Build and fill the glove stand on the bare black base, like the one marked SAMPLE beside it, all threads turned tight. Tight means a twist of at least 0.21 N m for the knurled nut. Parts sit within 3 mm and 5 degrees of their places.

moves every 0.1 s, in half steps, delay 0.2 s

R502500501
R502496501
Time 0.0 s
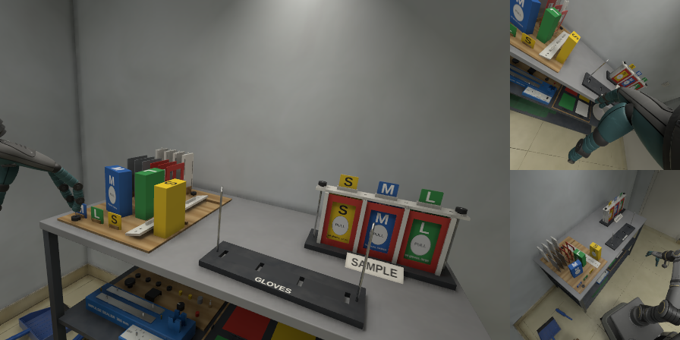C514 R421546343500600500569500572081t513490603i518589604m503590605e329509335

R502484501e500484500
R502468501e500466500
R502450501e500452500
R502438501e502448501
R502436501e502448501
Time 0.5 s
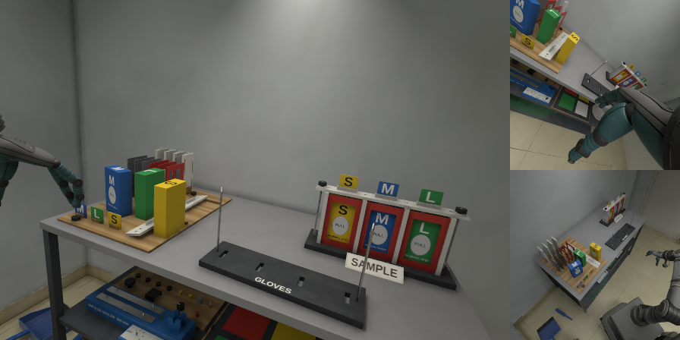C514 R421542343500600500569500572081t513490603i518589604m503590605e329504335

R501442502e500448500
R501448502e500448500
R502452501e500448500
R502450501e500448500
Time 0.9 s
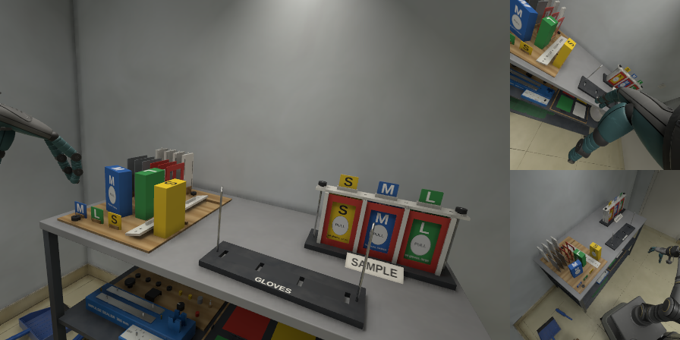C514 R421533343500600500569500572081t513490603i518589604m503590605e329497335

R502450501e500448500
R502450501e500448500
R500458500e498448499
R500474500e498460499
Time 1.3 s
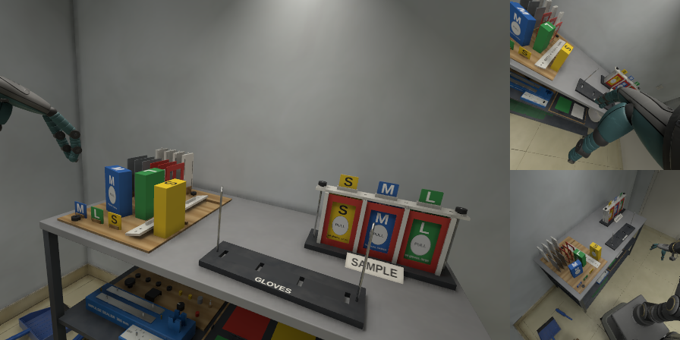C514 R421523344500600500569500572081t513490603i518589604m503590605e329486335

hold
hold
hold
hold
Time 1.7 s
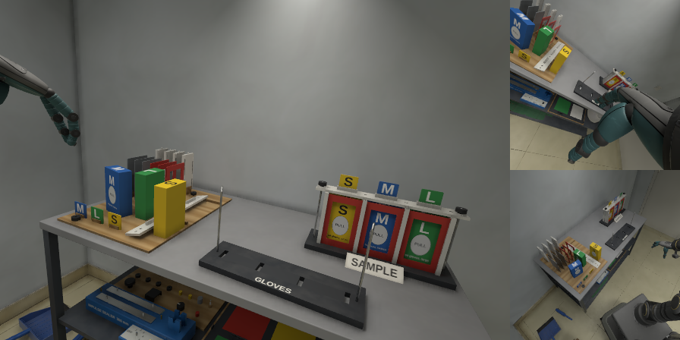C514 R421519343500600500569500573081t513490603i518589604m503590605e329481335

Rt500499500i500502500
Rt500493497i500508496m500505498
Rt500487493i500516491m500512493
Rt499484489i500520487m500514491
Rt500486489i500515489m500513490
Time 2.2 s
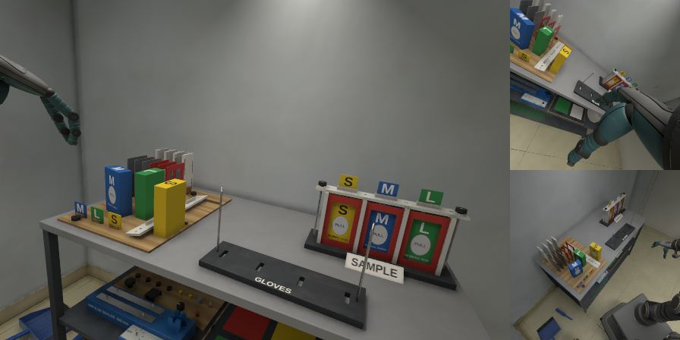C514 R421518343500600500569500572081t512483600i518595602m503595603e329481335

Rt500491492i500510492m500510492
Ri500506494m500507495
Ri500506494m500504497
Ri500505495
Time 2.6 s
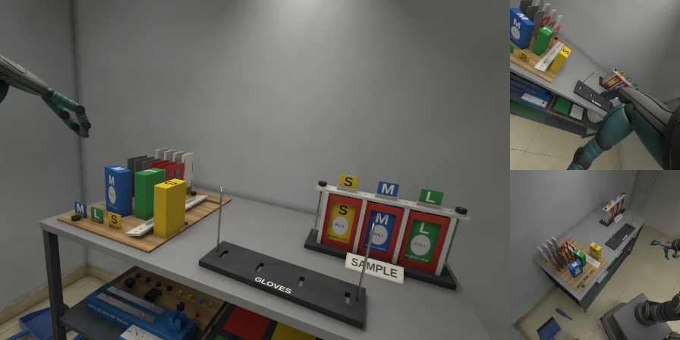C514 R421518343500600500569500572081t512469590i518608594m503609592e329481335

Ri500504495 B501500501
Ri501503496 B508501507
Ri501502497 B520502519
Ri500502497 B534504532
Ri500502497 B546506543
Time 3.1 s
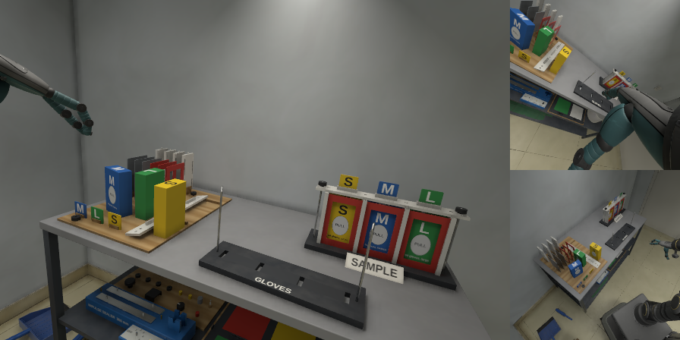C514 R421518346500600500568500573081t512469589i518611592m503611591e331481338

Ri500502497 B555508551
Ri500502497 B561509557
Ri500502497 B563510559
Ri500502496 B563510559
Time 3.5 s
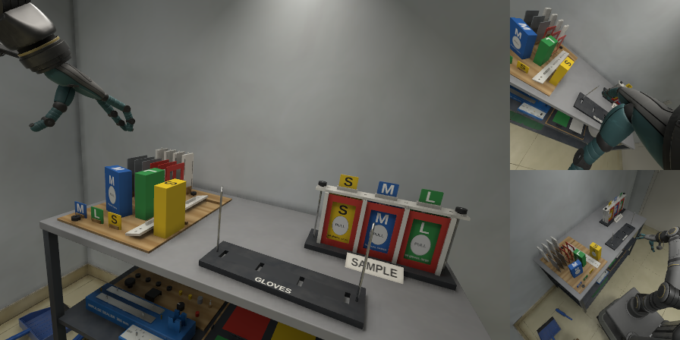C514 R430518375500600500558500582081t512469589i518610592m503611591e341481357

B559509555
B551507548
Ri500499500 B541505539
B529504528
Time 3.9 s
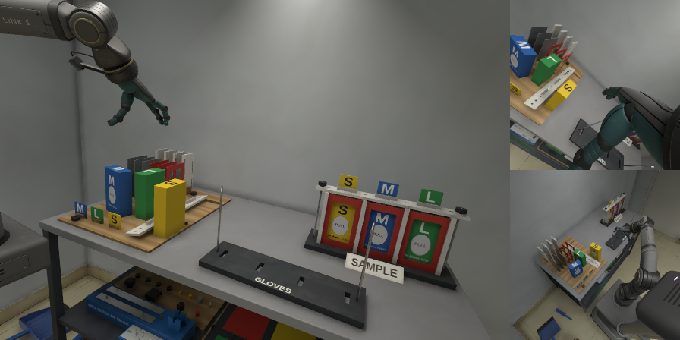C514 R435519414500600500544500590081t512469589i518611589m503611591e350481381

B516502515
R499498498
hold
hold
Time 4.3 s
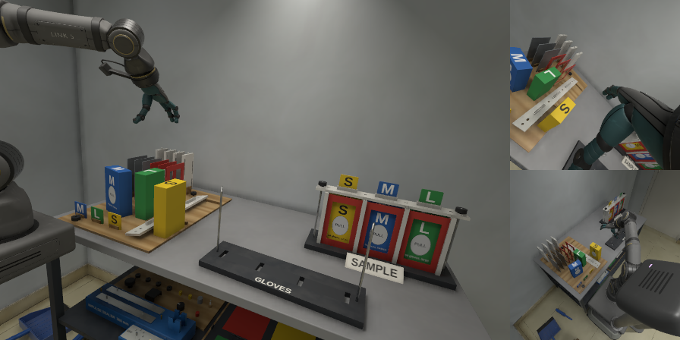C514 R435519431500600500537500593081t512469589i517610590m503611591e352481388

hold
R503502505i500498501m500499500
R507506510496508505500t500506505i500493505m500493505
R513512520493518508500t500511508i500488509m500488509
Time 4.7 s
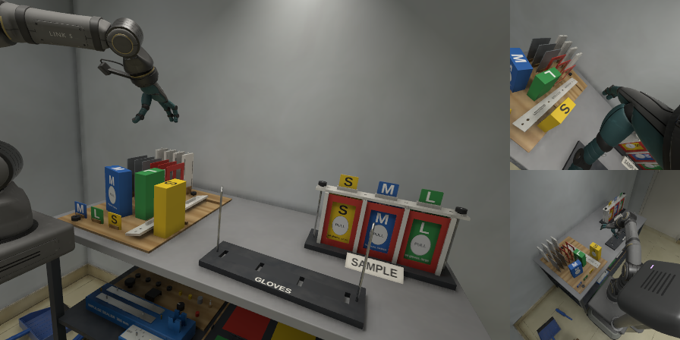C514 R434518430500600500537500593081t512469589i517610590m503611591e352481388

R518520532488528513500t500511508i500489509m500489509
R522526540485534516500i500488508m500488508
R524528545485538516500t500504503i500487507m500488506
R527530550485542516500t500503502i500485505m500487504
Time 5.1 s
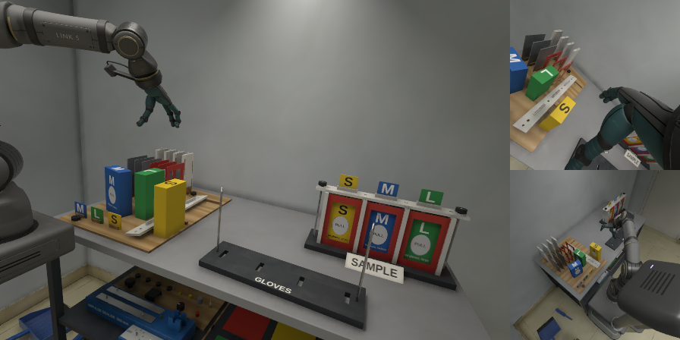C514 R436521433494600496547506588081t512479597i517599599m503599600e355481391

R527530552486542513500t500505503i500487503m500488502
R527530556486544511500t500506504i500491501m500490501
R526530560488544507500t500508504i500490500m500488501
R527530564489546503500t500510503i500489500m500488500
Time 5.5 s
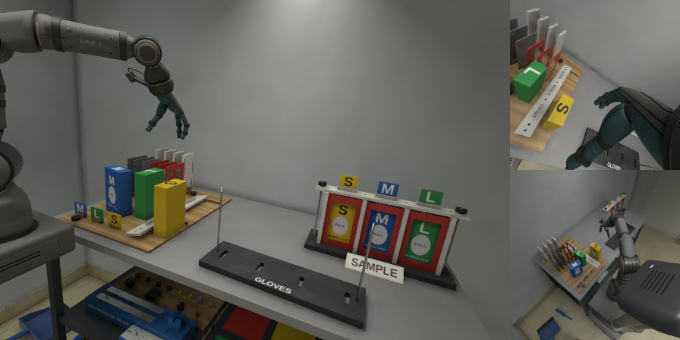C514 R440526442483598489566519573081t512484601i517581606m503584605e362481396

R526530568492546500500t500513502i500489500m500488500
R524530574495546496500t500510501i500489500m500488500
R522532580498546493500t500512500i500490500m500489500
R523532586499546489500t500511500i500495500m500495500
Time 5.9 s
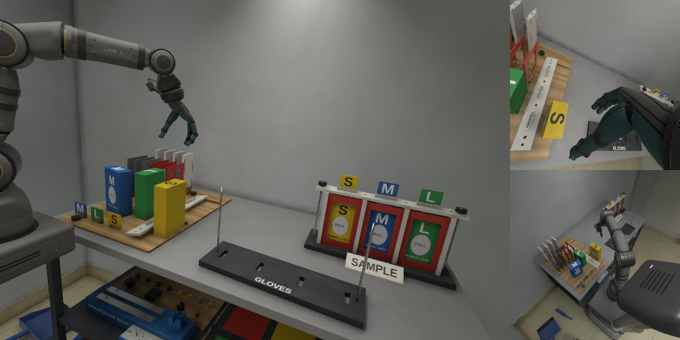C514 R444531451478597488581525554063t513495604i517570606m503571605e368482400

R520530589502544486500t500511500i500496500m500496500
R517530592506542485500t500511500
R512528595511542483500t500507500m500499500
R509530598514540481500t501507499i500494499m500496499
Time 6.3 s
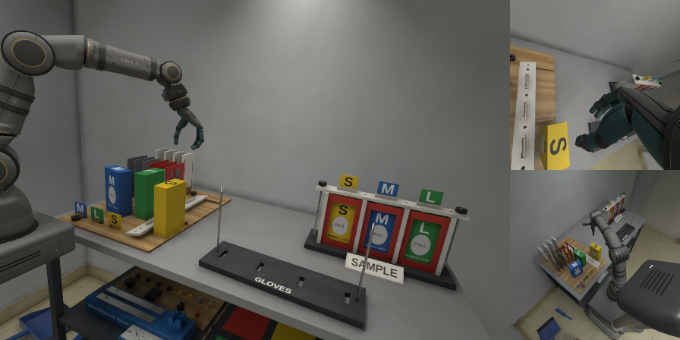C514 R448537467481598493594520526038t512510605i517560606m503561605e374486411

R504528601516538480500t500501500i501500500m500499500
R501528604521536479500t500503500i500499500m500499500
R494526605525534478500i500503500m500501500
R488524605529530479500m500501500
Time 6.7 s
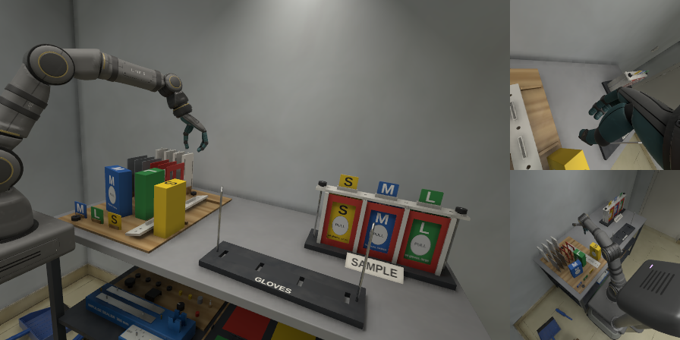C514 R450541483490599503599510507028t513517604i517557605m503558605e376489418

R482524605531528480500
R478524604532526482500
R471524604534522483500
R466522602538520484500
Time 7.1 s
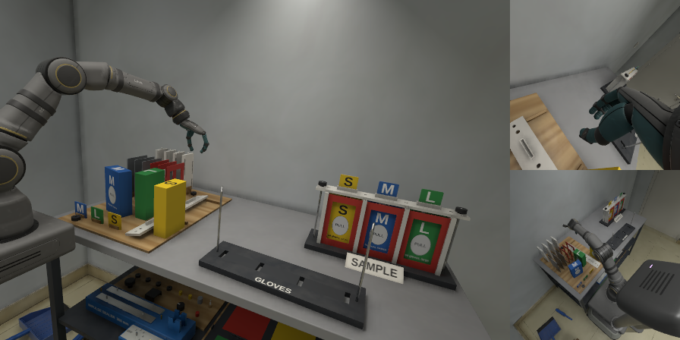C514 R448546504506597522599497486028t513518605i517560605m503559605e375497431

R460522599539518487500
R455520597541516489500
R451520594541514489500
R448520591542512492500
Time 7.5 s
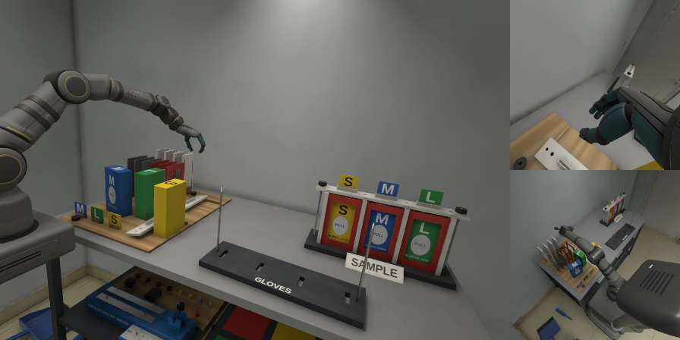C514 R442550522518590541596493473028t513519605i517560605m503559605e371503440

R445522588542508493500
R445520580541508495500
R457520560532506497500
R472520540521504498500
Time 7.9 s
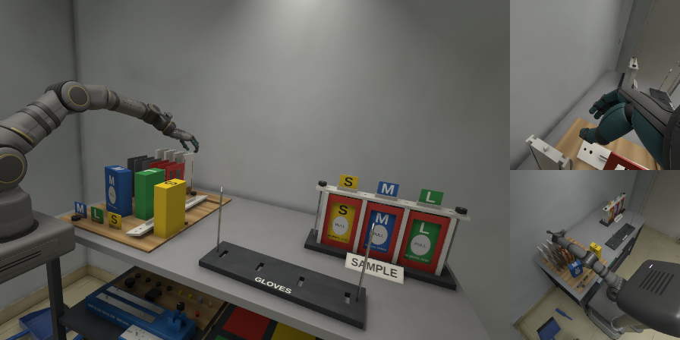C514 R433553539525576560594496465028t513519605i517560605m503559605e365510447

R487516521511502499500
R495510509
R499504504
R499502502502500501500
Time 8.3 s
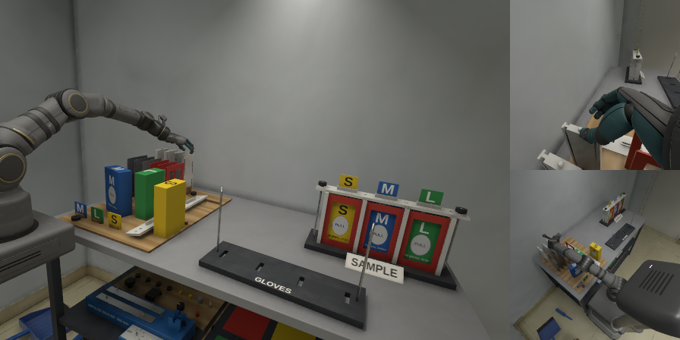C514 R428556546528568568593500463028t513519605i517560605m503559605e363515450

hold
hold
hold
hold
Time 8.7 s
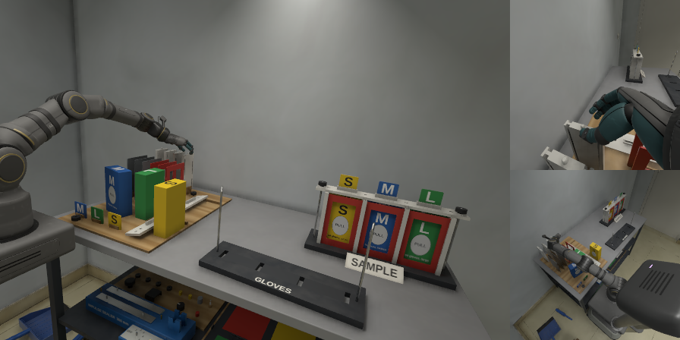C514 R428557547528567569593500462028t513519605i517560605m503559605e363515450

hold
hold
R502498499
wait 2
R499518496
R497536495
R497548495
R499544498
R501530498
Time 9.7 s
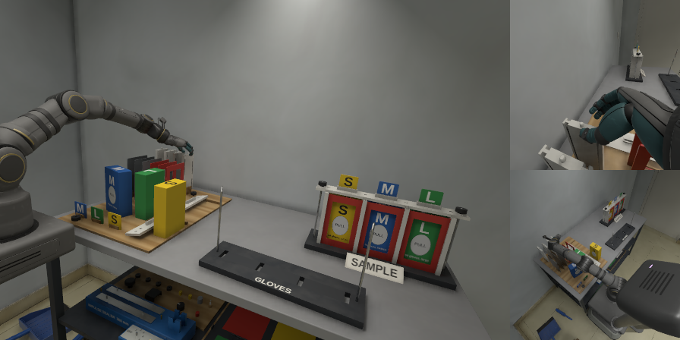C514 R427560546528567569593500463028t513519605i517560605m503559605e362516451

hold
hold
hold
Rt501507500i500494500m500494500
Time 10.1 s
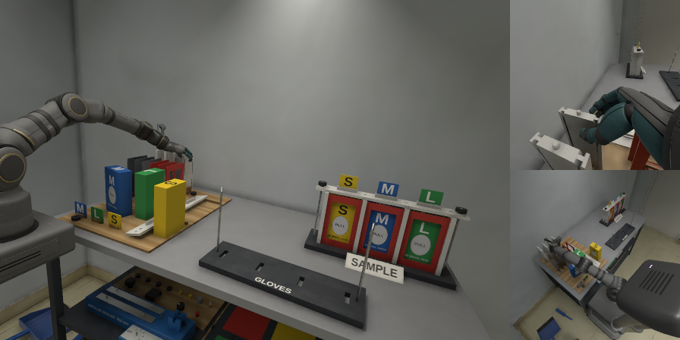C514 R427565546528567569593500463028t513519605i517560605m503559605e361517451

Rt501512500i501493501m500491501
Ri501493500m500491500
Ri500492500m500493500
Rt500504500
Rt500505499m500496499
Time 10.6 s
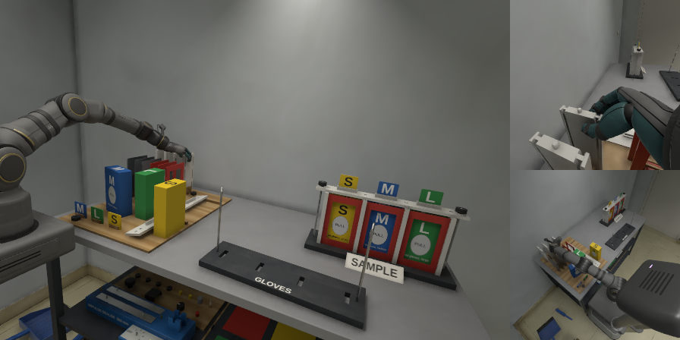C514 R427565546528567569593500463011t514528605i518553606m503551606e361517451

Rt500508499i499496499m500495498
Rt500510497i499494498m500493497
Rt500512496i500493497m501493496
Rt499512496m501492495
Rt499513496i500493497m501492495
hold
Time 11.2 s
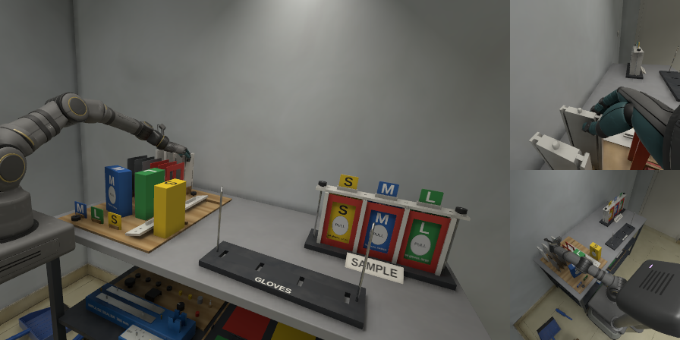C514 R427565546528567569593500463007t513528605i518548605m504548605e361517451

hold
R500470500
R500444500
R502426499
R502432499
R503454497501500498500
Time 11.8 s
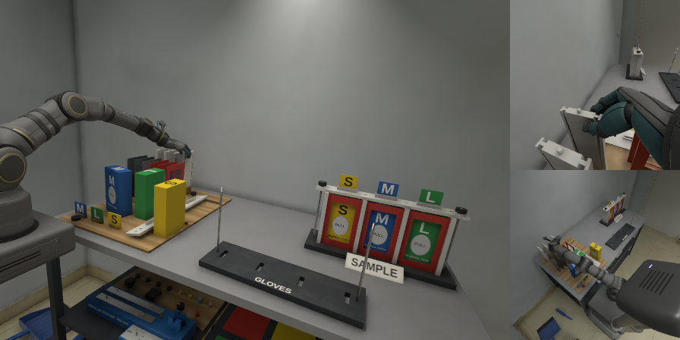C514 R427560546528567569593500463007t513528605i518548605m504548605e362516451

hold
hold
hold
R503494497
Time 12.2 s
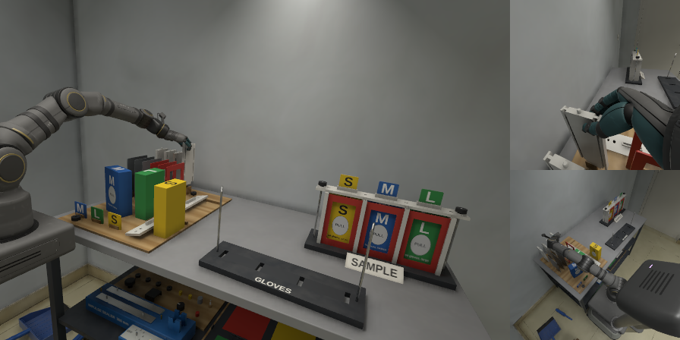C514 R427553546528567569593500463007t513528605i518548605m504548604e362513449

R507488492
R516476482e511478484
R526466470
R538454455
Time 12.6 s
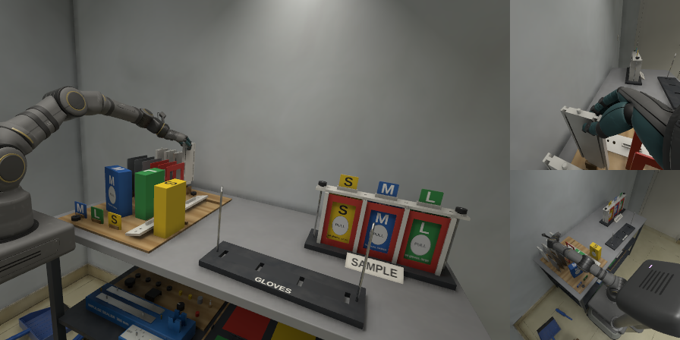C514 R428551545528567569593500463007t513528605i518548605m504548604e362511448

R548444443
R560434430
R567430420
R572430411
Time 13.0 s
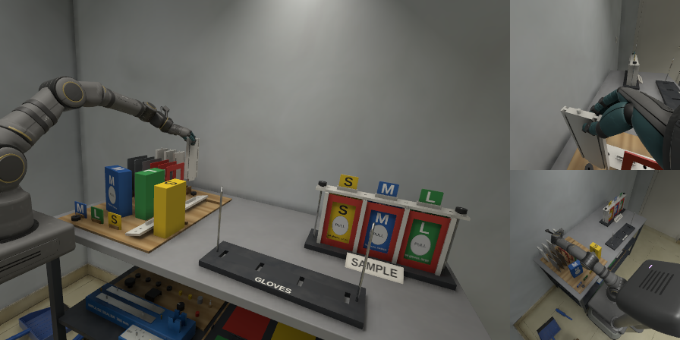C514 R436543536528567569593500463007t513528605i518548605m504548604e365503442

R573432407
R575436407
R575440409
R569446416
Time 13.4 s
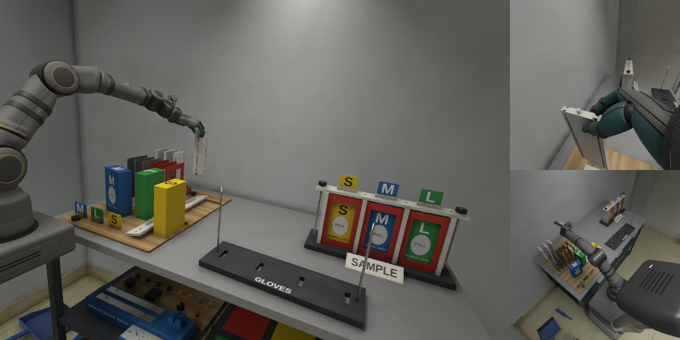C514 R447532523528567569593500463007t513528605i518548605m504548604e367496434

R560454424
R547462439
R536470454
R525480472
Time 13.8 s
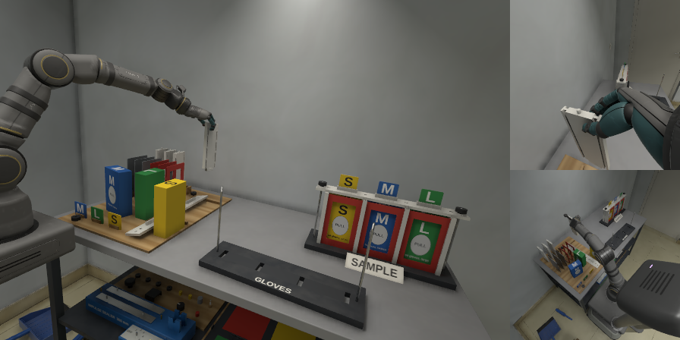C514 R459522507528567569593500463007t513528605i518548605m504548604e371490423

R515486484
R507494492
hold
hold
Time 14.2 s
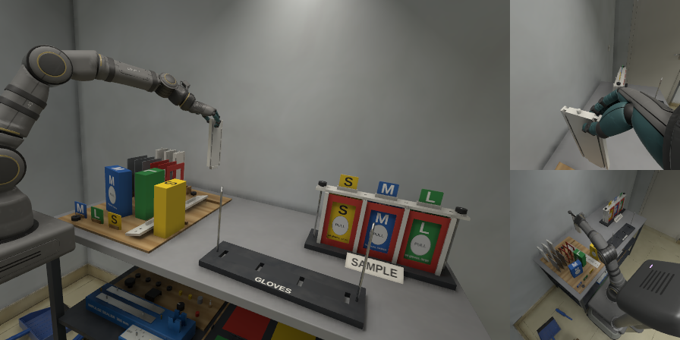C514 R463520503528567569593500463007t513528605i518548605m504548604e372489421

hold
hold
hold
hold
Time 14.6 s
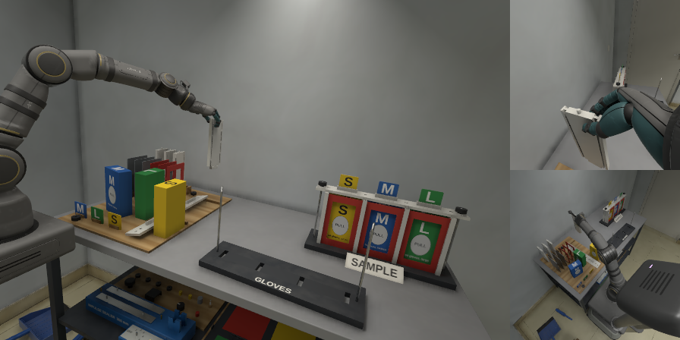C514 R463520503528567569593500463007t513528605i518548605m504548604e372489421

hold
R500500500
hold
hold
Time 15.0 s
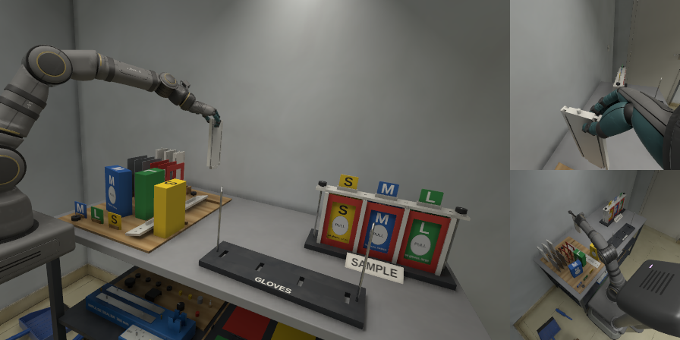C514 R463520503528567569593500463007t513528605i518548605m504548604e372489421

B500497500
B500486500
B499472500
R509500497 B499458500
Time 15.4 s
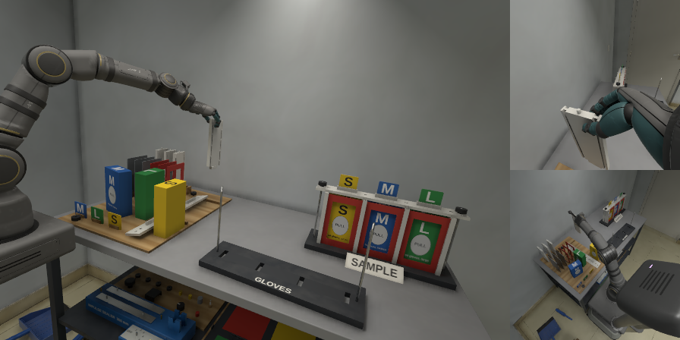C514 R463520503528567569593499463007t513528605i518548605m504548604e372489421

B499447500
B499440501
B498437501
B498440500
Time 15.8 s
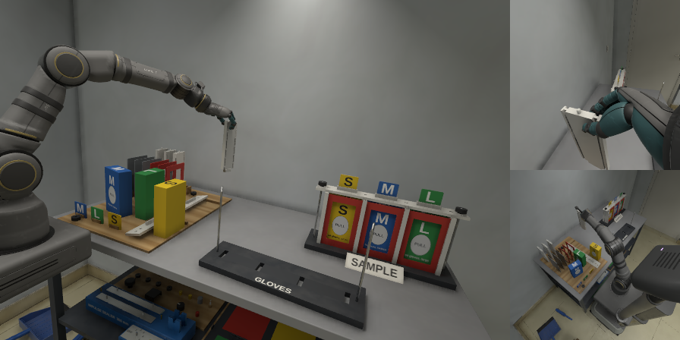C514 R480520496528567569593500463007t513528605i518548605m504547604e387489415

B499446500
B499455500
B499468500
B500483500
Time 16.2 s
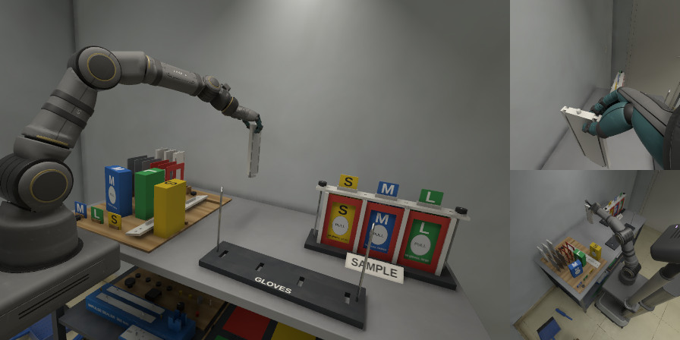C514 R505520485528567569593500463007t513528605i518548605m504547604e414489403

hold
hold
hold
hold
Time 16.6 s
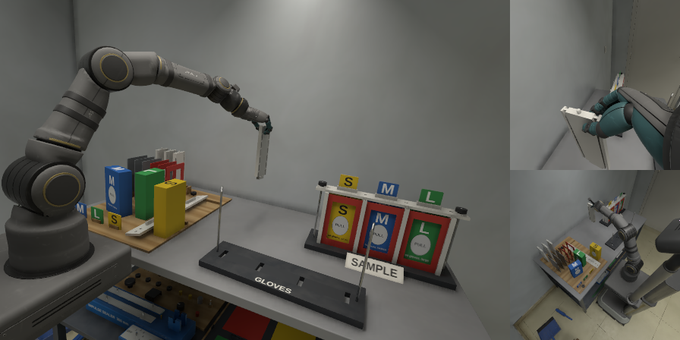C514 R509520484528567569593500463007t513528605i518548605m504547604e418489402

hold
hold
R501498498
R505500491
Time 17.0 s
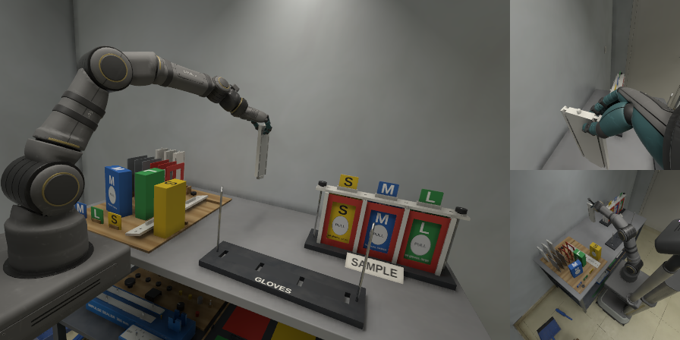C514 R508520484528567569593500463007t513528605i518548605m504547604e418489402

R509502482
R515504469
R521506456
R529512438502500501500
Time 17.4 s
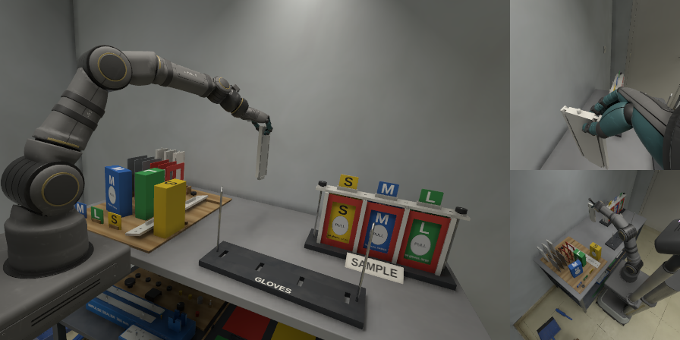C514 R510520482528567569593500463007t513528605i518548605m504547604e418489400

R536516421
R545520405
R550522394502500501500
R552524388502498501500
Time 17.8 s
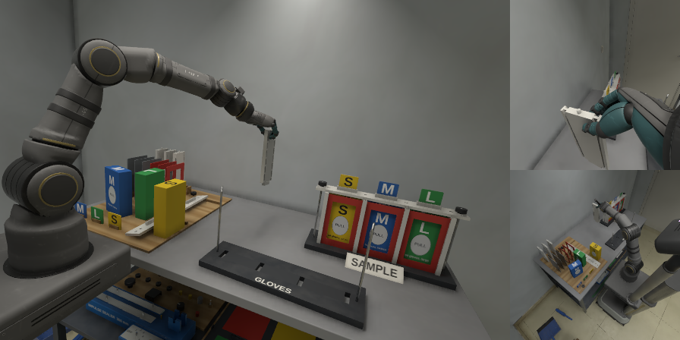C514 R515523469528566570593500463007t513528605i518548605m504547604e418486394

R552522388504498501500
R548520395
R545520403502500501500
R541518410502500501500
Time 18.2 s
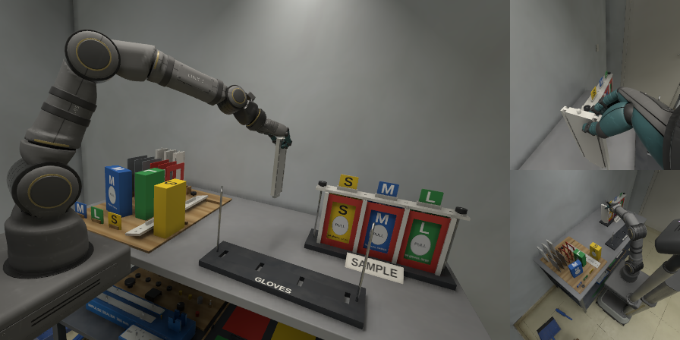C514 R524527450527565571593501464007t513528605i518548605m504547604e419485387

R540518414
R539518416502500501500
R539518416502498501500
R541518412
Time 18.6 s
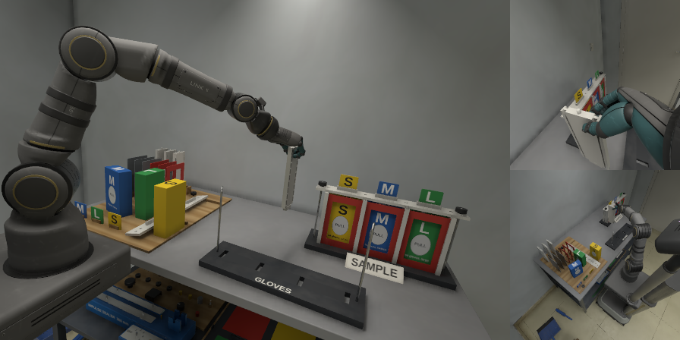C514 R532531435527564572593502464007t513528605i518548605m504547604e423485381

R544518407502498501500
R546520399
R550522394504500501500
R554526389
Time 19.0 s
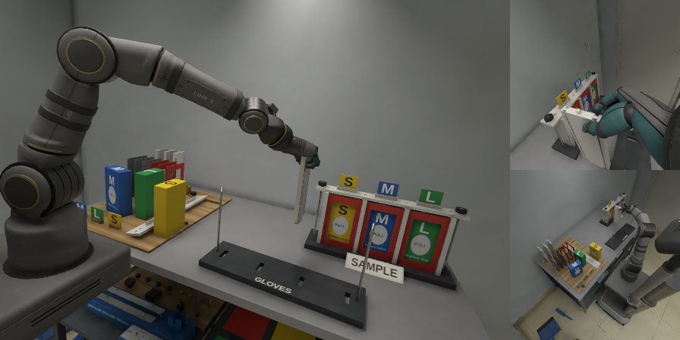C514 R539534419525564573594503465007t513528605i518548605m504547604e428487373

R556530387504498499500e547534433
R559538390e553544432
R562546397e556552437
R563554412502500501500
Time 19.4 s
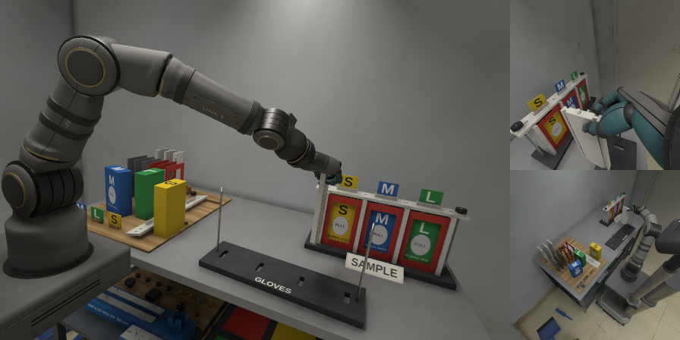C514 R549539400525562574594504466007t513528605i518548605m504547604e437492363

R561562428
R555564447
R547562462
R536552477
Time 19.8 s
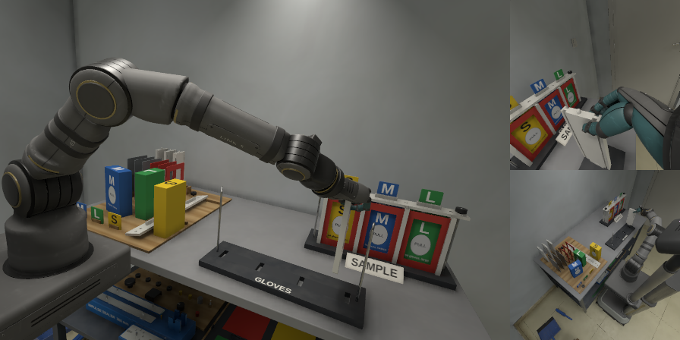C514 R560550386524561575594505466007t513528605i518548605m504547604e447503355

R525542486
R514526496
R506514500
R502506501
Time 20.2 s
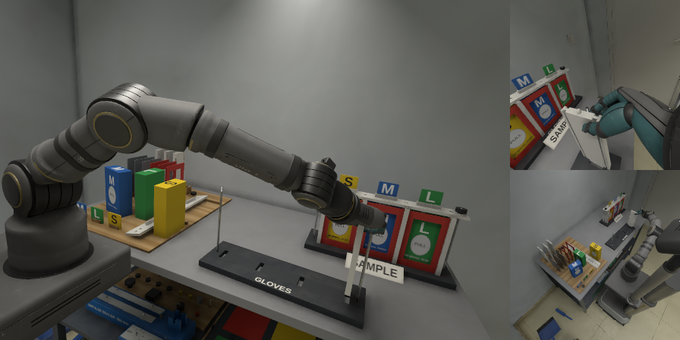C514 R565558382524561575594505466007t513528605i518548605m504547604e452510353

hold
hold
hold
hold
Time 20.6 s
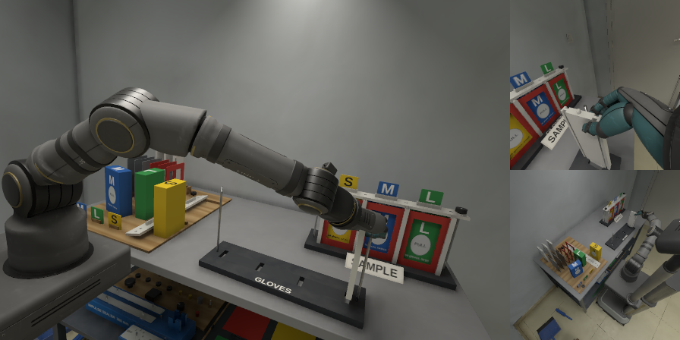C514 R565559382525561575594505466007t513528605i518548605m504547604e453511353

hold
hold
R499498504
hold
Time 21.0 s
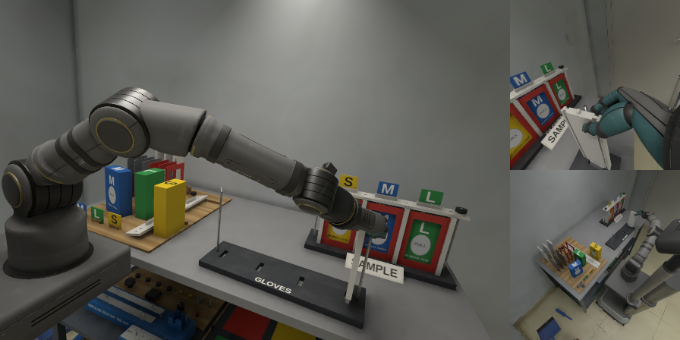C514 R565559382525561575594504466007t513528605i518548605m504547604e453510353

hold
hold
R499500504
R501502504
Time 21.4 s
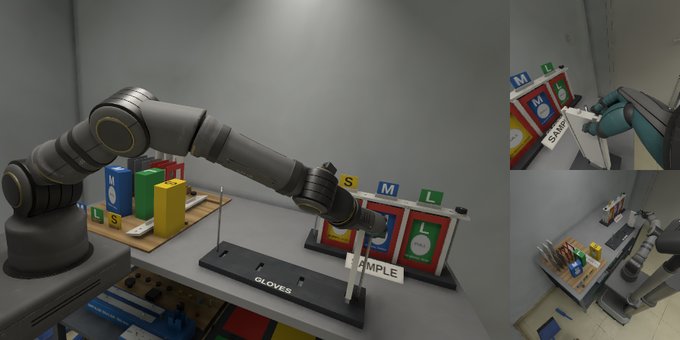C514 R565559382525561575594504466007t513528605i518548605m504547604e453510353

R500504506500498500500
R500506506
R500506508
R500506508
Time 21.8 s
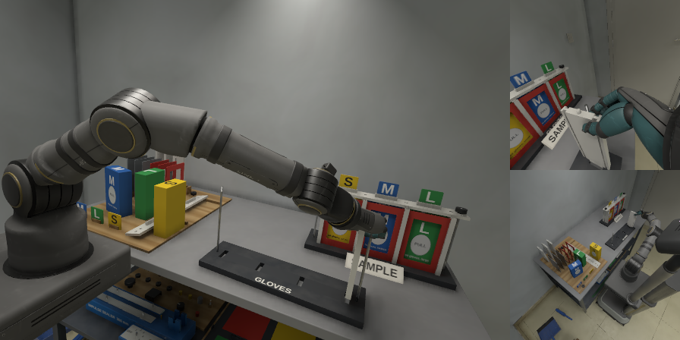C514 R565559383524561575594505466007t513528605i518548605m504547604e453511353

R500506508
R500504506500498500500
hold
hold
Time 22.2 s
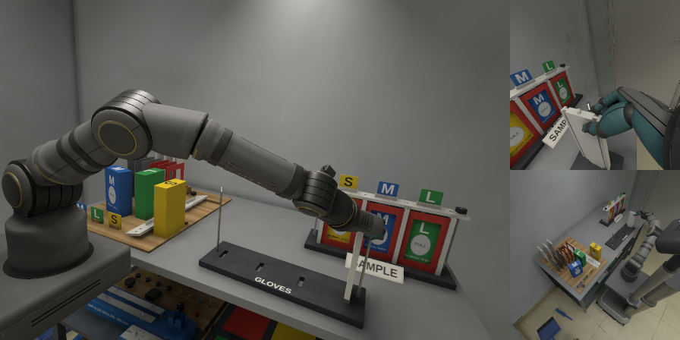C514 R565561384524561575594505467007t513528605i518548605m504547604e453511353

hold
R499506502
R501512502
R499518502
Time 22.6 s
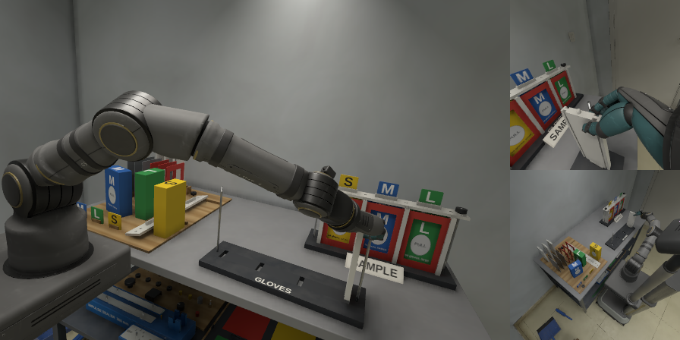C514 R565561384523561575594504467007t513528605i518548605m504547604e454512353

R498518499
R497516495
R496516493
hold
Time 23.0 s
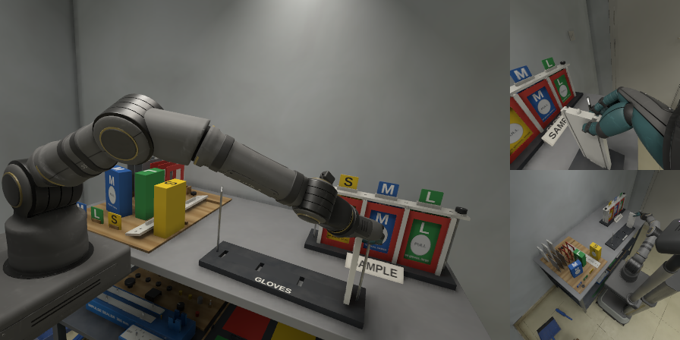C514 R565564384523561575594504467007t513528605i518548605m504547604e454513352

R497504497
hold
hold
Rt499503499i500500501m499500501
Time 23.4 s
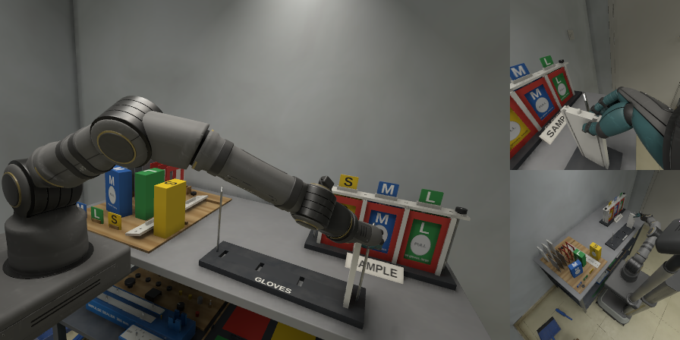C514 R565566383523561575594505467007t513528605i518548605m504547604e454514351

Rt500501500i500500501m500500501
Rt500499500i500500499m500500499
Rt500499500i500500499m501500499
Rt500499499i500502499m500502499
Rt500498500i500503500m500503500
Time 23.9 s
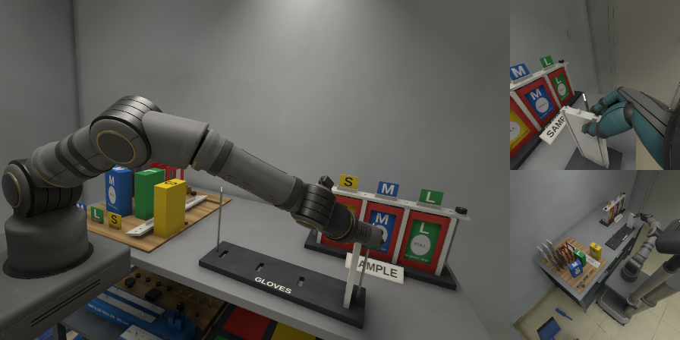C514 R565566383523561575594505467010t513526606i518549605m504549605e454514351

Rt500494499i500506500m500506500
Ri500507500m500507500
Rm500505500
Rt500499500m499503501
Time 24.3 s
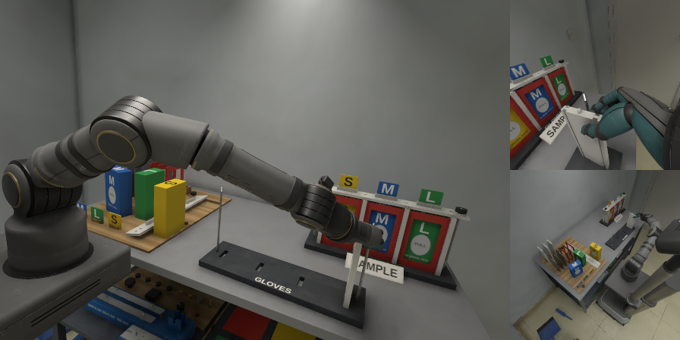C514 R565566383523561575594505467018t513522605i518553605m504553604e454514351

hold
Rt500501500
R501494502
R501470502
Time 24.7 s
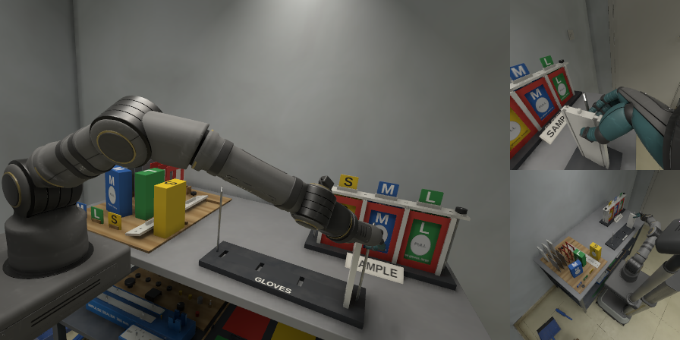C514 R565566383523561575594505467025t513520605i518557605m503558605e454514351

R497442503
R480414511
R459398519
R442392535
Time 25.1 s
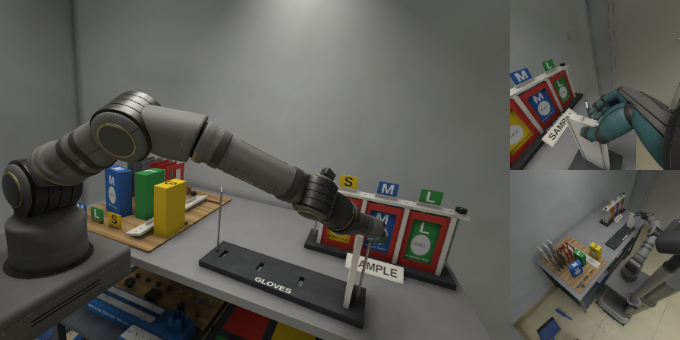C514 R564558383523561576594505467024t513521605i518557605m503558605e452510353

R434398547
R434416570
R434434589498502499500
R435452606
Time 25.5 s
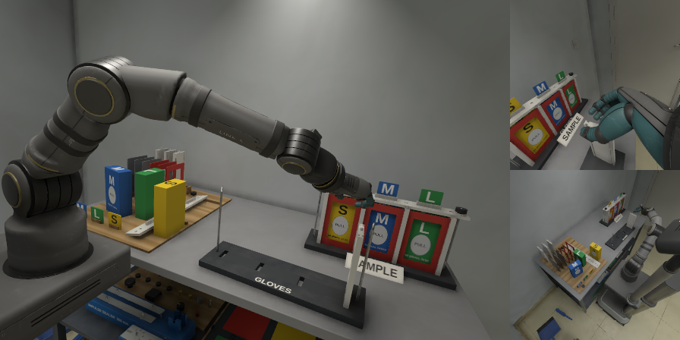C514 R554540391524561575594504467024t513521605i518557605m503558605e441496358

R438462613496502499500
R439468615
R439470615496500501500
R439470614
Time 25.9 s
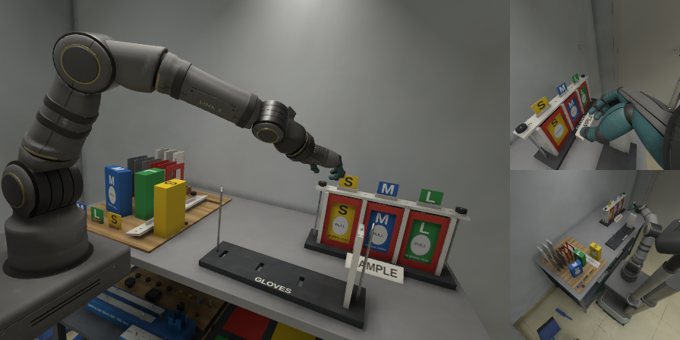C514 R543533409525562574594503466024t513521605i518557605m503558605e430488368

R443472610
R452476592498502499500
R465482571
R479488542
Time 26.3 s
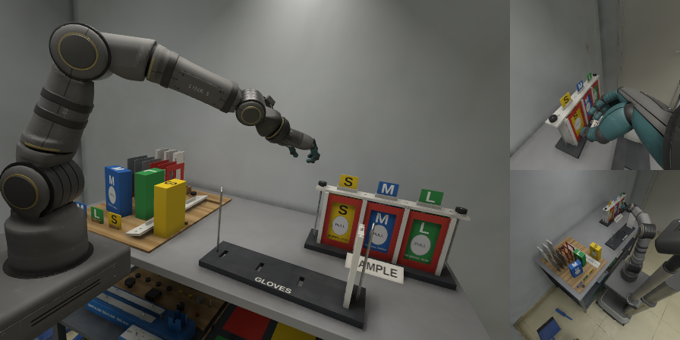C514 R532528428525564573594503465024t513521605i518557605m503558605e422484377

hold
hold
hold
hold
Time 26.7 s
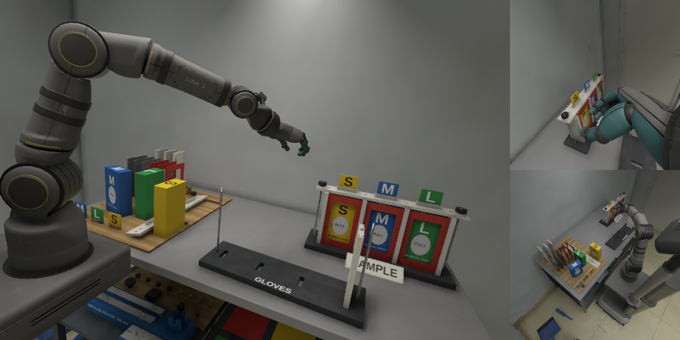C514 R530526433526564573593502465024t513521605i518557605m503558605e421484379

hold
hold
R502502501
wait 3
B500501500
B500507500
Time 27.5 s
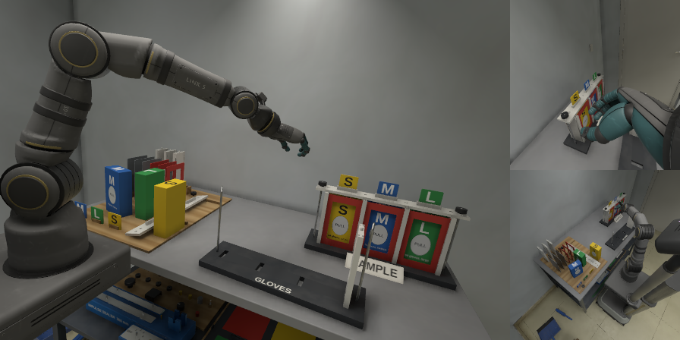C514 R530527433526564573594502465024t513521605i518557605m503558605e421484379

B500520500
B500534500
B500547499
B500556499
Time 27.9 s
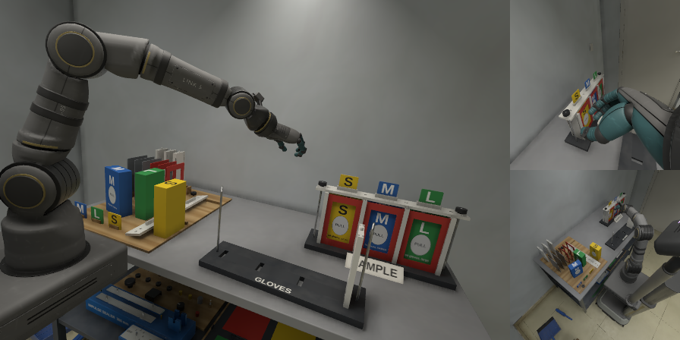C514 R524527435526564573594503465024t513521605i518557605m503558605e414484381

B500562499
B500563500
B500562500
B500556500
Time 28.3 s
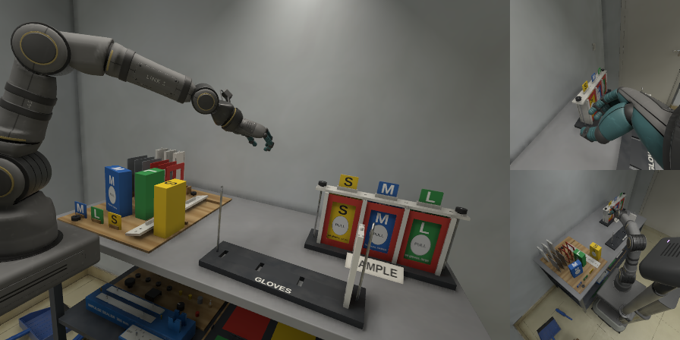C514 R500527445526564573593502464024t513521605i518557605m503558605e391484391

B500547499
B500536499
B500522500
hold
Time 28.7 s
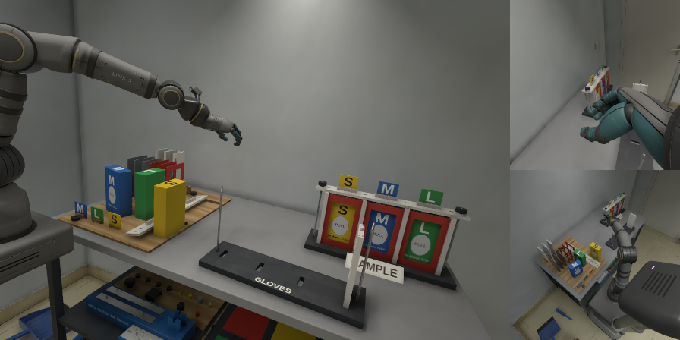C514 R481527452526564572593502464024t513521605i518557605m503558605e372484398

hold
hold
hold
hold
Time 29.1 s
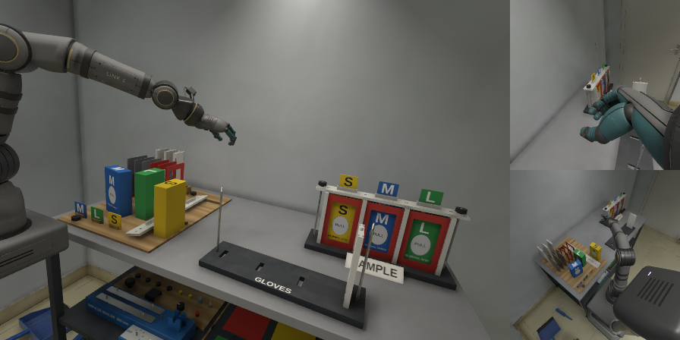C514 R480527453526564572593503464024t513521605i518557605m503558605e370484399

hold
R502500501
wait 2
R481504528t500498500i500502500m500502500
R463510556498500499500
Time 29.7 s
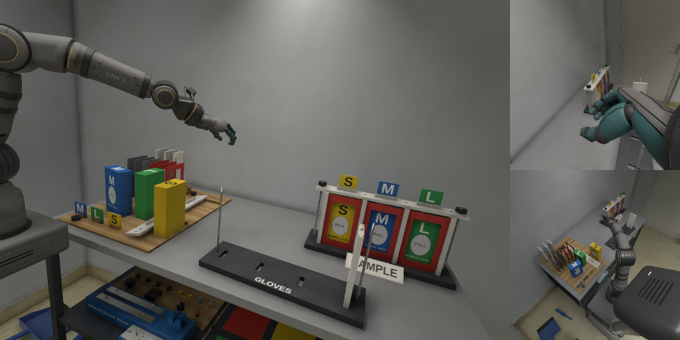C514 R479527453526564573593502464024t513521605i518557605m503558605e370484399

R445518588
R436522604
R431524615498500499500
R430524619
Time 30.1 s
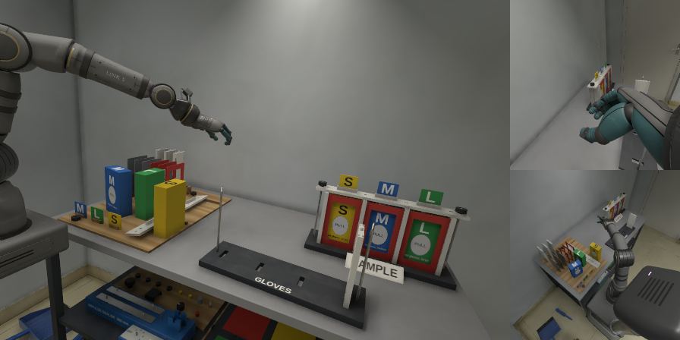C514 R474528460526564572593502464027t513519605i518559605m503559605e368483401

R427526620498502499500
R427526620498502499500
R427524620
R428524618498500499500
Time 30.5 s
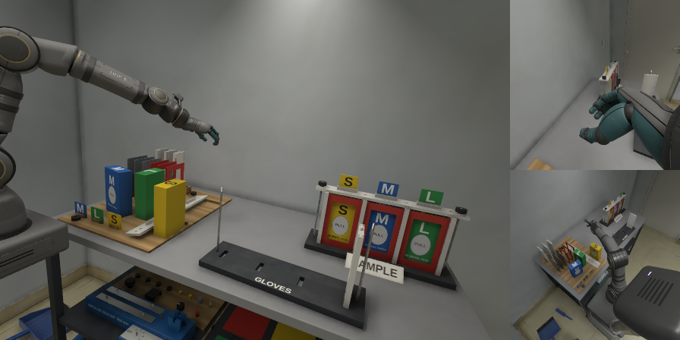C514 R461533483526565571593501464028t513519605i518559605m503559605e364484411

R430524619
R430526619498500499500e501526561
R430526619
R428528616498502499500
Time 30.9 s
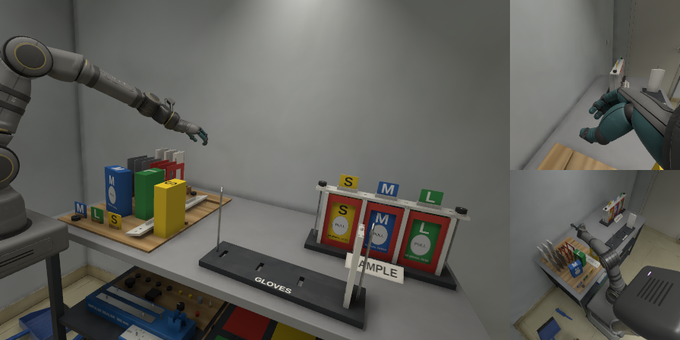C514 R448538503527566570593501464028t513519605i518559605m503559605e363488421

R426530616
R427532614
R425536613
R426540610
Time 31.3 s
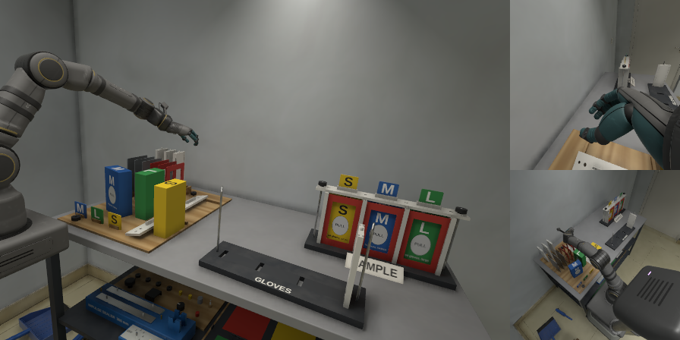C514 R435543524528567569593500463028t513519605i518559605m503559605e362495434

R427544608
R429546600
R446542576
R464534550
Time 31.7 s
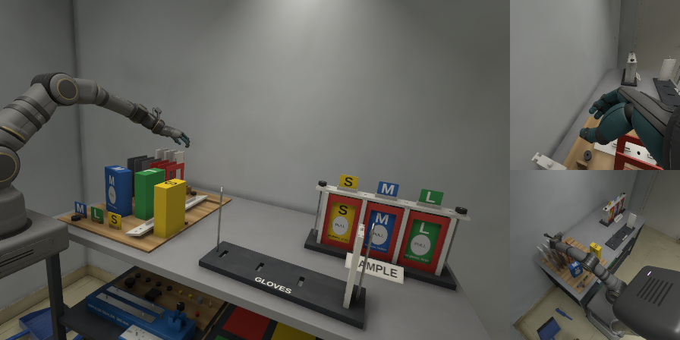C514 R422550543528567569593500462028t513519605i518559605m503559605e360509447

R482520524
R492512512
R499504504500500500500
R501502502
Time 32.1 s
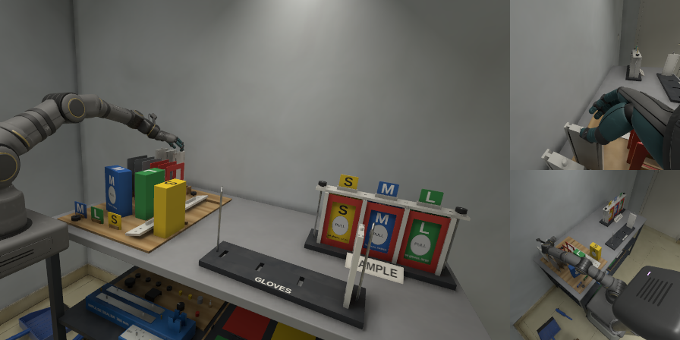C514 R415556552528567569593500463028t513519605i518559605m503559605e359517452

hold
hold
hold
hold
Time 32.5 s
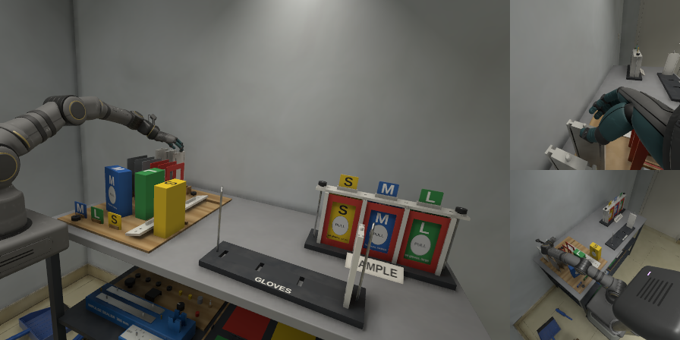C514 R415556552528567569593500463028t513519605i518559605m503559605e359518452

hold
R501498498
R501498496
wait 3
R502518499
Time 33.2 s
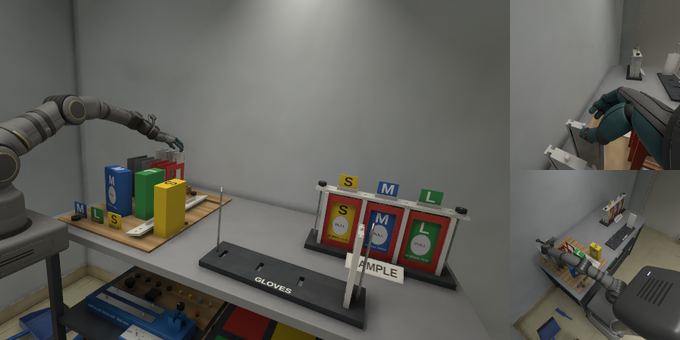C514 R415556552528567569593500463028t513519605i518559605m503559605e359517452

R503536497
R503548497
R501544498
R501528498
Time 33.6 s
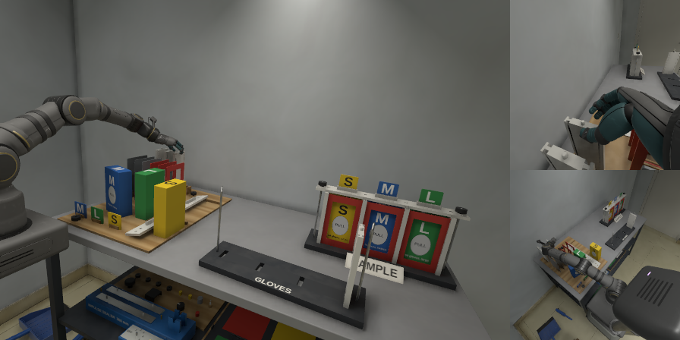C514 R416561552528567569593500463028t513519605i518559605m503559605e359518452

hold
hold
hold
Rt501507500i500494500m500494500
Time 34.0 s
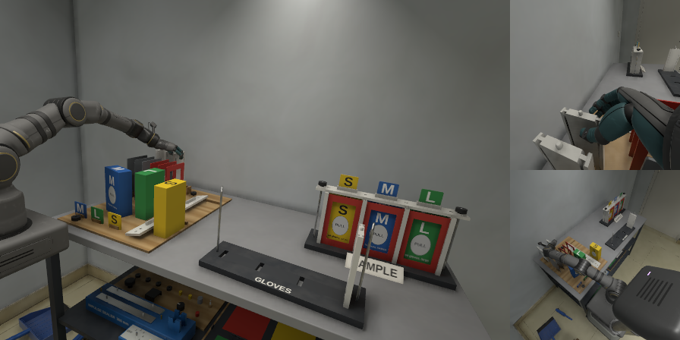C514 R415565551528567569593500463028t513519605i518559605m503559605e359519453

Rt501512500i500493501m500491501
Ri500493500m500491500
Ri500493500m500493500
Rm500496499
Rt500504499i499495500m501494498
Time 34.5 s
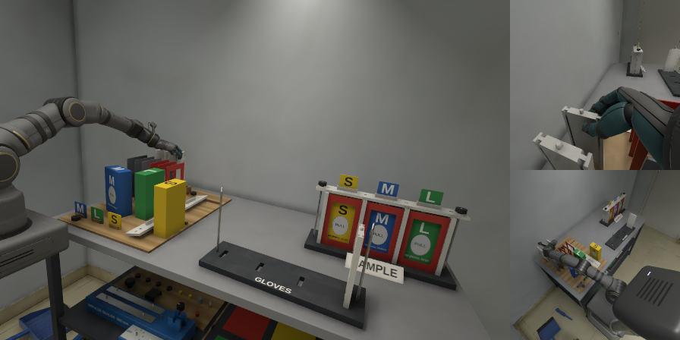C514 R415565551528567569593500463010t514529605i518551605m503551606e359519453

Rt500506498i499494499m501493497
Rt500509497i499493498m501492497
Rt500511496i499492497m500492496
Rt500514495
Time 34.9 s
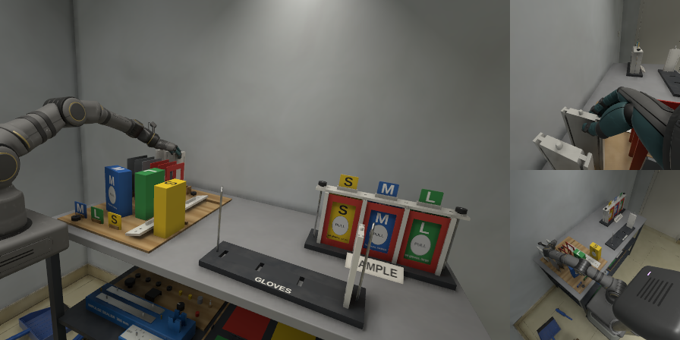C514 R415565551528567569593500463008t513527605i517548606m504548605e359519453

Rt500517495i500493497
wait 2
R502472501
R502446501
R500428500
R501432496
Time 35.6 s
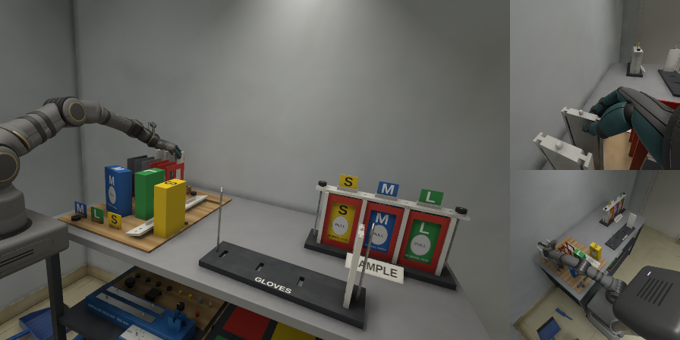C514 R415563552528567569593500463007t513528605i518548605m503548605e359518452

R501454498
hold
hold
hold
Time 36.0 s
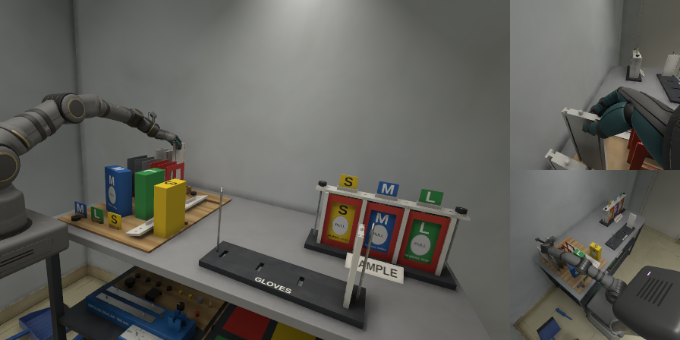C514 R415552552528567569593500463007t513528605i518548605m503548605e359516451

R502494499
R501486498
R501470498
R501456498
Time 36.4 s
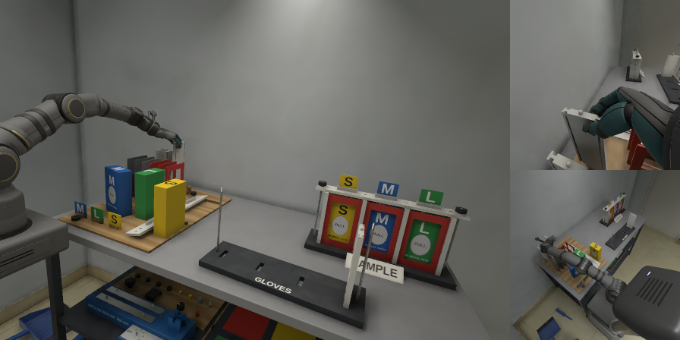C514 R415552552528567569593500463007t513528605i518548605m503548605e359516451

R501436496
R500420492
R498404485
R495394476
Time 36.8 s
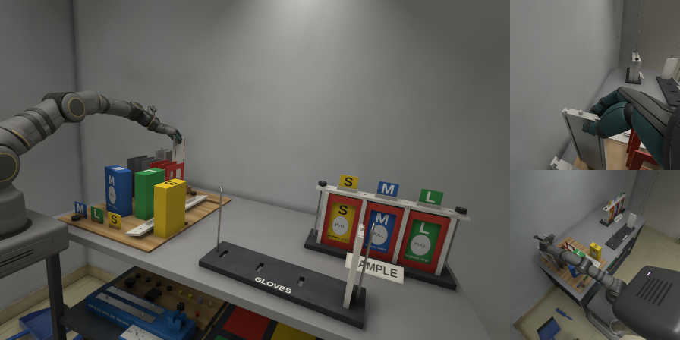C514 R415544551528567569593500463007t513528605i518548605m503548605e360514450

R493390467
R492394458
R491406453
R491422453502500501500
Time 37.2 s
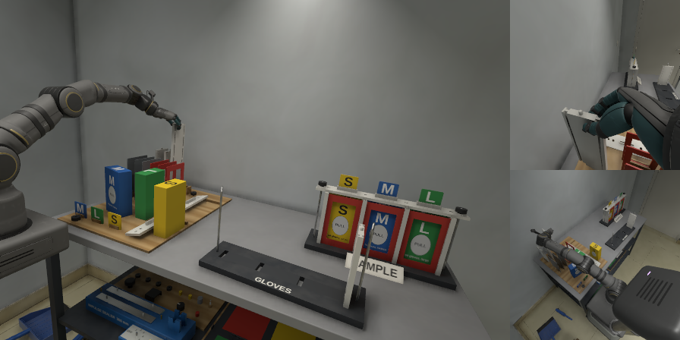C514 R414528548528567569593500463007t513528605i518548605m503548605e360510448

R491440460
R493456467
R496472478
R498482485
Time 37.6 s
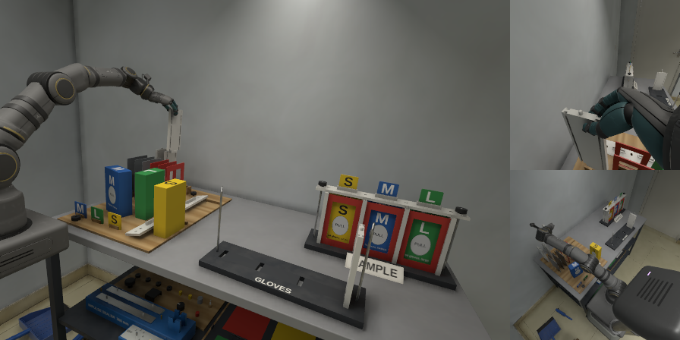C514 R413513540528566570593500463007t513528605i518548605m503548605e358500440

hold
hold
hold
hold
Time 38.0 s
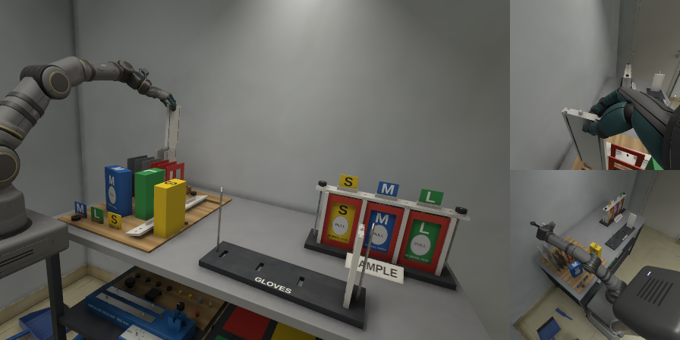C514 R412510537528566569593500463007t513528605i518548605m503548605e357498438

B500496500
B500483500
B500467500
B500454500
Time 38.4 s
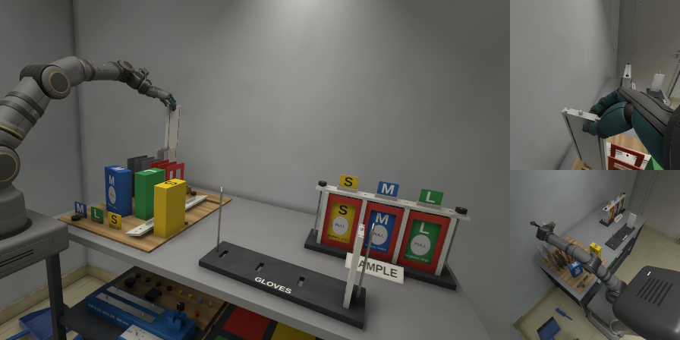C514 R412510537528566569593500463007t513528605i518548605m503548605e360498437

B500450500
B500455500
B500469500
B500486500
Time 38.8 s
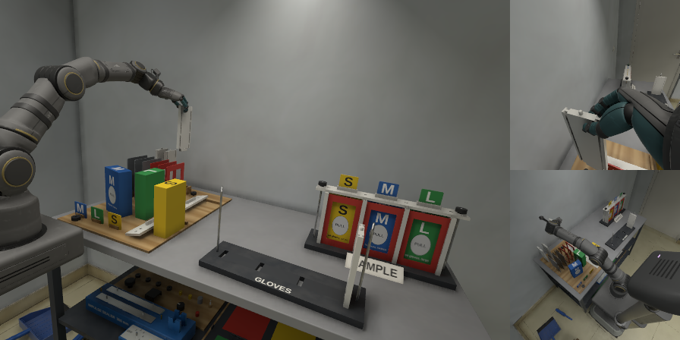C514 R431510530528566569593501463007t513528605i518548605m503548605e378498430

R493498504501500498500
hold
hold
hold
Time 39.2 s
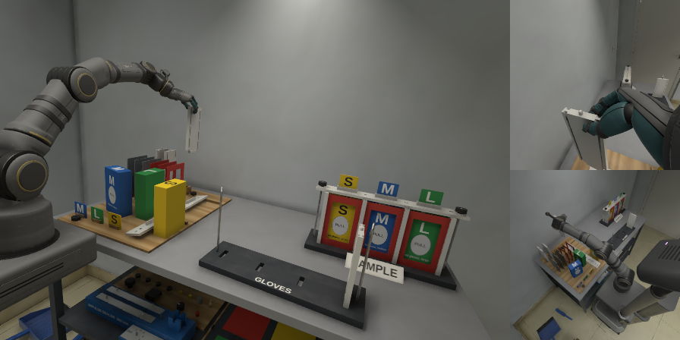C514 R435510528528566570593500463007t513528605i518548605m503548605e381498429

hold
hold
R504500495
R508500488
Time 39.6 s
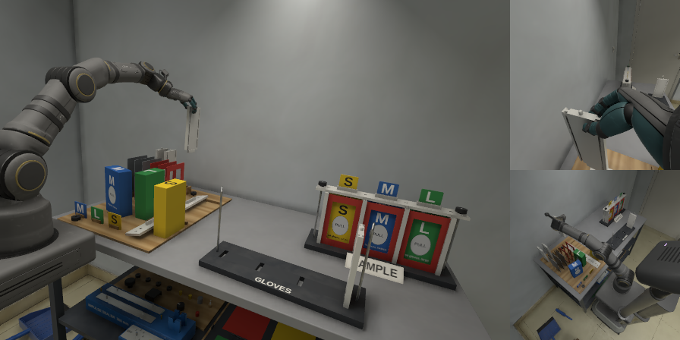C514 R435510528528566570593500463007t513528605i518548605m503548605e381498429

R518504476
R529506467
R545510453
R557512440
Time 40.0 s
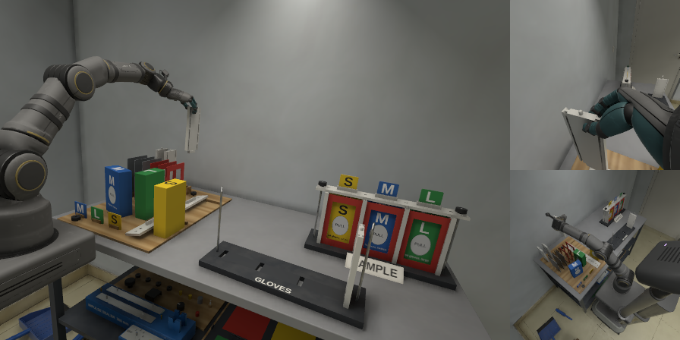C514 R436511527528566570593500463007t513528605i518548605m503548605e381497427

R570516425
R579518415501502498500
R585522408
R590524406
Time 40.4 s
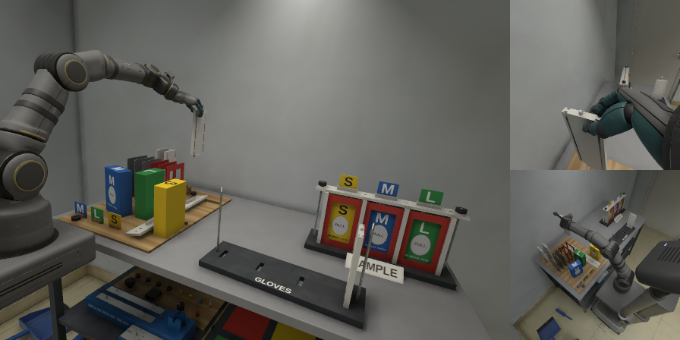C514 R447513515528566570593500463007t513528605i518548605m503548605e382489416

R593524404
R593524402
R591522402502500501500
R591524402
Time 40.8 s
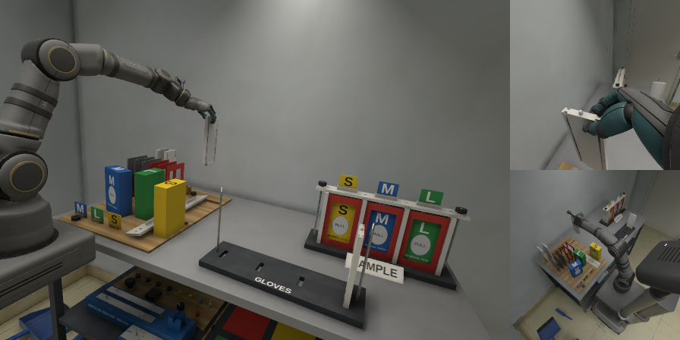C514 R463518499529565570593499462007t513528605i518548605m503548605e384485407

R591524402
R593524402
R593522404
R590522406
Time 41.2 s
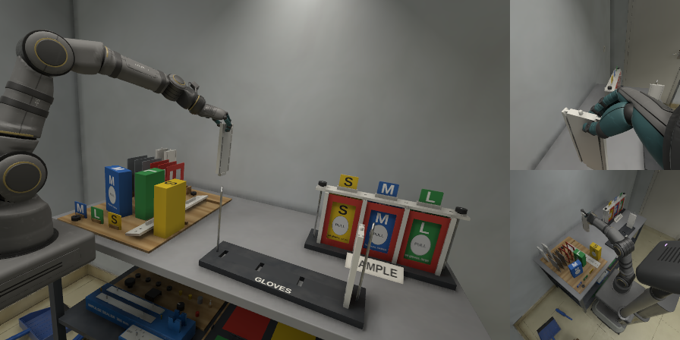C514 R477521484529565570593500462007t513528605i518548605m503548605e386484402

R588522407
R585522410501500498500
R582520414
R578520419
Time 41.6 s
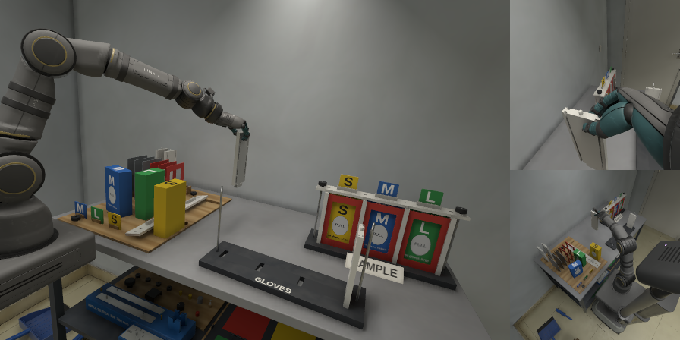C514 R495526466529565570593500462007t513528605i518548605m503548605e392485399

R576518420
R576518420502502499500
R577518416
R580522413
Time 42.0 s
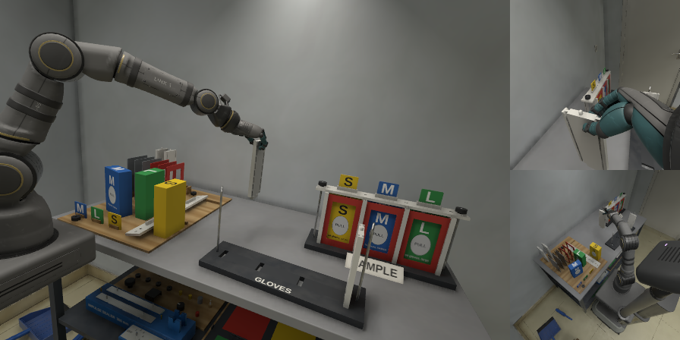C514 R507529454529565571593499462007t513528605i518548605m503548605e398486396

R581526409
R580528405
R576532399
R568538395e556548429
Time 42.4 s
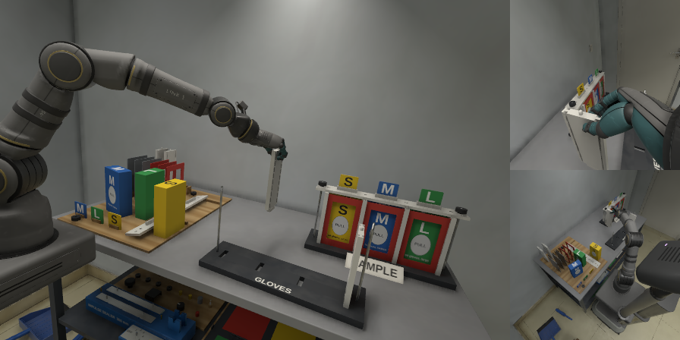C514 R522534437530564571592499462007t513528605i518548605m503548605e412492387

R557546392
R547552391
R533558395
R524562403
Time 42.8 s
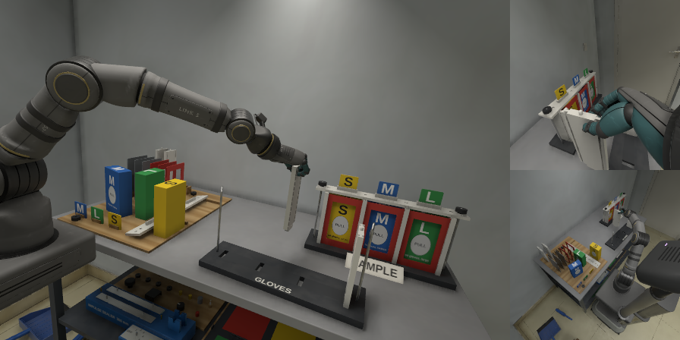C514 R534541419530564571592499462007t513528605i518548605m503548605e421501375

R515558415
R508552429
R505542449
R503532468
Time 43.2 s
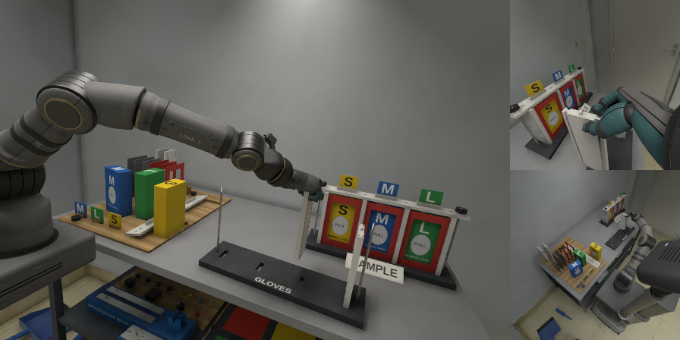C514 R538552402530564571592499462007t513528605i518548605m503548605e424508364

R501522482
R500512492
R499506498
R500502500
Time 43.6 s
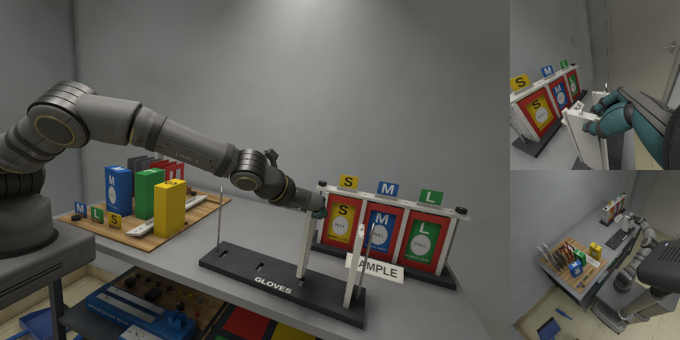C514 R539557396530564571592499462007t513528605i518548605m503548605e424511361

hold
hold
hold
hold
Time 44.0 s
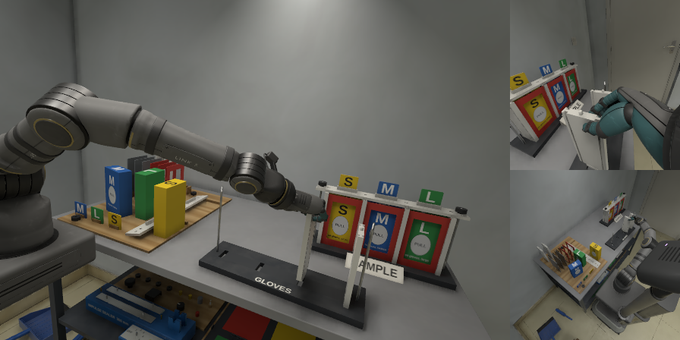C514 R539558395530564571592499461007t513528605i518548605m503548605e425512360

hold
R497498503
hold
R497498503
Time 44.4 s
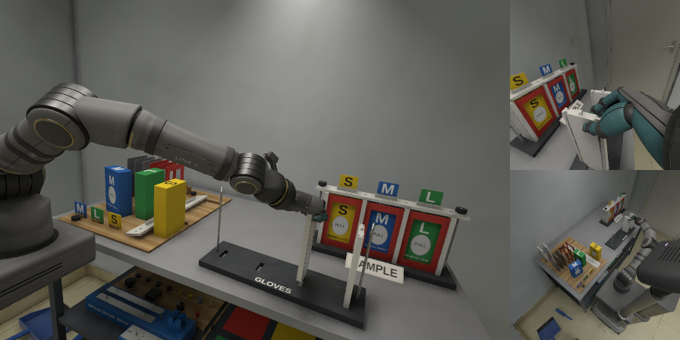C514 R539558395530564571592499461007t513528605i518548605m503548605e425511360

hold
hold
R498506506500498500500
R500514508
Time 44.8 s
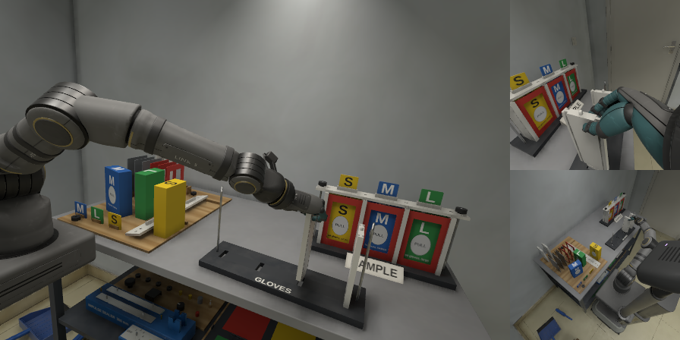C514 R539558395530564571592499461007t513528605i518548605m503548605e424511360

R500520508
R500520506
R499518504
R500516500
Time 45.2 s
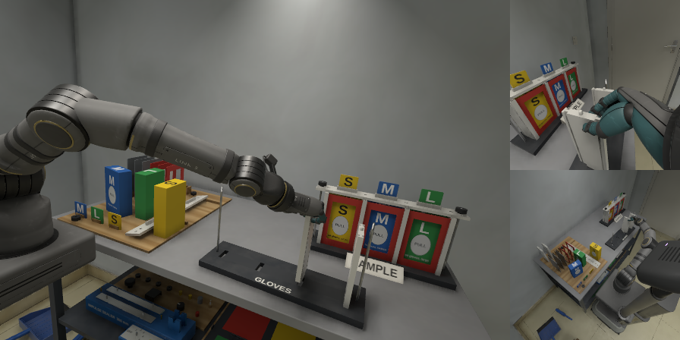C514 R539560396530564571593499462007t513528605i518548605m503548605e425513360

R499516498
R497520497500498500500
R498520499
Rt496503499i500499500m500501501
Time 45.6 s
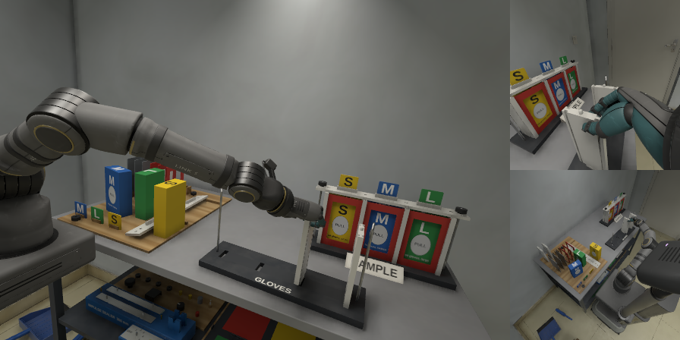C514 R539562396530563571593499462007t514528605i518548605m503547605e425514359

Rt495505498
Rt494507497i499498499m500502501
Rt496509497i499495499m500500501
R499502502t496511496i499493498m500498500
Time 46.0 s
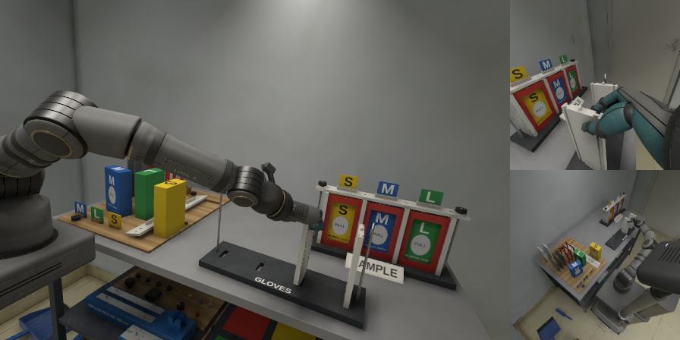C514 R539564396529563572593499463008t513528605i518550606m503549606e426515358

R499496502t498511496i499491497m500495498
R499492502
R499490504
R499488502
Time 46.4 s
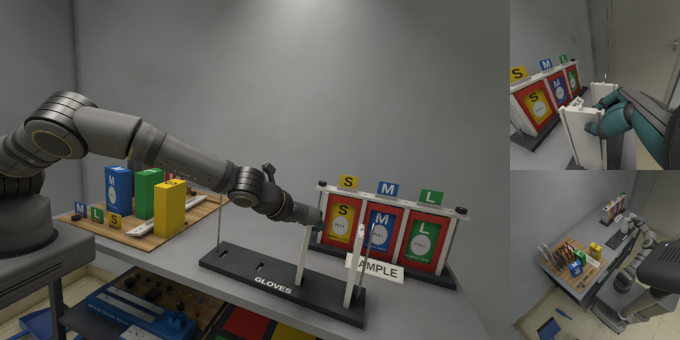C514 R538564395529563572593499463007t510530604i517550606m503551607e425515358

R499490502
Rt502503500
R499496502t503504500
Rt504506500
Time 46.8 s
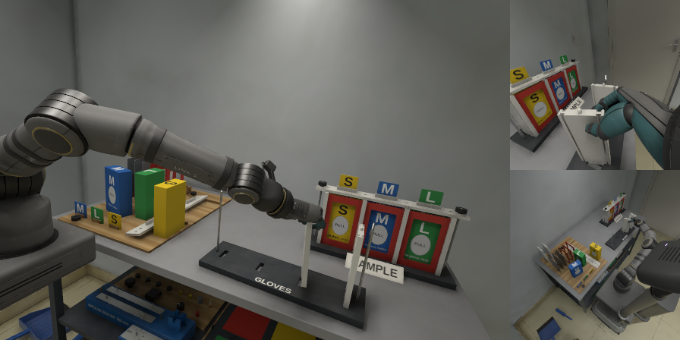C514 R538562396529563572593499463007t508530604i517549606m503551607e425514359

Rt505511499
Rt506515497
Rt506518494
hold
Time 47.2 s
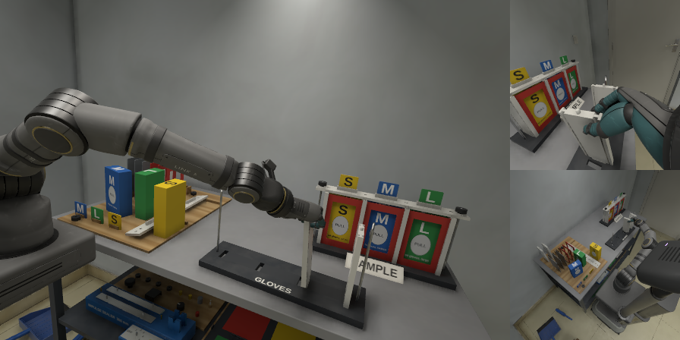C514 R538562396529563572593499463008t511527606i517547605m503549606e425514359

hold
Rt500501498
Rt499501497
Rt499503497
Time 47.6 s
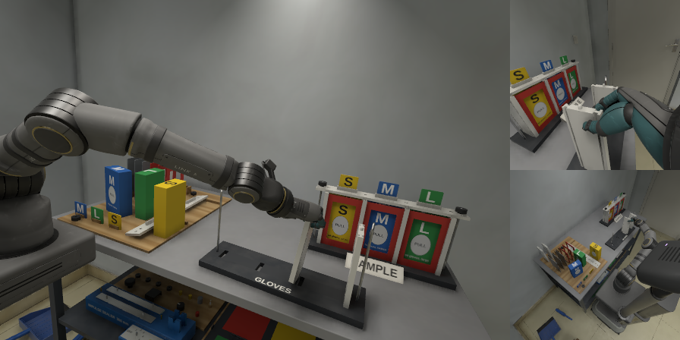C514 R538562396529563572593499463007t514530605i517550606m503549606e425514359

Rt501508497m500497499
Rt502513497m500496498
hold
hold
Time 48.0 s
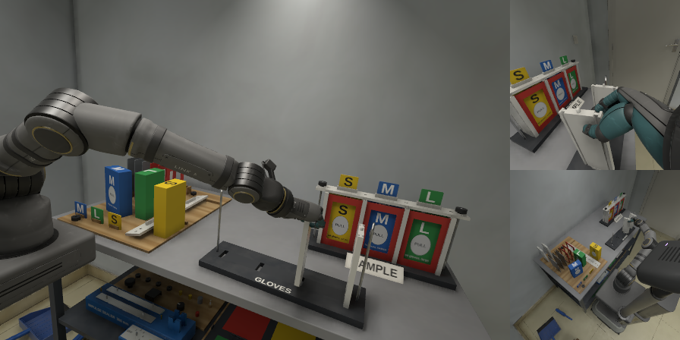C514 R538562396529563572593499463008t512526604i517547605m503547605e425514359

hold
hold
hold
hold
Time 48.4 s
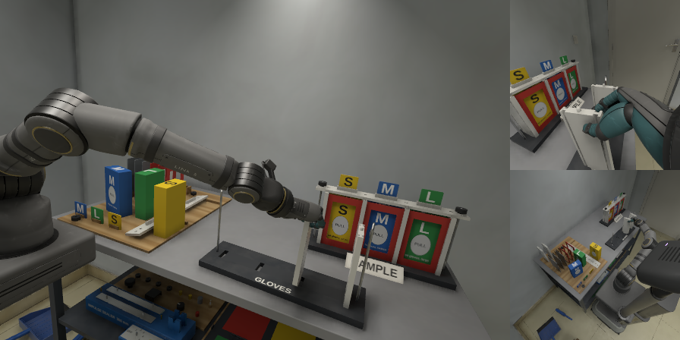C514 R538562396529563572593499463007t512527604i517547605m503548605e425514359

hold
R499498502502502499500
hold
R500498500505504497500
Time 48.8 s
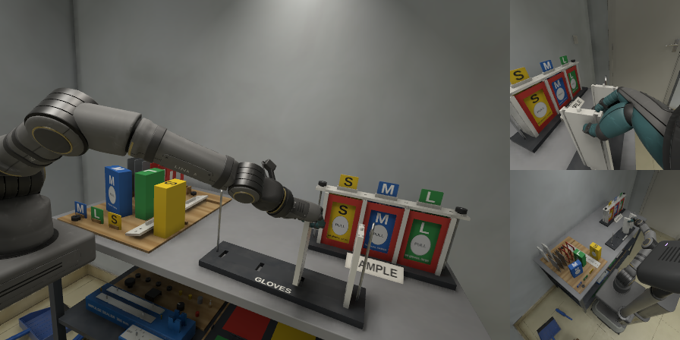C514 R538562396529563572593499463007t512527604i517547605m503548605e425514359

R500498500506504495500
R500500500506504495500
R500500500506504495500
R499500502506502495500
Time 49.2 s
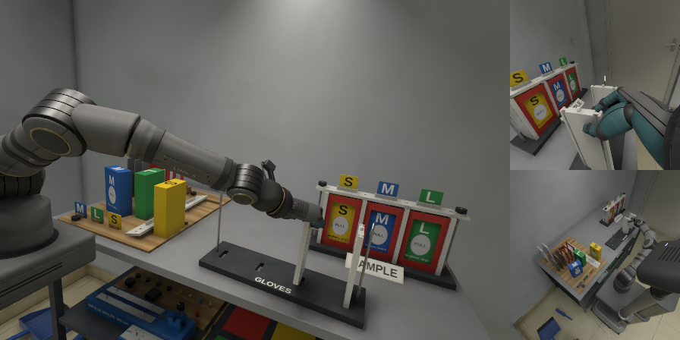C514 R539562396532561573592498461007t512527604i517548605m503548605e425514357

R500498500506502495500
R500500500505502497500
R499500502503502497500
R499498502502502499500
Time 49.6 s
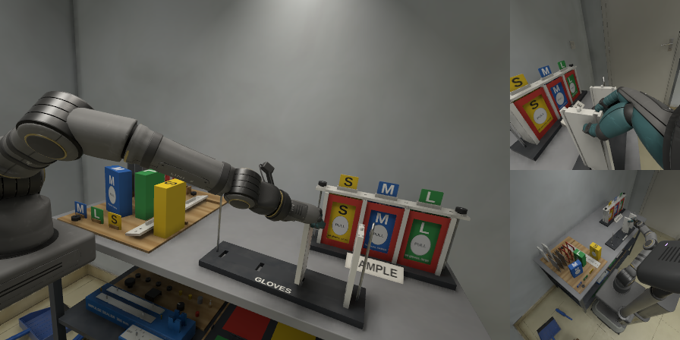C514 R539562395534558574591497459007t512527604i517548605m503548605e424515355

R499498502
hold
hold
R503504505501500498500
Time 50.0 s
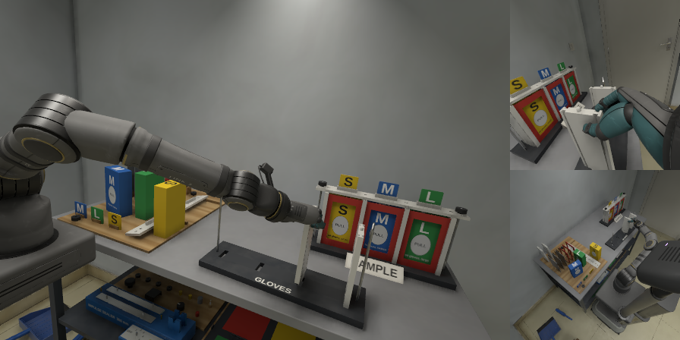C514 R539562395536556575591497458007t512527604i517548605m503548605e424516354

R506508508
R506514508
R502514507
R499510504
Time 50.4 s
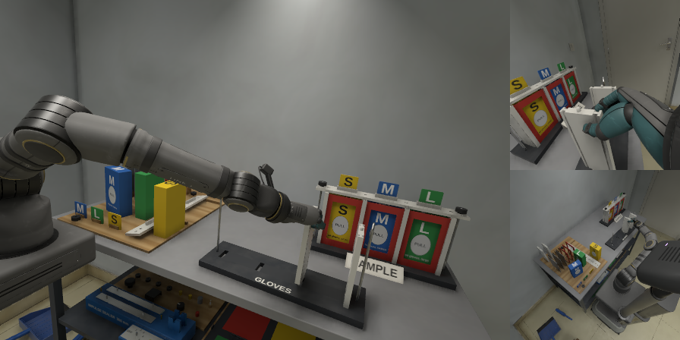C514 R540563396536555575591497458007t512527604i517548605m503548605e425518354

hold
R499502502
hold
hold
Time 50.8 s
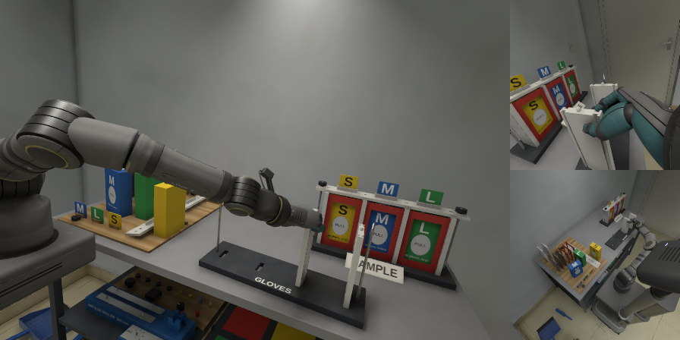C514 R540565397536555575591497458007t512527604i517548605m503548605e425518354

R499502502
R499506502
R499510502
R499510502
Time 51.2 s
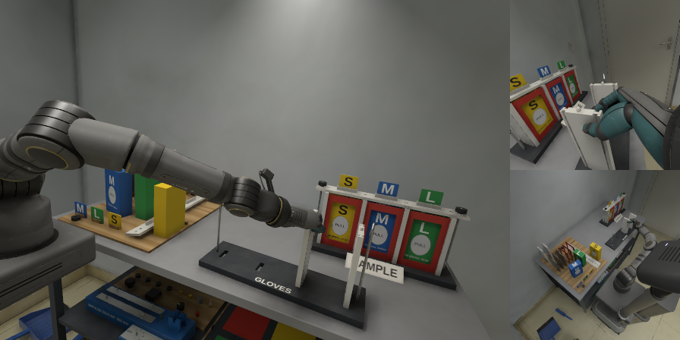C514 R540566397536555575591497458007t512527604i517548605m503548605e426519354

hold
hold
R499502502
hold
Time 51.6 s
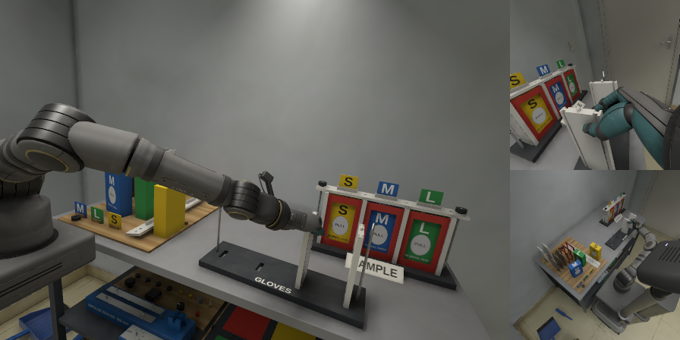C514 R540567396536555575591497458007t512527605i517548605m503547605e426520354

hold
Rt501506499i500497499m500498499
Rt499500500i500499500m500499500
Rt500499500i500501500m500501500
Rt500499500i500502500m500502500
Rt500498500i500503500m500503500
Rt500498500i500503500m500503500
Rt500494500i500508500m500508500
Rt500496500
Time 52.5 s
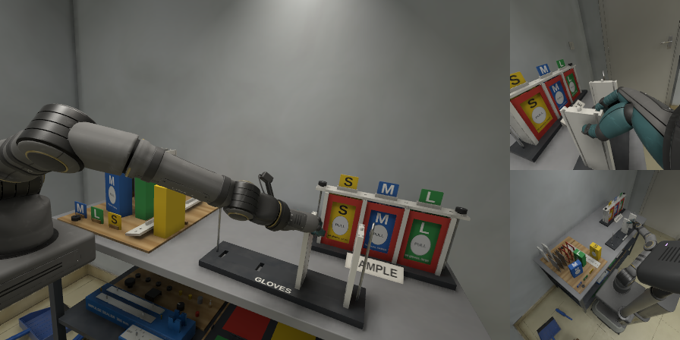C514 R540567397536555575591497458013t512525605i517550605m503550605e426520354

Ri501505500
Rm501502500
Rt501500500
hold
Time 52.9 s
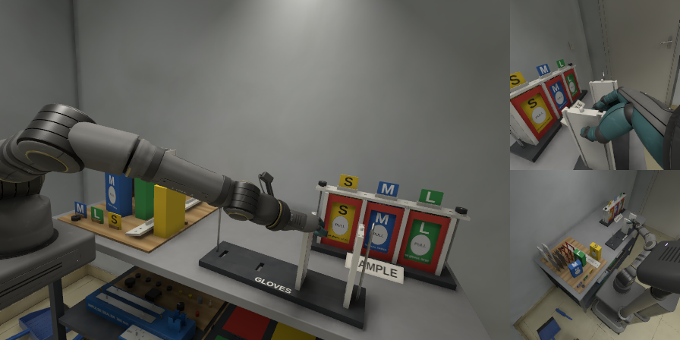C514 R540567397536555575591497458024t512521605i517557605m503557605e426520354

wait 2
R499484502
R499458502
R505428512
R510406528
R517392547
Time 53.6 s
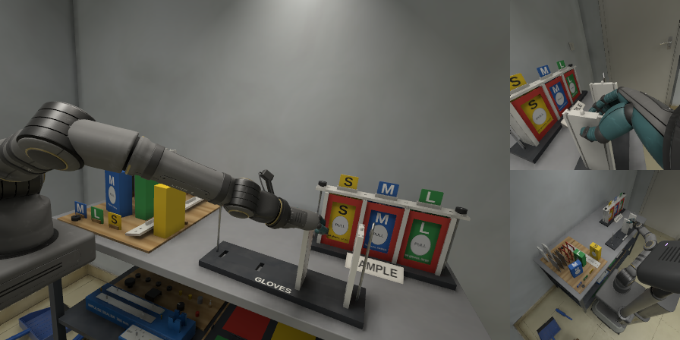C514 R540563396536555575591497458024t513521605i518558605m504558605e425516355

R523386557
R524384561
R523386563
R523388563
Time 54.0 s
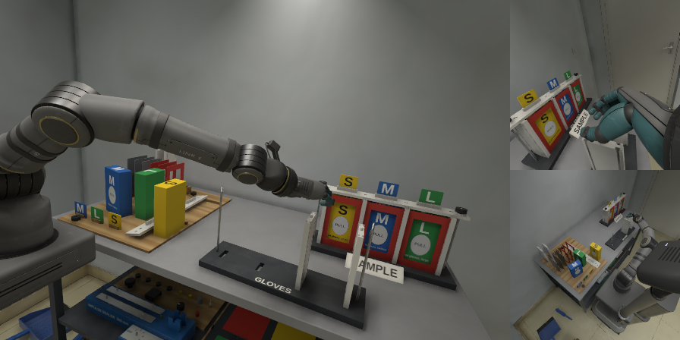C514 R542548402536555575591497458024t513521605i518558605m504558605e425510364

R524390561
R520412558498500501500
R514450552494498505500
R506490543490496505500
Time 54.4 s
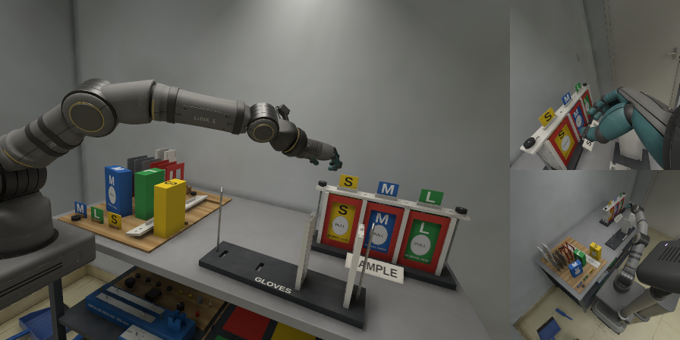C514 R547526414536556575591497459024t513521605i518558605m504558605e429510381

R501522534490496507500
R498532522490496505500
R497524512495498503500
hold
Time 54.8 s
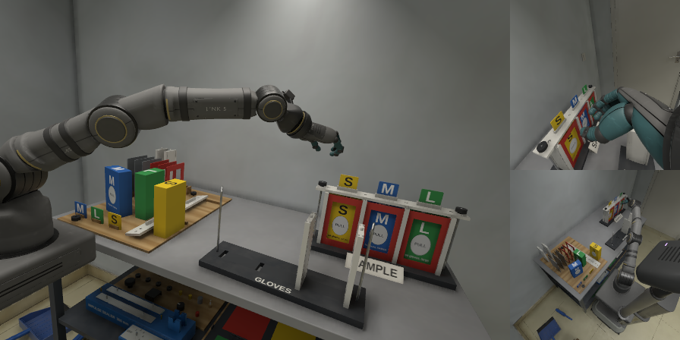C514 R548523421533560573592498460024t513521605i518558605m504558605e432514386

hold
hold
B500501500
B500509500
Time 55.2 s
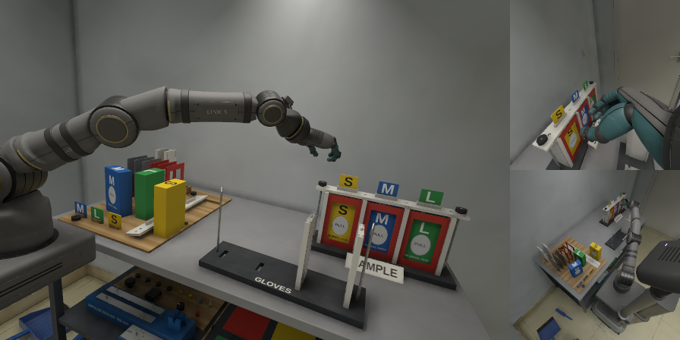C514 R547526422531562572592498461024t513521605i518558605m504558605e431514386

R499498502 B500523500
B500539500
B500550499
B500556499
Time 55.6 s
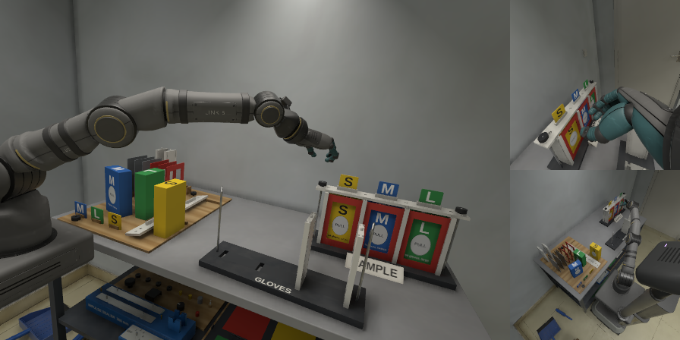C514 R543527424531562572592499461024t513521605i518558605m504558605e423514390

B500554499
B500546500
B500532500
B500516500
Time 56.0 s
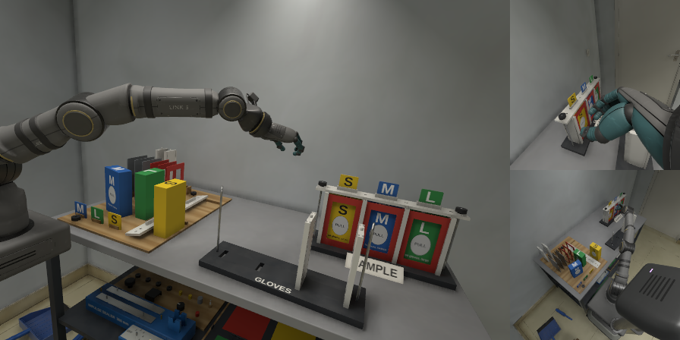C514 R523526432532562572592498461024t513521605i518558605m504558605e408514396

hold
hold
hold
hold
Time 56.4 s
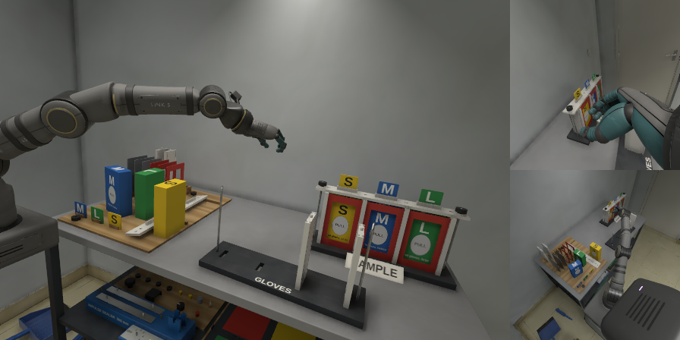C514 R515526435532562572592498461024t513521605i518558605m504558605e400514399

hold
hold
R478502527t500499500i500501500m500501500
R455506553i500502500m500502500
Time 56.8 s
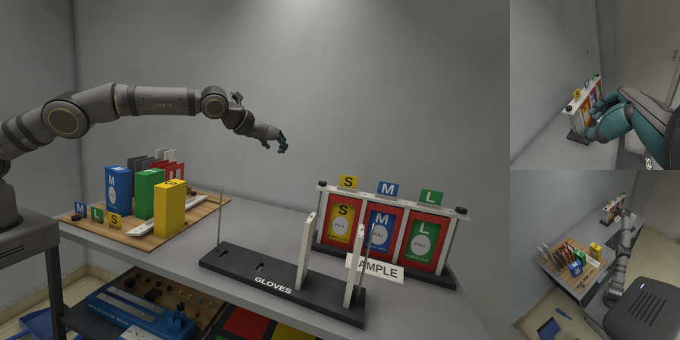C514 R516526435531562572592498461024t513521605i518558605m504558605e400514399

R428510581
R417514592498500501500t500499500
R410516599
R407518602
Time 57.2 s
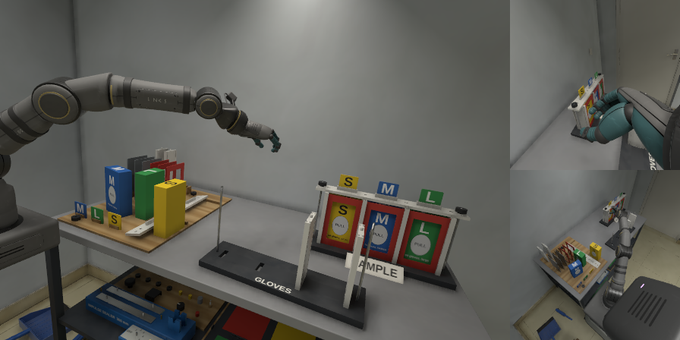C514 R508528444532562572592498461027t513520605i518559605m504559605e390502401

R407520602
R409518603497498503500
R409518603
R409518603
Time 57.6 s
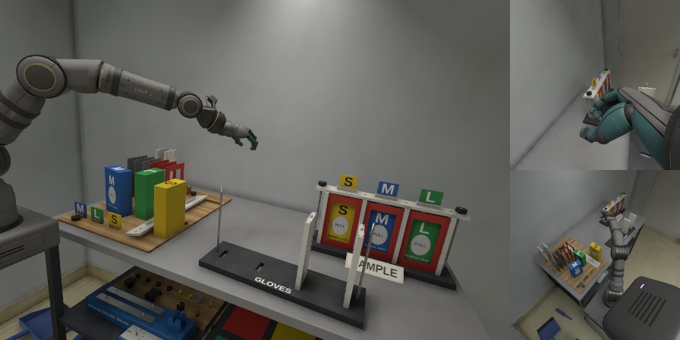C514 R494530459531563571592498461027t513519605i518560605m504560605e381494407

R409518603
R409518604498500501500
R409516604
R409516604
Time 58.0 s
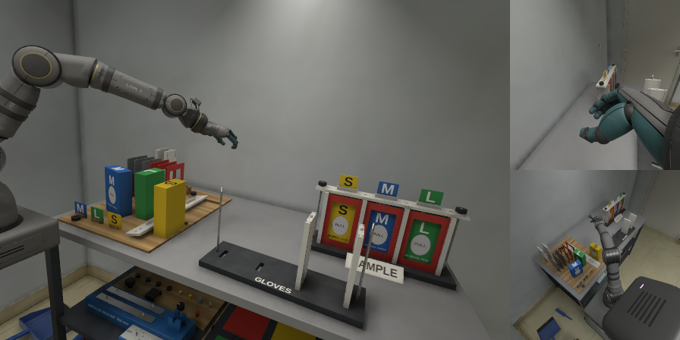C514 R476534479530564571592499462028t513519605i518560605m504560605e368490420

R409518604499498502500
R408518606498498501500e450512548
R409518604e455516545
R409516604498500501500e455520545
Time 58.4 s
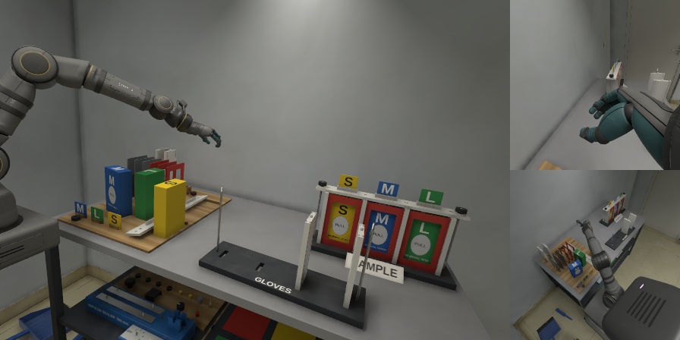C514 R462537494530565570592499462028t513519605i518560605m504560605e360491428

R409518603
R409518603499500502500
R409522603499498502500
R410522601
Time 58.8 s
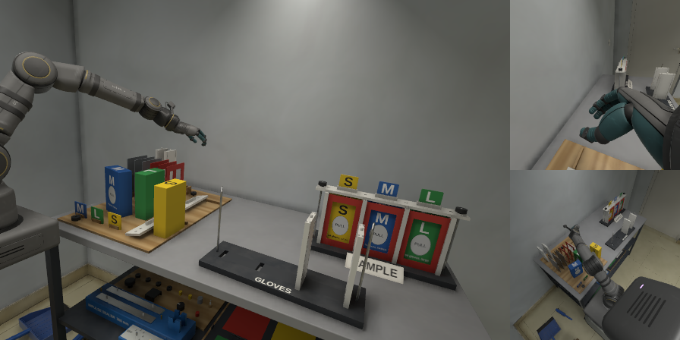C514 R444540515529566569593499462028t513519605i518560605m504560605e350495438

R409526598
R407528598
R407532596
R407534596
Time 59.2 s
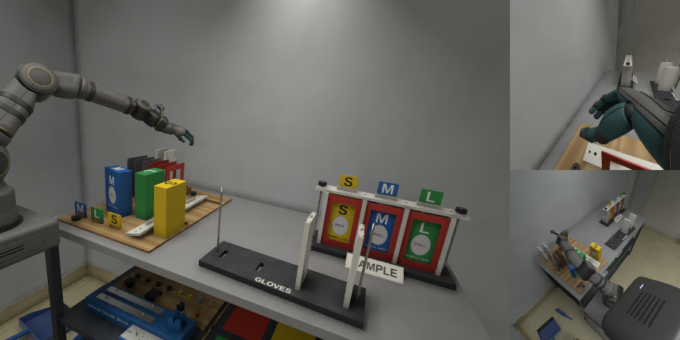C514 R430544530528567569593500463028t513519605i518560605m504560605e345500444

R408534592
R412534587
R432532568
R458528544
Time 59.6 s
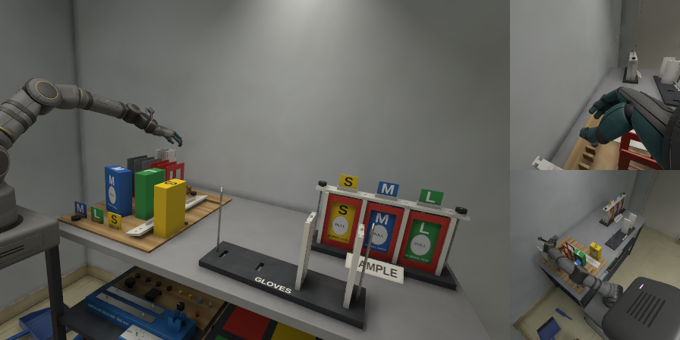C514 R411550549528567569593500463028t513519605i518560605m504560605e341514454

R479520521
R491510510
R496504505
R499502502
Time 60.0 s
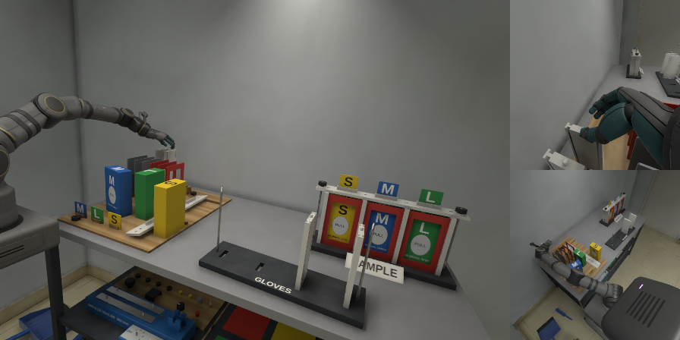C514 R404555556528567569593500463028t513519605i518560605m504560605e341520457

hold
hold
hold
hold
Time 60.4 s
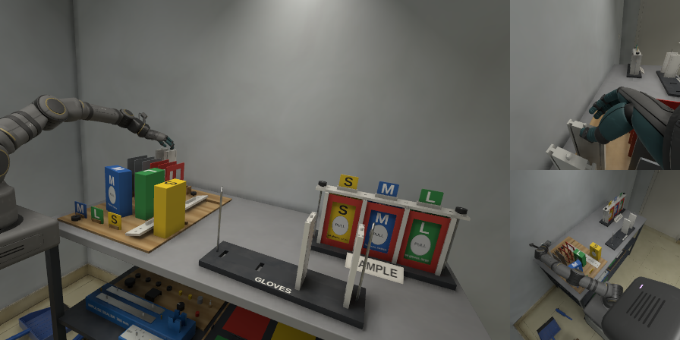C514 R403556557528567569593500463028t513519605i518560605m504560605e341521458

hold
R503498497
R506500495
hold
R502500499
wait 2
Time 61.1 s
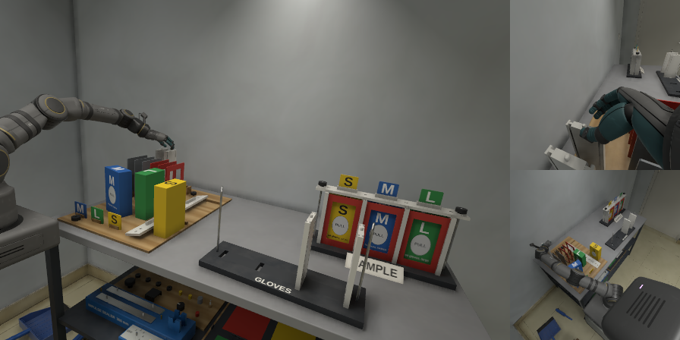C514 R403556556528567569593500463028t513519605i518560605m504560605e341520458

R501518498498500501500
R501536498
R502548499
R502544501
R502528499
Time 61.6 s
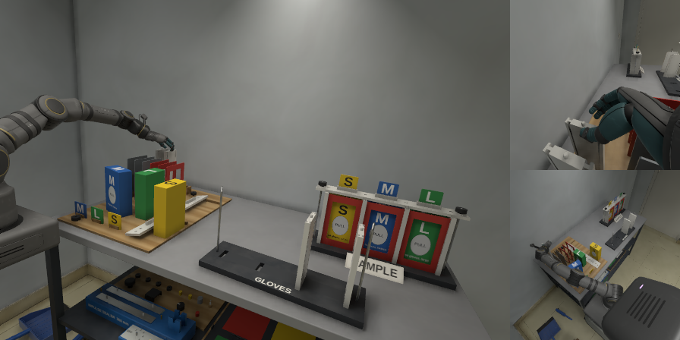C514 R403559556527567569593500463028t513519605i518560605m504560605e341522458

R501512498
hold
hold
hold
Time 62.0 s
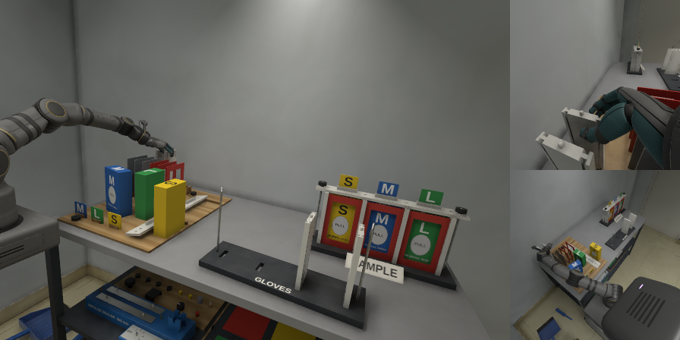C514 R403564556527567569593500463028t513519605i518560605m504560605e340523459

Rt501508500i500494500m500494500
Rt501511500i500493501m500491501
Ri500493500m500491500
Ri500492499m500493499
R502500501
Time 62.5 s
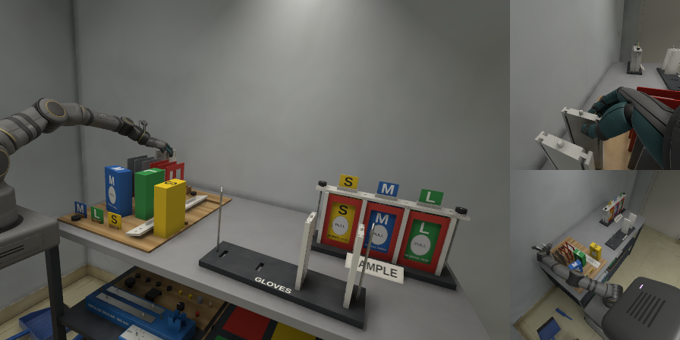C514 R403564556527567569593500463012t514528605i518553606m504552606e340523459

Rt500504499m500494499
Rt500507498i500495499m500492498
Rt500509497i500493499m500491498
Rt500511496i499492499m500491497
Rt500512496m500492496
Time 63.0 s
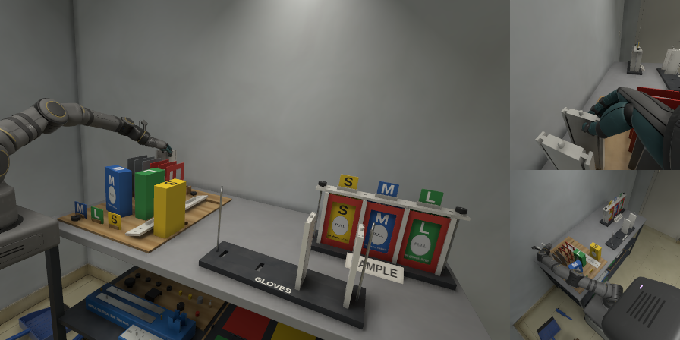C514 R403564556527567569593500463008t513528605i518549606m503548606e340524459

Rt500515495i499493498m500494496
hold
hold
R501472498
R501446498
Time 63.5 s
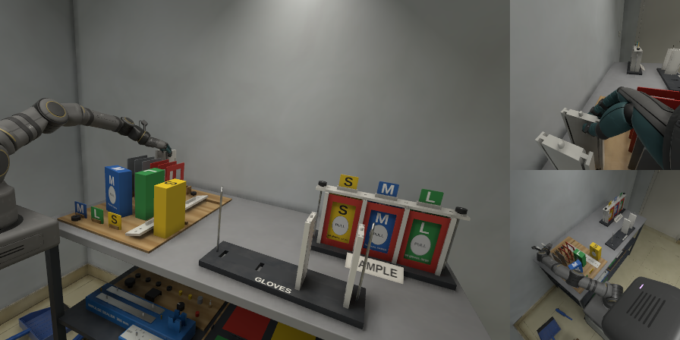C514 R403564556527567569593500463007t513527605i517547606m503547605e340524459

R502426499
R501430498
R502454499
hold
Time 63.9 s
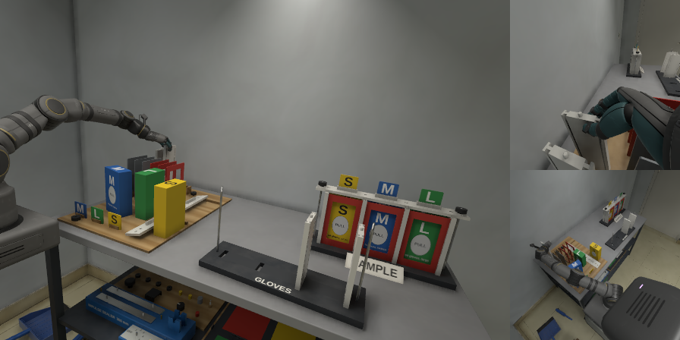C514 R403556556527567569593500463007t512527605i517547606m502547605e341521458

R502494499
hold
hold
R505492497
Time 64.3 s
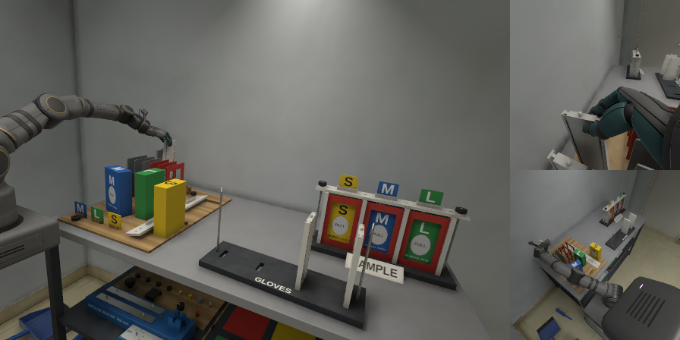C514 R403552556527568569593500463007t512528605i517547606m502547605e342520457

R509484497
R519470491
R527456487
R539438480
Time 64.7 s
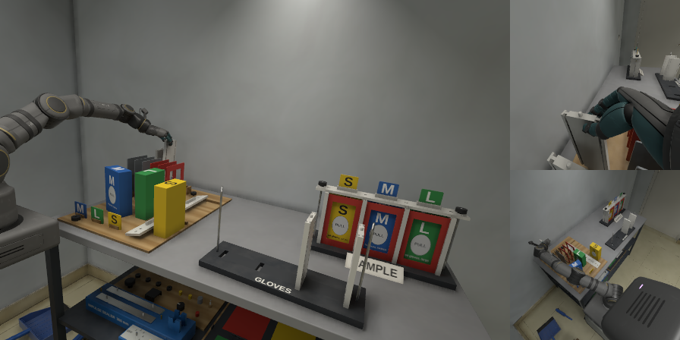C514 R404550556527568568593500463007t512528605i517547606m502547605e342520457

R552422473
R566410465
R575404457502500499500
R584404450502502499500
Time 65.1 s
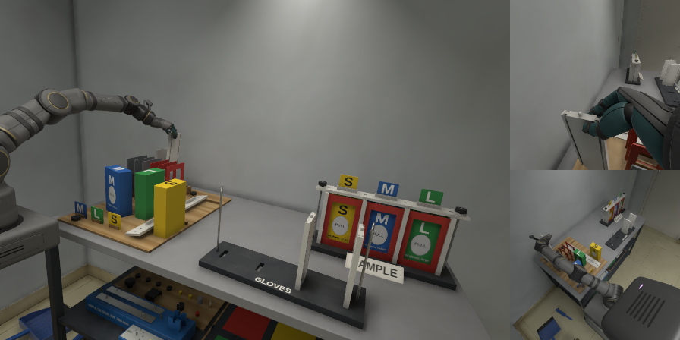C514 R411540553527568569593500463007t512528605i517547606m502547605e346516455

R586410442
R590420435503502497500
R592430427
R597442420503502497500
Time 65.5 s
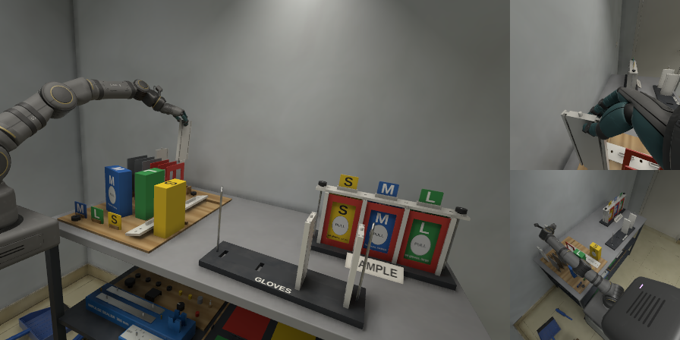C514 R427522543528566569593500462007t512528605i517547606m502547605e355509450

R598450414503504497500
R597462410503504497500
R595472405504504495500
R594480400
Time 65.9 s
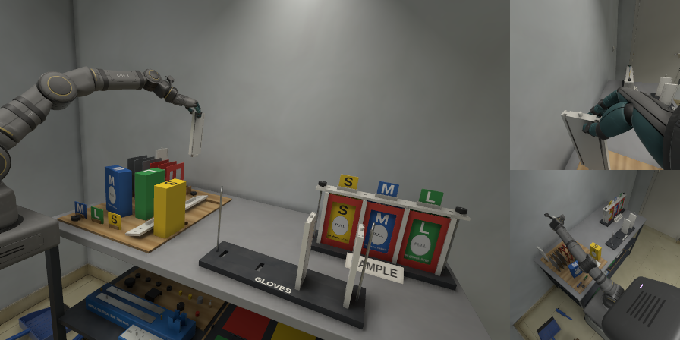C514 R444513529531565570592499461007t512528605i517547606m502547605e360502443

R591486397504504495500
R589492395
R586498392503504497500
R583506389503502497500
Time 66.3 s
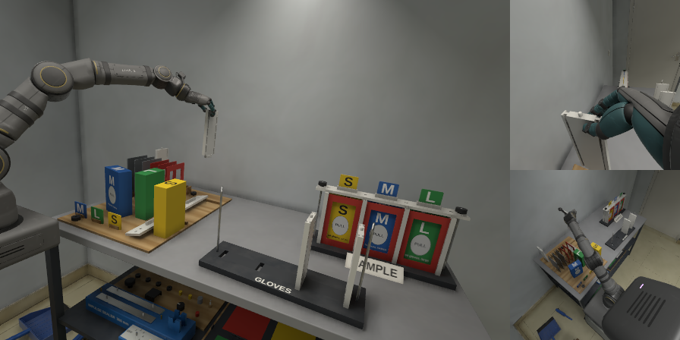C514 R460510511534562571591497459007t512528605i517547606m502547605e363497435

R579510388
R574516384502502499500
R568520382502502499500
R564526381
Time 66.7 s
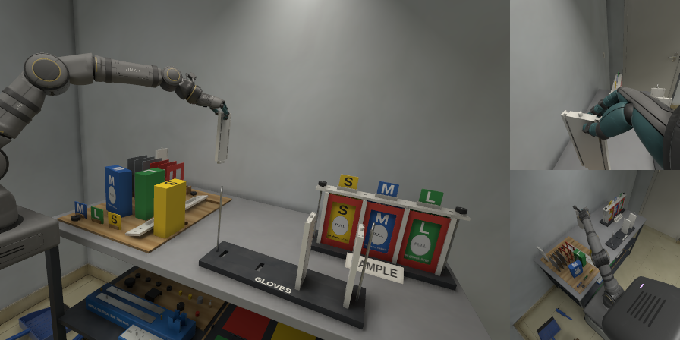C514 R475512492535561571591496458007t512528605i517547606m502547605e367493427

R560530380
R556534379
R553536378
R551538377
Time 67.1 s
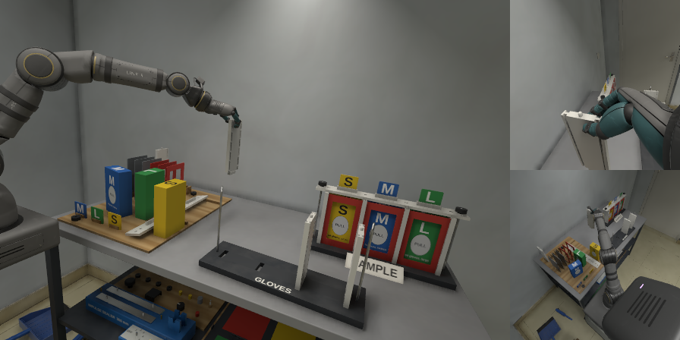C514 R484516474536560572591496458007t512528605i517547606m502547605e371492420

R551540377
R551542377
R549544377
R548548379
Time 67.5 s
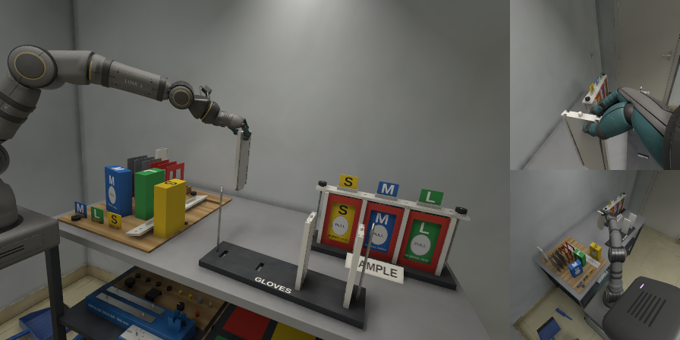C514 R495524450536560572591497458007t512528605i517547606m502547605e378492406

R547552383
R546560386e542538421
R542568392
R540576401
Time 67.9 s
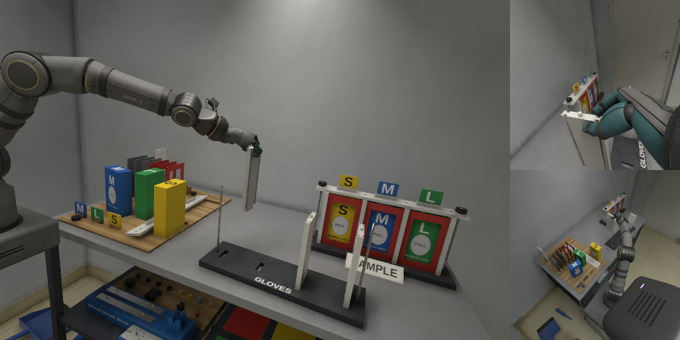C514 R503534430536560571591497458007t512528605i517547606m502547605e385497394

R534580412
R530578427
R523572442
R516558459
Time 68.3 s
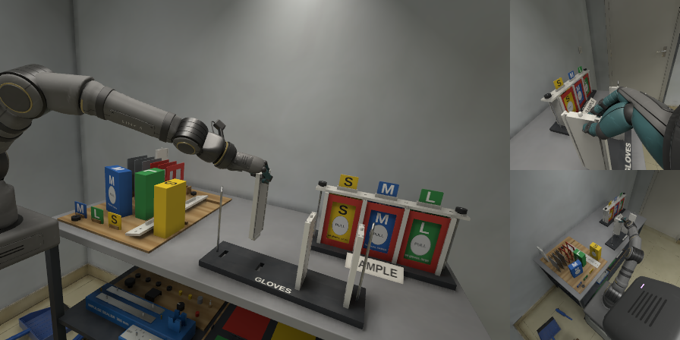C514 R510547413536560571591497458007t512528605i517547606m502547605e392506382

R509544476
R506526487
R502516494
R501506498
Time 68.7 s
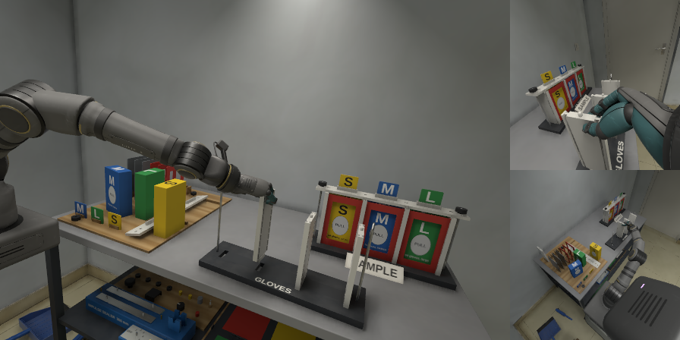C514 R512556407536560571591496458007t512528605i517547606m502547605e395512378

R500502500
hold
R499500502
hold
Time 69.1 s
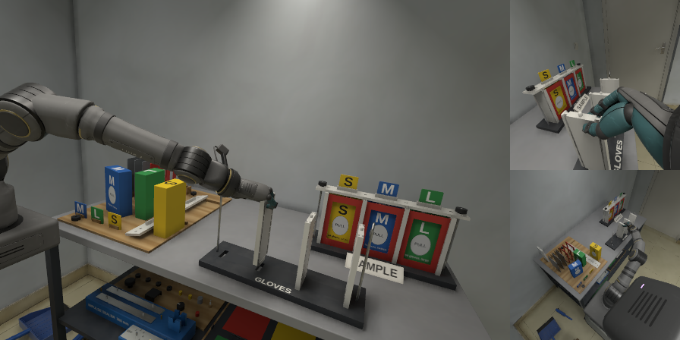C514 R512557407536560571590496458007t512528605i517547606m502547605e395513377

hold
hold
hold
R498498506
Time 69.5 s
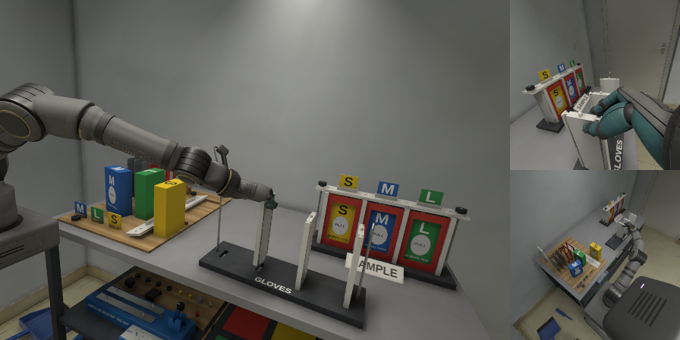C514 R512557407536560571590496458007t512528605i517547606m502547605e395513377

R496498505
hold
hold
hold
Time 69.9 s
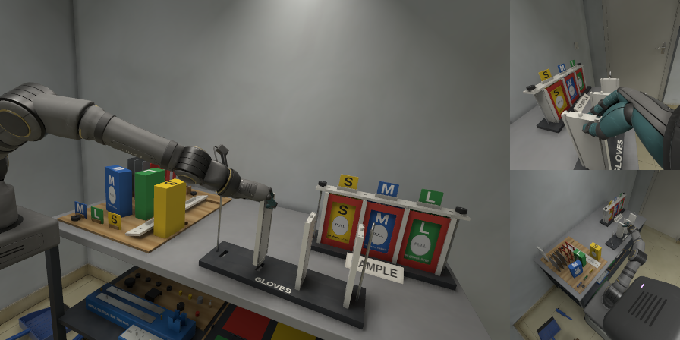C514 R512557407536560571590496458007t512528605i517547606m502547605e395513377

R501506504
R502514507
R504520507
R503518505
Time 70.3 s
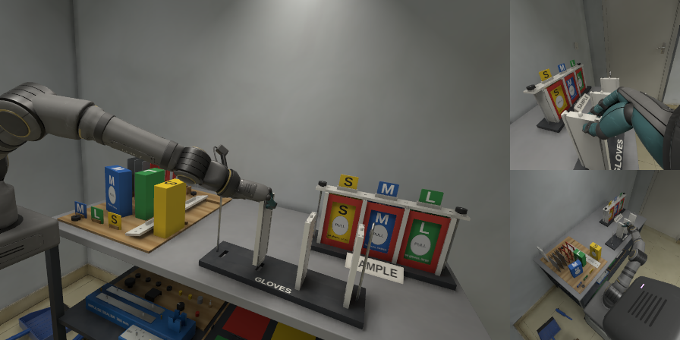C514 R512558407536560571590496458007t512528605i517547606m502547605e395513377

R501518502
R498518499
R497518497
R497514495
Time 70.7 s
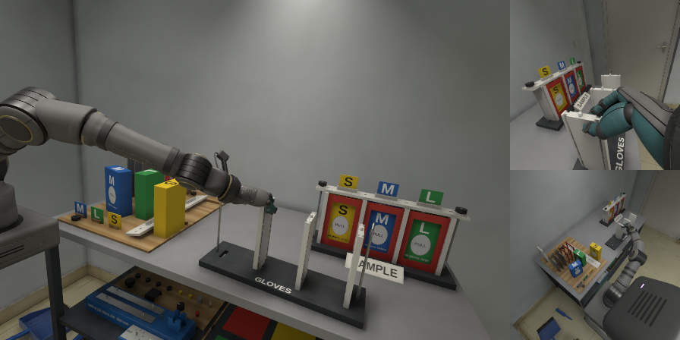C514 R513561408536560571590496458007t512528605i517547606m502547605e396515377

R497508495
R499504498
hold
hold
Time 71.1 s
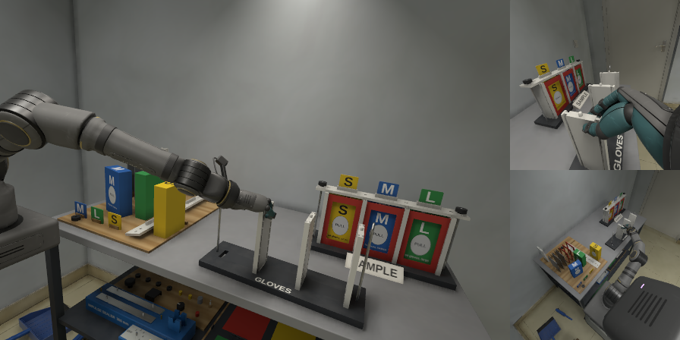C514 R512564407536560571590496458007t512528605i517547606m502547605e396516375

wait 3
Rt499502500i500501500m501500500
Rt500501500i500501500m501500500
Rt500499500m500501500
Rt500499500i500501500
Rt500498500i500502500m499502500
Rt500498500i500503500m499503500
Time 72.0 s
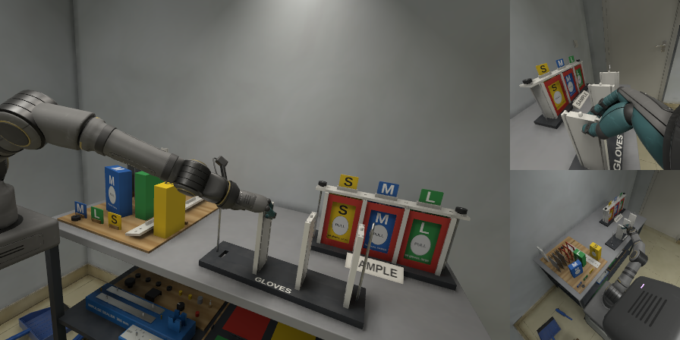C514 R512564407536560571590496458011t512526605i517549607m503549606e396516375

Rt501493499i500509499m500507499
Rt501495499m501507499
Rt500497499
Ri500502500
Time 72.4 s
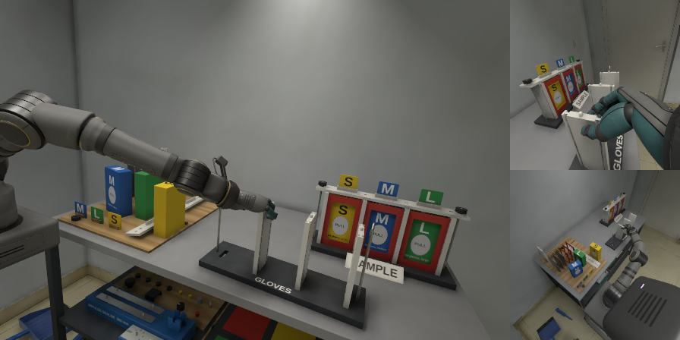C514 R512564407536560571590496458022t513521605i517556606m503555605e396516375

Rt500501500
hold
R499486502
R499460502
R494430513
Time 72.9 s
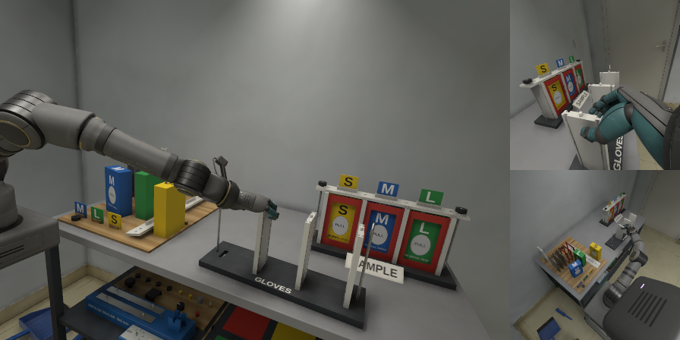C514 R512564407536560572590497458024t513521604i517558606m503557605e396516375

R485408531
R473398555
R465396569
R456402579
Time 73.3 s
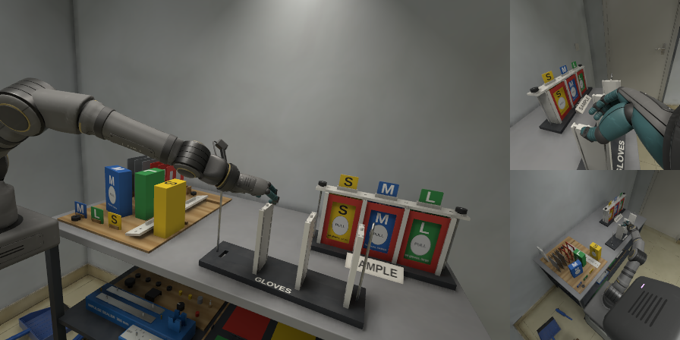C514 R510550411536560572590496458024t513521604i517558606m503557605e393508381

R448414585
R440428591
R432442597
R427452599498498501500
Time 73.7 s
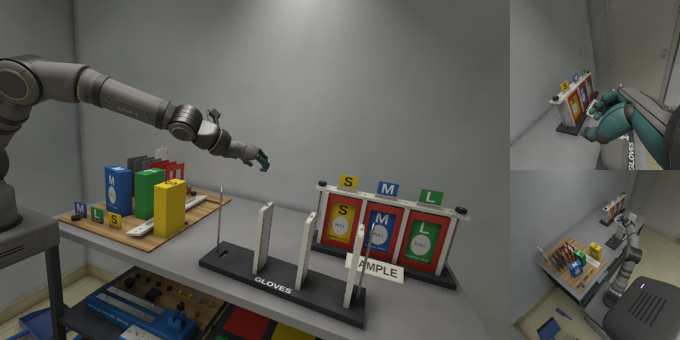C514 R502534425536560571590496457024t513521604i517558606m503557605e384496390

R422460602
R423462600
R423464600499498502500
R432466590
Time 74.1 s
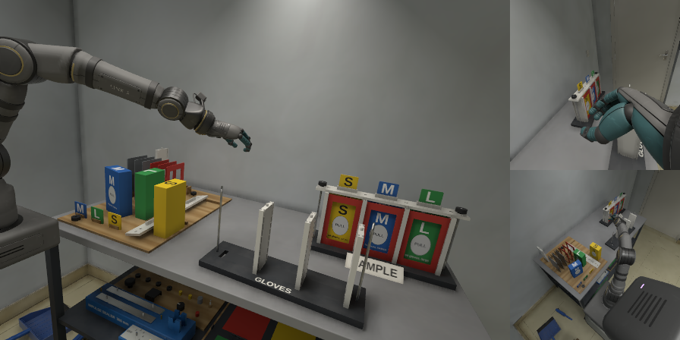C514 R490528441535561571591496458024t513521604i517558606m503557605e375489398

R445474573
R462482551i500499500
R479490527
hold
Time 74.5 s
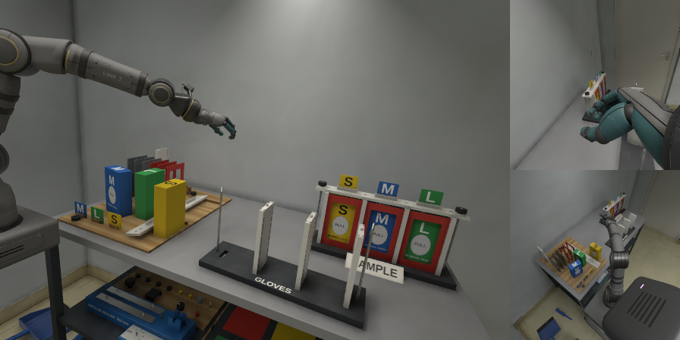C514 R478522456534561571591497459024t513521604i517558606m503557605e364485406

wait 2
R501500502
hold
B500508500
B500520500
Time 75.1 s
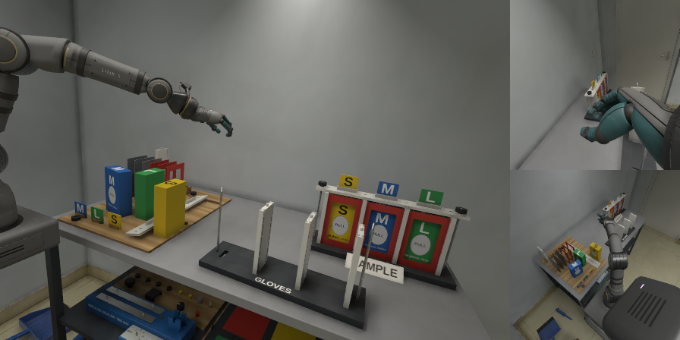C514 R477521457534561571591497459024t513521604i517557606m503557605e363485407

B500529501
B500526501
hold
hold
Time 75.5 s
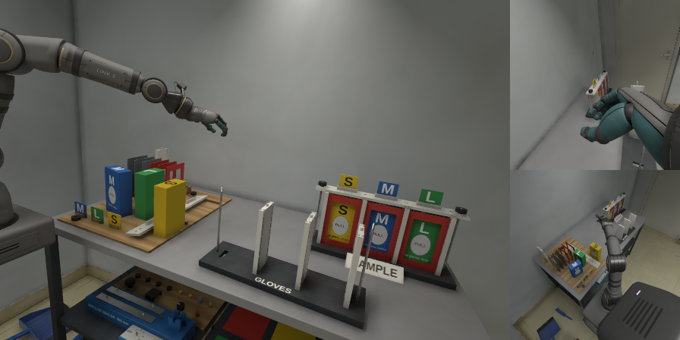C514 R469521461534561571591497459024t513521604i517557606m503557605e355485410

R511504497499500502500
hold
hold
hold
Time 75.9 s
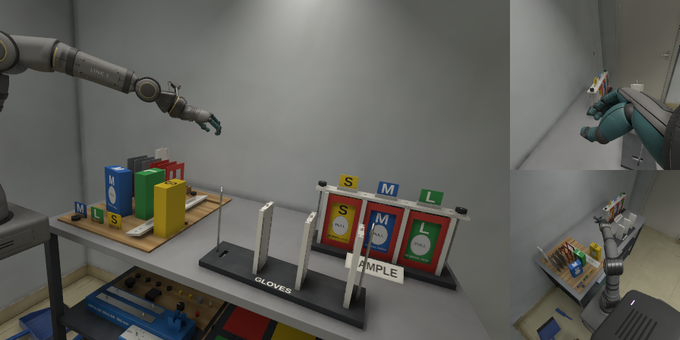C514 R468522461534561571591497459024t513521604i517557606m503557605e354485410

R500500500
hold
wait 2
R484506525t500498500i500502500m500502501
R466514551499500502500
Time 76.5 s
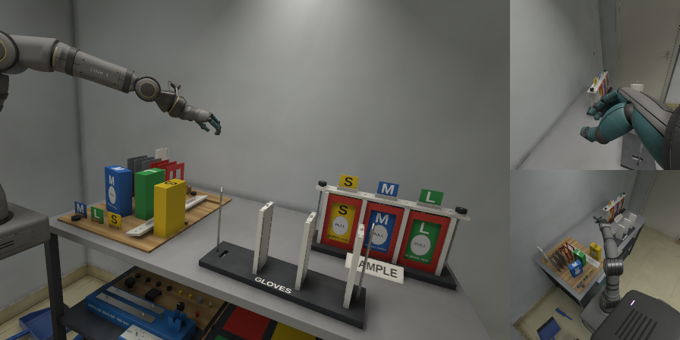C514 R467521461534561571591497459024t513521604i517557606m503557605e354485410

R445522580498498501500m500502500
R432524595498498501500
R426528603498498501500
R422528608
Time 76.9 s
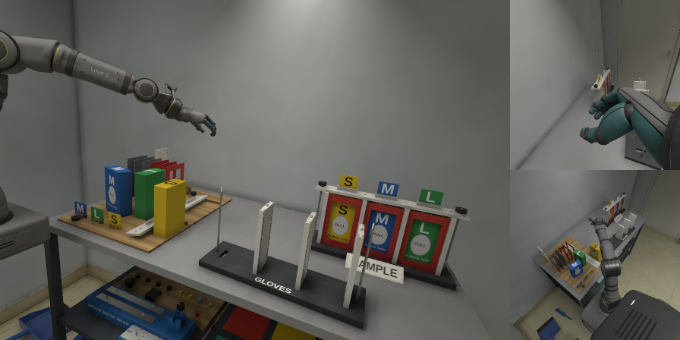C514 R461524470533562571591497460027t512519604i517559606m503559605e352484413

R422528610499498502500
R421528612499498504500
R422528610497498503500
R422528610
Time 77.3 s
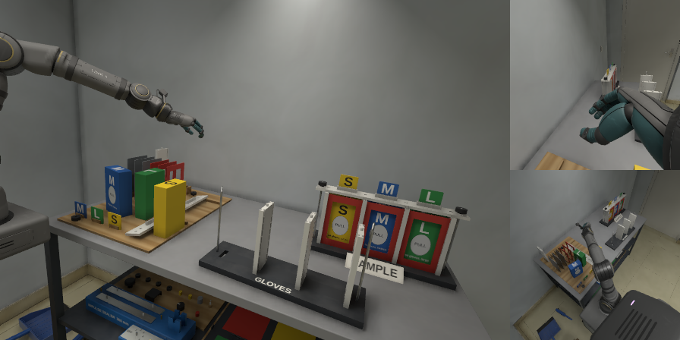C514 R446530491532563571592498461028t512519604i517559606m503560605e344485423

R422528610498498501500
R422528610
R422530608499498502500e480528553
R422530608499498504500
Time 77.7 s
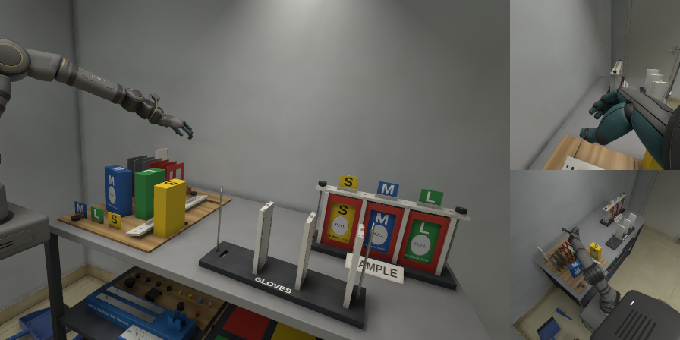C514 R432535510530565570592498461028t512519604i517559606m503560605e338489433

R423528607
R423528607497498503500
R423532607
R421536606
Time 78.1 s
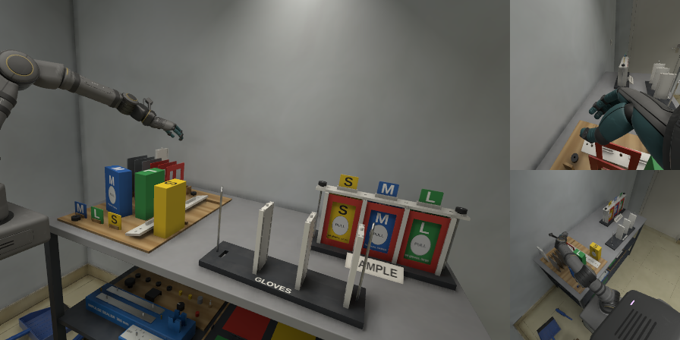C514 R418540529529566569593500462028t512519604i517559606m503560605e335495442

R419540603
R419542599
R420544595
R425544591
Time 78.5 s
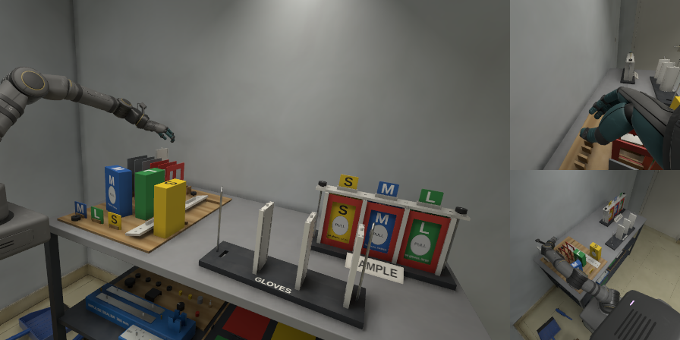C514 R406545545528567569593500462028t512519604i517559606m503560605e333502450

R442542568
R462534543
R481522522
R491512510
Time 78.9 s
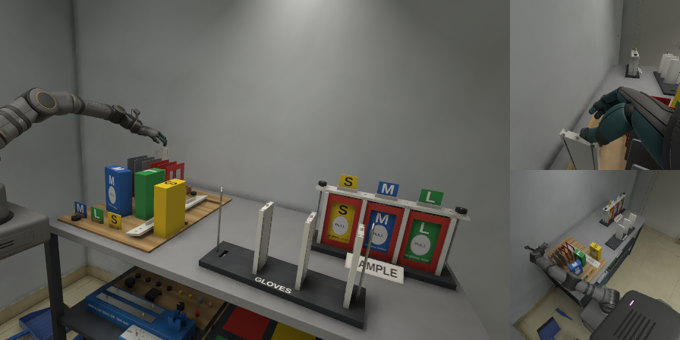C514 R394553559528567569593500462028t512519604i517559606m503560605e333516459

R498504506
R499502502
hold
hold
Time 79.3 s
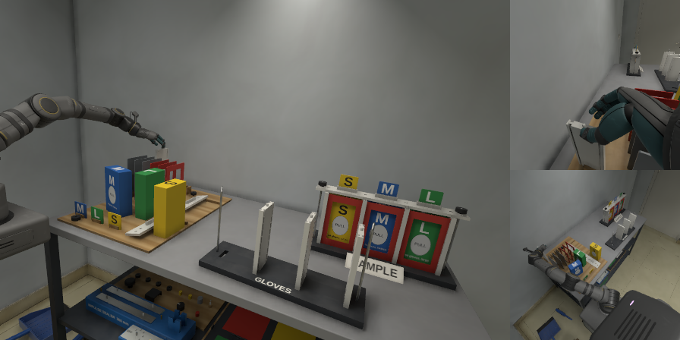C514 R391556561528567569593500463028t512519604i517559606m503560605e333521462

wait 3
R503498497
hold
R503500497
hold
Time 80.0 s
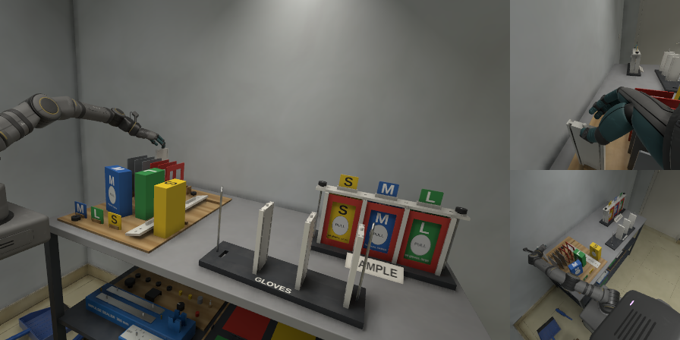C514 R392556561528567569593500463028t512519604i517559606m503560605e333520461

R502500499
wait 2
R502518499
R502536499499500502500
R502548499
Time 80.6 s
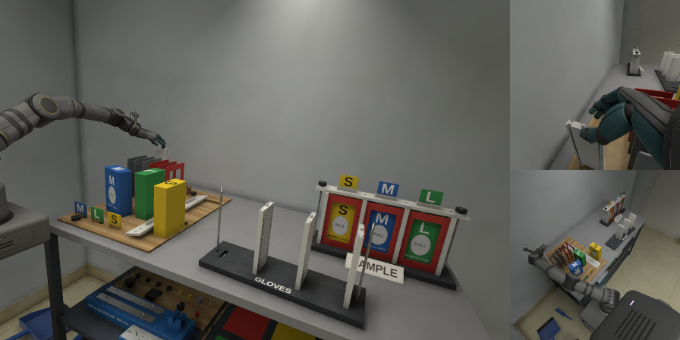C514 R392556561528567569593500463028t512519604i517559606m503560605e333520461

R502542501
R502528499
hold
hold
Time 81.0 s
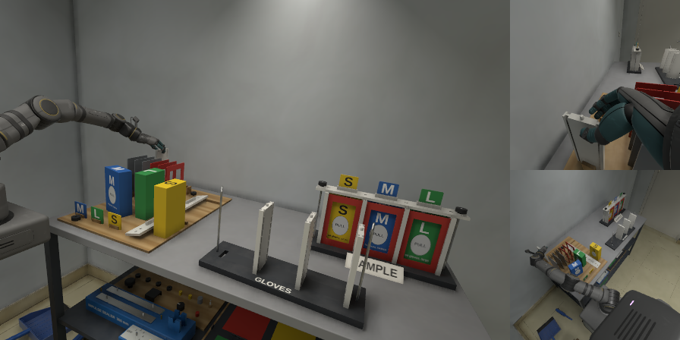C514 R392562561528567569593500463028t512519604i517559606m503560605e332522462

R501500498
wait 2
Rt501507500i500494499m500494500
Rt501511500i501492500m500492501
Rt501510500i501493500m500491500
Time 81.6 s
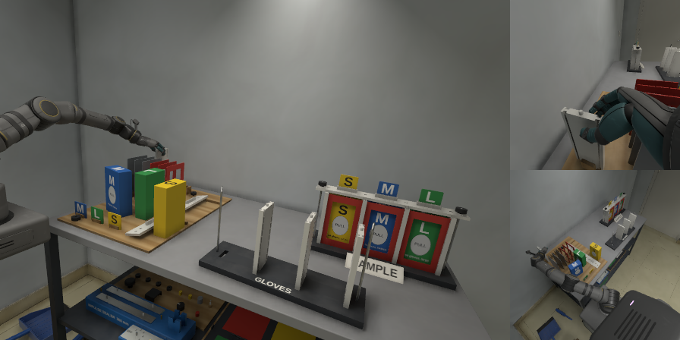C514 R392564561528567569593500463028t512519604i517559606m503560605e332523462

Ri500493500m500493500
hold
Rt500504499i499495499m501494499
Rt500506499i499494499m501493498
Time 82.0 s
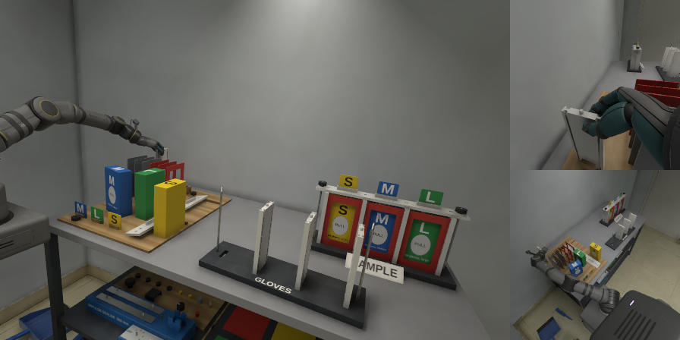C514 R392564561528567569593500463010t513528605i518551606m503550606e332523462

Rt500509498i500493498m501492497
Rt500512497i500492498m500492497
Rt500515496i500493497m500493496
Rt500518495
hold
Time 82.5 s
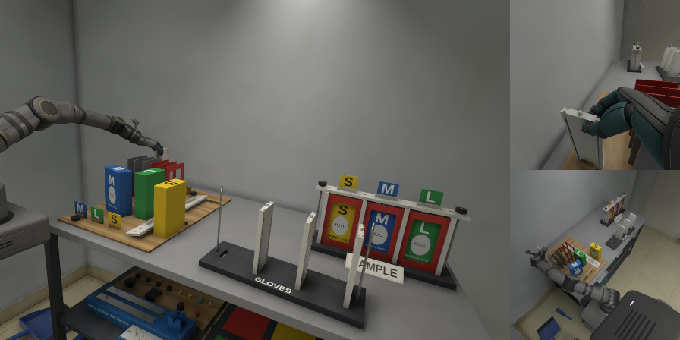C514 R392564561528567569593500463007t513529606i518548606m504548606e332523462

hold
R502472501
R502444501
R502426499
R501432496
R501454498
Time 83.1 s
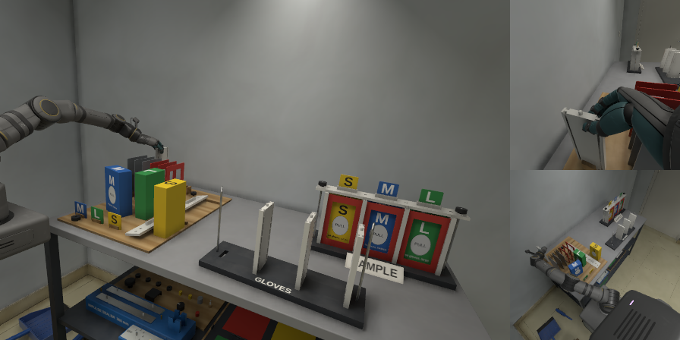C514 R392559561527567569593500463007t513529606i518549606m504549606e333521462

hold
hold
hold
hold
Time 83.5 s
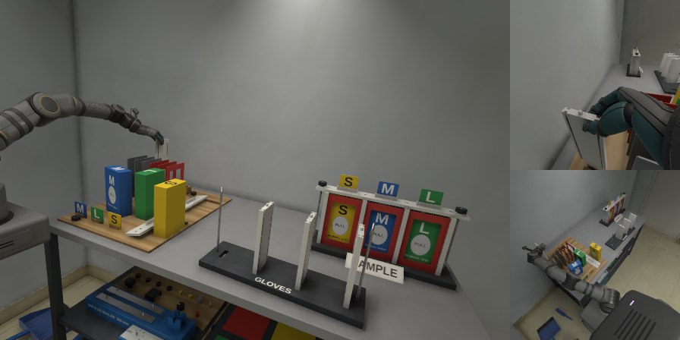C514 R392552561527567569593500463007t513529606i518549606m504548606e334519461

R501492498
R501482496
R502464492
R501448488
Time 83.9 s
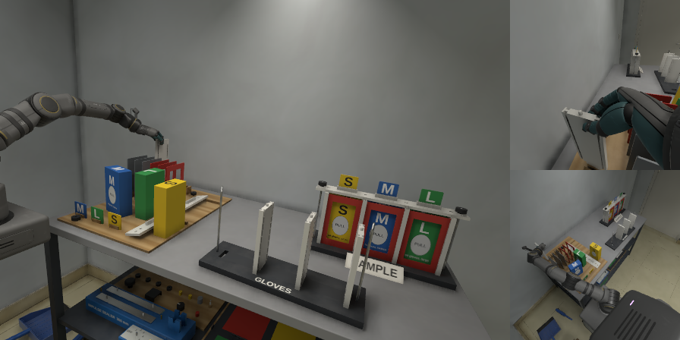C514 R392551561528567569593500463007t513529606i518549606m504548606e334519461

R501426484
R501406482
R504388474
R508378467
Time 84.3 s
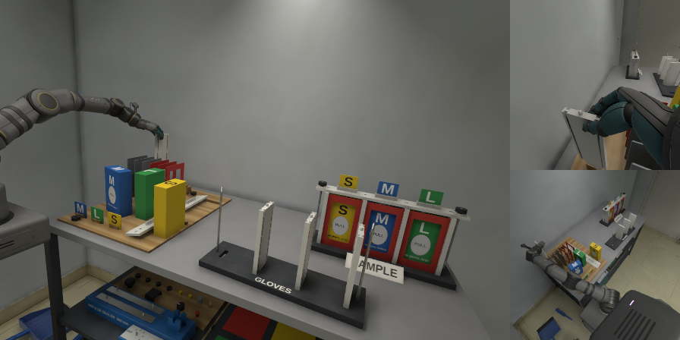C514 R392542559527567569593500463007t513529606i518549606m504548606e334515459

R515378456
R526384447
R541402433
R552420422
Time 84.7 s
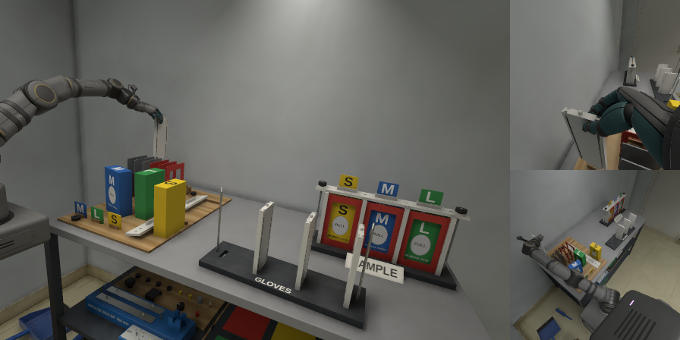C514 R393522553527567569593500463007t513529606i518549606m504548606e336507454

R564444410
R572462403
R582484397
R587496394502500499500
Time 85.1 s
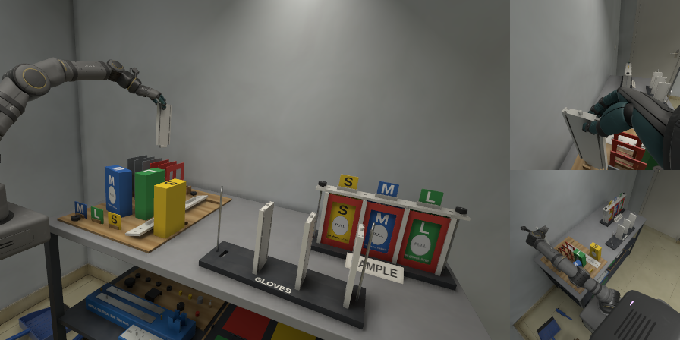C514 R401509542527567569593500463007t513529606i518549606m504548606e336499446

R588508392
R588512392
R587514394
R590516393
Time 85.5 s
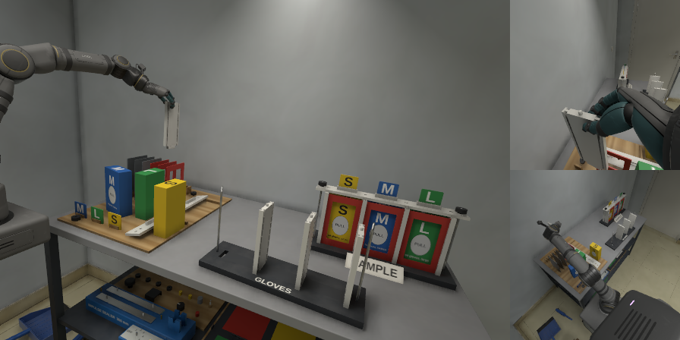C514 R417508522528566570593500463007t513529606i518549606m504548605e338487429

R589516395
R589514395
R589514395502500501500
R590514393
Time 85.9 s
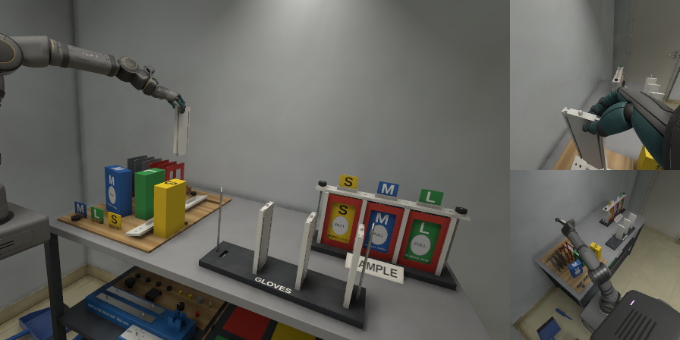C514 R433511503528566570593500463007t513529606i518549606m504548605e341484421

R589514395
R589514395
R589514395
R589514395
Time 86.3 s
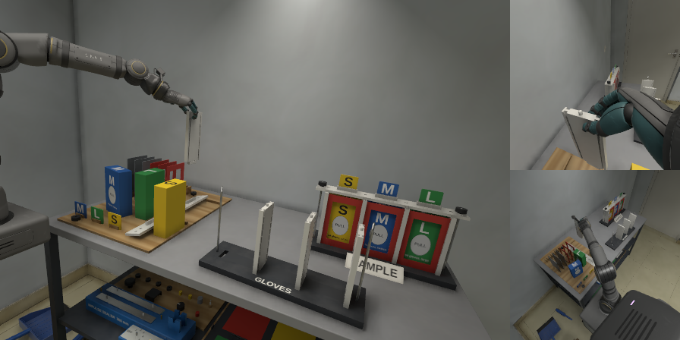C514 R448514485527565571593501463007t513529606i518549606m504548605e346484417

R586514398
R583514401502500499500
R574514411
R565512421
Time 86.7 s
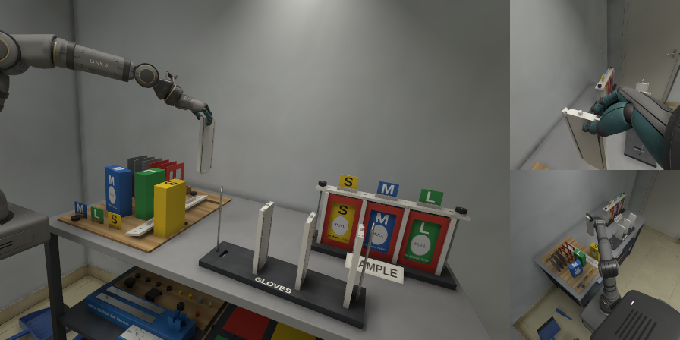C514 R464516467527566570593501463007t513529606i518549606m504548605e353485415

R552508438
R539506453
R526502468
R516502480
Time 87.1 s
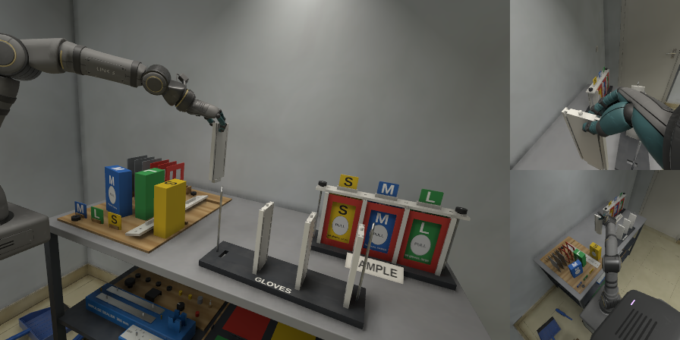C514 R475518454527565571593501463007t513529606i518549606m504548605e361488413

hold
hold
hold
R500498500
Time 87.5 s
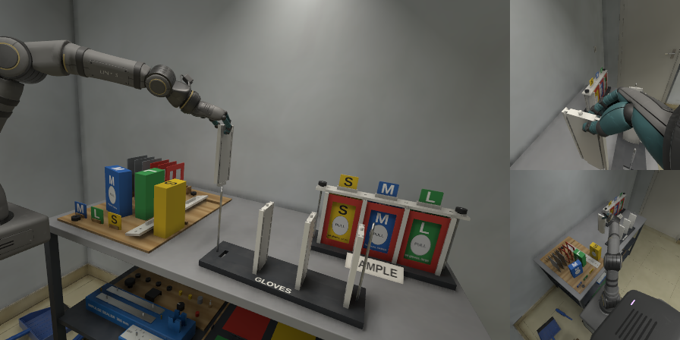C514 R478519450527565571593501463007t513529606i518549606m504548605e362489412

hold
B496500500
B486500500
B471500500
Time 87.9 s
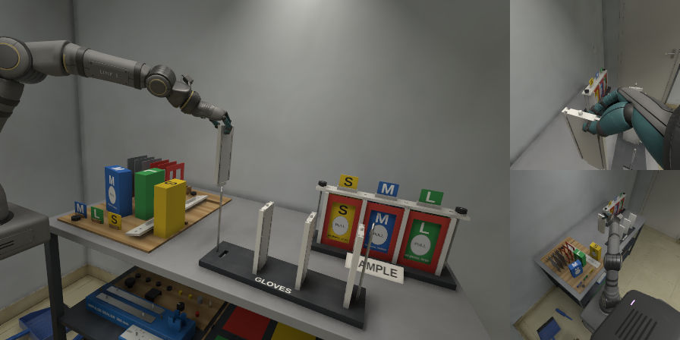C514 R478519450528565571593501463007t513529606i518549606m504548605e362489412

B457500501
B447500501
B441500501
B440500501
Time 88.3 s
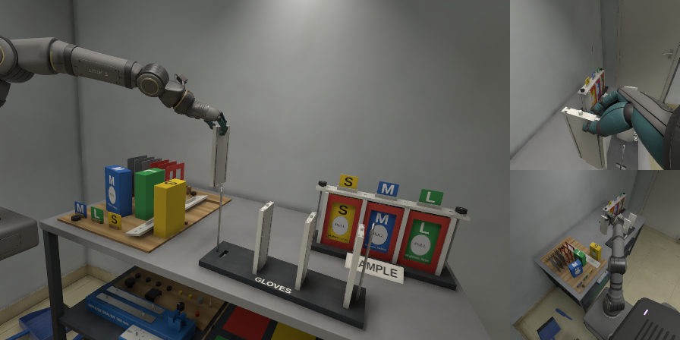C514 R474519441527565571593501463007t513529606i518549606m504548605e358489402

B444499501
B452499501
B464500500
B479500500
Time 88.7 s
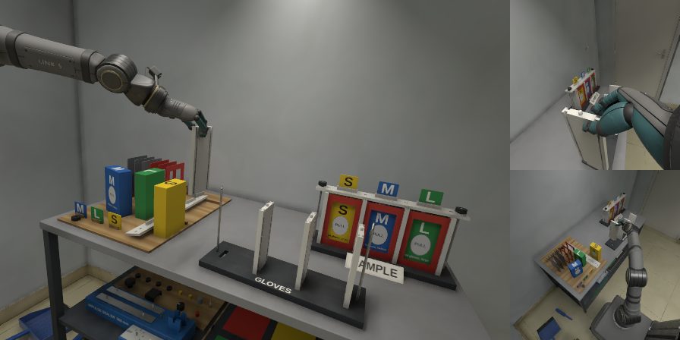C514 R463519416527564571593501463007t513529606i518549606m504548605e348489375

hold
hold
hold
hold
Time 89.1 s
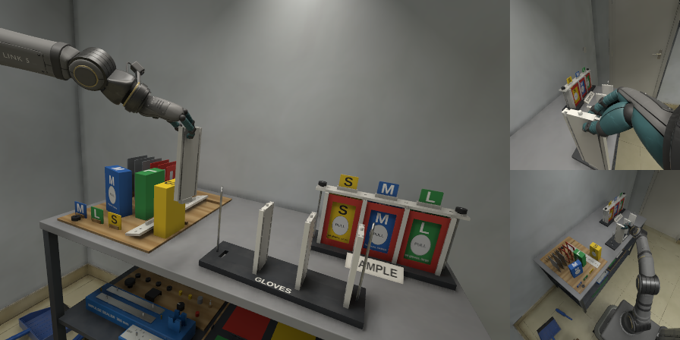C514 R461519409527565571593501463007t513529606i518549606m504548605e346489371

hold
hold
hold
R505502497
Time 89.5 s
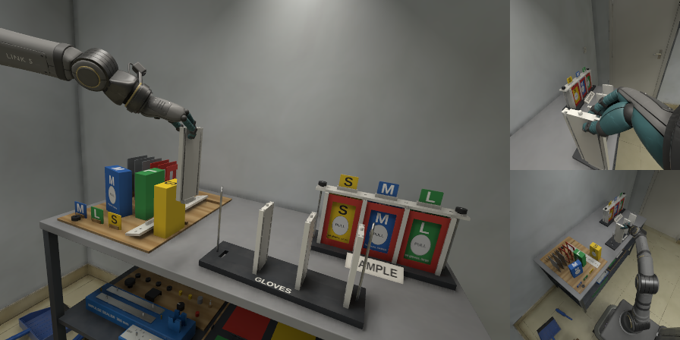C514 R461519409527565571593501463007t513529606i518549606m504548605e346489371

R512508495
R525516493
R538526492
R555538491
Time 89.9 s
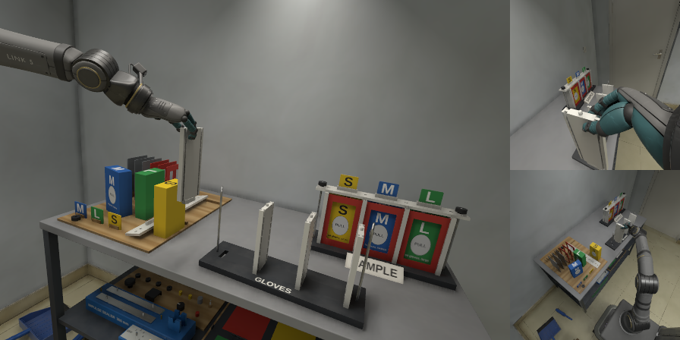C514 R462520409527565571593501463007t513529606i518549606m504548605e347489371

R570548489
R582560491
R587570496502502501500
R579580509
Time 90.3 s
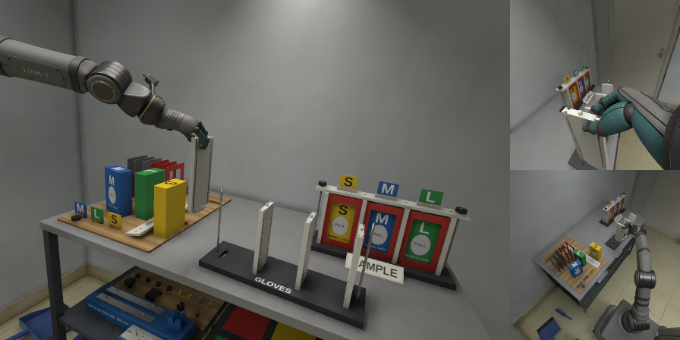C514 R470525407527565571593501464007t513529606i518549606m504548605e355494371

R565584521502500499500
R542584533
R525582541
R507574546
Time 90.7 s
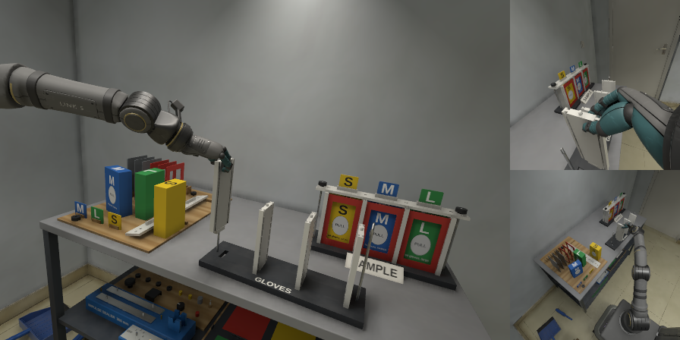C514 R485541409527564572593502464007t513529606i518549606m504548605e370511373

R497564547
R491548537
R490534526
R494520515
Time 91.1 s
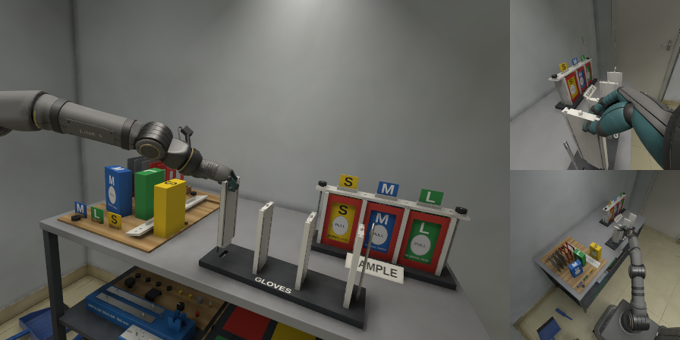C514 R487552415527564572593502464007t513529606i518549606m504548605e372516375

R495510509
hold
R498502501
R499500502
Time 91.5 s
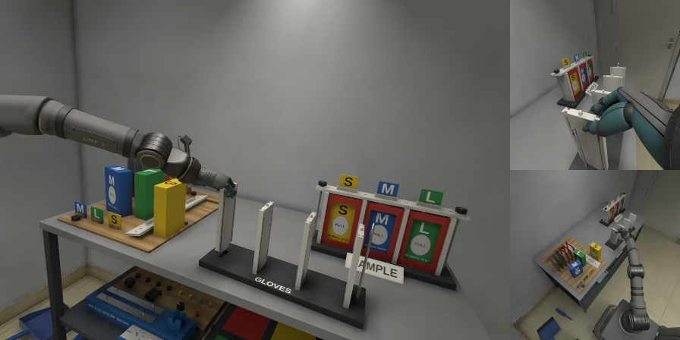C514 R486557419527564572593501463007t513529606i518549606m504548605e372516377

hold
hold
hold
R498498499
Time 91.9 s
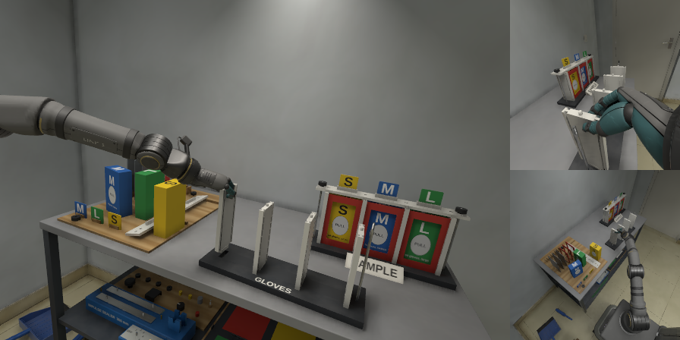C514 R486558419527564572593501463007t513529606i518549606m504548605e372516377

hold
R499502502
R501510504
R502518507
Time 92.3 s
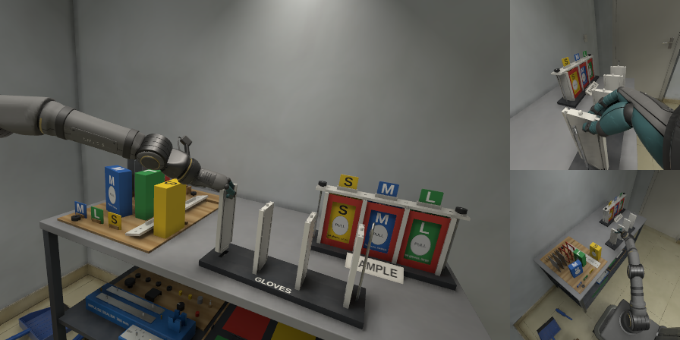C514 R486558419527564572593501464007t513529606i518549606m504548605e372516377

R501520504
R499520502
R498518499
R499518498
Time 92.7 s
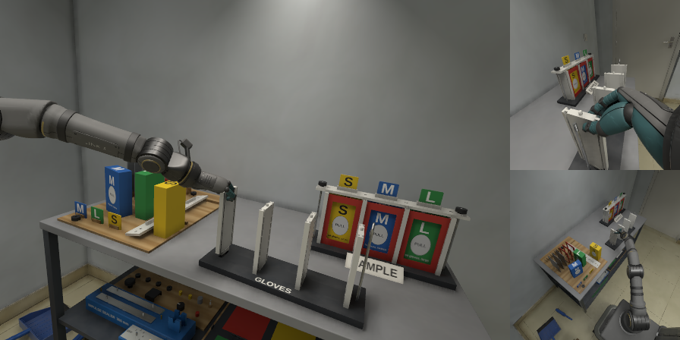C514 R486561420527564572593501463007t513529606i518549606m504548605e373518377

R497516495
R498512493
R497506497
hold
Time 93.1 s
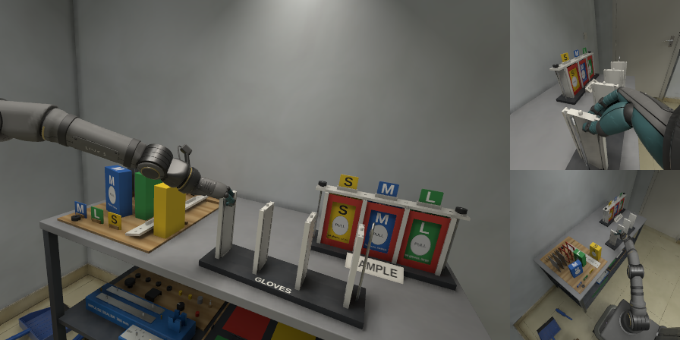C514 R486564419527564572593501463007t513529606i518549606m504548605e373518376

hold
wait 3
R498500501
hold
hold
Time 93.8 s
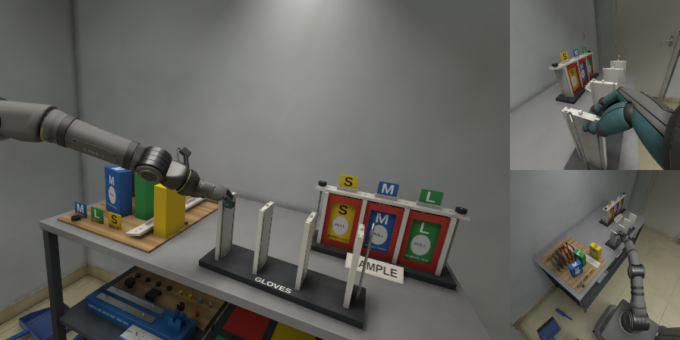C514 R485565419527564572593501463007t513529606i518549606m504548605e373518376

hold
Rt498502499i500499500m500499500
Rt499501500m500499500
Rt500499500i500501500m500501500
hold
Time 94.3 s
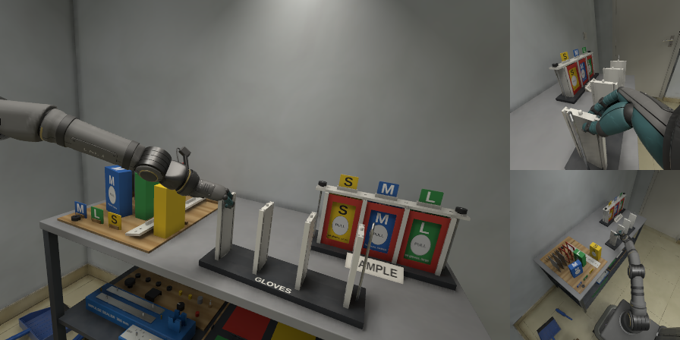C514 R485565419527564572593501463009t513527606i518549606m504549606e373518376

Rt500499500i500502500m500502500
Rt500498500i500503500m500502500
Rt500494499i500505500m500505500
Rt500493499i500507500m500508500
Rt500495499m500506500
Rt500498499
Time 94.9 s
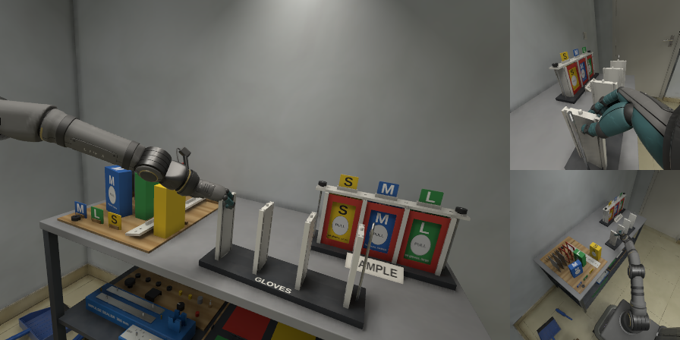C514 R485565419527564572593501464018t513523606i518554606m504553606e373518376

Ri500501499
Rt500501500
hold
hold
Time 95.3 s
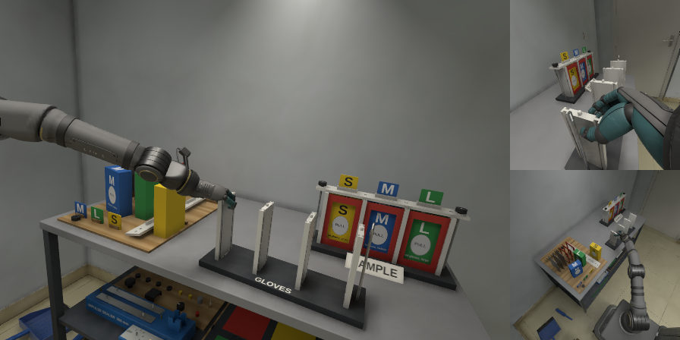C514 R485565419527564572593501464025t513520604i518558605m504558606e373518376

R499494502
R499472502
R498446501498498501500
R482422499488498505500
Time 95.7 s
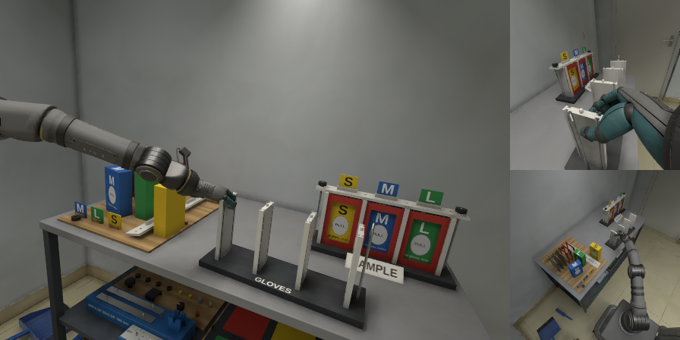C514 R485565419527564572593501463024t513521605i518558605m504558606e373518376

R463414498479498508500
R456424495476500510500
R460442494479500508500
R476468495486500504500
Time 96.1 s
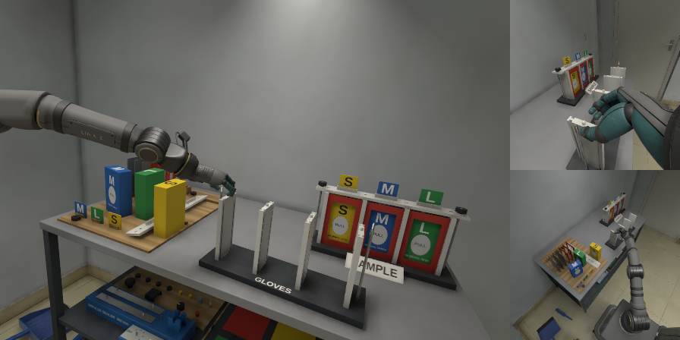C514 R483554419525568569593502464024t513521605i518558605m504558606e370513379

hold
hold
R500498500
hold
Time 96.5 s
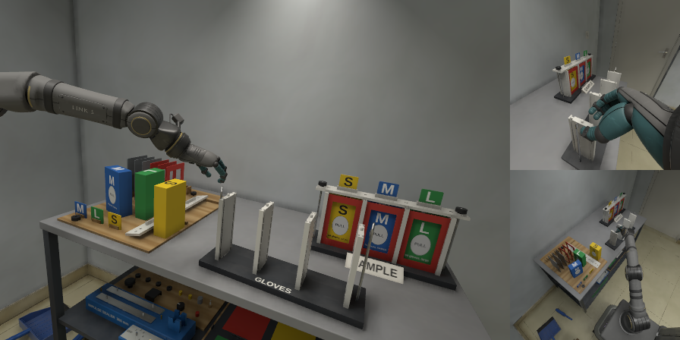C514 R477547418523575562593501464024t513521605i518558605m504558606e365507381

hold
hold
B503499500
B513496500
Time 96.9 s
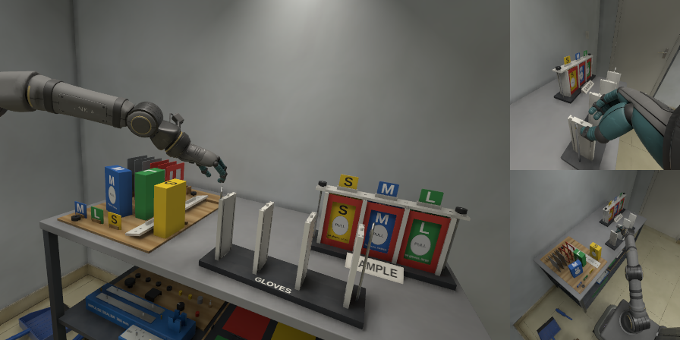C514 R477546418523576561593501464024t513521605i518558605m504558606e365507381

B527491500
B541487499
B550483499
B556481499
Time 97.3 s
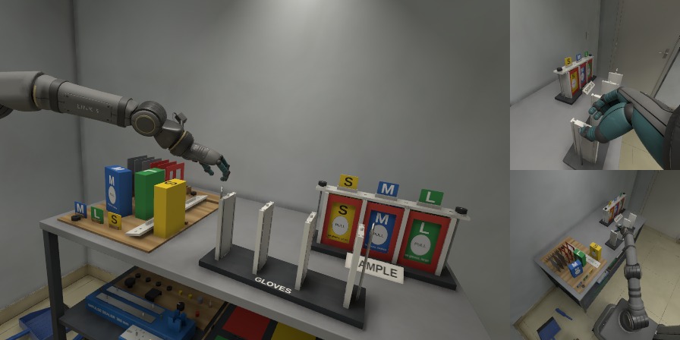C514 R480546421523575562593501464024t513521605i518558605m504558606e368507385

B558481499
B556482499
B550484500
B541487500
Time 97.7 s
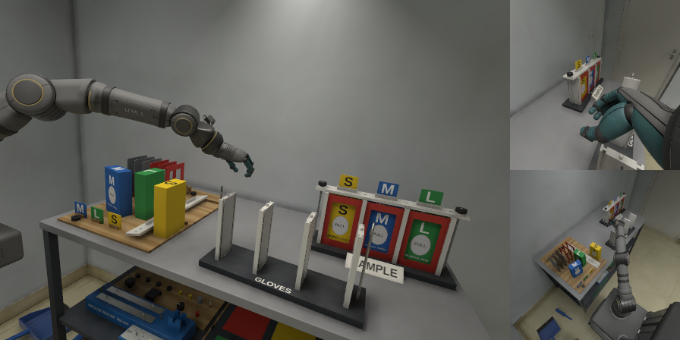C514 R499547442523576561593501464024t513521605i518558605m504558606e387507408

B528491500
B513495500
R495496496500500500500
hold
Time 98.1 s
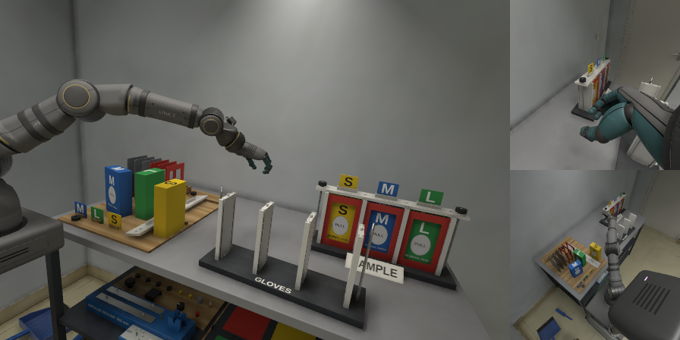C514 R509547454523576561593501464024t513521605i518558605m504558606e395507417

hold
hold
hold
R500498500
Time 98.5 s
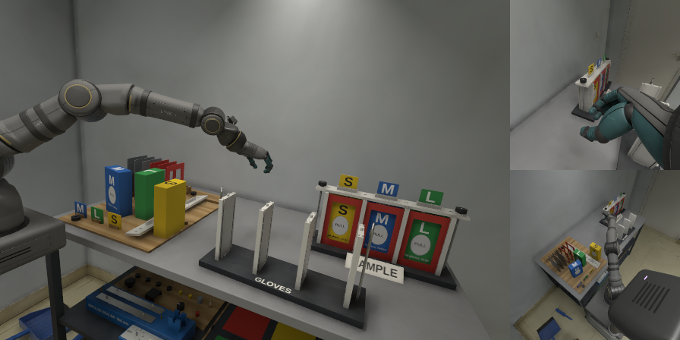C514 R509547454523576561593501464024t513521605i518558605m504558606e396508418

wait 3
R471500506491500503500t500496500i499504501m500504500
R440502514479500506500t500490500i499509501m500510500
R404504528467500511500t500485499i500514500m500514499
R387506538461500513500t500484499i500515499m500515499
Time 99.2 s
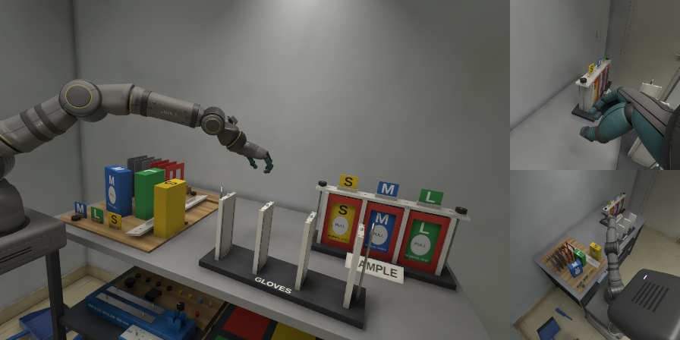C514 R507547455522577559593501464029t513519605i518560606m504560606e393505420

R377508543458500517500t500488500
R374510544455500518500i500506500
R374510544455500518500
R374510544455500518500
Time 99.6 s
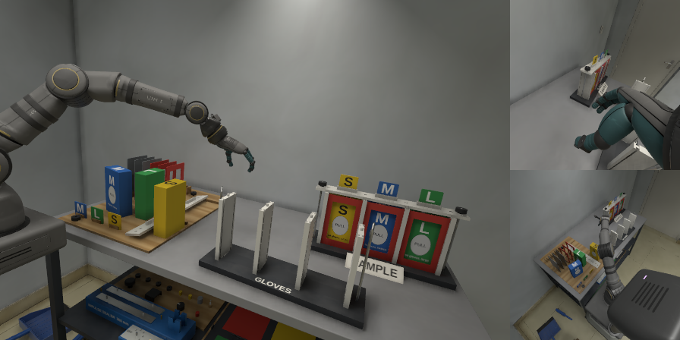C514 R487548460515590540593500464061t513502604i518576605m504576605e378497428

R374510544455500518500
R374512546453500517500
R374512546453500517500
R374512546453500517500
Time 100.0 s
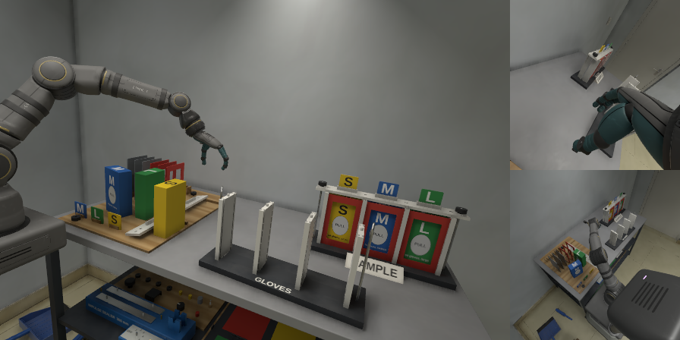C514 R465551467506599516593500464064t513501605i518578605m504577605e365496434

R376512547455498518500
R375514549455498518500
R373514548455500518500
R374516546455500518500
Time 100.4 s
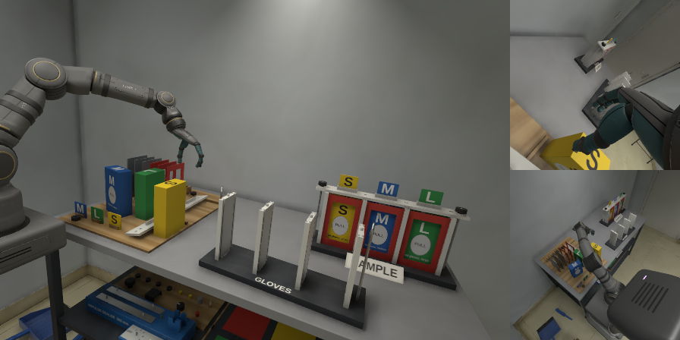C514 R446553473497600492594500465064t513501605i518578605m504577605e358497438

R376516545456500516500
R386516541460500515500
R413518533469500512500
R446520522483500509500
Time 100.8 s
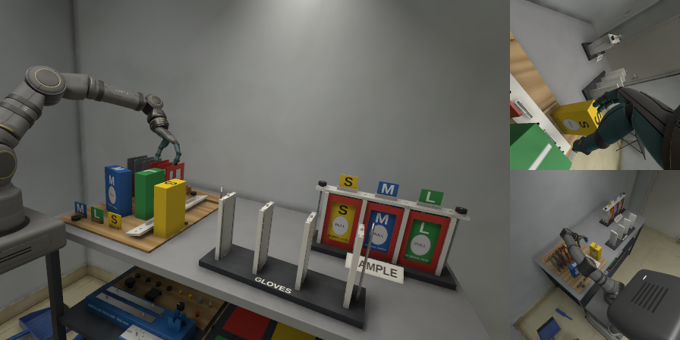C514 R424555480488593466594500465064t513501605i518578605m504577605e351502444

R474516511
R488510505497500503500
R496506501
R498504499
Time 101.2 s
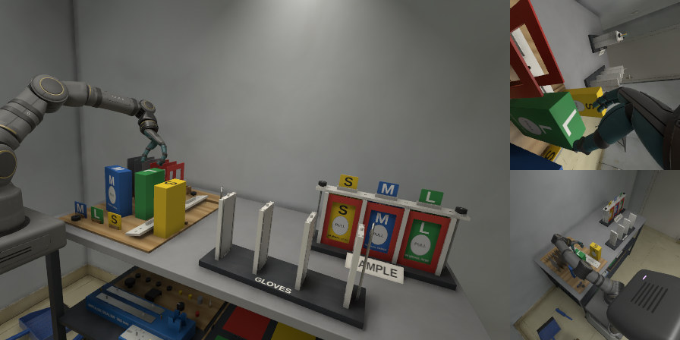C514 R411558484483587454594500465064t513501605i518578605m504577605e349507449

hold
hold
hold
hold
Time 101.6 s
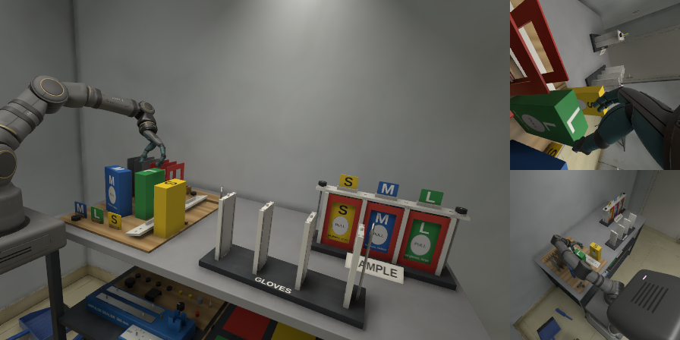C514 R410559484483587453594500465064t513501605i518578605m504577605e349507449

hold
R502498499
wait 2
R504516499
R504534499
R504546499
R504546499500502500500
R502542499
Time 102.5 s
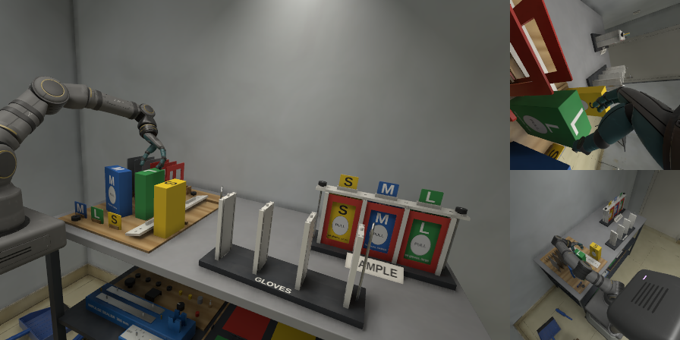C514 R411563484483587453594500465064t513501605i518578605m504577605e349508450

R502536501
R500522500
hold
hold
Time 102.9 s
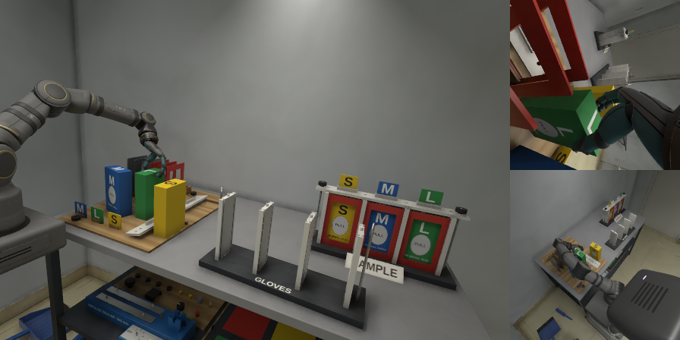C514 R411569484482587453593500464064t513501605i518578605m504577605e349510451

hold
Rt501506500i500495500m500494500
Rt501510500i500492500
Rt501510500i500492500m500494500
Rt501508500i500493500m500495500
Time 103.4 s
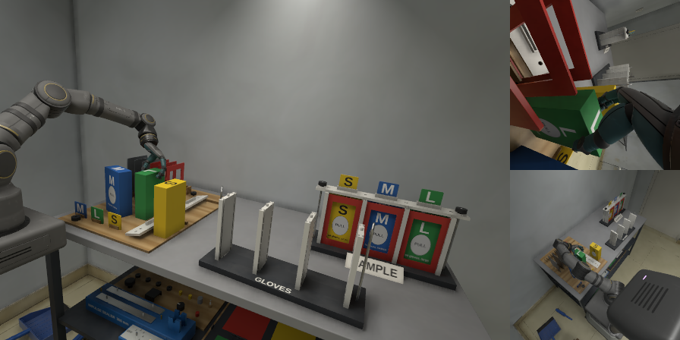C514 R411570484482587453593500464062t513502605i518577605m504576605e349510451

Rt501508500i500494500m500495501
Rt501508500i500494500m500495500
Ri500493500m500495500
Ri500493499m500494499
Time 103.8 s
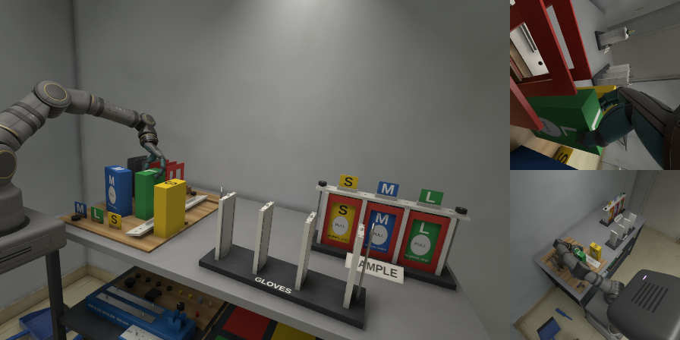C514 R411570484482587453593500464045t514511605i518568605m504569605e349510451

Rt500508499i500493499m499494499
Ri500493499m499493499
Rt500510499i500493499
Rt499512499m500493498
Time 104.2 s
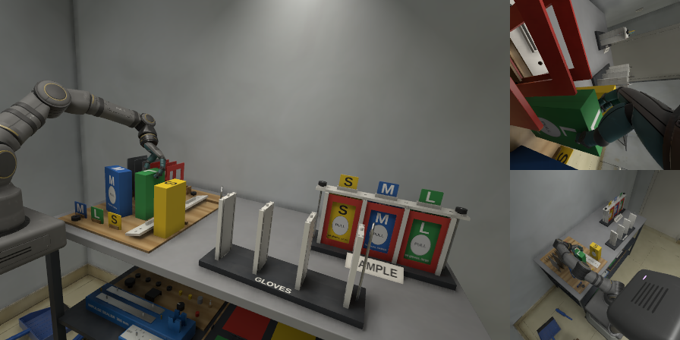C514 R411570484482587453593500464043t514510605i518566605m503566605e349510451

hold
R502496501
R502478501
R502456501
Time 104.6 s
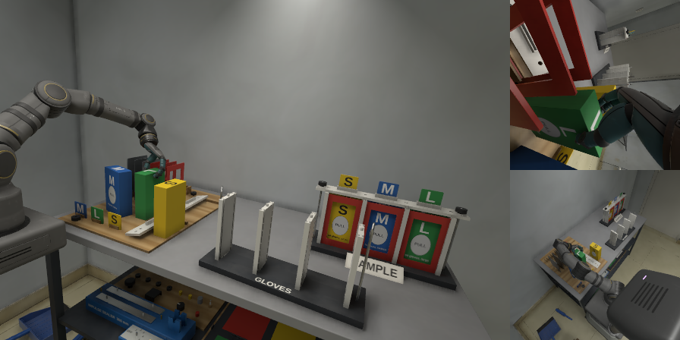C514 R411570484482587453593500464043t514509605i518565605m503565605e349510451

R501444498
R500446500
R500462500
hold
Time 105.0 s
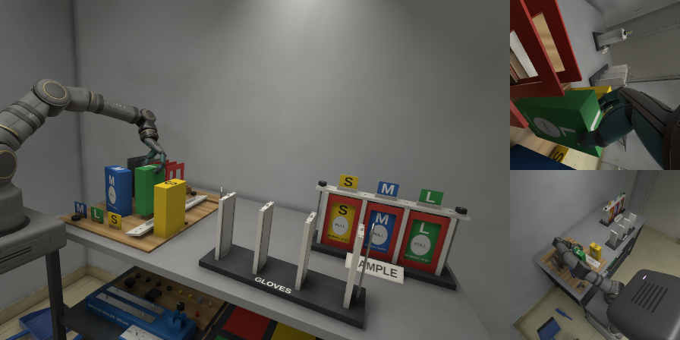C514 R411563484482587454593500464043t514509605i518565605m503565605e349508450

hold
R502498499
hold
hold
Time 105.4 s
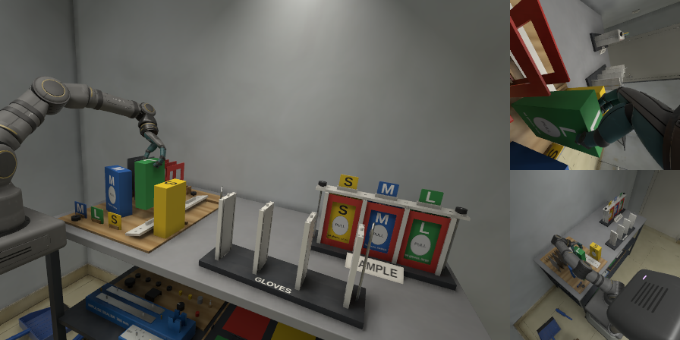C514 R411560484482587453593500464043t514509605i518565605m503565605e349508449

R499494496
R498486491
R495472482
R493458473
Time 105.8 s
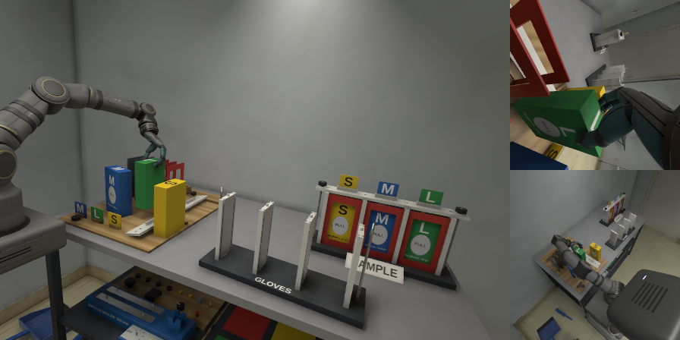C514 R411560484482587453593500464043t514509605i518565605m503565605e349508449

R490440462500498500500
R491424452500494500500
R499410441500490500500e478444441
R507400435498486499500
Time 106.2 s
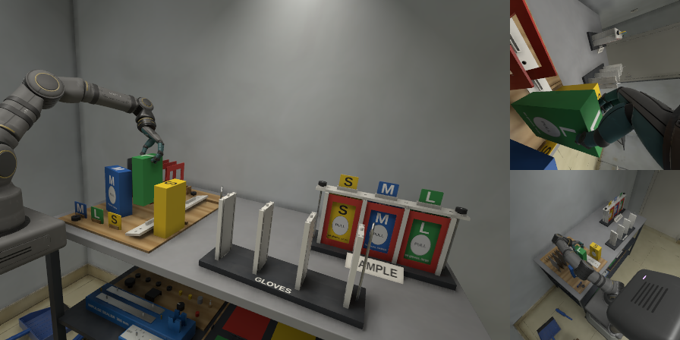C514 R410554480483587454594500465043t514509605i518565605m503565605e347503445

R524398434498482499500
R538400436498476501500
R557410440499468502500
R572418446500462500500
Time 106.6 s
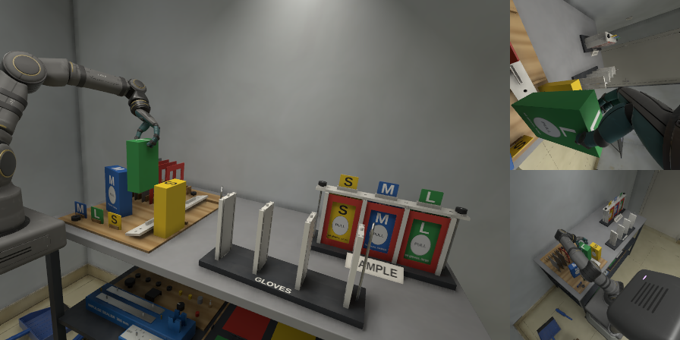C514 R411535468487587452596500474043t514509605i518565605m503565605e345491431

R584430454500458500500
R595440461498456499500
R601450469498454499500
R604456472500454500500
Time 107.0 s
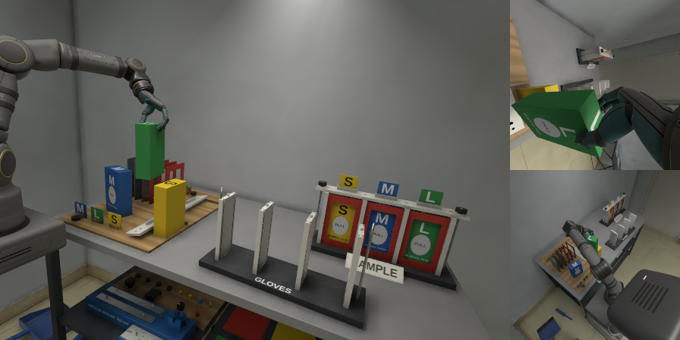C514 R424521459498587450600500496043t514509605i518565605m503565605e349485421

R605460475500452500500
R607464477500452500500
R608466480501452498500
R608466480501454498500
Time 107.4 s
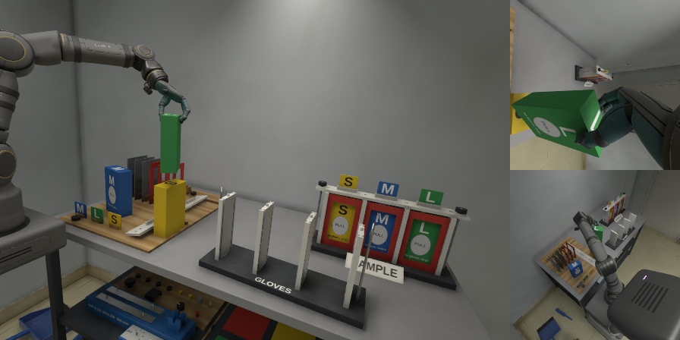C514 R440515455509587451598501520043t514509605i518565605m503565605e353485419

R606466479501454498500
R604468481500454500500
R595472482502458501500
R584476483502462501500
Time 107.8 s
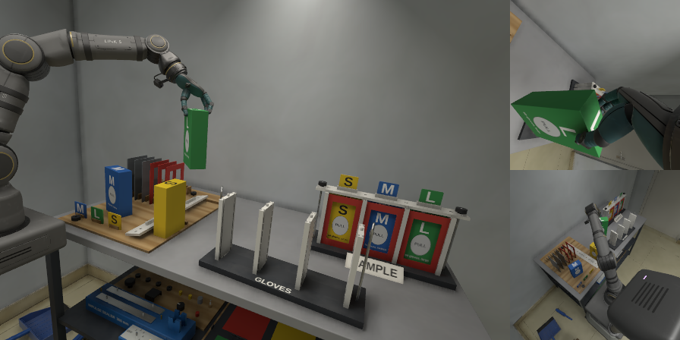C514 R461508451525586456587501550043t514509605i518565605m503565605e364487420

R569480487502470499500
R553484491501476498500
R535490494500484500500
R521494498500490500500
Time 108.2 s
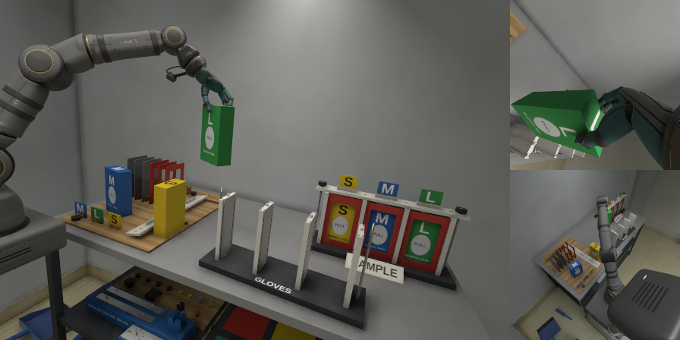C514 R475504448532587462575501566043t514509605i518565605m503565605e374491420

hold
hold
R500498500
hold
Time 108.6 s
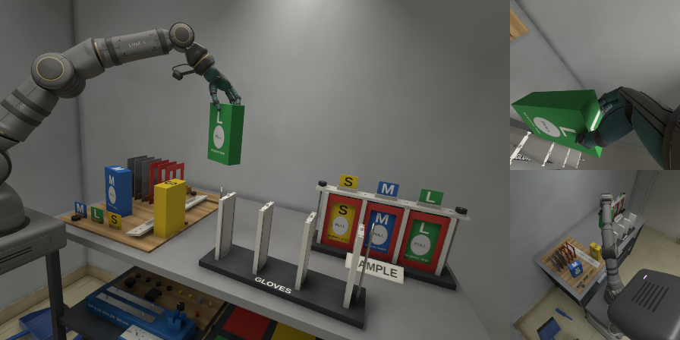C514 R480503447535587464570501571043t514509605i518565605m503565605e380494420

hold
hold
hold
R498498501
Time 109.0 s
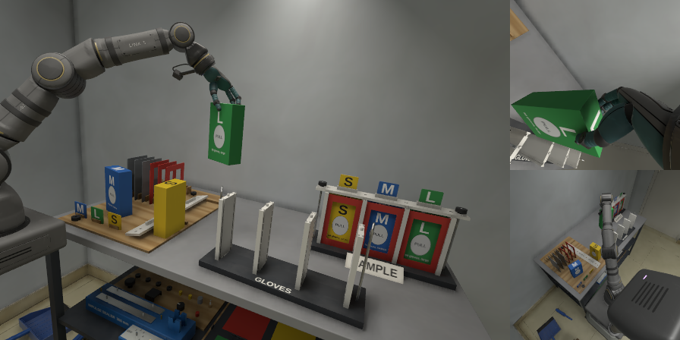C514 R480503447535587465570501571043t514509605i518565605m503565605e380494419

hold
R498498501
hold
hold
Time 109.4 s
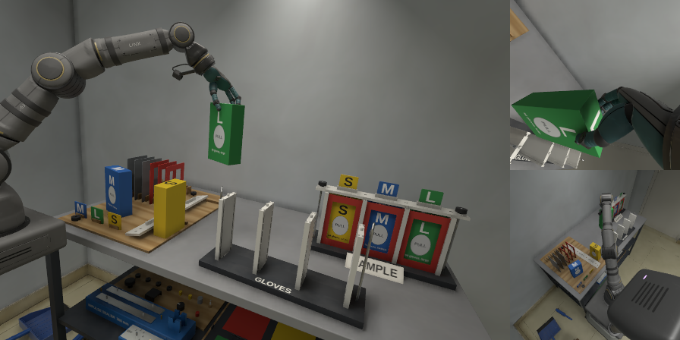C514 R480503447535587465570501571043t514509605i518565605m503565605e380494420

B500497500
B500488500
B499475500
B499462500
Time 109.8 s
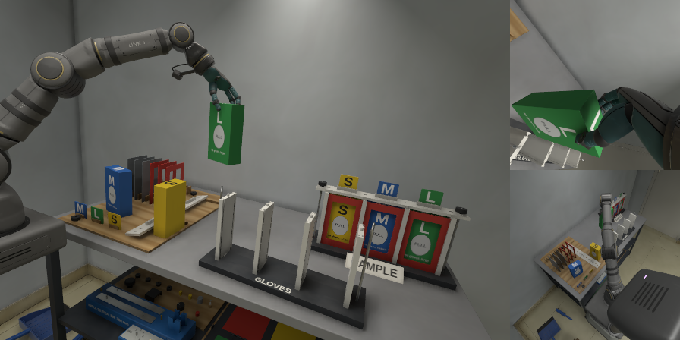C514 R479503447535587464570501571043t514509605i518565605m503565605e380494419

B499452500
B499443499
B499437499
B499434500
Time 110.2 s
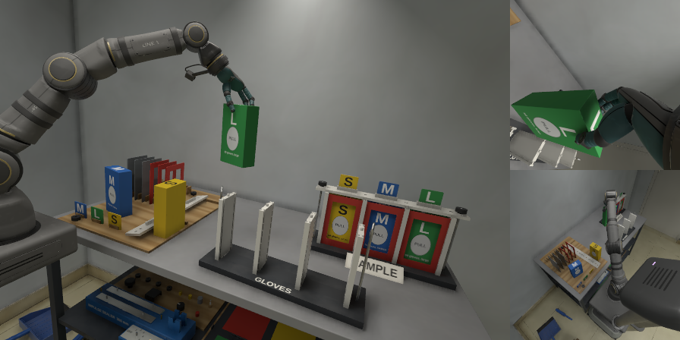C514 R495503441535587464570501571043t514509605i518565605m503565605e399494411

B499435500
B499438500
R498498501 B499445499
B500453500
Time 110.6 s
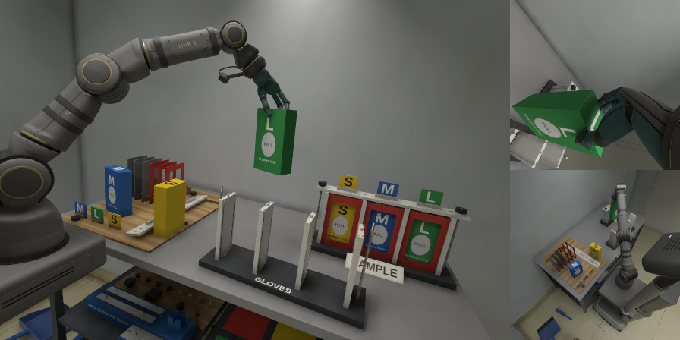C514 R521503430535587464570501571043t514509605i518565605m503565605e424494401

B500464500
B500476500
B499489500
hold
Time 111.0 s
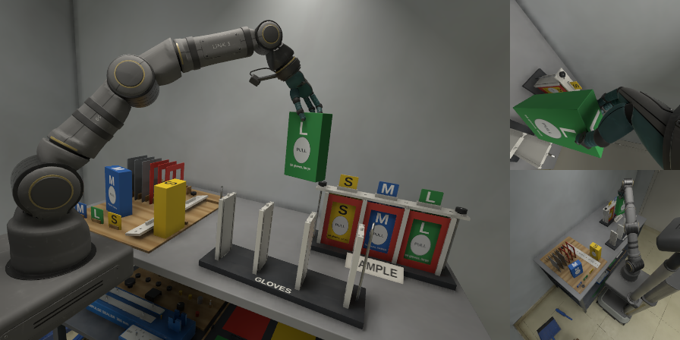C514 R538503422535587464570501571043t514509605i518565605m503565605e439494395

hold
hold
hold
hold
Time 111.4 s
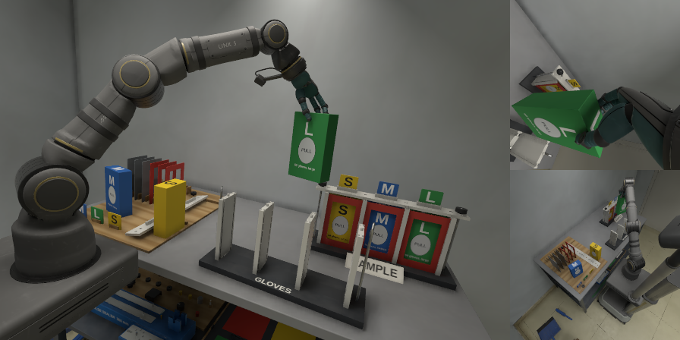C514 R539503422535587464570501571043t514509605i518565605m503565605e439494394

hold
R504500495500498500500
R510502488500496500500
R516508473500490500500
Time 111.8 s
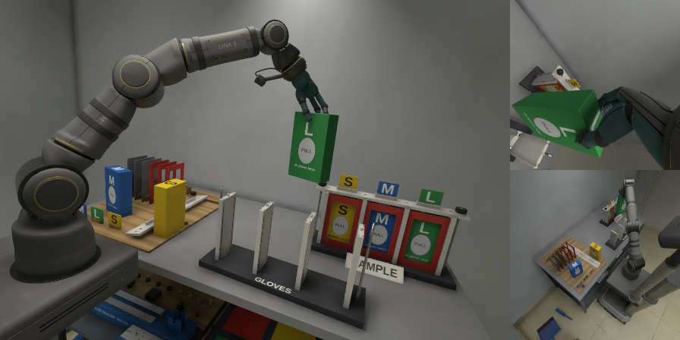C514 R539503422535587464570501571043t514509605i518565605m503565605e439494394

R521514458500484500500
R526524439500478500500
R531530424500472500500
R536538413499470502500
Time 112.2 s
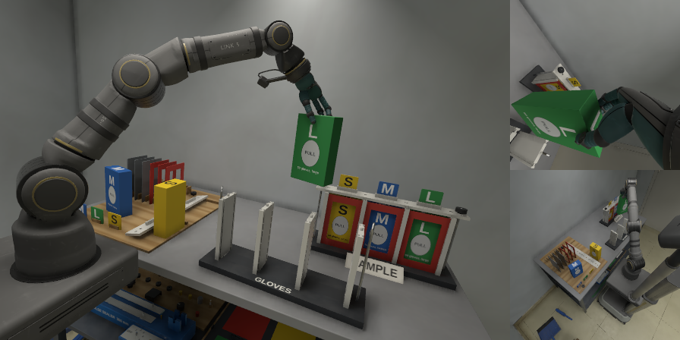C514 R541505418537587466566501575043t514509605i518565605m503565605e440494392

R539538411500468500500
R534540418500470500500
R528534433500474500500
R520528454500482500500
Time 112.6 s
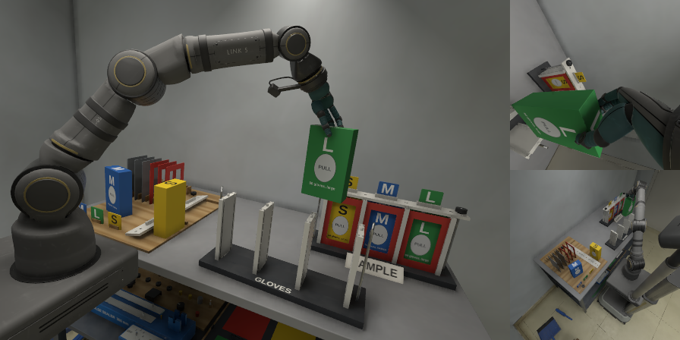C514 R548512402542587474551501586043t514509605i518565605m503565605e444493383

R512522474
R506514487500496500500
R502508494500498500500
R501504496
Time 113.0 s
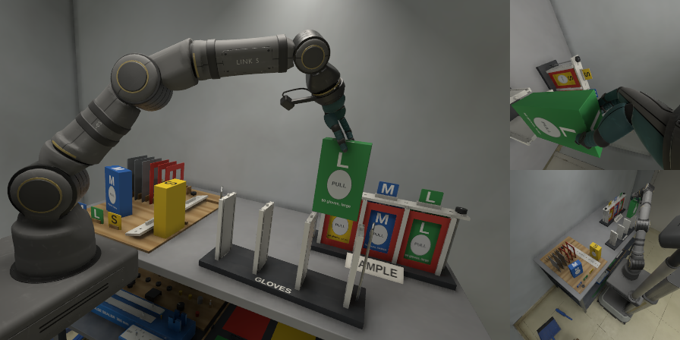C514 R552517395545587479541501591043t514509605i518565605m503565605e447495379

hold
R500500500
hold
hold
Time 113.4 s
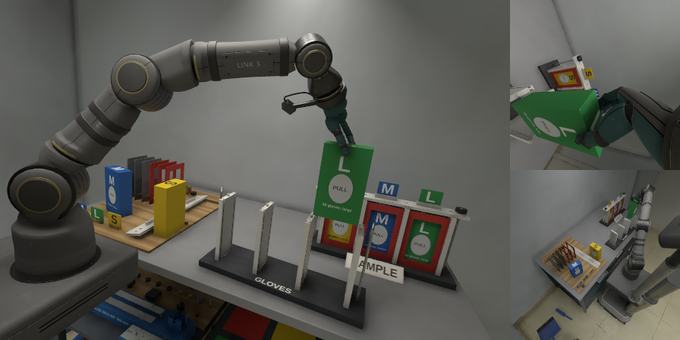C514 R552518394545587479541501591043t514509605i518565605m503565605e447495379

R499504502
R499512504
R499518504
R499520504
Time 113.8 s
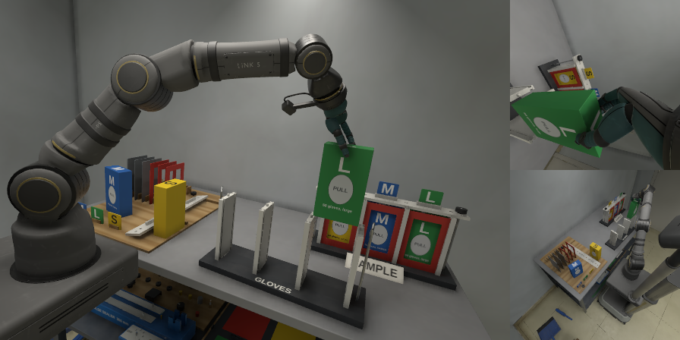C514 R552519394545587479541501591043t514509605i518565605m503565605e447495379

R499520502
R499520502
hold
hold
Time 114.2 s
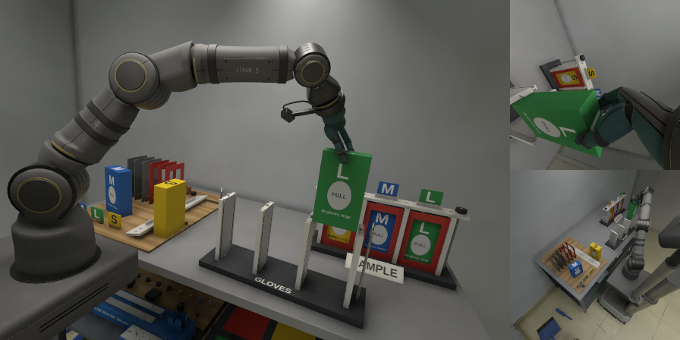C514 R553523394545587479541501591043t514509605i518565605m503565605e446494379

hold
hold
hold
R500524500
R500552500499500502500
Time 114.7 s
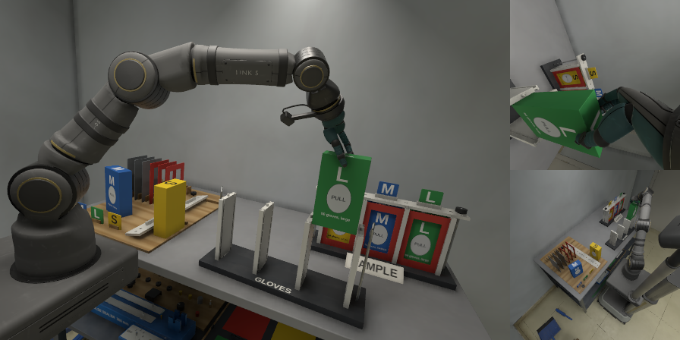C514 R552524394545587479541501591043t514509605i518565605m503565605e446494379

R499584502
R501602502
R499614502
R499618502
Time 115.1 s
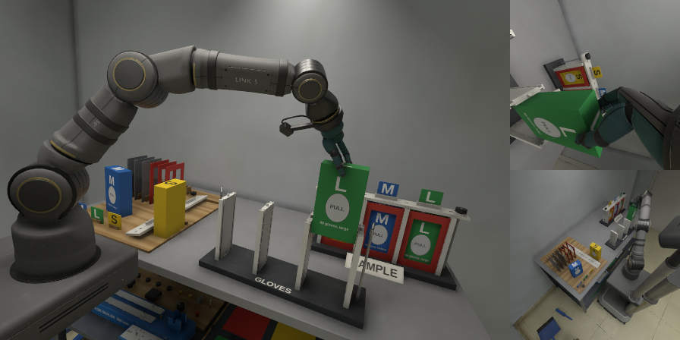C514 R553531394545587479541501591043t514509605i518565605m503565605e446494379

R498616501
R498608501
R498586499
R499564502
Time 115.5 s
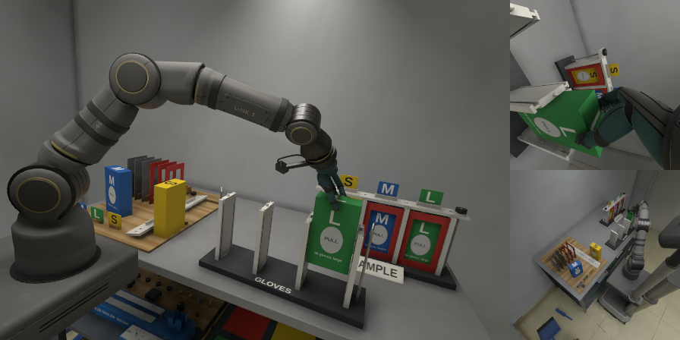C514 R553554394544587479541501591043t514509605i518565605m503565605e448495379

R499542502
R499530502
R498516499
hold
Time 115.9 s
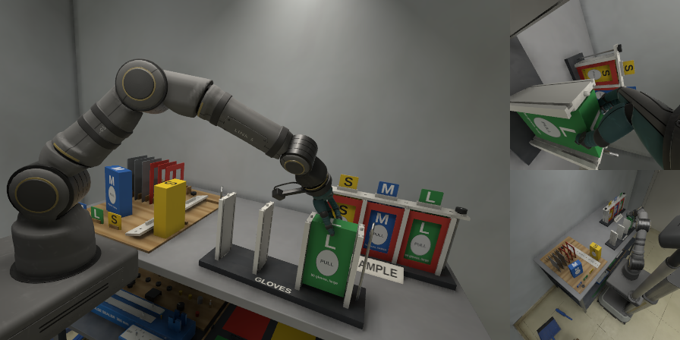C514 R553566394544587479541501591043t514509605i518565605m503565605e450497378

R499500502
R499498502
hold
Rt497493499i500507500m500506500
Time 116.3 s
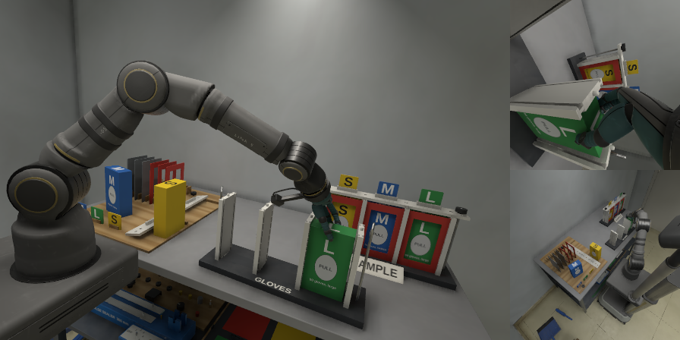C514 R553567394544587479541501591043t514509605i518565605m503565605e450497378

Rt496488499m500507501
Ri499507500m500507501
Rt498492499i500507500m500507501
Rt499499500m500505500
Rt500503500m501504499
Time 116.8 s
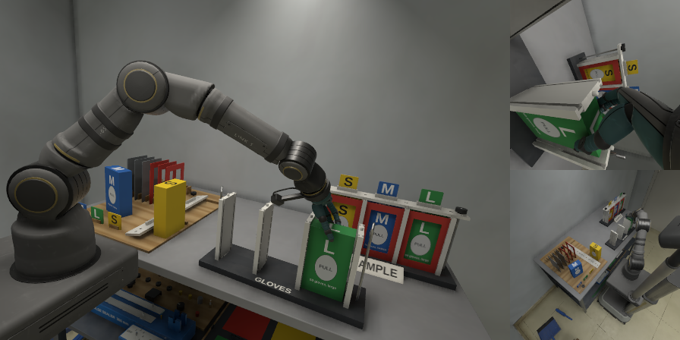C514 R553567394544587479541501591059t511500604i518571605m503571606e450497378

Rt500504500
Rt500504500
Rt500502500
hold
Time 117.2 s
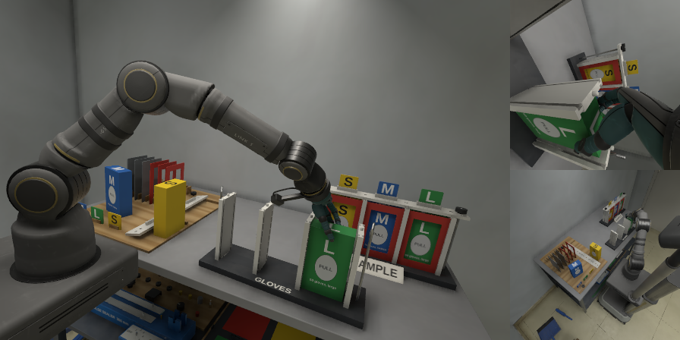C514 R553567394544587479541501591062t510502604i518576605m503577605e450497378

hold
R500470500t502499500i500501500m500501500
R496442505
R481426523i500501500
R461434547
R437448573
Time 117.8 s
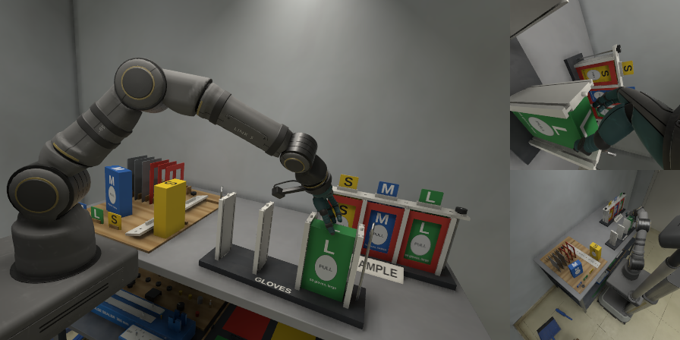C514 R552561395544587479541501591063t512501604i518577605m503577605e449496378

R422462589
R412476601
R409486603
R407496602
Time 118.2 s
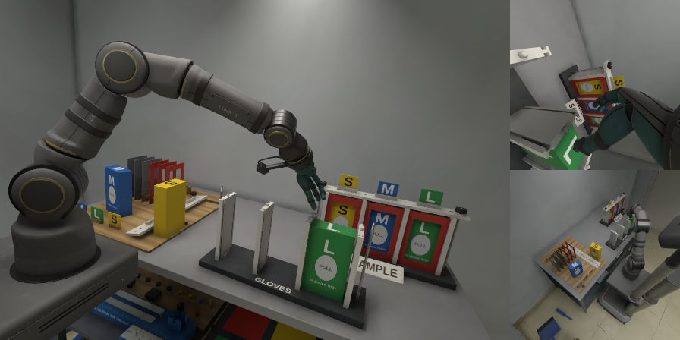C514 R539552409545587479541501591064t512501604i518577605m503578605e436488382

R406506601499500502500
R406514601
R406516601
R406518600
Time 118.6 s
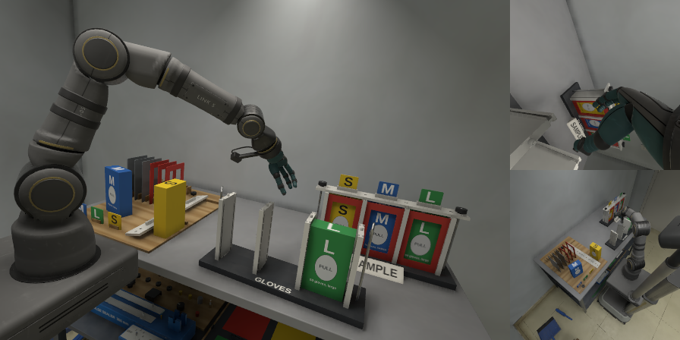C514 R523552427544587479541502591064t512501604i518577605m503578605e425485384

R406518600
R404520599
R402518598501500502500e462502530
R399516595503502503500
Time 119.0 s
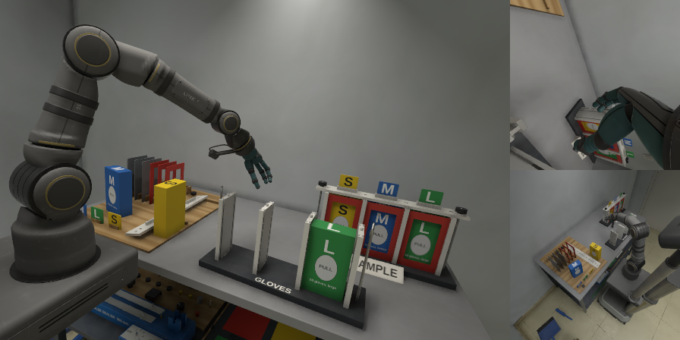C514 R506556444544587478541502591064t512501604i518577605m503578605e419484386

R396514592503502505500
R389512586504504507500
R387510579505504510500
R383506572507506510500
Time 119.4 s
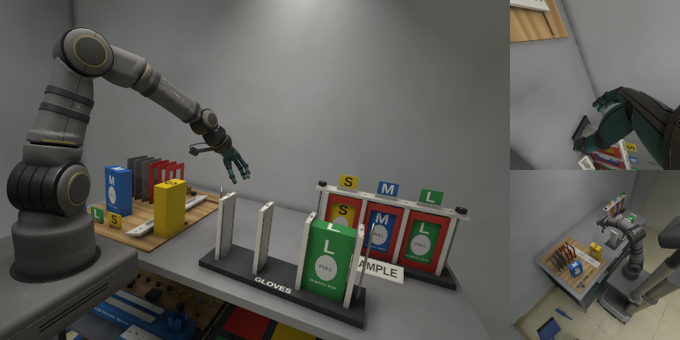C514 R488558460542588479542502591064t512501604i518577605m503578605e411484392

R380504567507506512500
R376502559509506513500
R376500553510506515500
R374498544511508518500
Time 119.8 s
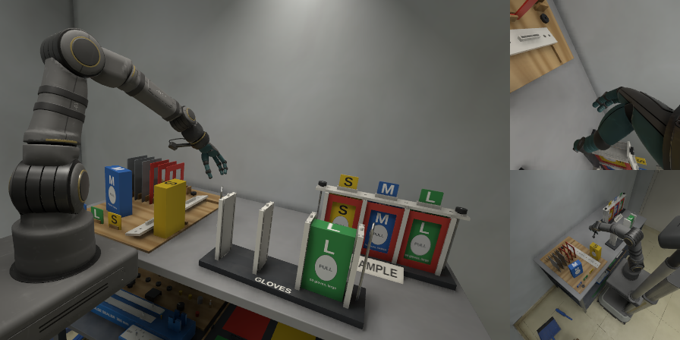C514 R470559470536591481544501590064t512501604i518577605m503578605e407484393

R372496539513510520500
R370494532512510522500
R369492528512510522500
R369490526512510522500
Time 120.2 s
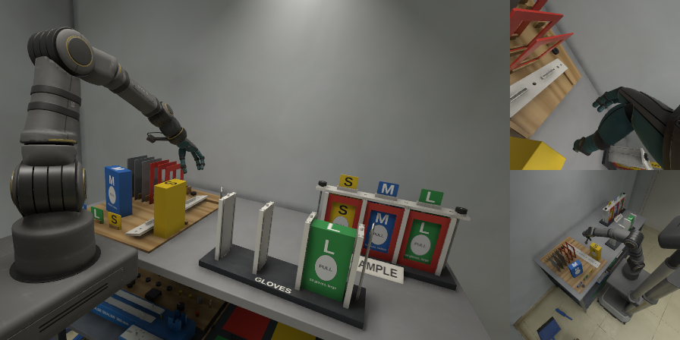C514 R447559478525596486549500587064t512501604i518577605m503578605e402484392

R370490524514510523500
R370490524514510523500
R369492522512510522500e471504498
R366494515511508518500
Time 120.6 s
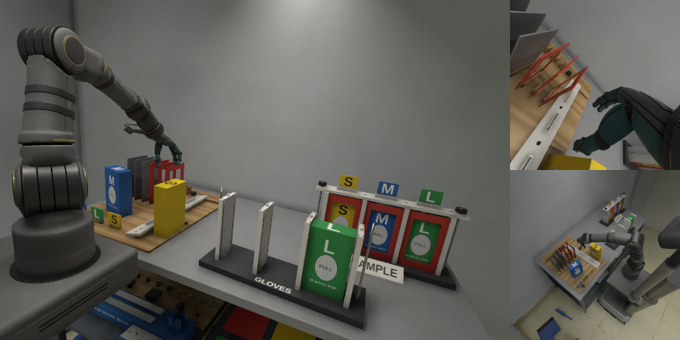C514 R423558483512599493554500584064t512501604i518577605m503578605e399484390

R365496506508506515500
R367498492505504510500
R373500484
R403506484
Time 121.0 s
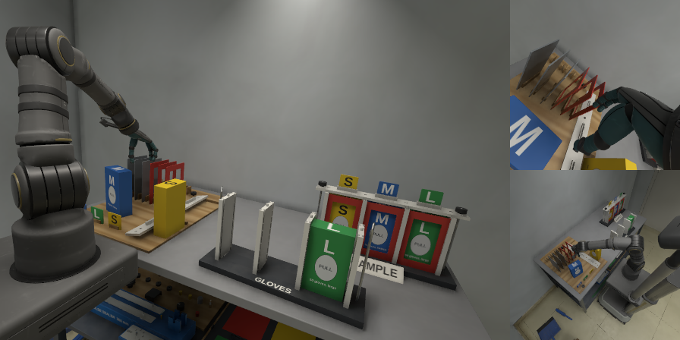C514 R396557485501600499558500581064t512501604i518577605m503578605e393485389

R437512488
R471512493
R487508496
hold
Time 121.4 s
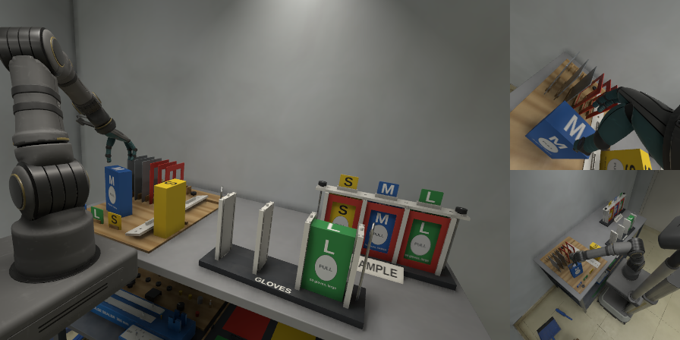C514 R382558483500600499559501581064t512501604i518577605m503578605e389486388

R498502499
hold
hold
hold
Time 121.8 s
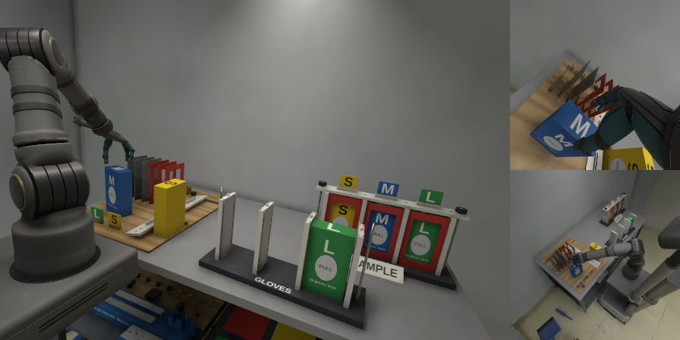C514 R381559482500600499559501581064t512501604i518577605m503578605e389486389

hold
hold
R504498499
R506498500
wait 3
R502516499
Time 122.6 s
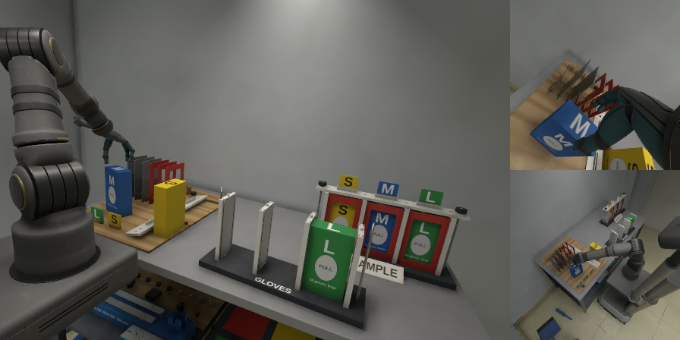C514 R382559482500600499559501581064t512501604i518577605m503578605e389486388

R504532499502502501500
R504544499
R504544499
R502540501
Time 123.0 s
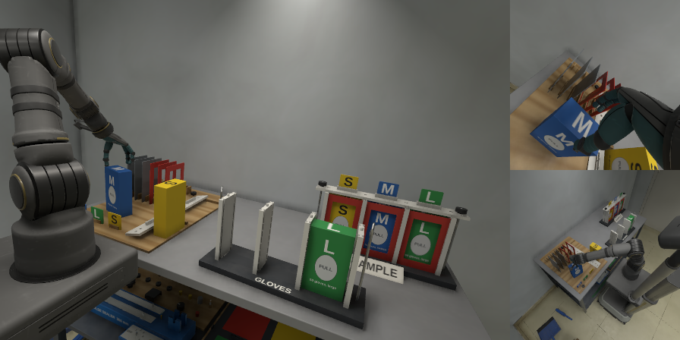C514 R382562482500600500559500581064t512501604i518577605m503578605e388486389

R502534501
R502522499
hold
R504502499
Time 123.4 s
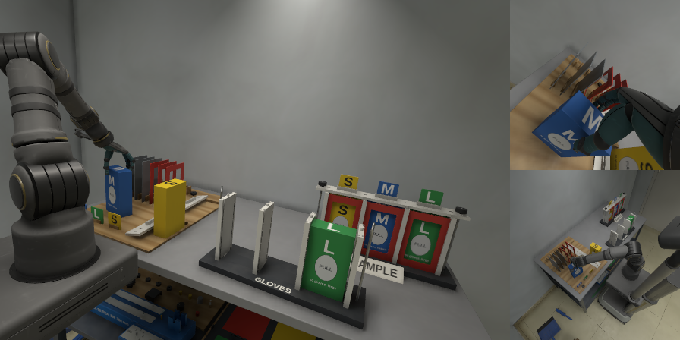C514 R382569482500600500559500580064t512501604i518577605m503578605e386488391

hold
hold
Rt502512500i500492500m500494500
hold
Rt502510500i500493500m500494500
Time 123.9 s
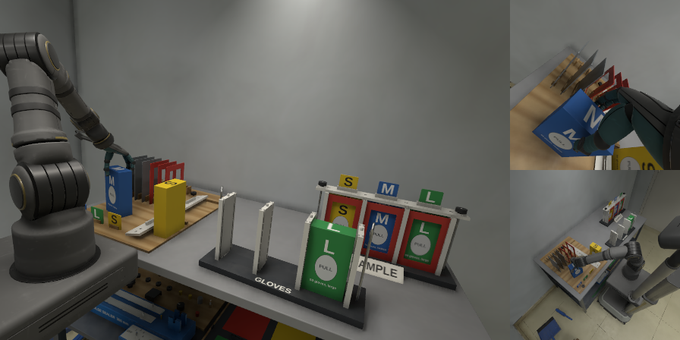C514 R382570482500600500559500580060t513504604i518575605m503576605e385488391

Rt501506500i500493500m500494500
Rt501506500i500494500m500495500
Rt501509500i500493500m500495500
Rt501511500i500493499m500495500
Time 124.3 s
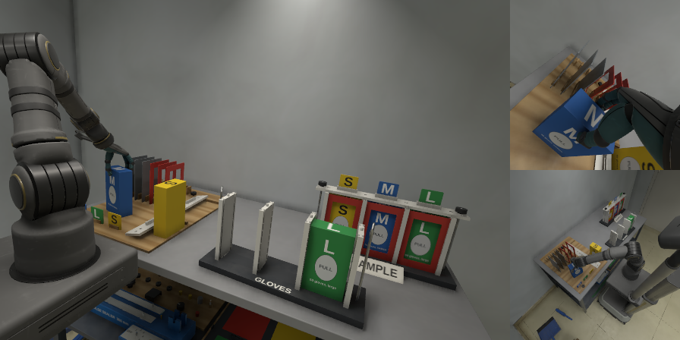C514 R382570482500600500559500580045t514511605i518568605m504569605e385488391

Ri500493499m500495500
Ri500493499m500494499
Rm500494499
hold
hold
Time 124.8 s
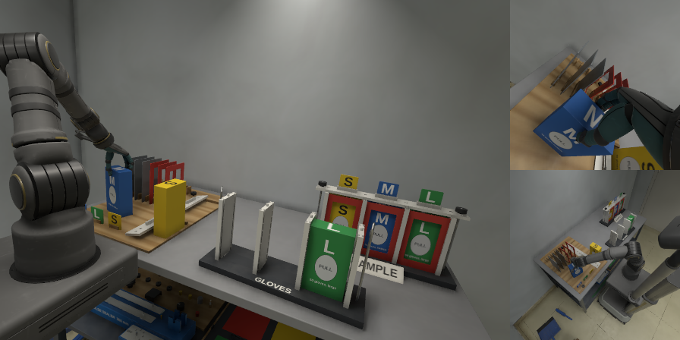C514 R382570482500600500559500580043t514512605i518567605m503567606e385488391

R502478501
R502456501
R502442501
R502444501
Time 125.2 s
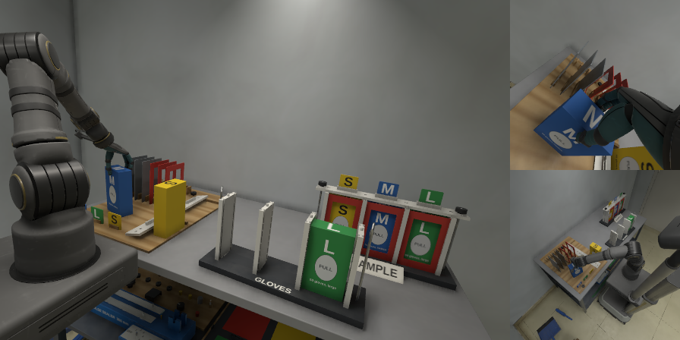C514 R382567482500600500559500580043t515511605i518567605m503567606e387487390

R502462501
hold
hold
hold
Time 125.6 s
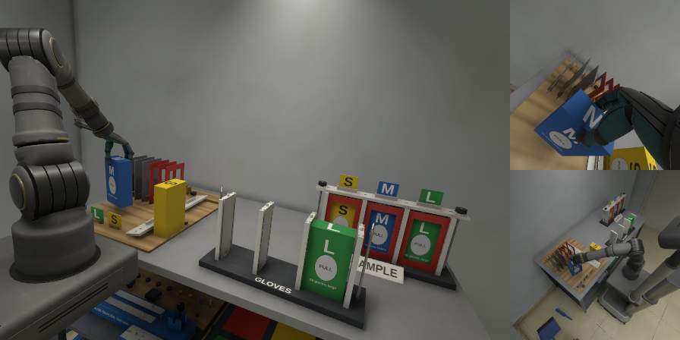C514 R382560482500600500559500580043t515511605i518567605m503567606e389486389

R504492501
R508484502
R515470505
R524454509
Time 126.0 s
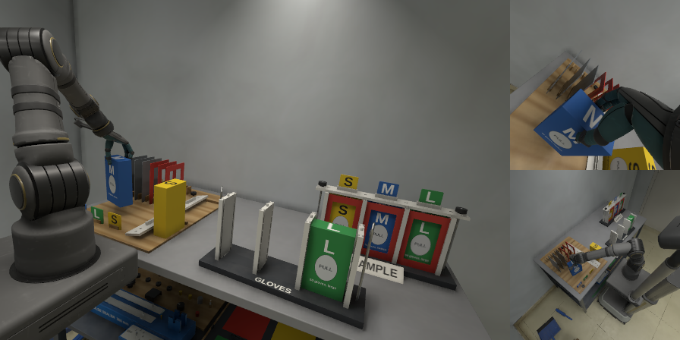C514 R382559482500600500559500580043t515511605i518567605m503567606e389486388

R534434512
R544416515
R556402516500498500500
R566394517
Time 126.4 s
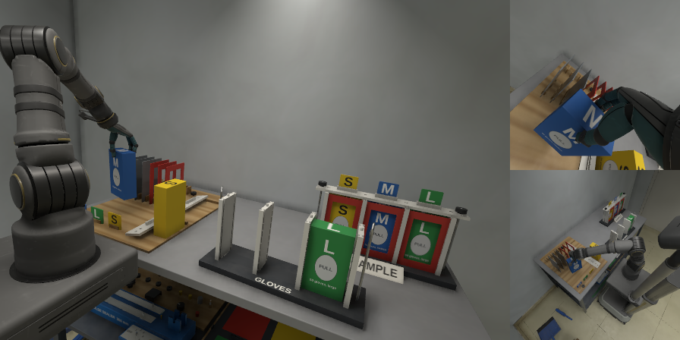C514 R386551484500600500559500580043t515511605i518567605m503567606e392485388

R577394516500496500500
R586398513500494500500
R599408510500492500500
R609420505500492500500
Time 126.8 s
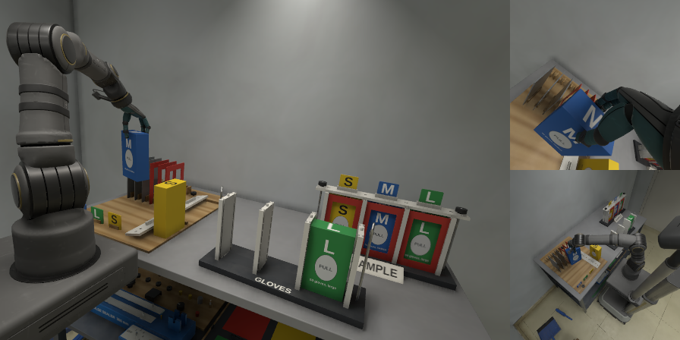C514 R399531487499600500558500582043t515511605i518567605m503567606e398483386

R618430501500490500500
R624440497500490500500
R627446494500488500500
R628452490500488500500
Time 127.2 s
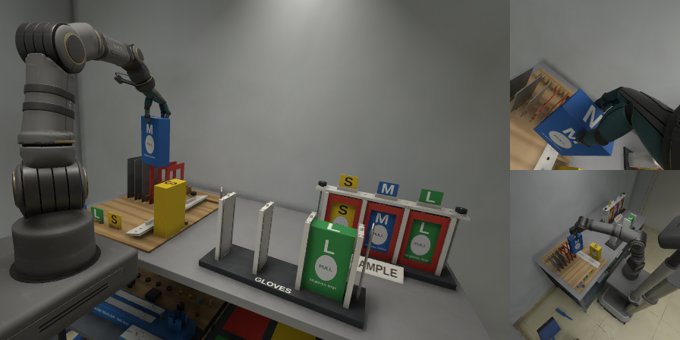C514 R419519488499600500553501585043t515511605i518567605m503567606e402483387

R630456482500488500500
R630462476500488500500
R629466465498488499500
R626470456498490499500
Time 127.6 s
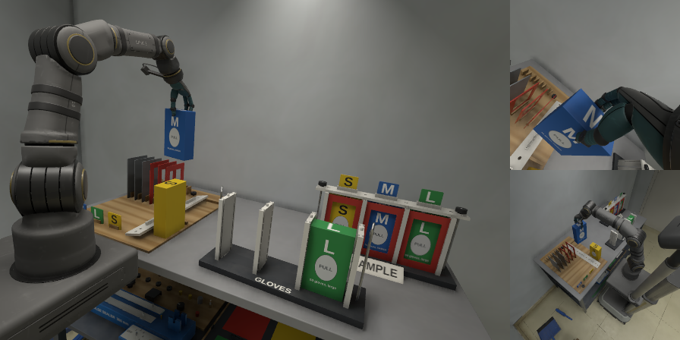C514 R441511485499600499547501588043t515511605i518567605m503567606e406484390

R621476444500492500500
R617484436500494500500e526502505
R612490425500494500500e525500499
R606496417e524500495
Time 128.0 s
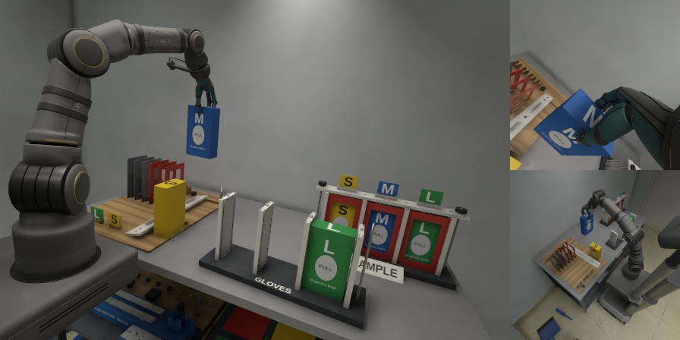C514 R462507477499600499542502591043t515511605i518567605m503567606e411484392

R598502408500496500500
R594506400
R589510397
R587510394
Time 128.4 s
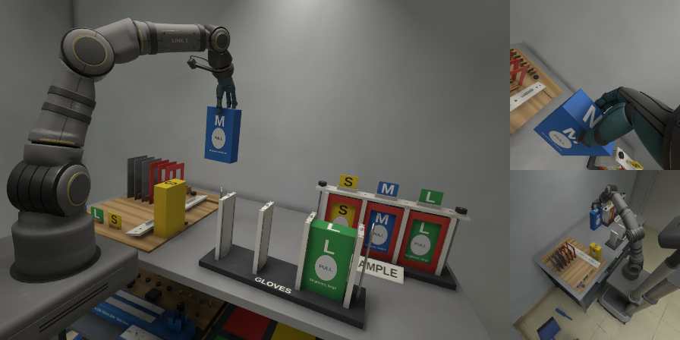C514 R480507462499600499539502592043t515511605i518567605m503567606e415484390

R584512393
R582514391
R582516391
R582516391
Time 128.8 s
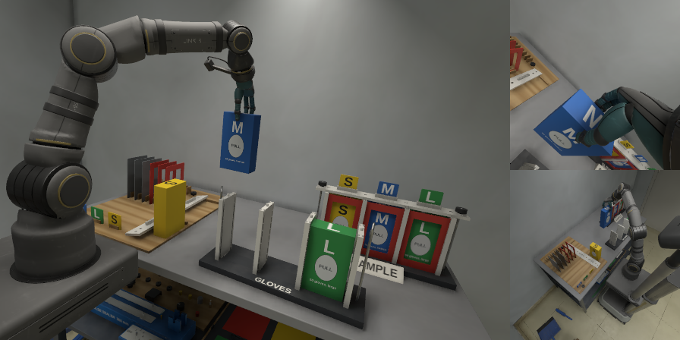C514 R495509443499600499539501592043t515511605i518567605m503567606e420484388

R582516393
R581514395498500499500
R582514399
R580516407
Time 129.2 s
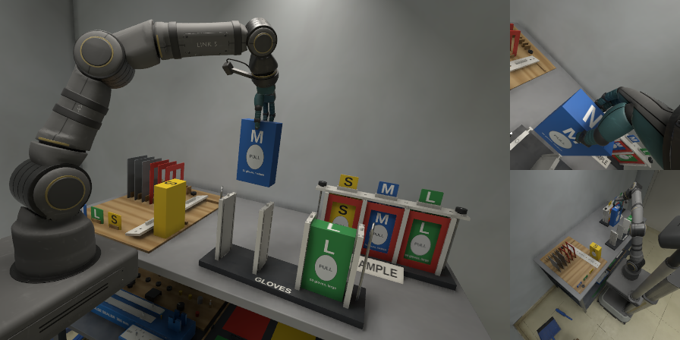C514 R509512424499600499539502592043t515511605i518567605m503567606e428487388

R571518421
R561518435
R546516457
R533514472500500500500
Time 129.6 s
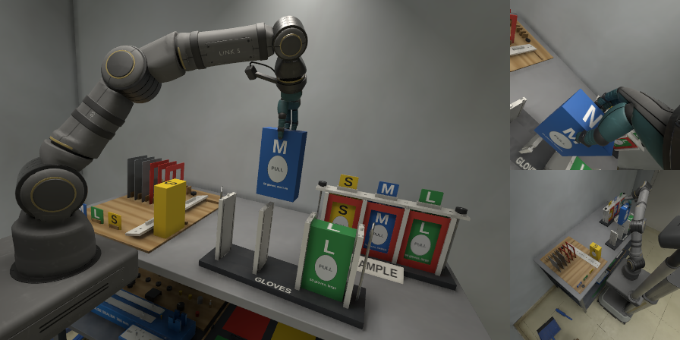C514 R522515409499600498539502592043t515511605i518567605m503567606e441493387

R520508487
R510504493
R505502497
hold
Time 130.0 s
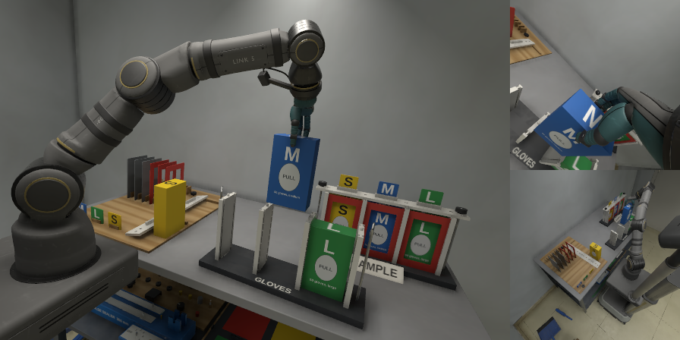C514 R527517406499600498539502592043t515511605i518567605m503567606e446496386

hold
hold
hold
hold
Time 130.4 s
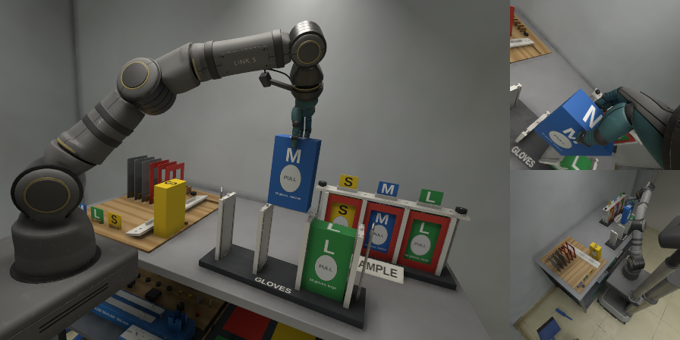C514 R527518405499600498539502592043t515511605i518567605m503567606e447496385

R498498501
hold
R498498501
R498498501
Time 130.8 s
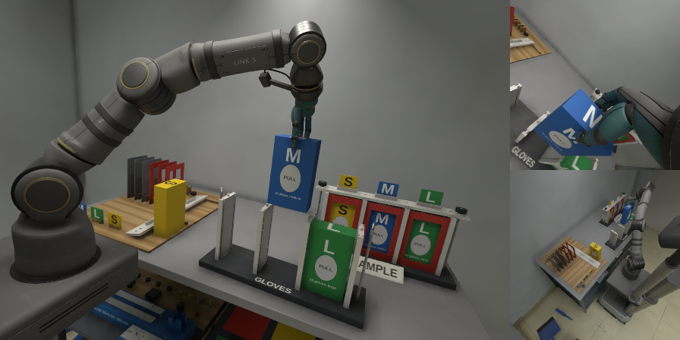C514 R527518405499600498539502592043t515511605i518567605m503567606e446496385

hold
hold
hold
hold
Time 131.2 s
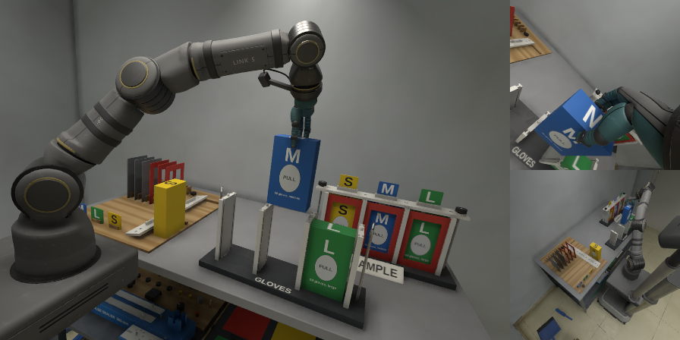C514 R527518405499600498539502592043t515511605i518567605m503567606e446496386

hold
hold
hold
hold
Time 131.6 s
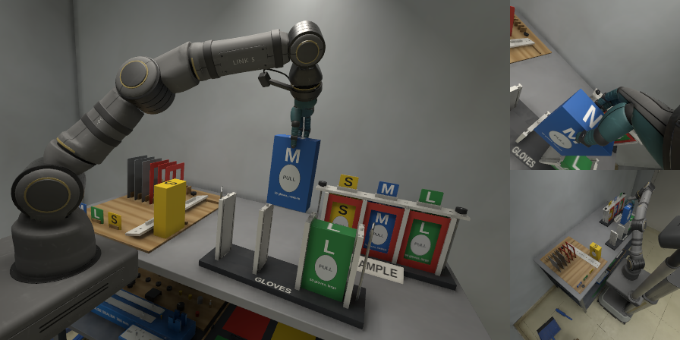C514 R527518405499600498539502592043t515511605i518567605m503567606e446496386

hold
hold
hold
hold
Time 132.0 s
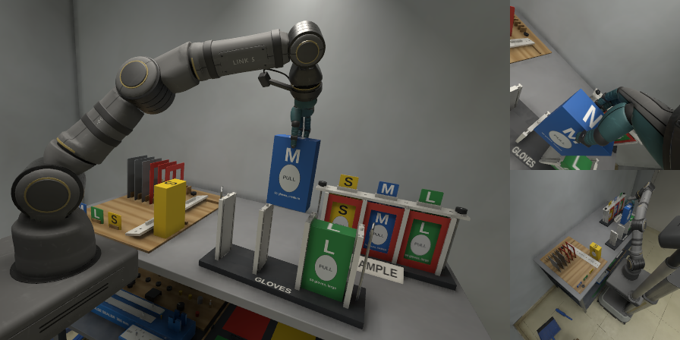C514 R527518405499600498539502592043t515511605i518567605m503567606e446496386

hold
hold
hold
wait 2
R500500500
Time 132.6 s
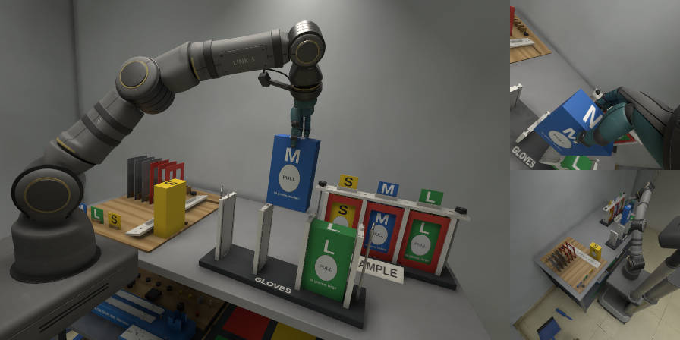C514 R527518405499600498539502592043t515511605i518567605m503567606e446496386

R502502501
R502506501
R504510501
R504514501
R504518501500498500500
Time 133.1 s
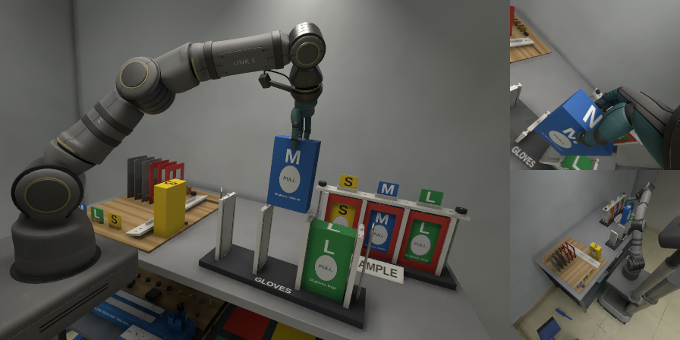C514 R527519405499600498539502592043t515511605i518567605m503567606e446496386

R502518501
R500516500
R500510500
R500506500
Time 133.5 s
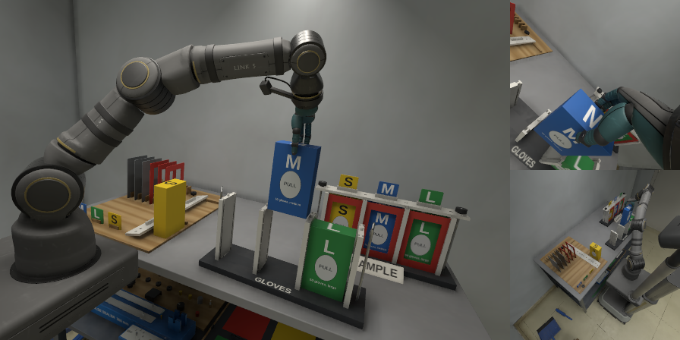C514 R528522405499600498539502592043t515511605i518567605m503567606e446496386

hold
R499500502
hold
hold
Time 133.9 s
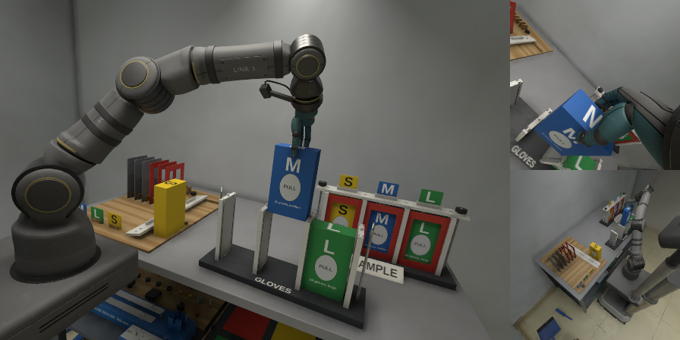C514 R528523405499600498538502592043t515511605i518567605m503567606e446496386

hold
R498524501e492498512
R498550501
R497584503500502500500
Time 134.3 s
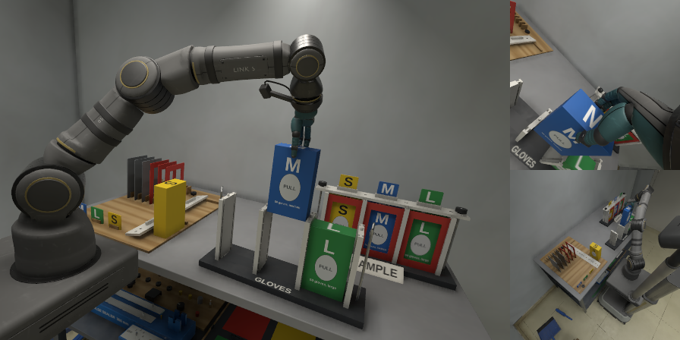C514 R528524405499600498538502592043t515511605i518567605m503567606e445495387

R498602501
R498616501
R498618501498500499500
R498614501
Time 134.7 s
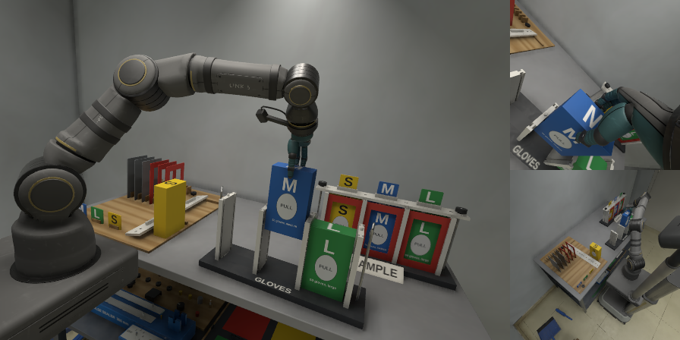C514 R527541405499600499539502592043t515511605i518567605m503567606e443495390

R498606501e511514518
R500586500
R500562500
R500542500
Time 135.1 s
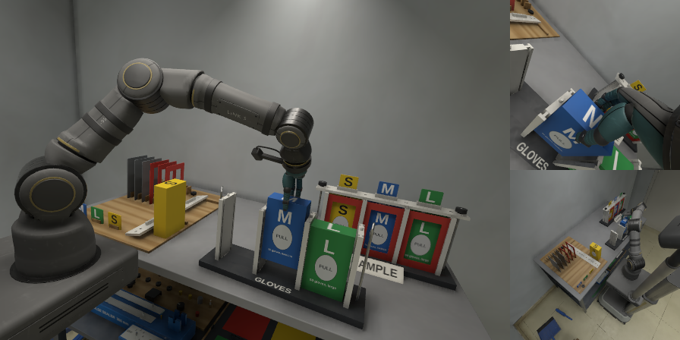C514 R527560405499600498539502592043t515511605i518567605m503567606e444497392

R500528500
R499518502
hold
hold
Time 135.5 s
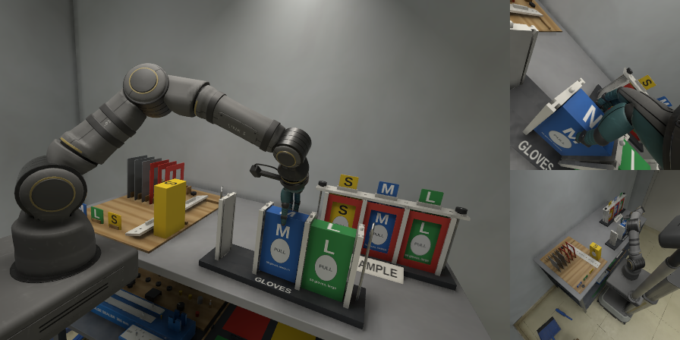C514 R527567405499600498539502592043t515511605i518567605m503567606e446498393

hold
Rt498494499i500507500m500506500
Rt497487499m500507501
Ri499507500m500507501
R500500500t498490499i500506500m500506500
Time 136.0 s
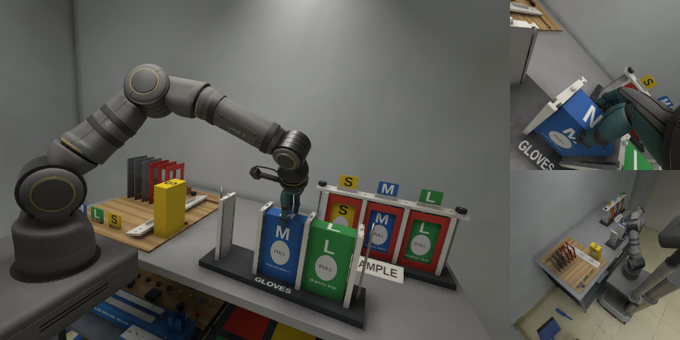C514 R527567406499600498539502592048t514509605i518570605m503569606e446498393

Rt499497499m500504499
Rt500502500i500501500m500502499
hold
Rt500503500
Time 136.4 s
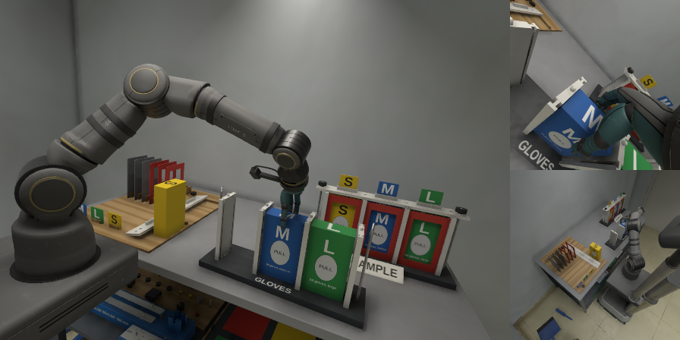C514 R527567405499600498539502592063t512501604i518576605m503577605e446498393

Rt500502500
hold
Rt500501500
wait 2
R500470500t500499500i500501500m500501500
R498440506500502500500
R489426524500508500500
R477432550500518500500
R464450581500530500500
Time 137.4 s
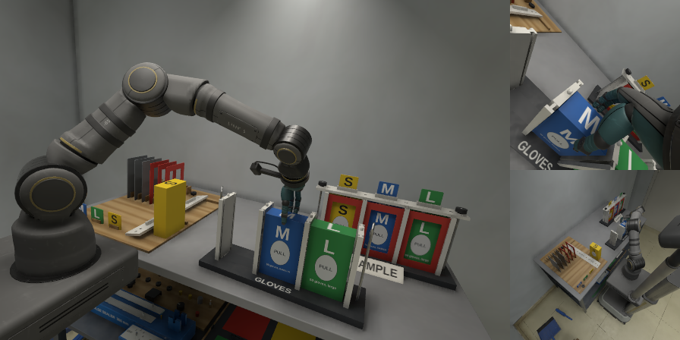C514 R527561406499600498540502592063t512501604i518577605m503577605e443496392

R452464605501540498500
R446472620501546498500e410470522
R442476625501548498500e415478525
R441478622500548500500e421488529
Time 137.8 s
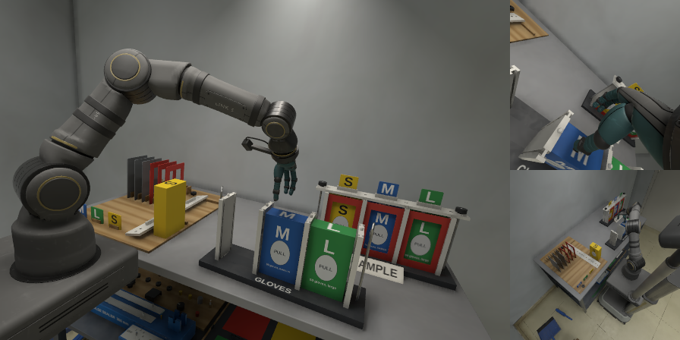C514 R521552420499600498556502583063t512501604i518577605m503577605e430490395

R438478617500548500500e425496534
R432482609502548501500e423506542
R427486599502548499500
R418492586501548498500
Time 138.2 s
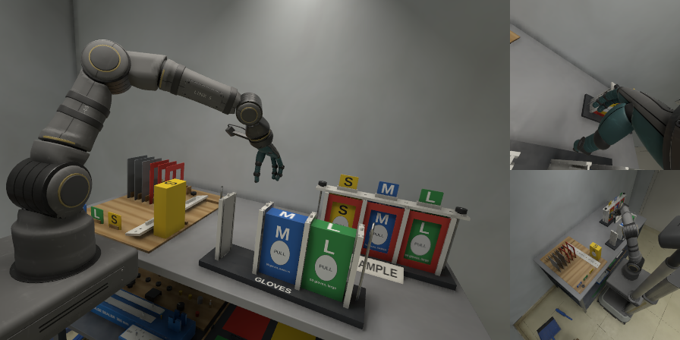C514 R510548440499600498577502563063t512501604i518577605m503577605e417489401

R414496573501548498500
R405500560500550500500
R399504547502550501500
R390510534502548501500
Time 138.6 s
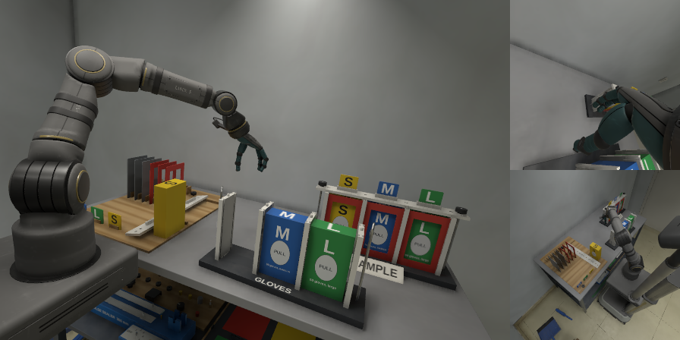C514 R496547455500600499592501538063t512501604i518577605m503577605e401493409

R383514522501548498500e389562524
R376520509500548500500e390566513
R372522502500548500500
R370526495500548500500
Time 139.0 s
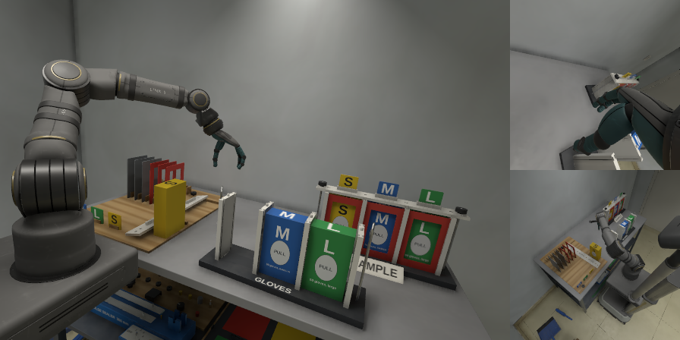C514 R479549460500600500599500514063t512501604i518577605m503577605e387500413

R369528491500550500500
R370528489499550502500
R376528489499546502500
R409526484499532502500
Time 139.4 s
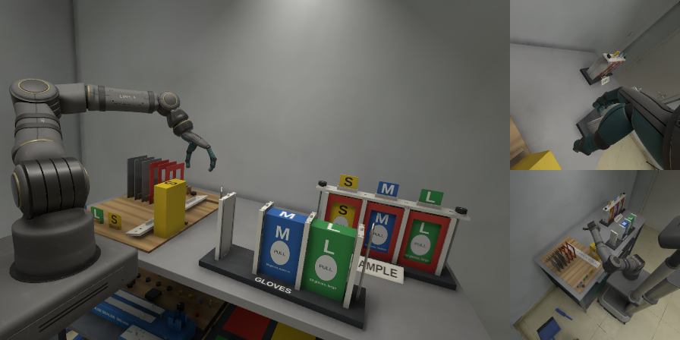C514 R454553459501600501598499481063t512501604i518577605m503577605e365514411

R447526482498518501500
R478520483
R493514490
R498506493
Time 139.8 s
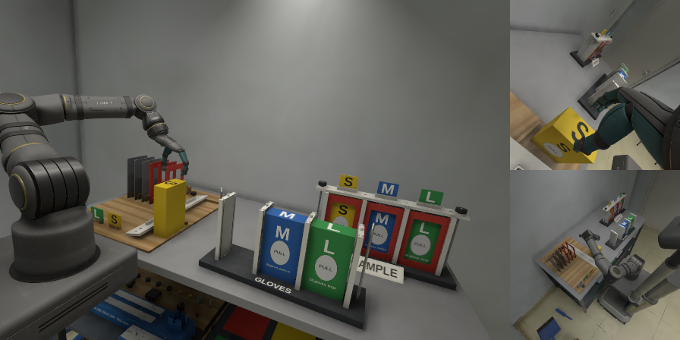C514 R439557457501600501593499464063t512501604i518577605m503577605e359519407

hold
hold
hold
hold
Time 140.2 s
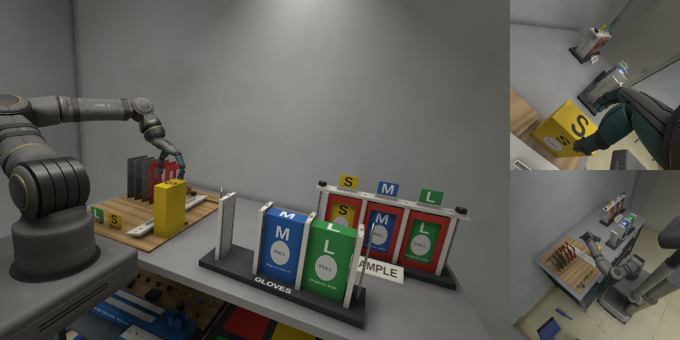C514 R438559455501600500593499463063t512501604i518577605m503577605e358520406

hold
R504502499
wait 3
R504516499502502501500
R506534500501502502500
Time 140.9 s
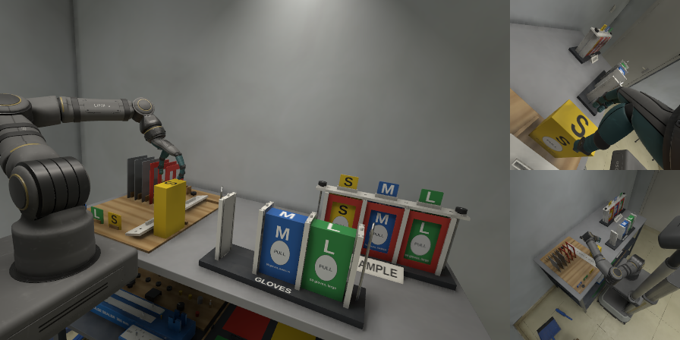C514 R438559455501600500593499463063t512501604i518577605m503577605e358520406

R506546500
R504546501e494520507
R502540499
R502534499
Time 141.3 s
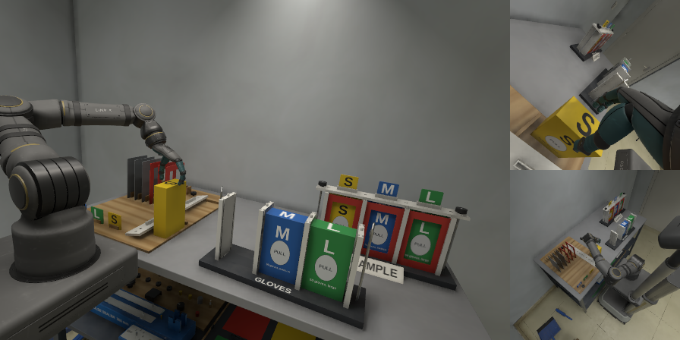C514 R438566455500600500593500462063t512501604i518577605m503577605e358522407

R502522499
hold
hold
R502500501
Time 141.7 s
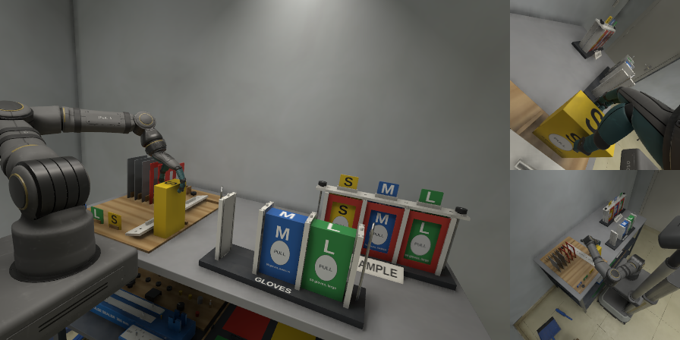C514 R438570455500600500593500462063t512501604i518577605m503577605e357524407

hold
Rt502506500i500495500m500494500
Rt502511501i500492501m500493500
Rt502511500i500492500m500493500
Rt501508500i500493500m500494500
Rt501506500i500495500m500494500
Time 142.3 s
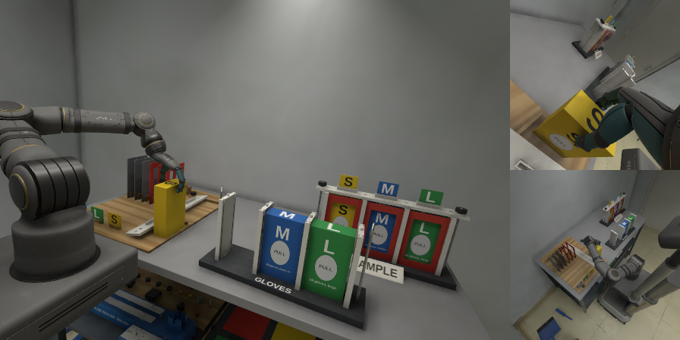C514 R438570455500600500593500462048t514510605i518570606m503571605e357524408

Rt501506500i500493500m500494500
Ri501493499m500494499
Rt501507500i501493500m500493499
Rt500508499i501493499m500493498
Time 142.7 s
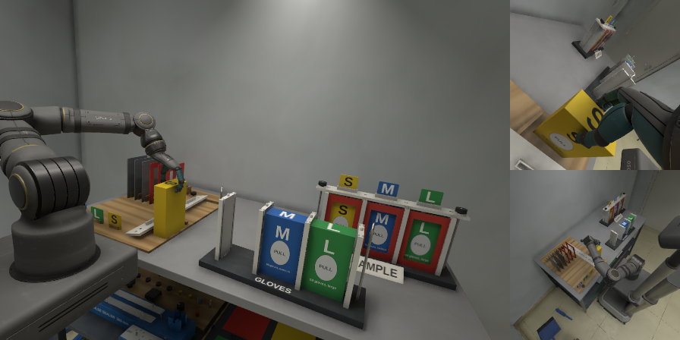C514 R438570455500600500593500462044t514510605i518566606m503567606e357524408

Rt500510499i500493499m501493498
Ri499494499m501493498
hold
hold
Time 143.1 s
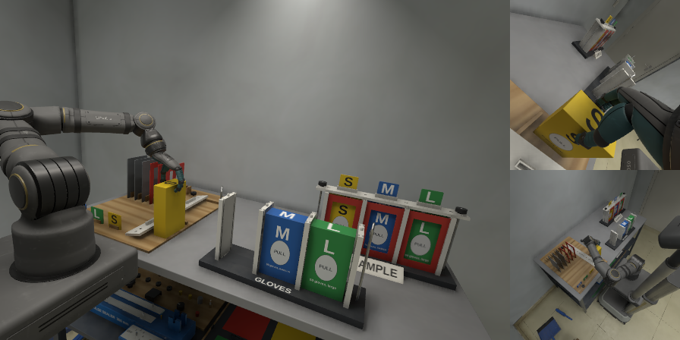C514 R438570455500600500593500462043t514509605i519565606m504565605e357524408

R502478501
R502456501
R502442501
R502444499
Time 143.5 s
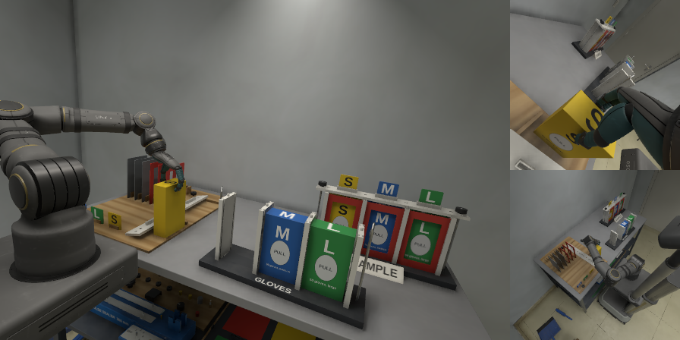C514 R438567455500600500593500462043t515509605i518565606m504565605e358523407

R502462499
hold
hold
hold
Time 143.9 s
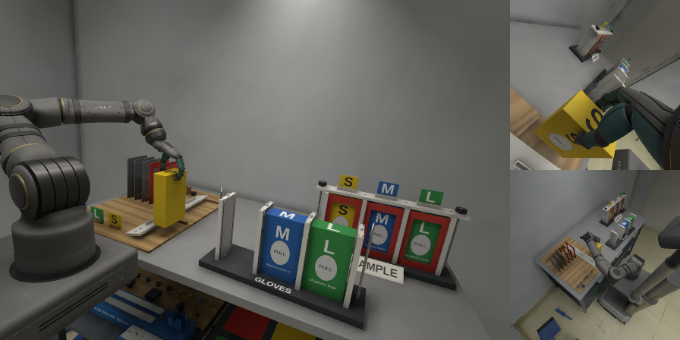C514 R438560455500600500593500462043t515509605i518565606m504565605e358520407

hold
R505494506
R507488510
R513474520500498500500
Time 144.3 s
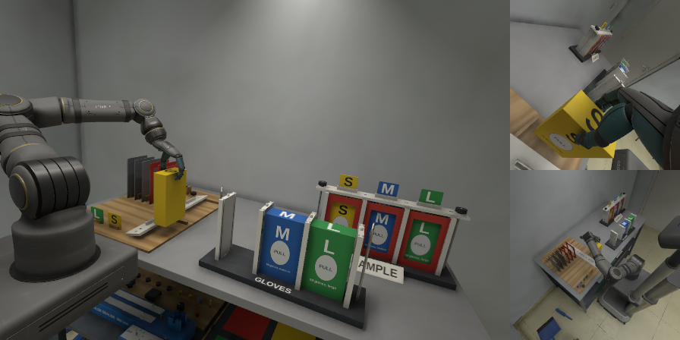C514 R438560455500600500593500462043t515509605i518565606m504565605e359520407

R521460529500494500500
R529440538500490500500
R538422540500484500500
R544402540502478501500
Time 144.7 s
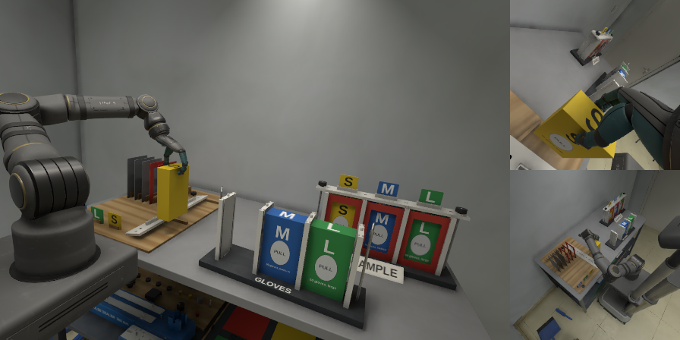C514 R441554460500600500594500465043t515509605i518565606m504565605e363518410

R551390538502472501500
R554380530502466501500e562448508
R558374521500460500500
R559374513500456500500
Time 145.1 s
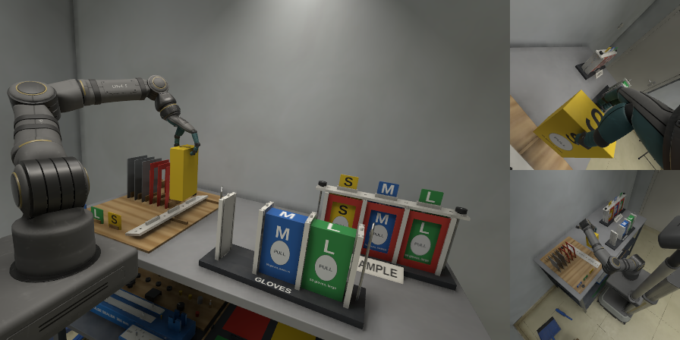C514 R449536467499600500598501480043t515509605i518565606m504565605e373509413

R561376505500454500500
R563384500500452500500
R567392493502452501500
R570406483502452501500
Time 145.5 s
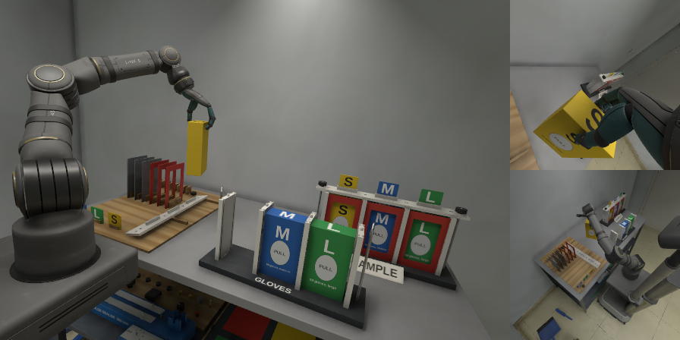C514 R459515469499600499600501507043t515509605i518565606m504565605e385499411

R572420473502452501500
R575436464500452500500
R578452454500450500500
R582468443500450500500
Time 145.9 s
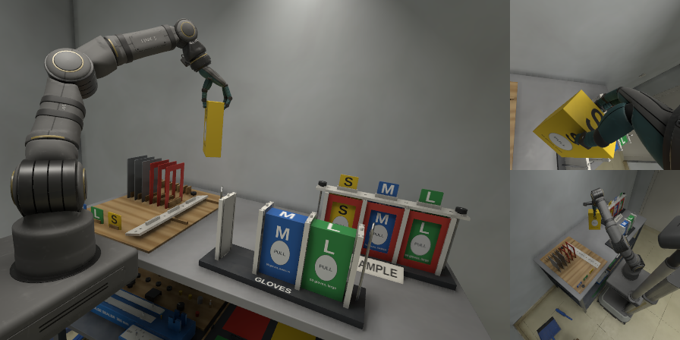C514 R471500465499600499594502535043t515509605i518565606m504565605e399491406

R585482431502450501500e556478460
R588498422502452501500
R591510416500452500500
R593522411501452498500
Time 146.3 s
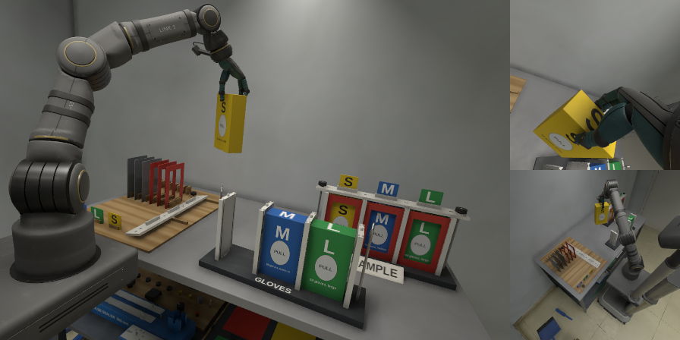C514 R486496454498600499579502561043t515509605i518565606m504565605e410487399

R590528406501454498500
R578536404500456500500
R564542404500460500500
R539548411500466500500
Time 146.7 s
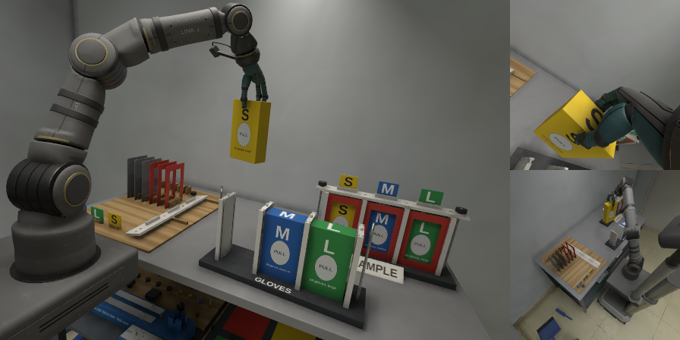C514 R499500440499600499561501579043t515509605i518565606m504565605e418486395

R515552419500472500500
R491554433500480500500
R478552446498488499500
R473544463498494499500
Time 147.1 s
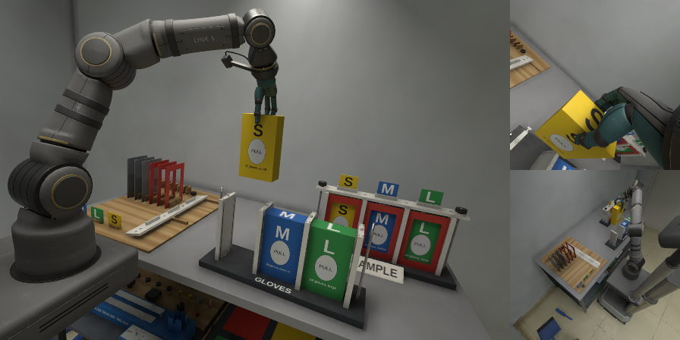C514 R506510424499600499543501590043t515509605i518565606m504564605e423485389

R475536478
R483524489
R491514495
R497504497500500500500
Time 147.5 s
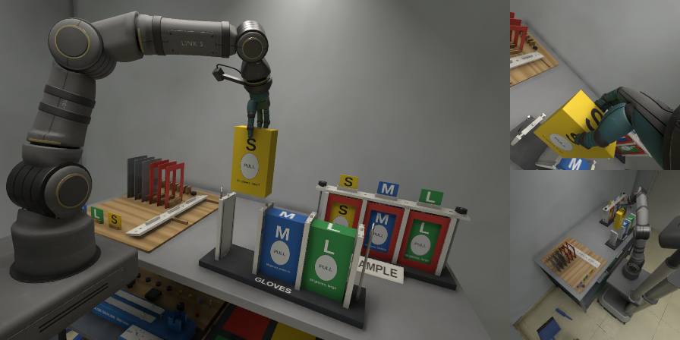C514 R501517418499600499540501591043t515509605i518565606m504564605e418482381

R498502499
hold
hold
hold
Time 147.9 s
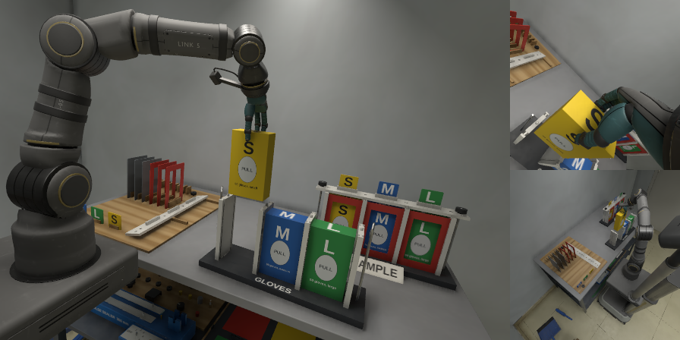C514 R501518418499600499540501591043t515509605i518565606m504564605e417482380

hold
hold
R499498502
hold
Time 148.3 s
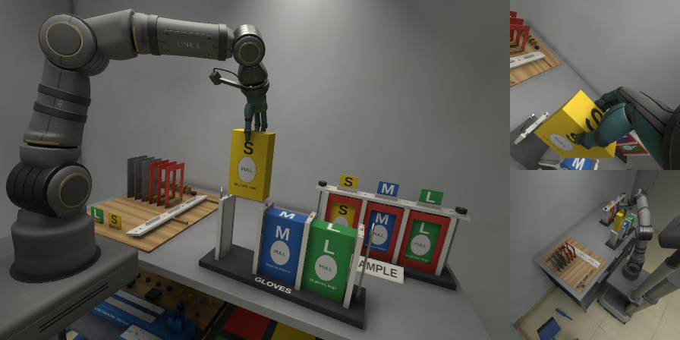C514 R501518418499600499540501591043t515509605i518565606m504564605e417482379

hold
hold
R500504500
R500510500
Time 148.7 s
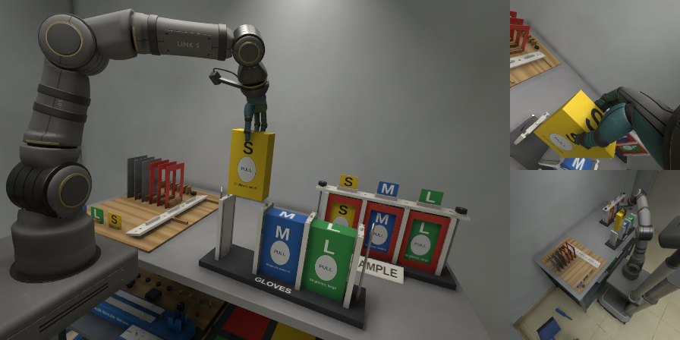C514 R501518418499600499540501591043t515509605i518565606m504564605e417482379

R499516502
R499520502
R499522502
R500520500
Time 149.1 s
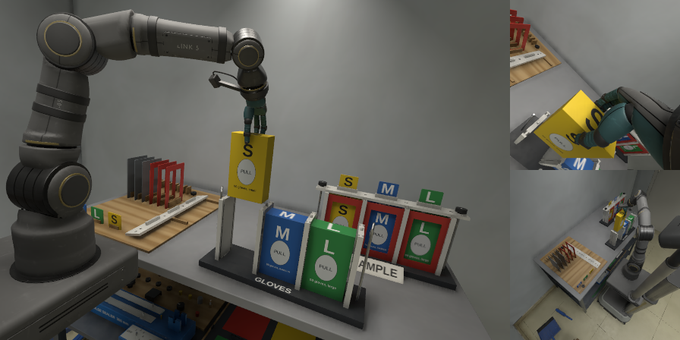C514 R500521418499600499540501591043t515509605i518565606m504564605e417482379

R500512500
hold
hold
hold
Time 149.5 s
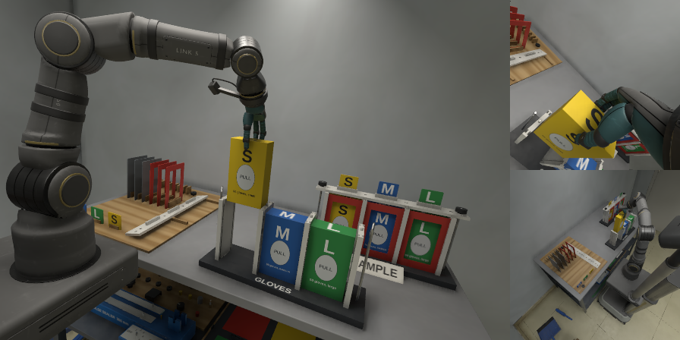C514 R500524418499600499540501591043t515509605i518565606m504564605e417482378

R500524500
R501552502499500502500
R501584502
R501604502e506506529
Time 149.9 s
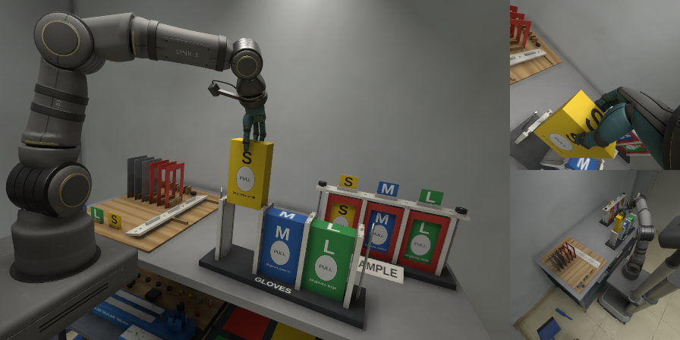C514 R500526418499600499540501591043t515509605i518565606m504564605e417482378

R499616502e508508536
R500618500e515510542
R500614500
R502608499500500500500
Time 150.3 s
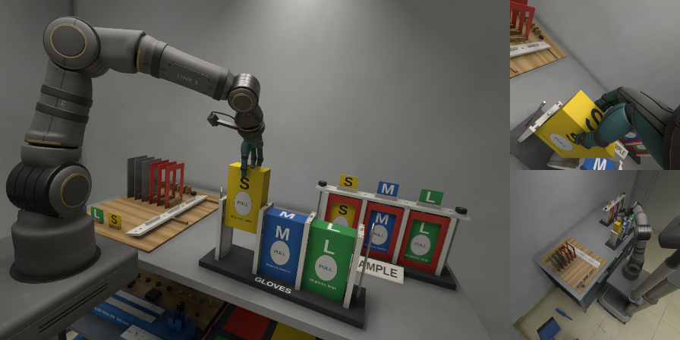C514 R500547418498600499540502592043t515509605i518565606m504564605e418483383

R500588500
R500564500
R500542500
R500530500
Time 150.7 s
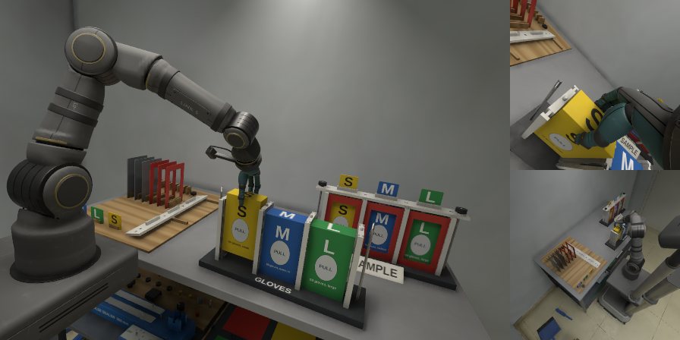C514 R500563418498600499540502592043t515509605i518565606m504564605e422485390

R502518501
hold
R500500500
hold
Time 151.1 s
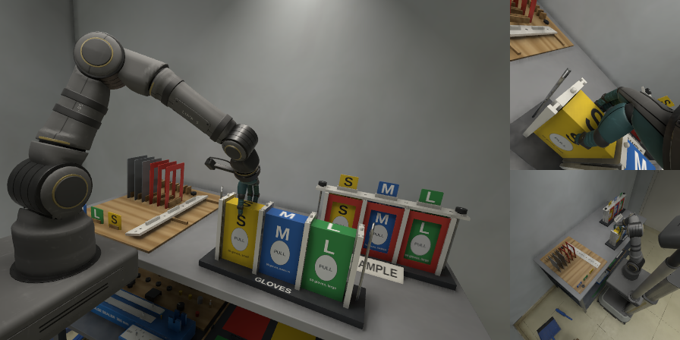C514 R500567418498600499540502592043t515509605i518565606m504564605e423486391

hold
Rt498492500i500507500m500506501
Rt497491499m500507501
Rt497489499i499508500m501507501
Rt499495499i500508500m500506500
Rt500501500m500505500
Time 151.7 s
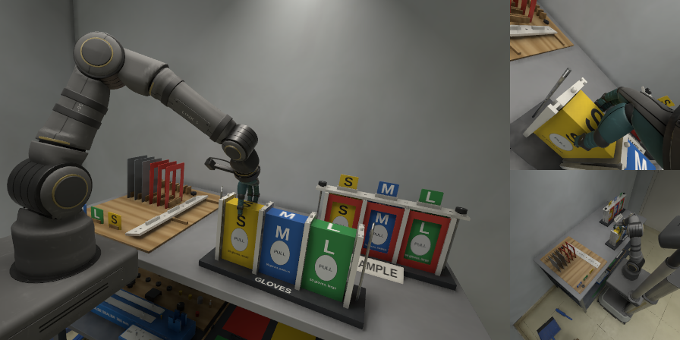C514 R500567418498600499540502592055t513502605i518570606m504570606e423486391

Rt500503500i500503500m499505499
Rt500503500m499503499
hold
hold
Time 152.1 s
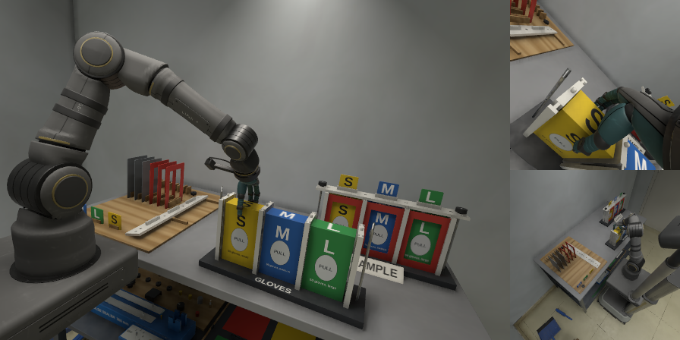C514 R500567418498600499540502592063t512501604i518577606m504576605e423486391

hold
R502472501t501500500
R501444504500498500500
R493426523501492498500
R486430548502484494500
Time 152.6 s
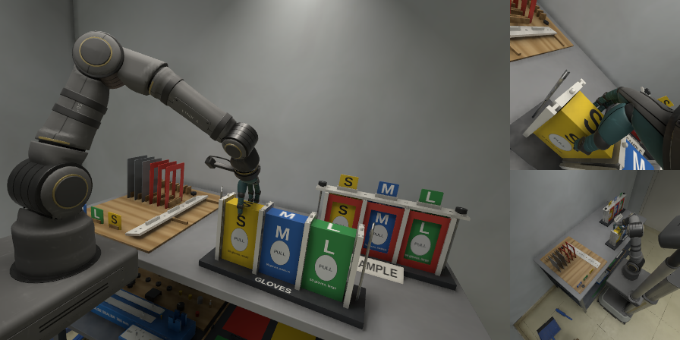C514 R500563418498600499540502592062t513502604i517577606m503577605e422485390

R479444579502472492500
R471456604505462489500
R467466620505456489500
R463468625506456487500
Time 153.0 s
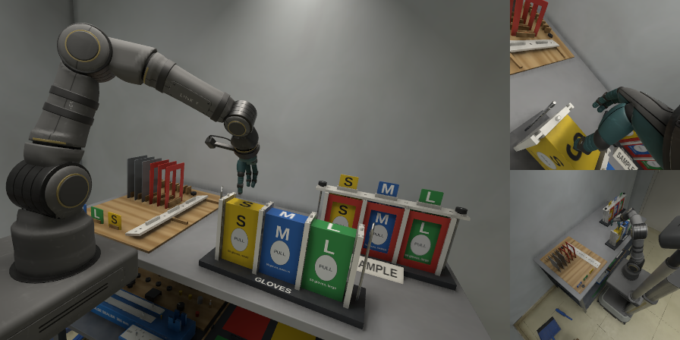C514 R498554427502600500530500596062t513502604i517577606m503577605e419484387

R463470625506456487500e500514544
R462472622508456488500
R457478617508454488500
R451482611508456488500
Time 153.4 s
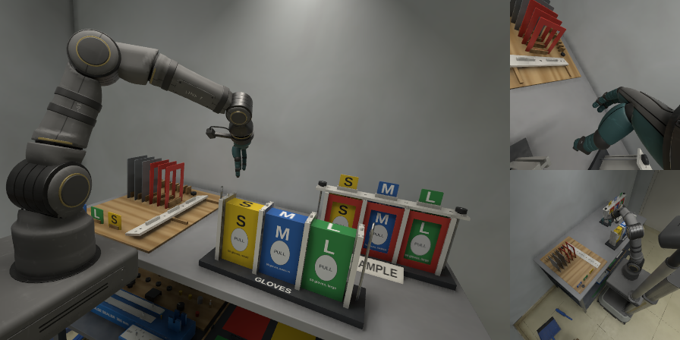C514 R491547451509599505500495600062t513502604i517577606m503577605e419486394

R444486604506456487500
R437490600506456487500
R432496597508456488500
R425502591508454488500
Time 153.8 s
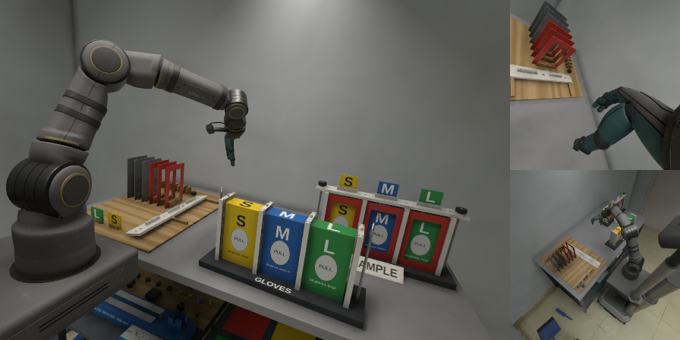C514 R482545470515598512473493596062t513502604i517577606m503577605e419489400

R419508585508454488500
R414514579506456487500e485514529
R408518573506456487500e481514528
R402522569506456487500
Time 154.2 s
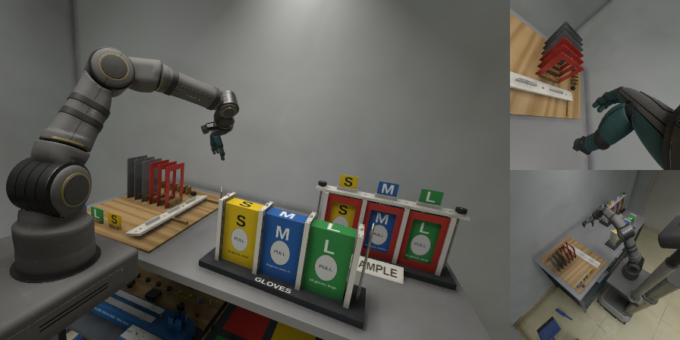C514 R468546486518596520447492584062t513502604i517577606m503577605e418491405

R398526564505456489500
R396528563505456489500
R395528561508456488500
R395528561508456488500
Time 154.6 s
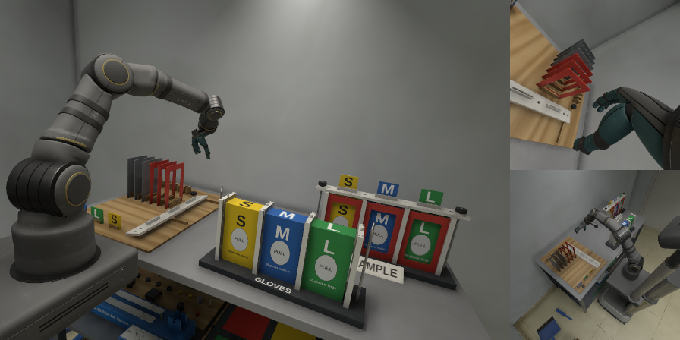C514 R450550498519594528426494567062t513502604i517577606m503577605e415493409

R397528559508456488500
R404528557505458489500
R429526537504470493500e483526530
R455524518501482496500e485514516
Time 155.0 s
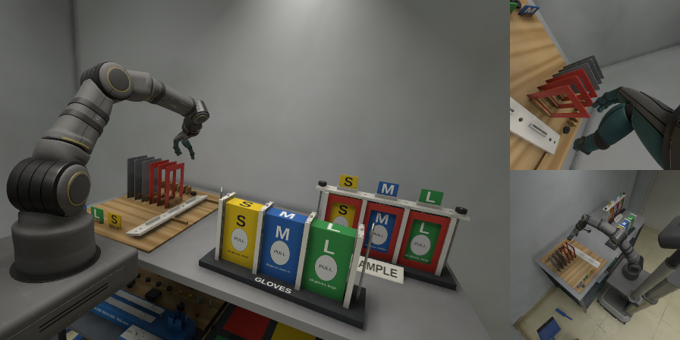C514 R434554507517592536412498548062t513502604i517577606m503577605e412496413

R480518503501492498500
R492510498
R497506497
hold
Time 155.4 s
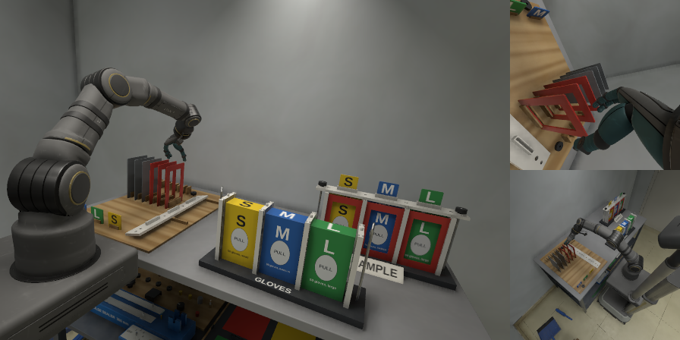C514 R426558511516591539407500537062t513502604i517577606m503577605e410499417

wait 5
R502500499
hold
hold
R502498499
hold
hold
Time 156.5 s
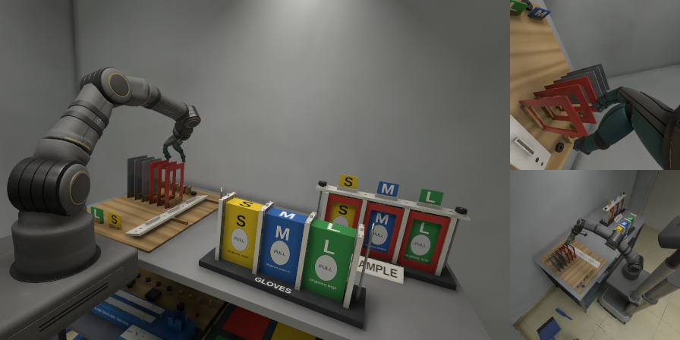C514 R426559510516591539407500538062t513502604i517577606m503577605e410499417

R502518501t500506500i500496500m500494500
R502536501502498501500t500512500i500490500m500489500
R502548501t500512500i500490500m500488500
R502544499t500511500i500490500m500488500
R501528498t500510500i500488500m500488500
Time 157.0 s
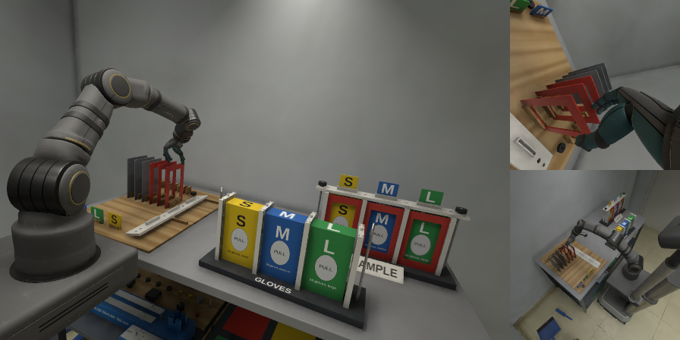C514 R426564511515591539407500537044t513512604i517568606m503567605e410500417

Rt500509500i500488500m500490500
Rt500505500i500493499m500495500
Rt500503500i500496499m500497500
Rt500499500m500499500
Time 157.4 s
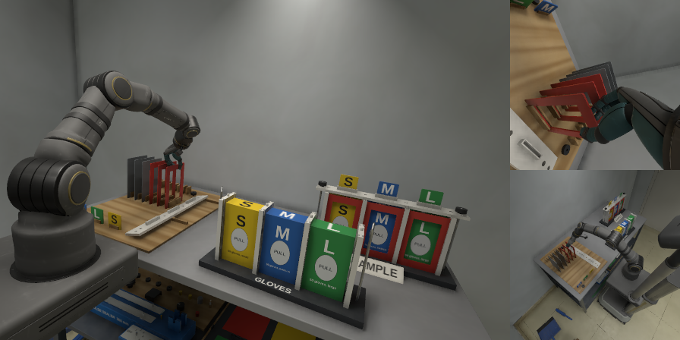C514 R426567511515591540407500537022t513521605i517556606m503556605e411501418

Rt500505500i501498500m500498500
Rt499504500i501498500m500497500
Ri501498500
Rt500504500i500498500m500497500
Rt501504500i500498500m500497499
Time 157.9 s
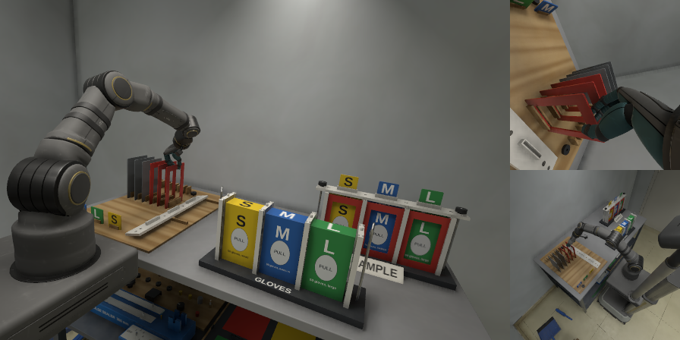C514 R426567510515591540407500537014t513526605i518553605m503552605e411501418

Rt501504500i500498500m500496499
Rt501505500i500498500m500496499
Rt501505499i500498500m500497499
Rt501506499i500498500m500496499
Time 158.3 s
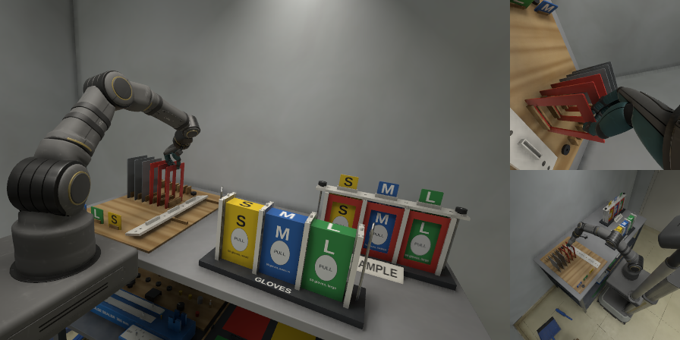C514 R426567510515591540407500537006t513530605i518550605m503548604e411501418

Ri500497500
Rt500506499m500496499
Rt500508498i499496499m500496498
Ri499496499
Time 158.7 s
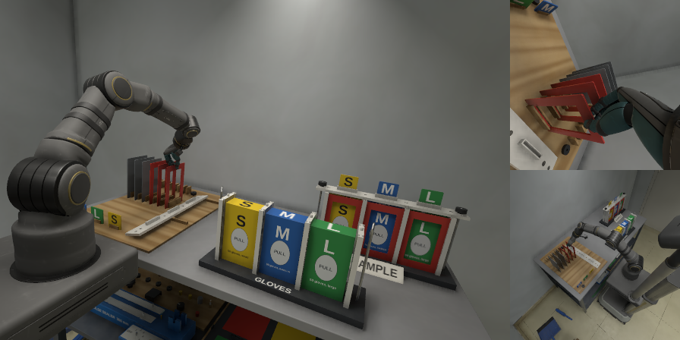C514 R426567510515591540407500537000t514534605i518547605m503546604e411501418

R502500501t499506498i499495499m501496498
R502496501t499505498i500495498
R502474501t499504498
R502452499
R501438498
R501442498
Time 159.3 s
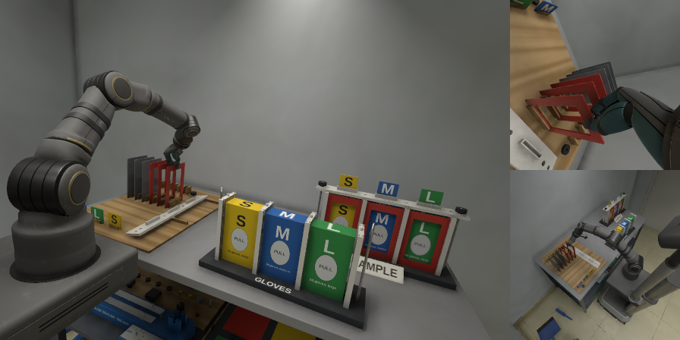C514 R426565511515591540407500537000t513533604i518545604m504545604e411500417

R500460500
hold
hold
hold
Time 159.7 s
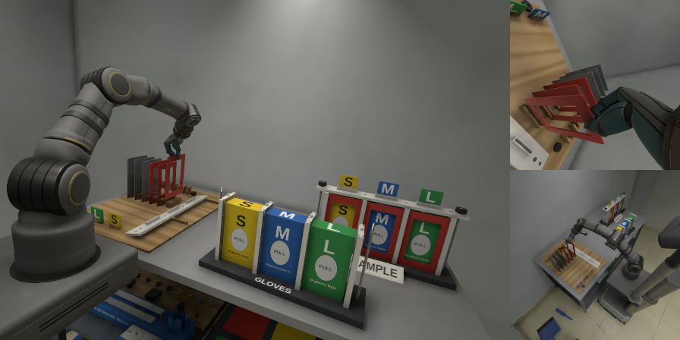C514 R426556510515591540407500537000t513533604i518545604m504545604e411498416

R507496498
R512492493500502500500
R525482486
R537474480500504500500
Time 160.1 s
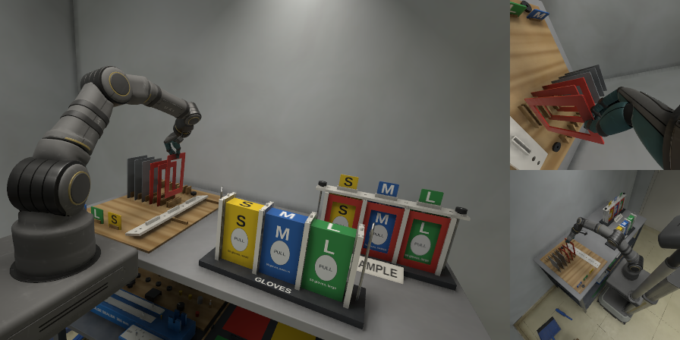C514 R426556510515591540407500537000t513533604i518545604m504545604e411498416

R555464468500506500500
R568458460500510500500e509484478
R582450447500516500500
R591446439498520499500
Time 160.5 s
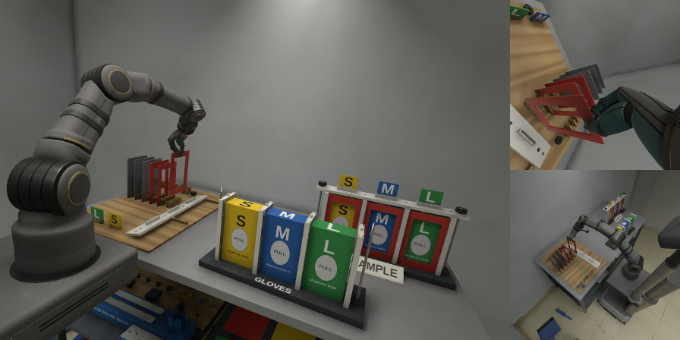C514 R433551507516591539408500539000t513533604i518545604m504545604e413496413

R596446430499524498500
R597446424499528498500
R596448422500530500500
R597448420500532500500
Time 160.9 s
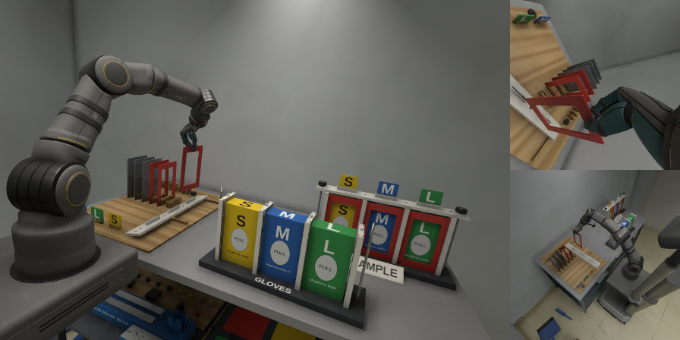C514 R449542496522591537414500550000t513533604i518545604m504545604e415491406

R597452420498532499500
R595450419498534499500
R595452419498534499500
R595452419498534499500e509492478
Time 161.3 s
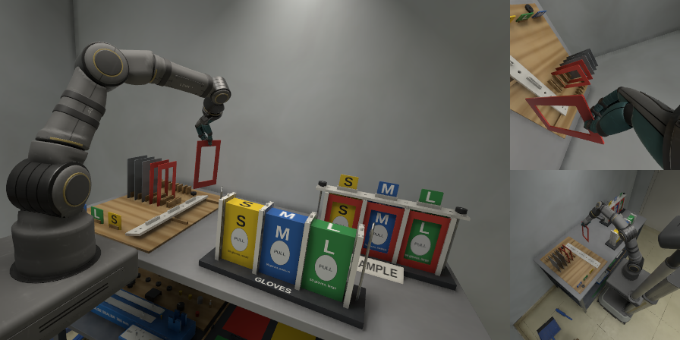C514 R466533482528591532425501566000t513533604i518545604m504545604e417487398

R595454418499534498500e509494484
R593454417499534498500
R592456414501536498500
R591458412500536500500
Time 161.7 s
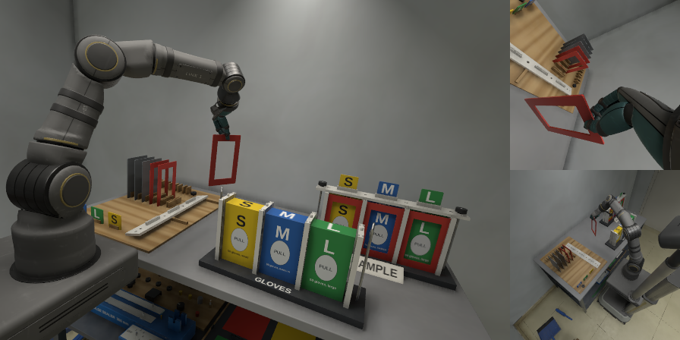C514 R480526469534591525438501578000t513533604i518545604m504545604e418486395

R587462409498538499500
R586466406498540499500
R583470401499542498500
R582474399499542498500
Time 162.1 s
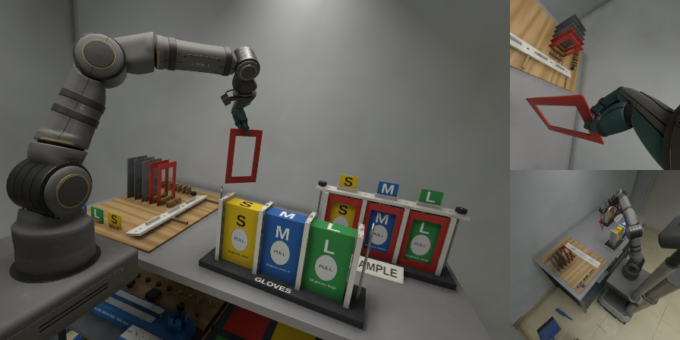C514 R496519454539591517456502590000t513533604i518545604m504545604e421486393

R579478396499542498500
R577480395498544499500
R575484393498544499500e523508500
R572486390498546499500e527510502
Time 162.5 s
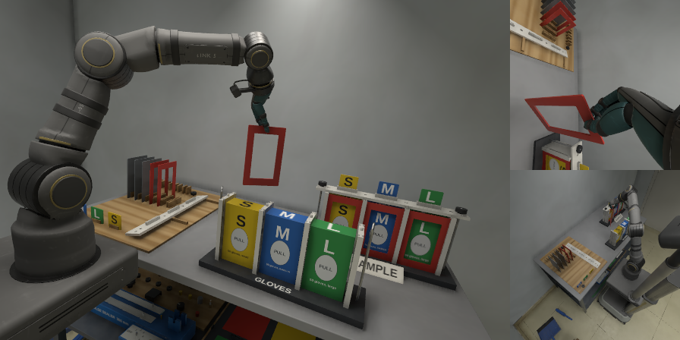C514 R512514434543590505483503599000t513533604i518545604m504545604e425486390

R570488389499546498500e529512500
R570490389499546498500e534514498
R573494392499544498500
R576500397499540498500
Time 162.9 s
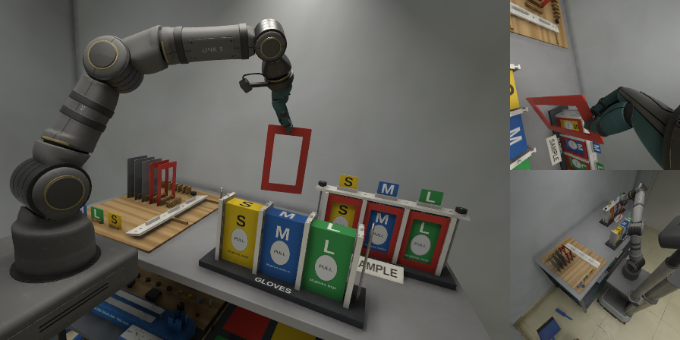C514 R525511414543590492511503599000t513533604i518545604m504545604e431488390

R577508408498534499500
R576514420500528500500
R569518437500520500500
R560520453501514498500
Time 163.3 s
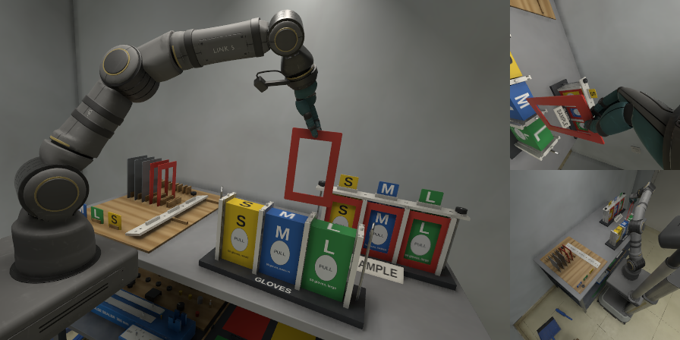C514 R536511398541590483532504595000t513533604i518545604m504545604e438492389

R542520471
R528518483
R515512492
R509508497
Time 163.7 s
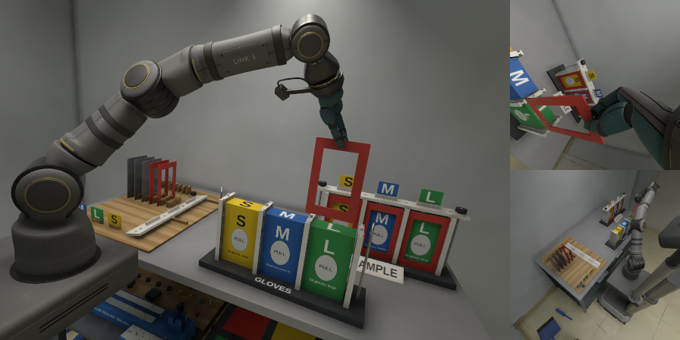C514 R548515388539590479541504591000t513533604i518545604m504545604e450498385

hold
R504502501
hold
hold
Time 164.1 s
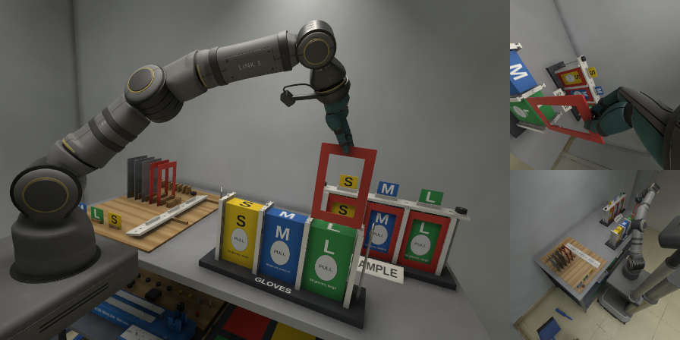C514 R549517387539590479541504591000t513533604i518545604m504545604e451499385

hold
hold
hold
R498500501
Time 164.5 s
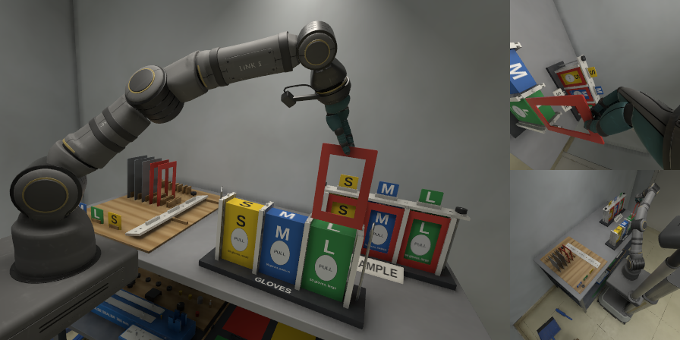C514 R550517387539590479541504591000t513533604i518545604m504545604e451499384

R497500503
hold
hold
hold
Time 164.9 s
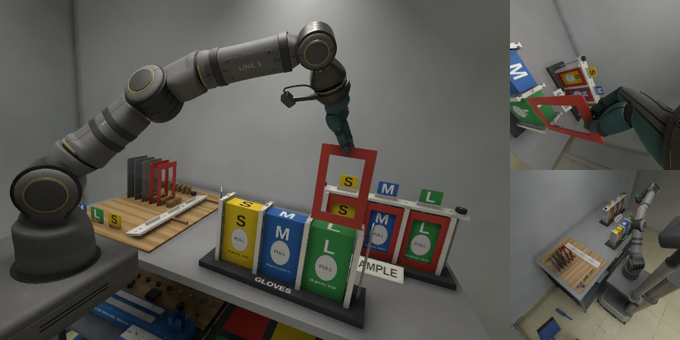C514 R549517387539590479541504591000t513533604i518545604m504545604e451499385

hold
R498500501498500501500
hold
R499502502498500501500
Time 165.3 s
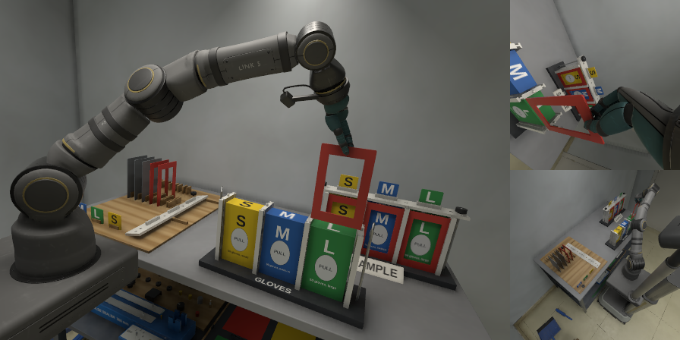C514 R549517387539590479541504591000t513533604i518545604m504545604e450499385

R500502500498500501500
R500502500
hold
hold
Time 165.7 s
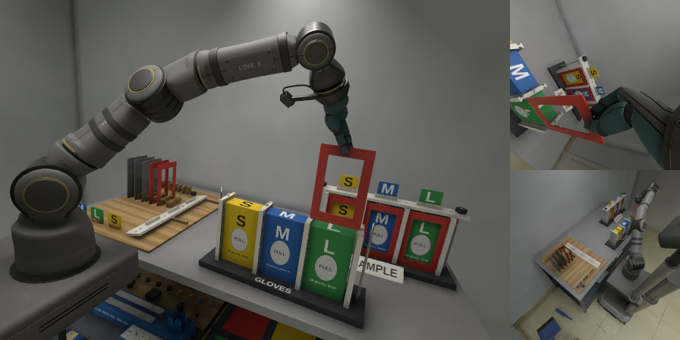C514 R549517387538590478541505591000t513533604i518545604m504545604e451499385

R501504502498502499500
R501508502
R501514502
R500516500
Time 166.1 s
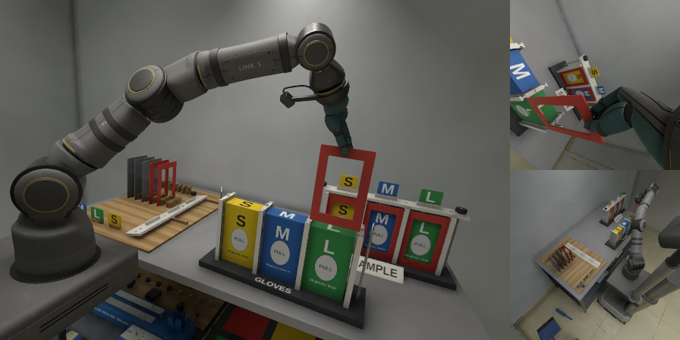C514 R549518387538589476541506591000t513533604i518545604m504545604e450499386

R500522500
R500526500
R499534502
R501538502499500502500e497502516
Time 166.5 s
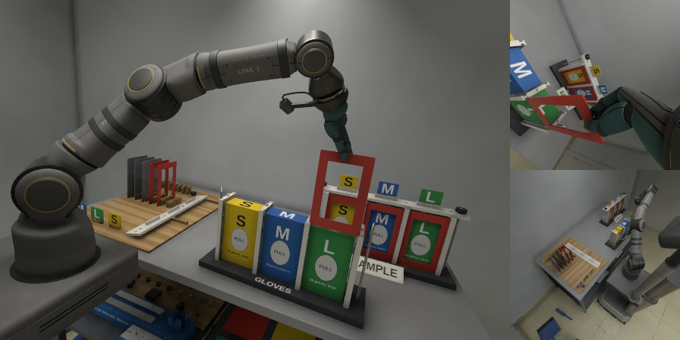C514 R549521387538589476542506591000t513533604i518545604m504545604e450499386

R501530502e500504513
Re502504507
hold
hold
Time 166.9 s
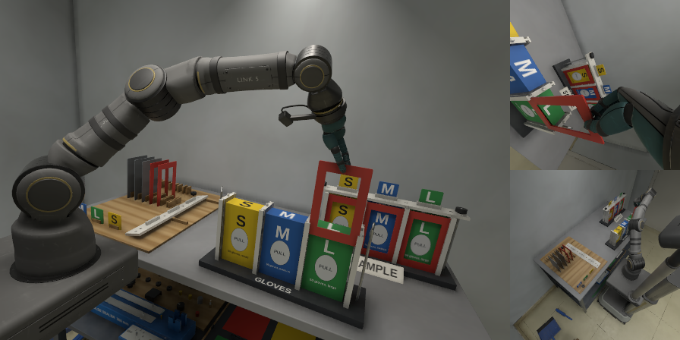C514 R550527387537590476542507591000t513533604i518545604m504545604e449499389

hold
R500520500
R500546500
R499578502
R499596502
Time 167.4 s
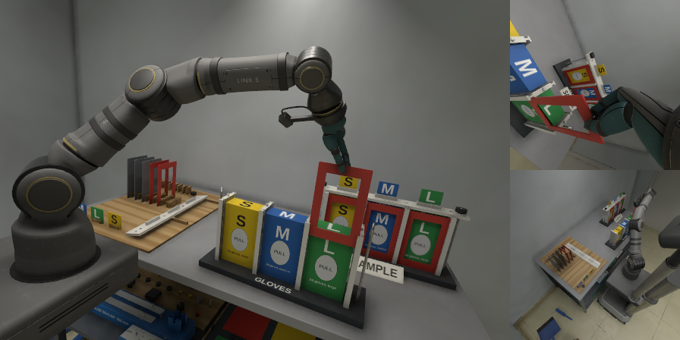C514 R550528387537590476542507591000t513533604i518545604m504545604e449499389

R499606502500500500500e499508518
R499606502e503512518
R499594502e506512514
R498576501e508510509
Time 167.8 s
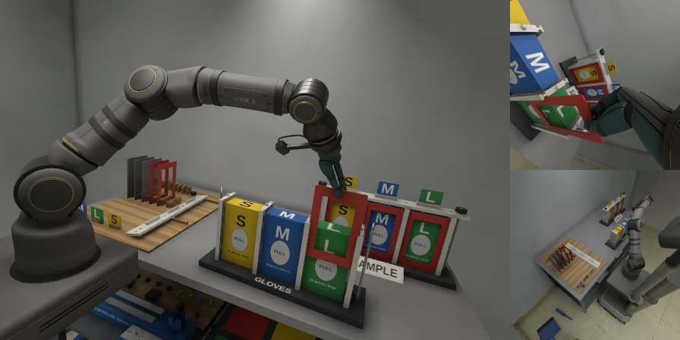C514 R550545387537590476542506591000t513533604i518545604m504545604e448500392

R498554499
R500538500
R500520500
hold
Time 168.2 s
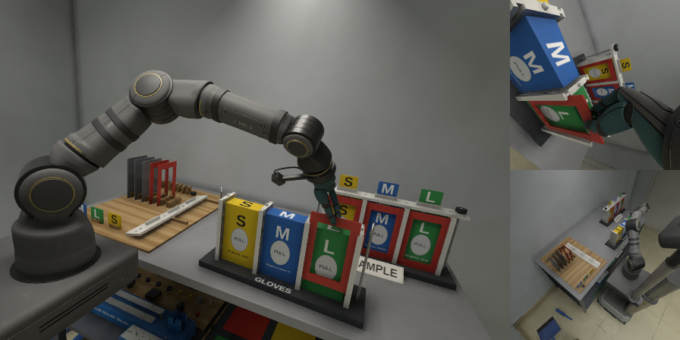C514 R549558387537590476542506591000t513533604i518545604m504545604e449501393

hold
hold
Rt499503499m500498499
R499496502t500501500i500499500m500499500
Rt500499500i500501500m500501500
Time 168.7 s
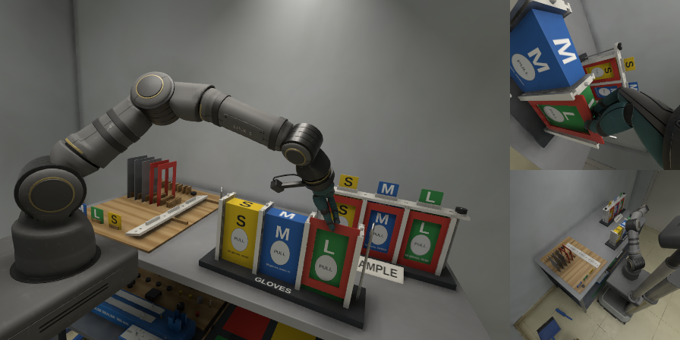C514 R549560387537590476542507591000t513533604i518545604m504545604e449501393

R499492502t500499500i500502500m500502500
R493476508t500498500i500502500m500502500
R484458520t500498500i500503500m500503500
R459450548t500494499i500505500m500505500
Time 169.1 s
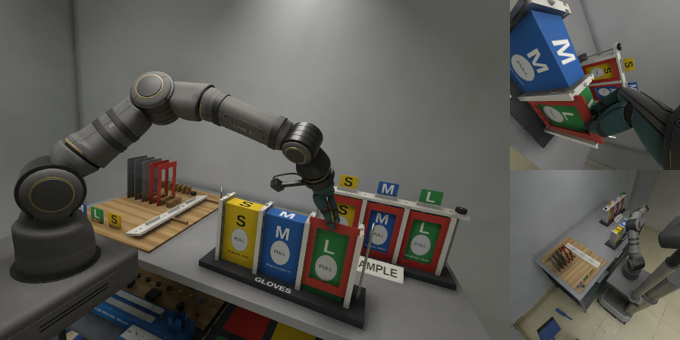C514 R549559387537590476542507591003t513531605i518547604m504547604e449501393

R436452575t500495500m500505501
R418458593500496500500i500504501
R412466599499492502500m499502501e411456511
R410478599501484504500e420464503
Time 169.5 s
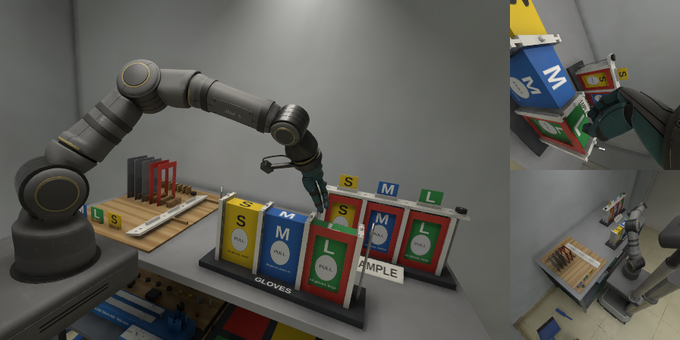C514 R540551398538589477541506591013t513526604i518552605m504552605e437494396

R410488601500476506500m500501500
R408500600500468508500m500501500
R408508600500462508500
R407514598499458510500
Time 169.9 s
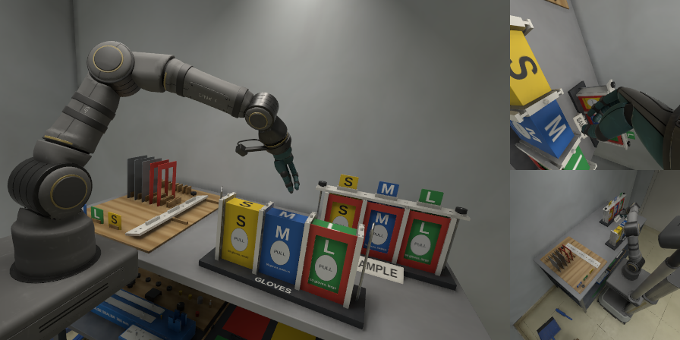C514 R524548416538590481529507595015t513525605i518553605m504553605e424488395

R409516598497456510500
R409514598497456510500
R409514598499456510500e481496501
R407514598499456510500e483500508
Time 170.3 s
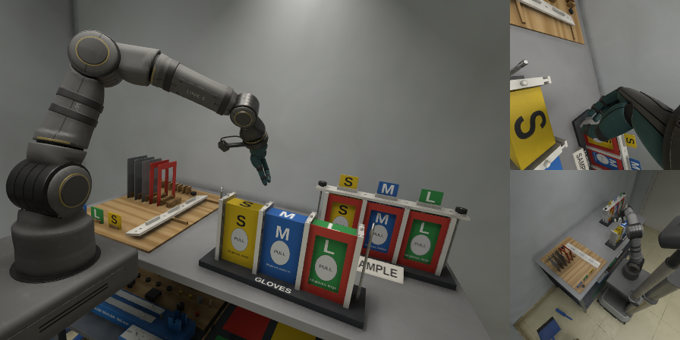C514 R508550433537592490504510599015t513525605i518553605m503553605e419485392

R405512595499456510500e484502512
R403512595500456508500
R403510595500456508500
R402510592499456510500
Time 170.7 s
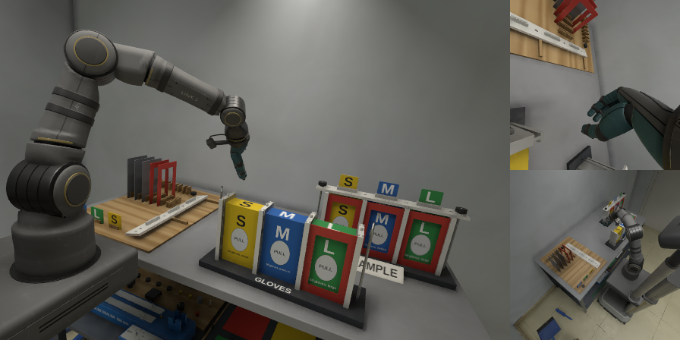C514 R493553448534594497480510597015t513525605i518553605m503553605e417485393

R402508592499456510500
R401508590499456510500
R399506589500456508500
R397504587500456508500e488518542
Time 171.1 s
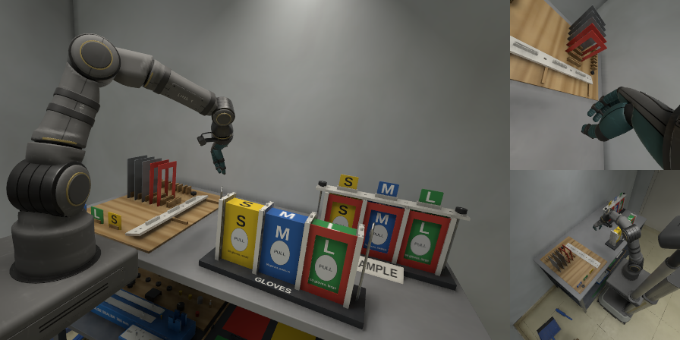C514 R473554466528596506452509587015t513525605i518553605m503553605e415487397

R397504587499456510500
R395502586499458510500
R395502586499458510500
R396502584500458508500
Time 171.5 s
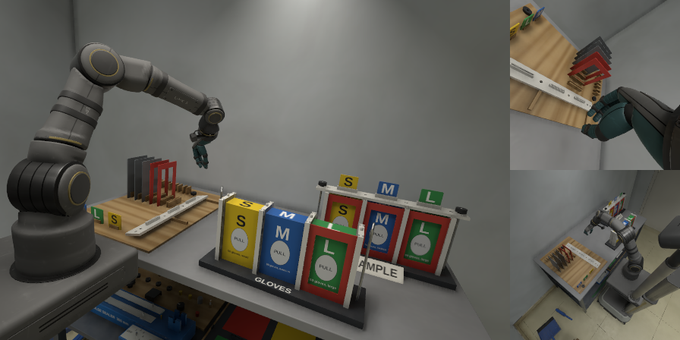C514 R457555480522597511432507573015t513525605i518553605m503553605e413489403

R396502584500456508500
R398502585500458508500
R397502587499460510500
R401502590500470508500
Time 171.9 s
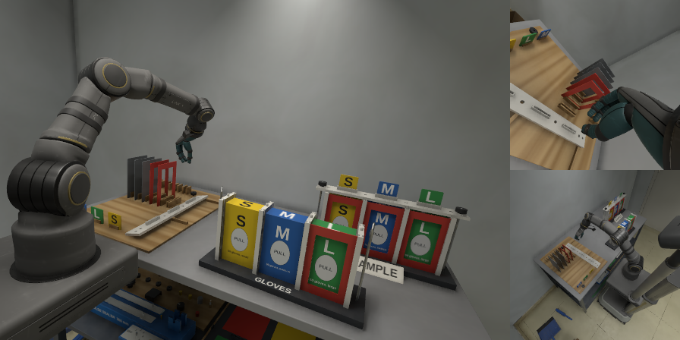C514 R436556496513598515414503551015t513525605i518553605m503553605e412497414

R409504588500480506500
R432508570
R457512548
R480510525
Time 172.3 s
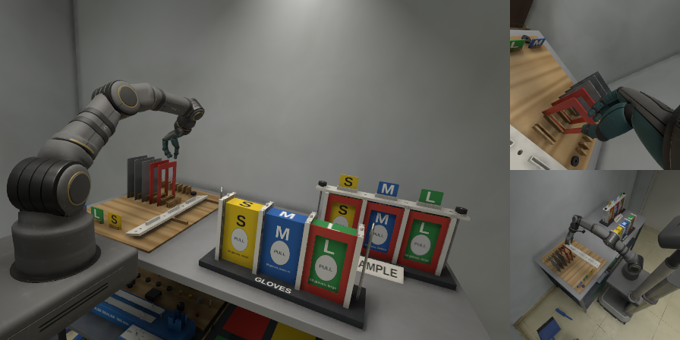C514 R421556510507599515408501538015t513525605i518553605m503553605e413506422

R492506512
R496504505502500501500
hold
hold
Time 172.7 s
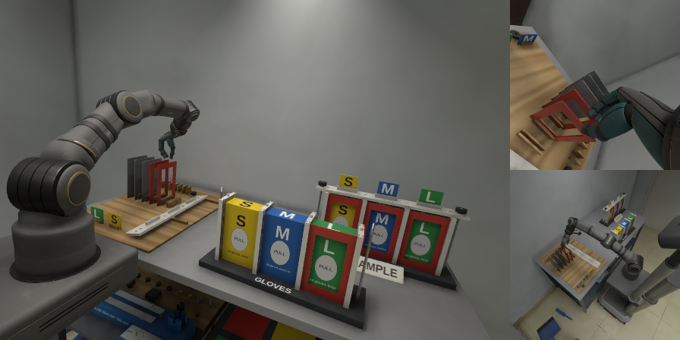C514 R416558515506599516407500538015t513525605i518553605m503553605e413512427

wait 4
R505498497
hold
hold
hold
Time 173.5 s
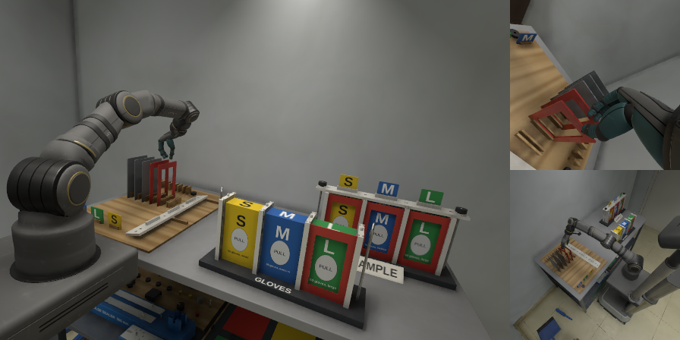C514 R416558515506598516407500538015t513525605i518553605m503553605e413512426

hold
R501520498e489504503
R501538498
R501550498
R502544499
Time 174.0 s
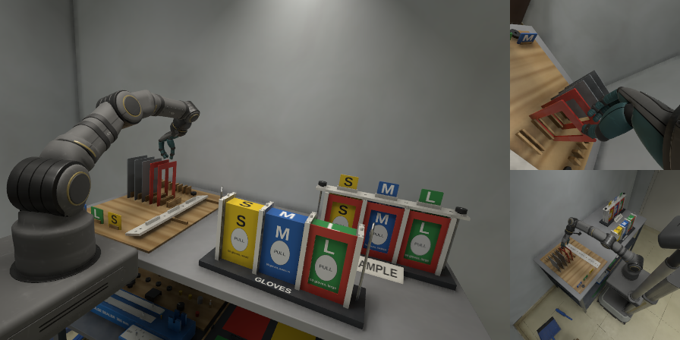C514 R417560514506598516407500538015t513525605i518553605m503553605e412512427

R502528499
hold
hold
hold
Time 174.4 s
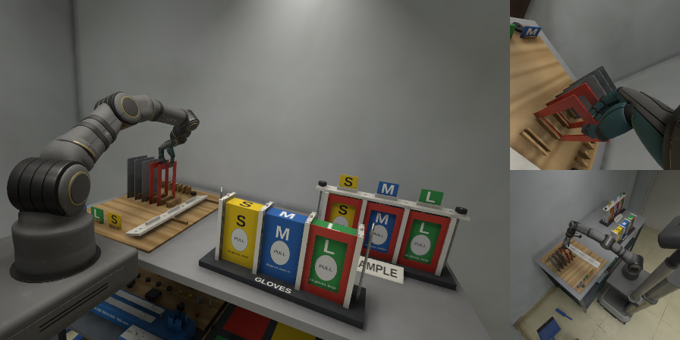C514 R417567514506598516407500537015t513525605i518553605m503553605e411513427

Rt499503500i500498500m500498500
Rt500504500m500497500
Rt500504500i500498500
Rt501505500i500497500m500497500
Rt501505499m500496499
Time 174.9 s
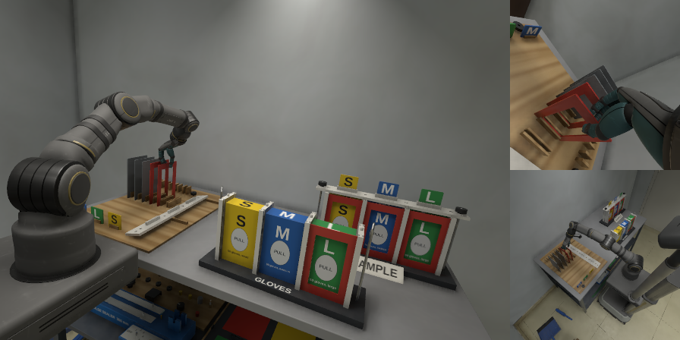C514 R417567514506598516407500538011t513528605i518552605m503551605e411513427

Rt501506499i500497499
Ri500496499m500496499
Rt500503499i500496499m500496499
Rt500505499m500496498
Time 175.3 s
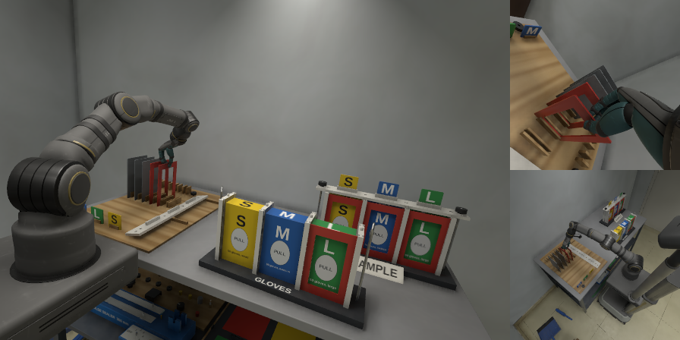C514 R417567514506598516407500538002t514534604i518548605m503548604e411513427

Rt500507498i499496499m500496498
Ri499495499m501496498
Rt500508497i499495498
Rt499508497
R502496499m500496498
R502474499
R502450499
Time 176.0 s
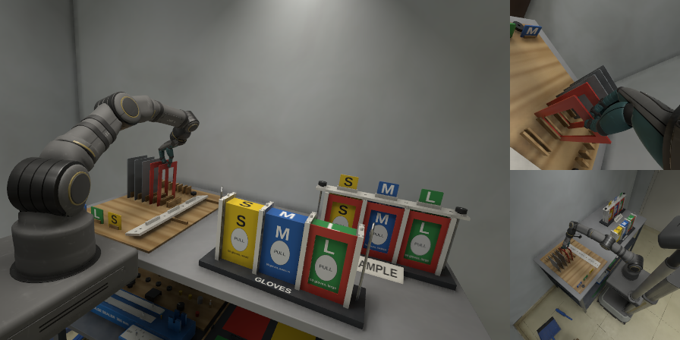C514 R417567514506598516407500537000t513534604i517546605m504546604e411513427

R501438498
R501442498
R501462498
R502480501
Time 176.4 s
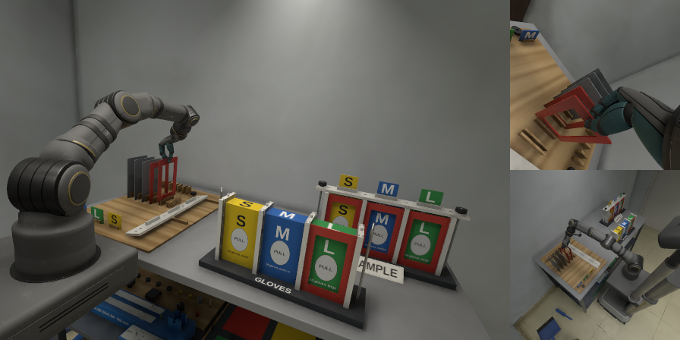C514 R417561514506598516407500538000t513534604i517546605m504546604e412512427

hold
hold
hold
R505494497
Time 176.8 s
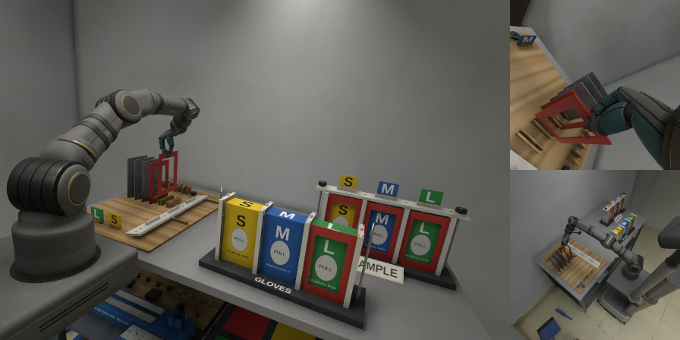C514 R417556514507598516407500538000t513534604i517546605m504546604e412511426

R512490493
R525478486500502500500
R538468478500504500500
R554454466500508500500
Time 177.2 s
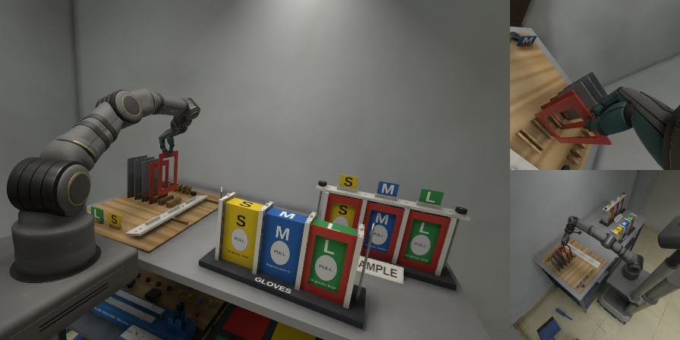C514 R417555514506598516407500537000t513534604i517546605m504546604e413511426

R565442455500512500500
R578434442498518499500
R585428431498522499500
R586428421498528499500e501444446
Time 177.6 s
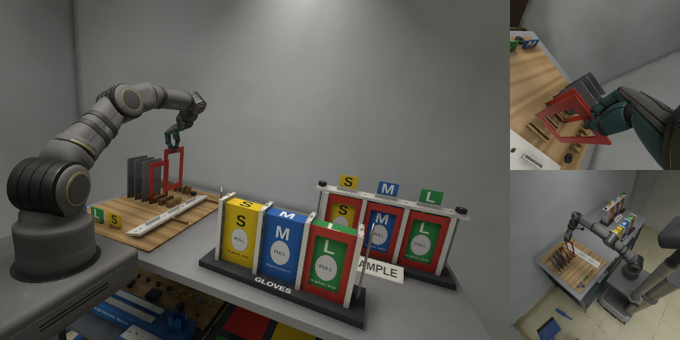C514 R427547508507598516409500542000t513534604i517546605m504546604e415504421

R587428415500532500500e499446441
R586430413500534500500e497448439
R585430410500536500500e501454440
R585432410498538499500
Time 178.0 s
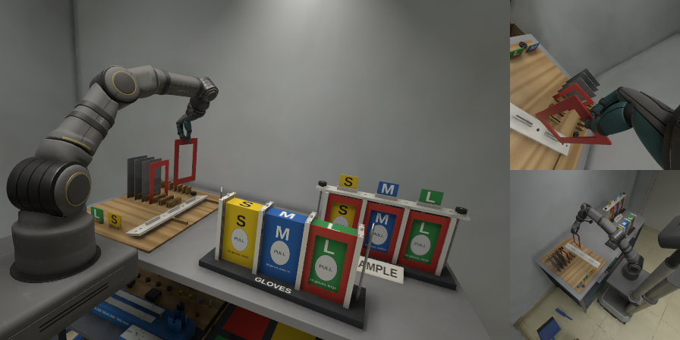C514 R442535495510598514418500557000t513534604i517546605m504546604e416495411

R585436410498538499500
R585438408498538499500
R586442406500538500500
R585446404500540500500
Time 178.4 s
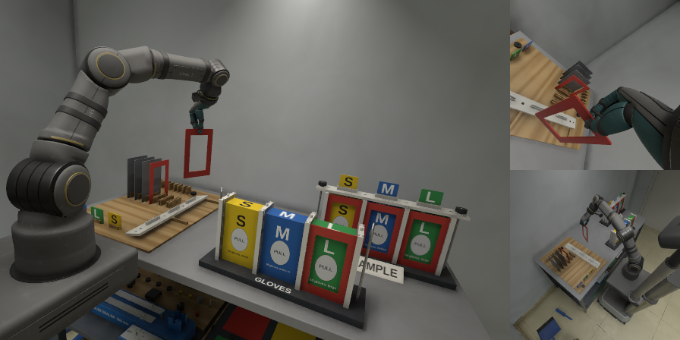C514 R457523479513598511433500574000t513534604i517546605m504546604e416488401

R587452403498540499500
R588458401498542499500
R588464399498542499500
R589474397500542500500
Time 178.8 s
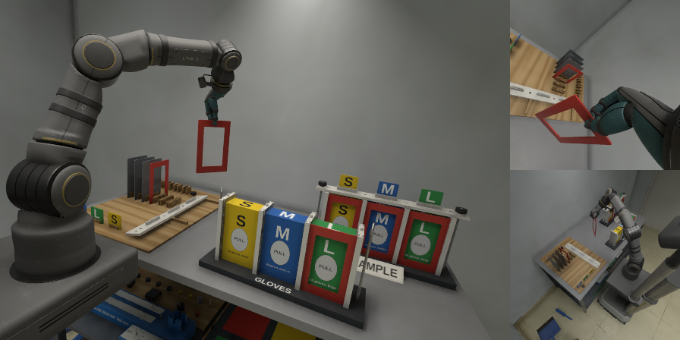C514 R470515464515599509450500586000t513534604i517546605m504546604e417486394

R589482395500542500500
R587488394500544500500e512500487
R587494394498544499500e514502494
R586502392498544501500
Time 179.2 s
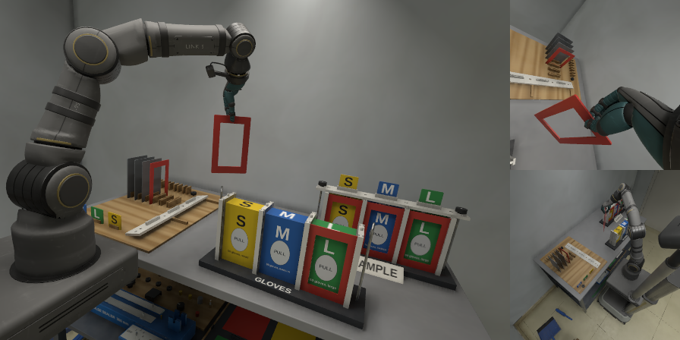C514 R485510446516599504473500596000t513534604i517546605m504546604e419484389

R586506392498544499500
R586512392498544499500
R585514394498544499500
R582516397498542499500
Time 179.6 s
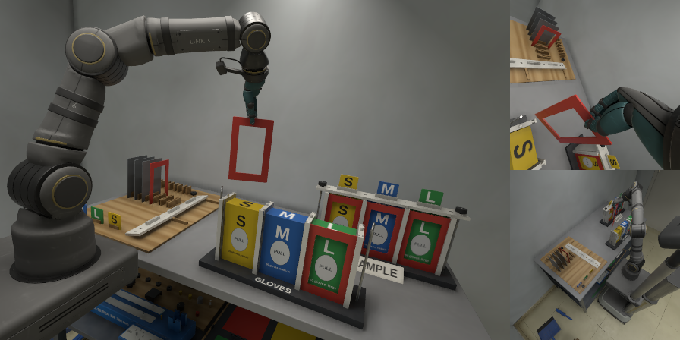C514 R502510425516599499503501600000t513534604i517546605m504546604e424485388

R576516406500540500500
R563518421500534500500
R552518436498526499500
R536518456498518499500
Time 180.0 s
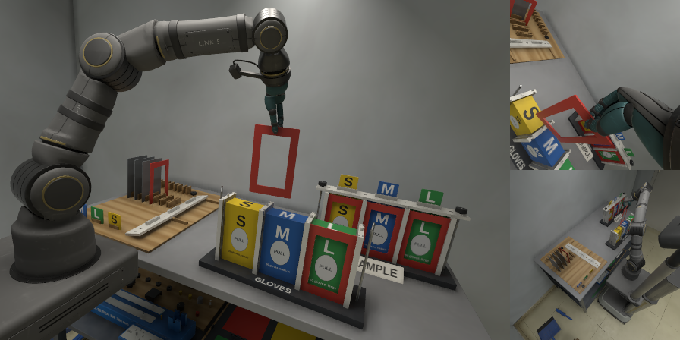C514 R516513407515599495528501596000t513534604i517546605m504546604e431488388

R522514473
R510510488500506500500
R506506495
R503504497501502498500
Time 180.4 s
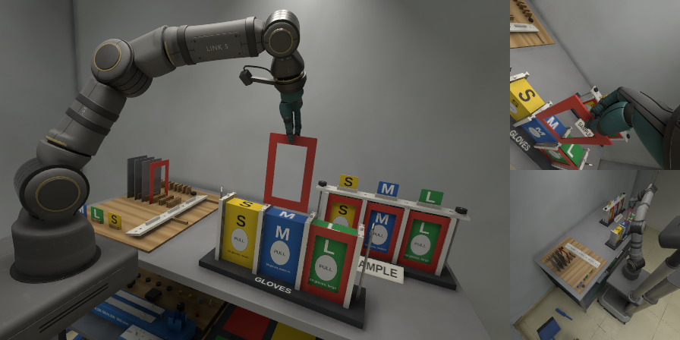C514 R522515399514599492537502593000t513534604i517546605m504546604e434489388

hold
R502502501
hold
hold
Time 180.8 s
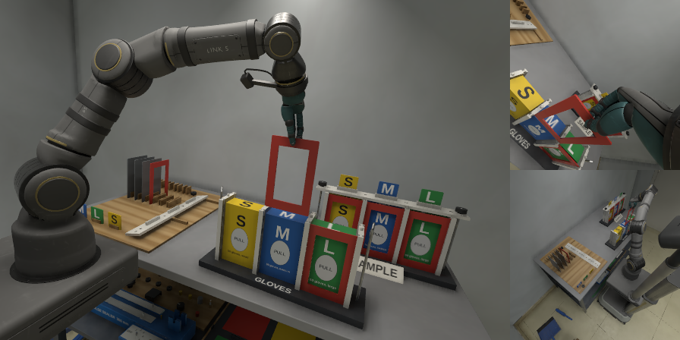C514 R523516398515599493539501592000t513534604i517546605m504546604e434489388

hold
hold
R498500501
hold
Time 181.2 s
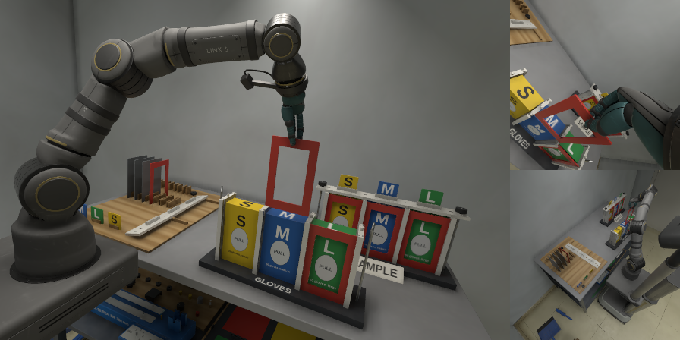C514 R523517399515599493539501592000t513534604i517546605m504546604e434489388

hold
hold
hold
R499504502
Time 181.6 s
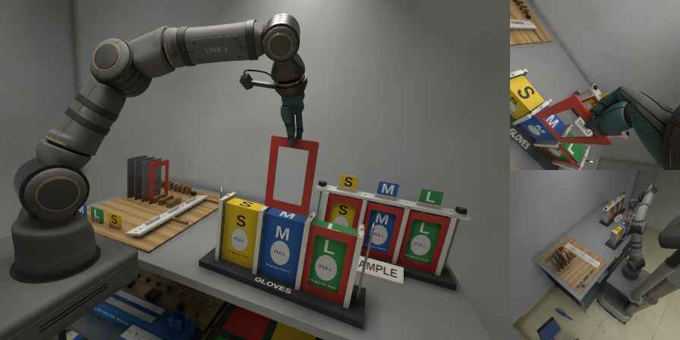C514 R523517399515599493539501592000t513534604i517546605m504546604e433489388

R498508501e500502508
R498514499e498500508
R498516499
R500522500
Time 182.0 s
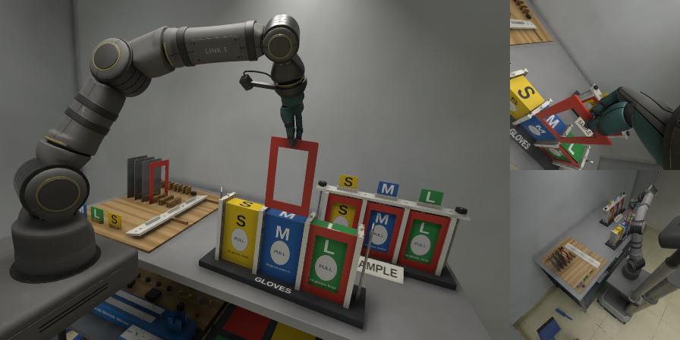C514 R523517399515599493538501592000t513534604i517546605m504546604e433489388

R500526500499500502500
R501536502
R503544505497500503500
R503536505
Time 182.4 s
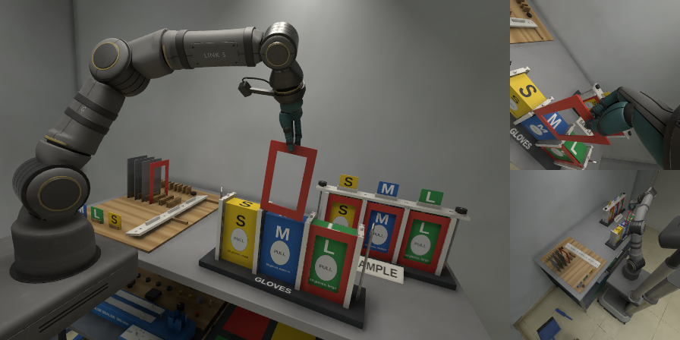C514 R522521398515599493539501592000t512534604i517546604m504546604e433488389

hold
hold
Rt501504498
hold
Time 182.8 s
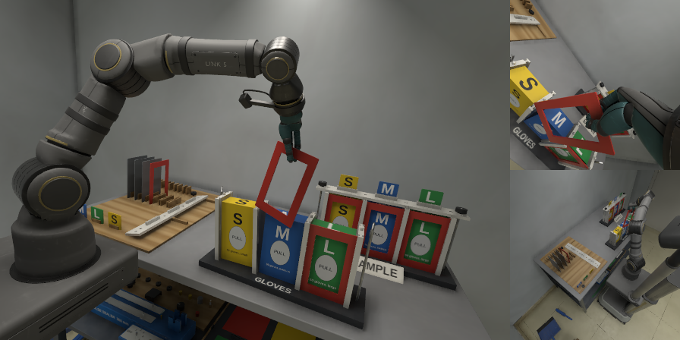C514 R523527399514599491539503592000t511536603i517544604m504544603e433489390

hold
hold
hold
hold
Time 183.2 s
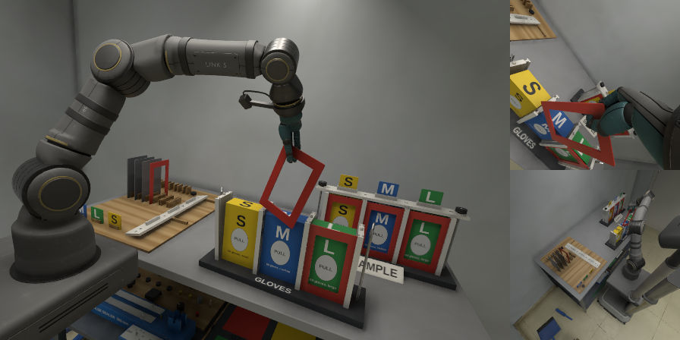C514 R523527399514599491539503592000t512536603i517544604m504544603e433489390

hold
hold
hold
hold
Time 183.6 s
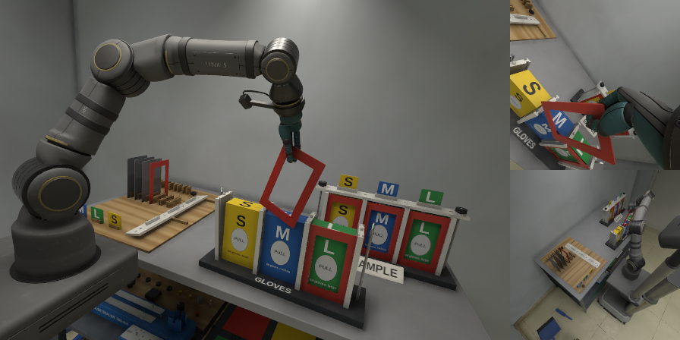C514 R523527399514599491539503592000t512536603i517544604m504543603e433489390

hold
R501498502
R501494502
R499486502
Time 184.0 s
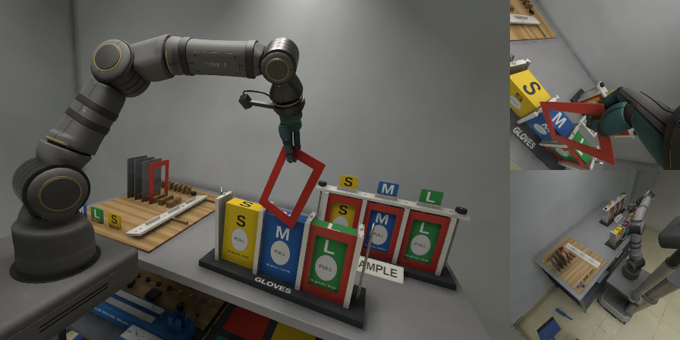C514 R523527399514599491539503592000t512536603i517544604m504543603e433489390

R500478500
R499468502
R499460504
R492452512
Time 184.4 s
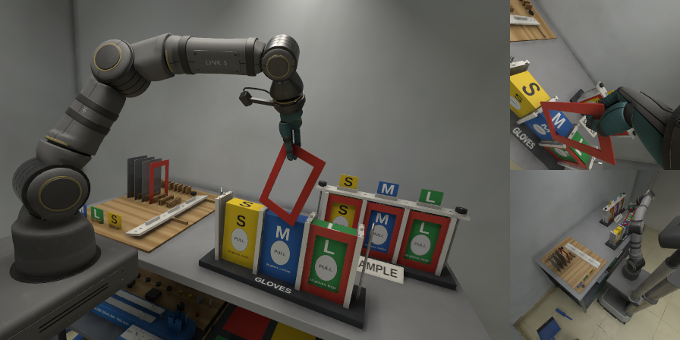C514 R523524399514599491539503592000t512536603i517544604m504543603e433489389

R486448519
R476448531
R467454540
R457462554
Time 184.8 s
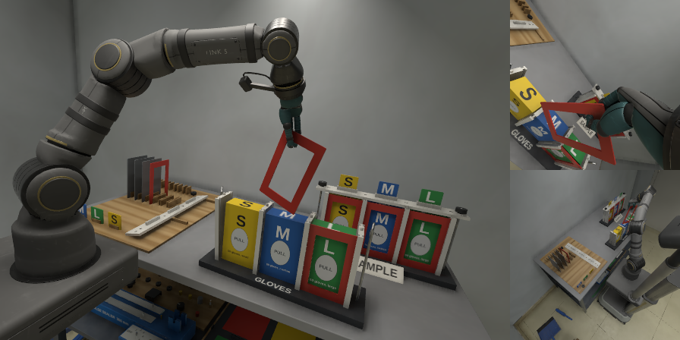C514 R521516401514599491539503592000t512536603i517544604m504543603e432488389

R450472564
R441484574e442480493
R436492581
R433498585
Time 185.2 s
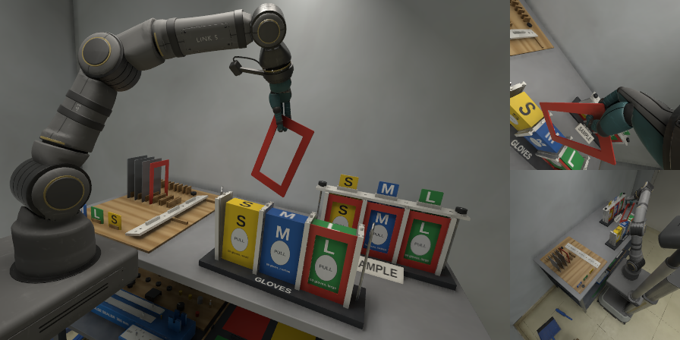C514 R514510410514599491539503592000t512536603i517544604m504543603e424485388

R433500587
R431502586
R430502588500498500500
R432504588
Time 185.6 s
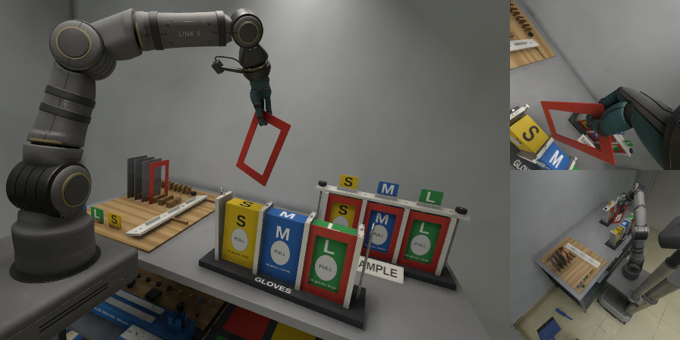C514 R503509423514599491539503592000t512536603i517544604m504543603e417483384

R433506587
R436512583
R438518578
R444530569
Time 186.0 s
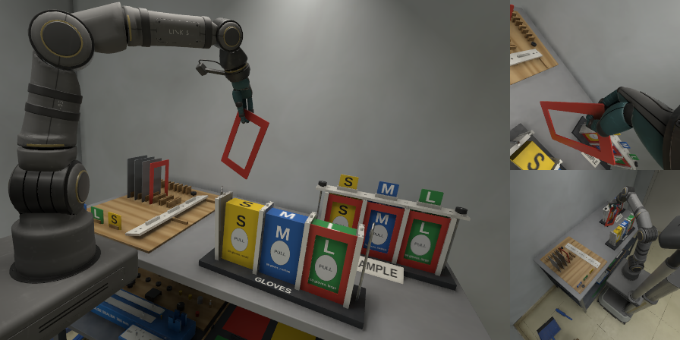C514 R490510440514599491538503592000t512536603i517544604m504543603e414481374

R453542561
R463556549
R470566539
R479578527
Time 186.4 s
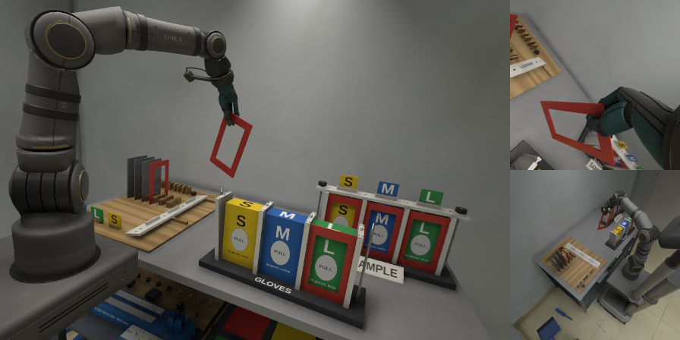C514 R480516451514599491538503592000t512536603i517544604m504543603e414481374

R487584517
R491590510
R494592507
R496592505
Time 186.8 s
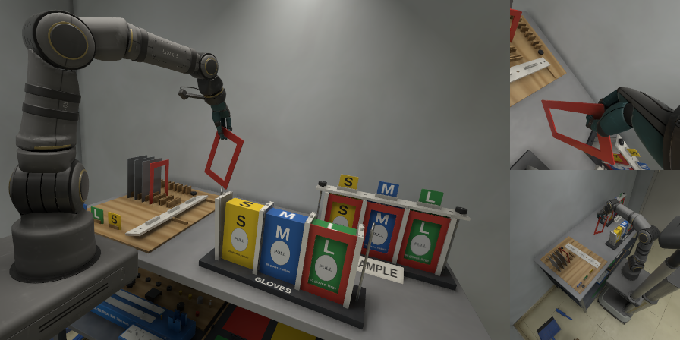C514 R477530456514599491538503592000t512536603i517544604m504543603e414481374

R498592506
R499588504
R497584503
R497574503
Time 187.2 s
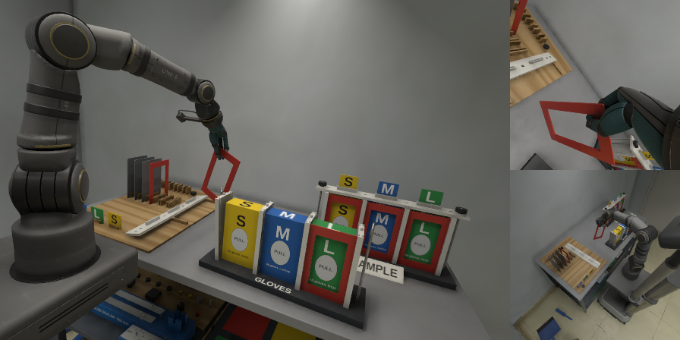C514 R476546457514599491538503592000t512536603i517544604m504543603e412481378

R497564503
R499550504
R499538502
R502526501
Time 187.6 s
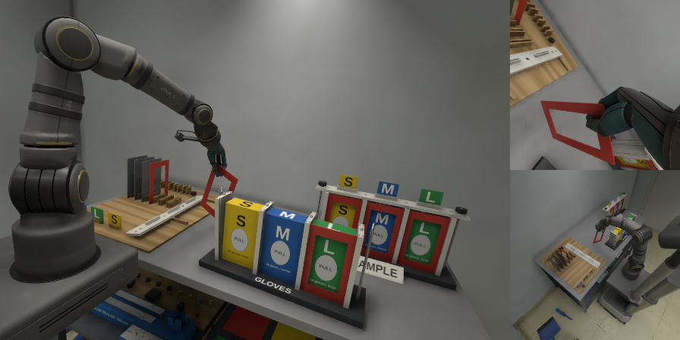C514 R475557457514599491538503592000t512536603i517544604m504543603e411482383

R500516500
hold
R500504500
R502502501
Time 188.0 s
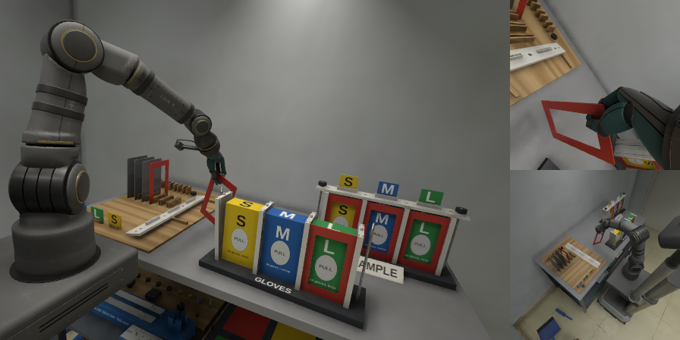C514 R475563458514599491538503592000t512536603i517544604m504543603e411483386

hold
hold
hold
hold
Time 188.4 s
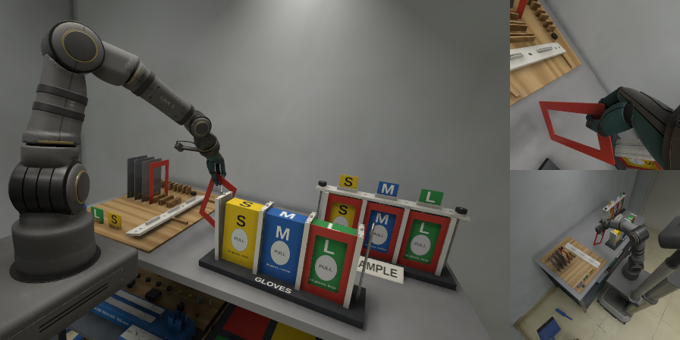C514 R475564458514599491538503592000t512536603i517544604m504543603e411483386

hold
hold
hold
hold
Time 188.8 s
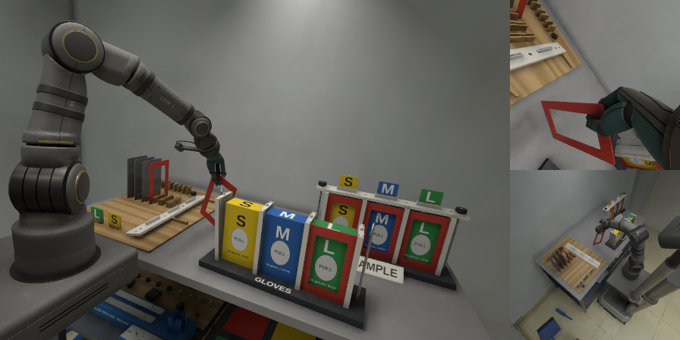C514 R475564458514599491538503592000t512536603i517544604m504543603e411483386

R500510500
R500522500
R500530500
R499532502
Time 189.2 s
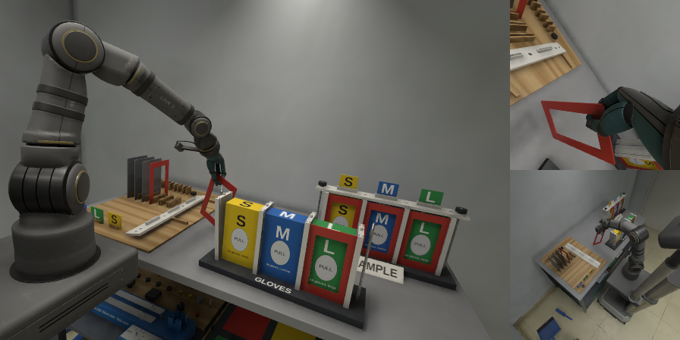C514 R475564458514599491538503592000t512536603i517544604m504543603e411483387

R497526503
R491520503
R486512506e491502508
R479510508
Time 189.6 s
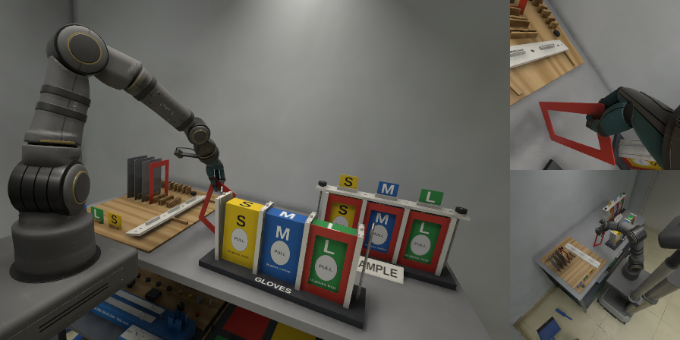C514 R474569458514599491538503592000t512536603i517544604m504543603e411483389

R476508510
R474508511
R474508511
R476510510
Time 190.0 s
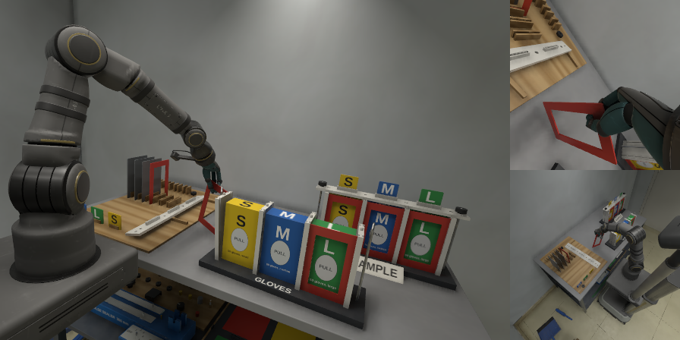C514 R471571459514599491538503592000t512536603i517544604m504543603e409484390

R478510510
R480510511
R485510508
R490508505
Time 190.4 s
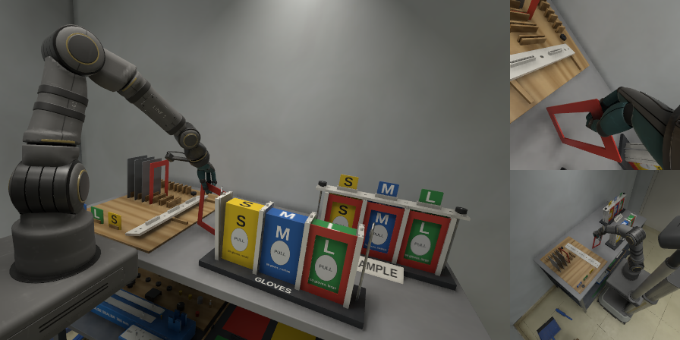C514 R466573461514599491538503592000t512536603i517544604m504543603e408484391

R494508505
R497506503
R497506503
hold
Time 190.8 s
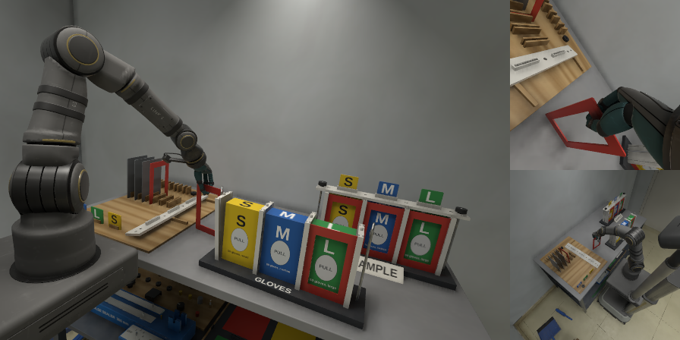C514 R464574462514599491538503592000t512536603i517544604m504543603e408484391

hold
hold
hold
hold
hold
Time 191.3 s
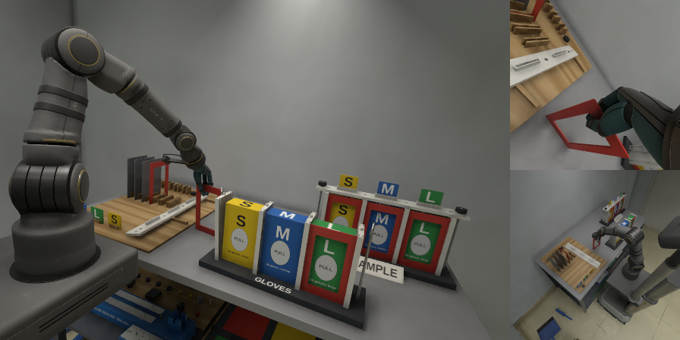C514 R464575462514599491538503592000t512536603i517544604m504543603e408484392

R502500499
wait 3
Rt501492502i501506502m500507503
Rt501489502i501510502m500510503
hold
Ri500505500
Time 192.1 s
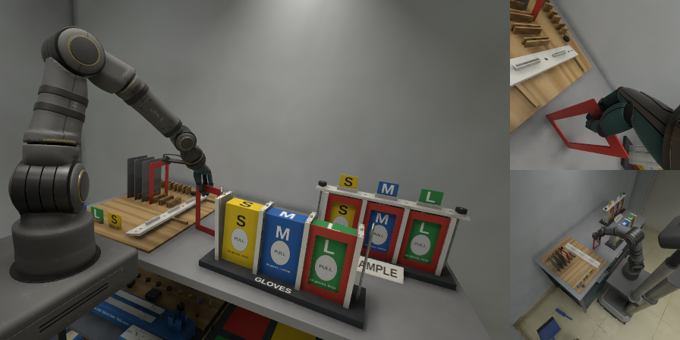C514 R464575462514599491538503592005t512531604i518549605m504549605e408484392

R502498501
R502498501500502500500
R509496498501506498500
R516496496502512499500
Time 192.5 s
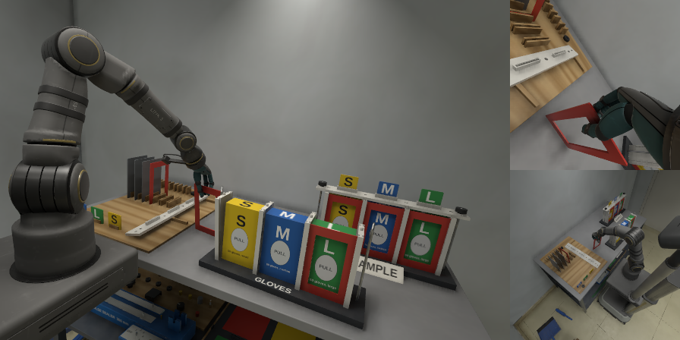C514 R464575462514599491538503592015t513526605i518554605m504553606e408484392

R521492494503516497500
R521488494503516497500
R516482496501512498500
R511480497501508498500
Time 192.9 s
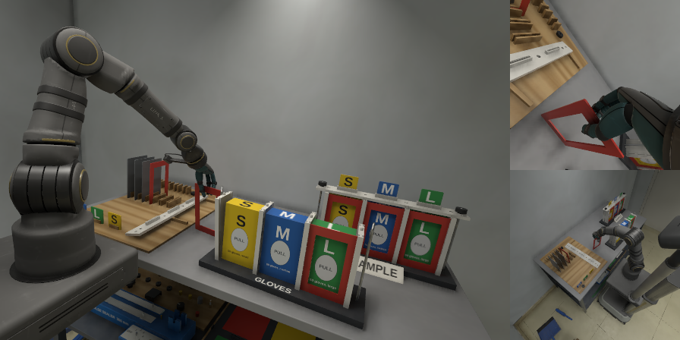C514 R467574461515599492545501589015t513526605i518554605m504553606e406484392

R506482500
R504484499500504500500
R504488501
R504490499500502500500
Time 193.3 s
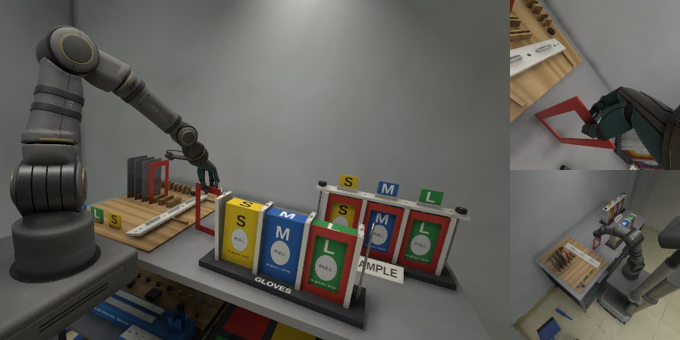C514 R468571461515598491549500587015t513526605i518554605m504553606e404484392

hold
R502496499
R502498501
hold
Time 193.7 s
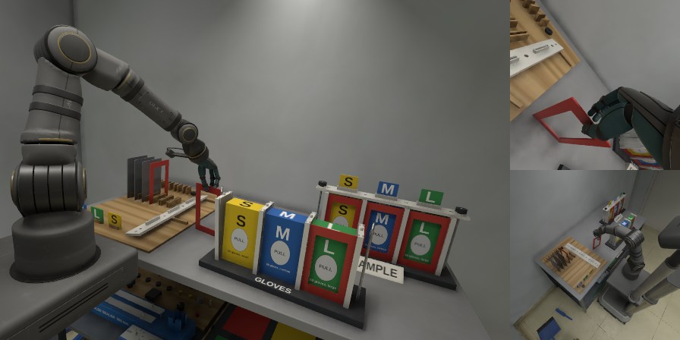C514 R468570461515598491550500587015t513526605i518554605m504553606e404484392

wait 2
Rt500504500i500498500m499498500
Rm499496499
Rt500505500m500496499
Rt501506499i500498500m500496499
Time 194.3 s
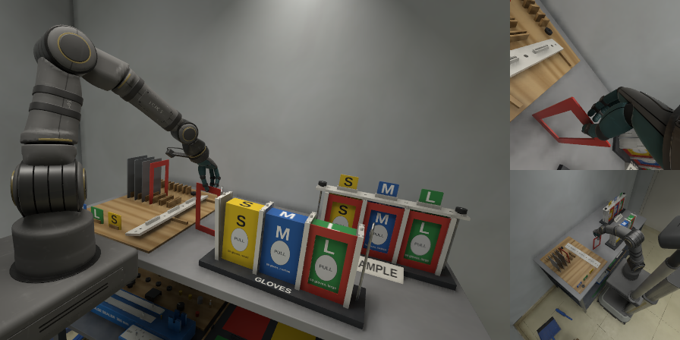C514 R468569461515598491550500587013t513527605i518553605m503552606e404484392

Rt501506499i500498500m500496499
Rt501505499i500498500m500496499
Ri500497499m500496498
Rt500505499i500497500m501496498
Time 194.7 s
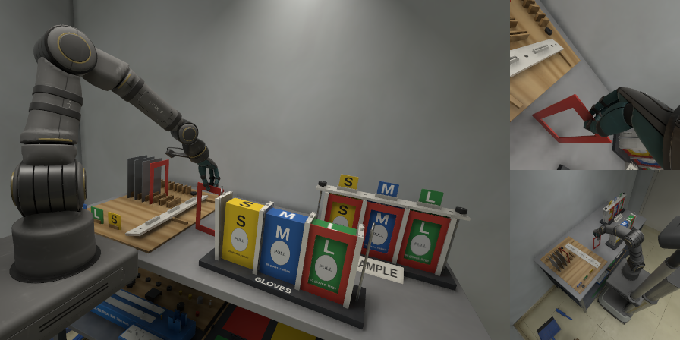C514 R468569461515598491550500587002t513534604i518550605m503547604e404484392

Rm501496498
Ri500497500m501496498
Rt499504499i500495499
Rt498503499m500496498
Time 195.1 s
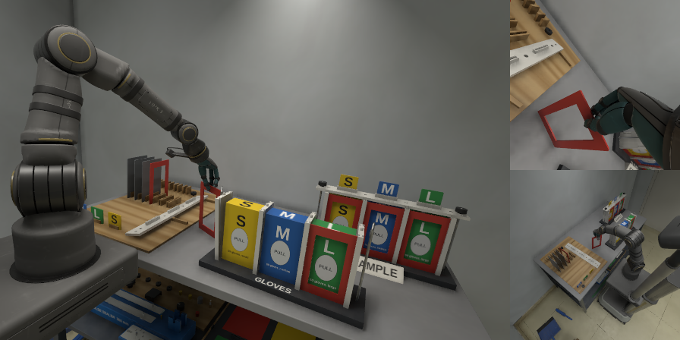C514 R468569461515598491550500587000t514535604i518549606m504545603e404484392

Rt498502499
R500496500t498501499m500496498
R500474500
R502450501
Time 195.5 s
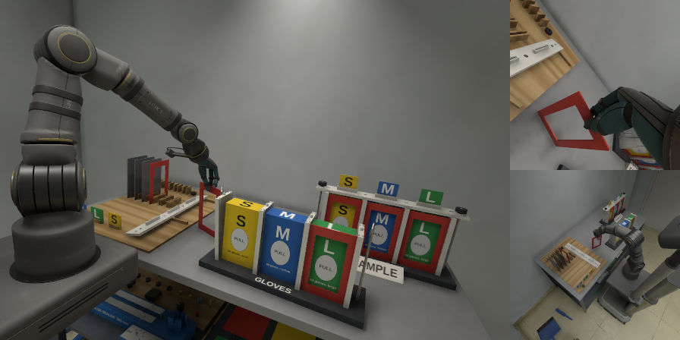C514 R468569461515598491550500587000t513533605i518547605m504544603e404484392

R502438501t500507497m500498499
R502442501t500509497m500497499
R501462498t500509497
Rt499509497
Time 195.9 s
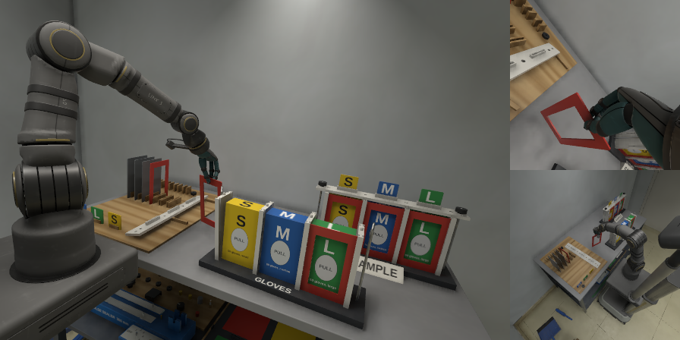C514 R468560461515598491550500587000t513533604i518546605m504543603e403483388

Rm500496498
R502500501
hold
hold
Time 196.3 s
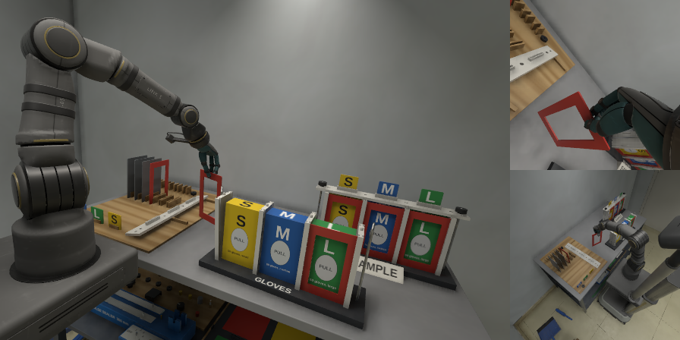C514 R468558461515598491550500587000t513534604i518547605m504544603e402483386

R508500502
R516498503
R534494504
R551490503
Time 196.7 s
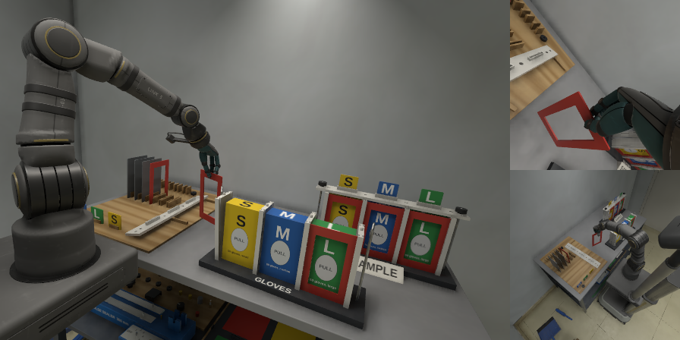C514 R469558461515598491550500587000t513534604i518547605m504544603e402483387

R571480498500496500500
R586468492500494500500
R595452480500490500500
R598440466500488500500
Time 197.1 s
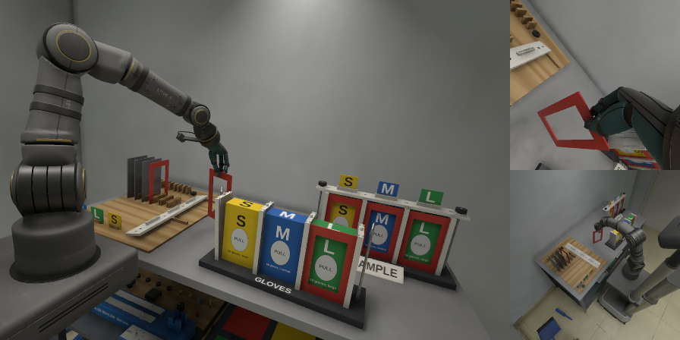C514 R480555461515598491548501588000t513534604i518547605m504544603e407484391

R591426452502486501500
R583414439501484502500
R571406429499482502500
R562402422499482502500
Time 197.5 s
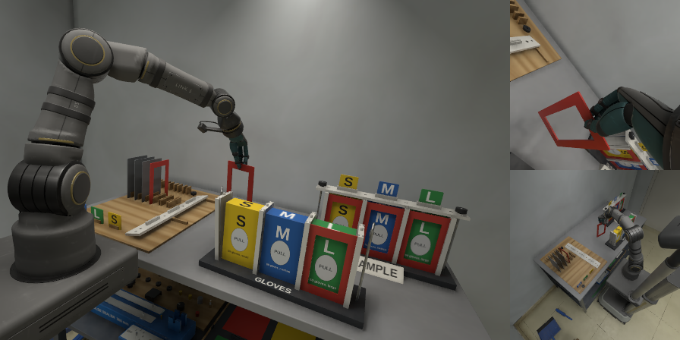C514 R496543454515599493541500591000t513534604i518547606m504544603e415485392

R555400418500482500500
R554402416500482500500
R551406411499482502500
R549414406498484501500
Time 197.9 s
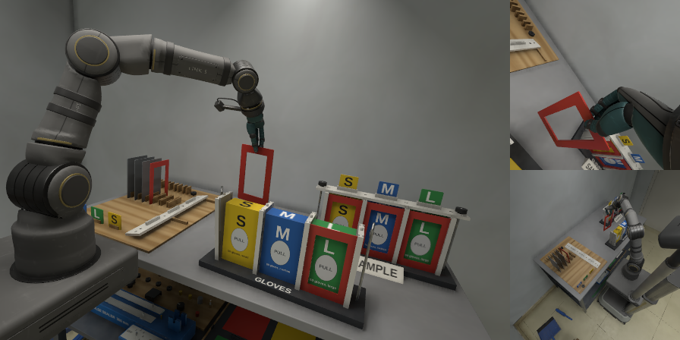C514 R506526440515599494531501595000t513534604i518547606m504544603e421485391

R544430398498488501500
R542446392500492500500
R542468387
R541488389500498500500
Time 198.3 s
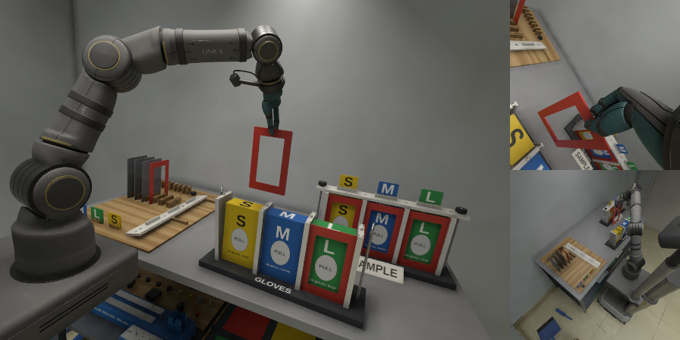C514 R514513423515599495523502597000t513534604i518547606m504544603e430488390

R535508402e543516488
R531520417e536516490
R524524440e526510491
R516524461
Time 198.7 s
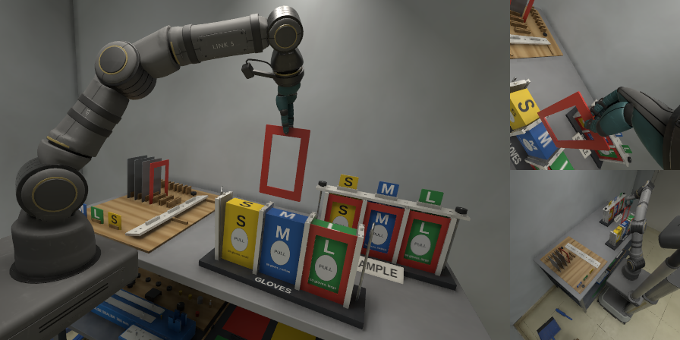C514 R520512406515599495522501598000t513534604i518547606m504544603e436490387

R509518478
R505512489
R504506495
hold
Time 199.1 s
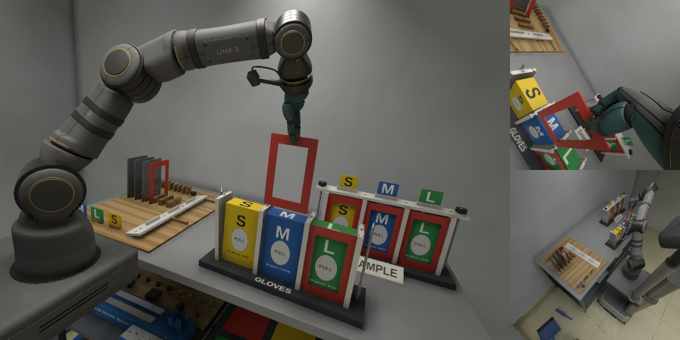C514 R523516399515599495522501598000t513534604i518547606m504544603e439491386

hold
R500500500
R500500500499498502500
hold
hold
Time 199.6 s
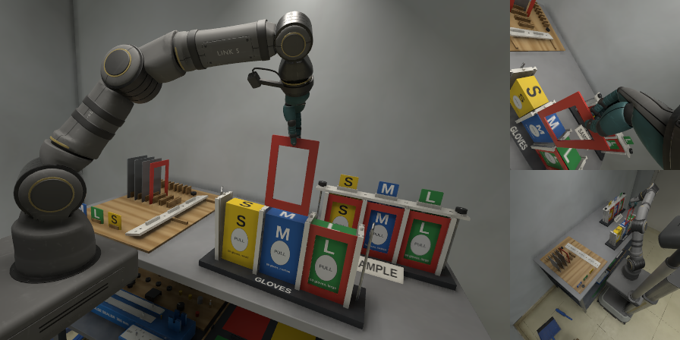C514 R523516399515599495522502598000t513534604i518547606m504544603e439491386

hold
hold
hold
R499498502
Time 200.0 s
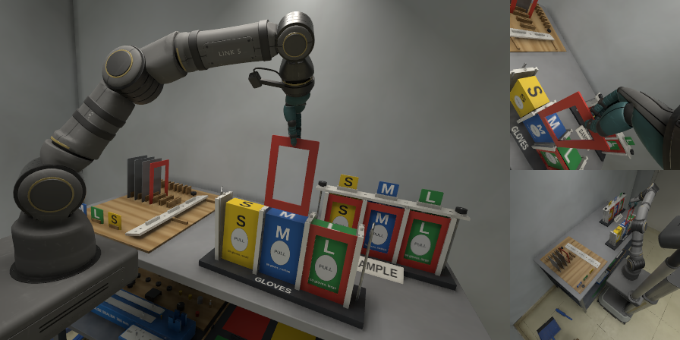C514 R523516399515599495521502598000t513534604i518547606m504544603e440492386

hold
hold
R499502502
R499506502
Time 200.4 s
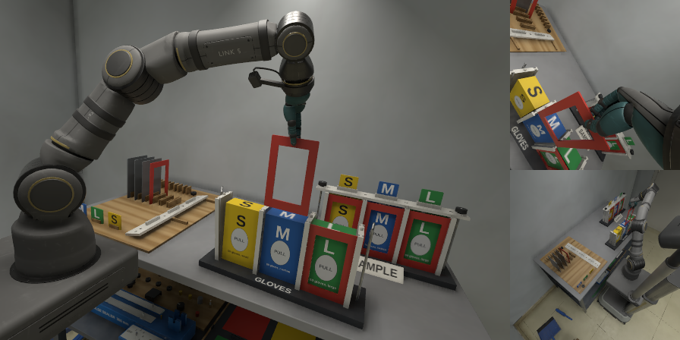C514 R523516399515599495521502598000t513534604i518547606m504544603e440492386

R501510502
R501512502
R501514502
R499514502
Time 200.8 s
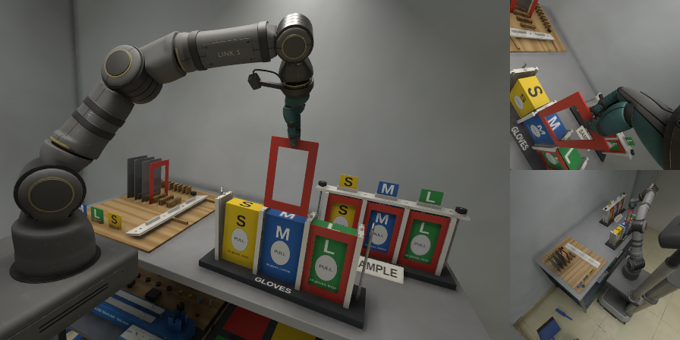C514 R523518399515599495521502598000t513534604i518547606m504544603e440491386

R499514502
R499512502
R499508502
hold
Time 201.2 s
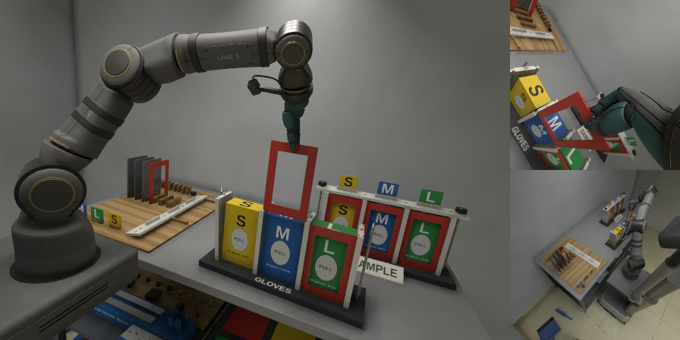C514 R523520399515599495521502598000t513534604i518547606m504544603e439491386

hold
hold
R501522498
R501548496502498499500
R501582496
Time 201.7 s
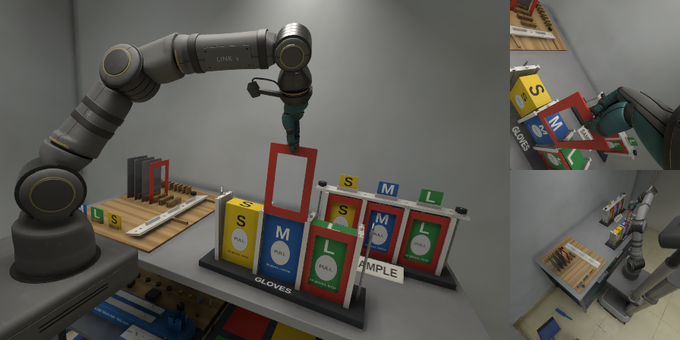C514 R523521399515599495521502598000t513534604i518547606m504544603e438491386

R501604498
R499622502
R499628502e507510519
R500618500
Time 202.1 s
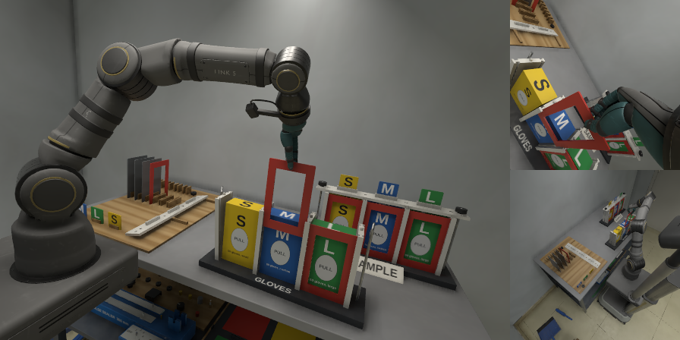C514 R523533398515599496520500598000t513534604i518547606m504544603e437490387

R500602500
R499576502
R499552502
R500528500
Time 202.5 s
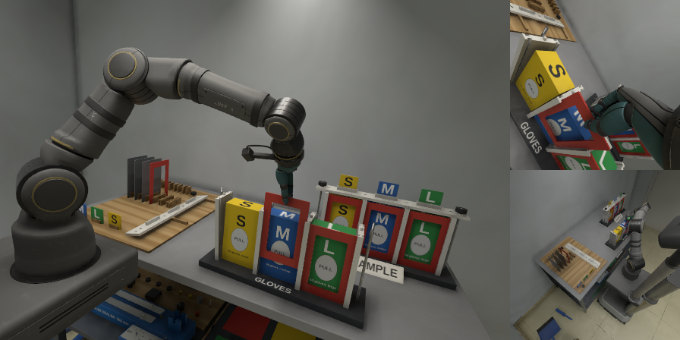C514 R523554398515599496520501598000t513534604i518547606m504544603e439492389

hold
R500502500
hold
hold
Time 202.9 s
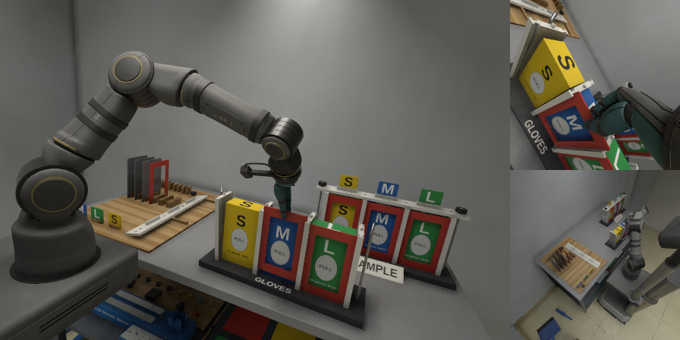C514 R523561398515599496520501598000t513534604i518547606m504544603e440493390

Rt499501500i500499500m500498499
R499496502t500501500i500499500m500499500
Rt500499500i500501500m500501500
R499492502t500499500i500502500m500502500
R498474501t500498500i500503500m500503500
R490454505499502502500t500497500i500503500m500503500
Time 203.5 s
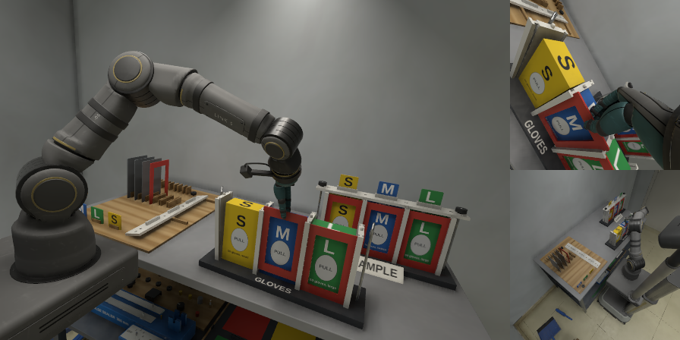C514 R523560399515599496520501598001t513532605i518548606m504545604e440493390

R470448524503508505500t500494500i500505500m500506501
R448454549503516509500
R432470570506524516500m499505501
R429484577506528521500
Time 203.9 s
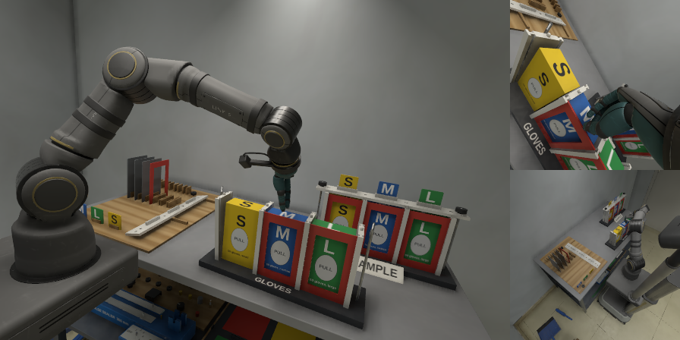C514 R520553401514599496523500597010t513528605i518552606m504550604e434489389

R440494570507526519500t500499500
R455498553506520514500
R474498532504512507500
hold
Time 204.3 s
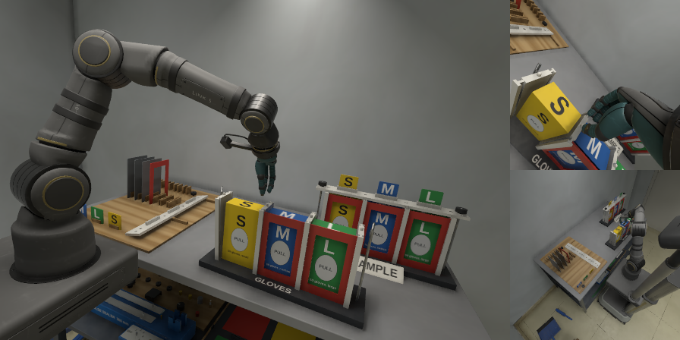C514 R508550413503600499537500593015t513526605i518554606m503553605e424485385

hold
hold
R500500500 B500501500
B500509500
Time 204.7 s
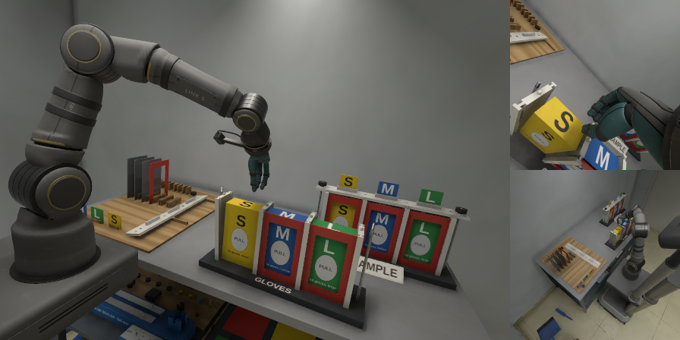C514 R506550416501600500541500591016t513525605i518554606m503553605e422484385

B500524500
B500540500
B501550500
B501553499
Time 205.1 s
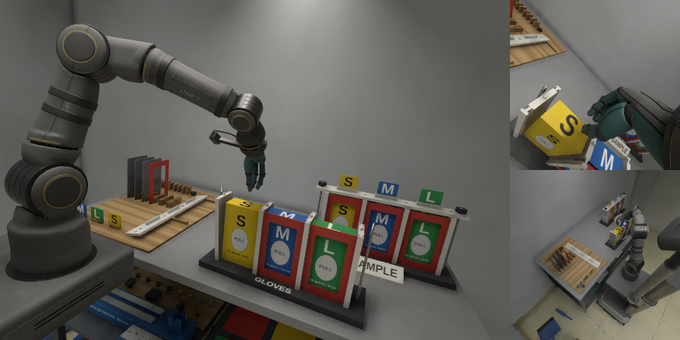C514 R498551419500600500541500591016t513525605i518554606m503553605e414484388

B501548499
B500536500
B500520500
hold
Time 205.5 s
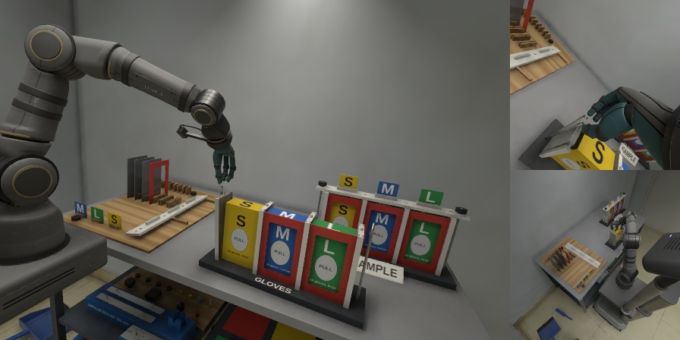C514 R479550427501600500541500591016t513525605i518554606m503553605e396484395

hold
hold
hold
hold
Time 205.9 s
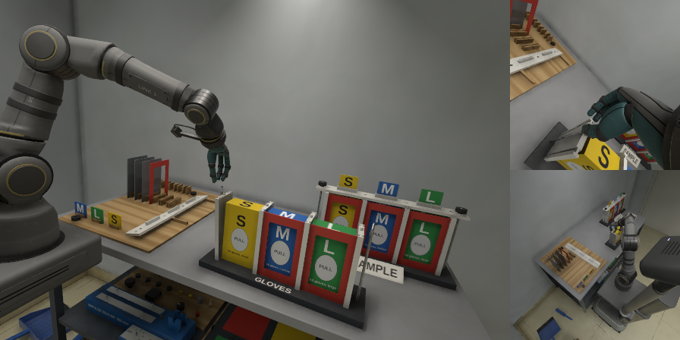C514 R479551427501600500541500591016t513525605i518554606m503553605e395484396

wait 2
R499504502t500494500i500505499m500506500
R499508502t500489500i500511499m500511500
R501510502t500484500i500515500m500515500
R502508501t500487500i499513500m500513500
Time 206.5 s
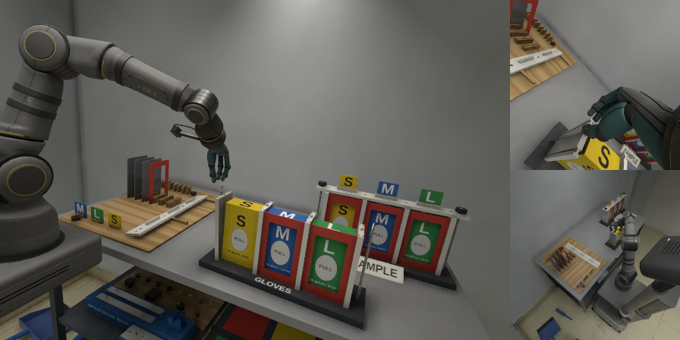C514 R478551427501600500541500591018t513524605i518555606m503555605e395484396

R502506501499500502500
R500504500i500503500
Rt500498500
R499502502
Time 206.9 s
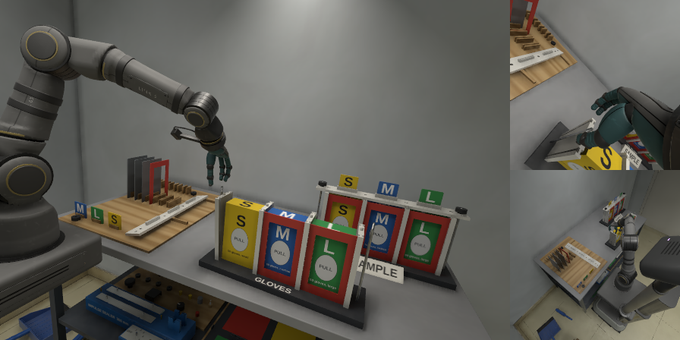C514 R478552427500600500541500591050t513508605i517571605m503571605e395484397

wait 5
R502500501
hold
hold
R502500501
hold
hold
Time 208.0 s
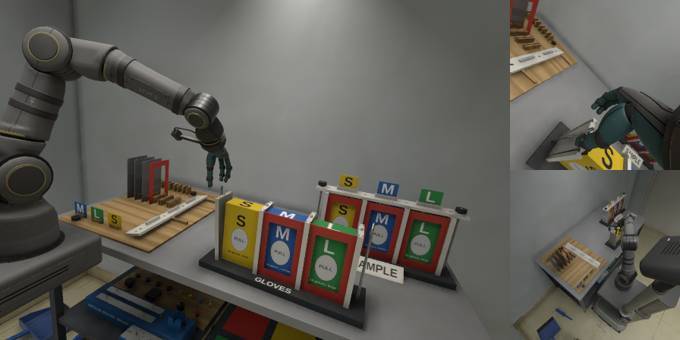C514 R478553427500600500541500591052t513507605i518571605m503572605e396484397

R500514500
R500528500501502498500
R500542500
R502546501
R507538498500500500500
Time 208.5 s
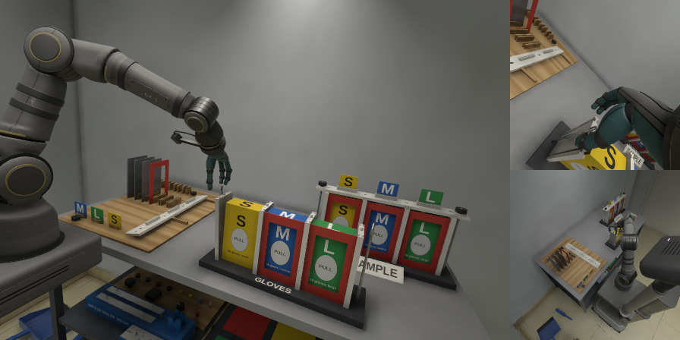C514 R478557427501600500542500591052t513507605i518571605m503572605e396485398

R512528495
R514514494
R514506496
R513500498
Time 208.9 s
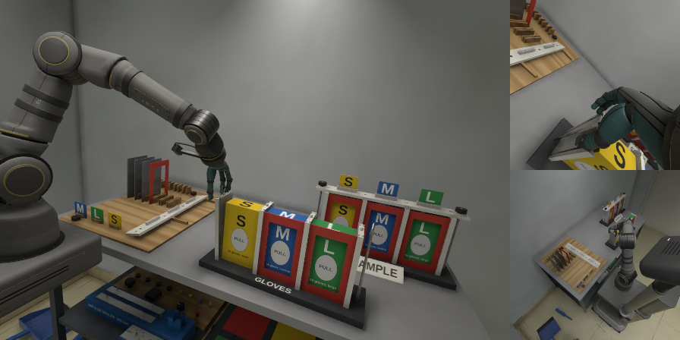C514 R480562426500600500542500591052t513507605i518571605m503572605e398486400

R511498497
R505496497
R500492500
R498476501
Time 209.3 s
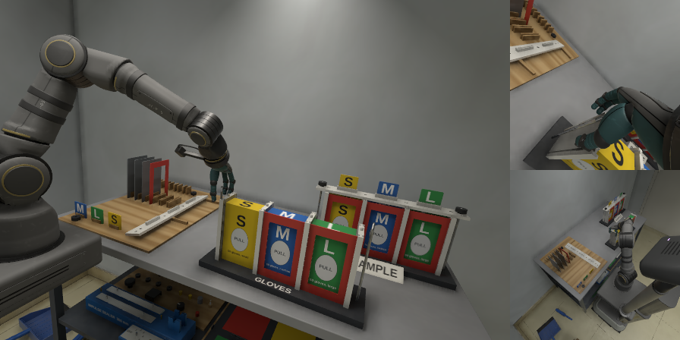C514 R482562426501600500542500591052t513507605i518571605m503572605e401487401

R497460503
R498454501
R498460501
R500472500
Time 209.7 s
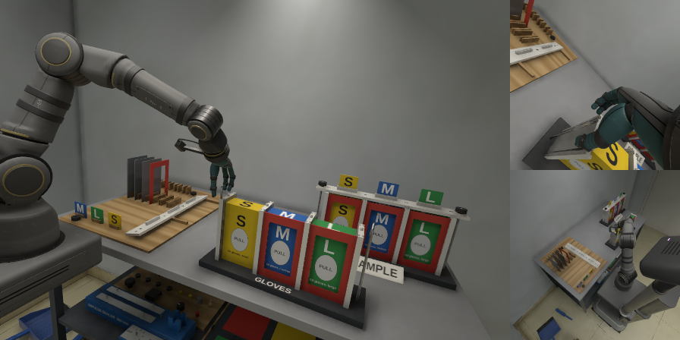C514 R481557426501600500541500591052t513507605i518571605m503572605e399486399

R501482502
hold
R501494502
hold
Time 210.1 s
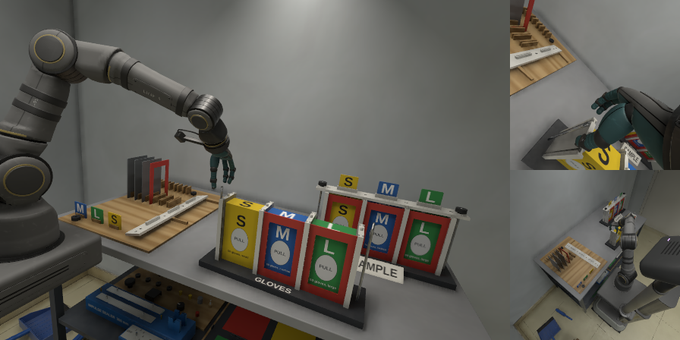C514 R481553426501600500542500591052t513507605i518571605m503572605e398485398

R500498500
hold
hold
R490486520500492500500t500505500i500494500m500495500
R479472542501482498500t500511500i500489500m500489500
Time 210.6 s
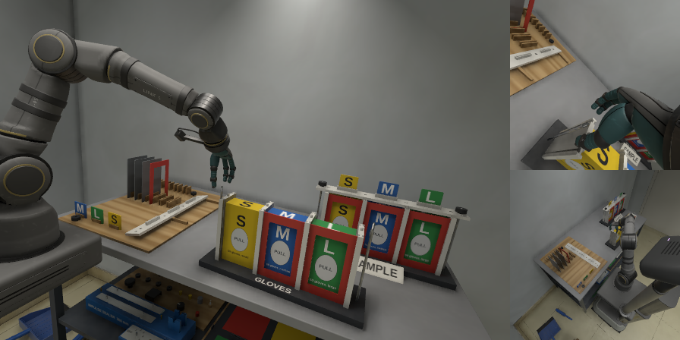C514 R481552426501600500542500591052t513507605i518571605m503572605e397485398

R464460573501470496500t500511500i500488500m500488500
R452456592501462496500t500511500i500488500m500488500
R446454605501456496500t500510500i500494500m500495500
R445454609501454496500t500504500i500495500m500495500
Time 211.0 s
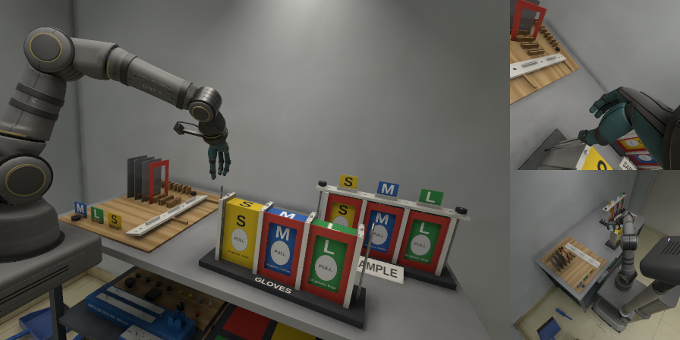C514 R477548434502600501531499595031t513517605i518560605m503561605e396485397

R445456609504454495500t500502500i500499500m500499500
R444458606504454495500t500504499i500496499m500498500
R442464606504454495500t500502500i500499500m500498500
R438470603501454496500t500504499i500497500m500499500
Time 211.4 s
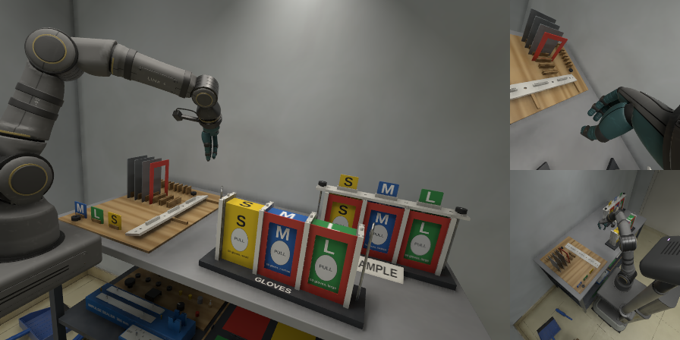C514 R466539455505600503500497600018t513523605i518554605m503555605e394485400

R437478602501454496500t499500500i500501500m500499500e502516542
R434486597503456497500t500499500e502518544
R432496595504454495500t500499500
R429504592504454495500
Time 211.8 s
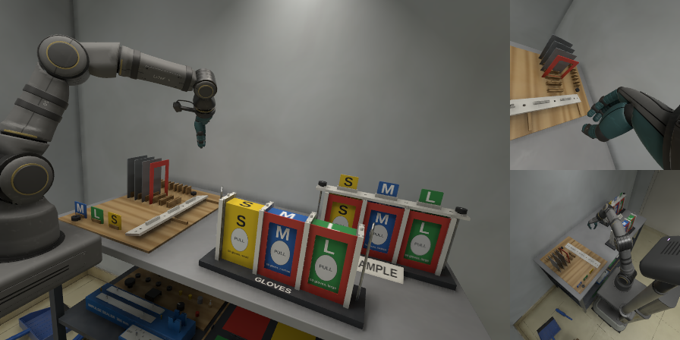C514 R457535470506600505476497597015t513526604i518553605m503554605e395487405

R427512591504454495500
R424520588503456497500
R421530583503456497500
R420538581501454496500
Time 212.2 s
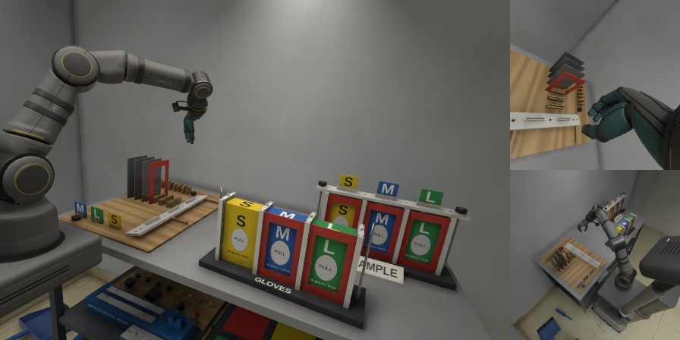C514 R442536489508599509447497585016t513525604i518554605m503554605e395491414

R417544578502454494500
R415550577502454494500
R413552577504456495500
R415554575503456497500
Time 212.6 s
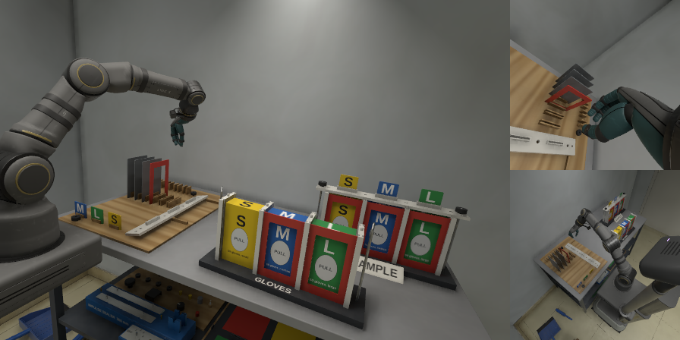C514 R427543503508599512426498567016t513525604i518554605m503554605e395497422

R415554575503456497500
R421552569503458497500
R442544548503470497500
R465534521502482499500
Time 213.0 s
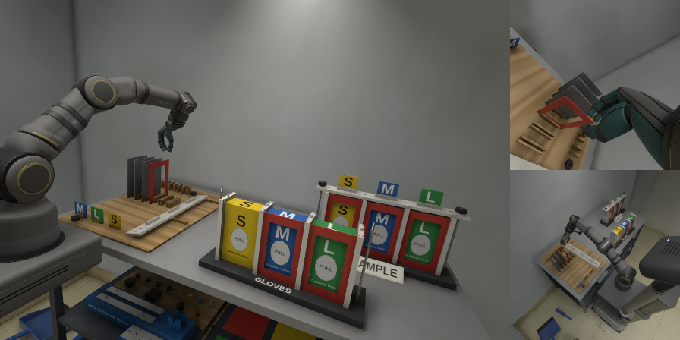C514 R413553516507599515411500545016t513525604i518554605m503554605e395506432

R484520504
R492512498500496500500
hold
R498504499
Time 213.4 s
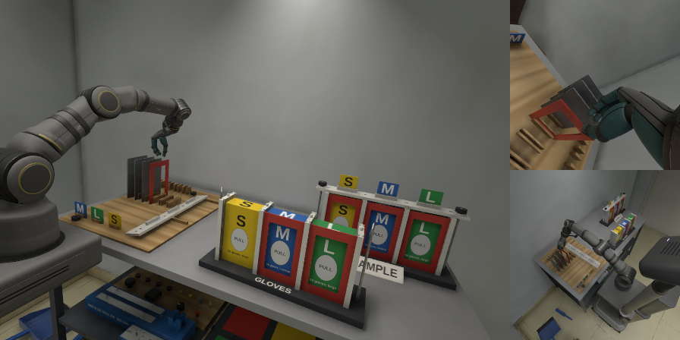C514 R408557519506598516407500538016t513525604i518554605m503554605e395509434

hold
hold
hold
R502498499
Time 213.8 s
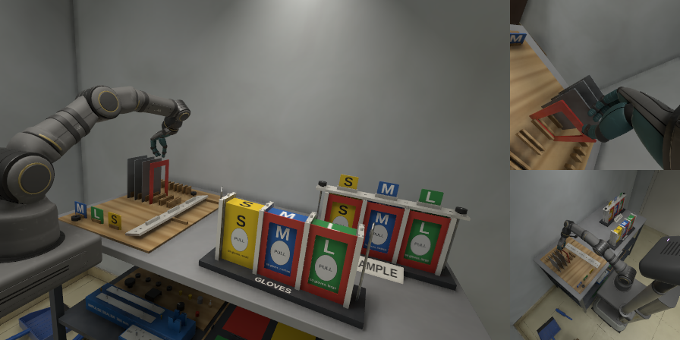C514 R407558518506599516407500537016t513525604i518554605m503554605e394509434

hold
hold
R503498497e493498502
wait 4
R500520500
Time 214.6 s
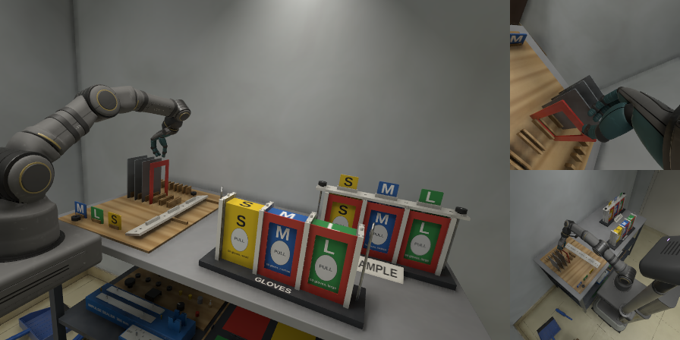C514 R407558518506599516407500537016t513525604i518554605m503554605e393509435

R500538500
R500550500
R500546500
R501530498
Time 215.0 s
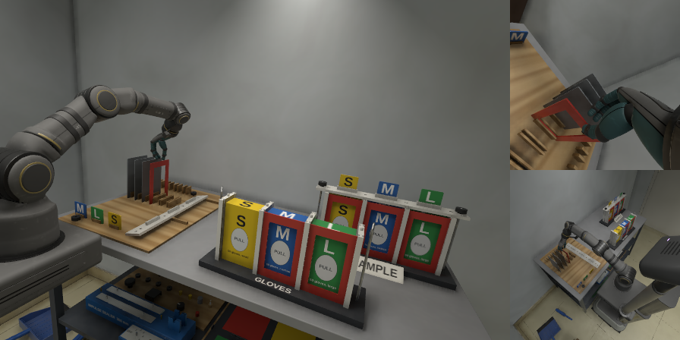C514 R407563518506599516407500537016t513525604i518554605m503554605e393510435

hold
hold
hold
Rt500502500i500498500m500498500
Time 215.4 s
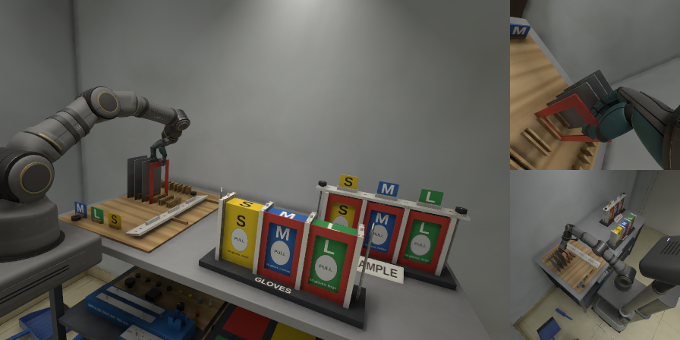C514 R407567518506599516407500537016t513525604i518554605m503553605e393510435

R500500500m500497500
Rt500503500i500498500
Rt500503500i500498500m500497499
Rt500503500i500498500m500496499
Rt500503500i500498500
Rt500504500i500498500m500497499
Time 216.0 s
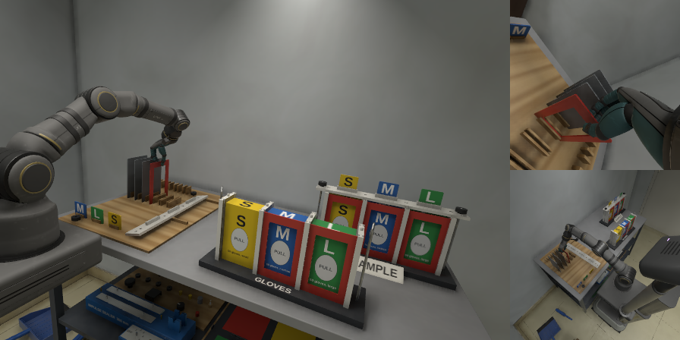C514 R407567518506599516407500537008t513529604i518551605m503549604e393510436

Rt500504500i500497500m500497499
Rt501505499i500497499m500497499
Rt501505499i500496499m500497499
Rt501507498i500496499m501497499
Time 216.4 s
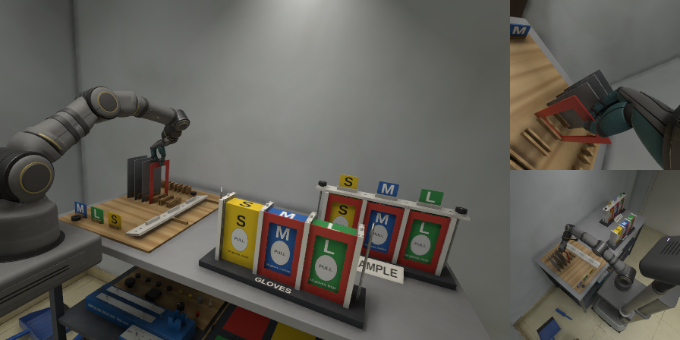C514 R407567518506599516407500537002t513532604i518548605m503546604e393510436

hold
Rt500508498i499496499m501496499
Rt500508497i499495498m500496498
hold
Rt500509497m500496498
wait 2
R500474500
R500450500
R500436500
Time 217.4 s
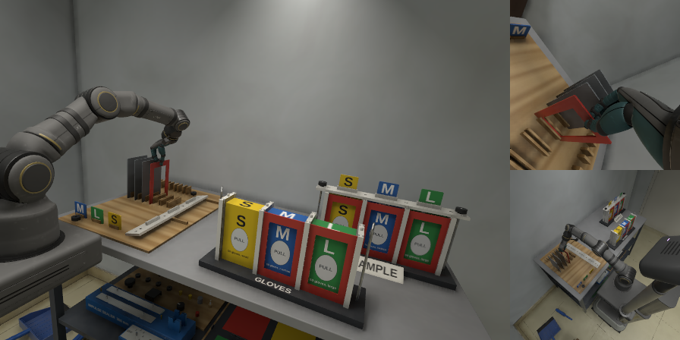C514 R407567518506599516407500537000t513534604i517545604m504545604e393510435

R502440499
R502460499
hold
hold
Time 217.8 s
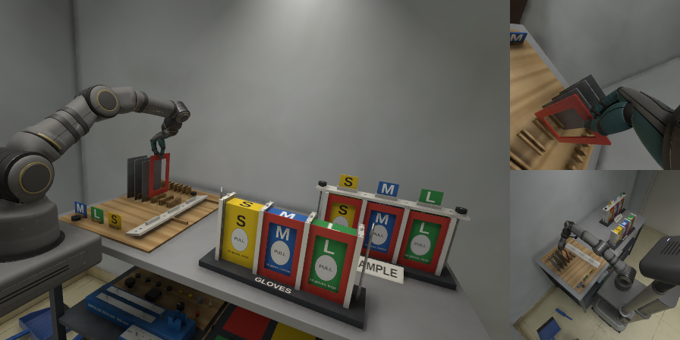C514 R407557518507598516407500537000t513534604i517546604m504545604e394509434

hold
R505496497
R510490495
R522480490500502500500
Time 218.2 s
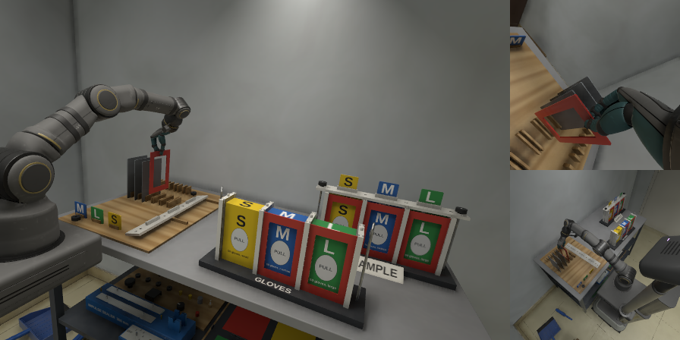C514 R407556518507599516407500537000t513534604i517546604m504545604e394509434

R533468480500504500500
R546456470500508500500
R557448456500512500500
R567438443500518500500
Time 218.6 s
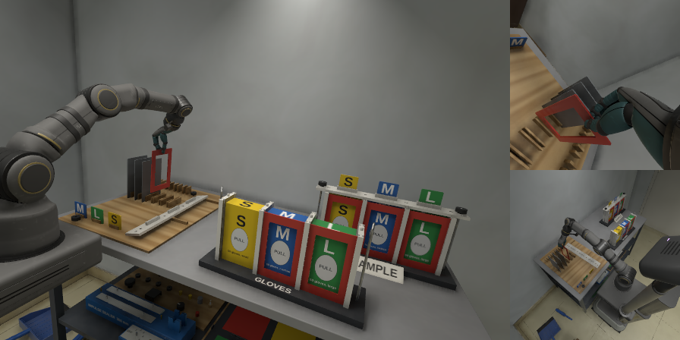C514 R411552516507599516408500539000t513534604i517546605m504545604e396507433

R571434429500524500500
R572430419500532500500e492444443
R570432410498538499500
R569434406498542499500
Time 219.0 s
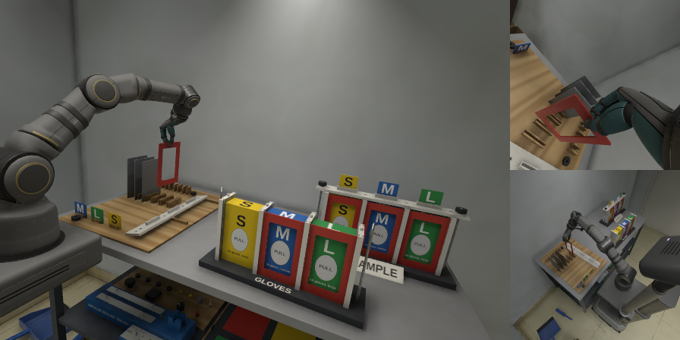C514 R421543508508598515412500547000t513534604i517546605m504545604e397502427

R568436403498544499500
R568440403498544499500
R570440404498546499500
R574442403498546499500
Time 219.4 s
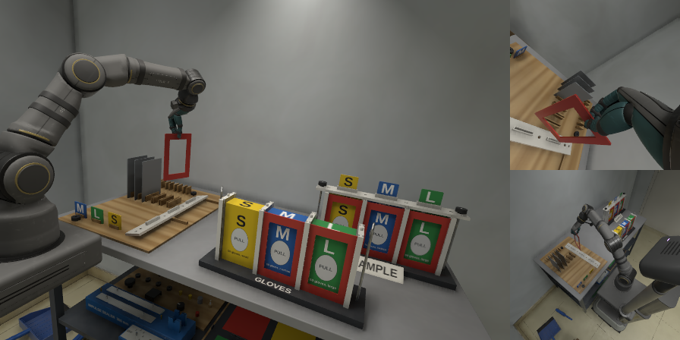C514 R433532492512598513426500567000t513534604i517546605m504545604e394492416

R576444404498546499500
R578448404498544499500
R580452407498546499500
R585456408498546499500
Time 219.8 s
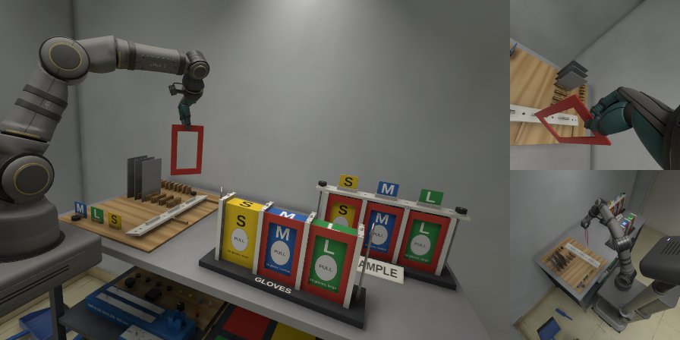C514 R448521473515599508450501586000t513534604i517546605m504545604e393486403

R587458409498546499500
R591462410498546499500
R593464411498546499500
R594468413498546499500e538516511
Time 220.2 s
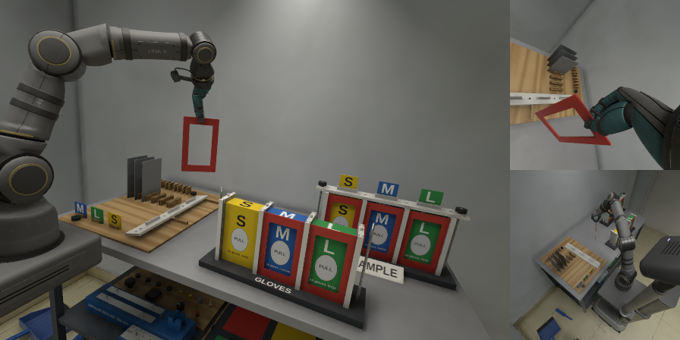C514 R460514459517599503472502596000t513534604i517546605m504545604e395485400

R596470414498546499500
R596474414498546499500
R594478413498544499500
R587490411498542499500
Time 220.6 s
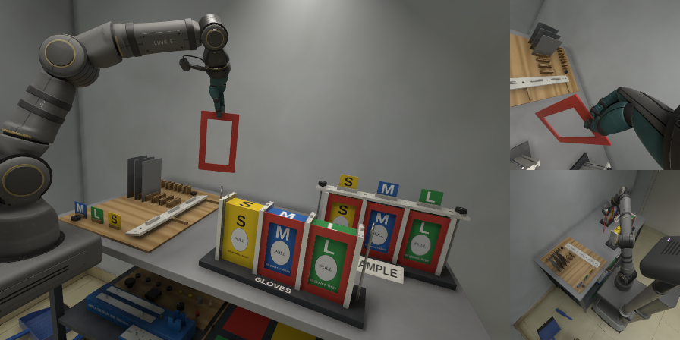C514 R479507441516599497503503600000t513534604i517546605m504545604e404489402

R574502411500538500500
R556516414501532498500
R540528420501524498500
R522538431499516498500
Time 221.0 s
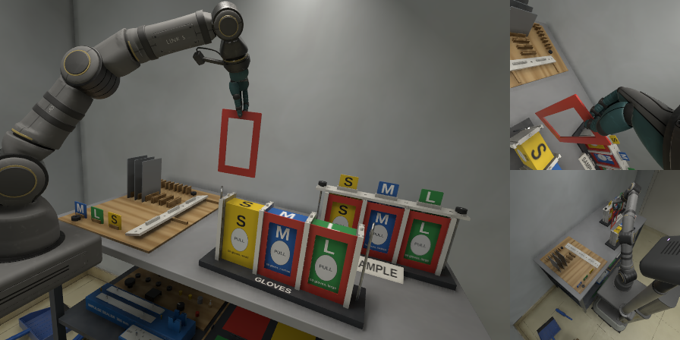C514 R493506425515599492528503596000t513534604i517546605m504545604e412492399

R508542444498510499500
R499540460
R495532476
R496522486
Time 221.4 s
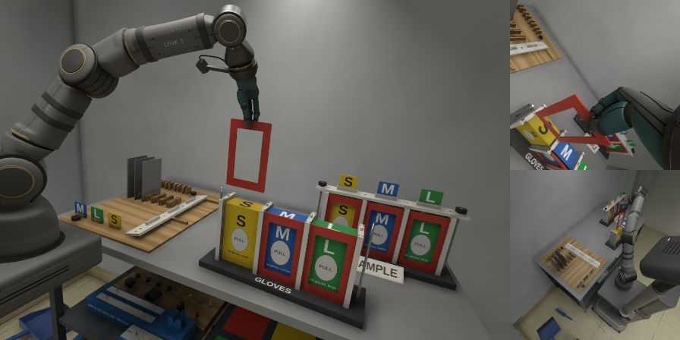C514 R497512413515599491537503593000t513534604i517546605m504545604e410490398

R497512495
R499506498
R500504500
hold
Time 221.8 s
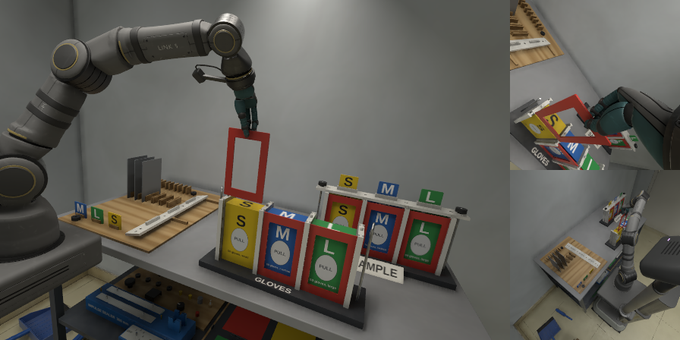C514 R497516411515598490537503593000t513534604i517546605m504545604e408489397

R500502500500502500500
R499500502
hold
hold
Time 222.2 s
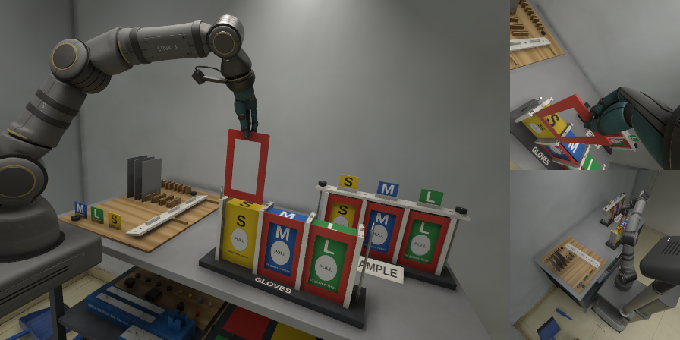C514 R497517410514598490538504593000t513534604i517546605m504545604e408489397

hold
hold
hold
hold
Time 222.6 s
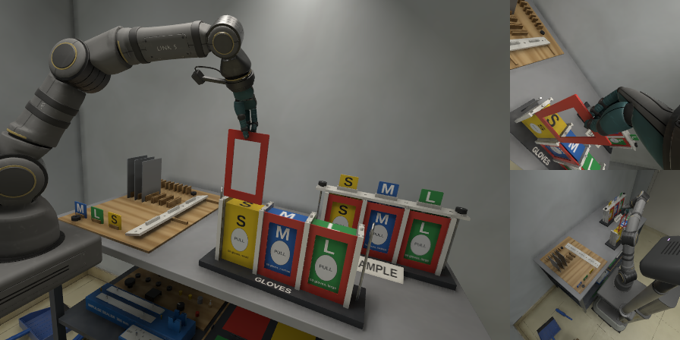C514 R497517411514598490538503592000t513534604i517546605m504545604e408489397

hold
R499504502500498500500
R499508502
R501514502
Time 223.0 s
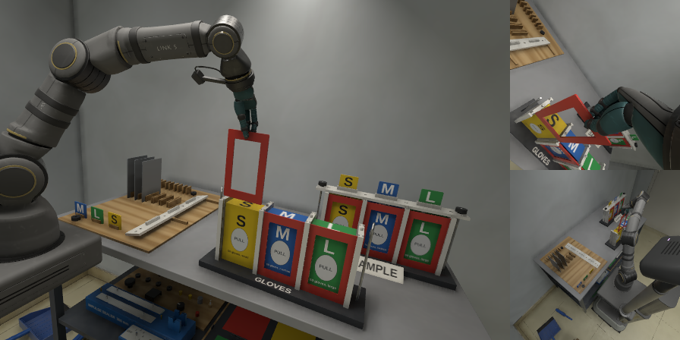C514 R497517411515598490538503592000t513534604i517546605m504545604e407489397

R501516502500498500500
R499518502
R499516502
R499510502
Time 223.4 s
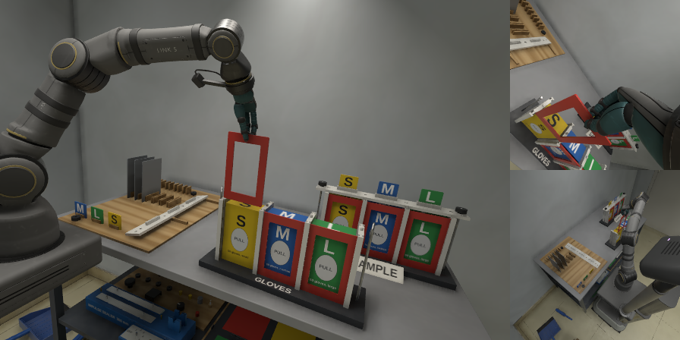C514 R497519411515598491537503593000t513534604i517546605m504545604e407489397

hold
hold
R500500500
hold
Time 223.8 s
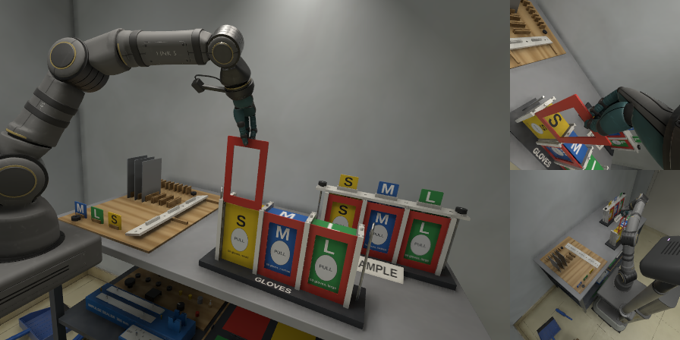C514 R497521411515598491537503593000t513534604i517546605m504545604e407489397

R500504500
R500522500e498502508
R502546501e495500509
R502580501e493500510
R502604501
R500622500
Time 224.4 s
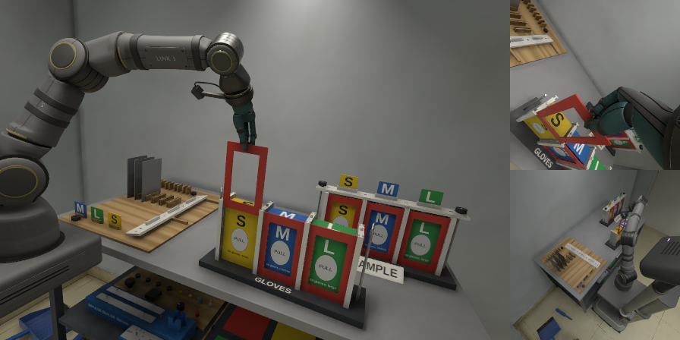C514 R497526411515598491537503593000t513534604i517546605m504545604e406489398

R500628500
R498618499
R498602499
R499576502
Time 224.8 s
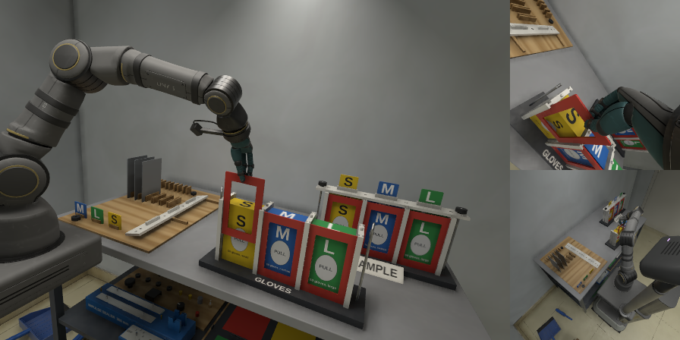C514 R497547411515598491536503593000t513534604i517546605m504545604e406489399

R500552500
R500528500
R500512500
hold
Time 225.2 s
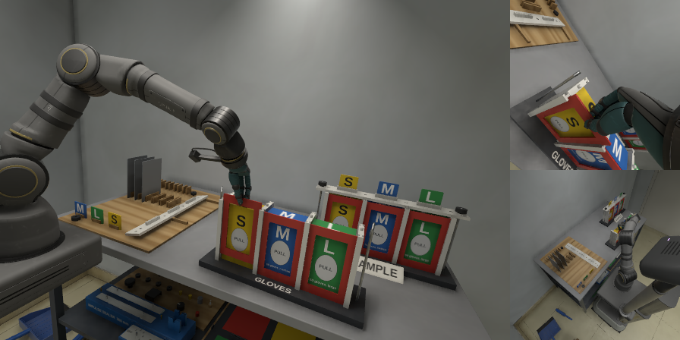C514 R497560410515598491537503593000t513534604i517546605m504545604e409491401

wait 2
Rt500504499i500498499m500498499
R499496502t500501500i500499500m500499500
Rt500499500i500501500m500501500
R499492502t500499500i500502500m500502500
R497474512t500498500i500502500m500503500
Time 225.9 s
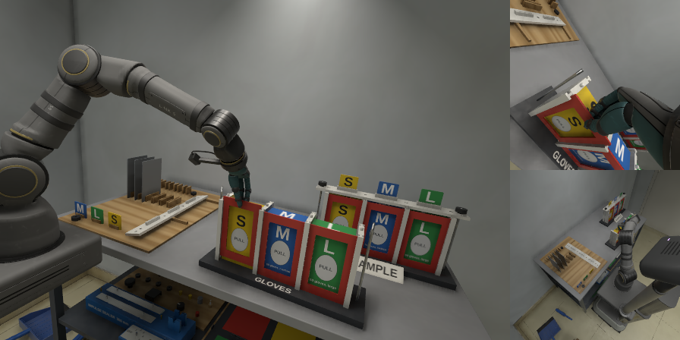C514 R497561411515598491537503593000t513533605i518547605m504546604e409491401

R491454524t500497500i500503500m500503500
R477440556500498500500t500493499i500505500m500505500
R460438586500496500500t500494500m500504501e451480504
R444452606502486501500m499503501
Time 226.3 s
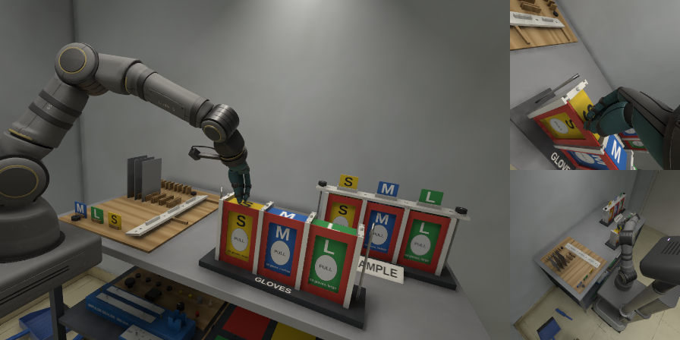C514 R496556413515598491537503593006t513531605i518549605m504549604e406489400

R429466613502478501500m499502501
R420484610502466501500
R413496606500458500500
R411502605500452500500
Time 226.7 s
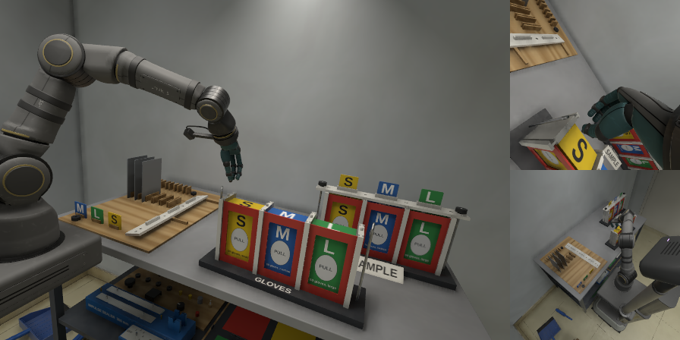C514 R486548431516598493528503596015t513525605i518553605m503553605e397486400

R409506604501452502500
R409506604501452502500
R409506604501452502500
R407506602502452501500
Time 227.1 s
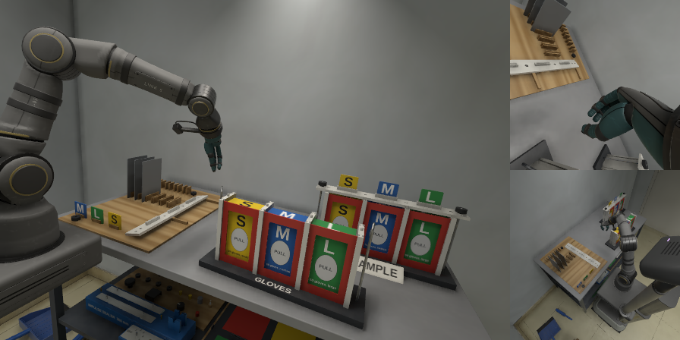C514 R470548449517599497501503600015t513525605i518553605m503553605e393484399

R407506602502452501500
R407508602502452501500
R408508600502452501500
R406510600502452501500
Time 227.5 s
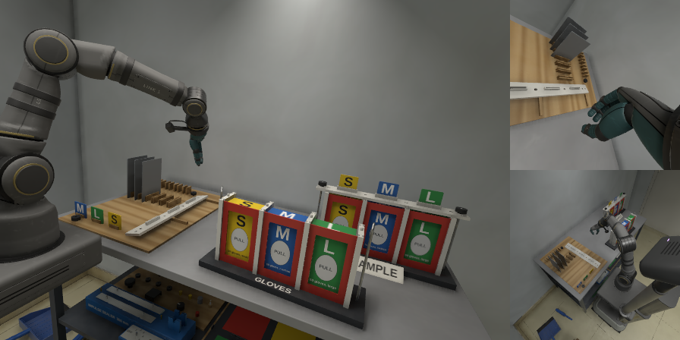C514 R454549467517599503472502596015t513525605i518553605m503553605e391485402

R406510600502452501500e495518553
R406512600502452501500
R406512600502452501500
R405512597502452501500
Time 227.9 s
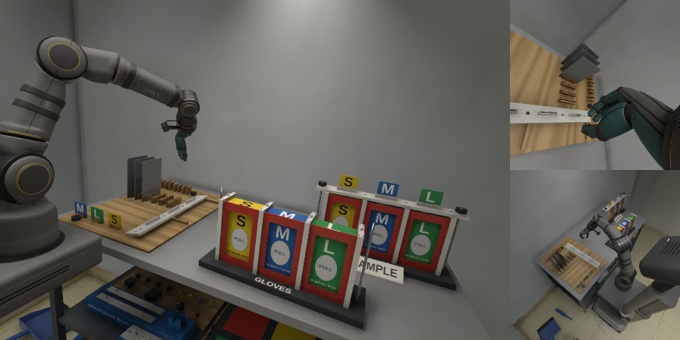C514 R437551485515599508446501584015t513525605i518553605m503553605e390488410

R405512597501452502500
R403514596501454502500
R405514597502454501500
R405514595502454501500
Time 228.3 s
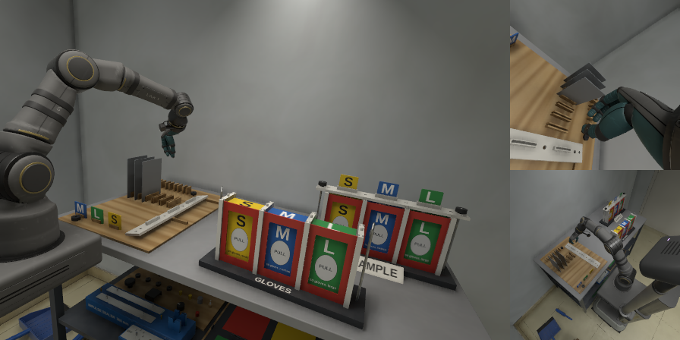C514 R420553502512599512424501565015t513525605i518553605m503553605e391495421

R411514590502456501500
R428516566502468501500
R450518542
R474514517502494501500
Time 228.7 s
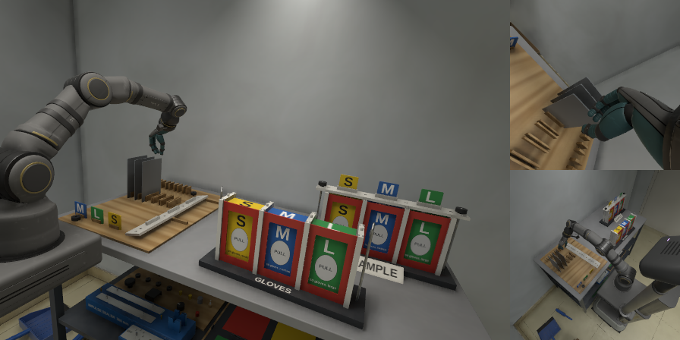C514 R403556518508599515409501542015t513525605i518553605m503553605e392507434

R488508507
R495504503
hold
hold
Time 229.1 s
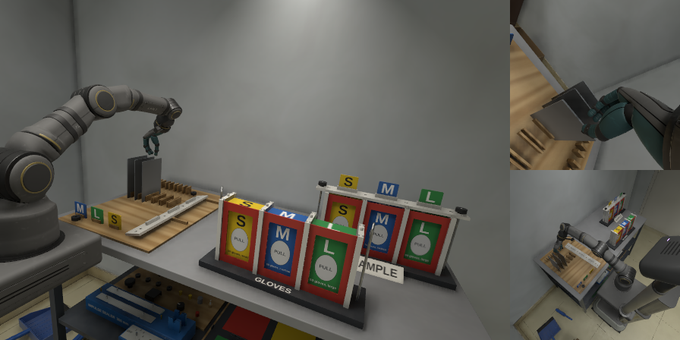C514 R398558522507598516407500537015t513525605i518553605m503553605e391509435

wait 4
R502498499
hold
hold
R501520496
R501538496
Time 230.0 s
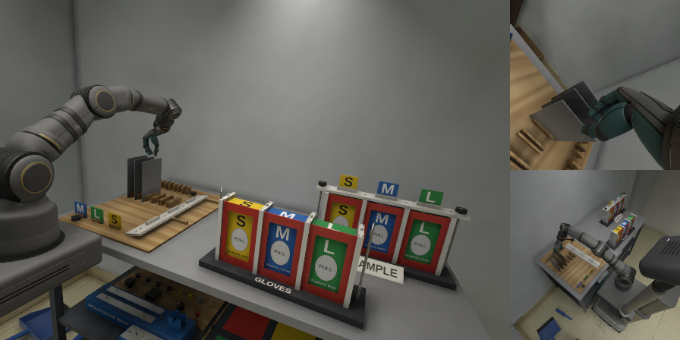C514 R398558522507598516407500537015t513525605i518553605m503553605e391509435

R501550498e492506506
R502544499
R502530499
hold
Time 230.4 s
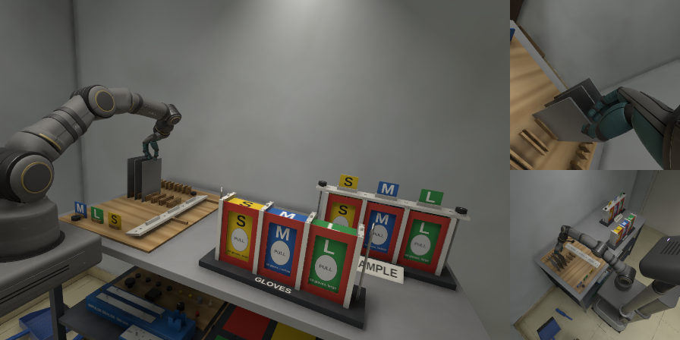C514 R398565522507598516407500537015t513525605i518553605m503553605e390510436

hold
R500500500
hold
hold
hold
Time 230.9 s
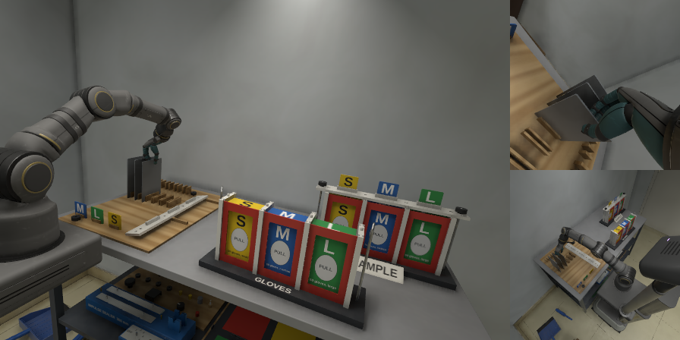C514 R398567522507598516407500537015t513525605i518553605m503553605e390510436

Rt500504500i501498500m500497500
hold
Rt500504500m500497499
Rt500505499i500498500m500496499
Rt500505499i500498500
Rt501505499m500497499
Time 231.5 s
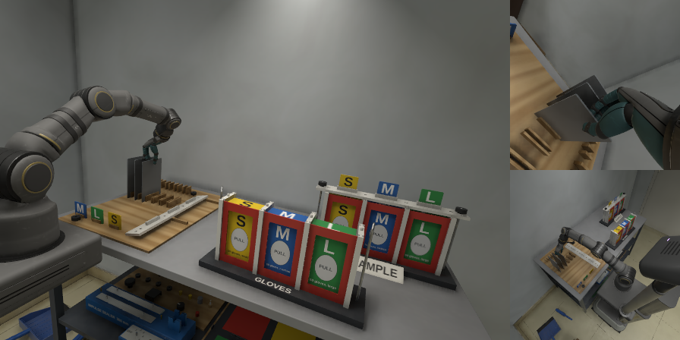C514 R398567522507598516407500537009t513529605i519551605m503550605e390510436

Rt501504499i500498500m500496499
Rt501504500
Rt500504499i499498500m500496499
Rt500505499i499497500m501496498
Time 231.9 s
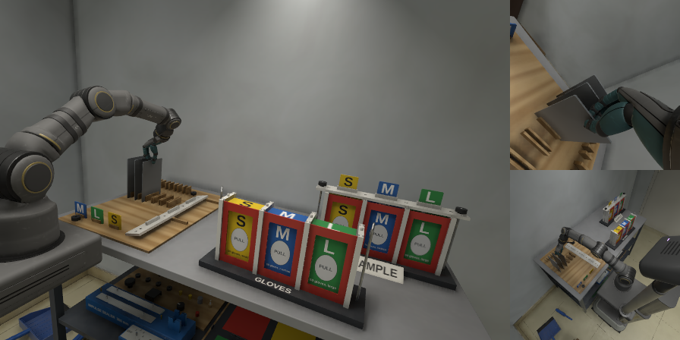C514 R398567522507598516407500537001t514534604i518549605m503547604e390510436

Rt500507498
Rt500508498i500496499
Rt499507497i500495498
R502494499
R502474499
R502450499
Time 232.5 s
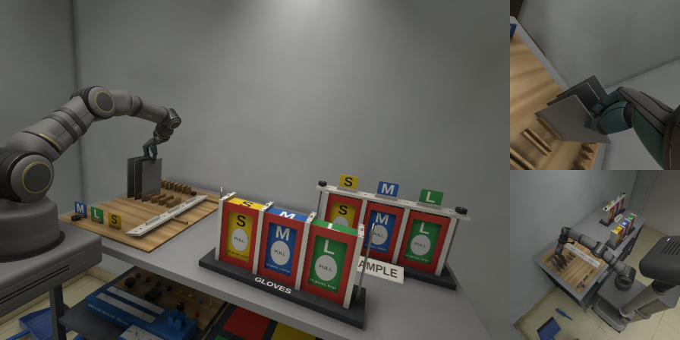C514 R398567522507598516407500537000t513535604i518547605m504546604e390510436

R501438498
R500440500
R500460500
R502480499499500502500
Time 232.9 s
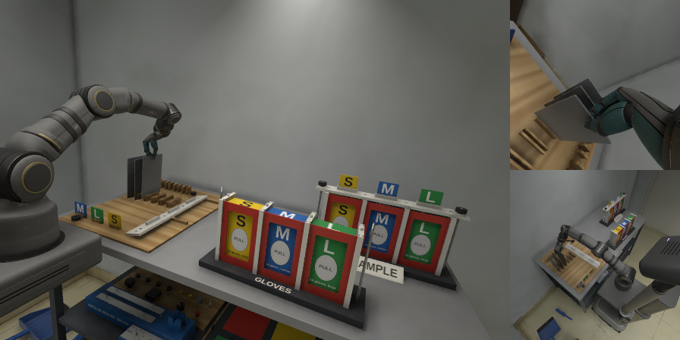C514 R398559522507598516407500537000t513534604i518546605m504546604e390509435

R502494499
hold
hold
B500499500
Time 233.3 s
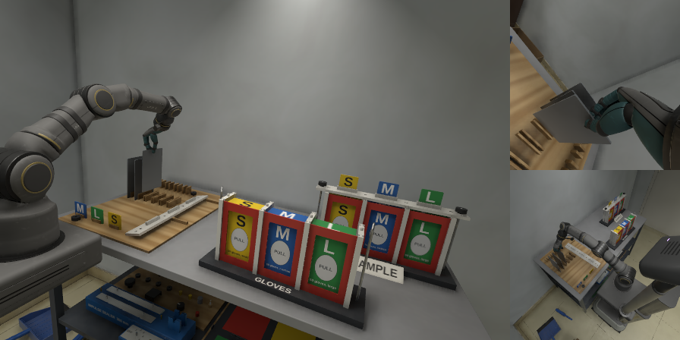C514 R398556522506599516407500537000t513534604i518546605m504546604e391509435

B500494500
B500483500
B500470500
B500458500
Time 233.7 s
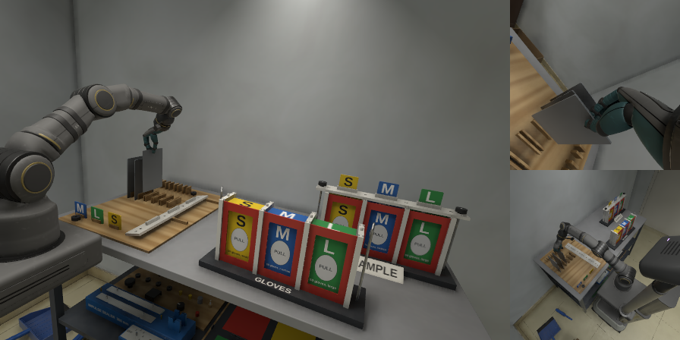C514 R399556521506599516407500537000t513534604i518546605m504546604e393509434

B500448500
B500440500
B500436501
B500434501
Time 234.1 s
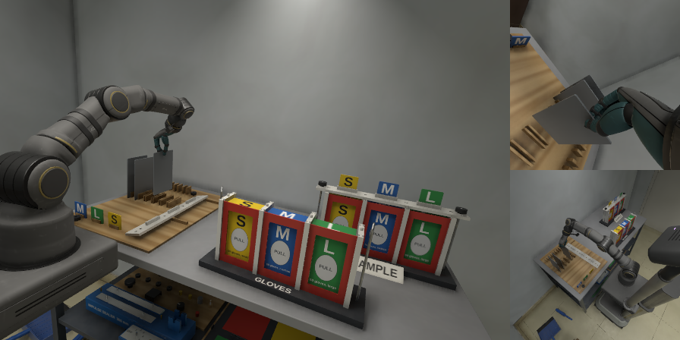C514 R416556514506599516407500537000t513534604i518546605m504546604e413509426

B500434500
B500436500
B500441500
B500449500
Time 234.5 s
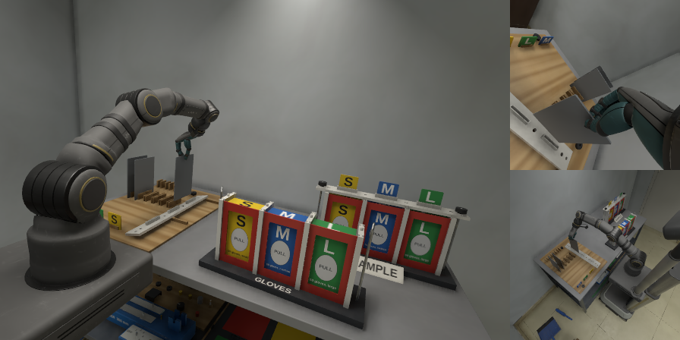C514 R442556504506599516407500537000t513534604i518546605m504546604e438509416

B500460500
B500471501
B500484500
hold
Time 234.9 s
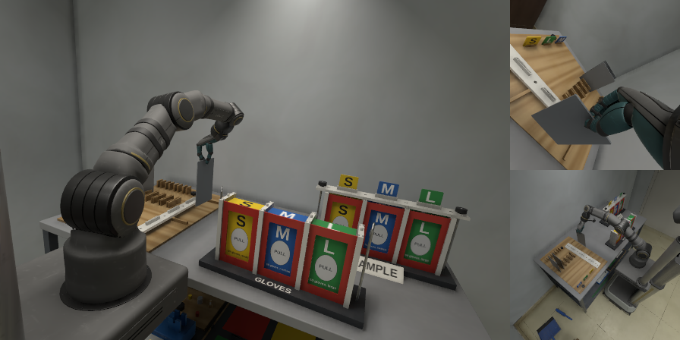C514 R460556497506599516407499537000t513534604i518546605m504546604e452509410

hold
hold
hold
hold
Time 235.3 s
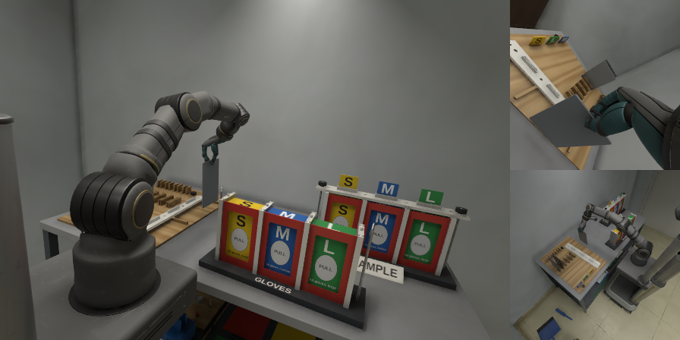C514 R462556495506599516407500537000t513534604i518546605m504546604e455509409

R506490493500502500500
R512484489500506500500
R523478478500510500500
R536478471500516500500
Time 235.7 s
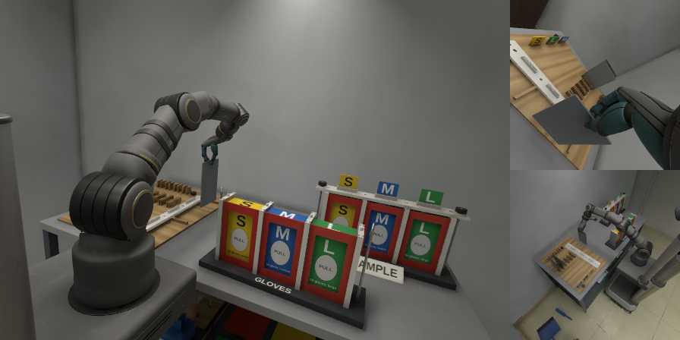C514 R463555495506599516407500538000t513534604i518546605m504546604e455508408

R550476456500522500500
R564472444500530500500
R577466431500536500500
R587462423498542499500
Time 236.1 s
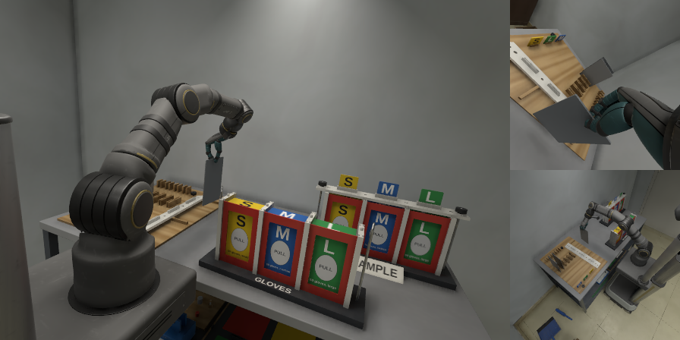C514 R468552491507599515411500545000t513534604i518546605m504546604e455503404

R593460417498544499500
R600458415498546499500
R601456413500548500500
R601456413500548500500
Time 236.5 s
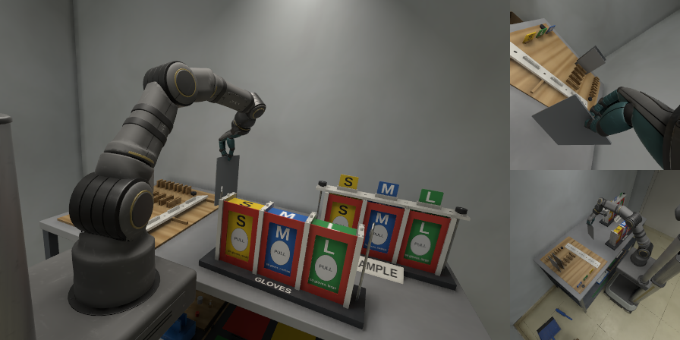C514 R485545476511599512426500567000t513534604i518546605m504546604e456491390

R601458413498548499500
R601458413498548499500
R601458413498548499500
R601456413498548499500e502490471
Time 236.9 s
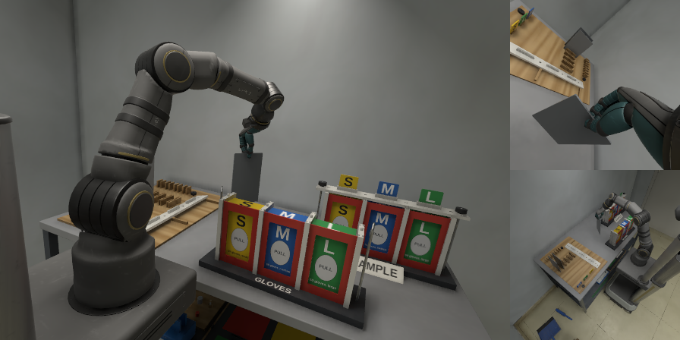C514 R500539463514599509446500584000t513534604i518546605m504546604e456487383

R601456413498548499500e504494480
R600456415498548499500
R602458415499548498500
R603458413499548498500
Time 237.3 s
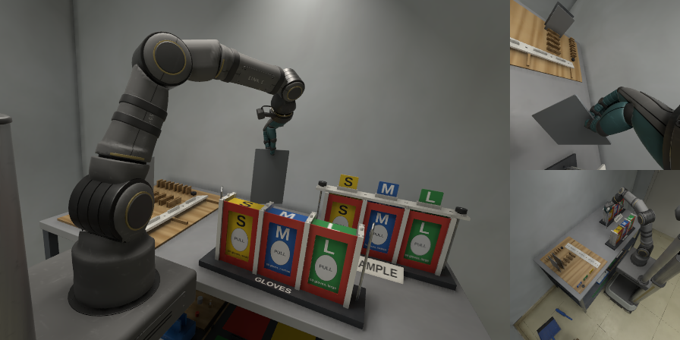C514 R520530446516599503476501597000t513534604i518546605m504546604e457485376

R603458413499548498500
R601458413500546500500
R596458414500546500500
R591462412500544500500
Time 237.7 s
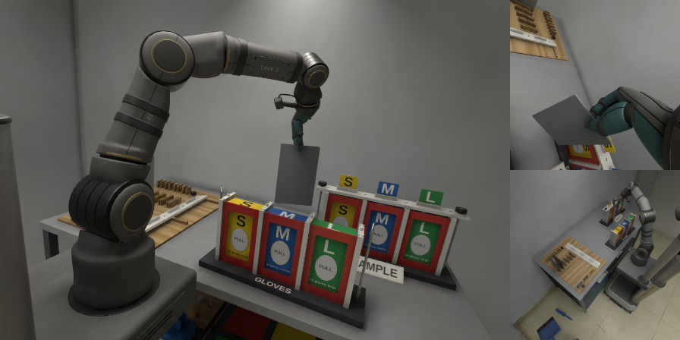C514 R536524432517598499501501600000t513534604i518546605m504546604e459486376

R577466410498540499500
R560474411499534498500
R539484418498526499500
R521492427500518500500
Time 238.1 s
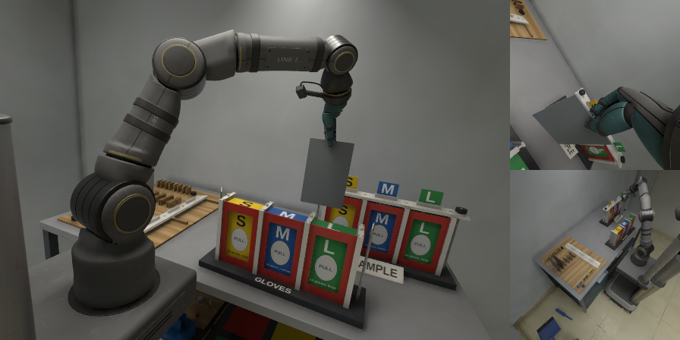C514 R552517417516599494527501596000t513534604i518546605m504546604e466488377

R506502445500510500500
R499506462
R494508477
R495506488
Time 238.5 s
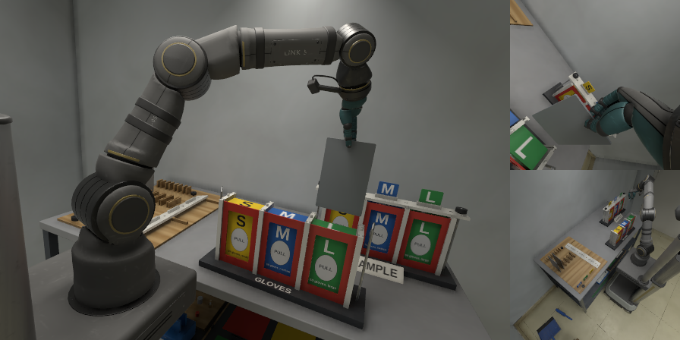C514 R557516403515599492540501592000t513534604i518546605m504546604e466487373

R498504493
hold
hold
hold
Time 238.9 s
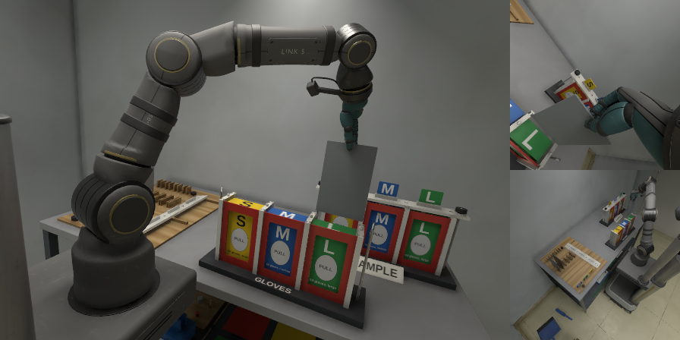C514 R556517400515598492540502592000t513534604i518546605m504546604e465486372

hold
hold
R499500502
R497500503
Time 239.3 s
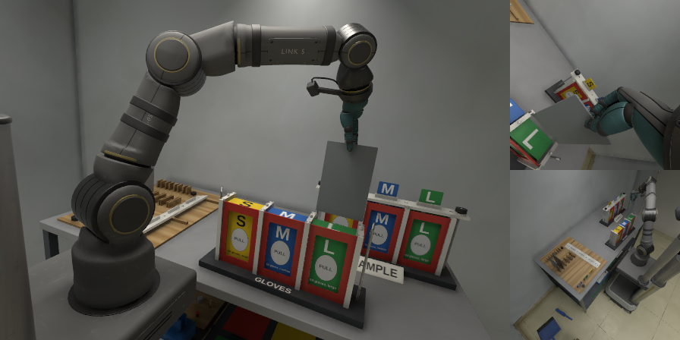C514 R556517400515598492540502592000t513534604i518546605m504546604e465486372

hold
hold
hold
R501502502
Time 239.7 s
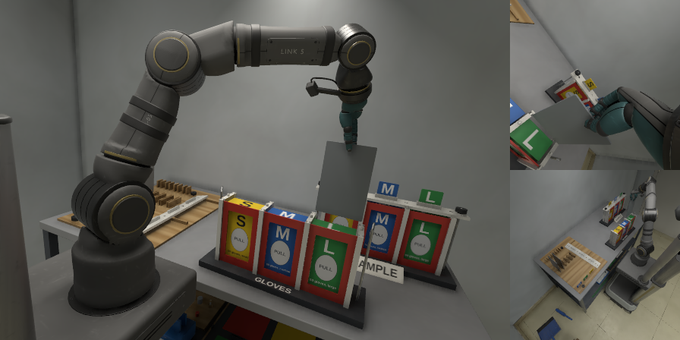C514 R556517400515598492540502592000t513534604i518546605m504546604e465486372

R501502504
R502504507
R502504507500498500500
R502504507
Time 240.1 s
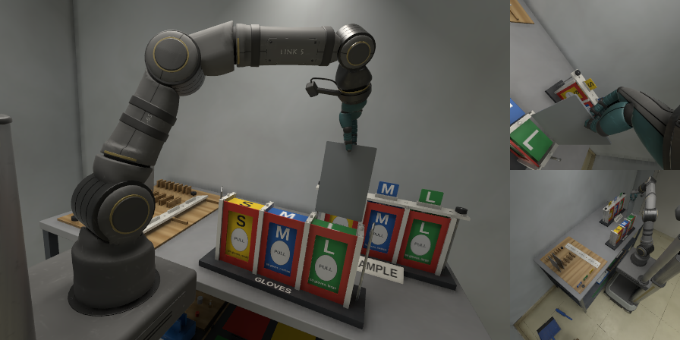C514 R556517401515598492540502592000t513534604i518546605m504546604e465486372

hold
hold
hold
R500502500500498500500
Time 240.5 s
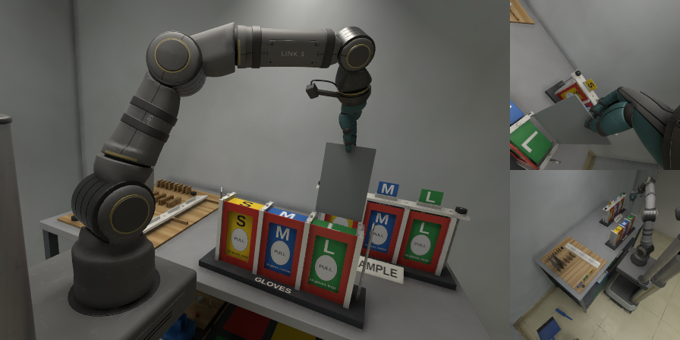C514 R556518401515598492539502592000t513534604i518546605m504546604e465486372

R501506498
R501510498
R501512498e498500506
R500512500
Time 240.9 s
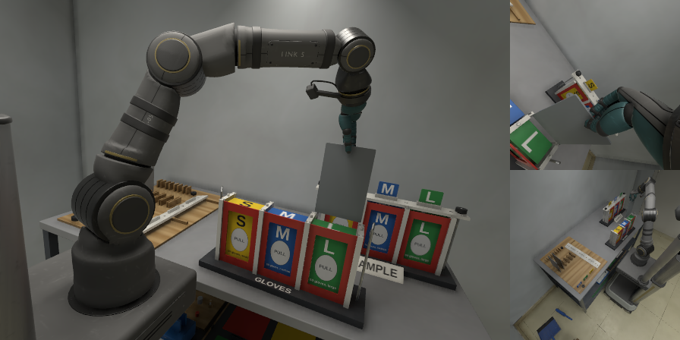C514 R556519401516598492538502592000t513534604i518546605m504546604e465486372

R499512502
R501508502
hold
hold
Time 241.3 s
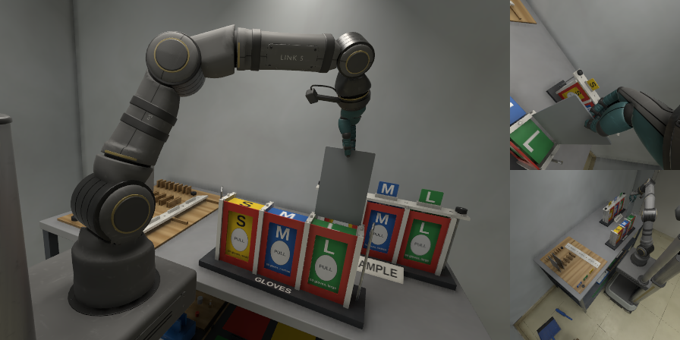C514 R556521401516598492538502592000t513534604i518546605m504546604e465486373

R500500500
hold
R500504500
R499522498502500499500
R497546495504500499500
R497578495
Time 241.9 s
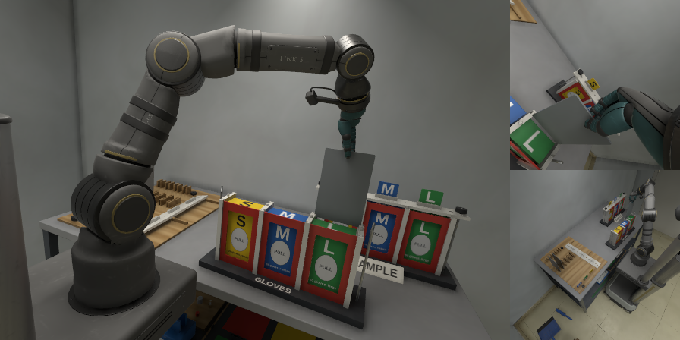C514 R556522401516598492538502592000t513534604i518546605m504546604e464486373

R499604498
R500622500
R500628500
R498618501
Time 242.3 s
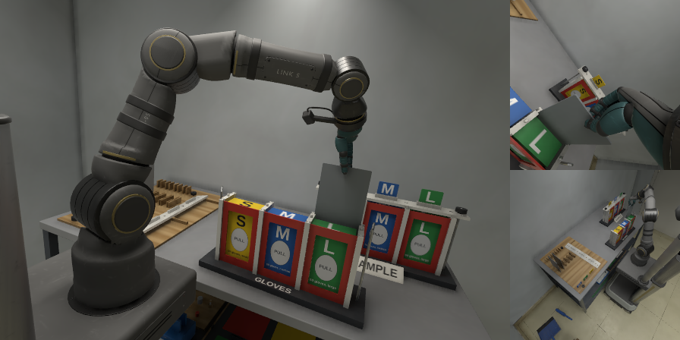C514 R556536400516599494538499592000t513534604i518546605m504546604e463485372

R498604499
R500576500
R500552500
R500528500
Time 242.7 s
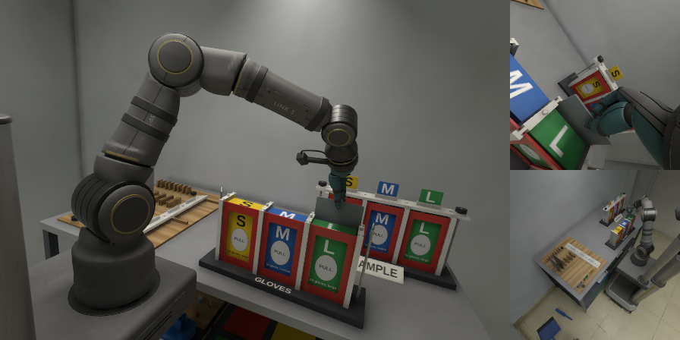C514 R555556400516599494538500592000t513534604i518546605m504546604e466487374

hold
hold
hold
R502496501t499502500i500497499m500497499
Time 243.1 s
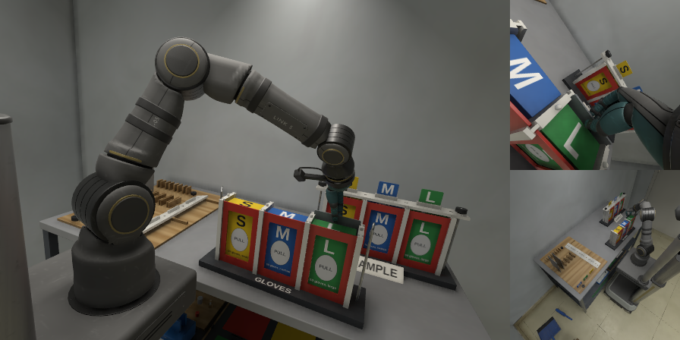C514 R555561400516599494538500592000t513535604i518546605m504546604e467488375

Rt500501500i500499500m500499500
R500496500t500500499i500501500m500501500
R499494502t500499500i500501500m500502500
R499478510t500498500i500502500m500502500
R497466524t500498500i500503500m500502500
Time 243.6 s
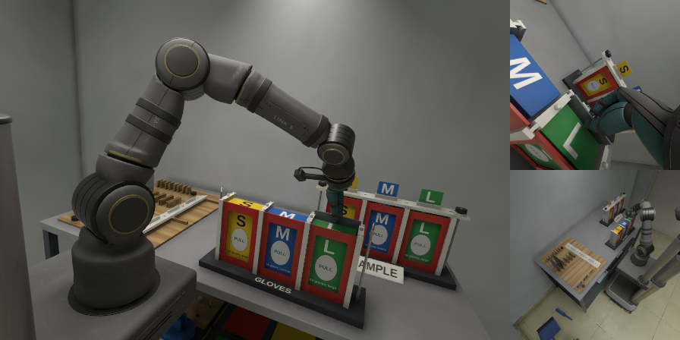C514 R555561400516599494538500592001t513533604i518547605m504547604e467488375

R489468559501498498500t500494500i500505500m500505500e483498514
R477480593501492498500t500494500
R451492609501482498500
R425498605501472498500t500497500m499502501
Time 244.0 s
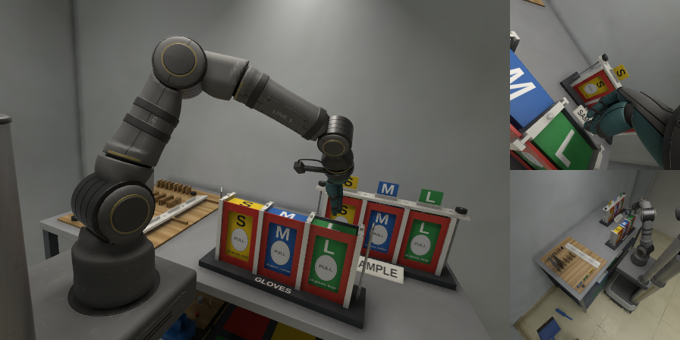C514 R555556404516598494538499592007t513531604i518550605m504550604e466487375

R406498593501464496500
R397498587504460495500i499501500
R394500583504458495500
R394500583503458497500
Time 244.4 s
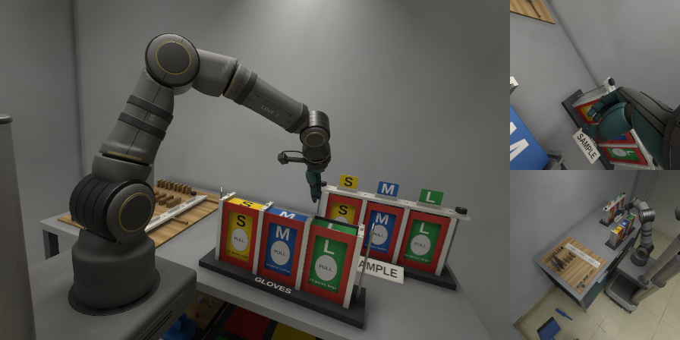C514 R542555424519598497522498598015t513526604i518553605m503554605e459485374

R394500585501458496500
R396500584501458496500
R396500584501458496500
R396500584501458496500
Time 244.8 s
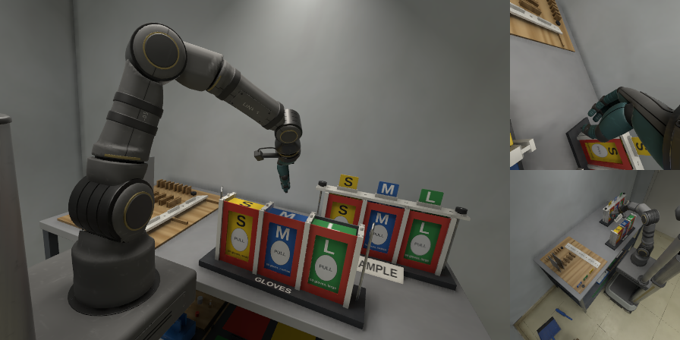C514 R523555439522597504496497600016t513525604i517554605m503554605e454483371

R396498584503458497500
R396498584503458497500
R396500584503458497500
R396500584502458494500
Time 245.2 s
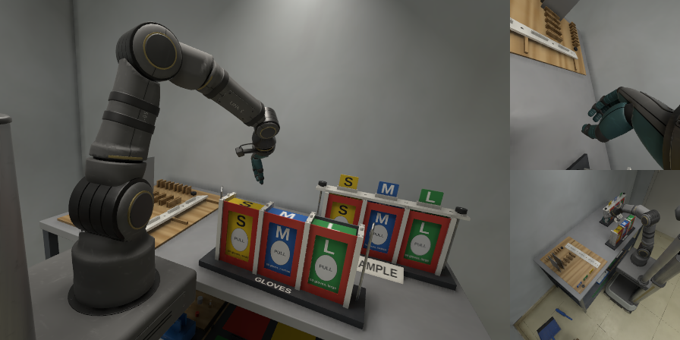C514 R507555452523597509474497597016t513525604i517554605m503554605e453483372

R396500584502458494500
R397500582504458495500
R397500582503458497500e485518550
R397500582503458497500
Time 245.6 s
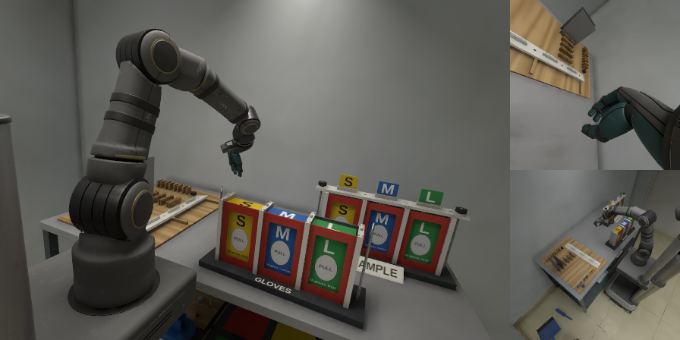C514 R486555468523596517448497585016t513525604i517554605m503554605e451485379

R396500584501458496500
R396500584501458496500
R396500584503458497500
R399500581504460495500
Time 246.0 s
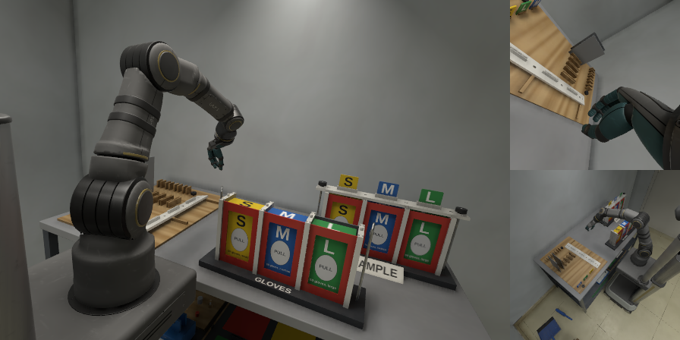C514 R470555481520595523430498572016t513525604i517554605m503554605e449488386

R407500575504462495500
R415500569503466497500
R428498560502470499500
R442498550502476499500
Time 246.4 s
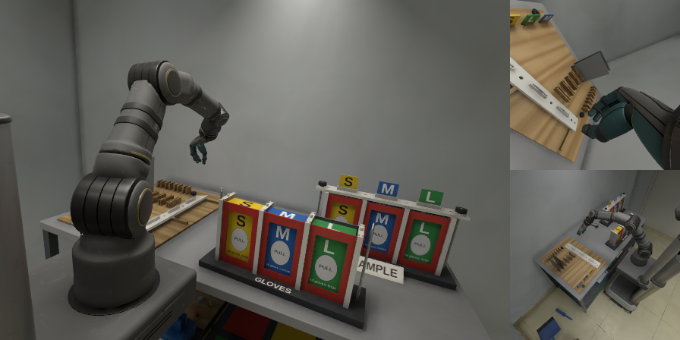C514 R452555495517594528415500552016t513525604i517554605m503554605e447495397

R462498530502484499500
hold
hold
hold
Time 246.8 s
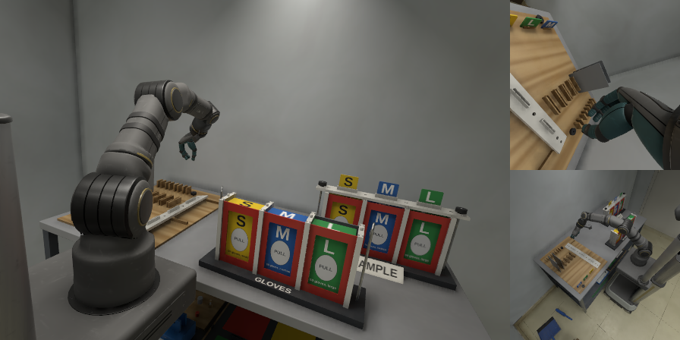C514 R440555505514594531408500538016t513525604i517554605m503554605e446503406

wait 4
R504498499
hold
hold
R502500499
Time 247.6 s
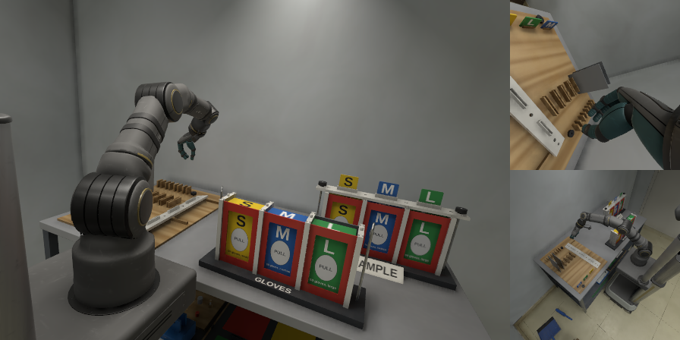C514 R440555505513594532407500538016t513525604i517554605m503554605e446504406

hold
B500501500
B500507500
B500520500
B500534500
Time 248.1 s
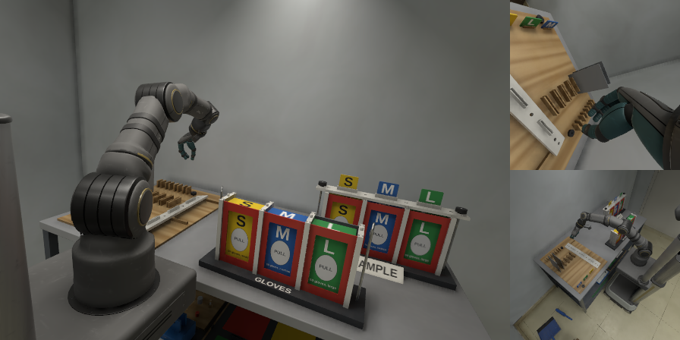C514 R440555505513594532407500538016t513525604i517554605m503554605e445504406

B500547501
B500556501
B500561501
B500563501
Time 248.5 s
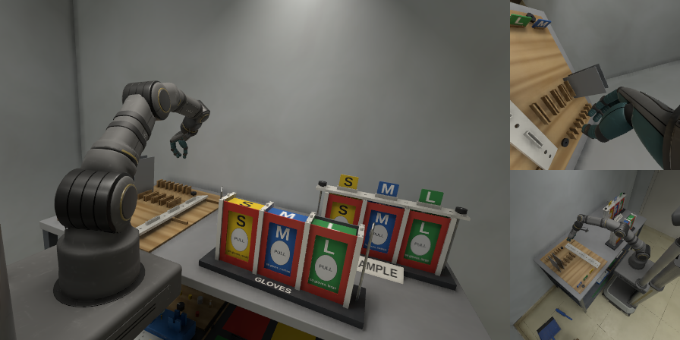C514 R426555511513594532407500537016t513525604i517554605m503554605e428504413

B500561501
B500555500
B500546500
B500535500
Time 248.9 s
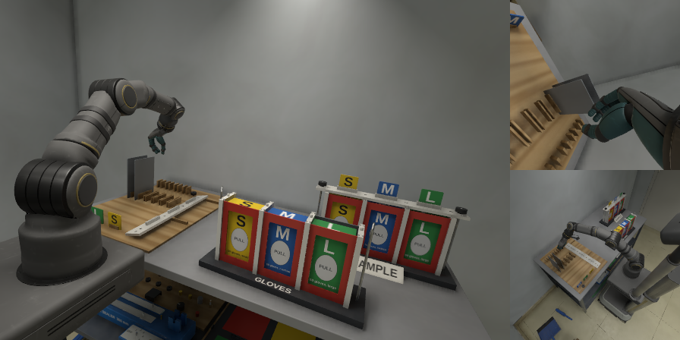C514 R401555521513594532407500537016t513525604i517554605m503554605e405504423

B500521501
hold
R505498497
hold
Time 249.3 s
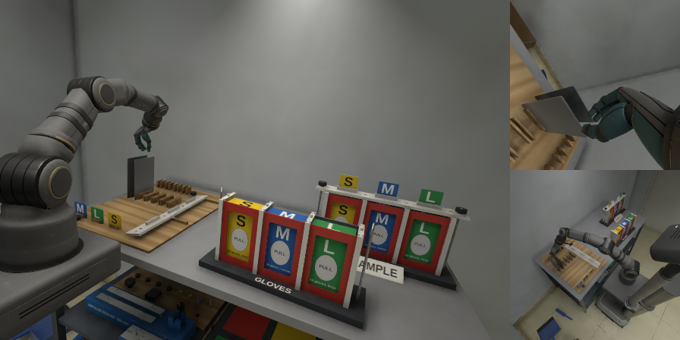C514 R388555526513594532407500537016t513525604i517554605m503554605e395504426

hold
hold
hold
hold
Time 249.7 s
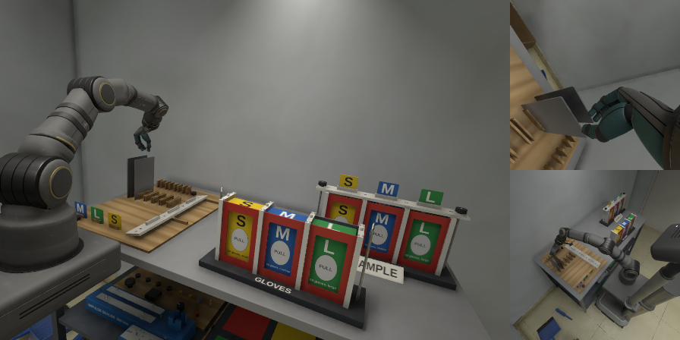C514 R389555525513594532407500537016t513525604i517554605m503554605e395504426

R500508500
R498516501
R498518501
R500512500
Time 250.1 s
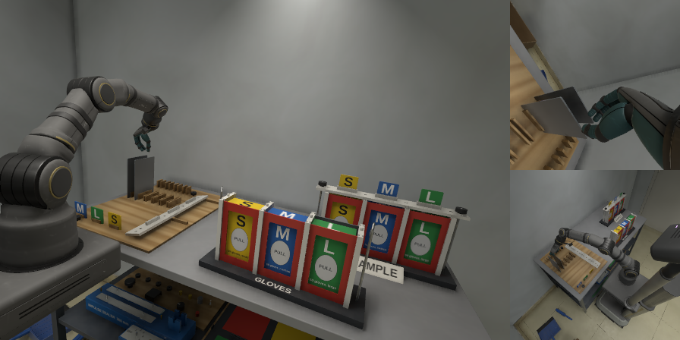C514 R389556525513594532407500537016t513525604i517554605m503554605e395504426

R500506500
hold
hold
hold
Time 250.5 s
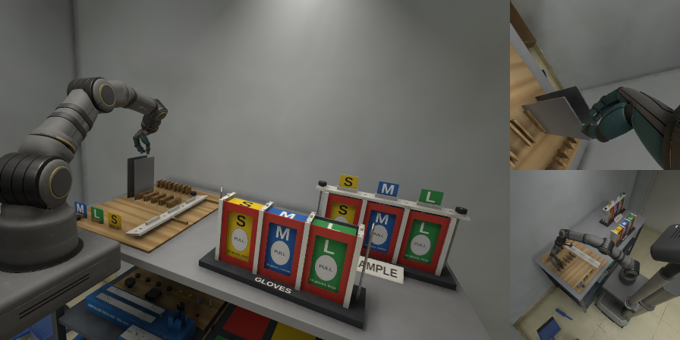C514 R389558525513594532407500537016t513525604i517554605m503554605e395504427

R502500499
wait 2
R502518501498502501500
R502538501
R502550501
R502546499
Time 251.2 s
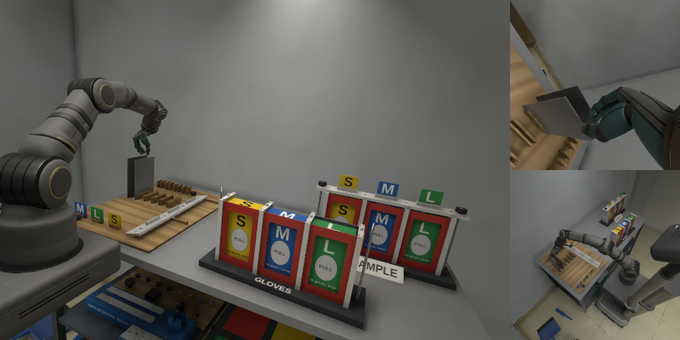C514 R388561526513594531407500538016t513525604i517554605m503554605e395505427

R502528499
hold
hold
hold
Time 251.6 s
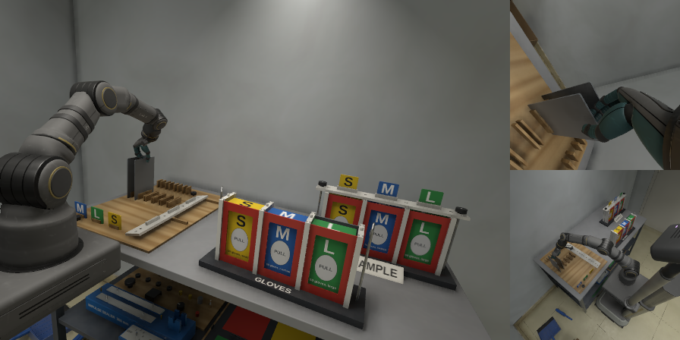C514 R389567526513594531407500538016t513525604i517554605m503554605e396506428

Rt500502501i501498500m500498500
Rt499502501m500497500
Rt500503500i501498500
Rt500505499i500498500m500496499
Rt501505499i500498500m500496499
Rt500505500i500498500m500496499
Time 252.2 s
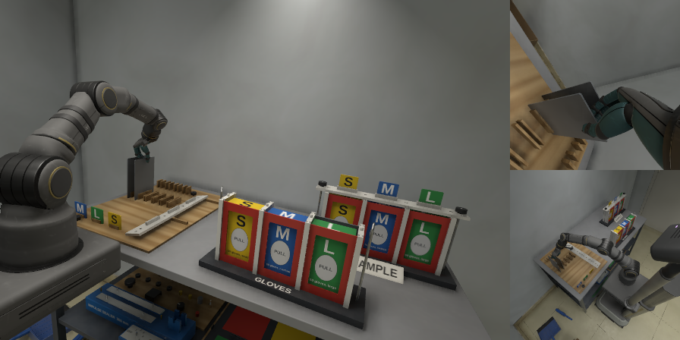C514 R389567526513594531407500538011t513528605i518552605m503551605e396506428

Rt500504500i500498500m500496499
Rt501505499i500497500m500496499
Rm501496498
Rt501506498i500496499m501496498
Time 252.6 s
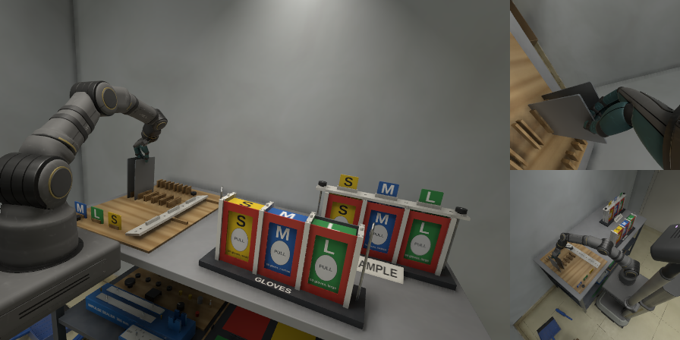C514 R389567526513594531407500538003t513532605i518550605m503547604e396506428

Rt500508498i499496499
Ri499496499m500496498
Rt500508497i499495498
R502496499t500508497
R502474499t499507497
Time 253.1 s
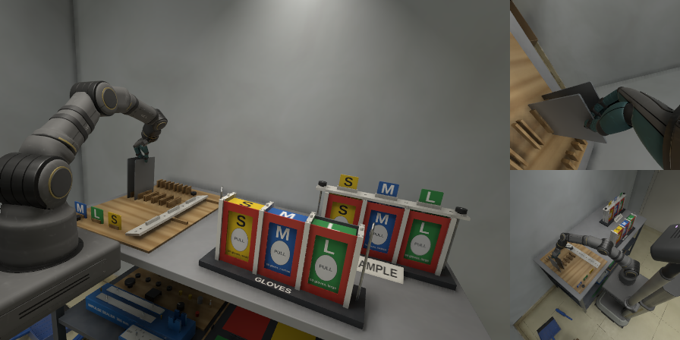C514 R389567526513594531407500538000t513534604i518546605m504546604e396506428

R502450499
R500436500
R500442500
R501462498
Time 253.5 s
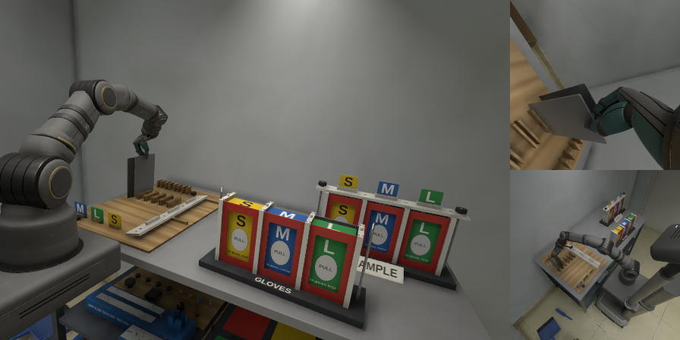C514 R389562526513594531407500538000t513534604i517546605m504546604e396505428

R502480499
hold
hold
hold
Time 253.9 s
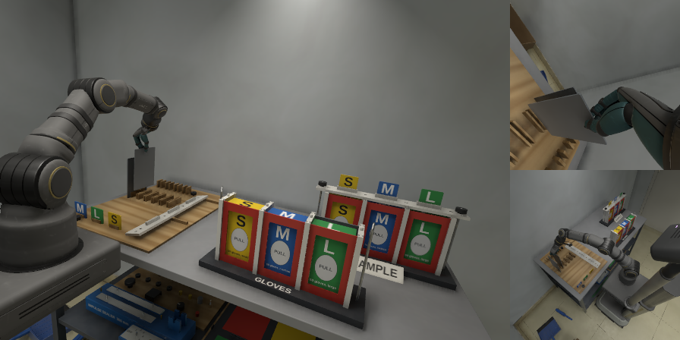C514 R388556526513594531407500538000t513534604i517546605m504545604e396504427

R505494497
R512488495
R524476490
R536466484
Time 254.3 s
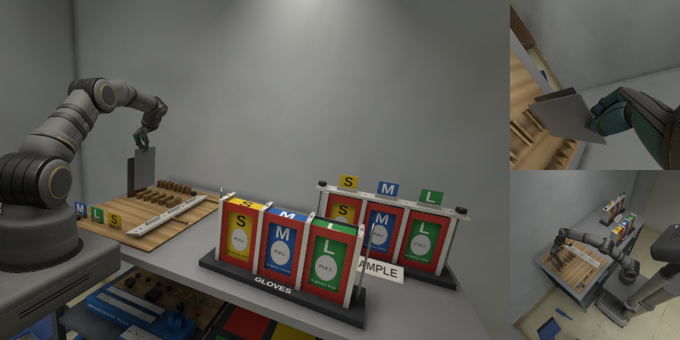C514 R389555525513594531407500538000t513534604i517546605m504545604e396504427

R552452473500502500500
R566440465500504500500
R581428457500508500500
R589424451500510500500
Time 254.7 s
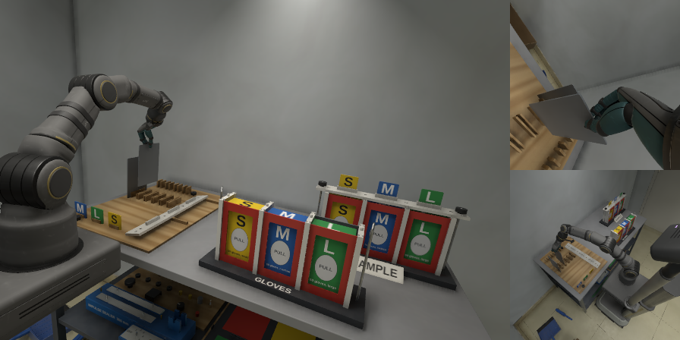C514 R397548522513594531408500539000t513534604i517546605m504545604e398501423

R594422444500512500500
R598424437498516499500
R599430431498520499500
R599436427498524499500e507470454
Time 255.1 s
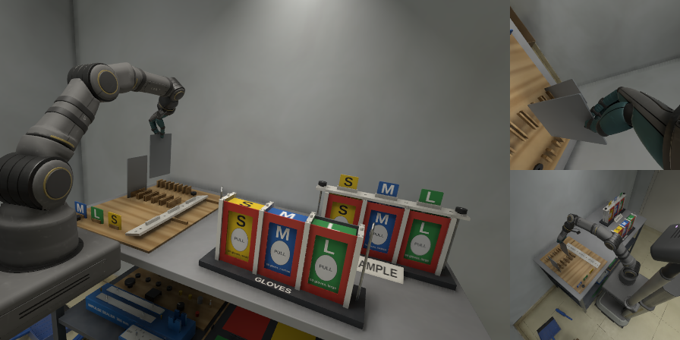C514 R411537514515594531410500544000t513534604i517546605m504545604e402496418

R597440424498526499500e506470452
R596444422498528499500e504472451
R599446419498532499500e506474452
R600450417500532500500
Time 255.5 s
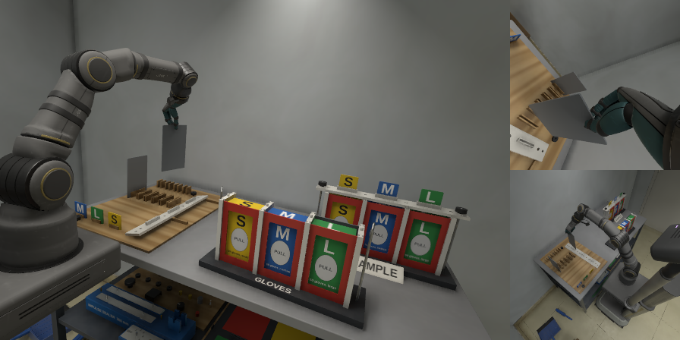C514 R430524500520594527419501558000t513534604i517546605m504545604e404489408

R598452416500534500500
R598454414498534499500
R598456414498536499500
R598458414498536499500
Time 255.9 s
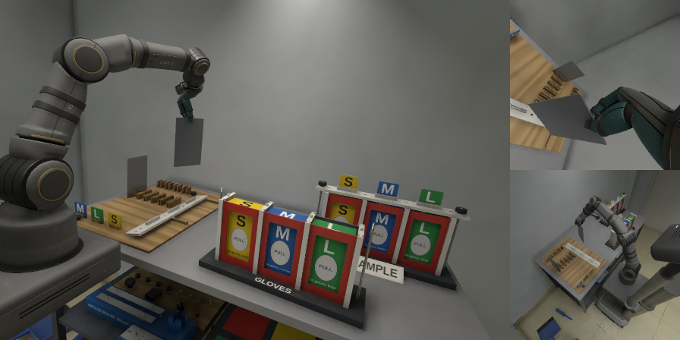C514 R447516485525594522432501573000t513534604i517546605m504545604e405486400

R598462414498536499500
R601468413498536499500
R601474411498538499500
R601480411498540499500
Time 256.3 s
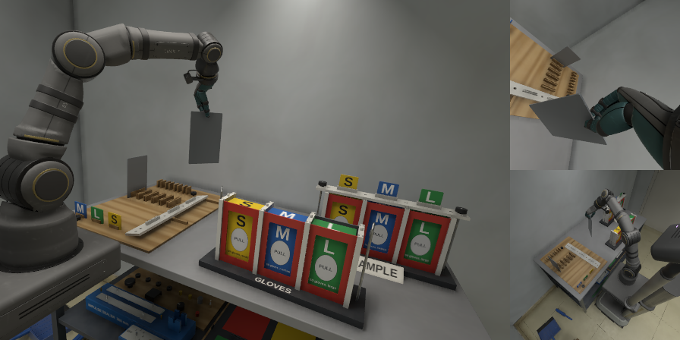C514 R465509470529594516449501586000t513534604i517546605m504545604e407485395

R602486409498542499500
R602492409498542499500
R602498409498542499500
R601506411499544498500
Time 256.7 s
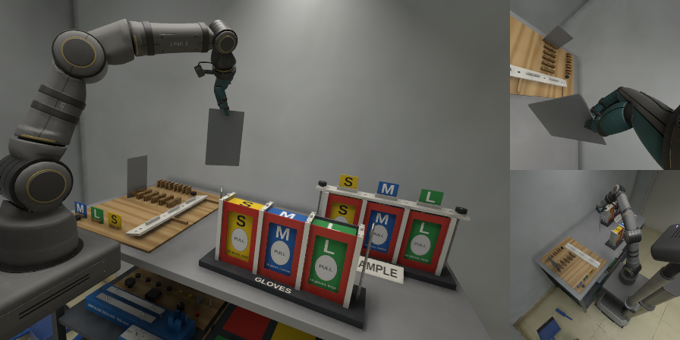C514 R482506454532595507472502596000t513534604i517546605m504545604e411485394

R601510411499544498500
R601516411499544498500
R602518409498546499500
R600522408498546499500e548524508
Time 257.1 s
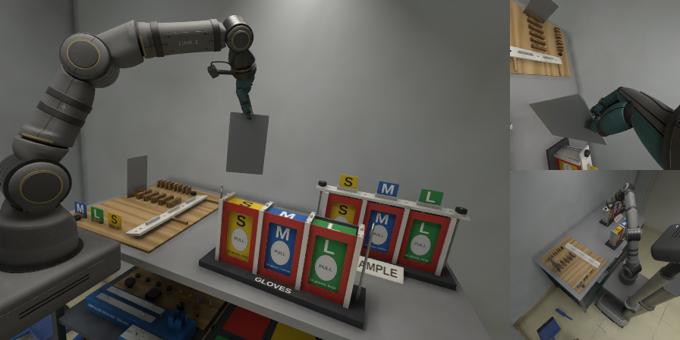C514 R498508440533594499495503600000t513534604i517546605m504545604e415486394

R598522414498544499500e552528507
R593524419499540498500e555532504
R583522431499534498500e553532497
R569524441499528498500
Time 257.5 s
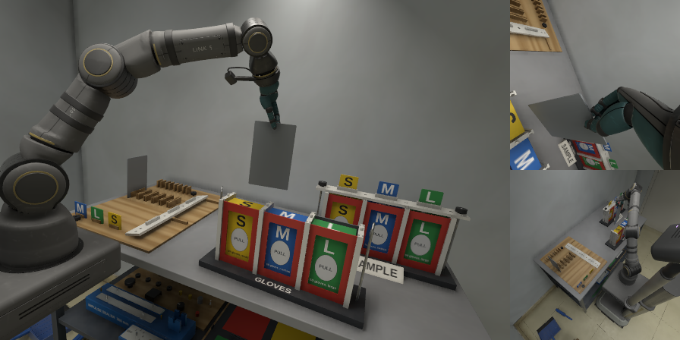C514 R517512422531594489524504597000t513534604i517546605m504545604e426492395

R552520459500518500500
R535518473500512500500
R520512487
R512508495
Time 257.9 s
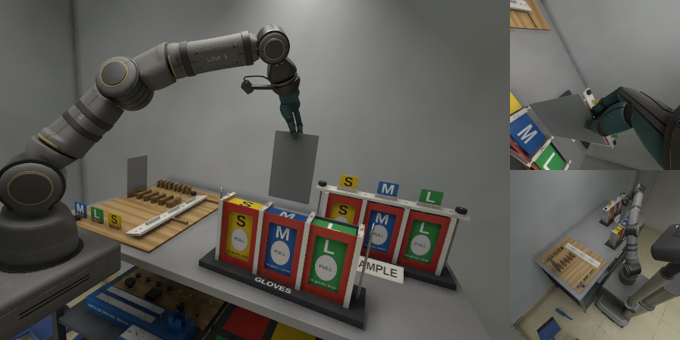C514 R528516413529594484537504593000t513534604i517546605m504545604e434497393

R505502497501502498500
R502500499
R500500500
hold
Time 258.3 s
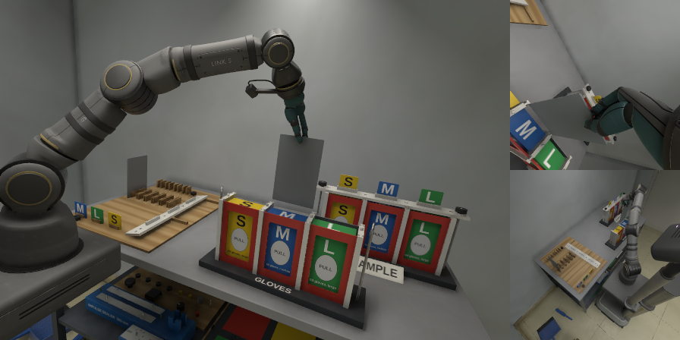C514 R529517412530594484539503592000t513534604i517546605m504545604e434497393

hold
hold
hold
hold
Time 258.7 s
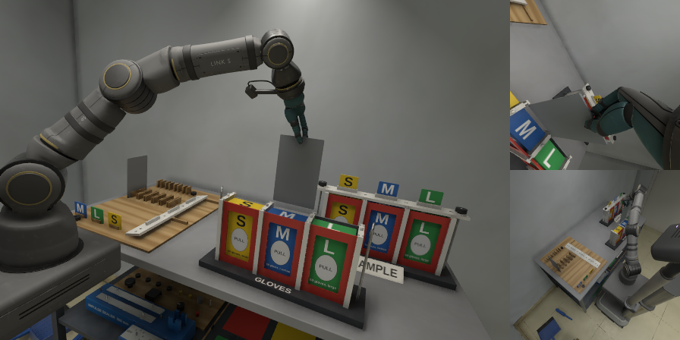C514 R529517412530594484539503592000t513534604i517546605m504545604e434497393

hold
hold
hold
R498504501
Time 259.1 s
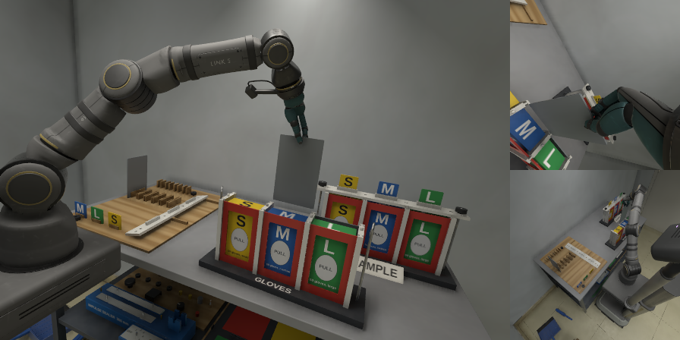C514 R529517412530594484539503592000t513534604i517546605m504545604e434497393

R497508503500498500500
R497512503
R498514501
R498516501
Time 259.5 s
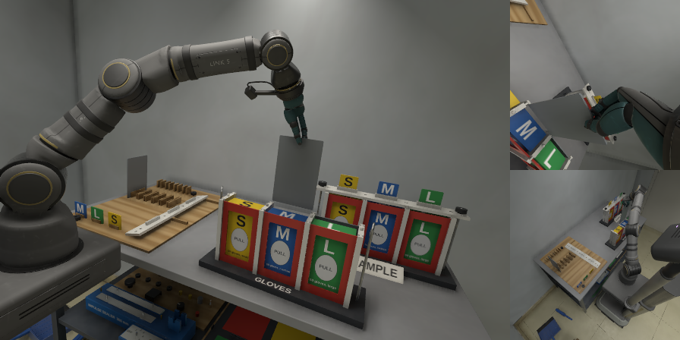C514 R529518412530594484538503592000t513534604i517546605m504545604e433497393

R498516501
R500510500
hold
hold
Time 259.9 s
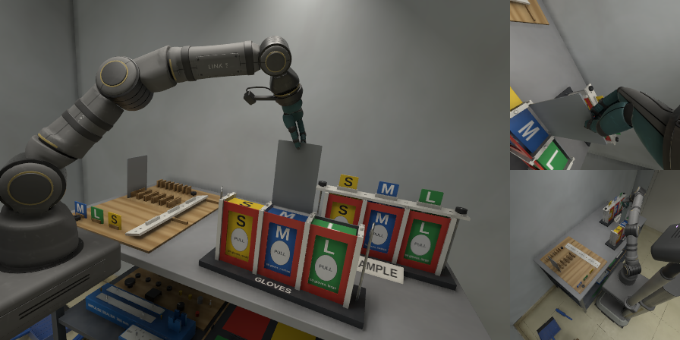C514 R529521412530594484538503592000t513534604i517546605m504545604e432496394

R499500502
hold
R499502502
R501520502499500502500
R503546503
R503580503
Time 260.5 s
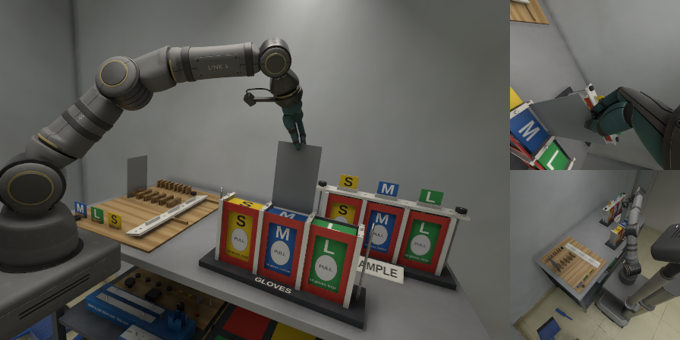C514 R529521412530594484538503592000t513534604i517546605m504545604e432496394

R502604501
R500622500
R498628501e497504516
R498620499
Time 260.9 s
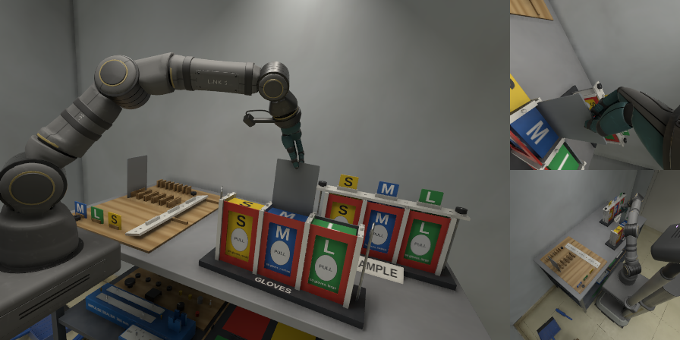C514 R529538413529594484538504592000t513534604i517546605m504545604e430495396

R498604499
R500578500
R500552500
R499528502
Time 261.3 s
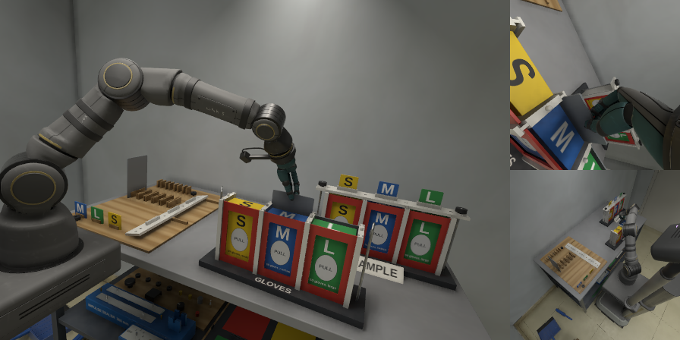C514 R529557412529594484538504592000t513534604i517546605m504545604e431497398

hold
hold
hold
Rt499502500i500497499m500497499
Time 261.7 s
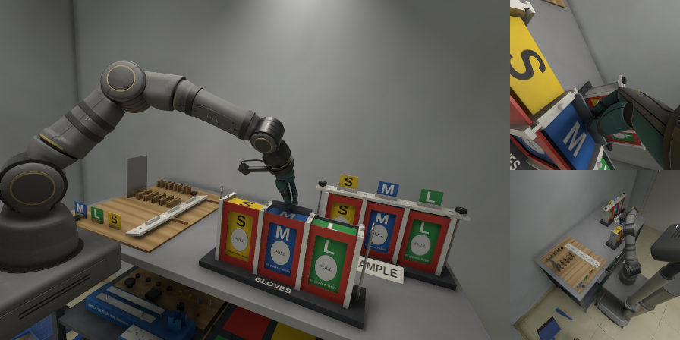C514 R529561413529594484538504592000t513534604i517546605m504545604e432497398

R500496500t500501500i500499500m500499500
R500494500t500500499i500501500m500501500
R499490502t500500499i500502500m500502500
R493476508t500499500i500502500m500502500
R484462518t500498500i500503500m500503500
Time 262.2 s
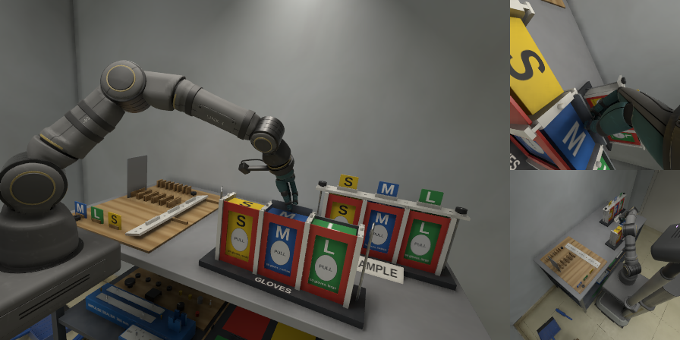C514 R529560413529594484538504592002t513532604i518547605m504546604e432497398

R462454545t500494500i500505500m500505500
R437458571t500494500
R419464591500496500500m500504501
R412472595500492500500t500497500
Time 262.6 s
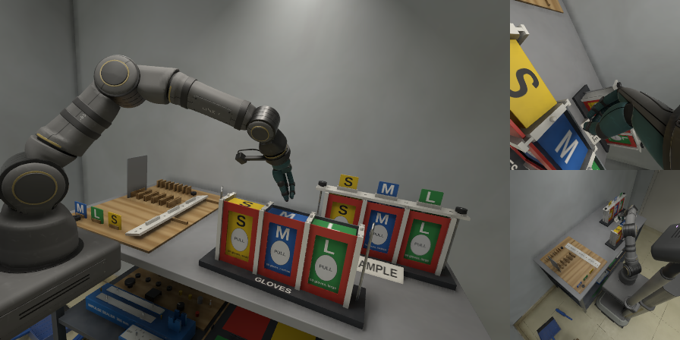C514 R525554417529594484538504592009t513529604i518551605m504550604e429495398

R408480594500484500500i500501500
R404490591499476502500
R401498588499468502500
R400506585501462502500
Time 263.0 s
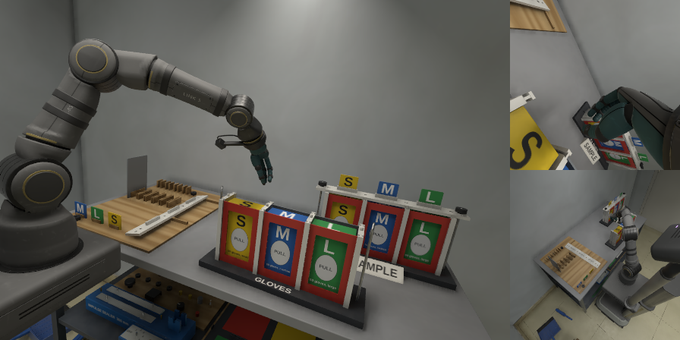C514 R510550433531594486532504595015t513525604i518553605m504553605e416488398

R399510583502458501500
R399512583502456501500
R397514582502456501500
R397514582501456502500
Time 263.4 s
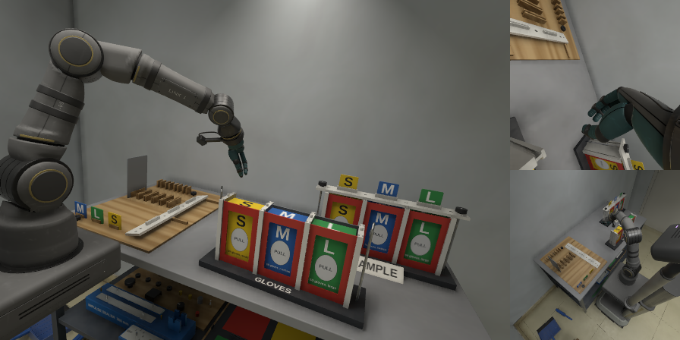C514 R490551450533594495507503600015t513525604i518553605m504553605e408484393

R397512580501456502500
R397510580502458501500
R397510580502458501500
R395508580502458501500e485502516
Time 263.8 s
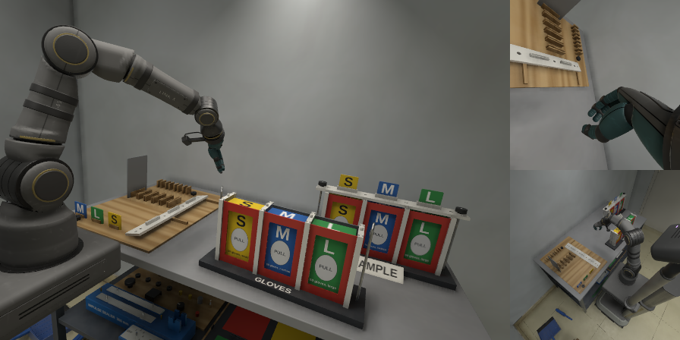C514 R474553462533594503484503599015t513525604i518553605m504553605e406484392

R396508578500458500500
R394506577500460500500
R396504578502462501500
R394504575501462502500
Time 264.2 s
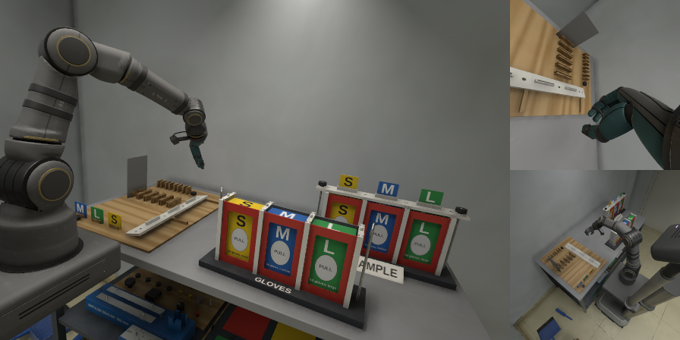C514 R453555478531594512457502590015t513525604i518553605m504553605e403484395

R394504575501462502500
R393502575501462502500
R393500575502464501500
R393500575502464501500
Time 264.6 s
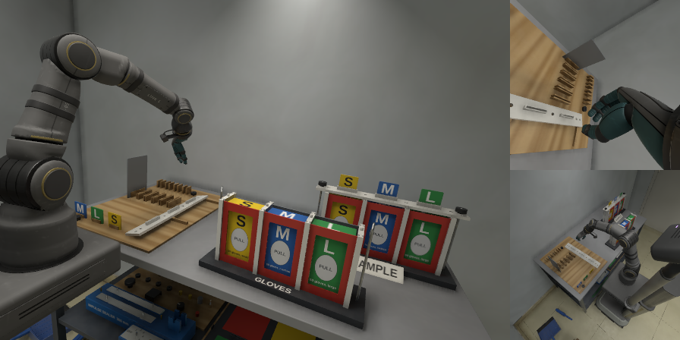C514 R434555492527594519438502578015t513525604i518553605m504553605e401486401

R393500575502464501500
R393500575502464501500
R393500573502464501500
R393500573502464501500e482538561
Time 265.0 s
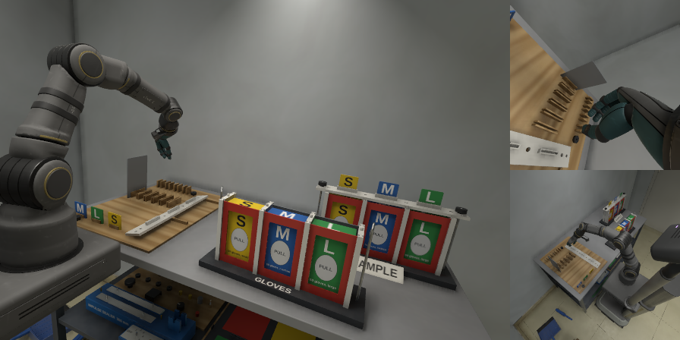C514 R415556505522594525422501563015t513525604i518553605m504553605e399489409

R393500573502464501500e481546565
R393500575502466501500e478554569
R394502575502474501500
R400504571501482502500
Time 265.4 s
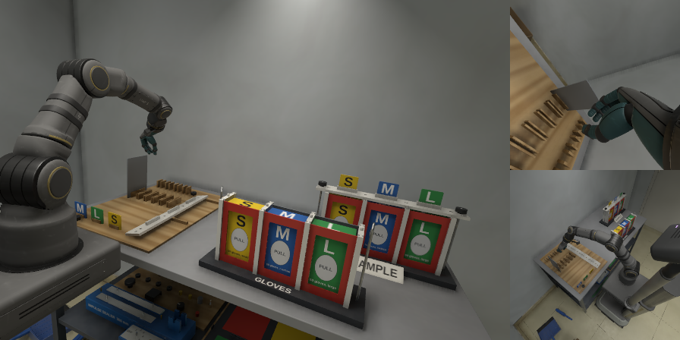C514 R398556516517594529412501547015t513525604i518553605m504553605e397494417

R423508555
R452512534
R478510519
R491506508
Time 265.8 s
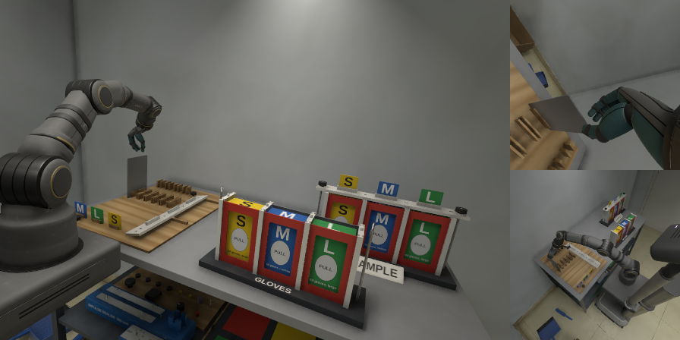C514 R381557528513594531407500537015t513525604i518553605m504553605e393507429

R497502503
R499500502
hold
hold
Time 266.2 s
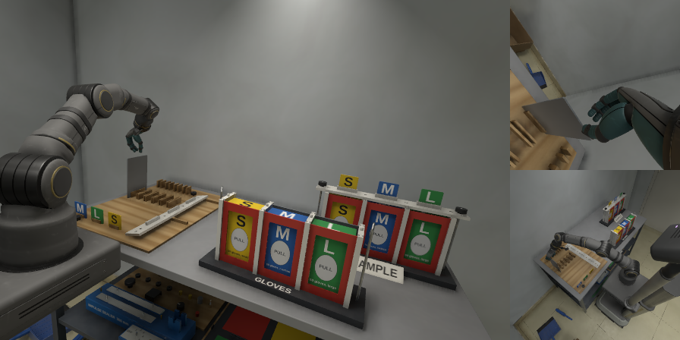C514 R379558529513594531407500537015t513525604i518553605m504553605e392508430

hold
hold
hold
R502498499
R505498497
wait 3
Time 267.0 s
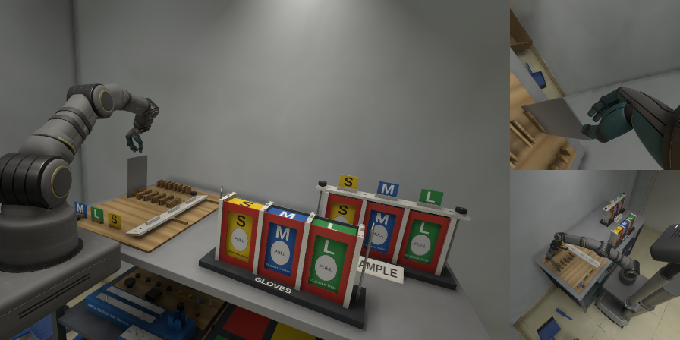C514 R379558529513594531407500537015t513525604i518553605m504553605e392508430

R501520498501500498500
R501540498
R500552500
R502546501
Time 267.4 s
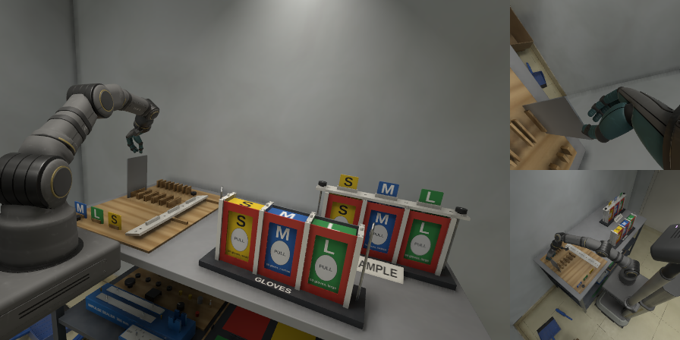C514 R379561529513594532407501537015t513525604i518553605m504553605e392508430

R502530499
R502514499
hold
hold
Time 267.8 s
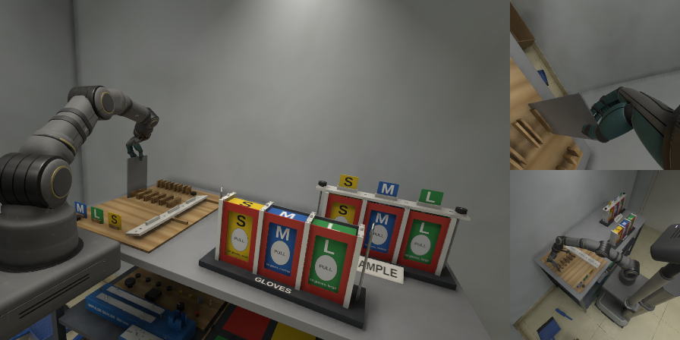C514 R379567529513594532407501537015t513525604i518553605m504553605e392509430

Rt500502501i501498500m500498500
Rm500497500
Rt500503500
Rt500505499i500498500m500497499
Rt500505499i500498500m500497499
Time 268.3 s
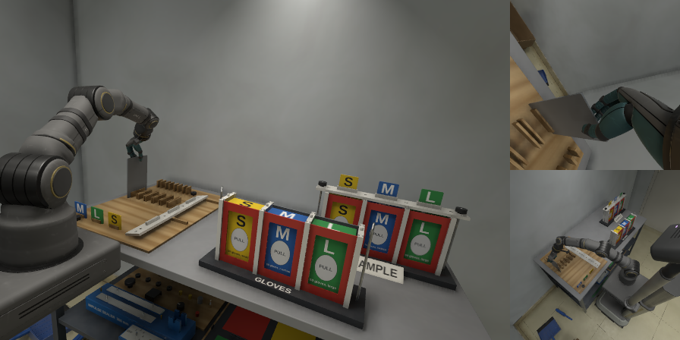C514 R379567529513594532407501537013t513526605i518552605m504552605e392509430

Ri500498500m500497499
Rt501504500i500498500m500497500
Rt501504500i500498500m500497500
Rt501504499i499498500m500497499
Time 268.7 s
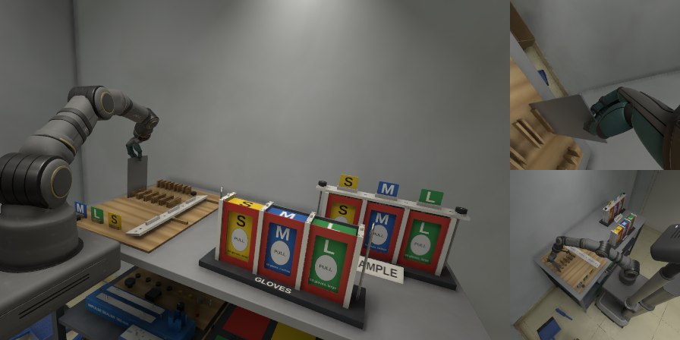C514 R379567529513594532407501537005t513531604i518549605m504548604e392509430

Rt501505499i499497500m500496498
Rt501507498i500497499m500496498
Rt500507498i500496499m500496498
Rt500508497i500495498
R502494499t500508497
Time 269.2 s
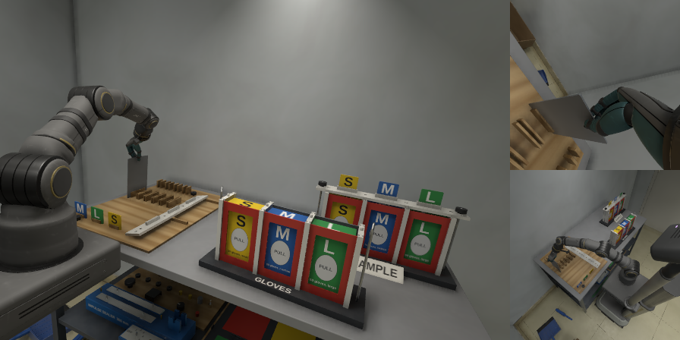C514 R379567529513594532407501537000t513534604i518546605m503546604e392509430

R502474499
R502450499
R500438500
R500440500
R502460499
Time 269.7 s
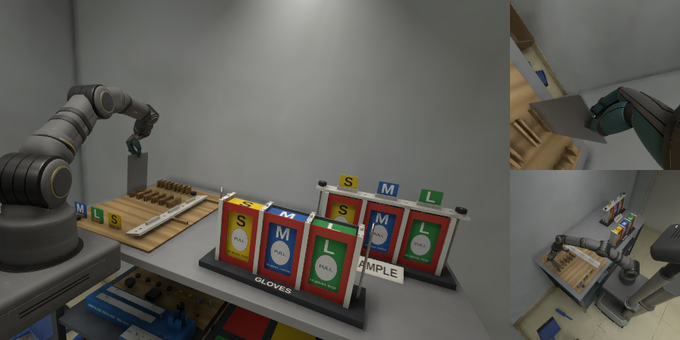C514 R379561529513594532407501537000t513534604i518546605m503546604e392508430

R502478499
hold
hold
hold
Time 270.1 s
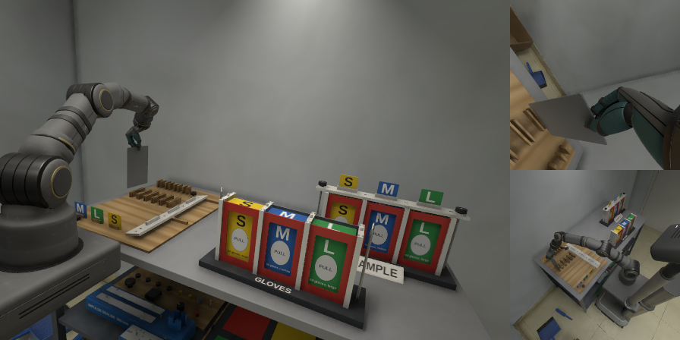C514 R379556529513594532407501537000t513535604i518546605m503546604e392507429

R507498498
R514494494
R529488488
R543480481
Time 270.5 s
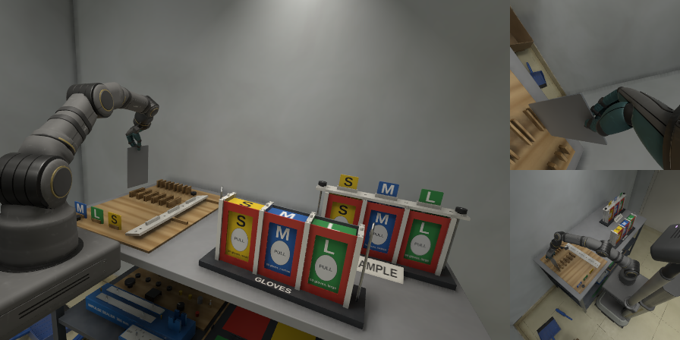C514 R380556529513594532407501537000t513535604i518546605m503546604e393507429

R560472472500504500500
R577466464500506500500
R593460454500510500500e520460462
R605456448500514500500
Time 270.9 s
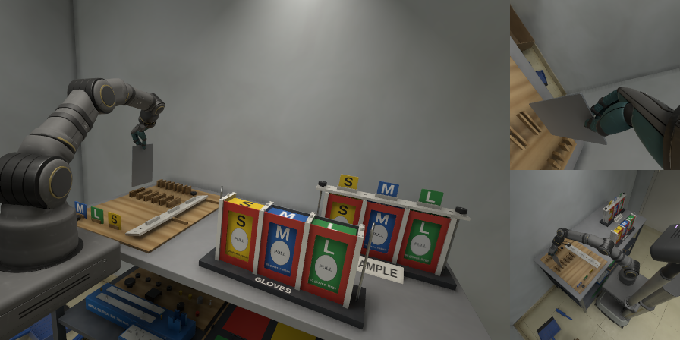C514 R387553526514594532408501538000t513535604i518546605m503546604e395504427

R611454443500520500500
R612454439498526499500
R610458437498532499500
R609458434498536499500
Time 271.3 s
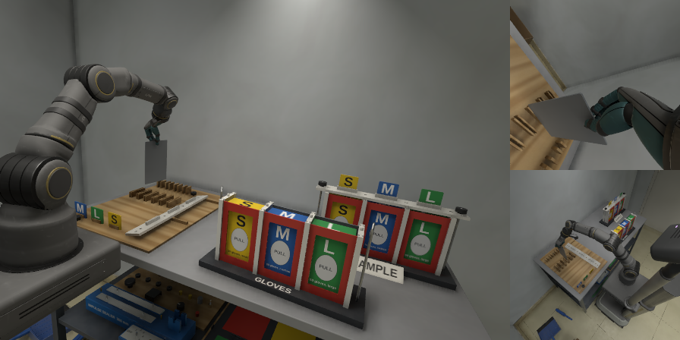C514 R408544516517594530413500549000t513535604i518546605m503546604e400495417

R610460432498538499500
R610460432498540499500
R608462432498542499500
R606462429498544499500
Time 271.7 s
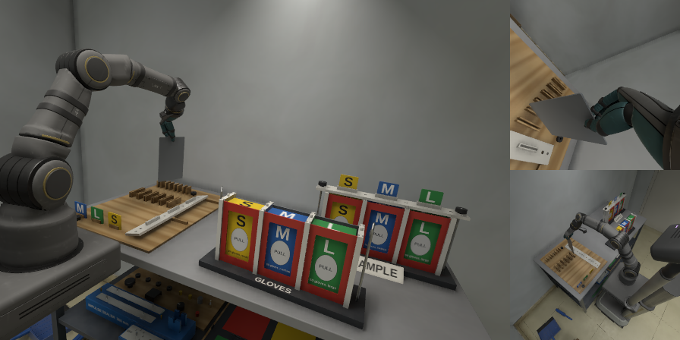C514 R427537504523594525426501567000t513535604i518546605m503546604e402489408

R605462427498544499500
R606464425498544499500
R606466423498544499500
R602466422498544499500
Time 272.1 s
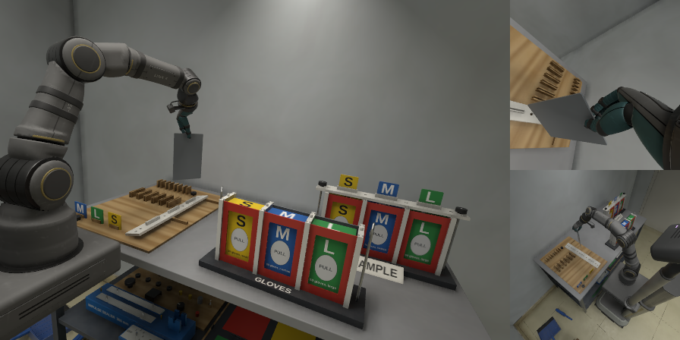C514 R446531491529594517446502584000t513535604i518546605m503546604e403486400

R601468419498544499500
R599470419498544499500
R600470417500544500500
R598472414498542499500
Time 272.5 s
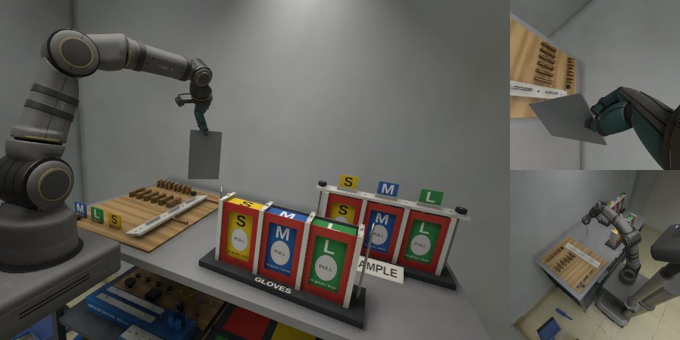C514 R464526477532594508470502595000t513535604i518546605m503546604e404484394

R597472412498542499500
R597474412498544499500
R595474411499544498500e510502503
R594474409499544498500
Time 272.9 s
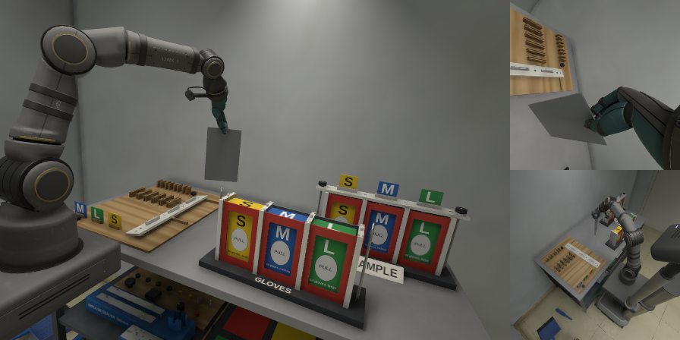C514 R481521462533594499495503600000t513535604i518546605m503546604e405484392

R588476407499542498500
R582478405498540499500
R568482405500534500500
R550486406500530500500
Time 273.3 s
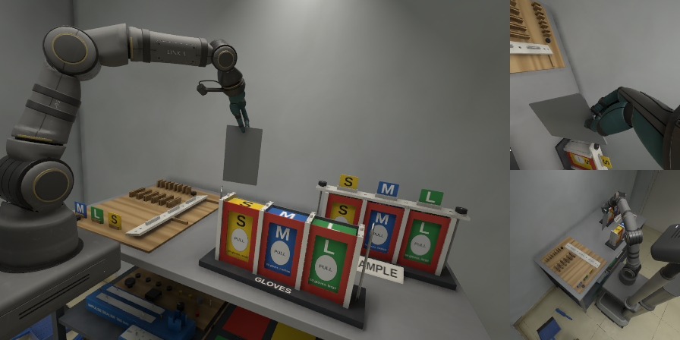C514 R496517445532594490521503598000t513535604i518546605m503546604e408484393

R531494415498522499500
R518500426498516499500
R507506448
R500508465500504500500
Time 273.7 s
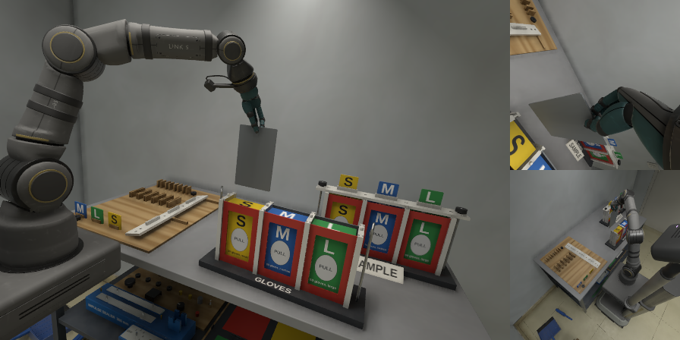C514 R503515431531594485534504594000t513535604i518546605m503546604e409484391

R497508480
R497506489500502500500
hold
R499502498
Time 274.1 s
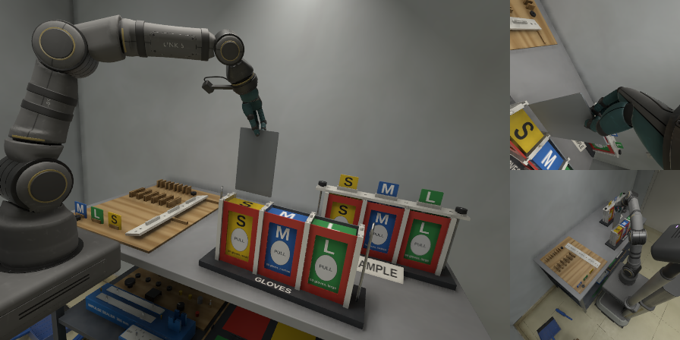C514 R503517425530594484537504593000t513535604i518546605m503546604e407483388

hold
hold
R500498500
hold
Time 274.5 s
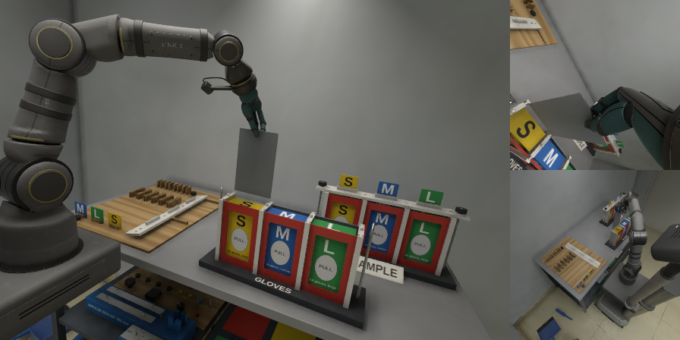C514 R503517424530594484538504593000t513535604i518546605m503546604e407483387

hold
hold
hold
R499500504
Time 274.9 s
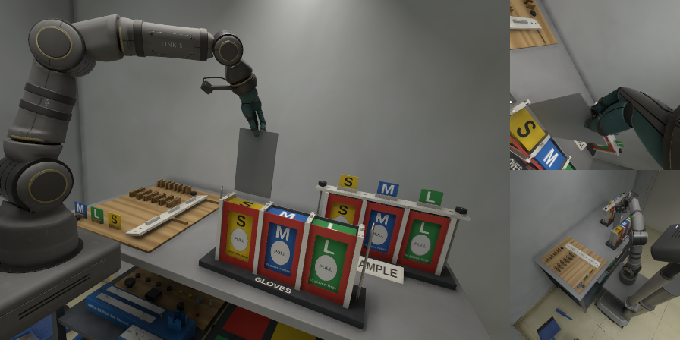C514 R503517424530594484538504593000t513535604i518546605m503546604e407483387

hold
hold
hold
R502500501
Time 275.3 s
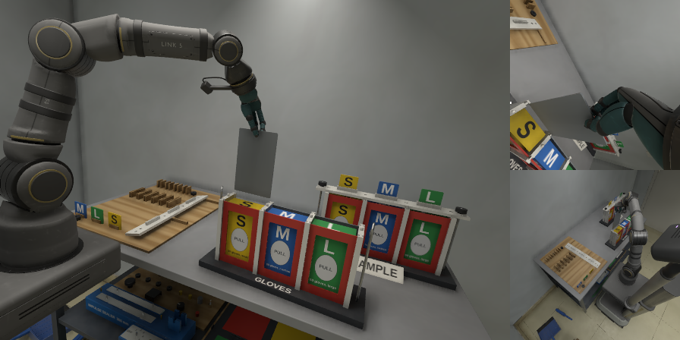C514 R502517424530594484538504593000t513535604i518546605m503546604e407483387

hold
hold
R502504501
R501510502500498500500
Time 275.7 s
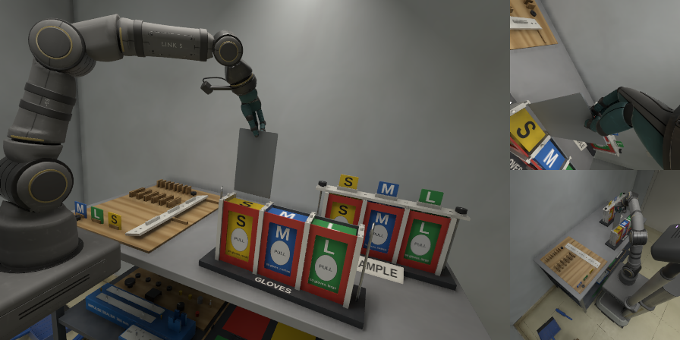C514 R503517424530594484538504593000t513535604i518546605m503546604e407483387

R501514502
R501516502500498500500
R502516501
R500516500
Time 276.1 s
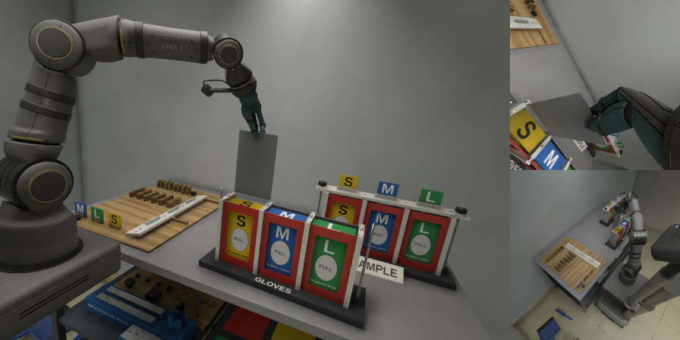C514 R503519425530594484537504593000t513535604i518546605m503546604e407483387

R500512500
hold
hold
hold
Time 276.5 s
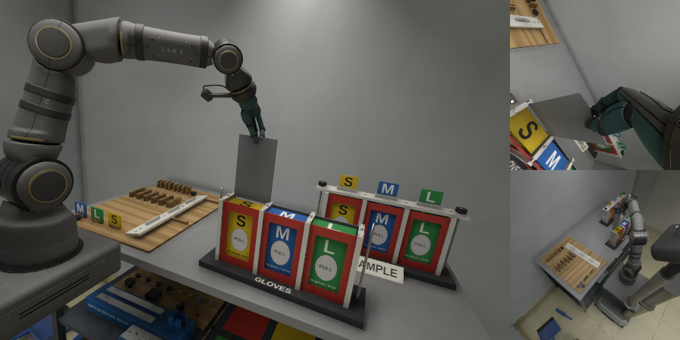C514 R503521424530594485536504593000t513535604i518546605m503546604e407483386

R500520500
R500546500
R500580500
R500604500
R500622500
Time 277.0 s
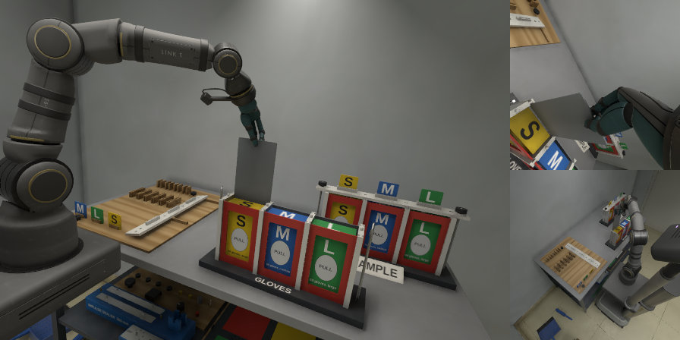C514 R503526424530594484536504593000t513535604i518546605m503546604e406482386

R500628500
R500620500
R500602500
R500576500
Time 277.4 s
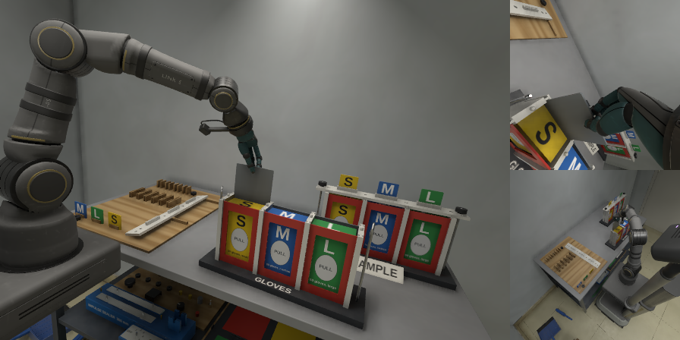C514 R503547424530594485536504593000t513535604i518546605m503546604e408483388

R500550500
R500526500
hold
hold
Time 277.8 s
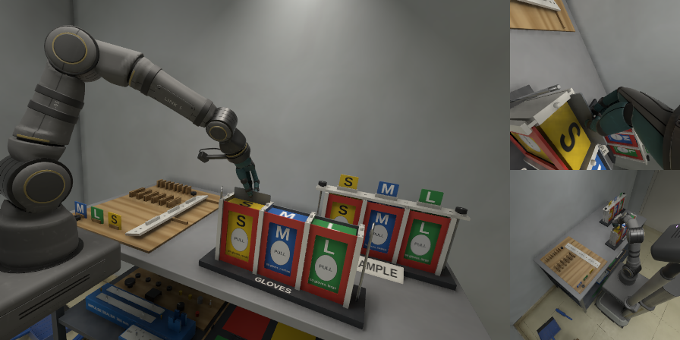C514 R503559424530594484536504593000t513535604i518546605m503546604e411484391

hold
Rt499501500i500497499m500497499
R501498502t500501500i500499500m500499500
R501496502t500500499i500501500m500501500
R499492502t500500499i500502500m500502500
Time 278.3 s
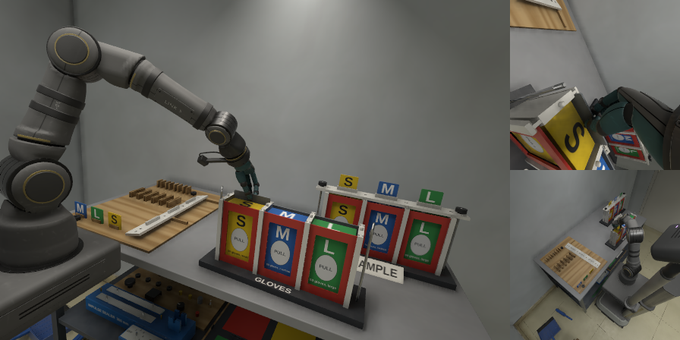C514 R503561424530594484536504593000t513534604i518546605m503546604e411485391

R496476505500498500500t500499500i500502500m500502500
R491460516500494500500t500498500i500503500m500503500
R472456544497480503500t500493500i500506500m500506500
R453460574493468504500t500490500i500508500m500509500
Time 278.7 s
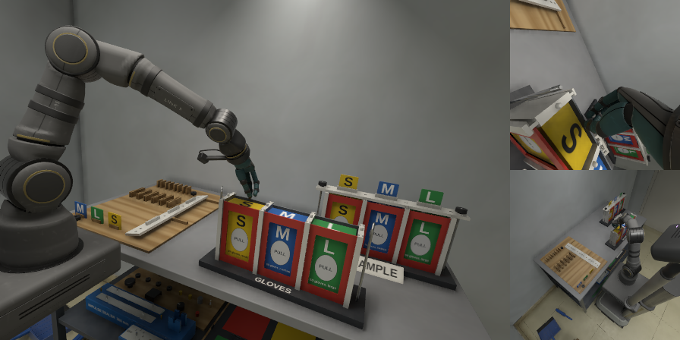C514 R502557425531594485535504594004t513532604i518549605m503548604e410484390

R436466596490460507500t500491500m500507501
R432468605490456507500
R430470604490456507500m500502501e492504527
R432472605490454507500t500498500i499501500
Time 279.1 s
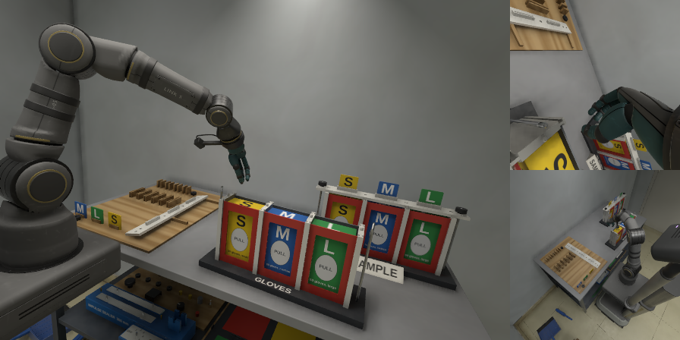C514 R493551439531594487515509598021t513523604i518557605m503557605e408484391

R430478602490454507500
R431484599490454507500
R430496590490456507500
R430506584490456507500
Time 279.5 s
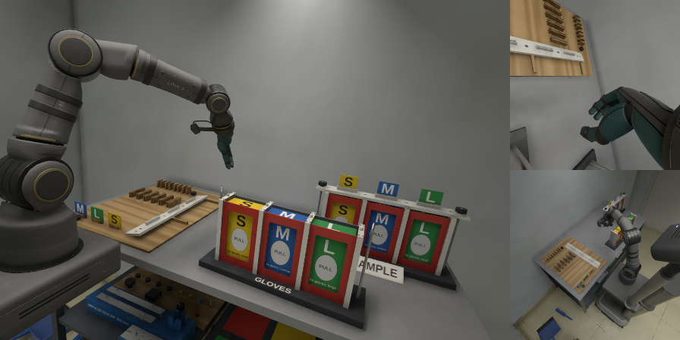C514 R482547455530595488490515598024t513521604i518557605m503557605e407485395

R429518577490456507500
R429530571489456509500
R429544565489456509500
R429554558491454510500
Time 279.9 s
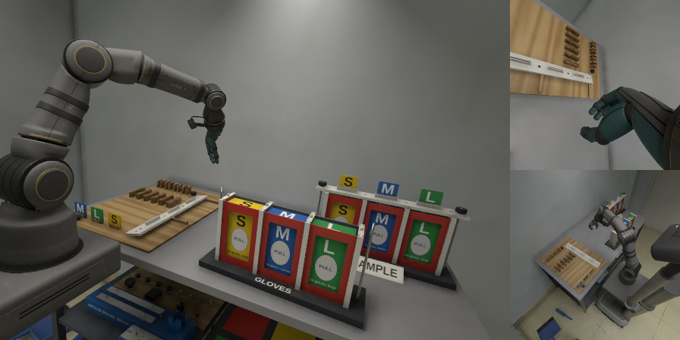C514 R468549471529595490461521589024t513521604i517558605m503558605e408488404

R428568552491454508500
R427578543491456508500
R427590537490456507500
R426598532490456507500
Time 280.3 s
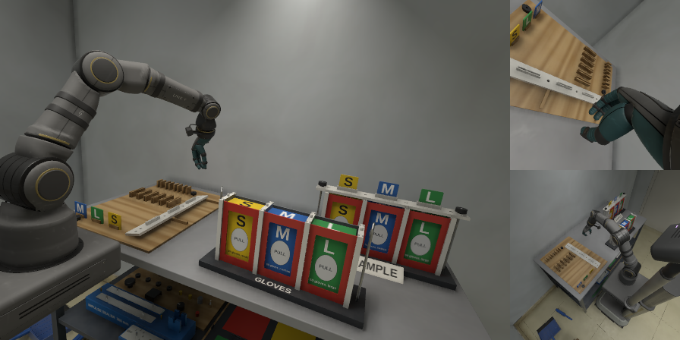C514 R455560481527596492437524574024t513521604i517558605m503558605e409493411

R426602530490456507500e499542552
R426604530490456507500
R427602529490456507500
R432598526490458507500
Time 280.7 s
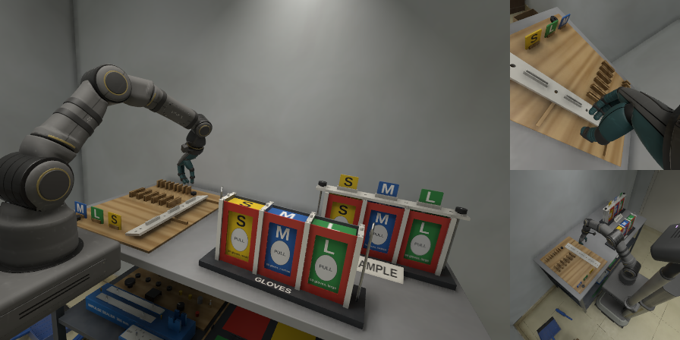C514 R442577486525597492419525553024t513521604i517558605m503558605e409499420

R448578514494470505500
R468554503497482503500
R485530495
R495516496
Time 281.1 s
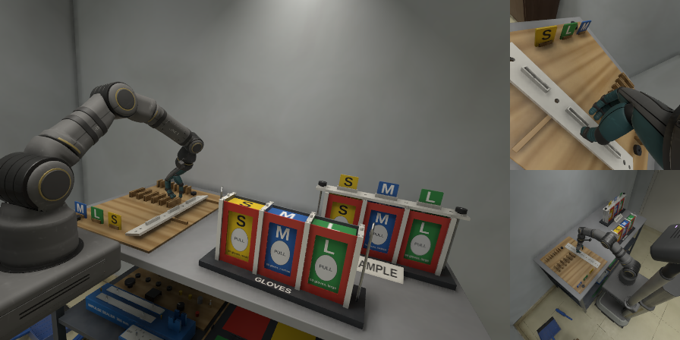C514 R432592489523597493409524534024t513521604i517558605m503558605e409507426

R499508498
R499504498500498500500
hold
hold
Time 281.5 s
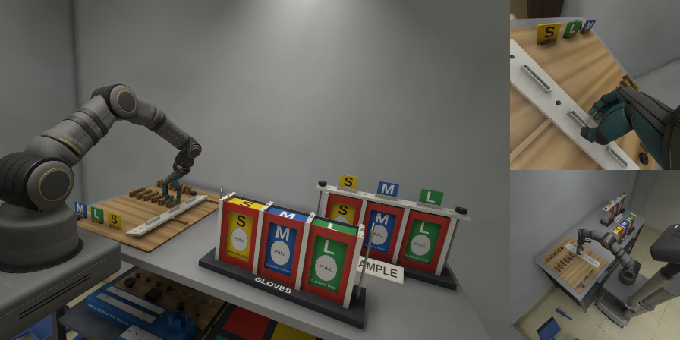C514 R431595489523597493409524533024t513521604i517558605m503558605e409507427

hold
R502498501
hold
R500510500499502502500
R498528499
R498540499499502502500
R502542501
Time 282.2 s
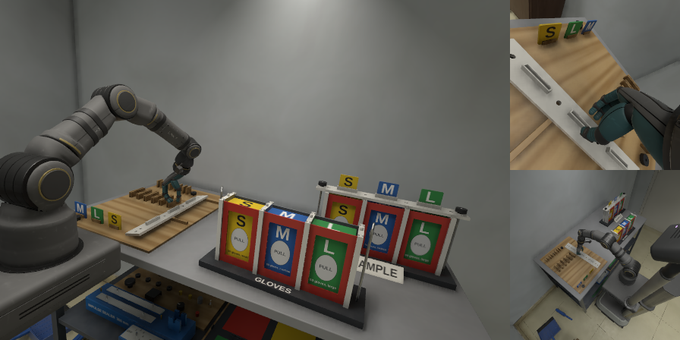C514 R431595489523597493409524533024t513521604i517558605m503558605e409507427

R504534499
hold
hold
hold
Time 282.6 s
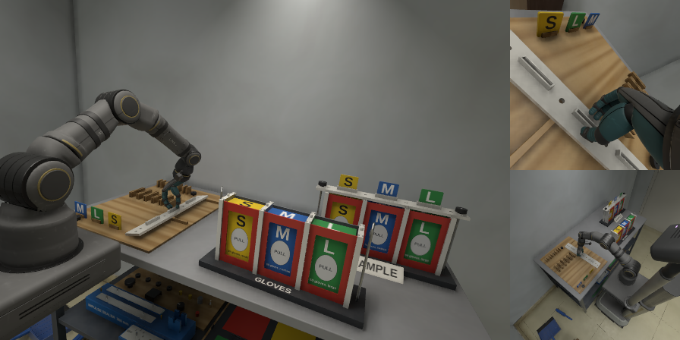C514 R431602489522597492409524533024t513521604i517558605m503558605e411511429

hold
hold
hold
R501498498
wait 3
Rt500502500i500499500m500497500
Rt500504500i500497500m500495500
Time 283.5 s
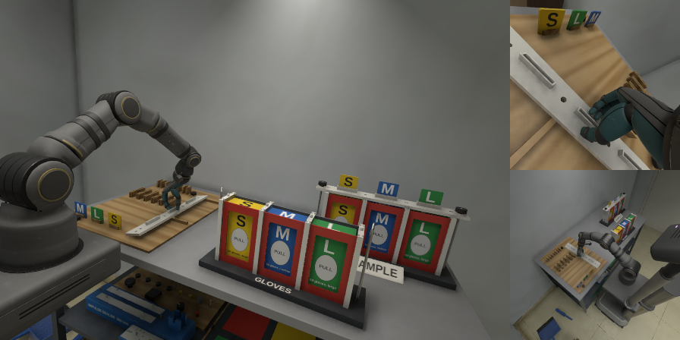C514 R431603489522597492409524533024t513521604i517558605m503557605e411511429

Rm500495500
Rt500503501i500496501m500495500
Rt500503501m500495500
Rt500504500i500495500m500495500
Rt500505500i500493500m500499500
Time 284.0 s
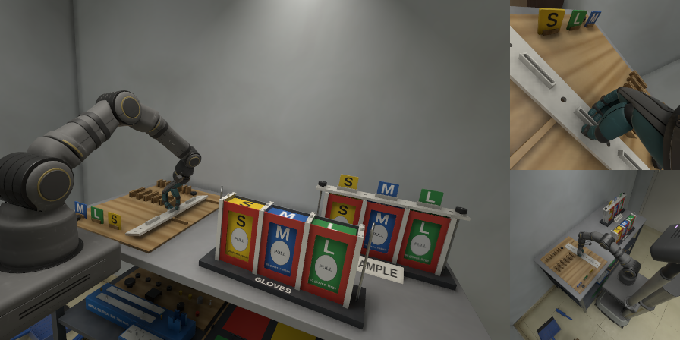C514 R431603489522597492409524533015t513525605i517554606m503551605e411511429

Rt499506500i500493500
Ri500493500
Rt500504498i500495498m500497499
Rt502513495i499489495m501494498
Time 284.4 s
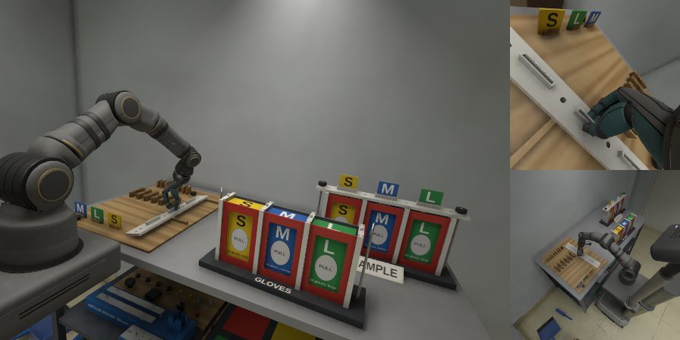C514 R431603489522597492409524533008t513529605i518549607m503550606e411511429

Rt503522490i499484492m501492496
Rt503524489i499484492m501492496
Rt503524489i498483492
hold
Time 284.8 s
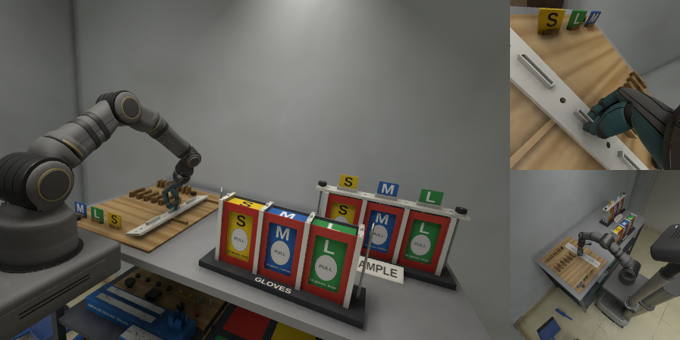C514 R431603489522597492409524533004t513530604i519547606m504548605e411511429

hold
R502492499499500502500
R507486498
R518484495503500509500
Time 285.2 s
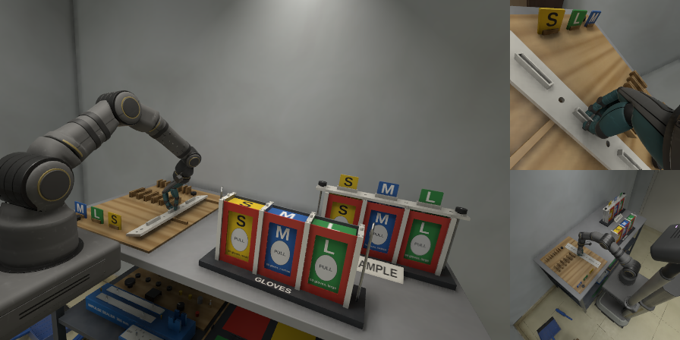C514 R431603489522597492409524533004t514530604i522546605m505548605e411511429

R529486492506500516500
R539490488508500523500
R544492486509500526500
R543492488510500524500
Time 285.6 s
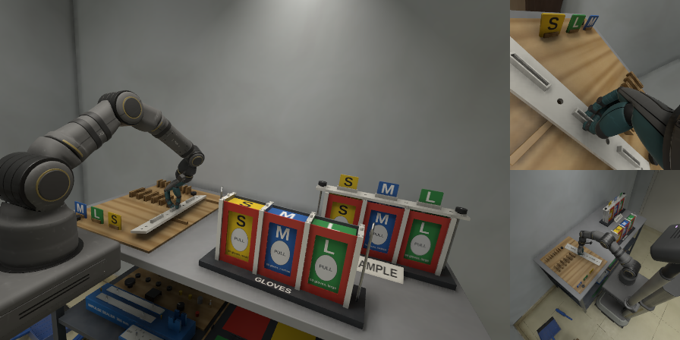C514 R434601488516599494408517534004t514530604i522546605m505548605e416512428

R539496488508500521500
R528502491504500514500t505524489m499491496e525522501
R514510494502500509500
hold
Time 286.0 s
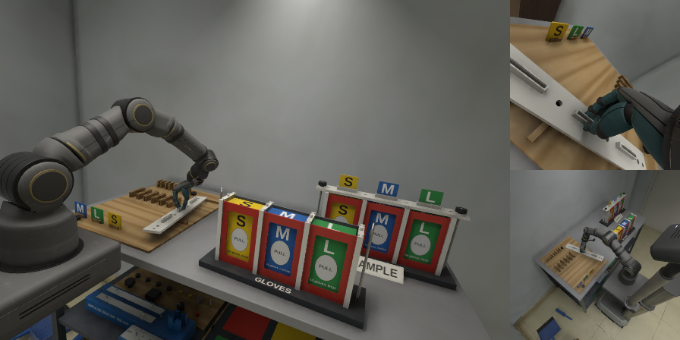C514 R440600486504600499406504534004t513530604i522545605m505549605e422514427

R502506499
R502500501
Rt507525489
hold
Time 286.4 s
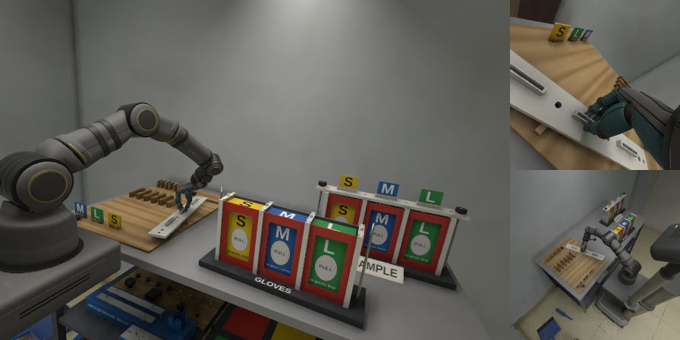C514 R441601486500600499406500534004t512530604i522545605m503549605e424517427

Rt505519492i495487494m501492497
Rt502507498i498496498m500497499
Rt500499500i501500500m500501500
Rt500499500i501501500
Rt500499500i501502500m500502500
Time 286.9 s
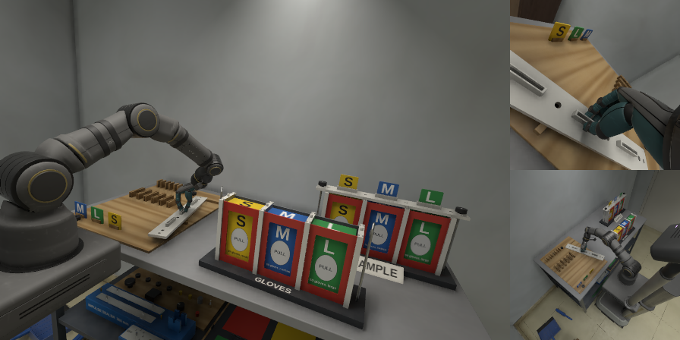C514 R441601486500600499406500534006t512529605i521545605m504549606e424517427

Rt500499500i500503500m500502500
Rt500496500i500507500m500505500
Rt500490499i499512500m500510499
Rt501486499i498516500m500513499
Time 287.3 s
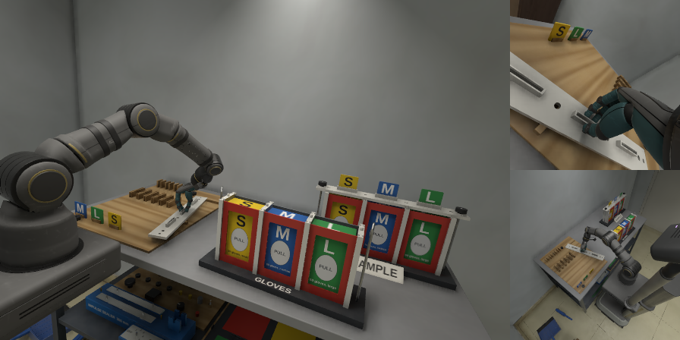C514 R441601486500600499406500534010t512527605i522547605m504551606e424517427

Rt501484500i498518500m500517500
Rt500483500i498519500m500518500
Rt500482500i498518500m500518500
Ri498512500m500511500
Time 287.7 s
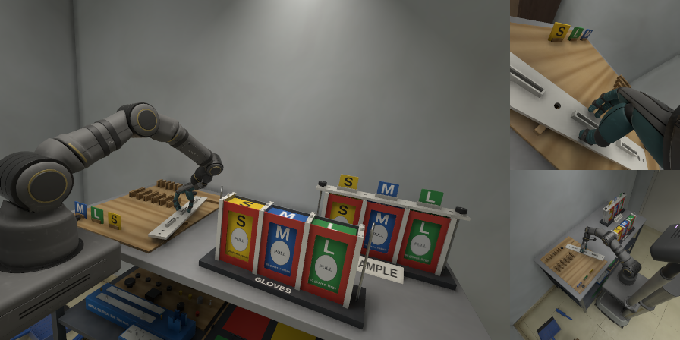C514 R441601486500600499406500534044t513511605i520567605m503568605e424517427

Rt500493500
hold
hold
hold
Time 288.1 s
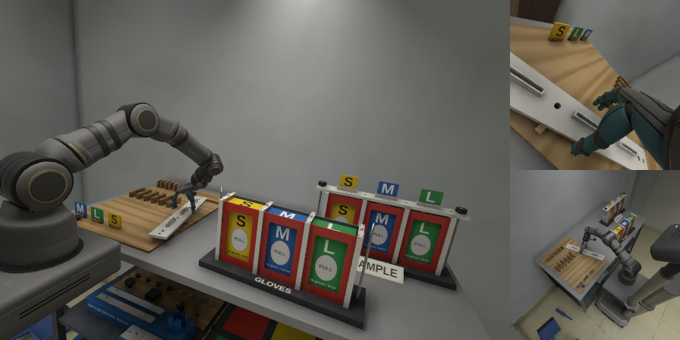C514 R441601486500600499406500534074t512496605i518582605m503582605e424517427

R500498500
R500496500
R500494500
R501494498
R501494498
R501494498
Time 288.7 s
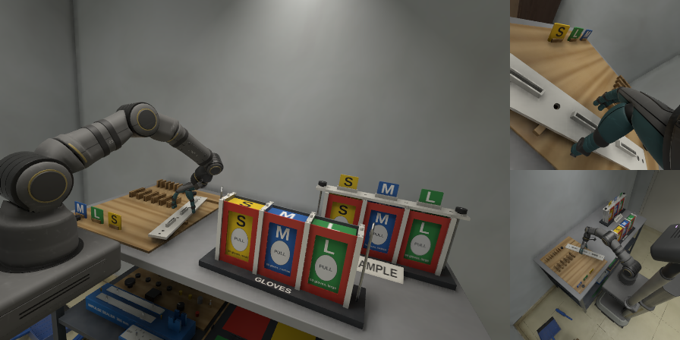C514 R441601486500600499406500534074t512496605i518582605m503582605e423517427

R500494500
R500494500
R500494500
hold
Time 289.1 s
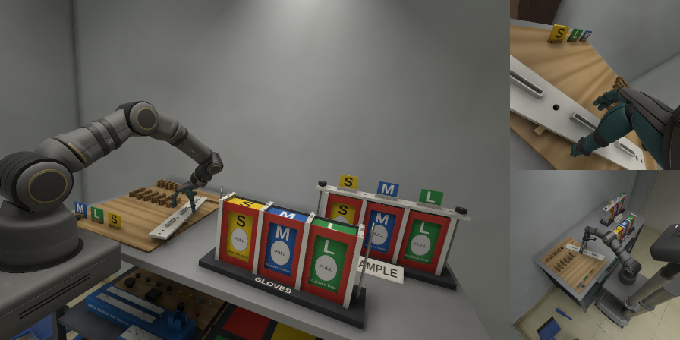C514 R441600486500600499406500534074t512496605i518582605m503582605e423516427

R502496501
hold
hold
R501498498
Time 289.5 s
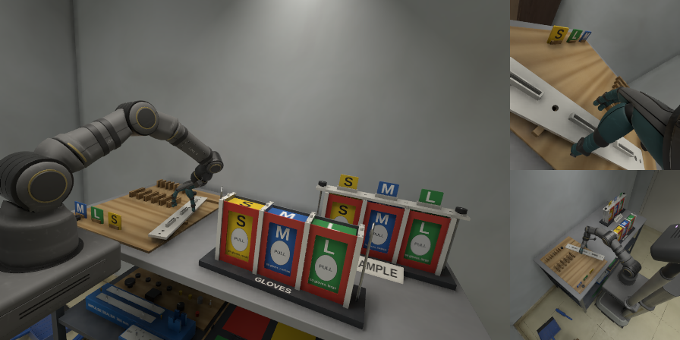C514 R441599486500600499406500534074t512496605i518582605m503582605e423516427

hold
hold
hold
R501490504500510500500
R500478508500522500500
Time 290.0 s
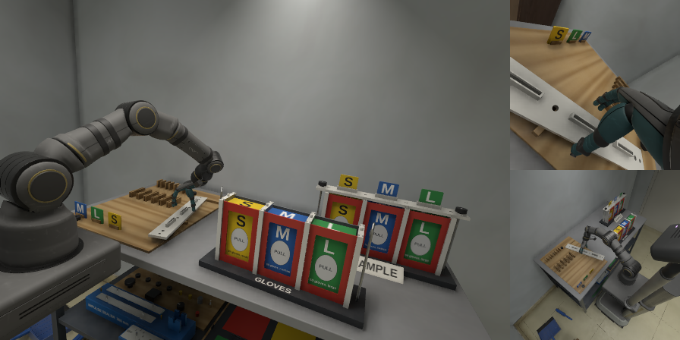C514 R441599486500600499406500534074t512496605i518582605m503582605e423516427

R500466513501536498500
R500458515501542498500
R501456517501546498500
R501454519500548500500
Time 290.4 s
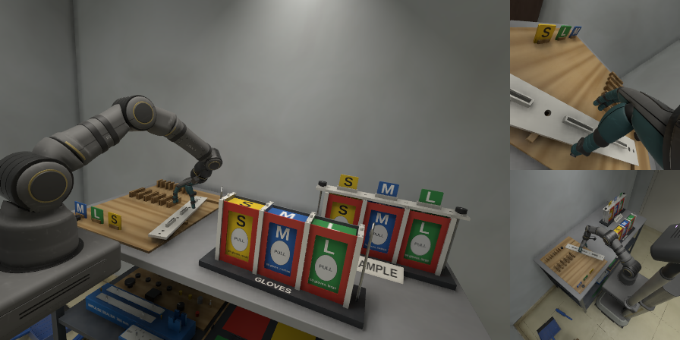C514 R441594488500600499414501550074t512496605i518582605m503582605e421511424

R501454519500548500500
R501454519501548498500
R499454518501548498500
R499454518501548498500
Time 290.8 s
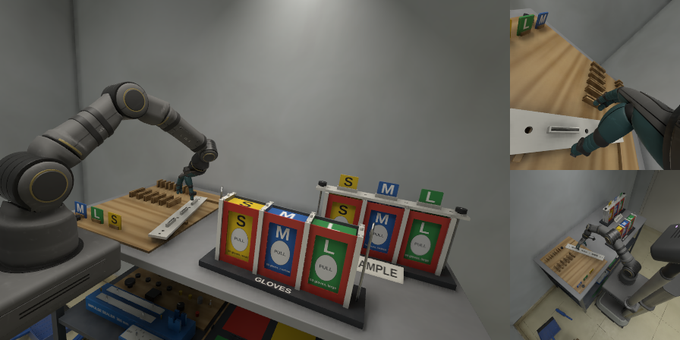C514 R441586491501600499432501573074t512496605i518582605m503582605e417504421

R501454519500548500500
R501454517501548498500
R499456516501548498500
R501458517501548498500
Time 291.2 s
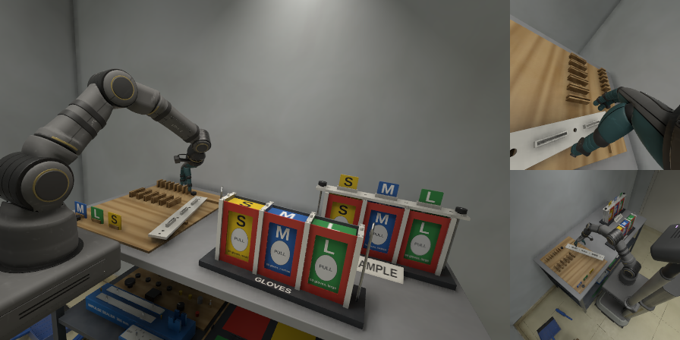C514 R441579494501600499456501590074t512496605i518582605m503582605e412498417

R502462515500548500500e460480486
R502466513500550500500
R500470513501550498500
R499476510501548498500
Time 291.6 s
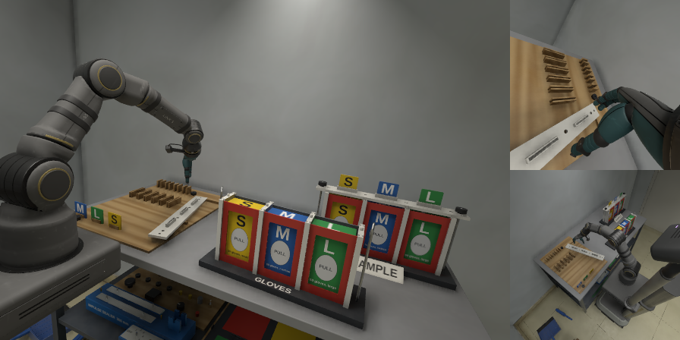C514 R441572497501600499484502599074t512496605i518582605m503582605e405494414

R500480508501548498500
R500484506501548498500
R501490504501548498500
R501494502501548498500
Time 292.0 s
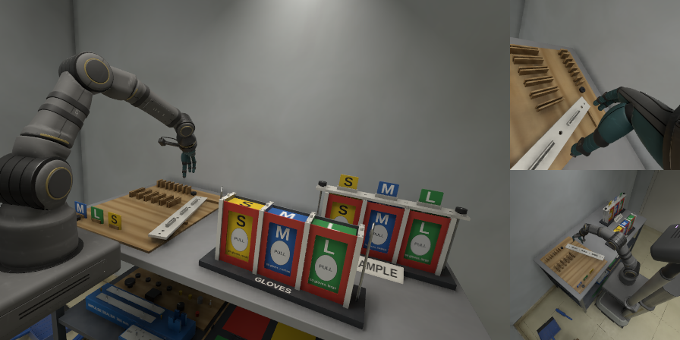C514 R441568498502600498510502600074t512496605i518582605m503582605e401492413

R502500499500548500500
R503504497500548500500
R501510496500550500500
R502512494501550498500
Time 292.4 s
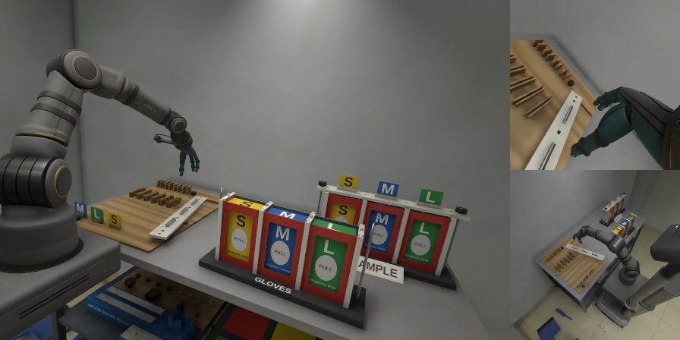C514 R441568498502600498538501593074t512496605i518582605m503582605e393492413

R502518492501550498500
R503522490501548498500
R501528488501548498500e434546533
R502534486499548498500
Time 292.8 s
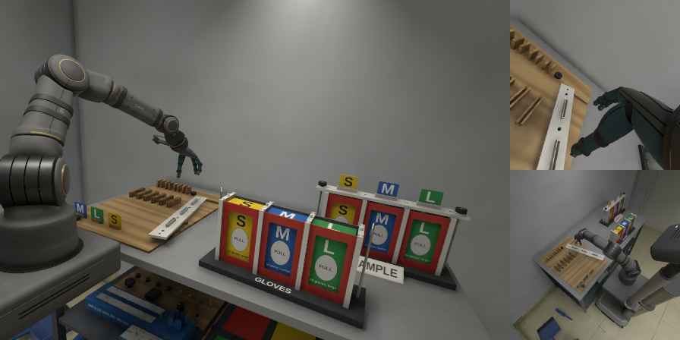C514 R441570497502600497563501577074t512496605i518582605m503582605e384495416

R501538484501548498500
R503542482501548498500
R504544480500550500500
R504546480500550500500
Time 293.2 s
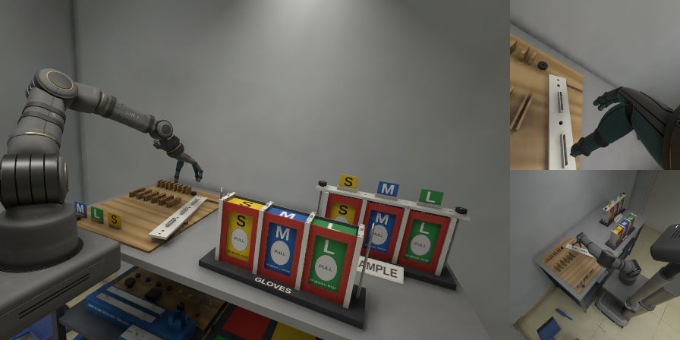C514 R442576495502600497583500556074t512496605i518582605m503582605e373504422

R502548480498550499500
R502548480499548498500
R504548478501548498500
R502548478501548498500
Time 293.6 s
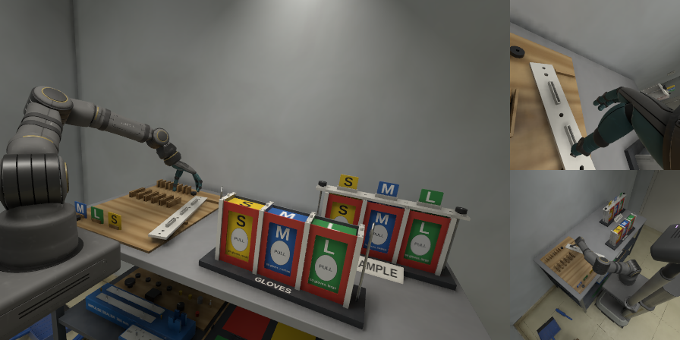C514 R442584491501600496596500529074t512496605i518582605m503582605e367514427

R502546480500548500500
R502544480500544500500
R501540482500534500500
R501532484500520500500
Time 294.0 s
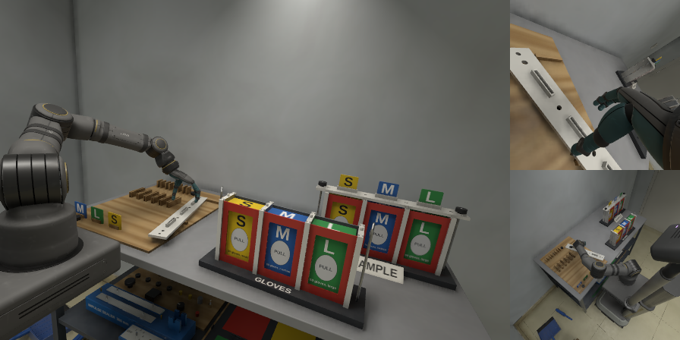C514 R442594487501600496600499497074t512496605i518582605m503582605e364527431

R500522487500510500500
R500514492
hold
R501504498
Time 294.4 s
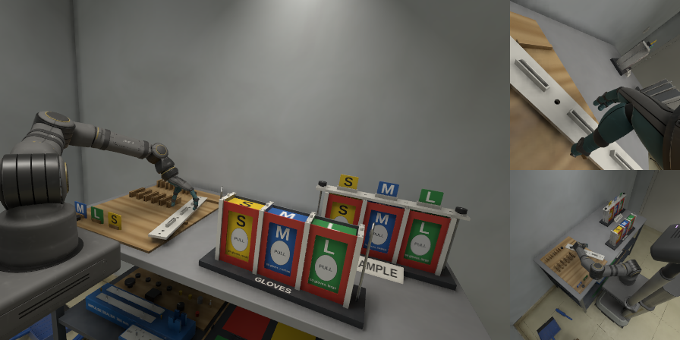C514 R442598485501600496599499487074t512496605i518582605m503582605e363530432

hold
hold
hold
R501514498499500502500
R501526498
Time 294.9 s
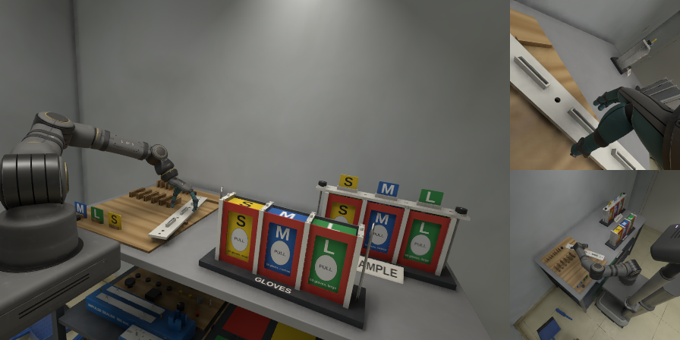C514 R442599485501600496599499488074t512496605i518582605m503582605e363530432

R501534498
R502530499
R502520499
hold
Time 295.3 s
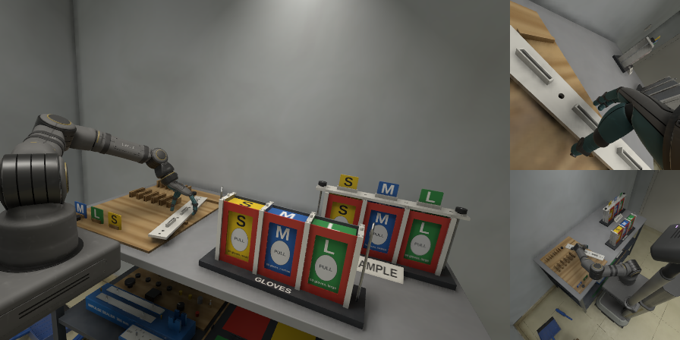C514 R441603485500600496599499487074t512496605i518582605m503582605e364532433

hold
hold
Rt501506500i500496500m500494500
Rt502515501i500487502m500487500
Rt503517501i500486501m500488500
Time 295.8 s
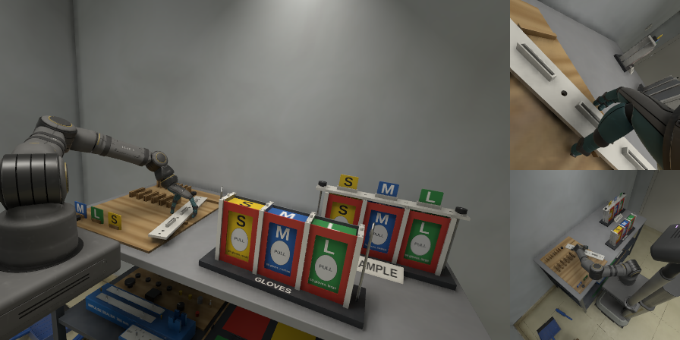C514 R441605485500600496599499488071t513497605i518581606m503581605e364533433

Rt502516499i500486500m500489500
Rt502516499i500487500m500489500
Rt502518498i500486499m500489499
Ri499486499
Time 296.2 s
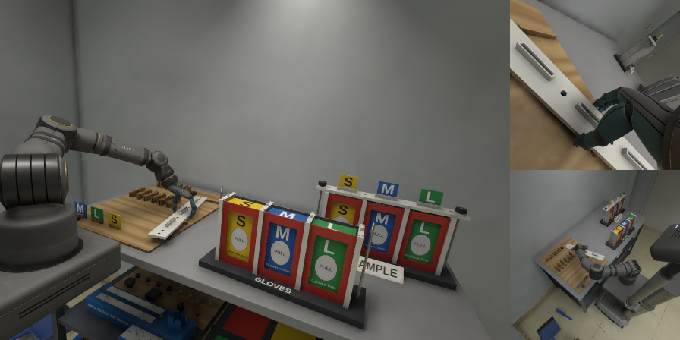C514 R442605485500600496599499488053t515505605i518571607m503571606e364533433

Rt501519499
Rt501520499m500492499
Ri500488499
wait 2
R502492501
R502482501
R502462501
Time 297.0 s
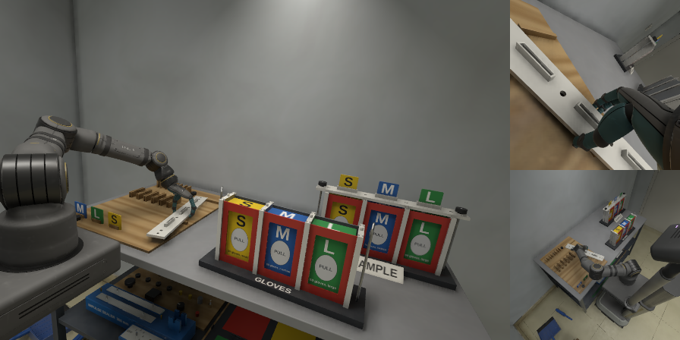C514 R441605485500600496599499488053t515504605i518570607m503570606e364533433

R501448498e494482492
R501444498
R500450500
R502468501
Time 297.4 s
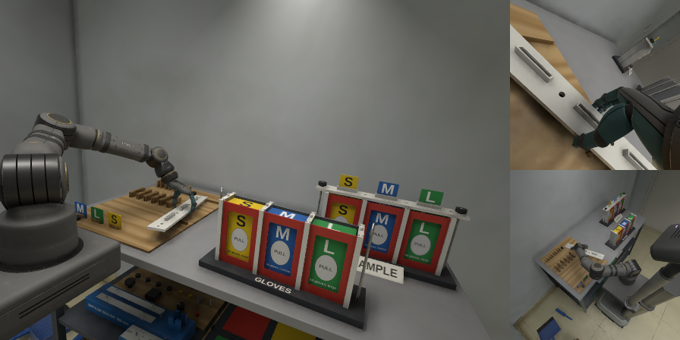C514 R442600485500600496599499488053t515504605i518570607m503570606e364531432

hold
hold
hold
R504492499
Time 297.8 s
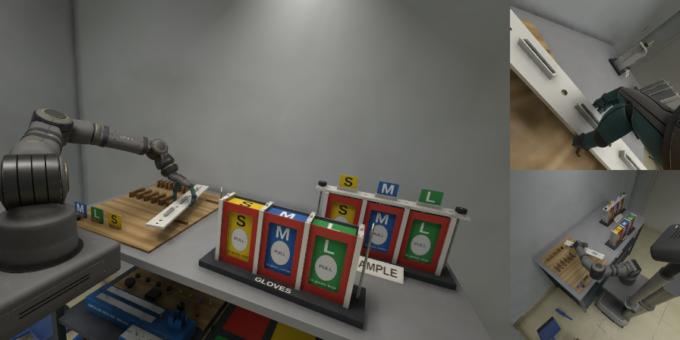C514 R441594485500600496599499487053t516504605i518570607m503570606e363528431

R507484498
R512466495
R517450491
R527430487
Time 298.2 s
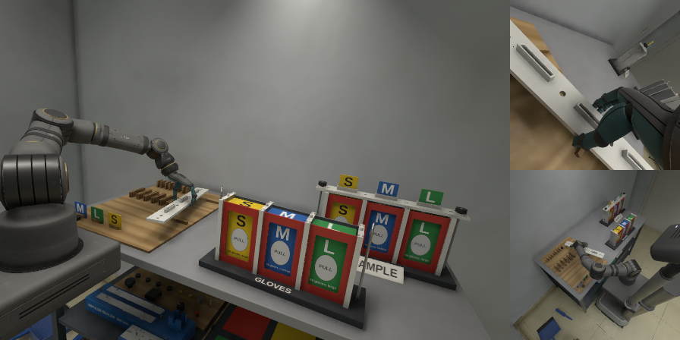C514 R442593485500600496599499488053t516504605i518570607m503570606e363528431

R534416483498496501500
R544400479498494501500
R552390473500490500500
R560386468500486500500
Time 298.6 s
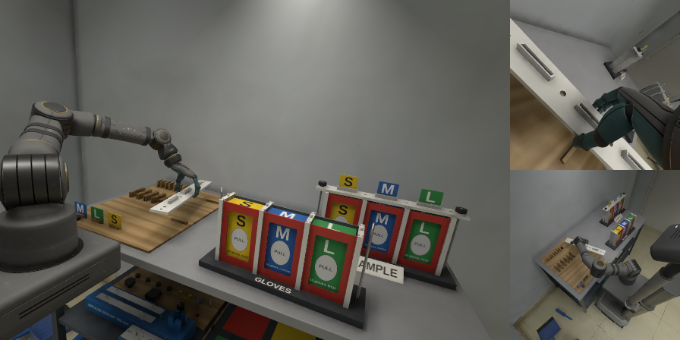C514 R446581482500600495599500489053t516504605i518570607m503570606e366520429

R568390460500482500500e532440476
R576396454500476500500e537438473
R584404450500470500500
R589412445500466500500
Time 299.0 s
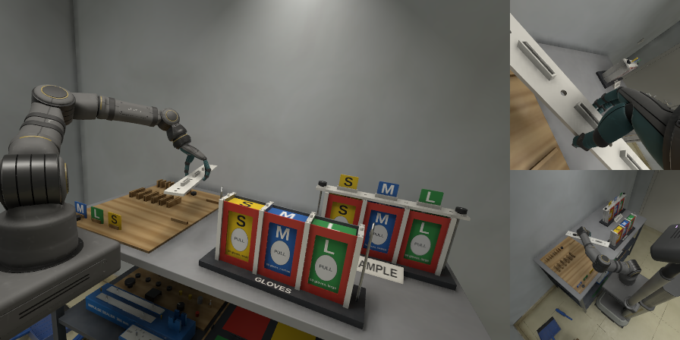C514 R457561477500600495600500498053t516504605i518570607m503570606e372509425

R593422440500462500500
R594432434502460499500
R596440428502456499500
R593452425501456498500
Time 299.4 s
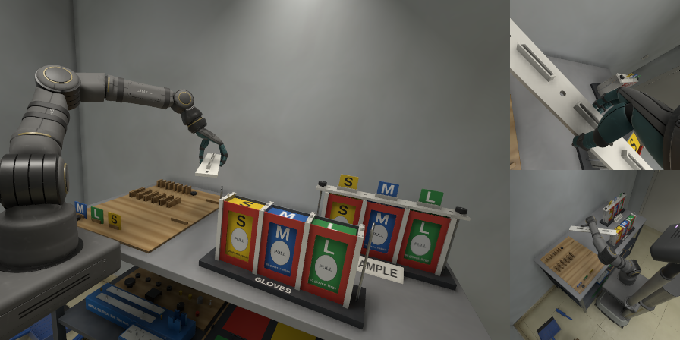C514 R472547467501600495598500518053t516504605i518570607m503570606e382497418

R591462425500456500500
R585474425500460500500
R578482427500462500500
R571488427501466498500
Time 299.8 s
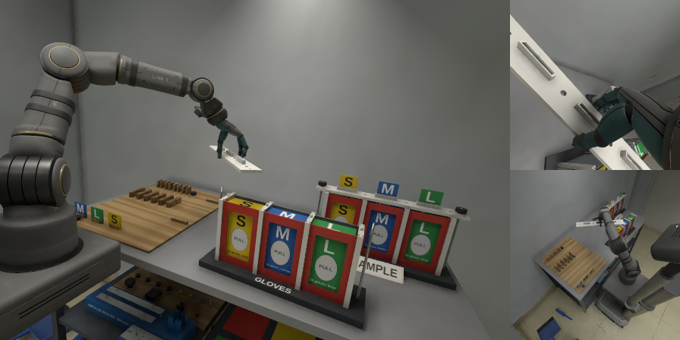C514 R488539455502600496590500543053t516504605i518570607m503570606e397488406

R565494429501466498500
R563500427502468499500
R561506426500468500500
R562512422500468500500
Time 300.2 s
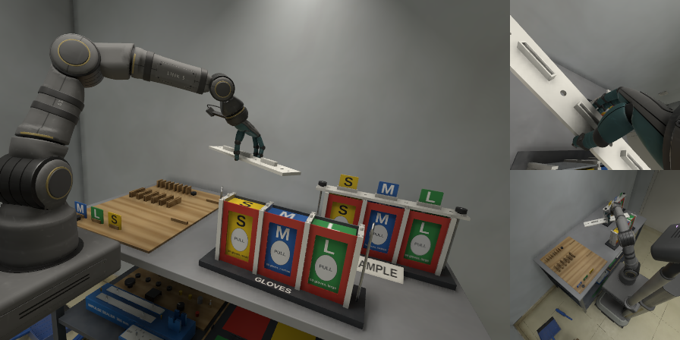C514 R500537442503600497579499561053t516504605i518570607m503570606e407486400

R564516419500466500500
R567520413500466500500
R569524408500466500500e588540491
R566528409500466500500e592548485
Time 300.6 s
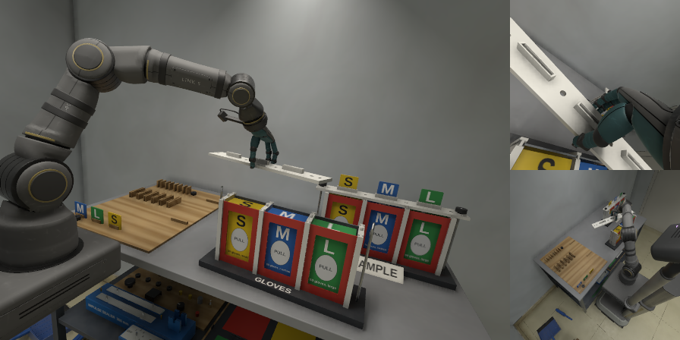C514 R511539429503600498565499576053t516504605i518570607m503570606e419490399

R561530412501466498500
R554530424502470499500
R544526436502476501500
R529522457500484500500
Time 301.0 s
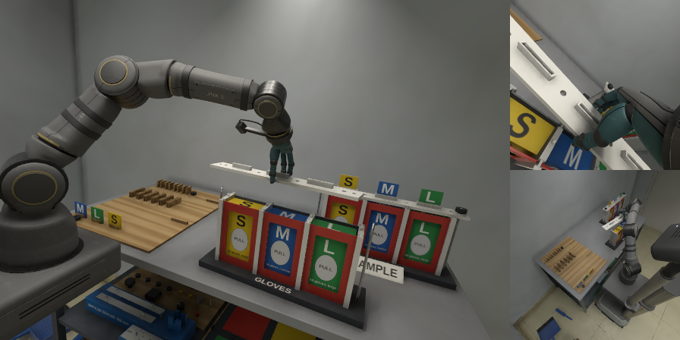C514 R523544413504600499548499588053t516504605i518570607m503570606e435498395

R518518474
R510512488500496500500
R504506493500498500500
R503502497
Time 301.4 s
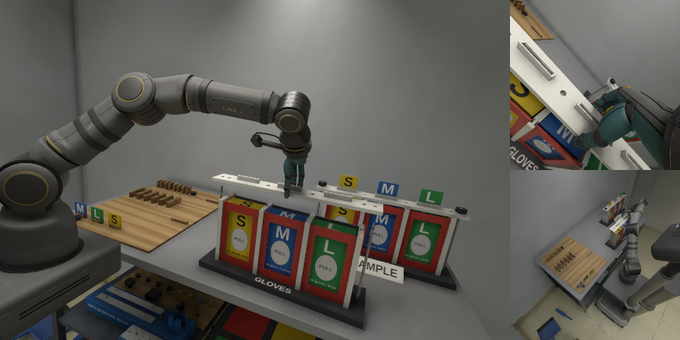C514 R528549406504600500540499592053t516504605i518570607m503570606e442503392

R501502498
hold
hold
hold
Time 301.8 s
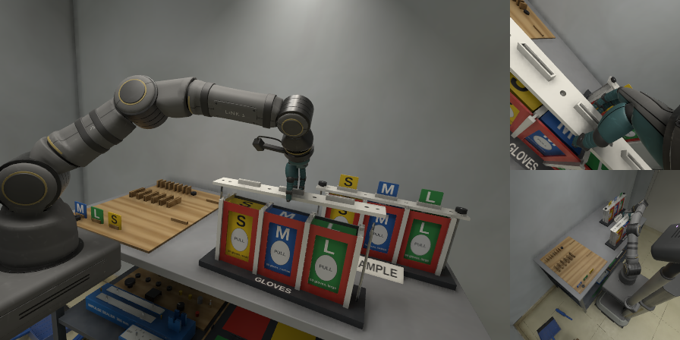C514 R529550405504600500539499592053t516504605i518570607m503570606e442504391

hold
R500498500500498500500
R500500500
R500504500501498502500
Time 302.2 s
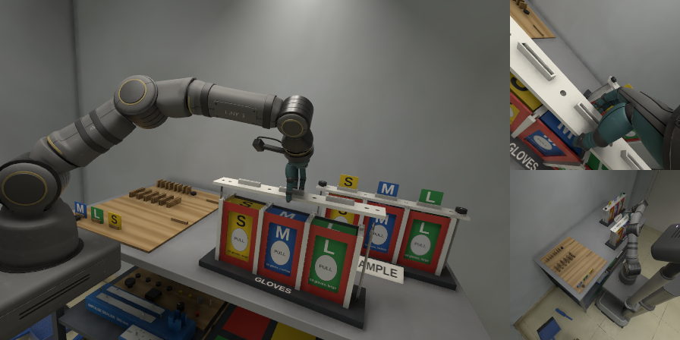C514 R529550405504600500539499592053t516504605i518570607m503570606e442504391

R498506501
R498508501503498505500
R498508501
R499510502
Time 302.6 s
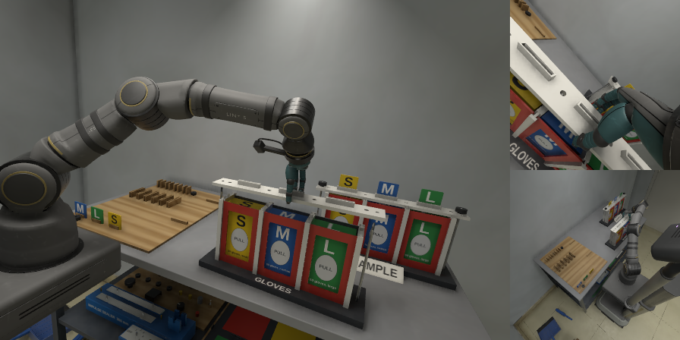C514 R529551405503600500538499592053t516504605i518570607m503570606e443505391

R499510502
R499512502
R499512502
R500512500
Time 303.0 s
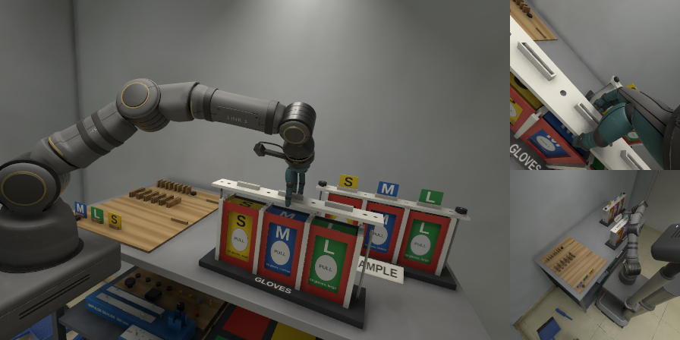C514 R529553405501600501538498593053t516504605i518570607m503570606e444505391

R498512499
R498510499
R498506501
R499502502
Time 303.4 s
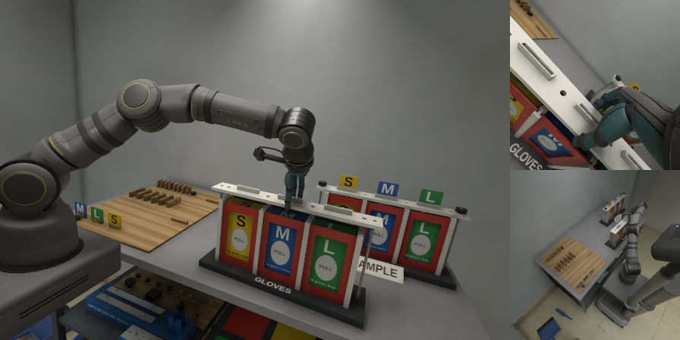C514 R529555405502600501538498593053t516504605i518570607m503570606e444506391

R499502502
hold
hold
hold
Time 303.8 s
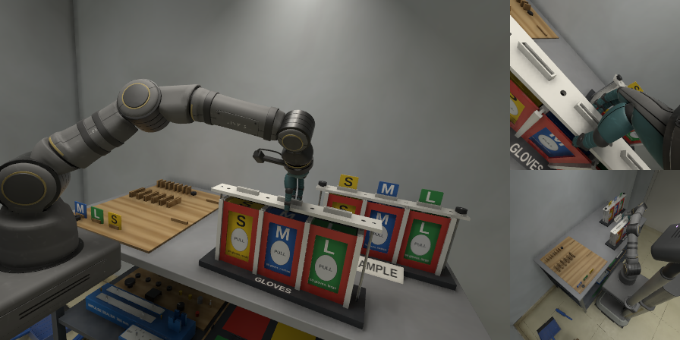C514 R529556405502600501538498593053t516504605i518570607m503570606e444506391

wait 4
R498498501
hold
hold
hold
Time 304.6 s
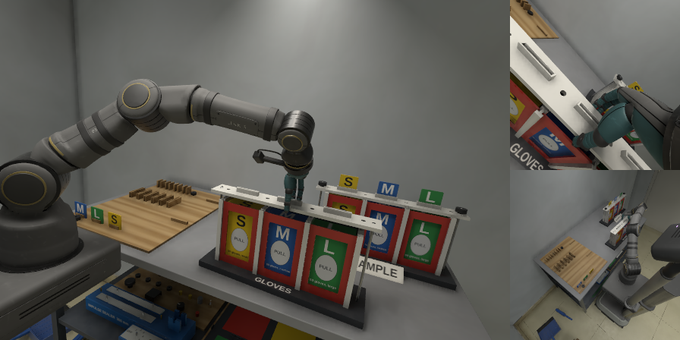C514 R528556405502600501538498593053t516504605i518570607m503570606e443505391

R501504502
R501510502501500502500
R502516501
R500516500
R500510500
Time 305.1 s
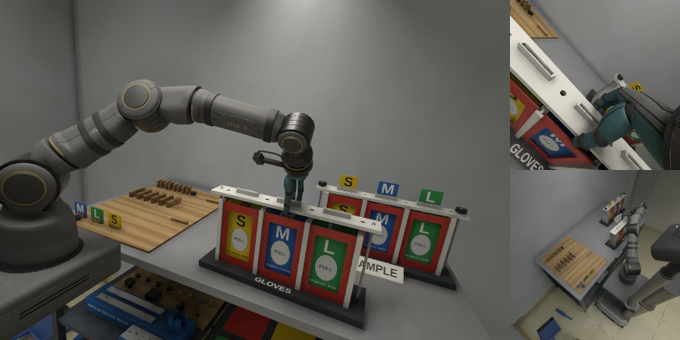C514 R528558405501600502538498593053t516504605i518570607m503570606e444506391

hold
hold
hold
R498498501
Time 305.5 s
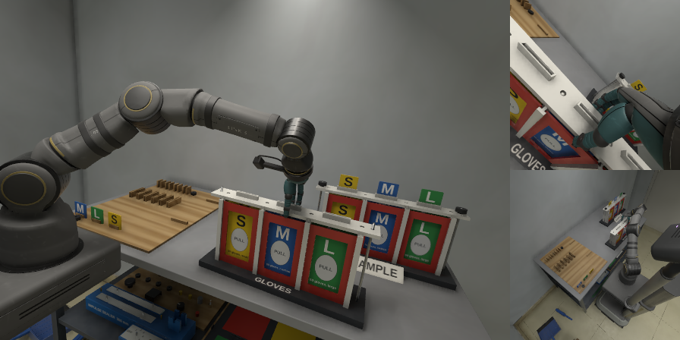C514 R529560405500600502538498593053t516504605i518570607m503570606e444507391

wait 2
R499498502t500515499i500491499m500494499
Rt500505500i500497500m500498500
Rt500499500i500501500m500501500
Rt500499500m500502500
Rt500499500i500502500m500502500
Rt500498501i500502501m500503500
Rt500497501i500504501m500503500
Rt500498500i500503500m500504500
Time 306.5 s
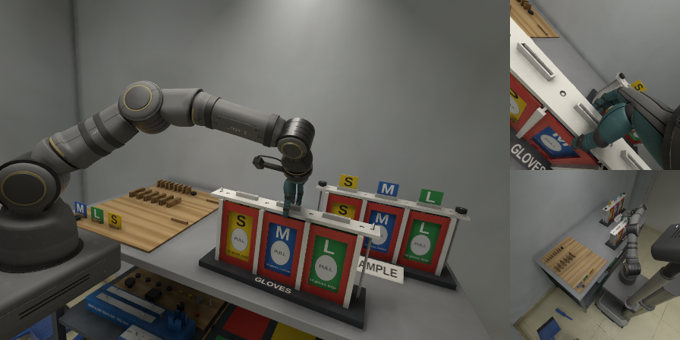C514 R528560405500600502538498593057t516502605i519572607m503572606e444506391

Rt498499499i499503499m500508499
Ri499503498
R500496500t498499499i499504498m500504499
R497474503
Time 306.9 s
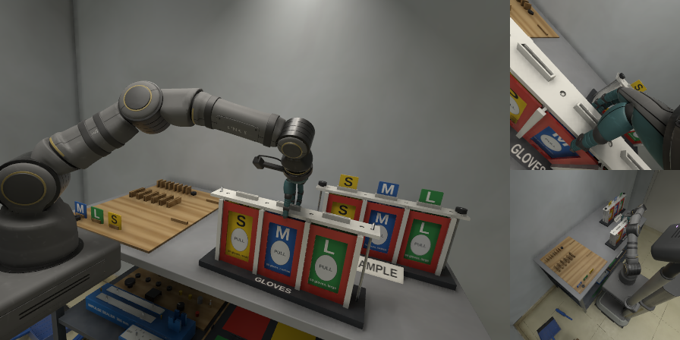C514 R528560405500600502538498593065t515499605i518576607m503579606e444506391

R490452512t499499500i500503500
R468442538
R443448567i500501500
R423458590e420440539
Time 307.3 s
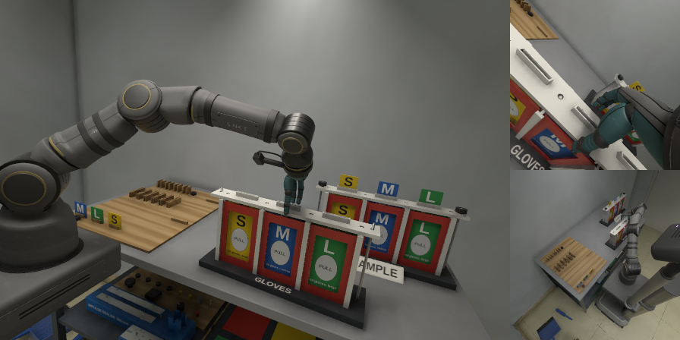C514 R528556406501600502538498593069t514498605i518580605m503581605e443505391

R417468599500502500500e415444535
R419482603e419454528
R425498607e429464521
R430516609e441474518
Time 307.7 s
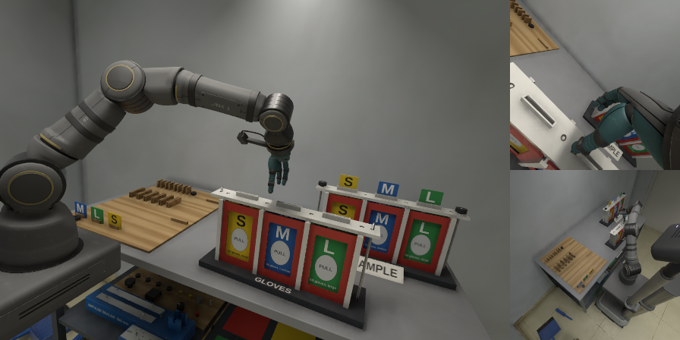C514 R515548421501600502538498592070t513498605i518581605m503581605e428494398

R434530612e453484519
R436538610e460492522
R438542611
R441542610501500502500
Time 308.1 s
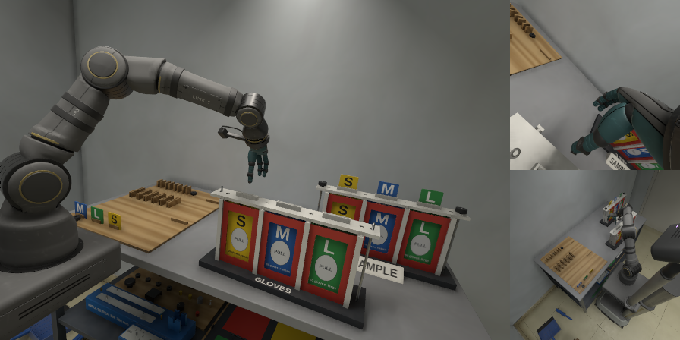C514 R503550440501600502539498592070t513498605i518581605m503581605e418490401

R440542612503502503500
R440542612505504504500
R440540612507506506500
R442538612508508509500
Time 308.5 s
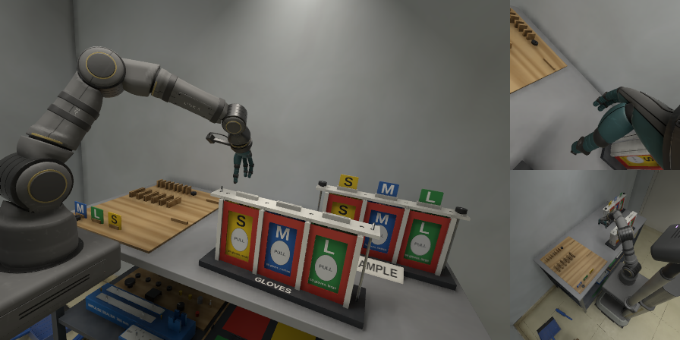C514 R492558459499600503539498592070t513498605i518581605m503581605e414491406

R442536612509510511500
R442534612513514512500
R442532612514516515500
R443530610516518515500
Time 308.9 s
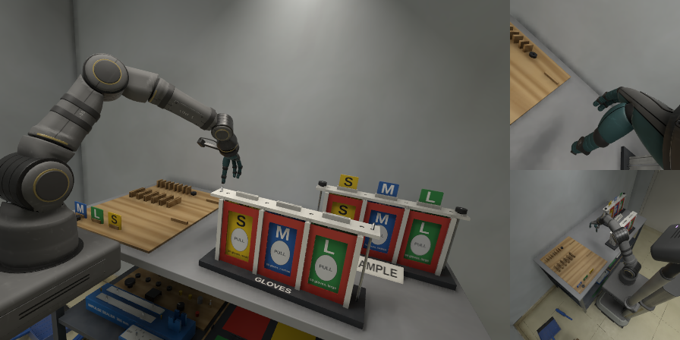C514 R481565479494600507544496590070t513498605i518581605m503581605e412495413

R442528612520520518500e484534547
R442526612521522521500e484536547
R442526612520522523500
R442528612521522521500
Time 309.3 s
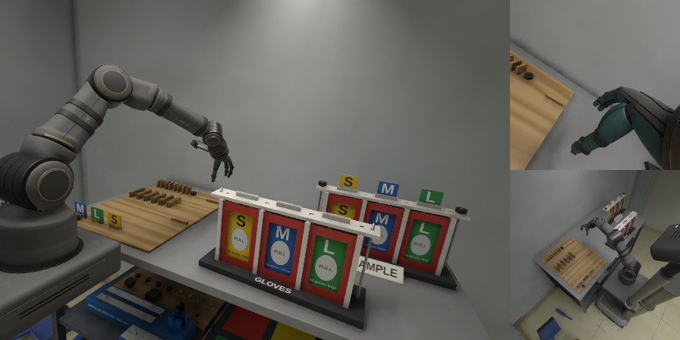C514 R471570499486597518555492583070t513498605i518581605m503581605e409500421

R441532610521522521500
R437536607520520518500
R433542601516516515500
R428552596510510509500
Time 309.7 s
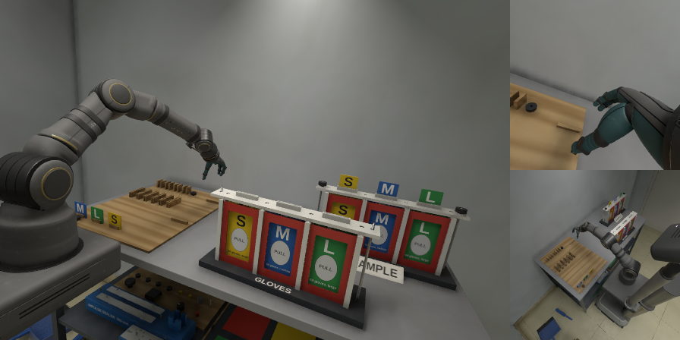C514 R460575519477592532566491574070t513498605i518581605m503581605e407508428

R425558591507506506500
R425564586
R429564577
R446556557
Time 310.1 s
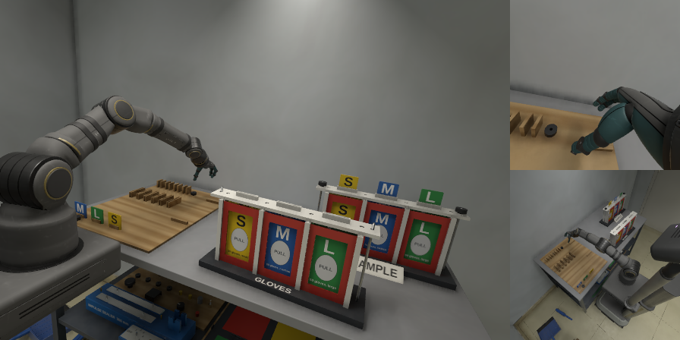C514 R449583534474589538571491570070t513498605i518581605m503581605e404517434

R465542535
R482526518
R493514508
R499506504
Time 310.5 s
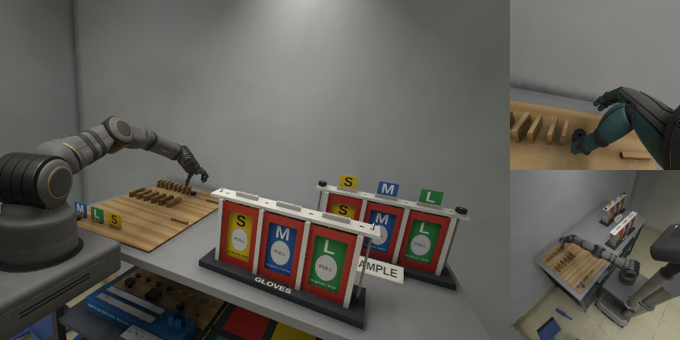C514 R438593545473588539571491569070t513498605i518581605m503581605e400532440

R499502502
hold
hold
hold
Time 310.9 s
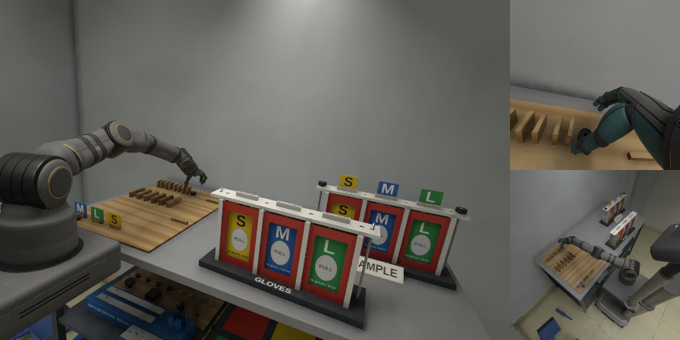C514 R437595546473588539571491569070t513498605i518581605m503581605e400534440

hold
hold
R502498499
R505498497
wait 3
R497496491500494500500
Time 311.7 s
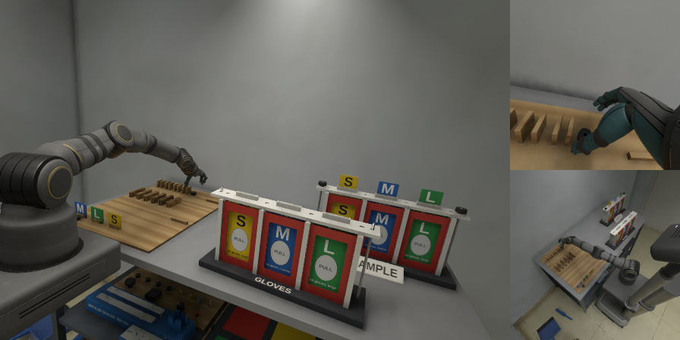C514 R437595546473588539571491569070t513498605i518581605m503581605e401534440

R488492484500486500500
R485486479500476500500
R485486479501470502500e525466486
R502488492501468502500e535498494
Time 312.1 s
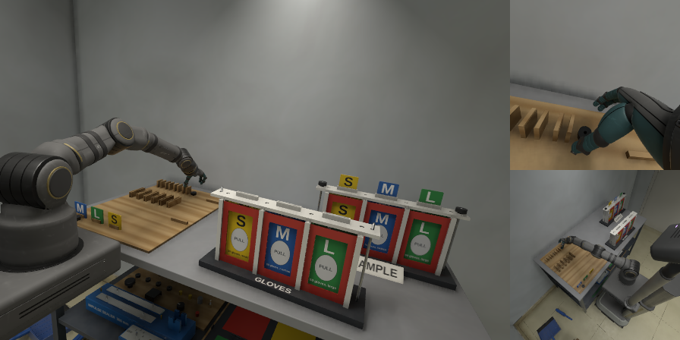C514 R436594545472588538568491573070t513498605i518581605m503581605e401531440

R517496507501470502500e542534498
R520504516500480500500
R514512515
R507510510
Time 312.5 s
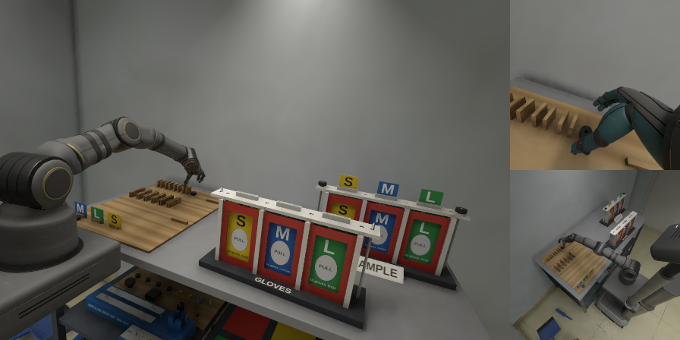C514 R437593544464588532553491584070t513498605i518581605m503581605e409532439

R505508506
R503504503
R501502502
hold
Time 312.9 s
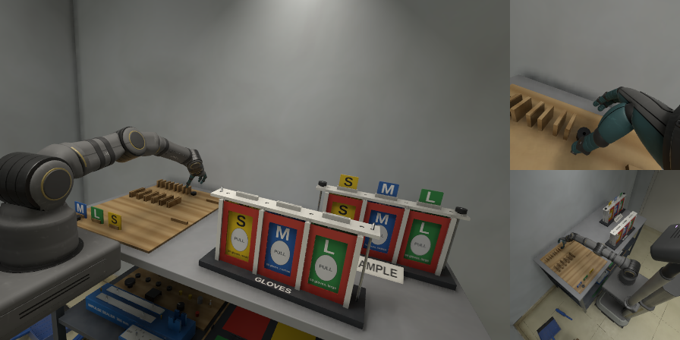C514 R438595546464588532552491585070t513498605i518581605m503581605e410537439

hold
hold
R500516500500502500500t499501500i500498500m500497500
R498534499500504500500t499507500i500492500m500492500
R498546499t500510500i500489500m500488500
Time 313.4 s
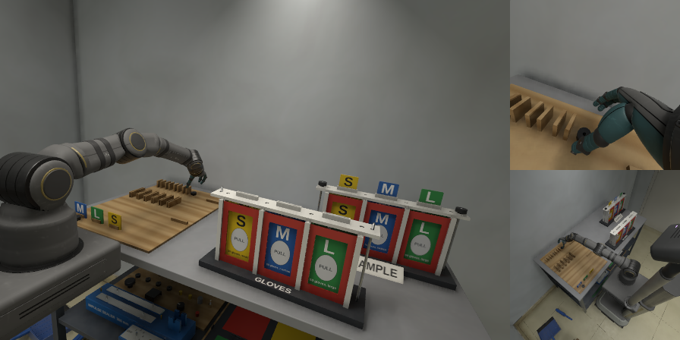C514 R438595546464588532552491585070t513498605i518581605m503581605e410537439

R498546499500504500500t500509500i500490500m500493500
R500540500t500507499i500496500m500495500
R500534500t500502500i500497500m500497500
R501522498t500502500
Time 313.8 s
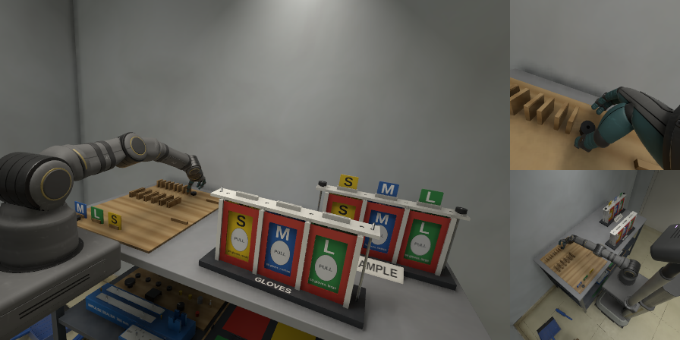C514 R437602546465588533554491584050t513508605i518569605m503570605e411542440

Rt500502500i500496500
Rt500501500i500499500
R502502501t499503500i500498500m500499500
Rt499501500i500501500m500500499
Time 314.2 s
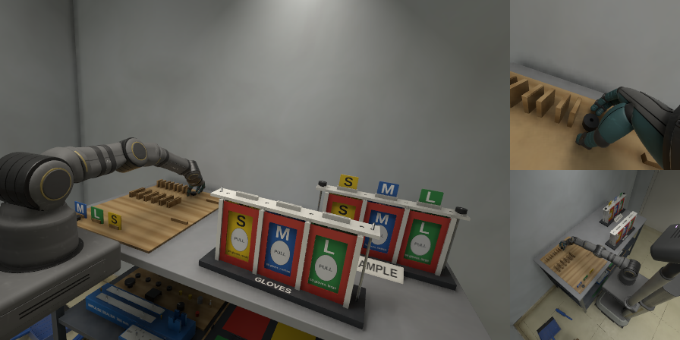C514 R437606546465588533554491583044t514510605i517566606m503568605e411544440

Rm500500499
Rm500501500
Rt498499500i500494500m500496501
Rt499506499i501496500m500497501
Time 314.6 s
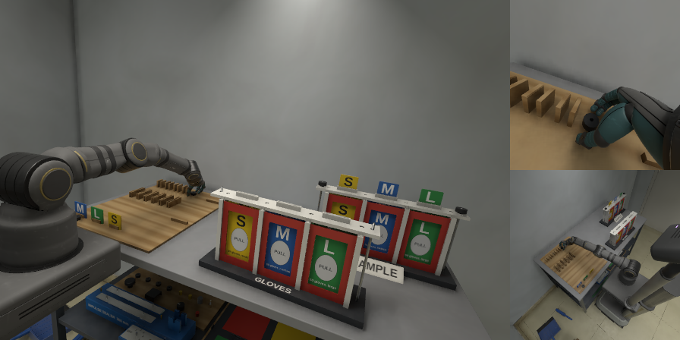C514 R437606546465588532554491583045t514510605i517567606m503568605e411544440

Rt500511500i501496500m500496501
Ri500496500m500496501
Rt500508500i500496500
Ri500496500m499496501
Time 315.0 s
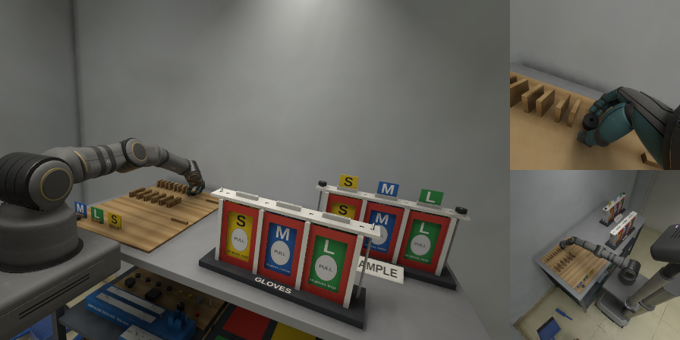C514 R437606546465588533554491583032t513518605i518561606m503564606e411544440

Ri500495500m499496501
Rm499496500
Rt500502500i499495500
Rt501505499i499494499
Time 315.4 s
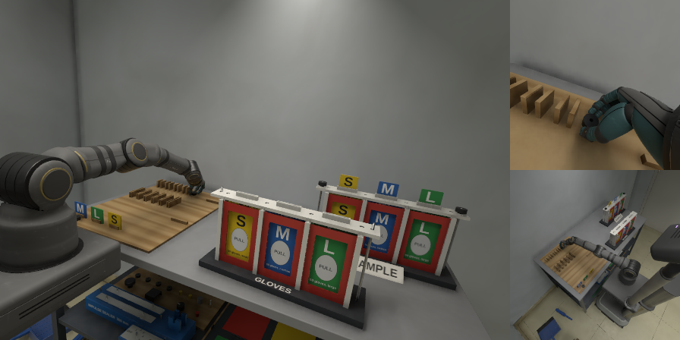C514 R437606546465588533554490583027t513520605i518557606m503563607e411544440

Rt501507499i499493498
Rt501508499
hold
Ri500495499
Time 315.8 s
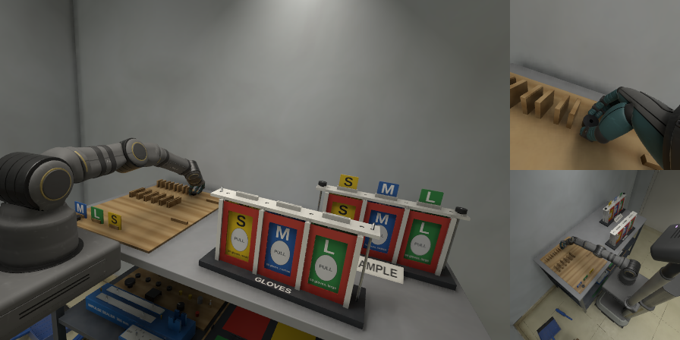C514 R437606546465588533554490583025t513521605i517555606m503562607e411544440

R499500498
R499482498
R499460498
R501444498i500498499
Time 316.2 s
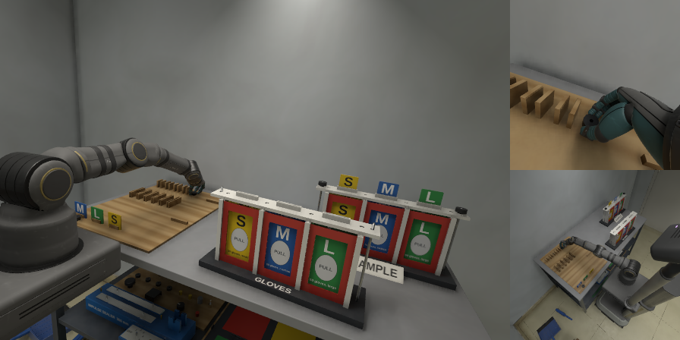C514 R437605546465588533554491583024t513522605i518556606m503561607e411544440

R501446498
R501464498i501496499
Ri500493498
Ri500493498
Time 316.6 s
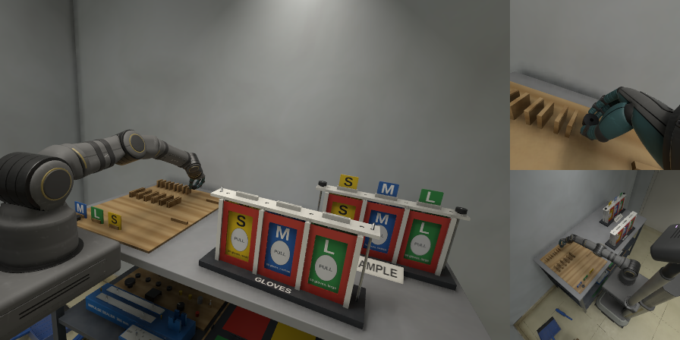C514 R437597546465588533554491583023t514523605i518558606m502559607e410538440

hold
hold
R513484477
R523470450
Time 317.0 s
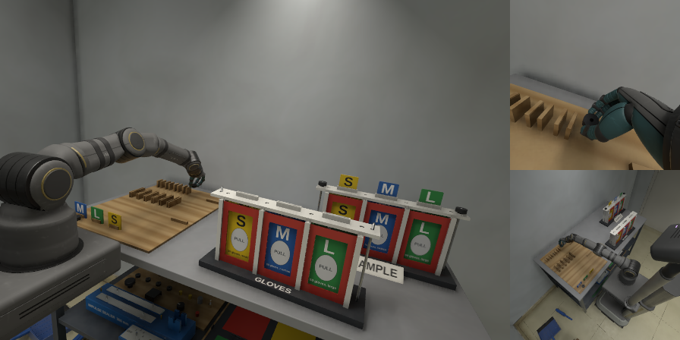C514 R437596546465588533554491583023t513523605i519556605m502559607e410537439

R534450420500498500500
R537442402500496500500e508382452
R540434393498494499500
R541432389498492499500
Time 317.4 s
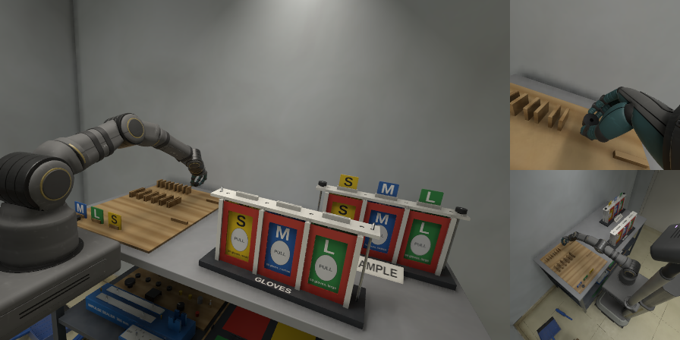C514 R442589535465588533554490584023t513523605i519556605m502559607e411521434

R542432387498492499500
R542432387500490500500
R541432389500490500500
R541430389499488502500
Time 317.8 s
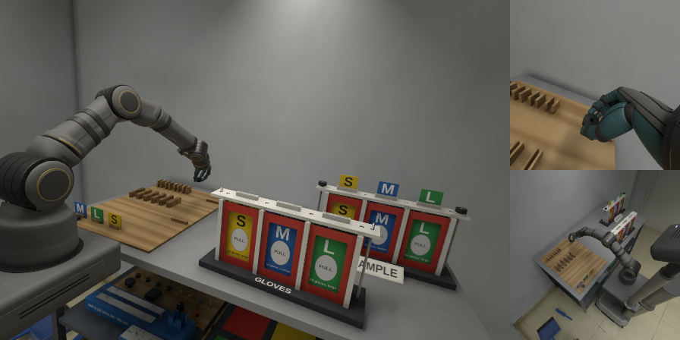C514 R449578516464588531550490586023t513523605i519556605m502559607e412504423

R541430389498488501500
R541430389498488501500
R541432389498488499500
R541432389500488500500
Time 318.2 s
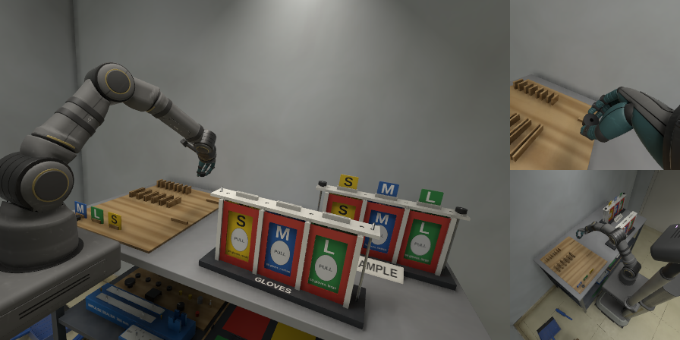C514 R456566497462588529544490589023t513523605i519556605m502559607e413494411

R543432390500488500500
R543430390499488502500
R543430390498488501500
R542430387498490501500
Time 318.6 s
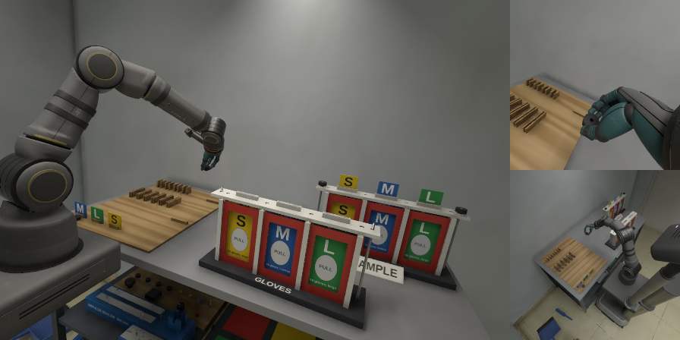C514 R462556480461588527539489592023t513523605i519556605m502559607e413489403

R542432387498488501500
R544438386498486499500
R545454384498482499500
R548474381500476500500
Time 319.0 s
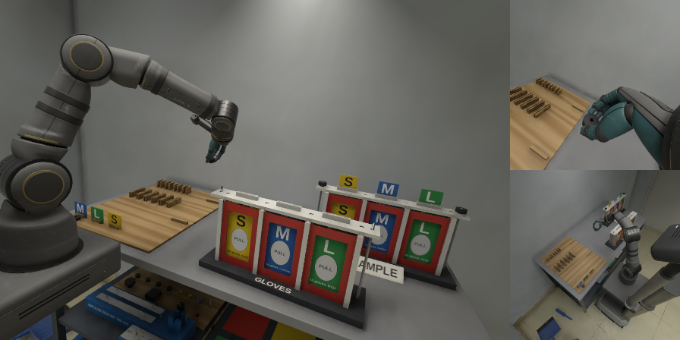C514 R470543458459588523531490594023t513523605i519556605m502559607e413486394

R548504381499470502500
R547528384499464502500
R543542396499464502500
R537542411500468500500e567542512
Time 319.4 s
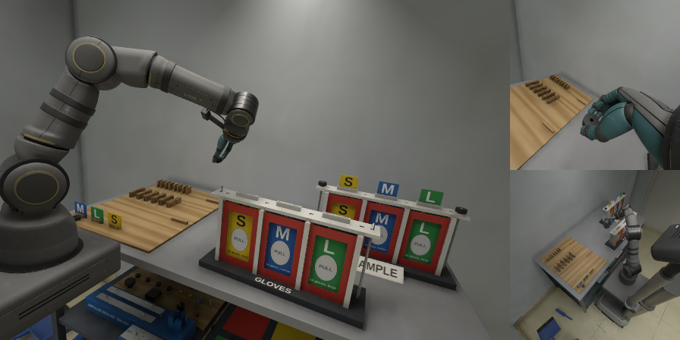C514 R477540440456588517518490598023t513523605i519556605m502559607e418487393

R524538440500478500500
R510530472498488499500
R502520492
R500512500
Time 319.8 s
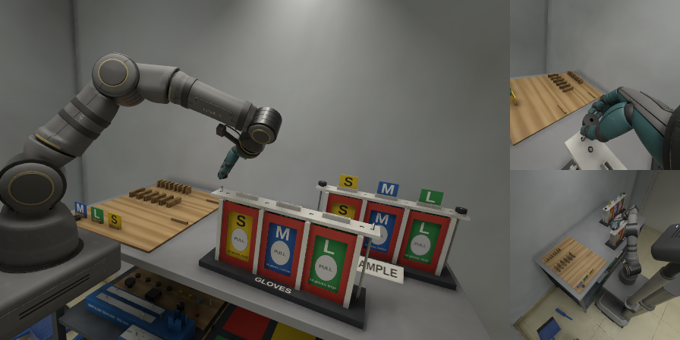C514 R482548425453588509500490599023t513523605i519556605m502559607e430495395

R499508502
hold
hold
R502500501
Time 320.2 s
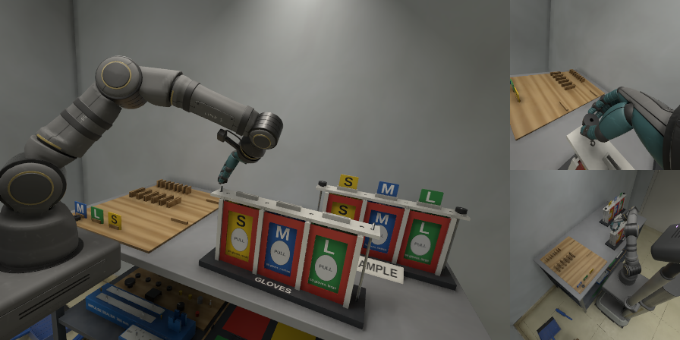C514 R482550425453588509500490600023t513523605i519556605m502559607e431495395

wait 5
R499500502
R497500503
hold
R499500502
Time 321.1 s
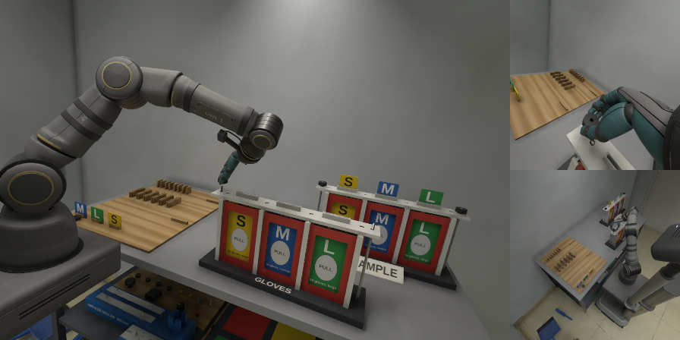C514 R483550425454588509500490600023t513523605i519556605m502559607e431495395

hold
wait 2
R500504500
R501508498
R501512498
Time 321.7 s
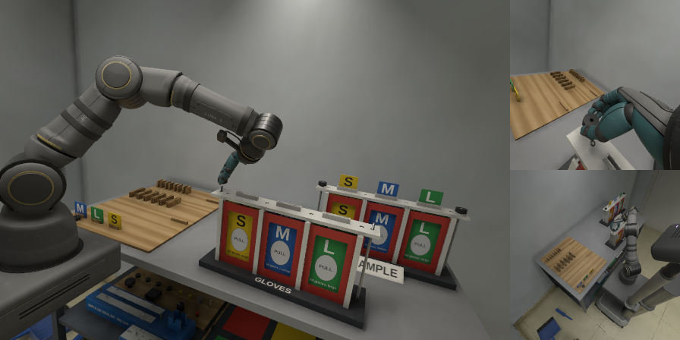C514 R482550425454588509500490600023t513523605i519556605m502559607e431495395

R501512498
R500514500
R500514500
R500516500
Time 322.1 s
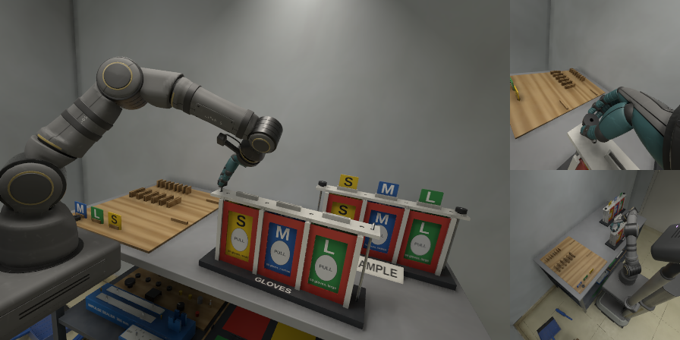C514 R482552425454588509500490600023t513523605i519556605m502559607e431496396

R500516500
hold
hold
hold
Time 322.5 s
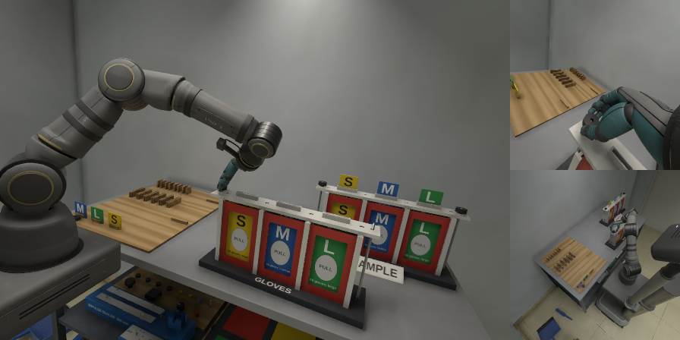C514 R482555425453588509500490600022t514523605i519557605m502559607e432496396

Rt500504499i499498500
Rt500501500i500499500
Rt500499500i500500499m500501500
R501500502501500498500t500498500i500501500m500502500
R499500502500498492500t500498500i500501500m500503500
R498498501499498483500t500497500i500502500m500503500
R495498503495496474500t499493500i500505500m500505500
R495498503494494465500t499490500i500509500m501507499
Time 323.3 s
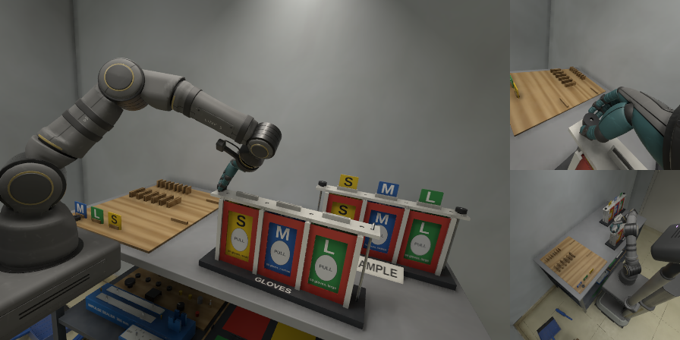C514 R482555425456589508499490600026t514521605i519559606m502562607e431495396

R495498503493494460500i499507500m501505499
R495498503493494460500
R495500503495494461500
R495500503494494463500
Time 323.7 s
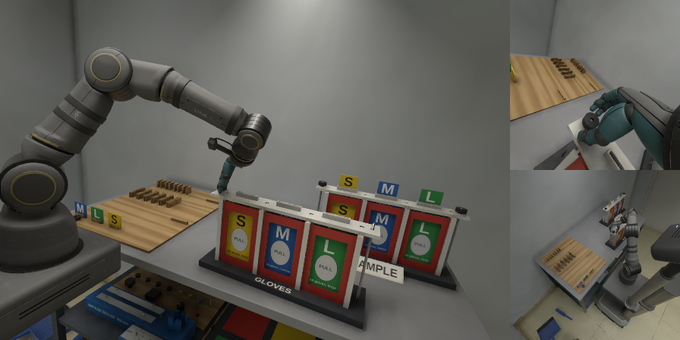C514 R482555425475597504495494600043t513512605i518567606m503568606e422490394

R497500503496494470500m500499500
R497500503496496478500
hold
R499500502498500493500t499500500
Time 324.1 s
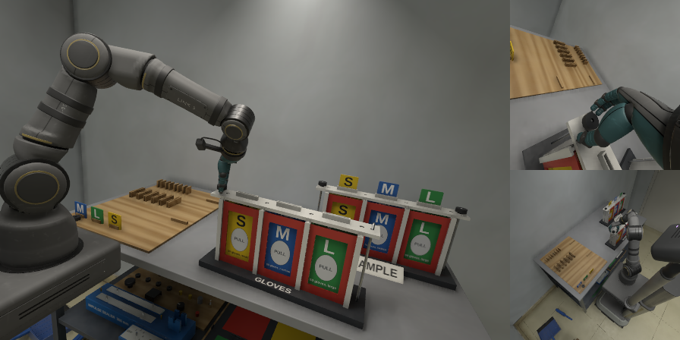C514 R482556425496600501490498600044t513511605i518568606m503568606e415486390

hold
hold
hold
R499500512
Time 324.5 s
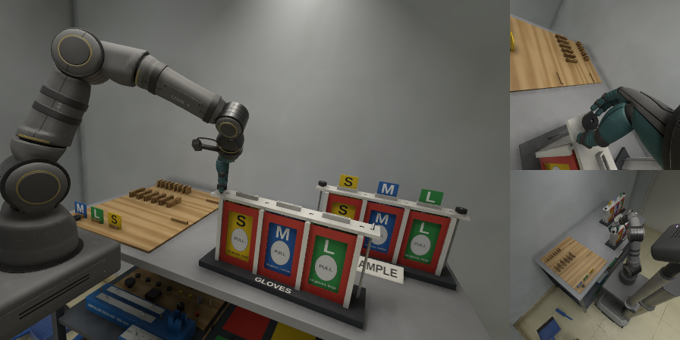C514 R482556425500600500490500600044t513511605i518568606m503567606e414485390

R494500521499500498500
R488500526
R482500524
R481500523
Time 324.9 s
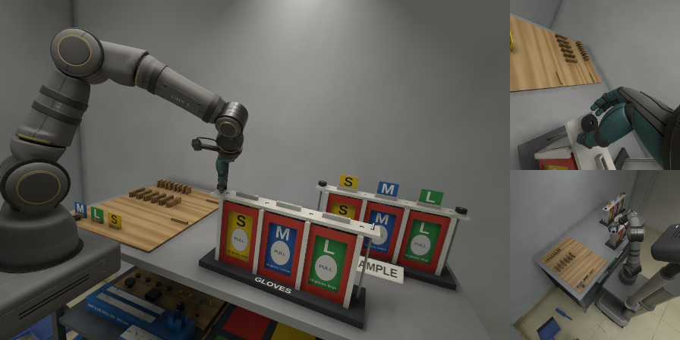C514 R481556428501600500490501600044t512511605i518568606m503567606e413485390

R483500528
R493500531t501505500
R502500534t501508499
R514500529t499510499
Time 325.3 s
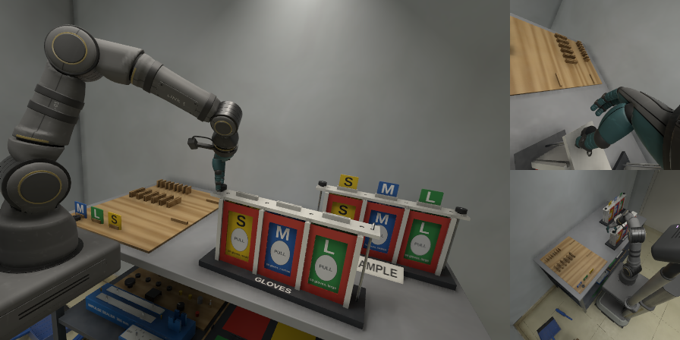C514 R479556430501600499490501600049t512505605i518568606m503567606e412484389

R524500524t496510499
R533500510t493508499
R536500498
R532502484t490500500
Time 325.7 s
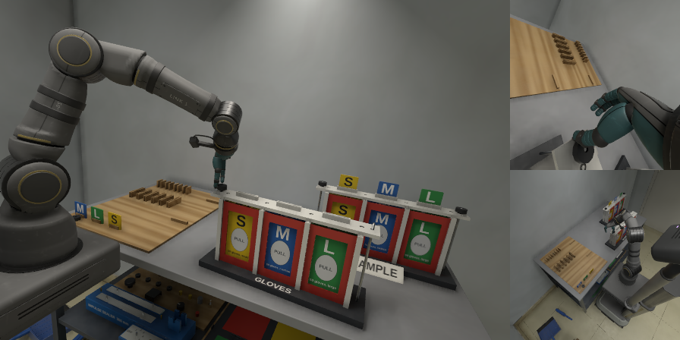C514 R480556436501600499491501600041t520514604i518568606m503567606e414486392

R524502474t491495501
R512502468t493491501
R499502466t496489501
R488500471t500488501
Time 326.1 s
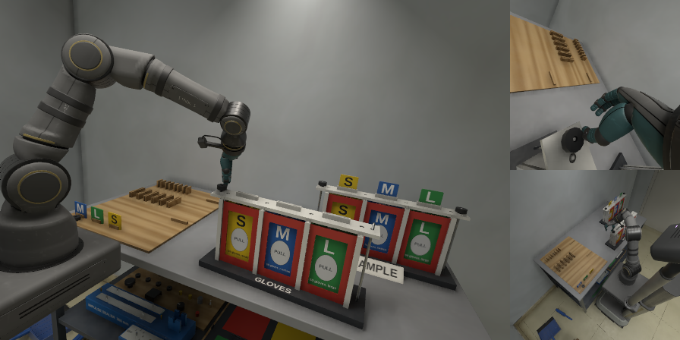C514 R485555434501600499490501600034t509521603i518568606m503567606e416487393

R477500479t503490501
R471500492t506492501
R470500504t507496501
R477500516t506499500
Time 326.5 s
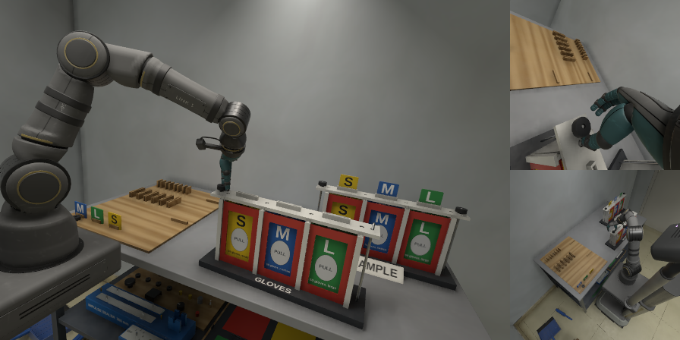C514 R483556429501600499490501600046t507509604i518568606m503567606e414485390

R482500524t505502500
R493500529t503504500
R504500530t502507500
R515500527t501510500
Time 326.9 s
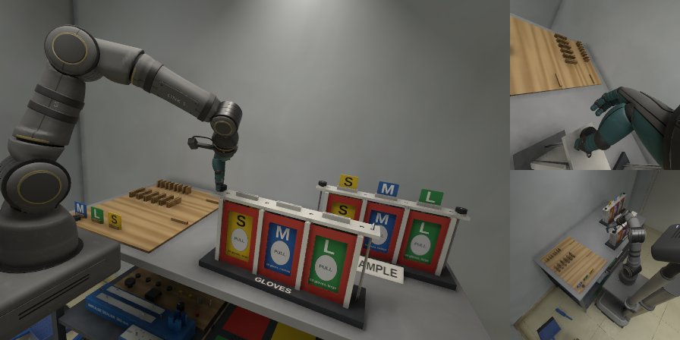C514 R479556431501600499490501600052t512503604i518568606m503567606e412484389

R525500522t498511500
R532500512t495511500
R535500500t490509500
R534500485t488504500
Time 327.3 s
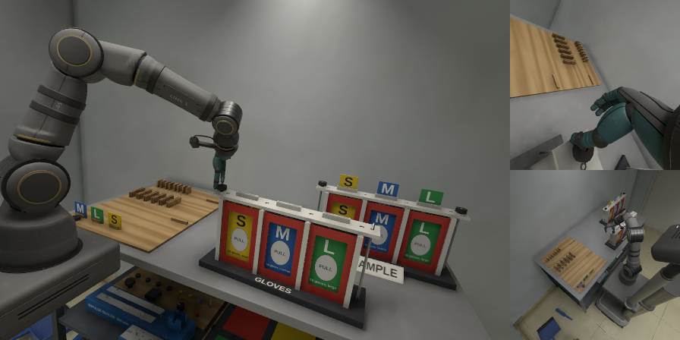C514 R479556435501600499491501600048t522507604i518568606m503567606e413485391

R526502474t489498500
R514502467t490492500
R501502467t493489501
R488502469t497486501
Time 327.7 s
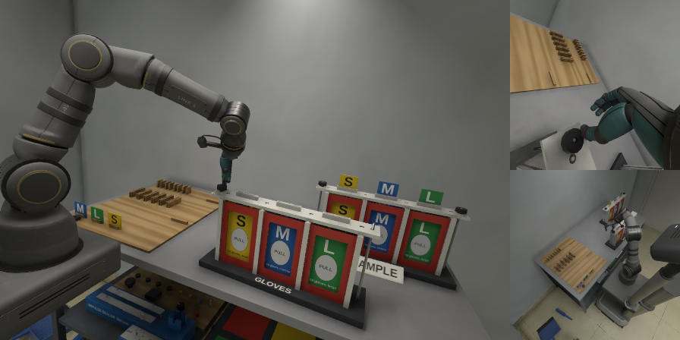C514 R484555434501600499490501600031t512523603i518568606m503567606e416487393

R477502479t501487501
R472500490t504489501
R470500502t507493501
R475500514t508497501
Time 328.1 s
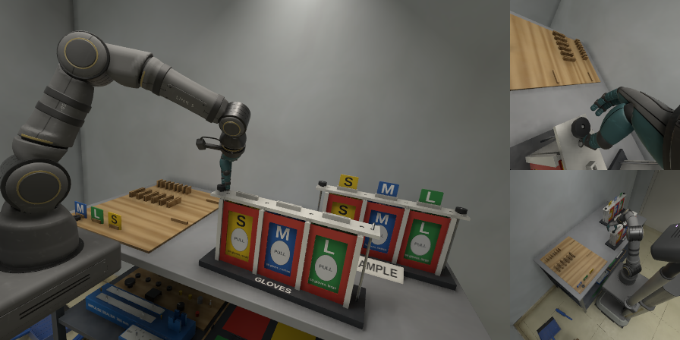C514 R483556430501600499490501600043t504512603i518568606m503567606e415486391

R482500524t506501501
R493500529t505504500
R504500530t503506500
R515500527t501509500
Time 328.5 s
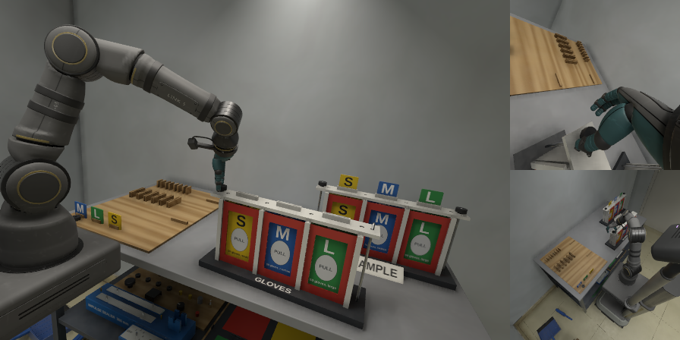C514 R478556431501600499490501600052t513503605i518568606m503567606e412484389

R525500522t498511500
R532500512t495511500
R537500502t491510500
R542500500t487507500
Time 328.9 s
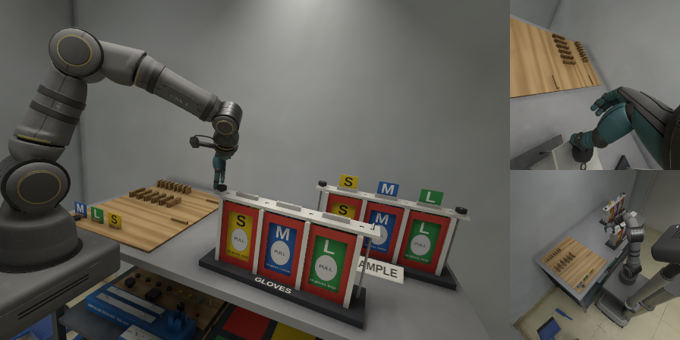C514 R480556435501600499491501600048t524507604i518568606m503567606e414486392

R542502500t486500500e528518525
R529502500t488496500
Rt495495500
Rt501495501
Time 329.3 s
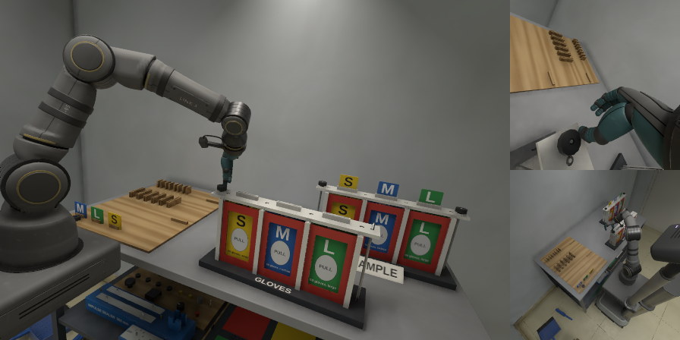C514 R486556436501600499490501600038t512517604i518568606m503567606e418488395

hold
Rt503497500
hold
R495500494502500501500
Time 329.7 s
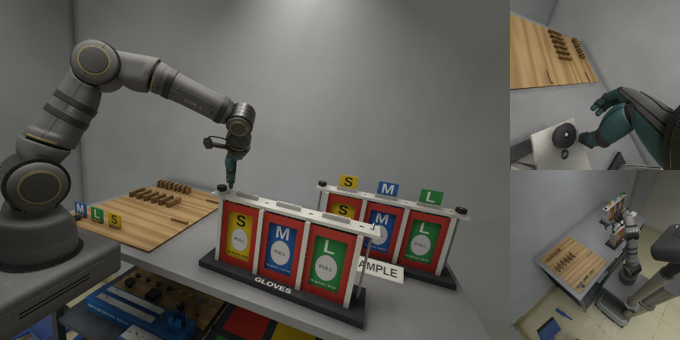C514 R487556436501600499490501600043t512512605i518568606m503567606e418488396

R489500486501500502500
R490500478
R491498474
R490500472
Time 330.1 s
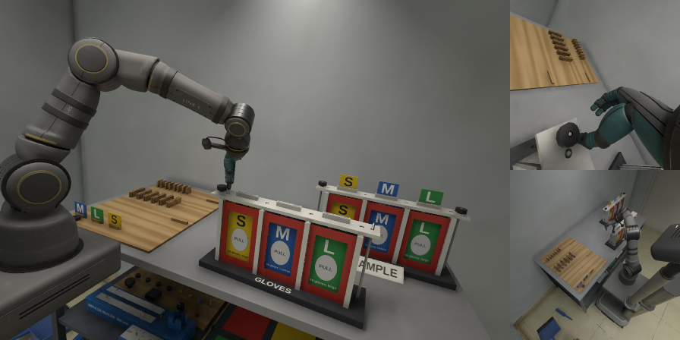C514 R486556435500600500490500600044t512511604i518568606m503567606e418488395

R485500473t503499501
R477500479500500500500t505498501
R470500487t506498501
R468500501t507500501
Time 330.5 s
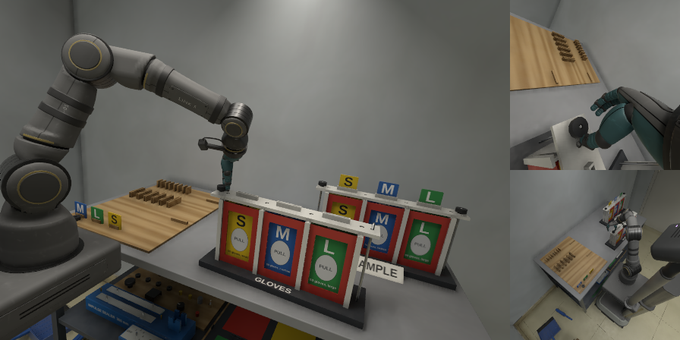C514 R484556430500600500490500599044t508511604i518568606m503567606e416486392

R471498512t507502500
R479498523t506504500
R487500530t505506500
R499500531
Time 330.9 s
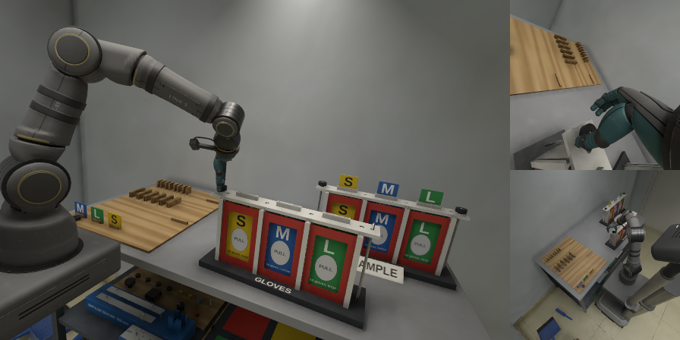C514 R479556430500600500490500599049t515506605i518568606m503567606e412484389

R512500531t500507499
R522500523t497507499
R530500513
R533500501t494502500
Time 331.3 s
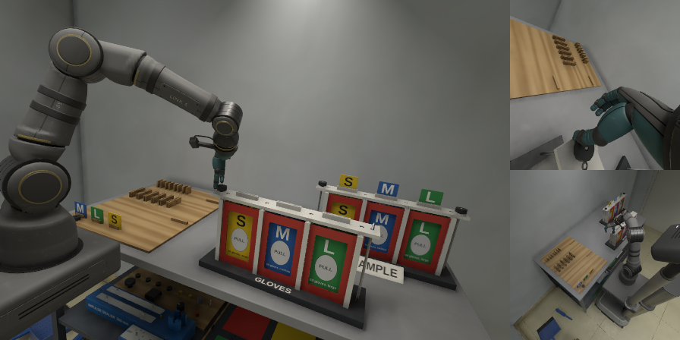C514 R479556435500600500490500599042t521513604i518568606m503567606e413485391

R533500489t492499500
R526502476t490495501
R517502470t490492501
R504502466t493488501
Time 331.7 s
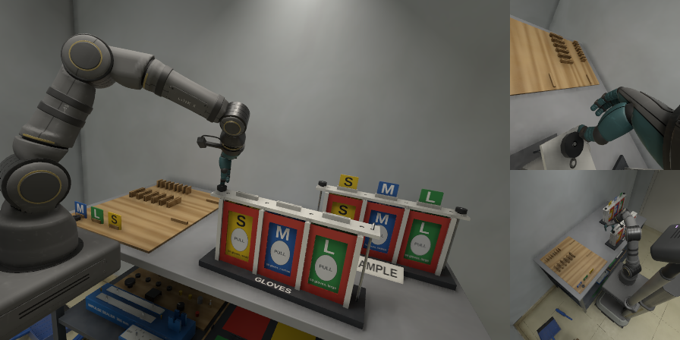C514 R484555435500600500490500600034t515521603i518568606m503567606e416487394

R491502468t497487501
R478502475t501488500
R471502485t503491500
R469500499t506494500
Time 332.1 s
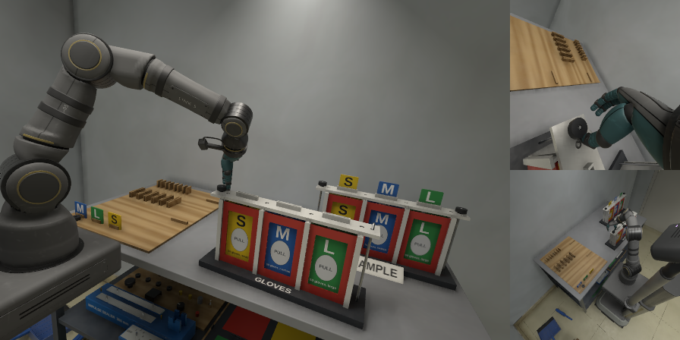C514 R484556430500600500490500600043t506512604i518568606m503567606e416487392

R474498511t505498500
R481498522t505501501
R490500528t503503501
R502500530t503506501
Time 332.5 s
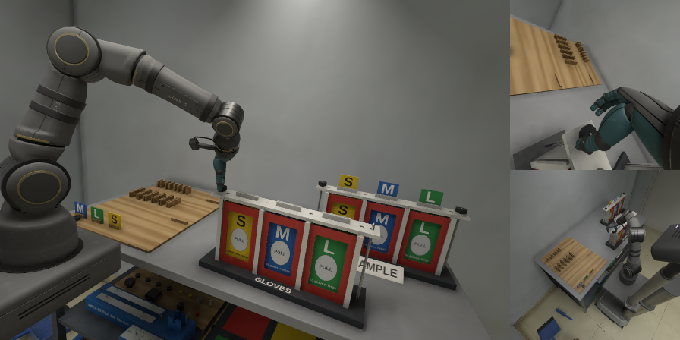C514 R479556430500600500490500600052t512503604i518568606m503567606e412484389

R512500531t502509500
R522500523t499511500
R528502517t495512500
R535500502t494511500
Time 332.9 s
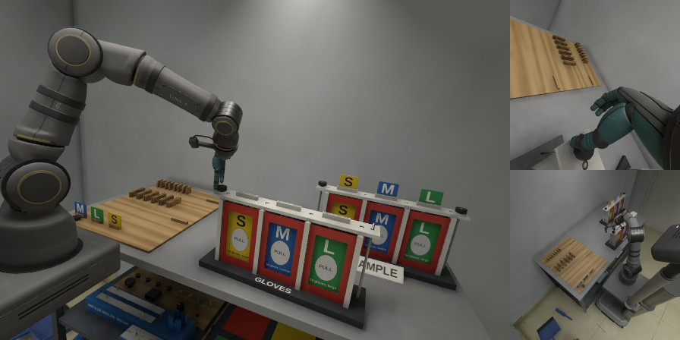C514 R479556434500600500490500600052t520503604i518568606m503567606e412485390

R536502492t491508500
R530502477t490501500
R519502470t488495500
R506502466t488491500
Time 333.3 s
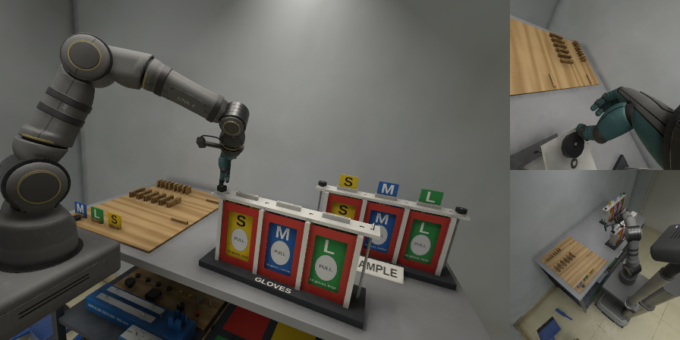C514 R484555435500600500490500600032t518523603i518568606m503567606e416487393

R493502467t492487501
R481502473t497485501
R474502482t501486501
R472500483t504490501
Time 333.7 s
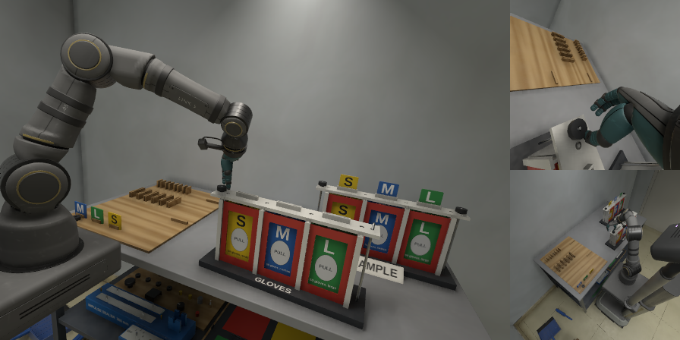C514 R484556431500600500490500599037t505518603i518568606m503567606e416486392

R475498480t507495501
R493498481t506501501
R510500486t505504501
R516500494t503505500
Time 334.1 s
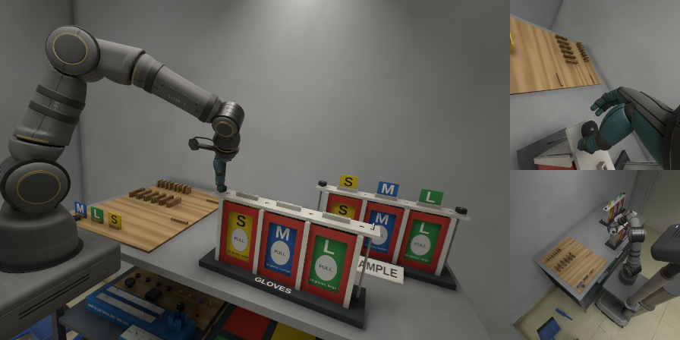C514 R479556427500600500490500599049t509505604i518568606m503567606e413484389

hold
R504500501
hold
hold
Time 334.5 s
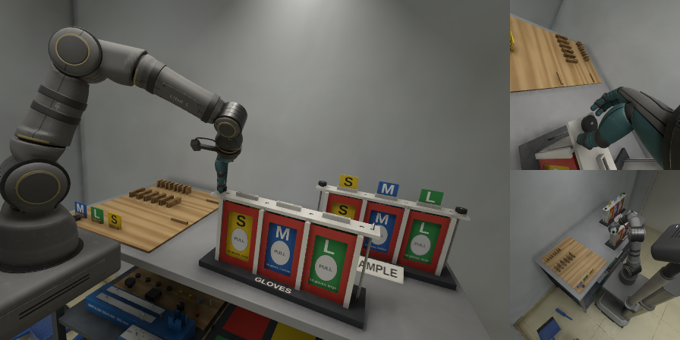C514 R481556426500600500490500600044t512511604i518568606m503567606e414485389

R497476503500498500500
R488454513500494500500
R462450539500482500500
R435464566500468500500
R414476587500458500500
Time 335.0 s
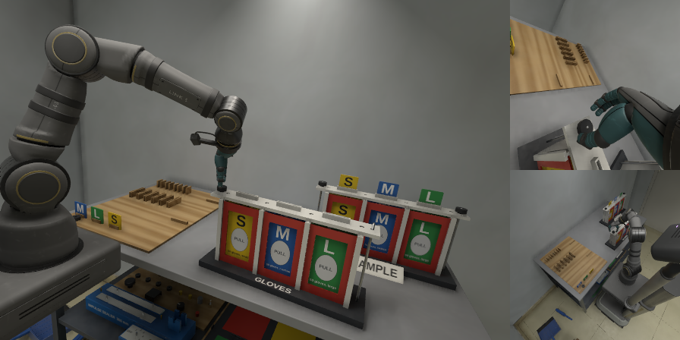C514 R479550428500600500486500599044t512511604i518568606m503567606e411484388

R406478593500454500500
R401480594500452500500
R401480594499452502500
R400482592499452502500
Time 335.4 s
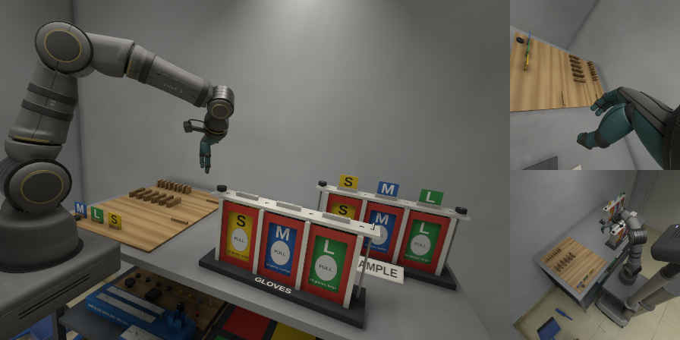C514 R463546443501600500461500592044t512511604i518568606m503567606e407483388

R397486588499452502500
R393492581502452501500
R387500571502452501500
R382510559502452501500
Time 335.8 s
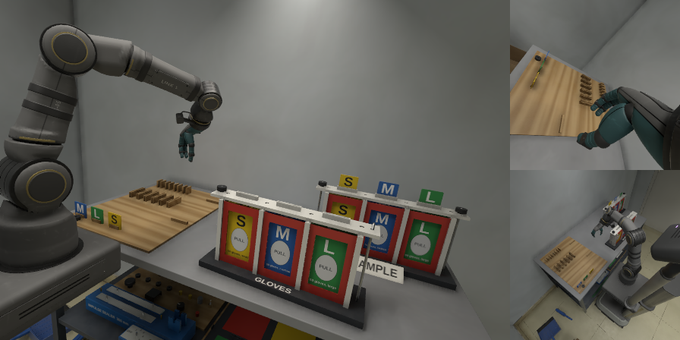C514 R445543459500600500436500577044t512511604i518568606m503567606e406483391

R377518549500452500500
R375526536500454500500
R372534523499456502500
R372542508499458502500
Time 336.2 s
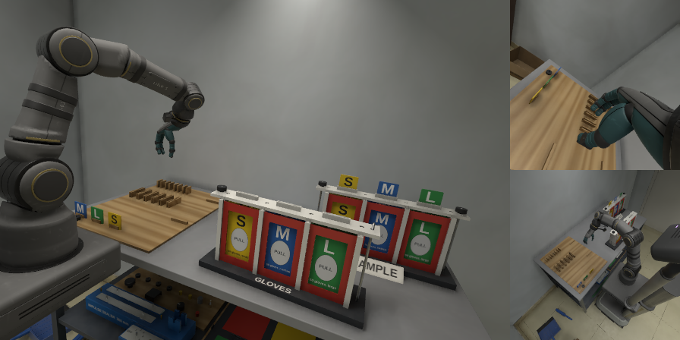C514 R427545467501600500419500558044t512511604i518568606m503567606e404484393

R374550496499460502500
R377554487500462500500
R378556481502464501500
R381558480502466501500
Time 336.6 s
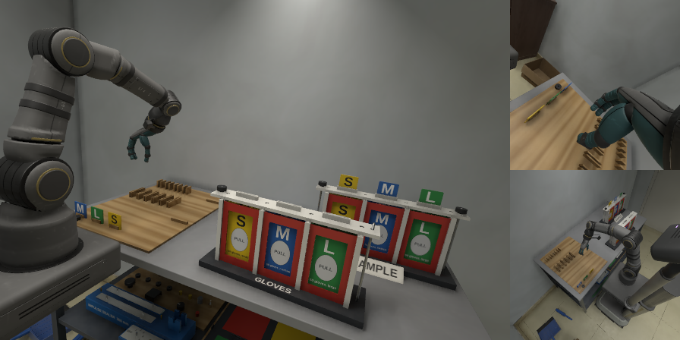C514 R402554468500600500406500533044t512511604i518568606m503567606e400483394

R381560478500466500500
R381562478500466500500
R384564476499468502500
R394576477499472502500e477510535
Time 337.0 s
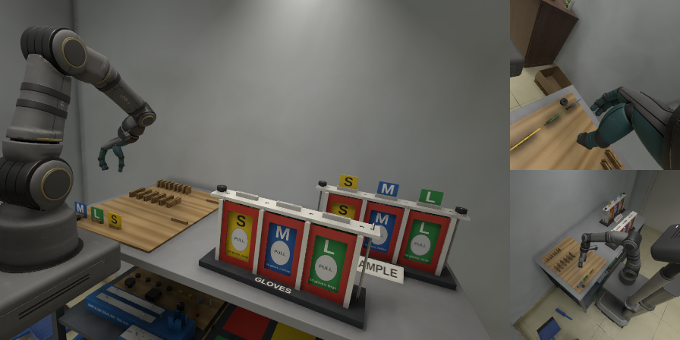C514 R380565464501600500401501513044t512511604i518568606m503567606e397483395

R407590477499478502500
R423604477500486500500
R442608479
R463594485
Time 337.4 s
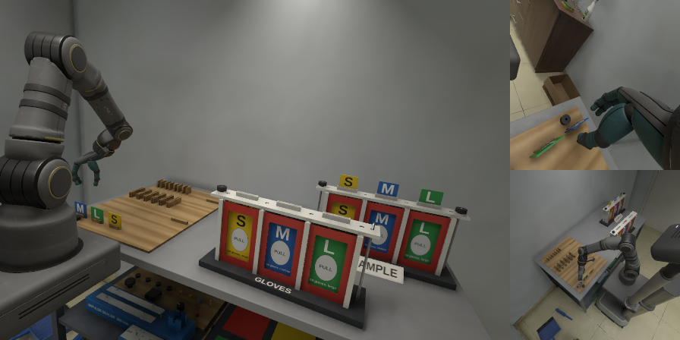C514 R363580460500600500400500498044t512511604i518568606m503567606e393486402

R480570490
R491540495
R497520497
hold
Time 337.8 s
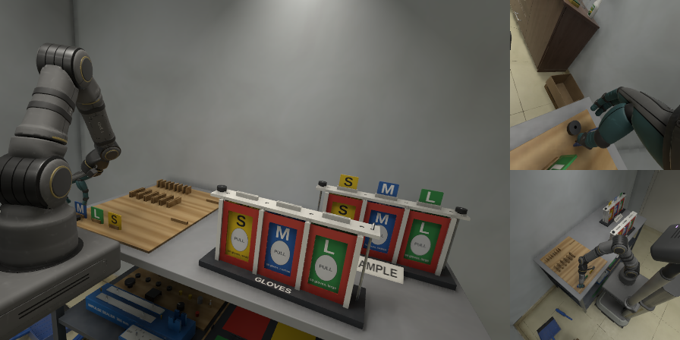C514 R357594458500600500400500497044t512511604i518568606m503567606e392489409

R502504501
R502502501
hold
hold
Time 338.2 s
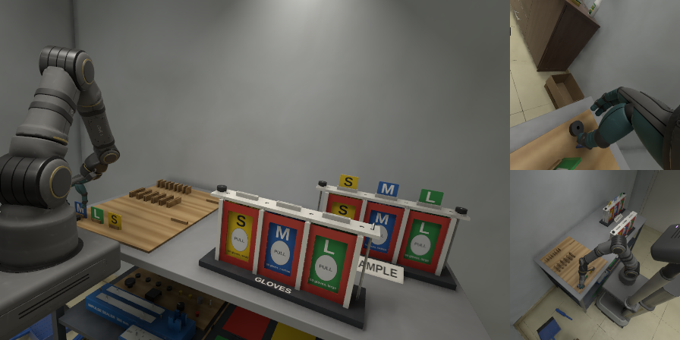C514 R357595458500600500400500497044t512511604i518568606m503567606e392490410

hold
hold
R502498499
hold
R504498499
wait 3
R502516501500502500500
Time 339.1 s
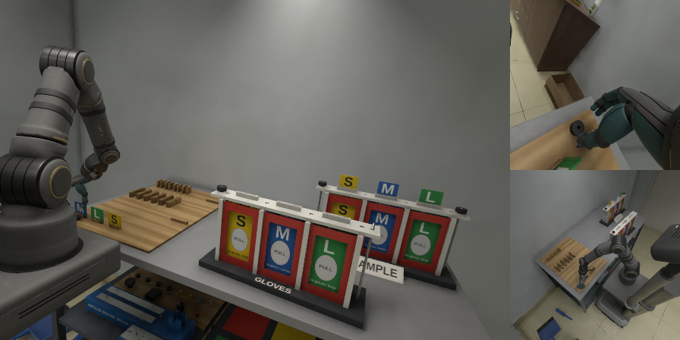C514 R357595458500600500400500497044t512511604i518568606m503567606e392490410

R501532502500504500500
R501544502500506500500
R499544502
R500540500
R500534500
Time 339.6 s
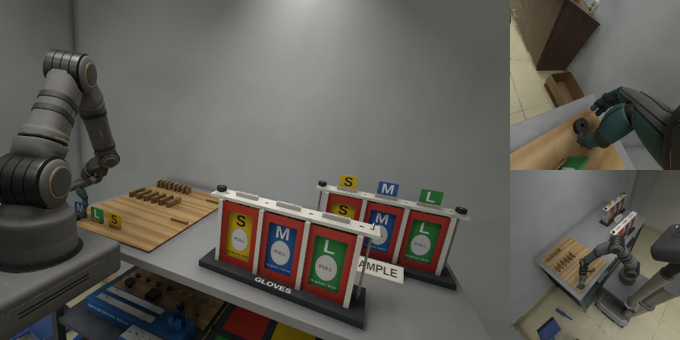C514 R357599458500600500400500499044t512511604i518568606m503567606e392492413

R502522499
hold
hold
hold
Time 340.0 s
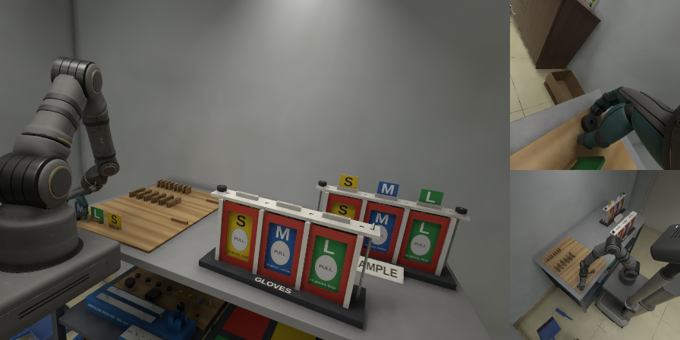C514 R357606458500600500400500500044t512511604i518568606m503567606e393495417

Rt501507500i500494500m500495499
Rt501509500i500496500m500495500
Rt501509500i500496500
Rt501508500i500496500m500496501
Ri500496500m500496500
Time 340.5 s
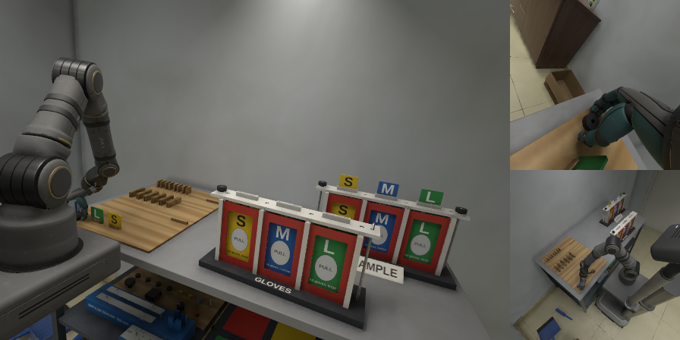C514 R357606458500600500400500500034t513517604i518564606m503563606e393495417

Ri500496500m500495500
Ri500496500m500495499
Ri500495500m500495499
Rt500502500m500494499
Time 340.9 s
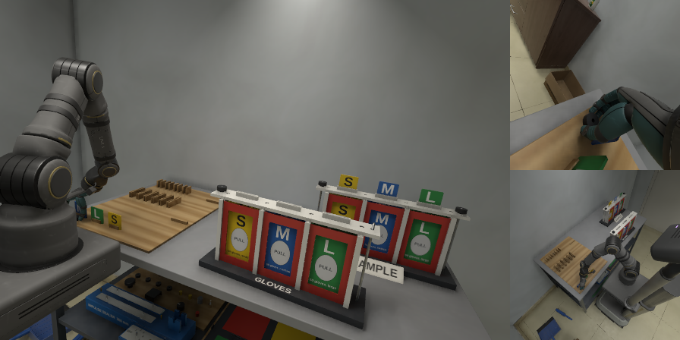C514 R357606458500600500400500500024t514523605i518560606m503559606e393495417

Rt500504500i500496500
Rt500506499i500495499m500494499
Rt500507499i500495499m501494498
Rt499507499
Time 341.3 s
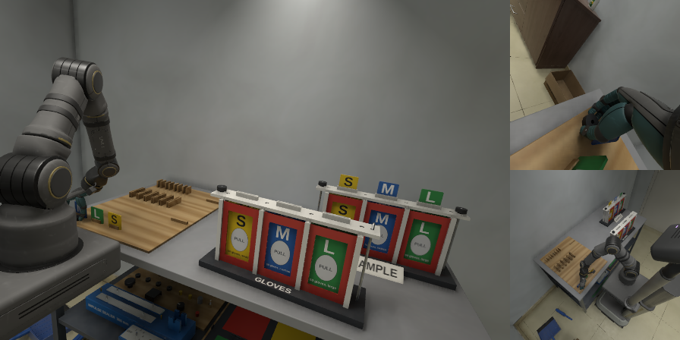C514 R357606458500600500400500500021t514522605i518555606m503556606e393495417

R502496501
R502476501
R502456501
R502444501
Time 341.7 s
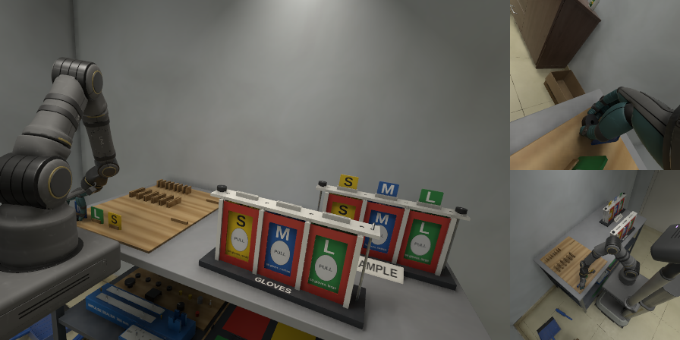C514 R357606458500600500400500500020t514521606i518554606m504555606e393494417

R500448500
R500466500
hold
hold
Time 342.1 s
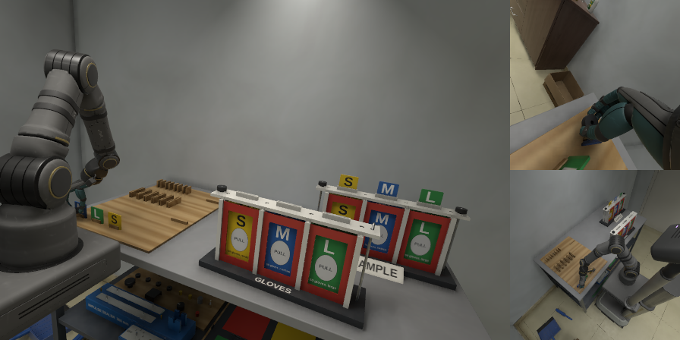C514 R357597458500600500400500500020t514521606i518554606m504555606e392490411

R502498501
hold
R505496497
R513482483
R529466467500502500500
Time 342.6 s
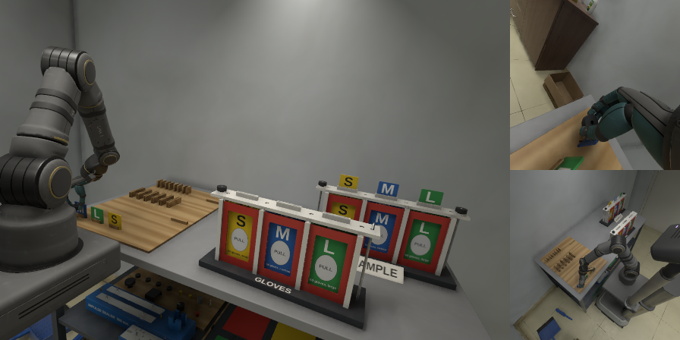C514 R357596458500600500400500500020t514521606i518554606m504555606e392490410

R557452463500508500500
R584446469500516500500
R606448487498522499500
R616452503498526499500
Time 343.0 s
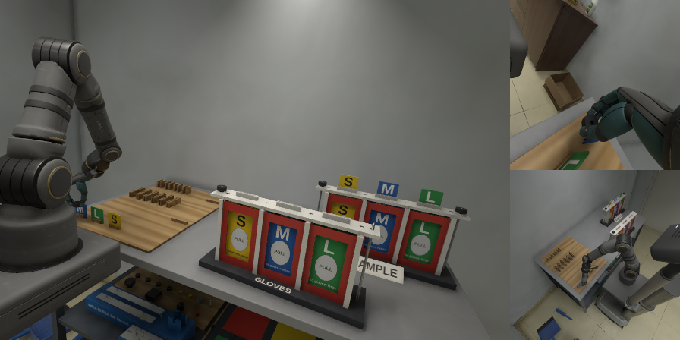C514 R365589453500600501400500504020t514521606i518554606m504555606e395485401

R621456513498526499500
R623458515498526499500
R622458517498528499500
R622458517498528499500
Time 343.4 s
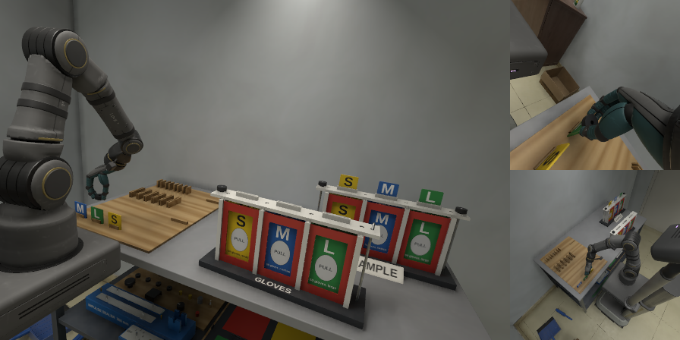C514 R386581454500600500402500520020t514521606i518554606m504555606e398483394

R622458517498528499500
R622458517498528499500
R622458517499526498500
R622458517499528498500
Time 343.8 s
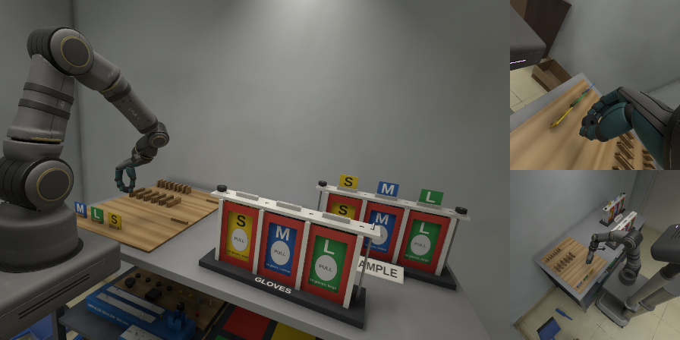C514 R407574457500600499407500536020t514521606i518554606m504555606e401483394

R623458515499528498500
R623458515498528499500
R618460516500526500500e528518531
R610464516500524500500
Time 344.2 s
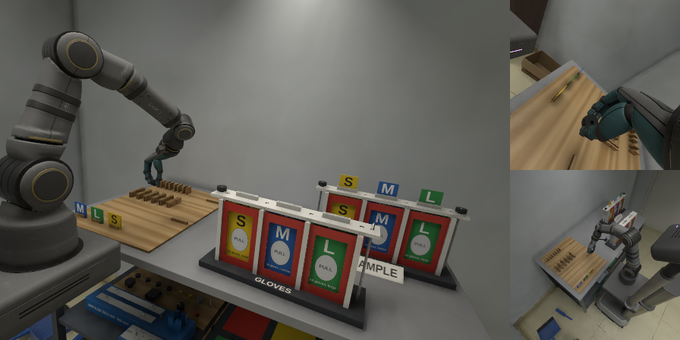C514 R428566460500600498414502551020t514521606i518554606m504555606e406485397

R592468513501520498500
R571474508498516499500
R543484504500510500500
R520494504
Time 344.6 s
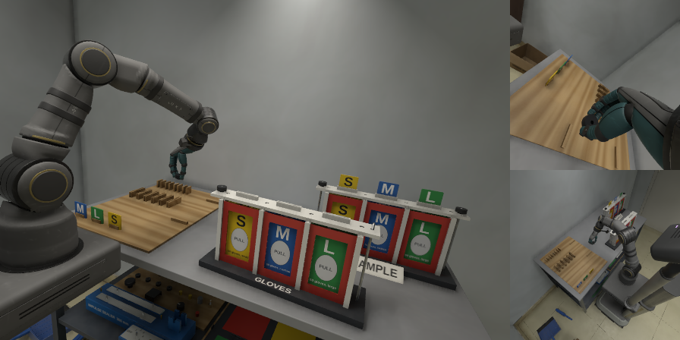C514 R445560462500600497421502562020t514521606i518554606m504555606e411488402

hold
R502500501
hold
B500499500
B500494500
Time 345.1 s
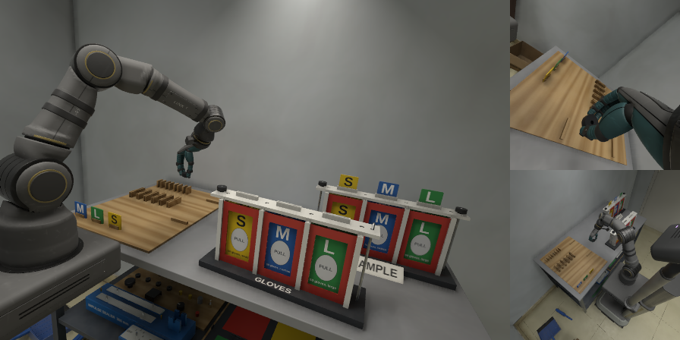C514 R447560462500600498423502564020t514521606i518554606m504555606e412489403

B500484500
B500472500
R507500498500500500500 B500461500
B500451500
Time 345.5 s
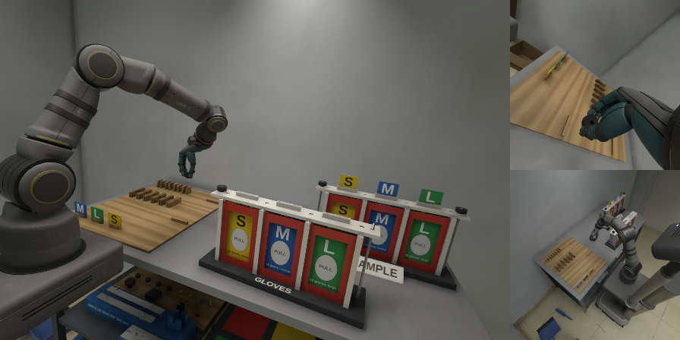C514 R453560460500600497423502563020t514521606i518554606m504555606e418489400

B500443500
B500438500
B500434500
B500432500
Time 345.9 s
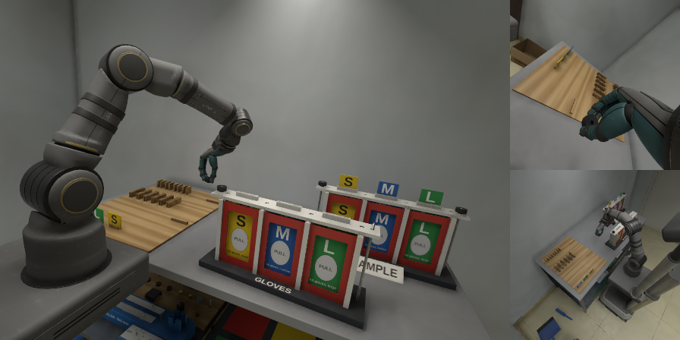C514 R471560453500600497423502564020t514521606i518554606m504555606e432489394

B500432500
B500434500
B500439500
B500446500
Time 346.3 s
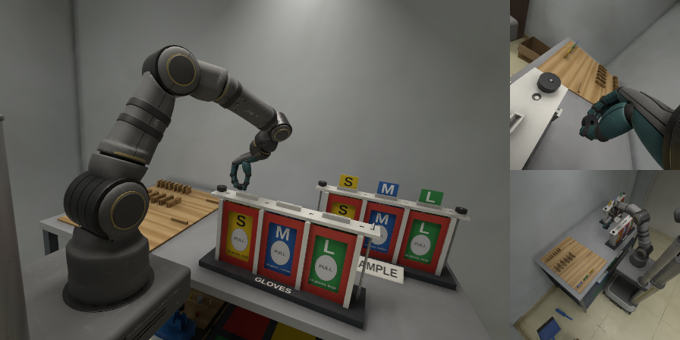C514 R501560441500600497423502564020t514521606i518554606m504555606e465489381

B500455500
B500464500
B500475500
B500487500
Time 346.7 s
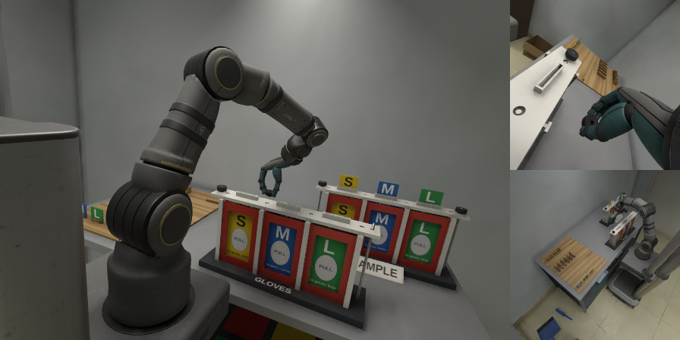C514 R519560434500600498423502564020t514521606i518554606m504555606e483489374

hold
hold
hold
hold
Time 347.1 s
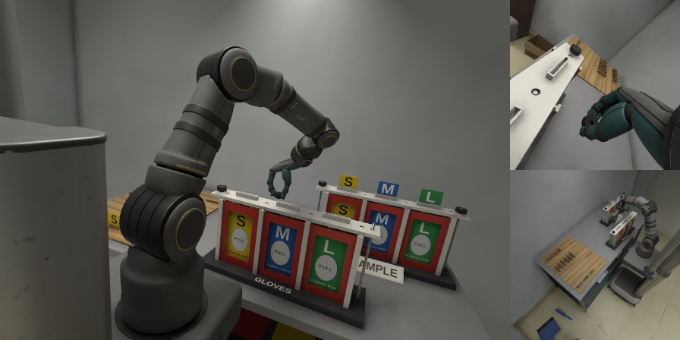C514 R522560433500600497423502564020t514521606i518554606m504555606e486489373

R506498495500502500500
R521492479500510500500
R542484458498520499500
R562474437498530499500
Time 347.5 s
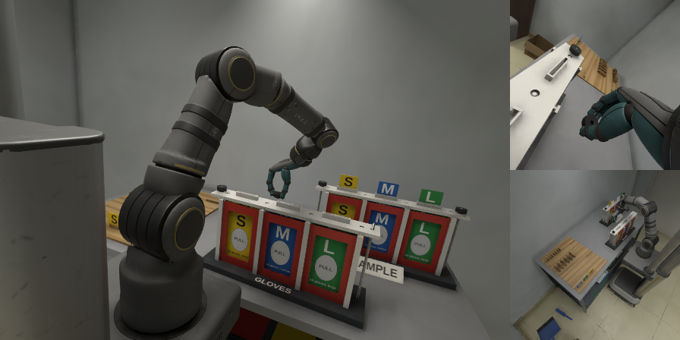C514 R523559432500600497424502565020t514521606i518554606m504555606e486488372

R576468425498536499500
R585464417498538499500
R588464413498540499500
R588462413498540499500
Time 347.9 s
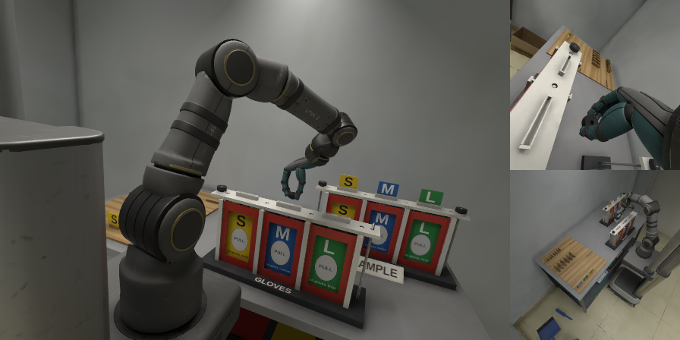C514 R533555422500600497436503577020t514521606i518554606m504555606e487487368

R588462413498542499500
R587462415498542499500
R586464415496542499500
R586466415497540497500
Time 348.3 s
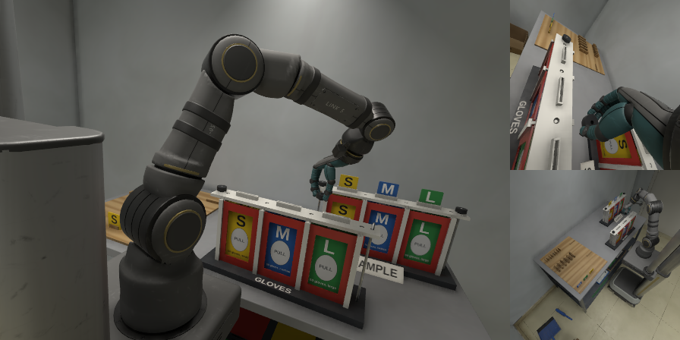C514 R548549406499600496456503590020t514521606i518554606m504555606e489486364

R584472419499538498500
R579498429499528498500
R567524443500518500500
R546538464
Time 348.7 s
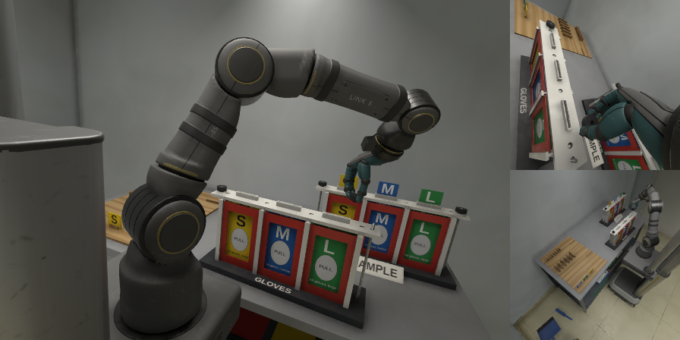C514 R565543390499600495481505598020t514521606i518554606m504555606e496489362

R524534482
R510522495
R502514499
hold
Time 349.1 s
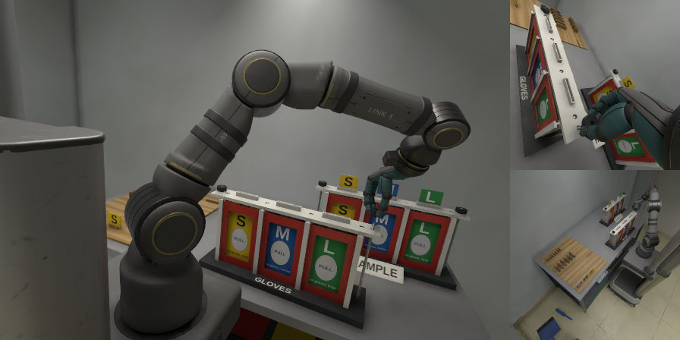C514 R571549385499600495484505599020t514521606i518554606m504555606e501492363

R499504502
R499502502
hold
hold
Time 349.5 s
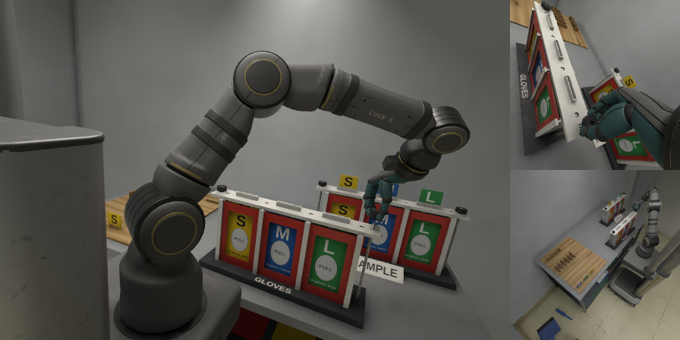C514 R571550385499600495484505599020t514521606i518554606m504555606e501492363

hold
hold
hold
R498500501
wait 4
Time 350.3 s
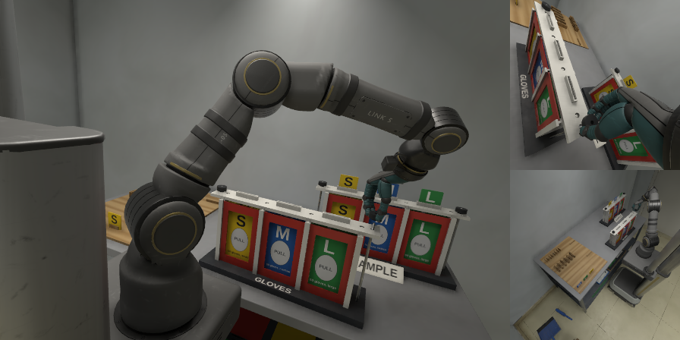C514 R571550385499600495484505599020t514521606i518554606m504555606e501492363

R500504500
R499508502
R501512502
R501512502
R502514501
R500514500
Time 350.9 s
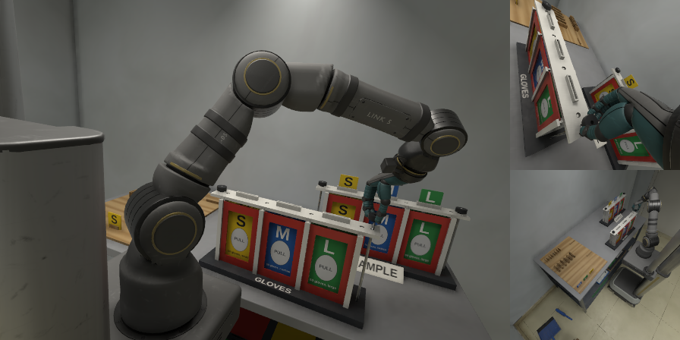C514 R571552386499600495484505599020t514521606i518554606m504555606e501492363

R500514500
R499514502
R499510502
hold
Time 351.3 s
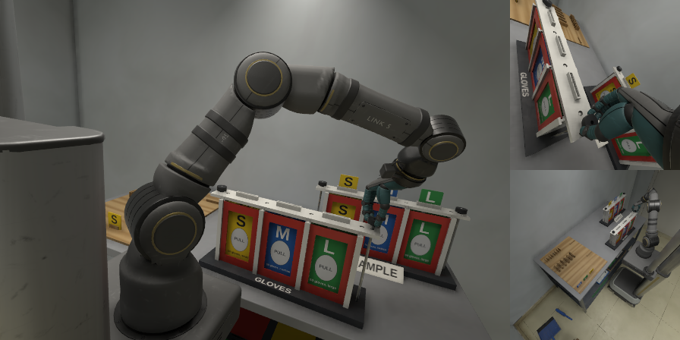C514 R571554385499600495484505599020t514521606i518554606m504555606e502492363

hold
hold
R499500502t500502500i500501500m499500500
R499500504501502498500t501500500i500501500m500499500e498500508
R499502510505506497500t500499500m500501500
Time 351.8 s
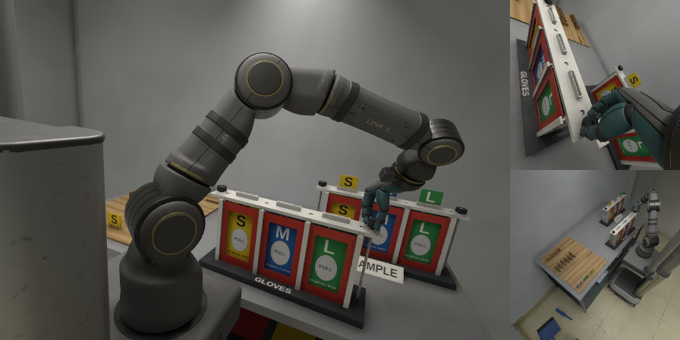C514 R571555386499600495484505599021t513521606i518554606m504555606e502492363

R497504518509512497500t500499500i500501500m501502500
R489504522509510498500t500499500i500502500m500503500
R484502525t500500499i500503500m500503500
R481502528t500499499i500508500m500508500
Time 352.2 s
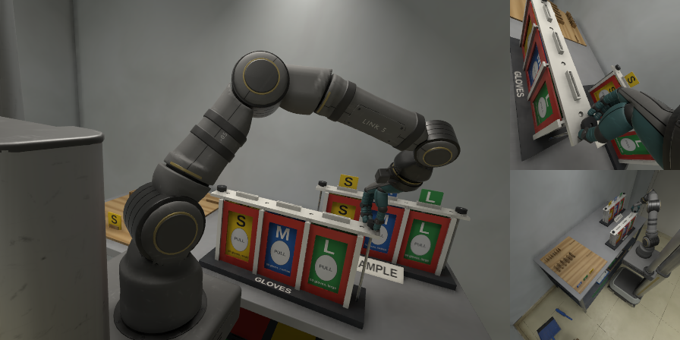C514 R570556387500600499490501599030t513514606i518555606m504557606e500491364

R485502531t501498498i500512500m500511500
R494502534i500509500m500508500
R504500535t500504498
R514500529t498508499
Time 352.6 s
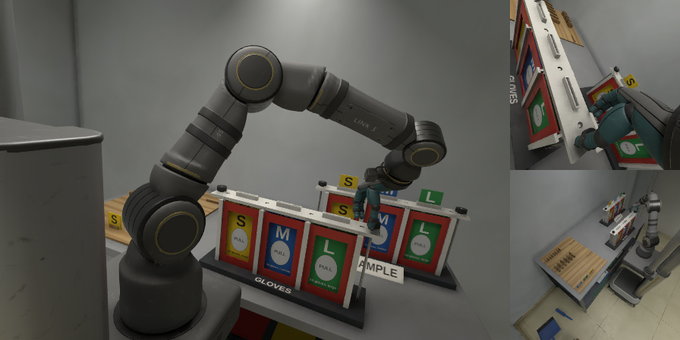C514 R568556391500600499490501600050t515504604i518566606m504567606e498490364

R525500522t495510499
R533500510t492509500
R536500498t491508500
R532502484t489502500
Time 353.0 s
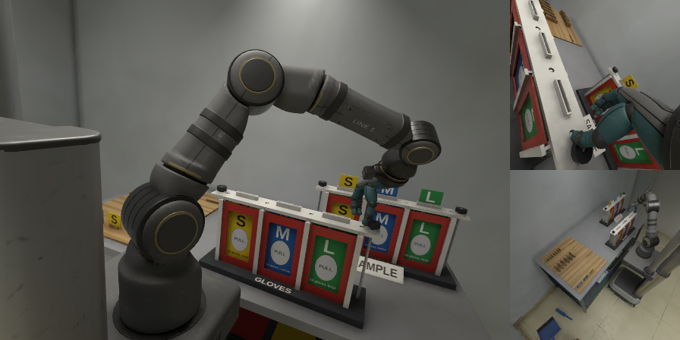C514 R570556396500600500491500600041t522513603i518567606m504567606e500492366

R522502473t488496500
R510502467t490492501
R499502466t494489501
R486502471t499488501
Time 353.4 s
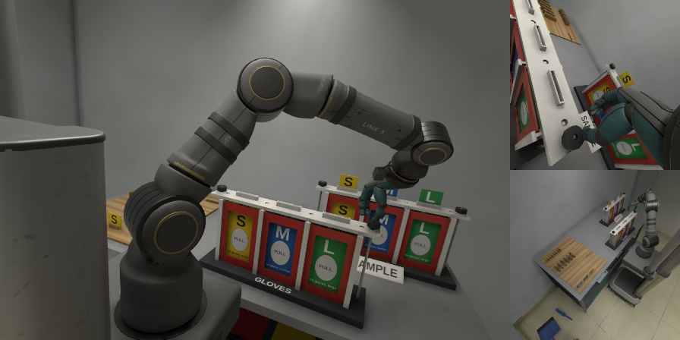C514 R574556393500600499490501600034t508521603i518567606m504567606e503494366

R477500481t502490501
R471500493t504493501
R471498506t506496501
R477500516t506499501
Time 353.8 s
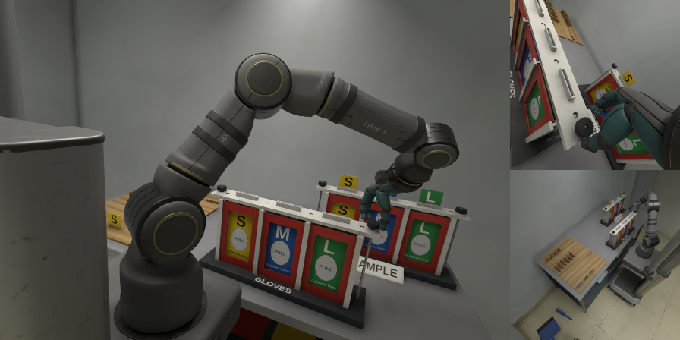C514 R571556389500600500490500599047t506507604i518567606m504567606e500492364

R482500524t507503501
R493498529t507506501
R503500532t505509501
R514500529t502511500
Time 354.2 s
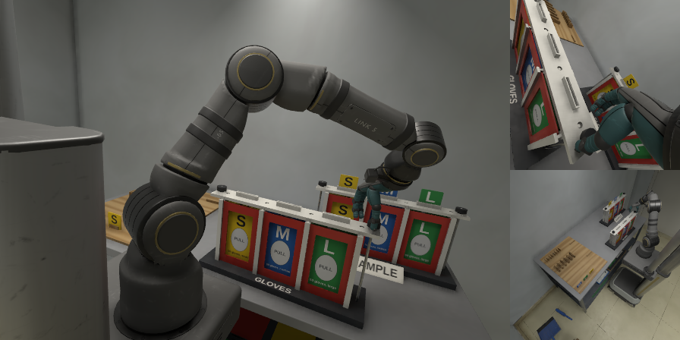C514 R568556391500600499490501599053t512502604i518567606m504567606e498490363

R524500524t499512500
R531500513t496512499
R535502500t493509499
R532502484t491504500
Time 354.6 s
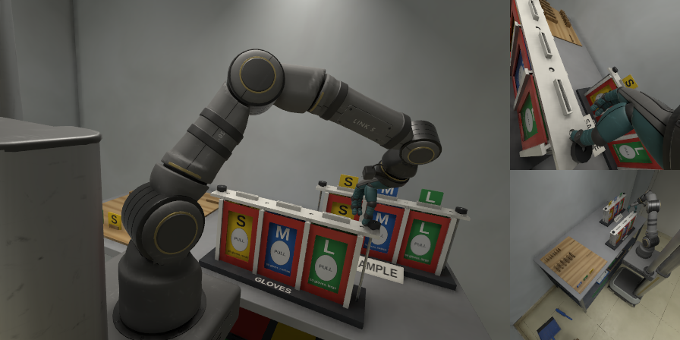C514 R570556395500600499490501600042t523513604i518567606m504567606e500492365

R524502474t490498501
R512502468t488492501
R500502465t490487501
R486502469t494484501
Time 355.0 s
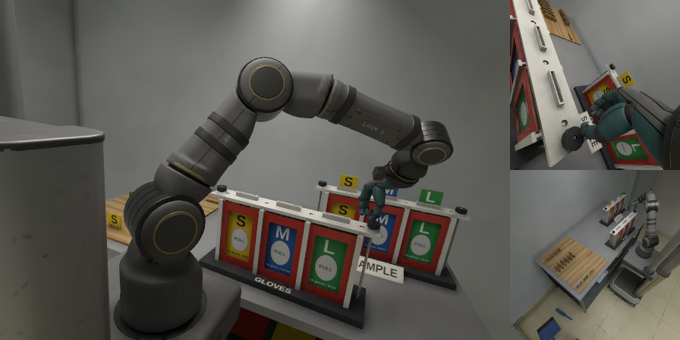C514 R574555394500600500490500599029t515525603i518567606m504567606e503493366

R478502477t499483501
R471502492t503487501
R470500504t506492501
R475498515t507496501
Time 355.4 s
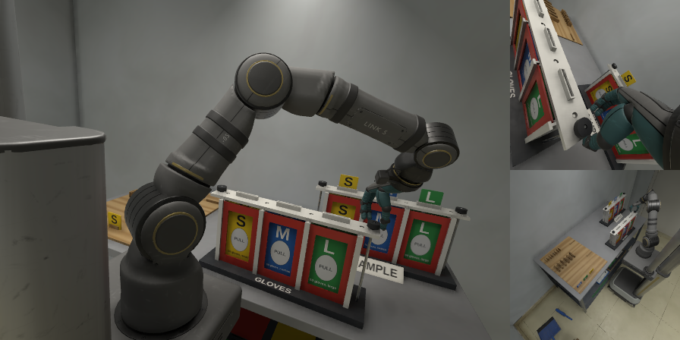C514 R571556389500600500490500599047t505508604i518567606m504567606e501492363

R482498524t507500501
R495498530t506504500
R504500530t503506500
R515500527t501509500
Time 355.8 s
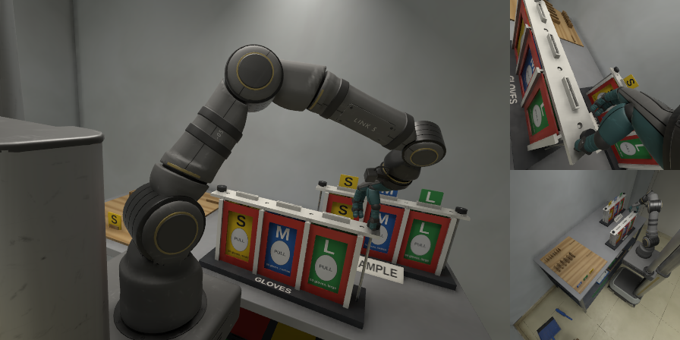C514 R568556391500600499490501599053t512501604i518567606m504567606e498490363

R524500524t498511500
R530500526t495512500
R532502526t491512500
R527502521t487509500
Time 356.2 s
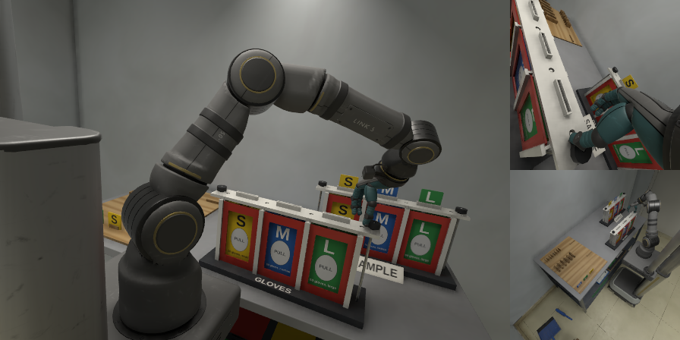C514 R569556396500600499491501600047t525508604i518567606m504567606e500492365

Rt490504500
Rt496498500
Rt499496500
Rt501496500
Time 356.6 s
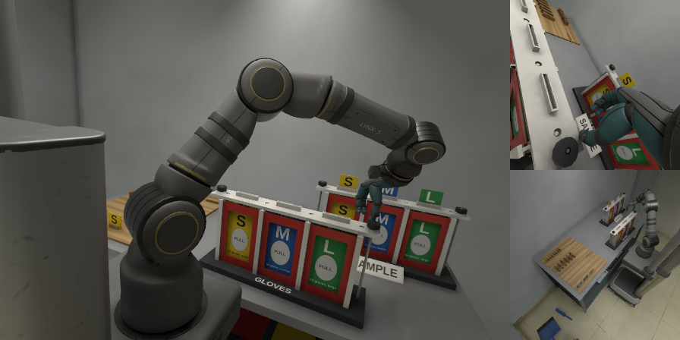C514 R573556398500600499490501600039t512516604i518567606m504567606e502494367

hold
R498498491
R499498483
R504498474
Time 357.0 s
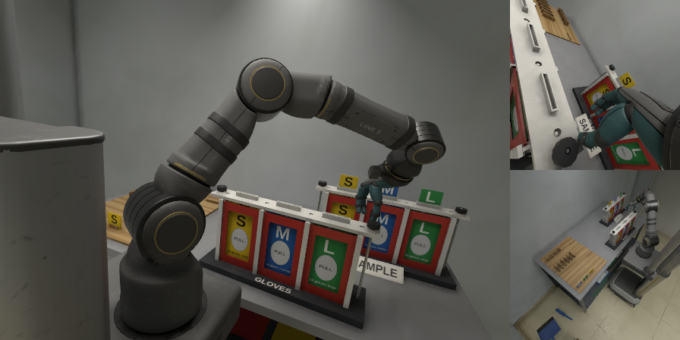C514 R573556398500600500490500599043t513512604i518567606m504567606e502494366

R510500474
R510500467500500500500t500495501e507504498
R506500466t501492501e505502497
R496500465t502490501e495496494
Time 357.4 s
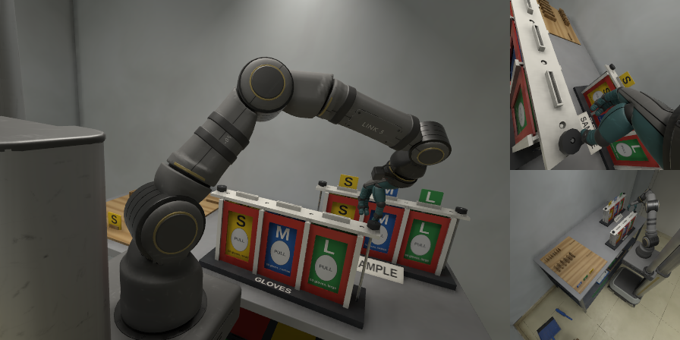C514 R574556395500600500490500599037t511518604i518567606m504567606e503493366

R486500471t504489501
R475500480t506491501
R469500491t507494500
R470500504t506498500
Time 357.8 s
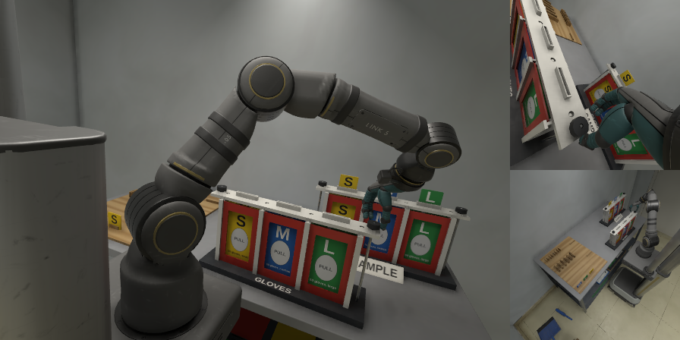C514 R573556389500600500490500599047t510507605i518567606m504567606e502493364

R475500514t503501500
R483500522500500500500t500504500
R492498529t498505500
R504498530t497505500
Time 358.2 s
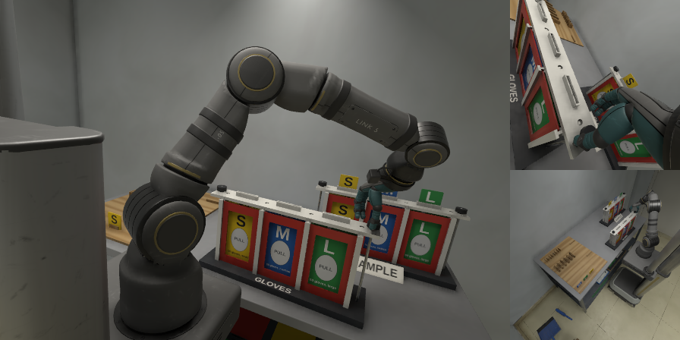C514 R568556390500600500490500599049t516506605i518567606m504567606e499490363

R514500529t496507500
R525500522t495507500
R532500512t492508499
R535502500t488508499
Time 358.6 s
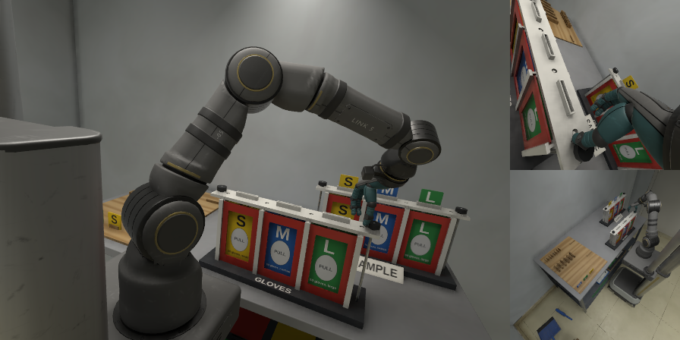C514 R568555395500600500490500600048t522507605i518567606m504567606e499491365

R535502487t485504499
R526502474t486497500
R513502469t489493500
R499502468t493490501
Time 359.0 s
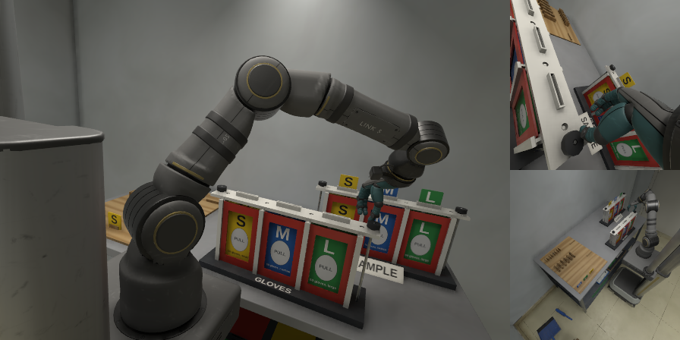C514 R573555394500600500490500599033t511521603i518567606m504567606e502493366

R488500471t498489501
R478498481t502492501
R473500492t505496501
R472500504t507499501
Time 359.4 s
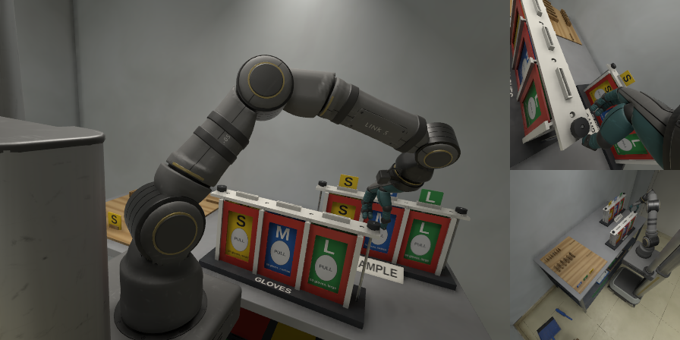C514 R573556389500600500490500599043t504511604i518567606m504567606e502493364

R475500515t507501500
R480500525t508503500
R490498533t507506500
R502500534t505508500
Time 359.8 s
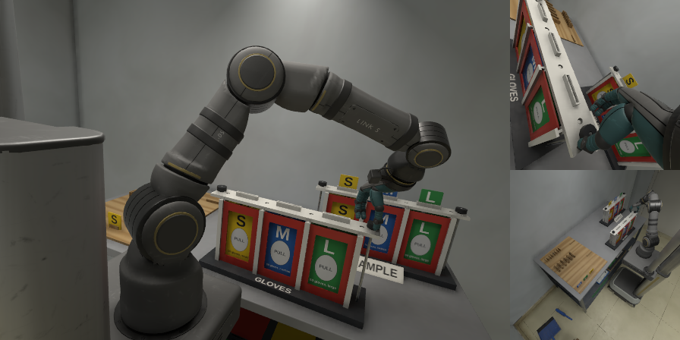C514 R568556390501600500490500599050t511504604i518567606m504567606e498490363

R514500531t502510500
R525500522t498511500
R530500511
R534500498t494505500
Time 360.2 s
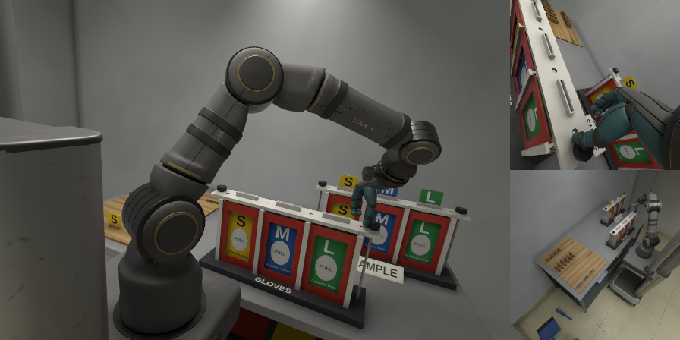C514 R569556395500600500490500599044t522511604i518567606m504567606e499491365

R531502486t492500500
R524502476t490496500
R513502469t490492501
R499502466t492488501
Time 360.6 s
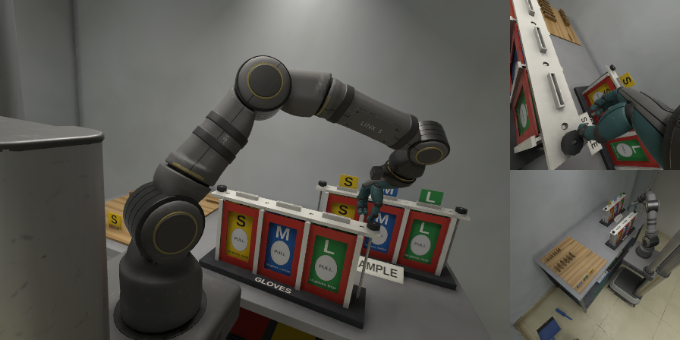C514 R573555394500600500490500599032t516523603i518567606m504567606e503493365

R488502469t496485501
R477502479t501485501
R471500485t504487501
R470498487t507492501
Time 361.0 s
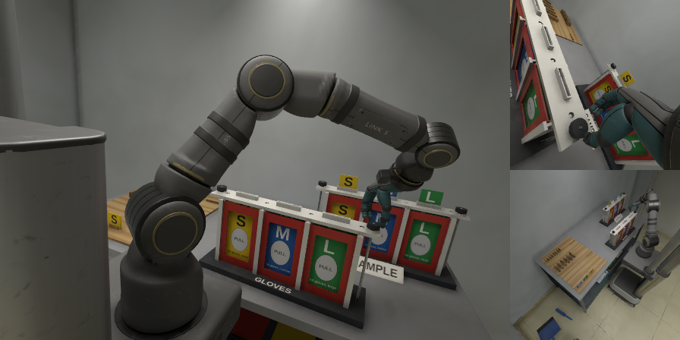C514 R573556389500600500490500599043t504512604i518567606m504567606e502492364

R473498484t508497501
R494500484t504504500
R512500487t502506500e512508508
R519500493
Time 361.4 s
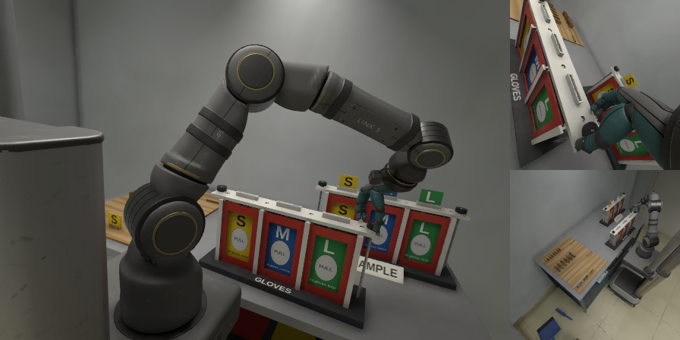C514 R568556387501600500490500599050t512505605i518567606m504567606e498490362

R513500498t500503500
Rt500502500
hold
hold
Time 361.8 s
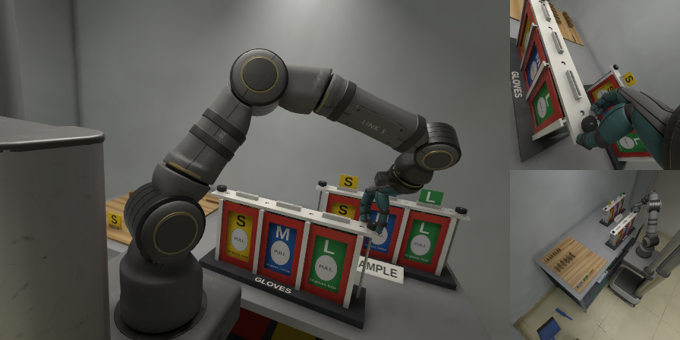C514 R571556385500600500490500599044t513510605i518567606m504567606e500491363

R502500501500482500500t500503500i500497500m500496500
R504502499500460500500i500498500m500498500
R507504498500434500500t500507499i499495499m500497499
R504504499500418500500t499500500i500499500
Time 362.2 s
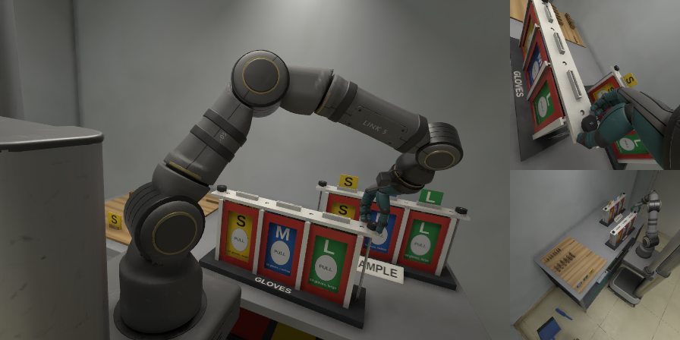C514 R571556385501600500481500598040t513513605i518565606m504565606e503493364

R502502499499422502500t500504499i500496499m500497499
R500502500499440502500t500499500i500501500m499500500
R500500500499466502500
R499500502502484501500t500499501i500501501
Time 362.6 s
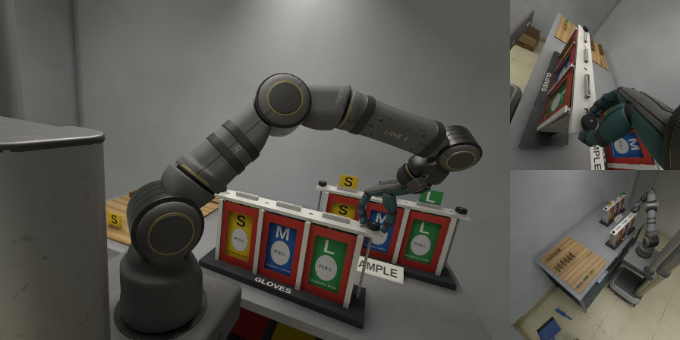C514 R571556385500600500443500582034t513516604i518562605m504563605e510499365

hold
R500500500
hold
Rt500504499i500496499m501498500
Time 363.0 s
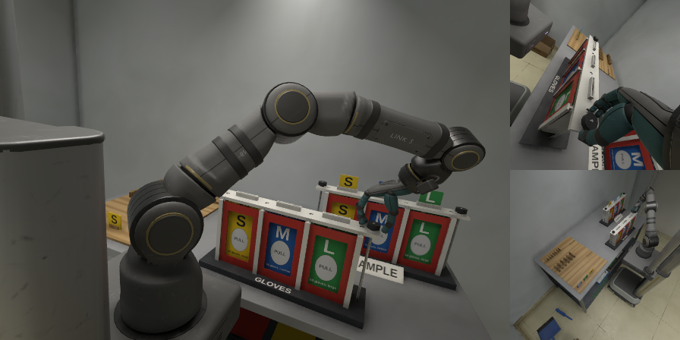C514 R571556385500600501435499576036t513515605i518563606m503564605e514502365

R500500500498502499500t500506499i500493499m501495500
R499500502498504499500t500505500i500494500
Rt500504500i500496500m500495500
R499498502500504500500t500503500i500496500m500496500
R500498500500504500500t500499500i500495500m500496500
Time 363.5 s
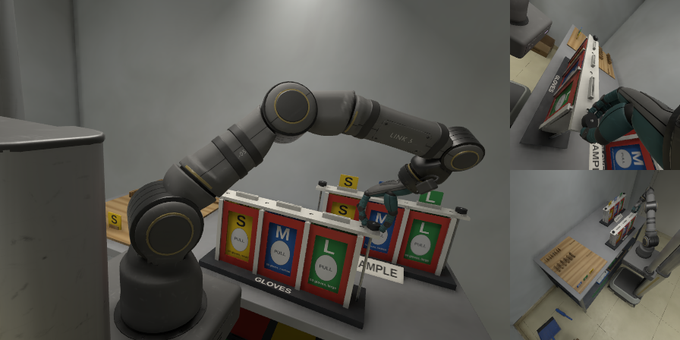C514 R571556385500600500436500576026t513520604i518557605m504559605e513502365

R500500500500512500500i500499500m500495500
R500500500500542500500
R500500500500576500500t500502500i500497499m499500500
R500498500500604500500t501511498i499491498m500498499
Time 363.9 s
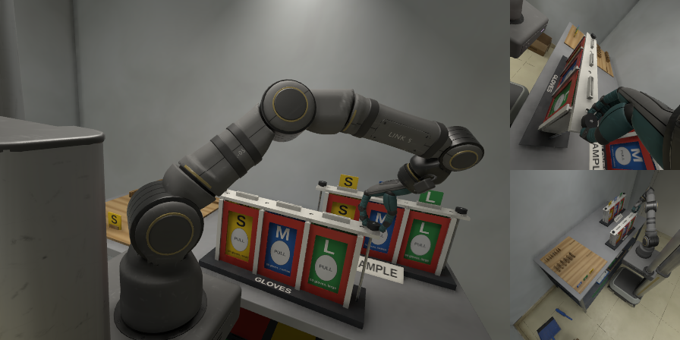C514 R571556385500600500443500582024t512519604i518556606m504555605e512500365

R500498500500618500500t502520495i499486496m500494498e410436488
R502498501500624500500t502517495
R502498501501626498500t502517495i499487496m500494498
R502498501501626498500t502519494i499486495m500493497
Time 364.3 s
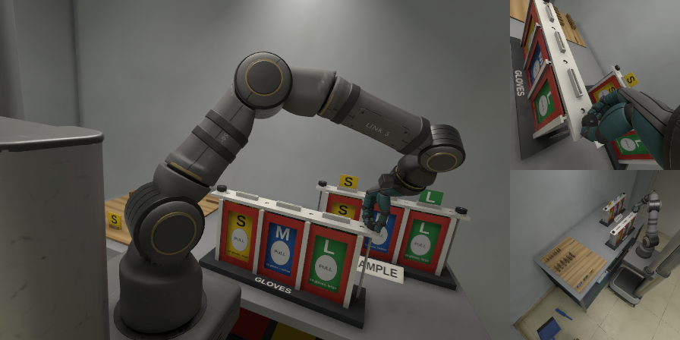C514 R571556385500600500505500600020t513522604i518554605m503555605e498490362

R500500500500624500500t502521493i499484494
R501500498500612500500t502522492m501492496
R502500499498598499500i499483494
R502500499499588498500t503520493
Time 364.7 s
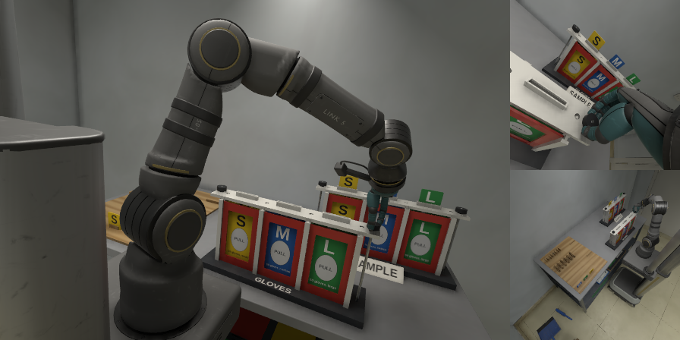C514 R571557386499600500571501570019t512523604i518554605m503555605e482483355

R502498499499582498500
R502498499501580498500
R502498499498578499500
R502498499498558499500
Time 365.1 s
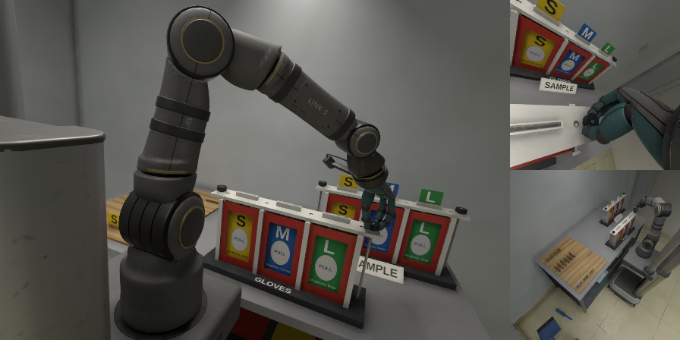C514 R571557386500600501596500526019t512524604i518554606m504556605e478481352

hold
hold
Rt505520493
hold
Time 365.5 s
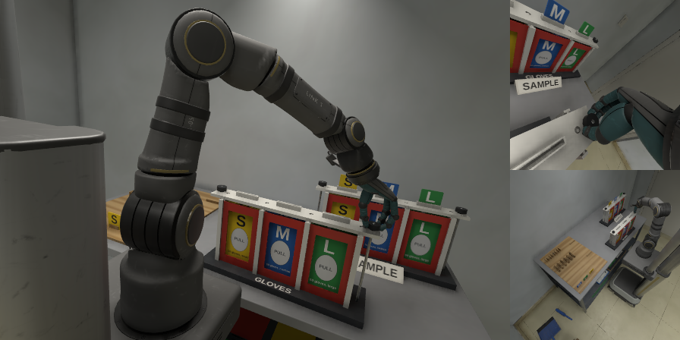C514 R571556386500600501600500501019t511523604i518554606m504556605e477482354

R501498498498504499500
R501498498498528501500
R501498498498556501500
R501498498498576501500
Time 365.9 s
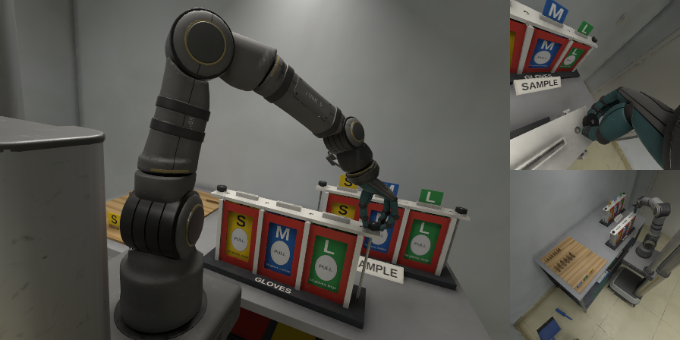C514 R571556386500600501600500497019t511523604i518554606m504556605e477482355

R501498498496582499500e502522584
R499498498496562499500
Rt506521493
R499498498
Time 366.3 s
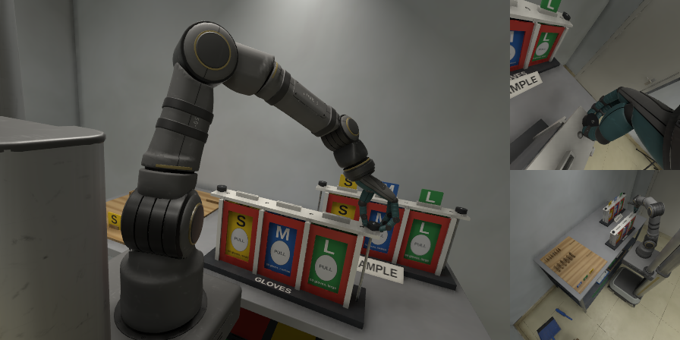C514 R572557386500600501590500456019t511523604i518554606m504556605e478484367

hold
hold
R500498500498530501500
R500498500498560501500
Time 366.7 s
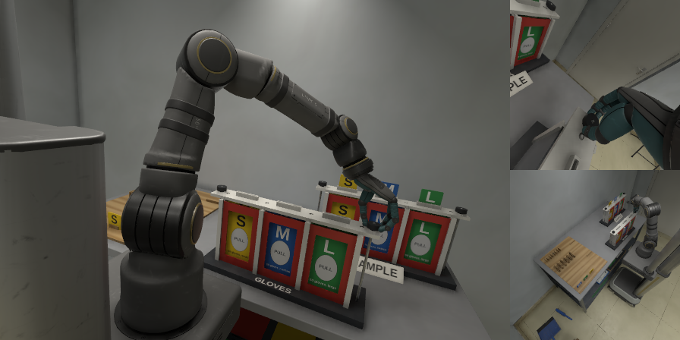C514 R572557386501600501587500451019t512523604i518554606m504556605e478485368

R500498500498582501500
R500498500498582501500
R498498499499558502500
Rt508521493
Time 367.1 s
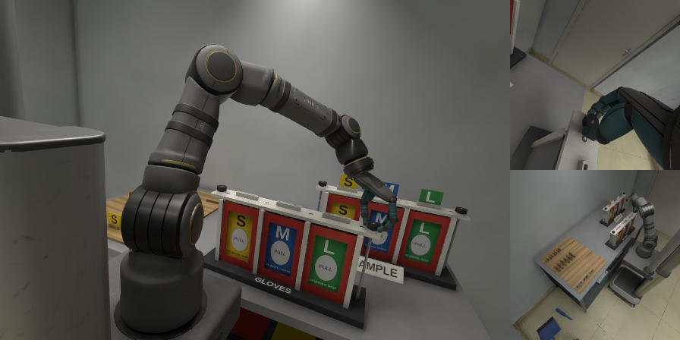C514 R572556386500600500562500422019t511523604i518553605m504556605e481491380

R496498501499510502500
hold
hold
R498498501499526502500t510521492i498484493
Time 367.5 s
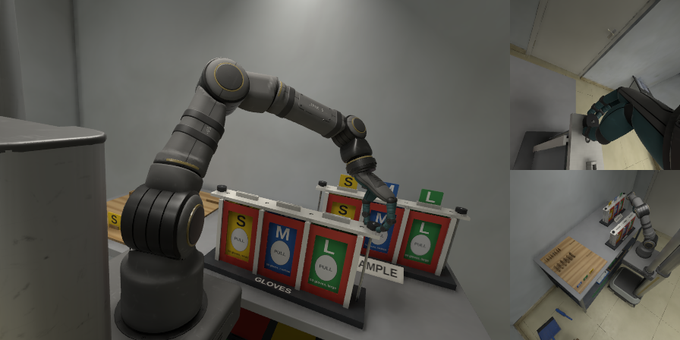C514 R572556386500600500551500414019t510523604i519553605m504556605e483493383

R498498501500550500500
R499498502498568499500
R498498501498568501500
R496498501499548502500
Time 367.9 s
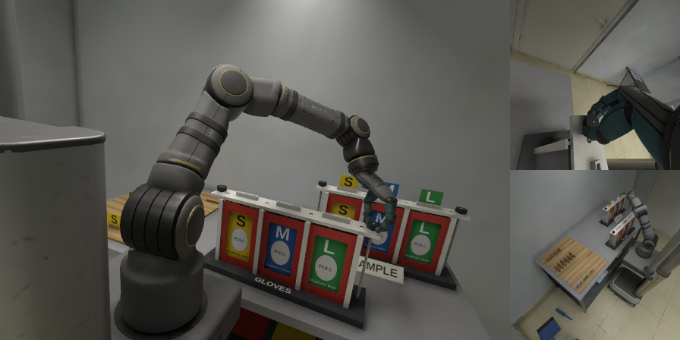C514 R573556386501600501531500405019t512523604i518553605m504556605e487498387

R496498501499526502500
hold
hold
R495498503
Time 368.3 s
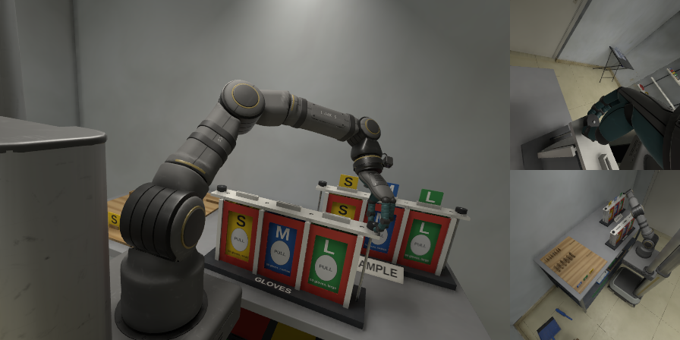C514 R573557385501600500511500401019t511523604i518552605m504557605e492502389

Rt507516495i499488496m499492497
Rt503506499i500496499m500497499
Rt500499500i500501500m500501500
Rt500499500
Rt500498500i499501500m500501500
Rt500498500i499502500m500502500
Rt501494500i499507500m500505500
Rt501492500i499511499m500508499
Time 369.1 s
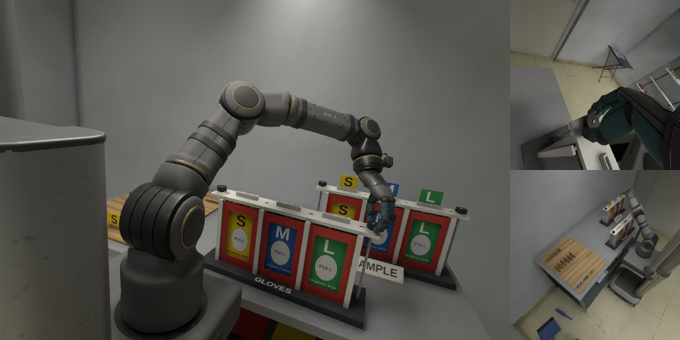C514 R573556386501600500510500401024t511521604i519555606m504560606e492502389

Ri499511499m500505499
Ri500505500
Ri500500501
Ri500498500
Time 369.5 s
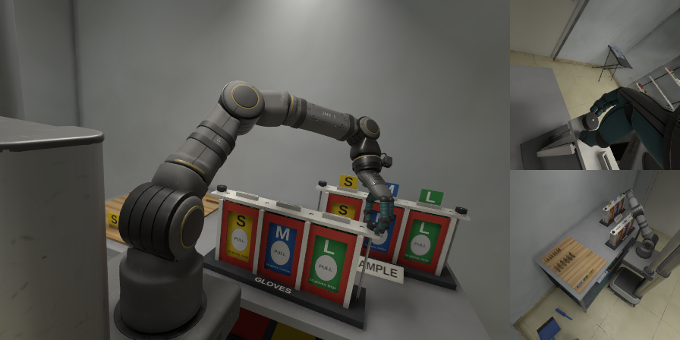C514 R572556386500600500510500400039t512514604i518566605m504566605e492502389

R500494500t501500501
R495472503m499499501
R493448508
R500442535
R511454562
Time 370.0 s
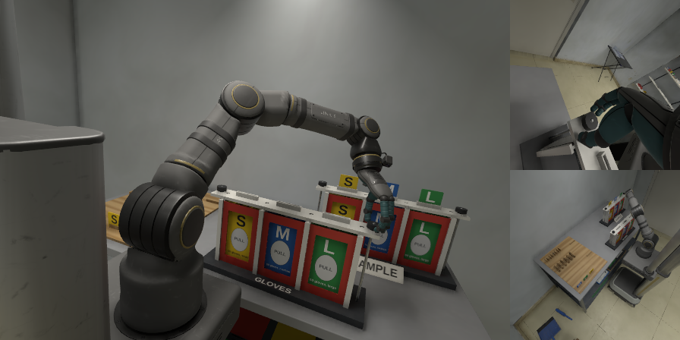C514 R572554386500600500510500400040t512513605i518565605m503566605e491501389

R522474575
R524486566
R517494542
hold
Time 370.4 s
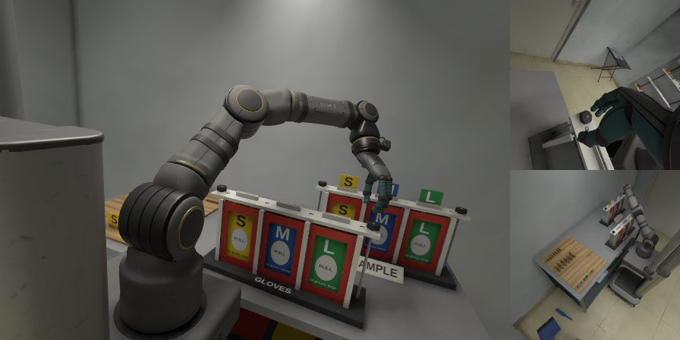C514 R573546396500600499510499400040t513513605i517565605m503565606e498507391

hold
hold
hold
hold
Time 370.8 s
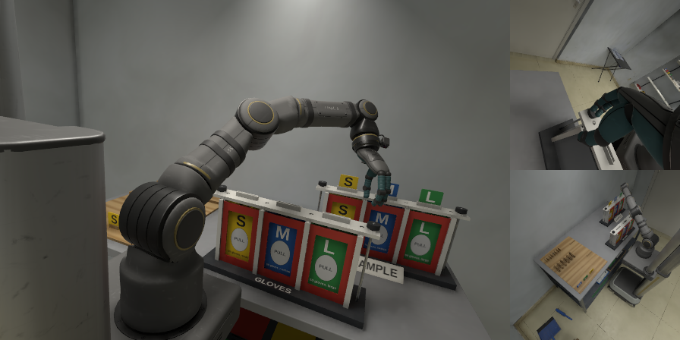C514 R575546400500600500510500401040t513513605i517565605m503565606e500509391

hold
B500505500
B500514500
B500526500
B500536499
B500545499
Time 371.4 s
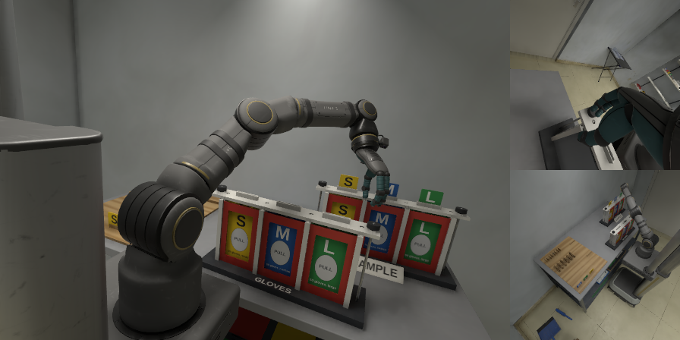C514 R572546401500600500510500400040t513513605i517565605m503565606e495509393

B500552499
B500559499
B500564499
B500568499
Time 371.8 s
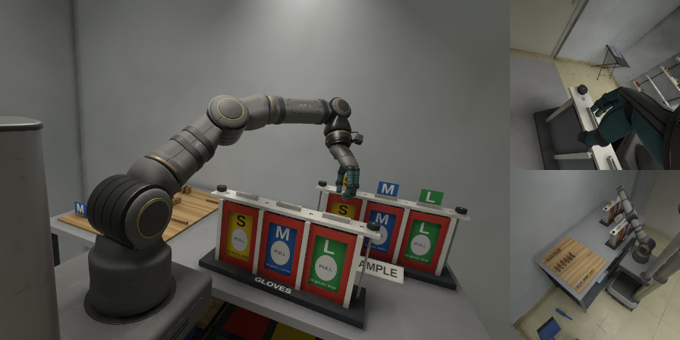C514 R557546407500600500510500400040t513513605i517565605m503565606e481509398

B500570499
R500500500 B500571499
B500569499
B500566499
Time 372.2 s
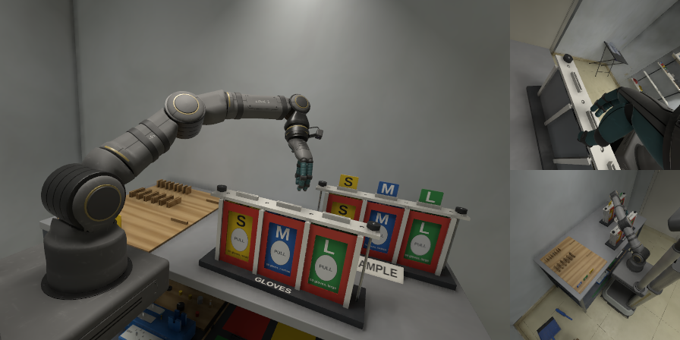C514 R531546417500600500509500400040t513513605i517565605m503565606e456509408

B500562499
B500556499
B500548499
B500539500
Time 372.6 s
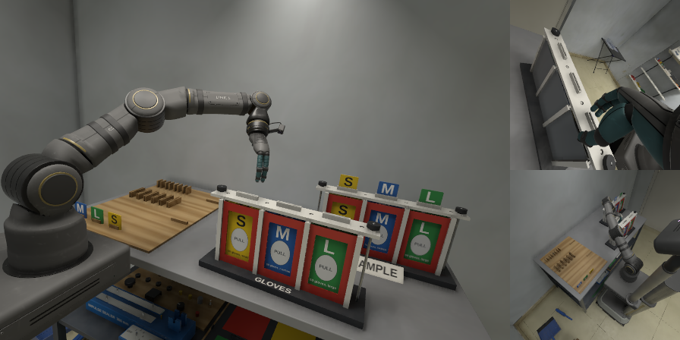C514 R505546427500600500509500400040t513513605i517565605m503565606e430509419

B500530500
B500520500
B500510500
hold
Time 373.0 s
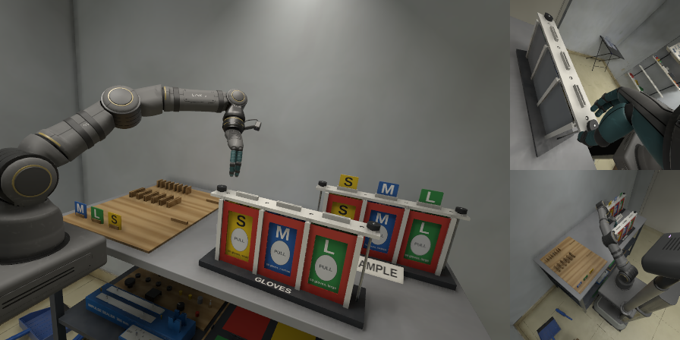C514 R488546434500600500509500400040t513513605i517565605m503565606e412509426

hold
hold
hold
R501500498500480500500t500502500i500499501m500498500
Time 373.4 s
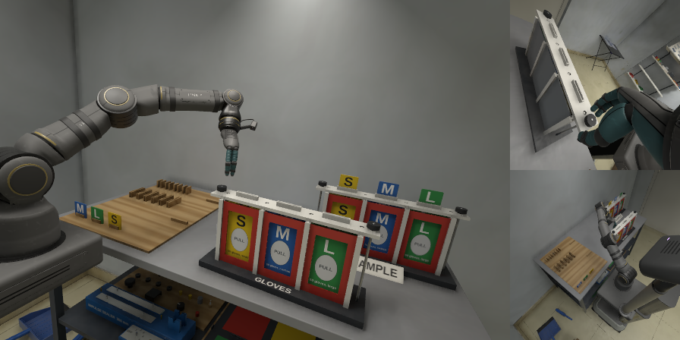C514 R487546434500600500509500400040t513513605i517565605m503565606e412509426

R502500494500460500500t500504499i500498500m500498499
R500500494501442498500t501508499i500495500m500497499
R496500493501432498500t500501500i500499500m501500500
R493500494500426500500t500498500
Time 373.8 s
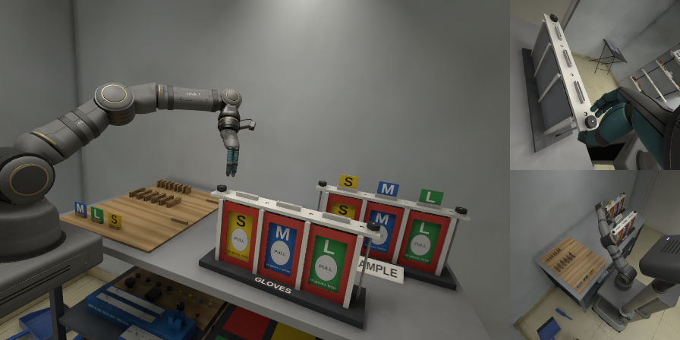C514 R487546434500600500523500403035t513516604i517564605m503564605e406504426

R492500493500420500500m500501500
R492500493500418500500
R492500493500416500500
R492500493500416500500
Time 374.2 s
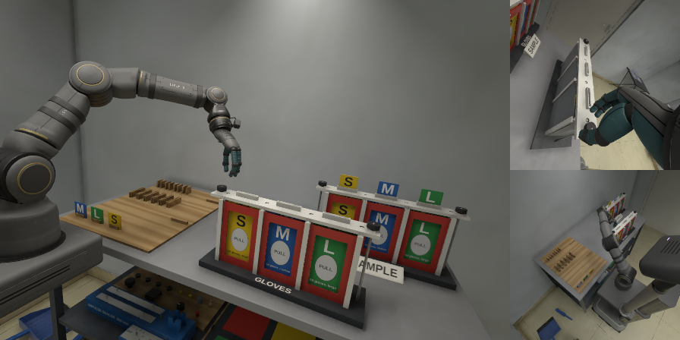C514 R486546433500600500558500418035t513516604i517563605m504564605e397496421

R493500494500416500500
R493500494500416500500
R493500494500418500500
R493500494500420500500
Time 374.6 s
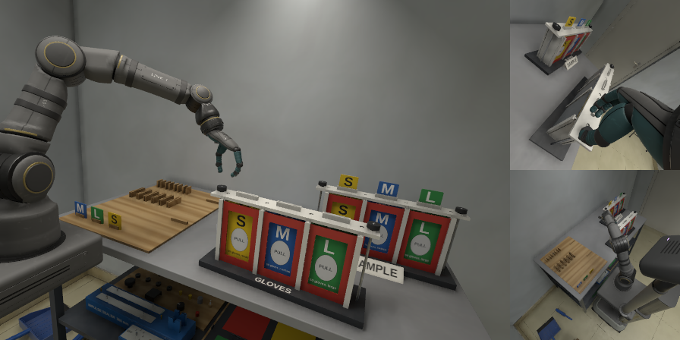C514 R484546431500600500593500463036t513515604i517563605m503564605e389485402

R494500492501422498500
R493500494500426500500
R493500494500430500500
R493500494500432500500
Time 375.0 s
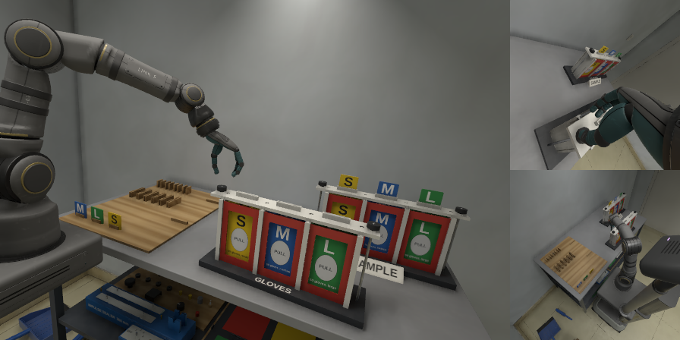C514 R483547430500600500599500511036t513515604i517563605m503564605e389482390

R495500494500434500500
R495500494500434500500
R495500496500436500500
R497500497500454500500
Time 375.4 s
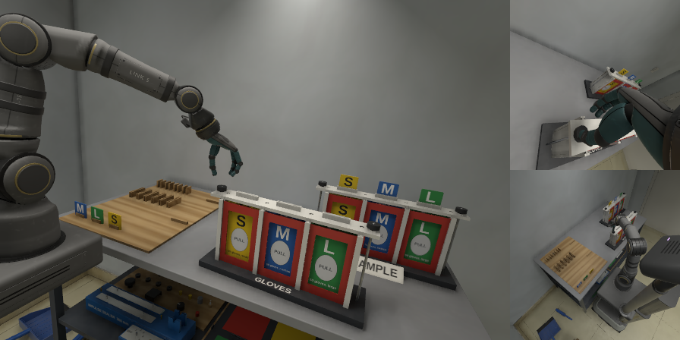C514 R482547429500600500587500549036t513515604i517563605m503564605e389482388

R500498500
R502498501500492500500
R501500502
hold
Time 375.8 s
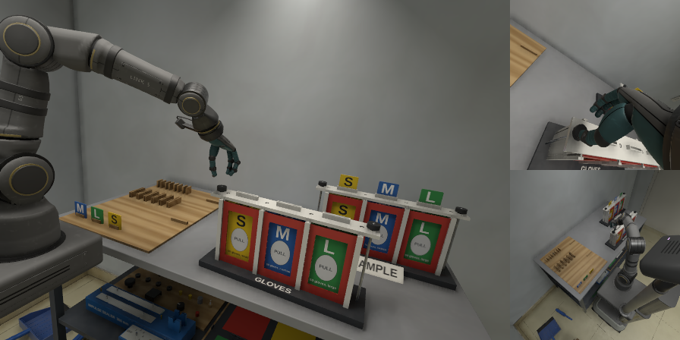C514 R481547428500600500573500569036t513515604i517563605m503564605e390482389

R500500500500496500500
R496500499500474500500
R495500496500448500500
R495500494500428500500
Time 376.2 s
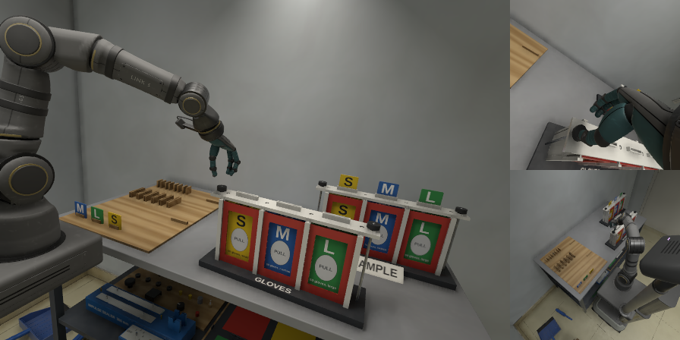C514 R481547428500600500572500570036t513515604i517563605m503564605e391482390

R495500494500420500500
R493500494500416500500
R493502494500416500500
R493502494502416501500
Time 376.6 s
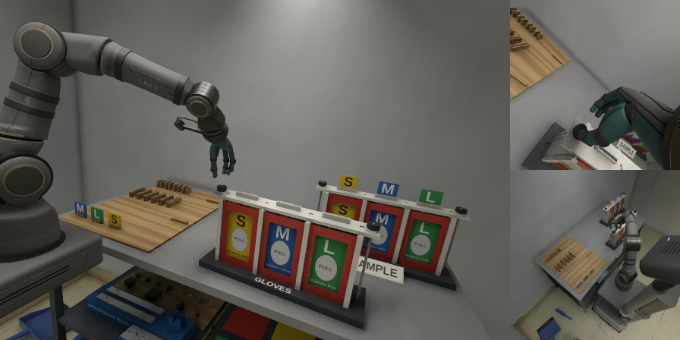C514 R480547427500600500537500593036t513515604i517563605m503564605e398485395

R493502494502416501500
R492502493500416500500
R493500494500416500500
R495500494499416502500
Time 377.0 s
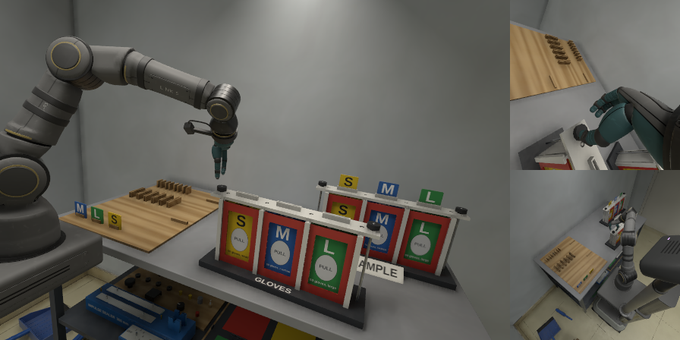C514 R479547426500600500493500600036t513515604i517563605m503564605e407489399

R497502495499418502500e559548519
R503502497499424502500
R507504498500436500500
R515508500500458500500
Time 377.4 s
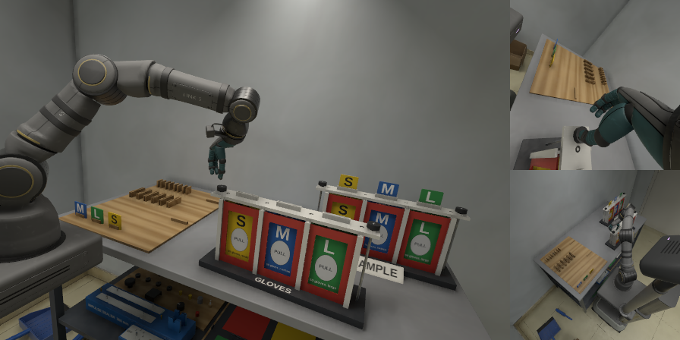C514 R478547425500600500440500580036t513515604i517563605m503564605e420498403

R520514502500480500500
R518512503
R513510504
hold
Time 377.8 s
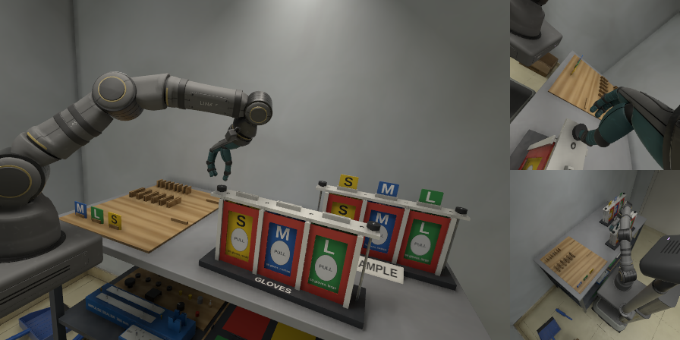C514 R480548425500600500423500564036t513515604i517563605m503564605e425503403

R503502503
R502500501
hold
hold
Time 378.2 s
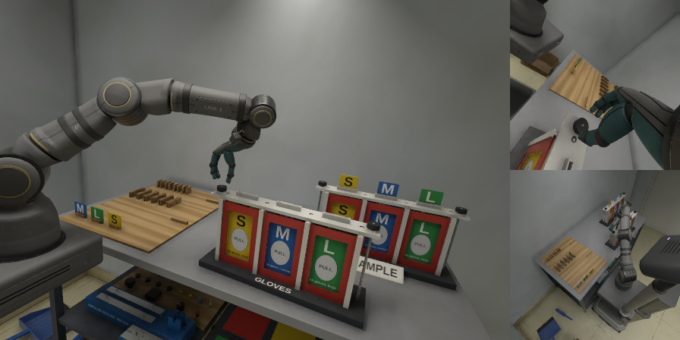C514 R482549425500600500423500564036t513515604i517563605m503564605e427505403

hold
R499516502
R499530502500498500500
R500538500
R500532500
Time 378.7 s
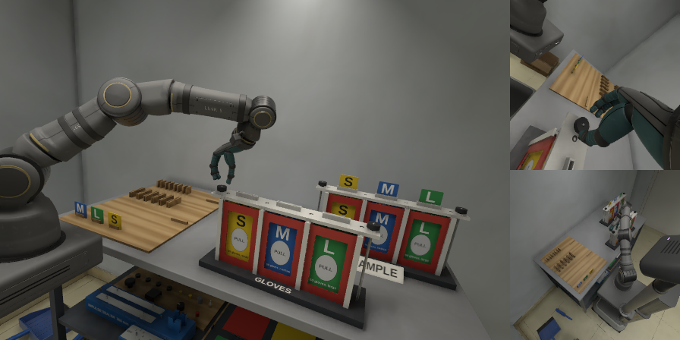C514 R482552425500600500423500564036t513515604i517563605m503564605e427506404

R500520500
hold
hold
hold
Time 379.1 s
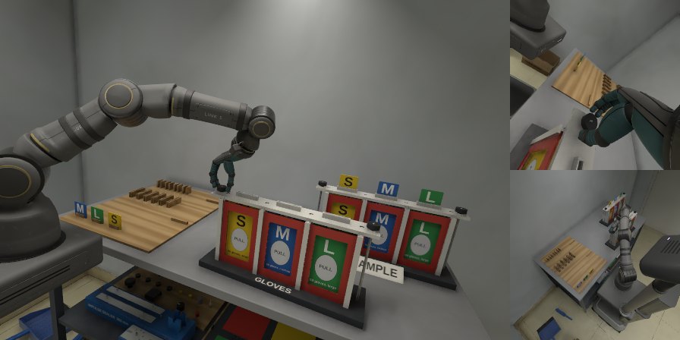C514 R482556425500600500422500563036t513515604i517563605m503564605e427506404

R499500502500502500500t500503500i500497500m500498500
R499500502500504500500t500505500i500495500m500495500
Ri500495500
R500498500500504500500t500504500i500495500m500495500
R500498500500504500500t500503500i500495500m500495500
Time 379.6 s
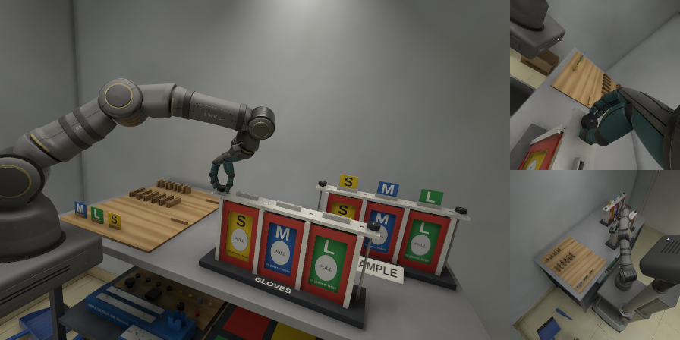C514 R482556425500600500423500564028t513519604i517559605m503560605e427506404

R500498500500512500500t500498500i500494500m500496500
R499500502498540499500i500499500m500495500
R499500502498574499500m500495500
R502500501500602500500t500501500i500497499m501500500e433438495
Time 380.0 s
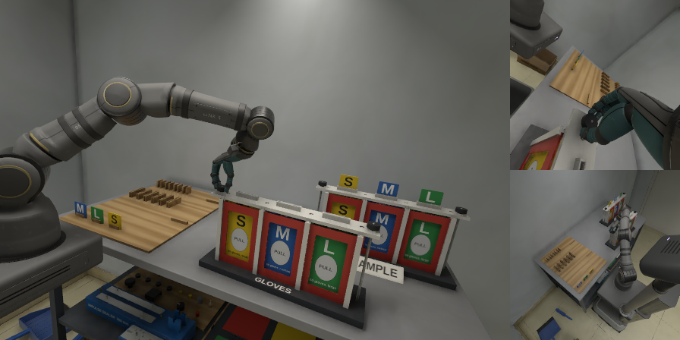C514 R482556425500600500429500570024t513518604i518556606m503555605e425504404

R500498500501616498500t501510499i500491498m500498499
R502498499501622498500t502519495i499486496m500495497
R502498499500622500500t502524492i499483493m500492496
R502498499500622500500i499483494
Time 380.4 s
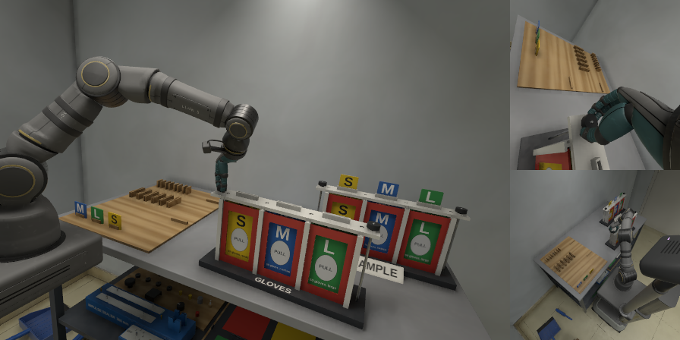C514 R482556426500600499486501599021t513521604i518554606m503555605e412493402

R502498499500622500500i499482494m500491497
R502498499500620500500
R501500498500616500500m501490497
R501500498498606499500t504521493i498482493
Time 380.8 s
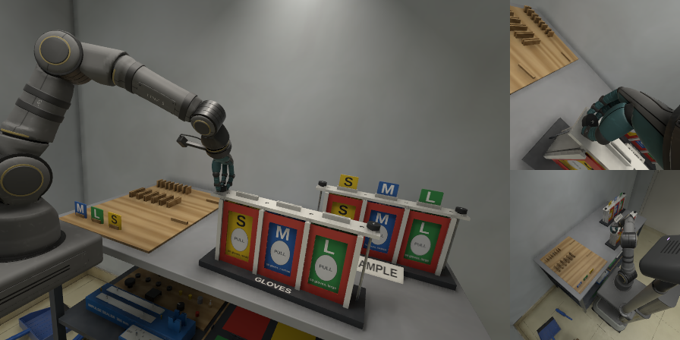C514 R482556426499600500556501583019t511523604i519553606m503555605e396484396

R502500499499598498500
R502500499499594498500e470500518
R502502499498602499500
R502498499498604499500
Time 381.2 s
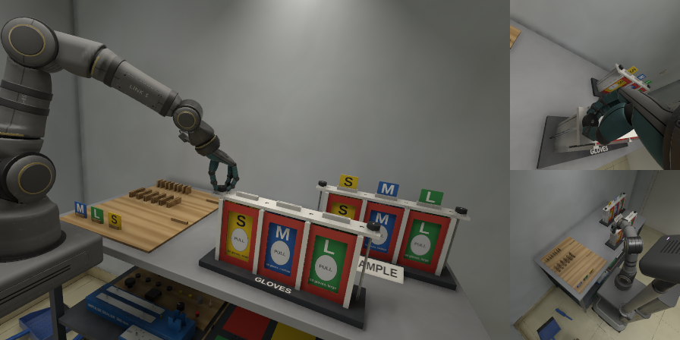C514 R482556426499600501594501535019t511523604i520553606m504556606e389482392

R501498498497576497500
R501498498497540497500t506521493m500489496
hold
hold
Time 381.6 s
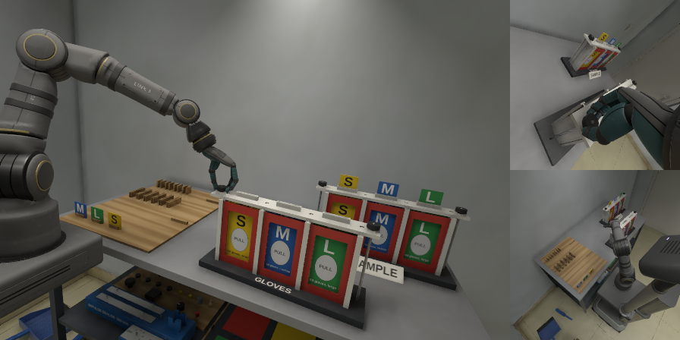C514 R482556426500600501599500489019t511523604i520553606m504555606e384486407

hold
R500498500498530501500
R500498500498558501500
R500498500498580501500
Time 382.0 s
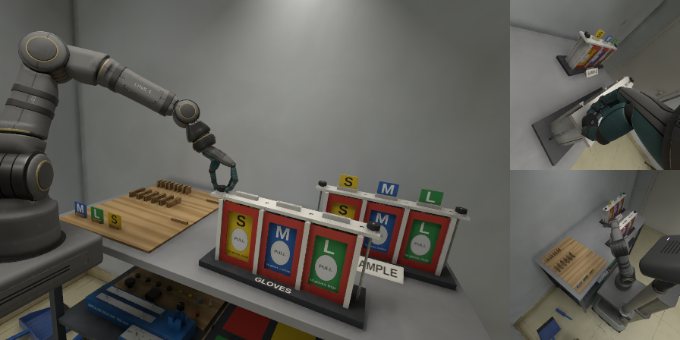C514 R482556426500600501599500484019t512523604i520553606m503554606e383486409

R500498500498582501500
R500500500498558501500t506522492i497482492m501491496
R498500499498532499500
R498498499500510500500
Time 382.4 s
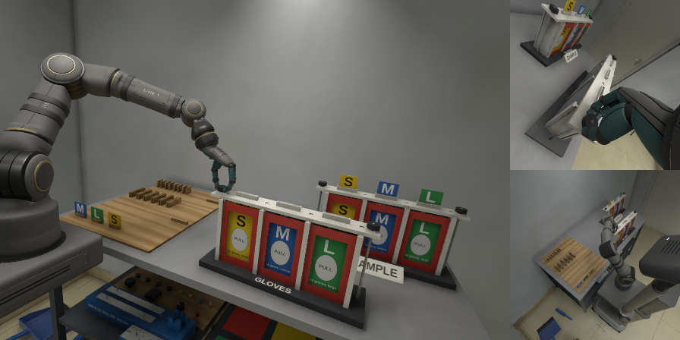C514 R483556426500600500582500443019t511522604i519553606m503555606e383496425

hold
Rt508522492i498482493
R498498501499504502500
R498498499499528502500
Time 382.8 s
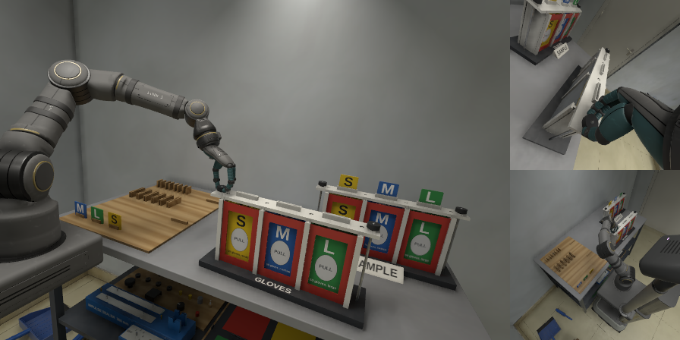C514 R483556426500600501579500439019t511522604i519553605m503555605e384497426

R498498499499556502500
R498498501498578499500
R498500501498582499500
R498500501498558501500
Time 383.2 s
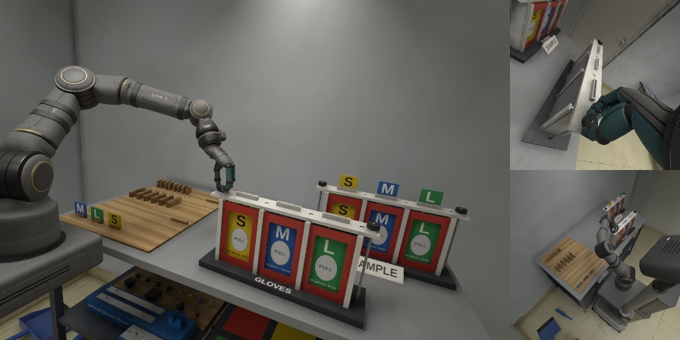C514 R483556426500600501566501425019t512522604i520553606m504555605e385500429

R498498501499530502500
R498498501
hold
Rt509522492i497481492m500490496
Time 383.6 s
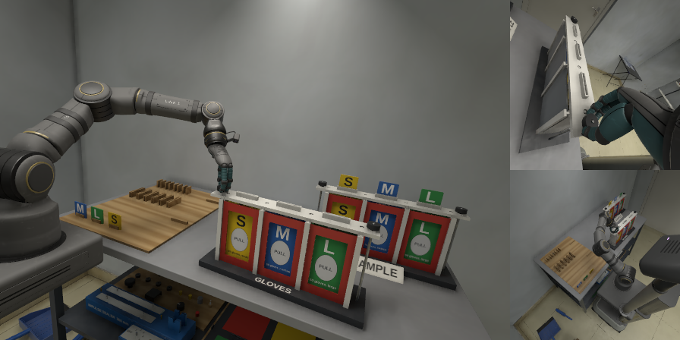C514 R483556426500600500539500408019t511523604i520553606m504555605e393508434

R498498501500506500500
R498498501500528500500
R500498500500550500500
R500498500499546502500
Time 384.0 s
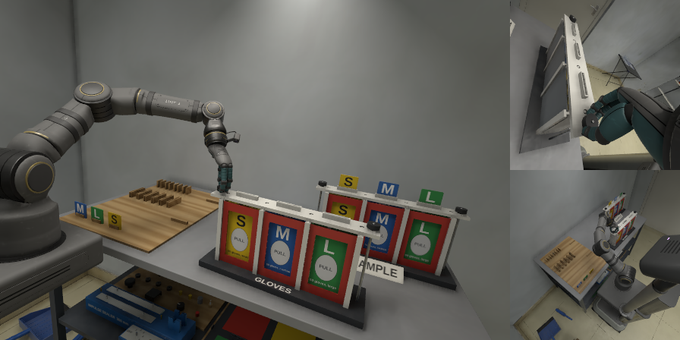C514 R483556426500600500537500407019t511523604i520553606m503555605e393508434

Rt510522492
R498498501
hold
Rt512523492
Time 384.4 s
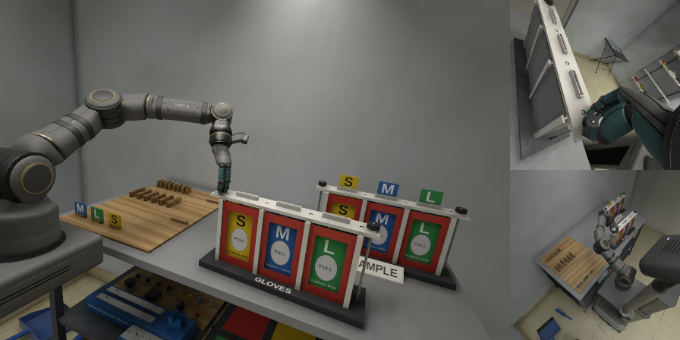C514 R483556426500600500515500401019t510522604i520553605m503555605e399512435

R498498501500504500500
R498498501500524500500
R500498500500542500500
R500498500500540500500
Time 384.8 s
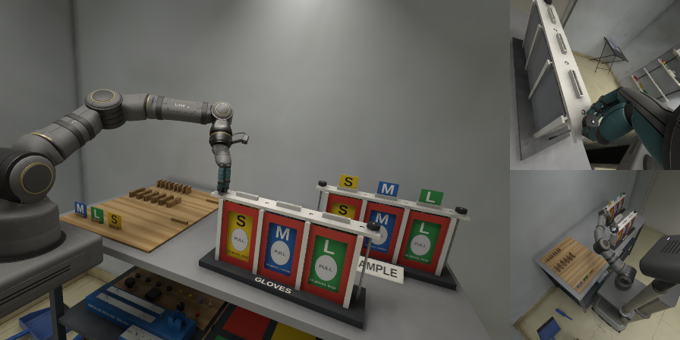C514 R483556426500600500514500401019t511522604i520553605m503555605e399512435

hold
R498498501t513523491
hold
hold
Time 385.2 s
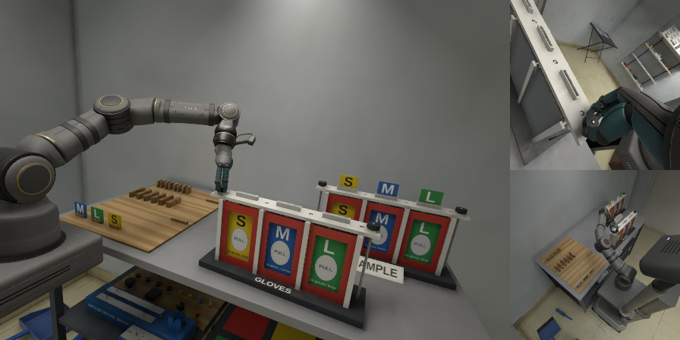C514 R483556425500600500495500400019t511522604i520552605m503555605e405515434

Rt507512497i498490497m500495498
R499498502502502501500t499500500i500499500m500499500
Rt500499500i500501500m500501500
Rt501499500i500501500m500502500
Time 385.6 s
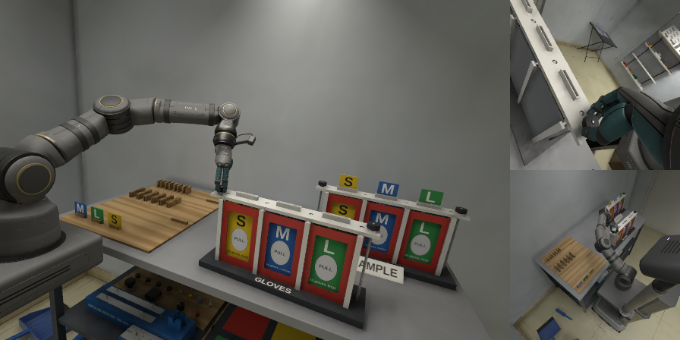C514 R483556425500600500495500400021t510521604i520554606m503555606e405515434

Rt501498500i500501500m500502500
Rt501497500i500502500m500502500
Rt501492500i500510499m500507499
Ri498512498m500508499
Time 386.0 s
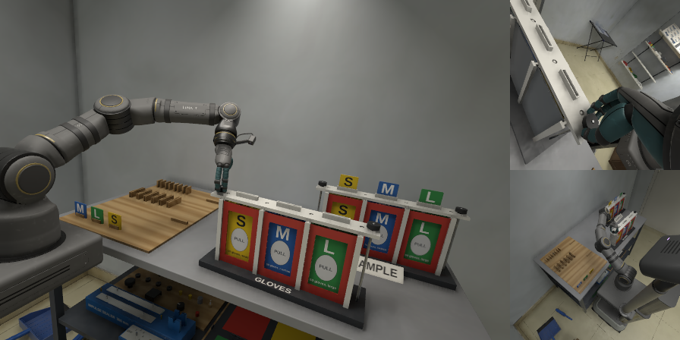C514 R483556426500600500494501400026t511519604i520556606m503558606e405515434

Rt501496500i498508499
Ri498503500
Rt501500500i499499500
Ri499499500m501500500
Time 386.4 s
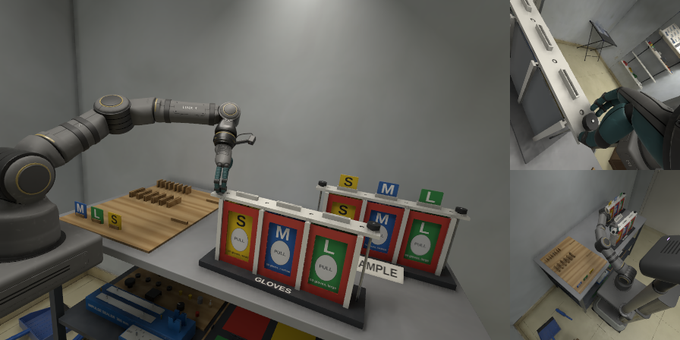C514 R483556426500600501494501400040t512513604i518566605m503566605e405515434

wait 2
R494486498
R487464494
R464452502500494500500
R431462521500480500500
R402480542500468500500e380464512
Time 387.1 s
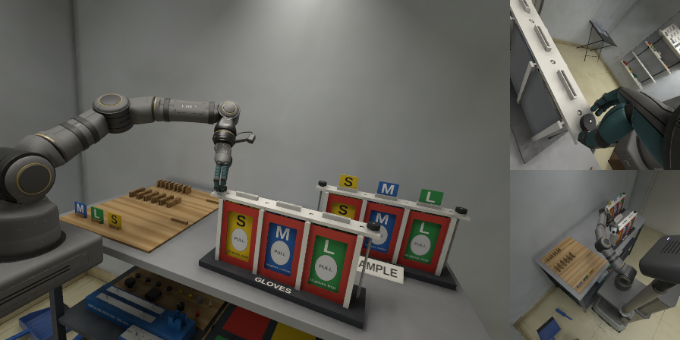C514 R482553425500600500494501400040t512513604i517566605m504566605e403512434

R387494558500458500500
R385500566498454501500
R384502570498452501500
R385500572499452502500
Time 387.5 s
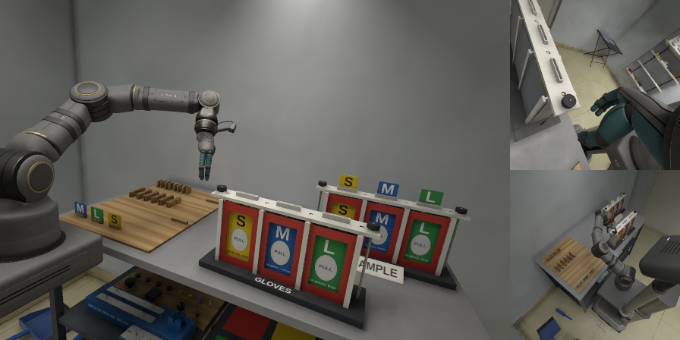C514 R465549432501600501514501401040t512513604i517566605m504566605e381506434

R383500572500452500500
R385500572500452500500
R385500572500452500500
R385500572499452502500
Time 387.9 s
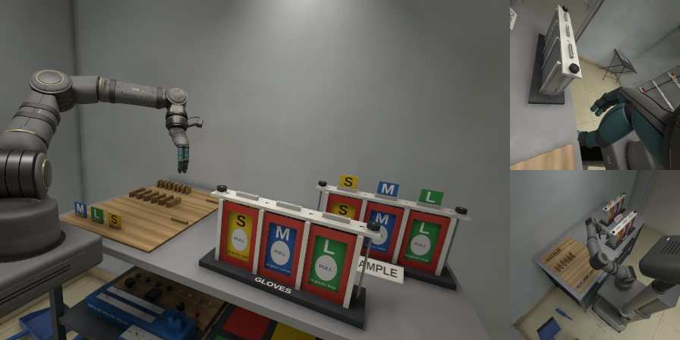C514 R445549445501600500542500409040t512513604i517566605m504566605e360503428

R385500571499452502500
R385502571499452502500
R385502571499452502500
R385500572499452502500
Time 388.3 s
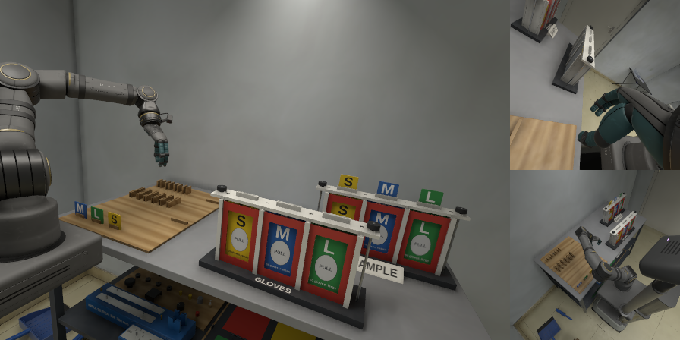C514 R424549457501600500566500425040t512513604i517566605m504566605e348502419

R385500572500452500500
R385500572502454501500
R385500571502452501500
R387500571499452502500
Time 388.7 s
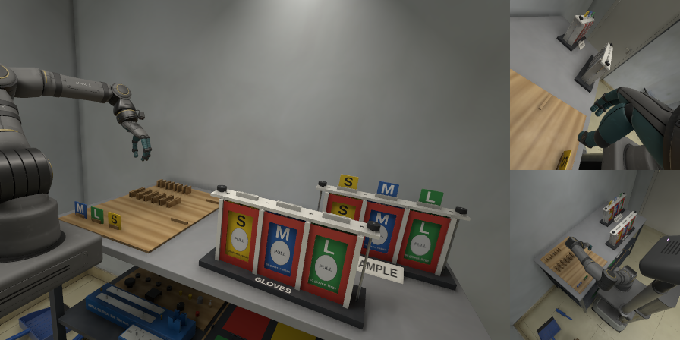C514 R406550468501600500583499444040t512513604i517566605m504566605e342503413

R387500571499452502500
R387500571499452502500e482518499
R387502571502452501500
R387502571502452501500
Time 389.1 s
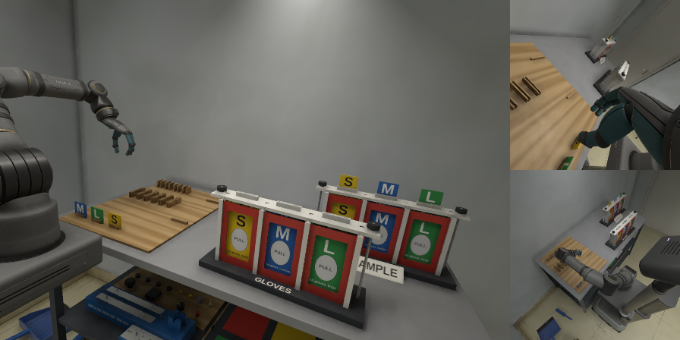C514 R383550482500600500596500474040t512513604i517566605m504566605e337505410

R387500571502452501500
R387500571499452502500
R387500573499452502500
R393500566499456502500
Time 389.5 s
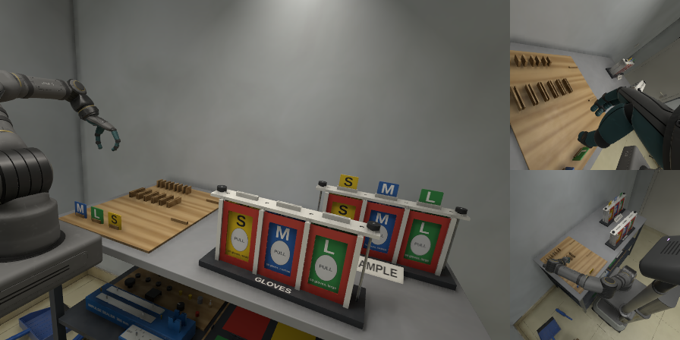C514 R363550494501600501600499503040t512513604i517566605m504566605e335509413

R408500558501460502500
R423500550501466502500
R433500545502470501500
R448500535502478501500
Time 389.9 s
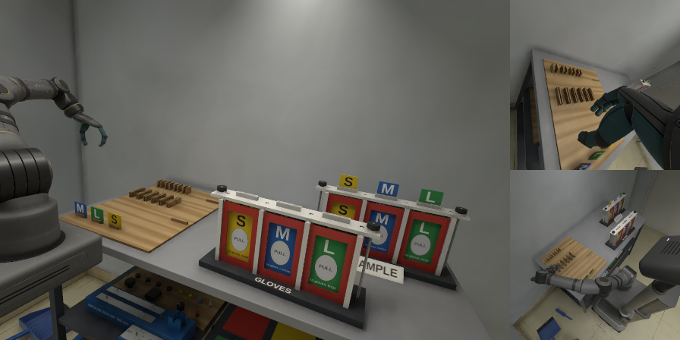C514 R344550505500600500596500529040t512513604i517566605m504566605e336514420

R472500519
hold
R502498501499498502500
R502498501
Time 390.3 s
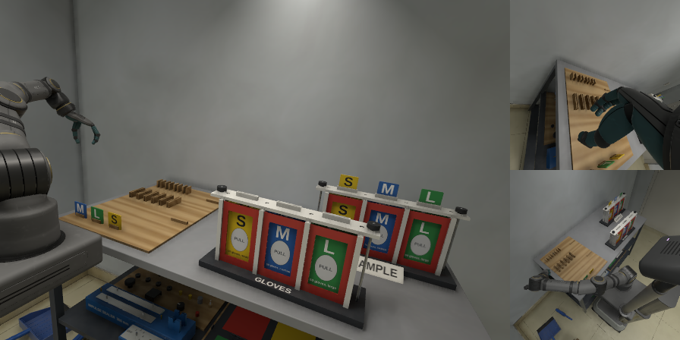C514 R336550511500600501592499540040t512513604i517566605m504566605e338517424

hold
R502498501500500500500
hold
hold
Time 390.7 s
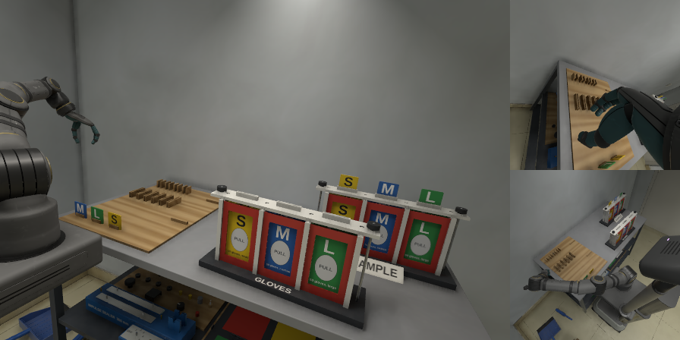C514 R336550511500600500591500541040t512513604i517566605m504566605e338518424

B500497500
B500487500
B500473501
B500459501
B500449501
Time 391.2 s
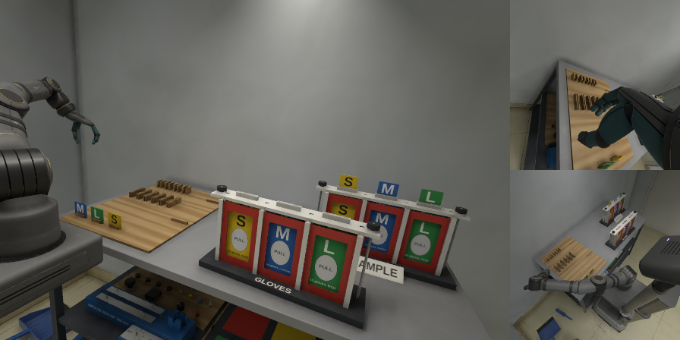C514 R338551510500600500591500541040t512513604i517566605m504566605e343517422

B500441501
B500437502
R502500499 B500436502
B500439501
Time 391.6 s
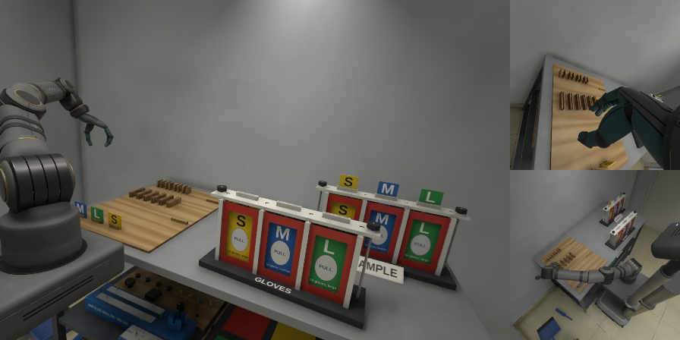C514 R359550501500600500591500541040t512513604i517566605m504566605e364517413

B500446501
B500456501
B500469501
B500483501
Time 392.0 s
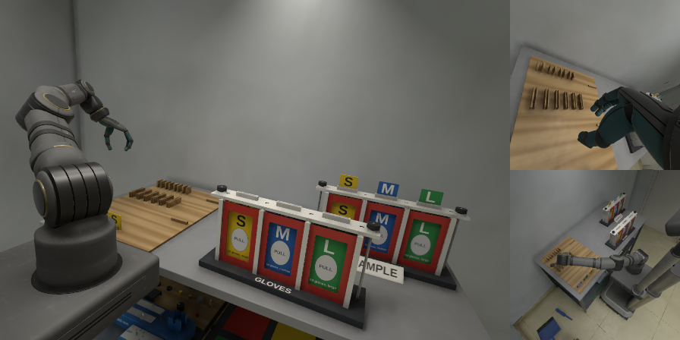C514 R381550492500600501591500541040t512513604i517566605m504566605e386518404

hold
hold
hold
hold
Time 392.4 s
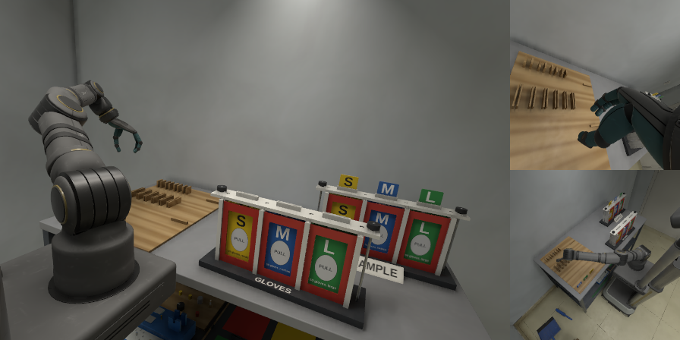C514 R386550489500600501591500541040t512513604i517566605m504566605e389518403

hold
hold
Re508492502
Re512486501
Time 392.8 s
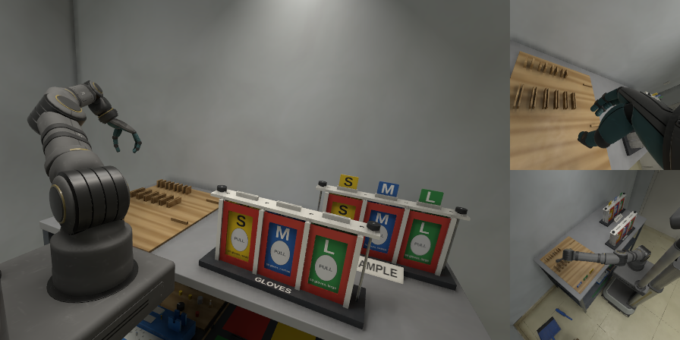C514 R386550489500600501591500541040t512513604i517566605m504566605e389517403

Re516482503
R501504496500496500500t500504500i500496500m500496500e510476493
R498518485500488500500t500510500i500490500m500490500e499462468
R493536469500476500500t500502500i500499500m499500500
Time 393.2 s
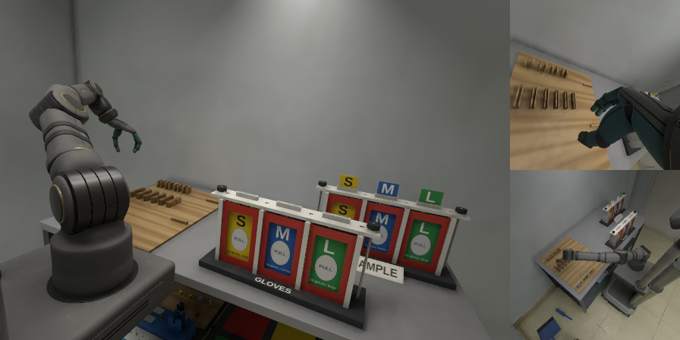C514 R386550489500600500591500541040t512513604i517566605m504566605e391515403

R486554454500466500500t501509499i500495500m500498500
R483568445500460500500t500501500m500496500
R482572442500458500500t500503500m500495500
R480574440498456499500t500502501i500496500m500495500
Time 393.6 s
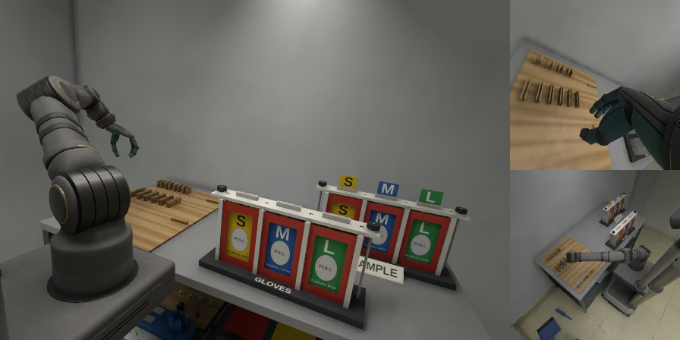C514 R384557484500600501584500554027t513521604i517559605m504561605e389506391

R480574440498456499500t500504499m500499499
R480576440500456500500t500499500i500500501m500499500
R480576442500456500500t500502500i500499500m500499500
R480574442500456500500t501510498i500493498m500496499
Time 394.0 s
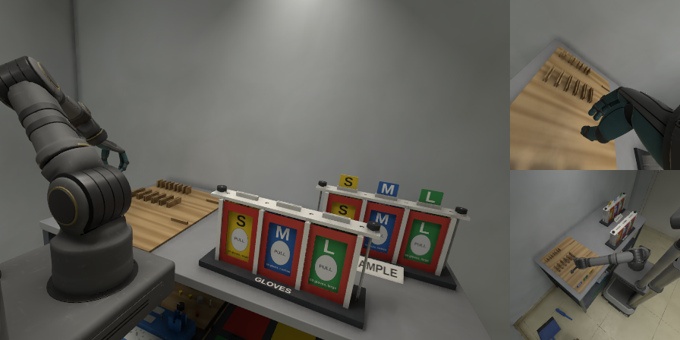C514 R381570474500600500567500574019t513524604i517555605m504556605e389499380

R479572444500458500500t500501501i500499500m500499501
R482564449499464502500m500500501
R488550463499476502500
R494534477t500498500
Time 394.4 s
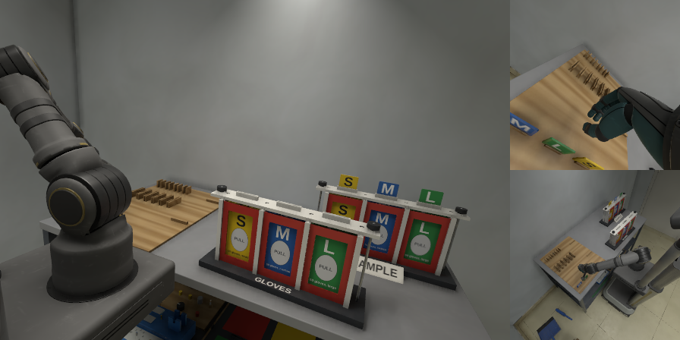C514 R377582465500600501548499588011t513529603i517551604m504554605e390497375

R498520487500496500500
R500512494498498499500
hold
R502502499
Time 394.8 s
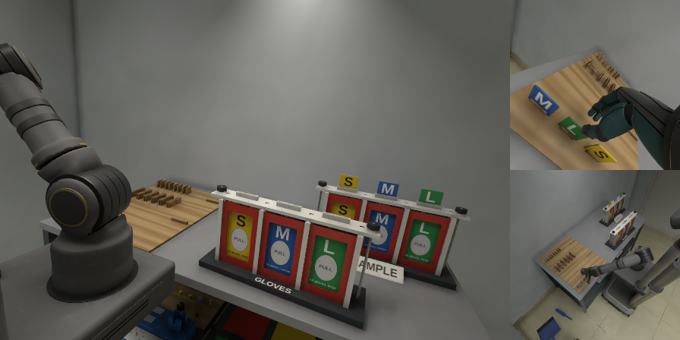C514 R375589459500600500538500593017t513524605i517554606m504555606e389498373

hold
hold
hold
hold
hold
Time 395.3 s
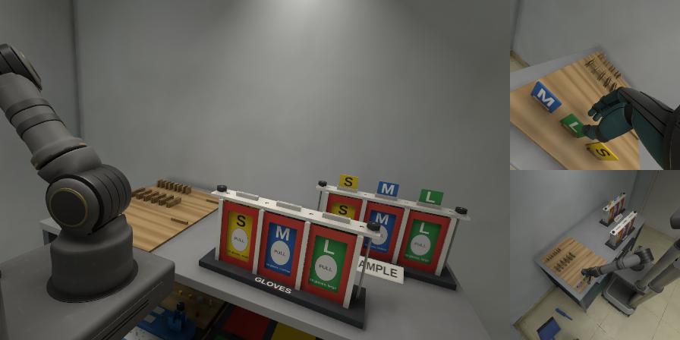C514 R375590459500600500537500593018t513524604i517554606m504555606e389498373

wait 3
R501514502502502501500
R501530504
R501540504
R501540502500502500500
R504536501
R502532501
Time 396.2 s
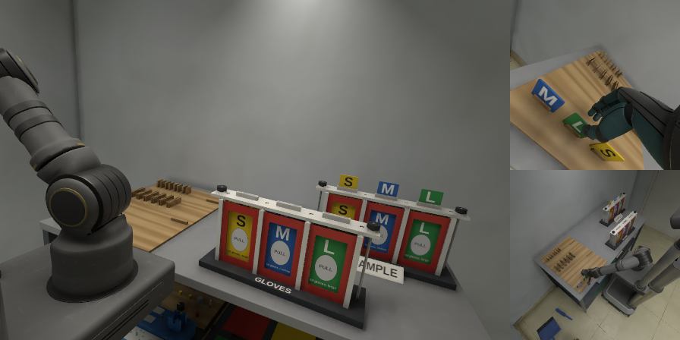C514 R375595460500600501538500592018t513524604i517554606m504555606e385501374

R502520501
hold
hold
hold
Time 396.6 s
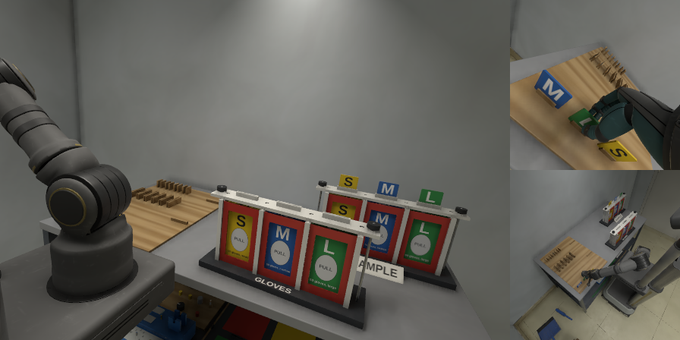C514 R375600460500600500539500592018t513524604i517554606m504555606e383504375

Rt499502500i501498500m500497499
hold
Rt500502500
Rt500503500i500498500m500498500
Ri500498500m500498500
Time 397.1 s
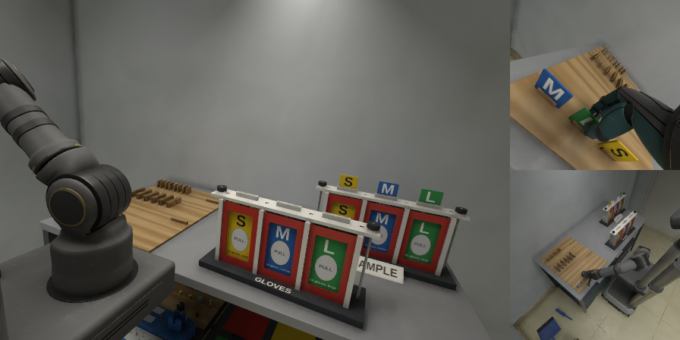C514 R375600460500600500539500592015t512525604i518553606m504553605e383504375

Rt501503500i500498500m500498500
Rt501503500i500497500m500497500
Rt501503500i500497499m500497499
Rt501504500i500496499m500497499
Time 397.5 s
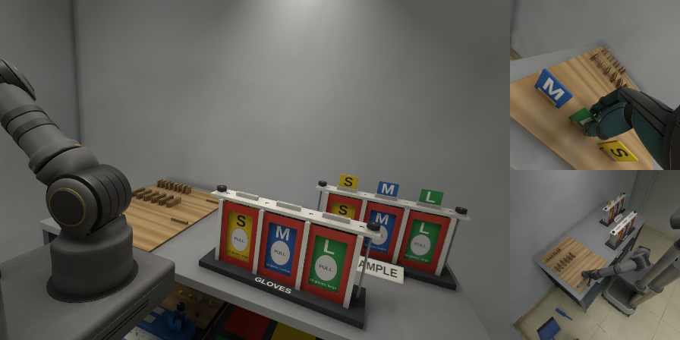C514 R375600460500600500539500592009t513529604i518551606m504550605e383504375

Rt501504500i499496499m500497499
Rt501505499m500497499
Rt500505499i499497499m500497499
Rt500507498i500496499m500497499
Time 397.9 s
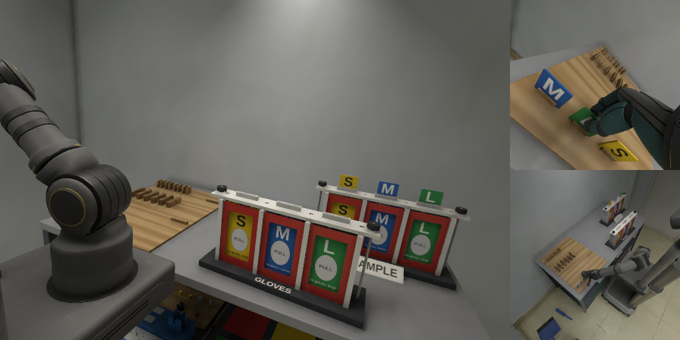C514 R375600460500600500539500592001t514533605i518546605m504546604e383504375

R502496501m500497499
R502480501t500507497
R504462501t500508497i500496498m500496498
R504452499
R502454499
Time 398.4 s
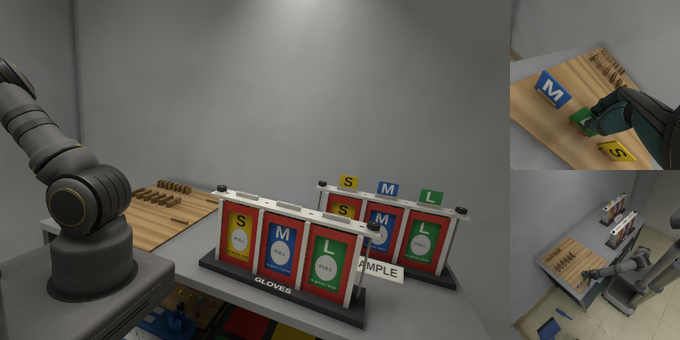C514 R375597460500600500539500592000t513534604i518545605m503546604e385502375

R502470501
hold
R502496501
hold
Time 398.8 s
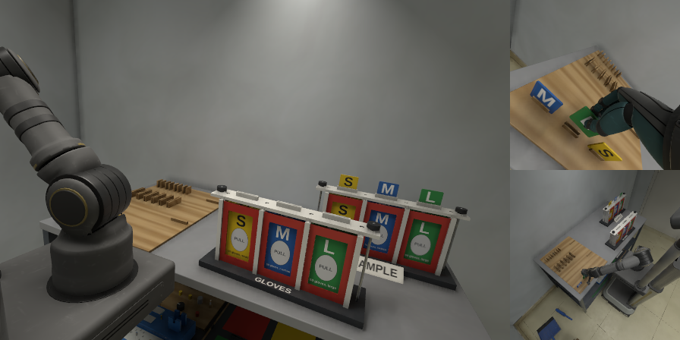C514 R375591460500600500539500592000t513534604i518546604m503545603e387499373

hold
R526494518
R552490536
R584484554
R601480559
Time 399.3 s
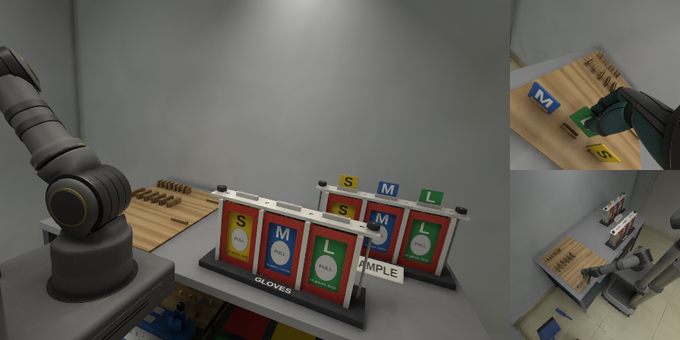C514 R378591462500600500539500592000t513534604i518546604m503545603e389498375

R617476555
R625474549
R629472538
R632472526
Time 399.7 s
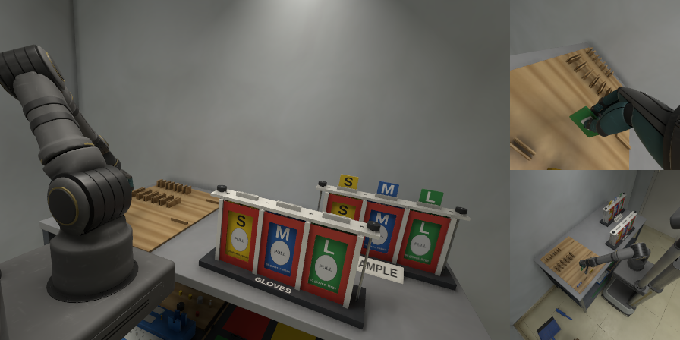C514 R397587472500600500539500592000t513534604i518546604m503545603e397495383

R631472514
R633472502
R633470489
R633470481
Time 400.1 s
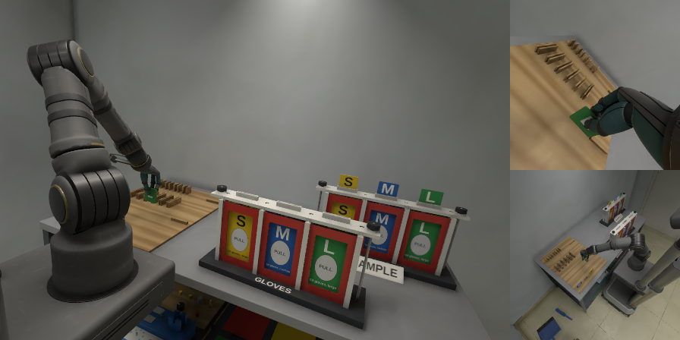C514 R416583475500600500539500592000t513534604i518546604m503545603e406491386

R633472474
R629472471
R630472469
R630470468
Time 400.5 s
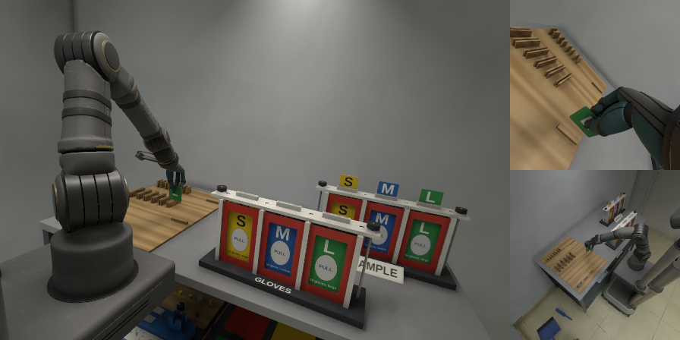C514 R442577471500600501539500592000t513534604i518546604m503545603e423485383

R632470468
R632470468
R632472468
R632472468
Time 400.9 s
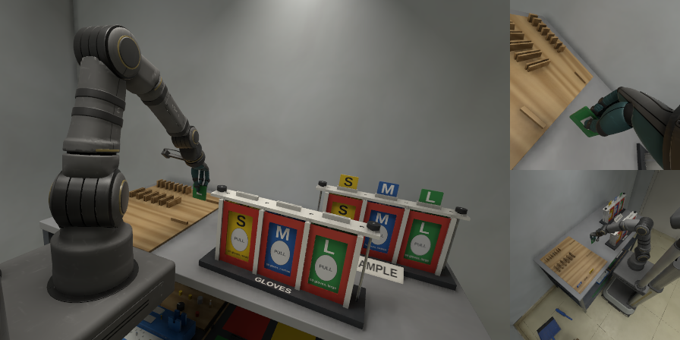C514 R462573467500600500539500592000t513534604i518546604m503545603e431483380

R629470465
R628466461499500498500
R624460455
R618456447499498496500
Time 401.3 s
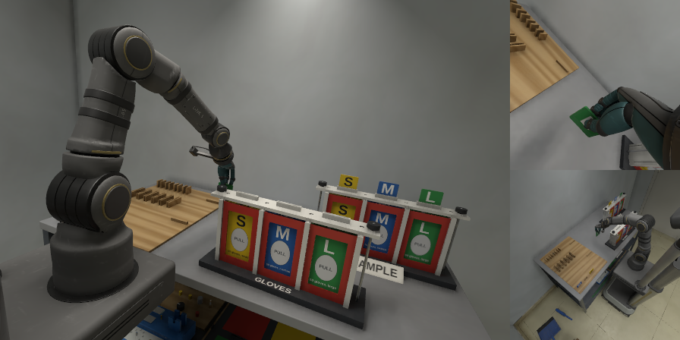C514 R484568461500600500539500592000t513534604i518546604m503545603e438483378

R610452439499498496500
R603446432498498493500
R595442426498498493500
R590440420496496493500
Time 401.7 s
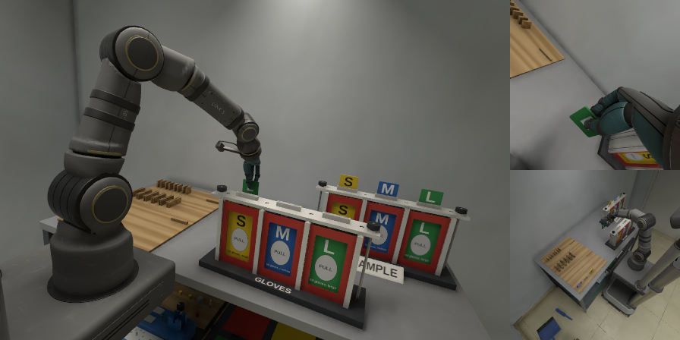C514 R506559450502600500538499593000t513534604i518546604m503545603e444483377

R586442415498496493500
R583446410498496493500
R583454403497498495500
R582462399497498495500
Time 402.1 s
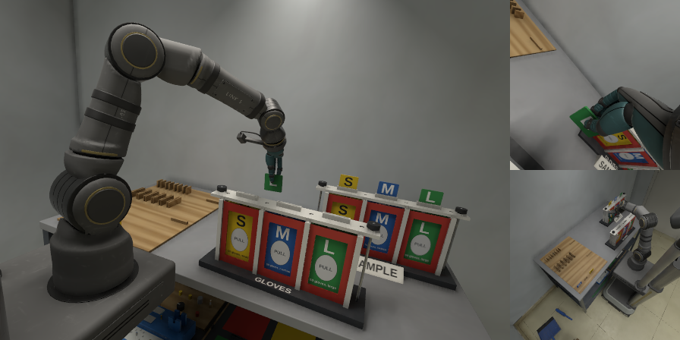C514 R520550438506600499536499593000t513534604i518546604m503545603e445483375

R581474397
R579482394
R578492392
R576496391
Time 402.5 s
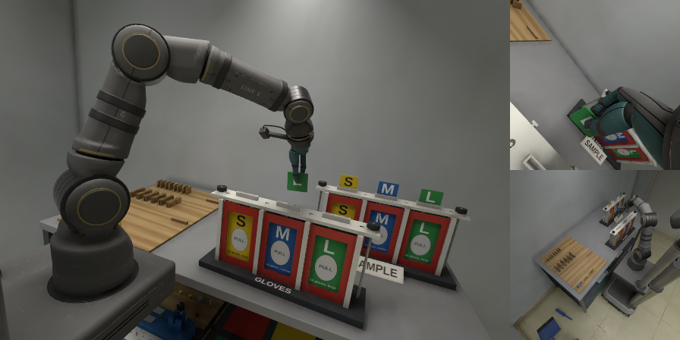C514 R536543418509600498535499594000t513534604i518546604m503545603e451485373

R573500394e558526502
R566502403
R548508431
R528514460
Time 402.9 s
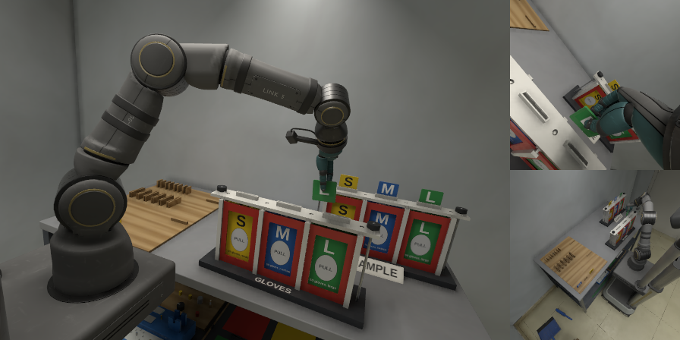C514 R547543401509600498535499594000t513534604i518546604m503545603e458487373

R511514484
R506510495
R502506499
hold
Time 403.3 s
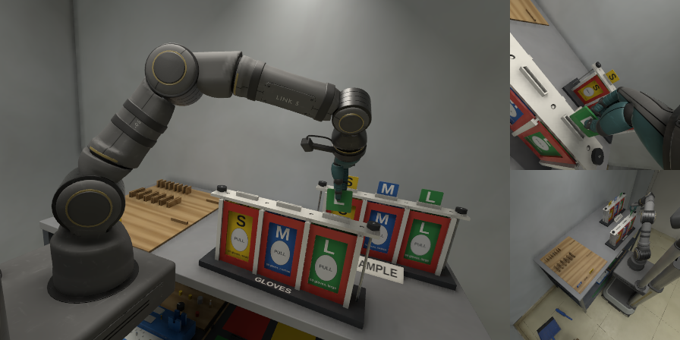C514 R553545394509600498535499594000t513534604i518546604m503545603e465491373

R500502500
hold
hold
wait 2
R499500502
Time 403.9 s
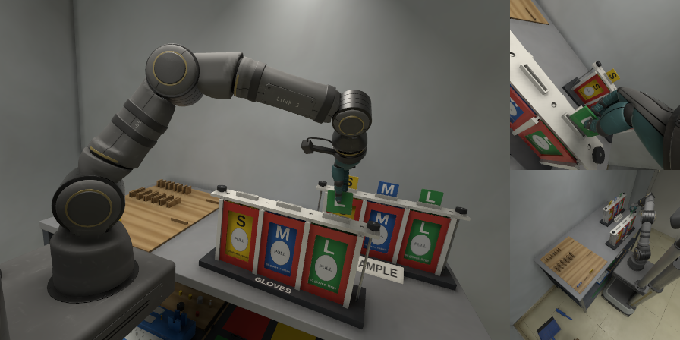C514 R553546394509600498535499594000t513534604i518546604m503545603e465491373

hold
R498500501
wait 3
R499500504499500498500
R499504504
R499506504499502498500
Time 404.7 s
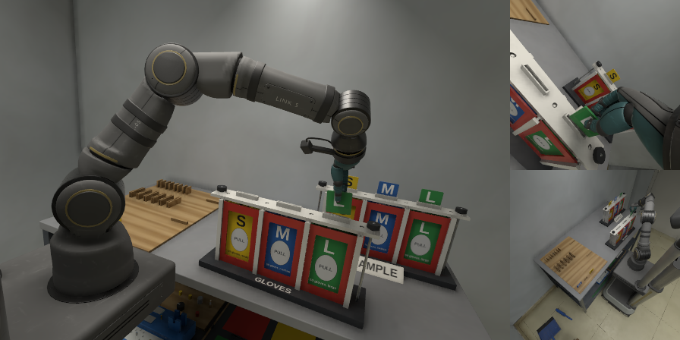C514 R552546394509600497535499594000t513534604i518546604m503545603e464490373

R499510504
R497508503
R497506503
R497504503
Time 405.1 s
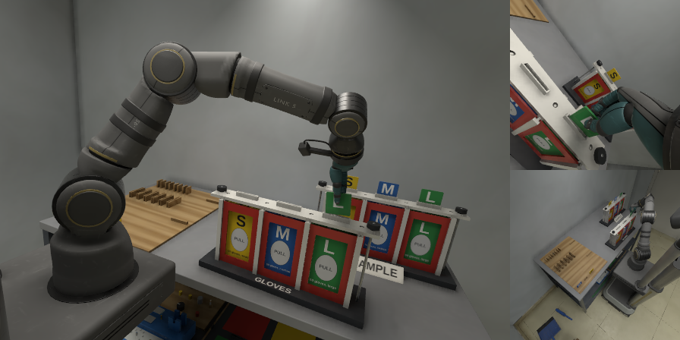C514 R552547394510599497536499593000t513534604i518546604m503545603e463490373

R497504503
R499504502501500502500
R502504501502500507500
R505508497505500512500
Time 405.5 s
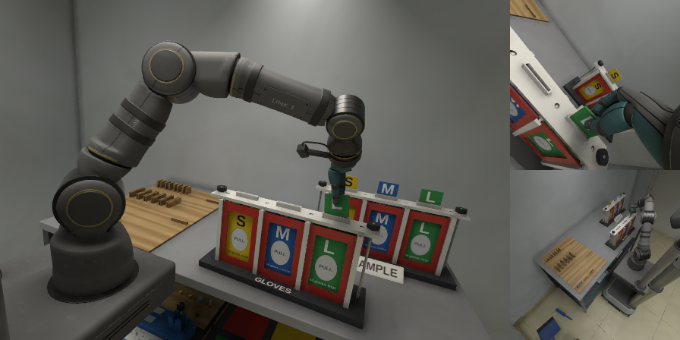C514 R552548394510599497536499593000t513534604i518546604m503545603e463490373

R507510498506500514500
R507510498507500512500
R505508497505500510500
R502506499
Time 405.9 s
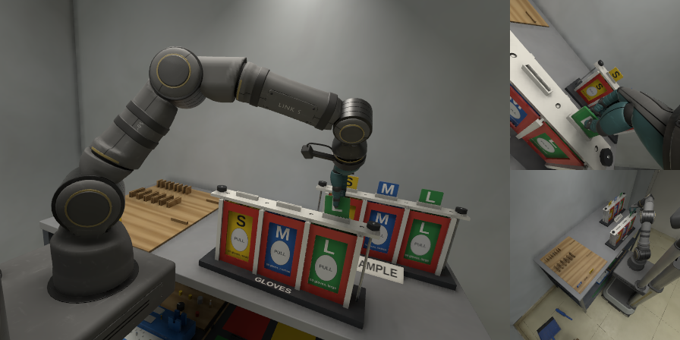C514 R552549394503600500536499593000t513534604i518546604m503545603e467492373

hold
hold
hold
Rt500506498i500497499m500498499
Rt500502500i500499500m500499500
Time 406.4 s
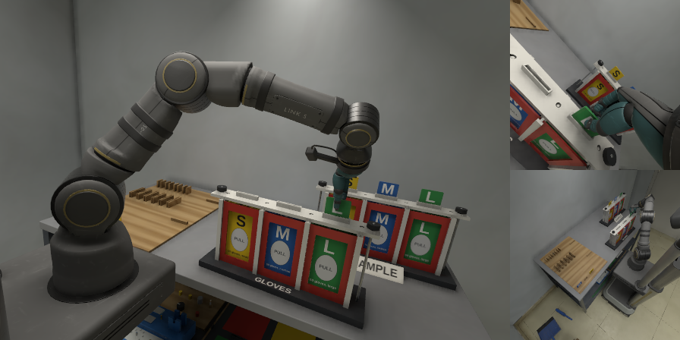C514 R553550394500600502536498593000t513534604i518546604m503545603e469493373

Rt500499500i500501500m500501500
R499494502t500499500i500501500m500501500
R495470503t500498500i500502500m500502500
R490442507t500498500i500503500m500503500
R473424521t500493500i500506500m500506500
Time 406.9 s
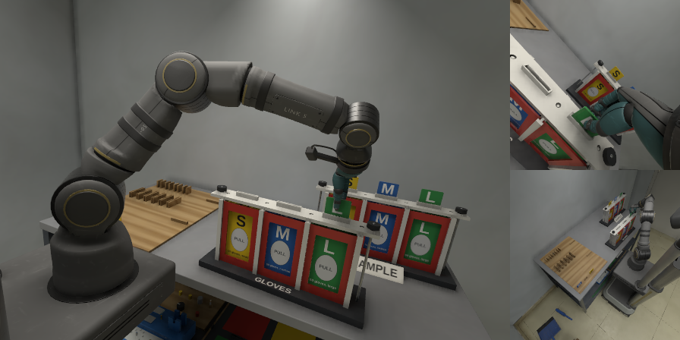C514 R553550394500600502536498593002t513532605i518547605m503546604e469493373

R455426541m500506501
R438452569i500504501
R431482594m500503501
R426502610t500499500i499501500
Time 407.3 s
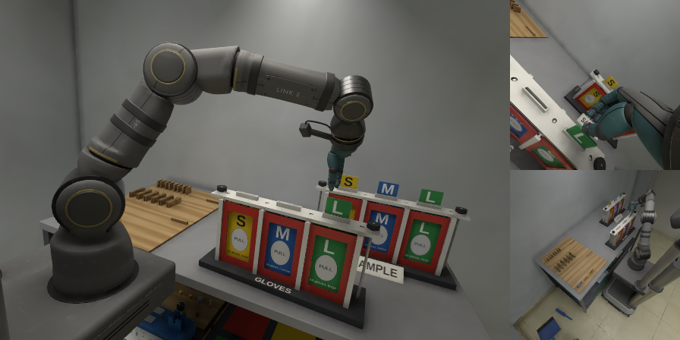C514 R547538398500600502536498593014t513526605i518552605m503552604e464490373

R424510615i499501500
R422510617498500501500
R422510617
R422510617
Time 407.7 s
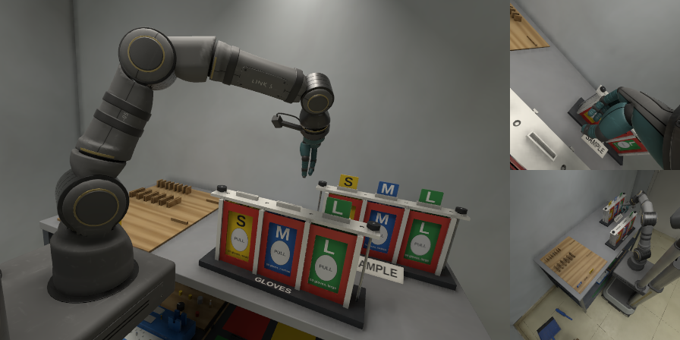C514 R533538419500600501536499593017t513525605i518554605m503554605e451485373

R424512617
R422512617
R421512614500502500500
R415512611
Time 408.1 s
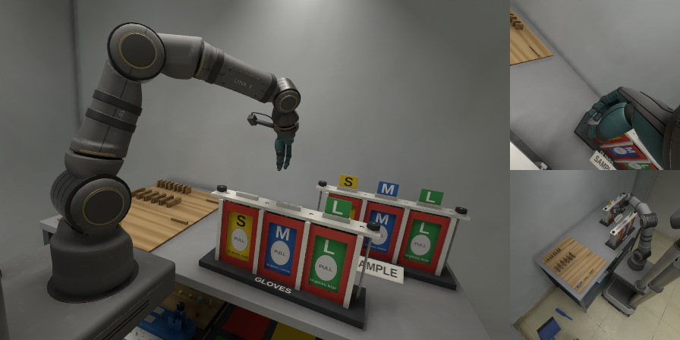C514 R521540437500600500536500593017t513525605i517555605m503554605e446483374

R410514607
R404518599
R400520593
R394522583
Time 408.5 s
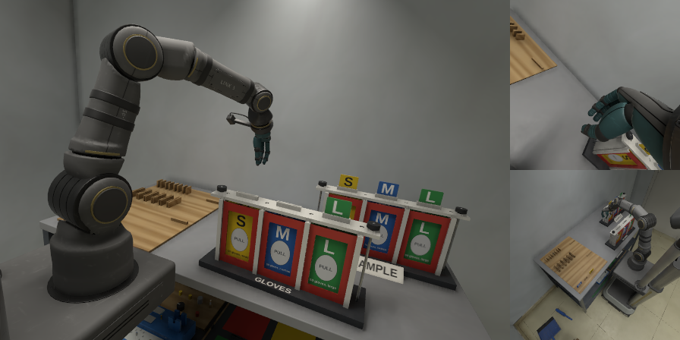C514 R505542456500600500537500593017t513525605i517555605m503554605e443483377

R388524575500500500500
R381528565
R384528553
R419518535
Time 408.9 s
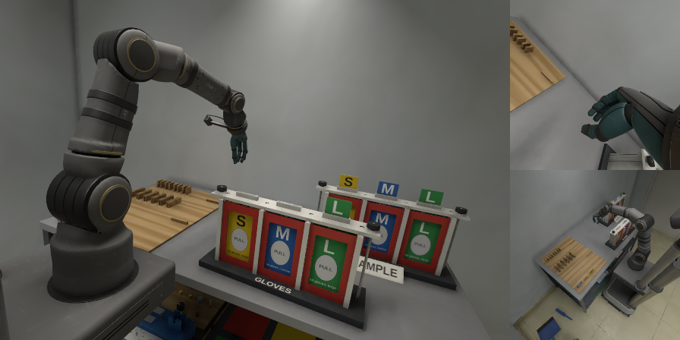C514 R484547472500600500537500593017t513525605i517555605m503554605e439484380

R459508517
R490502505
hold
hold
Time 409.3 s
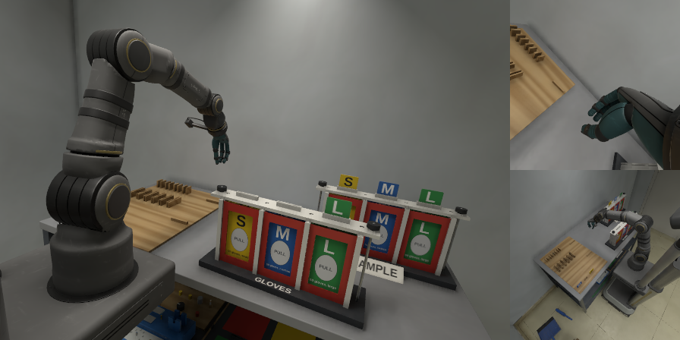C514 R473549476500600500537500593017t513525605i517555605m503554605e437484381

hold
hold
R502498499
hold
R502500499
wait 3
R457510510
R413522518
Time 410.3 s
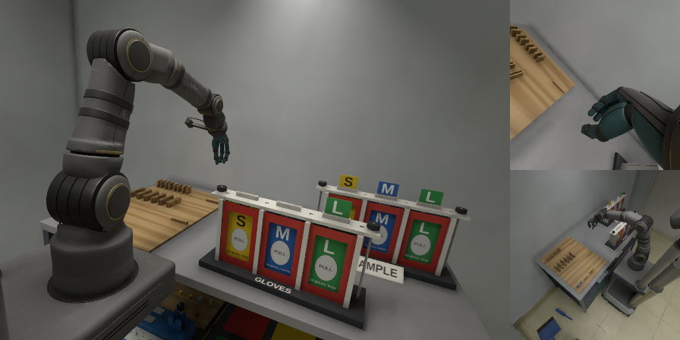C514 R473549476500600500537500593017t513525605i517555605m503554605e437484381

R377532522
R368536517
R366536509
R366536502
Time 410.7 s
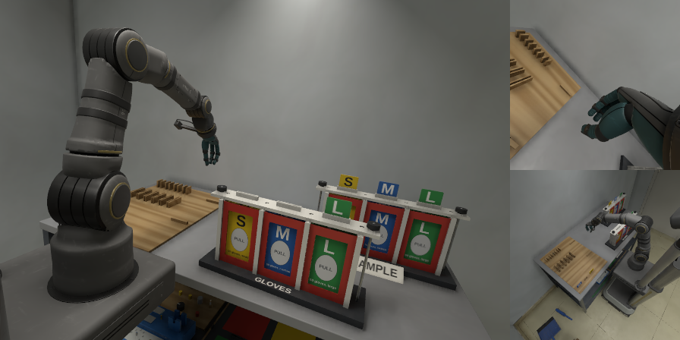C514 R459553479500600500537500593017t513525605i517555605m503554605e433483381

R366536500
R367538498
R368538496
R368538495e455510518
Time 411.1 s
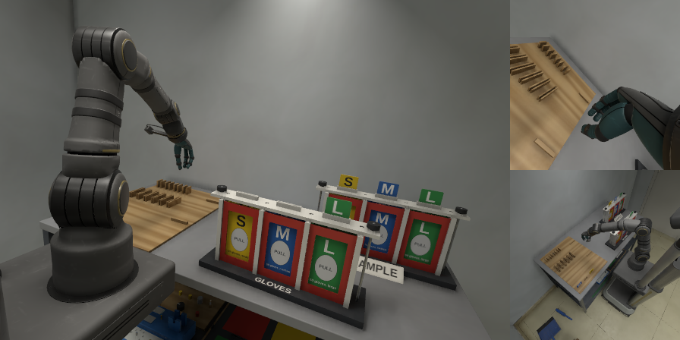C514 R435559479500600500537500593017t513525605i517555605m503554605e428484381

R369540493
R370542489
R371544485
R372546481
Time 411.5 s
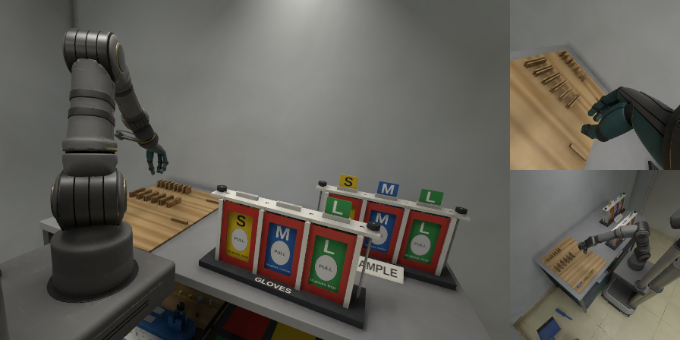C514 R412567478500600500537500593017t513525605i517555605m503554605e420486385

R373548479
R376550476
R377550472
R377550470
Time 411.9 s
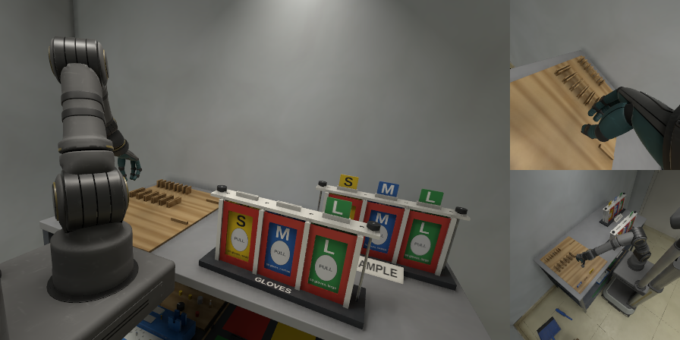C514 R389575475500600500537500593017t513525605i517555605m503554605e410490388

R377550470
R384550470
R411544476
R442536483
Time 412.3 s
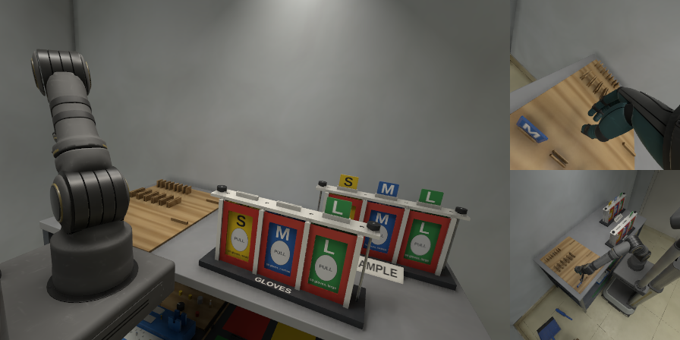C514 R367584470500600500537500593017t513525605i517555605m503554605e399497390

R473524492
R488514497
R496506501
hold
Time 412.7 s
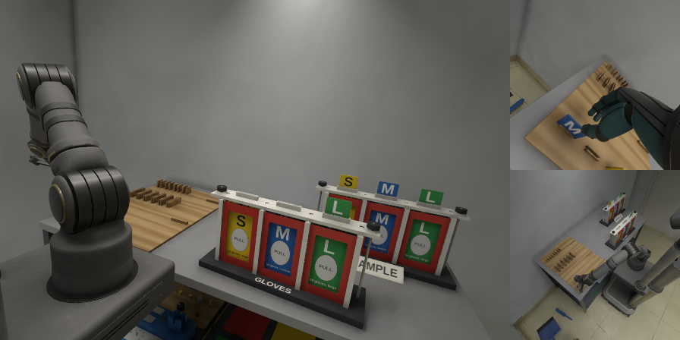C514 R357590467500600500537500593017t513525605i517555605m503554605e394501391

R500500500
hold
hold
R502520501500502500500
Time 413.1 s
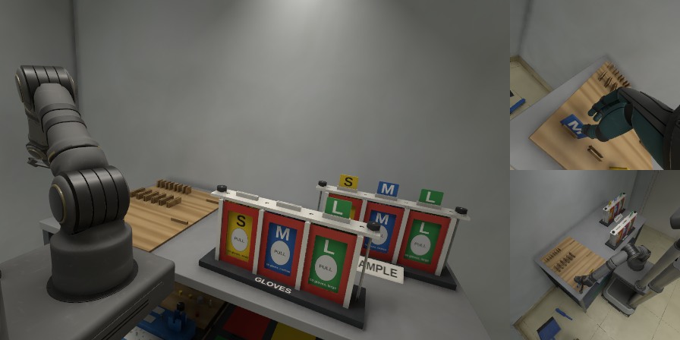C514 R356591467500600500537500593017t513525605i517555605m503554605e393502391

R502540501500504500500
R502554501500504500500
R504548501
R504532501
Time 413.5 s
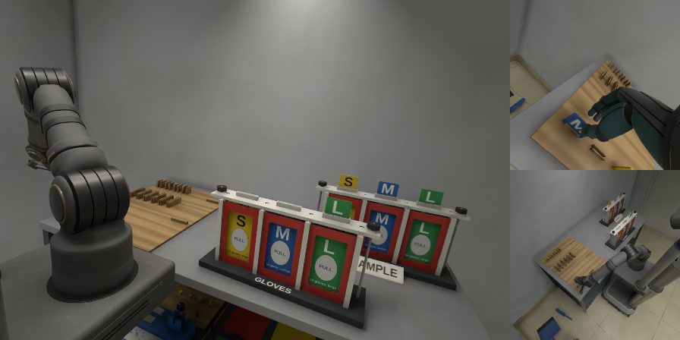C514 R356595467500600500538500592017t513525605i517555605m503554605e391505392

hold
hold
hold
Rt499502500i501498500m500498500
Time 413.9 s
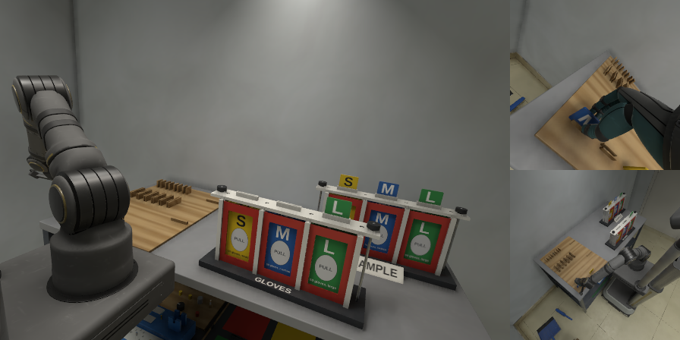C514 R356600467500600500539500592017t513525605i517555605m503554605e390507393

Rt499503500
hold
Rt500503500i500498500m500498500
Rt501504500m500498500
Rt501504500i500498500m500498500
Rt501504500i500498500m500497500
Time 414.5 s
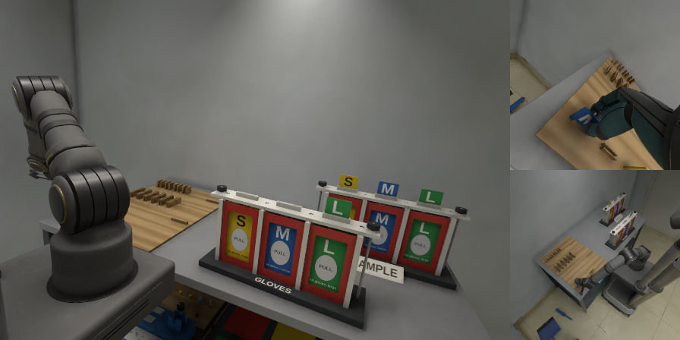C514 R356600467500600500539500592012t512528605i518552605m503552605e390507393

Rt501505499i500497499
Rt501505499i500497499m500497499
Rm500497499
Rt500503499i500498500m501497499
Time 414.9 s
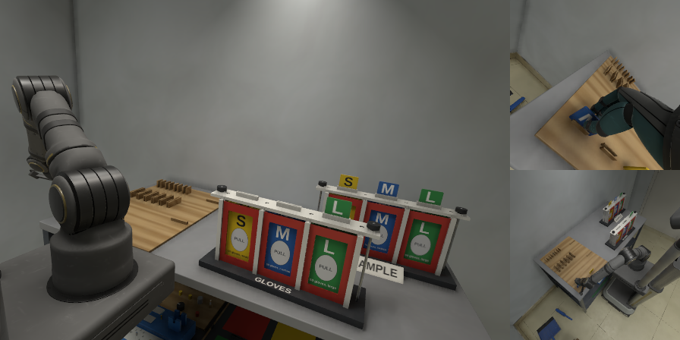C514 R356600467500600500539500592004t514533604i518550605m503549605e390507393

Rt500504499m501496499
Ri499498500m501496498
R502496501t499505498i499497499
R502478501i499496499m500496498
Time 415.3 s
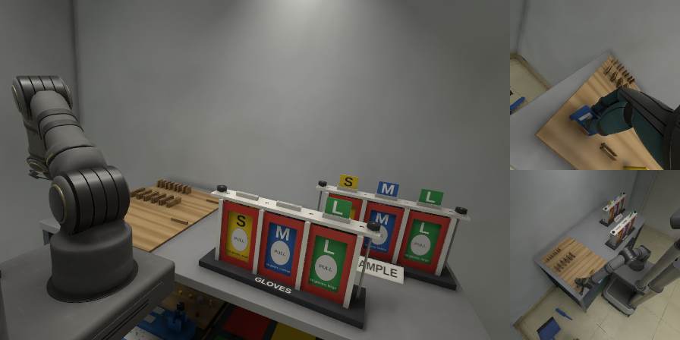C514 R356600467500600500539500592000t514535604i518548605m504547605e390507393

R502460501
R502450501t500507497i500496498
R502454501
R502470501
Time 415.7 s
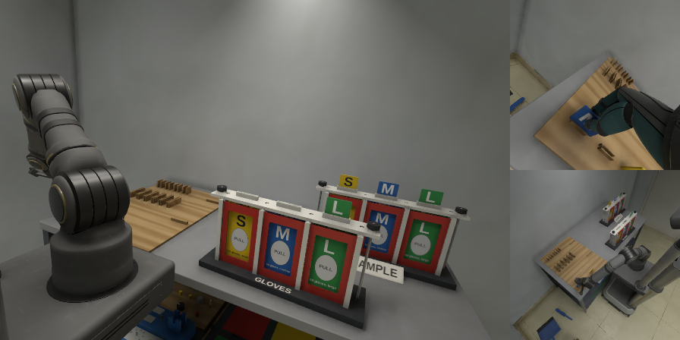C514 R356596467500600500539500592000t513534604i517547605m504546604e391504392

hold
hold
hold
R520472504
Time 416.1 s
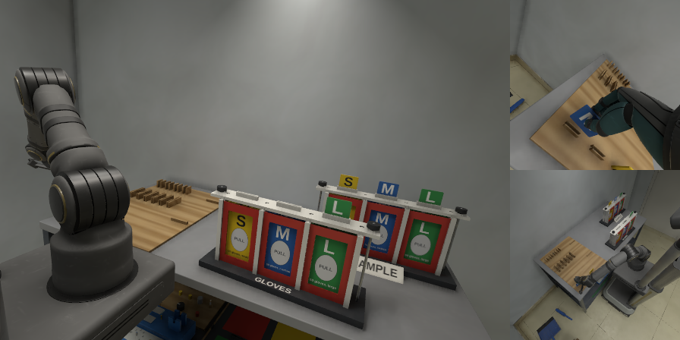C514 R356592467500600500539500592000t513535604i518547604m504546604e393503392

R538446507
R559414511
R571398515
R578386517
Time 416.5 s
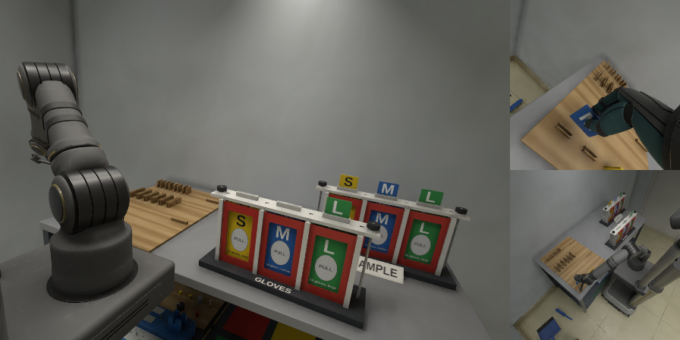C514 R360586468500600500539500592000t513535604i518547604m504546604e395500391

R579384515
R579384515
R579384515
R580384517
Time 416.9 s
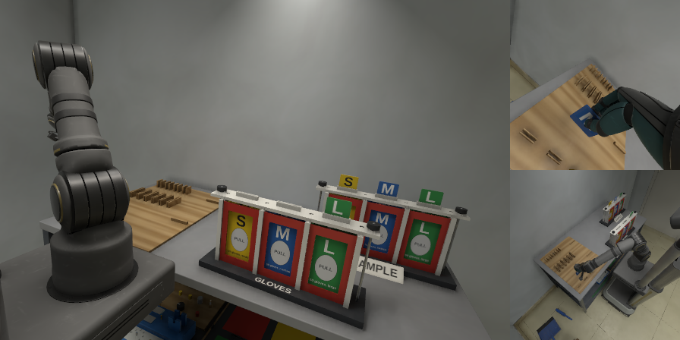C514 R374564471500600500539500592000t513535604i518547604m504546604e409489385

R581384515
R581384515
R583386514
R588390513
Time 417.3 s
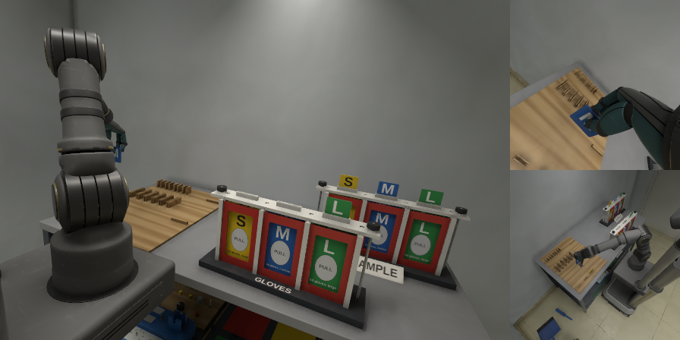C514 R386547473500600500539500592000t513535604i518547604m504546604e416485381

R592392513
R597396512
R599400510
R604406508
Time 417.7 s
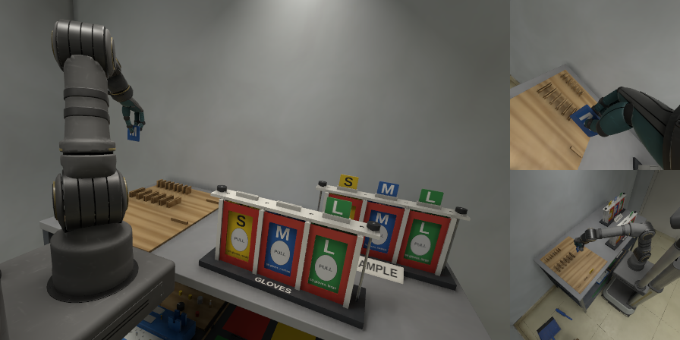C514 R401527475500600500539500592000t513535604i518547604m504546604e422483378

R607408506
R611410506
R612414504
R617422499
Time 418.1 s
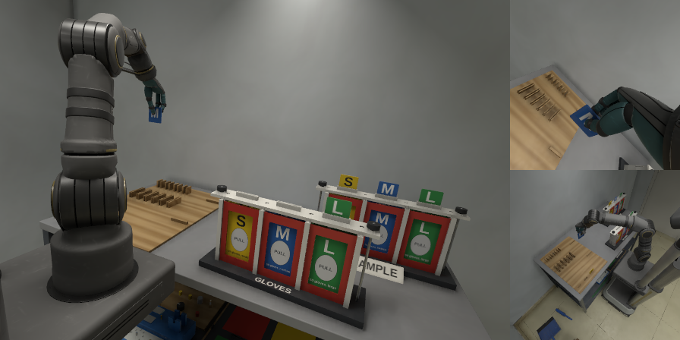C514 R419511477500600500539500592000t513535604i518547604m504546604e426482377

R621430494
R629444488501500498500
R631456480
R635474473501500496500
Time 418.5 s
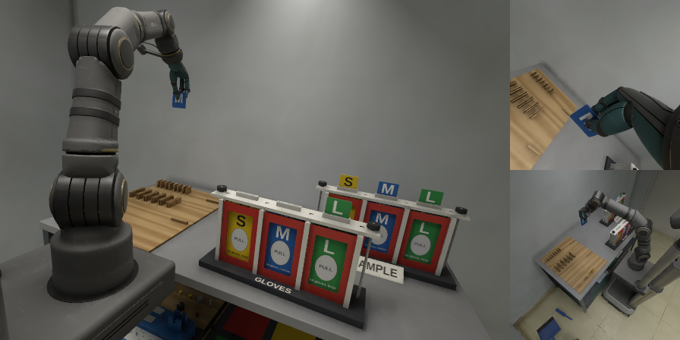C514 R442496476500600500539500592000t513535604i518547604m504546604e430483381

R629488467
R591496475
R546498486499500498500
hold
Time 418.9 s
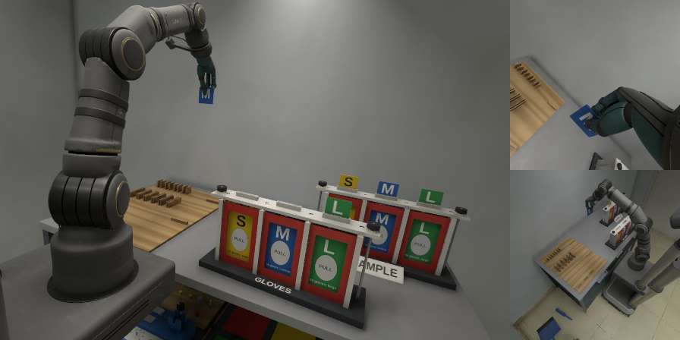C514 R461493472501600500538499592000t513535604i518547604m504546604e433483381

R502500501
R502500501500500500500
R509502497
R544510484
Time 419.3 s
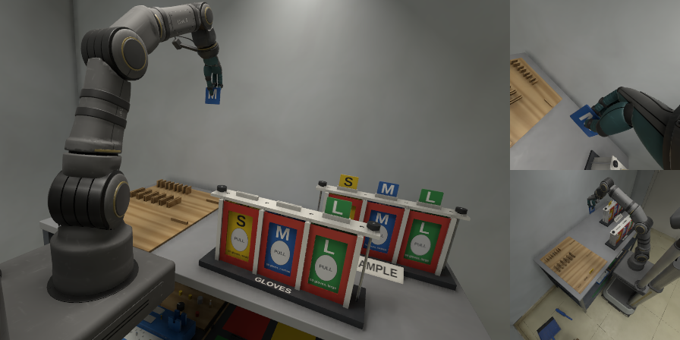C514 R465493471502600500538499592000t513535604i518547604m504546604e434483381

R585520467501498498500
R615530455
R624536447501498496500
R624542447499498496500
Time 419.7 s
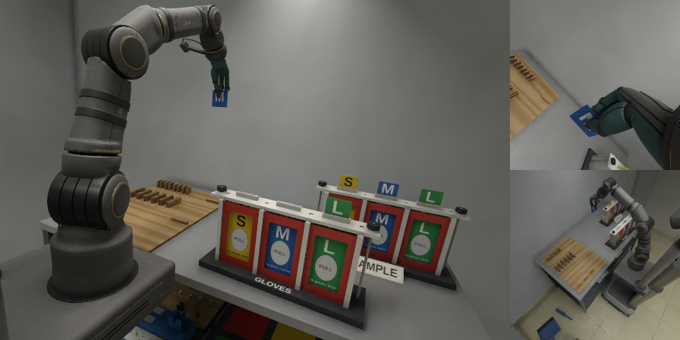C514 R473495468503600500538499593000t513535604i518547604m504546604e435483379

R623544444499498496500
R623544444499498496500
R622544446501498496500
R622542446501498496500
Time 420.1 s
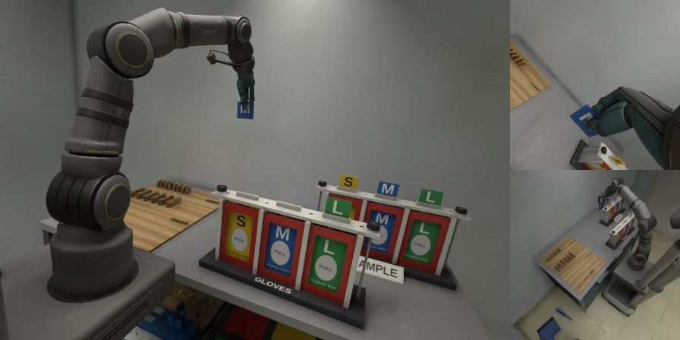C514 R497503457505600500536498593000t513535604i518547604m504546604e440483377

R622544446501498496500
R619546443499498496500e542518529
R614550438499498496500e543520525
R599556427
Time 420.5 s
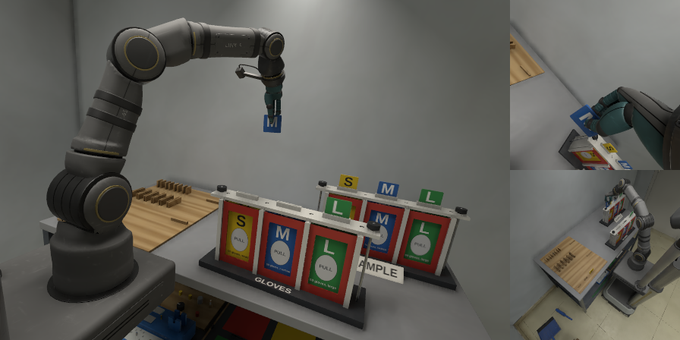C514 R519511448507600501535497594000t513535604i518547604m504546604e446485380

R579564415501500496500
R548572401501500496500
R517578394
R486580392
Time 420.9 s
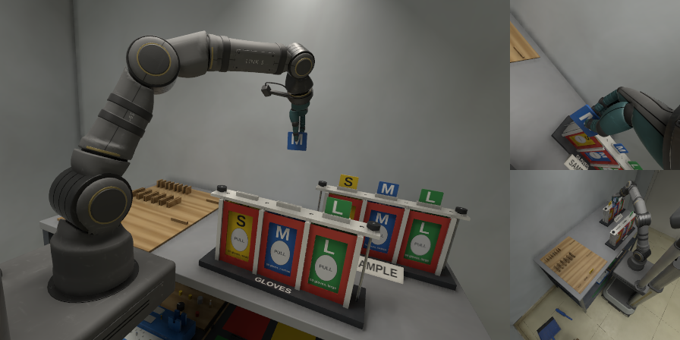C514 R534522434509600501534496594000t513535604i518547604m504546604e451486380

R469578393
R462576397
R461570405
R472558433
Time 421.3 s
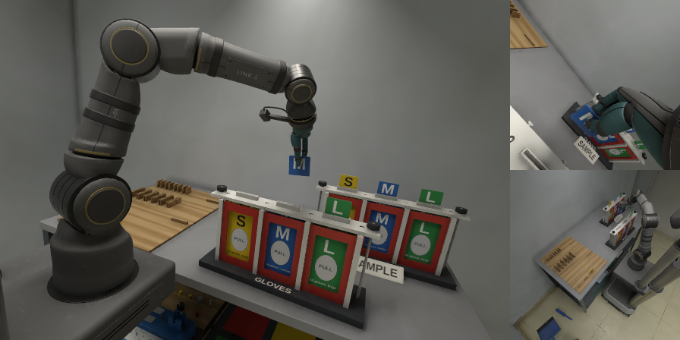C514 R530536415510599501534495594000t513535604i518547604m504546604e444482369

R484542462
R494526486
R497514495
R501508498
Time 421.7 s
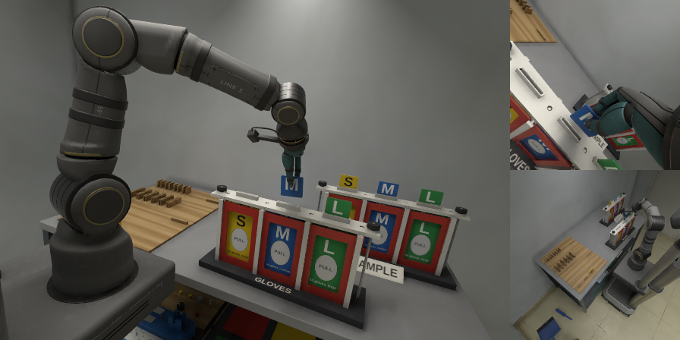C514 R526544406510599501534495594000t513535604i518547604m504546604e441481364

R500504500
hold
hold
hold
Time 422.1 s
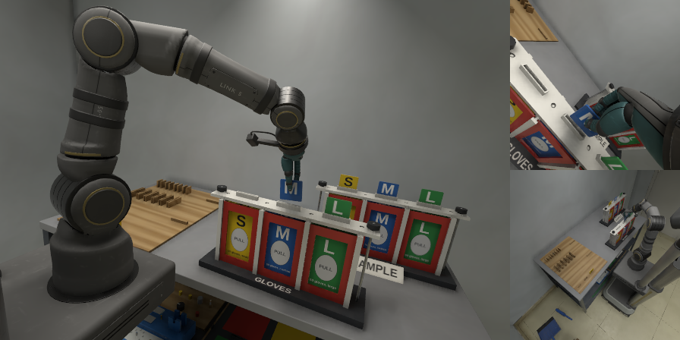C514 R526545405510599501534496594000t513535604i518547604m504546604e441481364

hold
hold
hold
R499500502
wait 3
R502504501
R500508500501498498500
R500512500
R499512502
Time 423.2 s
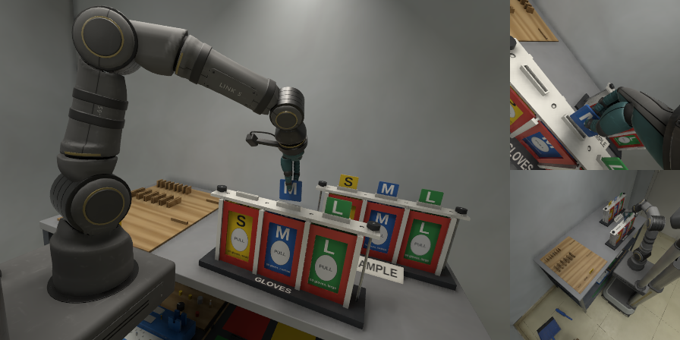C514 R526546405510599501534496594000t513535604i518547604m504546604e441481364

R499510502
R497508503
R497504503
R497502503
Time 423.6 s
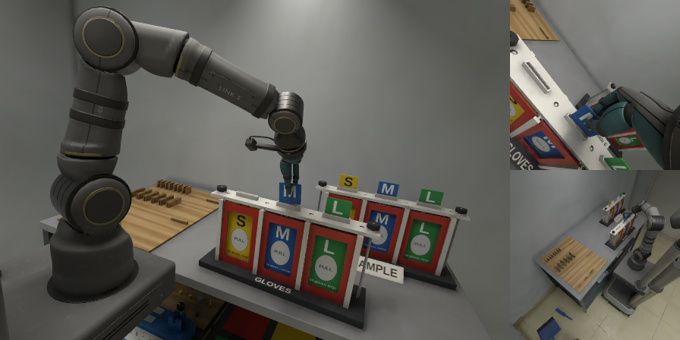C514 R526548406511599501533495594000t513535604i518547604m504546604e441481365

R499502502499500504500
R502504501502500507500
R504508499505500512500
R507512498506500514500
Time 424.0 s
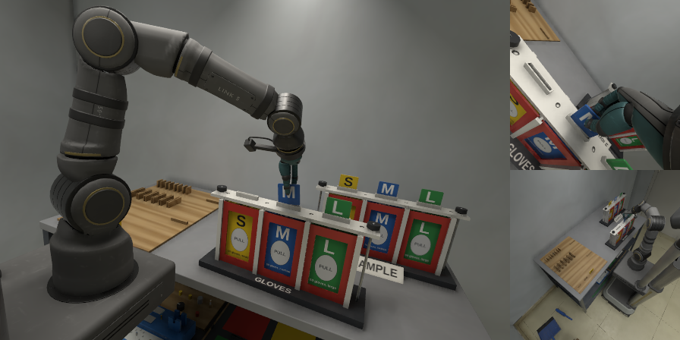C514 R525548406509600501533496594000t513535604i518547604m504546604e441481365

R507512498506500514500
R507510498
R504506499503500505500
R502502501501500502500
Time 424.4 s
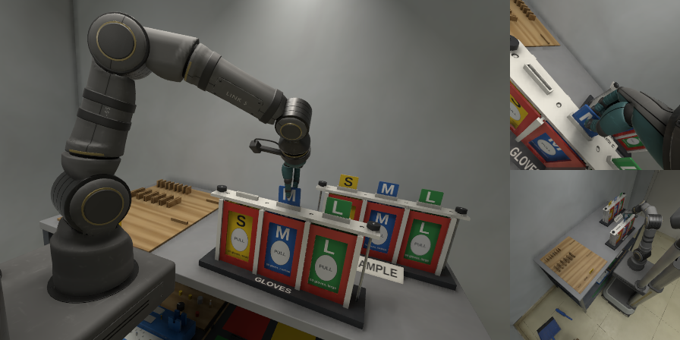C514 R526550405501600505534495594000t513535604i518547604m504546604e445482368

R502500501
hold
hold
Rt500503499i500498500m500498500
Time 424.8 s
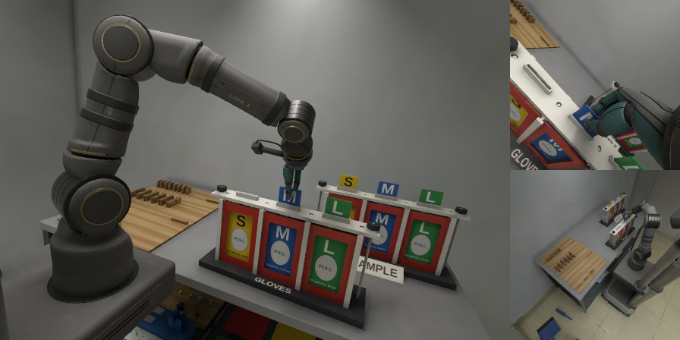C514 R526551405500600505534495594000t513535604i518547604m504546604e446483369

Rt499500500i500499500m500499500
Rt500499500i500501500m500501500
R499494502t500499500i500502500m500502500
R501470502t500498500i500503500m500503500
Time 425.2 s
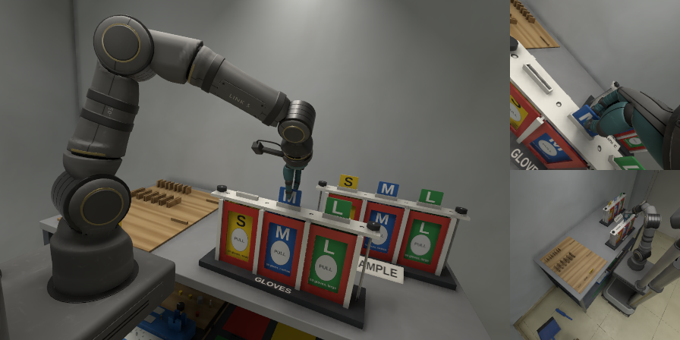C514 R526551405500600505534495594000t513533604i518547605m504546604e446483369

R505440506t500497500i500503500m500503500
R513406514t500493500i500505500m500505500
R519384522
R522374531t499495501m500504501
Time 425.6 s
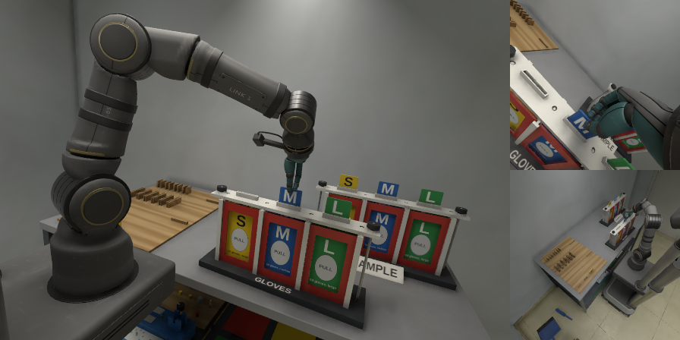C514 R527542406500600505534495594008t513530604i518551605m504550604e445482368

R517376541
R506396558
R492426577498502499500t500499500
R474472596
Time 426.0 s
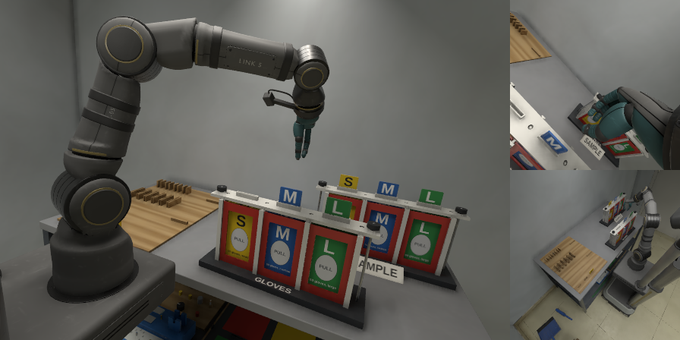C514 R530521413500600505534495594016t513525605i518554605m504554605e447483371

R458510608498502501500
R448540612498502501500i500501501
R444554613
R443560610498502499500
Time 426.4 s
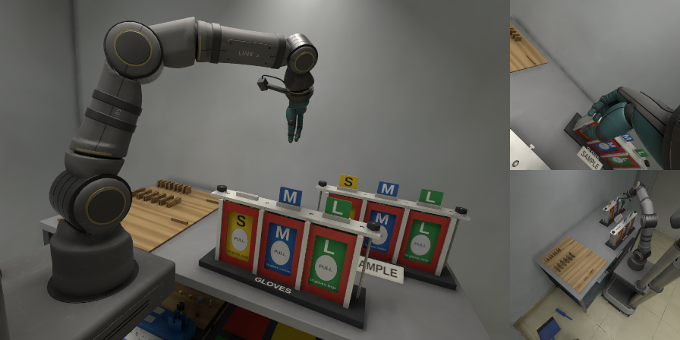C514 R525518428500600504535497594017t513524605i518554605m504554605e447483373

R439562607498502499500
R433562601498502499500
R426562595498502499500
R420562589
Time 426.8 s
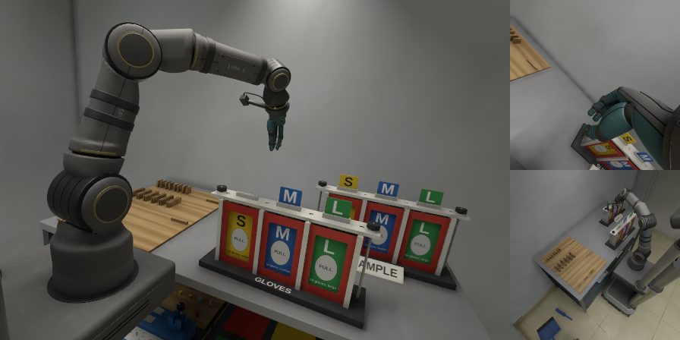C514 R515529447500600502536498593018t513524605i518555606m504554605e444483376

R411562582498500499500
R405560574
R399560566
R393558558500502500500
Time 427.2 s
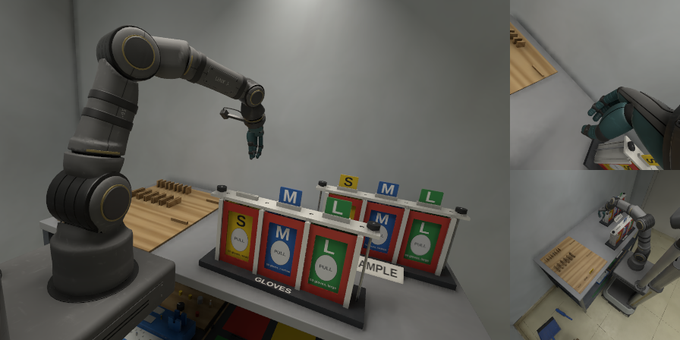C514 R500540462500600501537499593018t513524605i518555606m504554605e441483379

R388556548
R384554539
R380554531
R378554525e467500505
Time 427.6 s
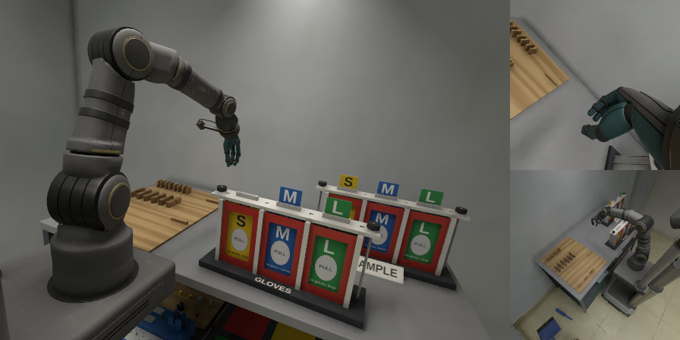C514 R479551472501600500538500593018t513524605i518555606m504554605e436483380

R376554518499500502500
R376552509
R377552501
R378552491
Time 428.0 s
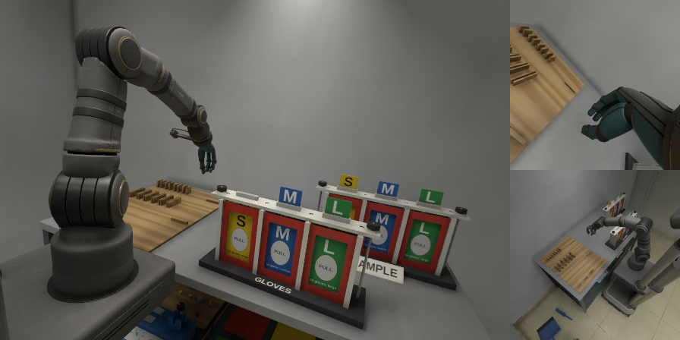C514 R457561476500600500538500593018t513524605i518555606m504554605e430483381

R378552481
R379552471
R380552462
R383550453
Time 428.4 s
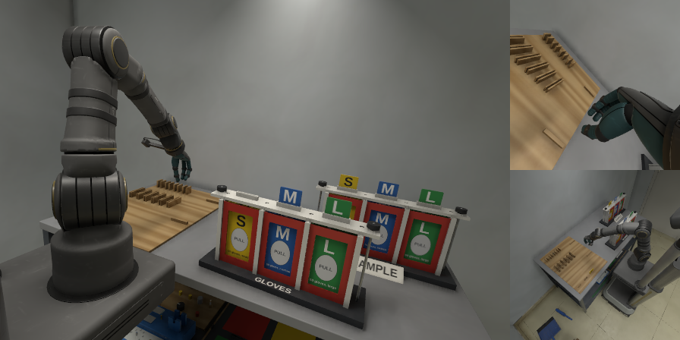C514 R438569474500600500537500593018t513524605i518555606m504554605e426484380

R387548446
R388546440
R391546439
R391546439e445512480
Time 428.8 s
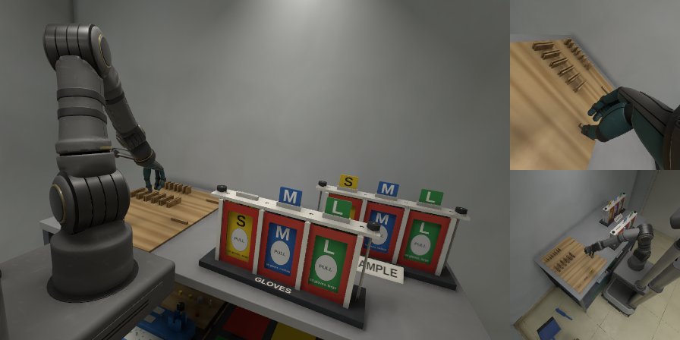C514 R415579464500600500537500593018t513524605i518555606m504554605e417484377

R398546443
R419540455
R448532470
R475522484
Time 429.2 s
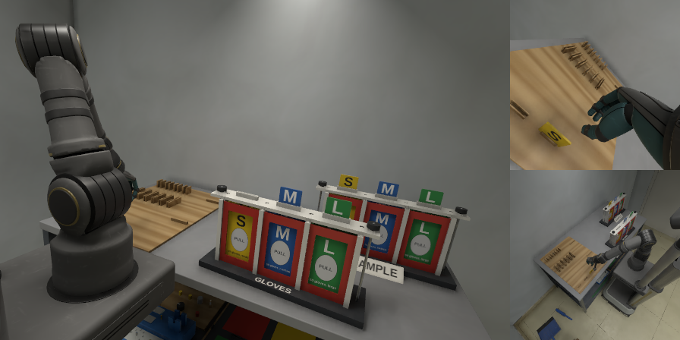C514 R397587454500600500538500593018t513524605i518555606m504554605e408486374

R490512493
R497506497
hold
hold
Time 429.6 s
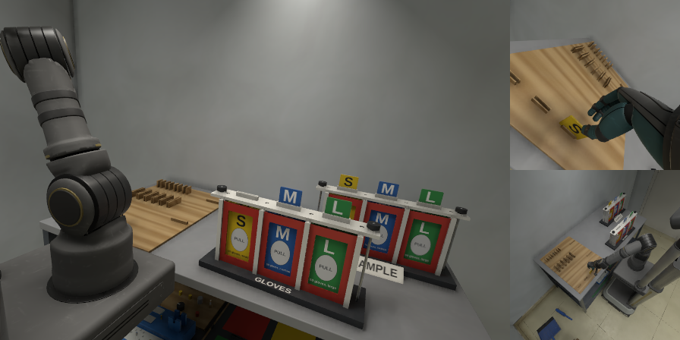C514 R393590452500600500538500593018t513524605i518555606m504554605e405488374

R502500501
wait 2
R504522501500502500500
R504544501
R504556501
R502550501500502500500
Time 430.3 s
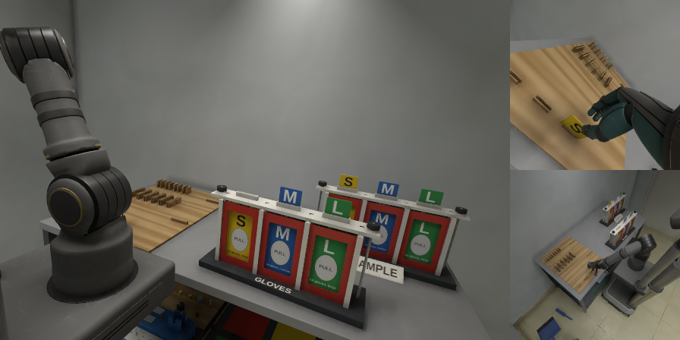C514 R393591452500600500538500593018t513524605i518555606m504554605e404488374

R502532499
R502516499
hold
R504500501
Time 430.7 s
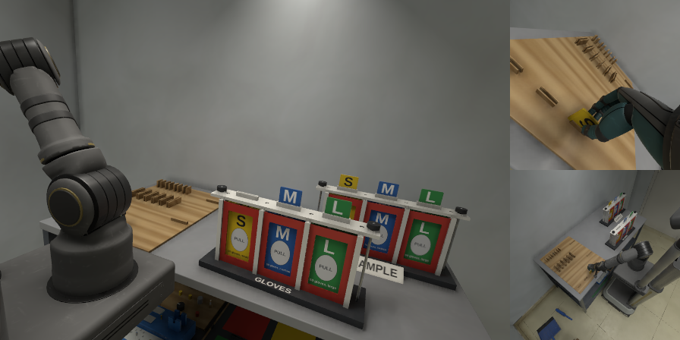C514 R393600452500600500539500592018t513524605i518555606m504554605e395494376

hold
Rt500502500i500498500m499498500
Rt500503500
Rt500503500m500498500
Rt500504500i500497500m500497500
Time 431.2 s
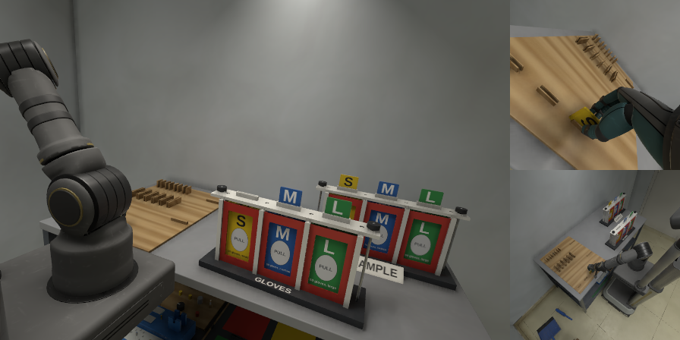C514 R393600452500600500539500592015t513526605i518554606m503553605e395494376

Rt500504500
Rt500504499i500497499m500497499
Rt501505499i500496499m500497499
Rt501504499m500497499
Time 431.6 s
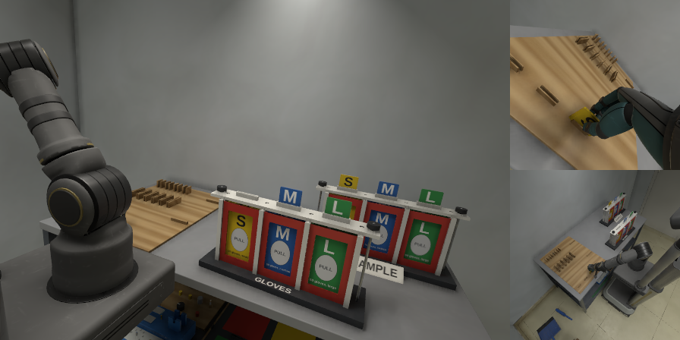C514 R393600452500600500539500592008t513530605i518551606m503550605e395494376

Rt501503500i500497500m500497499
Rt501503499i500497499m500497499
Rt500503500i500496499m501497499
Rt500504500i500496499m501497499
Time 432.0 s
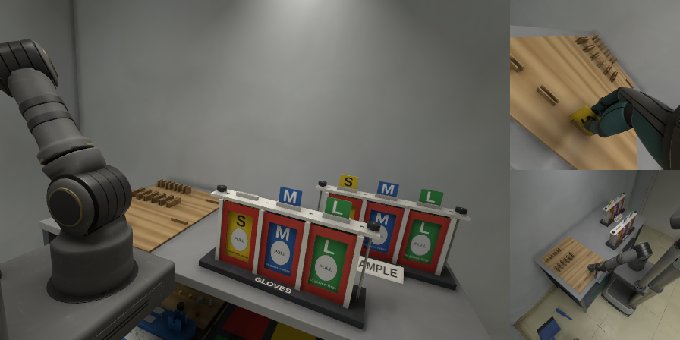C514 R393600452500600500539500592001t514533604i518547605m503547604e395494376

Rt499504500i499496499m501497499
Rt499507498m500497499
R502496501t499506498i499496498m500496498
R502480501t499504498
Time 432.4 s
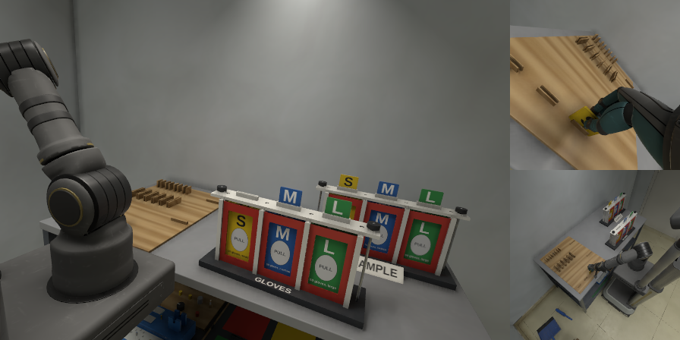C514 R393600452500600500539500592000t513533605i517545605m504546604e395494376

R502462501
R502452501
R502454501
R502470501
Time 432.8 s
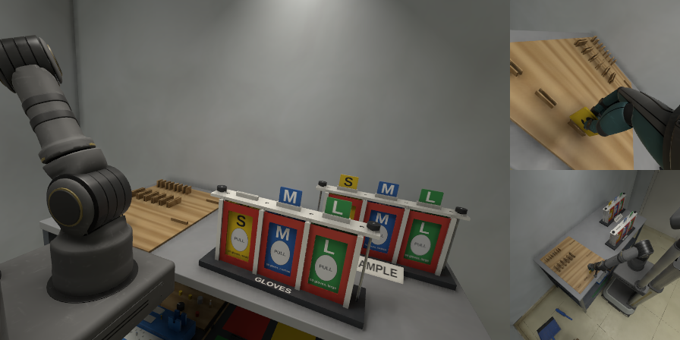C514 R393596452500600500539500592000t513533605i517545604m504545603e397492376

hold
hold
hold
R501470511
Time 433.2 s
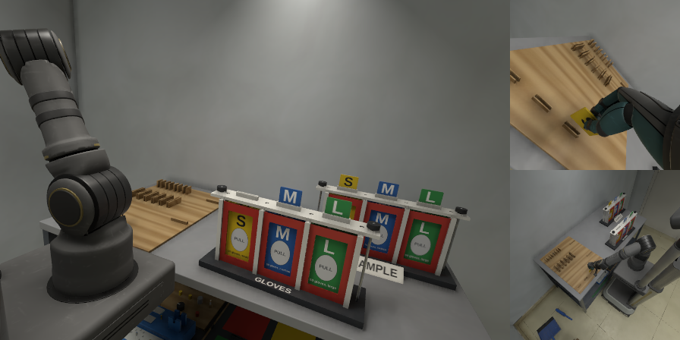C514 R393592452500600500539500592000t513532605i517545604m504544603e403489374

R501440523
R499406537
R501390546
R499378552
R499374552
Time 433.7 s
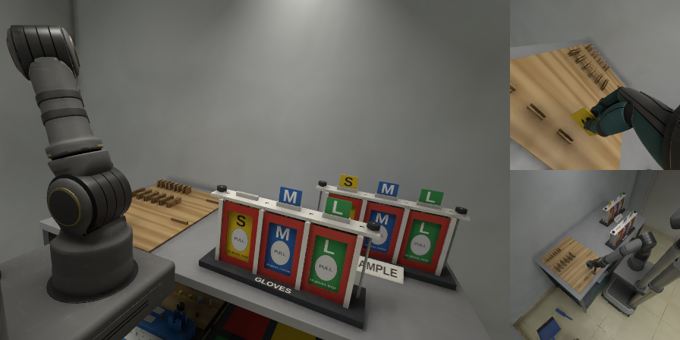C514 R393581456500600500539500592000t513532605i517545604m504544603e411485374

R499372552
R500372550
R503372547
R507370542
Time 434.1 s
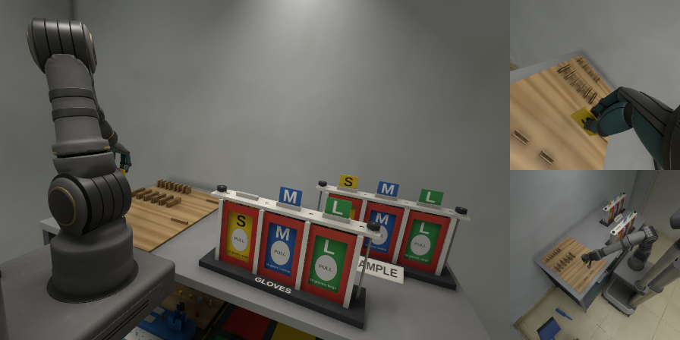C514 R392559465500600500539500592000t513532605i517545604m504544603e417484374

R513368533
R519366527
R527366516
R533368508
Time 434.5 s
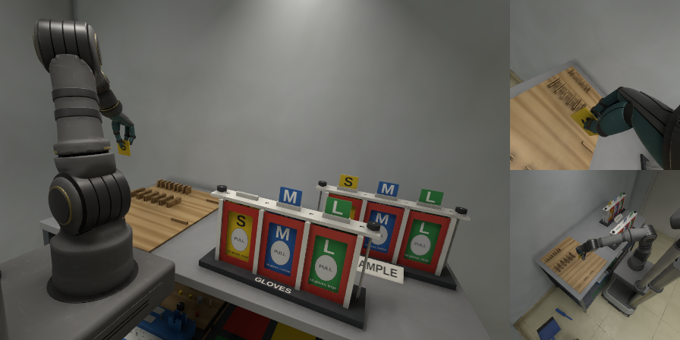C514 R393536472500600500539500592000t513532605i517545604m504544603e418484375

R540370497
R547372489
R554376480
R557378475
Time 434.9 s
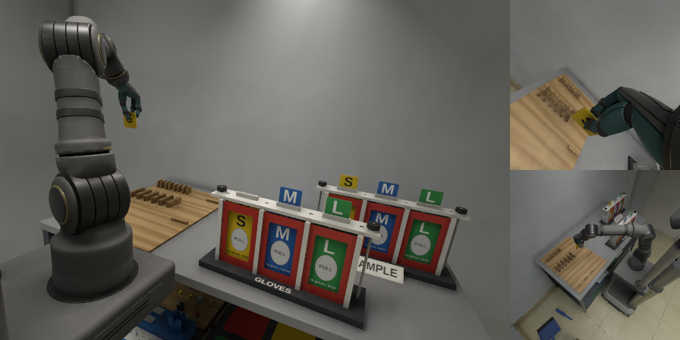C514 R398516474500600500539500592000t513532605i517545604m504544603e418484376

R559382469498500499500
R559386469
R550406473
R537428480
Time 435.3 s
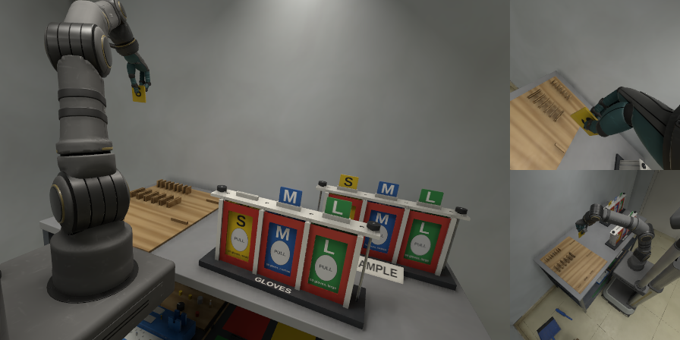C514 R408492469500600500539500592000t513532605i517545604m504544603e420484379

R522458488
hold
hold
hold
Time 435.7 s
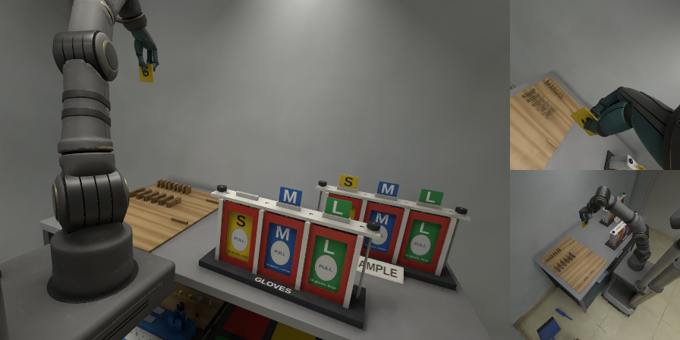C514 R414480465500600499539501592000t513532605i517545604m504544603e420486384

hold
hold
R504500499
hold
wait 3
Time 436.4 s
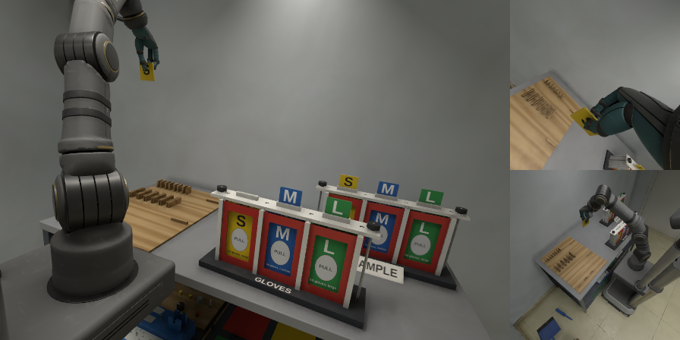C514 R414480465500600499539501592000t513532605i517545604m504544603e420486384

B500504500
B500516500
B500531500
B500545500
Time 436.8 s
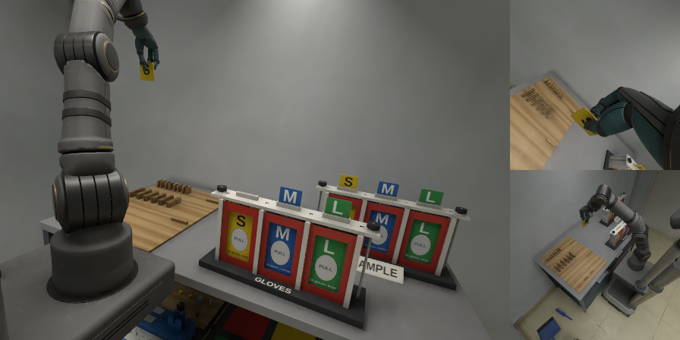C514 R414480465500600499539501592000t513532605i517545604m504544603e419486384

B500553500
B500555499
R502500501 B500551499
B500540500
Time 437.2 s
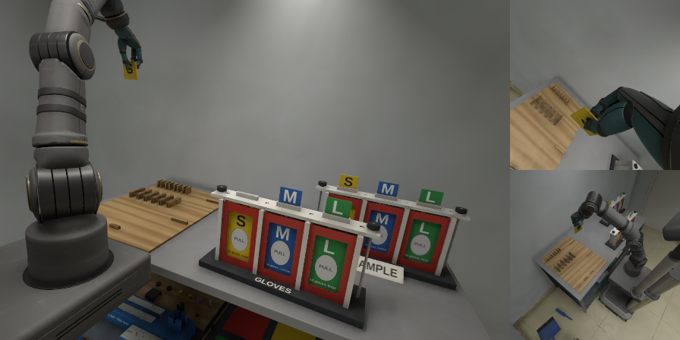C514 R393480474500600499539501592000t513532605i517545604m504544603e398486392

B500524500
hold
hold
hold
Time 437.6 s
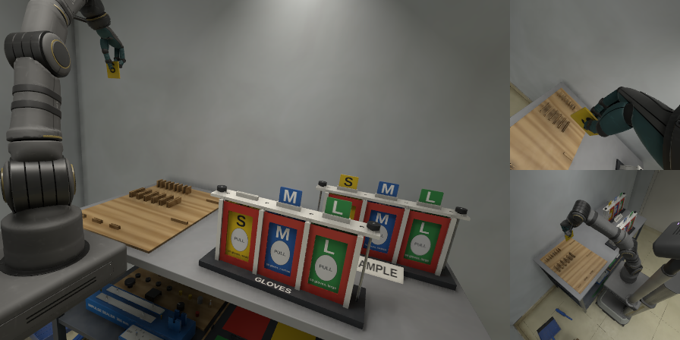C514 R382480478501600499539501592000t513532605i517545604m504544603e388486396

hold
hold
hold
hold
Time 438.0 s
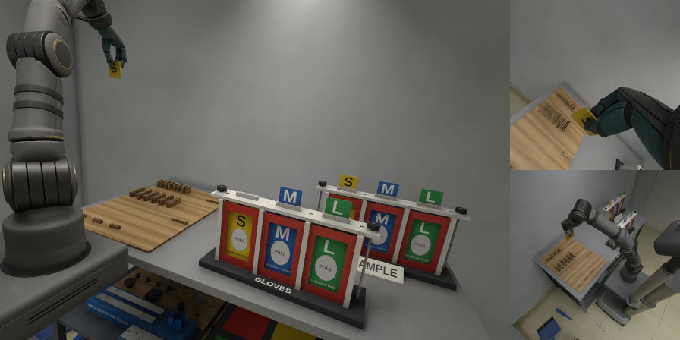C514 R383480478500600499539501592000t513532605i517545604m504544603e388486396

R529498494
R558498488498500499500
R592496477496500499500
R613496471
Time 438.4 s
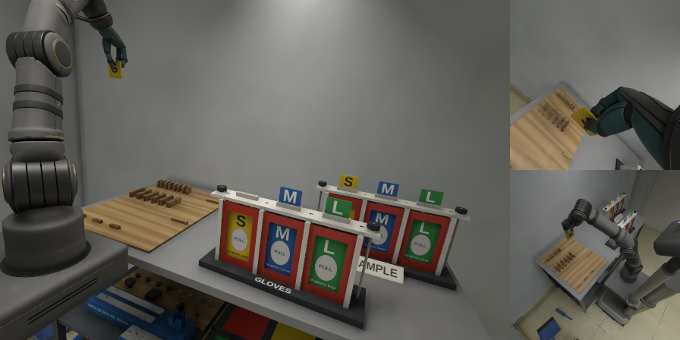C514 R386480477500600499539501592000t513532605i517545604m504544603e390485395

R625494466497500497500
R629496465497500497500
R629496465495500496500
R629496465
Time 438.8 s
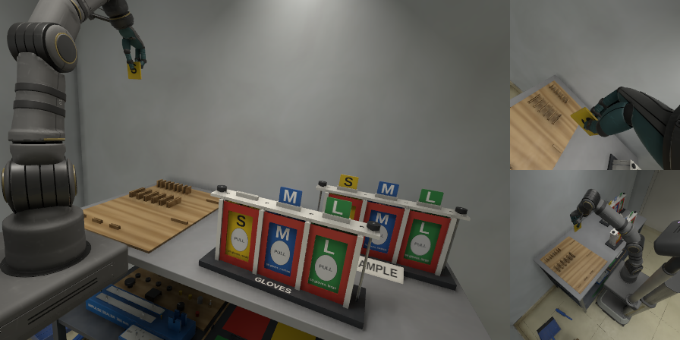C514 R407479472502600497539502592000t513532605i517545604m504544603e397482388

R629496465494500498500
R629496465
R629496465494500498500
R629496465497500497500
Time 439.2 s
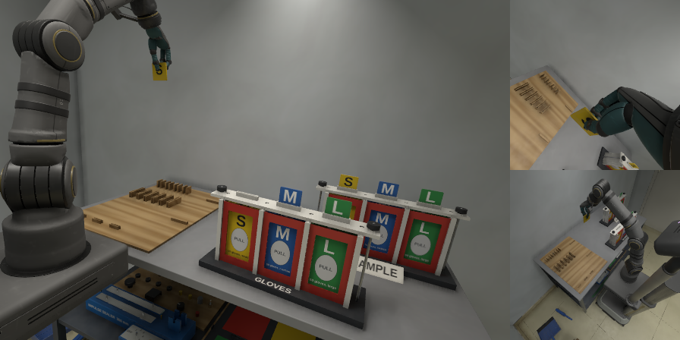C514 R426479466502600494539505592000t513532605i517545604m504544603e400482387

R627500464495498496500
R628504463
R625514458497500497500
R624524455497500497500
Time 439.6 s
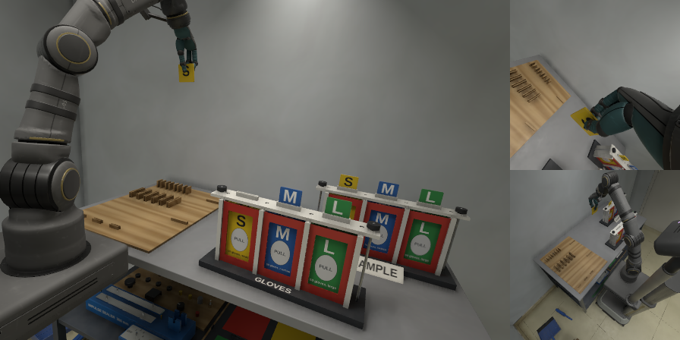C514 R448479460504600492538506592000t513532605i517545604m504544603e404483392

R617538451497500497500
R609552447496500499500
R598566443496500499500
R588576441
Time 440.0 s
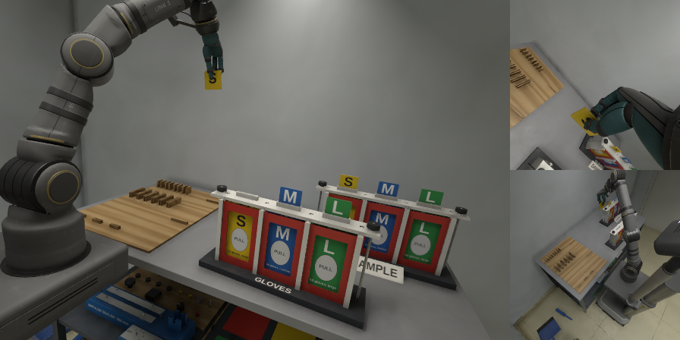C514 R472485451505599489538508592000t513532605i517545604m504544603e413486396

R576586441
R564596440
R553604441
R542608442
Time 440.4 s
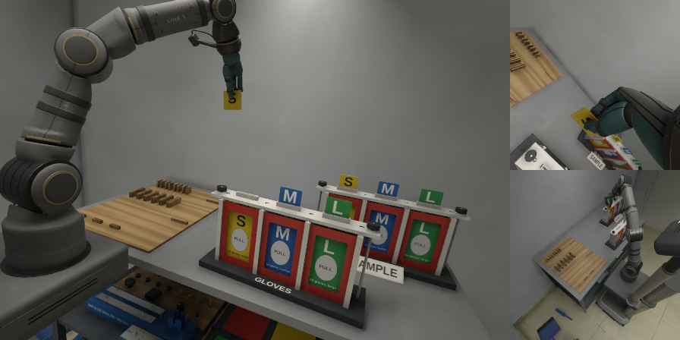C514 R486499441505599489538509592000t513532605i517545604m504544603e413484390

R538610442
R533612443
R533612443
R532612443e503500503
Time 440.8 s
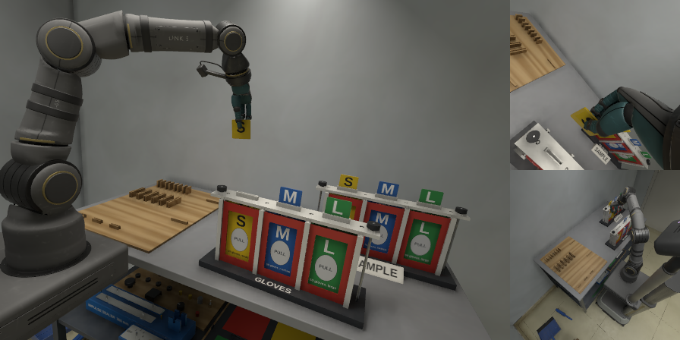C514 R493519430505599489538509592000t513532605i517545604m504544603e411482384

R531608444e509504513
R529600450
R521576464
R512550481
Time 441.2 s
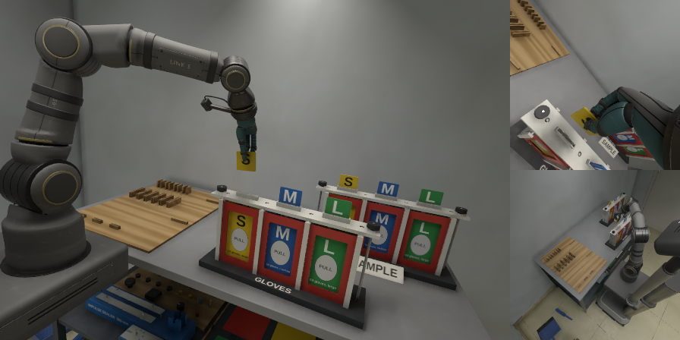C514 R498538421505599489538509592000t513532605i517545604m504544603e412483385

R504528493
R502514499
R502508501
hold
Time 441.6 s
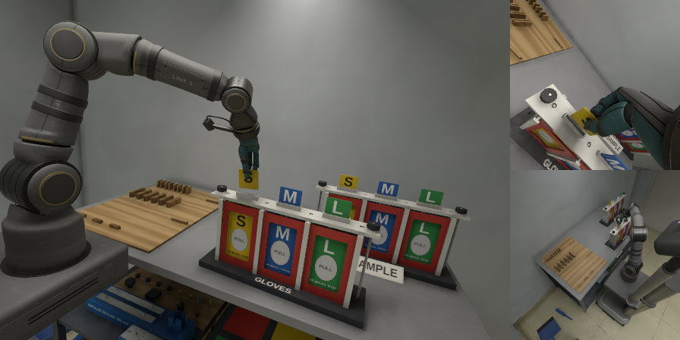C514 R500545418506599488538509592000t513532605i517545604m504544603e414483387

hold
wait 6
R498502501498500499500
R498506501496500499500
R498510501
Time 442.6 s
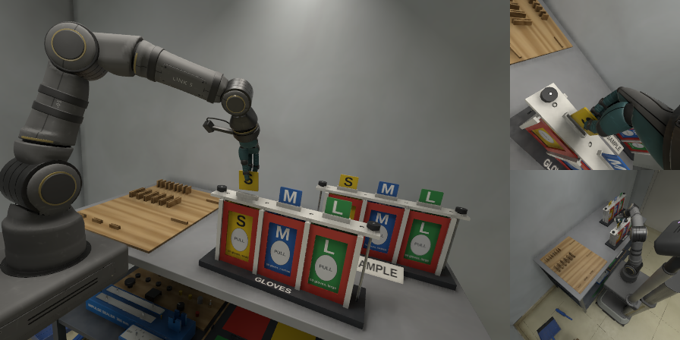C514 R500545418506599488538509592000t513532605i517545604m504544603e414483387

R500512500
R499510502
R499508502
hold
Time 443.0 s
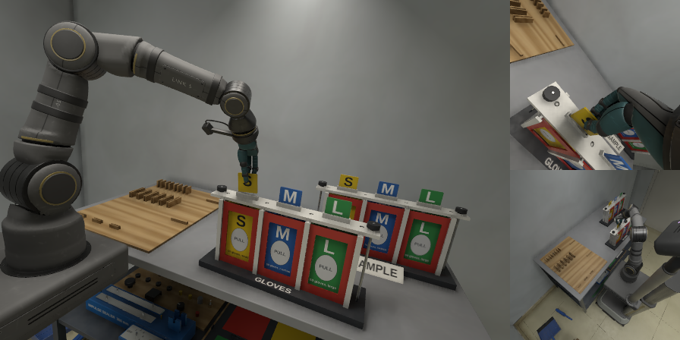C514 R499547418506599487538510592000t513532605i517545604m504544603e413483387

R498504501
R497504503499500502500
hold
R501504502501500504500
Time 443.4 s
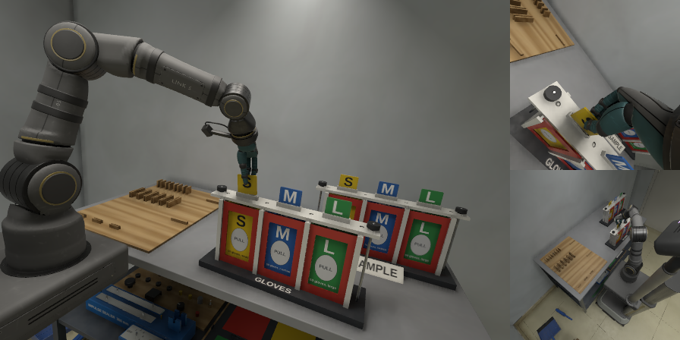C514 R499548418506599487538510592000t513532605i517545604m504544603e413483387

R504504499504500507500
R507508498505500512500
R507510498506500514500
R507510498505500512500
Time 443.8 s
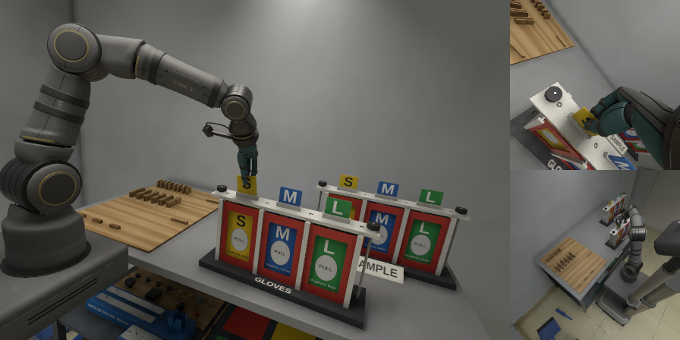C514 R499549418502599488538510592000t513532605i517545604m504544603e415484389

R505508497503500509500
R502504499503500505500
hold
hold
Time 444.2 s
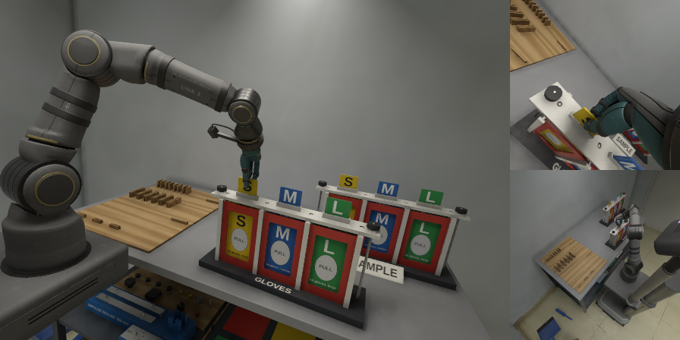C514 R500550418496599490537510592000t513532605i517545604m504544603e418486391

hold
Rt500502500i500498500m500499500
R501500502t500501500i500499500m500499500
Rt500499500i500501500m500501500
Rt500499500i500502500m500502500
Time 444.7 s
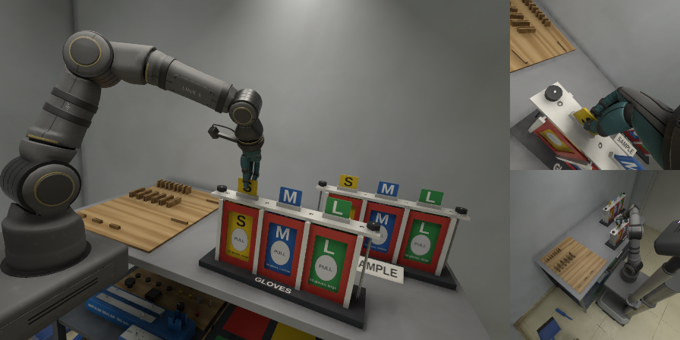C514 R500550418496599491537510592000t512532605i517545604m504544603e418486391

Rt500498500i500503500m500503500
Rt500497500i500503500m500503500
Rt500491500i500510501m500510501
Rt500486500i500515501m500514502
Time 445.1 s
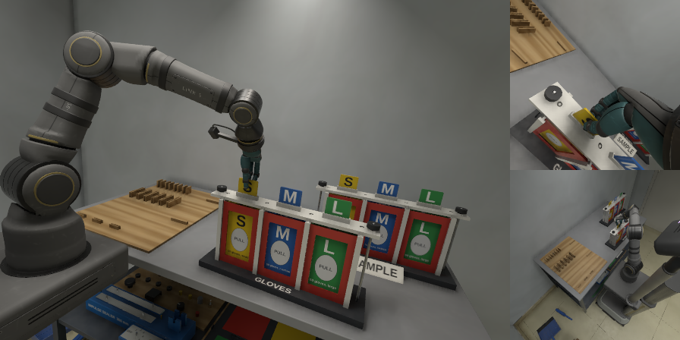C514 R500550418496599491537510592004t512530605i517547604m504547603e419486392

Rt500483500i500519501m500516502
Rt500482499i500519500m500519501
Rt500482499i500519500m500521500
Rt500485500i500514500
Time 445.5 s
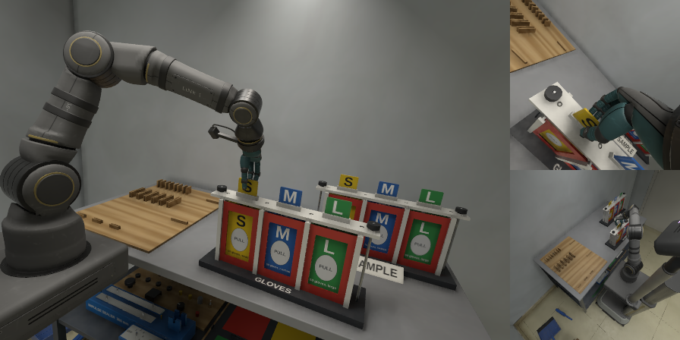C514 R500550418496599491537510592036t512515605i517565606m504563605e419486392

R500500500t500491500
hold
hold
hold
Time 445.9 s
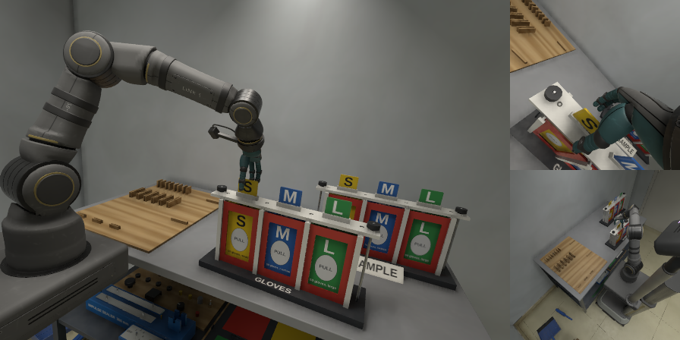C514 R500550418496599491537510592071t512498605i517582606m504580605e419486391

R500488500
R500468500
R499444498
R498426493
R488426471
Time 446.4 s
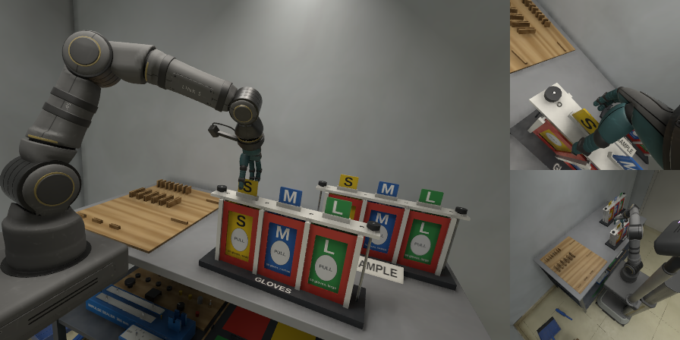C514 R500549418495599491537510592071t512498605i517582606m504581605e418486391

R474444438
R463464408
R457478391
R459484398
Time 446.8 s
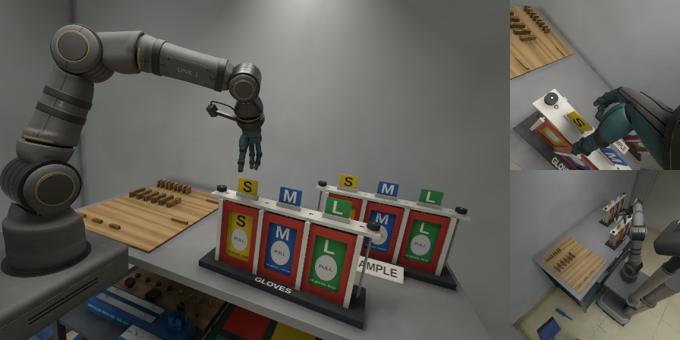C514 R497536411496600491537510592071t512498605i517582606m504581605e413483383

R467488420
R478492448
hold
hold
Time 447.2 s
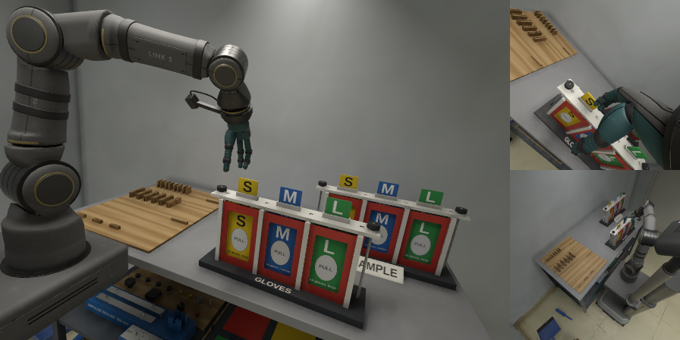C514 R490533394496600491537509592071t512498605i517582606m504581605e407481372

R500500500
hold
hold
hold
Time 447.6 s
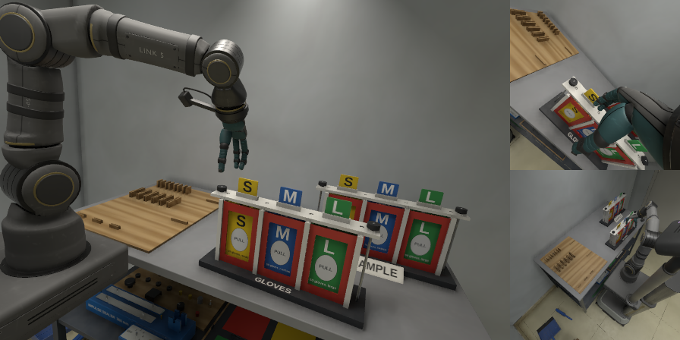C514 R489533392496600491537510592071t512498605i517582606m504581605e407481371

hold
hold
hold
hold
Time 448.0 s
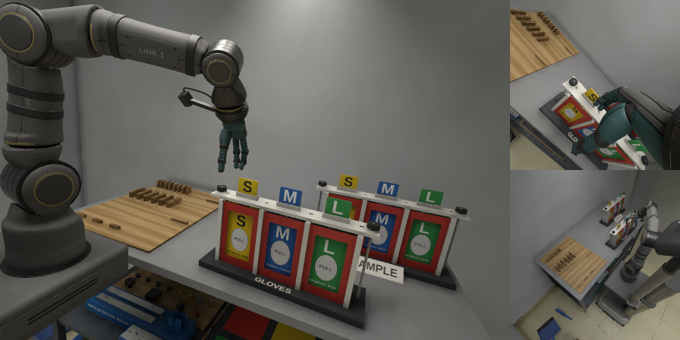C514 R489533392496599491537510592071t512498605i517582606m504581605e407481371

hold
hold
hold
hold
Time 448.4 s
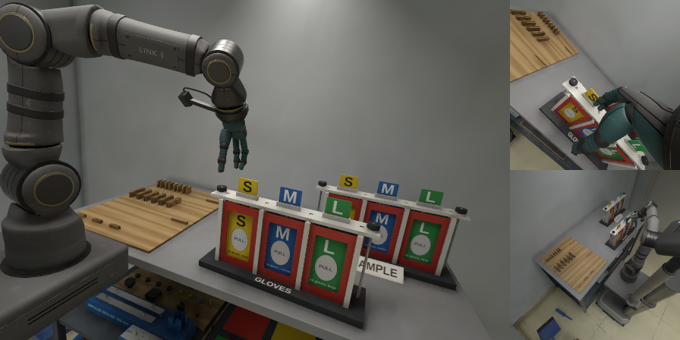C514 R489533392496599491537510592071t512498605i517582606m504581605e407481371

done
